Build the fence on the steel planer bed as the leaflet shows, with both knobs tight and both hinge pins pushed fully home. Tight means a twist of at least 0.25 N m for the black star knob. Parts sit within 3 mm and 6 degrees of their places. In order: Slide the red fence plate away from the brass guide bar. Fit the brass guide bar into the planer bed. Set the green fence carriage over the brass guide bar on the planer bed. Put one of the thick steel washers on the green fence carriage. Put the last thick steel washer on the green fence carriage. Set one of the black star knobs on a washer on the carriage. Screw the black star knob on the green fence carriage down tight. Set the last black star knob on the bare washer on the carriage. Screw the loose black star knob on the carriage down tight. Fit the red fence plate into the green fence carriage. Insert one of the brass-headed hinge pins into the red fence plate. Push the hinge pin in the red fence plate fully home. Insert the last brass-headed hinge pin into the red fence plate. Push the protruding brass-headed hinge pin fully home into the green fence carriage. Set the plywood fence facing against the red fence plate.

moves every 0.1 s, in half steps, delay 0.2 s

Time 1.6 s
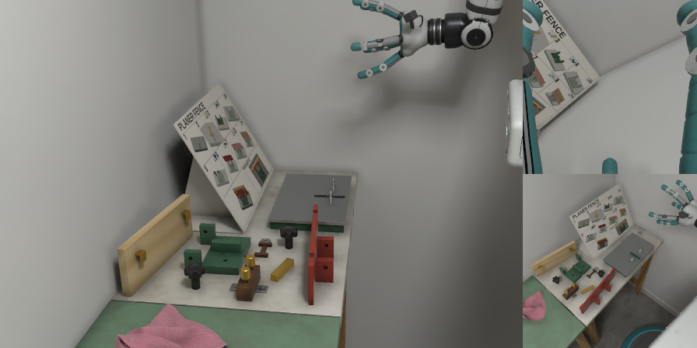C521 R555558622405507529528489595158t500410647i585472647m553573647r447573647l415472647e628463559

hold
R492514490506494482500t500504500i496501500m498497500r502497500l504501500
R479538476516484456500t500507500i493502500m496494500r504494500l507502500
R477566464530472434500t500510500i491503500m494492500r506492500l509503500
R487588460540462419500t500510500i490503500m494492500r506492500l510503500
R501590466551456416500t500509500i490503500m494492500r506492500l510503500
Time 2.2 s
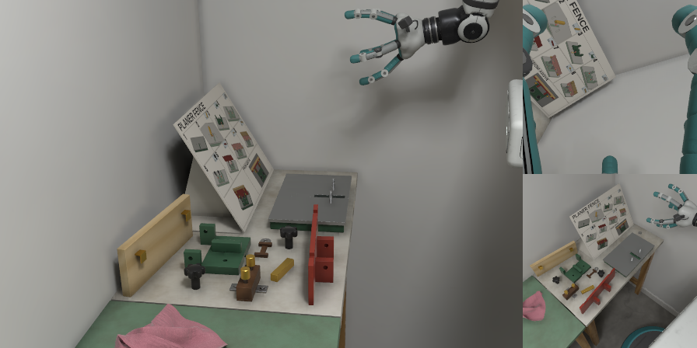C521 R552564618406526523516476596153t500416647i580474647m550568647r450568647l420474647e628461555

R514580476558450421500t500506500i490504500m494491500r506491500l510504500
R517564487563442428500t500505500i490504500m494491500r506491500l510504500
R516548493564434435500t500505500i490504500m494491500r506491500l510504500
R507534492563428444500t500507500i490503500m493491500r507491500l510503500
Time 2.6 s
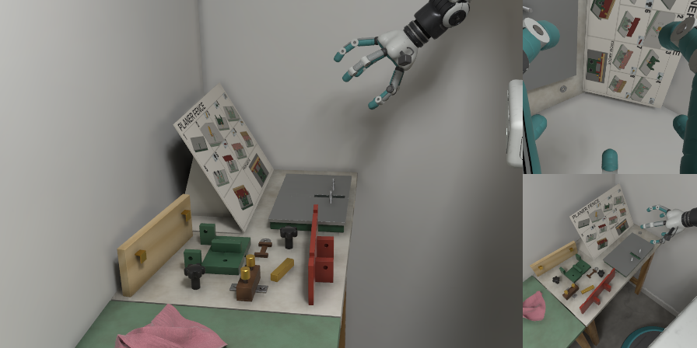C521 R553584611430570513460446574129t500426647i568478647m542558647r458558647l432478647e627460548

R497526489559420451500t500507500i489503500m493491500r507491500l511503500
R489520484556414456500t500508500i489503500m493491500r507491500l511503500
R481518477551410460500t500508500i489503500m493491500r507491500l511503500
R477518468545406464500t500509500i489504500m493491500r507491500l511504500
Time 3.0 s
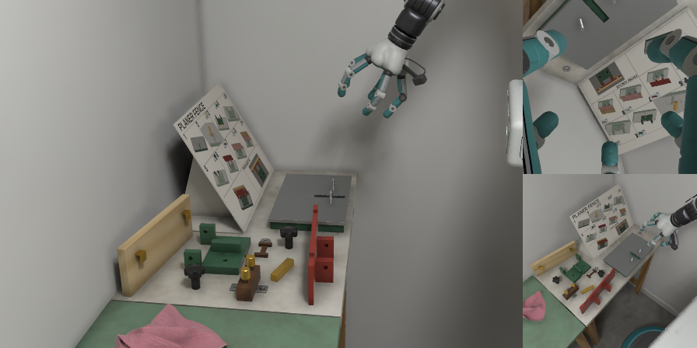C521 R554592610454587518413452509106t500434647i556482647m534547647r466547647l444482647e624460546

R474520461541402466500t500509500i489504500m493491500r507491500l511504500
R475522455536400466500t500509500i489504500m493490500r507490500l511504500
R476524451535400465500t500510500i494502500m497495500r503495500l506502500
R470526445532398465500t500510500i494502500m497495500r503495500l506502500
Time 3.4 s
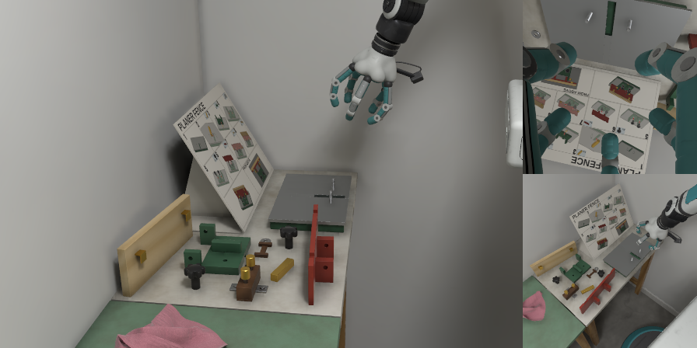C521 R549597602466592520426486435081t500445647i543486647m527537647r473537647l457486647e619460546

R461528436528398468500t500511500m498497500r502497500
R445526428520412477500t500505499i498500499m499499499r501499499l502500499
R427520423509434489500t500508498i488504496m492489496r508489496l512504496
R418516419502450501500t500502500i499500500m499499500r501499500l501500500
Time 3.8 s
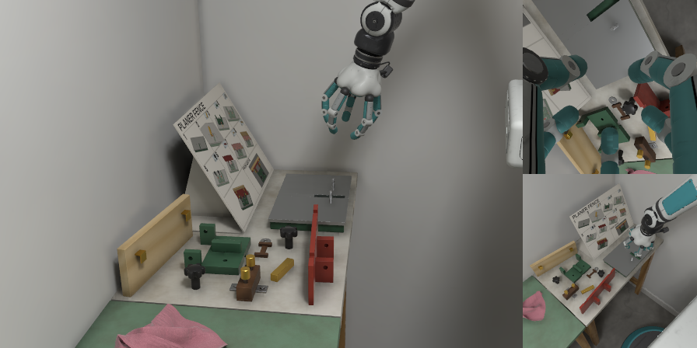C521 R541603589475595518492517402064t500457647i536488647m523531647r477531647l464488647e611462545

R414514417499460506500t500501500i499500500m499500500r500499500l501500500
R418518415504454505500t500508498i493503497m495494497r505494497l508503497
R423524411512436500500t500502501i503499501m502502501r498502501l497499501
R429530407516422493500t500501501r498503501
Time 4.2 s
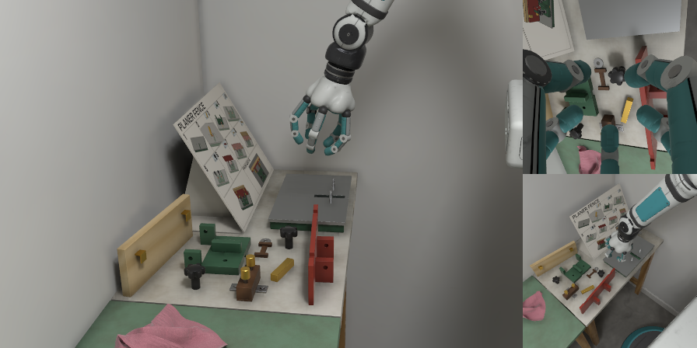C521 R522607571470595511530520407056t500461646i533489646m520528646r480528646l467489646e600466543

R436536404517416482500i506498502m504505502
R446542403513420470500
R453544403504430461500l499500500
R467546418497448461500
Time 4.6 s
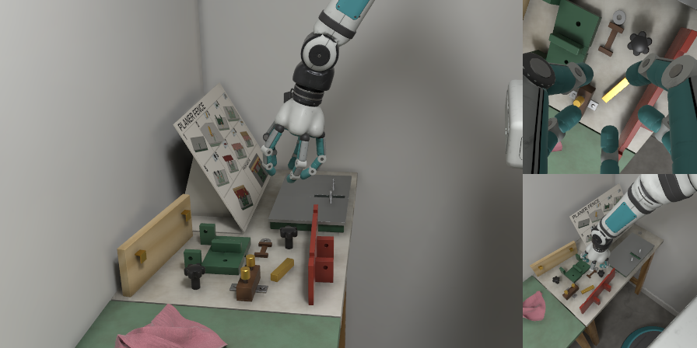C521 R506615550476597506579523443056t500463647i534489647m521529647r479529646l465489647e587473538

R485548443494468471500
R497536470495484485500
R501514491
hold
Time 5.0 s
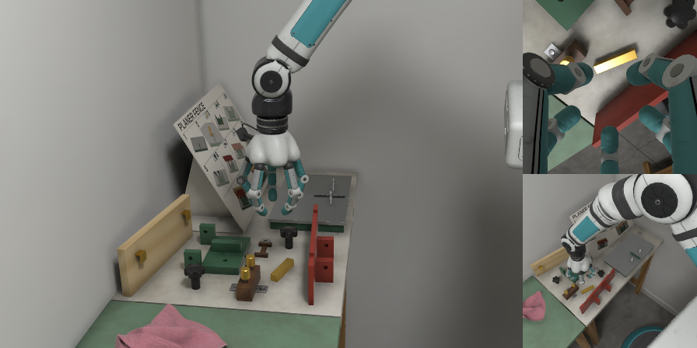C521 R500626534500600501596500474057t500463647i535489646m522530646r478529646l465489647e571487532

hold
R503498502500500500500
hold
R503508499
R504540498
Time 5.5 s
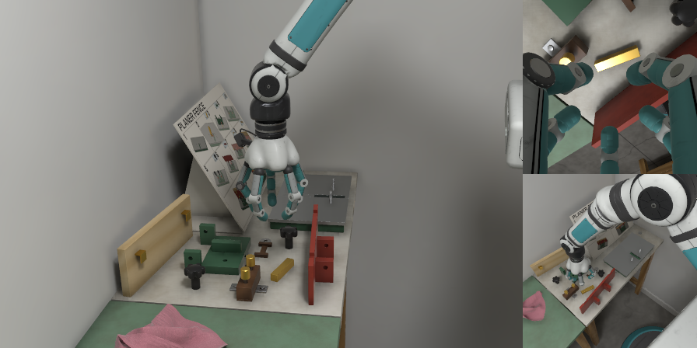C521 R500626534501600500597499475057t500463647i535489646m522530646r478529646l465489647e569488531

R507572495
R507586492
R506582494
R506566497
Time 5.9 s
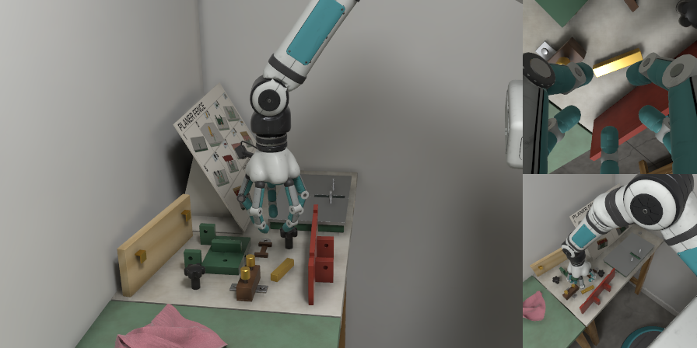C521 R501635533501600500597499475057t500463647i535489646m522530646r478529646l465489647e565494531

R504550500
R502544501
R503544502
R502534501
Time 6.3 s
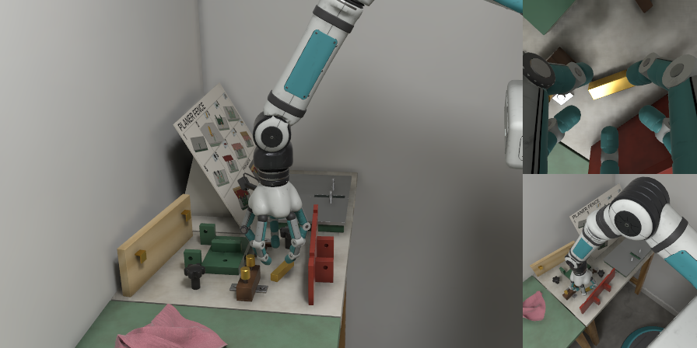C521 R501651532501600500597499475057t500463647i535489646m522530646r478529646l465489647e559504531

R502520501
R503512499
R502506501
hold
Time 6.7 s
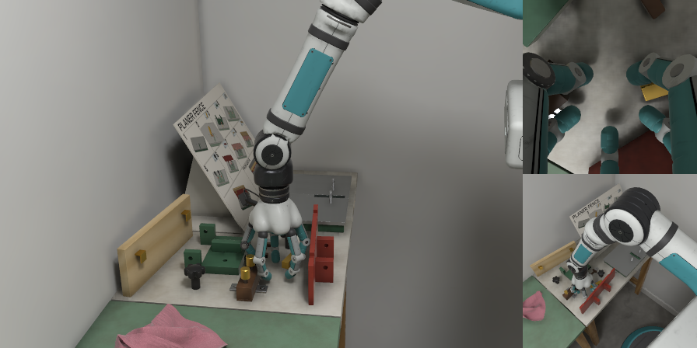C521 R501659532501600500597499475057t500463647i535489646m522530646r478529646l465489647e556510531

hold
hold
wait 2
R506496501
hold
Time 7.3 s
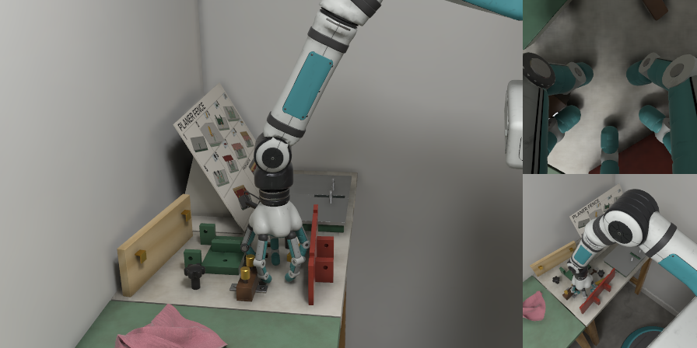C521 R501660532501600500597499475057t500463647i535489646m522530646r478529646l465489647e555510531

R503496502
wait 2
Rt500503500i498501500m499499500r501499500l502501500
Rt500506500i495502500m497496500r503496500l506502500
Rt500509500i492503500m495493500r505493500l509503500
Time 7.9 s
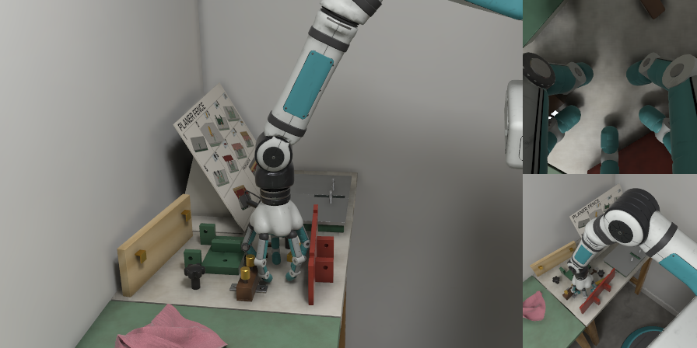C521 R501659532501600500597499475057t500463647i535489646m522530646r478529646l465489647e555510531

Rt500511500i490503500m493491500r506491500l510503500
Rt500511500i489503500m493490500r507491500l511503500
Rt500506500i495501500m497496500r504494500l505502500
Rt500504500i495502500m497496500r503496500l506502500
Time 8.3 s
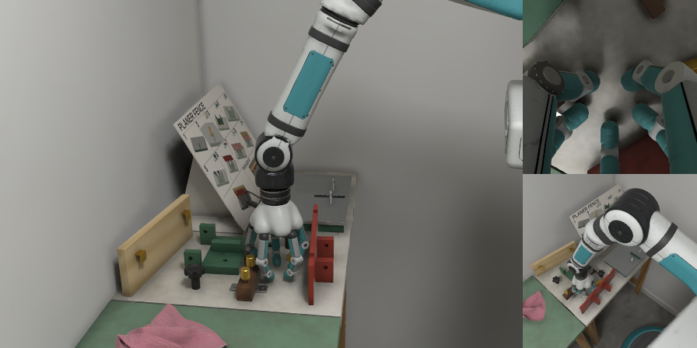C521 R501659532501600500597499475038t500474647i526492647m516522647r483522647l474492647e555510531

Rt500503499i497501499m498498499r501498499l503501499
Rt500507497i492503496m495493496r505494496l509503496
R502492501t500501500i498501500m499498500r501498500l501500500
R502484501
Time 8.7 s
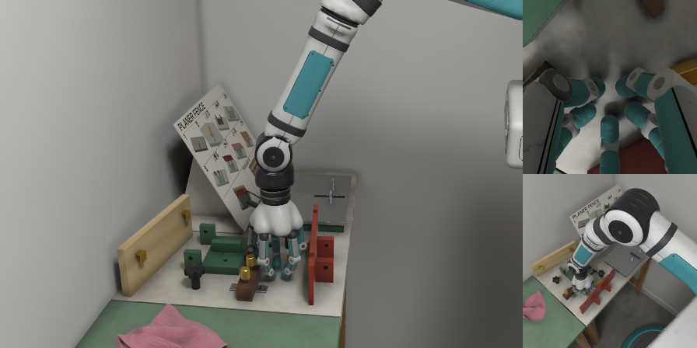C521 R501659532501600500597499475026t500480647i520493646m513518646r487517646l480494647e555510531

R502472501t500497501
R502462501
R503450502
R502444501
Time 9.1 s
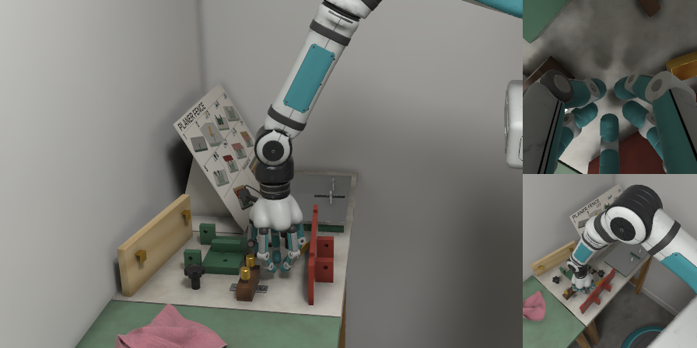C521 R501655532501600500597499475024t500481646i519494647m512516647r488516646l481494647e557508531

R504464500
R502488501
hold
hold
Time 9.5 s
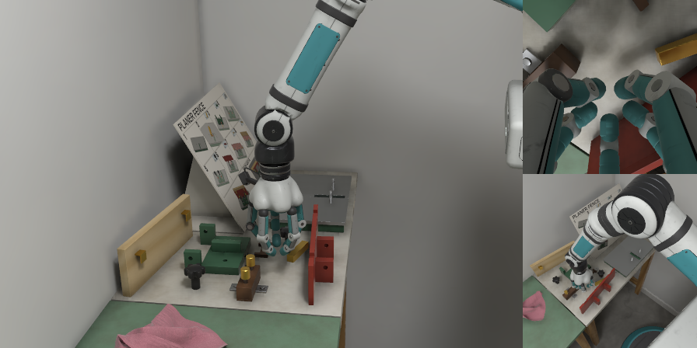C521 R502647532501600500597499475024t500480646i519494647m512516647r488516647l481494647e560501531

R511474504500528500500t500498500i502499500m501502500r499502500l498499500
R524450507500560500500t500494500i505498500m503505500r497505500l495498500
R533450510499582502500t500491500i509497500m505507500r495508500l492497500
R540466512499596502500t500490500i510497500m506508500r494509500l490497500
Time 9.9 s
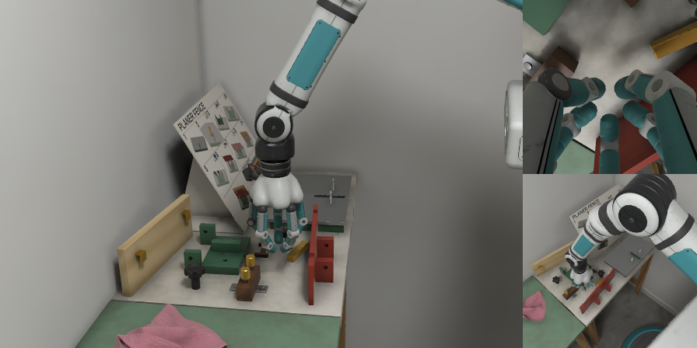C521 R503643532501600500592499460026t500479646i520494647m512517647r488517646l480493647e561499531

R543476514500600500500
R547478514501602498500
R549482515501602498500r499501500
R548488512500600500500
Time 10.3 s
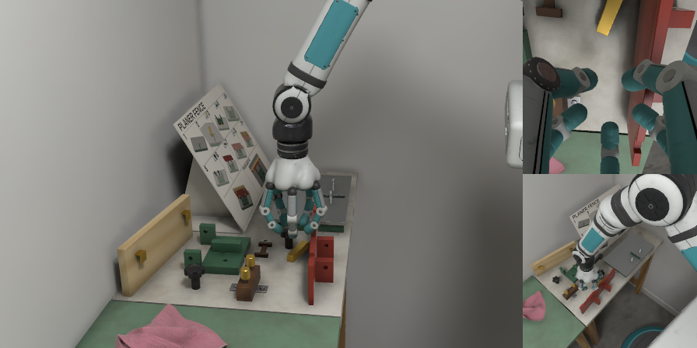C521 R511636535500600500543500410046t500469646i529491646m518525647r482525646l471490647e568490532

R542500511500594500500
R536510510500582500500
R522510506500550500500
hold
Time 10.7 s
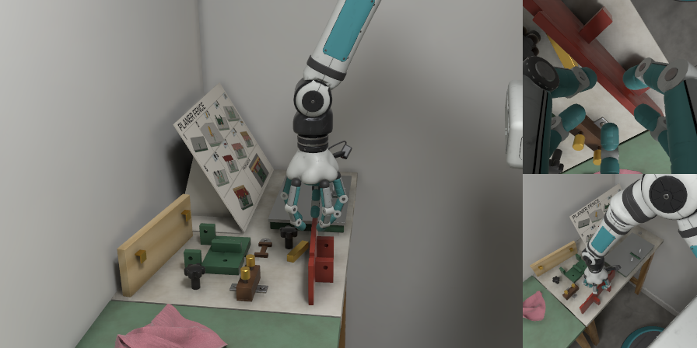C521 R521635537500600500472500404048t500468646i530490647m519526647r481526646l470490647e573485534

hold
hold
R502510501
R501522503501498498500
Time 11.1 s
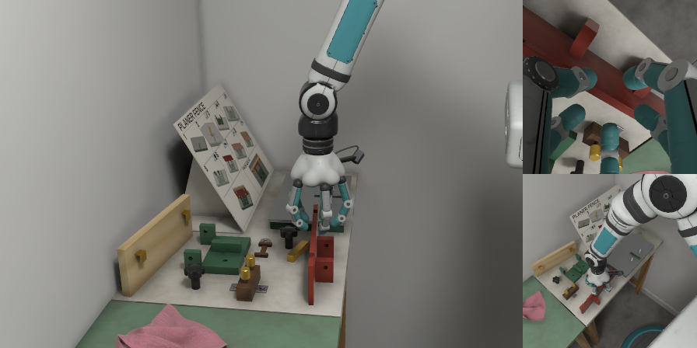C521 R522636537500600500458500409048t500468646i530490647m519526647r481526646l470490647e573485534

R501526503
R502524501
R502518501
R502512501
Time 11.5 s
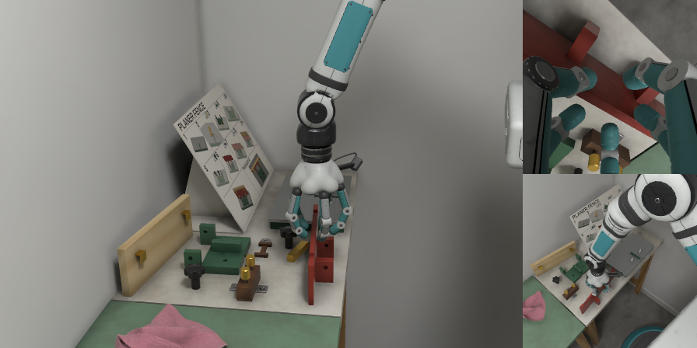C521 R522641538501600500459501409048t500468646i530490647m519526647r481526646l470490647e570488534

hold
hold
hold
hold
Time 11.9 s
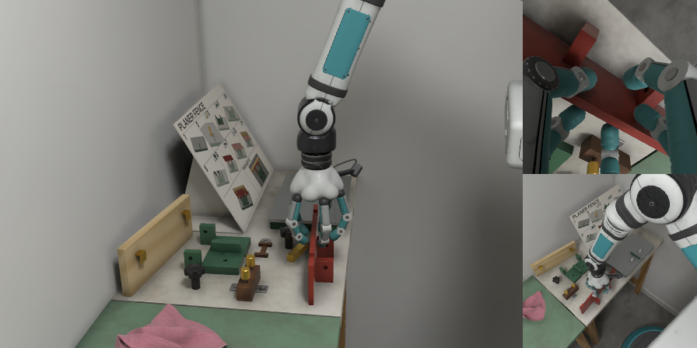C521 R522644538501600500459501409048t500468646i530490647m519526647r481526646l470490647e568490534

Rt500503500i497501500m498497500r502498500l504501500
Rt500506500i493502500m496494500r504495500l507502500
Rt500509500i490503500m494492500r506492500l510503500
Rt500511500i489503500m493491500r507491500l511504500
Rt500511500i489504500m493490500r507490500l511504500
Rt500505500i496501499m498497499r503496499l502501499
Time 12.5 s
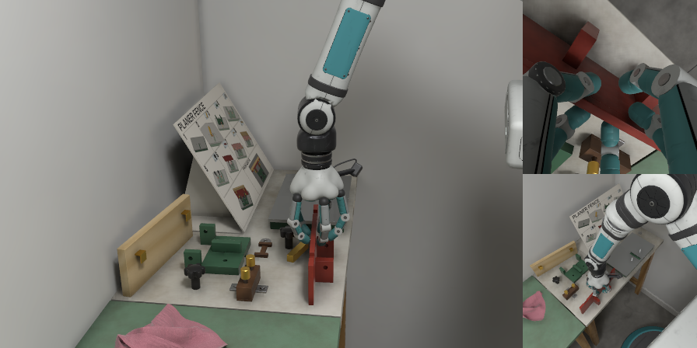C521 R522643538501600500459501409034t500475646i524492647m515520647r485521647l477492647e568490534

Rt500504497i491503494m495493494r506492494l511503493
Rt500512490i481506485m487484485r514482484l523507483
Rt500518486i475508480m483478479r519476477l530509477
Rt500514490i485505488m487485486r516481483l525506483
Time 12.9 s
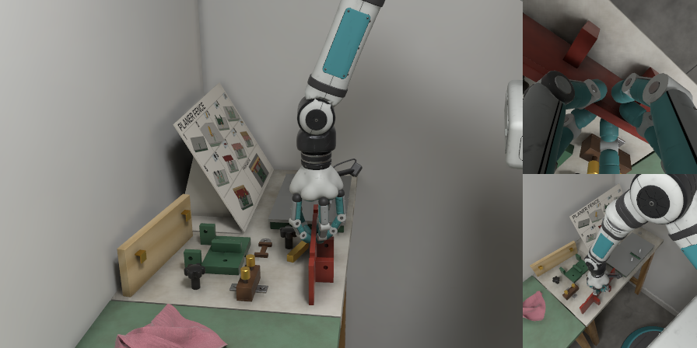C521 R522644538501600500459501409019t500482646i513496644m510512644r488515646l481495646e568490534

Rt500514491i488506491m486486486r516481483l526504482
R502492501t500516489i486507488m485485483r518479480l528504479
R502488501
R504486500500502500500t500513491i489506491m486487486r516482483l526503482
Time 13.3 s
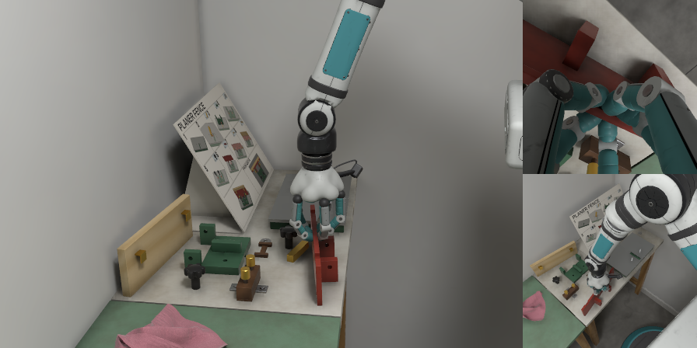C521 R522644538501600500459501409012t500485643i505496638m509506641r489511643l484499643e568490534

R510486499500504500500t500508495i494504496m489493492r511487489l519501488
R516488496499506502500
R521486492499506502500
R524490491500508500500t500511493i491506493m487490489r513484486l522502485
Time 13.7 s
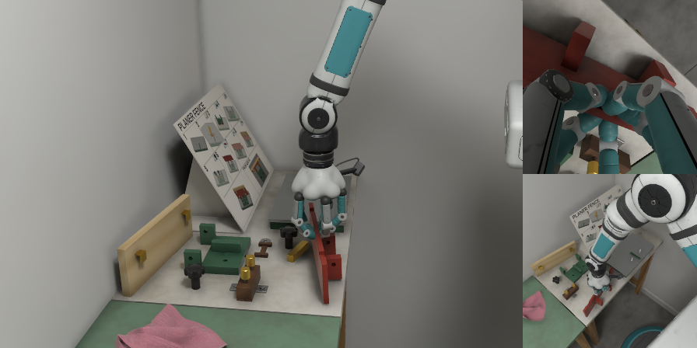C521 R523643537501600500457501410012t500485643i505496638m510505641r490511643l484500643e569489534

R518496492t500514491i488507490m485487486r515482483l525502482
R512502495498504499500t500516489i485508488m483485483r517480480l528503479
R507502500
R503502502r516480481l528503480
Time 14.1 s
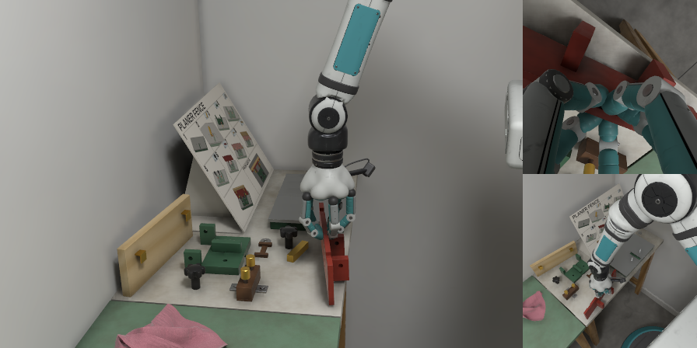C521 R527642535500600500453500412011t500485643i505496638m510505641r490511643l484500643e570487533

hold
R502496501
hold
hold
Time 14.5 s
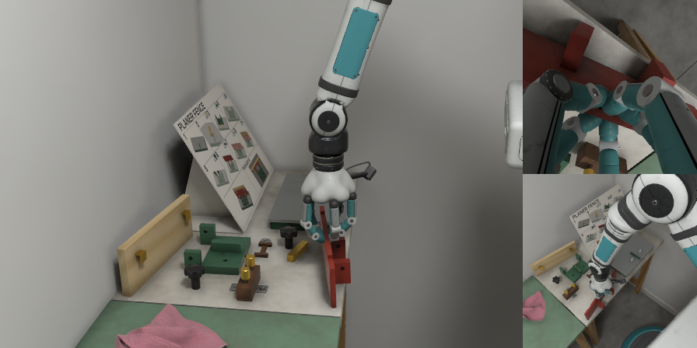C521 R527644535501600500452500412011t500486642i505496638m510505641r490511643l485500643e569488533

hold
R502498501t500513491i489506491m487488486r514482484l524503483
Rt500501498i502502500m495499496r506494494l510499493
R503496502t500488503i519497507m506514504r495509502l492494502
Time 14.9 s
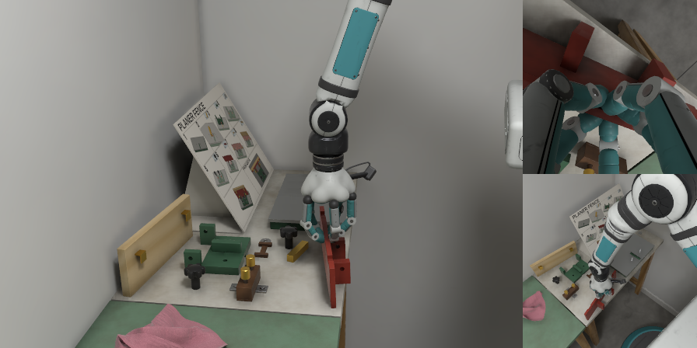C521 R527644535501600500453500412011t500486642i505496638m510505641r490511643l485500643e569488533

Rt500484504i525495509m510519506r491514504l485492504
Rt500483504m510520506r490515504l484491504
Rt500491502m507518504r494510503l488492503
Rt500498501m503513503r498504501l496496501
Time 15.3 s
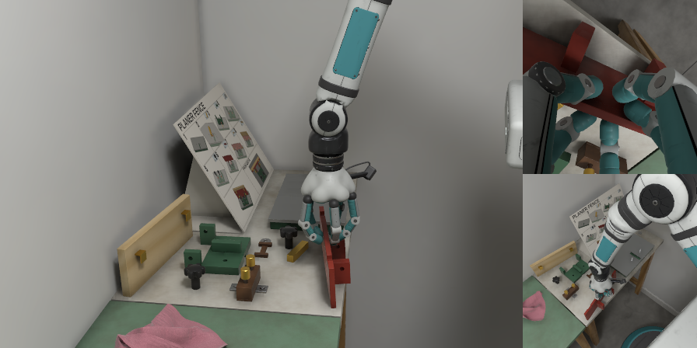C521 R527644535501600500453500412034t500473645i522493644m517517644r485520645l476495645e569488533

Rm501510501l500499500
R503498499502498501500m499506501r500499500
R504498500502494501500m498502500
R506498501500492500500m498499500
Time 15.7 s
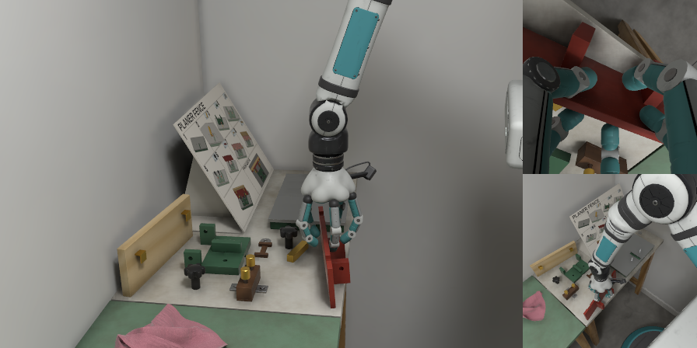C521 R527644535501600500453500412052t500468647i530491646m522532648r481526647l469490647e569488533

R506496501500490500500m497497500l501500500
R506496501499488502500m497496499
R506496501499488502500m497495499
R506498501500488500500m497495499
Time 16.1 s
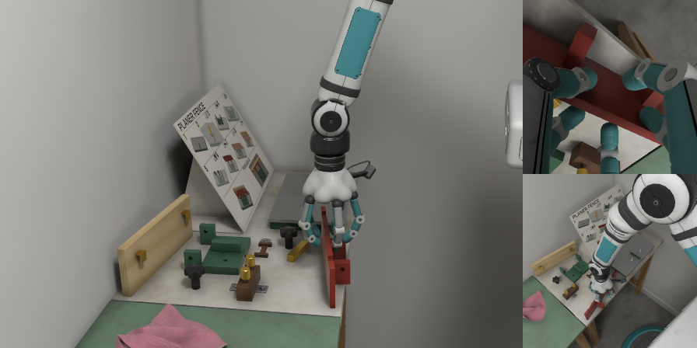C521 R528644535500600500459501409051t500469647i530490646m521531648r481525647l469490647e569488533

R506498501500490500500m498496499
R506496501500494500500
Rm500499500
R503490502
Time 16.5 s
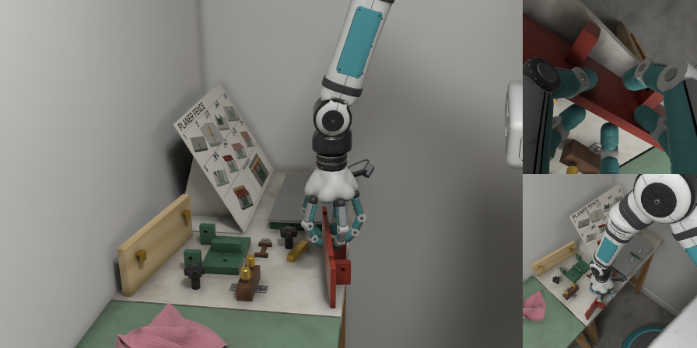C521 R529643535500600500467500406047t500469647i530490646m518526647r481525647l470490647e570487533

R502482501
R502472501
R502464501
R483466506500490500500
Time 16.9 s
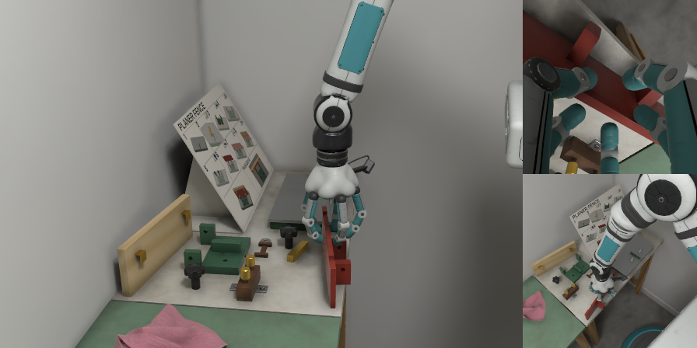C521 R529641535500600500467500406047t500469647i530490646m518526647r481525647l470490647e571486533

R447476515500472500500
R421500523501454498500
R413532530504440498500
R428552527506440497500
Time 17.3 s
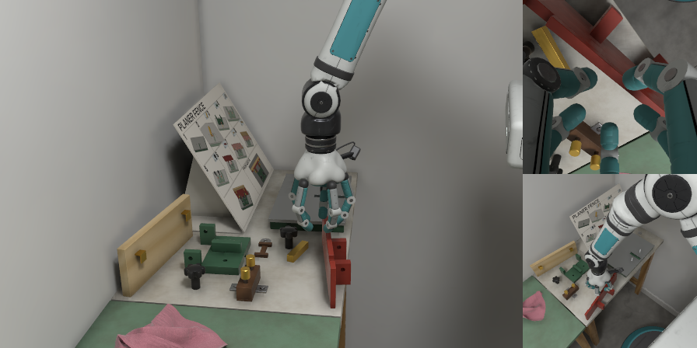C521 R521635537500600500481500402047t500469647i530490646m518526647r481525647l470490647e573484533

R457558519507452495500
R482544510506470497500
R497520505
R503502502502498501500
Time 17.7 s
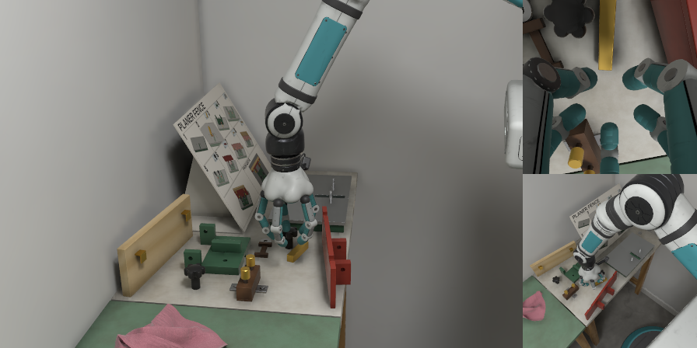C521 R508646542503600505520504402047t500469647i530490646m518526647r481525647l470490647e563497535

hold
hold
R500516500499500502500
R500532500498498503500
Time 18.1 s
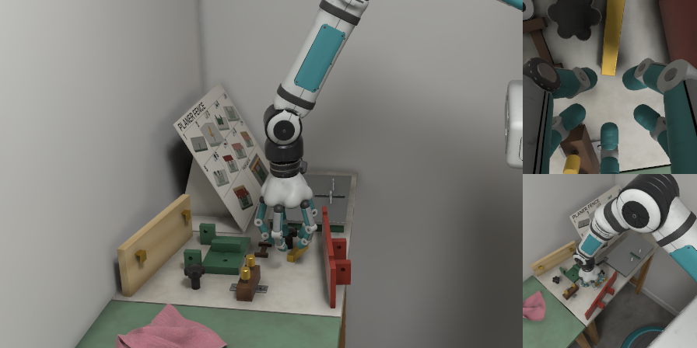C521 R508648543503600506523506403047t500469647i530490646m518526647r481525647l470490647e561500535

R503540499
R502536501
R504530500
R502520501
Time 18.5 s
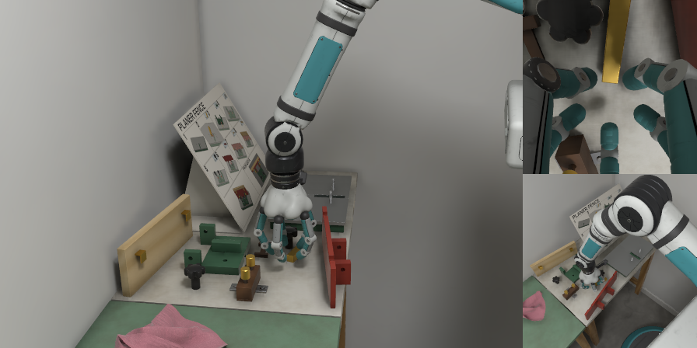C521 R507655542502600506524505403047t500469647i530490646m518526647r481525647l470490647e559504535

R502512501
R502508501
hold
hold
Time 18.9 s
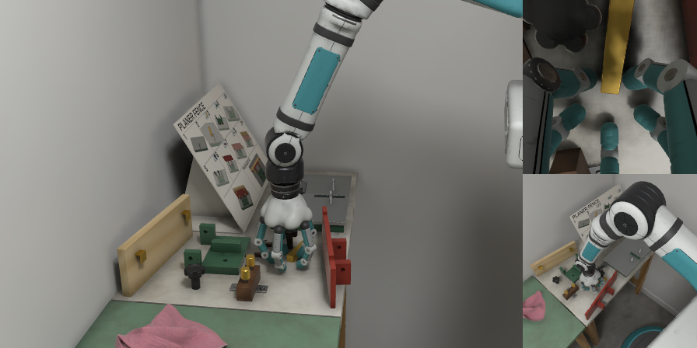C521 R507659542502600506524505403047t500469647i530490646m518526647r481525647l470490647e557508535

hold
Rt500502500i499500500m499498500r501499500l502501500
Rt500506500i495501500m497495500r503496500l505502500
Ri492502500r505493500l505502500
Rt500506500i496501500m497495500r503496500l505502500
Rt500506500i495502500m497495500r503496500l506502500
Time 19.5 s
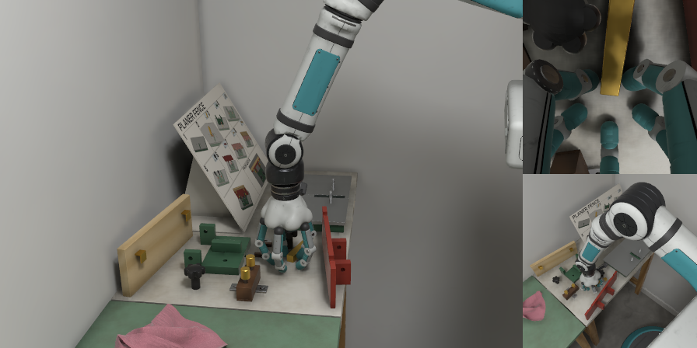C521 R507660542502600506524505403041t500472647i528491647m517523647r483523647l473491647e556508535

Rt500501499i499500499m499498499r501499499l502500499
Rt500504497i493502497m496495497r504495497l506502497
Rt500507495i488503494m494491494r507491494l510503494
Rt500510495i485504493m492489493r509489493l513504493
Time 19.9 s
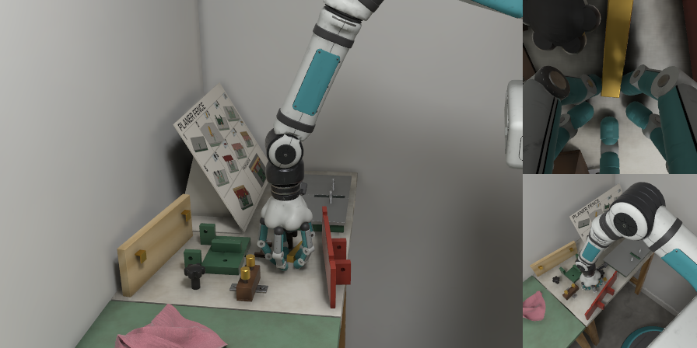C521 R507660542502600506524505403031t500476647i525493647m514519646r486519646l478493646e556508535

R501498498i487501494m494492495r506492495l509503495
R498498496i487500495
R492496490500502500500t500506498
R488496486i488498495r501498500
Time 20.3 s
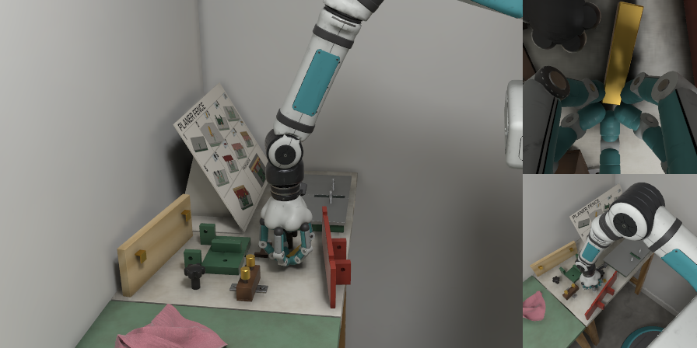C521 R507660542502600506524505403012t500481644i520499644m507509640r493509640l489496640e556508535

R485498482499502502500
R483498481
R484496484500502500500
R488496486500502500500
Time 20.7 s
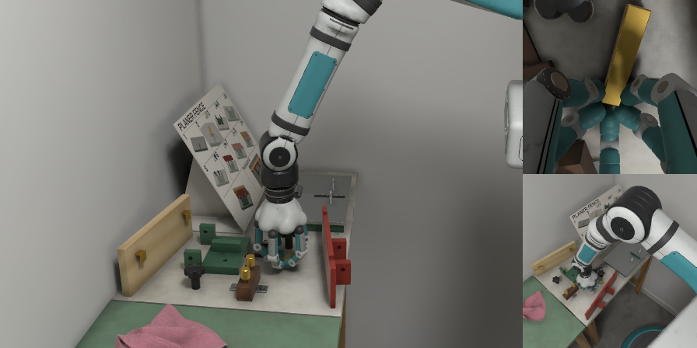C521 R504660538502600505523505403011t500481645i520500644m507509640r493509641l489496640e556510533

R491498488
R493498491
R499498497500502500500i490496496m499499500l501501500
hold
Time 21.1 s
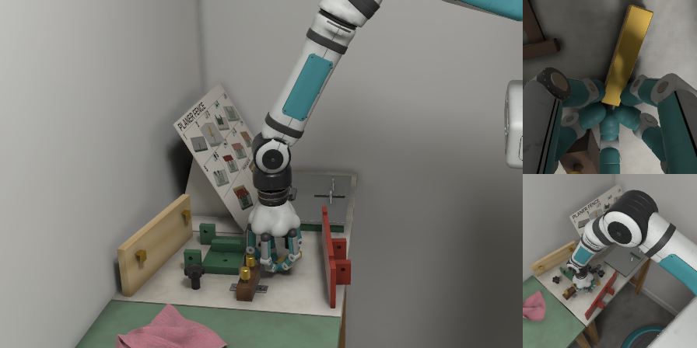C521 R500660535502600506522505402011t500481645i519500644m507509640r493509641l489496640e555511531

hold
R500496496500496500500t500505497i493499497r501499499
R497496489500492500500t500502499i497499499m500500499l500501500
Rt500499500i500499500m500501500r500501500l499500500
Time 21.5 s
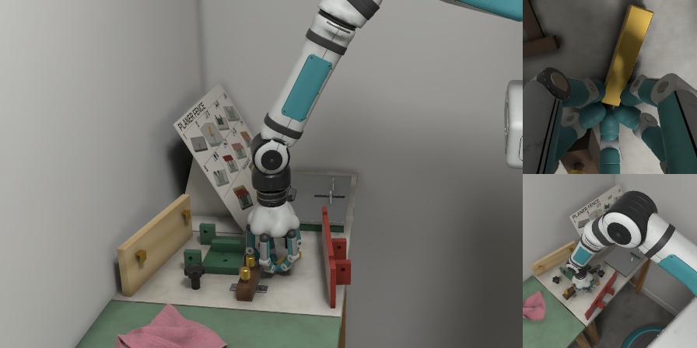C521 R500660535502600506521505402012t500481645i519500644m507509641r493509641l489496641e555512531

R501498498i501499500
Rt500499500m501501500r499501500l499500500
R502494501t500499500i501499500m501501500r499501500l498499500
R502488501t500497500i503498500m502503500r498502500l497499500
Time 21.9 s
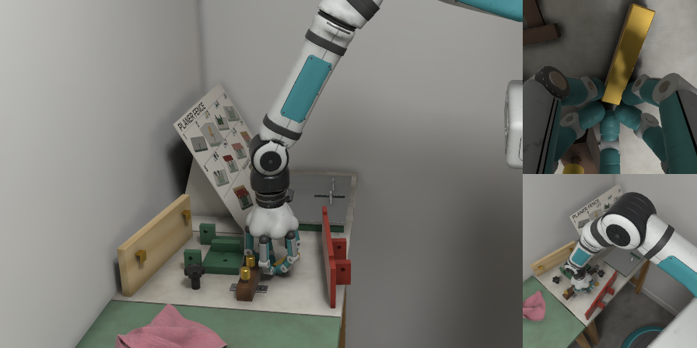C521 R500660533502600506524505403014t500479645i521501644m507510641r493510641l488495641e555512530

R503482502t500492500i507494500m506508502r494509502l490497502
R503474502t500488501i511491501m509513504r490514504l484496504
R506464501500502500500t500489501i510491502m510514505r489515504l483495505
R519450504505518499500t500493501m508511504r492511503l487496504
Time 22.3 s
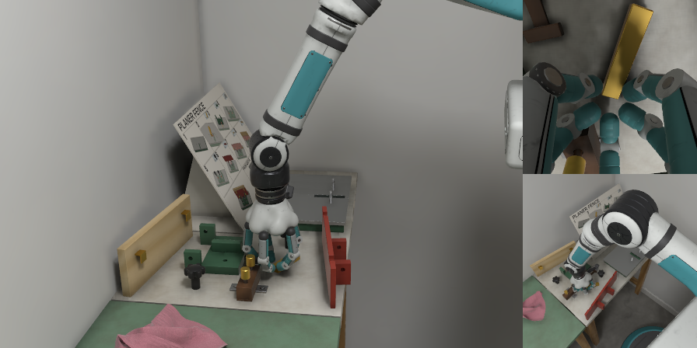C521 R500657533502600506524505403025t500474645i525497644m511515642r489514642l483493642e555510530

R531444507511538497500m505507502r495507502l492498502
R528454507509568501500i502498501m503504501l496499501
R516470509505594507500
R507480511501606510500t500499500
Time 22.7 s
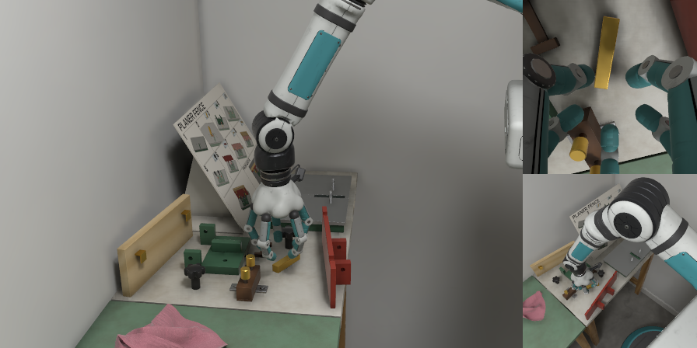C521 R504647534504599510503510401053t500465646i533490646m520527646r480528646l468489646e559502529

R505482512498608511500l499500500
R505482512497608510500m500501500
R506482513497608510500
R509484512498608508500
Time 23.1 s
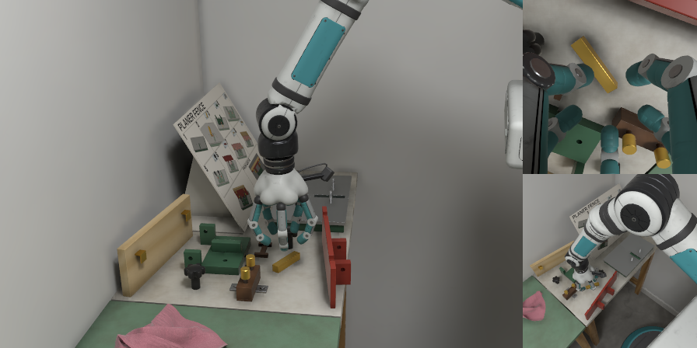C521 R505643536504600507431508428055t500464646i534489647m521528646r479528646l466489646e562498530

R509486512499608506500
R507488511497606505500
R506494510496604507500
R507514509497592505500
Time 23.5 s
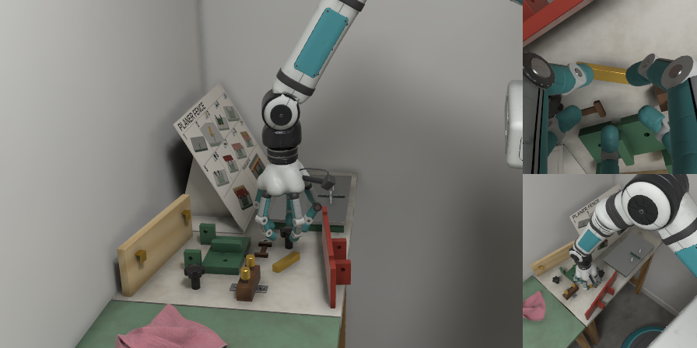C521 R506640539502600503400502502055t500464646i534489647m521529647r479528646l466489646e564494533

R508530507496572502500
R504524505499540502500
hold
R503498499500502500500
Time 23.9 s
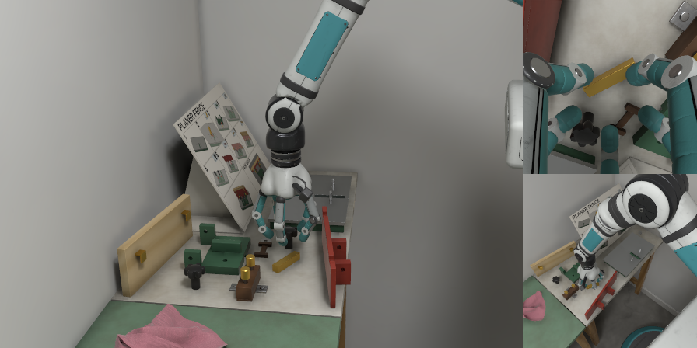C521 R507644540500600500420500559055t500464646i534489647m521529647r479528646l466489646e564495535

hold
hold
R500526500499504502500
R498552496497510501500
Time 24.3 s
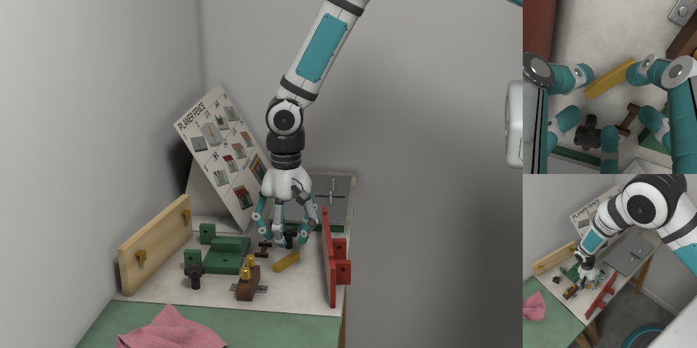C521 R507644540500600500421500562055t500464646i534489647m521529647r479528646l466489646e563496535

R498558499
R502548501
R503534502
R503522499
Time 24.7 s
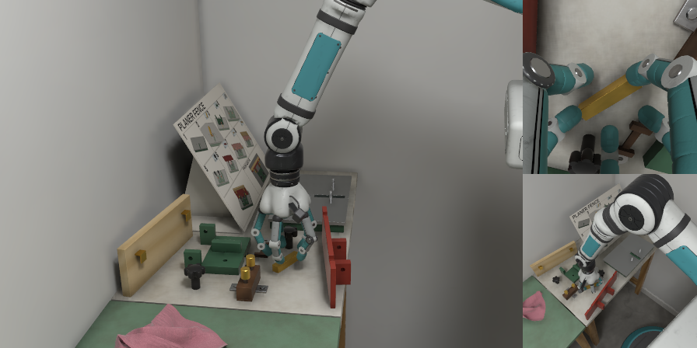C521 R506654539500600499424501565055t500464646i534489647m521529647r479528646l466489646e559503536

R502514501
R502506501
hold
hold
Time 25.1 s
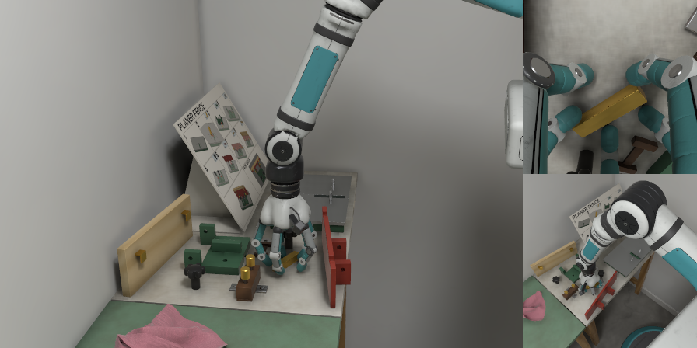C521 R506659539500600499424501565055t500464646i534489647m521529647r479528646l466489646e557508536

Rt500501500i498501500m499499500r501499500l501500500
Rt500505500i495502500m497496500r503496500l505501500
Rt500508500i492503500m495493500r505494500l508502500
Rt500510500i490503500m494491500r506492500l510503500
Rt500511500i489503500m493490500r507491500l511504500
Rt500502500i496501499m498497499r502497499l503501499
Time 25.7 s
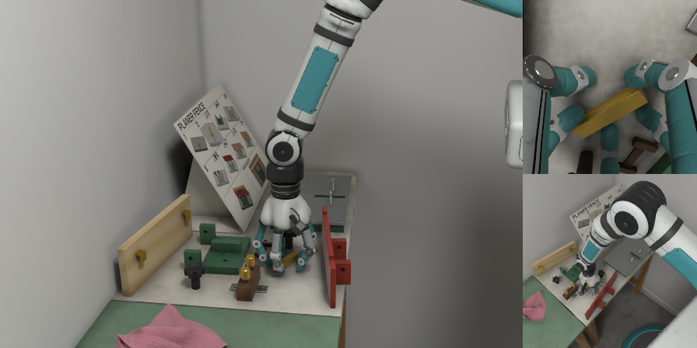C521 R506659539500600499424501565048t500468646i530491647m519526647r481526646l470490646e557508536

Rt500503498i493503496m496494496r504494496l506502496
Rt500506495i488505492m492489492r507489492l511505492
R502498501t500510494i485506490m490486490r510486490l515506491
Rt500507496m492487492r508487492l512506493
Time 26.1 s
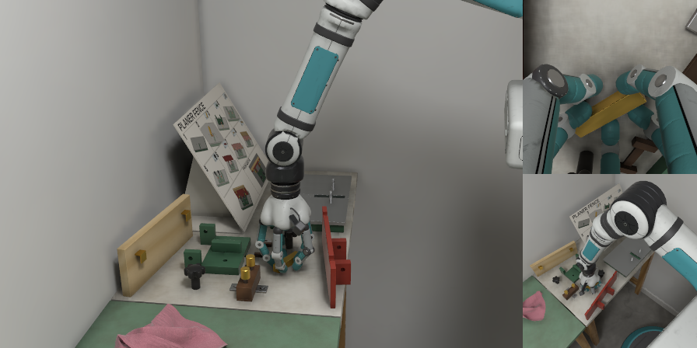C521 R506660539500600499424501565034t500476646i522491646m514521646r486521646l477491646e557508536

Rt500505498i490508494m493487493r508487493l510508495
Ri492508496
hold
Rt500496502i500506500m499495498r501495498l499505500
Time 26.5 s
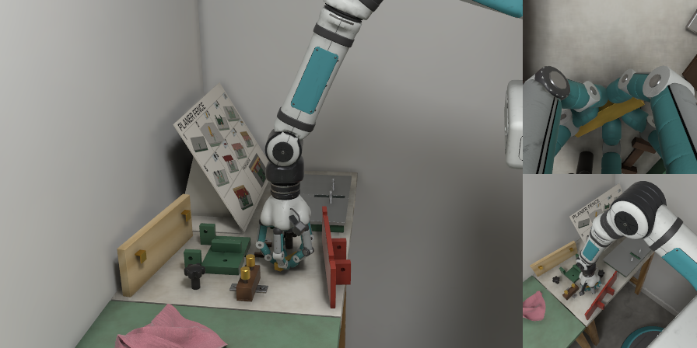C521 R506660539500600499424501565021t500485641i513490641m510517643r490517643l486490641e557508536

Rt500491504i507504503m503501501r497501501l492503503
Rt500492504
Rt500499501i500506500m498494498r501494498l500505500
Rt500508497i490507494m493486493r507487493l510507495
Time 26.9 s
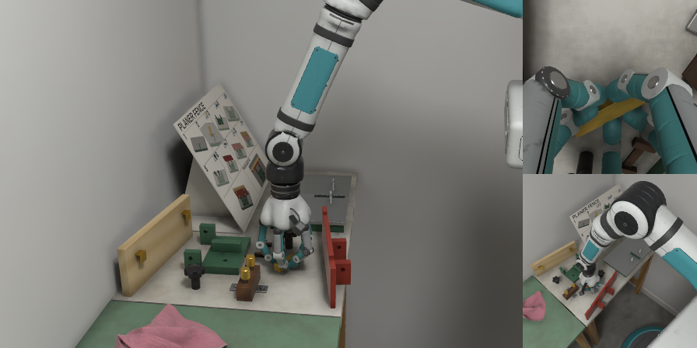C521 R506660539500600499424501565024t500482643i514490643m510518644r490518644l485490642e557508536

Rt500510495i488507492m492485491r508485492l512507493
Rt500508496i488508493m492485492r508485492l512508493
Rt500504498
Rt500497502i499506499m498493497r502494497l500506499
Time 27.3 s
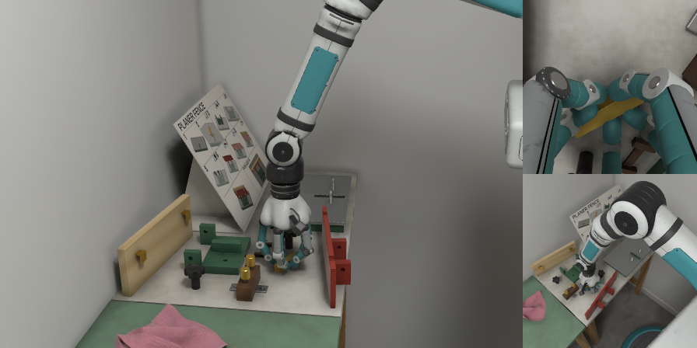C521 R506660539500600499424501565021t500484642i514490642m510517644r490517644l486490642e557508536

Rt500492505i506504503m503499501r497500501l493504503
Rt500492504
Rt500497501i502505500m500496498r500496499l497505501
Rt500506497i494507496m495489494r505489495l506507496
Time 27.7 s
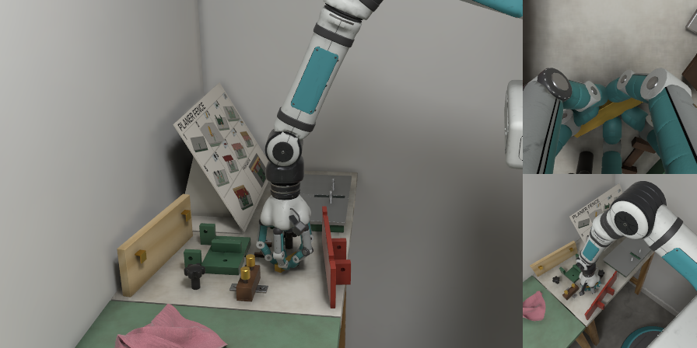C521 R506660539500600499424501565022t500483643i514490643m510518645r490518644l486490643e557508536

Rt500510494i488508492m492485490r508485491l512508492
Rt500508496m492485491l511508493
hold
Rt500500501i495508497m496490495r504490495l505507497
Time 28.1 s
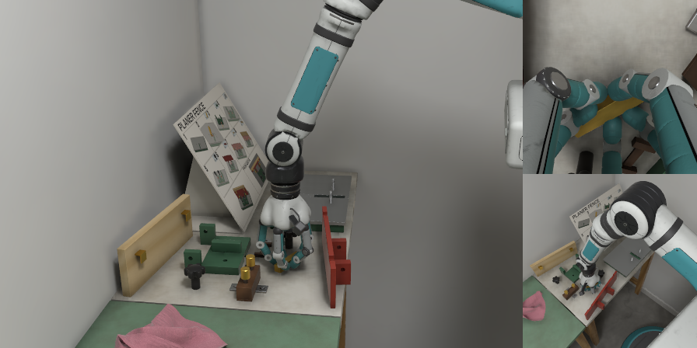C521 R506660539500600499424501565021t500484642i514490643m510518644r490518645l485490643e557508536

Rt500493504i504505502m501497500r499497500l496504502
Rt500492504i506504503m503499501r497499501l494504503
Ri505504502l494504502
Rt500501499i498506498m498493496r502493496l501506498
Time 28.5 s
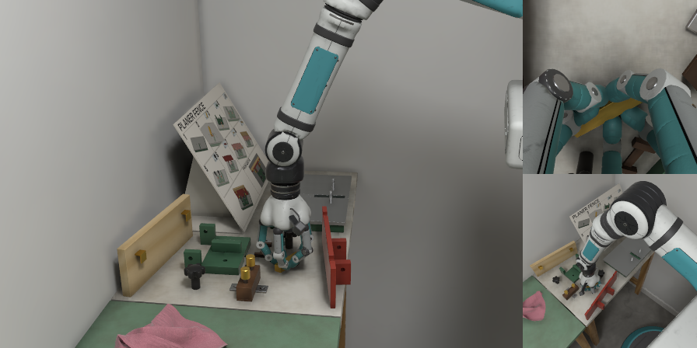C521 R506660539500600499424501565021t500485643i513490643m510517645r490517645l486490643e557508536

Rt500509496i490508493m493486492r507486492l510508494
Rt500510495i488508492m492485491r508485491l512508493
hold
Rt500500499i494508496m496490494r504490494l505508496
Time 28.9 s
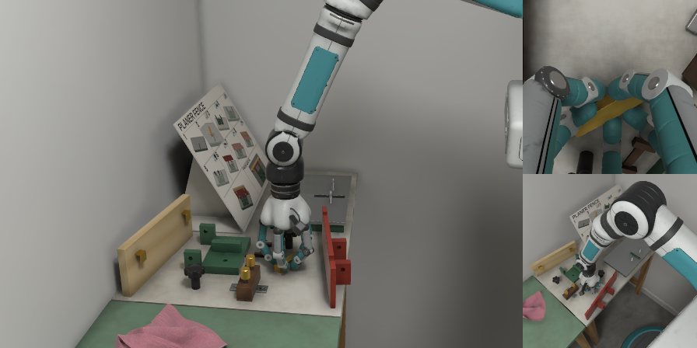C521 R506660539500600499424501565023t500482644i515490644m510518645r490518645l484490643e557508536

Rt500493503i504505501m501497499r499497499l496505501
Rt500492503i506504502m503500500r497500500l493504502
Rt500494503r498499500
Rt500502500i498506499m498493497r502493497l501506499
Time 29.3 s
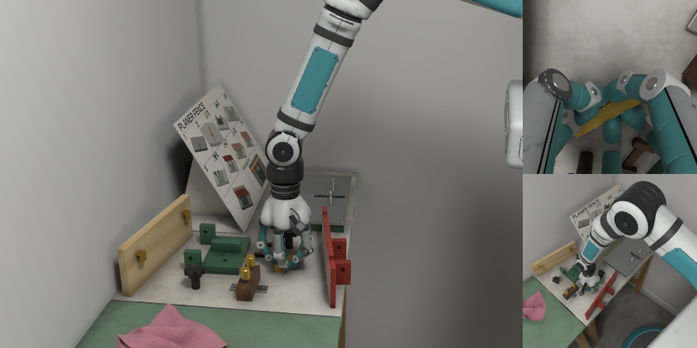C521 R506660539500600499424501565021t500484642i513490643m509517644r490517644l487490643e557508536

Rt500509496i490508494m493486493r507486493l510508494
Rt500510495i488508492m492485491r508485491l512508493
Rt500506496
hold
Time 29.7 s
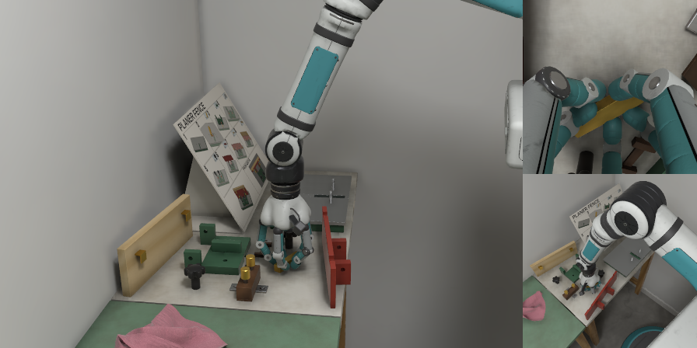C521 R506660539500600499424501565023t500483644i515491644m510518645r490518645l484491643e557508536

Rt500496502i499506499m498493497r502493497l500506499
Rt500491505i506504503m503499501r497499501l493504503
Rt500492504
Rt500497502i502505501m500496499r500496499l497505501
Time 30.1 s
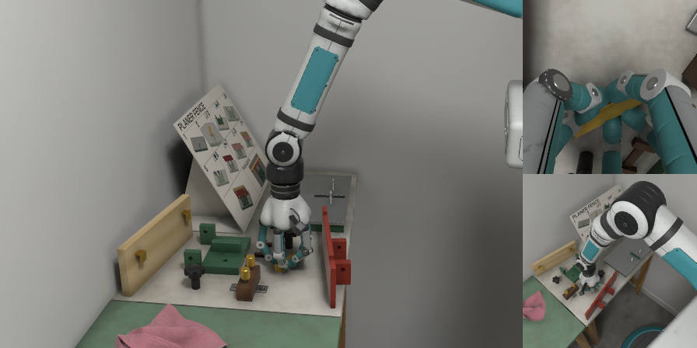C521 R506660539500600499424501565019t500486641i513490642m509517644r491517644l487490642e557508536

Rt500506496i494507495m495489494r505489494l506507495
R502494501t500510495i488508492m492485491r508485491l512508492
R502486501
R502474501t500504498
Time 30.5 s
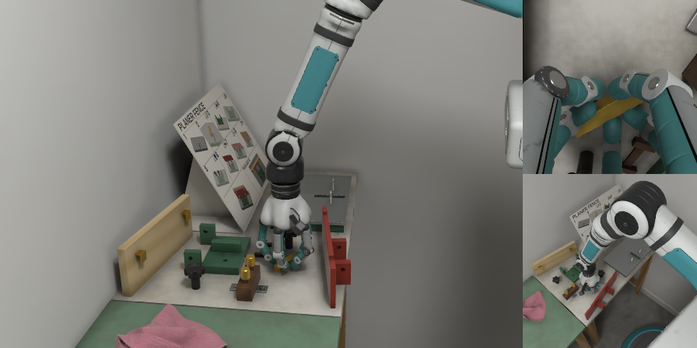C521 R506659539500600499424500565025t500481644i515491644m510518645r490518645l484490644e557508536

R503462502t500497502i499506499m499494497r501493497l500506499
R502448501t500492504i506504503m503499501r497499501l493504503
R502442501i506504502r497499500
R502460501
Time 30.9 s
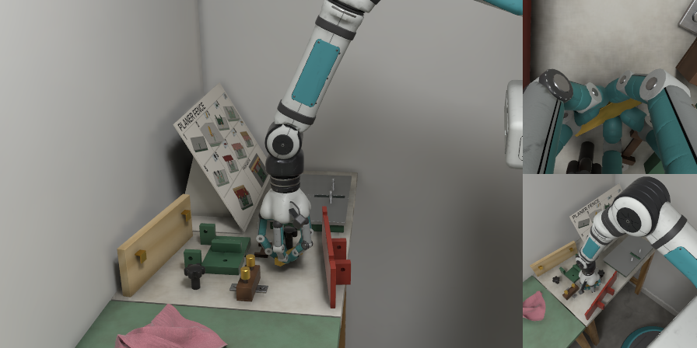C521 R506655539500600499424500565019t500486642i512490643m509517644r491517644l487490642e559504536

Rt500503499i496505497m497492496r503494497l504504498
Rt500511495i486505493m491487492r509488493l514505493
Rt500498501i504499502m502502502r498503502l497499502
Rt500495503i507498504r496506504l493498504
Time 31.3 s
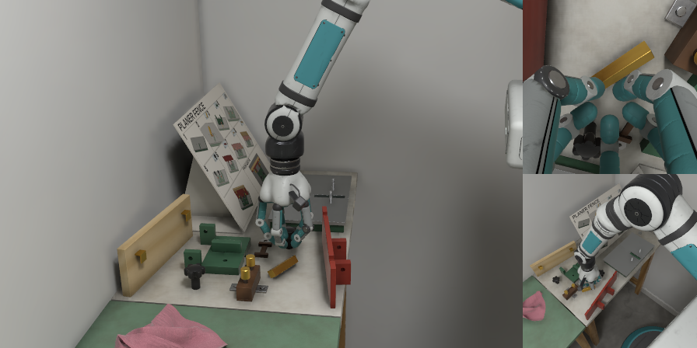C521 R506647539500600499424500565023t500479645i517494644m511516645r489515644l481494645e562499535

R504492500t500496502i506499503m504505503r497505503l495498503
R504468498500502500500t500496501i505499501m503504501r497504501l496499501
R504446493t500490501i510497501m506509501r494508501l490497501
R510452478502504501500t500485501i516495501m509513501r491513501l485495501
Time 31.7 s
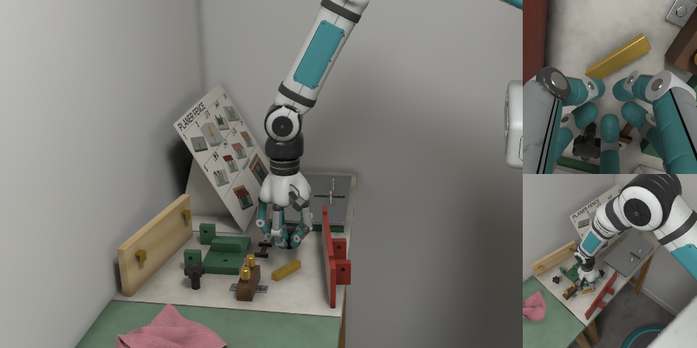C521 R506647539500600499424501565024t500479646i518494645m511516646r488516645l481494646e562498535

R518478469503508499500i514495501m508511501r492511501l487495501
R514514476i509497501
R506538490500502500500l496499500
R503530499t500499500
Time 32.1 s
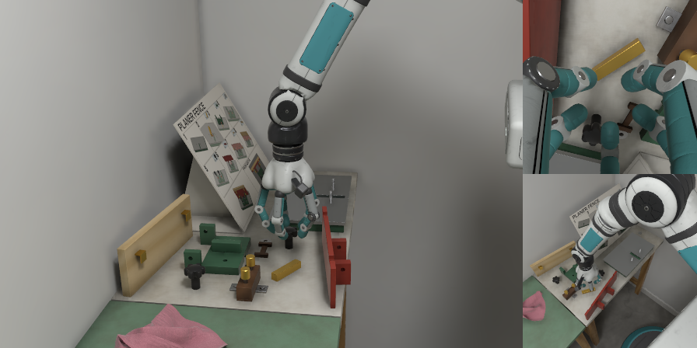C521 R508638535500600500426500568049t500466647i530490646m519526646r481526646l470490646e566492532

hold
hold
R504498500
R503502502
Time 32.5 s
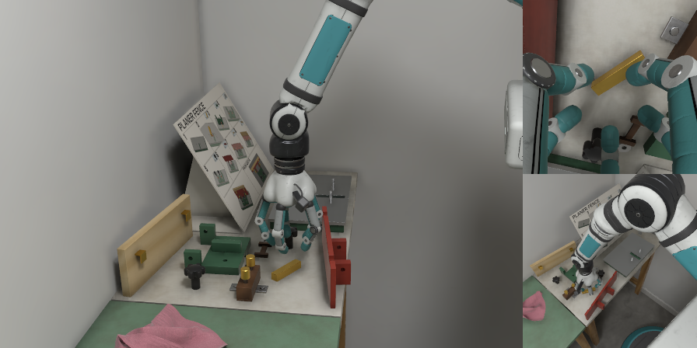C521 R509644534500600501427500568055t500464646i534489647m521529647r479529646l466489646e564495532

R503524502
R503548502497500501500
R503556502
R503548502
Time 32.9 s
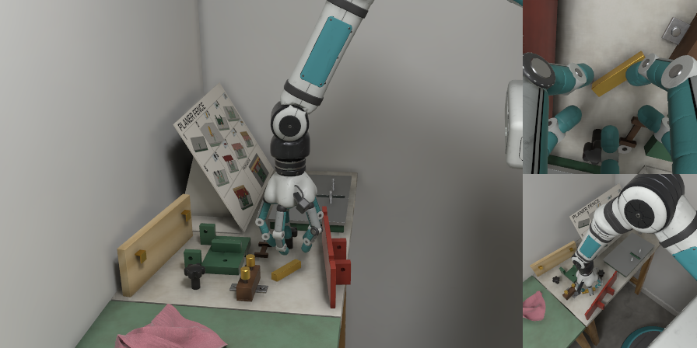C521 R509646534500600501427500568055t500464646i534489647m521529647r479529646l466489646e563497532

R503534502
R504522500
R503512502
R502506501
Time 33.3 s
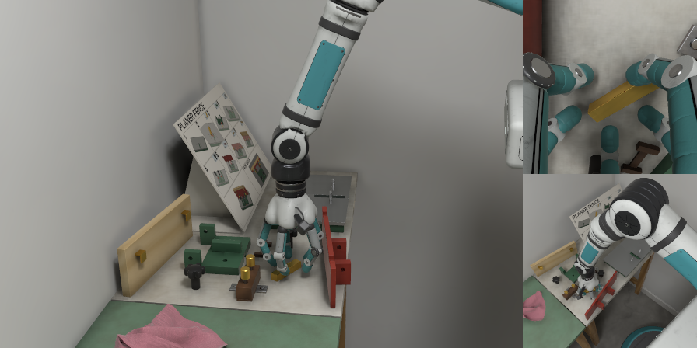C521 R509657534500600499427500568055t500464646i534489647m521529647r479529646l466489646e558505532

R502502501
hold
hold
Rt500501500i498501500m499499500r501499500l501500500
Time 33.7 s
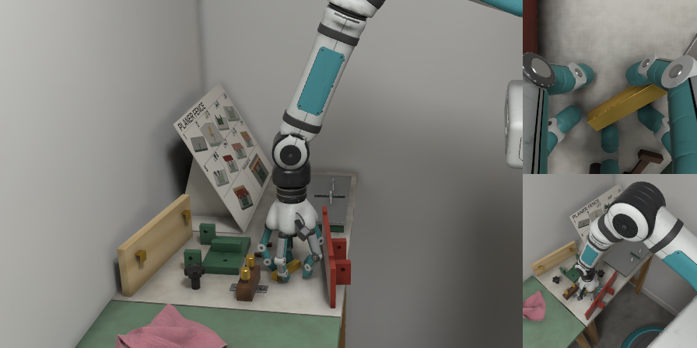C521 R509659534500600499427500568055t500464646i534489647m521529647r479529646l466489646e557506532

Rt500505500i495502500m497496500r503496500l504501500
Rt500508500i492503500m495493500r505493500l508502500
Rt500511500i490503500m494491500r506491500l510503500
Rt500511500i489503500m493490500r507490500l511504500
Rt500500499i498500499m499498499r501498499l501501499
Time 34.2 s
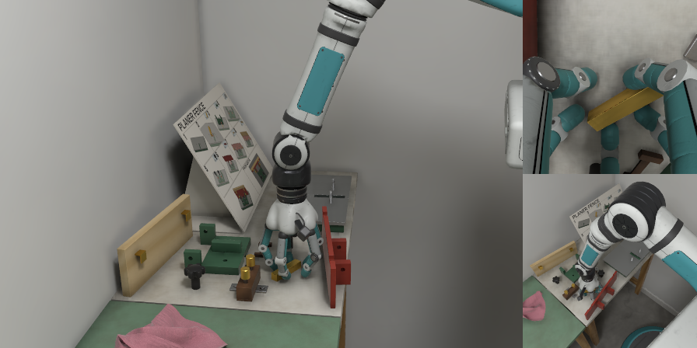C521 R509659534500600499427500568044t500470647i529491647m518525647r482525647l470490647e557506532

Rt500501498i495502496m497495496r503495496l504502497
Rt500505495i489505492m493490492r507490492l510504493
Rt500510495i485506491m490486491r509487491l515506492
Ri488506493m492488492l512506493
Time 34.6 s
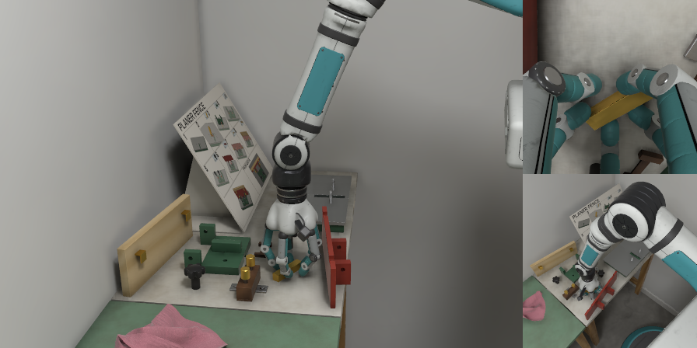C521 R509659534500600499427500568034t500475645i522491645m514520646r486520646l476491645e557506532

Rt500506498i490507495m493487493r507488494l510507495
Rt500503499
Rt500501500m494489494
hold
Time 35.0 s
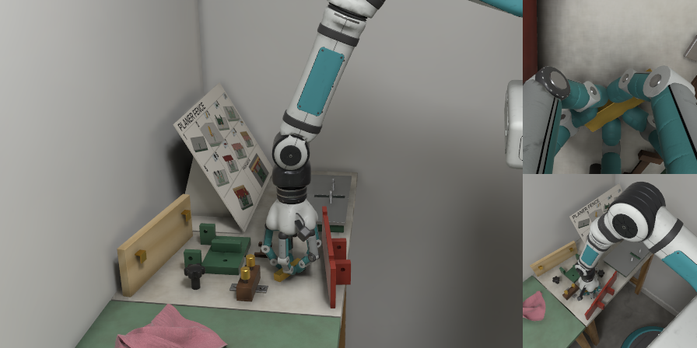C521 R509659534500600499427500568020t500485641i514490641m510517643r490517643l485490642e557506532

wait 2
Rt500495502i501505500m499495498r501496498l498505500
Rt500491504i508503503m504501501r497502501l491503503
Rt500493503i505504502m502499500r498499500l494504502
Rt500502499i497506498m497492496r503492496l503506498
Rt500509496i490507494m492486493r507486493l511507494
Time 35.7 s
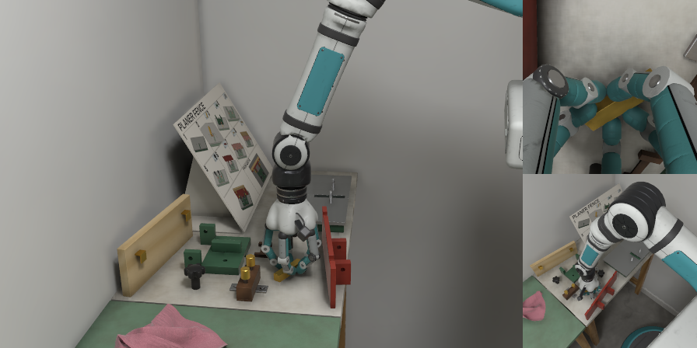C521 R509659534500600499427500568027t500479644i516490643m511519644r489519644l482490643e557506532

Ri490507494
Rt500506498i490508494m493487493r507487493l510508494
Rt500502499i493508496
Rt500496502i502506501m499495498r501495498l498505501
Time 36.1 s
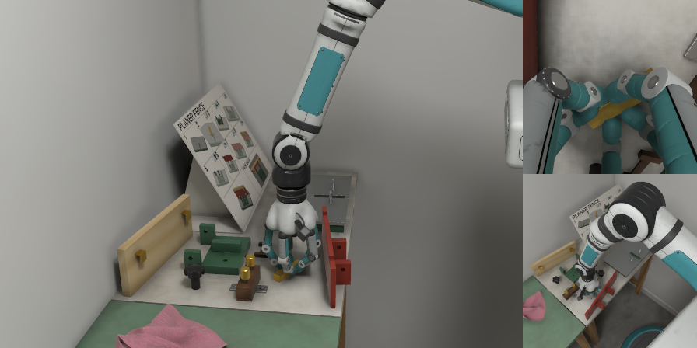C521 R509659534500600499427500568019t500485641i512490641m509516644r490517643l487490641e557506532

Rt500491504i508503504m504501501r496501501l491503504
hold
Rm503500501r497500501
Rt500503499i500505500m497493497r502493497l500504500
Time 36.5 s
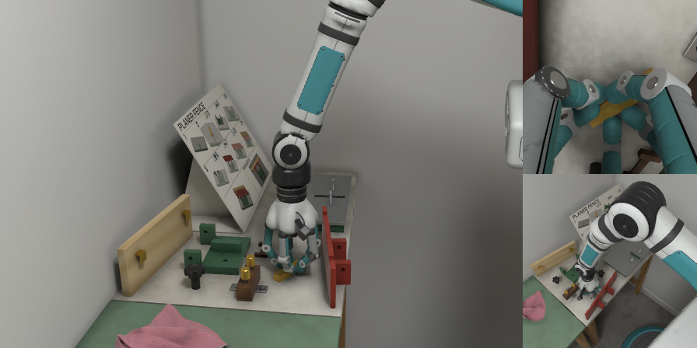C521 R509659534500600499427500568025t500480644i513491642m510518644r490518644l486491642e557506532

Rt500509496i492507495m493487493r507487493l509507495
Rt500510495i490507493m492486491r508486492l511507493
Rt500508497i490508494m492486492r508486493l511507494
Rt500503499i494508496m495488494r505489494l506507496
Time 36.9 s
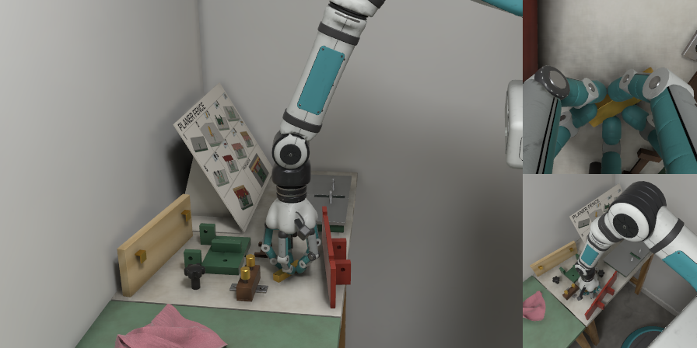C521 R509659534500600499427500568021t500483642i513491642m510517644r490517644l485491642e557506532

Rt500497502i501505501m500495499r500495499l498505501
Rt500493503i507504503m504500501r497500501l492503503
hold
Rm503500501r497500501l493503503
Rt500501500i502504501m500496499r499497499l498504501
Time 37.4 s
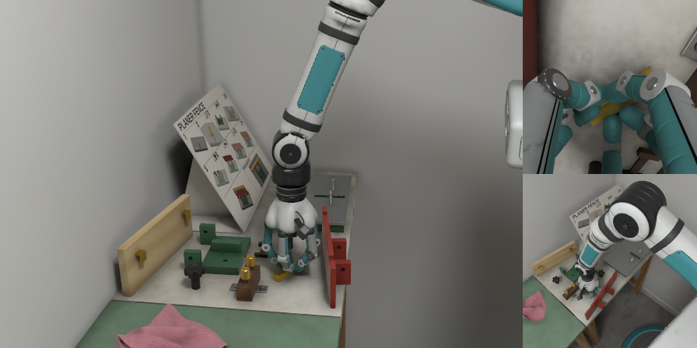C521 R509659534500600499427500568020t500483643i512490642m509516644r491516644l487491642e557506532

Rm500496499
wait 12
R503500502
R503492502
R503480502
R503464502m499496499r500496499l500503500
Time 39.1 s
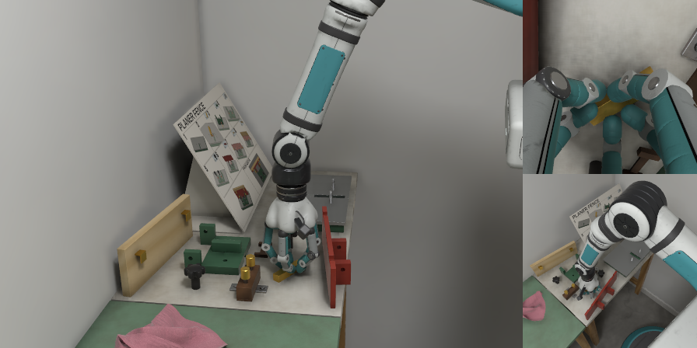C521 R509658534500600499427500568022t500481644i514491643m510517644r490517644l484491643e558506532

R504448500t500501499i499504498m498495498r501495498l502503499
R504442500t500502499i497502498m498496498r502494497l503504498
R502462501t500504498i495502497m497495497r504493497l506504497
Rt500504499i495502498m497495498r504495498l505502498
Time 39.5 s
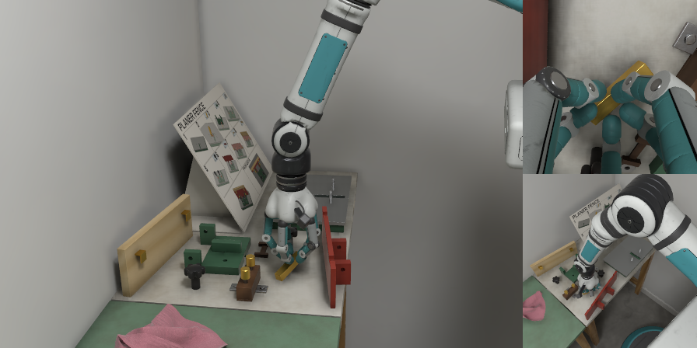C521 R509651534500600499427500568020t500481644i515494643m509513643r490516644l483493644e561500532

Rt500495504i507498505m504506505r495506505l493498505
R502498501t500494504i508498505m505507505r495507505l492497505
R502492501t500497501i504499502m502503502r498503502l497499502
R502468501500498500500t500497500i504499500m502503500r498503500l497499500
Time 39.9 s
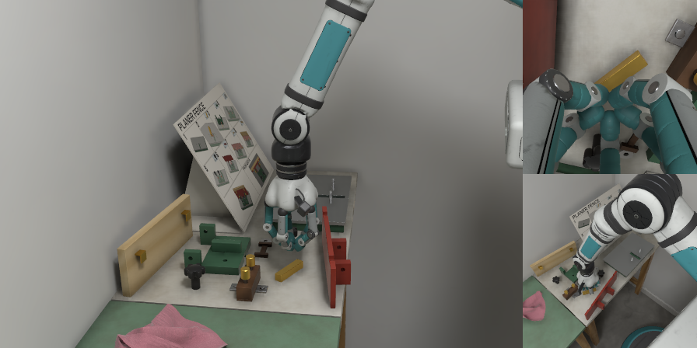C521 R509647534500600499427500568012t500484644i512496642m508510643r492511642l487496642e563497532

R502448501500496500500t500490501i510497501m506509501r494508501l491497501
R507458500500490500500t500485501i516495501m510514501r490513501l485495501
R510482499501488498500i514495501m509512501r491512501l487496501
R505514499501490498500t500493500i509497501
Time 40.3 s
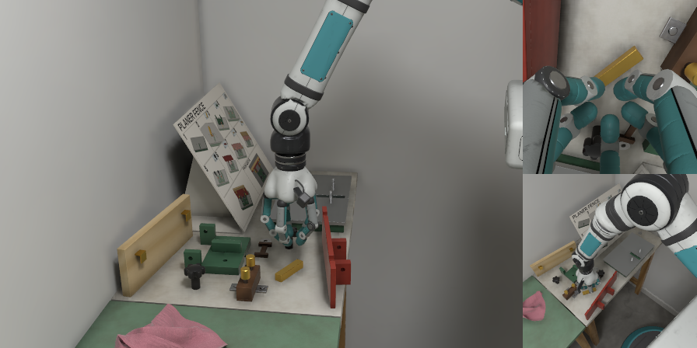C521 R509641534500600499426500567028t500477646i520493645m512517645r488517645l479493645e565493532

R503536499
R503530502
R503510502501500503500
hold
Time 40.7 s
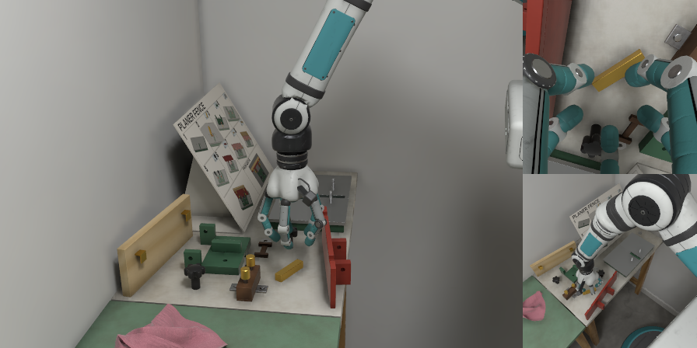C521 R510643533501600500422501562055t500464647i533489647m521528646r479529646l467489646e565494532

hold
R502522501498500499500t500501500r501499500
R503548499
R504558500
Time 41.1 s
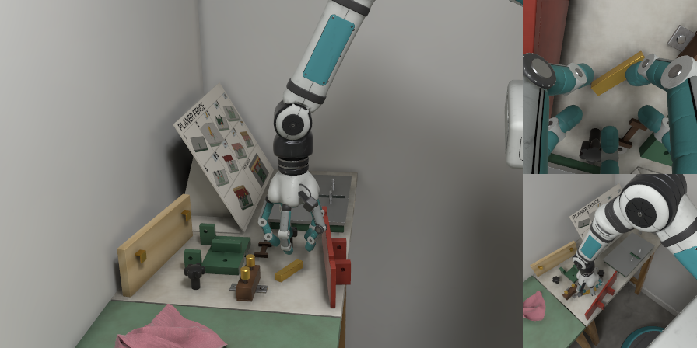C521 R510644533500600500421500562056t500464647i534489647m521529646r479529646l467489646e564495531

R503550502
R503536502
R502522501
R502512501
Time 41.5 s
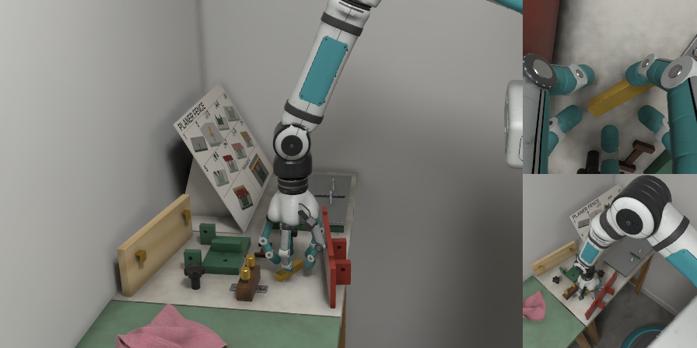C521 R510656533501600500421501562054t500465647i534489647m521529646r479528646l467489646e559503532

R503506502
hold
hold
Rt500502500i498501500m499499500r501499500l501500500
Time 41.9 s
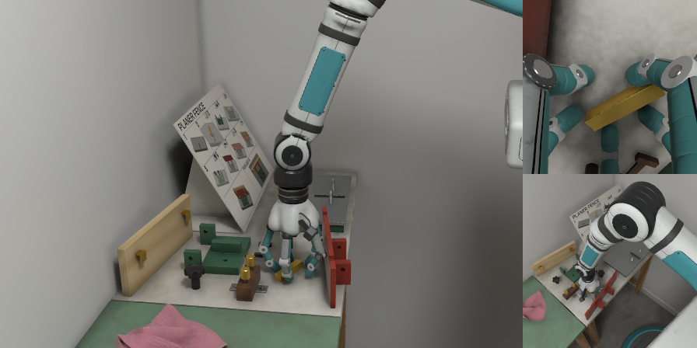C521 R510659533501600500421501562054t500465647i534489647m521529646r480528646l467489646e557506532

Rt500505500i495502500m497496500r503496500l505501500
Rt500509500i492503500m495493500r505494500l508503500
Rt500510500i490503500m494491500r506492500l510503500
Rt500508500i489503500m493490500r507491500l511504500
Rt500505500i494502500m500500499r503496500l505502500
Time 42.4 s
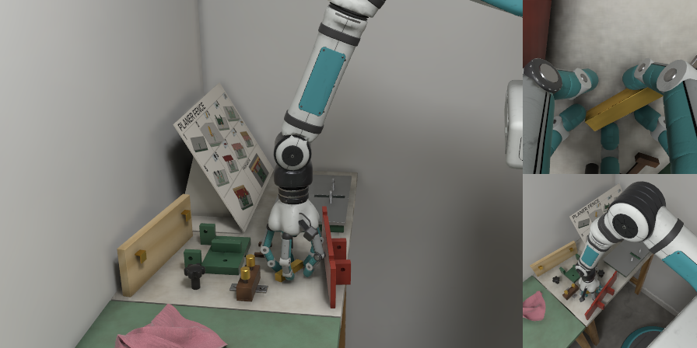C521 R510659533500600500421500562043t500472647i529491647m518525647r483524646l472491647e557506532

Rt500504500i495502500m501502500r499501500l505502500
Rt500503498i495503497m496495497r503495497l505503497
Rt500507496i489505494m491488495r507489494l511505494
Rt500510494i484506490m488482490r511483490l516507490
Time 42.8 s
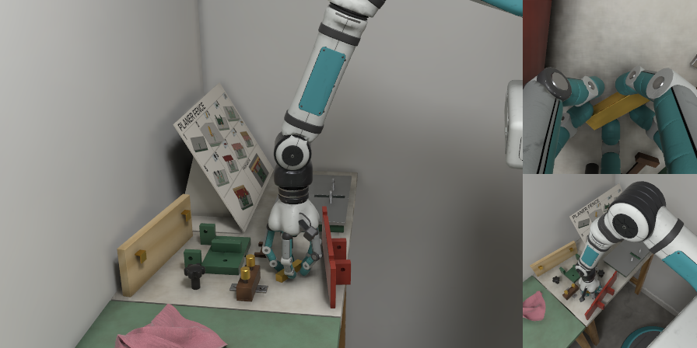C521 R510659533500600500421500562034t500479647i521492648m516523647r486522647l478492647e557506532

R502498501t500509495i485507490m489483490r511483490l515507490
Ri488508492
Rt500501500i494507496m495489494r505489494l505507496
Rt500494503i503505501m500497499r499497499l496505501
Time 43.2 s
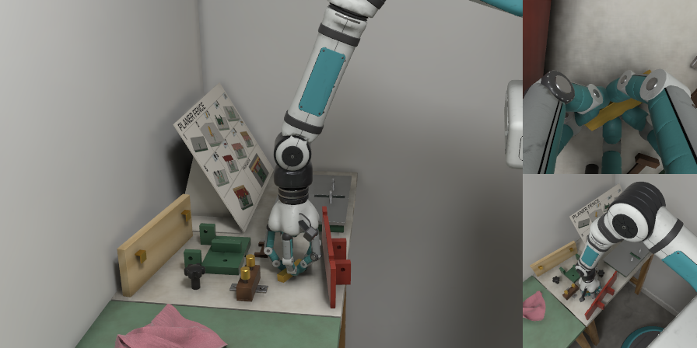C521 R510660533500600500421501562019t500487642i513490643m510517645r490517644l487490642e557506532

Rt500492504i506504502m502499500r498499500l494504502
Rr498499500l495504502
Rt500499500i501505500m499495498r500495498l499505500
Rt500506497i493507496m495488494r505489494l507507496
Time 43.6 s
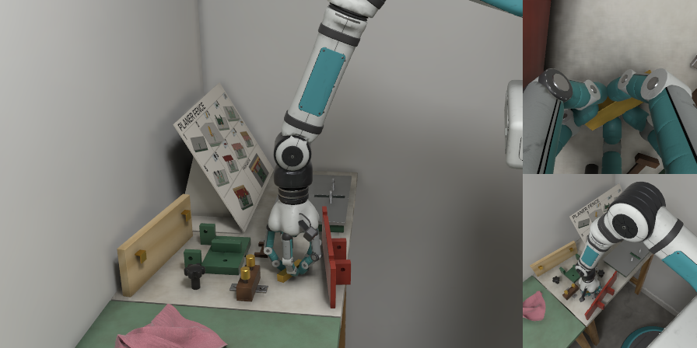C521 R510660533500600500421501562025t500482645i515490644m511519645r489519645l484490644e557506532

Rt500510494i487508492m492484491r508484491l512508492
Ri488508492r508485491
Rt500505498i490508493
Rt500497502i499506499m498493497r502493497l501506499
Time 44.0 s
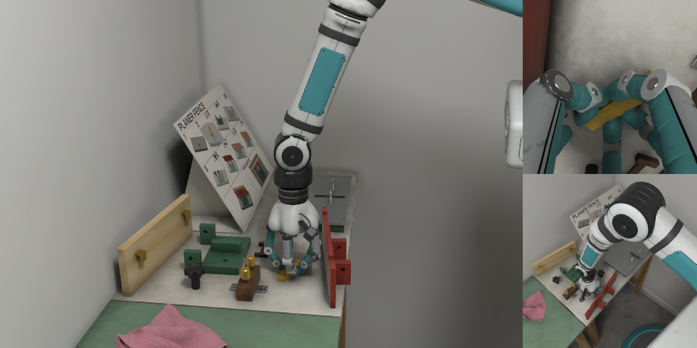C521 R510660533500600500421501562019t500487642i513490643m509517645r490517644l487490642e557506532

Rt500492504i506504502m502499500r497499500l494504502
Rl494504502
Rr498498500
Rt500503499i497506498m497492496r503492496l503506498
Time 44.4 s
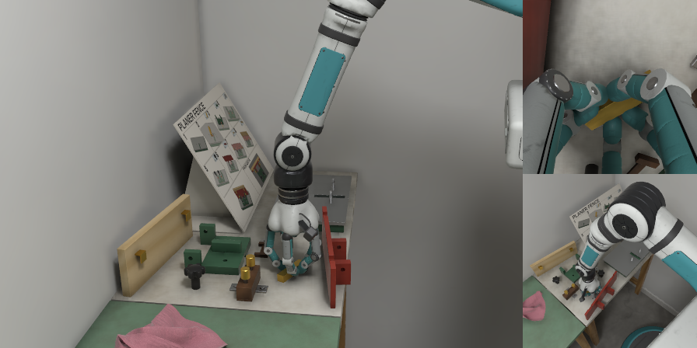C521 R510660533500600500421501562024t500483644i514490643m510518645r490519645l485490643e557506532

Rt500510495i489508493m493485492r507486492l511508494
Rt500510495i488508492m492484491r508484491l512508493
Rl511508493
Rt500501500i494507496m495489494r505489494l506507496
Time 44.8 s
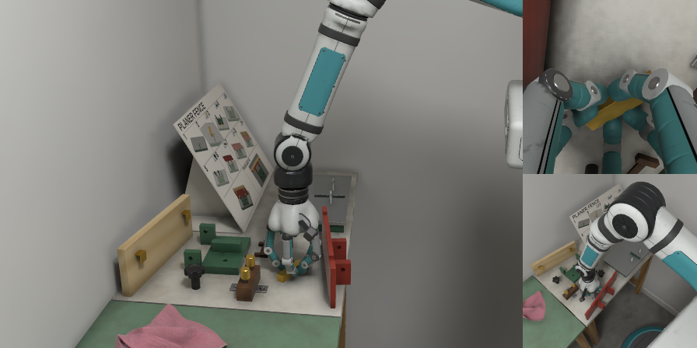C521 R510660533500600500421501562020t500486642i514491643m509518645r490518644l486491643e557506532

Rt500494503i503505501m501497499r499497499l497504501
Rt500493503i505504502m503499500r498499500l494504502
Rt500494503i505504502r498499500
Rt500499500i501505500m500495498r500495498l499505500
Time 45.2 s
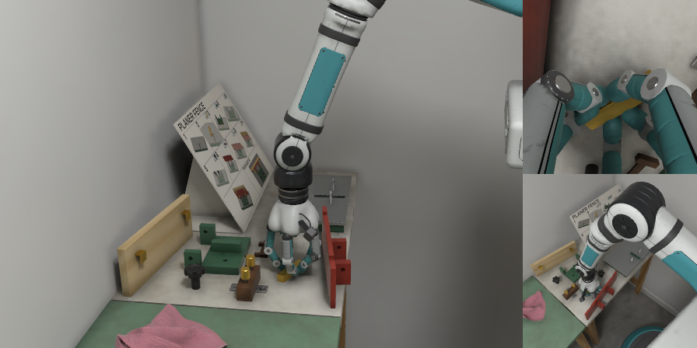C521 R510660533500600500421501562021t500485643i514490643m510518645r490518645l486490643e557506532

Rt500506497i493507496m495488494r505489494l507507496
Rt500510494i488508492m492484490r508484491l512508492
Rt500508496m492485491
Rt500504498m493486492r507486492l510508494
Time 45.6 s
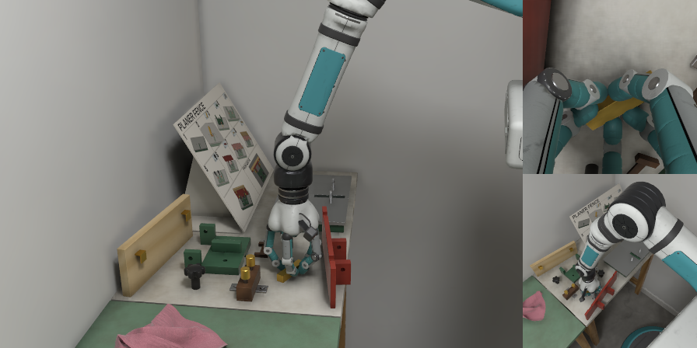C521 R510660533500600500421501562022t500484643i514491644m510518645r490518644l485491643e557506532

Rt500497502i499506499m498493497r502493497l501506499
Rt500492504i506504502m503499501r497499501l494504503
hold
Rm502498500
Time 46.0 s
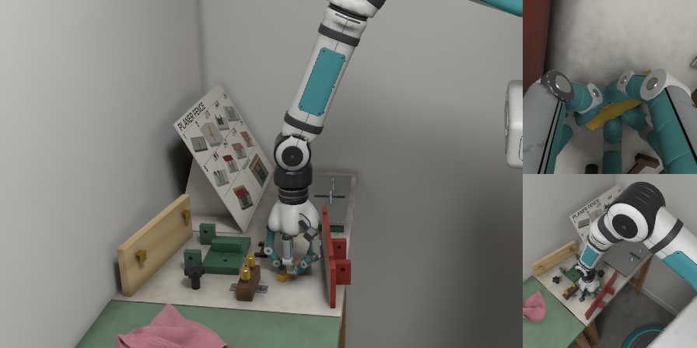C521 R510660533500600500421501562020t500486642i513490643m509518645r491518644l487490643e557506532

Rt500503499i497506498m497492496r502492496l503506498
Rt500509496i489508494m493485492r507486492l511508493
Rt500510495i488508493m492484491r508484491l512508492
Ri489508493m493485491
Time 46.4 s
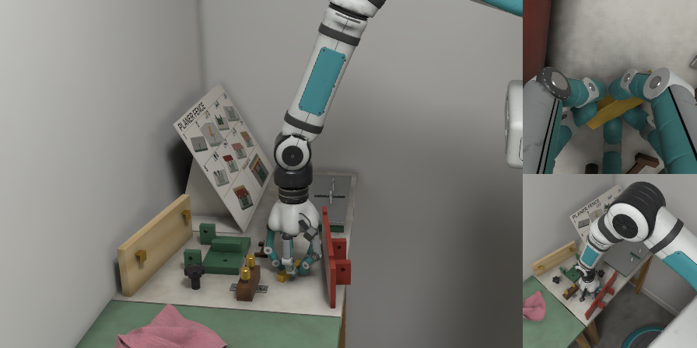C521 R510659533500600500421500562024t500482644i515491644m510519645r490519645l484491644e557506532

Rt500501499i494507496m496489494r504489494l506507496
Rt500494503i503505501m501497499r499497499l497505501
Rt500493503i506504502m503499500r497499500l494504502
Ri505504502
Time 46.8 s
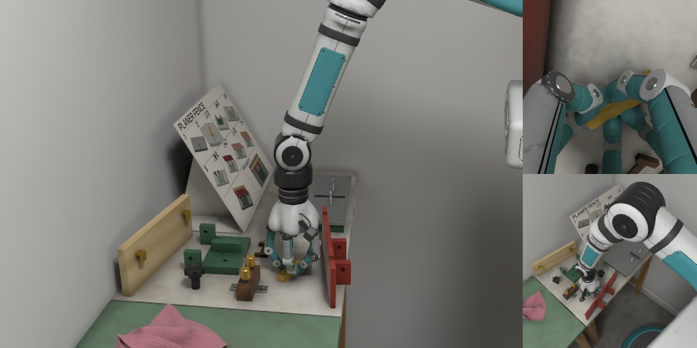C521 R510660533500600500421501562019t500487642i513490643m509517645r491517644l487490643e557506532

Rt500499501i501505500m500495499r500495499l499505500
Rt500506497i493507495m495489494r505489494l507507495
Rt500510495i488508492m492484491r508484491l512508492
hold
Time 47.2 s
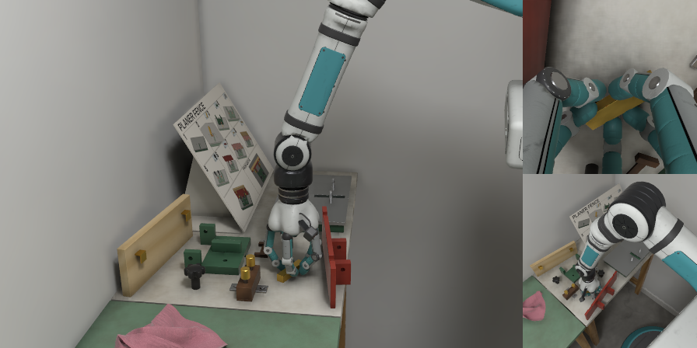C521 R510659533500600500421500562025t500481645i515490644m510519645r490519645l484491644e557506532

Rr507486492
Rt500497501i499506499m498493497r502493497l501506499
R503494499t500492503i506504502m503499500r497499500l494504502
R503488499t500493503
R502482501
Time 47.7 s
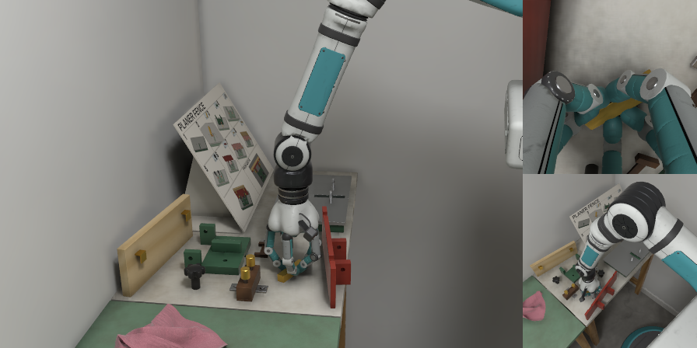C521 R510660533500600500421501562018t500487642i513490643m509517644r491517644l487490642e557506532

R503476502t500503499i496506498m497492496r503492496l504506498
R503468502t500509496i488507493m492486492r508486492l512507493
R502462501t500509496i487505493l513505493
R502458501t500507497i490503495m494491495r506491495l510503495
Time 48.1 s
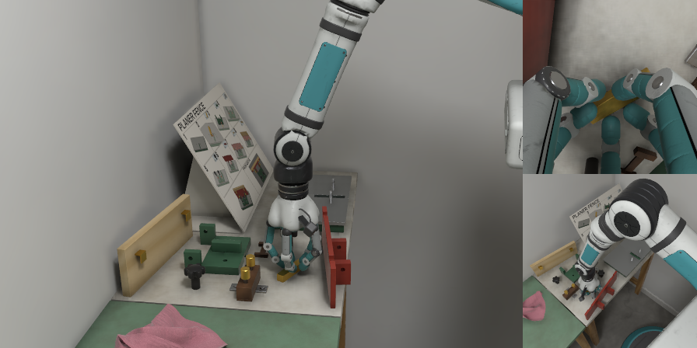C521 R510656533500600500421500562023t500481644i517493644m511516644r489517644l482494644e559504532

R502458501t500493505i510497507m506507507r494508507l491497507
R502474501t500494504i508498505m505506505r495506505l492498505
R503490502t500497502i505499503m503504503r497504503l495499503
Rt500497501i504499502m502504502r498503502l495499502
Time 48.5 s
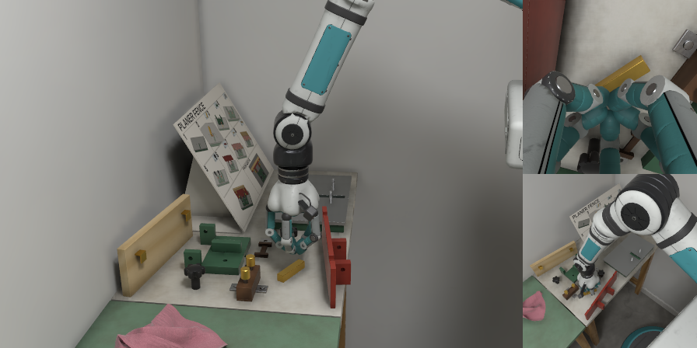C521 R510648533500600500421500562009t500486643i510496641m507509642r493510641l490496641e562497532

Ri503499502
R502494501t500496501i505499502m503504502r498503502l495498502
R501470498t500494501i507498501m504505501r496505501l494498501
R499448495t500491500i509497500m506507500r494508500l491497500
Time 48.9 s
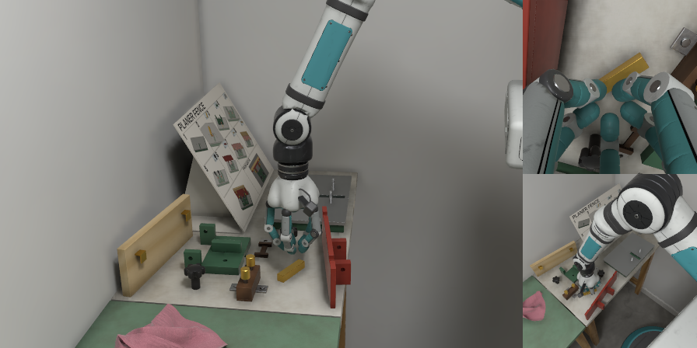C521 R510647533500600500421501562022t500481646i517494646m511515646r489515646l482494646e563497532

R496460486500504500500t500489500i511496500m506509500r493509500l490497500
R493488480500506500500t500490500i510497500m506509500r493509500l489497500
R493520484
R499538495500502500500i504499500
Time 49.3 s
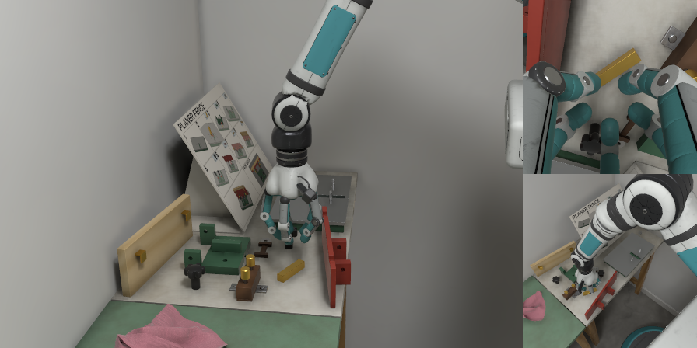C521 R510640532500600500422500563039t500472646i526492646m516522647r484522646l474492646e566492531

R504528500
R503508502
hold
hold
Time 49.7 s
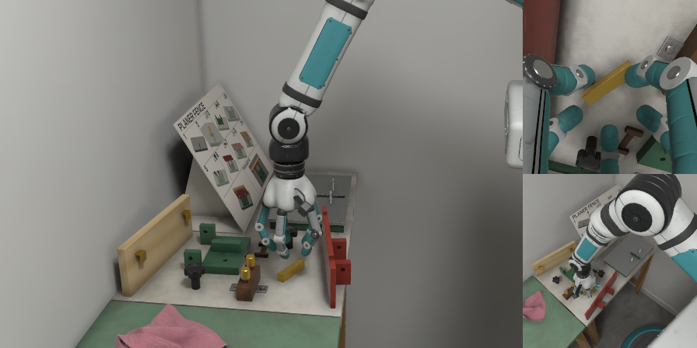C521 R508645529501600500424500565053t500465647i533490647m520528647r479528647l467490646e563496529

R502522501499502502500t500499500i501500500m501500500
R502546501499506502500
R502552504
R502546504
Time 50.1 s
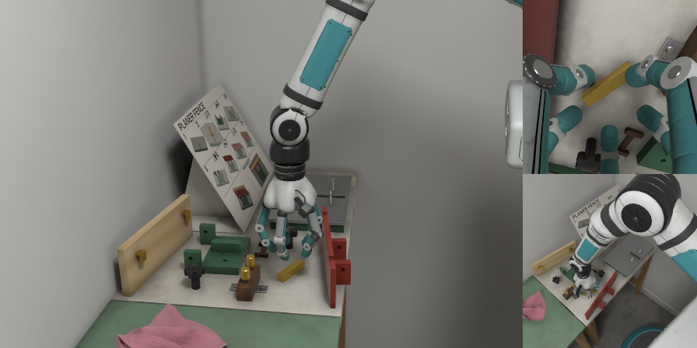C521 R508647529500600500424500565054t500465647i533489647m520528647r479528647l466490646e562498530

R502536501
R504524500
R502514501
R502508501
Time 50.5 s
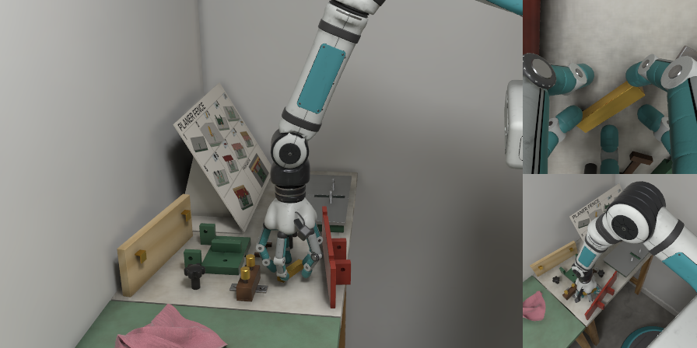C521 R508658530500600500425500567054t500464647i534489647m521528647r479528647l466490646e558506530

R502504501
R504504500m500501500r500501500
Rl500499500
hold
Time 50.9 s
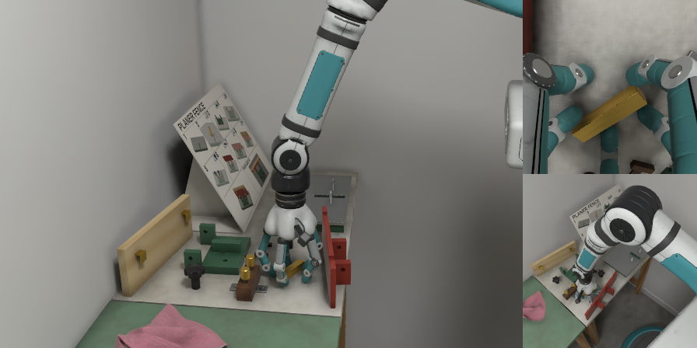C521 R508660530500600500425500566054t500464647i534489647m521528647r479528646l466490646e557507530

R503504502i500499500
Rl500499501
Rt500502500i498500500m499499500r501500500
R504500500t500505500i495501500m497496500r503497500l504501500
R504496500t500509500i492503500m495493500r505494500l507502500
Rt500510500i490503500m493491500r506491500l510503500
R502496501t500511500i489504500m493491500r507491500l511504500
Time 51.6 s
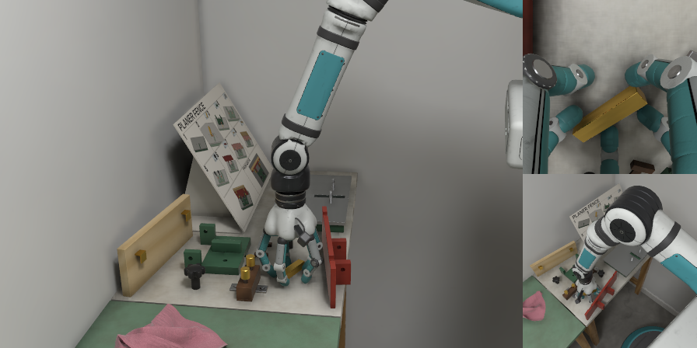C521 R508660530500600500425500566052t500466647i532489647m520527647r480528646l467490646e557507530

Rt500511500i488504500m493490500r499501500l511504500
Rt500511500i488505500m501501500l512504500
Rt500503498i493504496m496493496r504493497l507503497
Rt500509493i483508488m488482488r514480490l516506489
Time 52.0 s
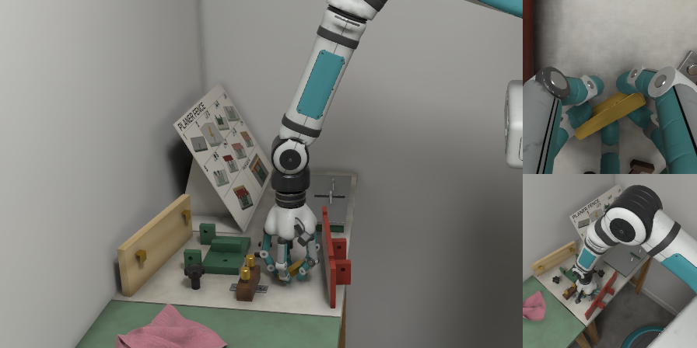C521 R508660530500600500425500566031t500479647i522491648m514520648r485521647l477492647e557507530

Rt500516487i475511478m481471478r521471480l524509479
Rt500518487i474512477m480470475r520471477l525512478
Rt500509494i484511487m488478484r512479486l515511488
Rt500512491i478513482m486473479r513475481l520514483
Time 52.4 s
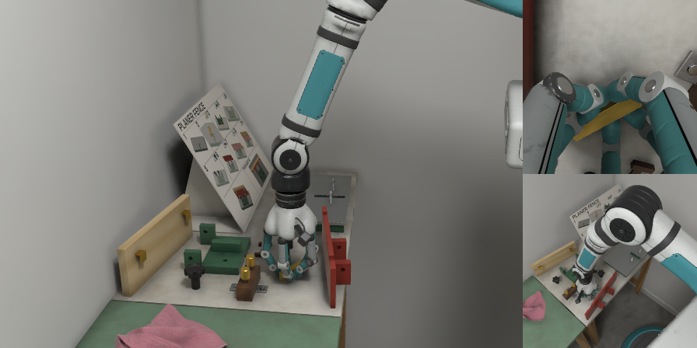C521 R508660530500600499425500566018t500488642i511491643m509517645r491517645l488491643e557507530

hold
hold
R502490501t500512492i479513483m487473480r512475481
R502482501
R503472502
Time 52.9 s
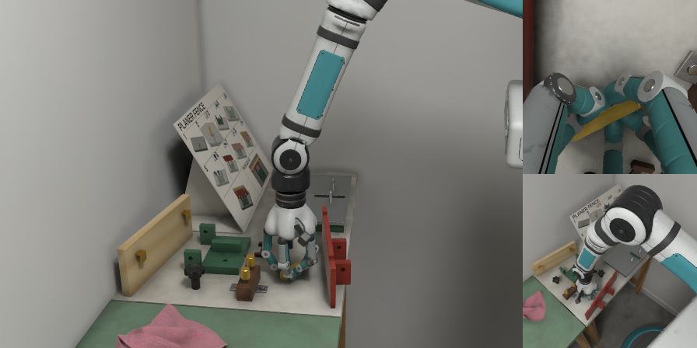C521 R508660530500600499425500566015t500490641i511490642m507516644r493517644l489491642e557507530

R503464502
R502452501r512474481
R502446501
R502462501i479514482m488473479r511474481
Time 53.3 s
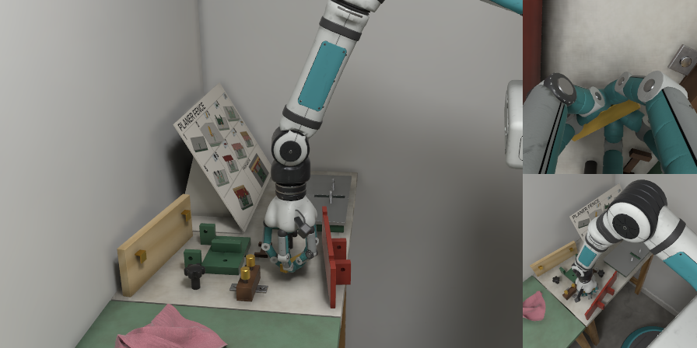C521 R508655530499600499425500566015t500490641i511490642m507516644r493516644l489490642e559503530

Rl520515483
hold
hold
R492468530501508510500
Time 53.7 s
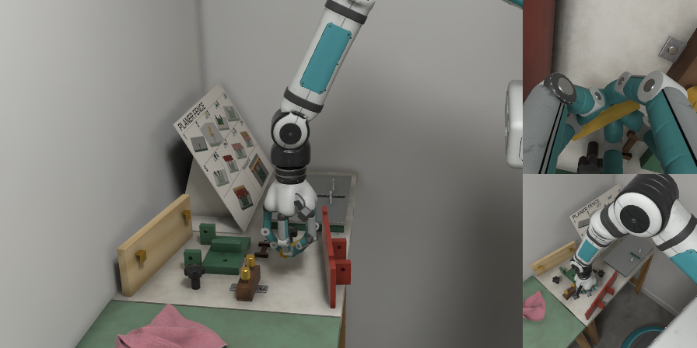C521 R509648530500600499425500566014t500490641i511490642m507516644r493516644l489490642e562498530

R481440561502516520500
R476436588503524527500
R476452604503530530500m489472480r510474481
R480462613501534526500
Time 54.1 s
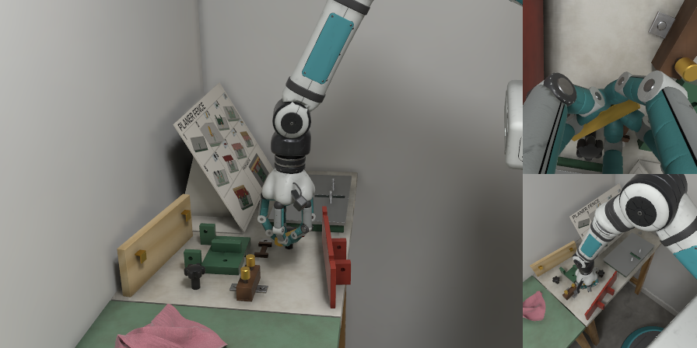C521 R506642536492600501430494571014t500490641i511490642m507516644r493516644l489490642e566493533

R489466617501536519500
R502474619500540512500
R515484620497542505500r510473481
R527494620495542504500
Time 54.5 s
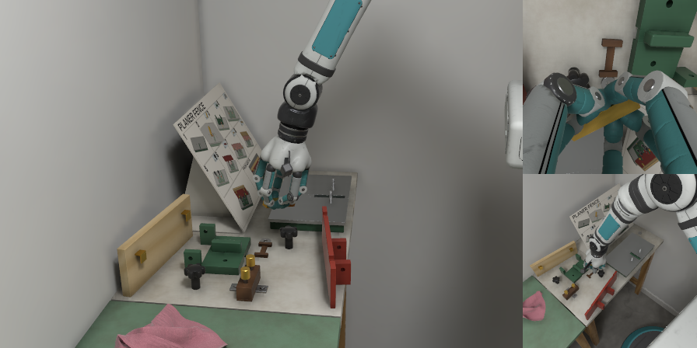C521 R501633560475597506451482586014t500490641i511490642m507516644r493516644l489490642e572487544

R538504617495542504500
R551516611496540500500
R562526604494538494500l520516483
R570532594493534484500
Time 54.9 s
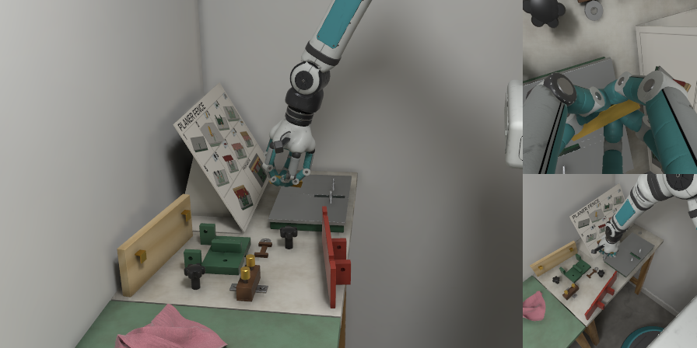C521 R506632586474596511482484597014t500490641i511490642m507516644r492516644l489490642e576487556

R575538586489530475500m490472480r509473481
R574540571488526472500
R567542556487520474500
R547542535492512479500i479515483
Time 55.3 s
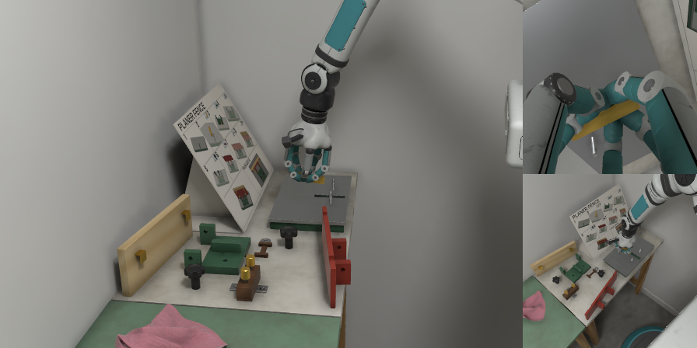C521 R521639607487599510506491599014t500490641i511490642m507516644r492516644l489490642e577493569

R528540519496506486500
R513522505
R504504500i479515482m490471479
hold
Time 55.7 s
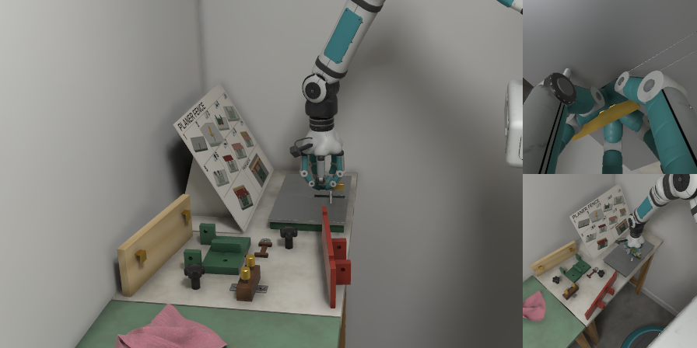C521 R532649616503600503516497599014t500490641i511490642m507516644r492516644l489490642e576503577

hold
Rm491471479
Rr508472481
R501498498
R499498497
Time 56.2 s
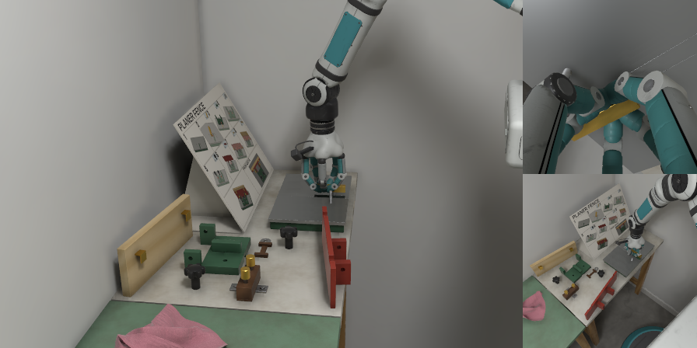C521 R533650616504600503516496599014t500489641i511490642m507516644r492516644l489490642e576503578

hold
hold
hold
R503502499499502506500
R503508499500502512500l520517482
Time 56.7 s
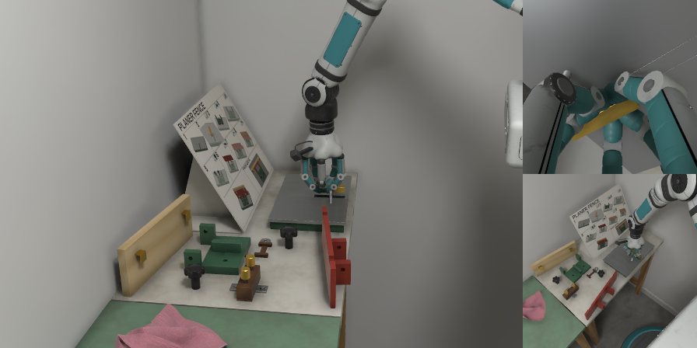C521 R532650616504600503516496599014t500489641i511490642m507516644r492516644l489490642e576503578

R505508499501502514500
R505506499502500513500
R504504500i479516482
R502502501m492471479
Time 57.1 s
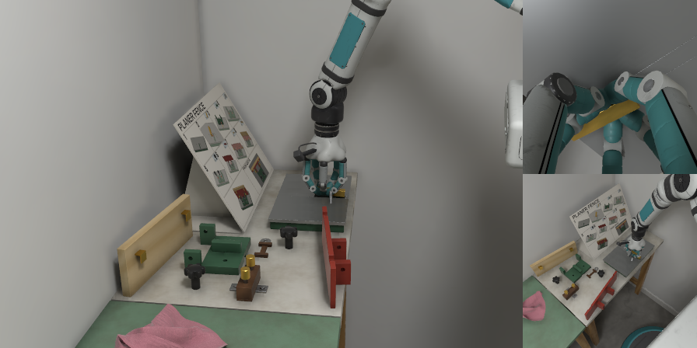C521 R533652616496600504518497598014t500489641i511490642m507516644r492516644l489490642e577503579

Rr508472481
R501502498
hold
R504500500
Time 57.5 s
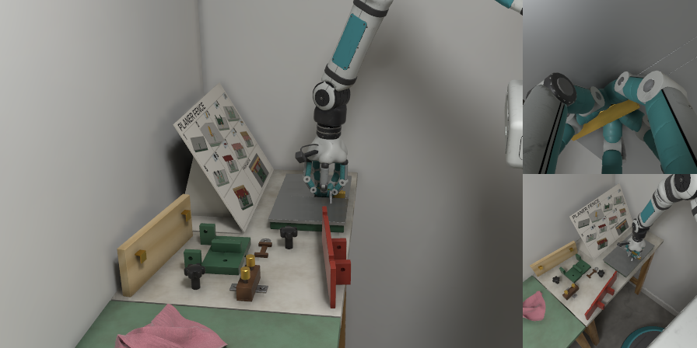C521 R533653615494600504518497598014t500489641i511490642m507516644r492516644l489490642e577503579

R504500500r507472481
hold
R504500500498500499500
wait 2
R506500501m492470480
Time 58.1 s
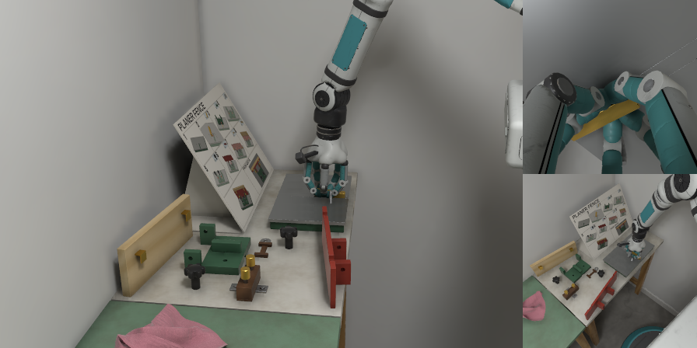C521 R533653615494600504518497598014t500489641i511490642m507516644r492516644l489490642e577503579

R507498500499500497500
R507500500499500495500
R506500501498500492500
R504500500498500492500
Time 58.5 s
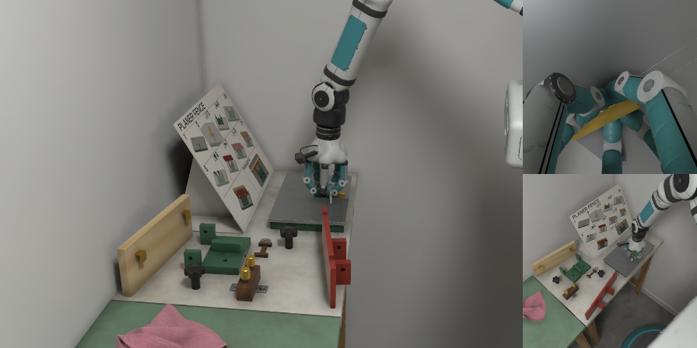C521 R533653615496600505518496598014t500489641i511490642m507516644r492516644l489490642e577503579

R504502500497498494500
hold
hold
Rt500510494i483510487m490478485r509479486l516514487
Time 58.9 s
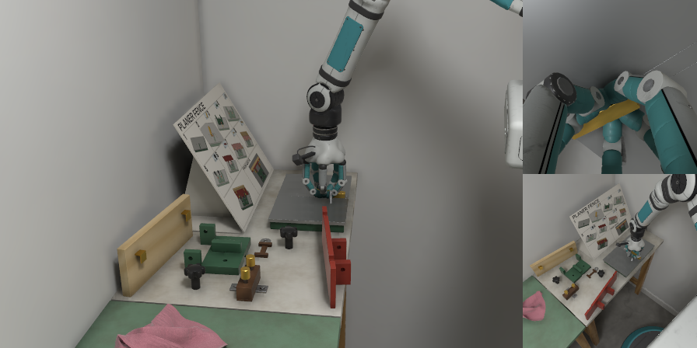C521 R533653615500600504518496598014t500489641i511490642m508515644r492515644l489490642e576505579

R504500500t500503498i494505496m498492496r502492496l506505496
R503500499t500499500i500500501m501500500r499500500l499500500
Ri501500500m501500500r499500500
R504498498m501500500r499501500
Rt500500499i500501499m501500500l500501499
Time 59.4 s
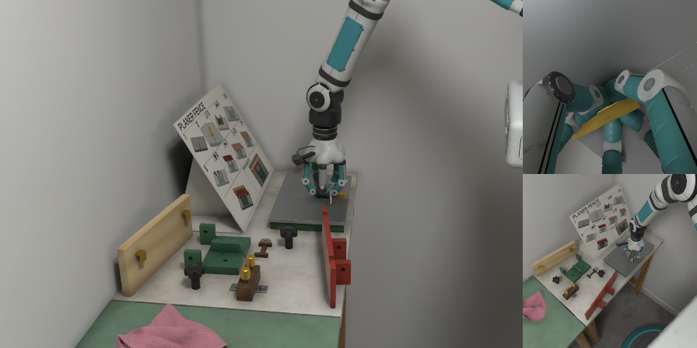C521 R533653615500600504518496598017t500487642i512489644m508517645r492516644l488489643e576505579

R503496499t500498499i502500499m502501499r497502499l498500499
R503496499498500499500t500491502i508500501m506505501r492506501l492500501
R503494499t500488504i511500502m509507501r489509502l488500503
R503494499t500488504i513502503m509507502r489509502l487502504
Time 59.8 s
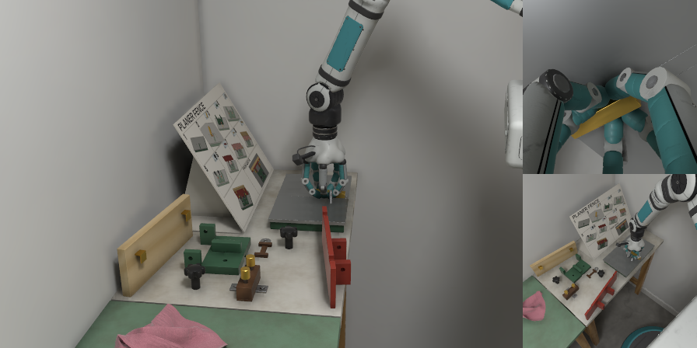C521 R533653615501600503518497598021t500485641i514488643m510519645r491518644l485488643e576504578

Rt500492502i509502502m504503501r495504501
Rt500495501r500500501l496502501
Rr502498501
Rl499501500
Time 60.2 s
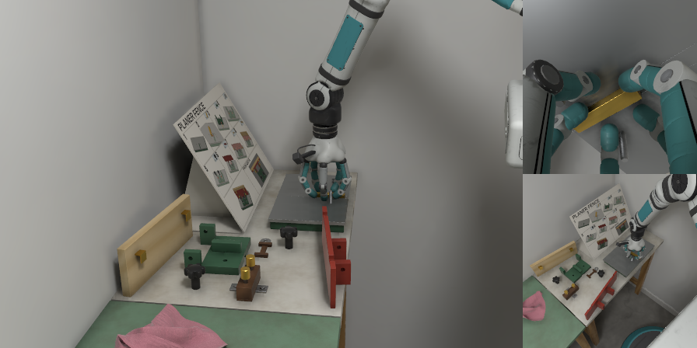C521 R533653615501600503518497598045t500472646i527490646m518525646r481526646l473490646e576504578

R503496499t500497500i503500500m501502500r499501500l496500500
R503488499t500493501i506498501m504504501r497504500l492498501
R503478499t500490500i509497500m505507500r495507499l490497500
R503464499t500492500i508498500m505506500r495506500
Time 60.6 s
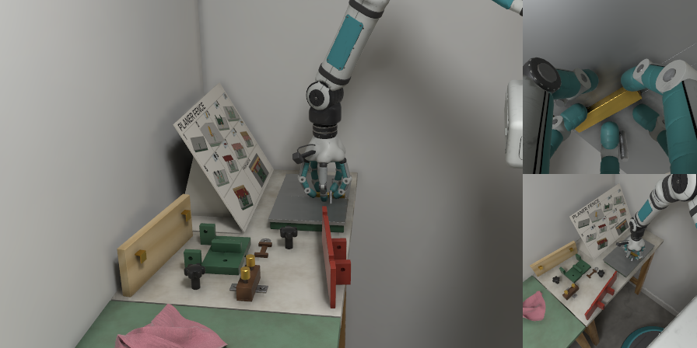C521 R533652615501600503518497598046t500469646i529490646m518525646r482525647l471490646e576504578

R495454497502500501500
R467446485506504513500
R437446470509506524500
R414458457512506530500r500501500
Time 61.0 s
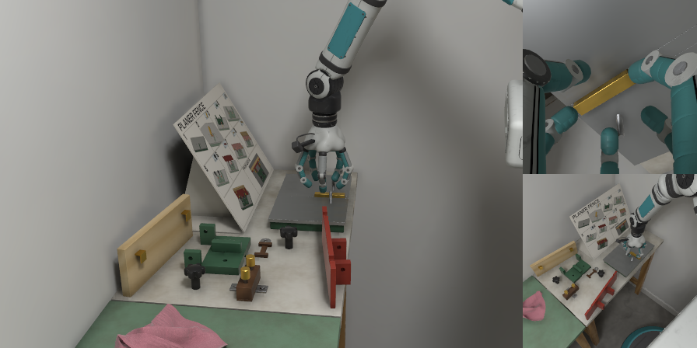C521 R532644614499600504518496598063t500460646i537488646m523532647r477531647l462488646e578499576

R401474447511506532500
R400482437507502527500
R404484430504498521500
R408488423502494513500
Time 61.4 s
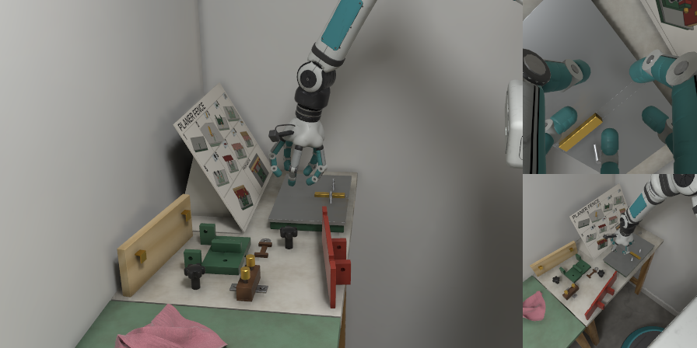C521 R511636605478597513524493597064t500460646i538488646m524532647r477532647l462488646e577493567

R412492416502490508500
R421494410500486507500
R426496405499486506500
R430500401497490501500
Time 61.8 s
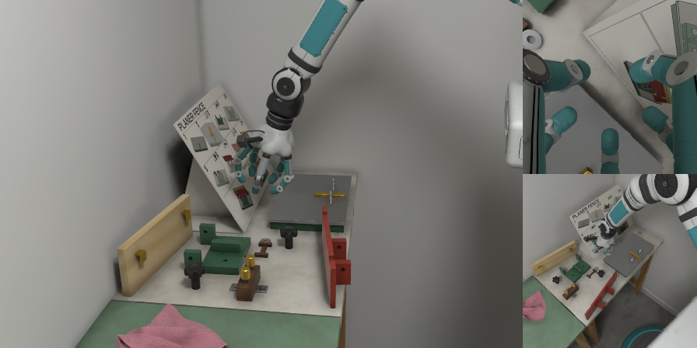C521 R491634587469594513519492598064t500460646i538488646m524532647r477532647l462488646e570495557

R436504400494494490500
R446506403489500475500
R460508407486504461500
R479518425487504460500
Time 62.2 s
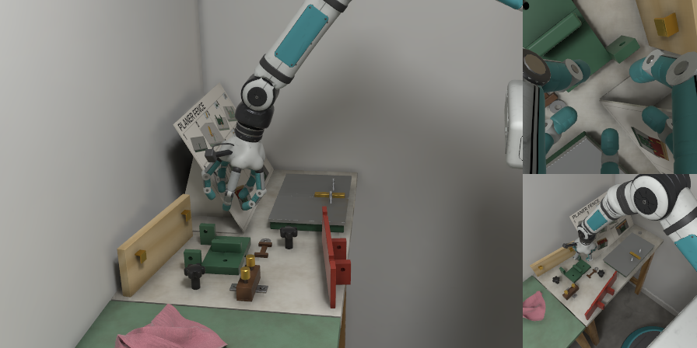C521 R475635566473596508513495599064t500460646i538488646m524532647r477532647l462488646e563500547

R495526446490504469500
R503518472494502483500
R504504493
hold
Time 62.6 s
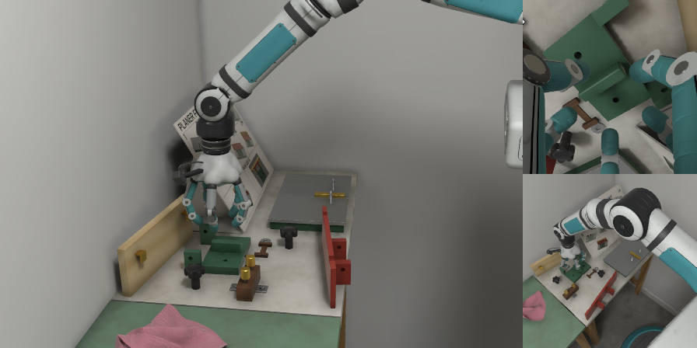C521 R471640550499600501515499599064t500460646i538488646m524532647r477532647l462488646e554515540

hold
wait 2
R503498502
R504498505
hold
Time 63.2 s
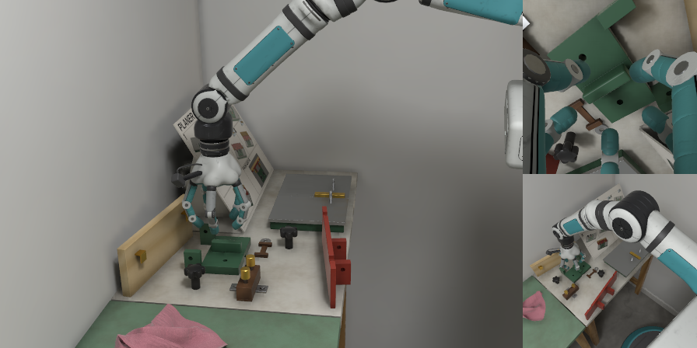C521 R471640550500600500515500599064t500460646i538488646m524532647r477532647l462488646e554517540

hold
hold
R504524500500502500500
R504548500500504500500
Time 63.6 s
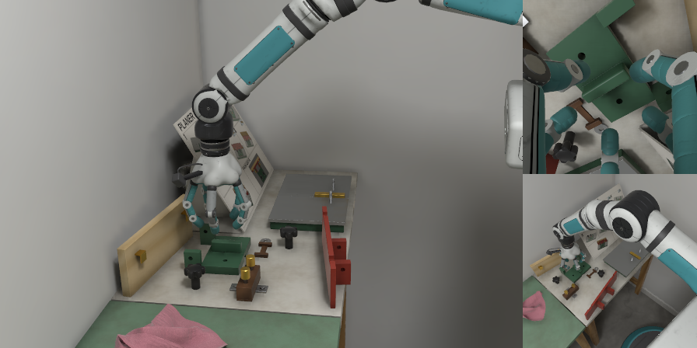C521 R471640551500600500515500599064t500460646i538488646m524532647r477532647l462488646e554517540

R504556500
R502546501
R503534502
R503522502
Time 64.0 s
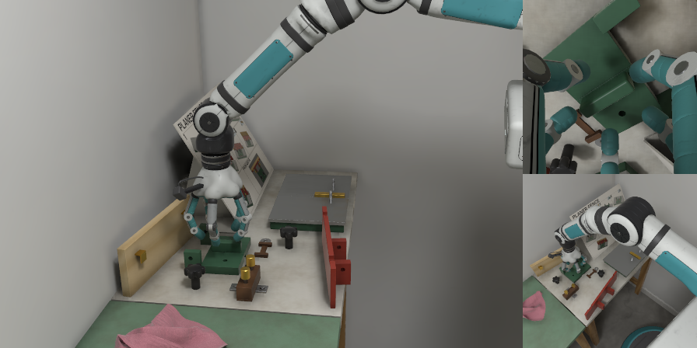C521 R472648550500600500517500599064t500460646i538488646m524532647r477532647l462488646e552523540

R503512502
R504506500
R502502501
hold
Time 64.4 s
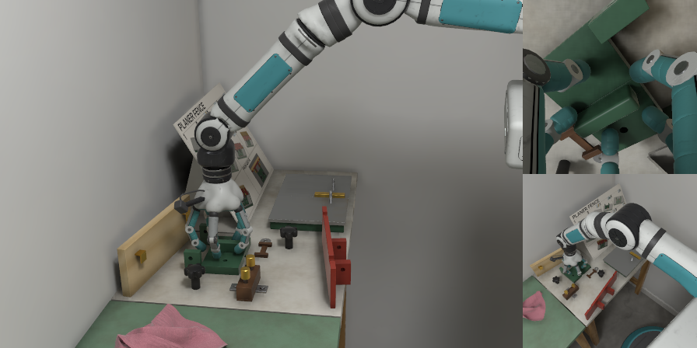C521 R472655551500600500517500599064t500460646i538488646m524532647r477532647l462488646e551527540

hold
hold
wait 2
R504496500
hold
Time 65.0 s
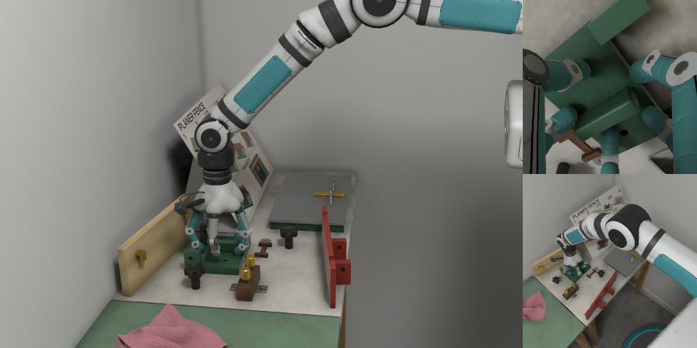C521 R472655551500600500517500599064t500460646i538488646m524532647r477532647l462488646e551528540

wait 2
Rt500503500i497501500m498497500r502497500l503501500
Rt500506500i494502500m496495500r504494500l506502500
Rt500509500i491503500m494492500r506492500l509503500
Rt500510500i489503500m493491500r507491500l511503500
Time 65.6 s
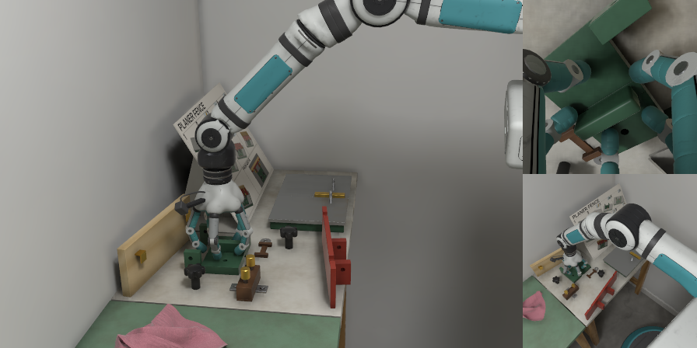C521 R472655550500600500517500599061t500461646i537488646m523531647r477531647l463488646e551527540

Rt500511500i489503500m493490500r507490500l511504500
Rt500511500i489503500m493490500r507490500l511504500
Rt500511500i489504500m493490500r507490500l511504500
Rt500511500i502500499m500500499r500500499l512505499
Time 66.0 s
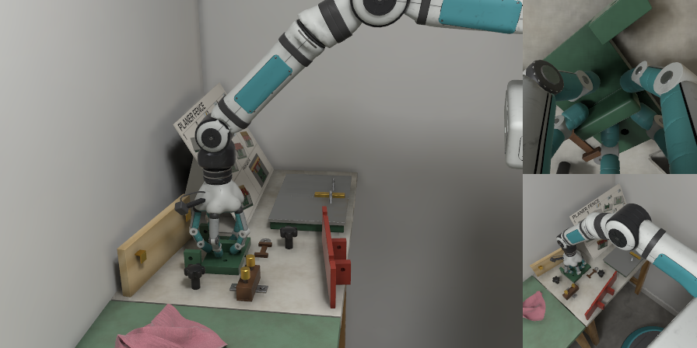C521 R472655550500600500517500599036t500474646i526491647m515521647r485521647l474491647e551527540

Rt500502499i496503497m496494496r503494496l504503497
R503498499t500505495i485507491m490485490r510484490l513507491
Rt500512490i473511484m482474482r517474482l523510483
Rt500519486i468512476m479469473r521468473l529513476
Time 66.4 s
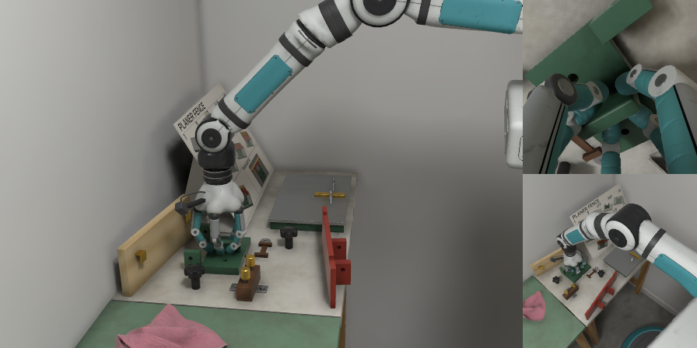C521 R472655550500600500517500599027t500483646i522491646m514520647r487520647l482492647e551527540

Rt500514490i476513480m482470475r519470475l524514480
Ri478513482r516471476l522514481
R501490498m485472477
R501486498r514472477
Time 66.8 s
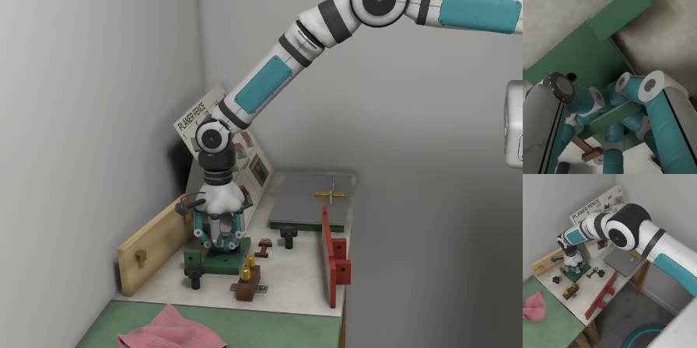C521 R472655551500600500517500599015t500490640i511491642m507517645r493517645l489491642e551527540

R500476500t500511492
R500462500
R499440502r515472477
R499424502
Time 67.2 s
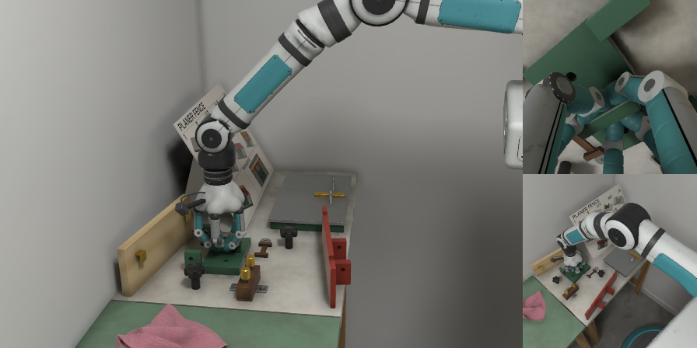C521 R472655550500600500517500599014t500490640i511490642m506516645r494517645l489491642e551527540

R501420503
R502448501
hold
hold
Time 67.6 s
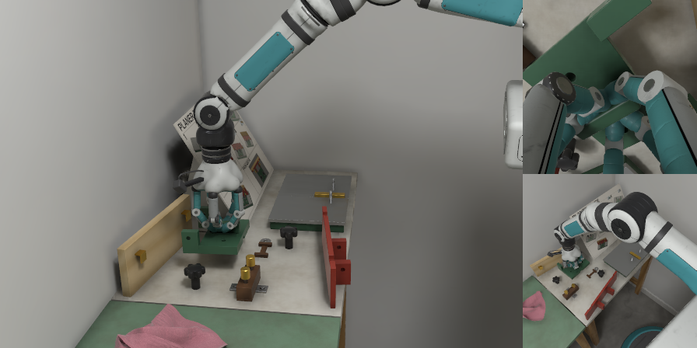C521 R472642550500600500517500599014t500490640i510490642m506516644r494516645l489491642e553518540

hold
hold
R516452509501506510500
R532422516501512522500
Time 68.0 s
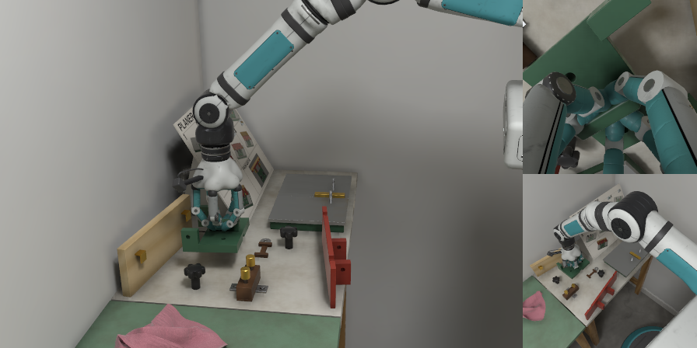C521 R472642550500600500517500599014t500490640i510490642m506516644r494516645l489491642e553517540

R550414525502514529500
R568432535503512530500
R576442552506506529500
R582446569511500525500
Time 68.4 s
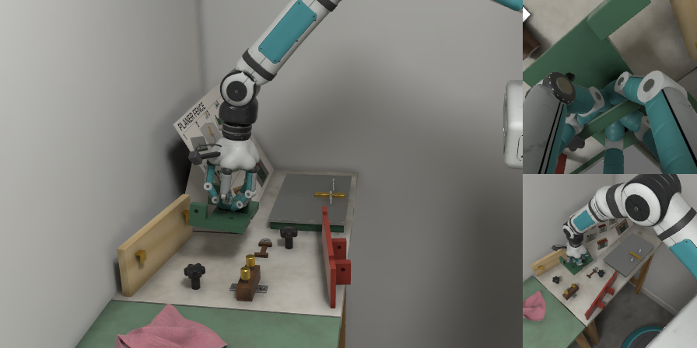C521 R479631554484599502525502597014t500490640i510490642m506516644r494516645l489490642e561501541

R576458588515490514500
R565472603518482506500
R560484612516484500500
R562492611512492495500
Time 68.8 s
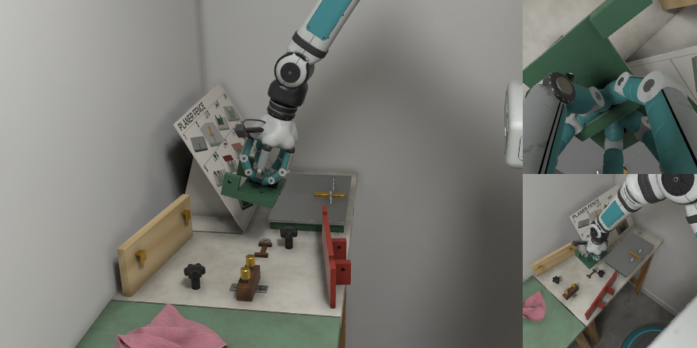C521 R496623571470595509521497598014t500490640i510490642m506516644r494516645l490490642e575484546

R572498603505502491500
R581502596502510489500
R585506592496510484500
R586512587493506477500
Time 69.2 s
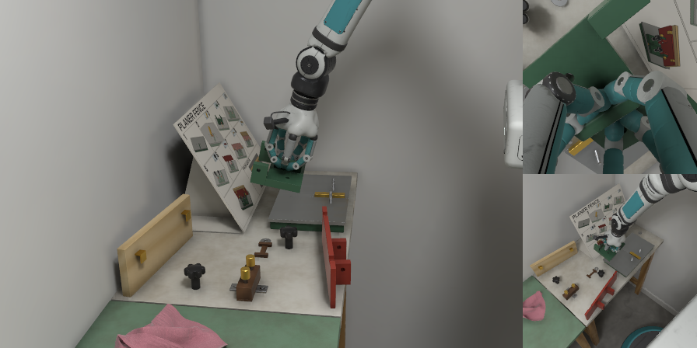C521 R510625594473595514517491598014t500489640i510490642m506516644r494516645l490490642e581482556

R581520575490502473500
R571526560490500473500
R549530538491498481500
R530530520495498488500
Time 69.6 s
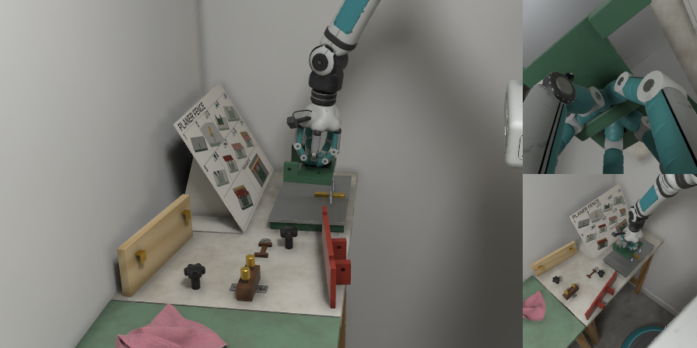C521 R528631611491599508519494598014t500490640i510490642m506516644r494516645l490490642e584486568

R513514505
hold
hold
R502486497500500500500
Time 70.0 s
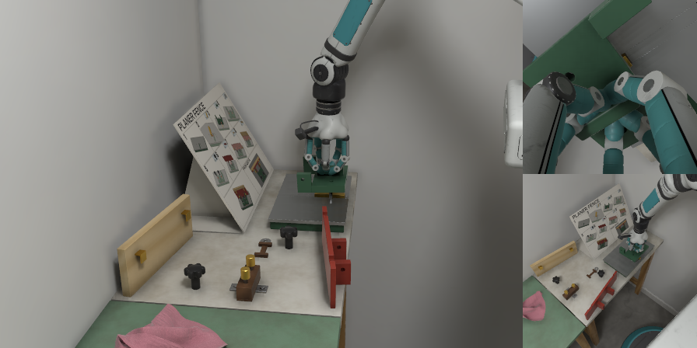C521 R534638616498600504518496598014t500490640i510490642m506516644r494516645l490490642e582493575

hold
hold
hold
hold
R501486498
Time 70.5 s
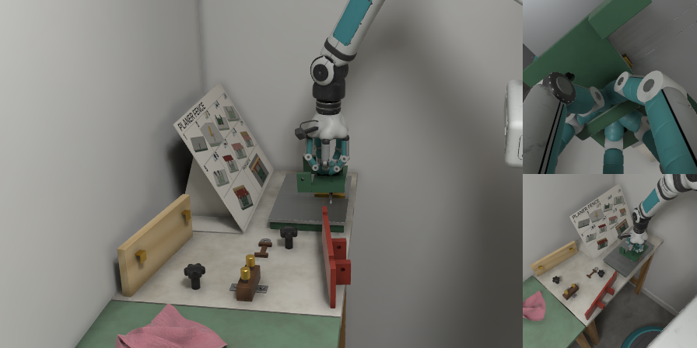C521 R534638615498600504518497598014t500490640i510490642m506516644r494516645l490490642e582493574

R499486497
hold
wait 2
R505490499503500506500
R506494497504500509500
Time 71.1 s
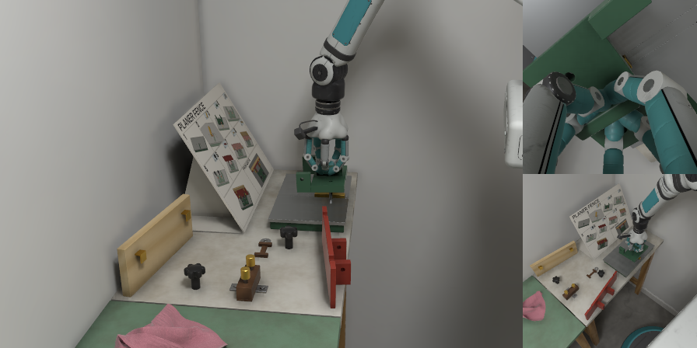C521 R534638615498600504518497598014t500490640i510490642m506516644r494516645l490490642e582493574

R506496497503500506500
R503498499
R503506499
R503510499
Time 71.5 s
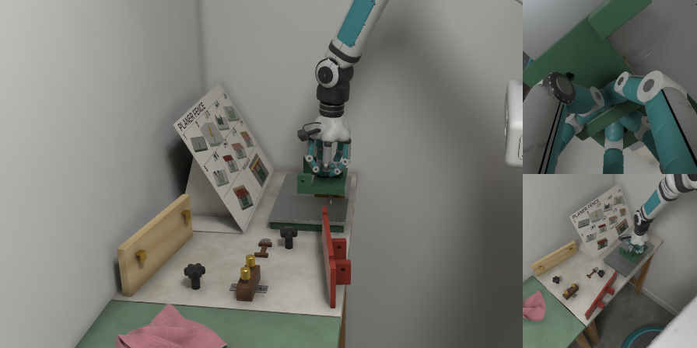C521 R534639615494600506518496598014t500490640i510490642m506516644r494516645l490490642e583492574

R503512499
R503510499
R501504498
R501502498
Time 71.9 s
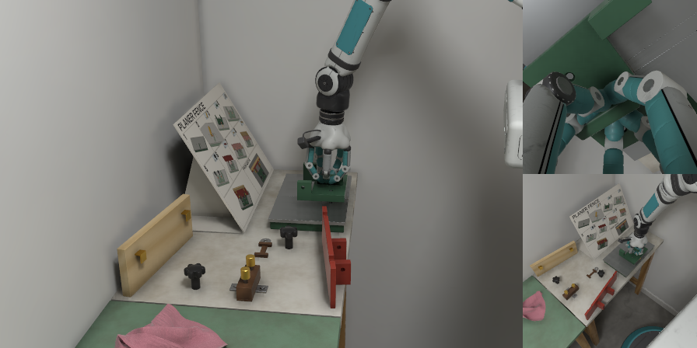C521 R534644615494600506518496598014t500490640i510490642m506516644r494516645l490490642e581495576

R503500499
R504496498
R504492498
hold
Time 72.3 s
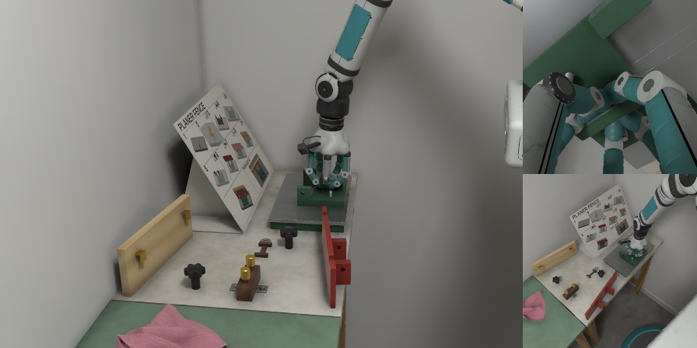C521 R534647615494600506518496598014t500490640i510490642m506516644r494516645l490490642e580498577

hold
R501498498t500506496i488507492m492485490r508485490l511508492
Rt500499500i499500500m500499500r500499500l501500500
Ri501500500m501500500r500501500l499500500
Rm501500500
Rt500500499i500501499m500500499r500500499l500501499
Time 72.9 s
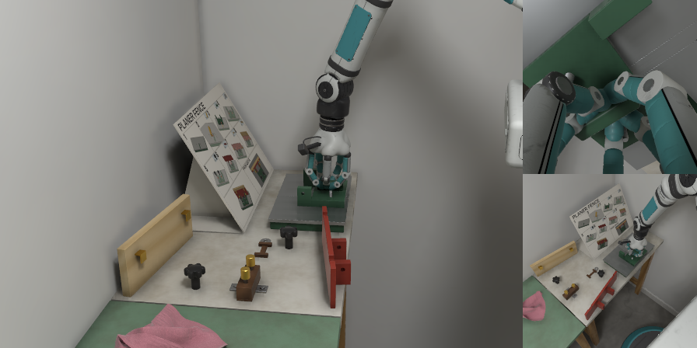C521 R534648615494600506518495598015t500489641i511489643m506517645r493517645l489490643e579498577

Rt500499500m500500499l500500499
Rt500497500i502500499m502502499r498502499l497500499
Rt500498500m503502499r498502499
R503496499m503502499r498502499
R503494499i501500500m501501500r499501500
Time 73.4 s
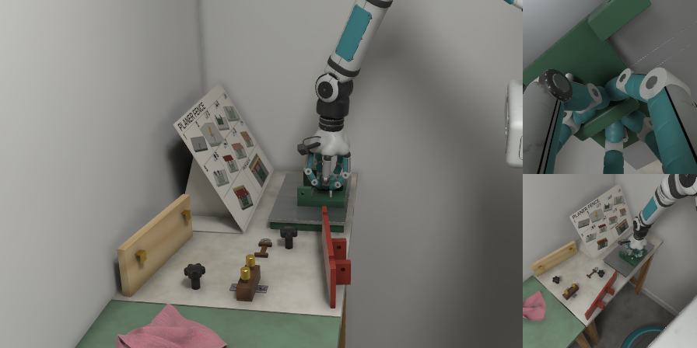C521 R534648615494600506518495598020t500486641i514489643m507519645r492519645l486488643e579498577

R503486499
R503476499
R503464499
R502454501
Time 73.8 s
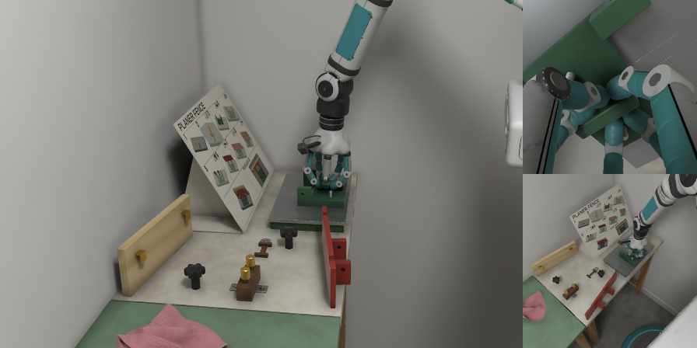C521 R534646615494600506518495598024t500485641i515488642m509521644r490521645l484488642e580497577

R500448500t500494503i505502502m503501501r497501501l496501502
R501450498t500491505i507502503m505501502r495501502l493502504
R503462499t500491505i508502503m505501502l492502504
R503474499t500494503i506502502m504501501r497501501
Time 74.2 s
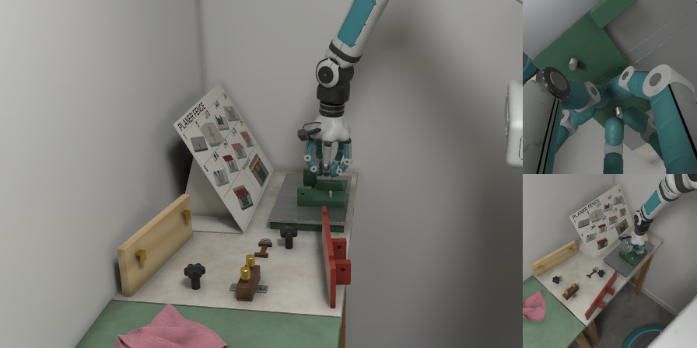C521 R534637615494600506518495598025t500484641i516489643m510521644r490521645l484489642e583491574

Rt500496501r498500500l496501501
Ri503501501
Rr499500500
hold
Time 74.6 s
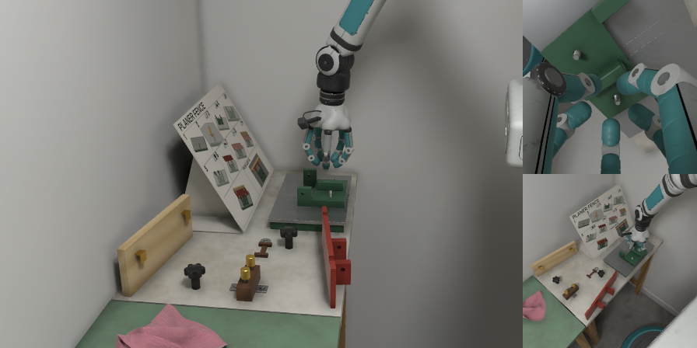C521 R534632615494600506518495598036t500475646i524492646m515522646r485522646l476491646e585488572

B500499500
B504493500
B510481500
B517468500
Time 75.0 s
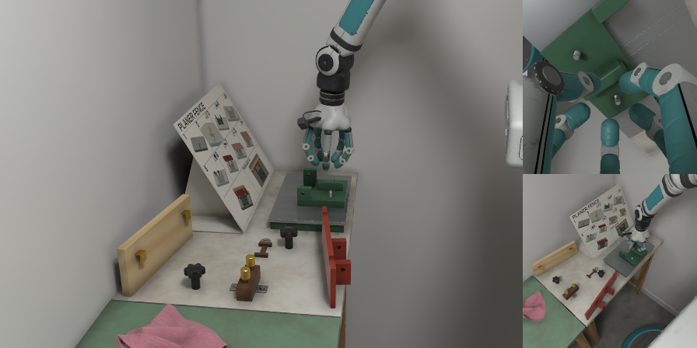C521 R534632615494600506518495598037t500473646i526492646m515522646r485522646l475491646e585488572

B522457500
R500500507 B525451500
B526449501
B525451501
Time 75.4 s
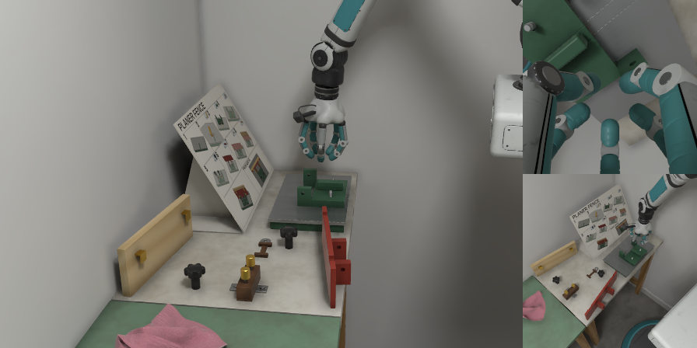C521 R532632632494600506518495598037t500473646i526492646m515522646r485522646l475491646e583488586

B522457500
B518467500
B511479500
R502496492500500500500 B504491500
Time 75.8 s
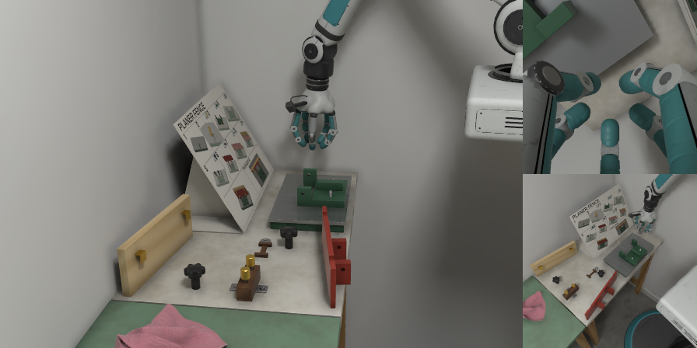C521 R529632656494600506518496598037t500473646i526492646m515522646r485522646l475491646e580488610

hold
hold
hold
hold
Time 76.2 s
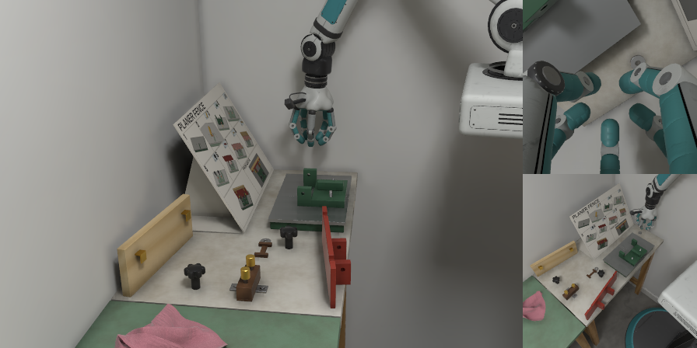C521 R528631659494600506518496598037t500473646i526492646m515522646r485522646l475491646e579487616

hold
R502498501
hold
hold
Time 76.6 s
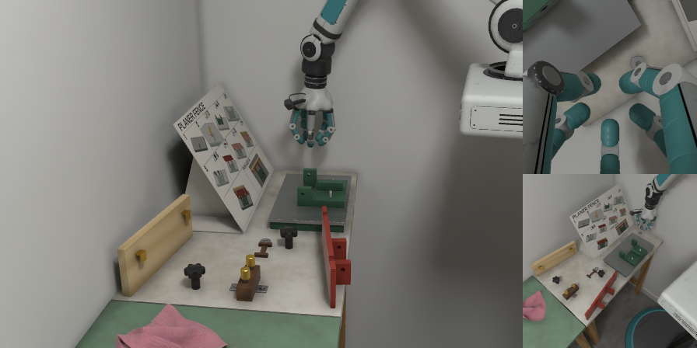C521 R528632659494600505518496598037t500473646i526492646m515522646r485522646l475491646e579488616

hold
R485492510498498496500t500502500i497501500m499498500r501498500l503501500
R469494521493498491500t500504500i496501500m498497500r502497500l504502500
R463528536493500491500
R468566544497502494500t500504498i493502497m496494497r505494497l507503497
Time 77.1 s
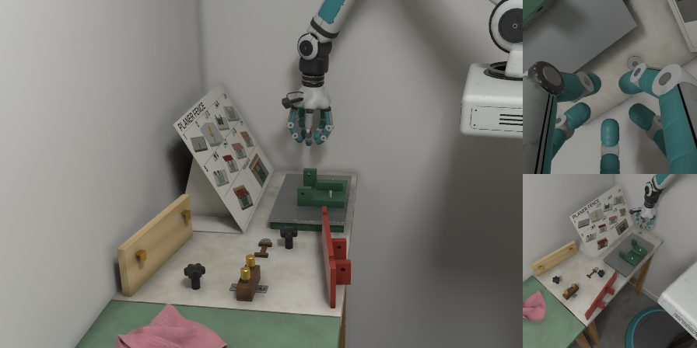C521 R526631660496600504517497598036t500474646i525492646m515521646r485521646l476492646e579488616

R482576538t500500501i499500500m500500501r500499500l501500500
R495562525500500500500t500501500i497501499m499498499r502498499l503501499
R503534511t500506498i491503496m495493496r505493496l509503496
Rt500499500i501500500m501500500r499501500l499500500
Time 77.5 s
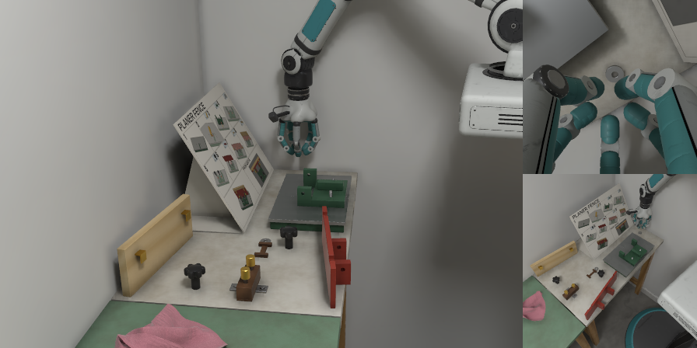C521 R520644669501600501518499598028t500478646i520493645m513518646r488517645l480494645e571503623

Rt500498501i504499502m502502502r498503502l496499502
Ri506498503m503504503
Rt500497501i505498502m503504502r497504502l494498502
R500504500
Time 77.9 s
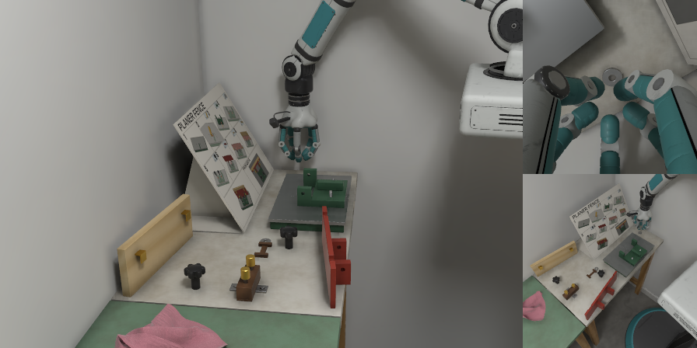C521 R520647669500600501518499598027t500478646i520494646m513517646r488517645l481494646e570507625

R501510498503500499500t500498500
hold
Ri501500500
R503498499
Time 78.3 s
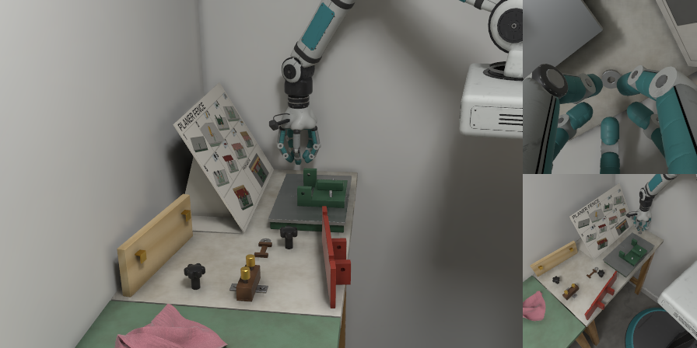C521 R520648669501600502518498598033t500475646i523492647m515520647r486520647l476493647e570507625

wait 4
R502500501
hold
hold
hold
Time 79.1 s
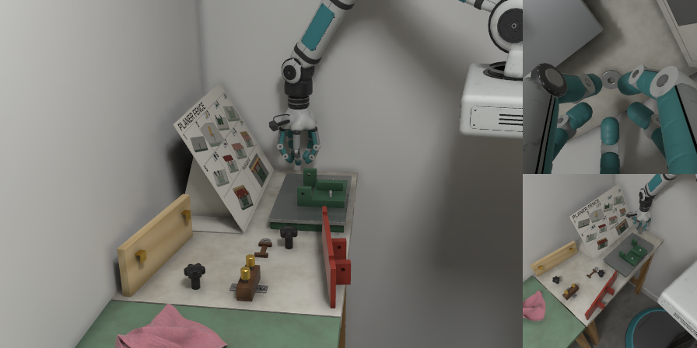C521 R520649670501600502518497598034t500475646i524492647m515520647r486520647l476493647e570508625

R503512499i499500499m499499499r501499499l502500499
R503526502t500504498i494502497m496495497r504495497l506502497
R502530504t500501500i499500500m499499500r501499500l502500500
R502526504t500502499i498501499m498498499r501498499l502501499
R502516501t500505498i493502497m496494497r504494497l507502497
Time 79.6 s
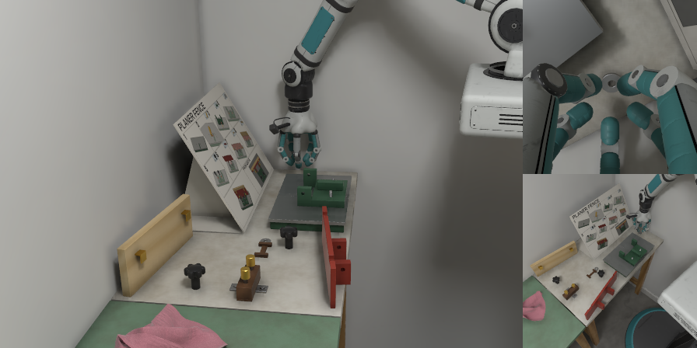C521 R520652670501600502518498598031t500476646i522493646m514519646r487519646l478493646e569510626

Rt500510496i486505493m491488493r508488493l514505493
Ri488504494r507490494l512504494
Rt500495503i507498504m504506504r496506504l493498504
Rt500490504i513496506m508510506r492511506l487496506
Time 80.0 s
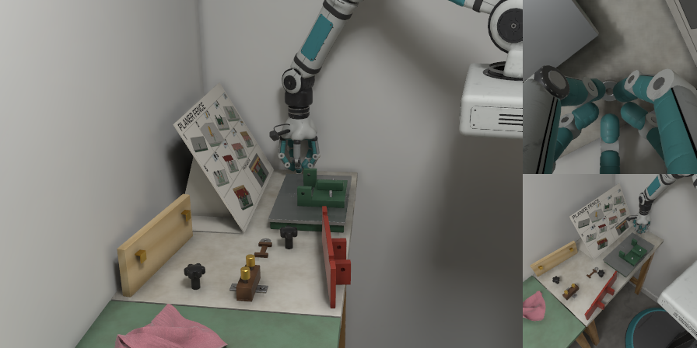C521 R520656670501600502518498598017t500482644i515495643m509513643r491513643l485495643e568513627

R502500497m507510505r493510505
R503500495i506498502l494498502
R503502495
R501504498
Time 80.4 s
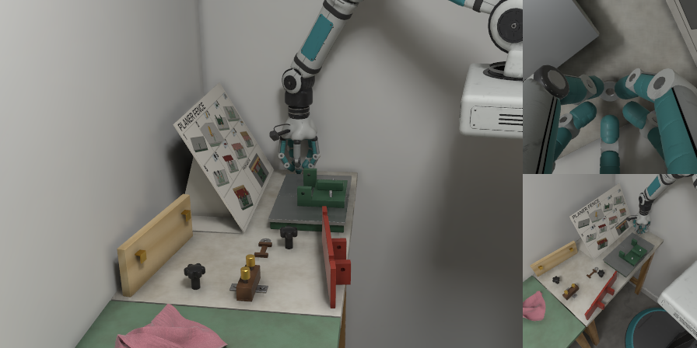C521 R520656670500600502518497598029t500476646i521493646m513518646r487518646l479493646e568513627

R503506499
R503506499
R502508501
R500510500
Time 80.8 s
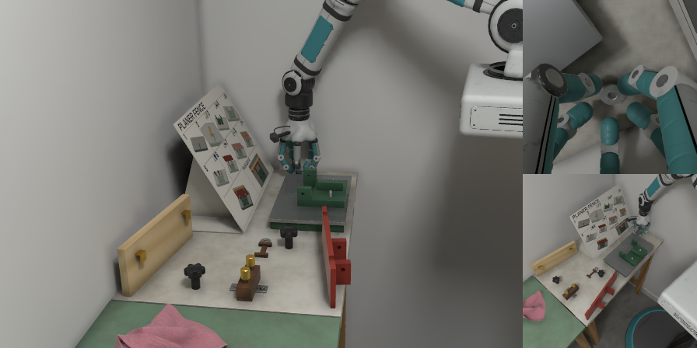C521 R520657670501600502518497598033t500475646i523492647m514520647r486520647l477492647e568514627

R501510498
R501508498
R502506501
R502504501
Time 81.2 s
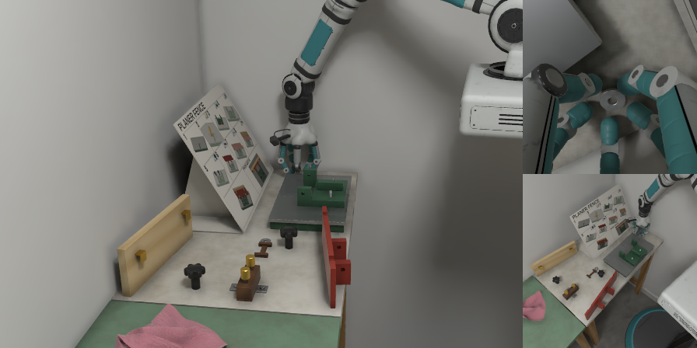C521 R520659670501600502518498598033t500475646i523492647m514520647r486520647l477492647e567516628

hold
hold
Rt500503500i497501500m498497500r502497500l504501500
Rt500506500i493502500m497495500r504494500l505502500
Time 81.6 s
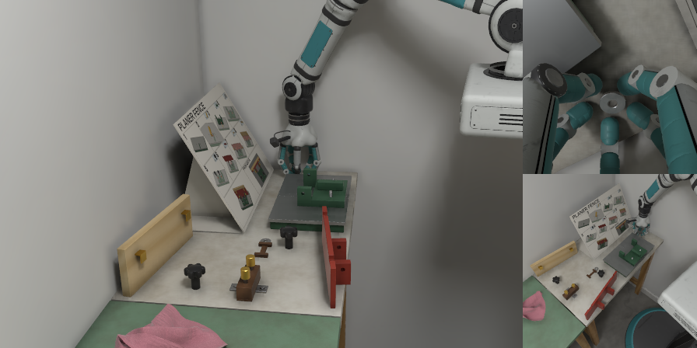C521 R520660670501600502518498598033t500475646i523492647m514520647r486520647l477492647e567517628

Rt500510500i495502500r503496500
R503504499t500504500i495502500m497495500r503496500l505502500
Rt500504500i495502500m496495500r503496500l505502500
Rt500501500i499500499m499499499r501499499l501500499
Rt500504498i496501497m497496497r503496497l504501497
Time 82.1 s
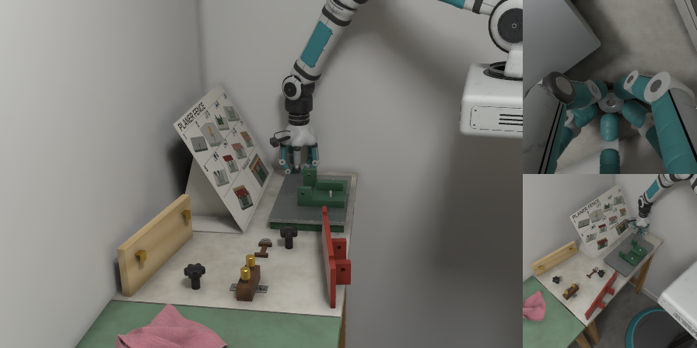C521 R520660670500600502518498598021t500483646i518494647m511515647r489515647l482494647e567517628

Rt500505497i494502496m496495495r504495496l506502496
R503500499t500504498
R504496498m496495497r503495497
R504492498t500502499i495502497r503495497l505502497
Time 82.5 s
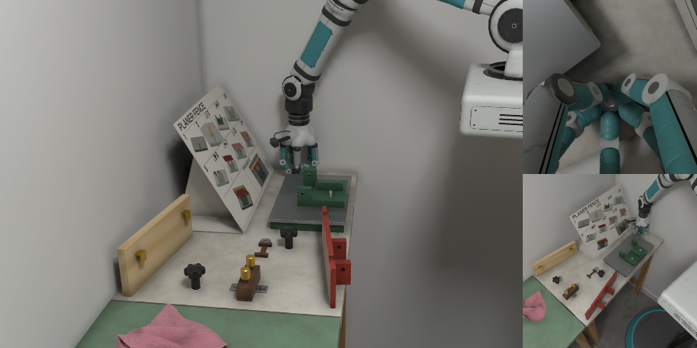C521 R520660670500600502518498598015t500485645i514495645m509512645r491513645l485495645e567517628

R503484499t500503499i494502497m496494497r504494497l507503497
R501476498i493503496
R502472497l507503496
R500466496t500504498r504495496
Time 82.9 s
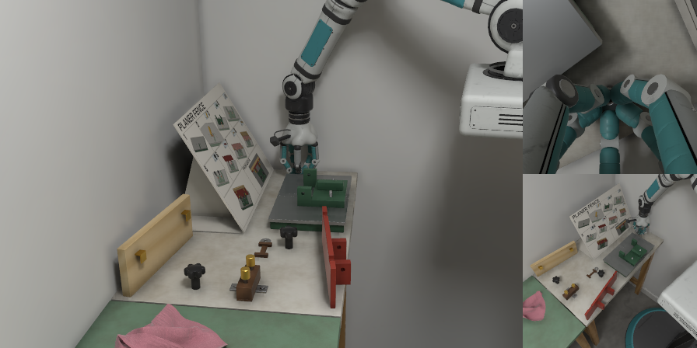C521 R520659670501600502518497598011t500487645i514495645m508511644r492511645l486495645e568515627

R500458496
R500464496
R502482497m496495496
hold
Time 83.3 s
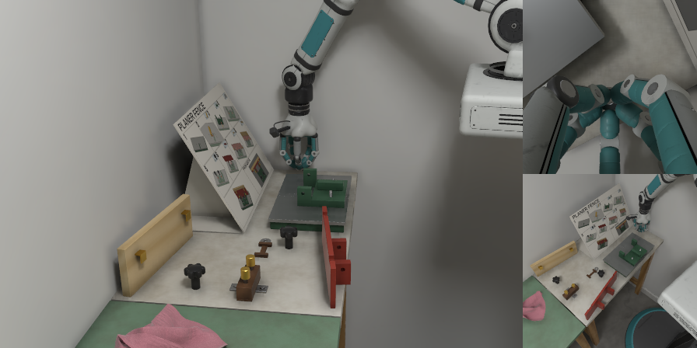C521 R520652669500600503518497598011t500487645i514495645m508511645r492511645l486495645e569510626

hold
R495468481508470510500
R488440461516438516500
R487438446520418517500
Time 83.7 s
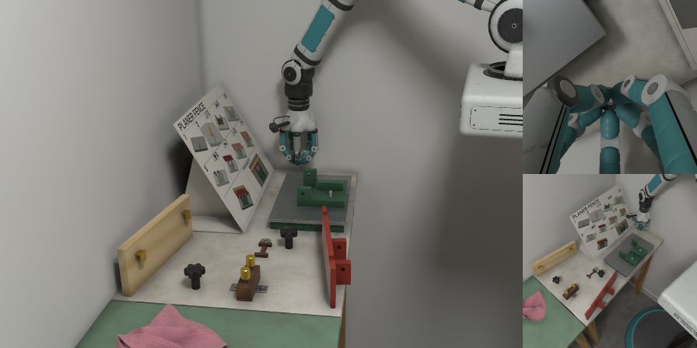C521 R520650669501600502518497598011t500487645i514495645m508511644r492511645l486495645e569508625

R492456439522410513500
R497464431522402506500
R502466422521396496500
R510470411518394490500
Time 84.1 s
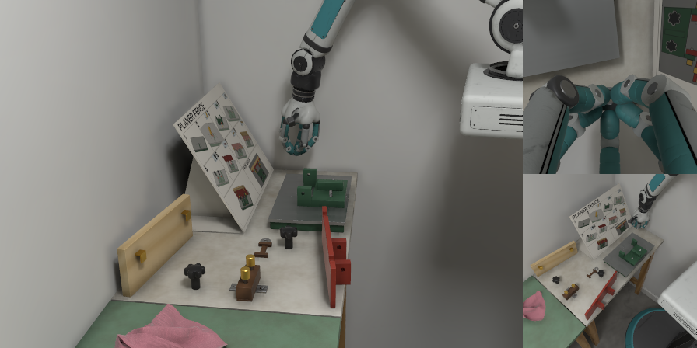C521 R517638659484598513463482591011t500487645i514495645m508511644r492511645l486495645e573493616

R521480405516392484500
R531492404514392480500
R538500404510394478500
R545506404507394476500
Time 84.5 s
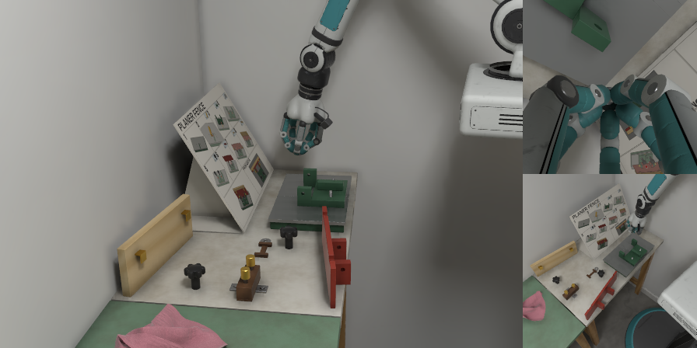C521 R518632640481597512409477534011t500487645i514495645m508511644r492511645l486495645e576484605

R551512405504394477500
R551520414500400477500
R546526425497412477500
R536534447496438484500
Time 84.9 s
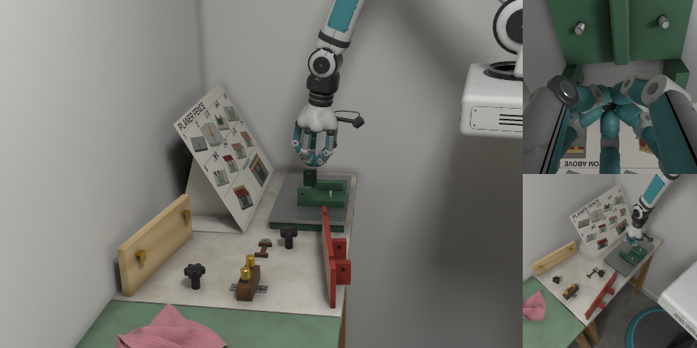C521 R528634618490599506411494455011t500487645i514495645m508511644r492511645l486495645e576480596

R524538470497464489500
R512526488499482495500
R505510499498494499500
hold
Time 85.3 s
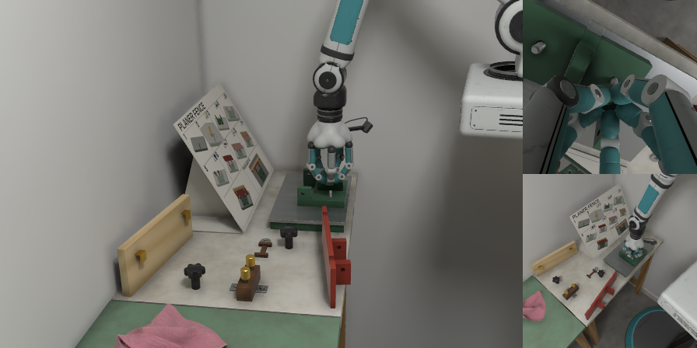C521 R535641605501600502443503418011t500487645i514495645m508511644r492511645l486495645e570484593

hold
hold
hold
hold
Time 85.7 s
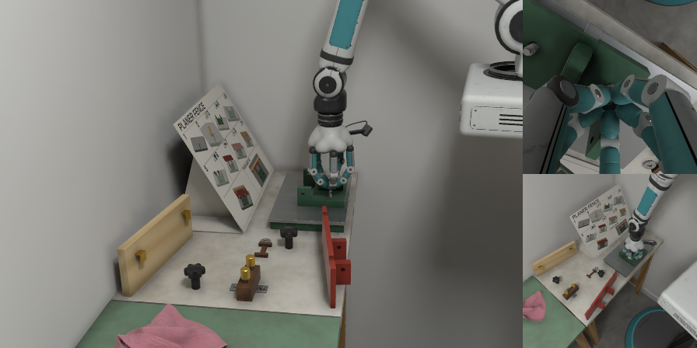C521 R536643605502600502445502417011t500487645i514495645m508511644r492511645l486495645e569485593

hold
R502498501
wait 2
R502502501
R503506499
R504510500
R503510502
R502510501
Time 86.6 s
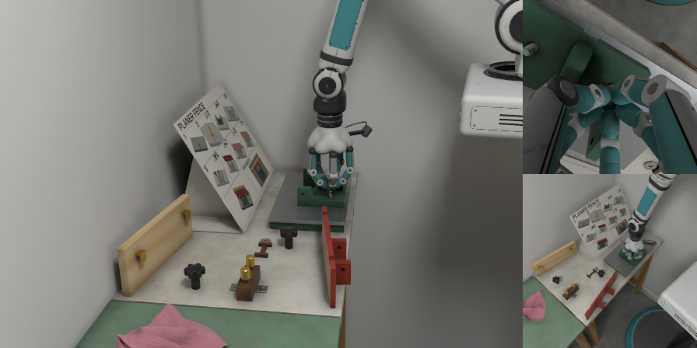C521 R536643605502600502445502417011t500487645i514495645m508511644r492511645l486495645e569485593

R502510501
R502510501
R502506501
hold
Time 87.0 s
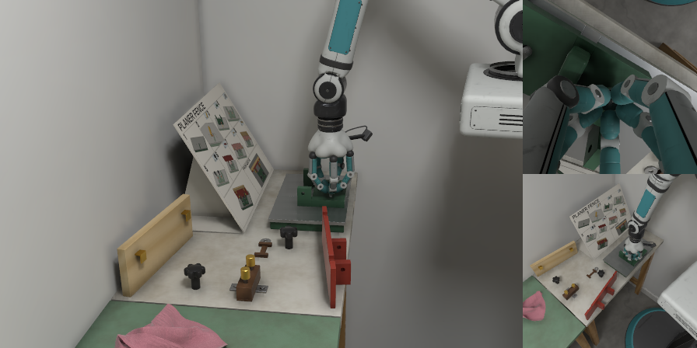C521 R536646605502600502445502417011t500488645i514496645m508511644r492511645l486495645e567487594

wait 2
R503500502t500499499i497501498m498498498r502498498l503501498
Rt500483502i512496502m508511502r492511502l488496502
R502500501t500468503i529491503m518524503r482524503l471491503
Rt500466502i535489502m522530502r478530502l465489502
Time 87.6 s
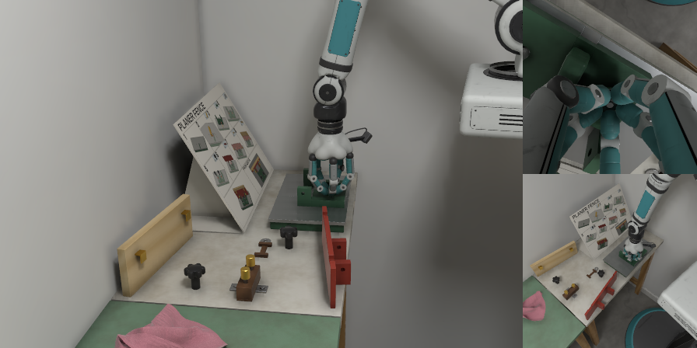C521 R536647605501600502445502417011t500487645i514496645m508511644r492511645l486495645e567488594

Rt500471502m517524501r481525501
R499498506t500468502i515495499r480524500l479492499
R501492510t500467502r487514499l485493499
R502480513t500464502r492509499l490495499
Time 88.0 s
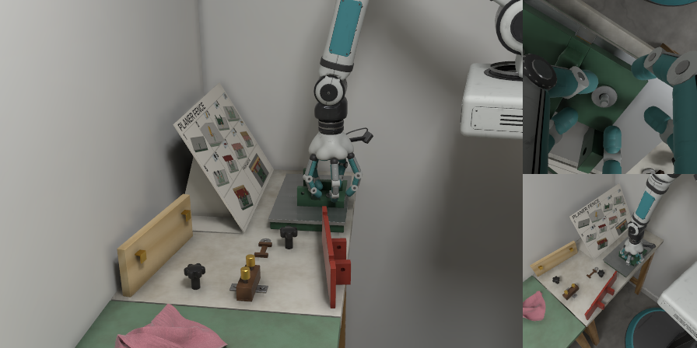C521 R536647604501600502445503416064t500468644i544486647m527537647r476535647l458488647e567488593

R505466512t500463502r500499500
R501450510501498503500t500460501r504495501l500499500
R477444491499496509500t500479501l505502501
R443446467500492516500t500510501l506502501
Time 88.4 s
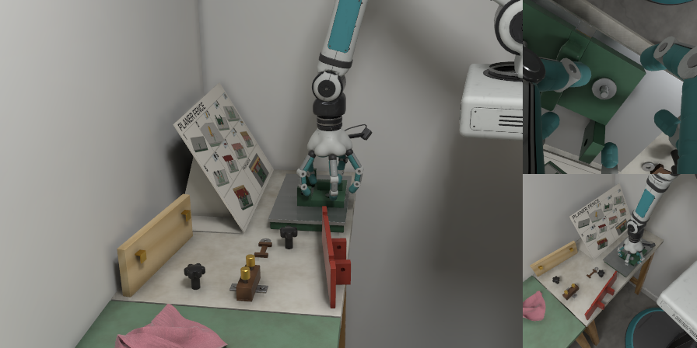C521 R535643604501600502444502417092t500451645i550484647m531543647r464549646l443481646e569485593

R417466447500488521500t500519502
R406488435500484521500t500516501l503501500
R407504425496482514500
R417512416492480502500
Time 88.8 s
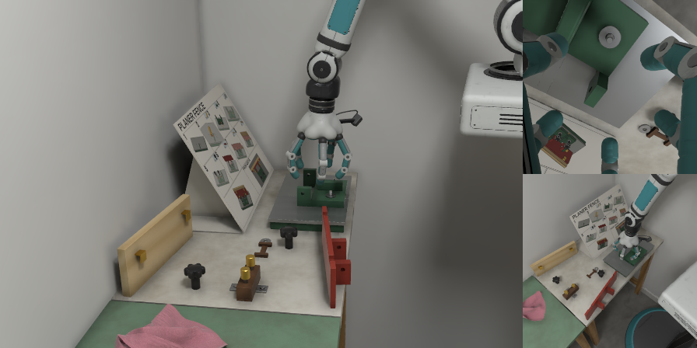C521 R524633599491600502449497414096t500439646i551484647m531543647r468543647l448483647e574479587

R438520415485480478500
R459526416479480457500
R478526427473482447500
R493526440471486443500
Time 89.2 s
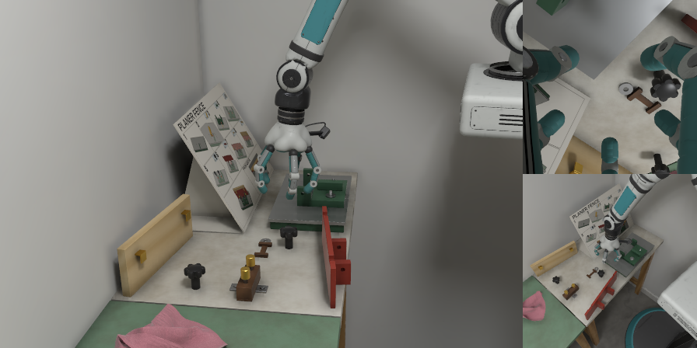C521 R506635581493600495462492408091t500446647i551484647m531543647r469543647l449483647e565487579

R503532455474490450500
R507538469478494462500
R507524483486498480500
R505508496494500494500
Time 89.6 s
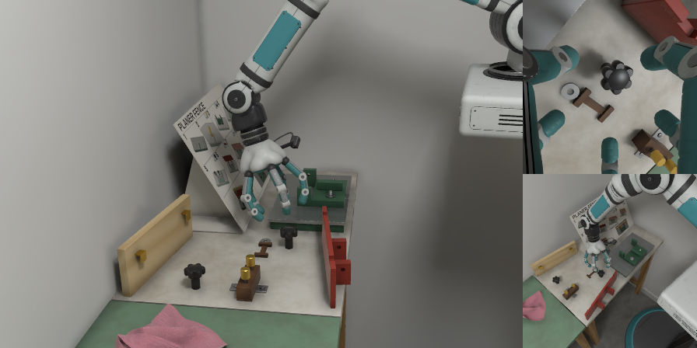C521 R503642566533592477468488406091t500447647i551484647m531543647r469543647l449483646e551508577

hold
R503498502
hold
R504504500
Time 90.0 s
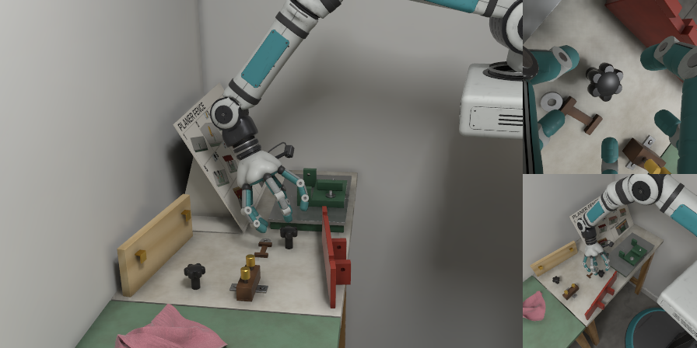C521 R504645564541587472468485406091t500447647i551484647m531543647r469543647l449483646e547516578

R505510499500498500500
R505518499
R503524499
R502522501
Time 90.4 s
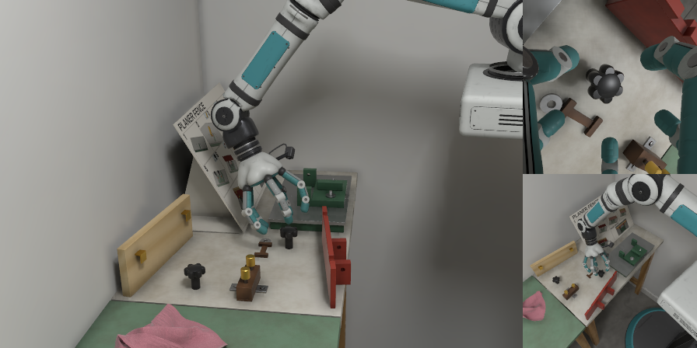C521 R504646563542586472469485406091t500447647i551484647m531543647r469543647l449483646e547516578

R502516501
R502510501
R502506501
R501504503
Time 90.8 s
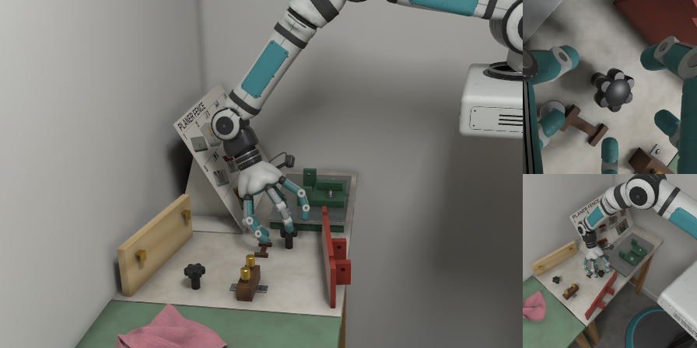C521 R504651563542586472469485406091t500447647i551484647m531543647r469543647l449483646e546520578

R496500502
R488498505
R483498506
R480498507
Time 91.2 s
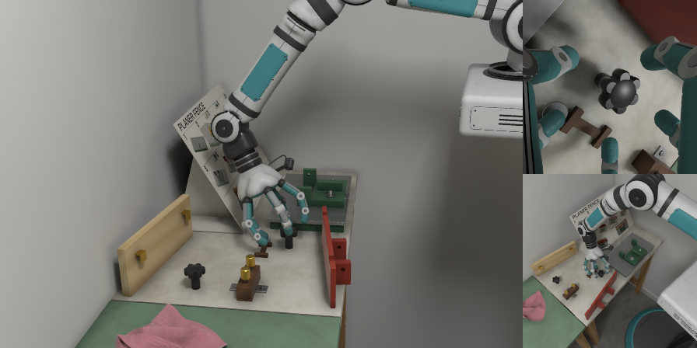C521 R504653563542586472469485406091t500447647i551484647m531543647r469543647l449483646e545522578

R478498506
R478498506
R481496505
R487498502
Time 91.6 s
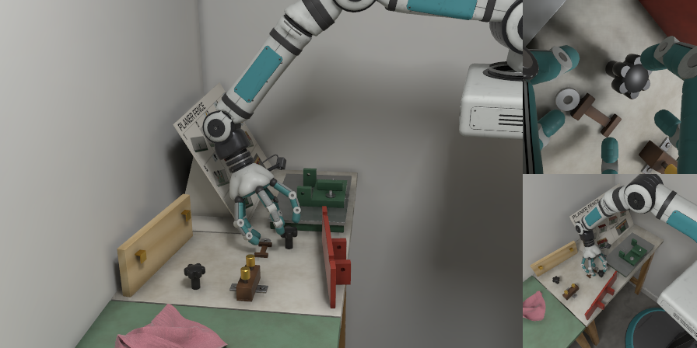C521 R499653565542586472469485406091t500447647i551484647m531543647r469543647l449483647e544525578

R494498499
R490498489
R482498483
R479498481
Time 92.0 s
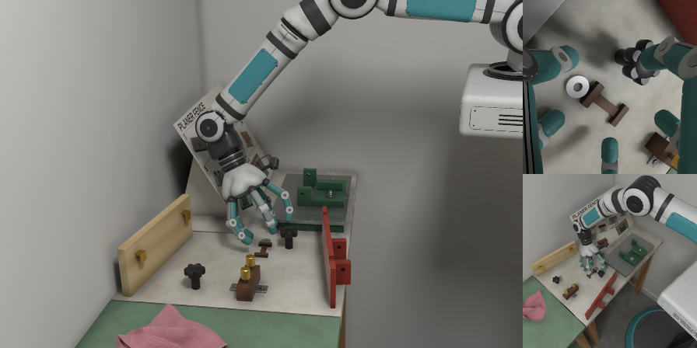C521 R495653565542586472469485406091t500447647i551484647m531543647r469543647l449483646e544528578

R479498481
R479498481
R482498483
hold
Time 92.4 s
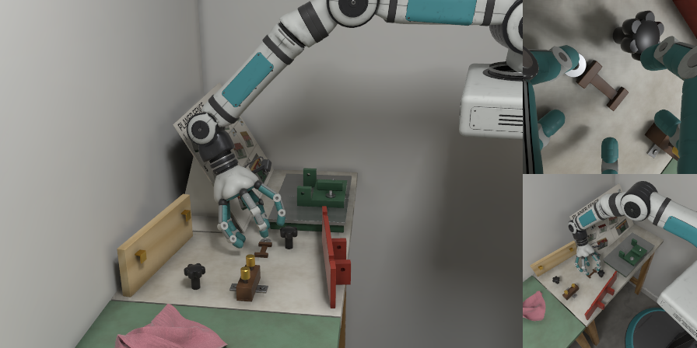C521 R490653561542587472469485406091t500447647i551484647m531543647r469543647l449483646e543533576

hold
R503492502
R503484502
R503476502
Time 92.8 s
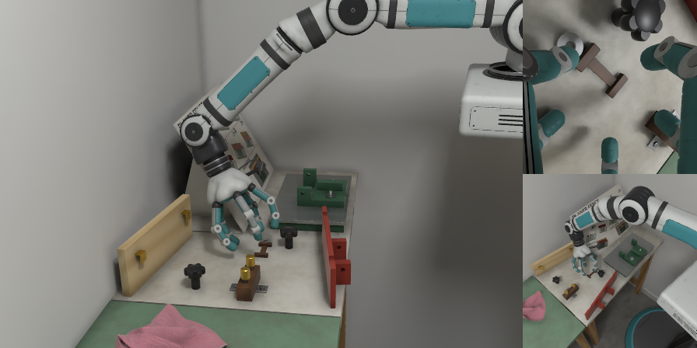C521 R488653558542586472469485406091t500447647i551484647m531543647r469543647l449483646e543536575

R503470502
R502464501
R502466501
R502478501
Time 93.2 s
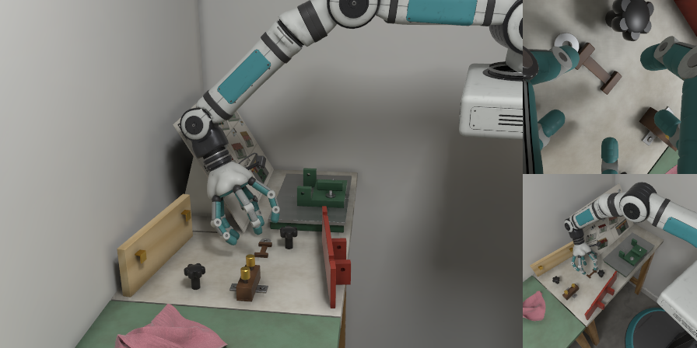C521 R488648558542587472469485406091t500447647i551484647m531543647r469543647l449483646e543532575

hold
hold
hold
R533500510
R561502519
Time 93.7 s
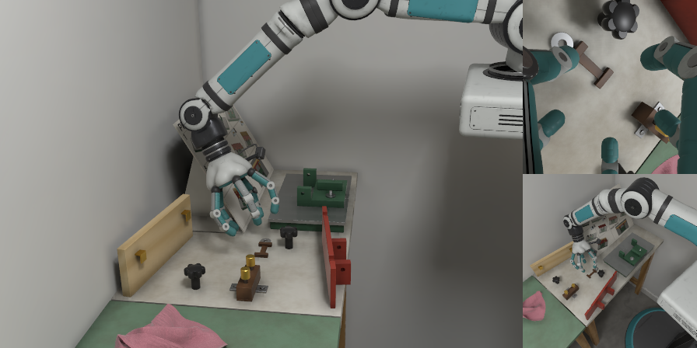C521 R488644558542587472469485406091t500447647i551484647m531543647r469543647l449483646e544528575

R568504522499502502500
R564510521
R546516516
R527520509
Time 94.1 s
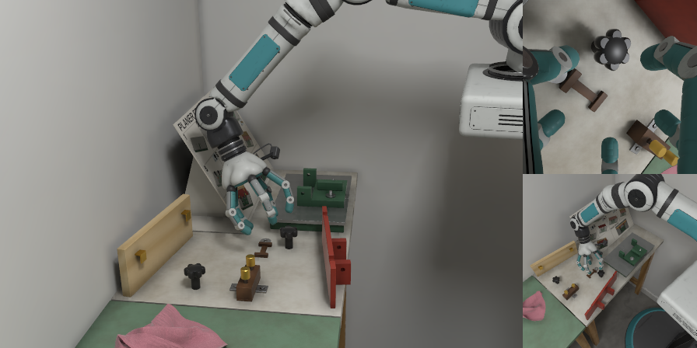C521 R498645561541587472468484407091t500447647i551484647m531543647r469543647l449483646e546520576

R511520504
R505520503
R503516502
R503512499
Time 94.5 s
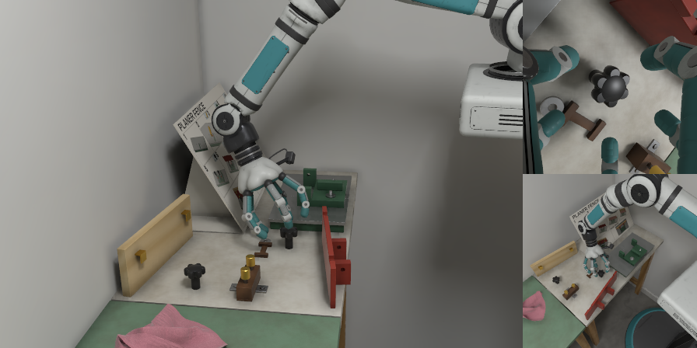C521 R504649563541587471468484407091t500447647i551484647m531543647r469543647l449483646e546518578

R502508501
R502508501
R499504502
R495500501
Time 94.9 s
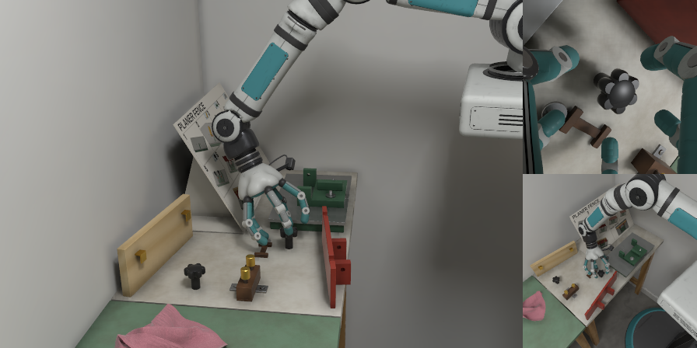C521 R504653563541587471468484407091t500447647i551484647m531543647r469543647l449483646e546521578

R484498504
R473498507l498500501
R467498509l498500501
R471498506l497500501
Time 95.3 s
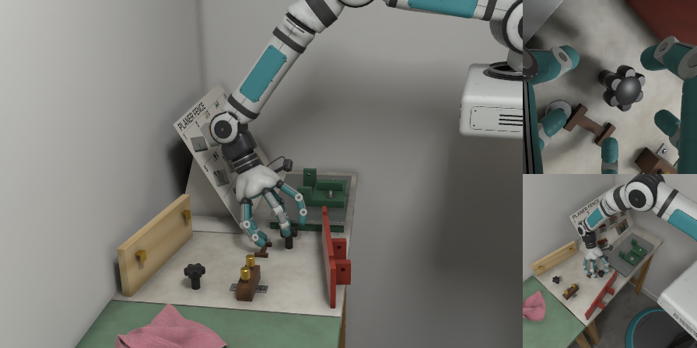C521 R502653564541587472468484407091t500447647i551484647m531543647r469543647l451484646e545523578

R482498503l498500500
R492498498l500500499
R492498490
R484498484
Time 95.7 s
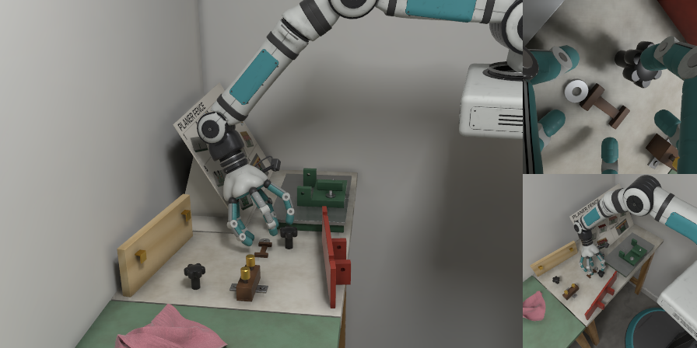C521 R496653565541587472468484406091t500447647i551484647m531543647r469543647l449484647e544528578

R479498481
R479498481
R479498481
R481498482
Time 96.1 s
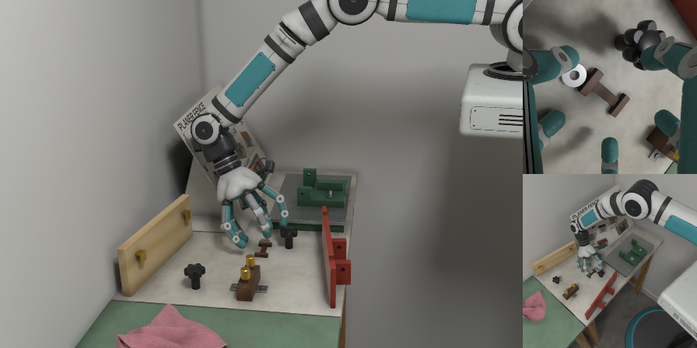C521 R492653562541587472468484406091t500447647i551484647m531543647r469543647l450484646e543532577

hold
hold
R504492505
R503484502
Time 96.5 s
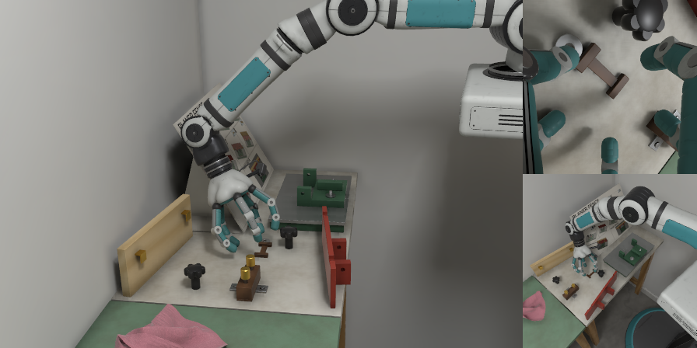C521 R488654558541587472468485406091t500447647i551484647m531543647r469543647l450484646e542536575

R502476501
R503470502
R503464502
R502466501
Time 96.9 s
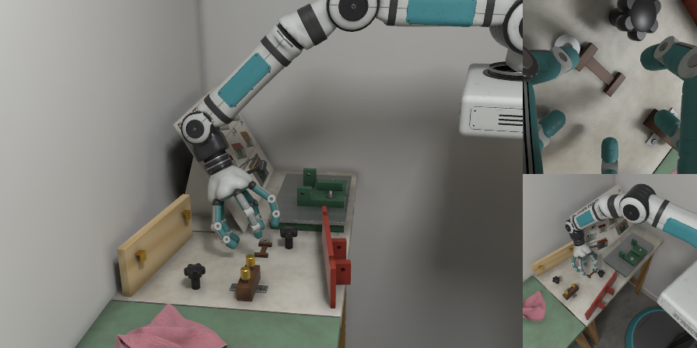C521 R488651558541587471468484407091t500447647i551484647m531543647r469543647l450484646e543533575

R502478501
hold
hold
hold
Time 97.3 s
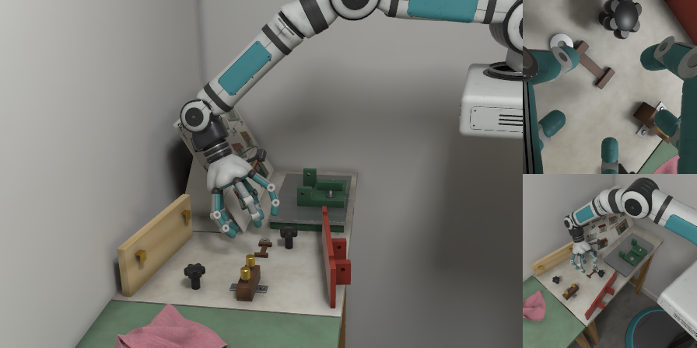C521 R488645558541587472468484407091t500447647i551484647m531543647r469543647l450484646e544528575

R532496509500498500500
R559498518
R566504522
R562512520
R545520515
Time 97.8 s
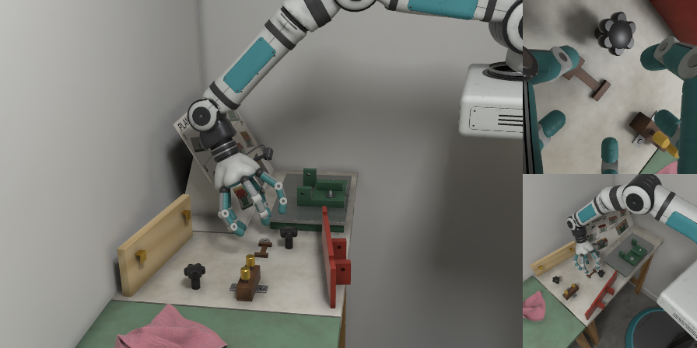C521 R494645560541587472469484406091t500447647i551484647m531543647r469543647l450484646e545523576

R524524510
R511526504
R506522501
R502516501
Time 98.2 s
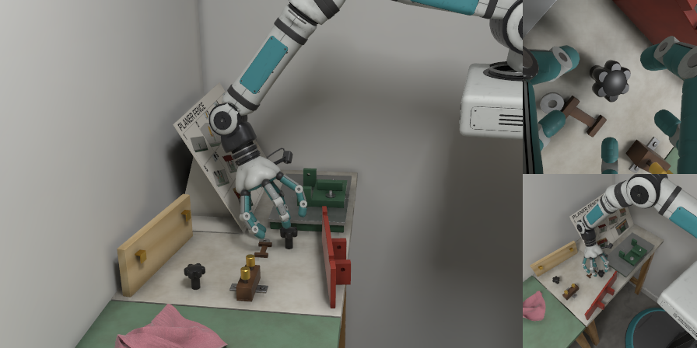C521 R503649563541587472469484406091t500447647i551484647m531543647r469543647l450484646e546519578

R502510501
R503506502
R503504502
R504502500l498499501
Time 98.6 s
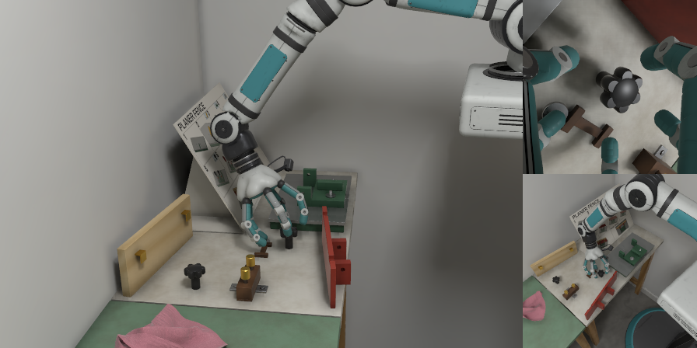C521 R503653563541587472469484406091t500447647i551484647m531543647r469543647l450484646e545522578

hold
Rl497498502
Rl496498502
Rl495498502
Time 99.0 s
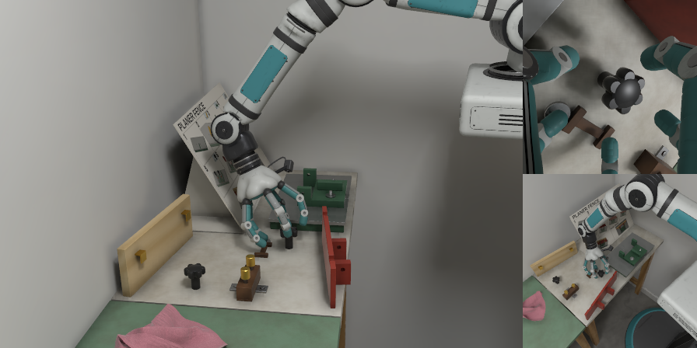C521 R503654563541587472469485406091t500447647i551484647m531543647r469543647l452485646e545522578

R501502503l494498501
R495502504l493497501
R490502506l492497501
R487502506l491497501
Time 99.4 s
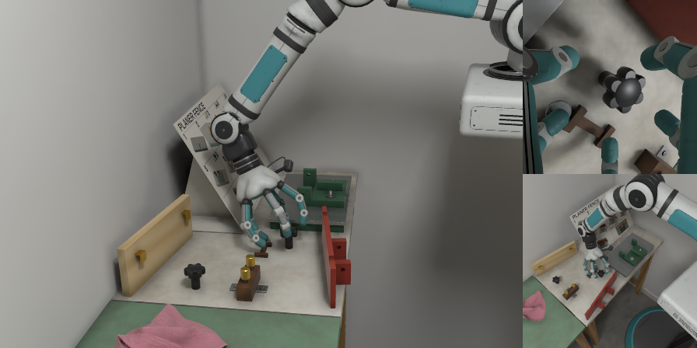C521 R503654564541587472469485406091t500447647i551484647m531543647r469543647l454485646e545522578

R485502505l490497501
R481502505l489497501
R481502505l488497501
R484502504l487497501
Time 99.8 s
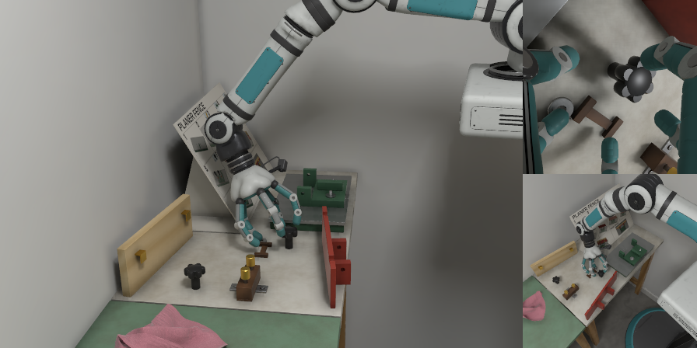C521 R499654565541587472469485406091t500447647i551484647m531543647r469543647l454484646e544525578

R492502502
Rl487496501
Rl487496501
hold
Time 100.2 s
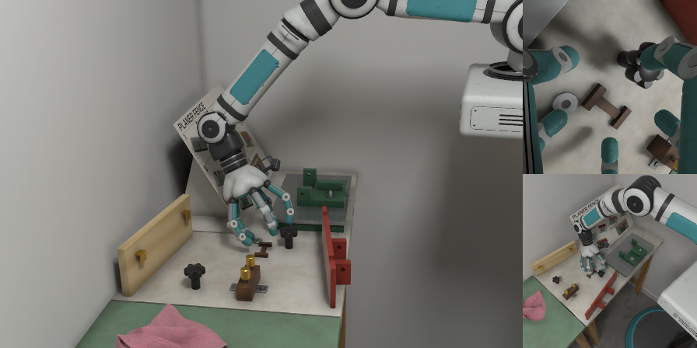C521 R496654565541587472469485406091t500447647i551484647m531543647r469543647l452484646e544528578

Rl486496501
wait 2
R504502500l486496501
R504496498499504497500
R505488496499510497500
R505486491498524499500l488497501
R506488490498538499500l496499501
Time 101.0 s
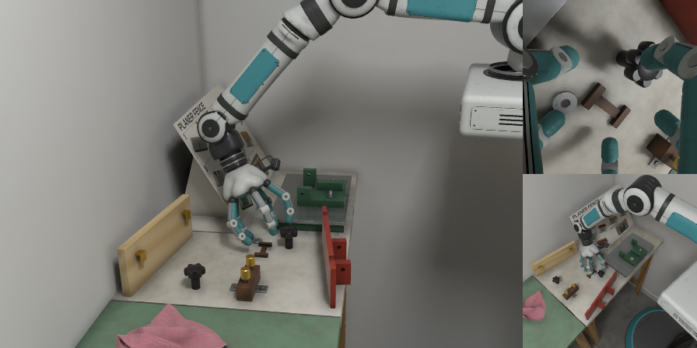C521 R496653565541587472468485406091t500447647i551484647m531543647r469543647l448483646e544528578

R508494491498544499500l508502500
R505500491500540500500l511503499
R503506495500528500500
R502508497500516500500
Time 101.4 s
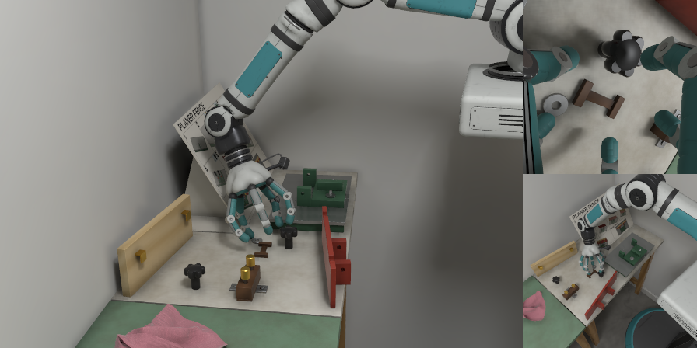C521 R496651563533587462446485417091t500447647i551484647m531543647r469543647l440481648e545522580

R503510499l502501500
R500508500
hold
R501502498
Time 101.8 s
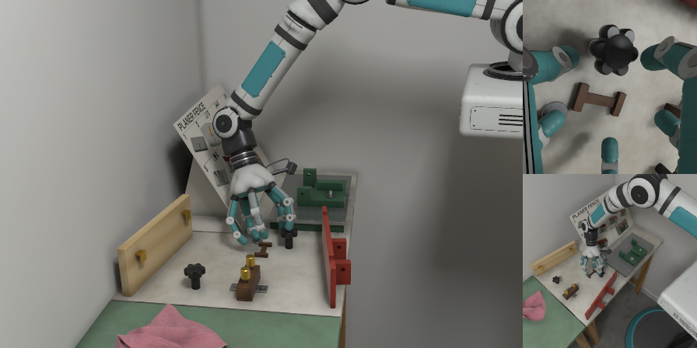C521 R496653561528587458434485426091t500447647i551484647m531543647r469543647l450484646e546522581

R499502495l496498501
R495502493l495499501
R491500488l494499501
R487500483l493499501
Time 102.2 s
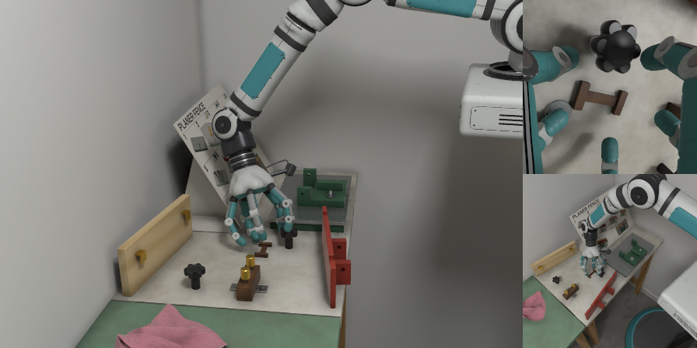C521 R495654561527587459434485426091t500447647i551484647m531543647r469543647l453484646e545523581

R483502481l493499501
R485502482l492499501
R485500482
R483500481l491498502
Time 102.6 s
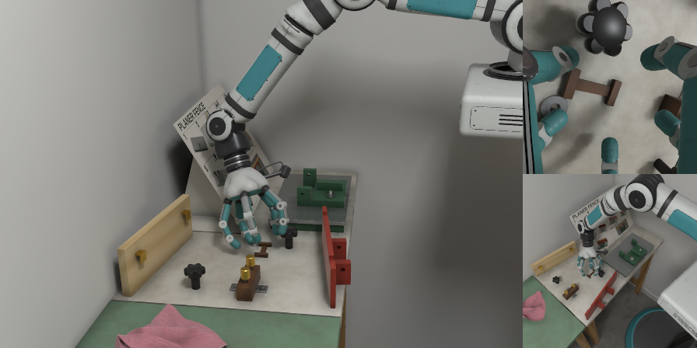C521 R492654558527587459435485426091t500447647i551484647m531543647r469543647l453484646e545525579

R483502481l491498502
R487502483
R493500491l497501500
R501498498
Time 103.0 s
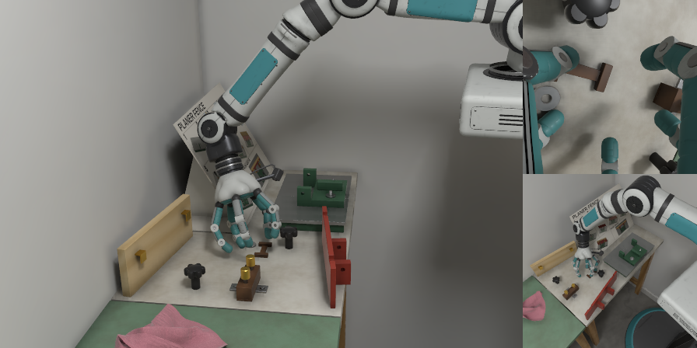C521 R488654554528587459435486426091t500447647i551484647m531543647r469543647l449482647e544528577

R503492499l498502500
R502484501l498502500
R503476502l501501500
R503468502l502500500
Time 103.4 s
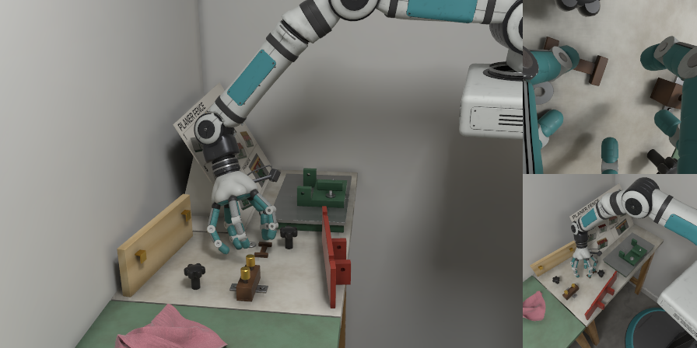C521 R486653552528587459435485426091t500447647i551484647m531543647r469543647l447483647e544529576

R502464501
R502466501l502500500
R503478502
hold
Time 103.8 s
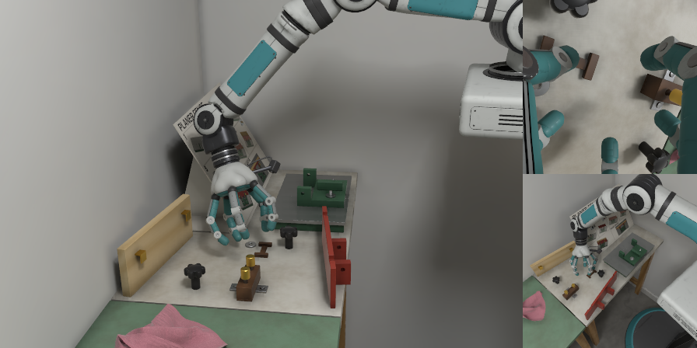C521 R486647553528587458435485426091t500447647i551484647m531543647r469543647l448484647e545524576

hold
hold
R501482505510520494500t500503500i497501500m498497500r502497500l504501500
R503468511523542488500t500507500i493502500m496494500r504494500l507502500
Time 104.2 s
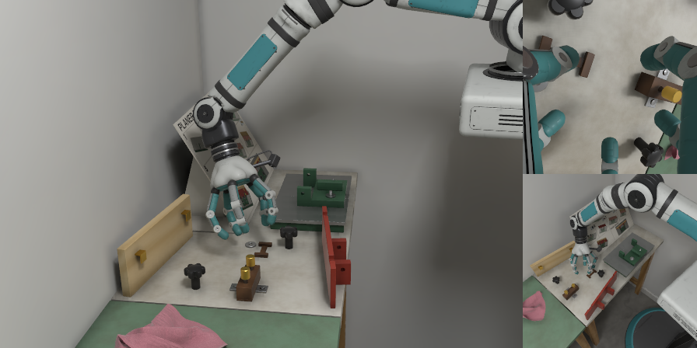C521 R486645553528587458435485426091t500447647i551484647m531543647r469543647l449484647e545522576

R504472514531554486500t500510500i490503500m494491500r506492500l510503500
R504488516536562486500t500511500i489503500m493490500r507491500l511503500
R502496520535566488500t500511500i489504500m493490500r507490500l511504500
R501496522535566492500t500511500i489504500m493490500r507490500l511504500
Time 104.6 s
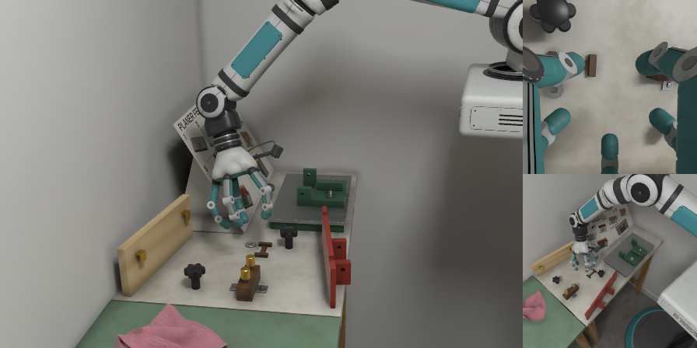C521 R486641555523591466414503450075t500454647i544486647m527537647r473537647l456486647e547515575

R503498523534564497500t500511500i489504500m493490500r507490500l511504500
R503498523532564500500t500512500i488504500m493490500r507490500l512504500
R503500523528564503500t500502499i498500499m498497499r502498499l504501499
R506500522525564505500t500505498i493502497m495493497r505494497l509502497
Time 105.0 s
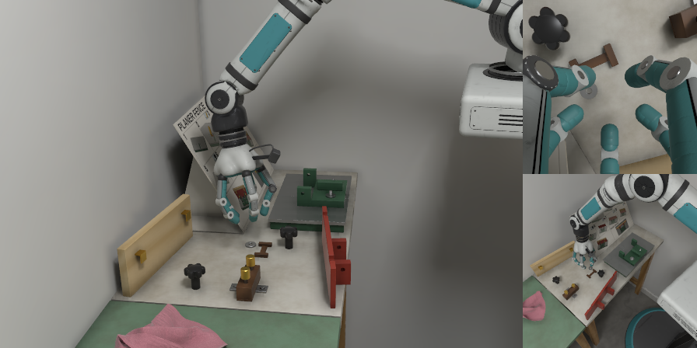C521 R486641560515597481401515499048t500468647i531490647m519525647r481526647l469490647e550509573

R504502521523566509500t500502500i498500500m498497500r502498500l503501500
R503508518520564509500t500503501i497501501r502497501l504501501
R505522512514550508500t500503501i498501501r501498501l501500501
R503532506508536507500t500501500m498498499l503501499
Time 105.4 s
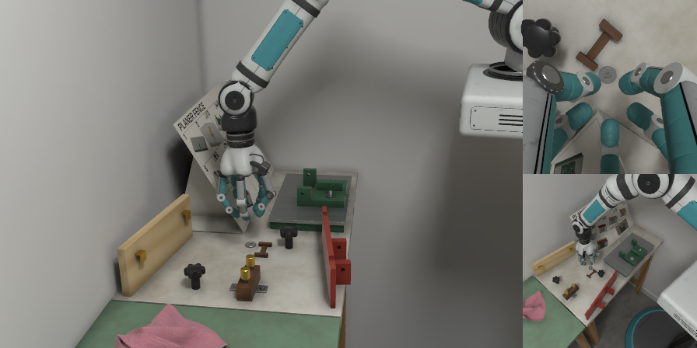C521 R486642565504600495413506548035t500474646i525492646m514520646r485521646l476492646e552504571

R502524504502520504500t500505498i493502497m495494496r504494497l507503496
Rt500501500i500499500m500499500r500499500l501500500
R503498502i500500501m501502501l498499501
hold
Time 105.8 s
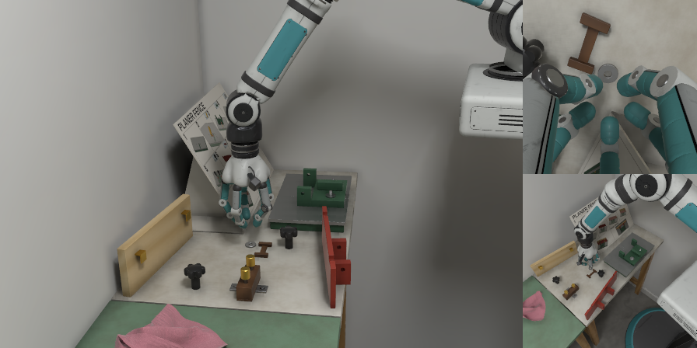C521 R486647566500600499426500567027t500477646i521493645m512516645r487517645l481494645e552506570

hold
Rr500501500l499500500
R502512501502500501500
R504534500502502501500
R505548499
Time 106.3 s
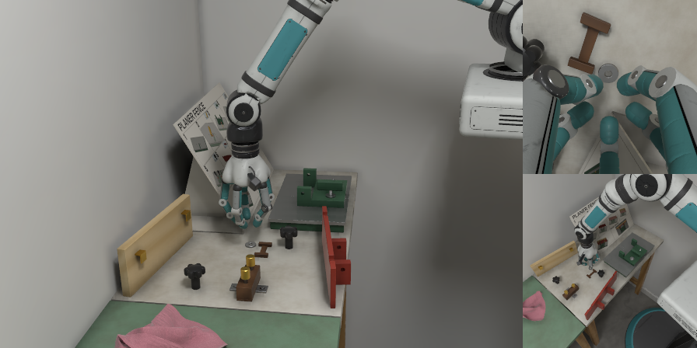C521 R486647566500600499426500567031t500476647i523493647m513519647r486518646l478493647e552506570

R503548499500500500500
R502538501
R503526502
R503516502
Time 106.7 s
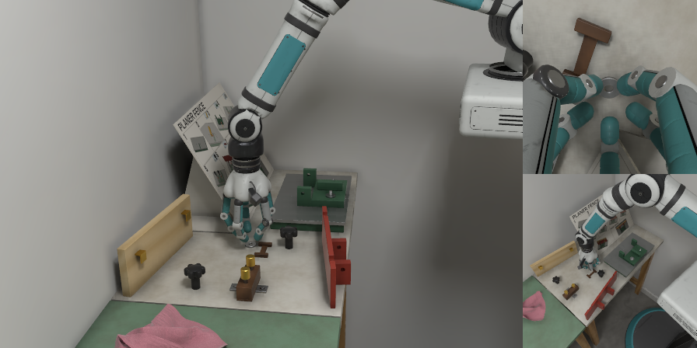C521 R486656566500600500426500568031t500476647i523493647m514519647r486519646l478493646e548512569

R502508501
hold
R503506502m501500500
hold
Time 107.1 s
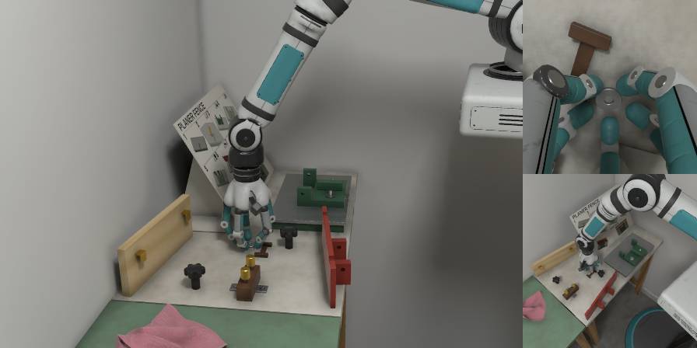C521 R486660566500600500426500567031t500476646i522492646m513519646r486519646l478493646e547515569

hold
R503504502t500503500i497501500m499497500r502498500l503501500
Rt500505500i496502500m498496500r503497500l504501500
R503500502r503496500l504501500
R503496502t500505500i496502500m497496500r502496500l504501500
R503488502t500505500i496501500m497497500r502496500l504502500
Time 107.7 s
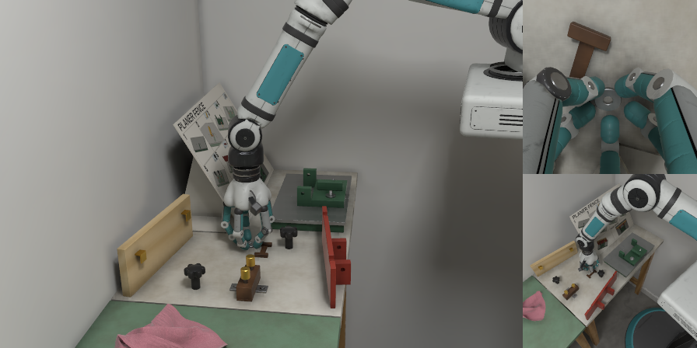C521 R486660566500600500426500567025t500480646i520493646m512517646r488517646l480493646e547516569

R503480502i495501500m497496500r503496500l504502500
R503474502t500502499i497501499m498498499r502498499l503501499
R502470501t500505497i493503496m495494496r505494496l508502496
R502462501t500501500i499501500m499499500r501499500l501500500
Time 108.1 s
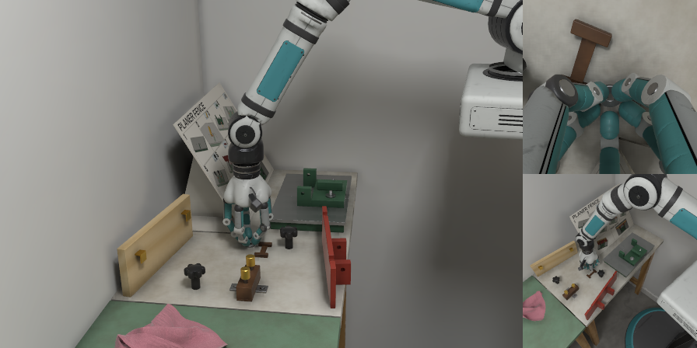C521 R486658566500600500426500568015t500485646i515495647m509513647r490513647l484495647e548514569

R502456501t500501500i499500500m499499500r501499500l501500500
R504470500t500502499i496501498m498496498r502496498l504501498
Rt500506497i491503495m495492495r505492495l509503495
Rt500498501i502500501m501501501r499501501l499500501
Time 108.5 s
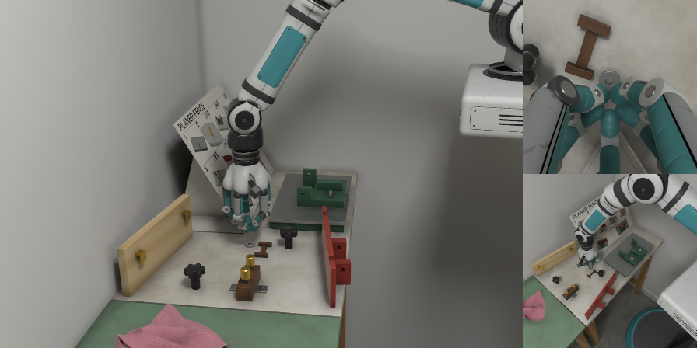C521 R486650566500600500426500568011t500487646i513496646m508511646r492511646l487496646e550508569

Rt500497502i503499502
Rt500495502i506498502m503505502r497505502l495499502
R501504503500504500500t500493501i507498501m504506501r496507501l493498501
R498510503498508499500t500491500i509497500m506508500r494508500l490497500
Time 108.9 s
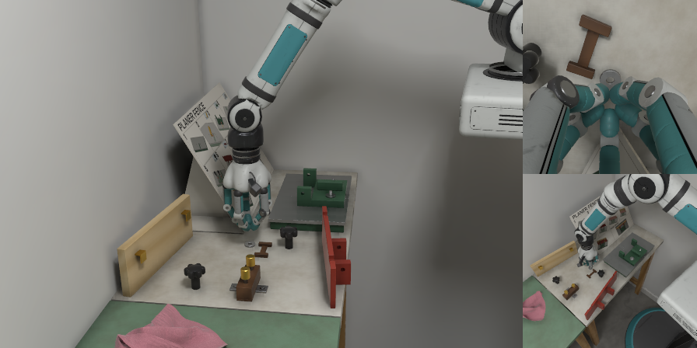C521 R487650566500600500426500568011t500486646i513496646m508511646r492511646l487496646e551507569

R499514502t500492500i508498500m505507500r495507500l492497500
R502514501
R502516501
R503518502
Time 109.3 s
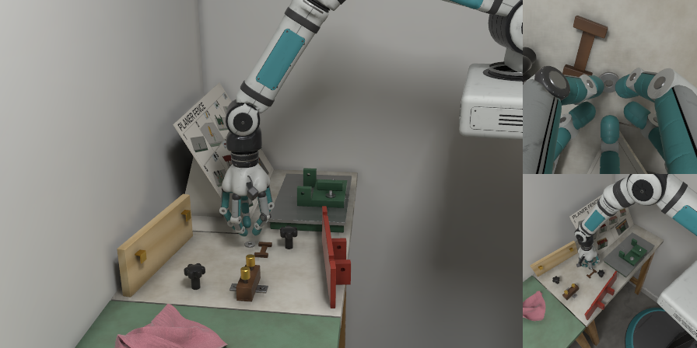C521 R486653566501600500429501570030t500477647i522493646m513518646r487518646l478493646e550510570

R503520502
R502518501
R502518501
R502516501
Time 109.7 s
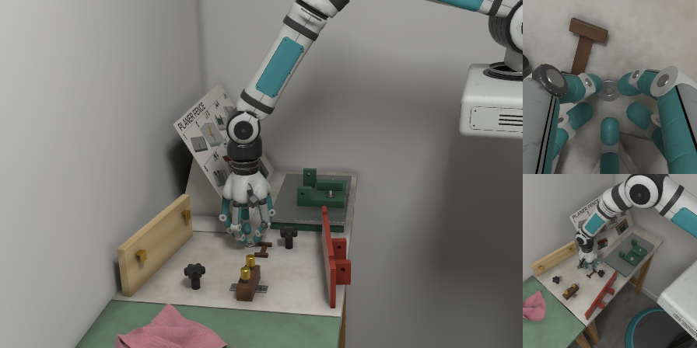C521 R486657566501600500429501570033t500475647i523493646m514520646r486520646l477492646e548513570

R502512501
R503508502
hold
R504504500
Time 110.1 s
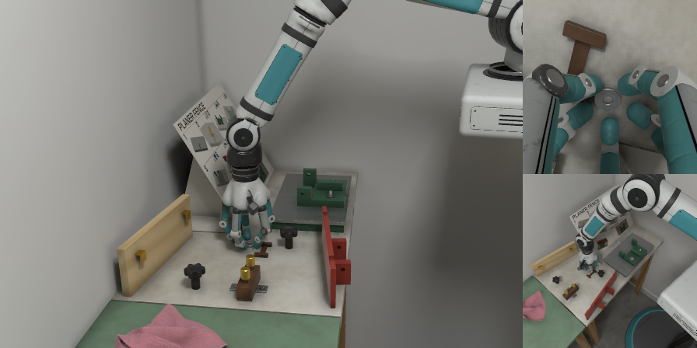C521 R486660566501600500429501570033t500475647i523493646m514520646r486520646l477492646e547516570

hold
Rm500500501r500500501
Rt500501500i499500500l501500500
Rt500505500i496501500m498497500r502497500l504501500
R504504500500502500500t500508500i492502500m497496500r504494500l507503500
Rt500505500i494502500r503496500l504502500
Rt500505500m497496500r503496500l504502500
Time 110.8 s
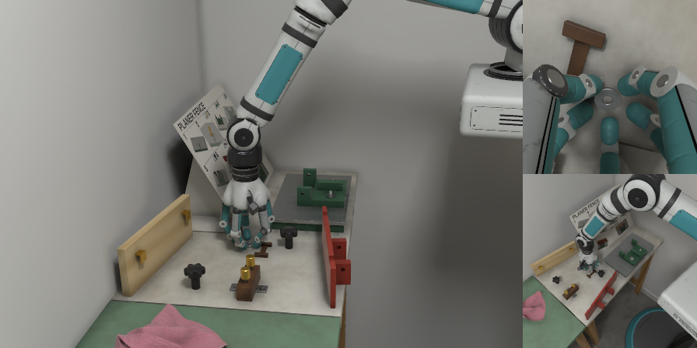C521 R486660566500600500429500570031t500477647i523493646m514519646r486519646l478493646e547516570

Rt500504500i496501500m497496500r503496500l504501500
Rl504501500
R503504502t500501499i497500499m499498499r502498499l502500499
Rt500504497i494502496m496495496r504495496l506502496
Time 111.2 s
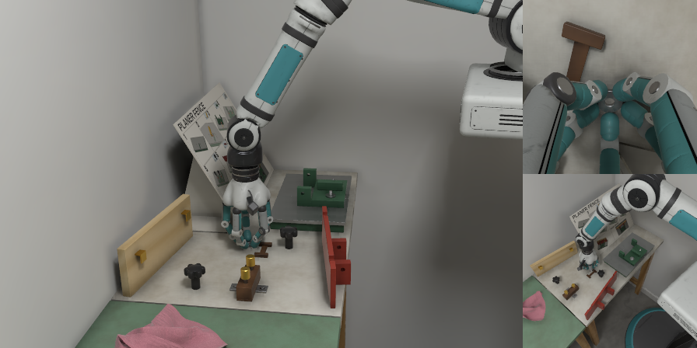C521 R486660566500600500429500571019t500483647i517495646m510515646r489515647l483495647e547516569

Ri494502496r504495496
hold
R504500500t500504498i494502497m497496497r503495497l505502497
R504496500i493502497m497495497r504495497l507502497
R504488500t500504498i492503496m496494496r505494496l508502496
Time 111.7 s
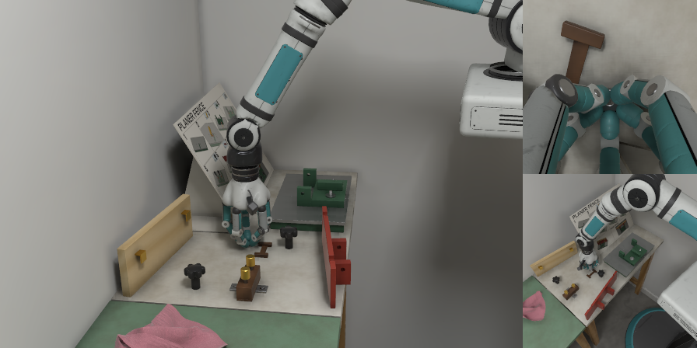C521 R486660566500600500429500571011t500487644i514496645m508511644r491512645l486496645e547516570

R503480502
R503474502t500504498m496495497
R503470502
R502462501
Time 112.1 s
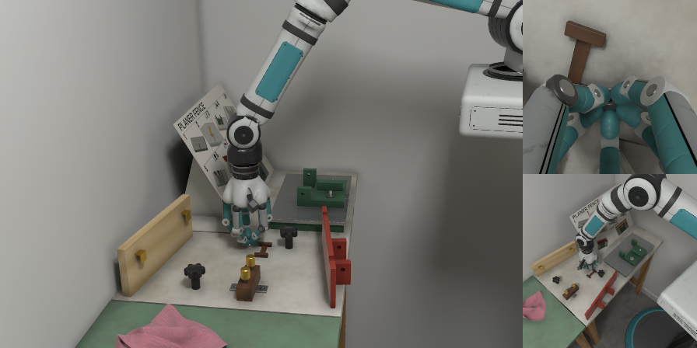C521 R486658566500600500429501571011t500487644i514496646m508511644r492511645l486495645e548514570

R502458501
R502470501l507502496
hold
hold
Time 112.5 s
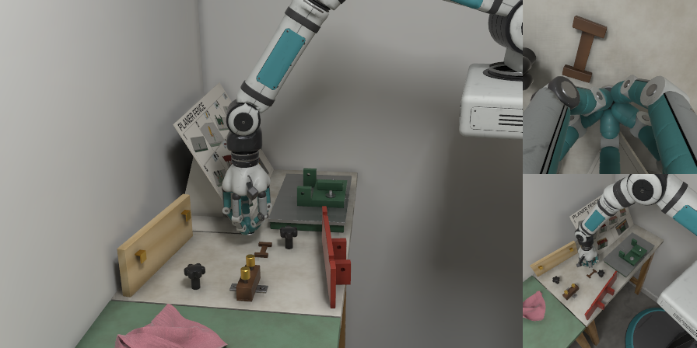C521 R486651566500600500429501571005t500490643i514496646m506507642r492510644l487496645e550509570

hold
hold
hold
hold
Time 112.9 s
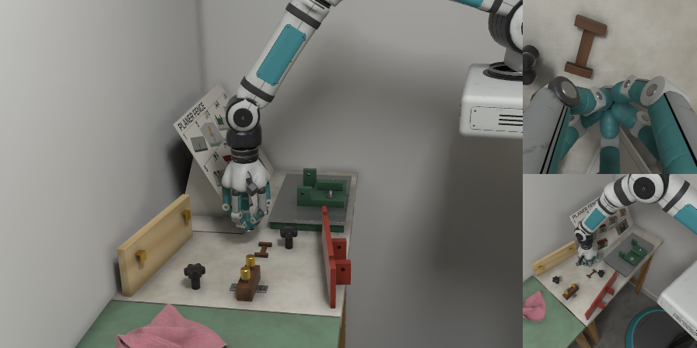C521 R486650566500600500429501571005t500490643i514496646m506507642r492510644l487496645e551508570

hold
R502464529501512514500
R502430559499526530500
R514422587498540536500t500498501i496501498m501502501r501499499l502500499
R528436602497550533500t500497502i499500499m502504502r499501501l500500501
R539446607494558522500t500495504i502499502m503505505r498502503l498499503
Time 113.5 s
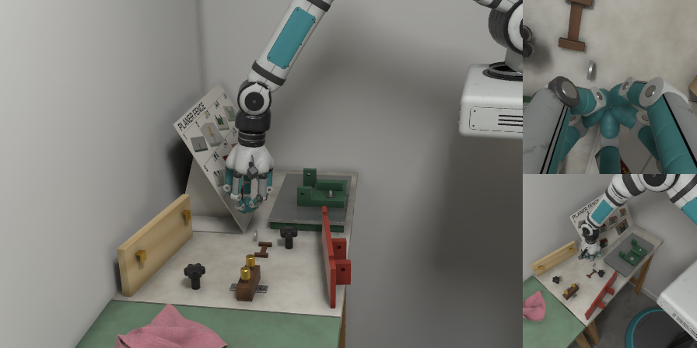C521 R486640575486599500440491579004t500491643i512496645m506507642r493509643l489497644e555499573

R552456605489560510500t500497502i499501500m502503502r499501501l500499500
R569470601487562502500t500501500i495502498m499498500r502497499l504501498
R582484594486564496500t500499501i501500501m501501501r499501501l499500501
R592498584486562492500i502499501r500501501
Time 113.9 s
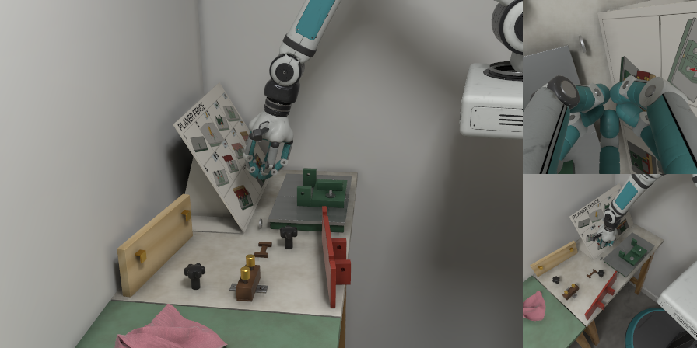C521 R495630598473596504481491598011t500487646i513496646m508511645r492511645l487496646e567485584

R565504552492540493500m501501501
R526502520
hold
hold
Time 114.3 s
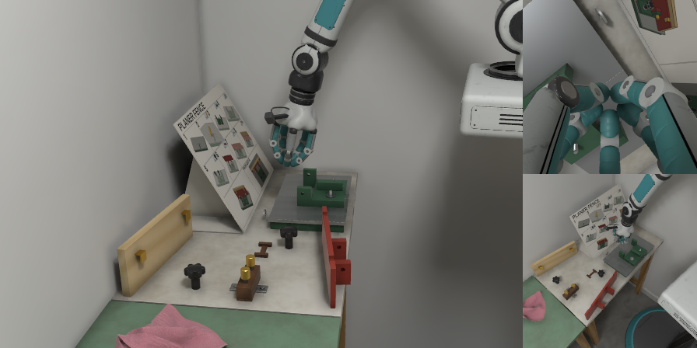C521 R511629612479598505517499599012t500486647i514495646m509512646r492511646l486496647e574481592

R502498501500500500500
R503498502
hold
hold
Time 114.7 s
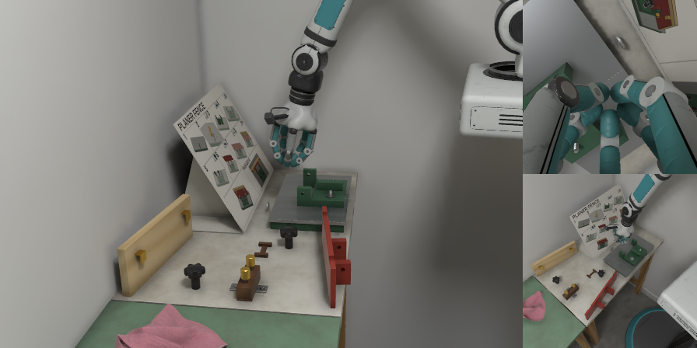C521 R511629612479598505517498598013t500486647i514495646m509512646r492512646l486496647e574481592

hold
hold
hold
hold
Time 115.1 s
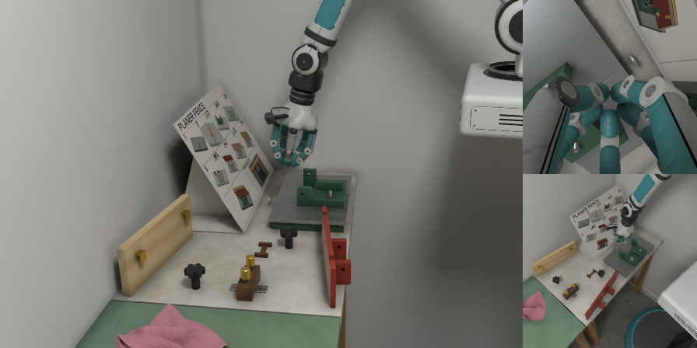C521 R511629612479598505517498599013t500486647i514495646m509512646r492512646l486496647e574481592

hold
hold
hold
hold
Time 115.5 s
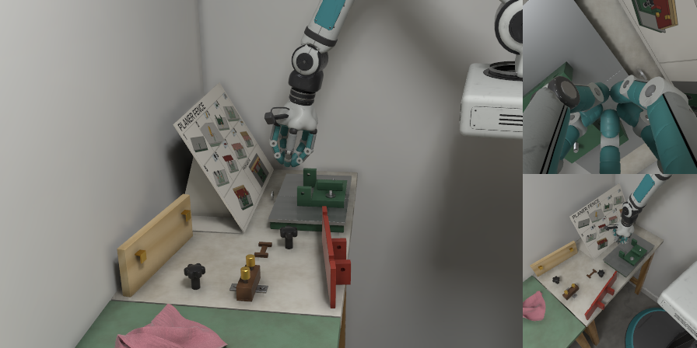C521 R511629612479598505517498599013t500486647i514495646m509512646r492512646l486496647e574481592

hold
hold
hold
hold
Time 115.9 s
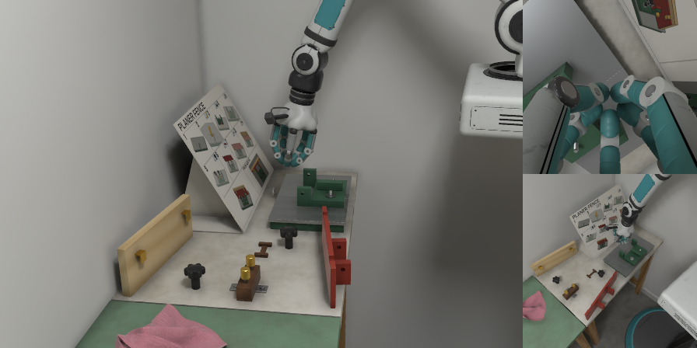C521 R511629612479598505517498599013t500486647i514495646m509512646r492512646l486496647e574481592

hold
hold
hold
hold
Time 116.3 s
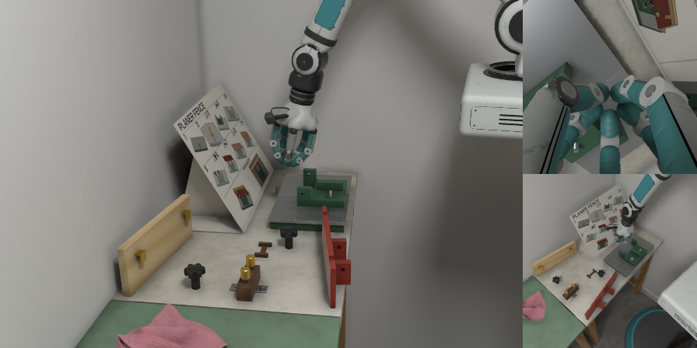C521 R511629612479598505517498599013t500486647i514495646m509512646r492512646l486496647e574481592

hold
hold
hold
hold
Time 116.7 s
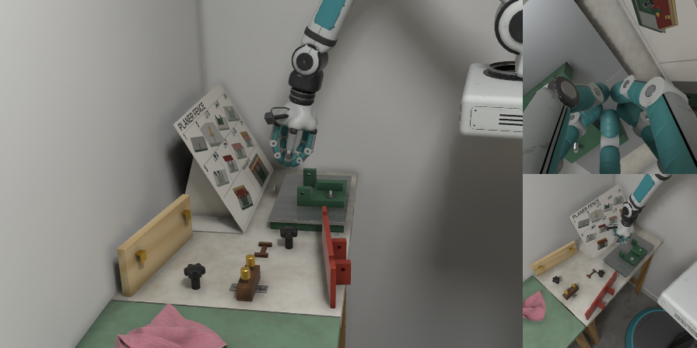C521 R511629612479598505517498599013t500486647i514495646m509512646r492512646l486496647e574481592

R513486540t500497500i502500500m501502500r498502500l498499499
R524474581t500494500i505498500m503505500r496505500l495498499
R528468598t500491500i508497501m505508501r494508501l492497500
R528470598i507498501
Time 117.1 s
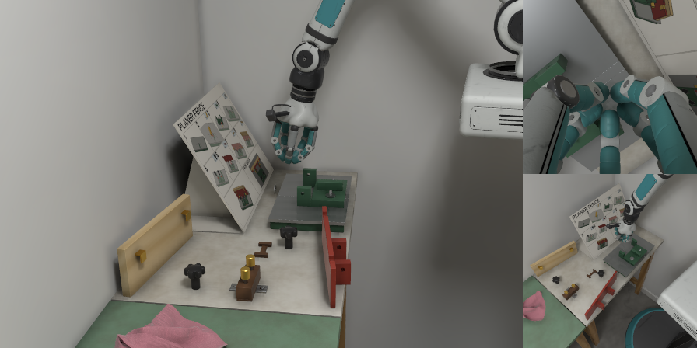C521 R512628618479598505517498599015t500484647i515495646m509512646r491512646l485495646e575480594

R528470595i505499500
R528470595
R526470594l499500500
R526474587
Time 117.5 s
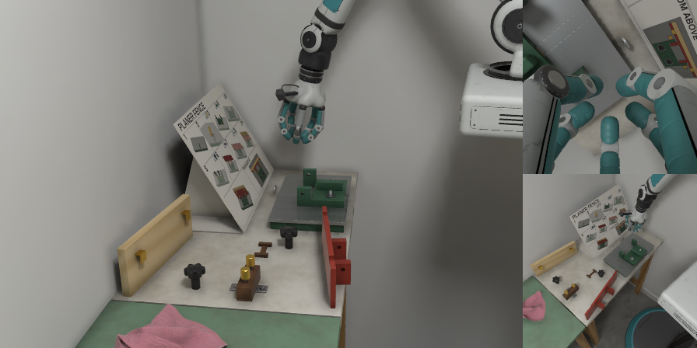C521 R518621639479598505517499599031t500476647i522493647m514519647r486519647l478493647e582478603

R517484554
R508494518
hold
hold
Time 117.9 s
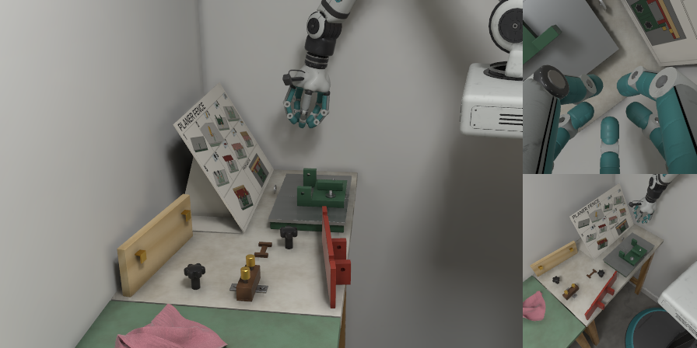C521 R522617654479598505517499599032t500476647i523493646m514520647r486520647l478493647e587478609

R501498498
hold
R501498498
hold
hold
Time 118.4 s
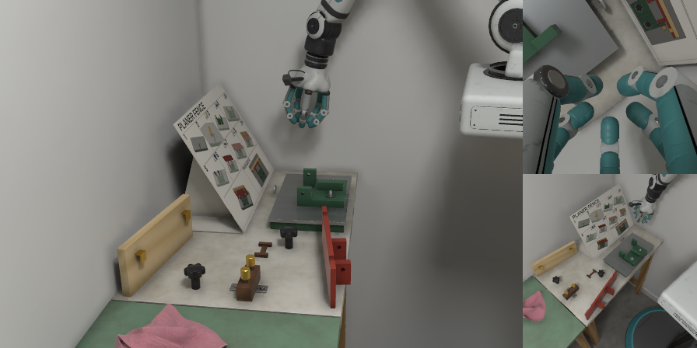C521 R522617654479598505517498599032t500476647i523493646m514520647r486520647l478493647e587478609

hold
R496488495502480497500t500497500i503499500m502502500r498502500l497499500
R491482492503460490500t500493500i506498500m504505500r496505500l494498500
R486496492505446484500t500490500i509497500m506508500r495507500l491497500
R484514491504438481500t500489500i511496500m507509500r494509500l489496500
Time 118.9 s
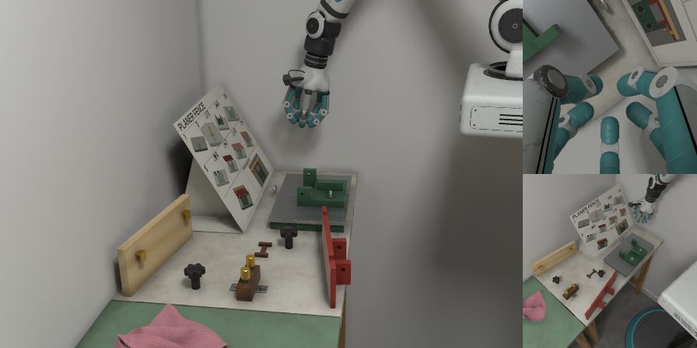C521 R522616653480598505511498599033t500476647i523493646m514520647r486520647l477493647e586478609

R481524489502434480500t500489500i511496500m507510500r493510500l488496500
R482530487501434478500t500489500i512496500m507510500r493510500l488496500
R482538483498436476500t500489500i512496500m507510500r493510500l488496500
R481542482493438473500t500489500i512496500m507510500r493510500l489496500
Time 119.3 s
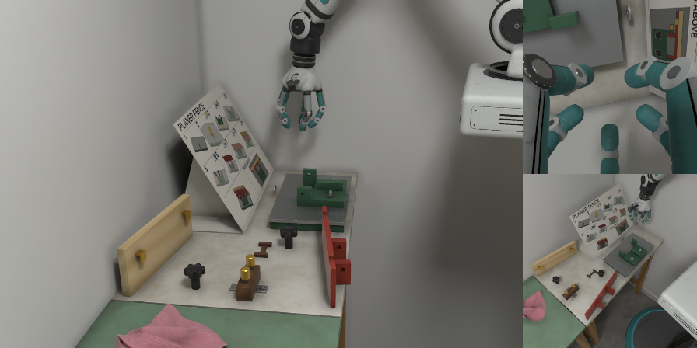C521 R518618651492600501466497594056t500463647i534489646m521529647r479529647l466489647e581482609

R482544480489442471500t500489500i511496500m507509500r493510500l489496500
R483544481487444471500t500489500i511496500m507509500r493509500l489497500
R488542481482444471500
R491540483480448470500
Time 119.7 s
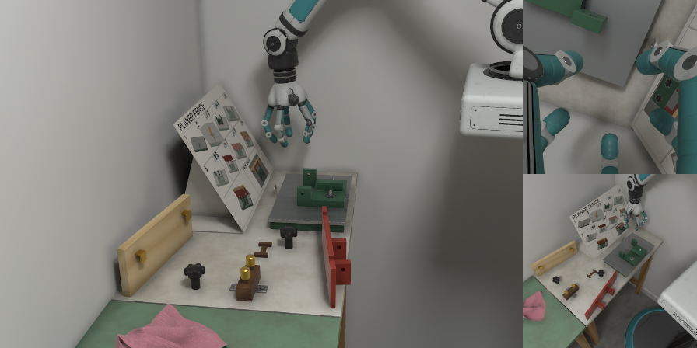C521 R514627647513599497427512568084t500449647i547485646m529540647r471540647l453484647e569495611

R493542484480454474500l498499500
R496544486481460477500i501500500
R501542491486472485500
R503536495492486493500
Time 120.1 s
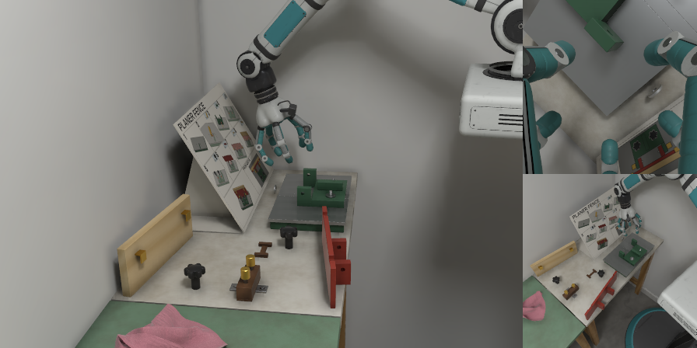C521 R512637643536593492413537531099t500442647i555482647m534546647r466546647l445483647e558512612

R504520498
R503506499500498500500
hold
hold
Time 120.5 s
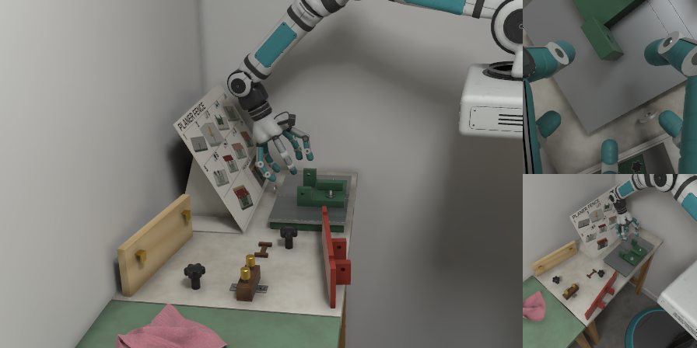C521 R512644642545589491412546516099t500442647i555482647m534546647r466546647l445482647e554523612

R500512500
R498524499
R499530497
R501528498
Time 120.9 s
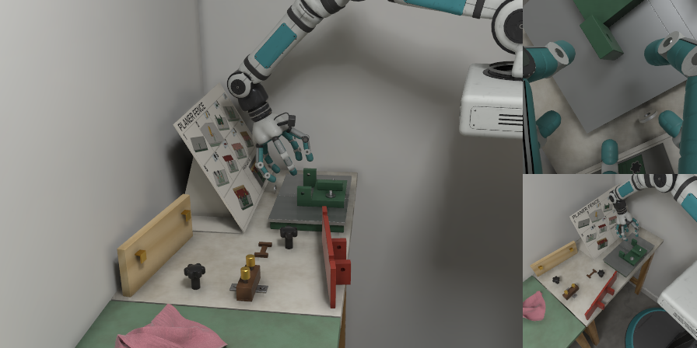C521 R512645642545589492412545516099t500442647i555482647m534546647r466546647l445482647e554524612

R504526498
R503522499
R503516499
R502508504
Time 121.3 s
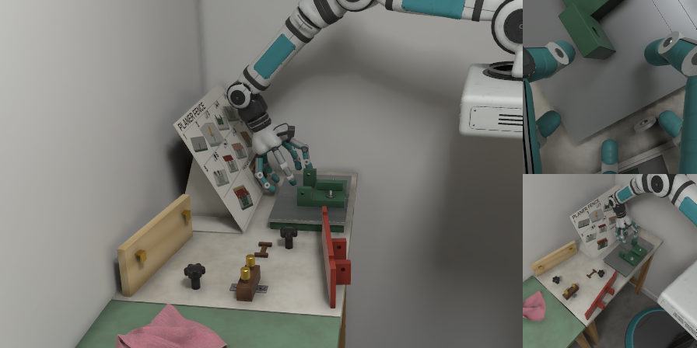C521 R511652642545589492412546516099t500442647i555482647m534546647r466546647l445482647e553529612

R505502512
R507500520
R508498526
R508498526
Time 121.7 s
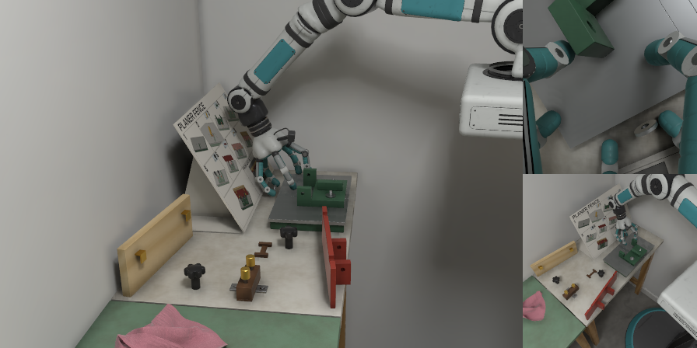C521 R512655643545589492412545516099t500442647i555482647m534546647r466546647l445482647e553532613

R508498526
R506498525
R506498525
R506498525
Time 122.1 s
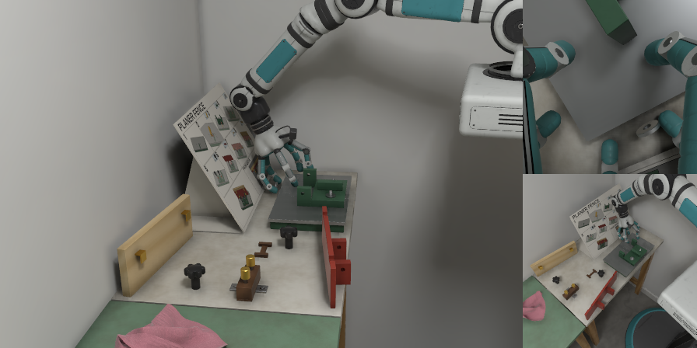C521 R513655648545589492412546516099t500442647i555482647m534546647r466546647l445482647e554533616

R506498525
R506500525
R506498525
R508498526
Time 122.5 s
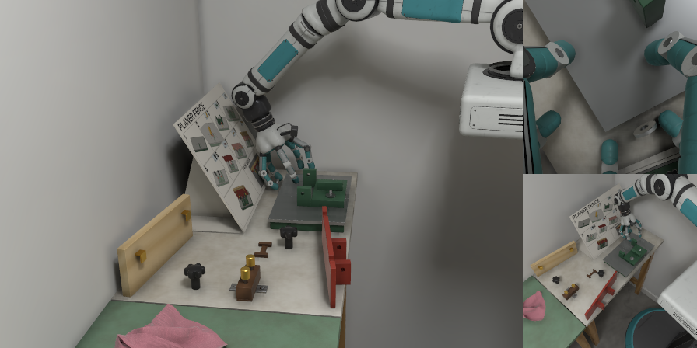C521 R514655654545589492412545516099t500442647i555482647m534546647r466546647l445482647e555535618

R508498526
R506498525
R507498523
R507498523
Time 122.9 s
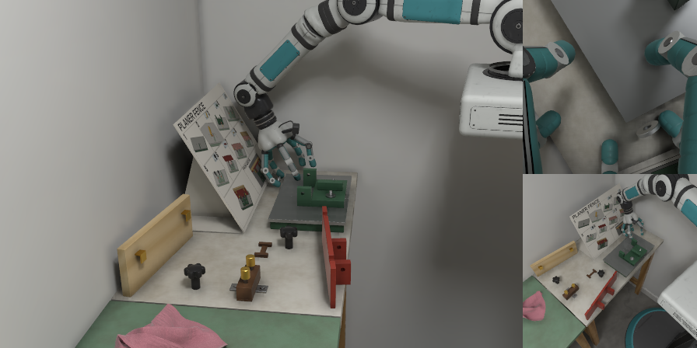C521 R515655659545589492412545516099t500442647i555482646m534546647r466546647l445482647e556537621

hold
R502498504
hold
hold
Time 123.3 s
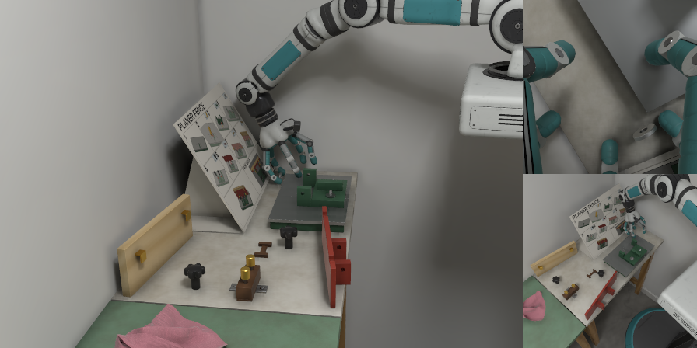C521 R516655664545589492412546516099t500442647i555482646m534546647r466546647l445482647e557539623

hold
hold
hold
hold
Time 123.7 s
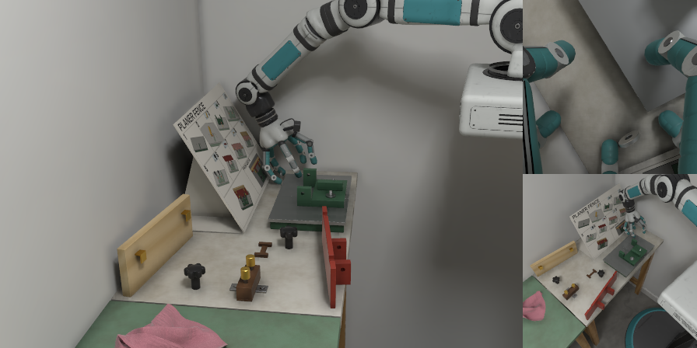C521 R516655664545589492412545516099t500442647i555482646m534546647r466546647l445482647e557539623

hold
R500496500
R495494501
R487490502
R484486500
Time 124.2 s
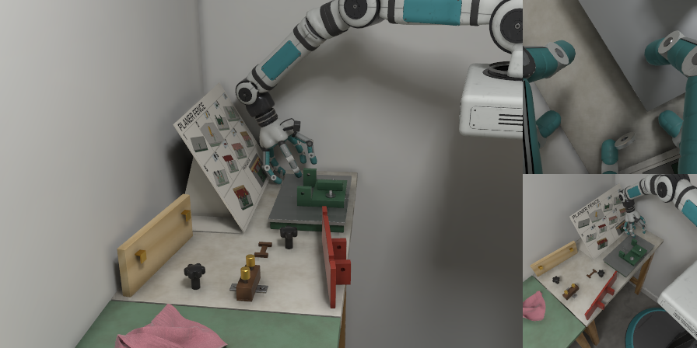C521 R516654664545589492412545516099t500442647i555482646m534546647r466546647l445482647e557539623

R484486491
R488490481
R494494478
R500498479
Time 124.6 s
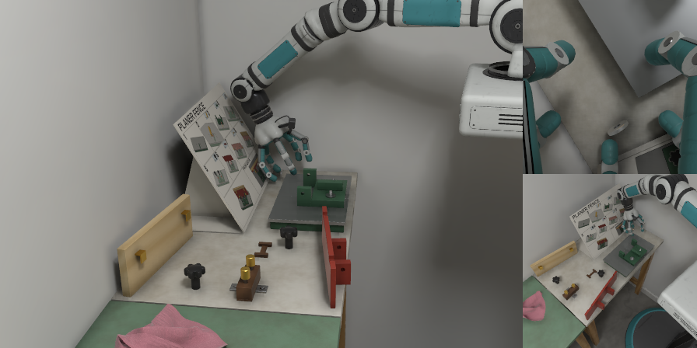C521 R512652663545589492412545516099t500442647i555482646m534546647r466546647l445482647e556541622

R506500485
R510500492
R511498497
R511498497
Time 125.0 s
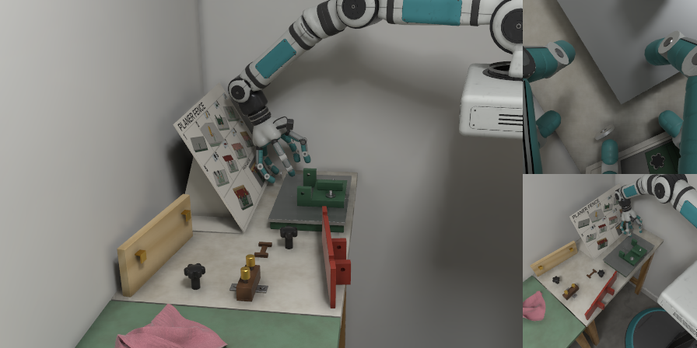C521 R512652659545589492412546516099t500442647i555482646m534546647r466546647l445482647e556539620

R510496499
R507494500
R504484500
R503476499
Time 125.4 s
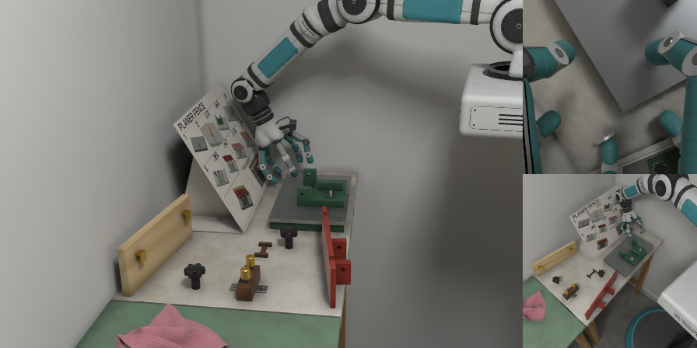C521 R513652659545589492412546516099t500442647i555482646m534546647r466546647l445482647e556536620

R503470499
R503470499
R503478499
hold
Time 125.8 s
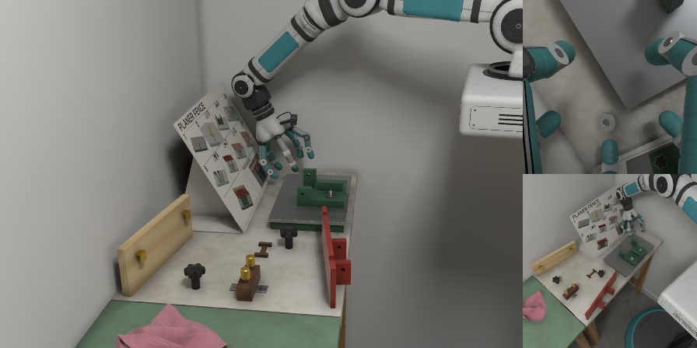C521 R514648659545589492412545516099t500442647i555482646m534546647r466546647l445482647e556532620

hold
hold
R502498501502504504500t500503500i497501500m498497500r502497500l503501500
R502498501503508506500t500507500i493502500m496495500r504495500l507502500
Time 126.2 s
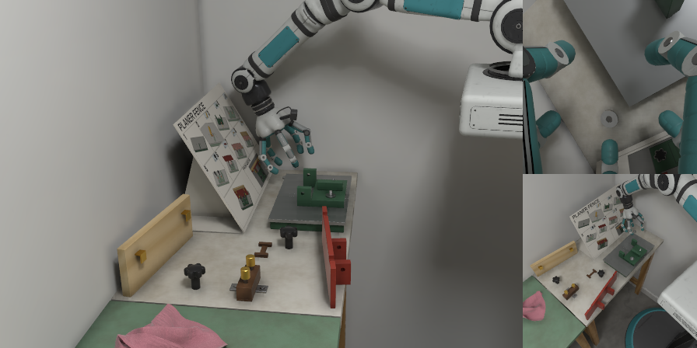C521 R514645659545589492412545516099t500442647i555482647m534546647r466546647l445482647e557530620

R503498502504512509500t500510500i490503500m494492500r506492500l510503500
R502500504504512509500t500511500i489504500m493491500r507491500l511504500
R501498505505514512500t500511500i489504500m493490500r507490500l511504500
R501500505506514513500t500511500i489504500m493490500r507490500l511504500
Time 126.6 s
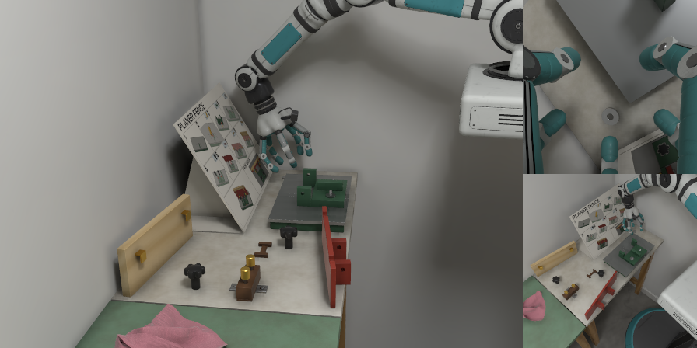C521 R514645659540591491411541523085t500450647i548484647m530541647r470541647l452484647e558527620

R502500504506516513500t500511500i489504500m493490500r507490500l511504500
R502500504505516515500t500511500i489504500m493490500r507490500l512504500
R501498505507516516500t500512500i488504500m493490499r507490499l512504500
R501498505508518514500i489503500m496494499r504495499l508502500
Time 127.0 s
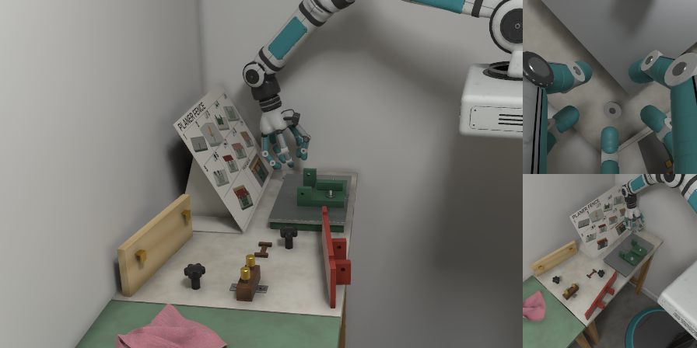C521 R513646660530595491411531535057t500463647i536489647m522530647r479529647l465489647e560522621

R501500505505518515500t500506500i495501500m496495500r504495500l506502500
R500500507505516515500t500502500i498500500m498498500r501498500l502501500
R500500507508516514500t500505498i495502498m496495498r504495498l506502497
R501500505506516513500t500502500i498501500m499498500r501498500l502501500
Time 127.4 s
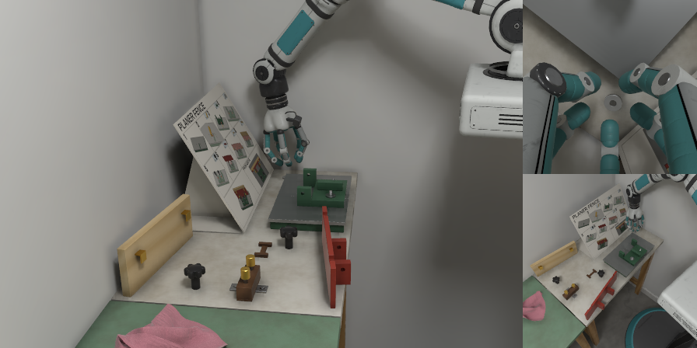C521 R513646662518598493414519547037t500474647i525492647m516522647r484522647l475492647e563516622

R500500507505516515500t500503499i497501499m498497499r502497499l504501499
R501500510506514513500t500504498i494502497m496495497r504495497l507502497
R500500507506512510500t500499500i500500501m500501500r500501500l499500500
R500500507504512509500i501499501m501502501r499502501
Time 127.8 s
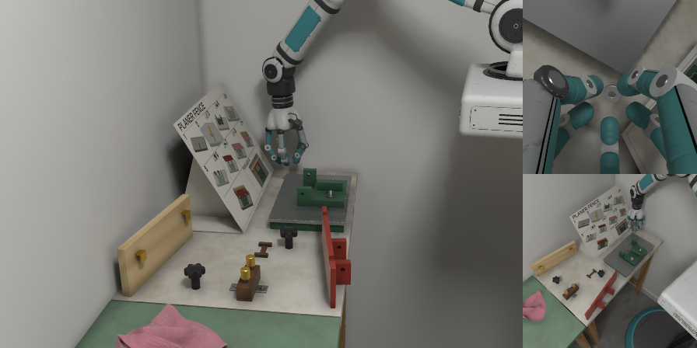C521 R512647664507600497419508558030t500477646i522493646m514519646r486519646l478493646e565512622

R499502509502508508500i503499502r498503502
R499502509501506505500l498499501
R499502509
R498502508
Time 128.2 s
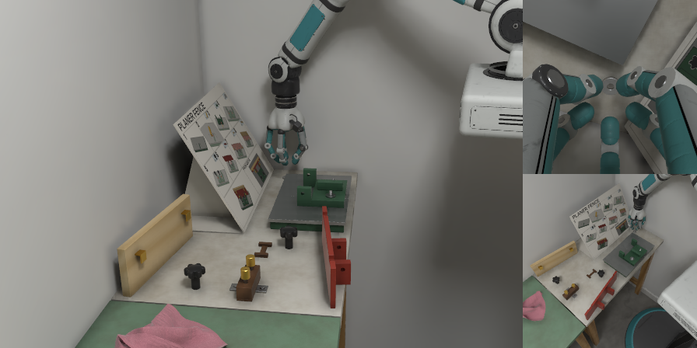C521 R512647666501600499423501564031t500476646i522493647m514519646r486519646l478493646e566510623

R498502508
R499500509
R500498507
hold
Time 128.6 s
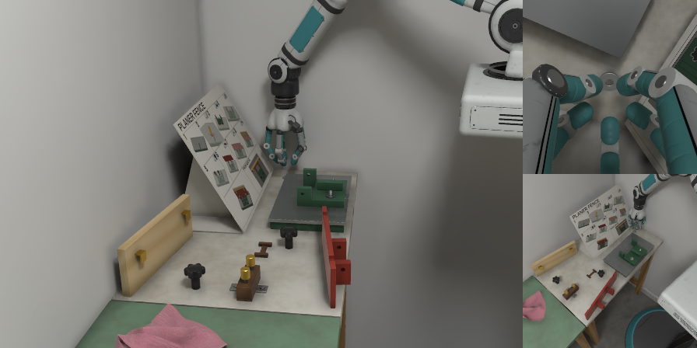C521 R511648668501600499424501565032t500476646i522493647m514519646r486519646l477493646e566512624

hold
hold
R502520501502500501500
R502540504502498501500
R502546504
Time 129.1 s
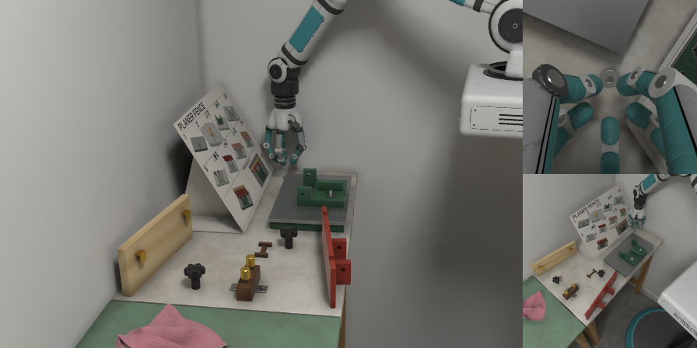C521 R511648668500600499424501565032t500476646i522493647m514519646r486519646l477493646e566512624

R501538503
R501530498
R501520498
R501512498
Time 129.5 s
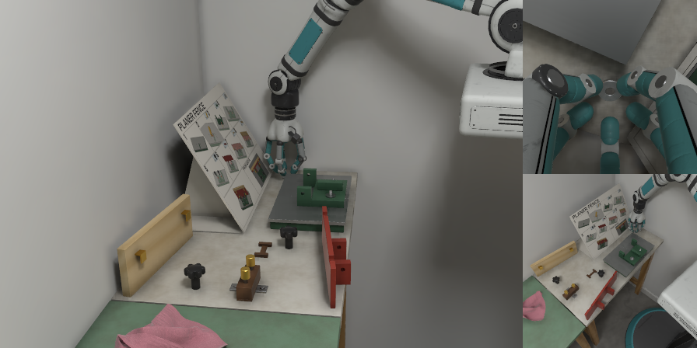C521 R511657669500600500423500564032t500476646i522493647m514519646r486519646l477493646e565519626

R503508499
hold
hold
Rt500503500i497501500m498498500r502498500l503501500
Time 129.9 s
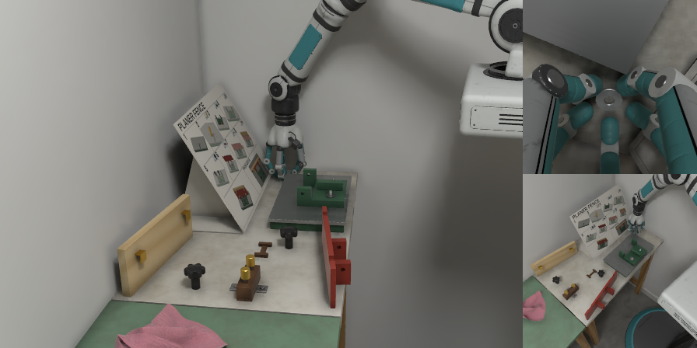C521 R511660669500600500423500564031t500476646i522493646m514519646r486519646l477492646e564522626

Rt500506500i496502500m498496500r503496500l504502500
Rt500504500
Rt500504500i496502500m497496500r503496500l504502500
Rt500504500i496501500m497496500r503496500l504501500
Rt500504500i496501500l504501500
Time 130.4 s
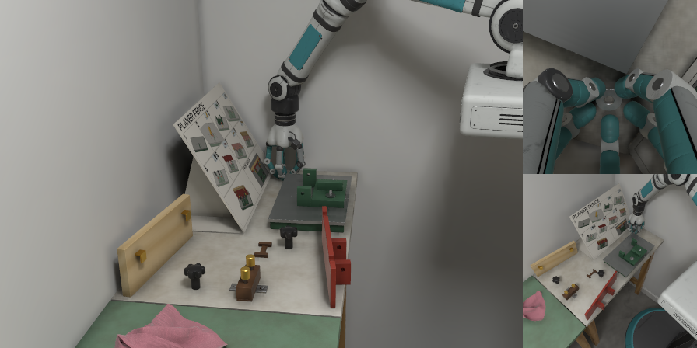C521 R510660669500600500423500564024t500480646i519494646m512517646r488516646l480494646e564522626

Rt500501500i499500500m499499500r501499500l501500500
Rt500503498i495502497m497496497r503496497l505502497
Rt500504497i493502496m496495496r504494496l506502496
hold
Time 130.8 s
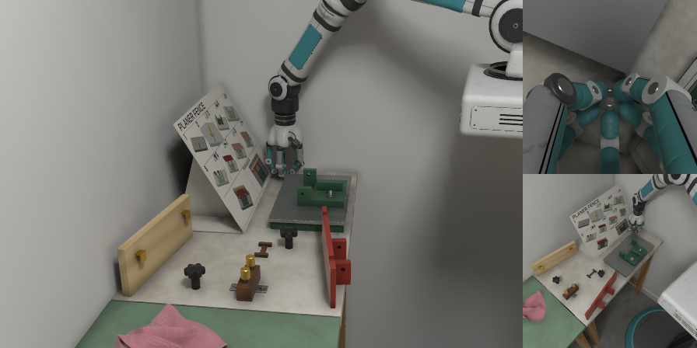C521 R510660669500600500423500564018t500483647i516495647m510514647r490514647l483495647e564522626

Ri495502498
Rt500502499i495502497m497496497r503495497l505502497
Rt500502499i493503497m496495497r504495497l507502497
Rt500502499i493503496m496494496r504494496
hold
R504504498
R504502498
R504496498
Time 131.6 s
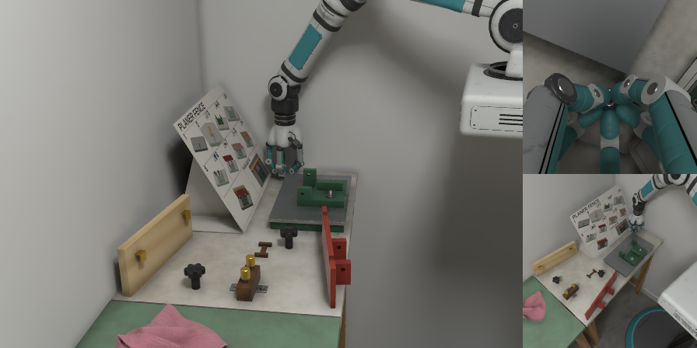C521 R510660669500600500423500564011t500487644i514495645m508511644r492511645l486495645e564522626

R504490498l507503496
R503482499m496495497
R503474499
R503466499
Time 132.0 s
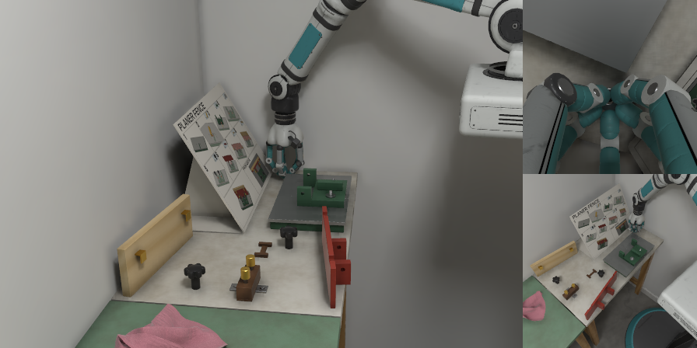C521 R511659669500600500423500564009t500488643i514495645m508510644r492511644l486495645e564521626

R502458501
R503464499
hold
R501496498t500496504i503499503m502504504r498504504l497499503
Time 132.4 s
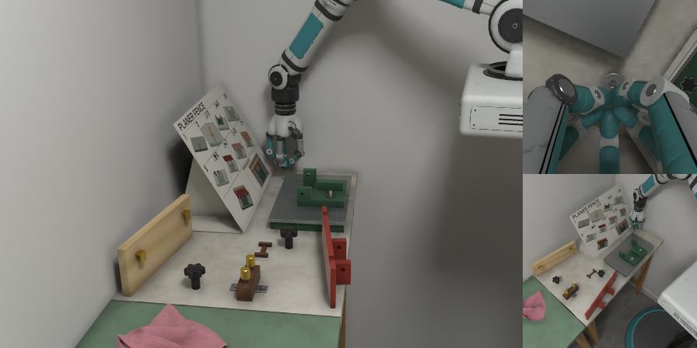C521 R511652669500600500423500564005t500489643i512496644m506508643r493508643l488496644e566516625

Rt500495503i502499502m502504503r498504503l498499502
Rt500497502i499500500m501501501r500501501l500501500
R500500500t500493501i506498501m505506501r496506501l494498501
R498504499t500491501i509497501m506509501r494508501l491497501
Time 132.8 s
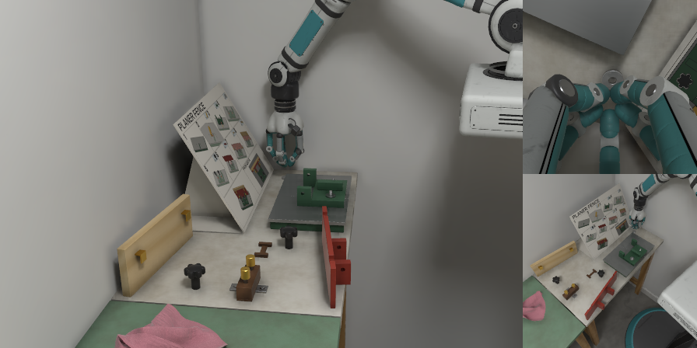C521 R511651669500600500423500564012t500485646i514495646m508511645r492511646l486495646e566514625

R497510498500498500500
R499512497
R501514498
R503516499
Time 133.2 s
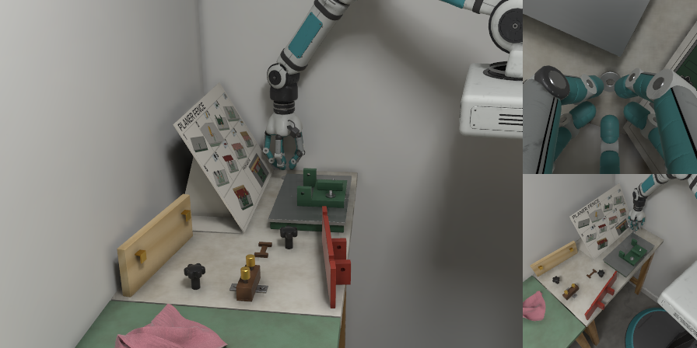C521 R510653669500600500423500564029t500477647i521493646m513518646r487518646l479493646e565516625

R503518499i501500500
R503518499
R503518499
R500516500
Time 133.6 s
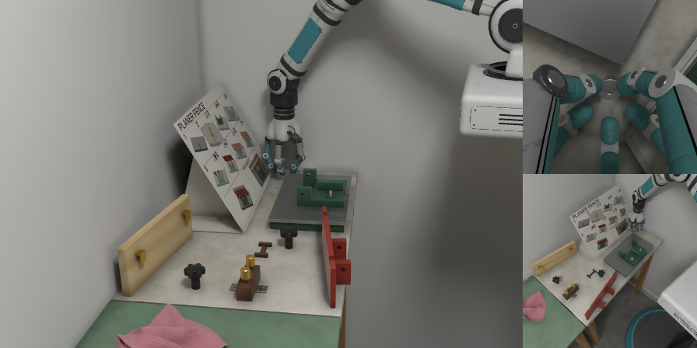C521 R510657669500600500423500564032t500476647i522492647m514520646r486519646l478493646e565518626

R500514500
R503510499
R503506499
hold
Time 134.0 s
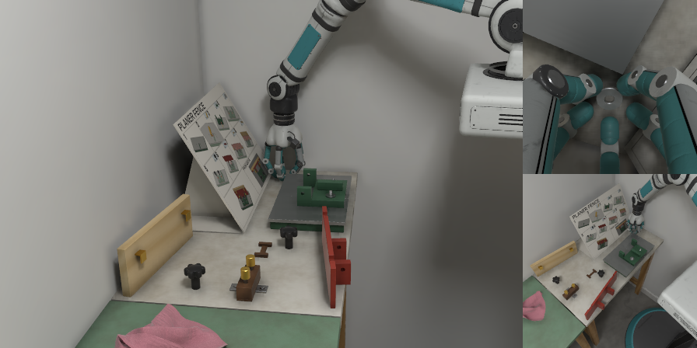C521 R510660669500600500423500564032t500476647i523492646m514520646r486519646l478492646e564522626

hold
Rt500503500i497501500m499497500r502498500l503501500
Rt500505500i494502500m497495500r503497500l504502500
Ri496501500m498496500r503496500
Rt500505500i496501500m497496500r503496500l504502500
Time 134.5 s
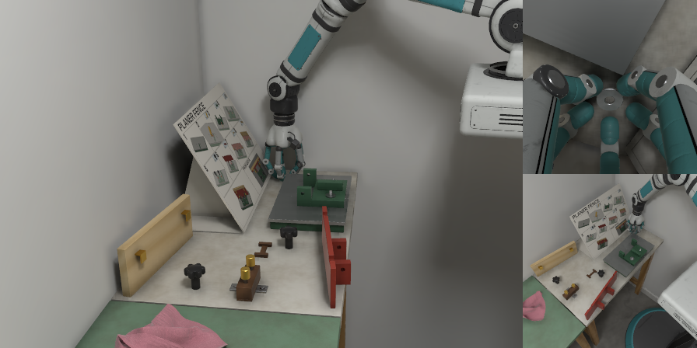C521 R510660669500600500423500564030t500477647i522493646m513519646r487518646l479493646e564522626

Rt500505500i496501500m497496500r503496500l504501500
Ri496501500r503496500l504501500
Rt500501499i498501499m499498499r501498499l502501499
Rt500504497i494502496m496495496r504495496l506502496
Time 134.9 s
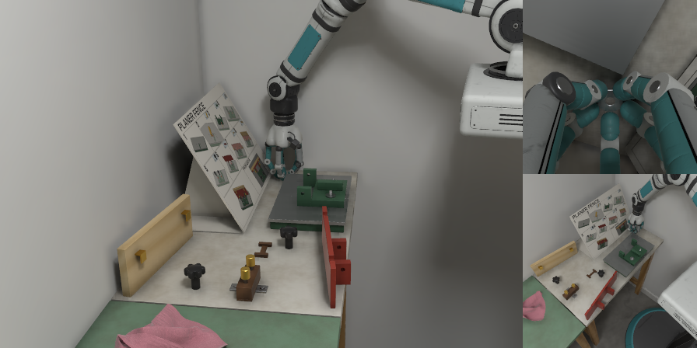C521 R510660669500600500423500564019t500483647i517494647m510514647r490514647l483495647e564522626

R503502499i494502496m496495496r504495496
R503498499m497496497
R504494498m498497498l504501498
R503490499
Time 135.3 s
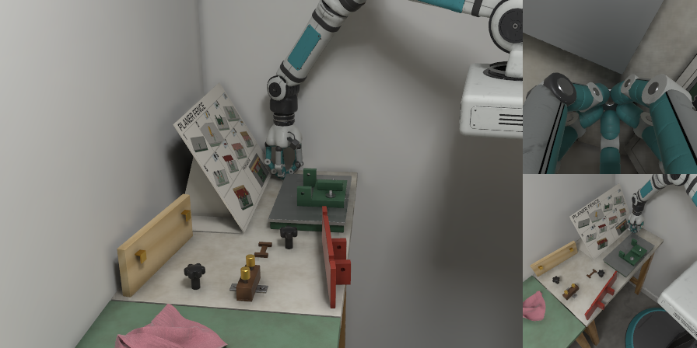C521 R510660669500600500423500564012t500486644i514495645m508511644r492511644l486495645e564522626

R502482501
R503476499
R503468499
R501456498
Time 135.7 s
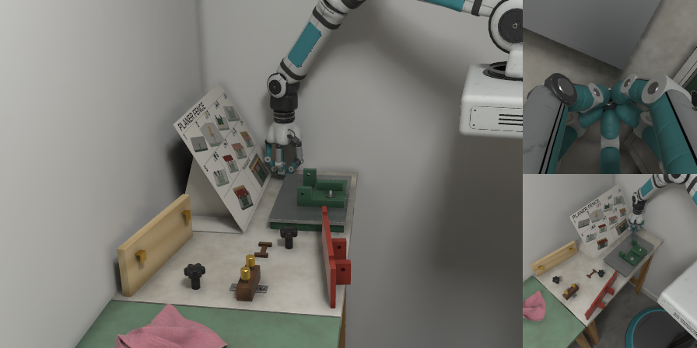C521 R510658669500600500423500564011t500487644i514495645m508511644r492511644l486495645e564520626

R501460498
hold
hold
R502498501
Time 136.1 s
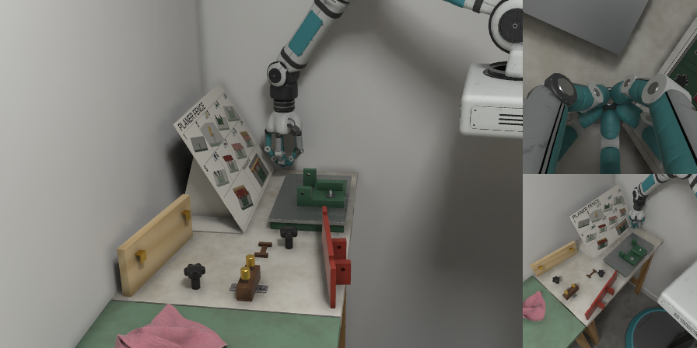C521 R510650669500600500423500564011t500487644i514495645m508511644r492511644l486495645e566514625

hold
hold
R505474487500504500500
R513452470500508500500
R525454450500514500500
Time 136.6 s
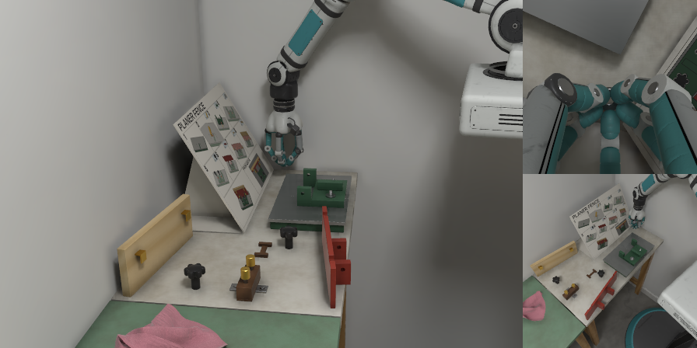C521 R510650669500600500423500564011t500487644i514495645m508511644r492511644l486495645e566514625

R537468433500520500500
R545476427500526500500
R551478428500530500500
R555482430497530501500
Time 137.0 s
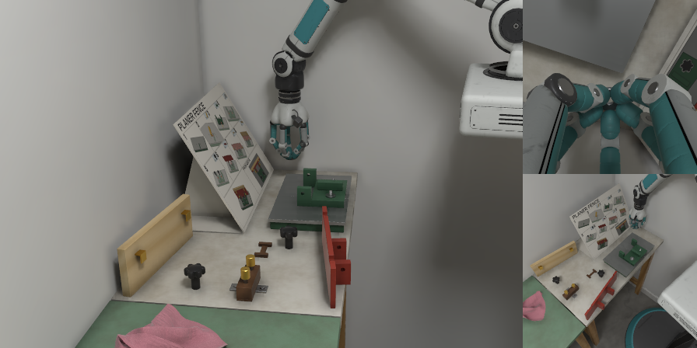C521 R515642659500600500430500571011t500487644i514495645m508511644r492511644l486495645e569502619

R554484432497528501500
R554488432498528499500
R554492432498530499500
R554500436495532497500
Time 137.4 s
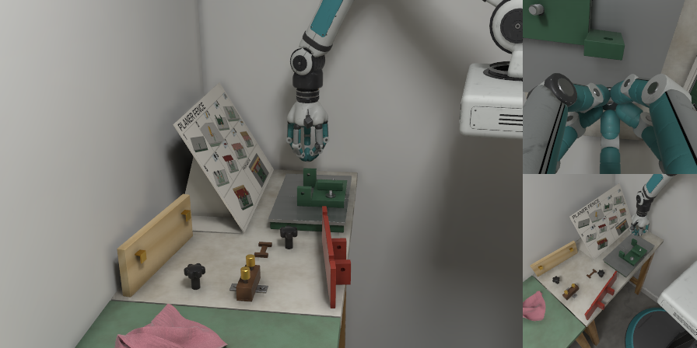C521 R526638643499600500448500585011t500487644i514495645m508511644r492511644l486495645e573490612

R550508443493532496500
R535520460495524497500
R519528479497514498500
R510520492
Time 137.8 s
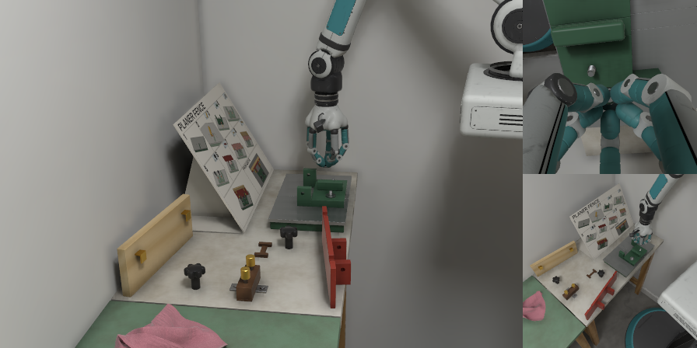C521 R537638629501600497469503595011t500487644i514495645m508511644r492511644l486495645e576485607

hold
hold
hold
hold
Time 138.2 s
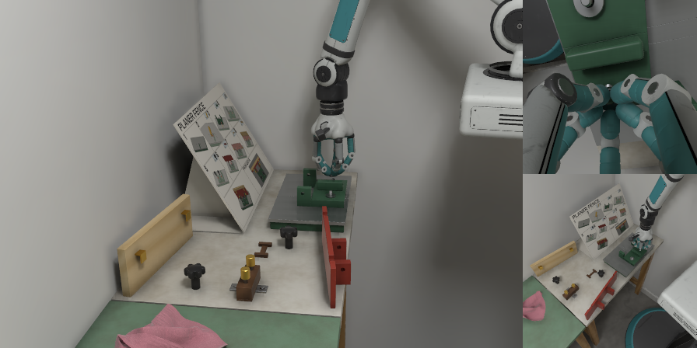C521 R539642626501600496475504597011t500486644i514495645m508511644r492511644l486495645e574487607

R502500501
hold
hold
R502498501
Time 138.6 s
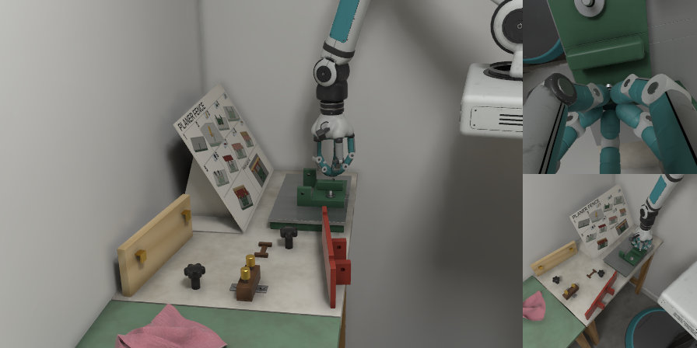C521 R539642626501600496475504597011t500486644i514495645m508511644r492511644l486495645e574487607

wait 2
R503502502497500501500
R506506501
R506510501
R504510500
R502510501
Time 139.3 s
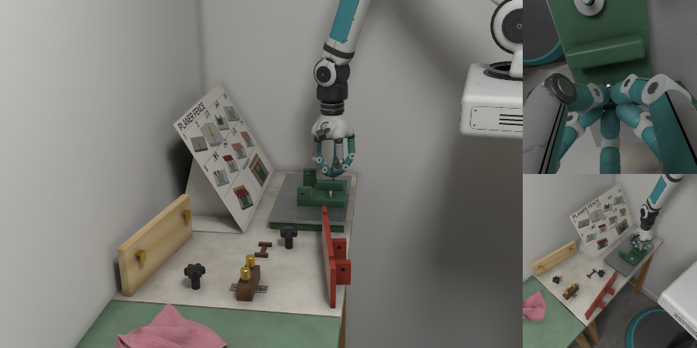C521 R539643626501600495475506597011t500486644i514495645m508511644r492511644l486495645e574487608

R500510500
R503510499
R503508499
hold
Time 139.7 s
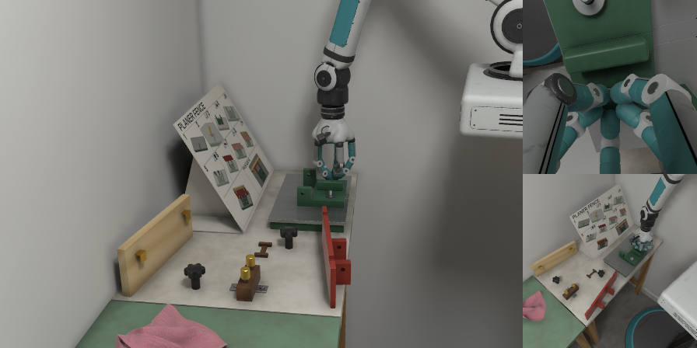C521 R539646626501600495475506597011t500486644i514495645m508511644r492511644l486495645e573489609

hold
hold
R502500501t500499500i498501499m499499499r500499499l502501499
Rt500491502i506499501m504506501r495506501l494498501
Rt500482502i515496502m510514502r490514502l484495502
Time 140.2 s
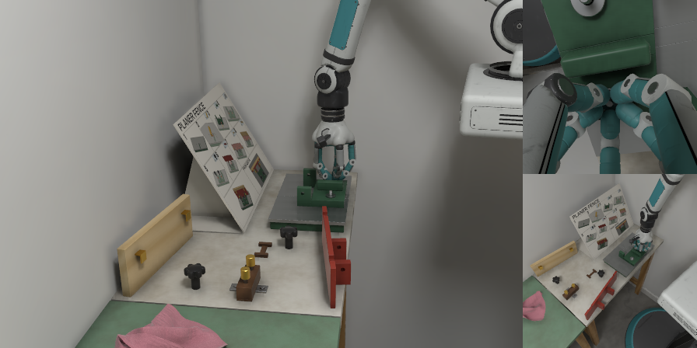C521 R540647626501600495475506597011t500486644i514495645m508511644r492511644l486495645e572490609

Rt500481502i518494502m512516503r488516503l481494502
Rr491512502
R501496498t500490502m508511502
R499490497t500490502m508510502
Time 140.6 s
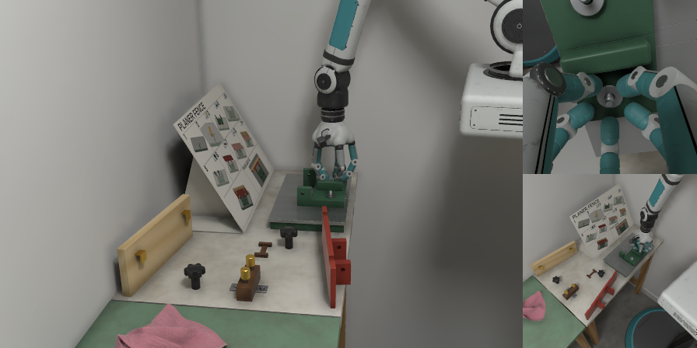C521 R540647626501600495475506597034t500474645i525492646m513519645r485521646l475492646e572490610

R499480497t500490502m509510502l499500500
R499464497t500490502m509508502
R497452494500494500500m508506502
R480440483504470509500t500498501m500499500
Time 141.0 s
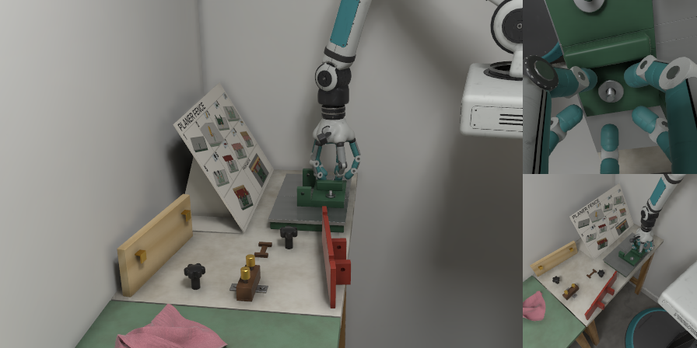C521 R540645627501600495475505597050t500468646i532489647m517527646r480528647l467489647e573488609

R459436471510442518500t500503500m497497500
R446446457516420521500t500505499m496496499
R438460447520406521500
R437468442522400518500
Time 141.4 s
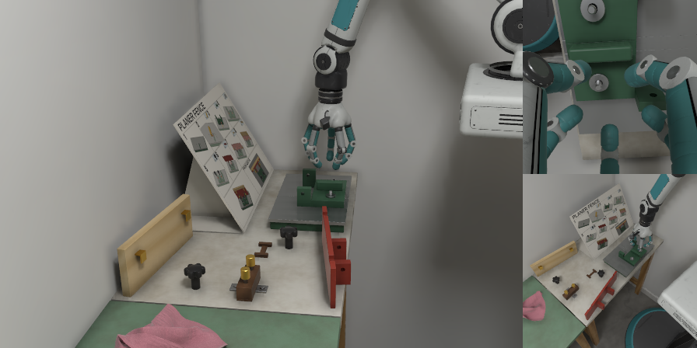C521 R534633623495600498454499589058t500462647i533489647m523531647r480528647l467489647e579480602

R440472437521398512500
R444478433519398507500
R451484429520398505500
R457490426520398502500
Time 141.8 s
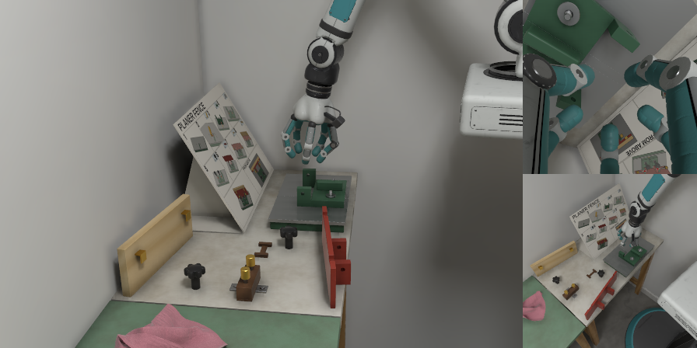C521 R520625611481598505407481533053t500465646i533489647m520528647r480528647l467489647e580475591

R465498421522398499500
R474508418521398496500
R482518415519398495500
R489524417517398491500
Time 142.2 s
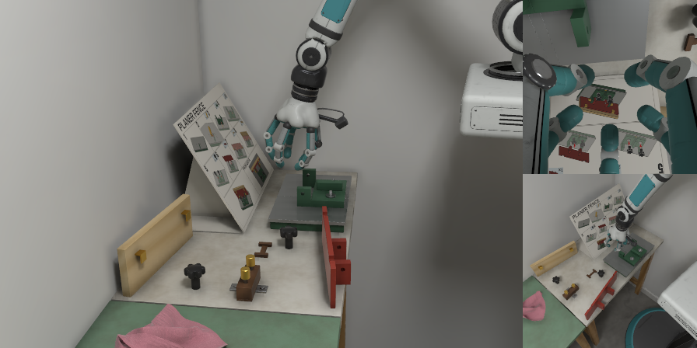C521 R509624594477597504413481455053t500465646i533489647m520528647r480528647l467489647e577476583

R496528419514398485500
R502532422510400478500
R509538426508406475500
R510544443506426478500
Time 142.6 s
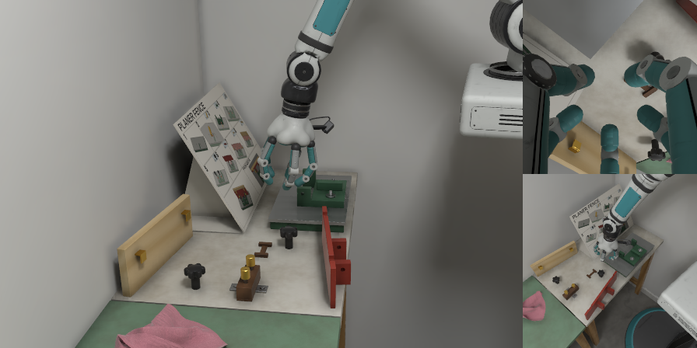C521 R506629576483599501469495405053t500465646i533489647m520528647r480528647l467489647e571480574

R510546464502452485500
R506528485500476493500
R504508498
hold
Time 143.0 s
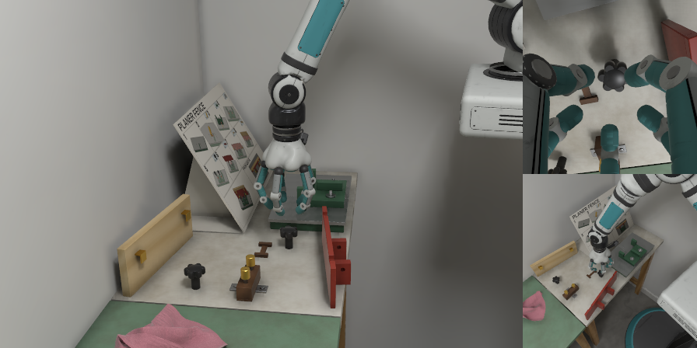C521 R508639563499600500524501403053t500465646i533489647m520528647r480528647l467489647e562489567

hold
R502520501
R503542502
R503548502
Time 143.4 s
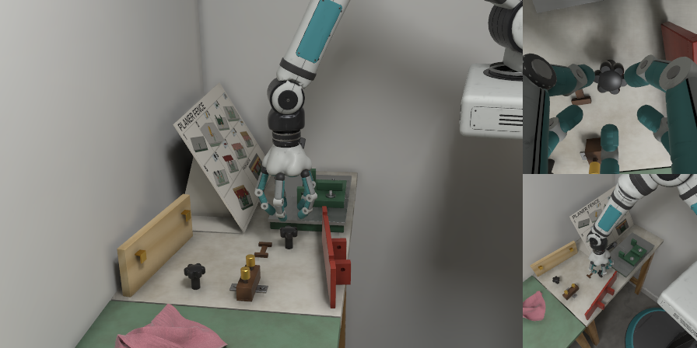C521 R508640562500600500528500404053t500465646i533489647m520528647r480528647l467489647e562490567

R502540501
R502530501499500502500
R504520500
R503512502
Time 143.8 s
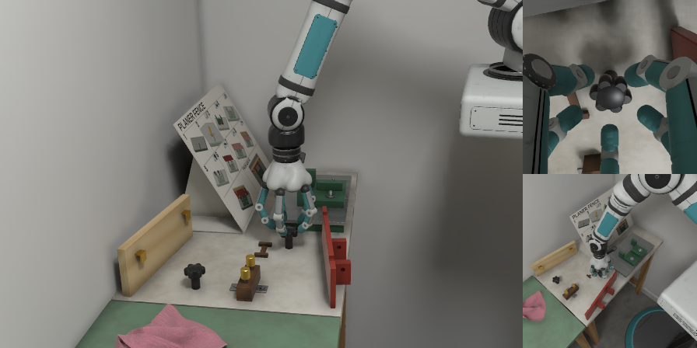C521 R508650562500600500527500404053t500465646i533489647m520528647r480528647l467489647e557497567

R502506501
R502502501
hold
hold
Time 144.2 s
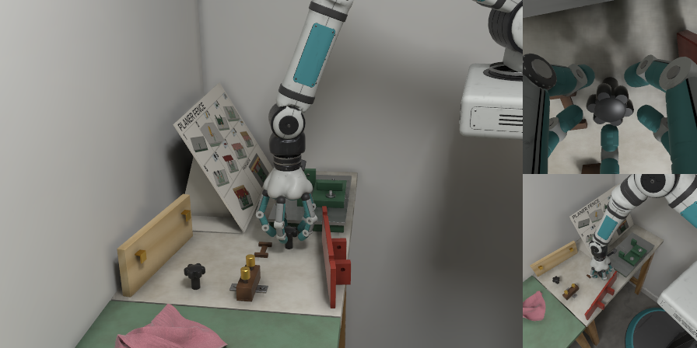C521 R508653562500600500527500404053t500465646i533489647m520528647r480528647l467489647e555500567

hold
hold
hold
R503496502
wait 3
Rt500503500i496501500m498497500r503496500l503501500
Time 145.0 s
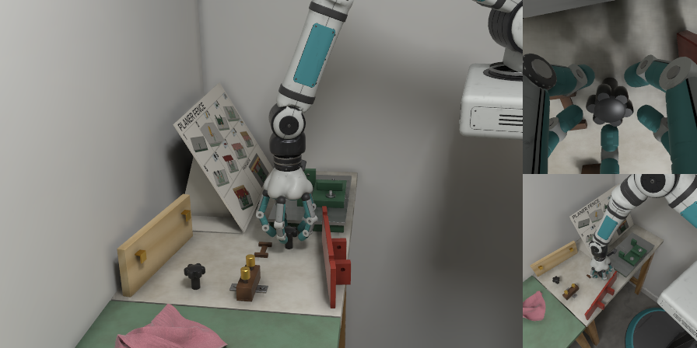C521 R508653562500600500527500404053t500465646i533489647m520528647r480528647l467489647e555500567

Rt500505500i495502500m497496500r504495500l505501500
Ri495502500m497496500
Rt500505500i495502500m497496500r504495500l505502500
Rt500505500i495502500m497496500r504495500l505502500
Rt500505500i495502500m497496500r504495500l505502500
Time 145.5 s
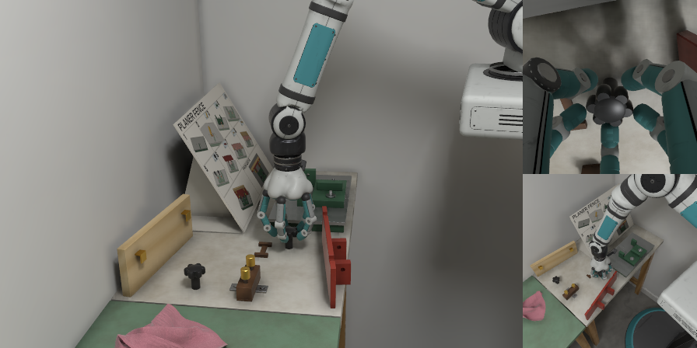C521 R508653562500600500527500404044t500470646i528491647m518525647r483523647l471490647e555500567

Rt500505500i499500500m497496500r501499499l505502500
Rt500499500m500499500l505502500
Rl503501500
Rt500511495i484506492m491487492r511486492l513504493
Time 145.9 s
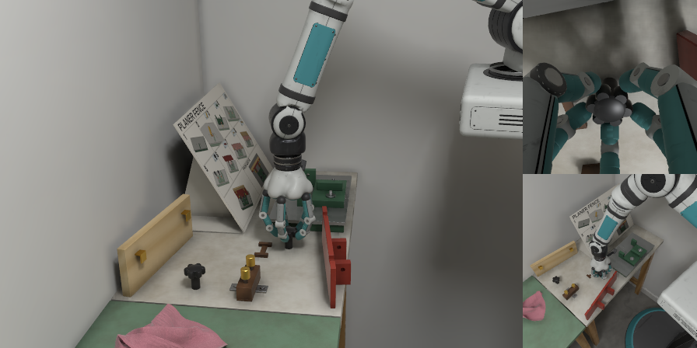C521 R508653562500600500527500404037t500474647i526491648m516522648r485521648l476492647e555500567

Rt500521489i471510483m483476483r518475483l525508483
Rt500527484i463512474m478469475r523469475l534511474
R503496502i463512474r522472476l532509477
R503490502r522474477
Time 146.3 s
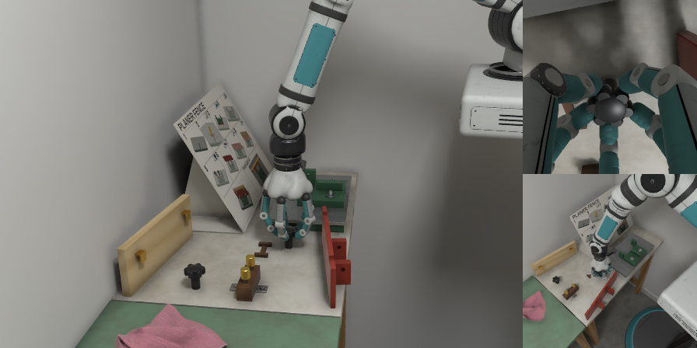C521 R508653562500600500527500404032t500476646i525492647m515521646r486517646l479494645e555500567

R502482501t500525486r522475478l530508479
R502472501
R502460501
R502448501
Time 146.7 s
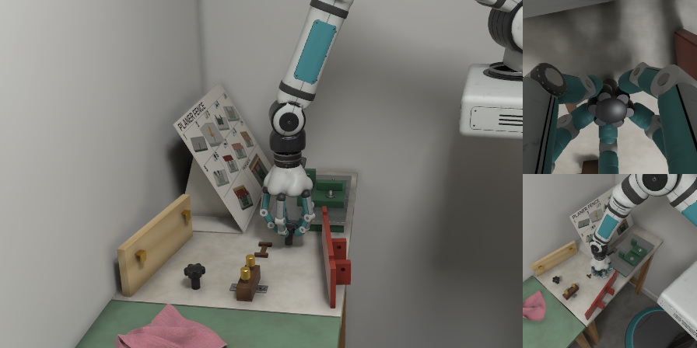C521 R508651562500600500527500404031t500476646i525491647m515521646r486516645l480494645e556498567

R503456502r523476477
R503478502
R502494501
hold
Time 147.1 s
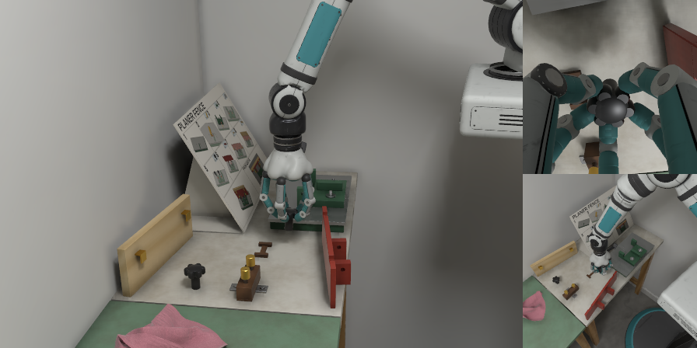C521 R508642562500600500527500404031t500476646i525491647m515521646r486516645l480494645e560492567

Ri463513473m480469475r524476477l530507479
R505482512501492505500
R507450532503478515500
R515436557503466523500i463513474l530506480
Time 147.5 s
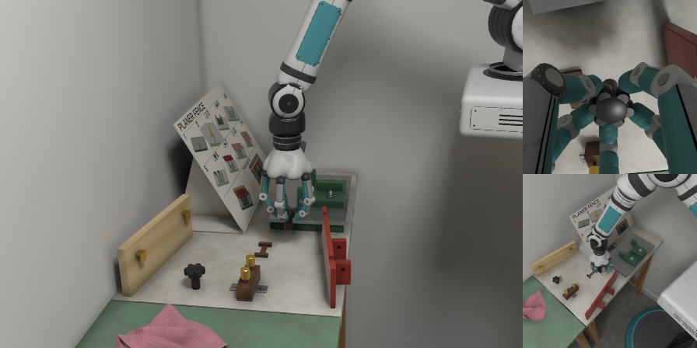C521 R508642562499600500528500404031t500476646i525491647m515521646r487516645l480494645e561492567

R529444584506460522500
R542460599510460515500
R551474599511466504500t500525485m480468475r524477478l529506481
R559488593510470494500
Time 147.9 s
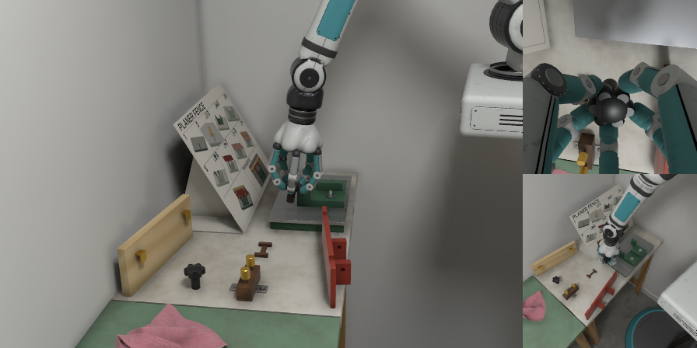C521 R512630577484599501551509415031t500476646i525491647m515521646r487516645l480494645e571480573

R569500587509466484500
R571508576508462479500
R565518564505462475500
R550528545504470477500m479468474l529504481
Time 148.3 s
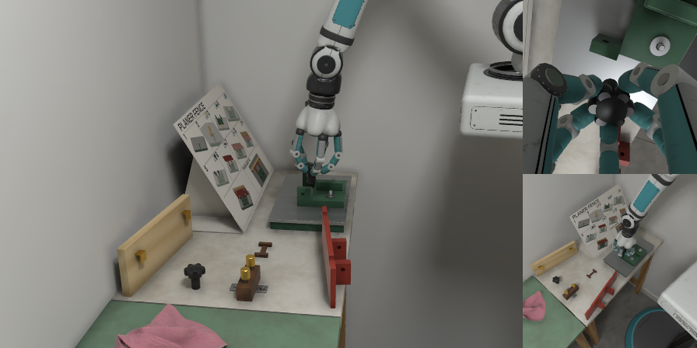C521 R526628597490599504572511431031t500476646i525491647m515521646r487516645l480495645e578475583

R529536526504482486500
R515530511501492494500i463513473r525478478l529504482
R507514504
hold
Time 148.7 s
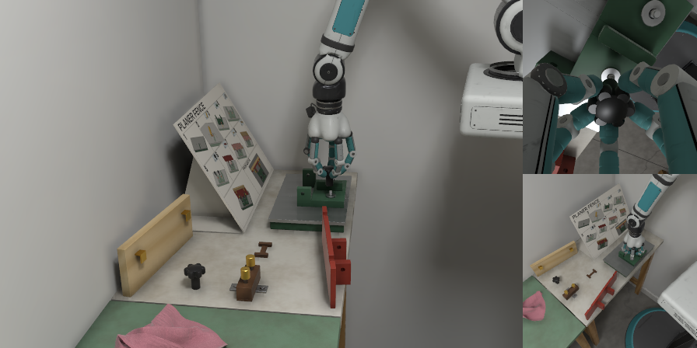C521 R535635605502600506585501447031t500476646i525491647m515520646r487516645l480494645e575479589

hold
R502502497
R502506497501498503500l528503482
R501508498
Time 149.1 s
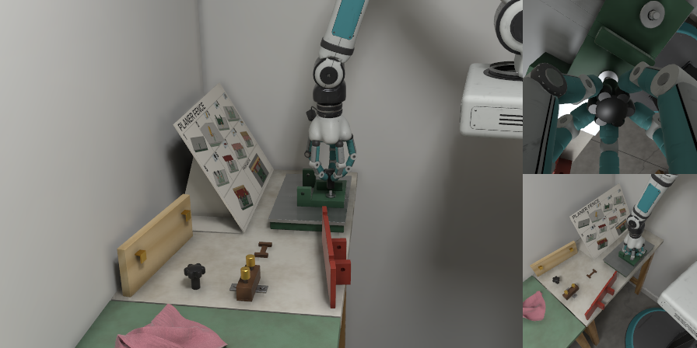C521 R535636605502600506585501447031t500476646i525491647m515520646r487516645l480494645e573480590

R503506499
R504506500
R503506502
R502506501i463514473r525479478l527502483
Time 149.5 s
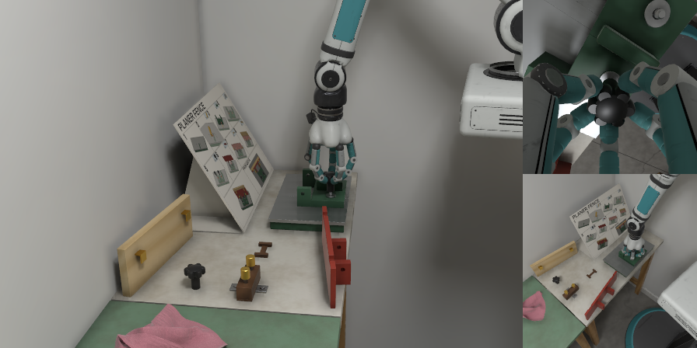C521 R535638604501600506585502448031t500476646i525491647m515520646r487516645l480494645e572481590

R502504501
hold
hold
R502500501497550501500
R501500503496600502500i462514472r525480479l526502484
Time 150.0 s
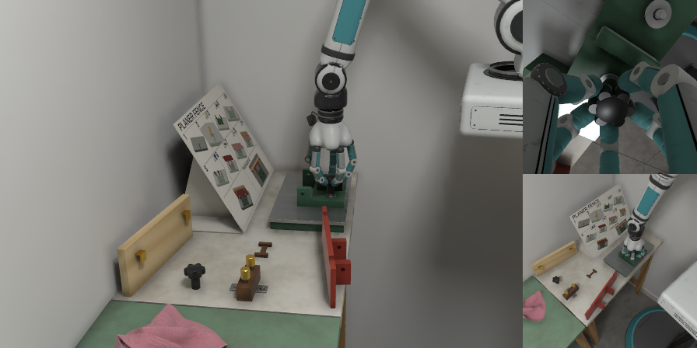C521 R535639605501600506585502448031t500476646i525491647m516520646r487516645l481494645e571482590

R502500501496618502500
R503500502496620502500
R503500502498620503500l526501485
R504500500498618503500
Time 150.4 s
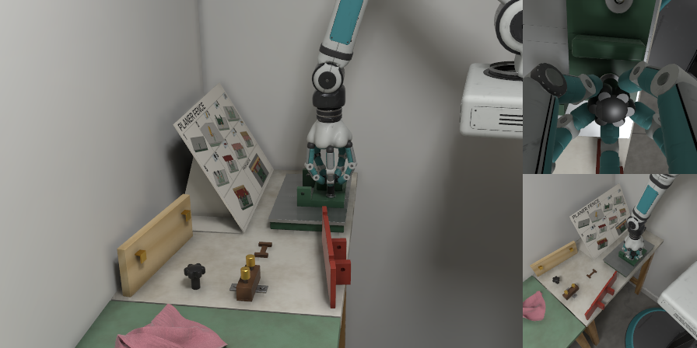C521 R535639605503600503542501409031t500476646i525491647m516520646r488517645l481494645e571483592

R504500500500614504500
R505500499500610504500i463515472m478468473l526500485
R504500498500606504500
R504502498499604502500
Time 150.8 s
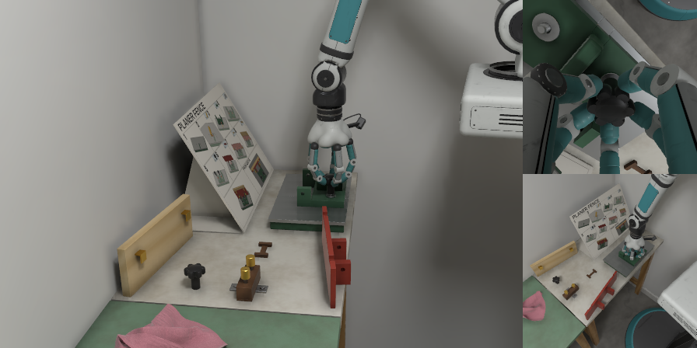C521 R535639605501600500456501410031t500476646i525491647m516520646r487517645l480494645e572483593

R504502498500604500500
R502500497502602501500
R502500497501602503500m480468475r526480479
R502502497499604502500m480468474r527480479
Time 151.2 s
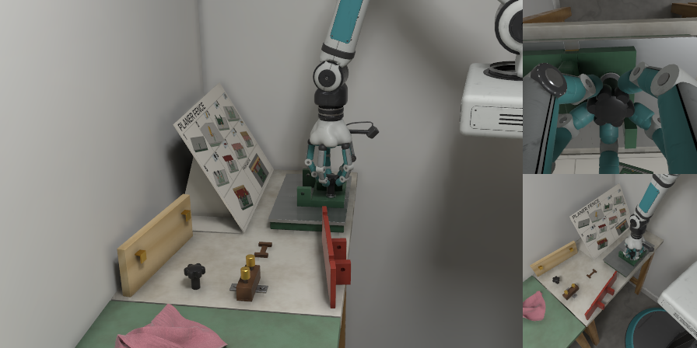C521 R536639605500600500405500469031t500476646i525491646m515520646r487517646l480494646e572482593

R501502498500604500500
R501500498500602500500
R501500498502602501500m481468475r527480478
R501502498502604501500
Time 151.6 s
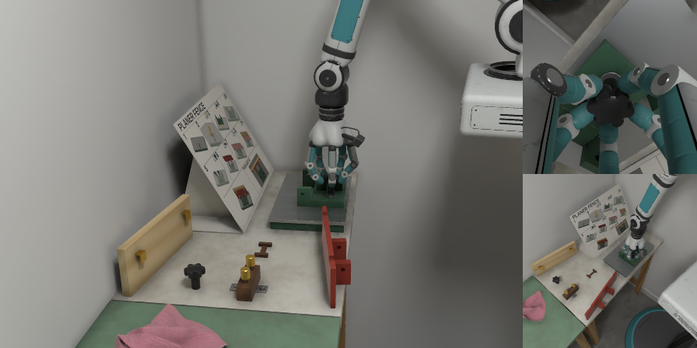C521 R536640605500600500411500545031t500476646i525491646m515521646r486517646l480494646e572482593

R499502497500604500500
R499500497500602500500
R501502498500602500500
R500502500500604500500
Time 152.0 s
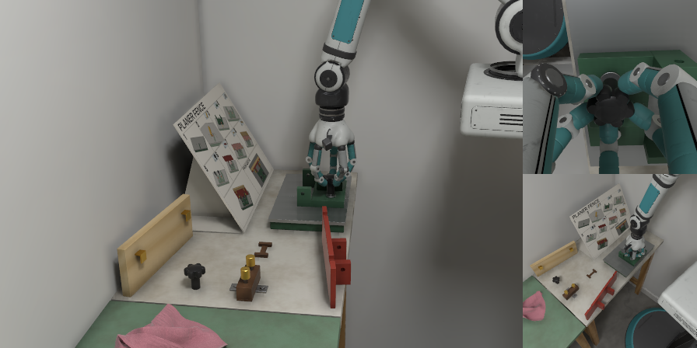C521 R536640605500600500468500595031t500476646i525492646m515521646r486517646l480494646e572482593

R500500500500604500500r528481478l526499486
R500502500500602500500
R500502500500602500500
R500502500501602498500
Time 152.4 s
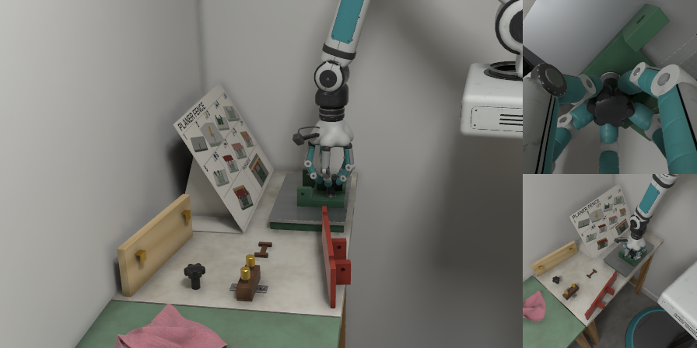C521 R536640605500600500544500590031t500476646i525492646m515521646r487517646l480494646e572482593

R500502500501604498500
R500502500500604500500
R502502501500592500500
R502502501500556500500
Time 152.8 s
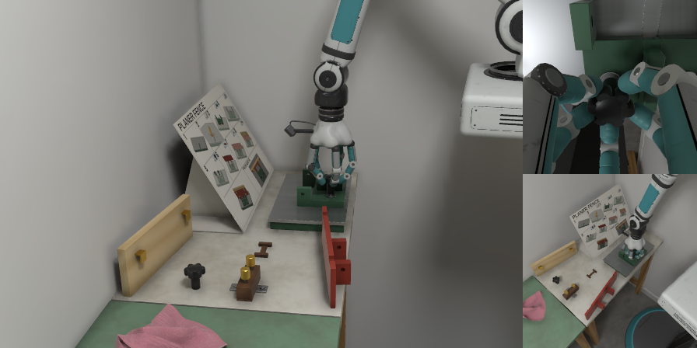C521 R536640605501600500594499533031t500476646i525491646m515521646r487517646l480494646e572482593

hold
hold
Rt500524486i464514475m481470477r526480479l524500487
Rt500512494i481508490m491483491r512489492l512500495
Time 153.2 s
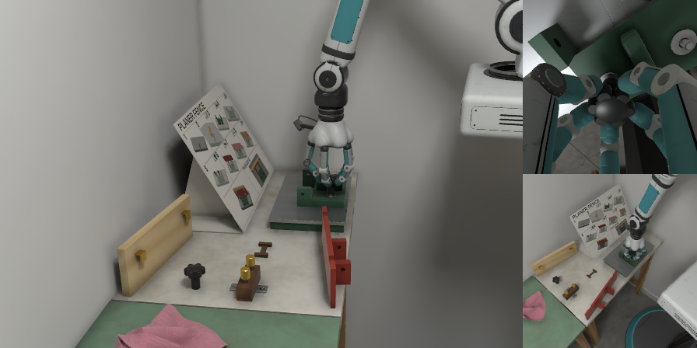C521 R536640605500600500599500489031t500476646i525491646m515521646r487517646l480494646e572482593

R502502501500496500500t500499500i499500500m500499500r501500500l501500500
Ri501500500m500501500r500501500l499500500
R502502501498496499500r500501500
R502502501498494499500t500500499m500500499l500499499
R503500502500494500500t500499500i500500499r500501500l499499500
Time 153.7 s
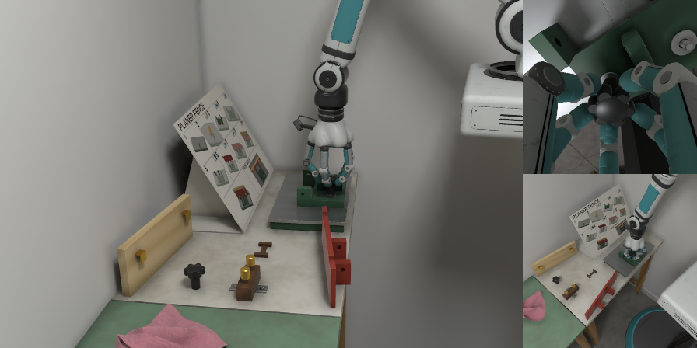C521 R536640605500600501600500491035t500474646i527491647m516523647r486518646l478494646e572482593

R503500502499492502500t500494500i504498500m503503500r497505500l494497500
R502498501499480502500t500491500i506498499m505505500r495510499l489495500
R502498501500446500500t500493501i506498500r495510500l490496500
R502498501500412500500t500498501i502500500m502502500r497505500l494498501
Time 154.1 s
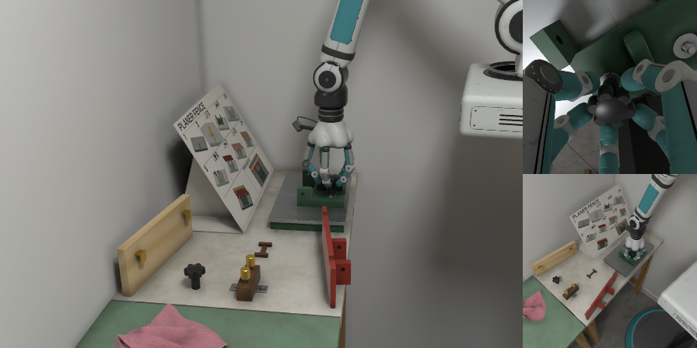C521 R536640605500600500600500496041t500471646i529490647m518524646r484521646l476492646e572483593

R502498501500398500500
R502498501500398500500t500501500m499499500
R503498502500398500500
R503498502499398502500m499500500
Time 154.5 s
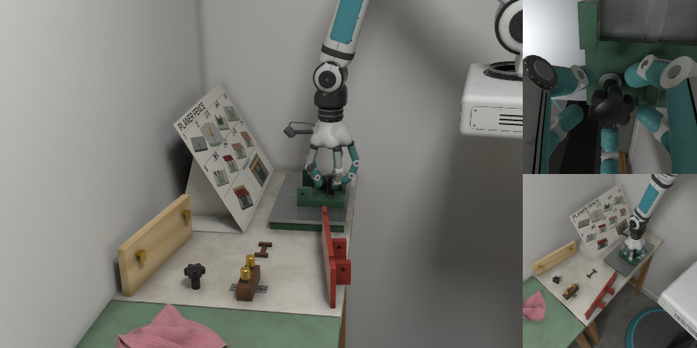C521 R536640605501600500582499557052t500467647i533489646m521527646r480528646l468489647e572483593

R502496501499398502500
R502498501500398500500
R502498501500398500500
R502498501500400500500
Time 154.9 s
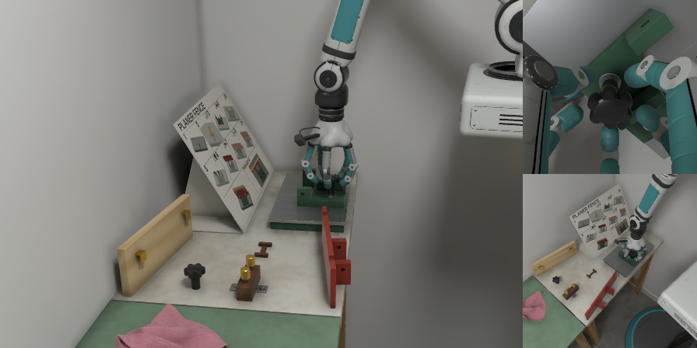C521 R535639605500600500519500598051t500467646i532489646m520527646r480527646l468490647e572482593

R503498502500400500500
R504500500500398500500
R503498499500398500500
R502498501500398500500
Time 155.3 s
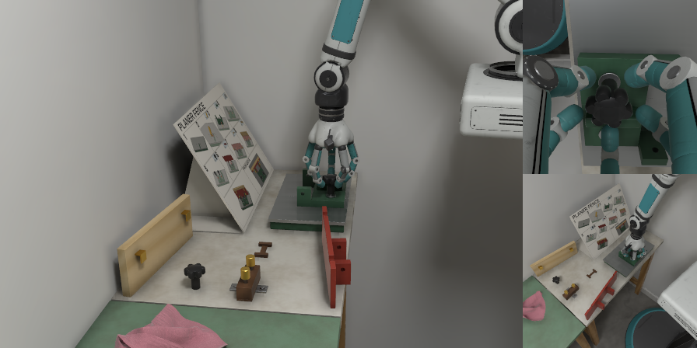C521 R536640605500600500445499584051t500467646i532489646m519527646r480527646l468490647e572482593

R502498501500398500500
R502500501500398500500
R502500501500398500500
R503498502500398500500
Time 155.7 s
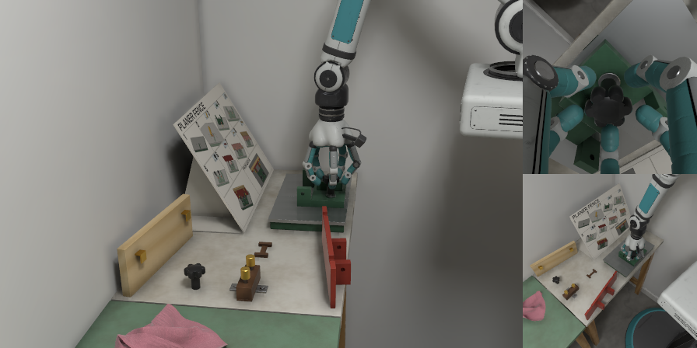C521 R536640605499600500402499521051t500467646i532489646m519527646r480527646l468490647e572482593

R503498502500398500500
R502498501500398500500
R502498501500398500500
R502498501500398500500
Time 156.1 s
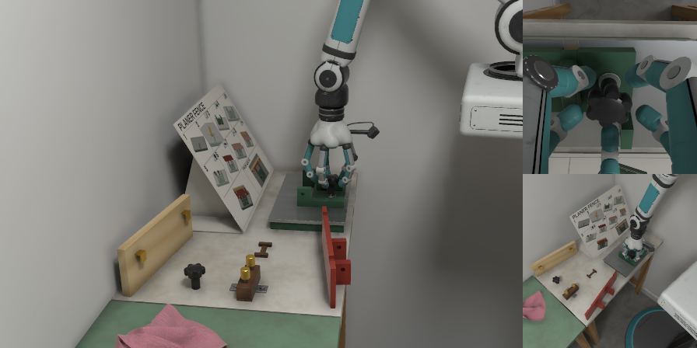C521 R536640605500600500415500447051t500467646i532489646m519527646r480527646l468490647e572482593

R502498501500398500500
R503498499500398500500
R503500499500396500500
R502500501500394500500
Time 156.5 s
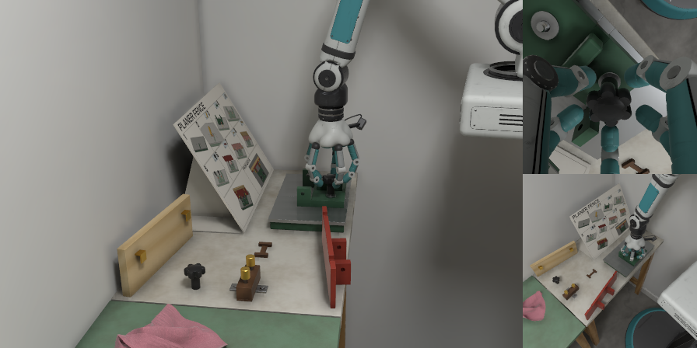C521 R536640605500600500477500403051t500467646i532489646m519527646r480527646l468490647e572482593

R502498501500392500500
R503498502499394502500
R503498502499394502500
R502498501500418500500
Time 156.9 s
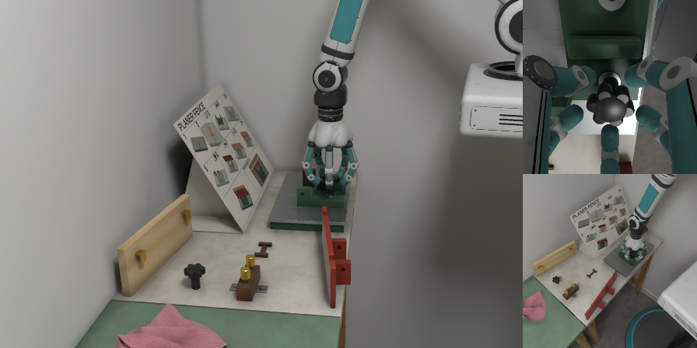C521 R535640605501600500554500416051t500467646i532489646m519527646r480527646l468490647e572482593

R502498501500460500500
hold
hold
hold
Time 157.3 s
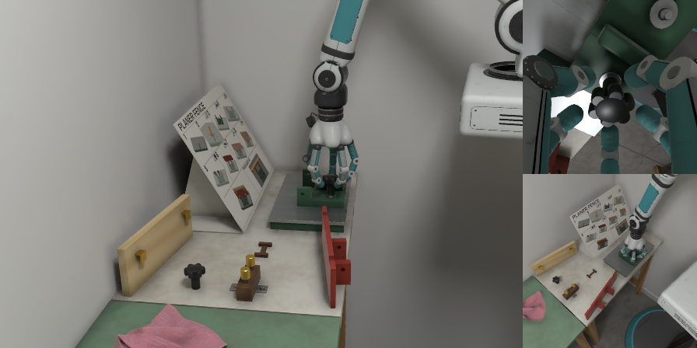C521 R536640605501600500587499450051t500467646i532489646m519527646r480527646l468490647e572482593

R502498501500502500500t500503500i497501500m498497500r501498500l504501499
R502498501500504500500t500505500i496501500m498496500r502497500l506502499
R502498501500504500500i496502500m498496500r502497500l505502500
R503500499500506500500t500505500i495502500m497496500r502497500l504501500
R503500499500508500500t500504500i496502500m497496500r502497500l504501500
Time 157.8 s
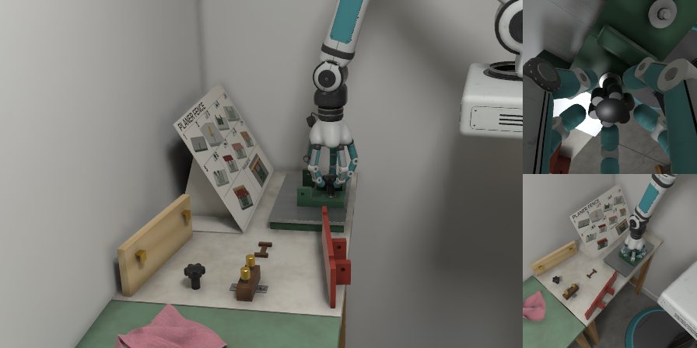C521 R535640605501600500586499448045t500470647i530490646m518525646r481526646l471491646e572482593

R503498502500518500500i496501500r502497500
R503498502500552500500t500499500m499500500r502497500
R504498500500588500500t500504498i495501498m496496497r502497498l505502498
R502498501500602500500t500510496i488504494m491489494r507491495l513504494
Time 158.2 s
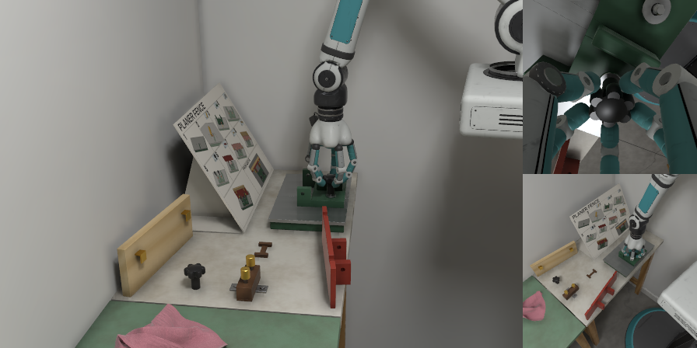C521 R536640605501600500578499438038t500473647i525492647m516522647r484523646l474492647e572482593

R502500501500604500500t500514494i483507491m488485491r510486492l518506491
R502498501502604501500t500511495i485507492r509488493l517505491
R503498499502602501500t500509496i487507493m490487493r508489494l515504493
R503498499500602500500t500507497i490506495m491489494r506491495l513503494
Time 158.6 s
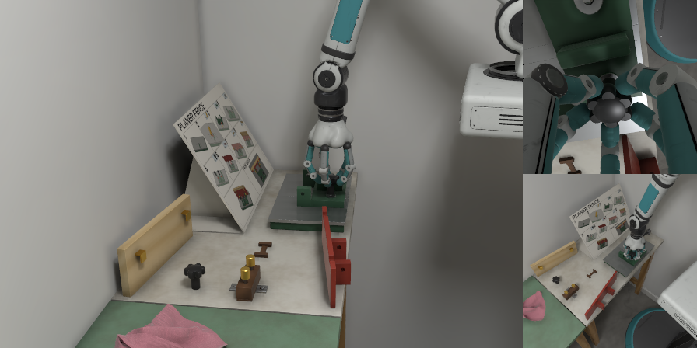C521 R536640605500600500514500401034t500477646i522490646m516520646r485521645l476493646e572483593

R502498501500602500500l512503495
R503498499500602500500t500506497i491507496m492491495r505492496l511503495
R503498499499602502500i492507495r505493496
R503498499500604500500t500506497i492507496m493492495l510503495
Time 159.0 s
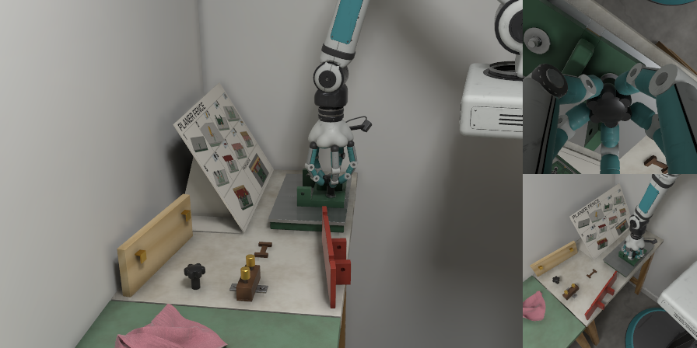C521 R536640605500600500441500419034t500476646i522490646m516520646r485521645l476492646e572482593

R503498499500604500500i493506496
R503498499500602500500m493491495l511504495
R503498499500602500500i492506495l512504494
R503498499500604500500i492507495m492490494r507492495
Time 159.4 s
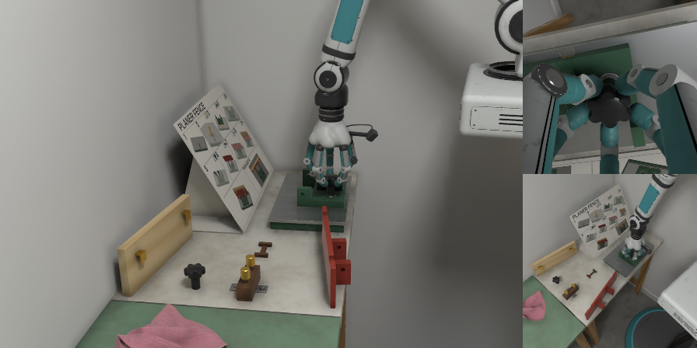C521 R536640605500600500401500484034t500476646i522491646m515521646r484521645l475492646e572482593

R503498499499604502500t500506497r507491495l513504494
R503498499499602502500t500507497m492489494
R503498499500602500500i491507495m492488494r508490495l514504493
R503498499500602500500
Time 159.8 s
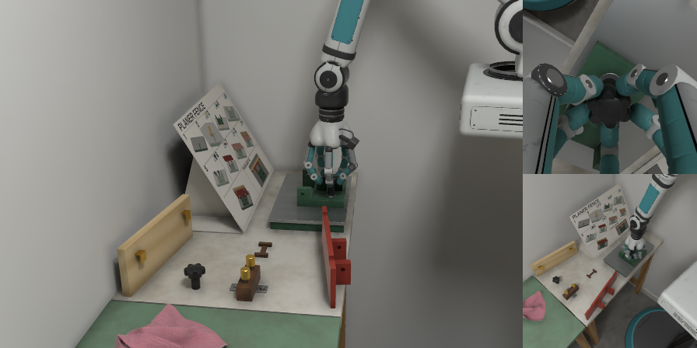C521 R536640605499600500419499558034t500477645i522491645m515521646r484521645l475493646e572482593

R501498498500602500500
R501498498500604500500
R503498499499604502500
R501498498499602502500t500506497i492506496m492489494r507490495l513504494
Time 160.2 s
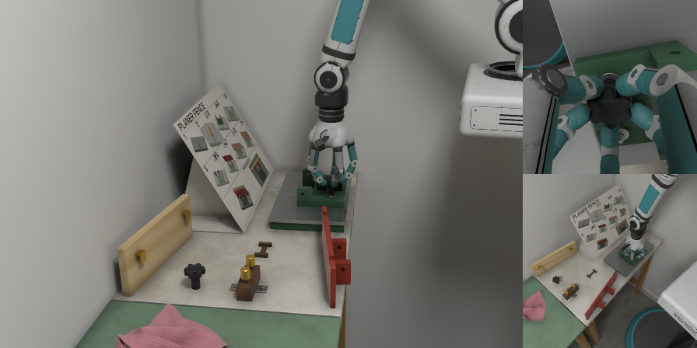C521 R536640605500600501482499598034t500477645i522491645m515521646r484521646l475493646e572483593

R501498498500602500500
R501498498500602500500t500505498r506491496l512503495
R501498498499602502500i492507496r507491495
R502498501499604502500
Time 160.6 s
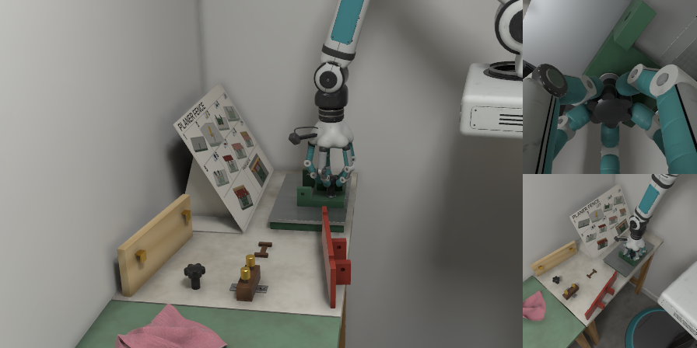C521 R536640605500600501556499583034t500477645i523491646m515521646r485522645l476493646e572483593

R502498501500604500500
R501498498500602500500i492507496m492490495r506491496l511503495
R501498498500590500500t500504498i493507496r505492496l510503495
R502498501499552502500m492491495
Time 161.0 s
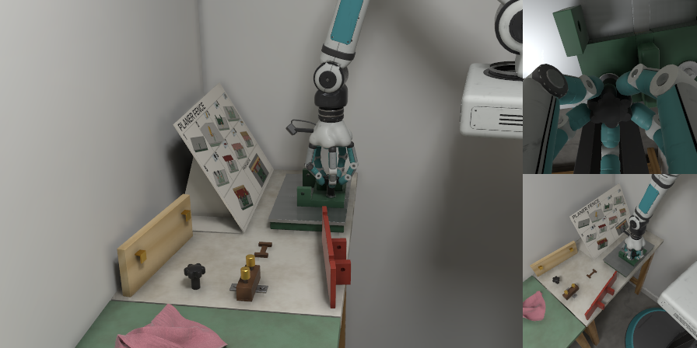C521 R536640605501600501598499519034t500477646i523491646m516521646r485522645l476493646e571483593

Ri494507496l509503496
Rt500503498m493492495r504493496l508502496
R501498498500500500500t500502499i497506498m494493496r504494497l507502497
Rt500503499i495506497m492491495l508502496
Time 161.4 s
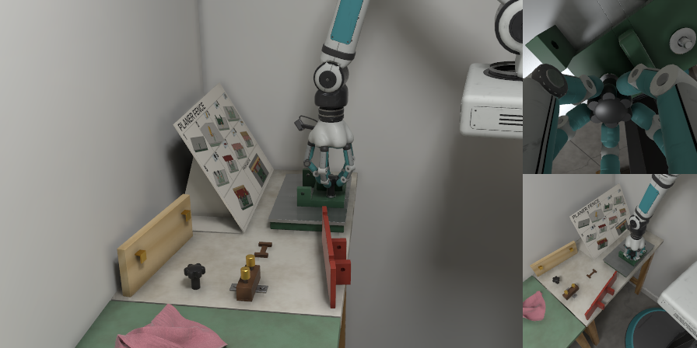C521 R536640605500600500599500487035t500477646i523491646m516521646r485522645l476493646e572483593

Rt500505498i491507496m490489494r506491496l511503495
Rt500504498i493505497m493492496r504493497l508503497
R502498501500498500500t500501499i499501499m498498499r501498499l502501499
R502498501500496500500t500499500i501500500m501500500r500501500l499500500
Rt500499500m501501500r500501500
R503498499500496500500t500499500i501500500r500501500l499500500
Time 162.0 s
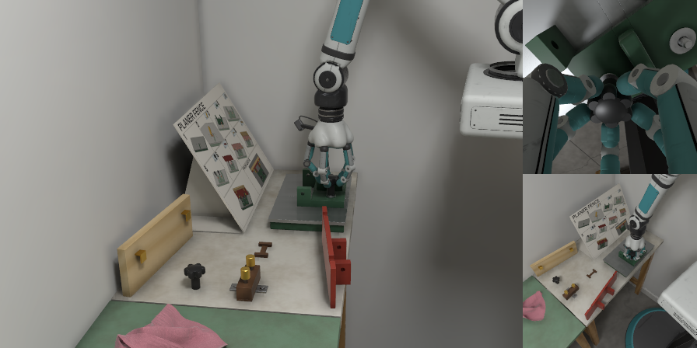C521 R536640605501600500599499487035t500476645i523491646m516522646r485522646l475493646e571483593

R503498499500490500500t500498500i502500500m501501500r499501500
R502498501499476502500t500496500i504499500m502503500r498503500l496499500
R502498501499442502500t500492500i506499500m504505500r496505500l495498500
R502500501500412500500m502503499r497504500l495498500
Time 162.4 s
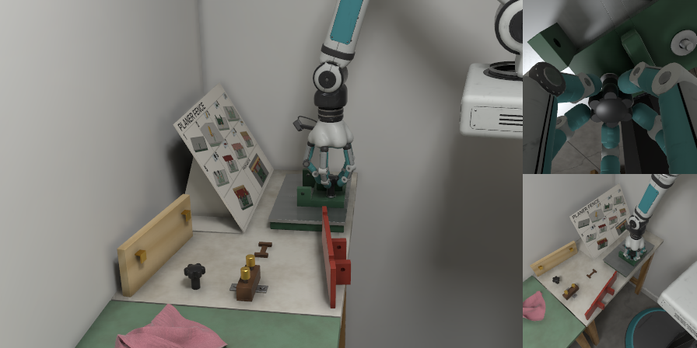C521 R536640605501600500600499491039t500474646i525491646m517523647r484523646l474493646e571483593

R503500499500400500500t500496501m501502500r498502501
R503498502500398500500l498499500
R503498502500398500500l499499500
R502498501500398500500
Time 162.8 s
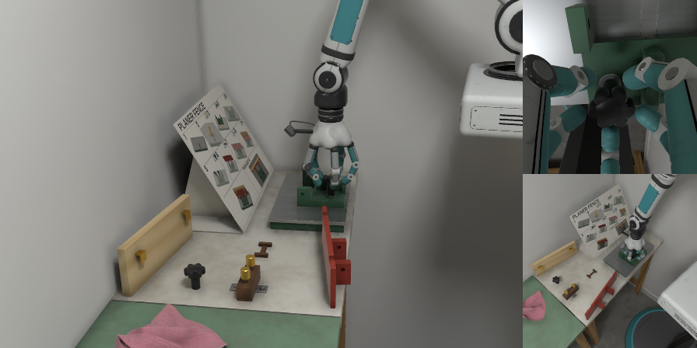C521 R535640605500600500588500547051t500467646i531490646m520527646r481527646l469491646e571483593

R503498499500396500500
R502498501500396500500
R503498502500398500500
R503498502498398499500
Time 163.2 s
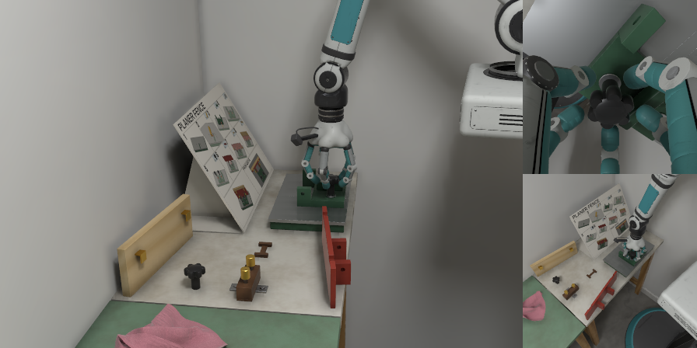C521 R536640605500600501529499596051t500467647i531490646m520528647r480528647l468490646e572482593

R502498501498398499500
R502500501500398500500
R502500501500398500500
R503498499500398500500
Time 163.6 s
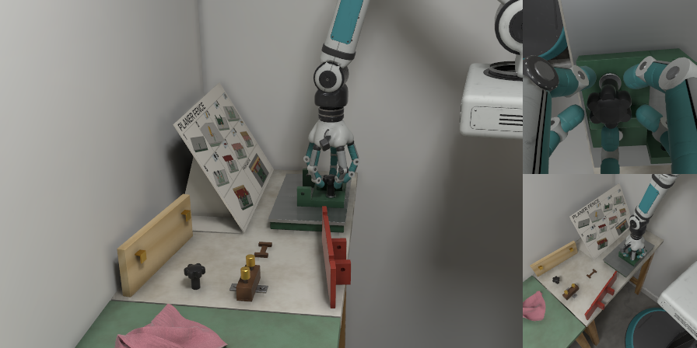C521 R536640605500600500454500589051t500467647i531490646m520528647r480528647l468490646e572483593

R502498501499398502500
R503498502500396500500
R503498502500396500500
R502498501500398500500
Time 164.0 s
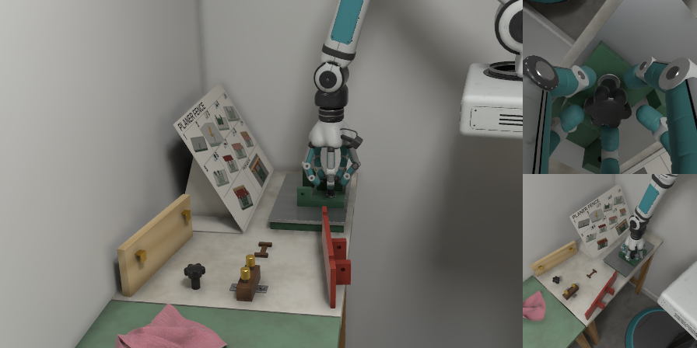C521 R535640605500600500405500531051t500467647i531490646m520528647r480528647l468490646e572483593

R502498501500398500500
R503498499500398500500
R502498501500398500500
R502500501500398500500
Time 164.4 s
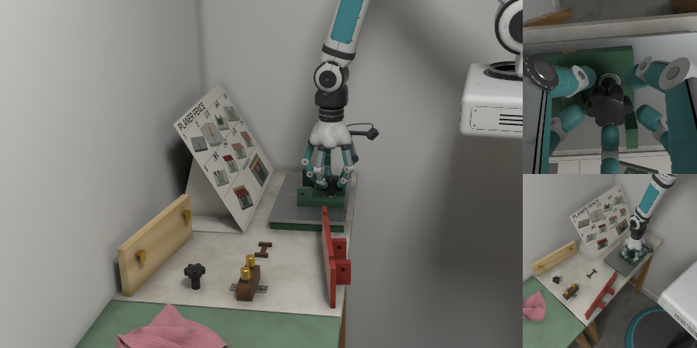C521 R536640605500600500411500455051t500467647i531490646m520528647r480528647l468490646e572482593

R502500501500398500500
R502498501500396500500
R503498502500396500500
R503498502500398500500
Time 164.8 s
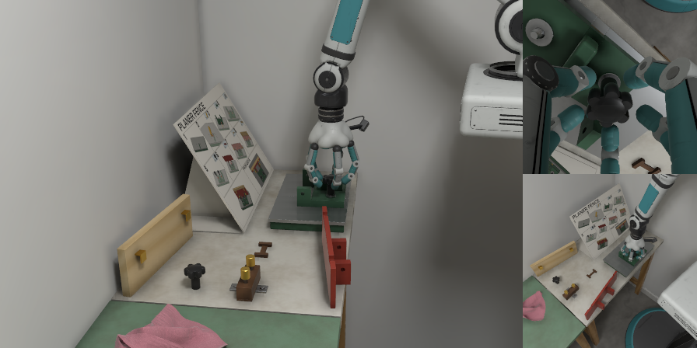C521 R535640605500600500468500405051t500467647i531490646m520528647r480528647l468490646e571483593

R503498499500398500500
R503498499499396502500
R502498501499394502500
R502498501500414500500
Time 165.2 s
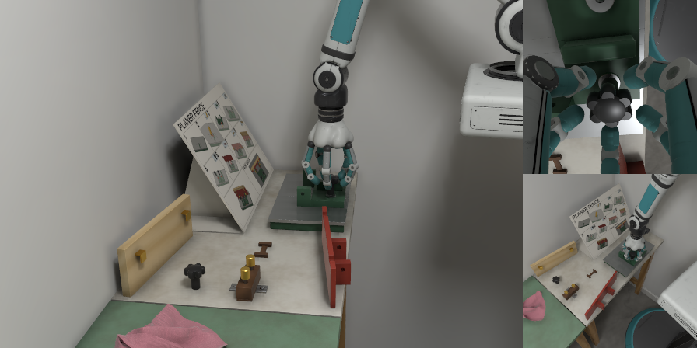C521 R536640605501600500544500410051t500467647i531490646m520528647r480528647l468490646e571483593

R502498501500456500500
hold
hold
R503500502500502500500t500502500m499499500r501498500l501500500
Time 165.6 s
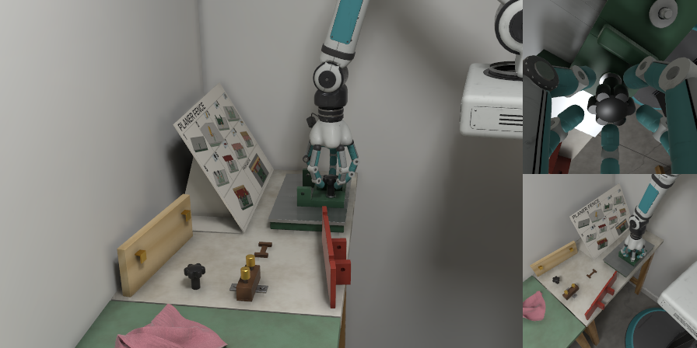C521 R535640605500600500587500450051t500467647i531490646m520528647r480528647l468490646e572483593

R503500502500504500500t500505500i496501500m497496500r503496500l504501500
R502498501500504500500t500505500r503496500
R502498501500506500500t500505500m497496500r503496500l504501500
R502498501500508500500t500504500i496501500m497496500r503496500l504501500
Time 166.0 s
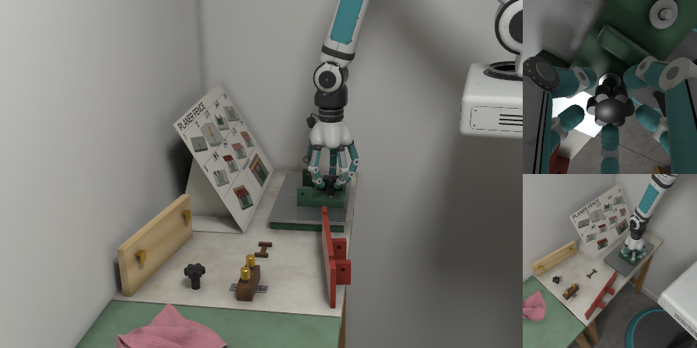C521 R536640605500600500586500449048t500469647i531490646m519526647r481526647l469490646e571483593

R502498501500518500500i496502500m498496500l504501500
R503498499500554500500t500504498i496502498m497496498r503496498l504501498
R504498500500588500500t500510495i487505494m492489493r508489493l512504494
R504500500500602500500t500514493i482506490m489485490r511484490l517506491
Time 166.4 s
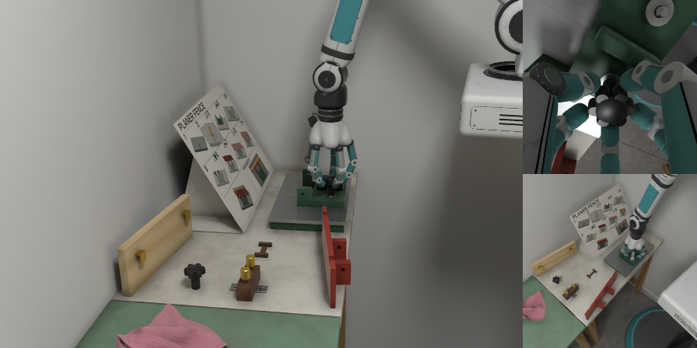C521 R535640605501600500582500442038t500473647i527491647m516522647r485522647l474491646e572483593

R504498500500604500500t500514493m491487492r509486491l515505492
R504498500500604500500m493488493r508487492l514504493
R503498499500602500500m493488494r507487493
R504496498500602500500
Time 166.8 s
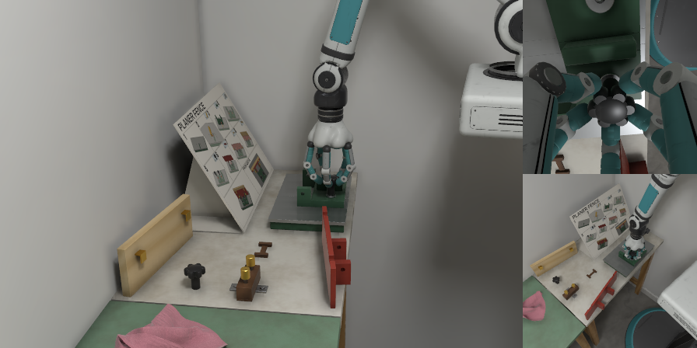C521 R535640605500600500524500403032t500474646i526491646m513520645r487519645l477493645e571483593

R504496498500602500500
R504498498500604500500
R504498498500604500500
R504496498500602500500i483505492m495488494
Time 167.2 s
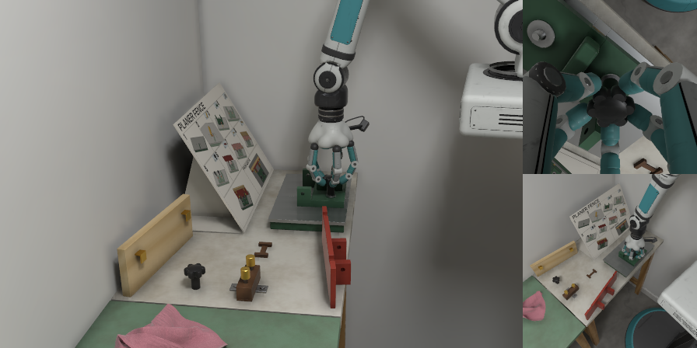C521 R535640605500600500449500414032t500474646i525492645m513519645r487519645l477492645e572483593

R502498497499602502500
R501498498499602502500
R501496498500604500500
R501498498500604500500i484504492m496488494r507488493l515504493
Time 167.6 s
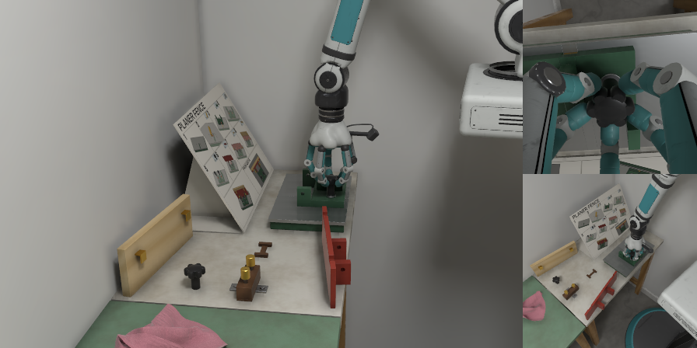C521 R536640605500600500403500474032t500474646i525492645m512519645r486519645l476492645e572483593

R501498498500602500500
R501496498499602502500
R501498498499602502500
R501498498500604500500i484503492m497487494l515503493
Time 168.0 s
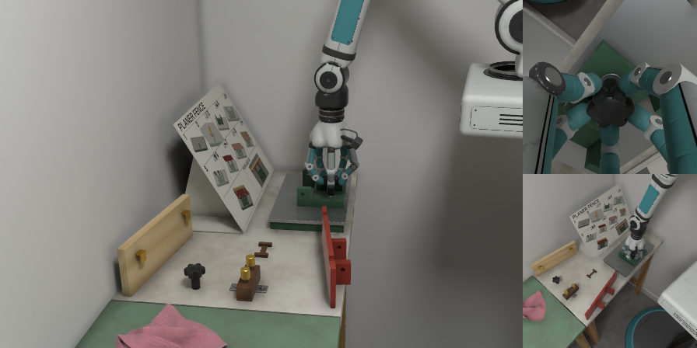C521 R536640605500600501413500550032t500474646i525492645m513520645r486519645l476492645e571483593

R499498497500604500500
R499498497500602500500
R500498500499602502500
R500498500501602503500t500514493i483503491m497487494r506487493
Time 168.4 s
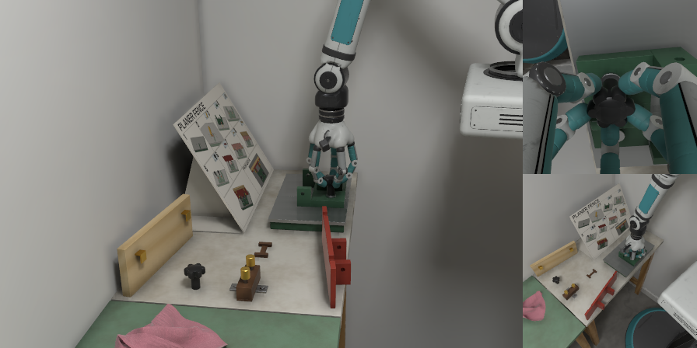C521 R536640605500600500473500596032t500474646i525492645m513520645r486519645l476492645e571483593

R500498500502602501500
R500498500500602500500
R500498500500604500500
R500498500500604500500
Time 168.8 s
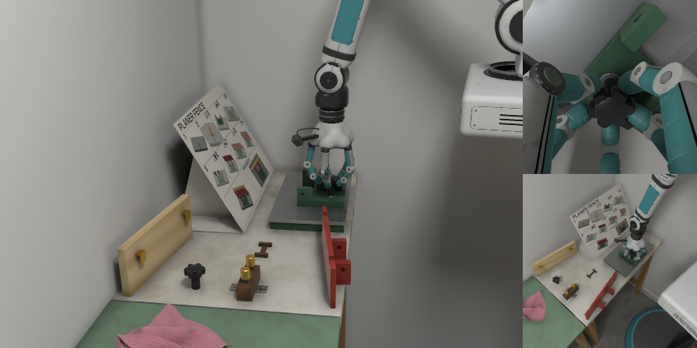C521 R536640605500600501548499588032t500474646i525491645m513520645r487519645l477492645e571483593

R500498500500602500500t500515493i482504491m497486494r505486493l516503492
R502498501500602500500
R502498501502590501500
R502498501502552501500
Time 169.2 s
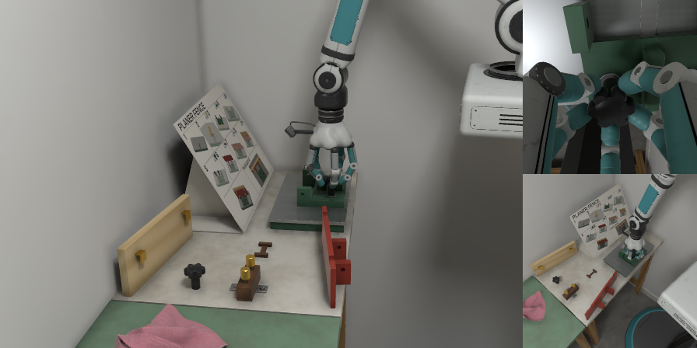C521 R536640605501600500596499529032t500474646i525491645m514519645r487519645l477492645e571483593

hold
Rt500511495i485503493m500490497r502490496l512502495
Ri486503494m501492497r501491497l510502495
Rt500507497i491502496m500494498r501494498l507501497
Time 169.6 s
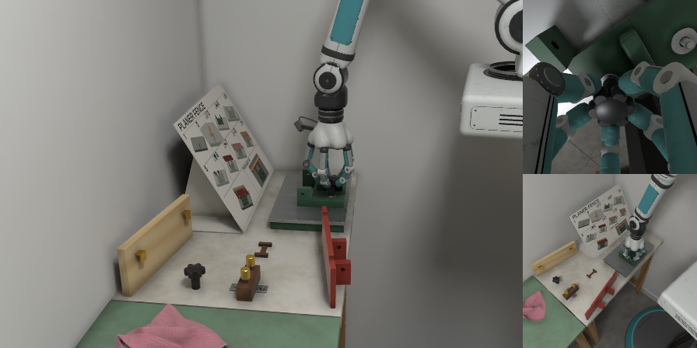C521 R536640605500600500599500487032t500474646i525491645m514519645r487519645l477492645e571483593

R502498501500498500500t500502499i497500499m500498499r500498499l502500499
Rt500499500i500500499m500500499r500500499l500500499
R502498501500496500500i500500499m501500500l499500500
R502498501499494502500t500499500i500500499m501500500r500501500
R502498501499492502500i500499500m501500500r499501500l499500500
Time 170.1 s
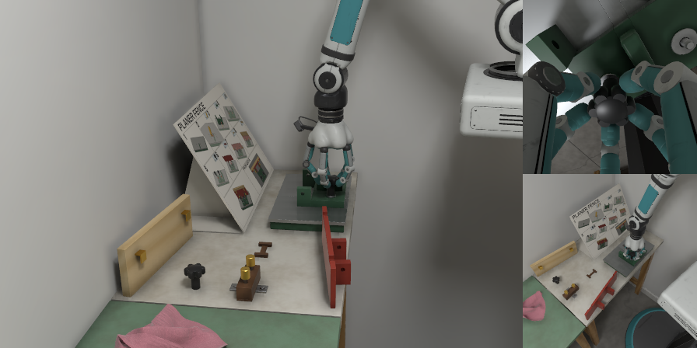C521 R536640605501600500599499488035t500473646i527491646m514521645r486520646l476492645e571483593

R503498502500478500500t500496500i503499500m503502500r498503500l497499500
R502498501500442500500t500495500i505498501m505505501r496505501l495498501
R502498501500412500500i505498501m506506501r496505501l495498501
R502498501500400500500i503499501m505505501l496499501
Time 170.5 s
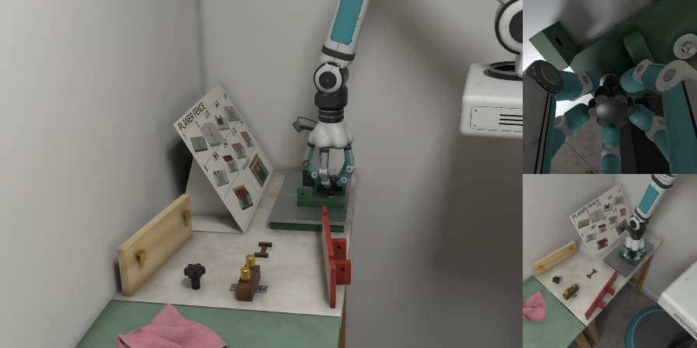C521 R536640605500600500600500497038t500471646i528490646m515522646r485522645l474492645e571483593

R504498500500398500500t500499500i500500501m502502500r498502501l497499501
R504498500500396500500
R502498501500396500500m499499500
R502500501500398500500r499500500
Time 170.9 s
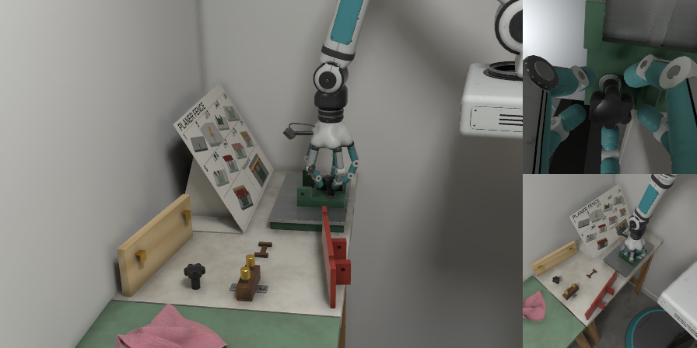C521 R536640605500600501577500563050t500467646i532489647m521528647r482526646l470490646e571483593

R502500501500398500500
R503498502498398499500
R503498502498398499500
R502498501500398500500
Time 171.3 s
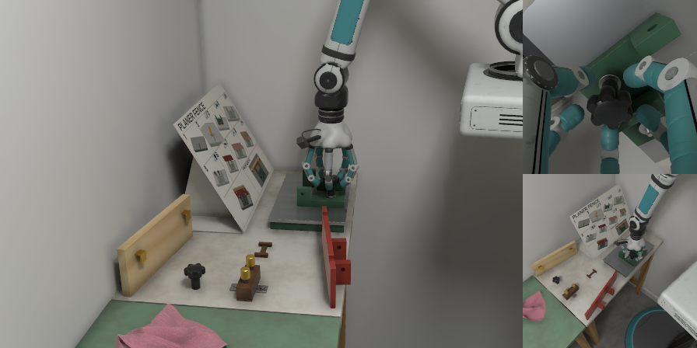C521 R535640605500600501510499599051t500467646i531489647m520527647r481527647l469490647e571483593

R502498501500398500500
R502498501500398500500
R502498501499398502500
R504498500500396500500
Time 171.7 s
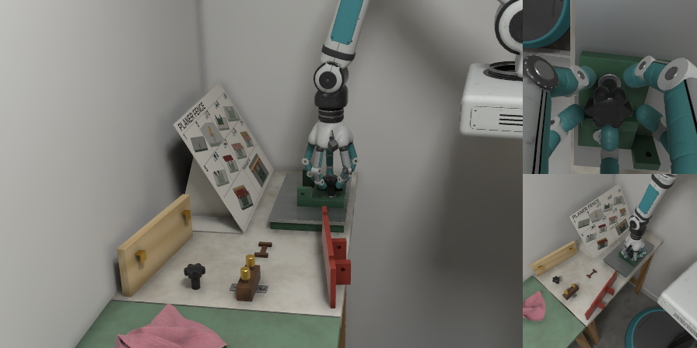C521 R536640605500600500438500578050t500467646i531489647m520527647r480527647l469490647e571483593

R503498502500396500500
R502500501500398500500
R502500501500398500500
R503498499500398500500
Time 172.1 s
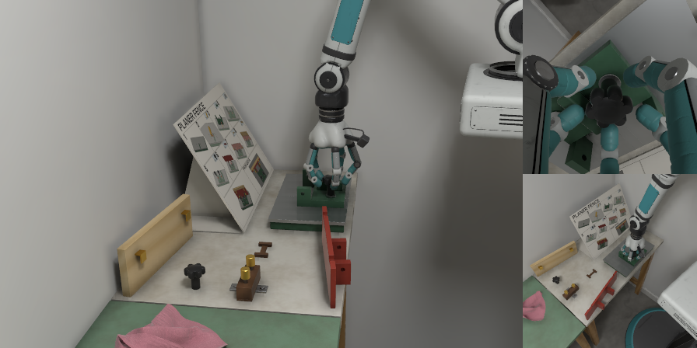C521 R536640605500600500401500511050t500467646i531489647m520527647r480527647l469490647e572483593

R502498501500398500500
R502498501500398500500
R502498501500398500500
R503498502500398500500
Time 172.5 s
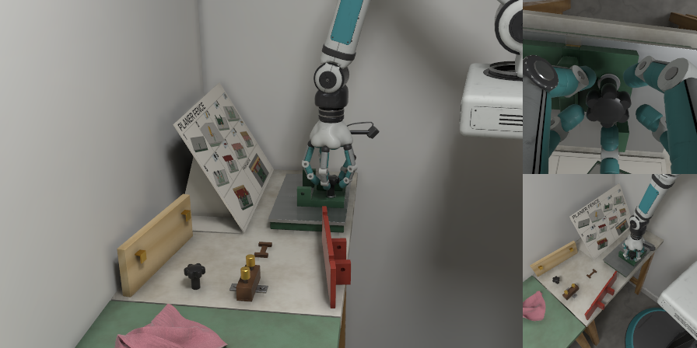C521 R536640605500600500421500439050t500467646i531489647m520527647r480527647l469490647e571483593

R503498502500396500500
R502498501500396500500
R502498501500398500500
R503500499500398500500
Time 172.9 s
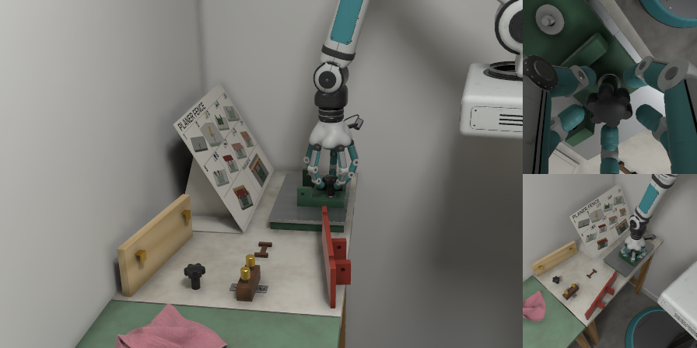C521 R536640605500600500487500401050t500467646i531489647m520527647r480527647l469490647e571483593

R503500499500396500500
R502498501500394500500
R502498501499414502500
R503498502499456502500
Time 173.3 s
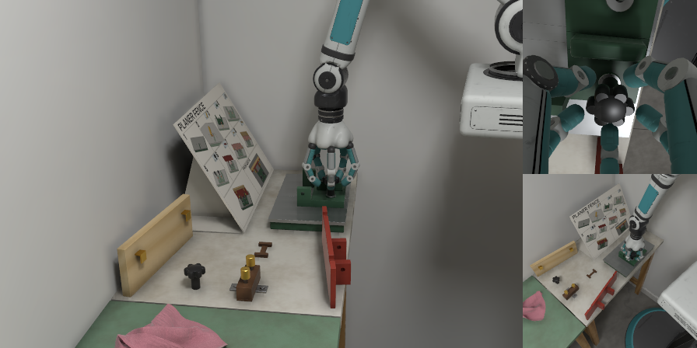C521 R536640605501600500561500421050t500467646i531489647m520527647r480527647l469490647e571483593

R503498502
hold
hold
R502498501500502500500t500503500i496502500m498498500r502497500l503501500
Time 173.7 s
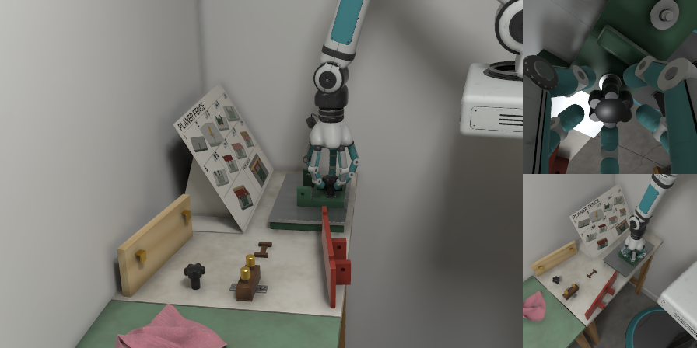C521 R536640605500600500587500450050t500467646i531489647m520527647r480527647l469490647e571483593

R502498501500504500500t500505500i494502500m497496500r503496500l505502500
R503498499500504500500i494502499r503496500
R503500499500506500500t500505500i495502499m497496500r503496500l505502500
R503500502500508500500t500502500i499501500m499498500r501499500l502501500
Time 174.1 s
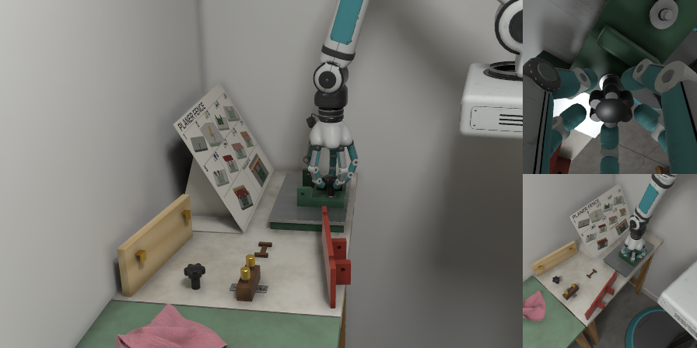C521 R535640605500600500586500449044t500470646i528491647m518525647r482524647l472491647e571483593

R503498502500518500500t500505498i492503497m495494497r505493497l508502497
R502498501500552500500t500509496i485505493m491488493r509488493l514504493
R502498501500588500500t500508496i486505493m492489494r508489494l512504494
R502498501500604500500i487506493m492490494r508489494l512504494
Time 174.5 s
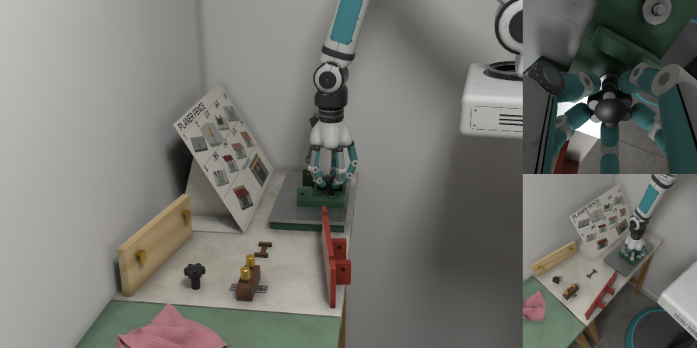C521 R536640605500600500578500438036t500475646i524491647m516522646r485521646l476492646e571483593

R502498501500608500500t500507496i486507492m491489493r509488492l513504493
R502496501500606500500t500508496i484508491m489487492r510486491l515505492
R502496501500604500500t500509496l516505492
R503496499500602500500t500510495i482510489m488485490r511484490l518506490
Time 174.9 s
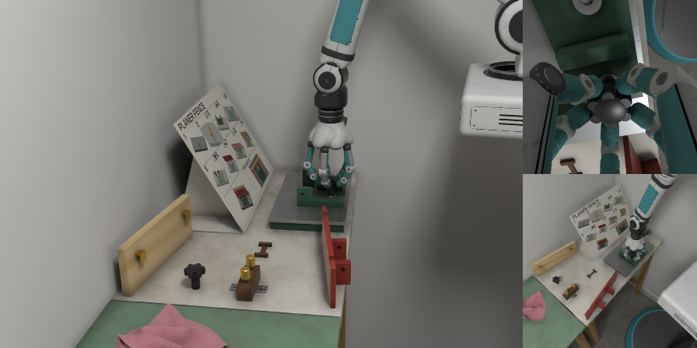C521 R536641605500600500513500401034t500476645i523490646m516521645r485520646l476492645e571483593

R503496499500602500500
R503496499500602500500i482510490m488486491
R503496499500604500500
R503496499500604500500
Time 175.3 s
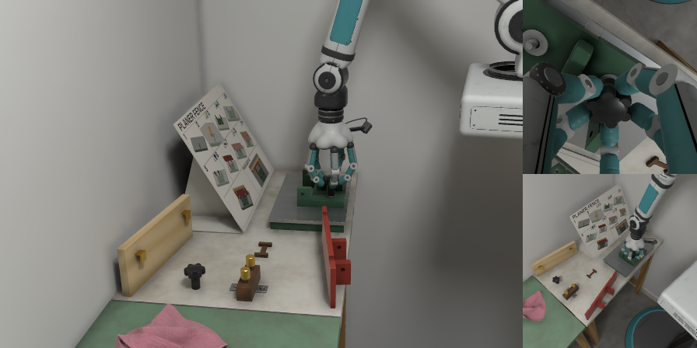C521 R535641605500600500439500420033t500476645i522490645m515520645r485520646l477492645e571483593

R503496499500602500500
R503496499500602500500
R503496499500602500500
R503496499500602500500
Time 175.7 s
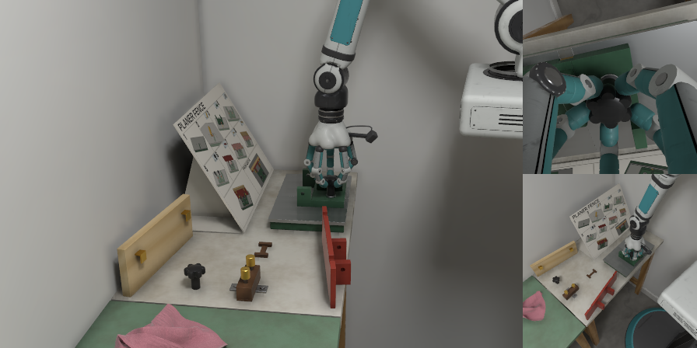C521 R535641605500600500401500486033t500477645i522491646m515521645r485520646l476492645e571483593

R503496499500602500500i484510490m489486491r512485490
R503496499500604500500
R502496497500604500500
R501496498500602500500
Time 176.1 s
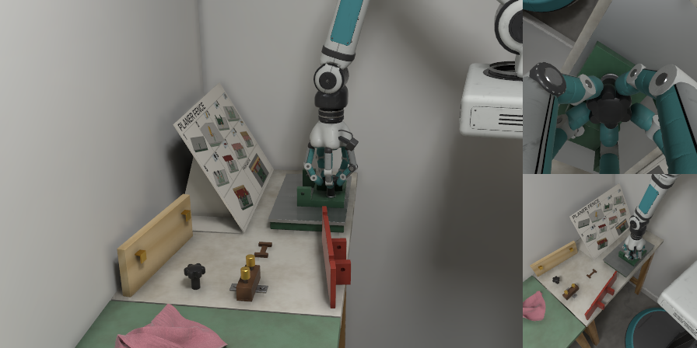C521 R536641605500600500419500559033t500477645i522491645m515521645r485520646l477492645e571483593

R501496498500602500500
R501496498500602500500
R501496498499602502500
R501496498501602503500
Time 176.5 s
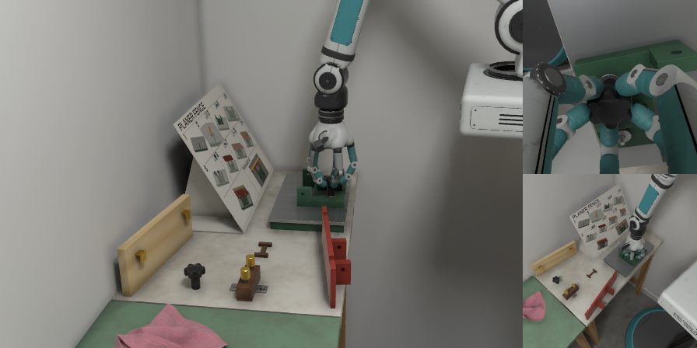C521 R536641605500600500484500599034t500477644i522491645m515521645r485521646l476493645e571483593

R501496498500602500500
R501496498500602500500
R501496498500604500500t500508496i484510490m489484490r512483489l517507490
R501496498500604500500
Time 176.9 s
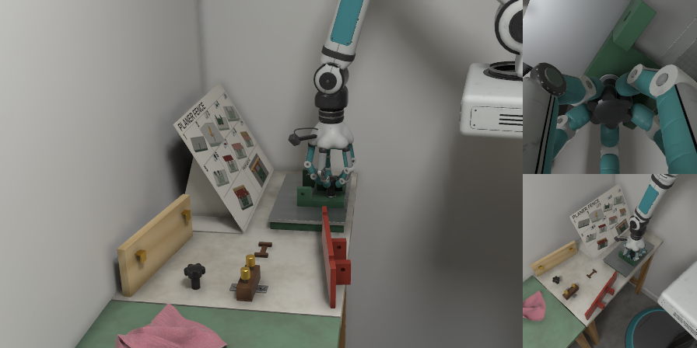C521 R536641605500600500558500582034t500477644i522491645m515521645r485521646l477493645e571483593

R500496500500604500500
R500496500500604500500
R501496498502586501500
R503496499502546501500i483511490m487484490r512483489l518506490
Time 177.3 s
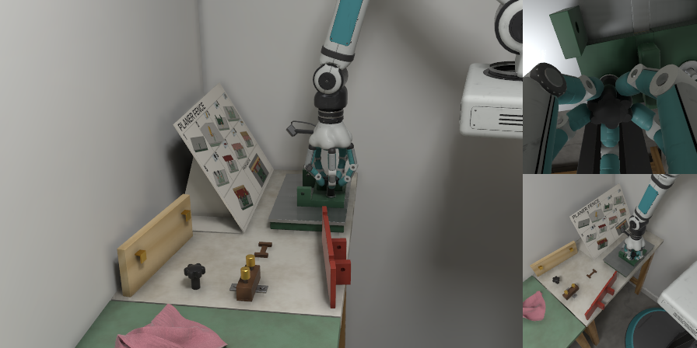C521 R536641605501600500599499517034t500477644i522491645m516521645r485521646l477493645e571483593

hold
Rt500507497i486511492m489486492r511485491l515506492
Rt500505498i488510493m490488493r509487492l513505494
Rt500503499i493506497m494493497r505493497l507503497
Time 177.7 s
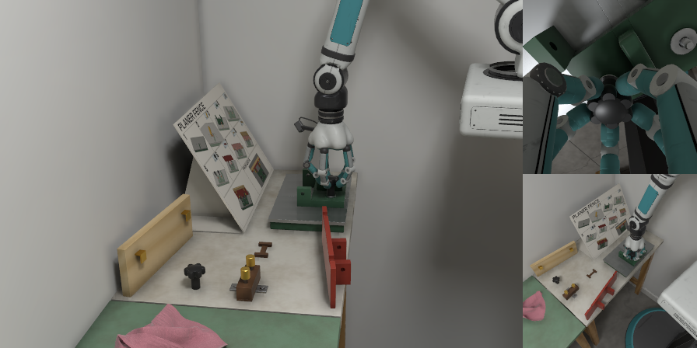C521 R536641605501600501599499487034t500477645i523491646m516521646r485521646l477493645e571483593

R502496501499498502500t500501500i499501500m499499500r501499500l501500500
R500496500499496502500t500500499i500500499m500500499r500501500l500500499
R502498501500496500500t500500499i500500499m500500499l500500499
R503498499500494500500t500499499i500500499m500500499r500500499l500500499
R503498499500490500500t500499500i501500500m501500500l499500500
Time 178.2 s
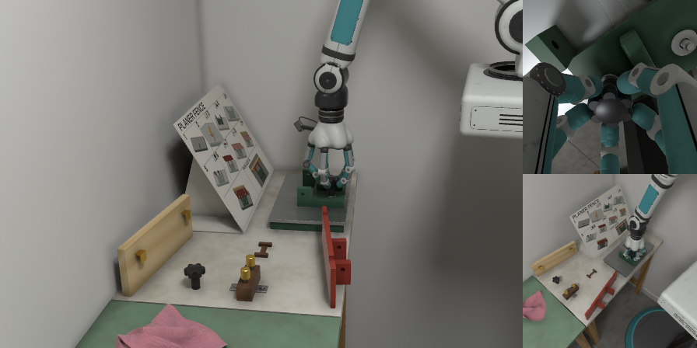C521 R536641605500600500599500488037t500476645i524491646m517523646r484522646l475492646e571483593

R502498501500470500500t500496500i504499500m502503500r498503500l496499500
R502498501500434500500t500495500m503503500r497504500l495499500
R502498501500406500500t500496500m502502500l497499500
R502498501500396500500t500497501i503499500l498499501
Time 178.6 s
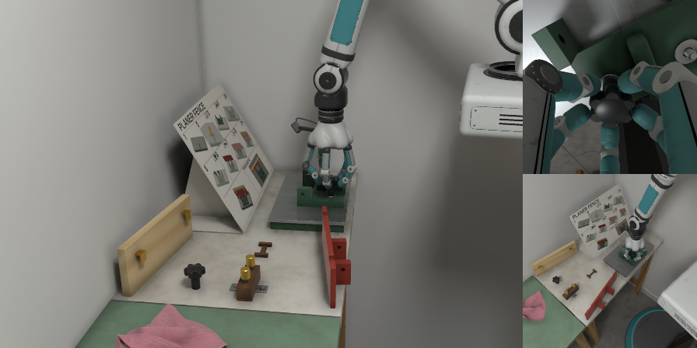C521 R535641605500600500600500507041t500473645i526490646m518524646r483524646l473492645e571483593

R503498502500394500500t500498501i503500500m500501500l498499501
R504500500498394499500t500497502i503500501l498499501
R503500499498396499500m500501501r499501501l498499501
R502498501500398500500
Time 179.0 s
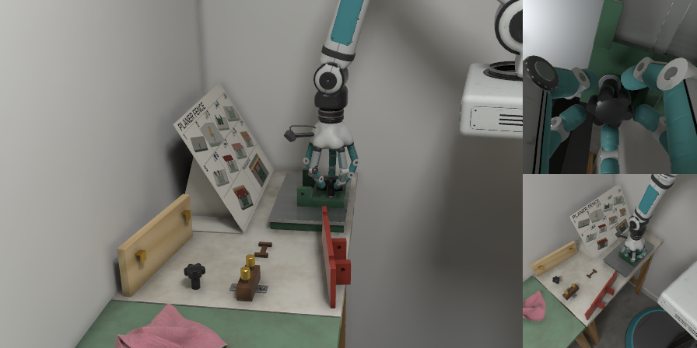C521 R536640605500600501566499575048t500469645i530489646m519526646r481526646l470490646e571483593

R502498501500398500500t500499500i501500500
R503498502500398500500
R502498501499400502500
R502498501499400502500
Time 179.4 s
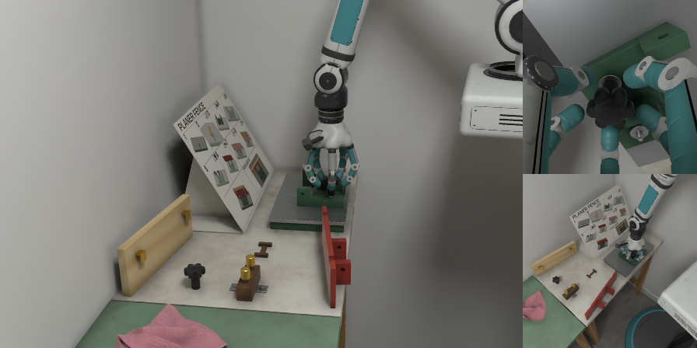C521 R536641605500600501494499600051t500467647i531489647m519527647r480527647l469490647e571483593

R503498502500400500500
R503498502500400500500
R502498501500400500500
R502498501500400500500
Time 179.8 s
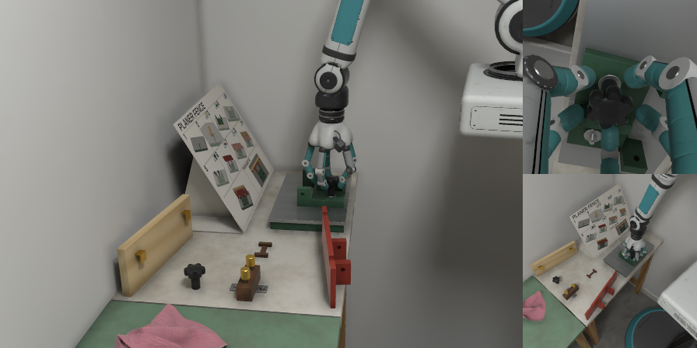C521 R536641605500600500427499568051t500467646i532489646m519527647r480527647l469490647e571483593

R502500501500398500500
R502500501500398500500
R502498501500400500500
R502498501500400500500
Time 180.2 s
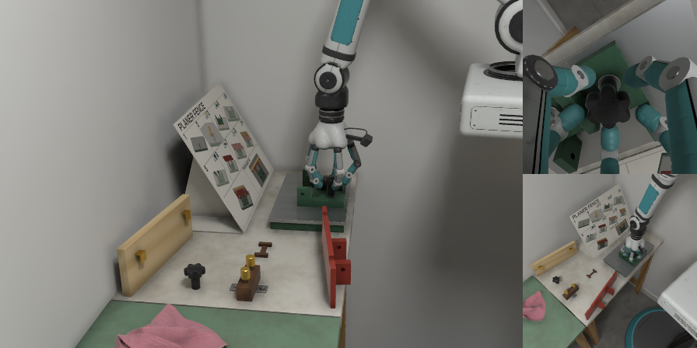C521 R536641605500600500400500498051t500467646i532489646m519527647r480527647l469490647e571483593

R502498501500400500500
R504498500500398500500
R504498500500396500500
R502498501500394500500
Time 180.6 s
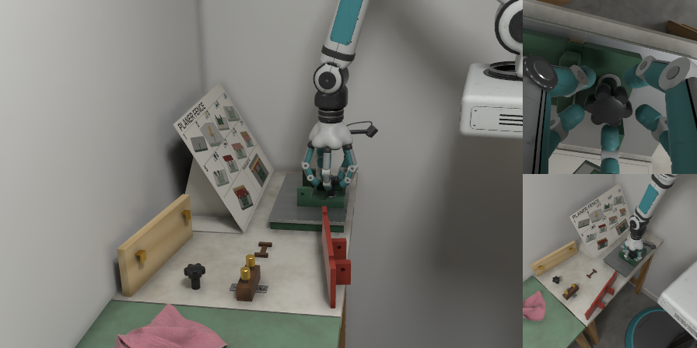C521 R535641605500600500429500430051t500467646i532489646m519527647r480527647l469490647e571483593

R502498501500394500500
R502498501500394500500
R502498501500396500500
R502500501500416500500
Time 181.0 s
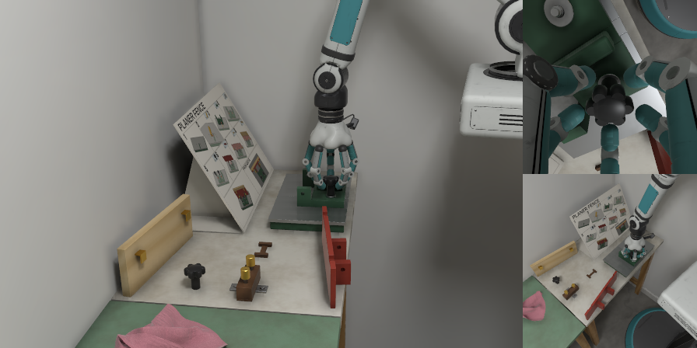C521 R536641605500600500501500400051t500467646i532489646m519527647r480527647l469490647e571483593

R504500500499456502500
hold
R502498501500500500500
hold
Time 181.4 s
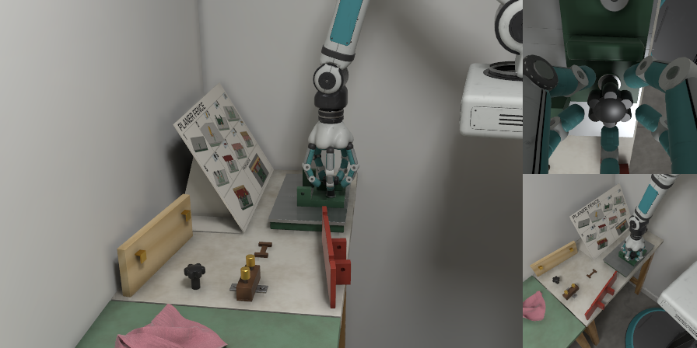C521 R536641605500600500548500412051t500467646i532489646m519527647r480527647l469490647e571483593

R502498501
Rt500503500i497501500m498497500r502497500l503501500
R503498502500502500500t500505500i496502500m497495500r503495500l505502500
R502498501500504500500i496502500m497495500r503495500l505502500
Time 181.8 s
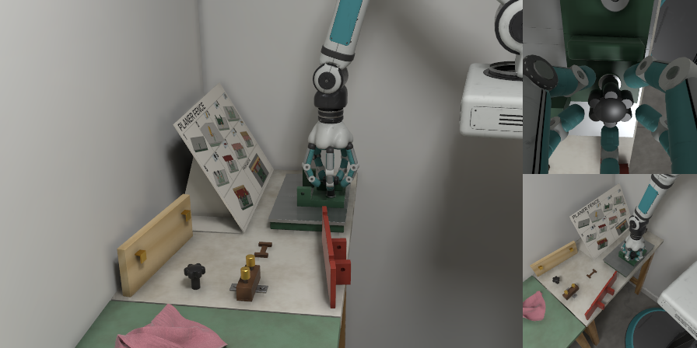C521 R535641605501600500548500412051t500467646i532489646m519527647r480527647l469490647e571483593

R502498501500506500500t500505500i495502500m497495500r504495500l505502500
R502498501500506500500t500504500i495501500l504501500
R502498501499510502500t500504498i494502498m496494497r504495497l506502497
R502498501499530502500t500507496i489504494m491489493r508490493l513504493
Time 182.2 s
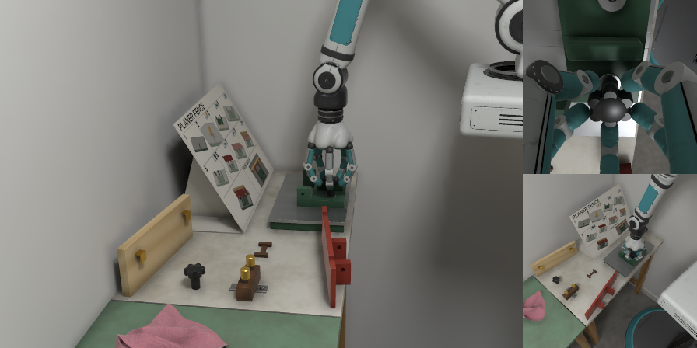C521 R536641605501600500545499411039t500473647i527492647m516522647r484522647l474492647e571483593

R502500501500566500500t500504498i493503496m493492495r505493496l509503496
R502498501500594500500t500504498i492504496m492492495r505492496l509502496
R502496501500604500500t500506497i489506494m490490493r507489494l513503494
R503498502500606500500t500510495i485508491m487486490r509486491l517505491
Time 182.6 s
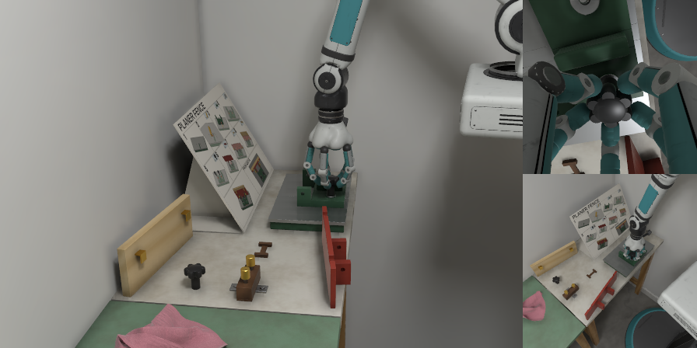C521 R536641605500600499511499401035t500475645i525491646m516520646r486521646l476492646e571483593

R503498502500606500500t500511495i483509490m486485489r511484490l519506490
R504496500500606500500t500511495i482509490m486484489r512483490l520506489
R503496499500604500500t500512494i482509490m485483488r512483489l521507488
R503496499500602500500
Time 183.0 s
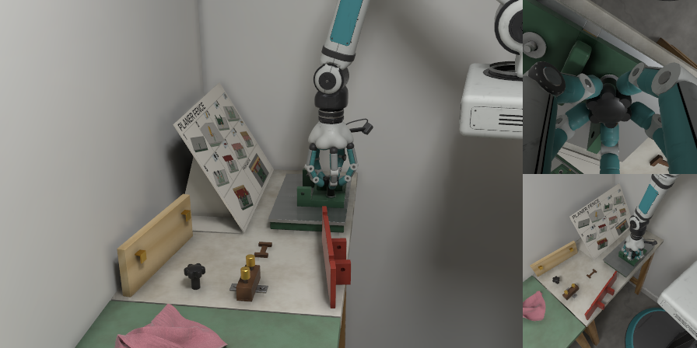C521 R535641605500600500436499423033t500476645i523491645m515520646r485520645l476492646e571483593

R503496499500602500500t500511494i483509490
R503496499500602500500t500511495i484510491m486484489l521506489
R503496499498600499500
R503496499498600499500
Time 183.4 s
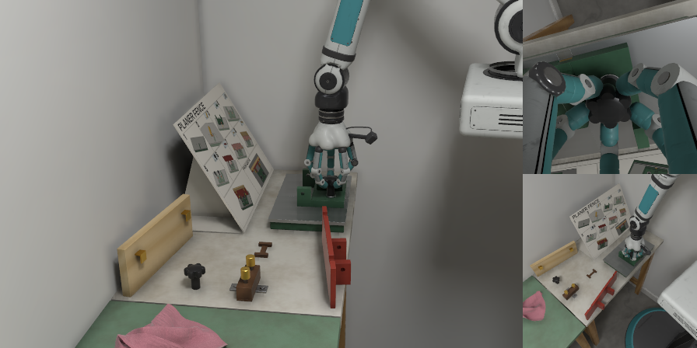C521 R535641605499600500401500490033t500476645i523491645m515520646r485520646l476492646e571483593

R503496499500602500500
R504496498500602500500t500510495r512484490l520506489
R504496498500600500500
R504496498500600500500t500509496i486510492m487485490r511484491l519505490
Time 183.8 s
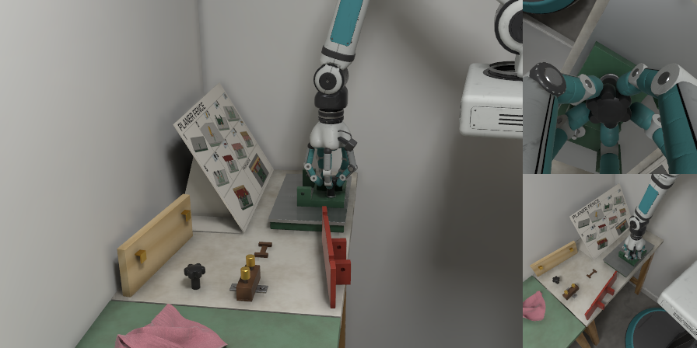C521 R536641605500600500421500561033t500477645i523491645m515520646r485520646l476493646e571483593

R502496497499602502500
R501496498499604502500t500508496i486512491m485487490r509483490l519502490
R501496498500604500500i487512492r506482491l517501492
R498496499500606500500t500507497i488514492m481489491r503480491l512502494
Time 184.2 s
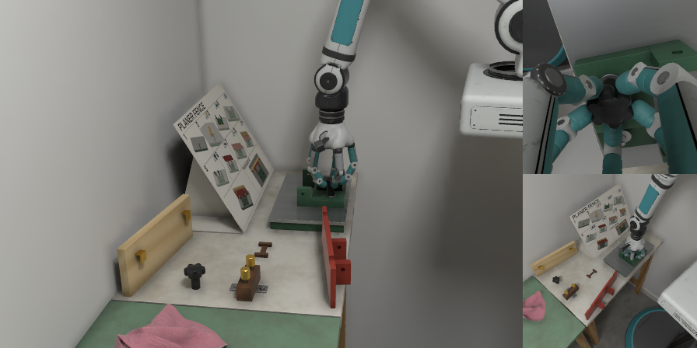C521 R536641605500600500484500599034t500477645i523490645m519519646r489523646l479494645e571483593

R500496500500606500500t500506497r503481492l511503495
R500496500500608500500i489515492m482490491
R502498501500608500500i491516493m479491491r507487493l512497495
R503498502500578500500i492517493m478492491r505486493l513492495
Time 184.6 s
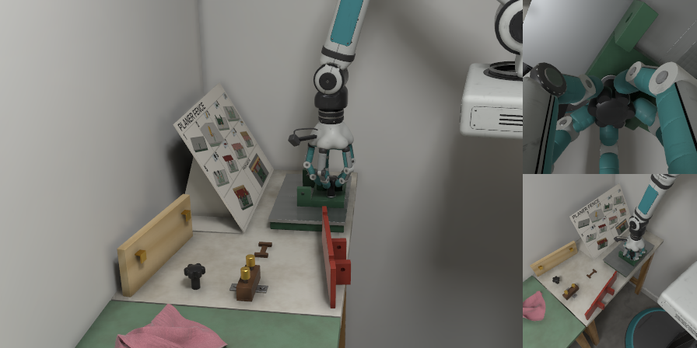C521 R536641605501600500558499582034t500476645i522488645m521518647r486519645l479497644e571483593

R503498499499536502500t500509496i489515492m486491492r501484493l515488495
Rt500511494i491508494m486494493r499484493l517485494
hold
Rt500510495i492506495m490493494r501486494l516489494
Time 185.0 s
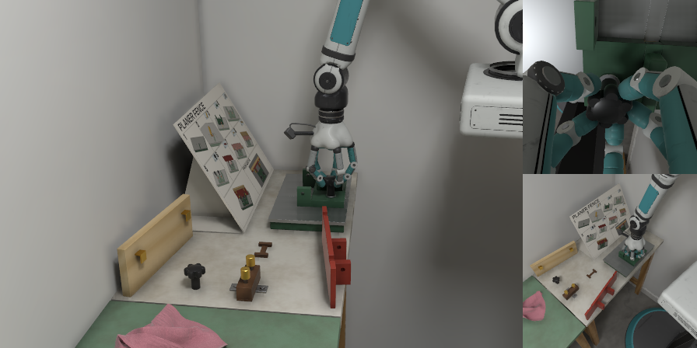C521 R536641605500600500587500549031t500474646i522495644m514516645r491521645l476501644e571483593

R499496497502502501500t500505498i496504498m494498498r500494498l507497498
R499496497502498501500t500500501i500501500m500501500r500500501l499500500
R499498497500498500500t500499500i501500500r499500500
R501498498m500501500r499500500l499498500
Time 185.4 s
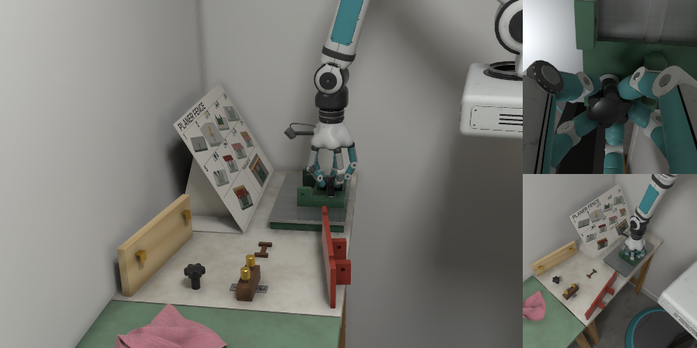C521 R536641605500600500587500550032t500474646i522495644m515516645r491521645l476502644e571483593

R501498498500500500500t500499499i501500499r498499499l499498500
R501496498t500498500i502500500m500501499r497500499l499497500
R503490499t500494501i506498501m503506500r493504500l494494501
R503482499i507496502m504509500r491505501l492490502
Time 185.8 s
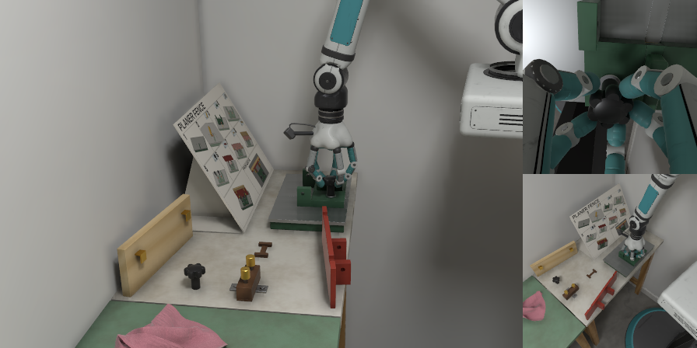C521 R536641605500600500586500551036t500472645i524494644m517518646r491524645l474502644e571483593

R503470499i506496502m504510501r490505502l494490502
R502456501t500498500i504497501m502506501r494502501l497493501
R480448491501484505500m501502501
R447444476504460514500t500499500r500499500l500499500
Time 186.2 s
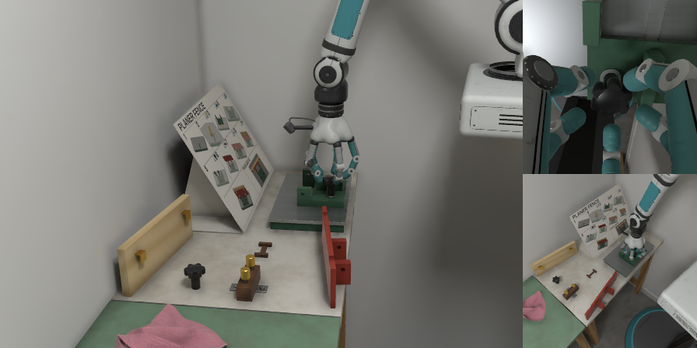C521 R535636605500600500586500551051t500467646i530491646m520527646r481528646l467492646e574481592

R419454460507442520500l500499500
R408466448509430524500i501499500
R404476442512424523500
R406482435513422521500
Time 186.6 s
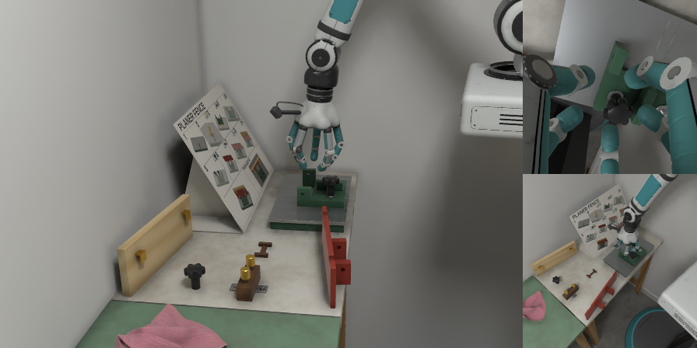C521 R522626598488599503565505576053t500466646i532490646m521528647r480528646l467490646e579475586

R409488430515420518500
R414494426517418515500
R417500421521416512500
R419508417523414509500
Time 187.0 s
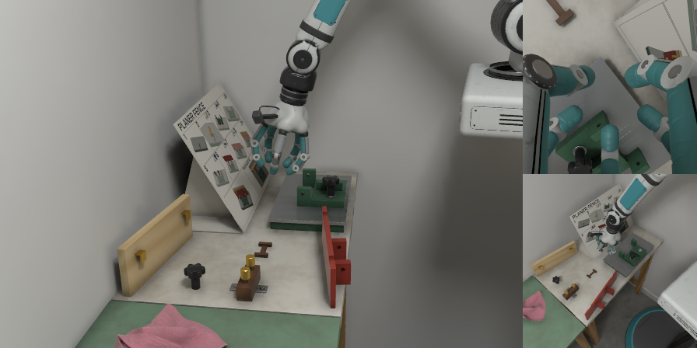C521 R500622584473596502509501600053t500466646i533489646m521528647r480528646l467490646e575477579

R423514413524412507500
R429518412524410510500
R433520409525410512500
R434520408527410513500
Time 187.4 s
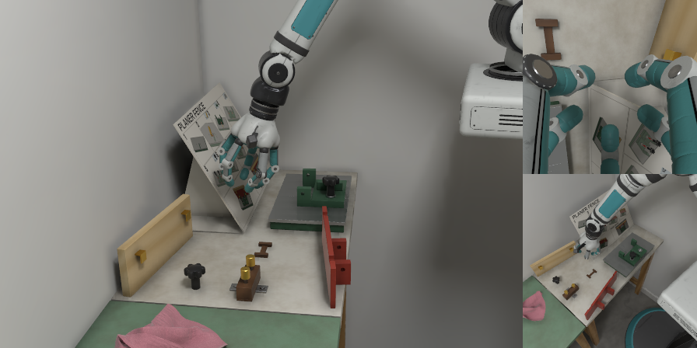C521 R482625565467595499447482583053t500466646i533489646m521528647r480528646l467490646e567484571

R436520407527410509500
R439522406528410500500
R448524414527416490500
R458522425527422481500
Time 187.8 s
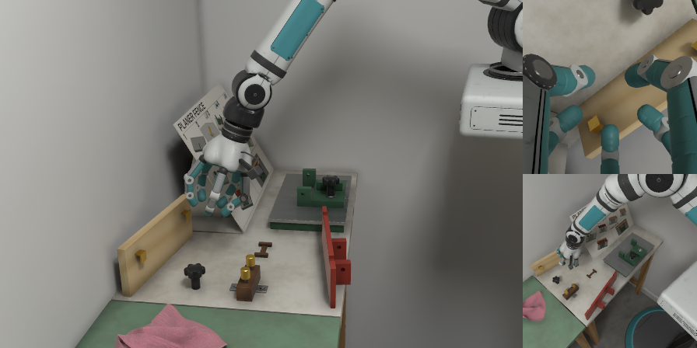C521 R466630544464593494409466525053t500466646i533489646m521528647r480528646l467489646e559495561

R475516436523428476500
R488512445517434471500
R500518456513444470500
R510528467511454474500
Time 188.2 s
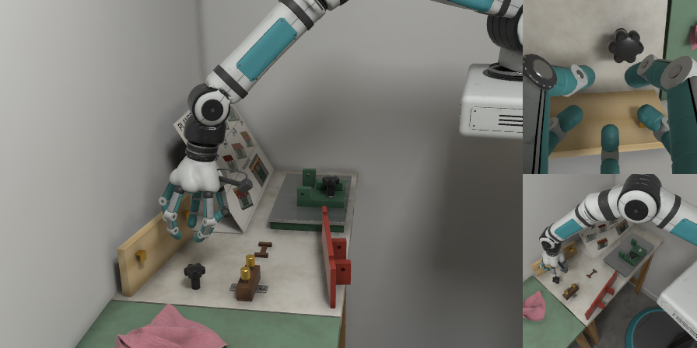C521 R458635528483598496408482466053t500466646i533489646m521528647r480528646l467489646e551512553

R511522481506470482500
R507508492
hold
hold
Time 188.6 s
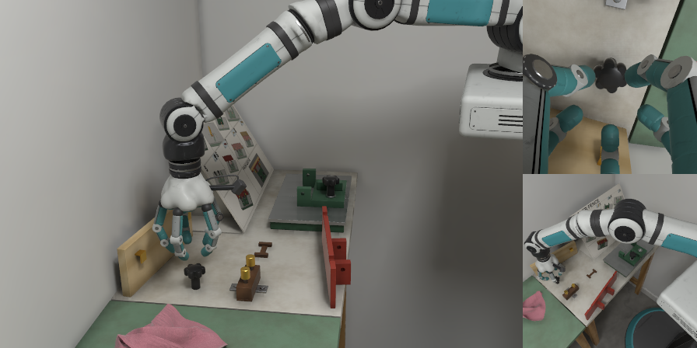C521 R460640522500600500421500439053t500466646i533489646m521528647r480528646l467489646e547530548

R503518502
R505542503
R505548503
R503538502
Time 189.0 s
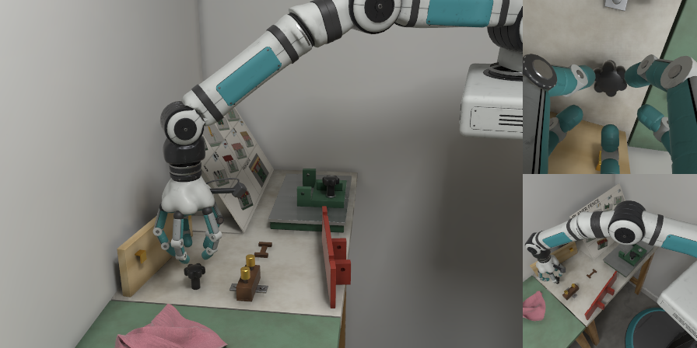C521 R460643522500600500420500440053t500466646i533489646m521528647r480528646l467489646e547531548

R504528500
R504520500
R503512502
R502504501
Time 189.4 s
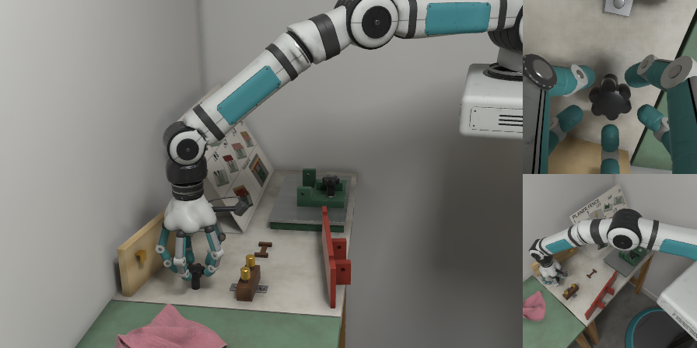C521 R460652522500600500420500440053t500466646i533489646m521528647r480528646l467489646e546538548

R502500501
hold
R503498502
hold
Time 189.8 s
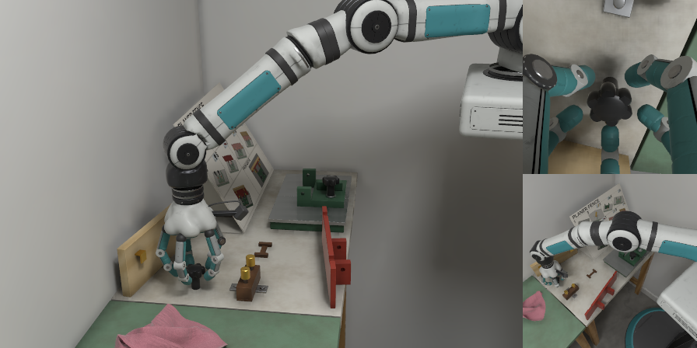C521 R460653522500600500420500440053t500466646i533489646m521528647r480528646l467489646e546540548

Rt500501500i499500500m499499500r500499500l501500500
Rt500504500i496501500m497496500r502496500l504501500
hold
Rt500504500m497496500r503497500l504501500
Rt500504500i496501500m497496500r503497500l504501500
Rt500504500i496501500m497496500r503497500l504501500
Rt500504500i496501500m497496500r502496500l504502500
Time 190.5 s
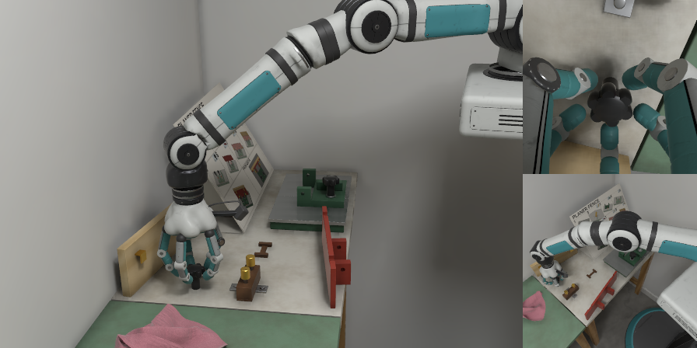C521 R460653522500600500420500440044t500470646i529490646m518524647r482524646l470490646e546540548

Rt500504500i496502500m496496500r502496500l505502500
Rt500504500i496502500m499500500r503496500l502501500
Rt500504498i494502497m495494496r504495497l507502497
Rt500514493i481506490m487482488r513483489l520507489
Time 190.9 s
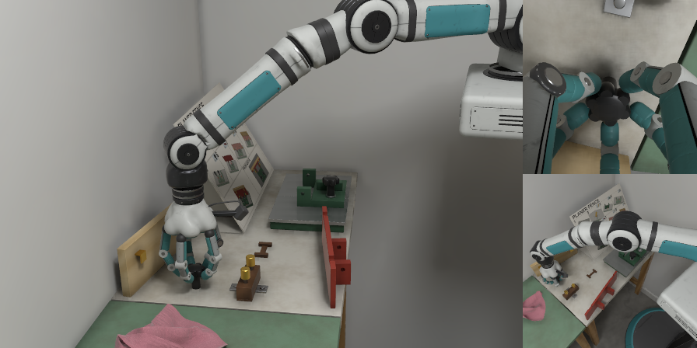C521 R460653522500600500420500440036t500474647i526491647m515521647r484521647l474492647e546540548

Rt500522487i470510480m480472478r519473479l532510479
Rt500524485i468511477m479471475r521472476l534512476
R503492502i468511478m479471476l532512477
R503484502i469511479
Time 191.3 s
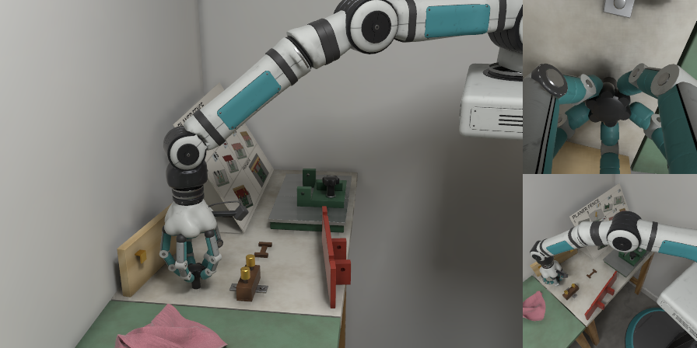C521 R460653522500600500420500440032t500476646i523492645m515519646r485520646l476492646e546540548

R503474502
R503466502t500522487
R502452501
R504448500
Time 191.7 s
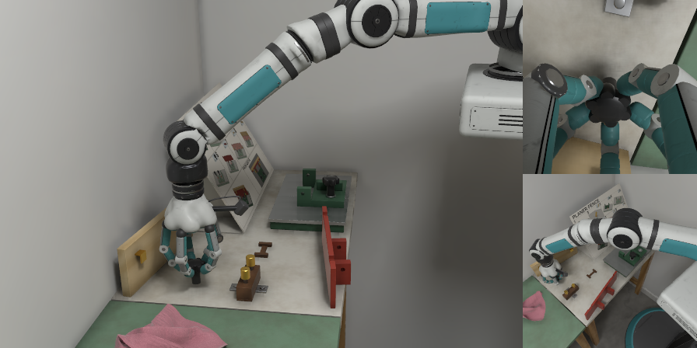C521 R460650522500600500420500440032t500477645i523492645m515519646r486520646l477492645e546538548

R504464500
hold
R502496501
hold
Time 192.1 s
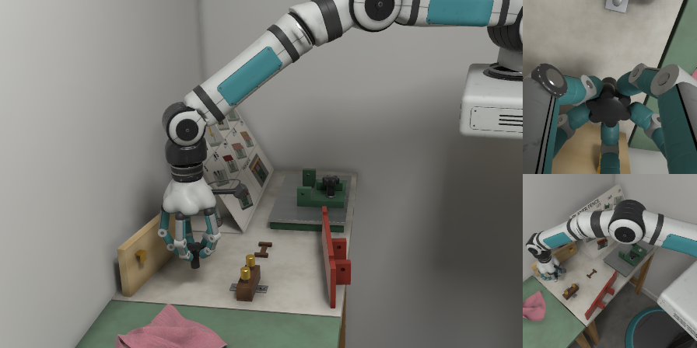C521 R461642522500600500420500440032t500477645i523492645m515519646r486520646l477492645e547530548

hold
hold
R495478520499486513500
R490462541498470527500
R497462556499460534500i469512479m478472476l531513478
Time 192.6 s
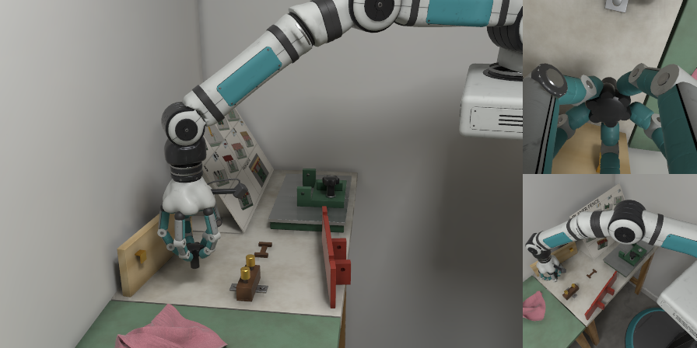C521 R460642522500600500420500440032t500477645i523492645m515519646r486520646l477492645e547531548

R509474568499456537500
R521476579505456535500
R535474590510456531500
R547474597513458521500
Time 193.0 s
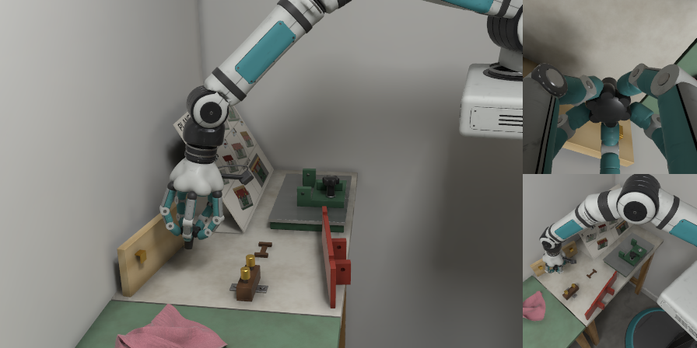C521 R459635533477597496442483420032t500477645i523492645m515519646r486520646l477492645e551511554

R552474605517464510500
R554474606520466502500
R555476604521464496500
R559476602522460494500
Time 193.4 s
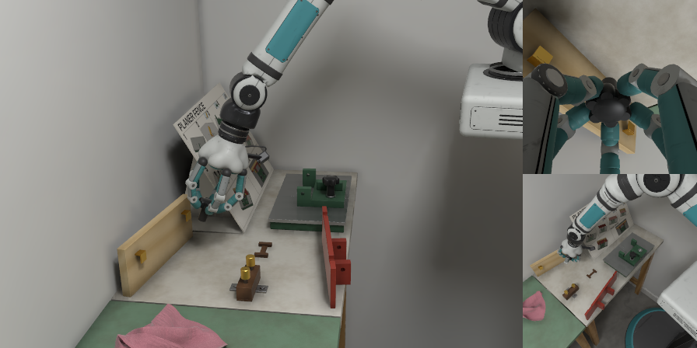C521 R467630554463593495472484405032t500477645i523492645m515519646r486520646l477492645e558495565

R561474601525458494500
R564474600523460493500
R568478598520462493500
R572484595517466494500
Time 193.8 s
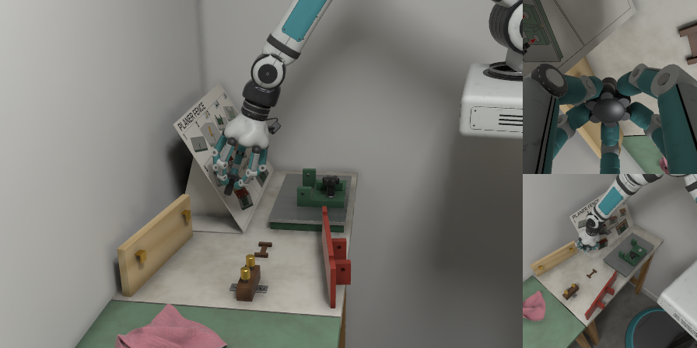C521 R480625576466594500501500400032t500477645i523492645m515519646r486520646l477492645e565486575

R575490593516472493500
R582496590512476491500i470513479l531514478
R588504584512476488500
R592512577509474484500
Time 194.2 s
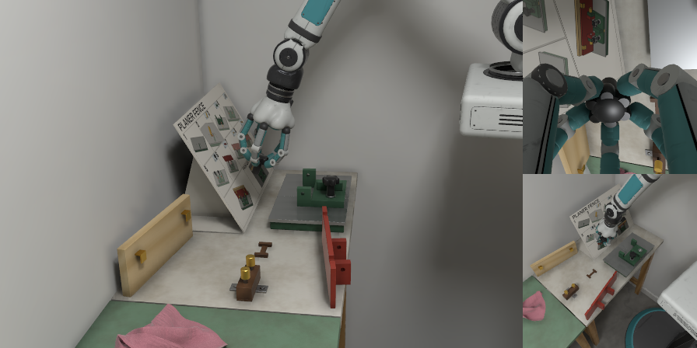C521 R495622597470595504527513404032t500477645i523492645m515519646r486520646l477492645e573479584

R593518571506472478500
R596522566503468476500
R598526558501466475500
R590530548498466476500
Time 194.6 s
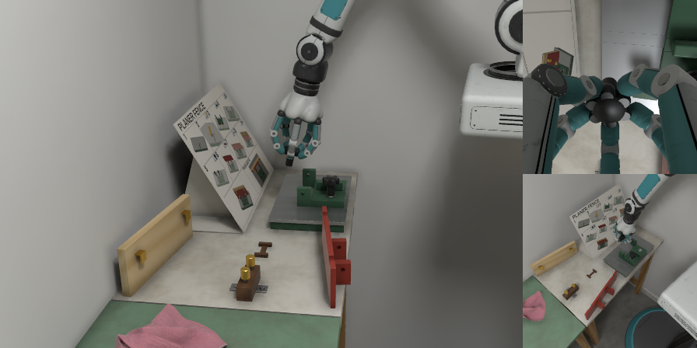C521 R515624614481598505546514413032t500477645i523492645m515520646r486520646l477492645e579476592

R578534537497470477500
R556538523497480485500
R534536513499488490500
R518522506499494495500
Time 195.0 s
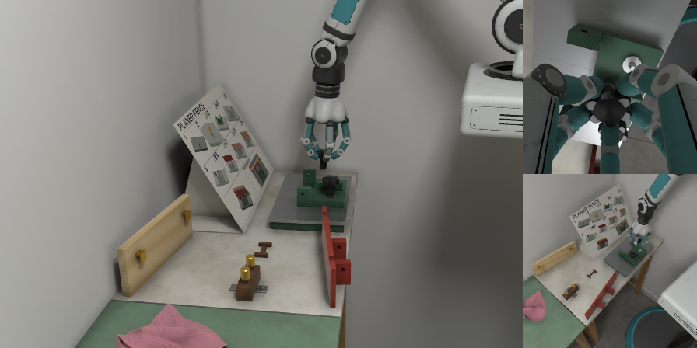C521 R535631624497600501568502427032t500477645i523492645m515520646r486520646l477492645e580479601

hold
Rm479472477r521472476
hold
hold
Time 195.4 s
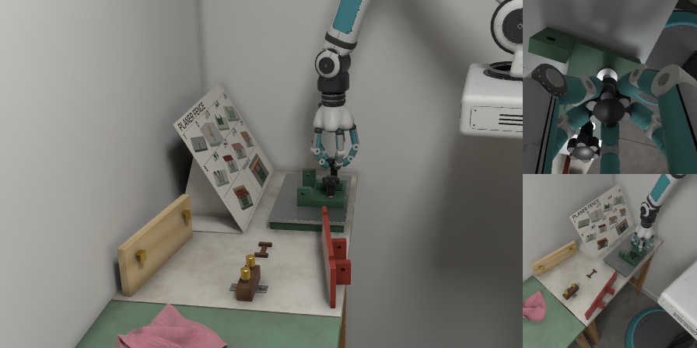C521 R540636626502600499572498431032t500477645i523492645m515520646r486520646l477492645e577482604

hold
R500498500
hold
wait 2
R503504499502498501500
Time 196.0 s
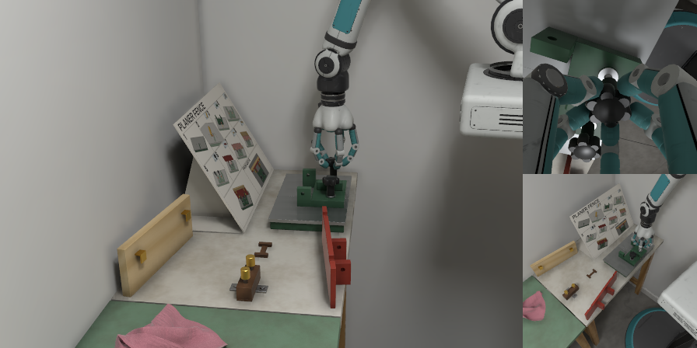C521 R540636626502600499572498431032t500477645i523492645m515520646r486520646l477492645e577482604

R501508498
R501508498499498502500
R502506501
R503506502
R503506499t500521488i470513479r521471475l530514479
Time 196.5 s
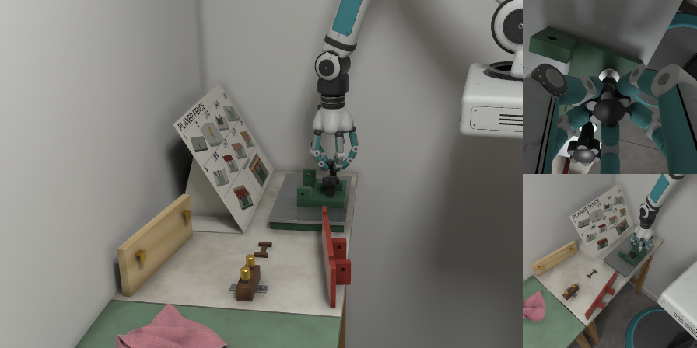C521 R539638625501600500573499432032t500477645i523492645m515520646r486520646l477492645e576483604

R503506499
R503504499
hold
hold
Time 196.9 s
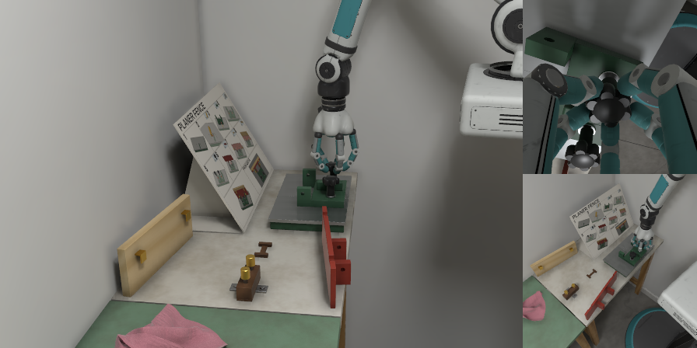C521 R540640626501600500573499432032t500477645i523492645m515520646r486520646l477493645e576484605

R500502500500546500500
R500502500500590500500
R500502500500606500500
R500502500502608501500
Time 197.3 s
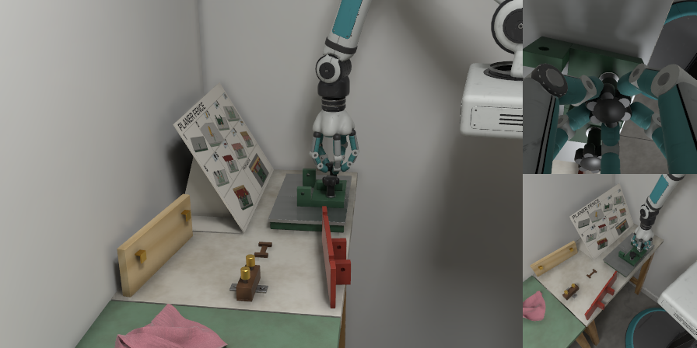C521 R540640625501600499556499417032t500477645i523492645m515519646r486520646l477493645e575484605

R500502500502608501500
R500502500500606500500
R502502501500606500500
R502502501500606500500
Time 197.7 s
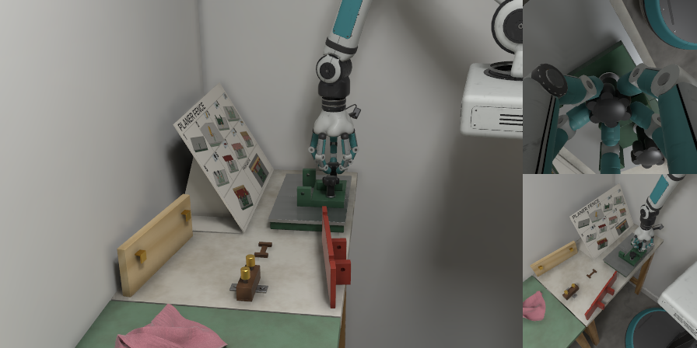C521 R539640625500600499479500402032t500477645i523492645m515519646r486520646l477493645e576484605

R503502499500604500500i470514479m477473476
R503502499500604500500
R503502499500604500500
R503502499500604500500
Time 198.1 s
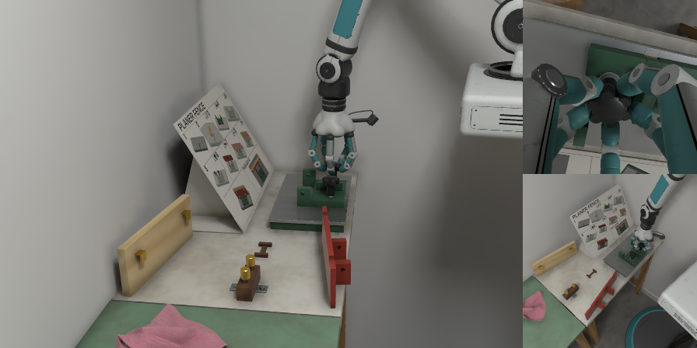C521 R539640626500600499416499445032t500477645i523492645m515519646r486520646l477493645e576484605

R503502499500604500500
R503502499500604500500
R503502499500604500500
R503502499500604500500
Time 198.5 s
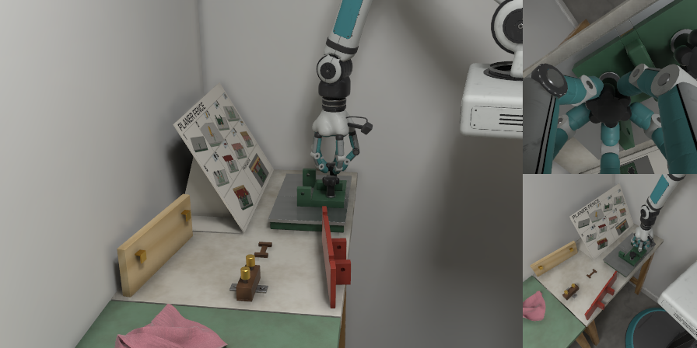C521 R539640626499600500402499520032t500477645i523492645m515520646r486520646l477493645e576484605

R502502497498606499500
R502502497498606499500
R501502498500604500500
R502502497500604500500
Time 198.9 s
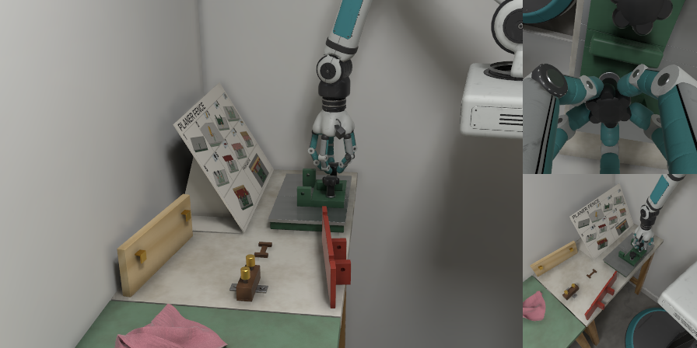C521 R539640626500600500445500583032t500477645i523493645m514520646r486520646l476493645e576484605

R502502497500604500500
R501502498500604500500
R501502498500604500500
R501502498499604502500
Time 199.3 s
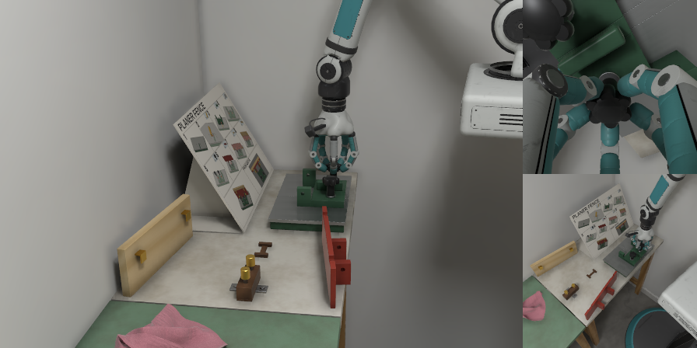C521 R539640626500600501519499598032t500478645i523493645m514520646r486520646l476493645e575484605

R501502498499606502500
R499502497500606500500
R499502497500604500500
R501502498500604500500
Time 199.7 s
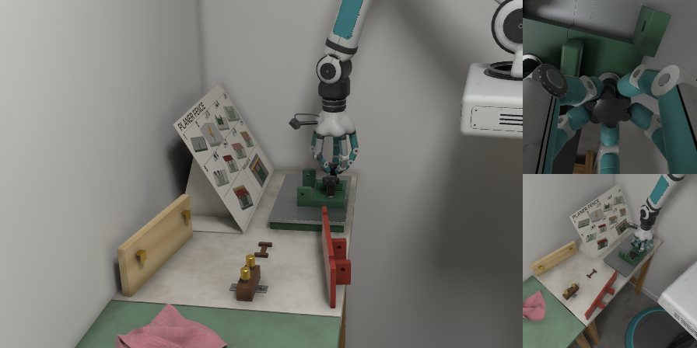C521 R540640626500600500583500556032t500478645i523493645m514520646r486520646l477493645e575484605

R501502498500604500500t500519489i471514479m478471476l530514479
R501502498502588501500
R501502498501548503500
R500502500499516502500
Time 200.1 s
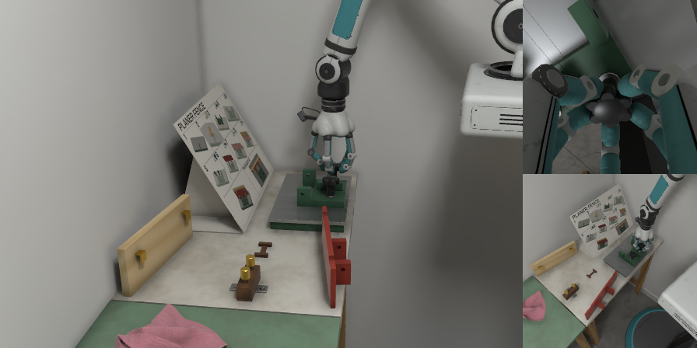C521 R540640626501600500599499483032t500478645i523493645m515520646r486521646l477493645e575484605

hold
hold
R501502498502498501500t500512494i481509489m485481488r514481487l519509489
Rt500502499i496502498m497496498r503496498l504502498
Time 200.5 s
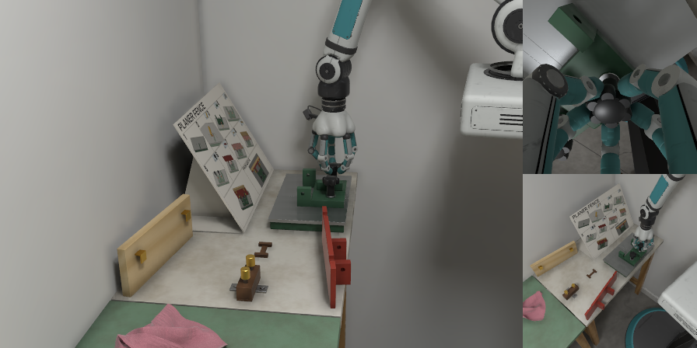C521 R540640626501600500595499470032t500478645i523493645m515520646r486521646l477493645e575484605

R500502500500496500500t500499500i501500500m500500501r500500501l499500500
Rm500500499r499500500
R501502498499496502500t500499500m500500499
R501502498499496502500i500499500m500500499r500500499l499500500
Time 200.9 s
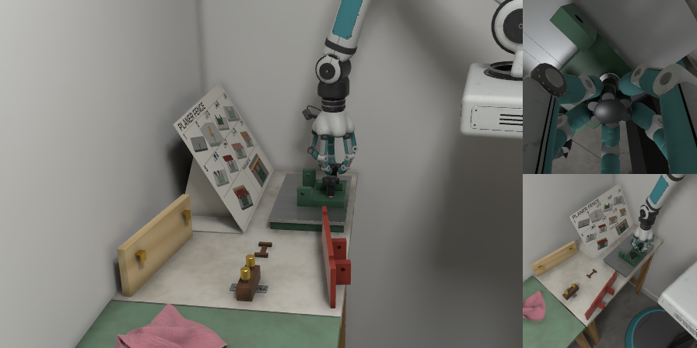C521 R539640626501600500596499472036t500476645i525493646m516522647r485522647l475493646e575484605

R503500499500492500500t500496500i503499500m501502500r498502499l496499500
R503498499500482500500t500492500i507497500m503505499r496505499l493497500
R502498501500448500500t500491501m504505500r496505500
R502498501500414500500t500494501i504498501m503503500r497503501l496498501
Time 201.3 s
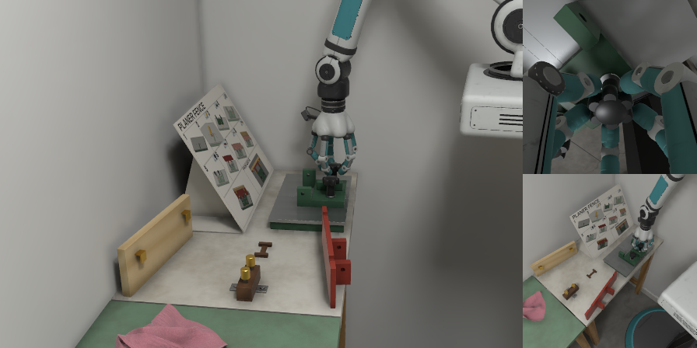C521 R539640625501600500597499477040t500474645i527492646m517524647r484523646l473492646e575484605

R502498501499398502500t500498501m501501501r499501501
R503498499499396502500i500500501
R502498501500398500500
R502498501500398500500
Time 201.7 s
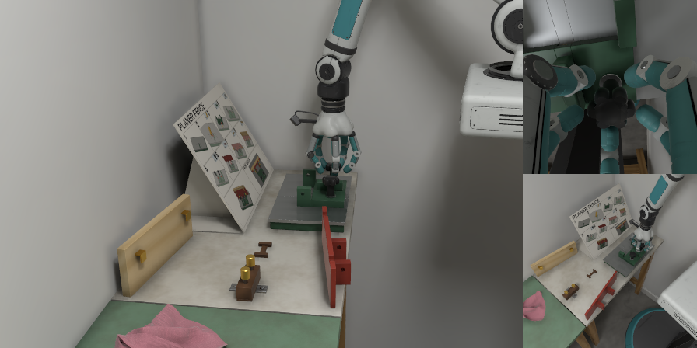C521 R539640626500600500592500540052t500466646i532489646m520527647r480527647l468490647e575484605

R502498501500398500500
R503498499499398502500
R503498499499398502500
R502498501500400500500
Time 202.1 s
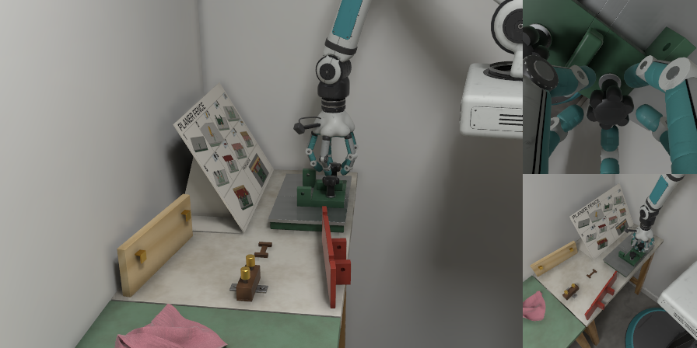C521 R539640626500600500537499593051t500467647i532489647m520527647r480527647l468490647e575484605

R502498501500400500500
R502498501500398500500
R503498499500398500500
R503498499500398500500
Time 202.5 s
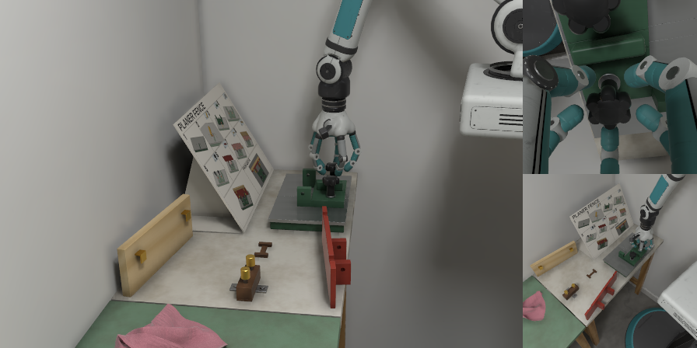C521 R539640626500600500463500593051t500467647i532490647m520527647r480527647l468490647e575484605

R502500501500398500500
R502500501500398500500
R503498499500398500500
R503498499500398500500
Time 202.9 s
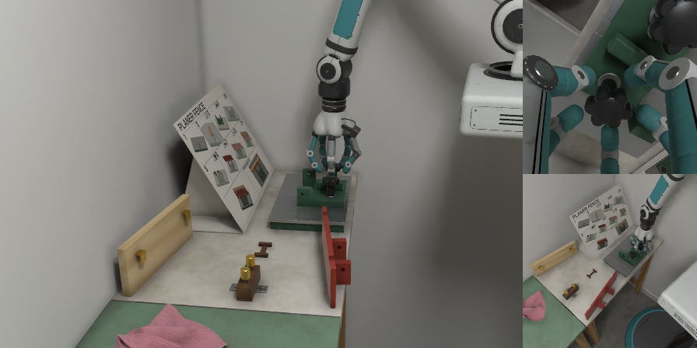C521 R539640626500600500408500540051t500467647i532490647m520527647r480527647l468490647e575484605

R502498501500398500500
R502498501500398500500
R502498501500398500500
R502498501500398500500
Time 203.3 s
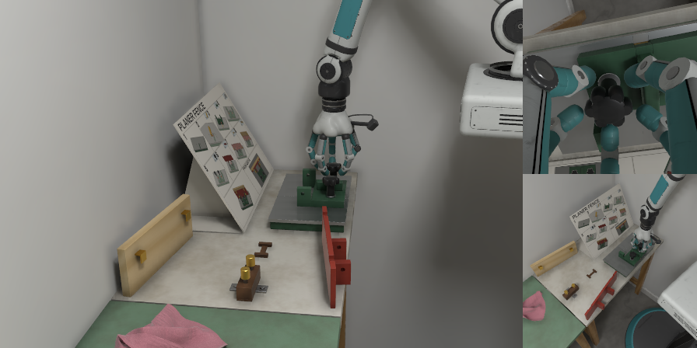C521 R539640626500600500406500465051t500467647i532490647m520527647r480527647l468490647e576484605

R503500499500398500500
R503500499500396500500
R502498501500394500500
R502498501500394500500
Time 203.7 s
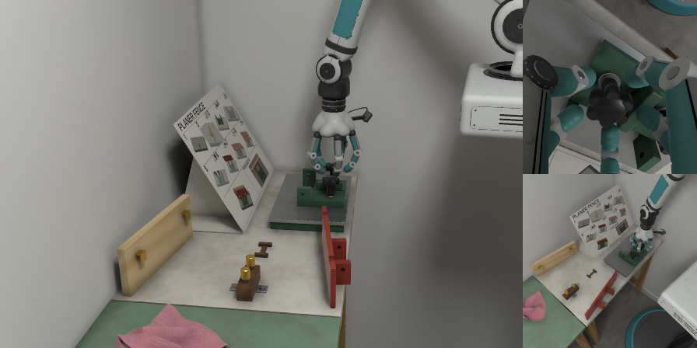C521 R539640625500600500458500409051t500467647i532490647m520527647r480527647l468490647e575484605

R502498501500394500500
R503498499499394502500
R503498499499394502500
R502498501500418500500
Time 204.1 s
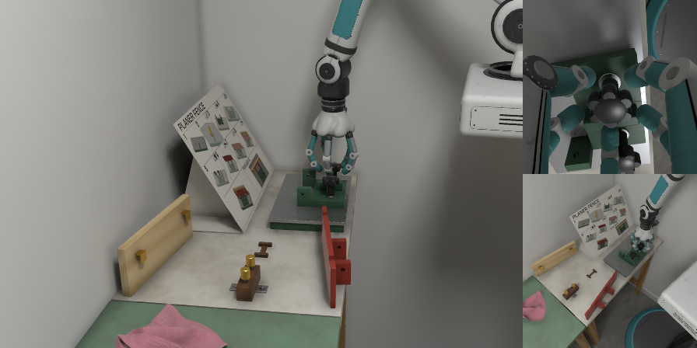C521 R539640626501600500537500407051t500467647i532490647m520527647r480527647l468490647e575484605

R502498501500460500500
hold
hold
hold
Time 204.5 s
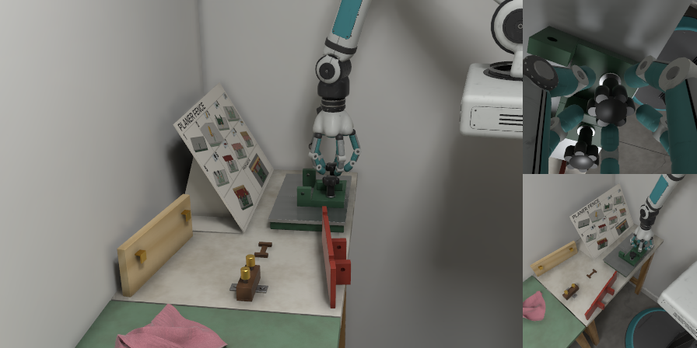C521 R539640626500600500576499434051t500467647i532490647m520527647r480527647l468490647e575484605

R503500499500502500500t500504500i496501500m497497500r502497500l504501500
R502500501500504500500t500505500i495502500m497495500r503496500l505501500
R500498500500504500500t500505500i495502500m497495500r503496500l505501500
R502498501500506500500t500505500i495502500m497495500r503496500l505502500
R503498499500508500500t500502500i496501499m497497499r502497499l503501499
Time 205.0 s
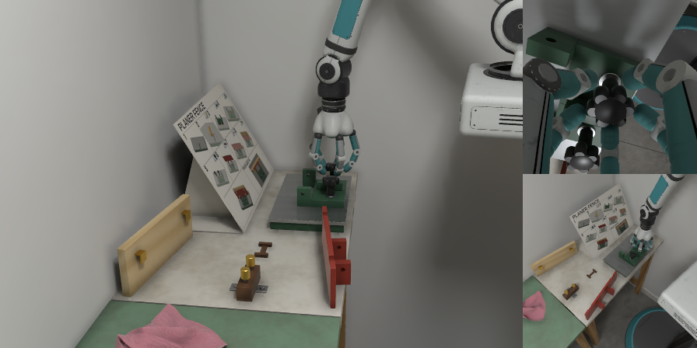C521 R539640626500600500574499433044t500471647i529491647m518524647r482525647l471490647e575484605

R503498499500518500500t500508496i487504494m492490494r507490494l512504494
R503498499500552500500t500511494i483506491m490487491r509487492l515505492
R503500499500588500500t500509495i486506493m494490494r507491495l511504494
R503498499500604500500t500510495i485506492m494489494r506490495l512503494
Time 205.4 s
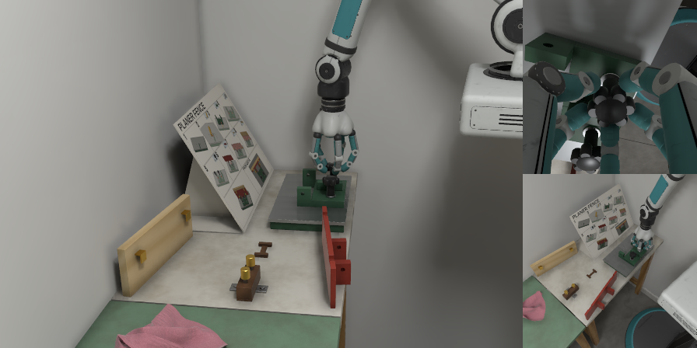C521 R539640626501600500565499424034t500474646i526491647m514520646r486520645l476492645e575484605

R503496499500608500500t500513494i480507489m492485492r509487492l517505492
R503498499500606500500t500517491i476508486m490482489r511483489l521506488
R503498499500604500500
R503496499500604500500r510484490l520505489
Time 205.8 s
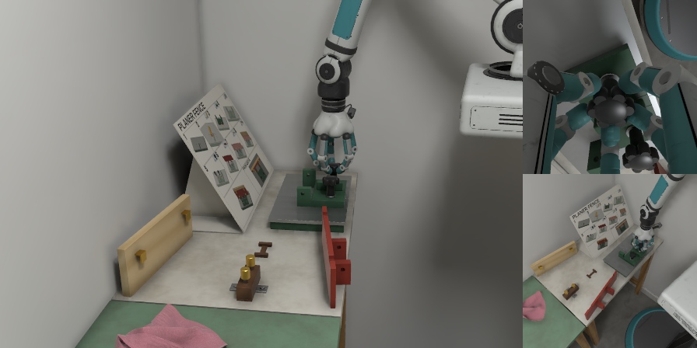C521 R539640626500600499493500400032t500474646i525491646m513519645r487519644l477493645e575484605

R501496498500602500500m491483490
R502496497500602500500
R502496497500602500500
R501496498500602500500m492482490
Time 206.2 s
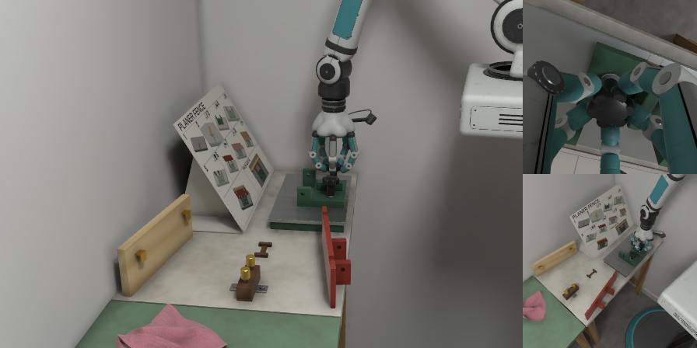C521 R539640626500600500425500434031t500474645i525491646m513519645r487518644l477492645e575484605

R501496498500602500500
R501496498500604500500
R501496498500604500500m493482490r509484490
R501496498500602500500
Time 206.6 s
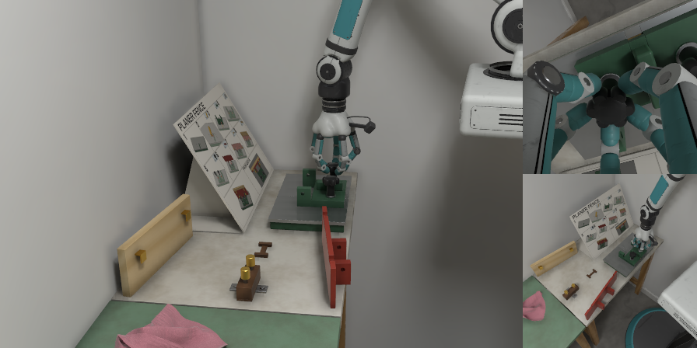C521 R539640626500600500400500505031t500474645i525491646m513519645r487518644l477492645e575484605

R499496497500602500500
R499496497502602501500m494481490
R499496497502602501500
R499496497499602502500m495481490l521504488
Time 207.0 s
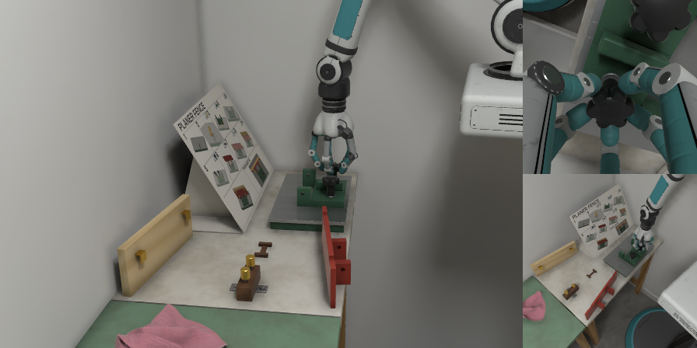C521 R540640626500600500433500574032t500474645i525491646m513519645r487518644l477492645e575484605

R499496497499604502500
R498496499500604500500
R498496499500602500500
R498496499502602501500
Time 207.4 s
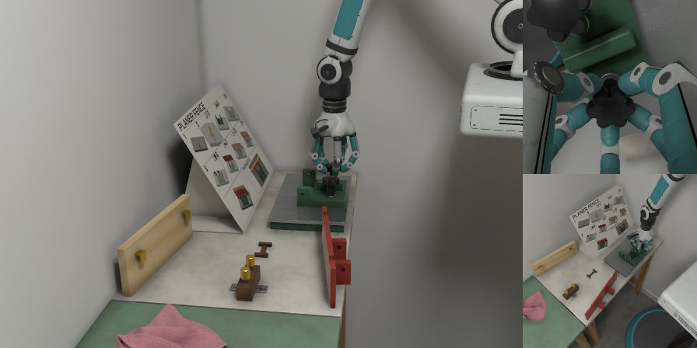C521 R540640626500600500504500600032t500474645i525492646m513519645r487519644l477492645e575484605

R498496499502602501500t500517491i476508486r508483490
R498496499500602500500
R500496500500602500500
R500496500502602501500i475508485m496480490
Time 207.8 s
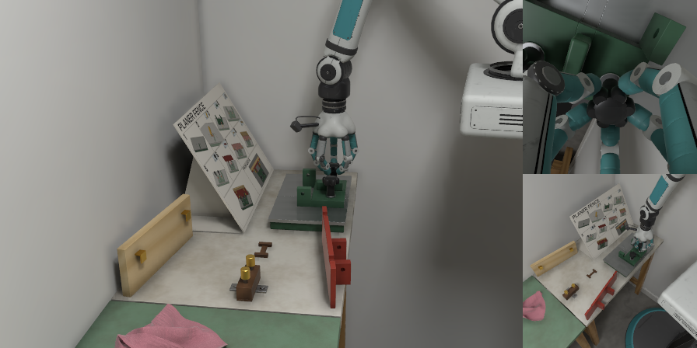C521 R540640626501600500573499568032t500474645i525492646m513519645r487519644l477493645e575484605

R500496500502604501500
R500496500500604500500
R500496500499586502500
R500496500500546500500
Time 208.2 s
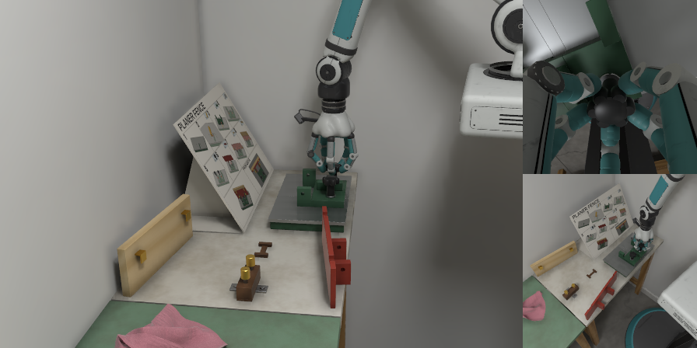C521 R539640625501600500600499497032t500474645i525491646m514519645r487519644l477493645e575484605

R502496501500514500500t500518490r507483490
hold
hold
R502496501500498500500t500511495i484505492m496489495r504489495l513502494
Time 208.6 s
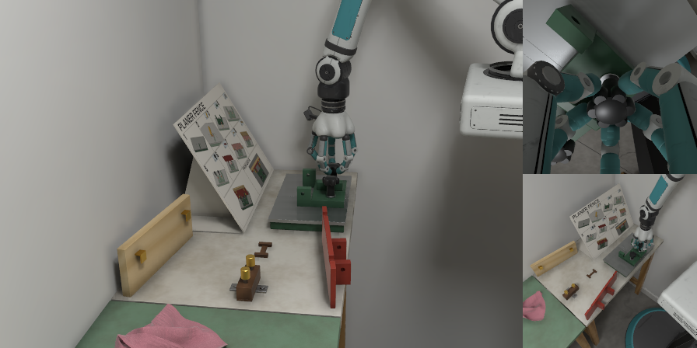C521 R539640625501600500594499467032t500474645i525491646m514519645r487518644l477492645e575484605

R502496501500496500500t500502499i497501499m500498499r501498499l502500499
Rt500499500i501500500m501500500r500501500l499500500
R502498501500496500500m501500500
R502498501500492500500t500499500r500500499
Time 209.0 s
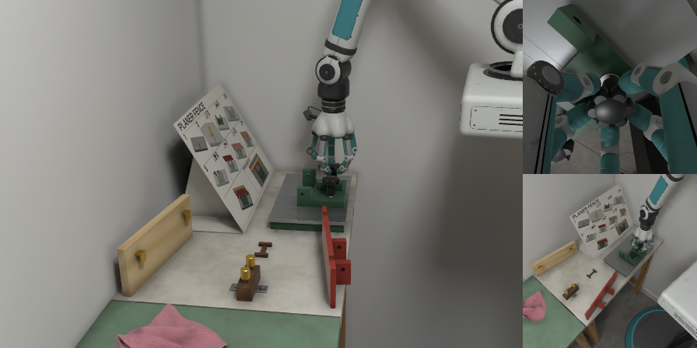C521 R539640625501600500595499469034t500473646i526491646m513520645r486519645l476492645e575484605

R502498501500482500500i500500499m501500500r499500500l500500499
R502498501500450500500t500496500i503498500m503502500r498503500l497499500
R502498501499416502500t500497500i503498500m504502499l496499500
R501498498499400502500t500498500l497499500
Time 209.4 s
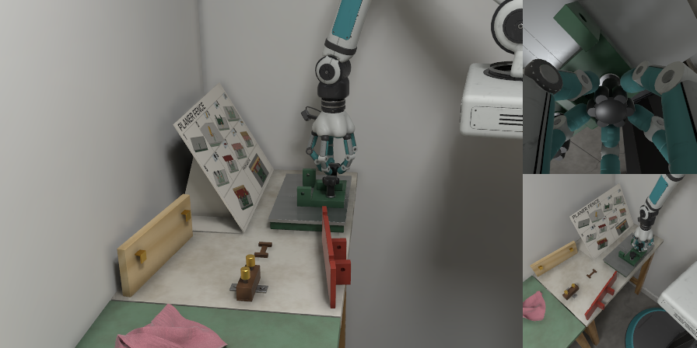C521 R539640626501600500598499481037t500472646i527491646m514522646r486520644l475492645e575484605

R503498499500398500500i501500500m503499499
R502498501500398500500m500499500
R502500501500398500500
R503500499500398500500m500502501r499501500l499500501
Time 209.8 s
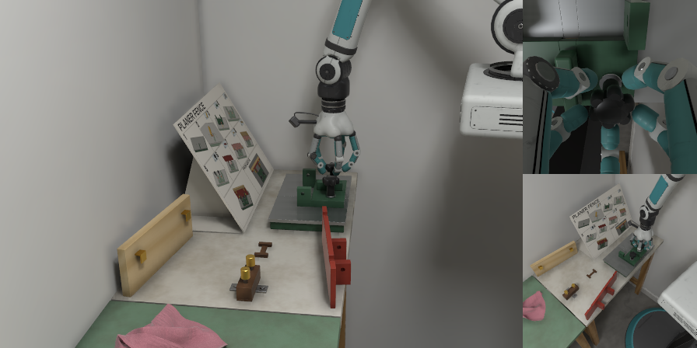C521 R539640625501600500585499552043t500469646i530490646m518523645r484523645l472491645e575484605

R503498499500396500500t500499500i501500500m501503501r498502501l498499501
R502498501500398500500r498502501
R502498501500398500500
R503498499500398500500t500499501r499501501l499500501
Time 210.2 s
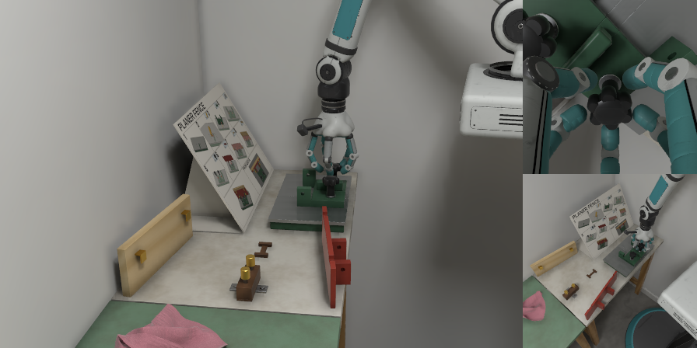C521 R539640625500600501524499597046t500469646i530490646m518525646r483525645l471491645e575484605

R503498499498398499500m501501501r499501501l498500501
R502498501498398499500t500499501r499501501
R503500502499398502500t500499500i501500500r499501500
R502500501499396502500r499501500l499499500
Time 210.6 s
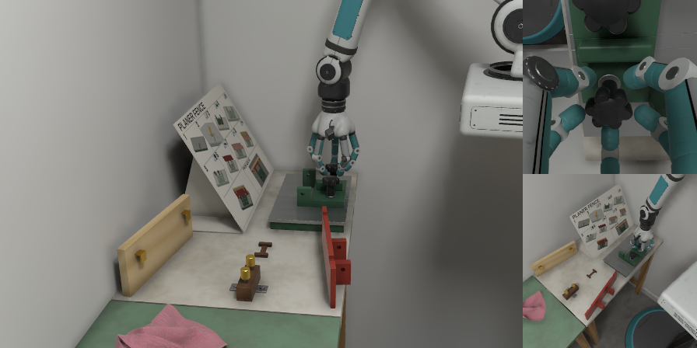C521 R539640625500600500449500586049t500467647i531490646m519526646r481526646l469490646e575484605

R503498499500396500500
R503498499500398500500
R503498499500398500500
R502498501500398500500
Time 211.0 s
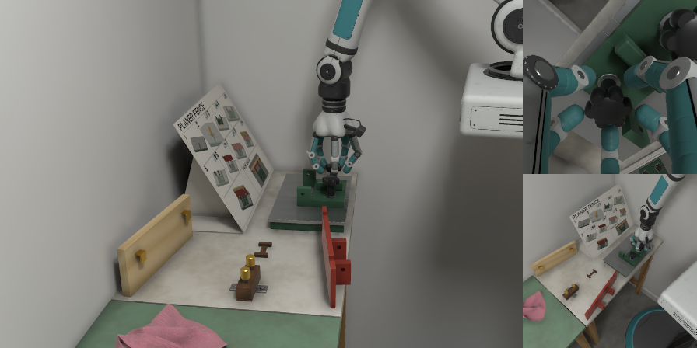C521 R539640625500600500403500525050t500467647i532490646m519527647r481527646l468490646e575484605

R502498501500398500500
R502498501500398500500
R502498501500396500500
R503498499500396500500
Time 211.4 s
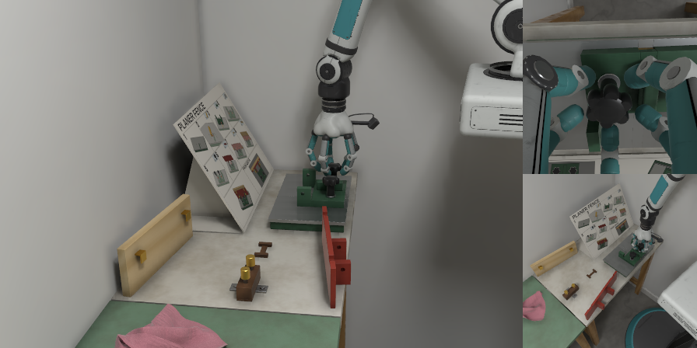C521 R539640626500600499413500451050t500467647i532490646m519527647r481527646l468489646e575484605

R503500499500398500500
R502500501499398502500
R502498501499396502500
R502498501500394500500
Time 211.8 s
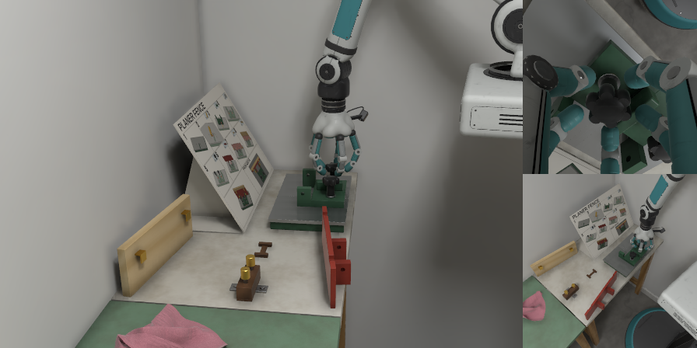C521 R539640625501600499473500404050t500467647i532490646m519527647r481527646l468489646e575484605

R503498499502394501500
R503498499500394500500
R503498499500410500500
R502498501500452500500
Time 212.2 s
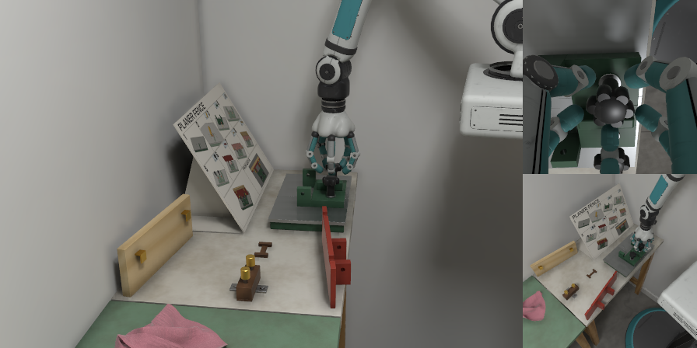C521 R539640625500600500550500414050t500466647i532490646m519527647r481527646l468489646e575484605

R502498501500486500500
hold
hold
Rt500503500i498501500m498497500r501498500l502501500
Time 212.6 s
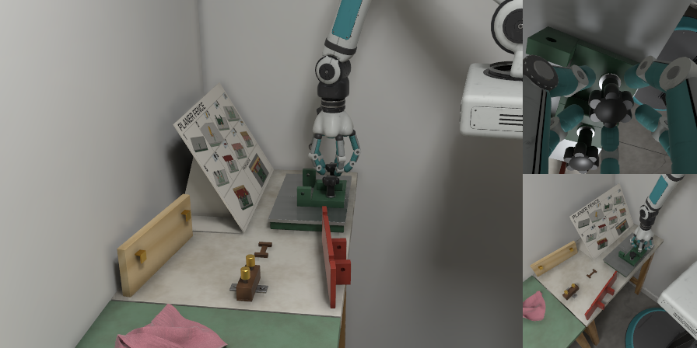C521 R539640626501600500575499434050t500466647i532490646m519527647r481527646l468489646e575484605

R503500499499504502500t500505500i496501500m497496500r503496500l504502500
Rt500505500m497495500
R502498501500506500500t500505500i496501500m497495500r503496500l504501500
R502498501500510500500t500504500i496501500r503496500l504501500
R502498501500518500500i496501500m499499499l504501500
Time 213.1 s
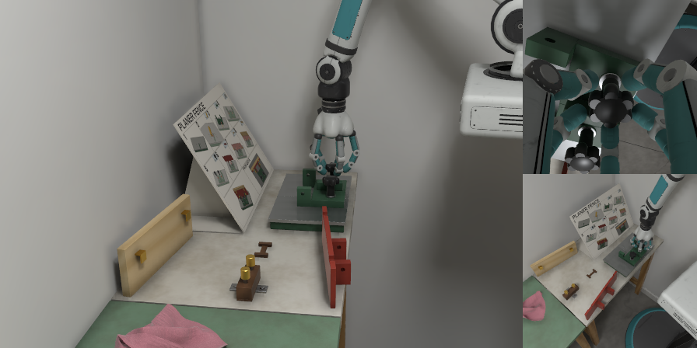C521 R539640625500600500574500432041t500471647i529491646m517523647r483524647l471491646e575484605

R502498501500552500500t500502499i497501499m496495498r502497499l503501499
R500498500500588500500t500506497i493503496m493491495r505493496l508502496
R500498500500604500500t500507496i491504495m491489494r506491494l509503495
R500498500500606500500r506491495l509503496
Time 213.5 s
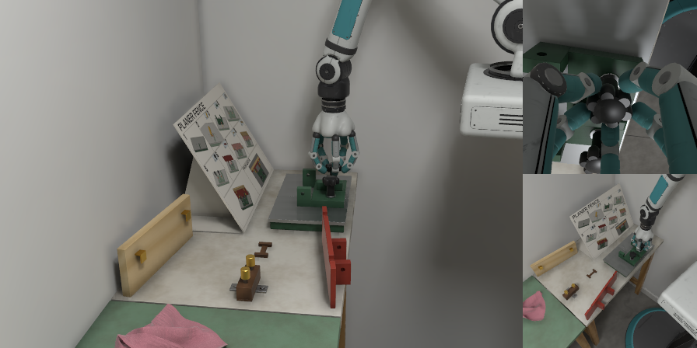C521 R539640626501600499551499414037t500475646i525491646m517521647r485522647l475492646e575484605

R502498501502606501500t500507497i489505495m490488493r507490494l510504495
R502498501502604501500t500509496i486506493m488486491r509487493l513505494
R502498501500602500500t500510495i485506492m487484490r510486492l514506493
R502496501500602500500m488485490
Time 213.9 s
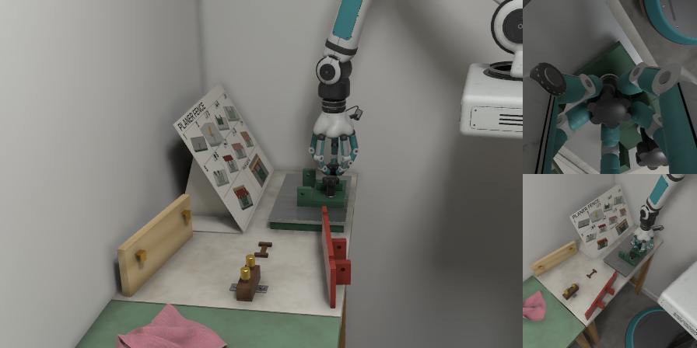C521 R539640626500600500473500404034t500476645i524491645m516520646r485521646l476492645e575484605

R503496499500604500500i486506493r510487492l513506493
R503496499500604500500
R503496499500602500500m488486491
R503496499500602500500
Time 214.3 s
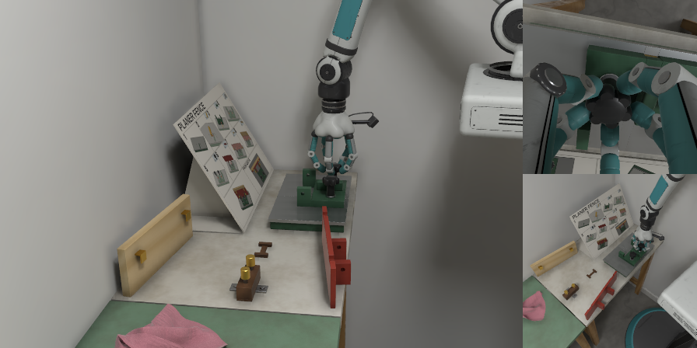C521 R539640626500600500413500450033t500476645i524491645m516520646r485520646l477492645e575484605

R503496499500602500500
R503496499500602500500
R503496499500604500500
R501496498500604500500
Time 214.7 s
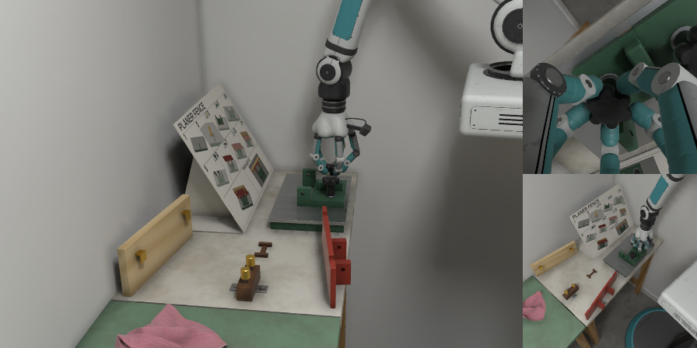C521 R539640626500600500403500525033t500476645i524491645m516520646r485520646l477492645e575484605

R502496497500602500500
R502496497500602500500
R501496498500602500500
R501496498500602500500
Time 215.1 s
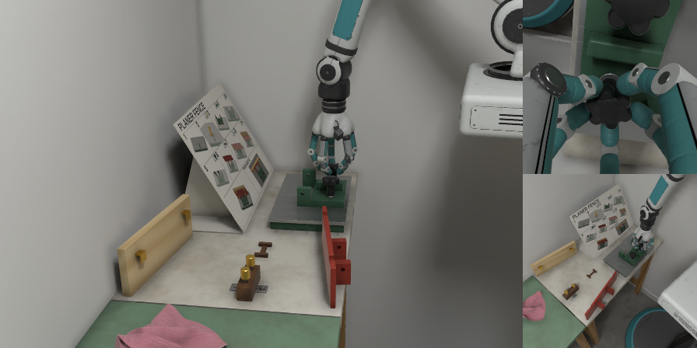C521 R539641626500600500448500586033t500477645i523491645m515520646r485521646l477492645e575484605

R501496498500604500500
R501496498500604500500i487506493m488484491l513507493
R501496498502602501500
R501498498502602501500
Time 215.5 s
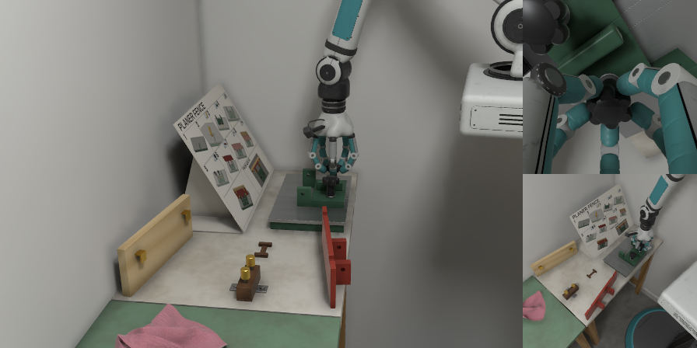C521 R539641626501600500524500597033t500477645i524491645m515520646r485521646l477492645e575485605

R499498497499602502500
R501496498499602502500
R501496498500604500500
R499498497500604500500
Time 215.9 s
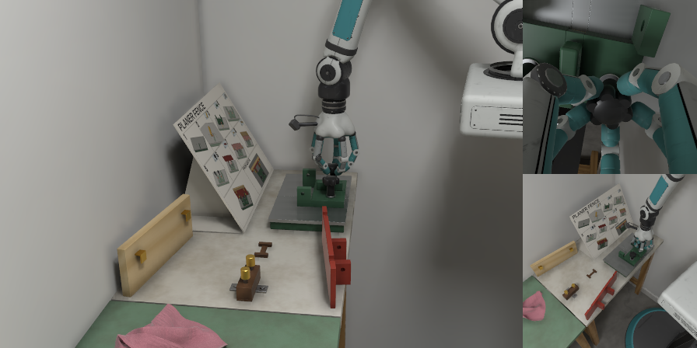C521 R540641626500600500585500553034t500477645i524491645m516520647r486521646l477493645e575485605

R500498500500602500500
R500496500500586500500
R500496500501546503500t500508496i487507493m487485490
R500498500501514503500
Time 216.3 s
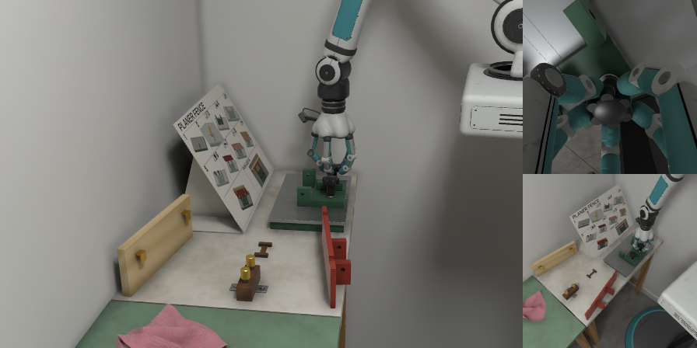C521 R539641626501600500598499480033t500477645i524491645m516520647r486521646l477493645e575485605

hold
hold
R500496500500498500500t500505498i492504497m492490495r506492496l507504497
R500496500500496500500t500501499i499501499m499498499r501499499l501501499
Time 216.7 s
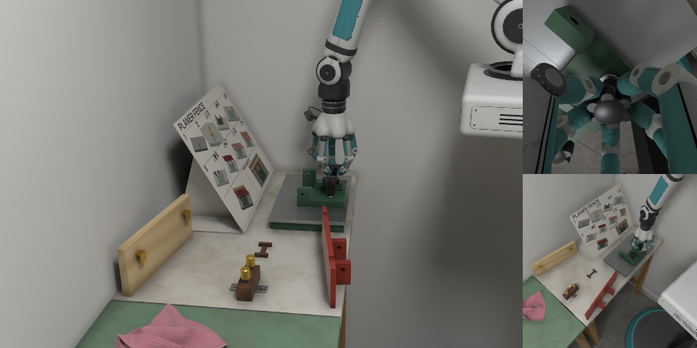C521 R539641626500600500594500467033t500477645i524491645m516520646r486521646l477493645e575485605

Rt500499500i501500500m500501500r500501500l499500500
R500498500499494502500
R501498498500490500500t500499500m500500499r500500499l499500500
R503498499500482500500t500499500i501499500r499500500
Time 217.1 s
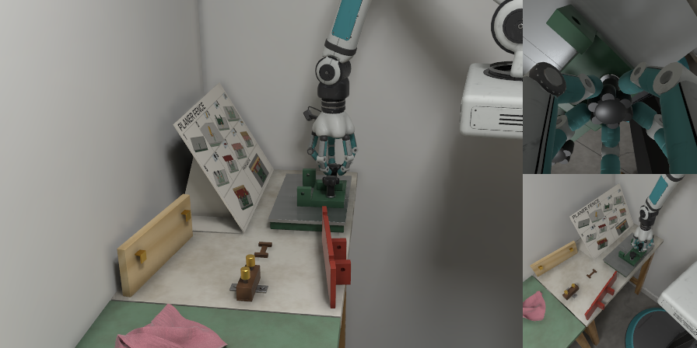C521 R539640626501600500595499469037t500476645i526491646m517522647r485523646l476492645e575485605

R502498501500450500500t500496500i504498500m502502500r498503500l496499500
R502498501500416500500t500493500i506498500m504504499r496505500l495498500
R503500499499400502500t500492501m503505500r496505500l494498501
R503500499499398502500t500495501i503500501m501503500r498502500
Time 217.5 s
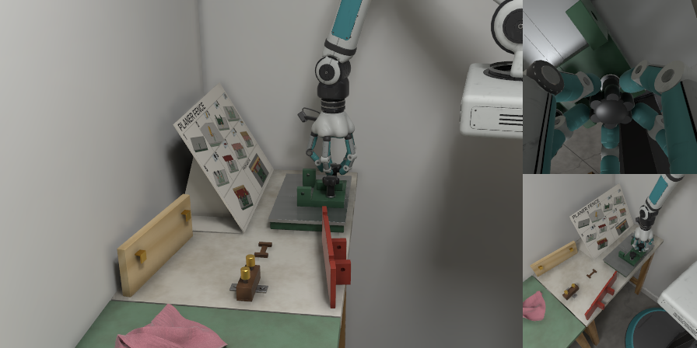C521 R539640626501600500600499497041t500473645i528490646m518524647r483524646l473492645e575485605

R503498502500398500500t500498501
R502498501500398500500
R503498499500398500500
R503498499500398500500
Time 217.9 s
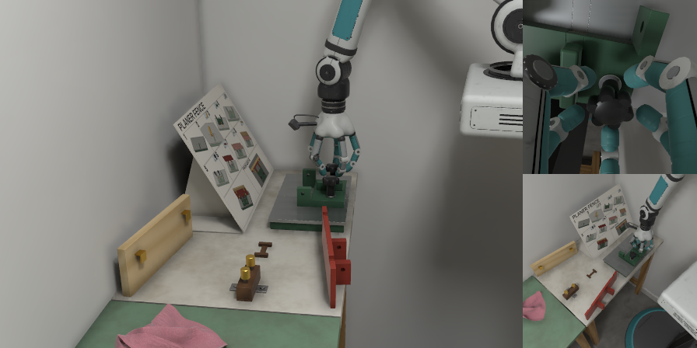C521 R539640626500600500574499568051t500467646i532490646m520527647r481527646l469490646e575485605

R502498501500396500500
R502498501500396500500
R502498501500398500500
R503498499500398500500
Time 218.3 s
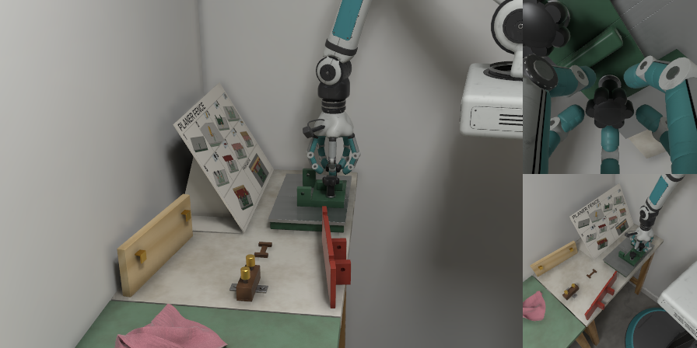C521 R539640626500600501505499600051t500467646i532490647m520527647r481527646l468490646e575484605

R503498499500398500500
R502500501498398499500
R502500501498398499500
R502498501500398500500
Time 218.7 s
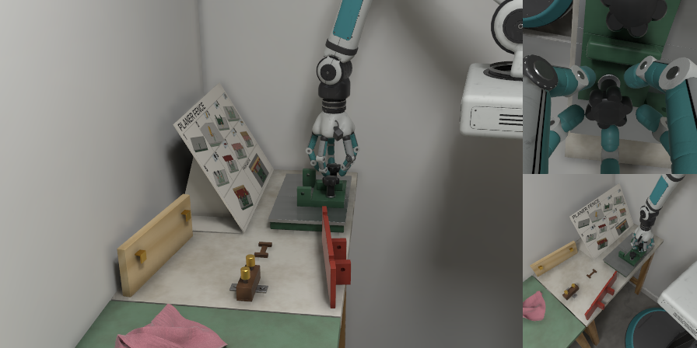C521 R539640625500600501433499575051t500467646i532490647m520527647r481527646l468490646e575484605

R503498499500398500500
R503498499500398500500
R502498501499396502500
R502498501499396502500
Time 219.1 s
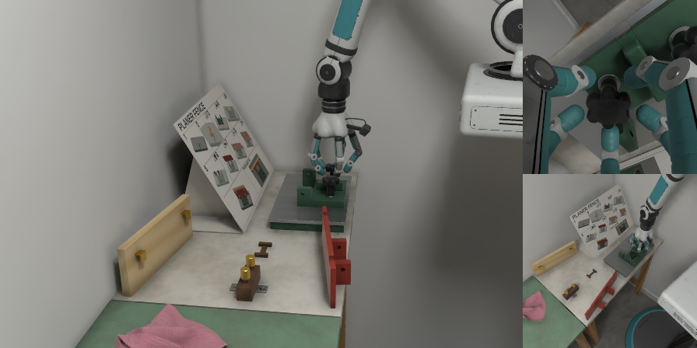C521 R539640625500600500400500507051t500467646i532490647m520527647r481527646l468490646e575484605

R502498501500398500500
R503498499500398500500
R503500499500398500500
R502500501500398500500
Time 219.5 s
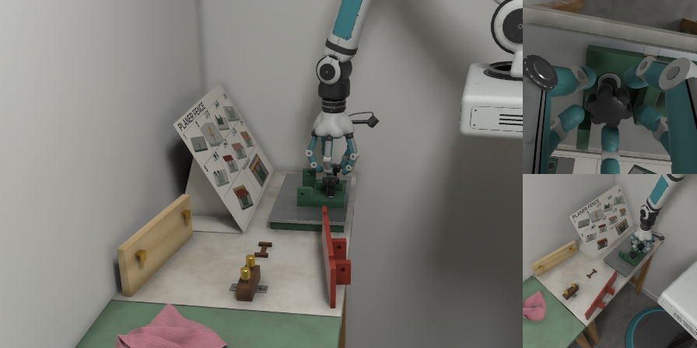C521 R539640626500600499424500435051t500467646i532490647m520527647r481527646l468490646e575484605

R502498501500398500500
R503498499500396500500
R503498499500396500500
R502498501500398500500
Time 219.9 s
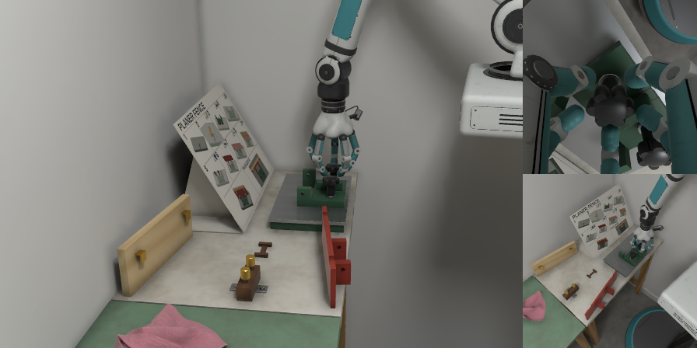C521 R539640626501600499492499400051t500467646i532490647m520527647r481527646l468490646e575485605

R502498501499396502500
R503500499499406502500
R503498499500446500500
hold
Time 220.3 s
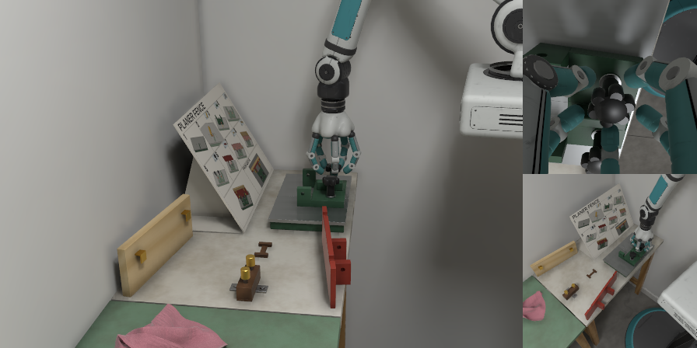C521 R539640626501600499564499424051t500467646i532490647m520527647r481527646l468490646e575485605

R502498501
hold
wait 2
R502498501500502500500t500504500i496501500m498497500r502497500l503501500
R502498501500504500500i495502500m497496500l504501500
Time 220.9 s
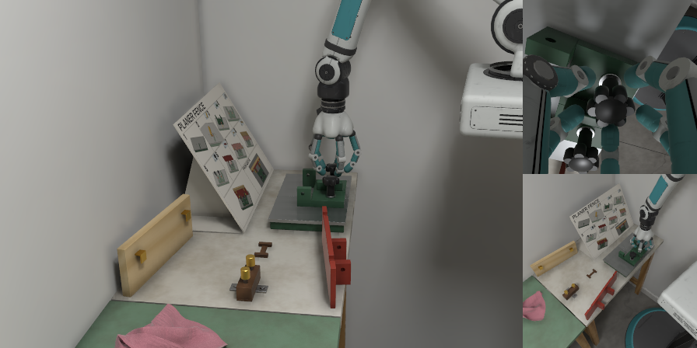C521 R539640626501600500575499434051t500467646i532490647m520527647r481527646l468490646e575485605

R503500499499506502500t500504500m497496500r502497500l504501500
R503500499499510502500t500504500i495502500m497496500r502497500l504501500
R502498501500518500500t500504500i496501500m497496500r502497500l504501500
R502498501500552500500i500500499r502497501l504501500
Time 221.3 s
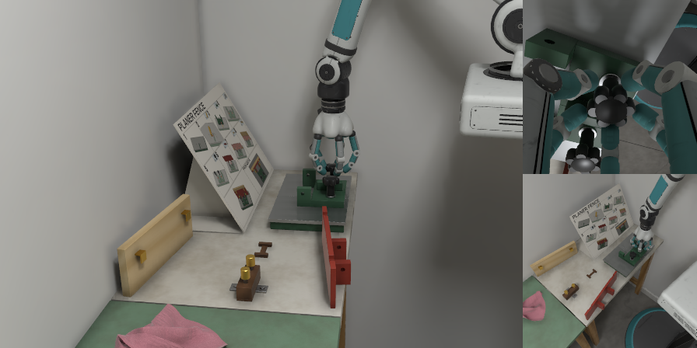C521 R539641625500600499573499431043t500471646i528491647m517524647r483524646l472491646e575485605

R503498499500588500500t500503498i494502497m497496497r502496498l505501498
R503498499500604500500t500510495i483506492m491488492r508488493l514505493
R503498499500606500500t500518491i476508487m485481486r514481487l523507486
R503498499500606500500t500517492i479506489m486484489r512483489l522507488
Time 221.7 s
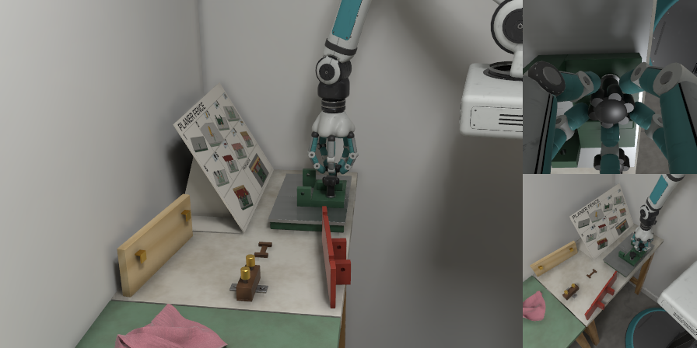C521 R539640626500600499533499406036t500473646i525492646m516520646r485522646l475492646e575485605

R501498498500604500500t500516492i481505490l522506488
R501496498500604500500t500514493i482504491m487487491r510484490l520505489
R501496498500604500500i483504491m487488491r509485491
R501496498500602500500
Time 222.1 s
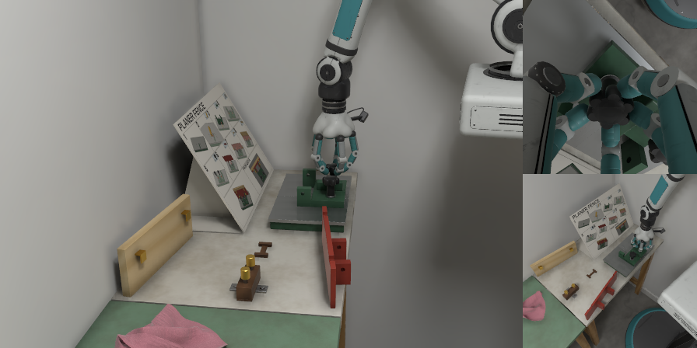C521 R539641626500600500455499410033t500474646i522493645m515518645r486521645l475493646e575485605

R501496498500602500500i484504492m487489492l519504490
R501496498500602500500
R501496498500602500500
R501498498500602500500
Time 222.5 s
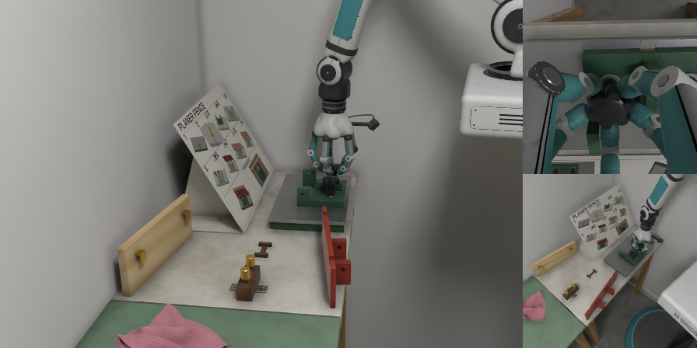C521 R539641626500600500405500468033t500474646i522493645m514518645r485520645l475492646e575485605

R501498498499604502500t500513493i484502492m488490492r509486491
R501496498499604502500
R501496498500602500500
R501498498500602500500t500514493i484501492r510485491l521505489
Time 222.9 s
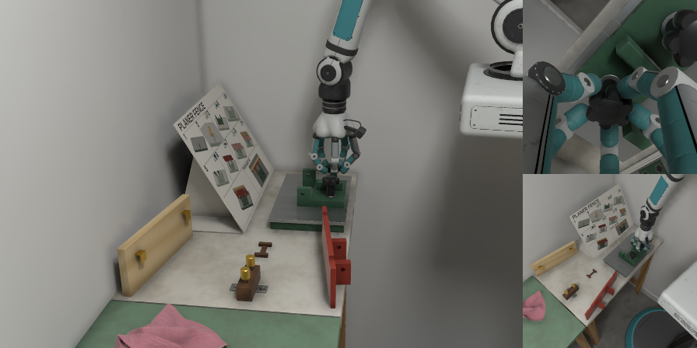C521 R539641626499600500410499543033t500474646i522494645m513519645r485520645l475492646e575485605

R501496498500602500500i483501491m488488491r511484490l522505488
R501496498500602500500
R501498498499602502500
R501496498499604502500
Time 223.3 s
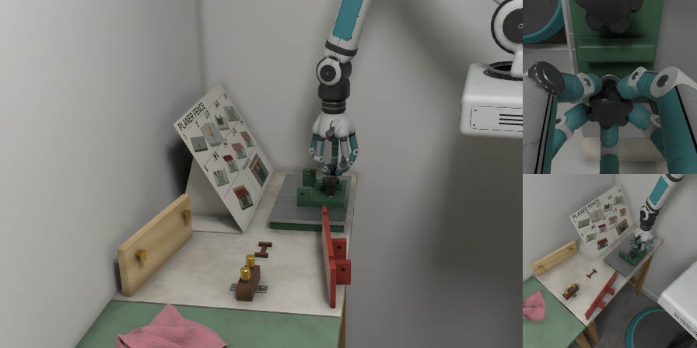C521 R539641626500600501466500594033t500475645i522494645m513519645r485520645l475492646e575485605

R501496498500604500500
R501498498500602500500
R501496498500602500500t500515493i483500492m487489492l523505488
R501496498500602500500
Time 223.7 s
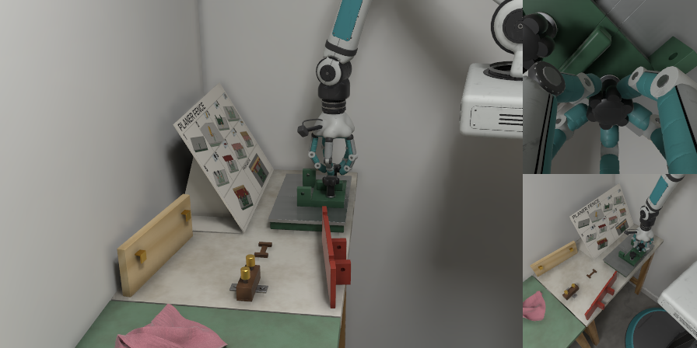C521 R539641626500600500542500591033t500475645i522494645m513519645r485521645l475492646e575485605

R501498498500602500500
R501496498502604501500
R501496498500604500500t499514493i483499492m487490492r510484491l521505489
R501498498500602500500
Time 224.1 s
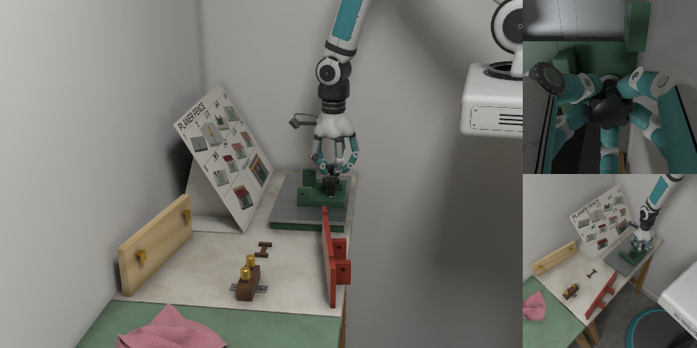C521 R539641626501600500593499536033t500475646i522494645m514519645r485521645l475492646e575485605

R501498498500586500500i484499492m487491492r509485491l520505489
R501496498500546500500i484499493m487491493l520504490
R501498498500514500500t499513493m487492493l520505489
Ri485499493
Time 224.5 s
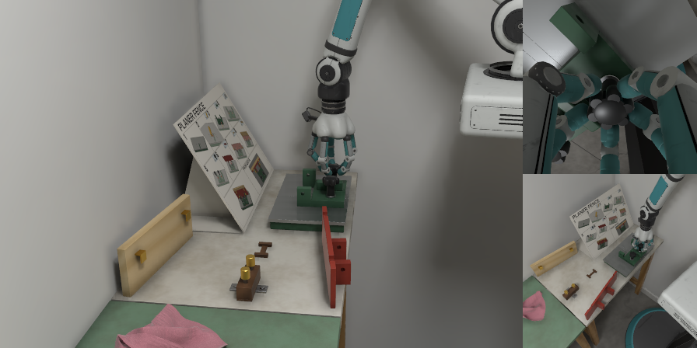C521 R539641626501600500595499470033t500475646i522493645m514519645r485521645l475492646e575485605

Rr509485492
Rt500508496i491500496m492495496r505491495l513503494
Rt500502499i498500499m499499499r501498499l502501499
R501496498500496500500t500499500i501500500m500501500r500501500l499500500
R501498498500494500500
R501498498499494502500i500499500m500501500r499500500l499500500
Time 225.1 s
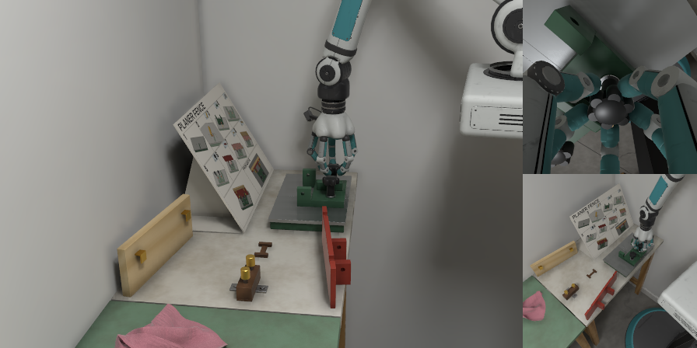C521 R539641626501600500595499467036t500474646i523493646m515519646r485521645l474492646e575485605

R502498501499490502500t500499500i500499500r499501500
R502498501500472500500t500496500i503497500m501503500r497503500l496499500
R501498498500436500500t500494500i506496500m503506500r497504500l495498500
R501498498500406500500i507495500m504506500
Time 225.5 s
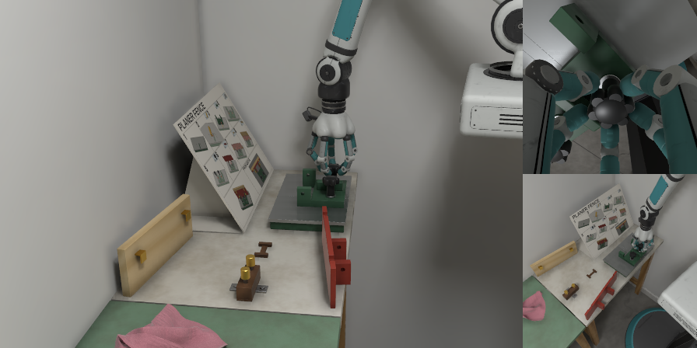C521 R539641626500600500597500475039t500472646i525494646m515521646r484523646l473492646e575485605

R502498501500396500500i506496501m503504501r498502501
R502498501500396500500i503499501l499499501
R503500502500396500500t500500501i500500501r499501501
R504500500500398500500i499501500
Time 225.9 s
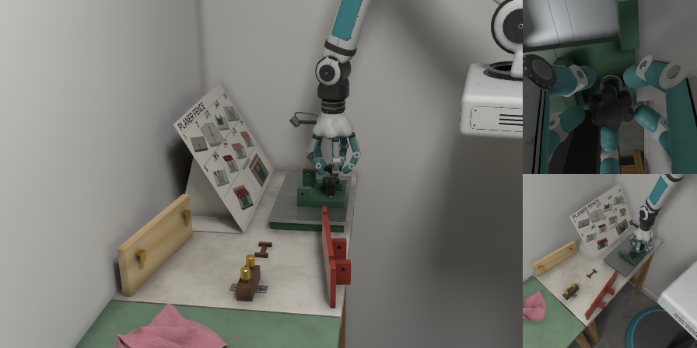C521 R539641625501600500591499542050t500466646i532489646m519526646r481526646l469490646e575485605

R503498499499400502500
R502498501499400502500
R502498501500398500500
R503498499500398500500
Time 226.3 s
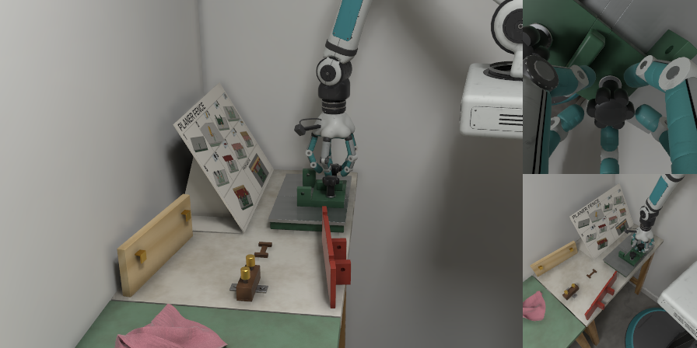C521 R539641625500600500536500593051t500466647i532489647m519527647r480527647l468490647e575485605

R503498499500400500500
R502498501500400500500
R502498501500398500500
R502500501500398500500
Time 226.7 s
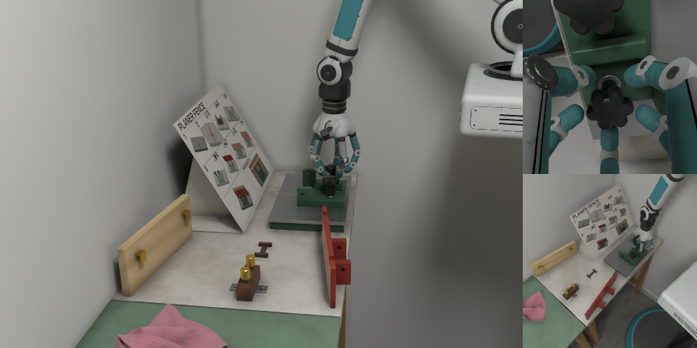C521 R539641625500600500461499592051t500466647i532489647m519527647r480527647l468490647e575485605

R503500499500400500500
R502498501500400500500
R502498501500398500500
R502498501500398500500
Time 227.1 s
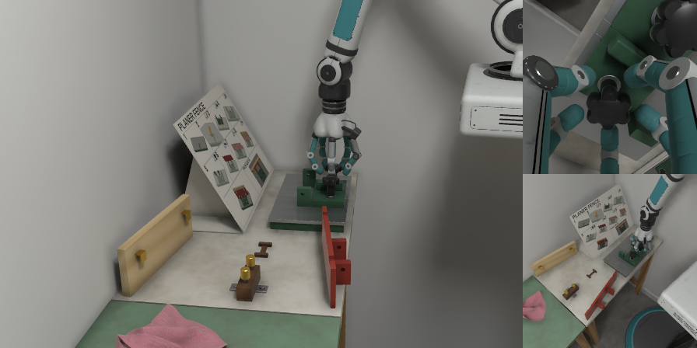C521 R539641625499600500408500539051t500466647i532489647m519527647r480527647l468490647e575485605

R503498499500400500500
R503498499500400500500
R503498499500398500500
R502498501500398500500
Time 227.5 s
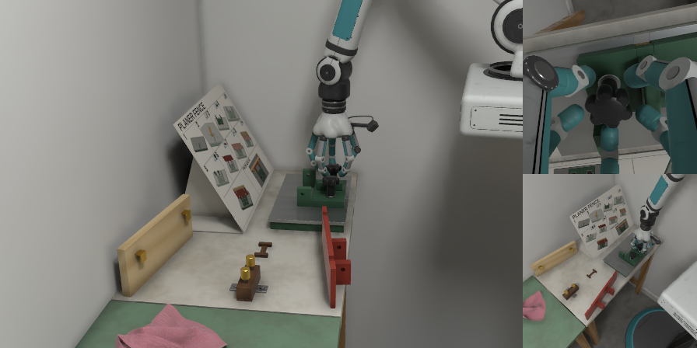C521 R539641626500600500407500464051t500466647i532489647m519527647r480527647l468490647e575485605

R502500501500396500500
R502500501500394500500
R503498499500394500500
R503498499500412500500
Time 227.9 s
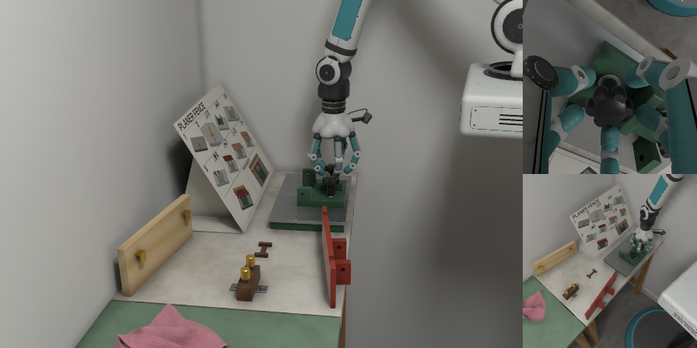C521 R539641626500600499459500409051t500466647i532489647m519527647r480527647l468490647e575485605

R502498501499452502500
hold
hold
hold
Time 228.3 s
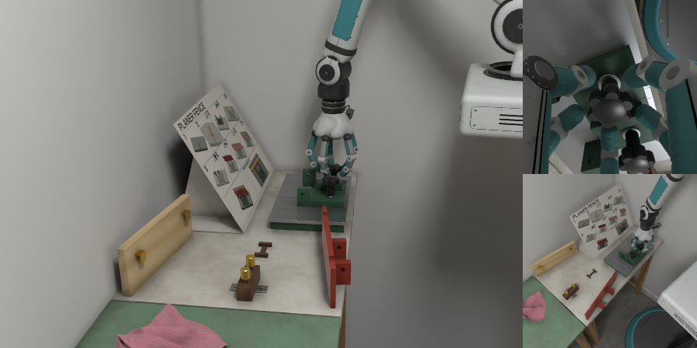C521 R539641626500600499510499400051t500466647i532489647m519527647r480527647l468490647e575485605

Rt500504500i497501500m498497500r502498500l503501500
R503498499500504500500t500506500i495502500m497495500r503496500l505502500
Rt500506500r503496500l505502500
R501498498500506500500t500505500i495502500m497495500r503496500l505502500
R500500500500508500500t500501499i499500499m499499499r501499499l502500499
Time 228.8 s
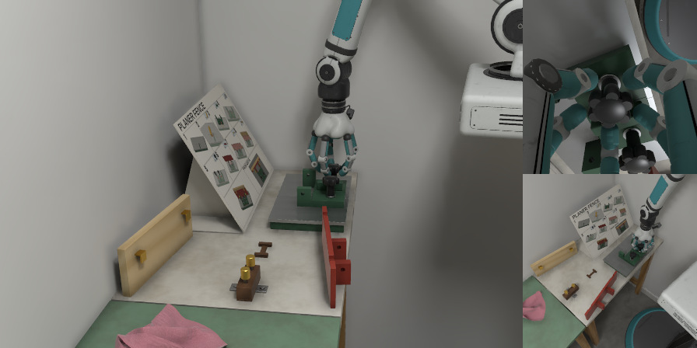C521 R539641626500600499508499400044t500471647i529491647m518524647r482525647l471491647e575485606

R502500501500518500500t500506497i493502497m495494497r504494497l507502497
R503498499500552500500t500510495i488504494m492489493r508490494l513504493
R503498499502586501500t500513494i483506492m488485491r510486492l517505491
R502498501502602501500t500510496i488505494m490488493r508489494l515504493
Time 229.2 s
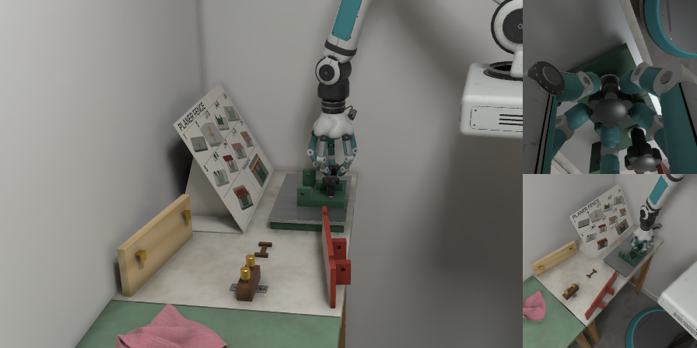C521 R539641626500600499495499400037t500474646i525491645m516521646r484521646l475492646e575485605

R503496499500606500500t500511495i486507492m488486491r509486492l518505491
R503496499500606500500t500512494i485508492m487485490r511485491l520505490
R503498499500604500500t500513494i484508491
R503496499500604500500t500512494i485508492m487486490
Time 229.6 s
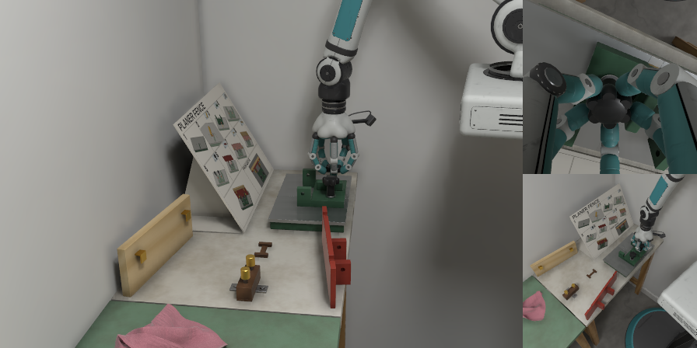C521 R539641626500600500427500431034t500476645i522491645m516519646r485520645l475492646e575485605

R503496499500606500500i486508492m487487491r511485491
R503498499500604500500t500511495l519505490
R503496499499602502500
R503496499499602502500t500510495i487508493r510486491
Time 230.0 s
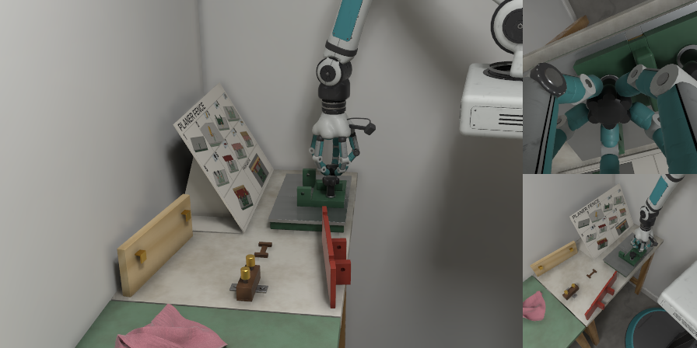C521 R539641626500600500400500504033t500476645i522492645m515520645r485521645l475492646e575485605

R501498498500600500500m488487491
R501496498500600500500i488507493m488488492r510486492l518505491
R501496498500600500500
R501496498500600500500
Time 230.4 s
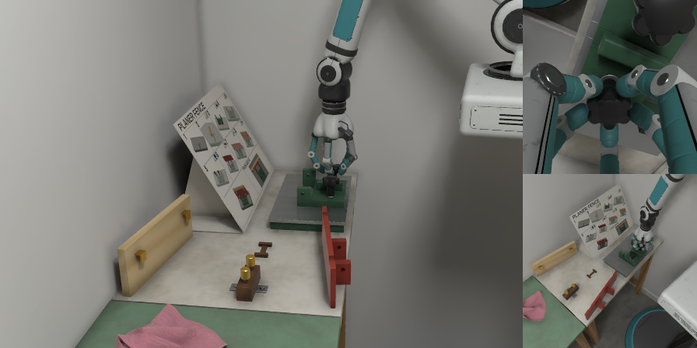C521 R539641626500600501430499572034t500476645i522492645m515520646r484521645l475492646e575485605

R501496498499602502500
R501496498499602502500t500509496i488507493m487487491r511485491
R501496498500602500500
R501496498500604500500t500508497i489509493m486489492
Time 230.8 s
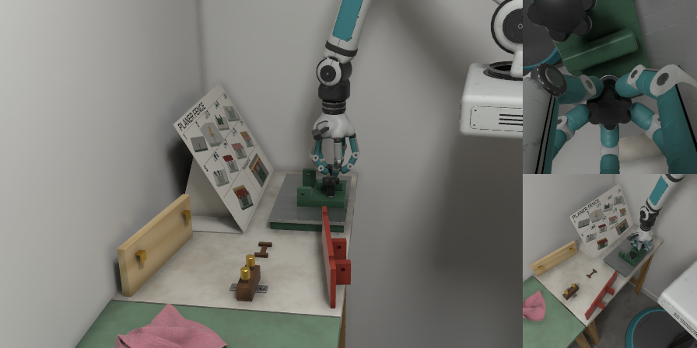C521 R539641626500600500499500600034t500477645i522491645m515520646r485521645l475493646e575485605

R501496498500606500500t500507497i489511494r508484492
R501496498500606500500t500506497i490512494m485490492r506483492l517502492
R500498500500608500500i491512494m483491492r504483492l512503494
R502498501501608503500t500505498i492513494m482492492r502483493l510502495
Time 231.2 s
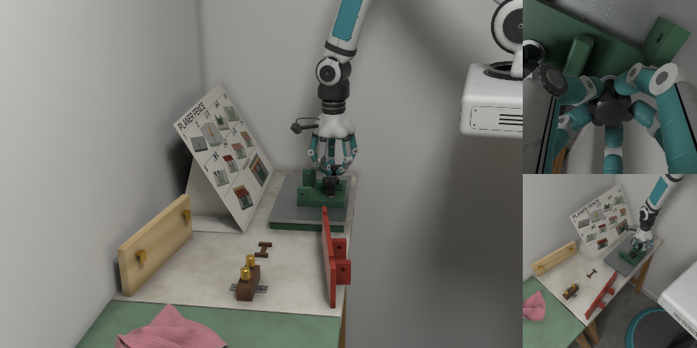C521 R539641625501600500569499572035t500478645i522490645m519519646r488524645l479493644e575485605

R503498502502584501500t500504498i495515495m479495492r505489494l510494496
R506498501500544500500m478497493r503487494l512489496
Rt500506497m482494492l512487496
Rt500509496i490513493m489494494r500486494l513487496
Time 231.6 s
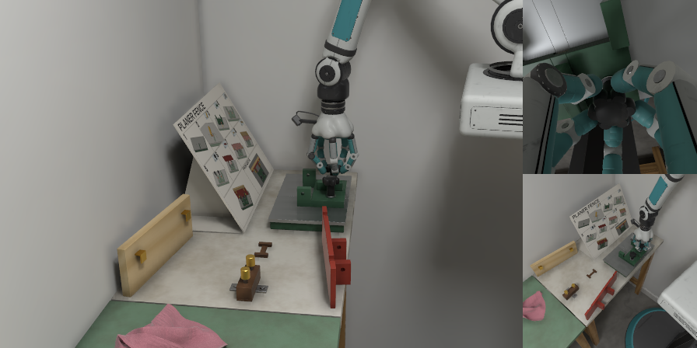C521 R539641626501600501599499516033t500475646i522487645m513520645r489522644l477500644e575485605

Rt500513494i489504494m488494494r501486494l516488494
R498498499500520500500t500514494i488504494m488493494r501485494l517488494
R498498499500552500500i488503494r501485493l518487493
R498498499500556500500
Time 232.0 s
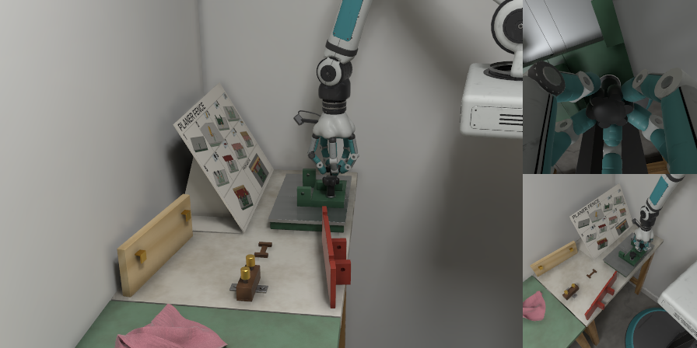C521 R540641626500600500599500512032t500473646i523497644m513518645r489520644l477499644e575485605

R498498499500532500500i489507494m485496494r498484494
hold
R497498498500506500500i491511494m484500495r495483494l519485493
Rt500511494i492511494m485500495
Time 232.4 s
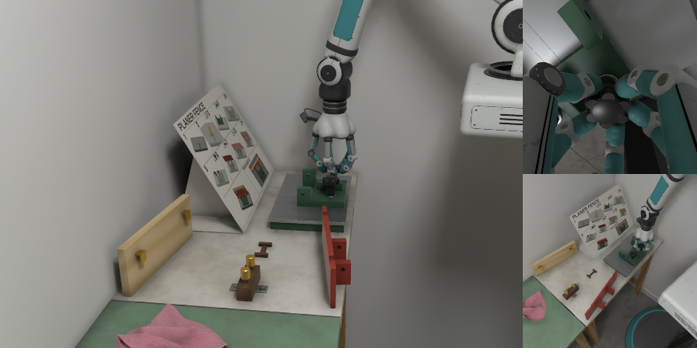C521 R540641626500600500599500485030t500474646i521492644m515515644r492521644l475501644e575485606

Rt500506497i496505497m495498498r500493497l510493497
R498496496502500501500t500499500i500500501m500499500r501500500l501500500
R498496496502498501500i501500500m500501500r499500500l500499500
Rt500499500r498500500l499498500
Rt500499500i501500499m499501499
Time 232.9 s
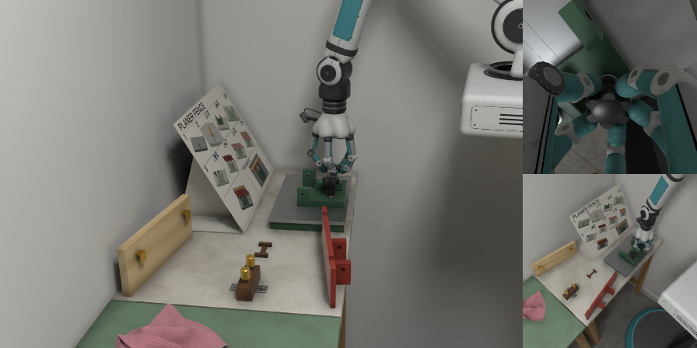C521 R540641626500600500599500486033t500474646i522492645m517515645r493523644l474503644e575485605

Rt500499500m499501499r498499500l499498500
R501492498t500495500i505498500m501505500r495502500l495496501
R500484500t500495500i507498501m502509500r492504501l493493501
R500472500t500495500i507498502m502511501r490505501l496491502
R501458498r492502502
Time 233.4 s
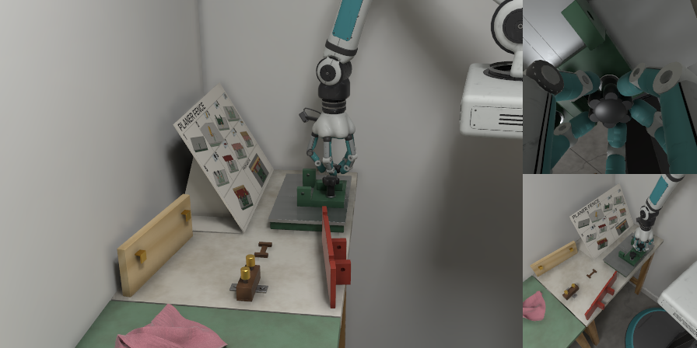C521 R539640626500600500599500485038t500472646i524491644m519518645r490525645l472501645e575484605

R503462499m500503501r496500501l500495501
Ri501500501m500500501
R502496501l500498500
hold
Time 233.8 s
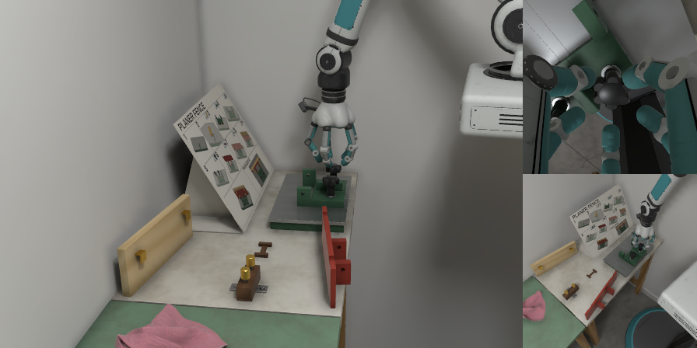C521 R539633625500600500599500485052t500467646i531489646m520528646r480528646l468492646e579480602

hold
Rt500497501i505499501m501502501r498502501l496498502
Rt500484505i517495504m509513504r490513505l482494504
Rt500467505i546485502m520528504r478529505l454485502
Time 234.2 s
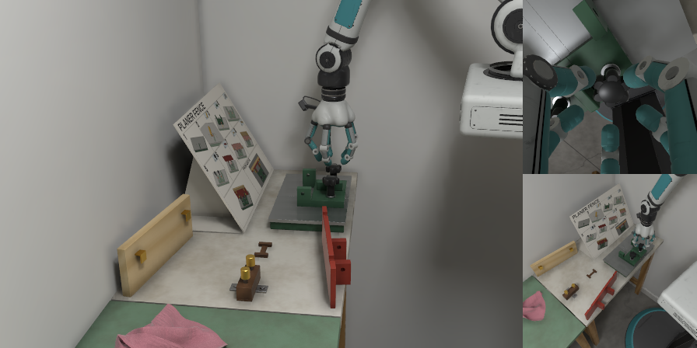C521 R539633625500600500599500485051t500467646i532489647m520527647r481528646l468490646e579479602

Rt500452500i564479490m529539500r474535501l436479490
Rt500460496i557482484m523531497r476533496l444482484
Rm516521495
Rt500490497i516495490
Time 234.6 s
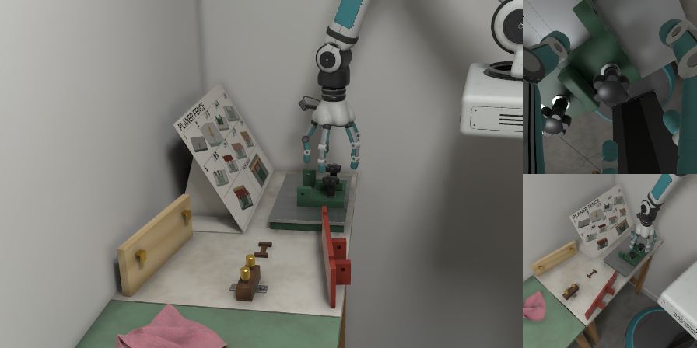C521 R539633625500600500599500485128t500426651i582473648m542558651r458557651l417473647e579479602

Ri511496491m503505498r497504498l489496491
Ri508497493l491497493
R502496501t500503500i506498495m499500500
R499484495501494503500t500509500m497496500r502497500
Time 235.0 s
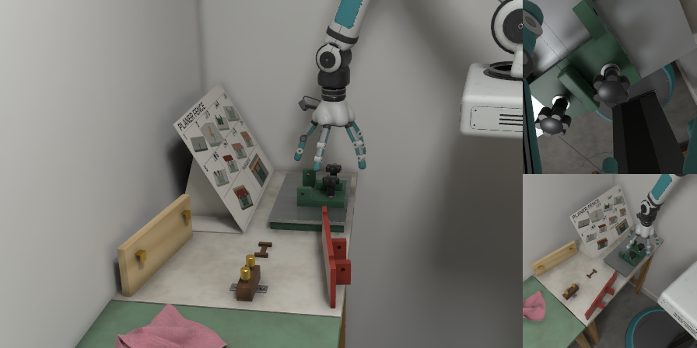C521 R539633625500600500599500485158t500410647i609465633m553572647r448572647l392465633e579479602

R493470489502484504500t500512500m496493500r505494500
R485462478505472507500t500511500m494492500r506492500
R478460466507462511500t500508500m494492500r506491500
R475460455508452514500t500506500m494492500r506491500
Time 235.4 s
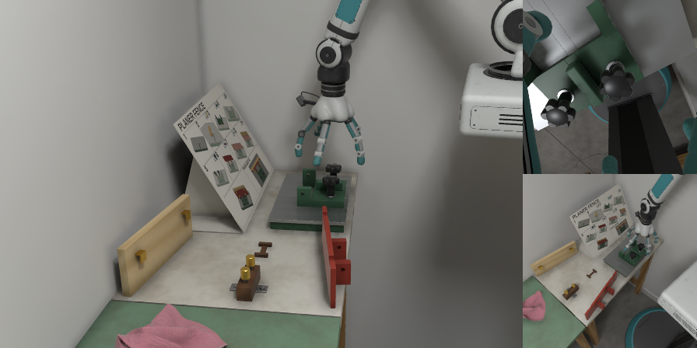C521 R538629624498600502600502494148t500420647i613463629m549567647r451568647l387463629e581477600

R474462450510446515500m494491500r506491500
R473464447511442513500t500504500m494491500r507491500
R474468445512442512500t500505500m494491500r507491500
R475470444511440509500t500507500m493491500r507491500
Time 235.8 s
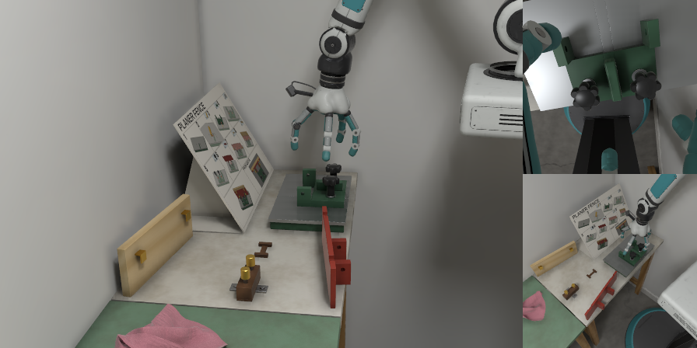C521 R531620614486599506594511531126t500428647i613463629m542557647r458557647l387463629e587471592

R476472442509440508500t500507500m493491500r507491500
R480476439510440506500t500508500m493491500r507491500
R483478439511438504500t500508500m493491500r507491500
R485482438511438502500t500508500m493491500r507490500
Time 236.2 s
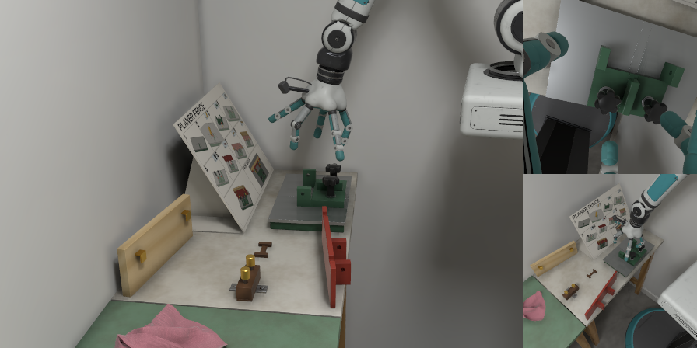C521 R525614601477597506570512571103t500436647i613463629m534547647r466546647l387463629e591467584

R488486437512438500500t500508500m493490500r507490500
R490490438512438500500t500509500m493490500r507490500
R493494438512438500500t500510500m493490500r507490500
R495498437512438500500t500510500m493490500r507490500
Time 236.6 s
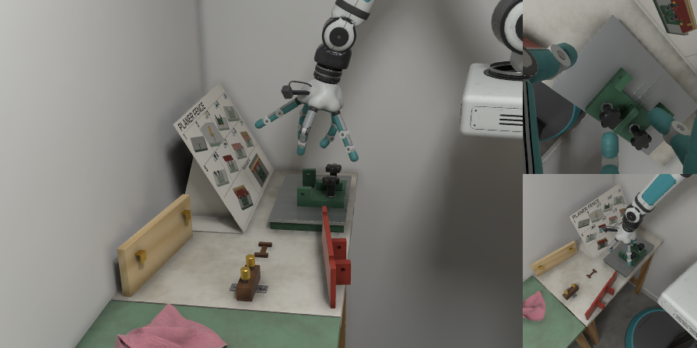C521 R521611587474596504528503596079t500446647i613463629m526536647r474535647l387463629e593466578

R495502437512438500500t500511500m493490500r507490500
R500506437512438500500t500511499m493490499r507490499
R501510438510438499500t500511499m496495499r504495499
R504514438511438497500t500511500m496495500r503496500
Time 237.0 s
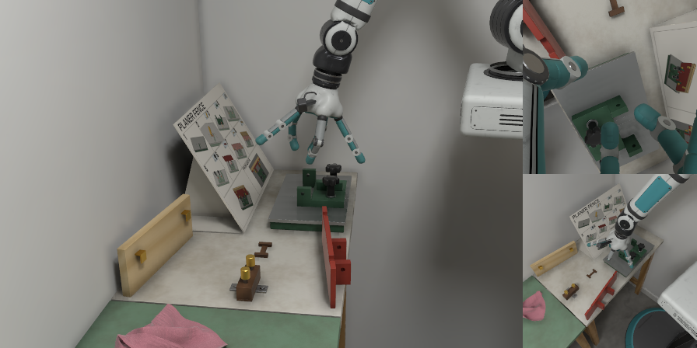C521 R519611573473596501481494598052t500459647i613463629m518524647r483524647l387463629e592466573

R507516437511438497500t500511500
R510520436510438494500t500507500m499499500r501499500
R511522437511438493500t500508496i498501501m495493496r505492496l502500501
R513526438511440490500t500501500i500501500m500499500r501499500l501500500
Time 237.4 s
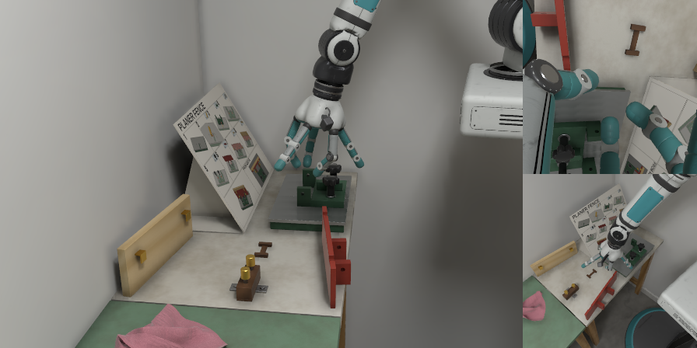C521 R520615559476597498438487578034t500472647i613463629m514519647r486519647l387463629e589467568

R517528440510440487500t500501500i501500499l500500499
R516530445509442484500t500505498i499500501m498497498r502497498l501501501
R519532448507446483500t500499501i501499500m501502501r499501501l498500499
R519534456506454485500t500501501
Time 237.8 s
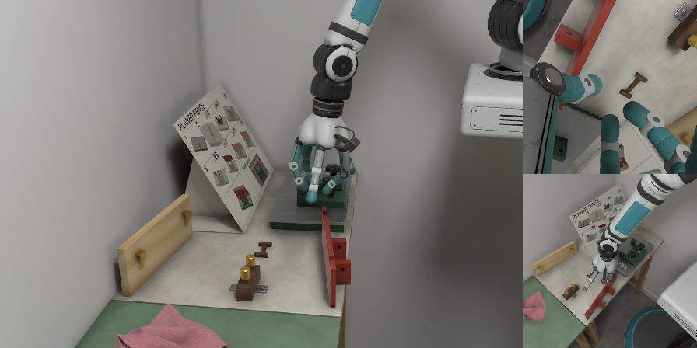C521 R522621545486599497409489540028t500475646i613464629m513517646r488517646l389464630e583472561

R518534466505462487500t500501500i499500501m499499499r501499499l500500501
R513532478503474490500t500501500i499500500m501501500r499502500l501500500
R510530487501484494500t500500501
R507520495i502499498l498499498
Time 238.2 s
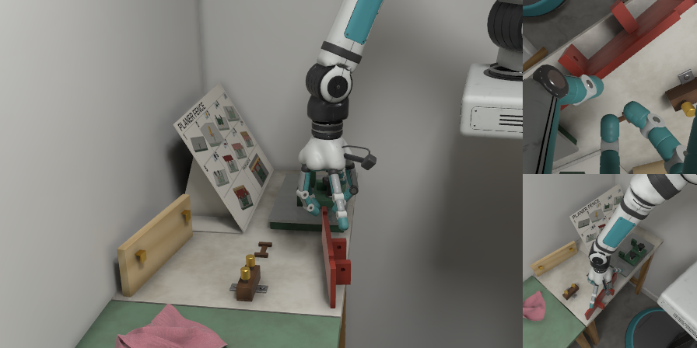C521 R526629536498600500400498508025t500478645i612464630m512516646r488516646l387464629e577478554

R503506499i502499498
Rl496499496
Ri502500498l499500499
hold
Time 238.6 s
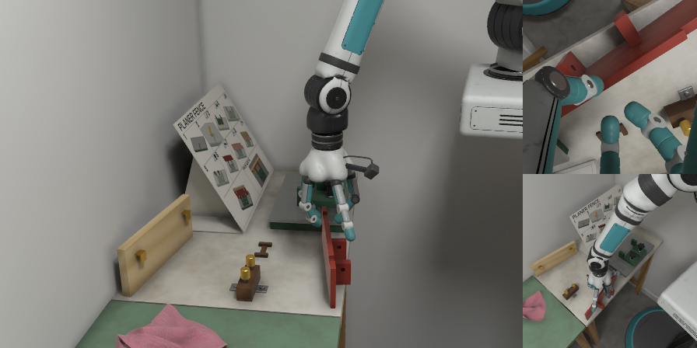C521 R526633534500600500400500504029t500477647i611463631m513518646r487518646l388464630e574481552

hold
hold
R503498502
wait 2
R505518503500498500500
R507540504
R505544503
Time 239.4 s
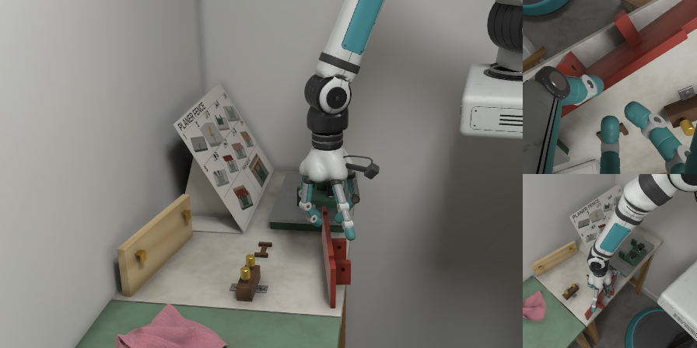C521 R527633535500600500400500504029t500477647i613464629m513518646r487518646l388464629e574481552

R503536502
R502528501
R502520501
R504512500
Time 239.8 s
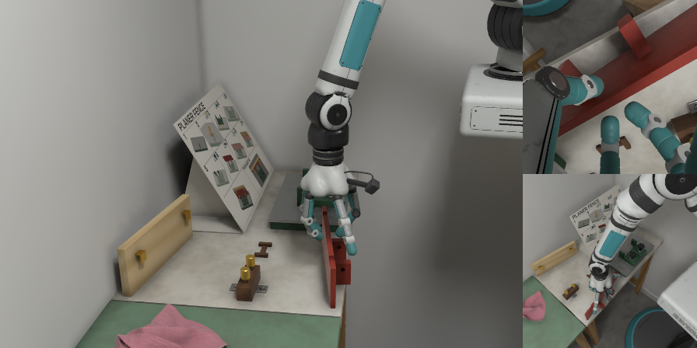C521 R527642535500600500400500503029t500477647i613464629m513518646r487518646l388464629e568487550

R504506500
R502502501
hold
hold
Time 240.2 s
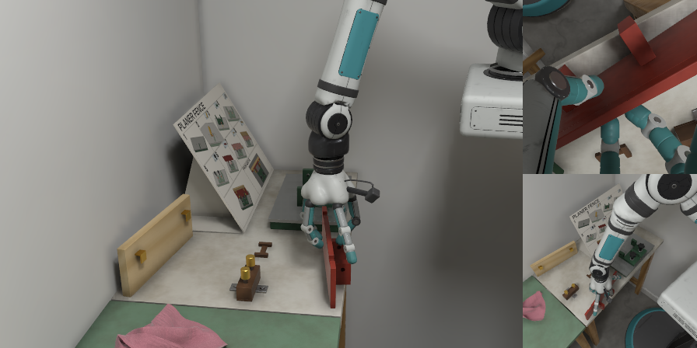C521 R527645535500600500400500503029t500477647i613464629m513518646r487518646l388464629e566489549

hold
Rt500504500m498498501r501498501
Rt500506500m498497501r502497501
Rm497496500r503496500
Rt500506500m496495500r503495500
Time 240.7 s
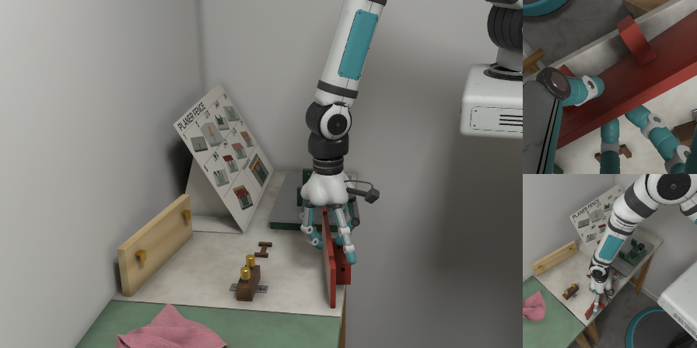C521 R527645535500600500400500503027t500479647i613464629m513517647r487518647l388464629e566490549

Rt500506500m496495500r503495500
Rt500506500m497495500r503495500
Rt500506499m496495499r504495499
Rt500501499m496495499r504495499
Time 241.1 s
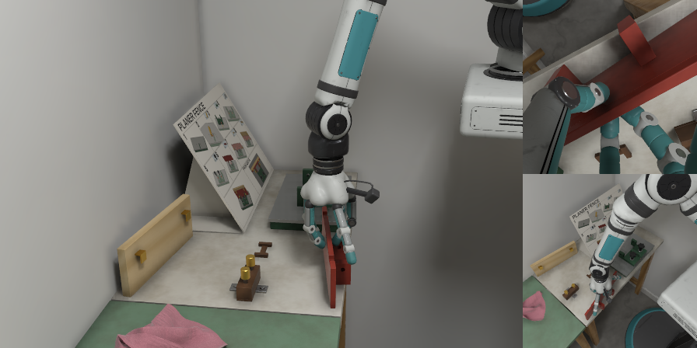C521 R527645535500600500400500503014t500486647i613464629m509512647r491513647l388464629e566489549

Rt500506497m497495497r503496497
Rt500516491i496501504m492488492r508489492l504501503
Rt500525483i494502505m488482485r512483486l506502505
Rt500527480i494502505m486480483r513481484l506502505
R502494501t500526481i494502505l506502505
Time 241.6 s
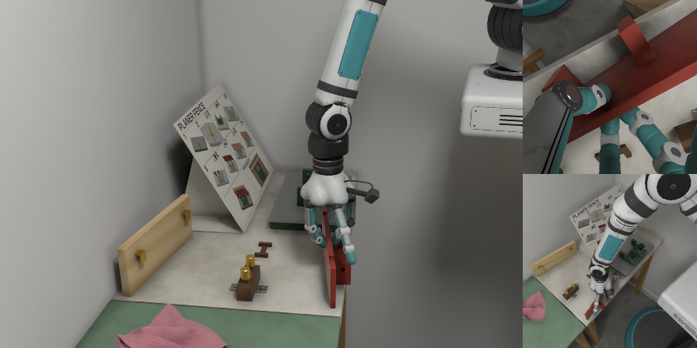C521 R527646535500600500400500503008t500488647i612464629m507510647r493510647l388464630e566490549

R502490501i494502505l506502505
R502480501i494502505l506502504
R503466502i494502504m488480484r512481485l506502504
R503452502i494502504l507502504
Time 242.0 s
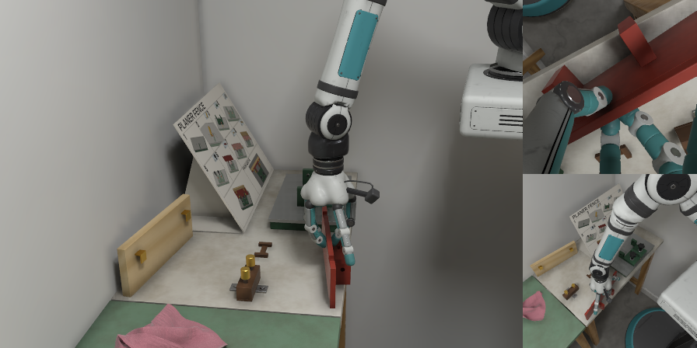C521 R527645535500600500400500503006t500490646i605466636m506509647r494509646l396466636e566489549

R502432501i495501503l507502504
R502438501i495502503l507502504
R502466501l507502504
Ri496501502
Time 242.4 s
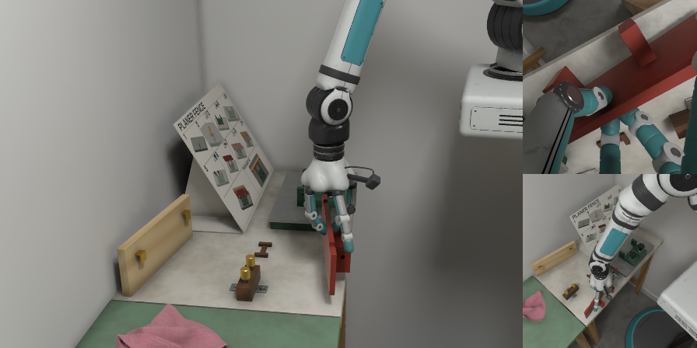C521 R527636535500600500400500503006t500490646i598468641m506509647r494509646l403469641e572483552

hold
Ri497501501m488479483l502501501
hold
R502488504i497501501
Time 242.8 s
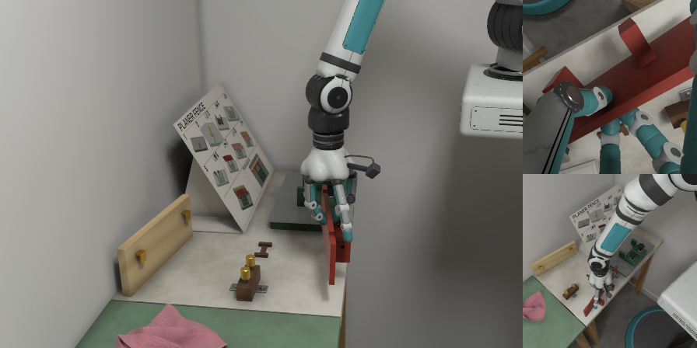C521 R527633535500600500400500503006t500490646i594470643m506509647r494509646l410471645e574481552

R493470519500504500500
R484450539500508500500
R472450567499512502500
R465462591499514502500i499500501r511480485
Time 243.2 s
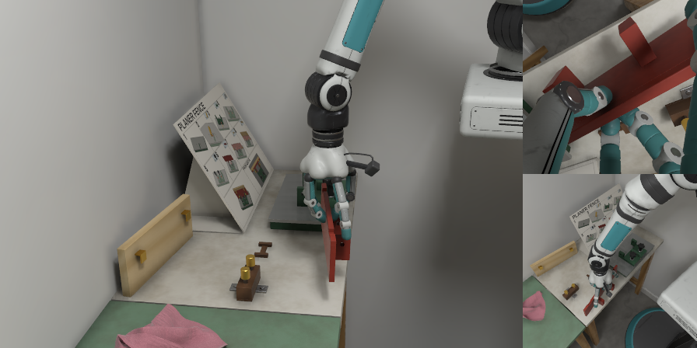C521 R526631536500600500400500504006t500489646i590471644m506509647r494509646l411471645e575480554

R462474601500510500500
R464480602501506498500
R465484603503506499500
R463486603503510499500
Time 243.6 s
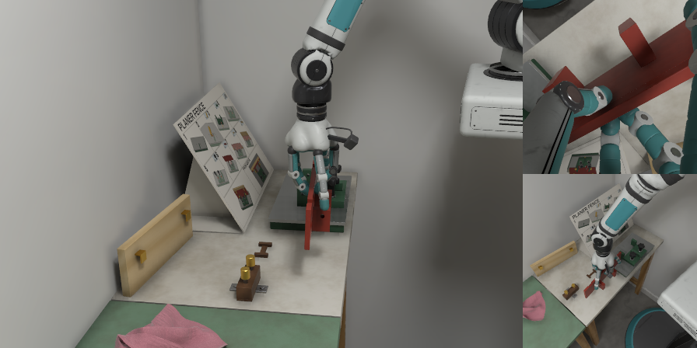C521 R519623554499600499401500513006t500489647i590471645m506509647r494509646l411471645e576476564

R459486601503520499500
R456488599502530501500
R453490600499538502500m489479484
R455492601498542503500
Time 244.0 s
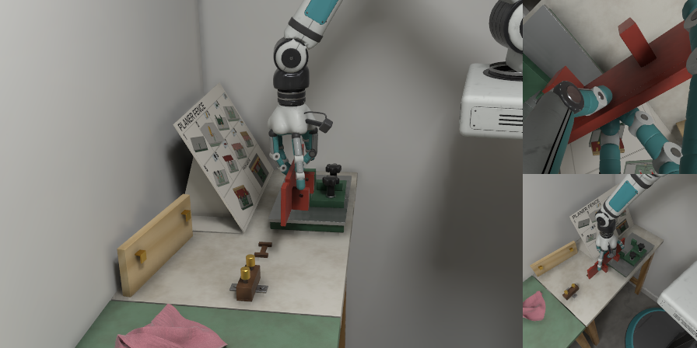C521 R510621577501600500402501522006t500489647i589471645m506509646r494509646l411471645e573478575

R465498603498530503500
R479506603499508502500
R498518598500476500500
R513528589499450497500r510481486
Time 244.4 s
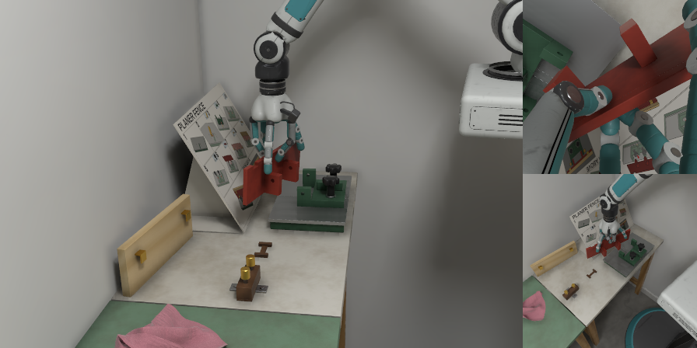C521 R501621599499600499412500547006t500489647i589471645m506509646r494509646l411471645e569483586

R520534565500446496500
R520536542501456498500
R515532522501472498500
R510524511501486498500
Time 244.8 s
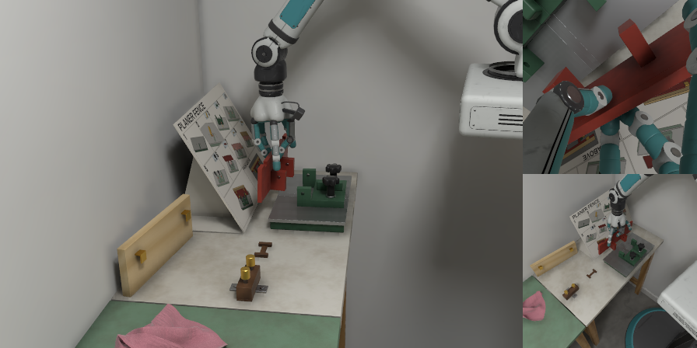C521 R502628618501600498402502521006t500489647i589471645m506509646r494509646l411471645e566490596

R505514503500494500500m490478484r510480486
R502506501
R502500501
R503498499
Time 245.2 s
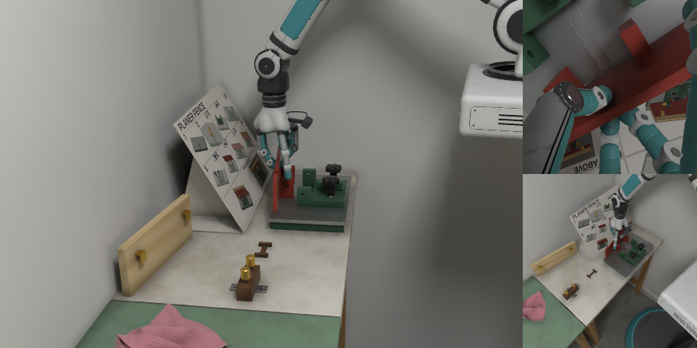C521 R504635621503600498400503507006t500489647i589471645m506509646r494509646l411471645e564494599

hold
hold
hold
R506498501500500496500
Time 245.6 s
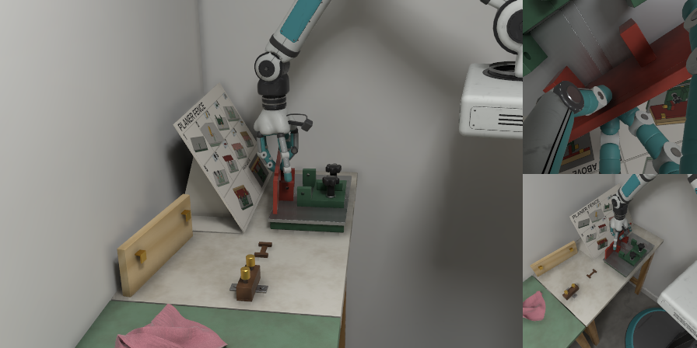C521 R504636621503600498400503507006t500489647i589471645m506509646r494509646l411471645e563495599

R512502503501500494500
R516502500
R517498498
R517496498r509480486
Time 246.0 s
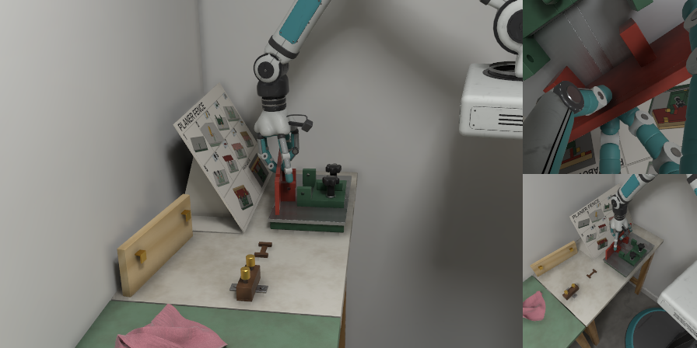C521 R505637621505600499400505507006t500489647i589471645m506509646r494509646l411471645e562495599

R514494496
R507494495
R504494493
R506494497500506500500
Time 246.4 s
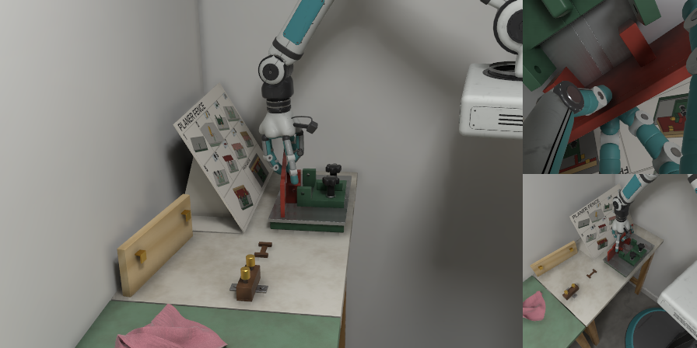C521 R508638620505600499400505507006t500489647i589471645m506509646r494509646l411471645e563494599

R511494502500510500500
R516494505500512500500
R521494503498510499500
R525494501498506499500
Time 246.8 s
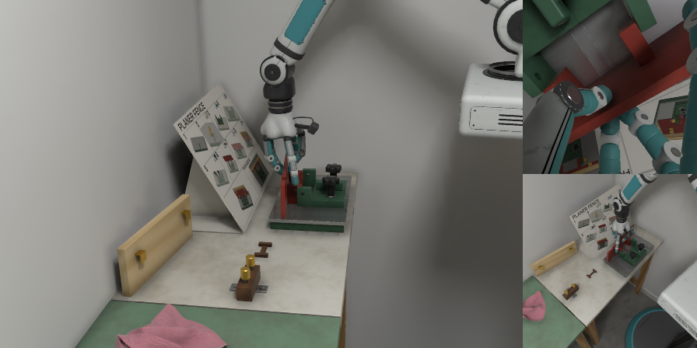C521 R509638620505600499401505510006t500489647i589471645m506509646r494509646l411471645e563494599

R525494501m491478484r508480486
R521494500
R516496500
hold
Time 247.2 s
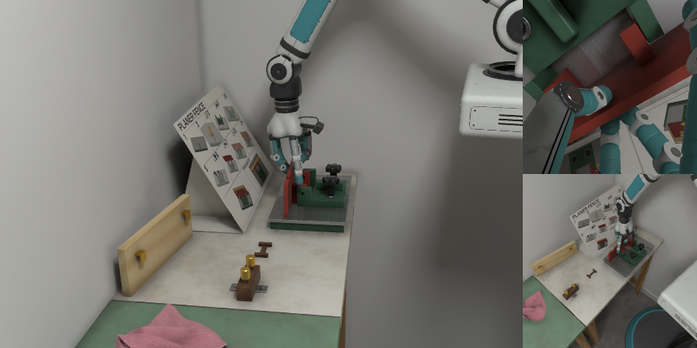C521 R513638620505600498401505515006t500489647i589471645m506509646r494509646l411471645e565492599

R506496501
R503496502
hold
hold
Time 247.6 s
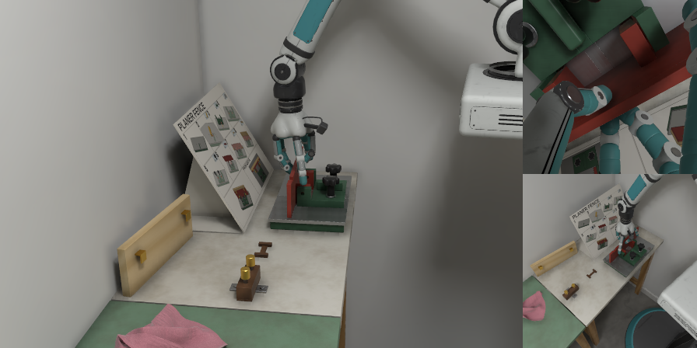C521 R515638620505600498401506515006t500489647i589471645m506509646r494509646l411471645e566491599

hold
hold
hold
R503498502t500520487m492485489r506486491
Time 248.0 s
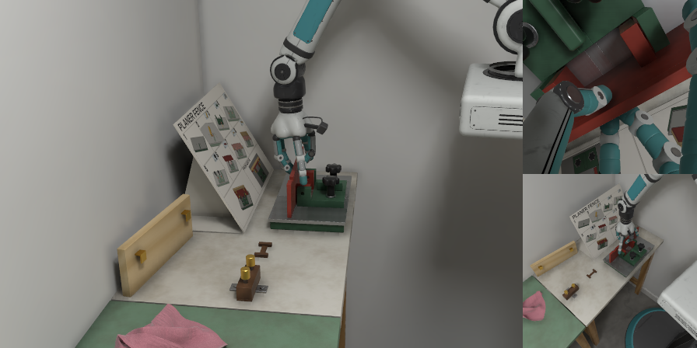C521 R515638620506600498401506515006t500489647i589471645m506509646r494509646l411471645e566492599

Rt500506497m498495498r502496498
Rt500499500m501500500r499500500
Rm501500500r499500500
Rt500500499m501500499r499500499
Rt500500499m501500499r499501499
Rt500497499m502502499r498502499
Rt500493499i509497495m504506499r495506500l491497495
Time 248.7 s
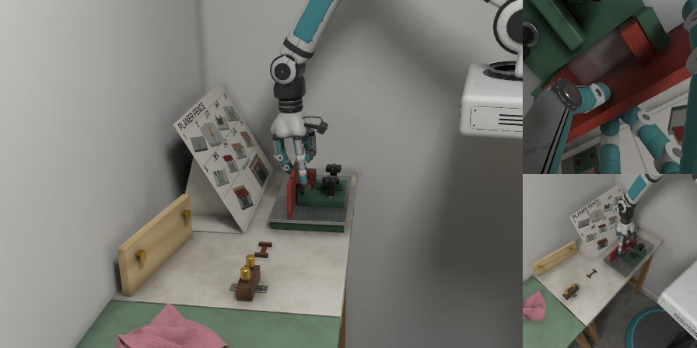C521 R515638620505600498401506515010t500486647i589471645m508510647r493510646l411471645e566492599

R503496499t500491499i513496492m507509499r494508500l485495491
R503494499t500494500i513496492m505506501r496506501l485495490
R502486501i513496491m502503501l486495490
R502478501i511497492l490497492
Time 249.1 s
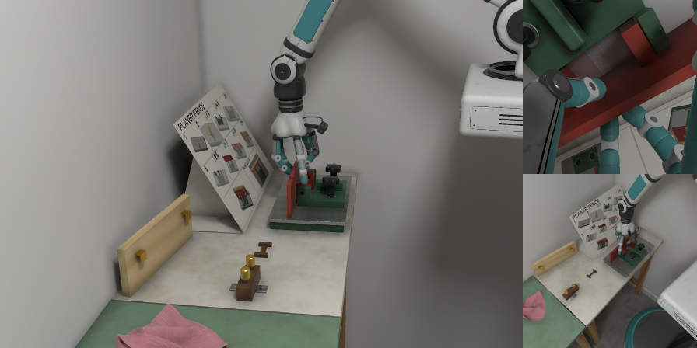C521 R515638620506600498401506515025t500479646i598468640m512516645r488516646l401468640e566491599

R502464501i509497493l493498494
R502456501
R502470501i503499497l498499498
R502488501
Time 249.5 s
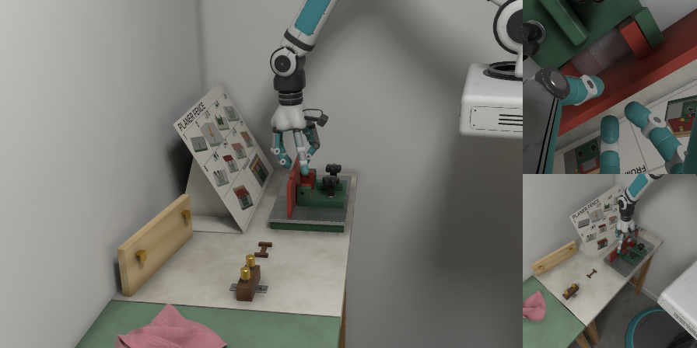C521 R515632620505600498401506515029t500477647i611464631m513518646r487518647l389464631e568489599

Rl499499499
Ri503499497
Ri503499497
Rt500491503i499500500m506508503r494508503l503501503
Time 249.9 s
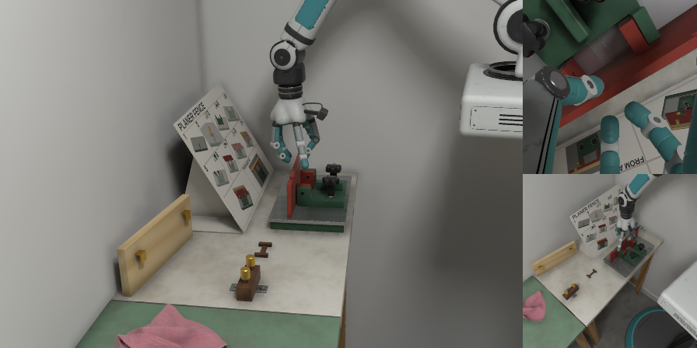C521 R515630620506600498401506515028t500477647i610464631m513518646r487518647l388463629e570486598

Rt500469507i490503508m519526507r482525507l512504510
Rt500450505i481506513m532543504r469543504l521507515
Rt500447498i480507511m534546497r467546497l523508514
Rt500463494m524533493r476533493l517506509
Rt500478493i493502502
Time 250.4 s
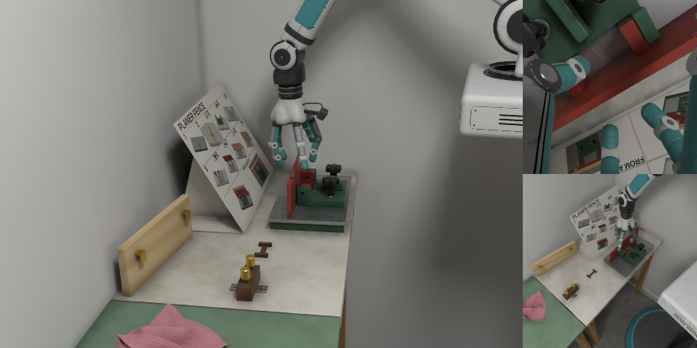C521 R515630620506600498401506515083t500449654i600467640m529540653r471539653l397466637e570486598

hold
Rt500495498
Rt500499500
R499494497501500503500t500509500i497501500m498498500r501498500l504501500
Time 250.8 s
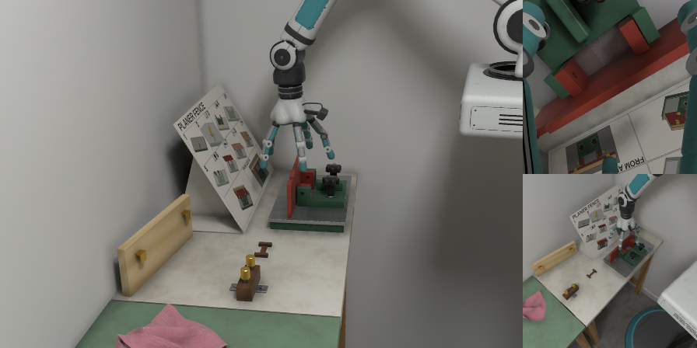C521 R515630620506600498401506515158t500410647i586472646m552572647r448571647l414472646e570486598

R492484490502500508500t500513500i494502500m496495500r504495500l507502500
R482476480504500514500t500512500i491503500m494493500r505493500l509503500
R471478467503500518500t500509500i490503500m494492500r506492500l510503500
R464484458506500522500t500506500i490503500m494492500r506491500l510503500
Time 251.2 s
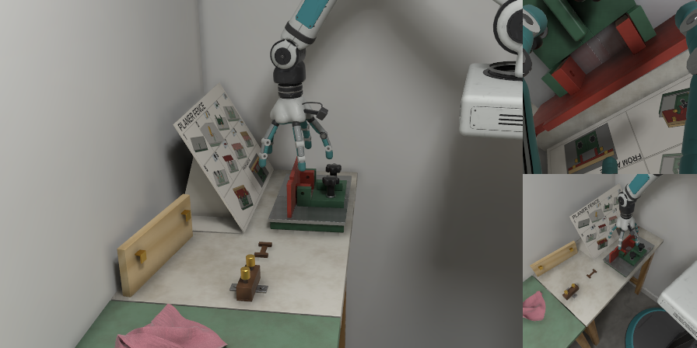C521 R514628619503600499401503515154t500417647i583473647m551570647r449570647l418473647e570485597

R462488454505500524500t500505500i490504500m494491500r506491500l510503500
R460488449504500525500t500504500i490504500m494491500r506491500l510503500
R461488447503498523500t500505500i489504500m494491500r507491500l511504500
R467490446502496520500t500506500i489503500m493491500r507491500l511504500
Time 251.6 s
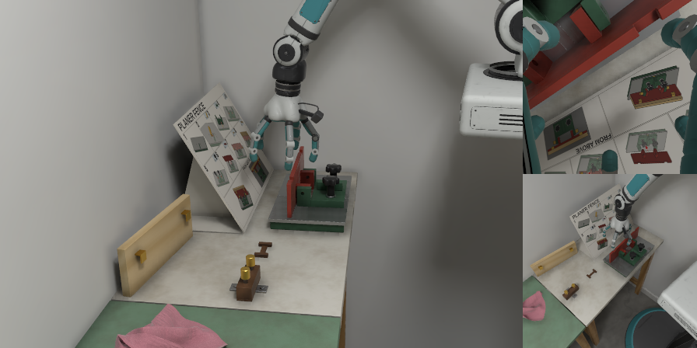C521 R505625610488599502402487515131t500427647i570477647m543560647r457559647l430477647e572481591

R467490446502496517500t500507500i489503500m493491500r507491500l511504500
R469492442499494513500t500508500i489503500m493491500r507491500l511504500
R473494440499492509500t500508500i489504500m493491500r507491500l511504500
R475496439500490504500t500508500i489504500m493490500r507491500l511504500
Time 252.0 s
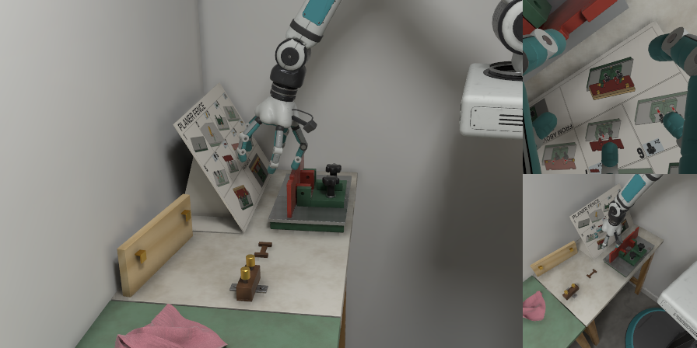C521 R496623598473596504405472513109t500433647i558481647m536549647r465549647l443481646e572480584

R478498438499488502500t500508500i489504500m493490500r507490500l511503500
R481502438499488502500t500509500i489504500m493490500r507490500l511503500
R482504436500488500500t500510500i488504500m493490500r507490500l512503500
R485504435500488500500t500511500i488504500m493490500r507490500l511504500
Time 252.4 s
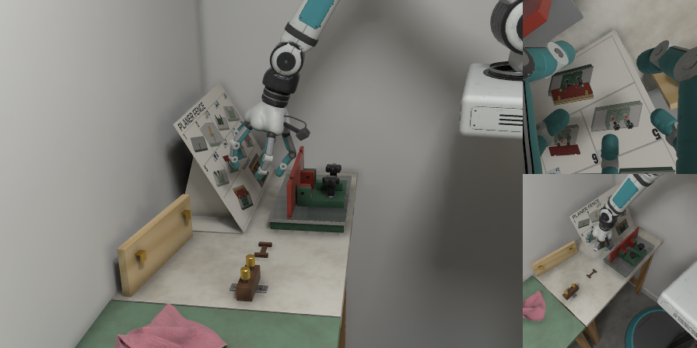C521 R490622585469595502405469506084t500443647i545485647m528538647r473538647l455486647e570481578

R486504436501488503500t500511500i488504500m493490500r507490500l511504500
R489506436501488503500t500511500i489504500m493490500r507490500l511504500
R489508436498488503500t500511500r504495500l511503500
R492508435498490503500t500511500i494502499m496495499r504495499l505502500
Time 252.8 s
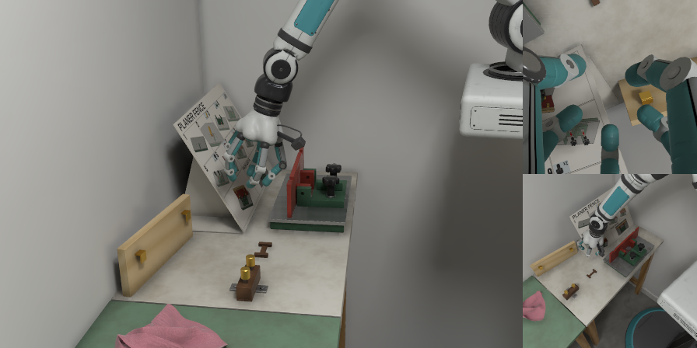C521 R486624570468595500405468497057t500456647i532490647m519527647r481527647l468490647e568483572

R496510435499492502500t500511499i495501499m497496499r503496499l505501499
R496512435499492497500t500512500l502501500
R498512436499494495500t500504498i492502497m495493497r505493497l509503497
R502514437499496490500t500499500i500500501m500499500r500499500l501500500
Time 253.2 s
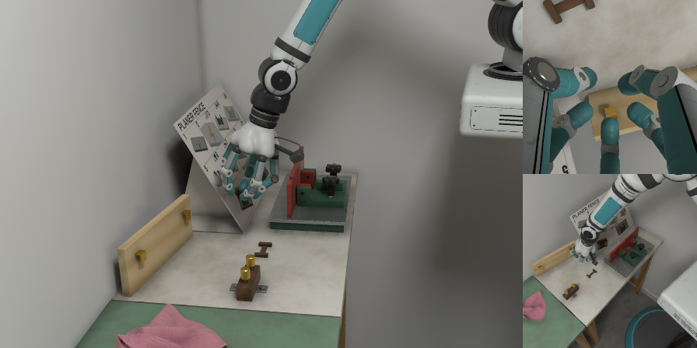C521 R483626556467594497406467490036t500470647i523493647m514520647r486520647l477493647e566486565

R507516437500496484500t500501500i500500501
R510516436500498479500t500503500i497501499m498498499r502497499l503501499
R513518438503500476500t500512495i485505491m491488492r509487492l515505492
R516518445504500474500t500500501i501500501m501501501r499501501l498500501
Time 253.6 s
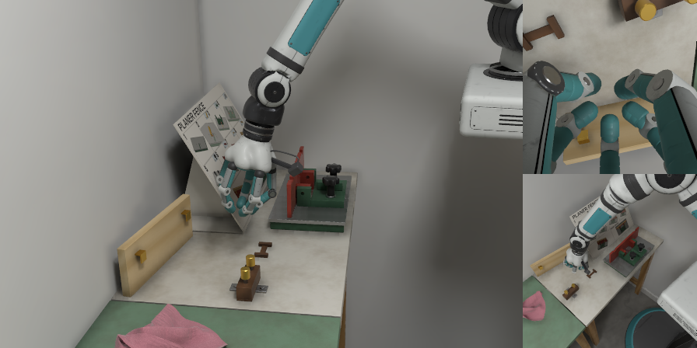C521 R483630541475597496404474487029t500474646i520493646m512516646r488517646l481494646e563491558

R516518454504500477500t500499501i502500501m501501501r499502501l498500501
R516520465504500481500t500496503i509497504m505508504r495508504l491497504
R513526478503502488500m503504502
R509524489500502493500
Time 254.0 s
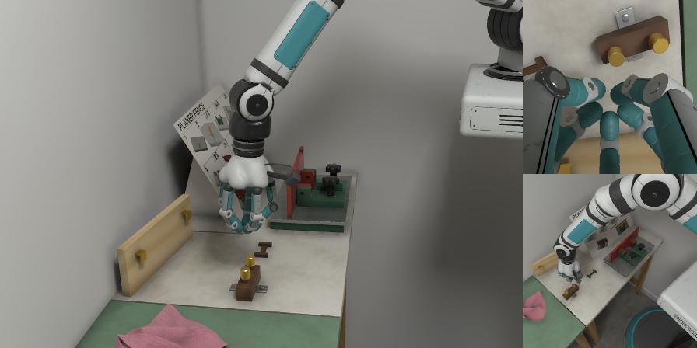C521 R486634529493600499401493486021t500478646i516495645m510514645r490513645l484495645e559499551

R505512496499500497500
R502500501
hold
R503496502500500500500
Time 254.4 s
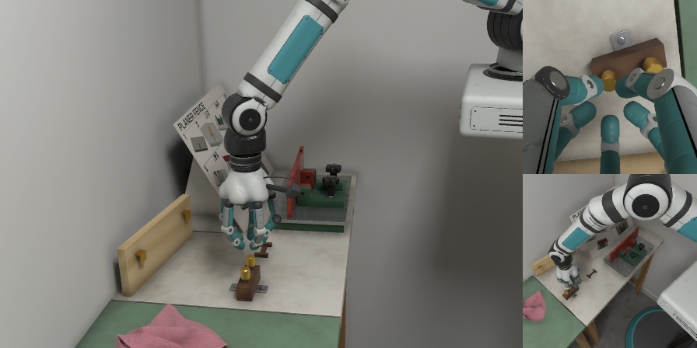C521 R488639525500600500401500487027t500477647i521493646m513517646r488517646l480493646e556504548

hold
R502504501
R503520502
R505534503501500498500
R505534503
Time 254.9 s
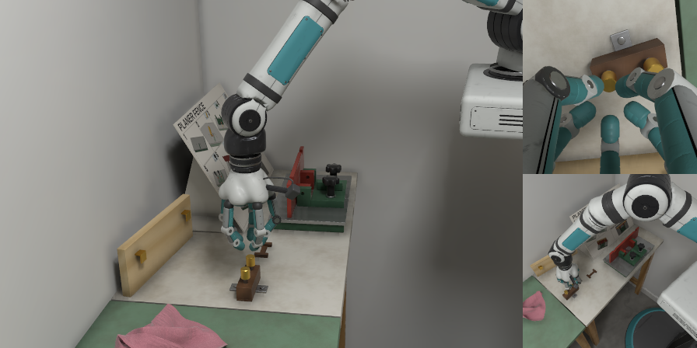C521 R488640525500600500401500487028t500477647i521493646m513517646r488518646l480493646e556504548

R504528500
R503524499
R502520501
R503512502
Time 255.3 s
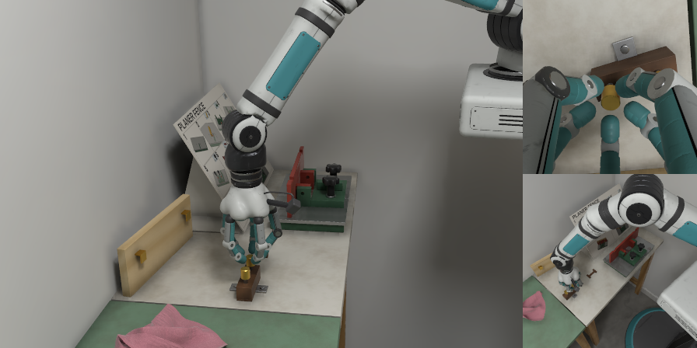C521 R488648525501600501401501487028t500477647i521493646m513517646r488518646l480493646e554509547

R503506502
hold
hold
hold
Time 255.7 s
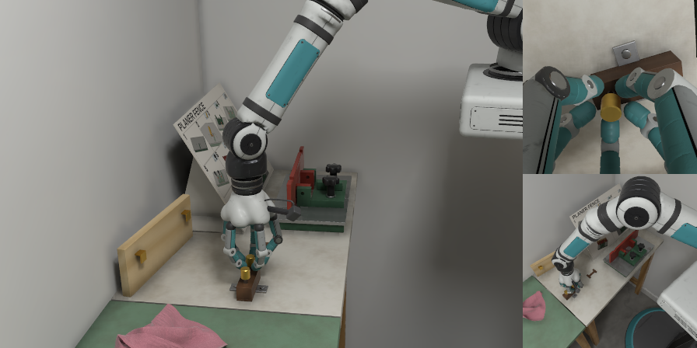C521 R488651525501600501401501487028t500477647i521493646m513517646r488518646l480493646e553512547

Rt500503500i498501500m498498500r501498500l502501500
R502498501t500505500i496501500m497496500r502496500l504502500
Rt500505500
Rt500505500i496501500m497496500r503496500l504501500
Rt500505500i496502500m497496500r503496500l505501500
Rt500505500i496502500m497496500
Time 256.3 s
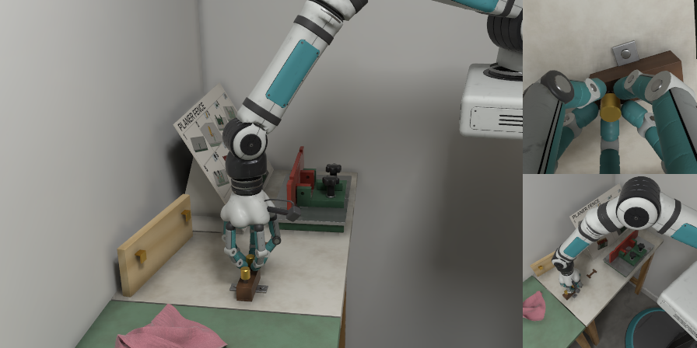C521 R488651525501600500401501487021t500482647i518494646m511515647r489515646l482495646e553512547

Rt500501500i496502500m500499500l505502500
Rt500502499i499500500m498498499l502501499
Rt500505497i495501497m496494496r504495497l506502497
hold
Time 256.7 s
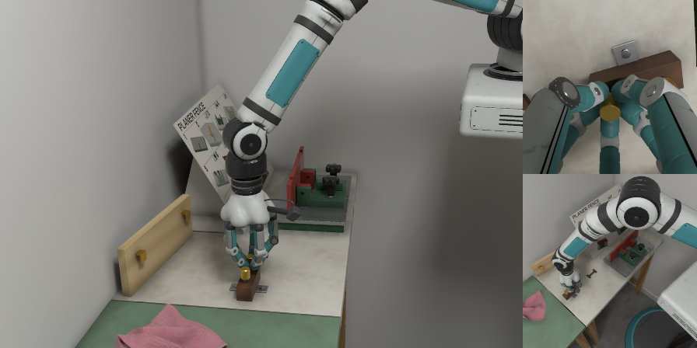C521 R488651525500600500401501487015t500484648i515495647m509513648r491513647l485495648e553512547

hold
Ri496501498m496495497
R502496501
R502494501
R502488501
R503480502
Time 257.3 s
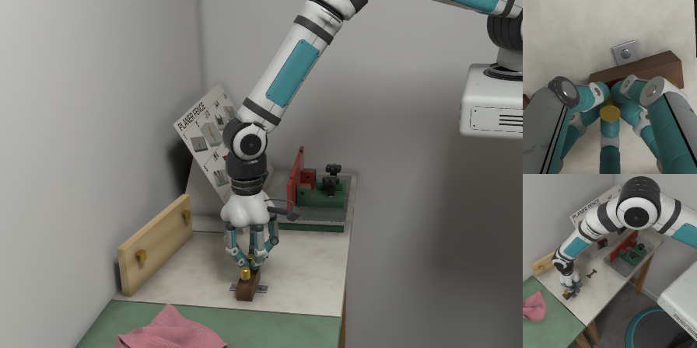C521 R488651525501600501401501487014t500485647i514495646m509512647r491512647l486495647e553512547

R503474502
R503468502
R502464501
R502462501
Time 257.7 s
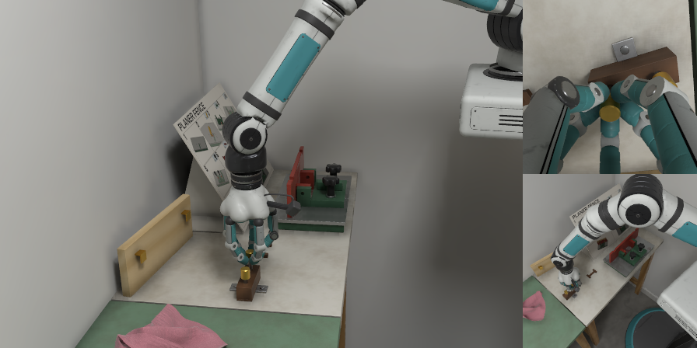C521 R488647525500600500401500487014t500485647i514495646m509512647r491512647l486495647e554509547

R502468501
R502482501
R504494500
hold
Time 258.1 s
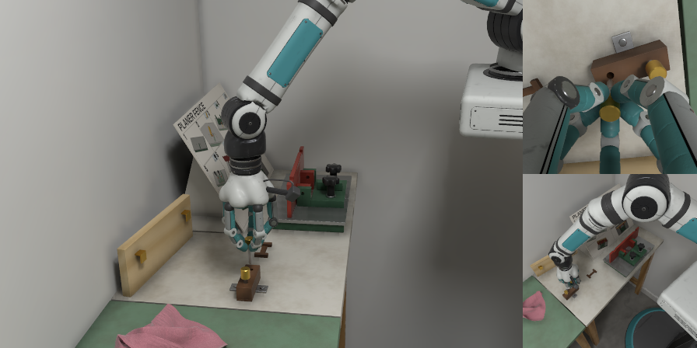C521 R488640525500600500401500487014t500485647i514495646m509512647r491512647l486495647e556505548

hold
R526496511490520494500
R551496520478544487500
R567504528473558482500
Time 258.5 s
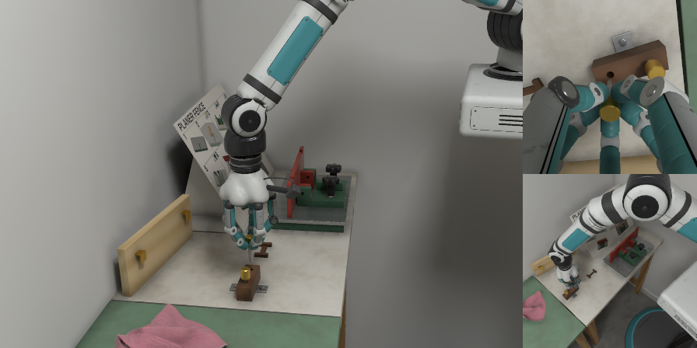C521 R489640525501600500401501489014t500485647i514495646m509512647r491512647l486495647e556504548

R575518530474564478500
R570526527478562478500
R556526523482554483500
R539528516489538487500t500504498i497502498m496496497r502495497l506501496
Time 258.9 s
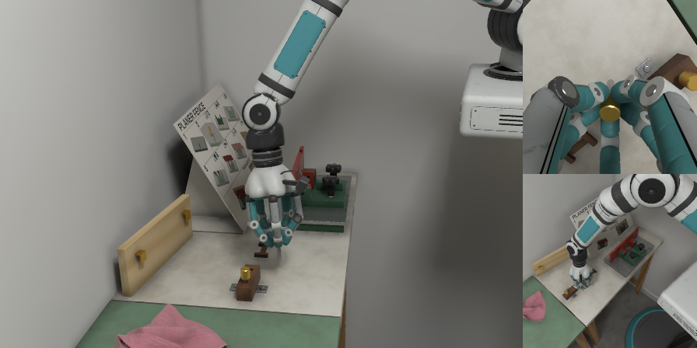C521 R504642530510597478406517531014t500485647i514495646m509512647r491512647l486495647e557500556

R524530510493522491500
R511528504498510496500
R505524503
R501516505
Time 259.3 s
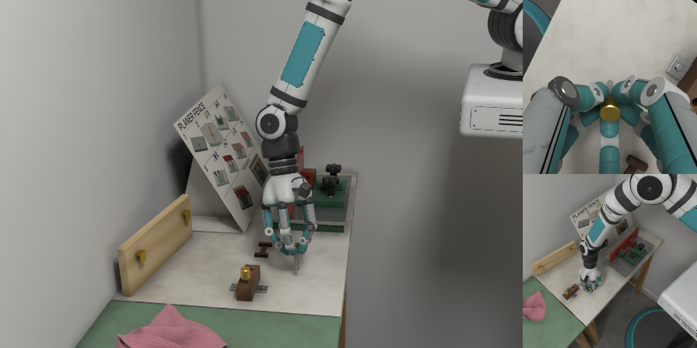C521 R511649533511594468419527552014t500485647i515496646m509512647r491512647l486495646e555501561

R499512509
R498508511502500501500
R497510512503500502500
R497512512505500503500i496500498r503496497l505502497
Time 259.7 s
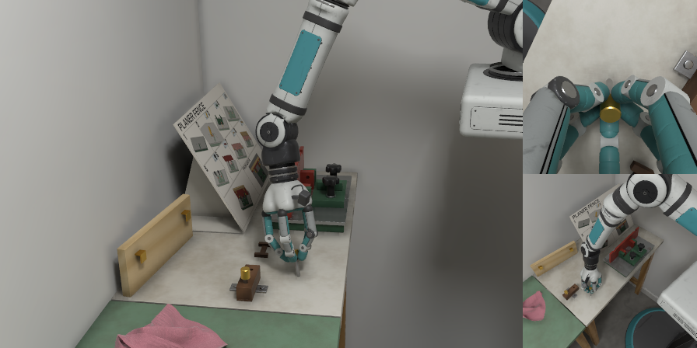C521 R510653534511594468419527552014t500485647i515496646m508513647r491512647l486495646e553505561

R497514512505500503500
R499514513508500502500m497494497r504495497l504503498
R499514513508500502500
R498510511507500504500
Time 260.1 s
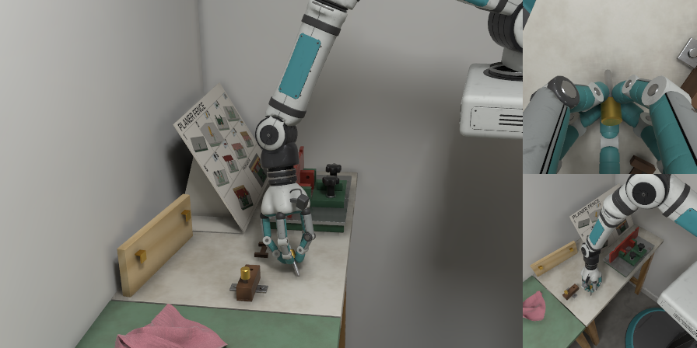C521 R509655536510595471419524553015t500485647i515496646m508513647r490513647l486495646e552506562

R500510512507500504500
R501510510507500504500
R500508507506500501500
R500506504l503501499
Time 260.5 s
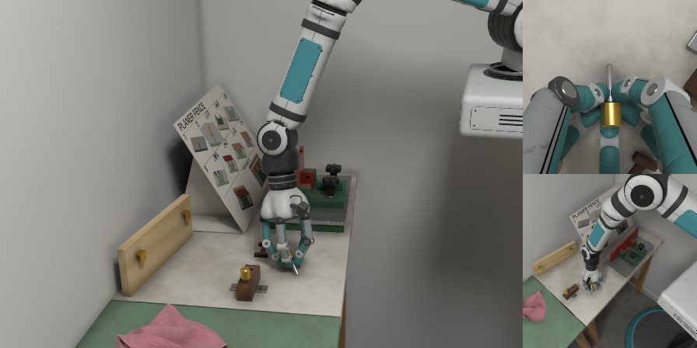C521 R508658539508597477418520554013t500486647i515496646m509512647r491512647l487496646e551507561

R501502503502500501500
hold
Ri494498498r505497497l501501499
Rt500502499i496498499m497497498r504498498l501500500
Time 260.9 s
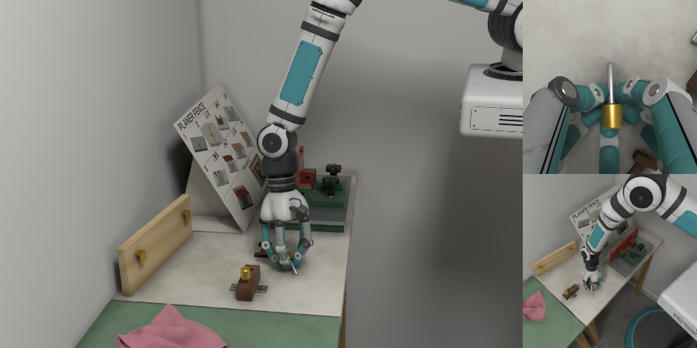C521 R508659540508597479418518554013t500486647i516497646m509511647r491511646l488496646e551508561

Rt500501500i498500500m499499500r501499500
Rt500499500i501500500m500501500r499500500l499500500
Rr499501500
Rt500499500m501501500
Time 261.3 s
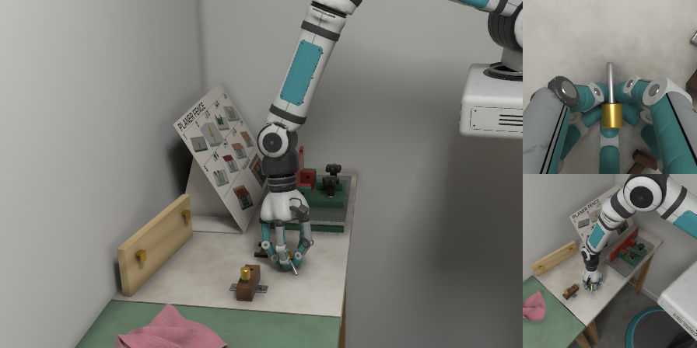C521 R508659540507597479418518555014t500485647i517497647m509512647r491512647l488496646e551508561

Rt500499500i501499500r499501500l498499500
Rt500497500i503498500m502502500r498503500l496499500
Rt500493499i506496499m503505499r496506499l493498500
Ri506496500r496506500l494498501
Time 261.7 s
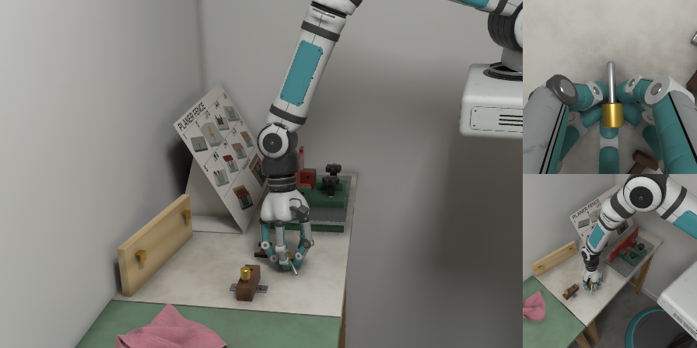C521 R508659540507597479418518555017t500484647i518497647m510513647r490513647l486496645e551508561

Rt500496500i503497500r497506500
Ri500499501l497499501
Ri498500500
R503500502i498500500r499503501
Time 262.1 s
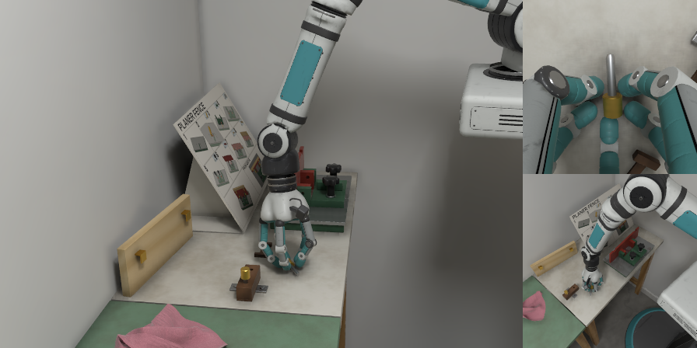C521 R508659540507597479418518555029t500478646i523493646m513517646r486518646l480494646e551508561

R503502502r499502501
hold
R502504501r499502502
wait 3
Rt500504500i497501500m498498500r500501502l503501500
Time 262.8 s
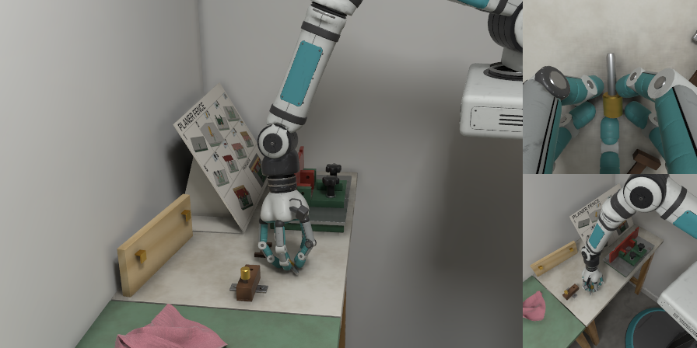C521 R508660540507598479418518555028t500477647i521493646m513518646r487517645l479494647e551508561

Rt500505500i496501500m497497500r501499501l505501500
Rt500505500i496501500m497497500r501498501
Rt500505500i496501500m497496500r501498501l505501500
Rt500505500i495502500m497496500r501498501l505502500
Rt500500499i501500500m499498500r498503501l505502500
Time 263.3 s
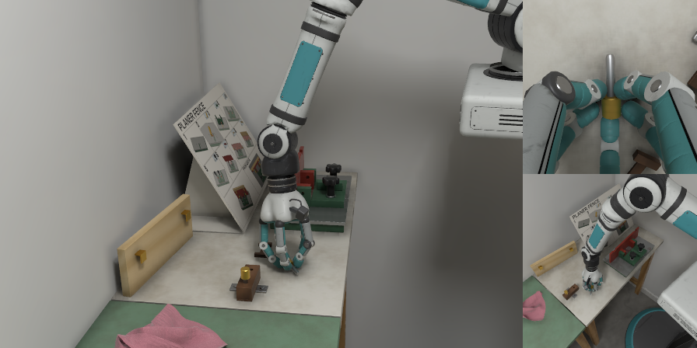C521 R508660540507598479418518555021t500482647i518494647m511515646r489515645l483494647e551509561

Rt500500499i501500500m501500500l505502500
Rt500506498i494502497m497495497r502497499l505502497
Rt500510496i488504494m493491494r506492496l508503494
Rt500512494i484505491m490487491r508489493l513504490
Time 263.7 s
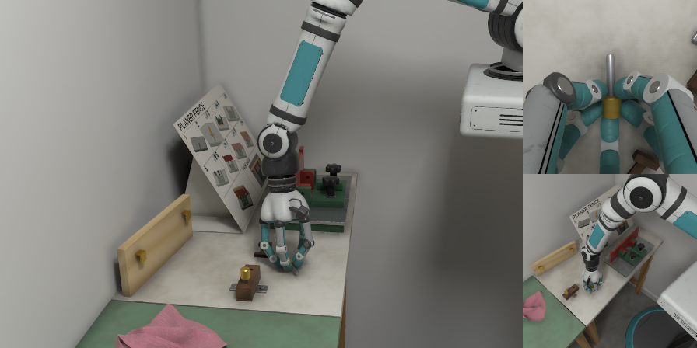C521 R508660540507598479418518555021t500483647i518494647m511515647r489516645l487496648e551508561

Ri485505492r507490494l513504491
Rl513504492
Ri486504493l512504493
R504496500
R504490500
R502482501
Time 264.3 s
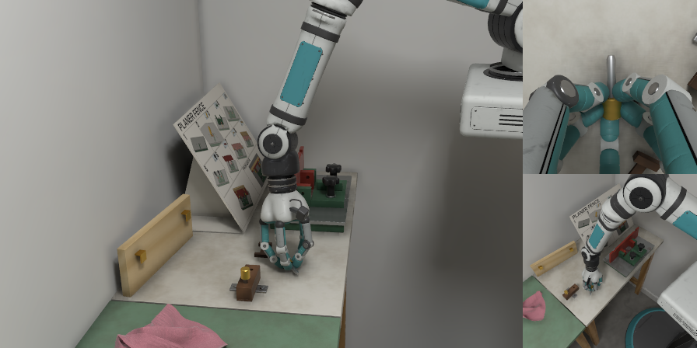C521 R508660540507597479418518555017t500485646i516495646m510514646r490514645l488496646e551509561

R502476501
R502470501r508490493l511505493
R502464501
R503458502
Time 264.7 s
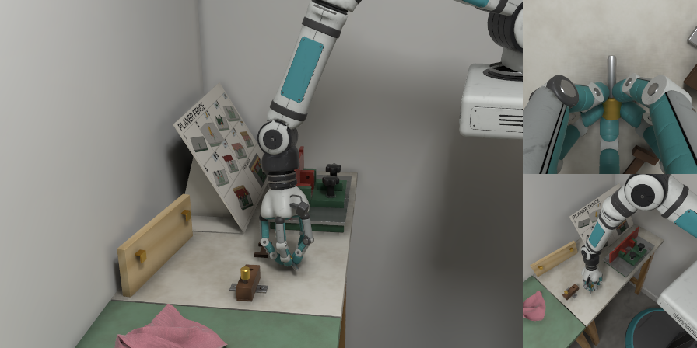C521 R508657540507597479418518555017t500485646i516495647m510514646r489514645l488496646e552506561

R503466502
R502482501
Ri486503492l510506494
R502498501
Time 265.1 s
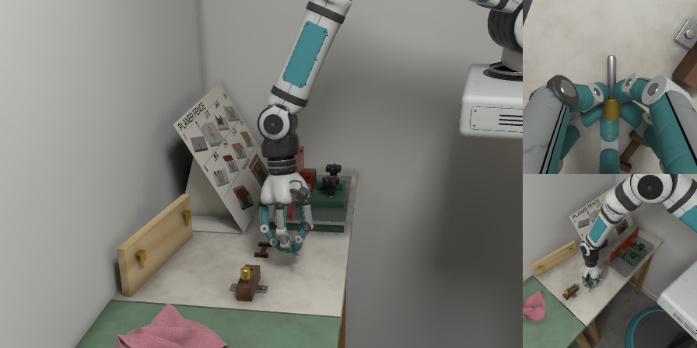C521 R508649540507597479418518555017t500485646i516495647m510514646r489514645l487496646e555500561

hold
R511486520497502498500
R525464552491508495500
R539454583482512494500
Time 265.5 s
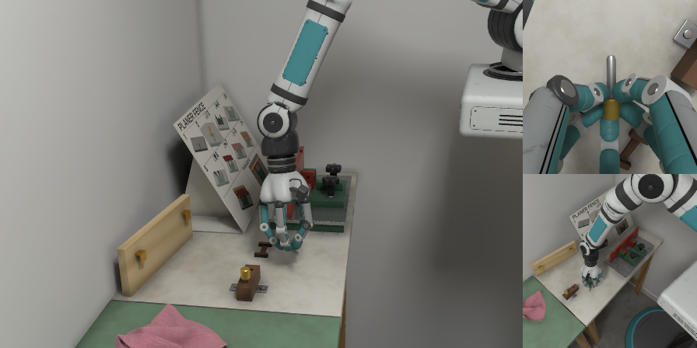C521 R508649540507597479418518555017t500485646i516495646m510514646r489514645l487496646e555500561

R550456601477512496500
R552464609476512502500
R545470612477512512500
R539474616478514517500
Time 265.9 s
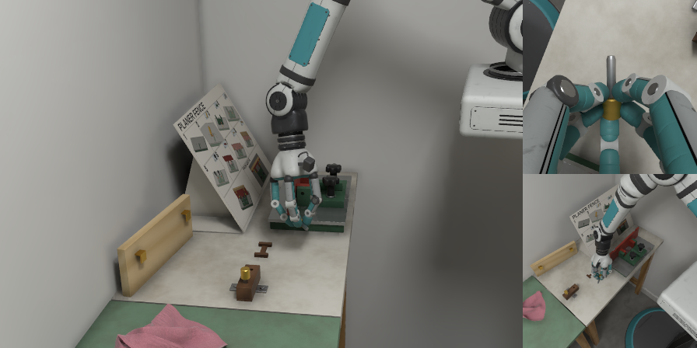C521 R516641555508594467423527558017t500485646i516495646m510514646r489514645l487496646e560492575

R535478618482518519500
R531482620482532519500
R530480619478548517500
R527478620476558516500
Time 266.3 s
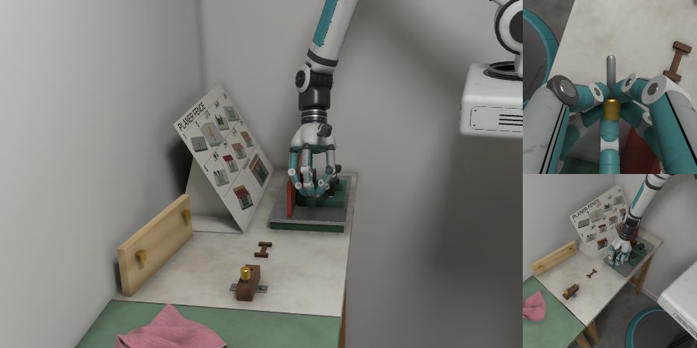C521 R524635580493587452427528562017t500485646i516495646m510514646r489514645l487496646e568487596

R525476619474566517500t499511494m491488492r509490493l509506495
R523476618474566520500
R522480617480562526500
R520490616495552532500
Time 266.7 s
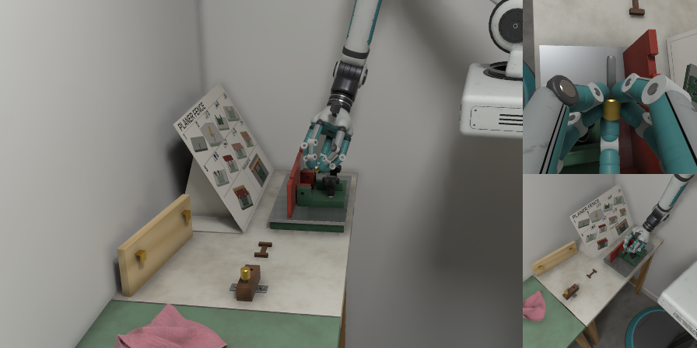C521 R529630606459575447454533582017t500485646i516495646m510514646r489514645l487496646e580487617

R518506615513538538500
R515524601532522540500
R507542578551504535500
R499556553564490529500
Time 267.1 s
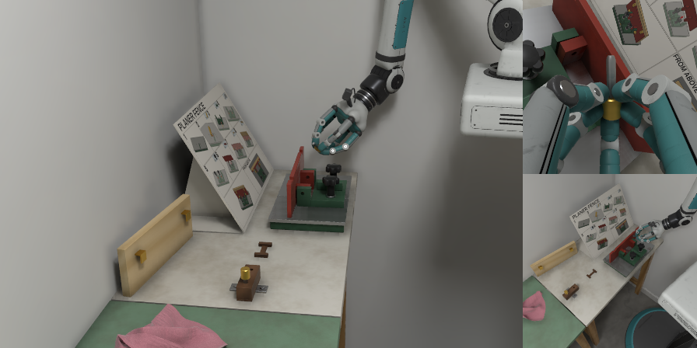C521 R532628633426558466481530593017t500485646i516495646m510514646r489515645l487496646e592493633

R489566531570480523500
R482566515564478514500
R477554503546482508500
R479534497527488505500
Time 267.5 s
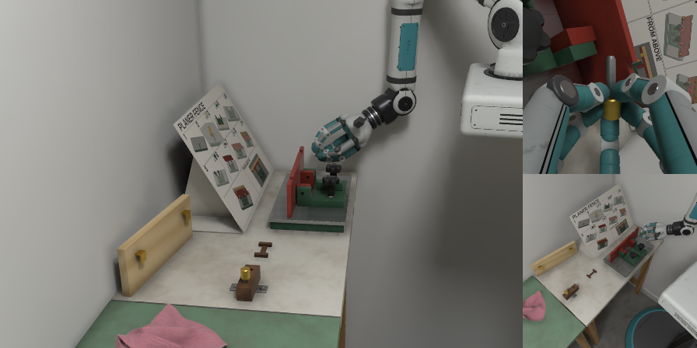C521 R532639647415550486474482595017t500485646i516495646m510514646r489515645l487496646e593507643

R489514496t499511494r509489492l509505495
R498502496
hold
hold
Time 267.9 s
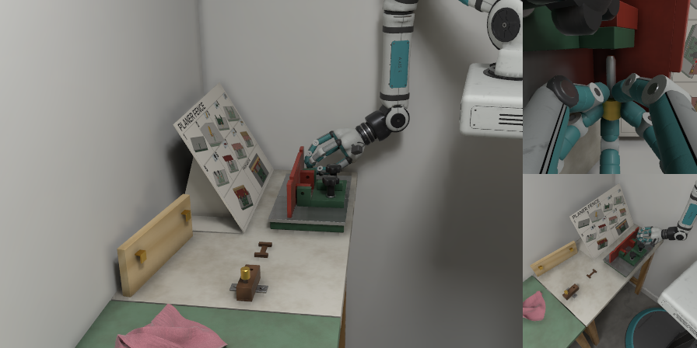C521 R528648648414549490467460586017t500485646i516495646m510514646r489515645l487496646e588515645

hold
hold
R500498496
hold
hold
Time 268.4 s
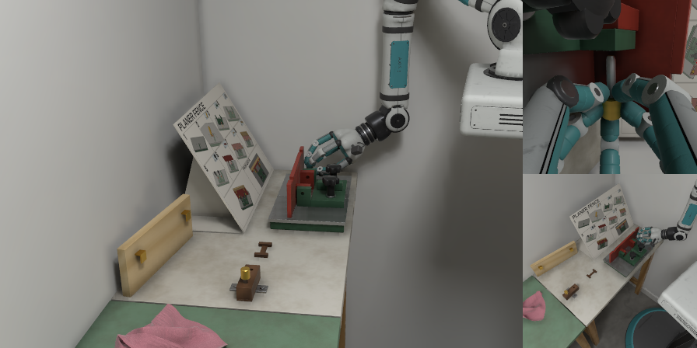C521 R528648648414550490467460586017t500485646i516495646m510514646r489515645l487496646e588516645

hold
R502496497503500499500
R503494495
R501494494t499511494i487503493r509488492
R500496496t499511494
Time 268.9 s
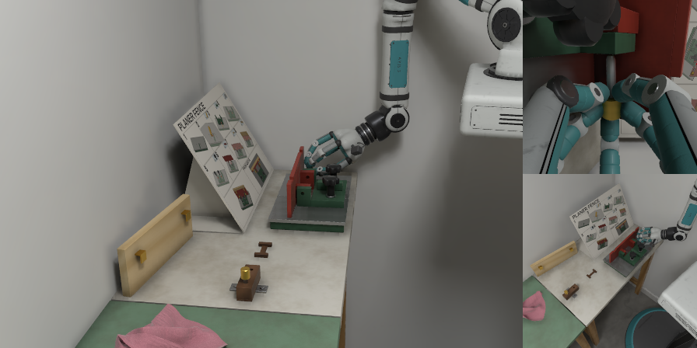C521 R528648647414550490467460585017t500485646i516495646m510514646r489515645l487496646e587515644

R501498494t499511494m491488493
R502498492t499511494
R501498491t499511494r510488492
R501498491t499511494m491488492
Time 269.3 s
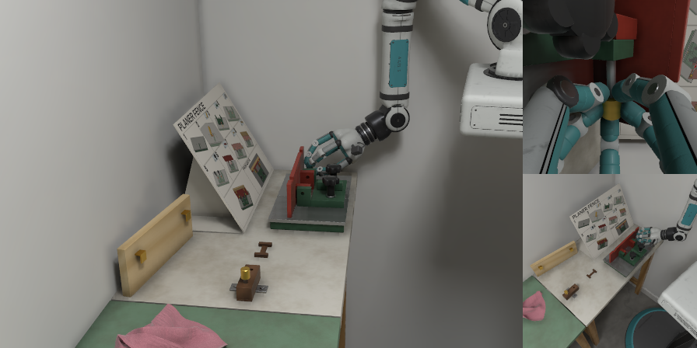C521 R528647646414550490467460585017t500485646i516495646m510514647r489514645l487496646e587515644

Rt499511494
Rt499511494
R501498498t499511494
Rt498511494
Rt498511494r510488491
R500498496497498501500t498511494
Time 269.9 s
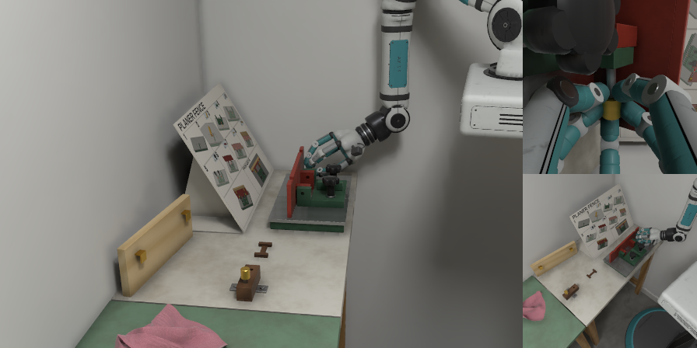C521 R528647645414550490467460585017t500485646i516495646m510514647r489514645l487496646e586514643

R500500493497496501500t498511494
R500500493t498511494
R501498491t498511494i488503494
R501496491t498511494
R501498491t498511494
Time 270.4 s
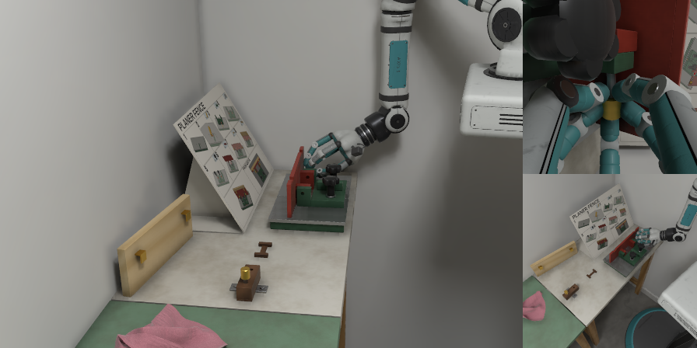C521 R527648644414550488466461585017t500485646i516495646m510514647r489514645l487496646e586515643

R499498490t498511494
R499498490t498511494
R501498494t498511494
Rt498511494
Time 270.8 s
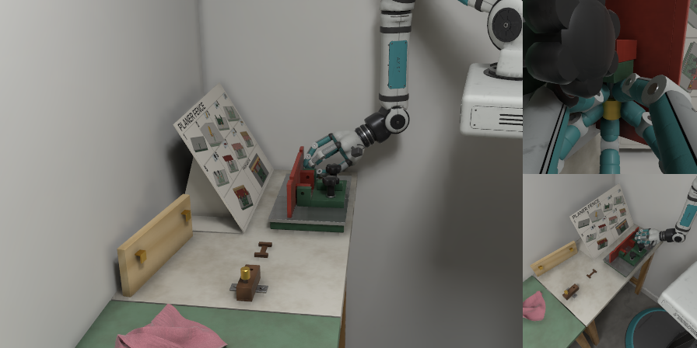C521 R527647642414550488466461585017t500485646i516495647m510514647r489514645l487496646e585515643

Rt498511494
Rt498511494
Rt499508496i491502495m493491494r508491494l507504496
Rt500503499i497501499m498497498r503497498l502501499
R504496498t500499500i501500500m501500500r500501500l499500500
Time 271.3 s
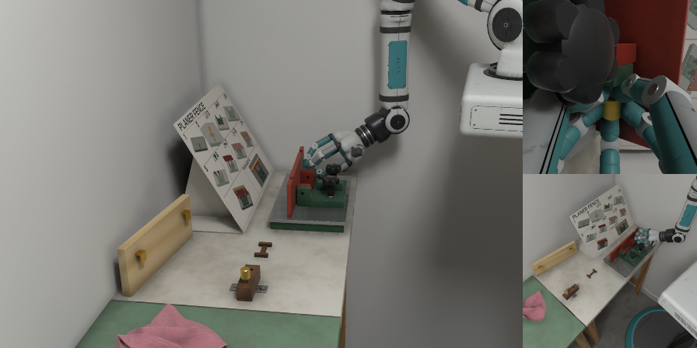C521 R527647641414550488466461585017t500485646i516496647m509514647r489514645l487496646e585515643

hold
R504496498t500499500i501499500m500500499r500500499l499500500
R507496500t500499500i501499500m500501500
R509494501t500497500i503498500m501503500r499502500l497499500
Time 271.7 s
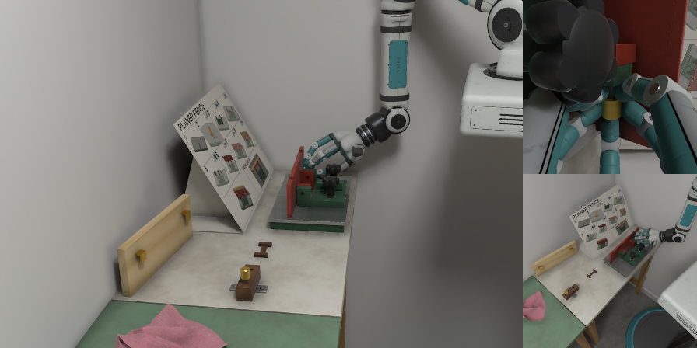C521 R527647641414550488466461585020t500484647i517496647m511515647r488516646l485496647e585514643

R510492503500498500500t500497500i503498500m502503500r498503500
R510494503t500497500i502499500l496499500
R508496502t500498500m501500500r499501501l497499500
R504498500
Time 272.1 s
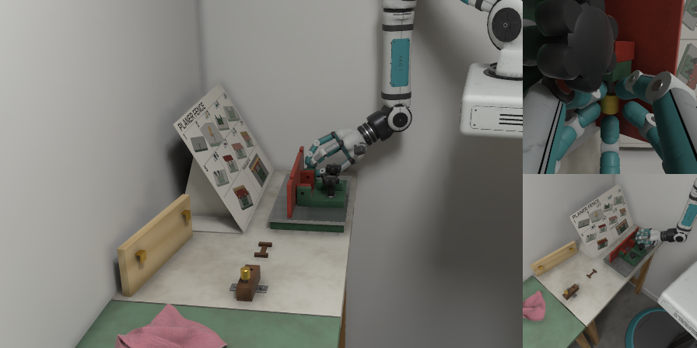C521 R529646642414550487465461585025t500481647i520494647m512517647r487518645l483495647e587514643

Rt500499500
Rr501499501l499499500
R502498501t500502500i498500500m498498499r501499500l502500500
R504496509t500505500i495501500m496495500r503496500l505501500
R508496518497498501500t500505500i495501500r503495500
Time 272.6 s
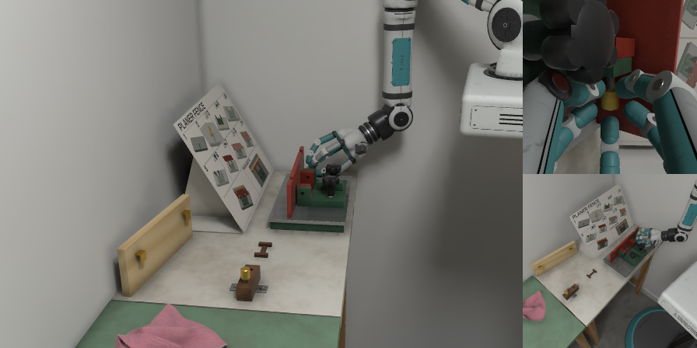C521 R529646642414550487465461585027t500479647i520494647m512517647r487518647l481494647e587513643

R508498526t500505500i494502500m497495500r503496500l505502500
R502502529499498502500t500505500i494502500m496495500r503495500l506502500
R496504523t500505500i494502500m497495500r504495500l506502500
R494504515m498496499
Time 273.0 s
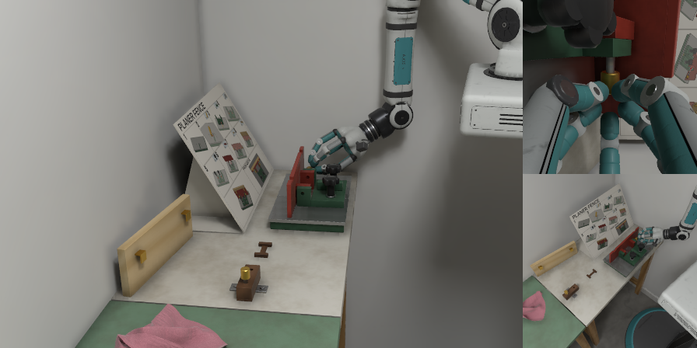C521 R530646647414549486464462585016t500485647i515495647m509512647r490514647l486495647e590514645

R493502505t500502499i496501498m498497498r502498498l503501498
R493502496t500502499i498501499m499498499r502497499l502500499
R496502491
R497500489
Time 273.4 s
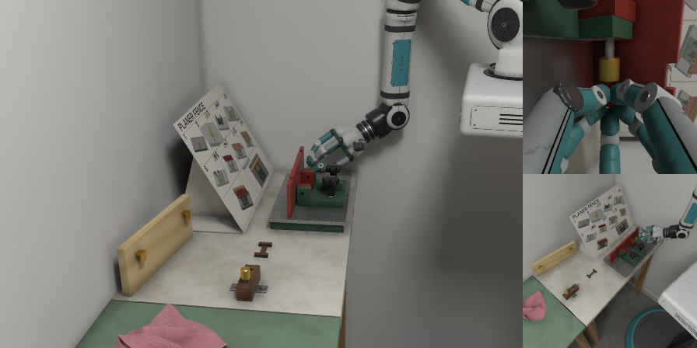C521 R529647649414549485464462585008t500488647i511496647m506509647r492511647l489497647e590515646

R498500487
R500500488i498500499
R499498486t500501500
R499498486
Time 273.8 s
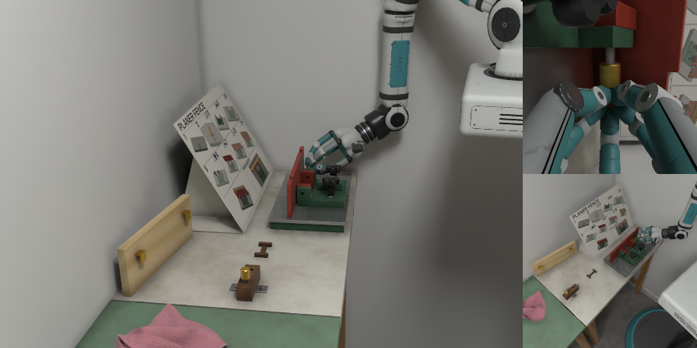C521 R528647648414549486464462585007t500489647i511498647m507510648r492510648l489497647e589516645

R499498486
R497500485
R499500486i497499499
R500498488
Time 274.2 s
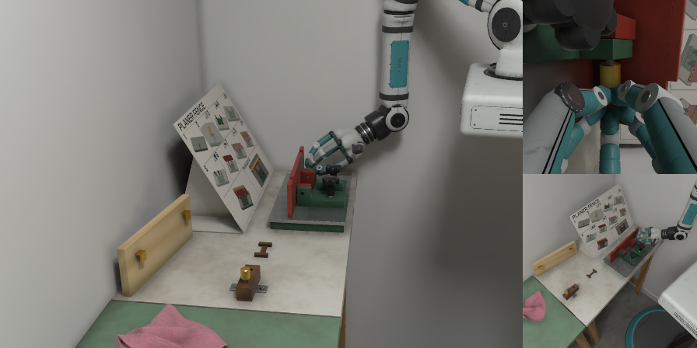C521 R528647646414549486464462585007t500490647i511498647m507510648r492510648l489497647e588515645

R499498490
R497498489i498499499
Ri499499500
Rm500498499
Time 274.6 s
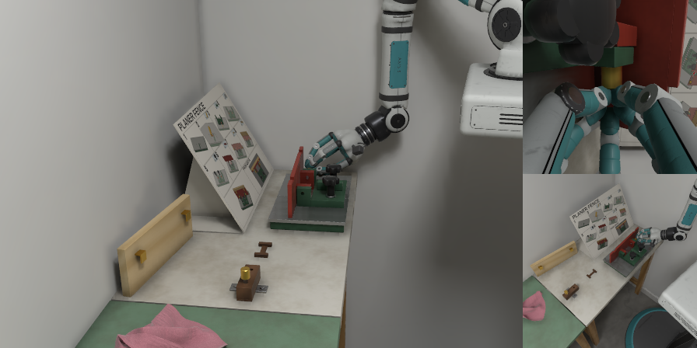C521 R528648645414549486464462585007t500490647i511498647m506510648r492510648l489497647e587515644

Ri498498500
Ri498497499
R498498492t500497500i500496499m501499499r501499499l500499499
R501496498t500493500i504495499m503502499r499502499l497498499
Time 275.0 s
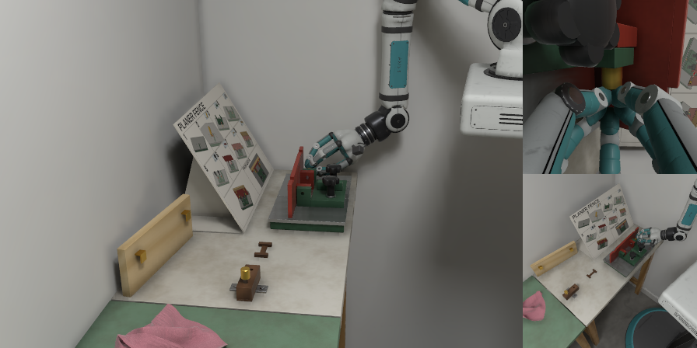C521 R528647644414549486464462585007t500491646i510499647m506511648r492510648l489497647e587515644

R505494503t500488500i508493499m505504499r497505499l494497499
R518488506t500484500i512493499m506507499r495507499l491496499
R530480504502498497500t500485500i513493500l492497500
R531472499511494474500t500493500i507498501
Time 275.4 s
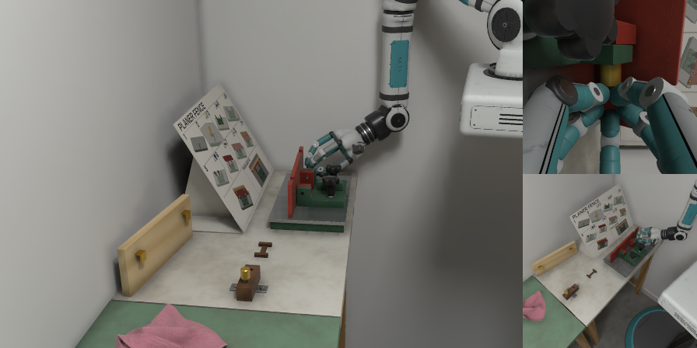C521 R528647645414549486464462585016t500484645i514495645m509513646r491513647l486495646e588515644

R520466493523488449500t500502501i501501502
R503462483538476439500t500505501
R488458477548464438500
R474452478553452452500i499501500
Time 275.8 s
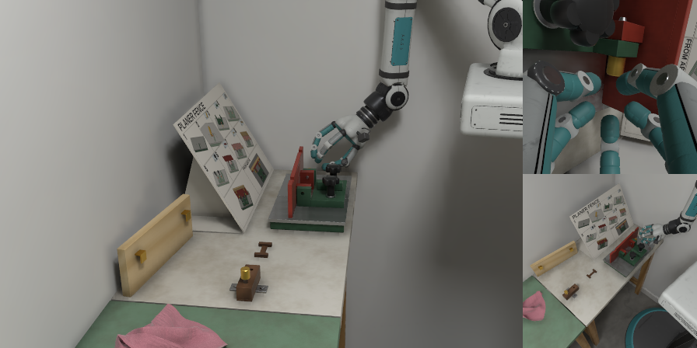C521 R534642645430570487449463577030t500475646i523491646m513518646r487518646l479493646e590501638

R462448478553440469500
R458450473550430478500
R452454467546424485500
R448462462538420490500
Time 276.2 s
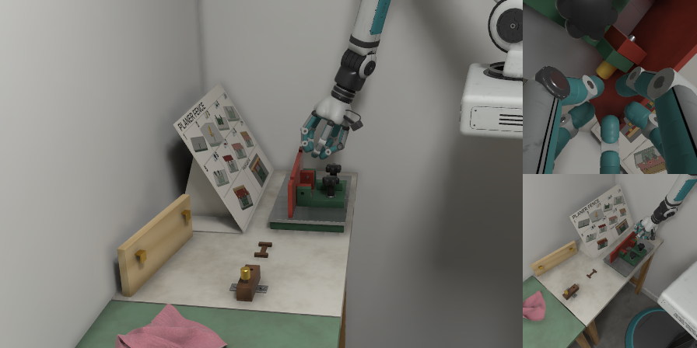C521 R528632640459591498414462534028t500478647i521493647m513518646r487518646l479493646e585483616

R449468456535414492500
R452474451533410491500
R456478449531410490500
R461484447529414489500
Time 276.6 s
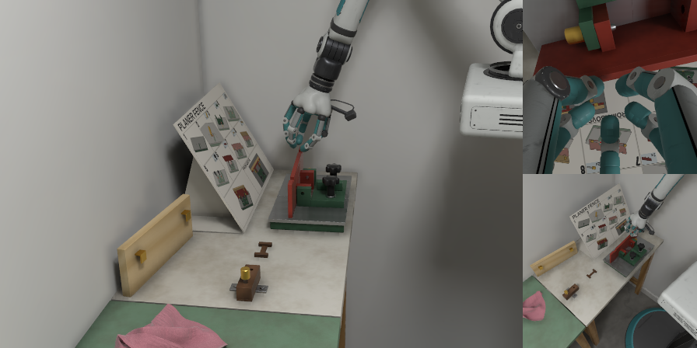C521 R517625631466594502411469466028t500478647i521493647m513518646r487518646l479493646e583478604

R464486442528418488500
R456486425527424490500
R444486407525434494500
R442490394514456499500
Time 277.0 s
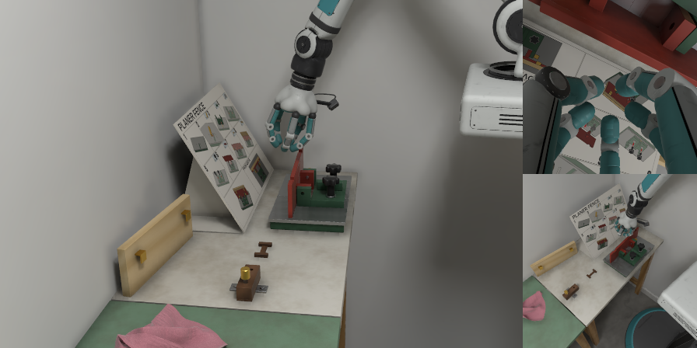C521 R507621619472596504449489415028t500478647i521493647m513518646r487518646l479493646e579477596

R446494390502478504500
R455496388496490507500
R460498386492496509500
R466502385492496509500
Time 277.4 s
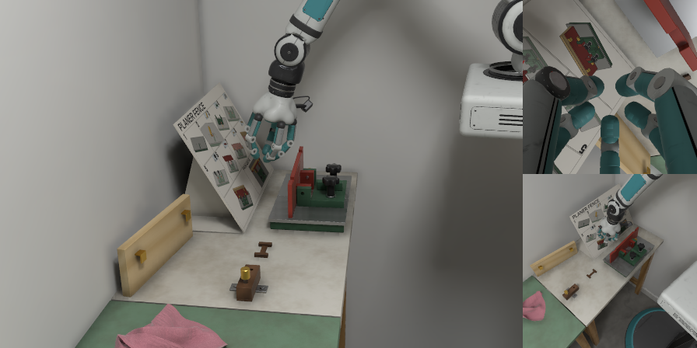C521 R494620595472596504476497403028t500478647i521493647m513518646r487518646l479493646e574478584

R469506382493492508500
R472510382495486504500
R475516381497484501500
R479520381500484496500
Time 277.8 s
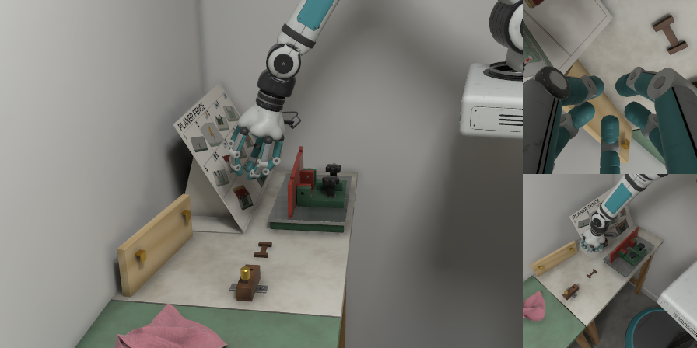C521 R486621569466594498481492402028t500478647i521493647m513518646r487518646l479493646e570481573

R485524380501486491500
R494528380500492484500
R500530382503500476500
R509532385504506470500
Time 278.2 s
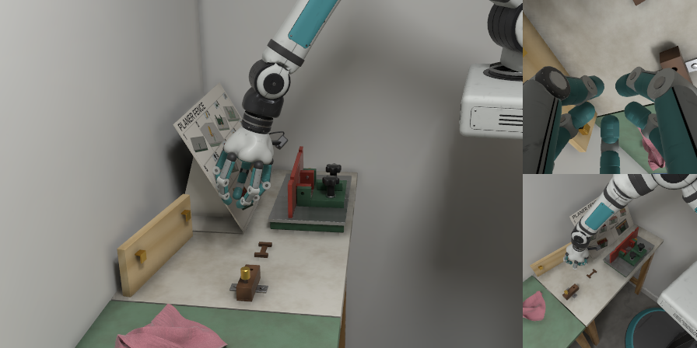C521 R481626542472596495491493401028t500478647i521493647m513518646r487518646l479493646e565488561

R519534393502510469500
R522538415502510473500
R521540445502508480500
R513526473
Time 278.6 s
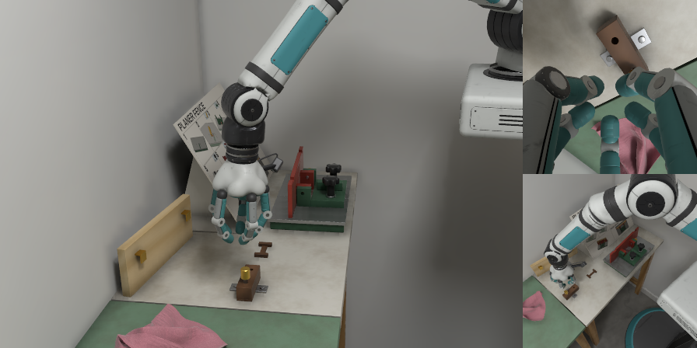C521 R483634518493600499485498401028t500478647i521493647m513518646r487518646l479493646e559501547

R507508492499502497500
hold
hold
hold
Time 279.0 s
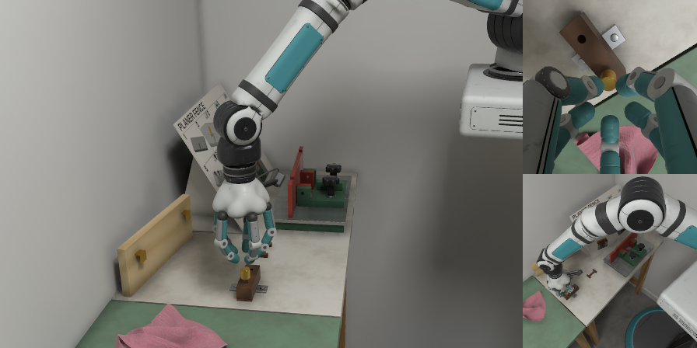C521 R486639512500600500482500402028t500478647i521493647m513518646r487518646l479493646e556509542

hold
R502496504
hold
R502496504
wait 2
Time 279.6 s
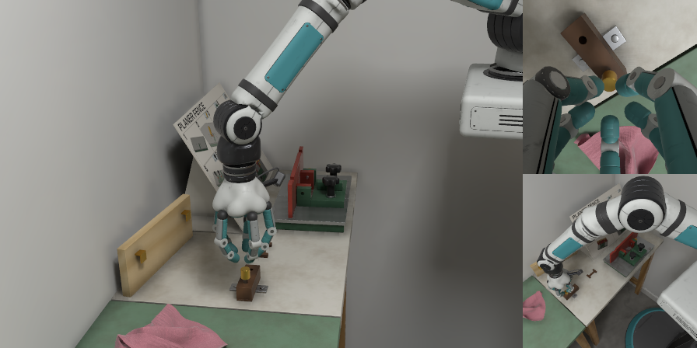C521 R486639513500600500482500402028t500478647i521493647m513518646r487518646l479493646e556508542

R503516502
R503532502
R503536502
R503530502
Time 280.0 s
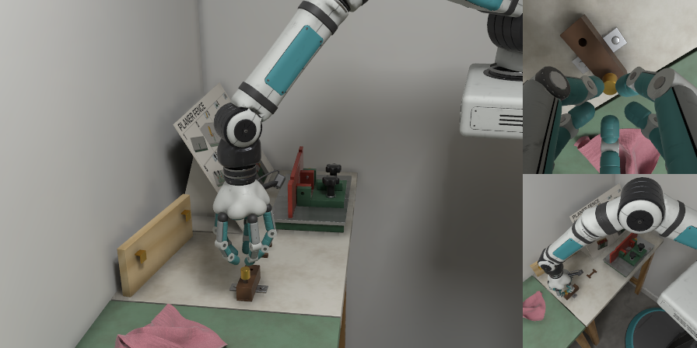C521 R486642513500600500482500402028t500478647i521493647m513518646r487518646l479493646e556509542

R502524501
R502520501
R503514499
R504510500
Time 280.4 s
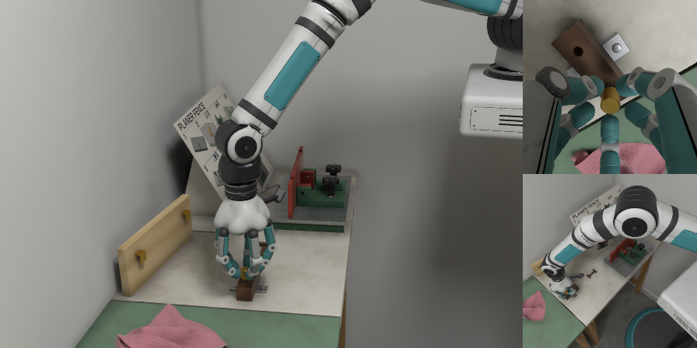C521 R486649513500600500482500402028t500478647i521493647m513518646r487518646l479493646e554514542

hold
hold
hold
Rt500503500i496501500m498498500r502497500l503501500
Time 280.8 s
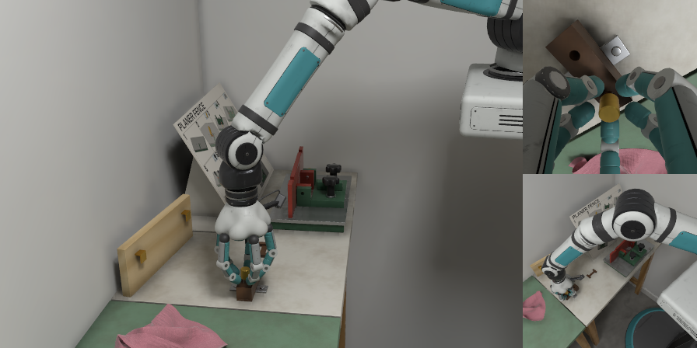C521 R486651513500600500482500402028t500478647i521493647m513518646r487518646l479493646e553516541

Rt500505500i495502500m498497500r503496500l504502500
Rt500505500i495502500m498497500l504502500
Rt500505500i495502500m498496500r503496500l505502500
Rt500505500i495502500m497496500r503496500l505501500
Rt500505500i495502500r503496500l505501500
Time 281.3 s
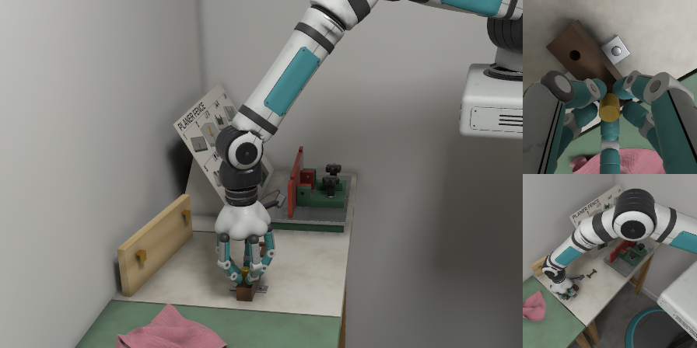C521 R486651513500600500482500402021t500482647i518494647m511516646r489515647l482494647e553516541

Rt500500499i499501500m497496500r500499500l505501500
Rt500502499i496501498m499498499r502497498l503501499
Rt500505497i493502496m497496497r504494496l505502496
Rt500505498l505502496
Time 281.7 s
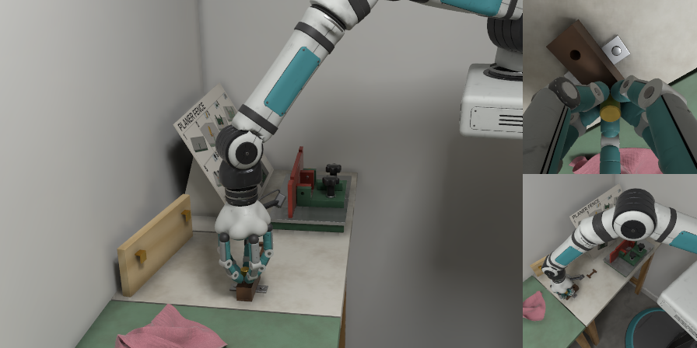C521 R486651513500600500482500402016t500484647i515495648m509513647r491513648l485495648e553516541

Rr503495497
hold
R502496501
R502492501
R502486501
R503480502
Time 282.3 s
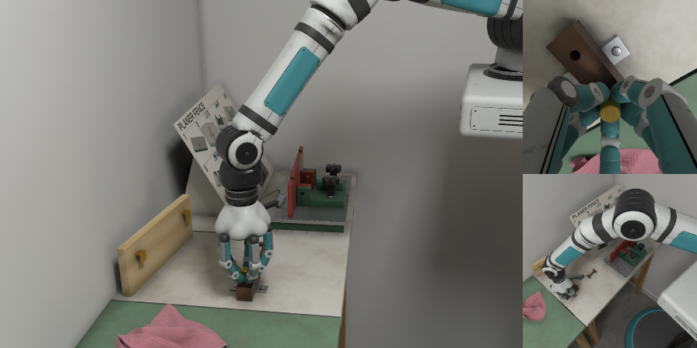C521 R486651513500600500482500402014t500485647i514495647m509513646r491512647l486495647e553516541

R503474502
R502466501
R502462501
R503462502
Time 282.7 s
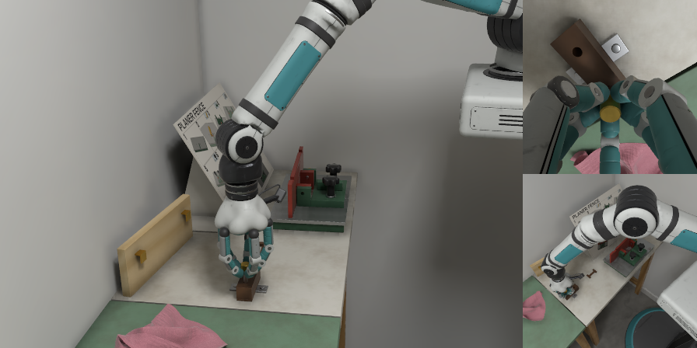C521 R486647513500600500482500402014t500485647i514495647m509513646r491512647l486495647e554514542

R502470501
R502484501
hold
hold
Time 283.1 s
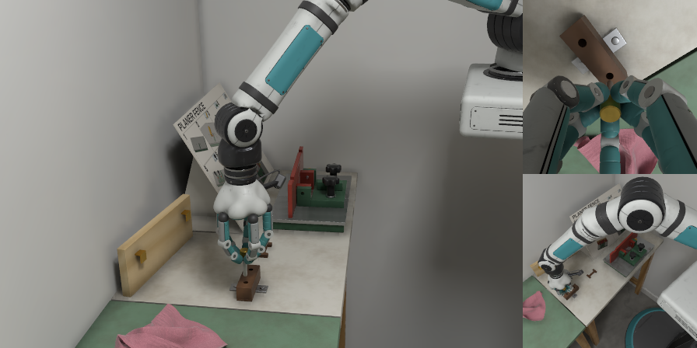C521 R486640513500600500482500402014t500485647i514495647m509513646r491512647l486495647e556509542

R517496526509480501500
R534496552518460501500
R546502571523450497500
R553510580525444494500
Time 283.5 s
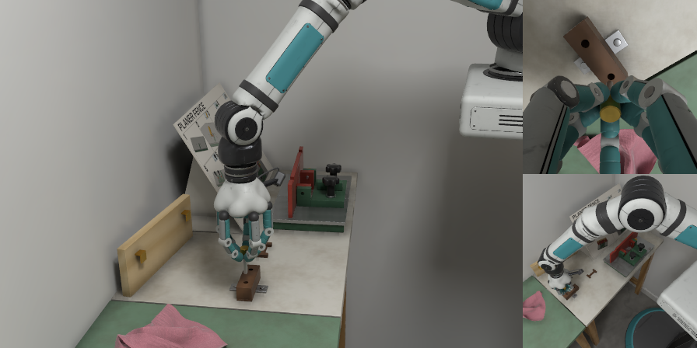C521 R487640515500600503488503401014t500485647i514496647m509513646r491512647l486495647e557508543

R554518585526442492500
R554518582525444489500
R548518572523448488500
R541516561518454490500
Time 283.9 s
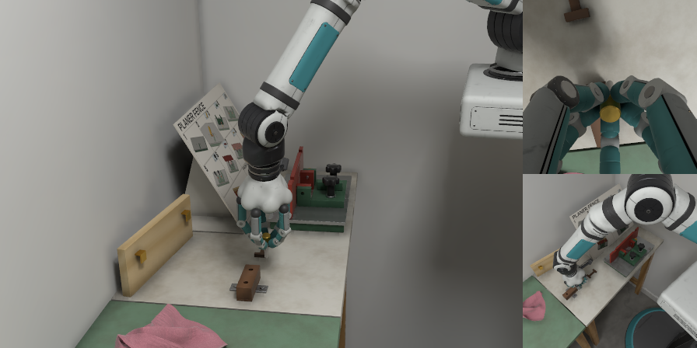C521 R497642532499598520529519406014t500485647i514496647m509513646r491512647l486495647e559502544

R530522543512464491500
R521526528509476493500
R512526514504488498500
R505522503
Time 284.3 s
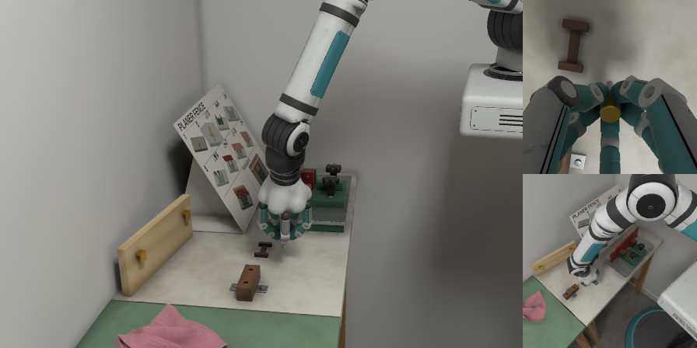C521 R506647546498595532560527425014t500485647i514496647m509513646r491512647l486495647e559501546

R504516498
R504510493
R503508490
R504510489496500500500
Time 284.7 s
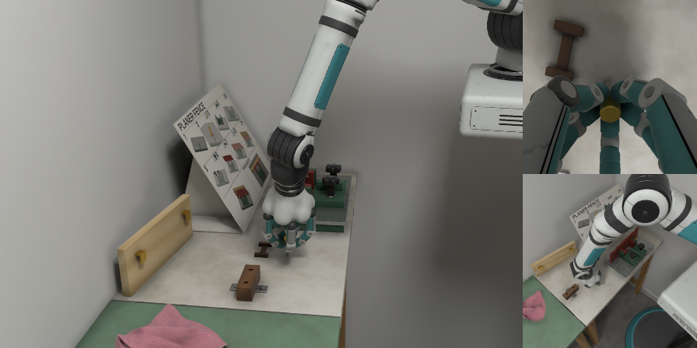C521 R507652547498594534565527429014t500485647i514496647m509513646r491512647l486495647e557505545

R504512489494500499500
R503514490494500499500
R503516490493500500500
R503514488491500499500
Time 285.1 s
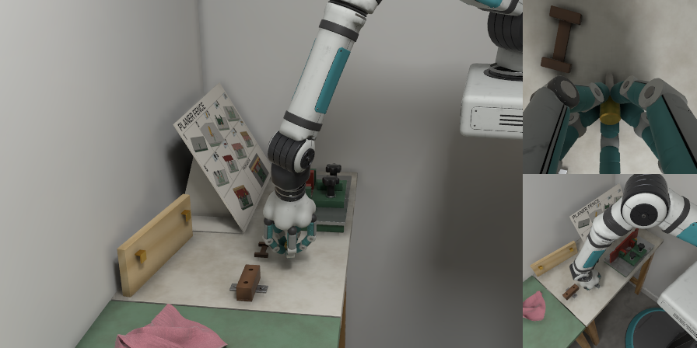C521 R507654544498595532565526428015t500485647i514496647m509513646r490513647l485496646e557506544

R504510489491500499500
R503510490493500500500
R504510493493500500500i495501498r505495497l504501498
R503510495493500500500
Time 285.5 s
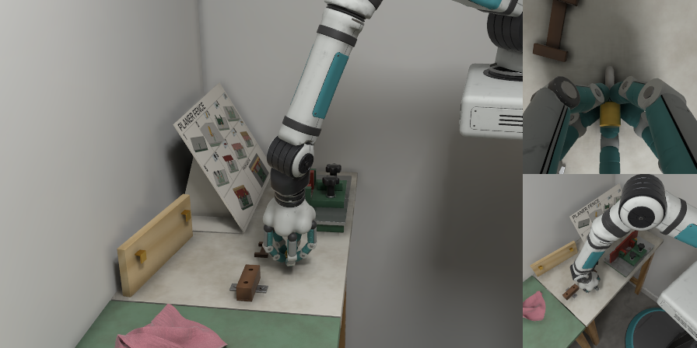C521 R508657542498596527565521427014t500486646i513496647m509512646r490513647l486496646e556508544

R504506498
hold
R503502499498500499500t500503499i493497497r505494496
hold
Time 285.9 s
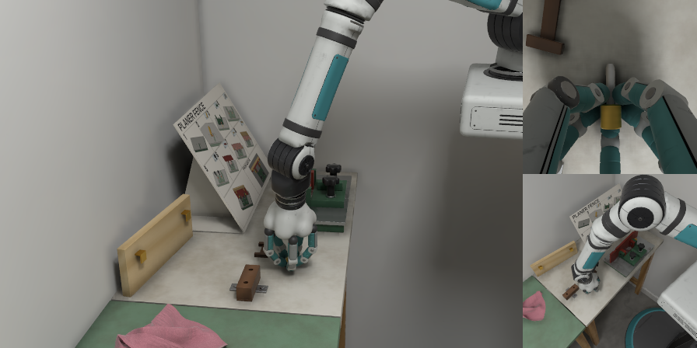C521 R508659540498597523565519426014t500486646i514498647m509512646r491514648l487495646e555509544

R503500502l502502499
Rt500503499i495498498m498498499r503497498l501501500
Rt500501499i498499499m499500500r501500500l500501500
Rt500500499i501500500m501501500r499501501l500499500
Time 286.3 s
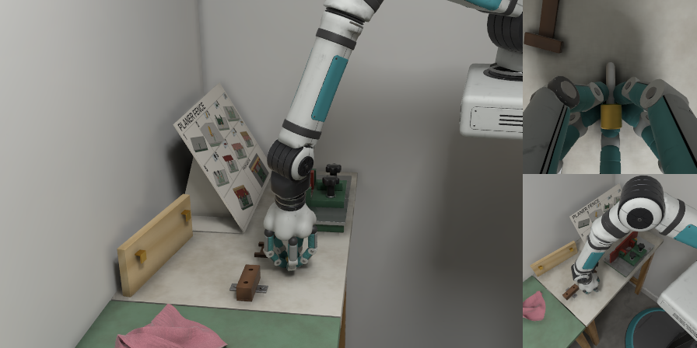C521 R508660540498597523565518426013t500485647i515498647m509512646r492512646l488496645e555509544

Rt500499500r499501501l499499500
Rt500499500m501501500r499502500l498499500
Rt500499500i501499500m501501500r498502500
Rt500497500i503498500m502503500r497504500l496499500
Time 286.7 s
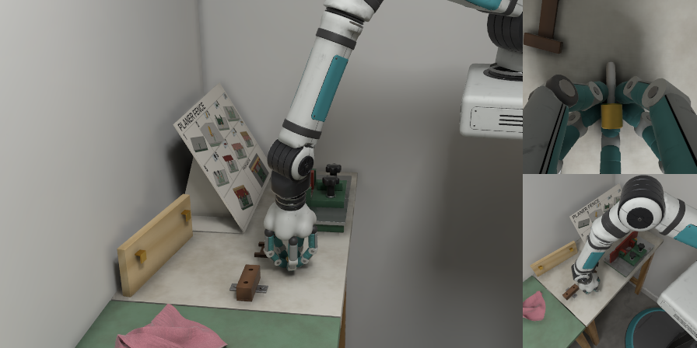C521 R508659540498597523565518426015t500484647i516498647m510513646r492512647l487496646e555509544

Rt500493499i506496499m504505500r495507500l494498500
Ri505495499m503504500r494507500
Rt500497500i503497500r494506501l496499501
Ri501498500r495505501
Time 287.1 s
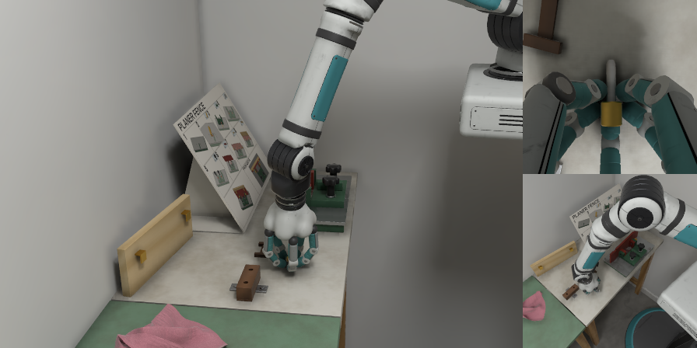C521 R508660540499597523565518426021t500481647i519496647m511515646r490515646l484494645e555509544

Ri499500500
Ri499500500
R502502501r498503502l499500500
Rr498502502
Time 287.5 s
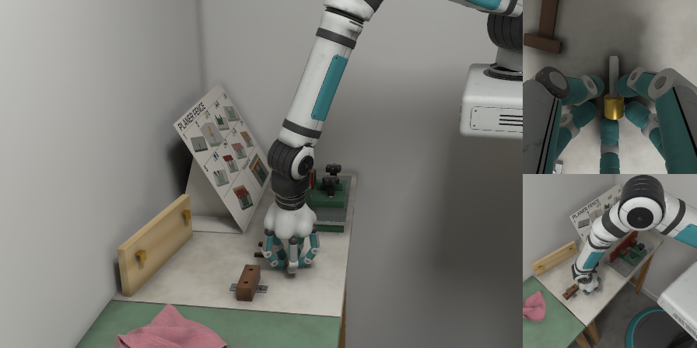C521 R508659540498597522565518426029t500478647i521493647m513518646r486519645l480493646e555509544

R503504502
Rr498502503
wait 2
R502504504t500504500i497501500m498498501r499500502l503501501
Rt500505500i495501500m497497500r501498501l504501500
Rt500505500m497497500r502497501l505501500
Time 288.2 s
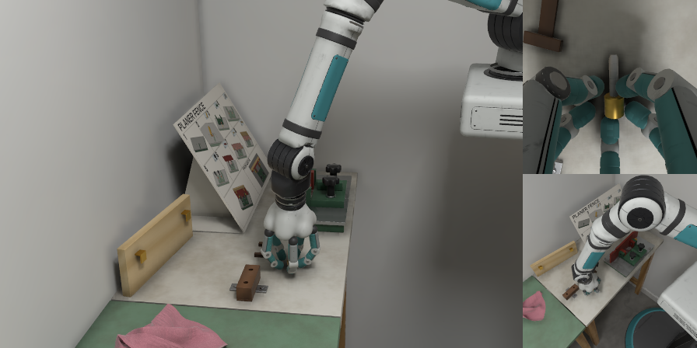C521 R508660540498598522565518426028t500478647i521493647m513518646r487518646l479493646e555509544

Rt500505500i495501500m497496500l506502500
Rt500505500i500500499m497496500r498502501
Rt500500499m500500499r498503501l505502500
Ri500500499m500501499l506502499
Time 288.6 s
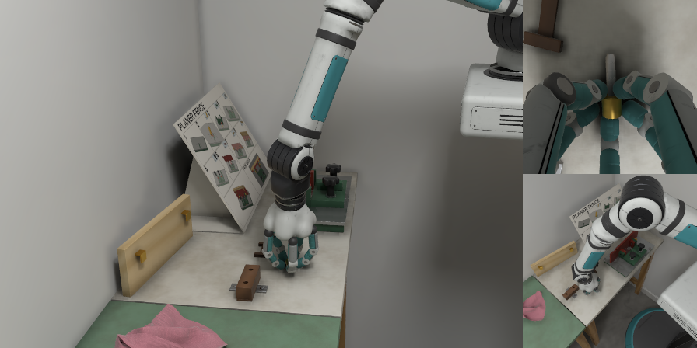C521 R508660540498598522565518426020t500483647i518494647m511515647r489514646l484494647e555509544

Rt500505498i496502499m497496498r502499500l504501498
Rt500509497i490503496m493491495r504494497l508503495
Rt500512495i485505492m490486492r507490494l512504491
Rt500511494i485504492m490486492r508489494l514505491
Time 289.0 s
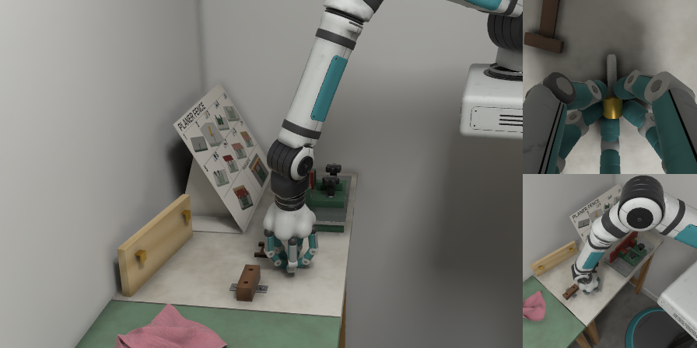C521 R508660540498597522565518426020t500483646i519494647m511515647r489515645l487496647e555509544

Rm490487492
R503500502
R503496502r507490494
R503490502
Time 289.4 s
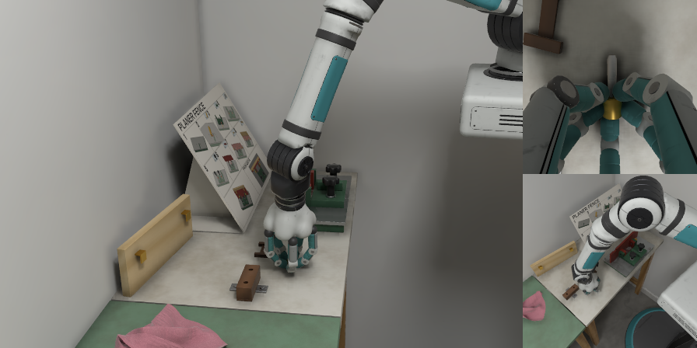C521 R508660540498597522565518426017t500485647i517495646m510514647r490514645l488496646e555509544

R502484501
R502476501r508490493l512505492
R503470502
R503464502
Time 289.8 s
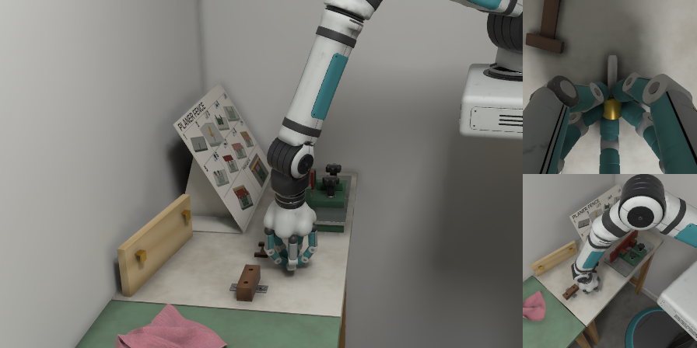C521 R508658540498597522565518426017t500485647i517495646m510514647r489514646l488496646e556508544

R502458501
R502466501
R502482501t500511494m490487491l511506493
hold
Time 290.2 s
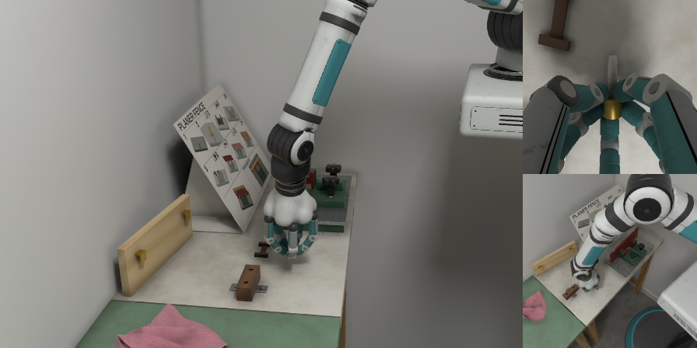C521 R508651540498597522565518426017t500485647i517495646m510514647r490514646l488496646e558502545

hold
R509486528515504511500
R517476554526506522500
R520482561528502528500
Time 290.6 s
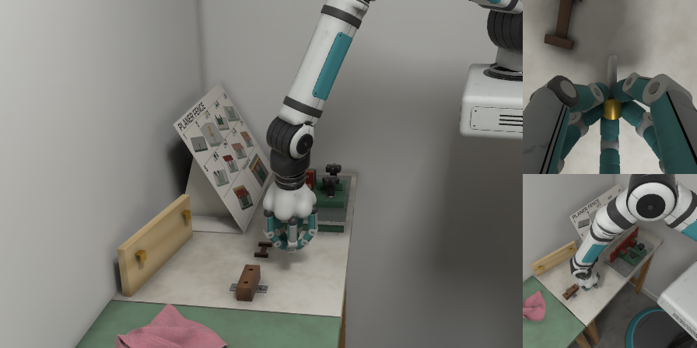C521 R508649540498597522565518426017t500485647i517495646m510514647r490514646l488496646e559501546

R519492558527498530500
R518498560525494529500
R519498562523490528500
R524500563521488528500
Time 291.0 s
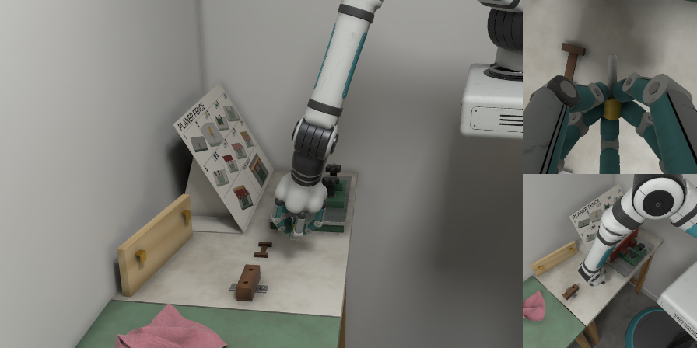C521 R511646553482589541558543431017t500485647i516495646m510514647r490514646l488496646e562497544

R524498563517488531500t499511494i487503493l510506494
R524498563516486532500
R523500560507490536500
R522500557494494543500
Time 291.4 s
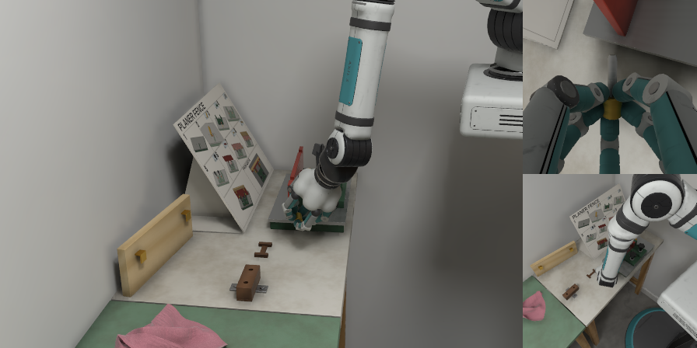C521 R514645566461576551551565444017t500485647i516495646m510514647r490514646l488496646e561498544

R521498554482500547500
R517498550471508550500
R514500548461514551500
R502508540459514543500
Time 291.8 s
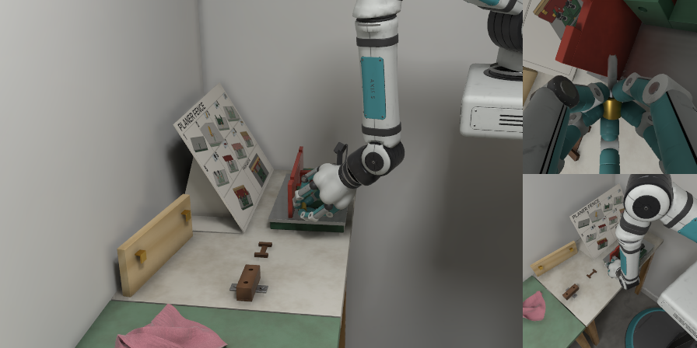C521 R518645579437561548532576444017t500485647i516495646m510514647r490514646l488496646e556505549

R490514533465510533500
R490510522480506518500
hold
Rt499511494i487502494m489487491r509490493
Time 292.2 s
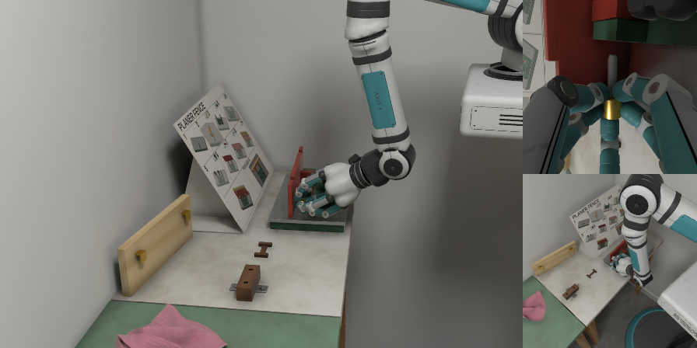C521 R518647587423551539503563422017t500485646i516495646m510514647r490514646l488496646e549514561

hold
hold
R504496505
R505494507499500502500t499512493l509506494
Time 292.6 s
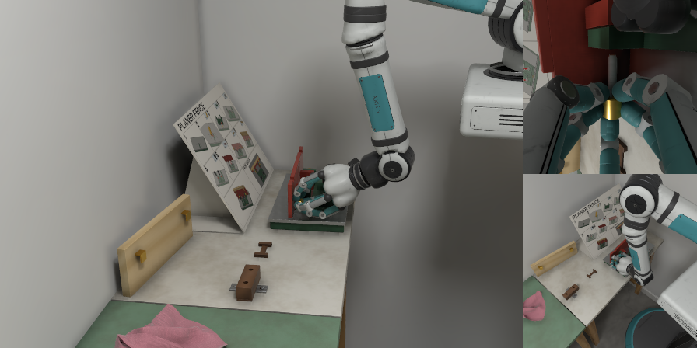C521 R517647588422550538500561421017t500485647i516495647m510514647r490514646l488496646e548515562

R505496507t499512493m489487490
R503498506t499512493r509490492
R503498506t499511494
R505498507t499511494
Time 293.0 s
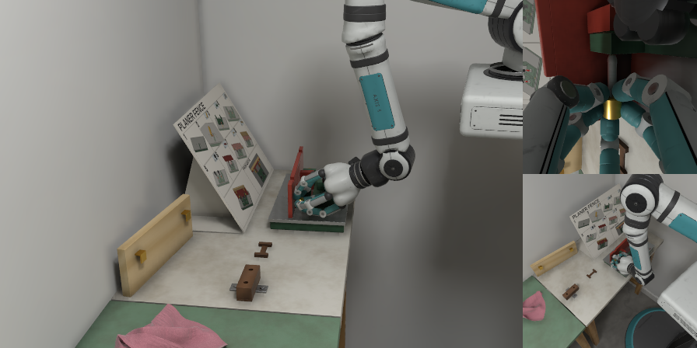C521 R518647589422550538500560420017t500486646i516495647m510514647r490514646l488496646e548515563

R504498509t499511494
R504498509t499511494
R503498506t499511494
Rt499511494
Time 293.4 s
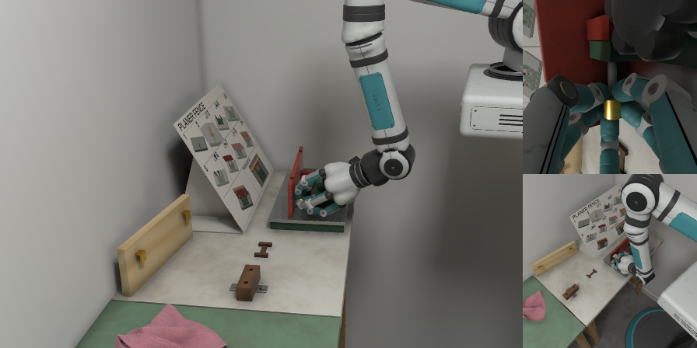C521 R518647591422550538500561420017t500486646i516495647m510514647r490514645l488496646e548515565

Rt499511494
Rt498511494
Rt498512494
R502498504503504499500t498512494i488501494
R500500507504506500500t498512494
R500500507503506499500t498512493l510505494
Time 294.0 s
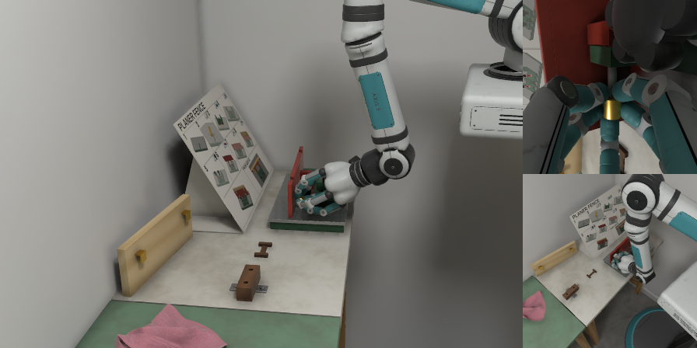C521 R518647591422550538500561420017t500486646i516495647m510514647r490514645l488496646e548515566

R502498508t498511493
R504496509500498500500t498511493
R506496510499496502500t498511494
R505498507t498511494
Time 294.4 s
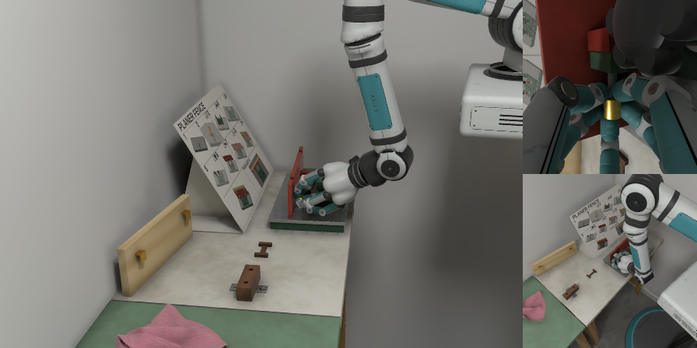C521 R518647593424550542498562422017t500486646i516495647m510514647r490514645l488496646e548516565

R503498506t498511494
R503498506t498511494m489486490
Rt498511494
Rt498511494
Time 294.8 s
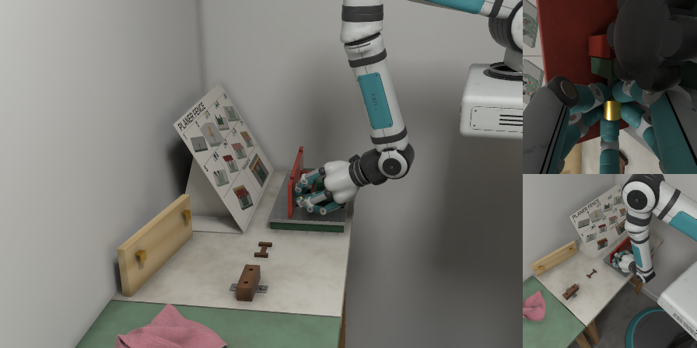C521 R518647594423549540499562421017t500486646i516495646m509515647r489515645l488496646e547516568

Rt498511494
Rt499509495i490500495m491488492r508491494l508504495
R505498503t499503498i496500498m497495497r503496498l503502498
R504498500t500499500i501500500m501500500r500501500l500499500
R504496500l499500500
R506496501t500499500i501500500m500500499r500501500
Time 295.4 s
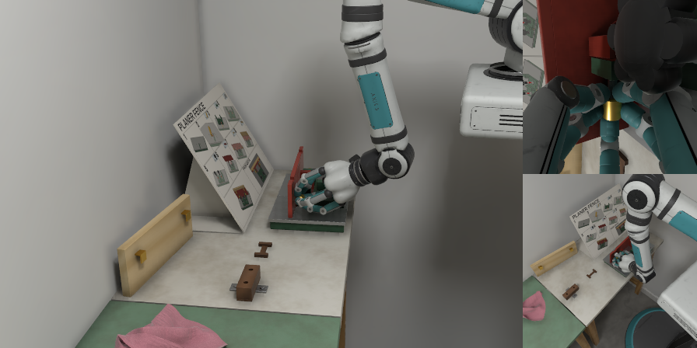C521 R518646594423549540499562421018t500486646i516496646m509515647r489515646l487497646e547516568

R507496500t500499500i501499500m500500499l499500500
R508496498t500497500i503499500m501502500r499501500l498499500
R509494496t500497500m502503500r498502499l497499500
R510492494
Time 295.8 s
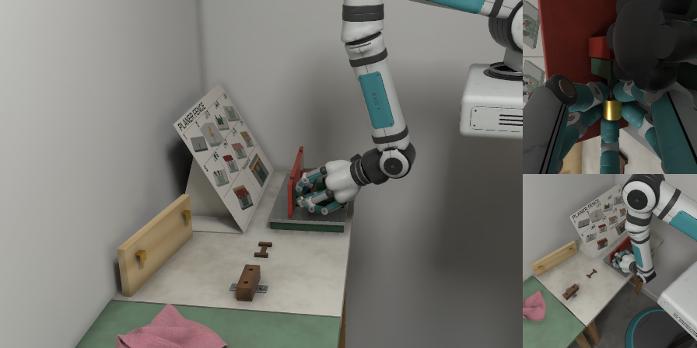C521 R519646594423549540499562421021t500485646i517495647m511516647r488517646l486496647e547516567

Rt500497500i501499500m501500500r499501500l496498500
hold
Rt500498500r500500501
Rr501499501
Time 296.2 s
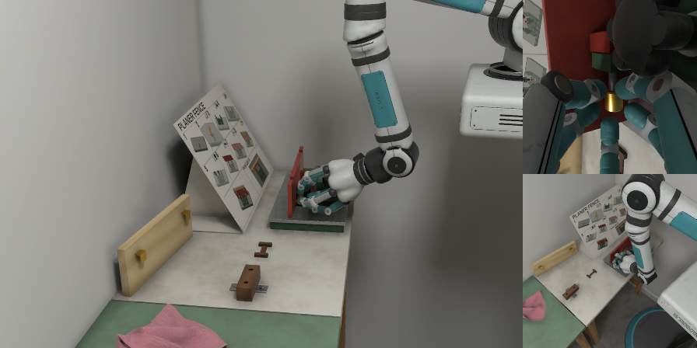C521 R521645592423549540499562421027t500481646i520494646m512519647r486519645l483495647e548515565

Rt500501500i499500500m499498499r500500501l501500500
R504498493500502500500t500504500i495501500m497495499r502497500l505501500
R505498484501504498500m497495500r503496500
R500498479t500504500i495501500r503496500l505502500
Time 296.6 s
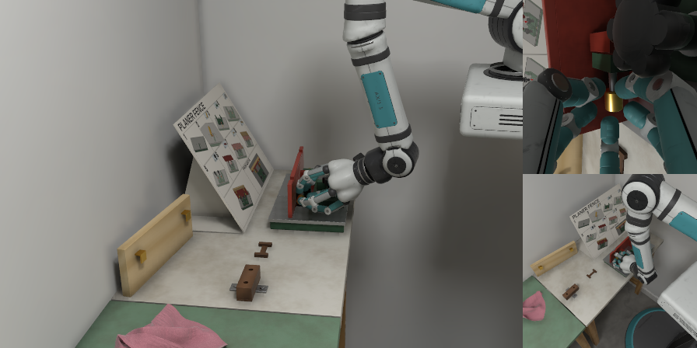C521 R520645592423549541498562421027t500480646i520494646m512517647r486519647l481494647e548515565

R496502479500502500500t500504500i495502500m497496500r503496500l505502500
R493504484t500504500i495502500m497495500r503496500l505502500
R491504492t500504501i495502500m497495500r503496500
R493504500t500504501r503495500
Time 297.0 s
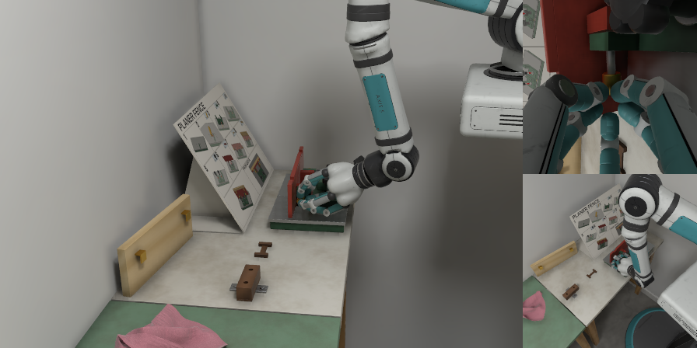C521 R520646588424550542497562422016t500485646i514495647m509512647r490514647l487496647e549514559

R494504506t500502500i499501499m499499499r502497499
R492504509t500504498i494503497m496494497r504495497l507502497
R493504512t500502499i499501500m499499499r502497499l502500499
R494504515
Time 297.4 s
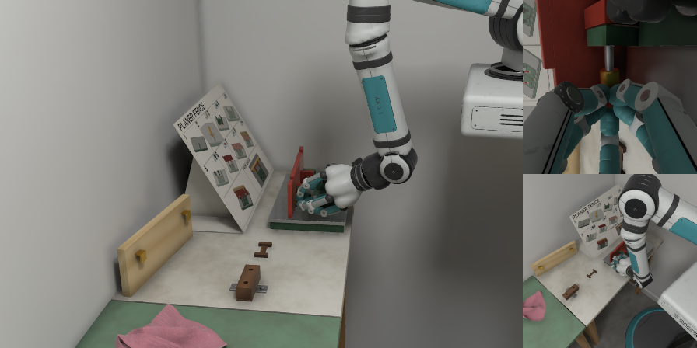C521 R519646588424550543497562422008t500488647i510496646m507509647r492511647l489497647e549515558

R494504518
R494504518
R494504518t500501500i500498502
R494504518
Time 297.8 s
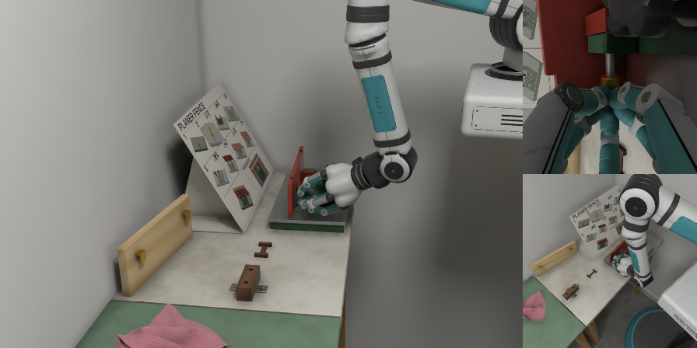C521 R519646589424550543497563422008t500490647i509499645m506511647r492510648l489497647e548515560

R493506517t500502499i500497502
R490506513m500497499
R488504512t500501499i502496502
hold
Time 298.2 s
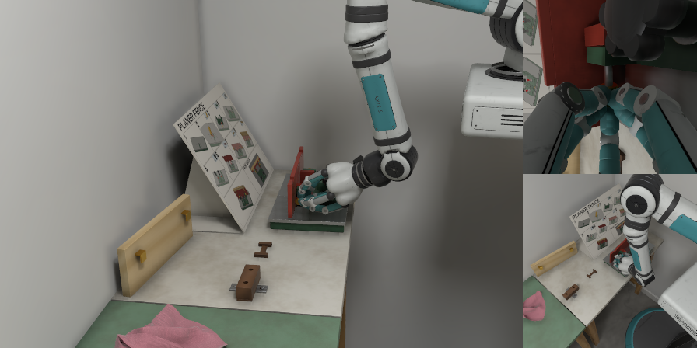C521 R520647591424550543497562422008t500489647i508499646m506511648r492510648l489497647e548516562

Ri503495503r503497499
Rr504496498
Ri503495503
Ri504495503r504495497
Rr505495497
Ri505495504
Rr505494496
R493500508i505495504r505494496
R499496506i506494504r506494496
R502494504r505494496
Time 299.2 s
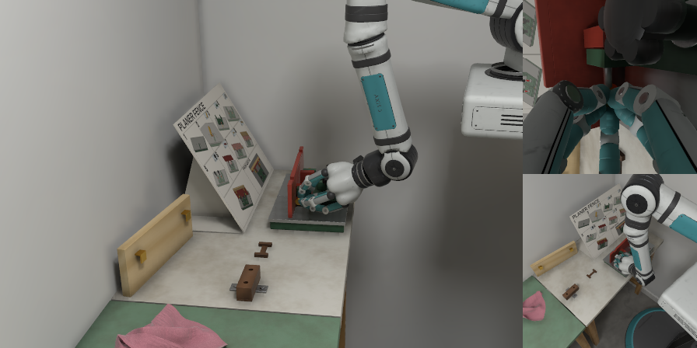C521 R520646591424550542497562422009t500488647i508498646m507511648r493510648l489496647e548515563

R506494501t500502499r505493496
R507494495i499500499
R505496484i496503498r502496498
R499498474r500499499
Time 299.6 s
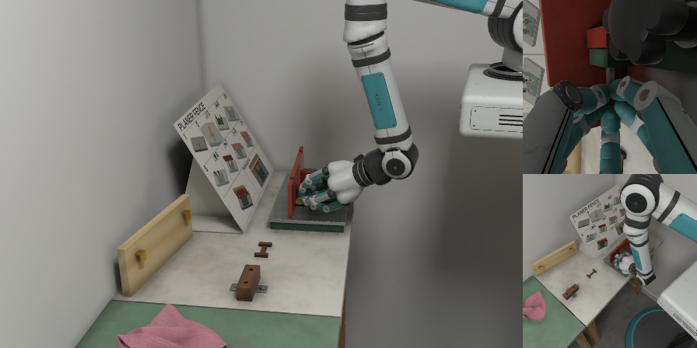C521 R521646591424550542497562422007t500488647i514493649m508509647r495508647l489496647e548515563

R493500473i497502498r499500500
R491502481i497502498r499500500
R488506488
R489506496
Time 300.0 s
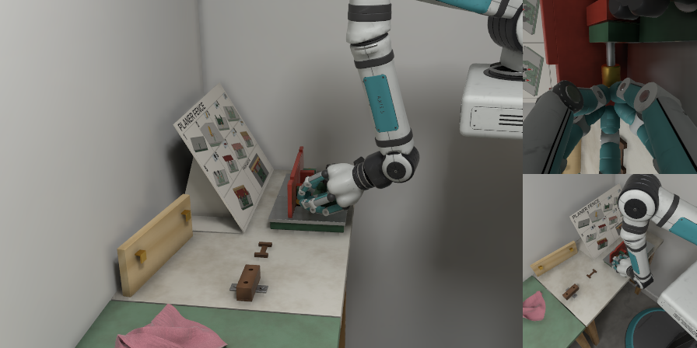C521 R519646586424550542497562422006t500488647i512495648m508509647r494508647l489496647e549514557

R488504500
R492500502
R495498501
R496498502
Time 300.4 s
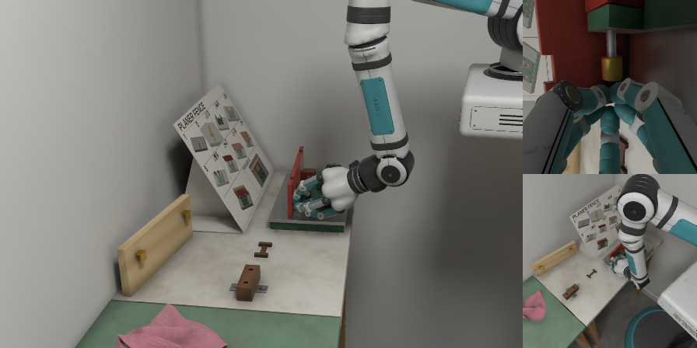C521 R516647585424550542497562422007t500489647i512496648m508509647r494509647l489496647e549515555

R496498502
hold
R499498502
hold
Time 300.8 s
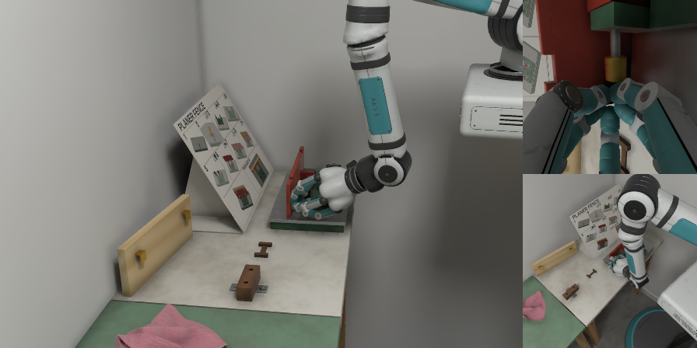C521 R515647585424550542497562422007t500489647i512496648m508509647r494509647l489496647e549515556

hold
R504500500
R509500501
R511498502
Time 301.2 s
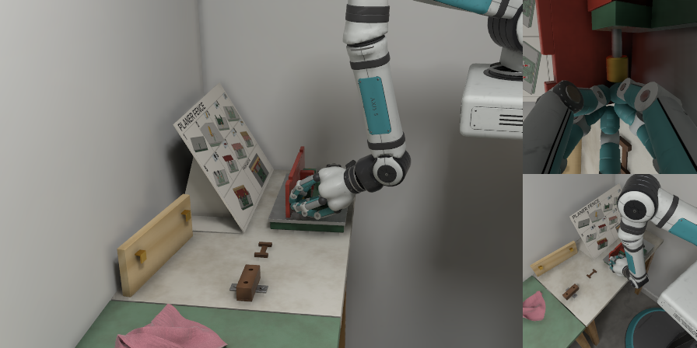C521 R515647585424550542497562422007t500489647i512496648m508509647r494509647l489496647e549515556

R511498502
R508498502
hold
hold
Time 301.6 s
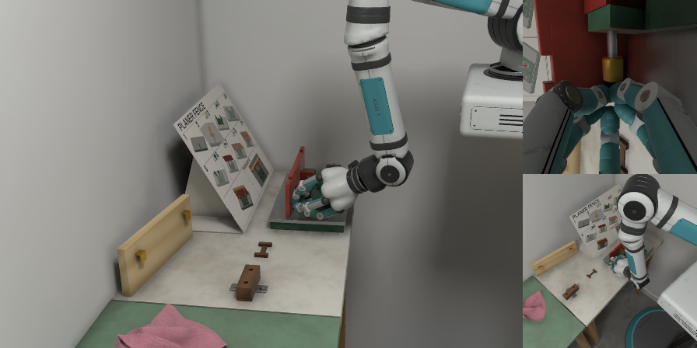C521 R517647585424550542497562422007t500489647i512496648m507509647r494509647l489496647e549515556

hold
R502500504
R503500506
R505500507
R505500507
R505498507
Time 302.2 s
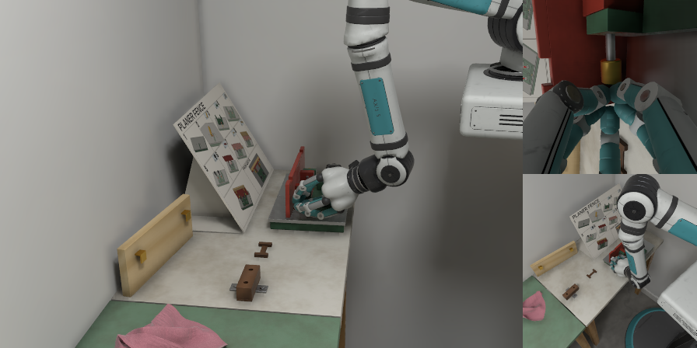C521 R517647586424550542497562422007t500489647i512496648m507509647r494509647l489496647e549516556

R507496509i498500499
R505496507i498500499
R505498507
R505498507
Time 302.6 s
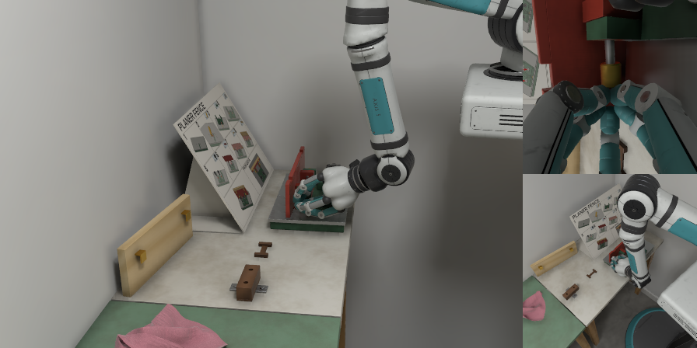C521 R517647587424550542497562422007t500489647i511497647m507510647r494509647l489496647e549516558

R505498507
R503498506i498500499
R502498508
hold
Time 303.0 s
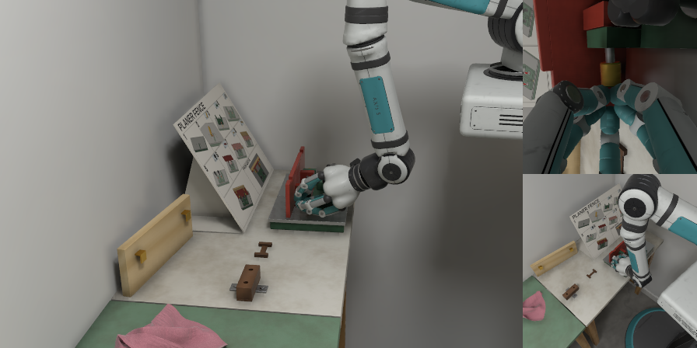C521 R518647588424550542497562422007t500489647i511497647m507510647r494509647l489496647e548516559

hold
hold
R502498504
R504498509
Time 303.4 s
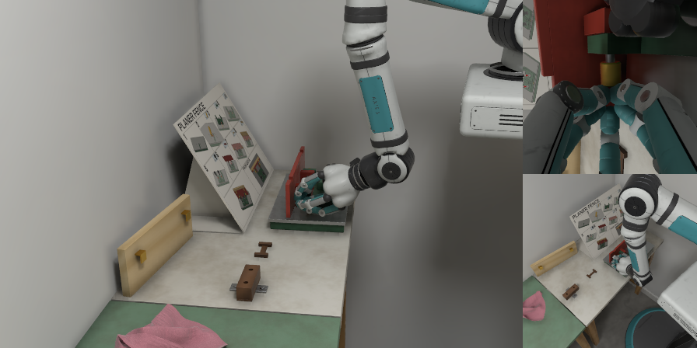C521 R518647589424550542497562422007t500489647i511496647m507510647r494509647l489496647e548516560

R505498512
R503498511
R504498509
R505498507
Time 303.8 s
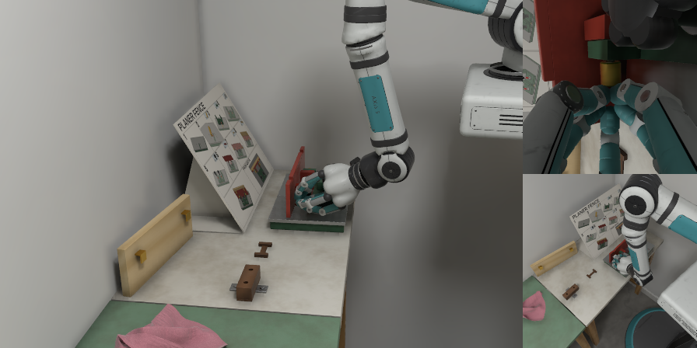C521 R518647590424550542497562422007t500489647i511496647m507510647r494509647l489496647e548516562

R502500508
R504500509t500501500
hold
Ri498499499
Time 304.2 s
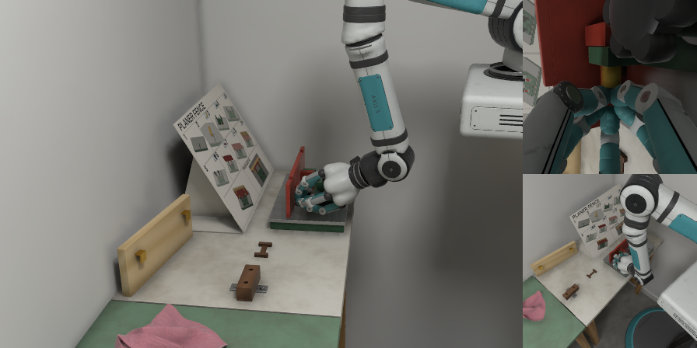C521 R518647591424550542497562422006t500490646i511498647m507510648r494509647l489497647e548516563

hold
Ri498498499
Rt500498501i500497500m500499499r499500500l500499500
R504500500t500493501i503495500m502502499r497503500l497498500
R507498492t500488500i508493500m504504499r496506499l494497499
R517488487t500484500i513492499m506507499r494508499l491497499
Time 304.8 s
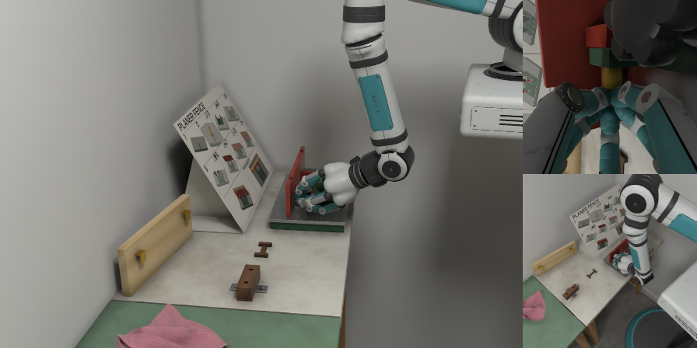C521 R518647592424549542497562422007t500491646i510498646m507511648r493509647l488497647e548516564

R526476487497506501500t500481499i517493499m507509500r493510500l489496500
R519458507480532507500t500487499i513497500m507510500r493510500l488496500
R504444528460562513500t500492500i511499501m507510500r493510500l488496500
R493444531445580519500t500494501i509499501m507510500r493510500l488496500
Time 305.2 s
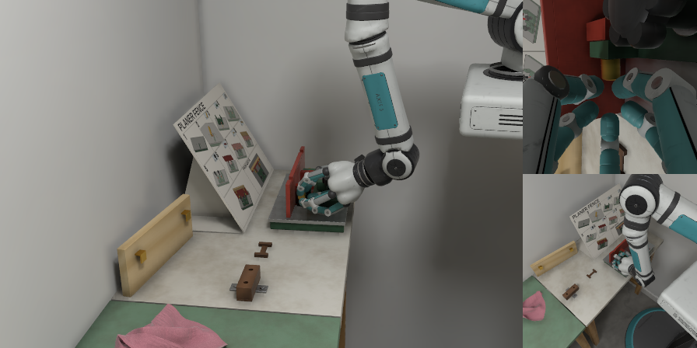C521 R521644589425550543496562421028t500474646i521491645m512517646r488517646l480494646e549513559

R487454522438586522500
R484460504437586524500
R482464487435584524500
R474464469431580527500
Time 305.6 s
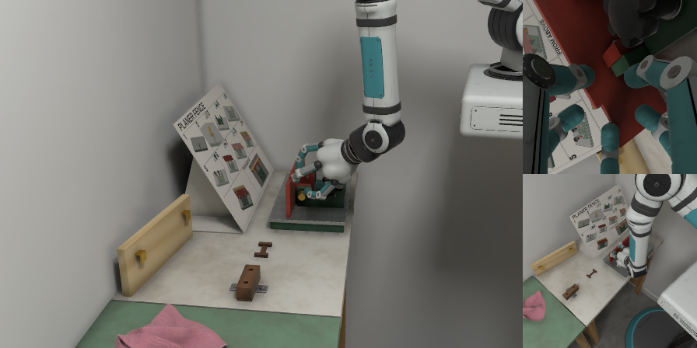C521 R521634595446561558445527421053t500465646i533489646m520528646r480528646l467489646e560494560

R466462455429578526500
R457458442428574525500
R450456436429568526500
R447460441437556521500
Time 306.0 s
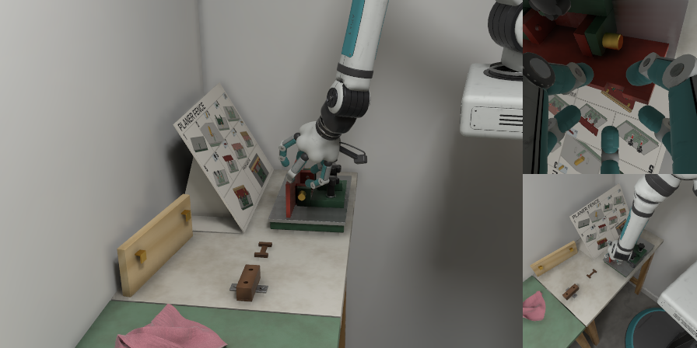C521 R516627588466580549408481467056t500464647i535489646m521529646r479529646l465489647e571481564

R446464450446546517500
R451474462456536511500
R456484472465526508500
R461496479472516504500
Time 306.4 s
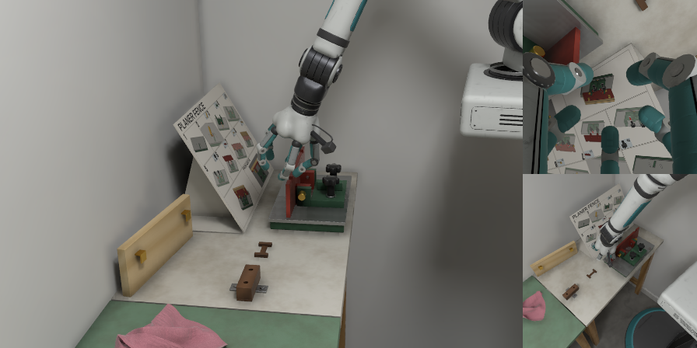C521 R504619574467592522410462524057t500464647i535489646m521529646r479529646l465489647e578475567

R463508483479504500500
R462520485486492496500
R461526479493474496500
R459526476502456497500
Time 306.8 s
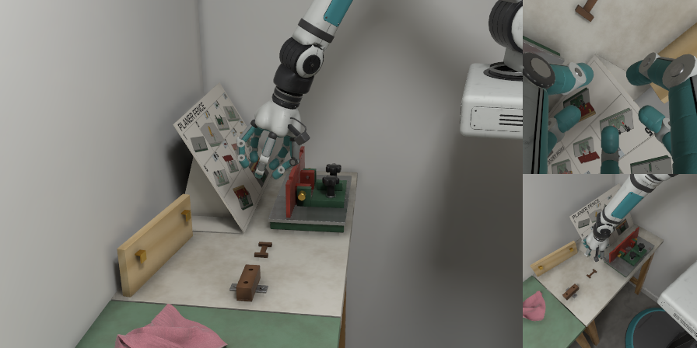C521 R494618569466594506416467542057t500464647i535489646m521529646r479529646l465489647e575477569

R441520470513432501500
R420514462523412504500
R405506460530404504500
R397500463536406502500
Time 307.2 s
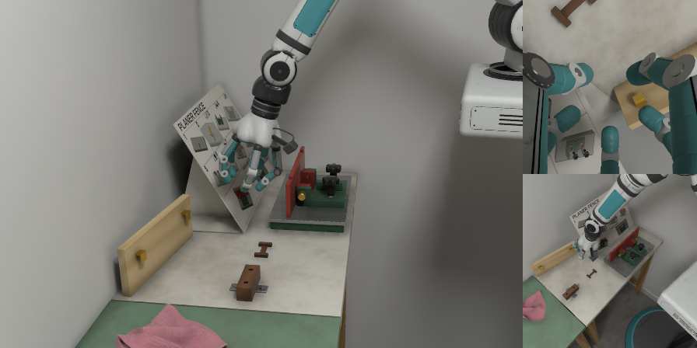C521 R482623563468595497406469513057t500464647i535489646m521529646r479529646l465489647e567484569

R400498474533420499500
R409498481527438493500
R420502490522454490500
R433508496517468487500
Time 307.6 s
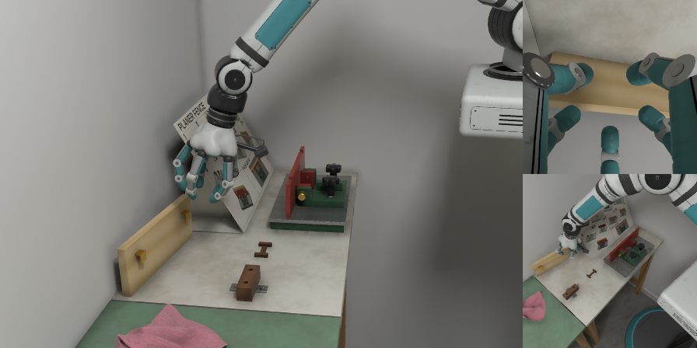C521 R460625555470595499421475444057t500464647i535489646m521529646r479529646l465489647e556498565

R453522498512480488500
R470532499508488491500
R487522502505494496500
hold
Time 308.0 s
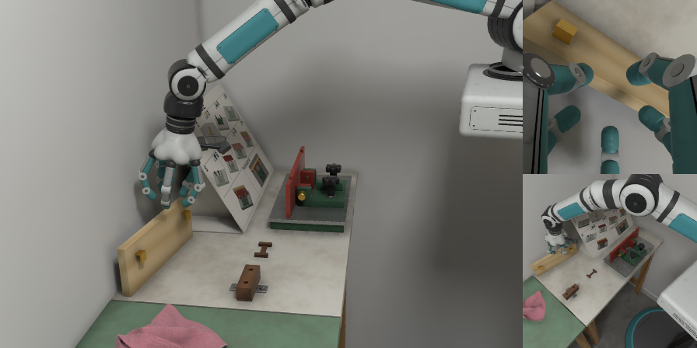C521 R445628554480598505437491423057t500464647i535489646m521529646r479529646l465489647e547517563

hold
hold
R502510501500500500500
R502522501
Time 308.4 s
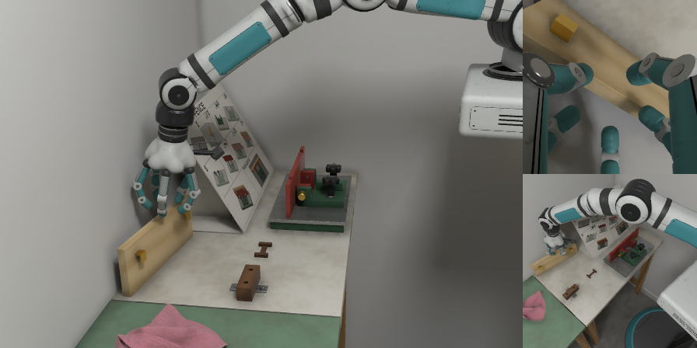C521 R444631554482598506439494421057t500464647i535489646m521529646r479529646l465489647e546523562

R504522500
R504512500
R503512502
R503514502
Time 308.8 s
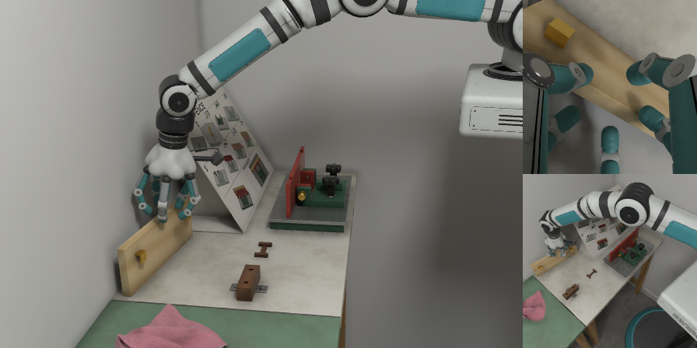C521 R444635554482598507439494421057t500464647i535489646m521529646r479529646l465489647e545526562

R503512502
R502506501
hold
hold
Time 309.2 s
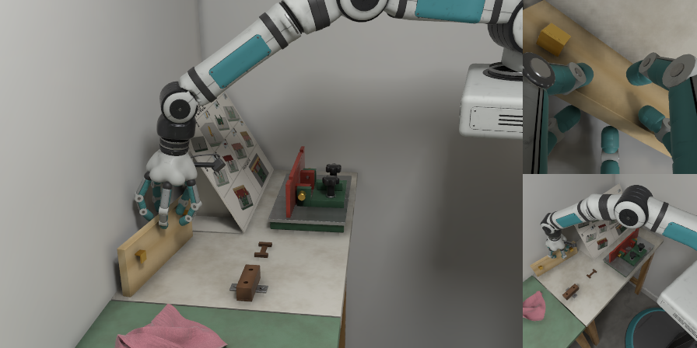C521 R444638554482598507439494421057t500464647i535489646m521529646r479529646l465489647e544528562

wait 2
Rt500502500i499500500m499499500r500499500l502501500
Rt500505500i496501500m497496500r503496500l505502500
Rt500509500i493503500m495493500r505493500l508503500
Rt500510500i490503500m494491500r506491500l510503500
Rt500511500i489504500m493491500r507491500l511503500
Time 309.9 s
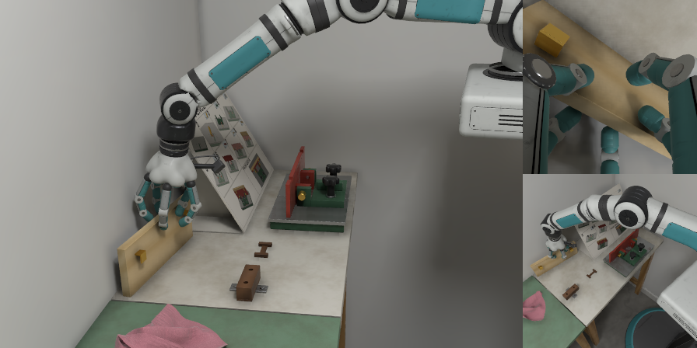C521 R444639554482598507439494421054t500466647i534489646m520528646r479529646l467489647e544528562

Rt500505500i489504500m494492500r503496500l508502500
Rt500506499i495502500m496496499r500502499l500499499
R504498500t500506499i495501500m496496499
Rt500511495i489503494m491490493r511486493l518504492
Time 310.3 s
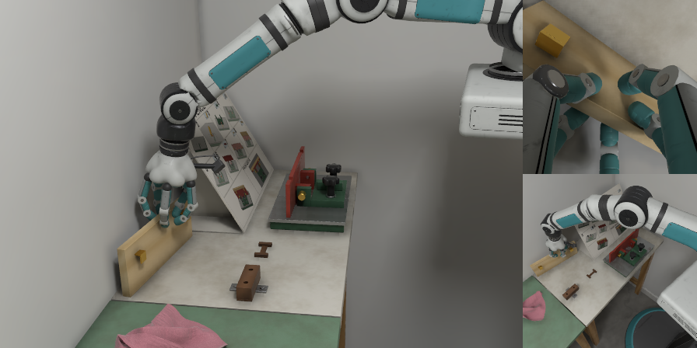C521 R443638554482598507439494421035t500475648i523493647m515519647r483522648l473492648e544528562

Rt500518490i478507486m484480485r519475485l531508484
Rt500522485i473509479m481477479r523470478l537510477
R502492501t500519488i483506487m484484485r521475481l533507480
R503484502t500515490i491506492m486490488r519479483l530502482
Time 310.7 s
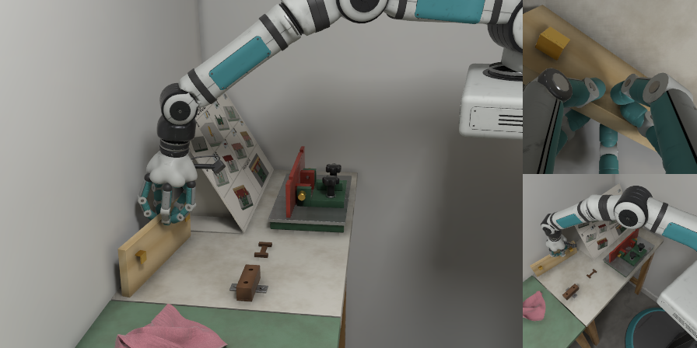C521 R444639554482598507439494421023t500480646i511496642m511509643r484519646l475495647e544528562

R503472502t500513492i492506494m487492490r518480484l529499484
R503462502r517481484l528499484
R503448502t500512493i492506495m487492491r517481485
R503442499m487493491l527498485
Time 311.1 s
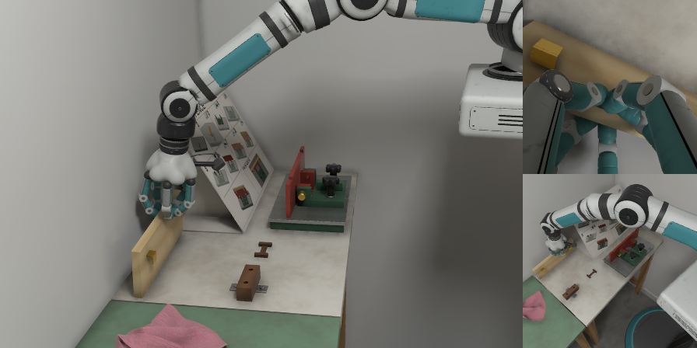C521 R444636554482598507439494421017t500484643i506495638m511504641r485516645l478502645e545526562

R503460499i493506494
Ri493506495r516482486l526498486
R503496502
hold
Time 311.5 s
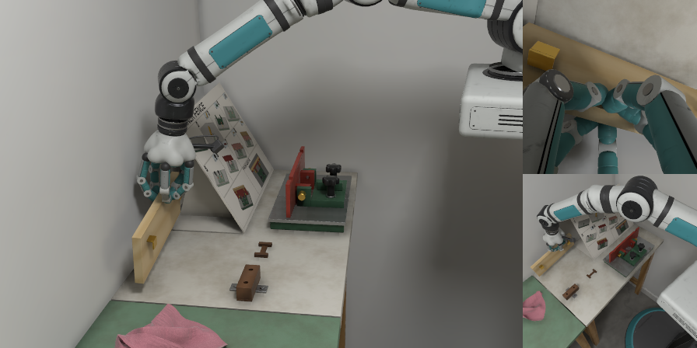C521 R444627554482598507439494421017t500484643i506495639m511504641r486516645l478502645e546520562

R503494502497500501500t500511494i494506496m487494492r515483487l525498487
R513492498
R524490495496500500500
R537486492494500499500i494505496
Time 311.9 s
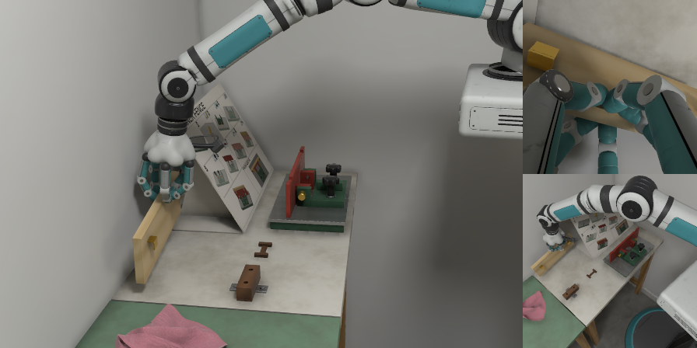C521 R444627554482598506439494421017t500484643i506495639m512504641r486516645l478502645e546520562

R549484492495500497500t500510494m488495492r515484487l524497487
R561482492493502496500i495505496m488495493r515484488
R567482493492502498500l524497488
R569482497490502497500
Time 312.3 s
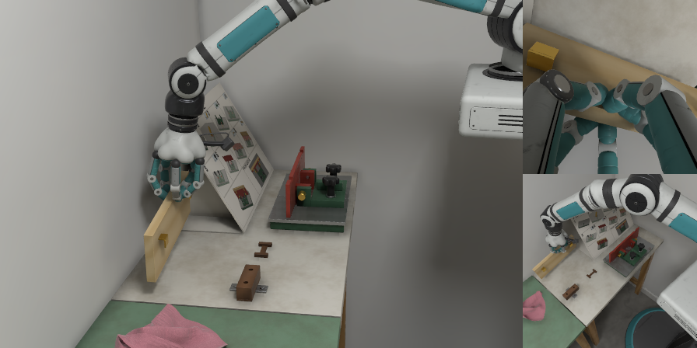C521 R451626552483599503439493421017t500484644i506495639m512504641r486516645l478502645e549512562

R567482500491502495500
R559484502493502496500
R553486501494502499500
R543488502494500499500
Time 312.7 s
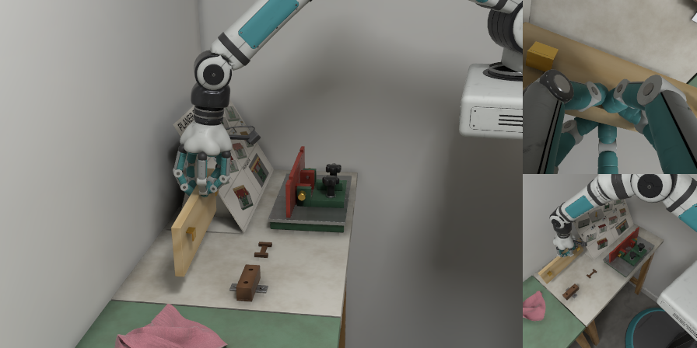C521 R465623551486599498438490422017t500484644i506495639m512505641r486516646l478502645e555500563

R533488503495500497500
R520492502
Rt500509495i496505497m488496493r514485488l523497488
hold
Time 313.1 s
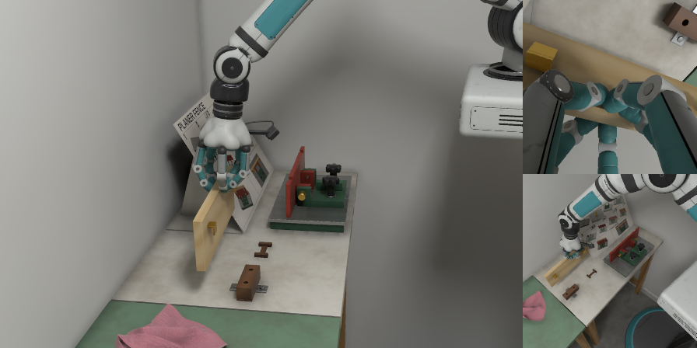C521 R474621551487599495437488423017t500484644i506495639m512505641r486516646l478502645e560493564

hold
hold
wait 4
R514492504
R528490507
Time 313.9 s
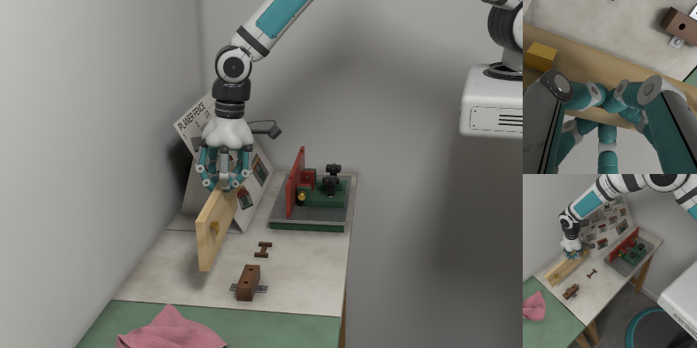C521 R475621551488599494437488423017t500484644i506495639m512505641r485516646l478502645e560493564

R540490514
R550490525
R554490546497500501500
R553490568
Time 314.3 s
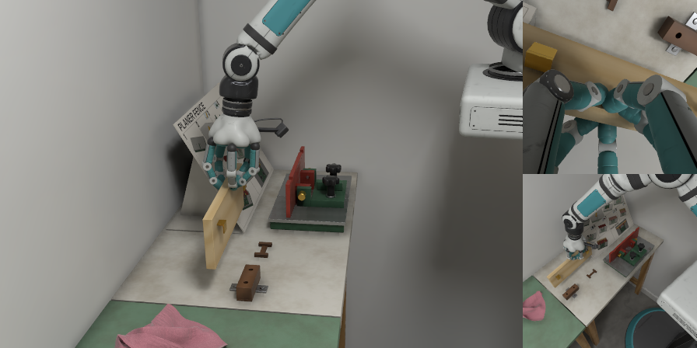C521 R480620552488599494437488423017t500484644i506495639m512505641r485516646l478502645e563489565

R543492585
R534494596498500499500
R530496603
R528496607498500499500
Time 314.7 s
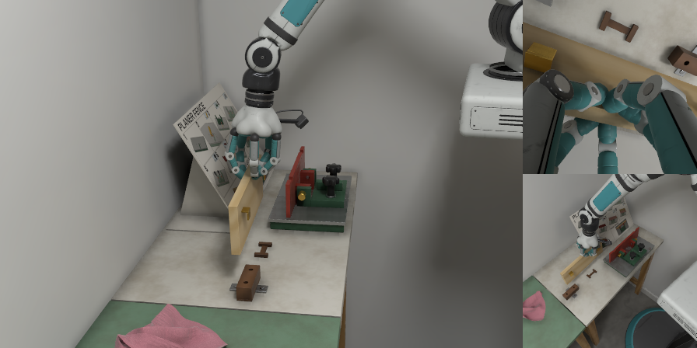C521 R490619565487599493437487424017t500484644i506495639m512505641r485516646l478502645e568483572

R526496606
R526496606497500501500
R528496602
R528498598
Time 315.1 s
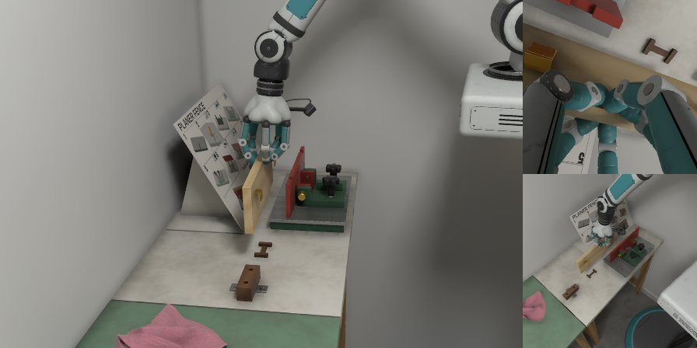C521 R496619588488599492437487424017t500484644i506495639m512505641r485516646l478502645e571481583

R529498589
R531500581
R530502571
R529502561
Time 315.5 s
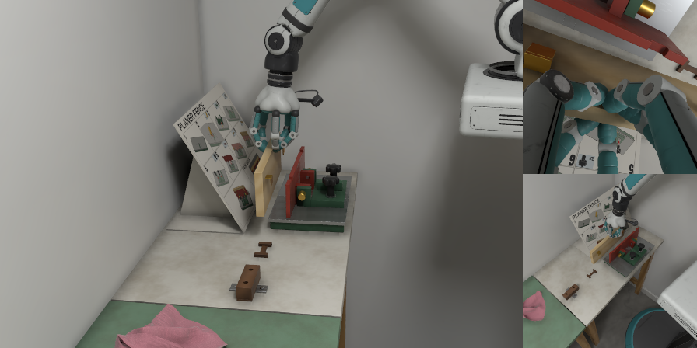C521 R502620609488599491437485424017t500484644i506495639m512505641r485515646l478502645e573481593

R527502548
R524504537
R521504528
R516504521
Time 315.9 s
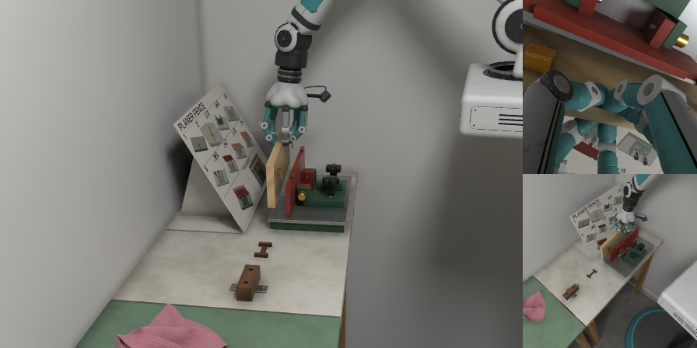C521 R508621623488599491437486424017t500484644i506495639m512505641r485515646l478502645e576481600

R512502514
R510500511
hold
R505496503
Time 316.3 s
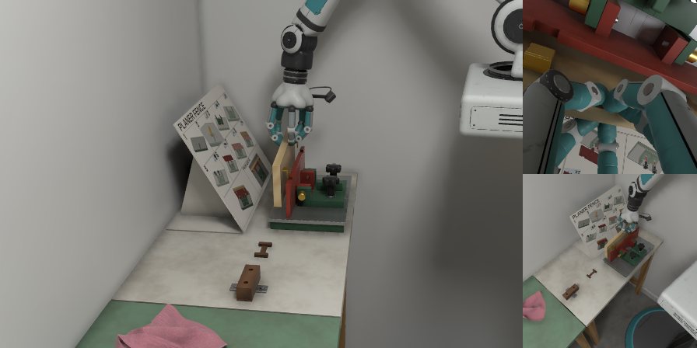C521 R511623628488599492437486424017t500484644i506495639m512505641r485515646l478502645e576482602

hold
hold
hold
R507498500494504503500
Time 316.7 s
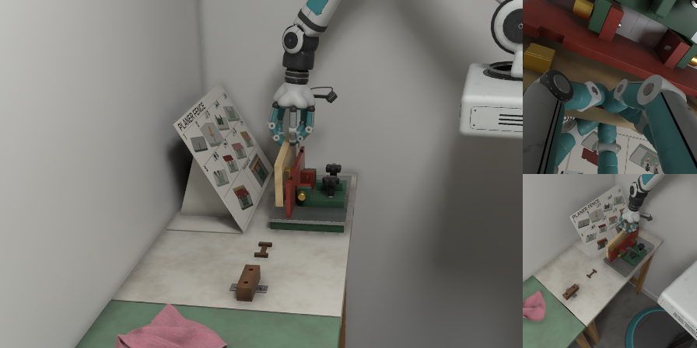C521 R512623629488599492437486424017t500484644i506495639m512505641r485515646l478502645e577482603

R514500499488506505500
R516502500490504506500
R513502498
R510504499
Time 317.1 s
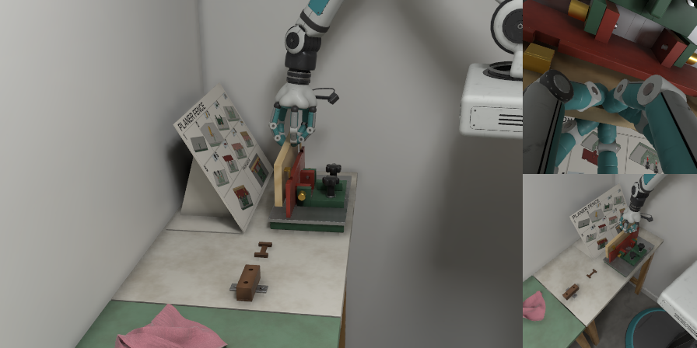C521 R513624628486598488435482426017t500484644i506495639m512505641r485515646l478502645e577482604

R508506498
R505506499
R504506500
R503506502
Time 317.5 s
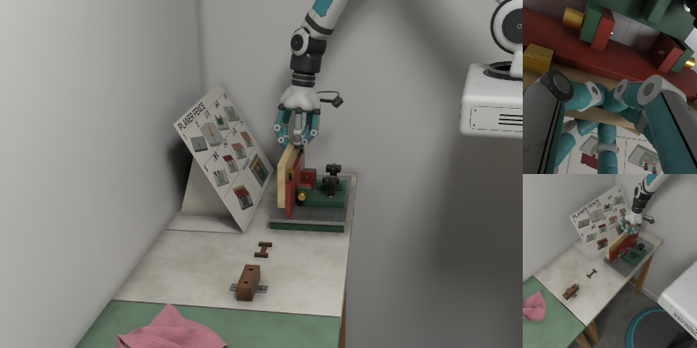C521 R515625628485598487435480427017t500484644i506495639m512505641r485515646l478502645e577482605

R502506501
R503508499
R503508499
R502508501498500499500
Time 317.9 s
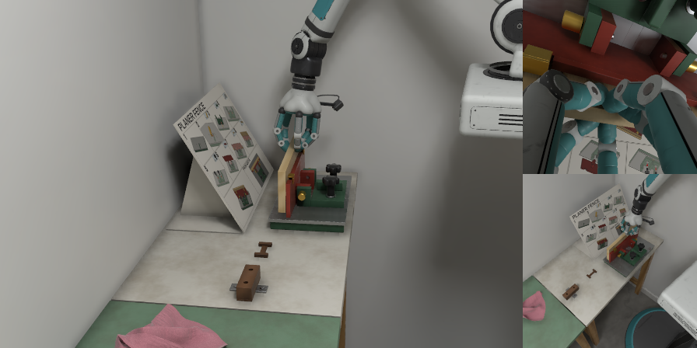C521 R515628628485598487435480427017t500484644i506495639m512505641r485515646l478502645e576484606

R500508500
R500508500
R500506500500500500500
hold
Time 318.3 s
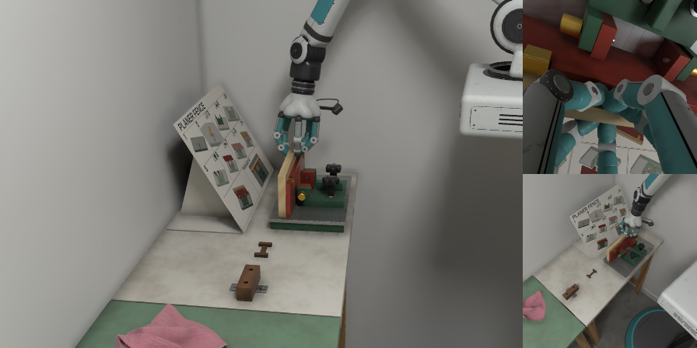C521 R515630628485598486435480427017t500484644i506495639m512505641r485515646l478502645e575486607

hold
R502502501501500498500t500507496i497504498m493496495r511489492l517501492
Rt500502499i499501500m497499499r504496498l506499498
Rt500499500i501500500m500501500r499500500l500499500
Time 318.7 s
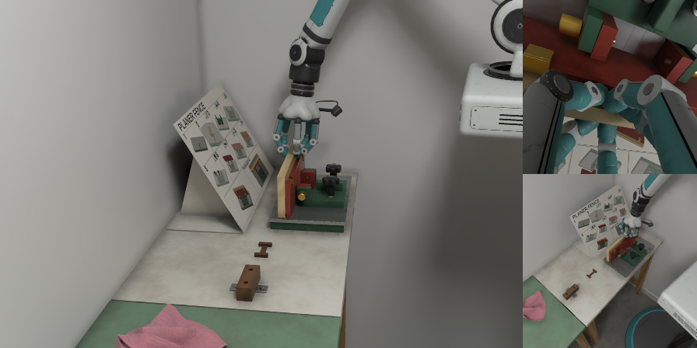C521 R515631628486598486435480427017t500484644i506495639m512505641r485515645l478503645e574486607

Rl499499500
Rt500499500i501500500m500501500r500500499
Rt500499500i502500501m500501500r500501500l500498500
Rt500497500i504499501m501502500r499502500l498498500
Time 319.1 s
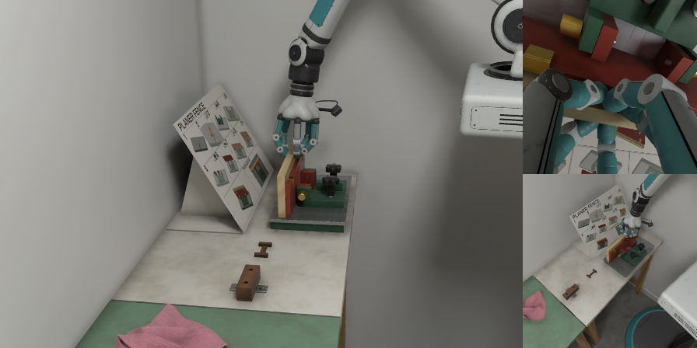C521 R515631628486598487435481427020t500483644i507494638m513506642r484517646l476503645e574486607

Rt500490501i512497504m504511502r497507500l494494500
Rt500483502i519496506m509519503r496511500l490489500
Rt500477503i522496506m512525504r495512500l489487501
Rt500476504i517497505m511524503r497508501l493491501
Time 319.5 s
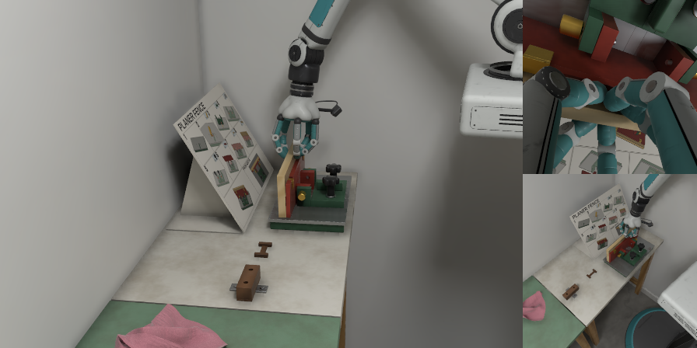C521 R515632628486598487435481427025t500481643i510493639m515508642r482519646l474501645e574487607

Rt500478504i511498503m507520502l497496501
Rt500480504i506499501m502515501
Rt500483504m497511501
R504504500499500502500t500484505i502499500m494507501l501499500
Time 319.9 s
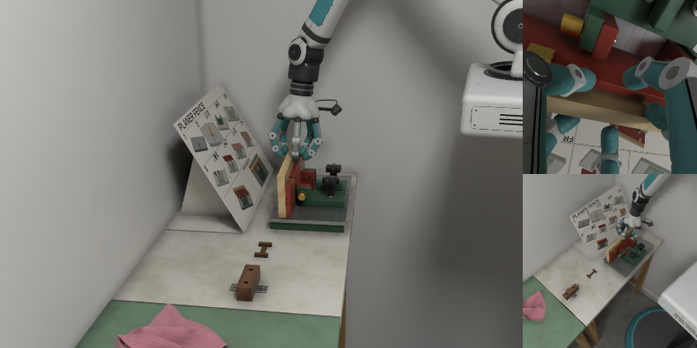C521 R515631628487598487435482426060t500466643i531489646m529532646r478530647l464489646e574486606

R503502499501498503500t500499502m493503501
R503496499507494504500t500510500m492500501
R504496498511490504500t500513499m491497501
R505494496515488506500m491495500
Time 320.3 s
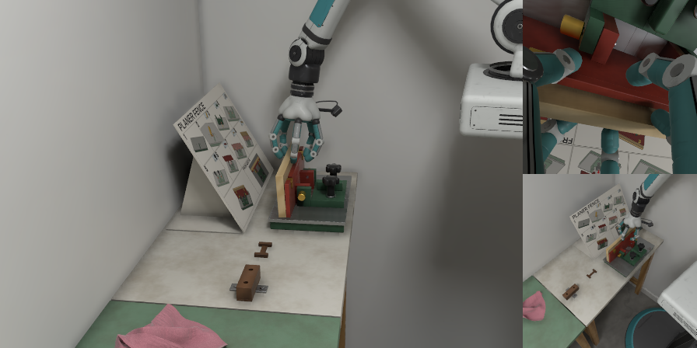C521 R515632628486598487436481425075t500450648i534489646m528540647r478530647l464489647e574486606

R504496498517486507500m492494500l502499500
R504496498518486506500m493494499
R504494498516486505500m495494499
R504492498511488504500
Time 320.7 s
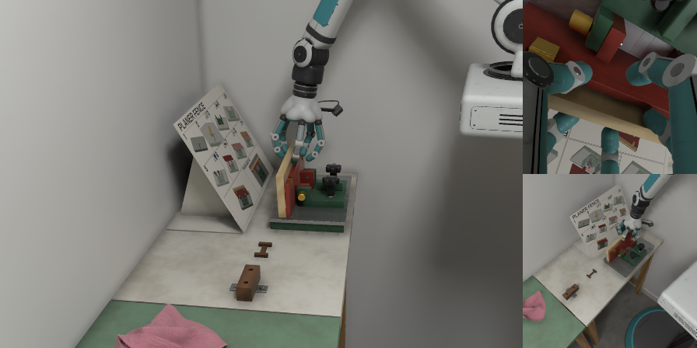C521 R515631628483598496444487418062t500462647i535488646m521536648r478530647l464488647e575484604

R504490498507492504500m498497499l500501500
R503486499505496503500m499497499
R503474499m501498499
R504462500m502498499
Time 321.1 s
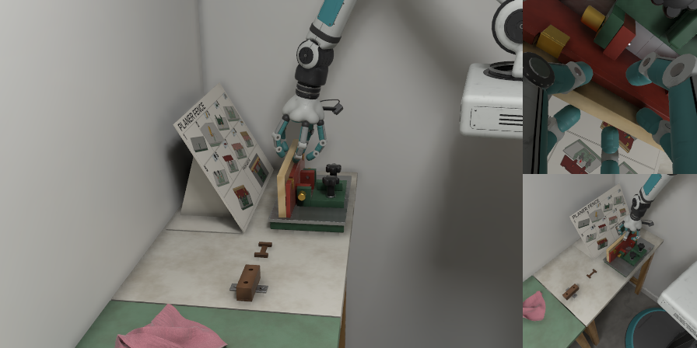C521 R515630627480598503452493413057t500463647i535488646m518531647r478530647l465488647e576481601

R512452500m503500500
R521450496
R536448491501500503500m503502501
R551450488500500504500
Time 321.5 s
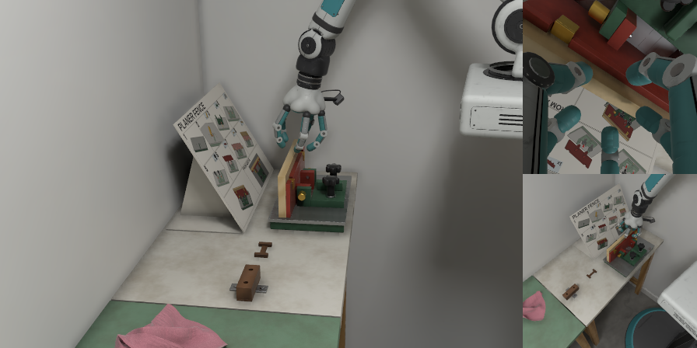C521 R516622627479598505453494412056t500463647i535488646m519528646r478530647l465489647e581477598

R566456486499500506500
R575462483499500506500
R576468482499500506500
R575474483500498504500
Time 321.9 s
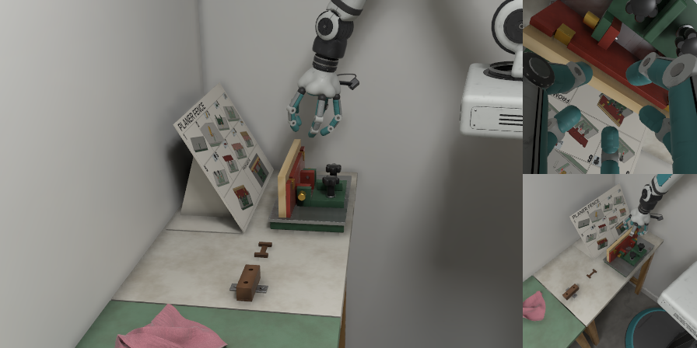C521 R526612624476597505453492412058t500463647i535488646m522530647r478530647l465489647e593468593

R565482485500498504500
R551488488500500504500
R529494494
hold
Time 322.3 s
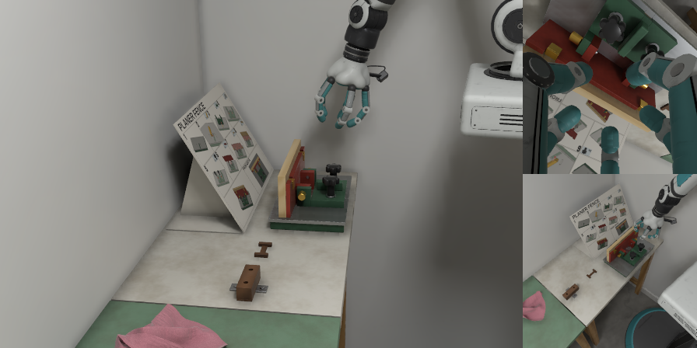C521 R542606620471596504454490412058t500463647i535488646m522530647r478530647l465489647e608461588

R502500501
hold
hold
hold
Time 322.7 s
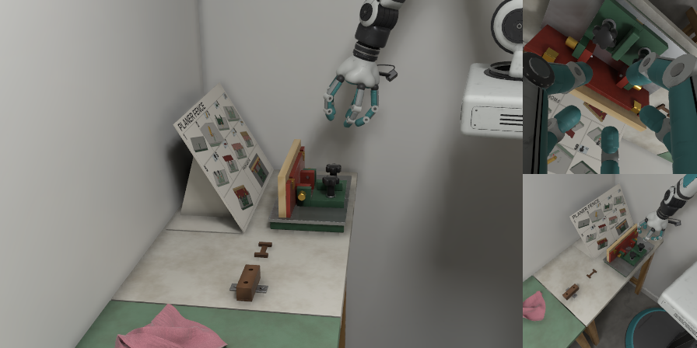C521 R545605619471595504454490412058t500463647i535488646m522530647r478530647l465489647e611460586

hold
hold
hold
hold
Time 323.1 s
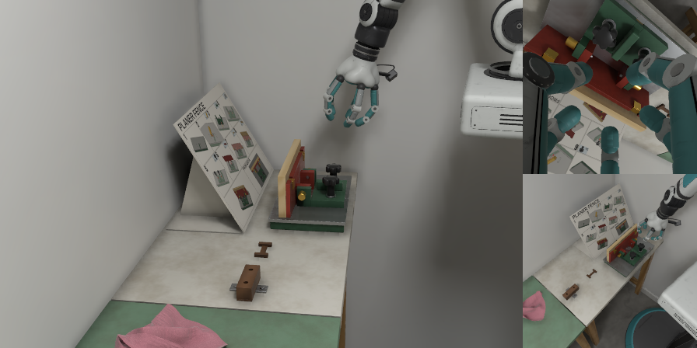C521 R545605619471596504454490412058t500463647i535488646m522530647r478530647l465489647e610460586

hold
hold
hold
hold
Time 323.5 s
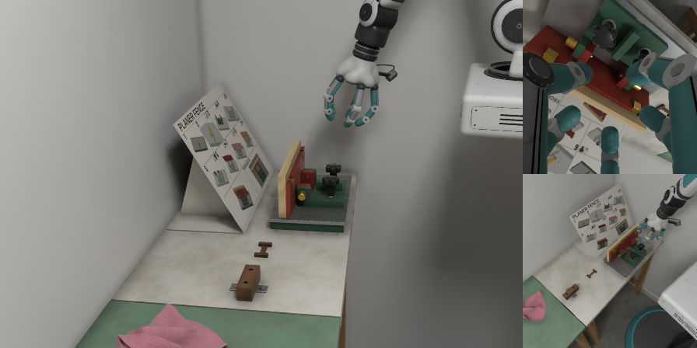C521 R545605619471596504454490412058t500463647i535488646m522530647r478530647l465489647e610460586

done
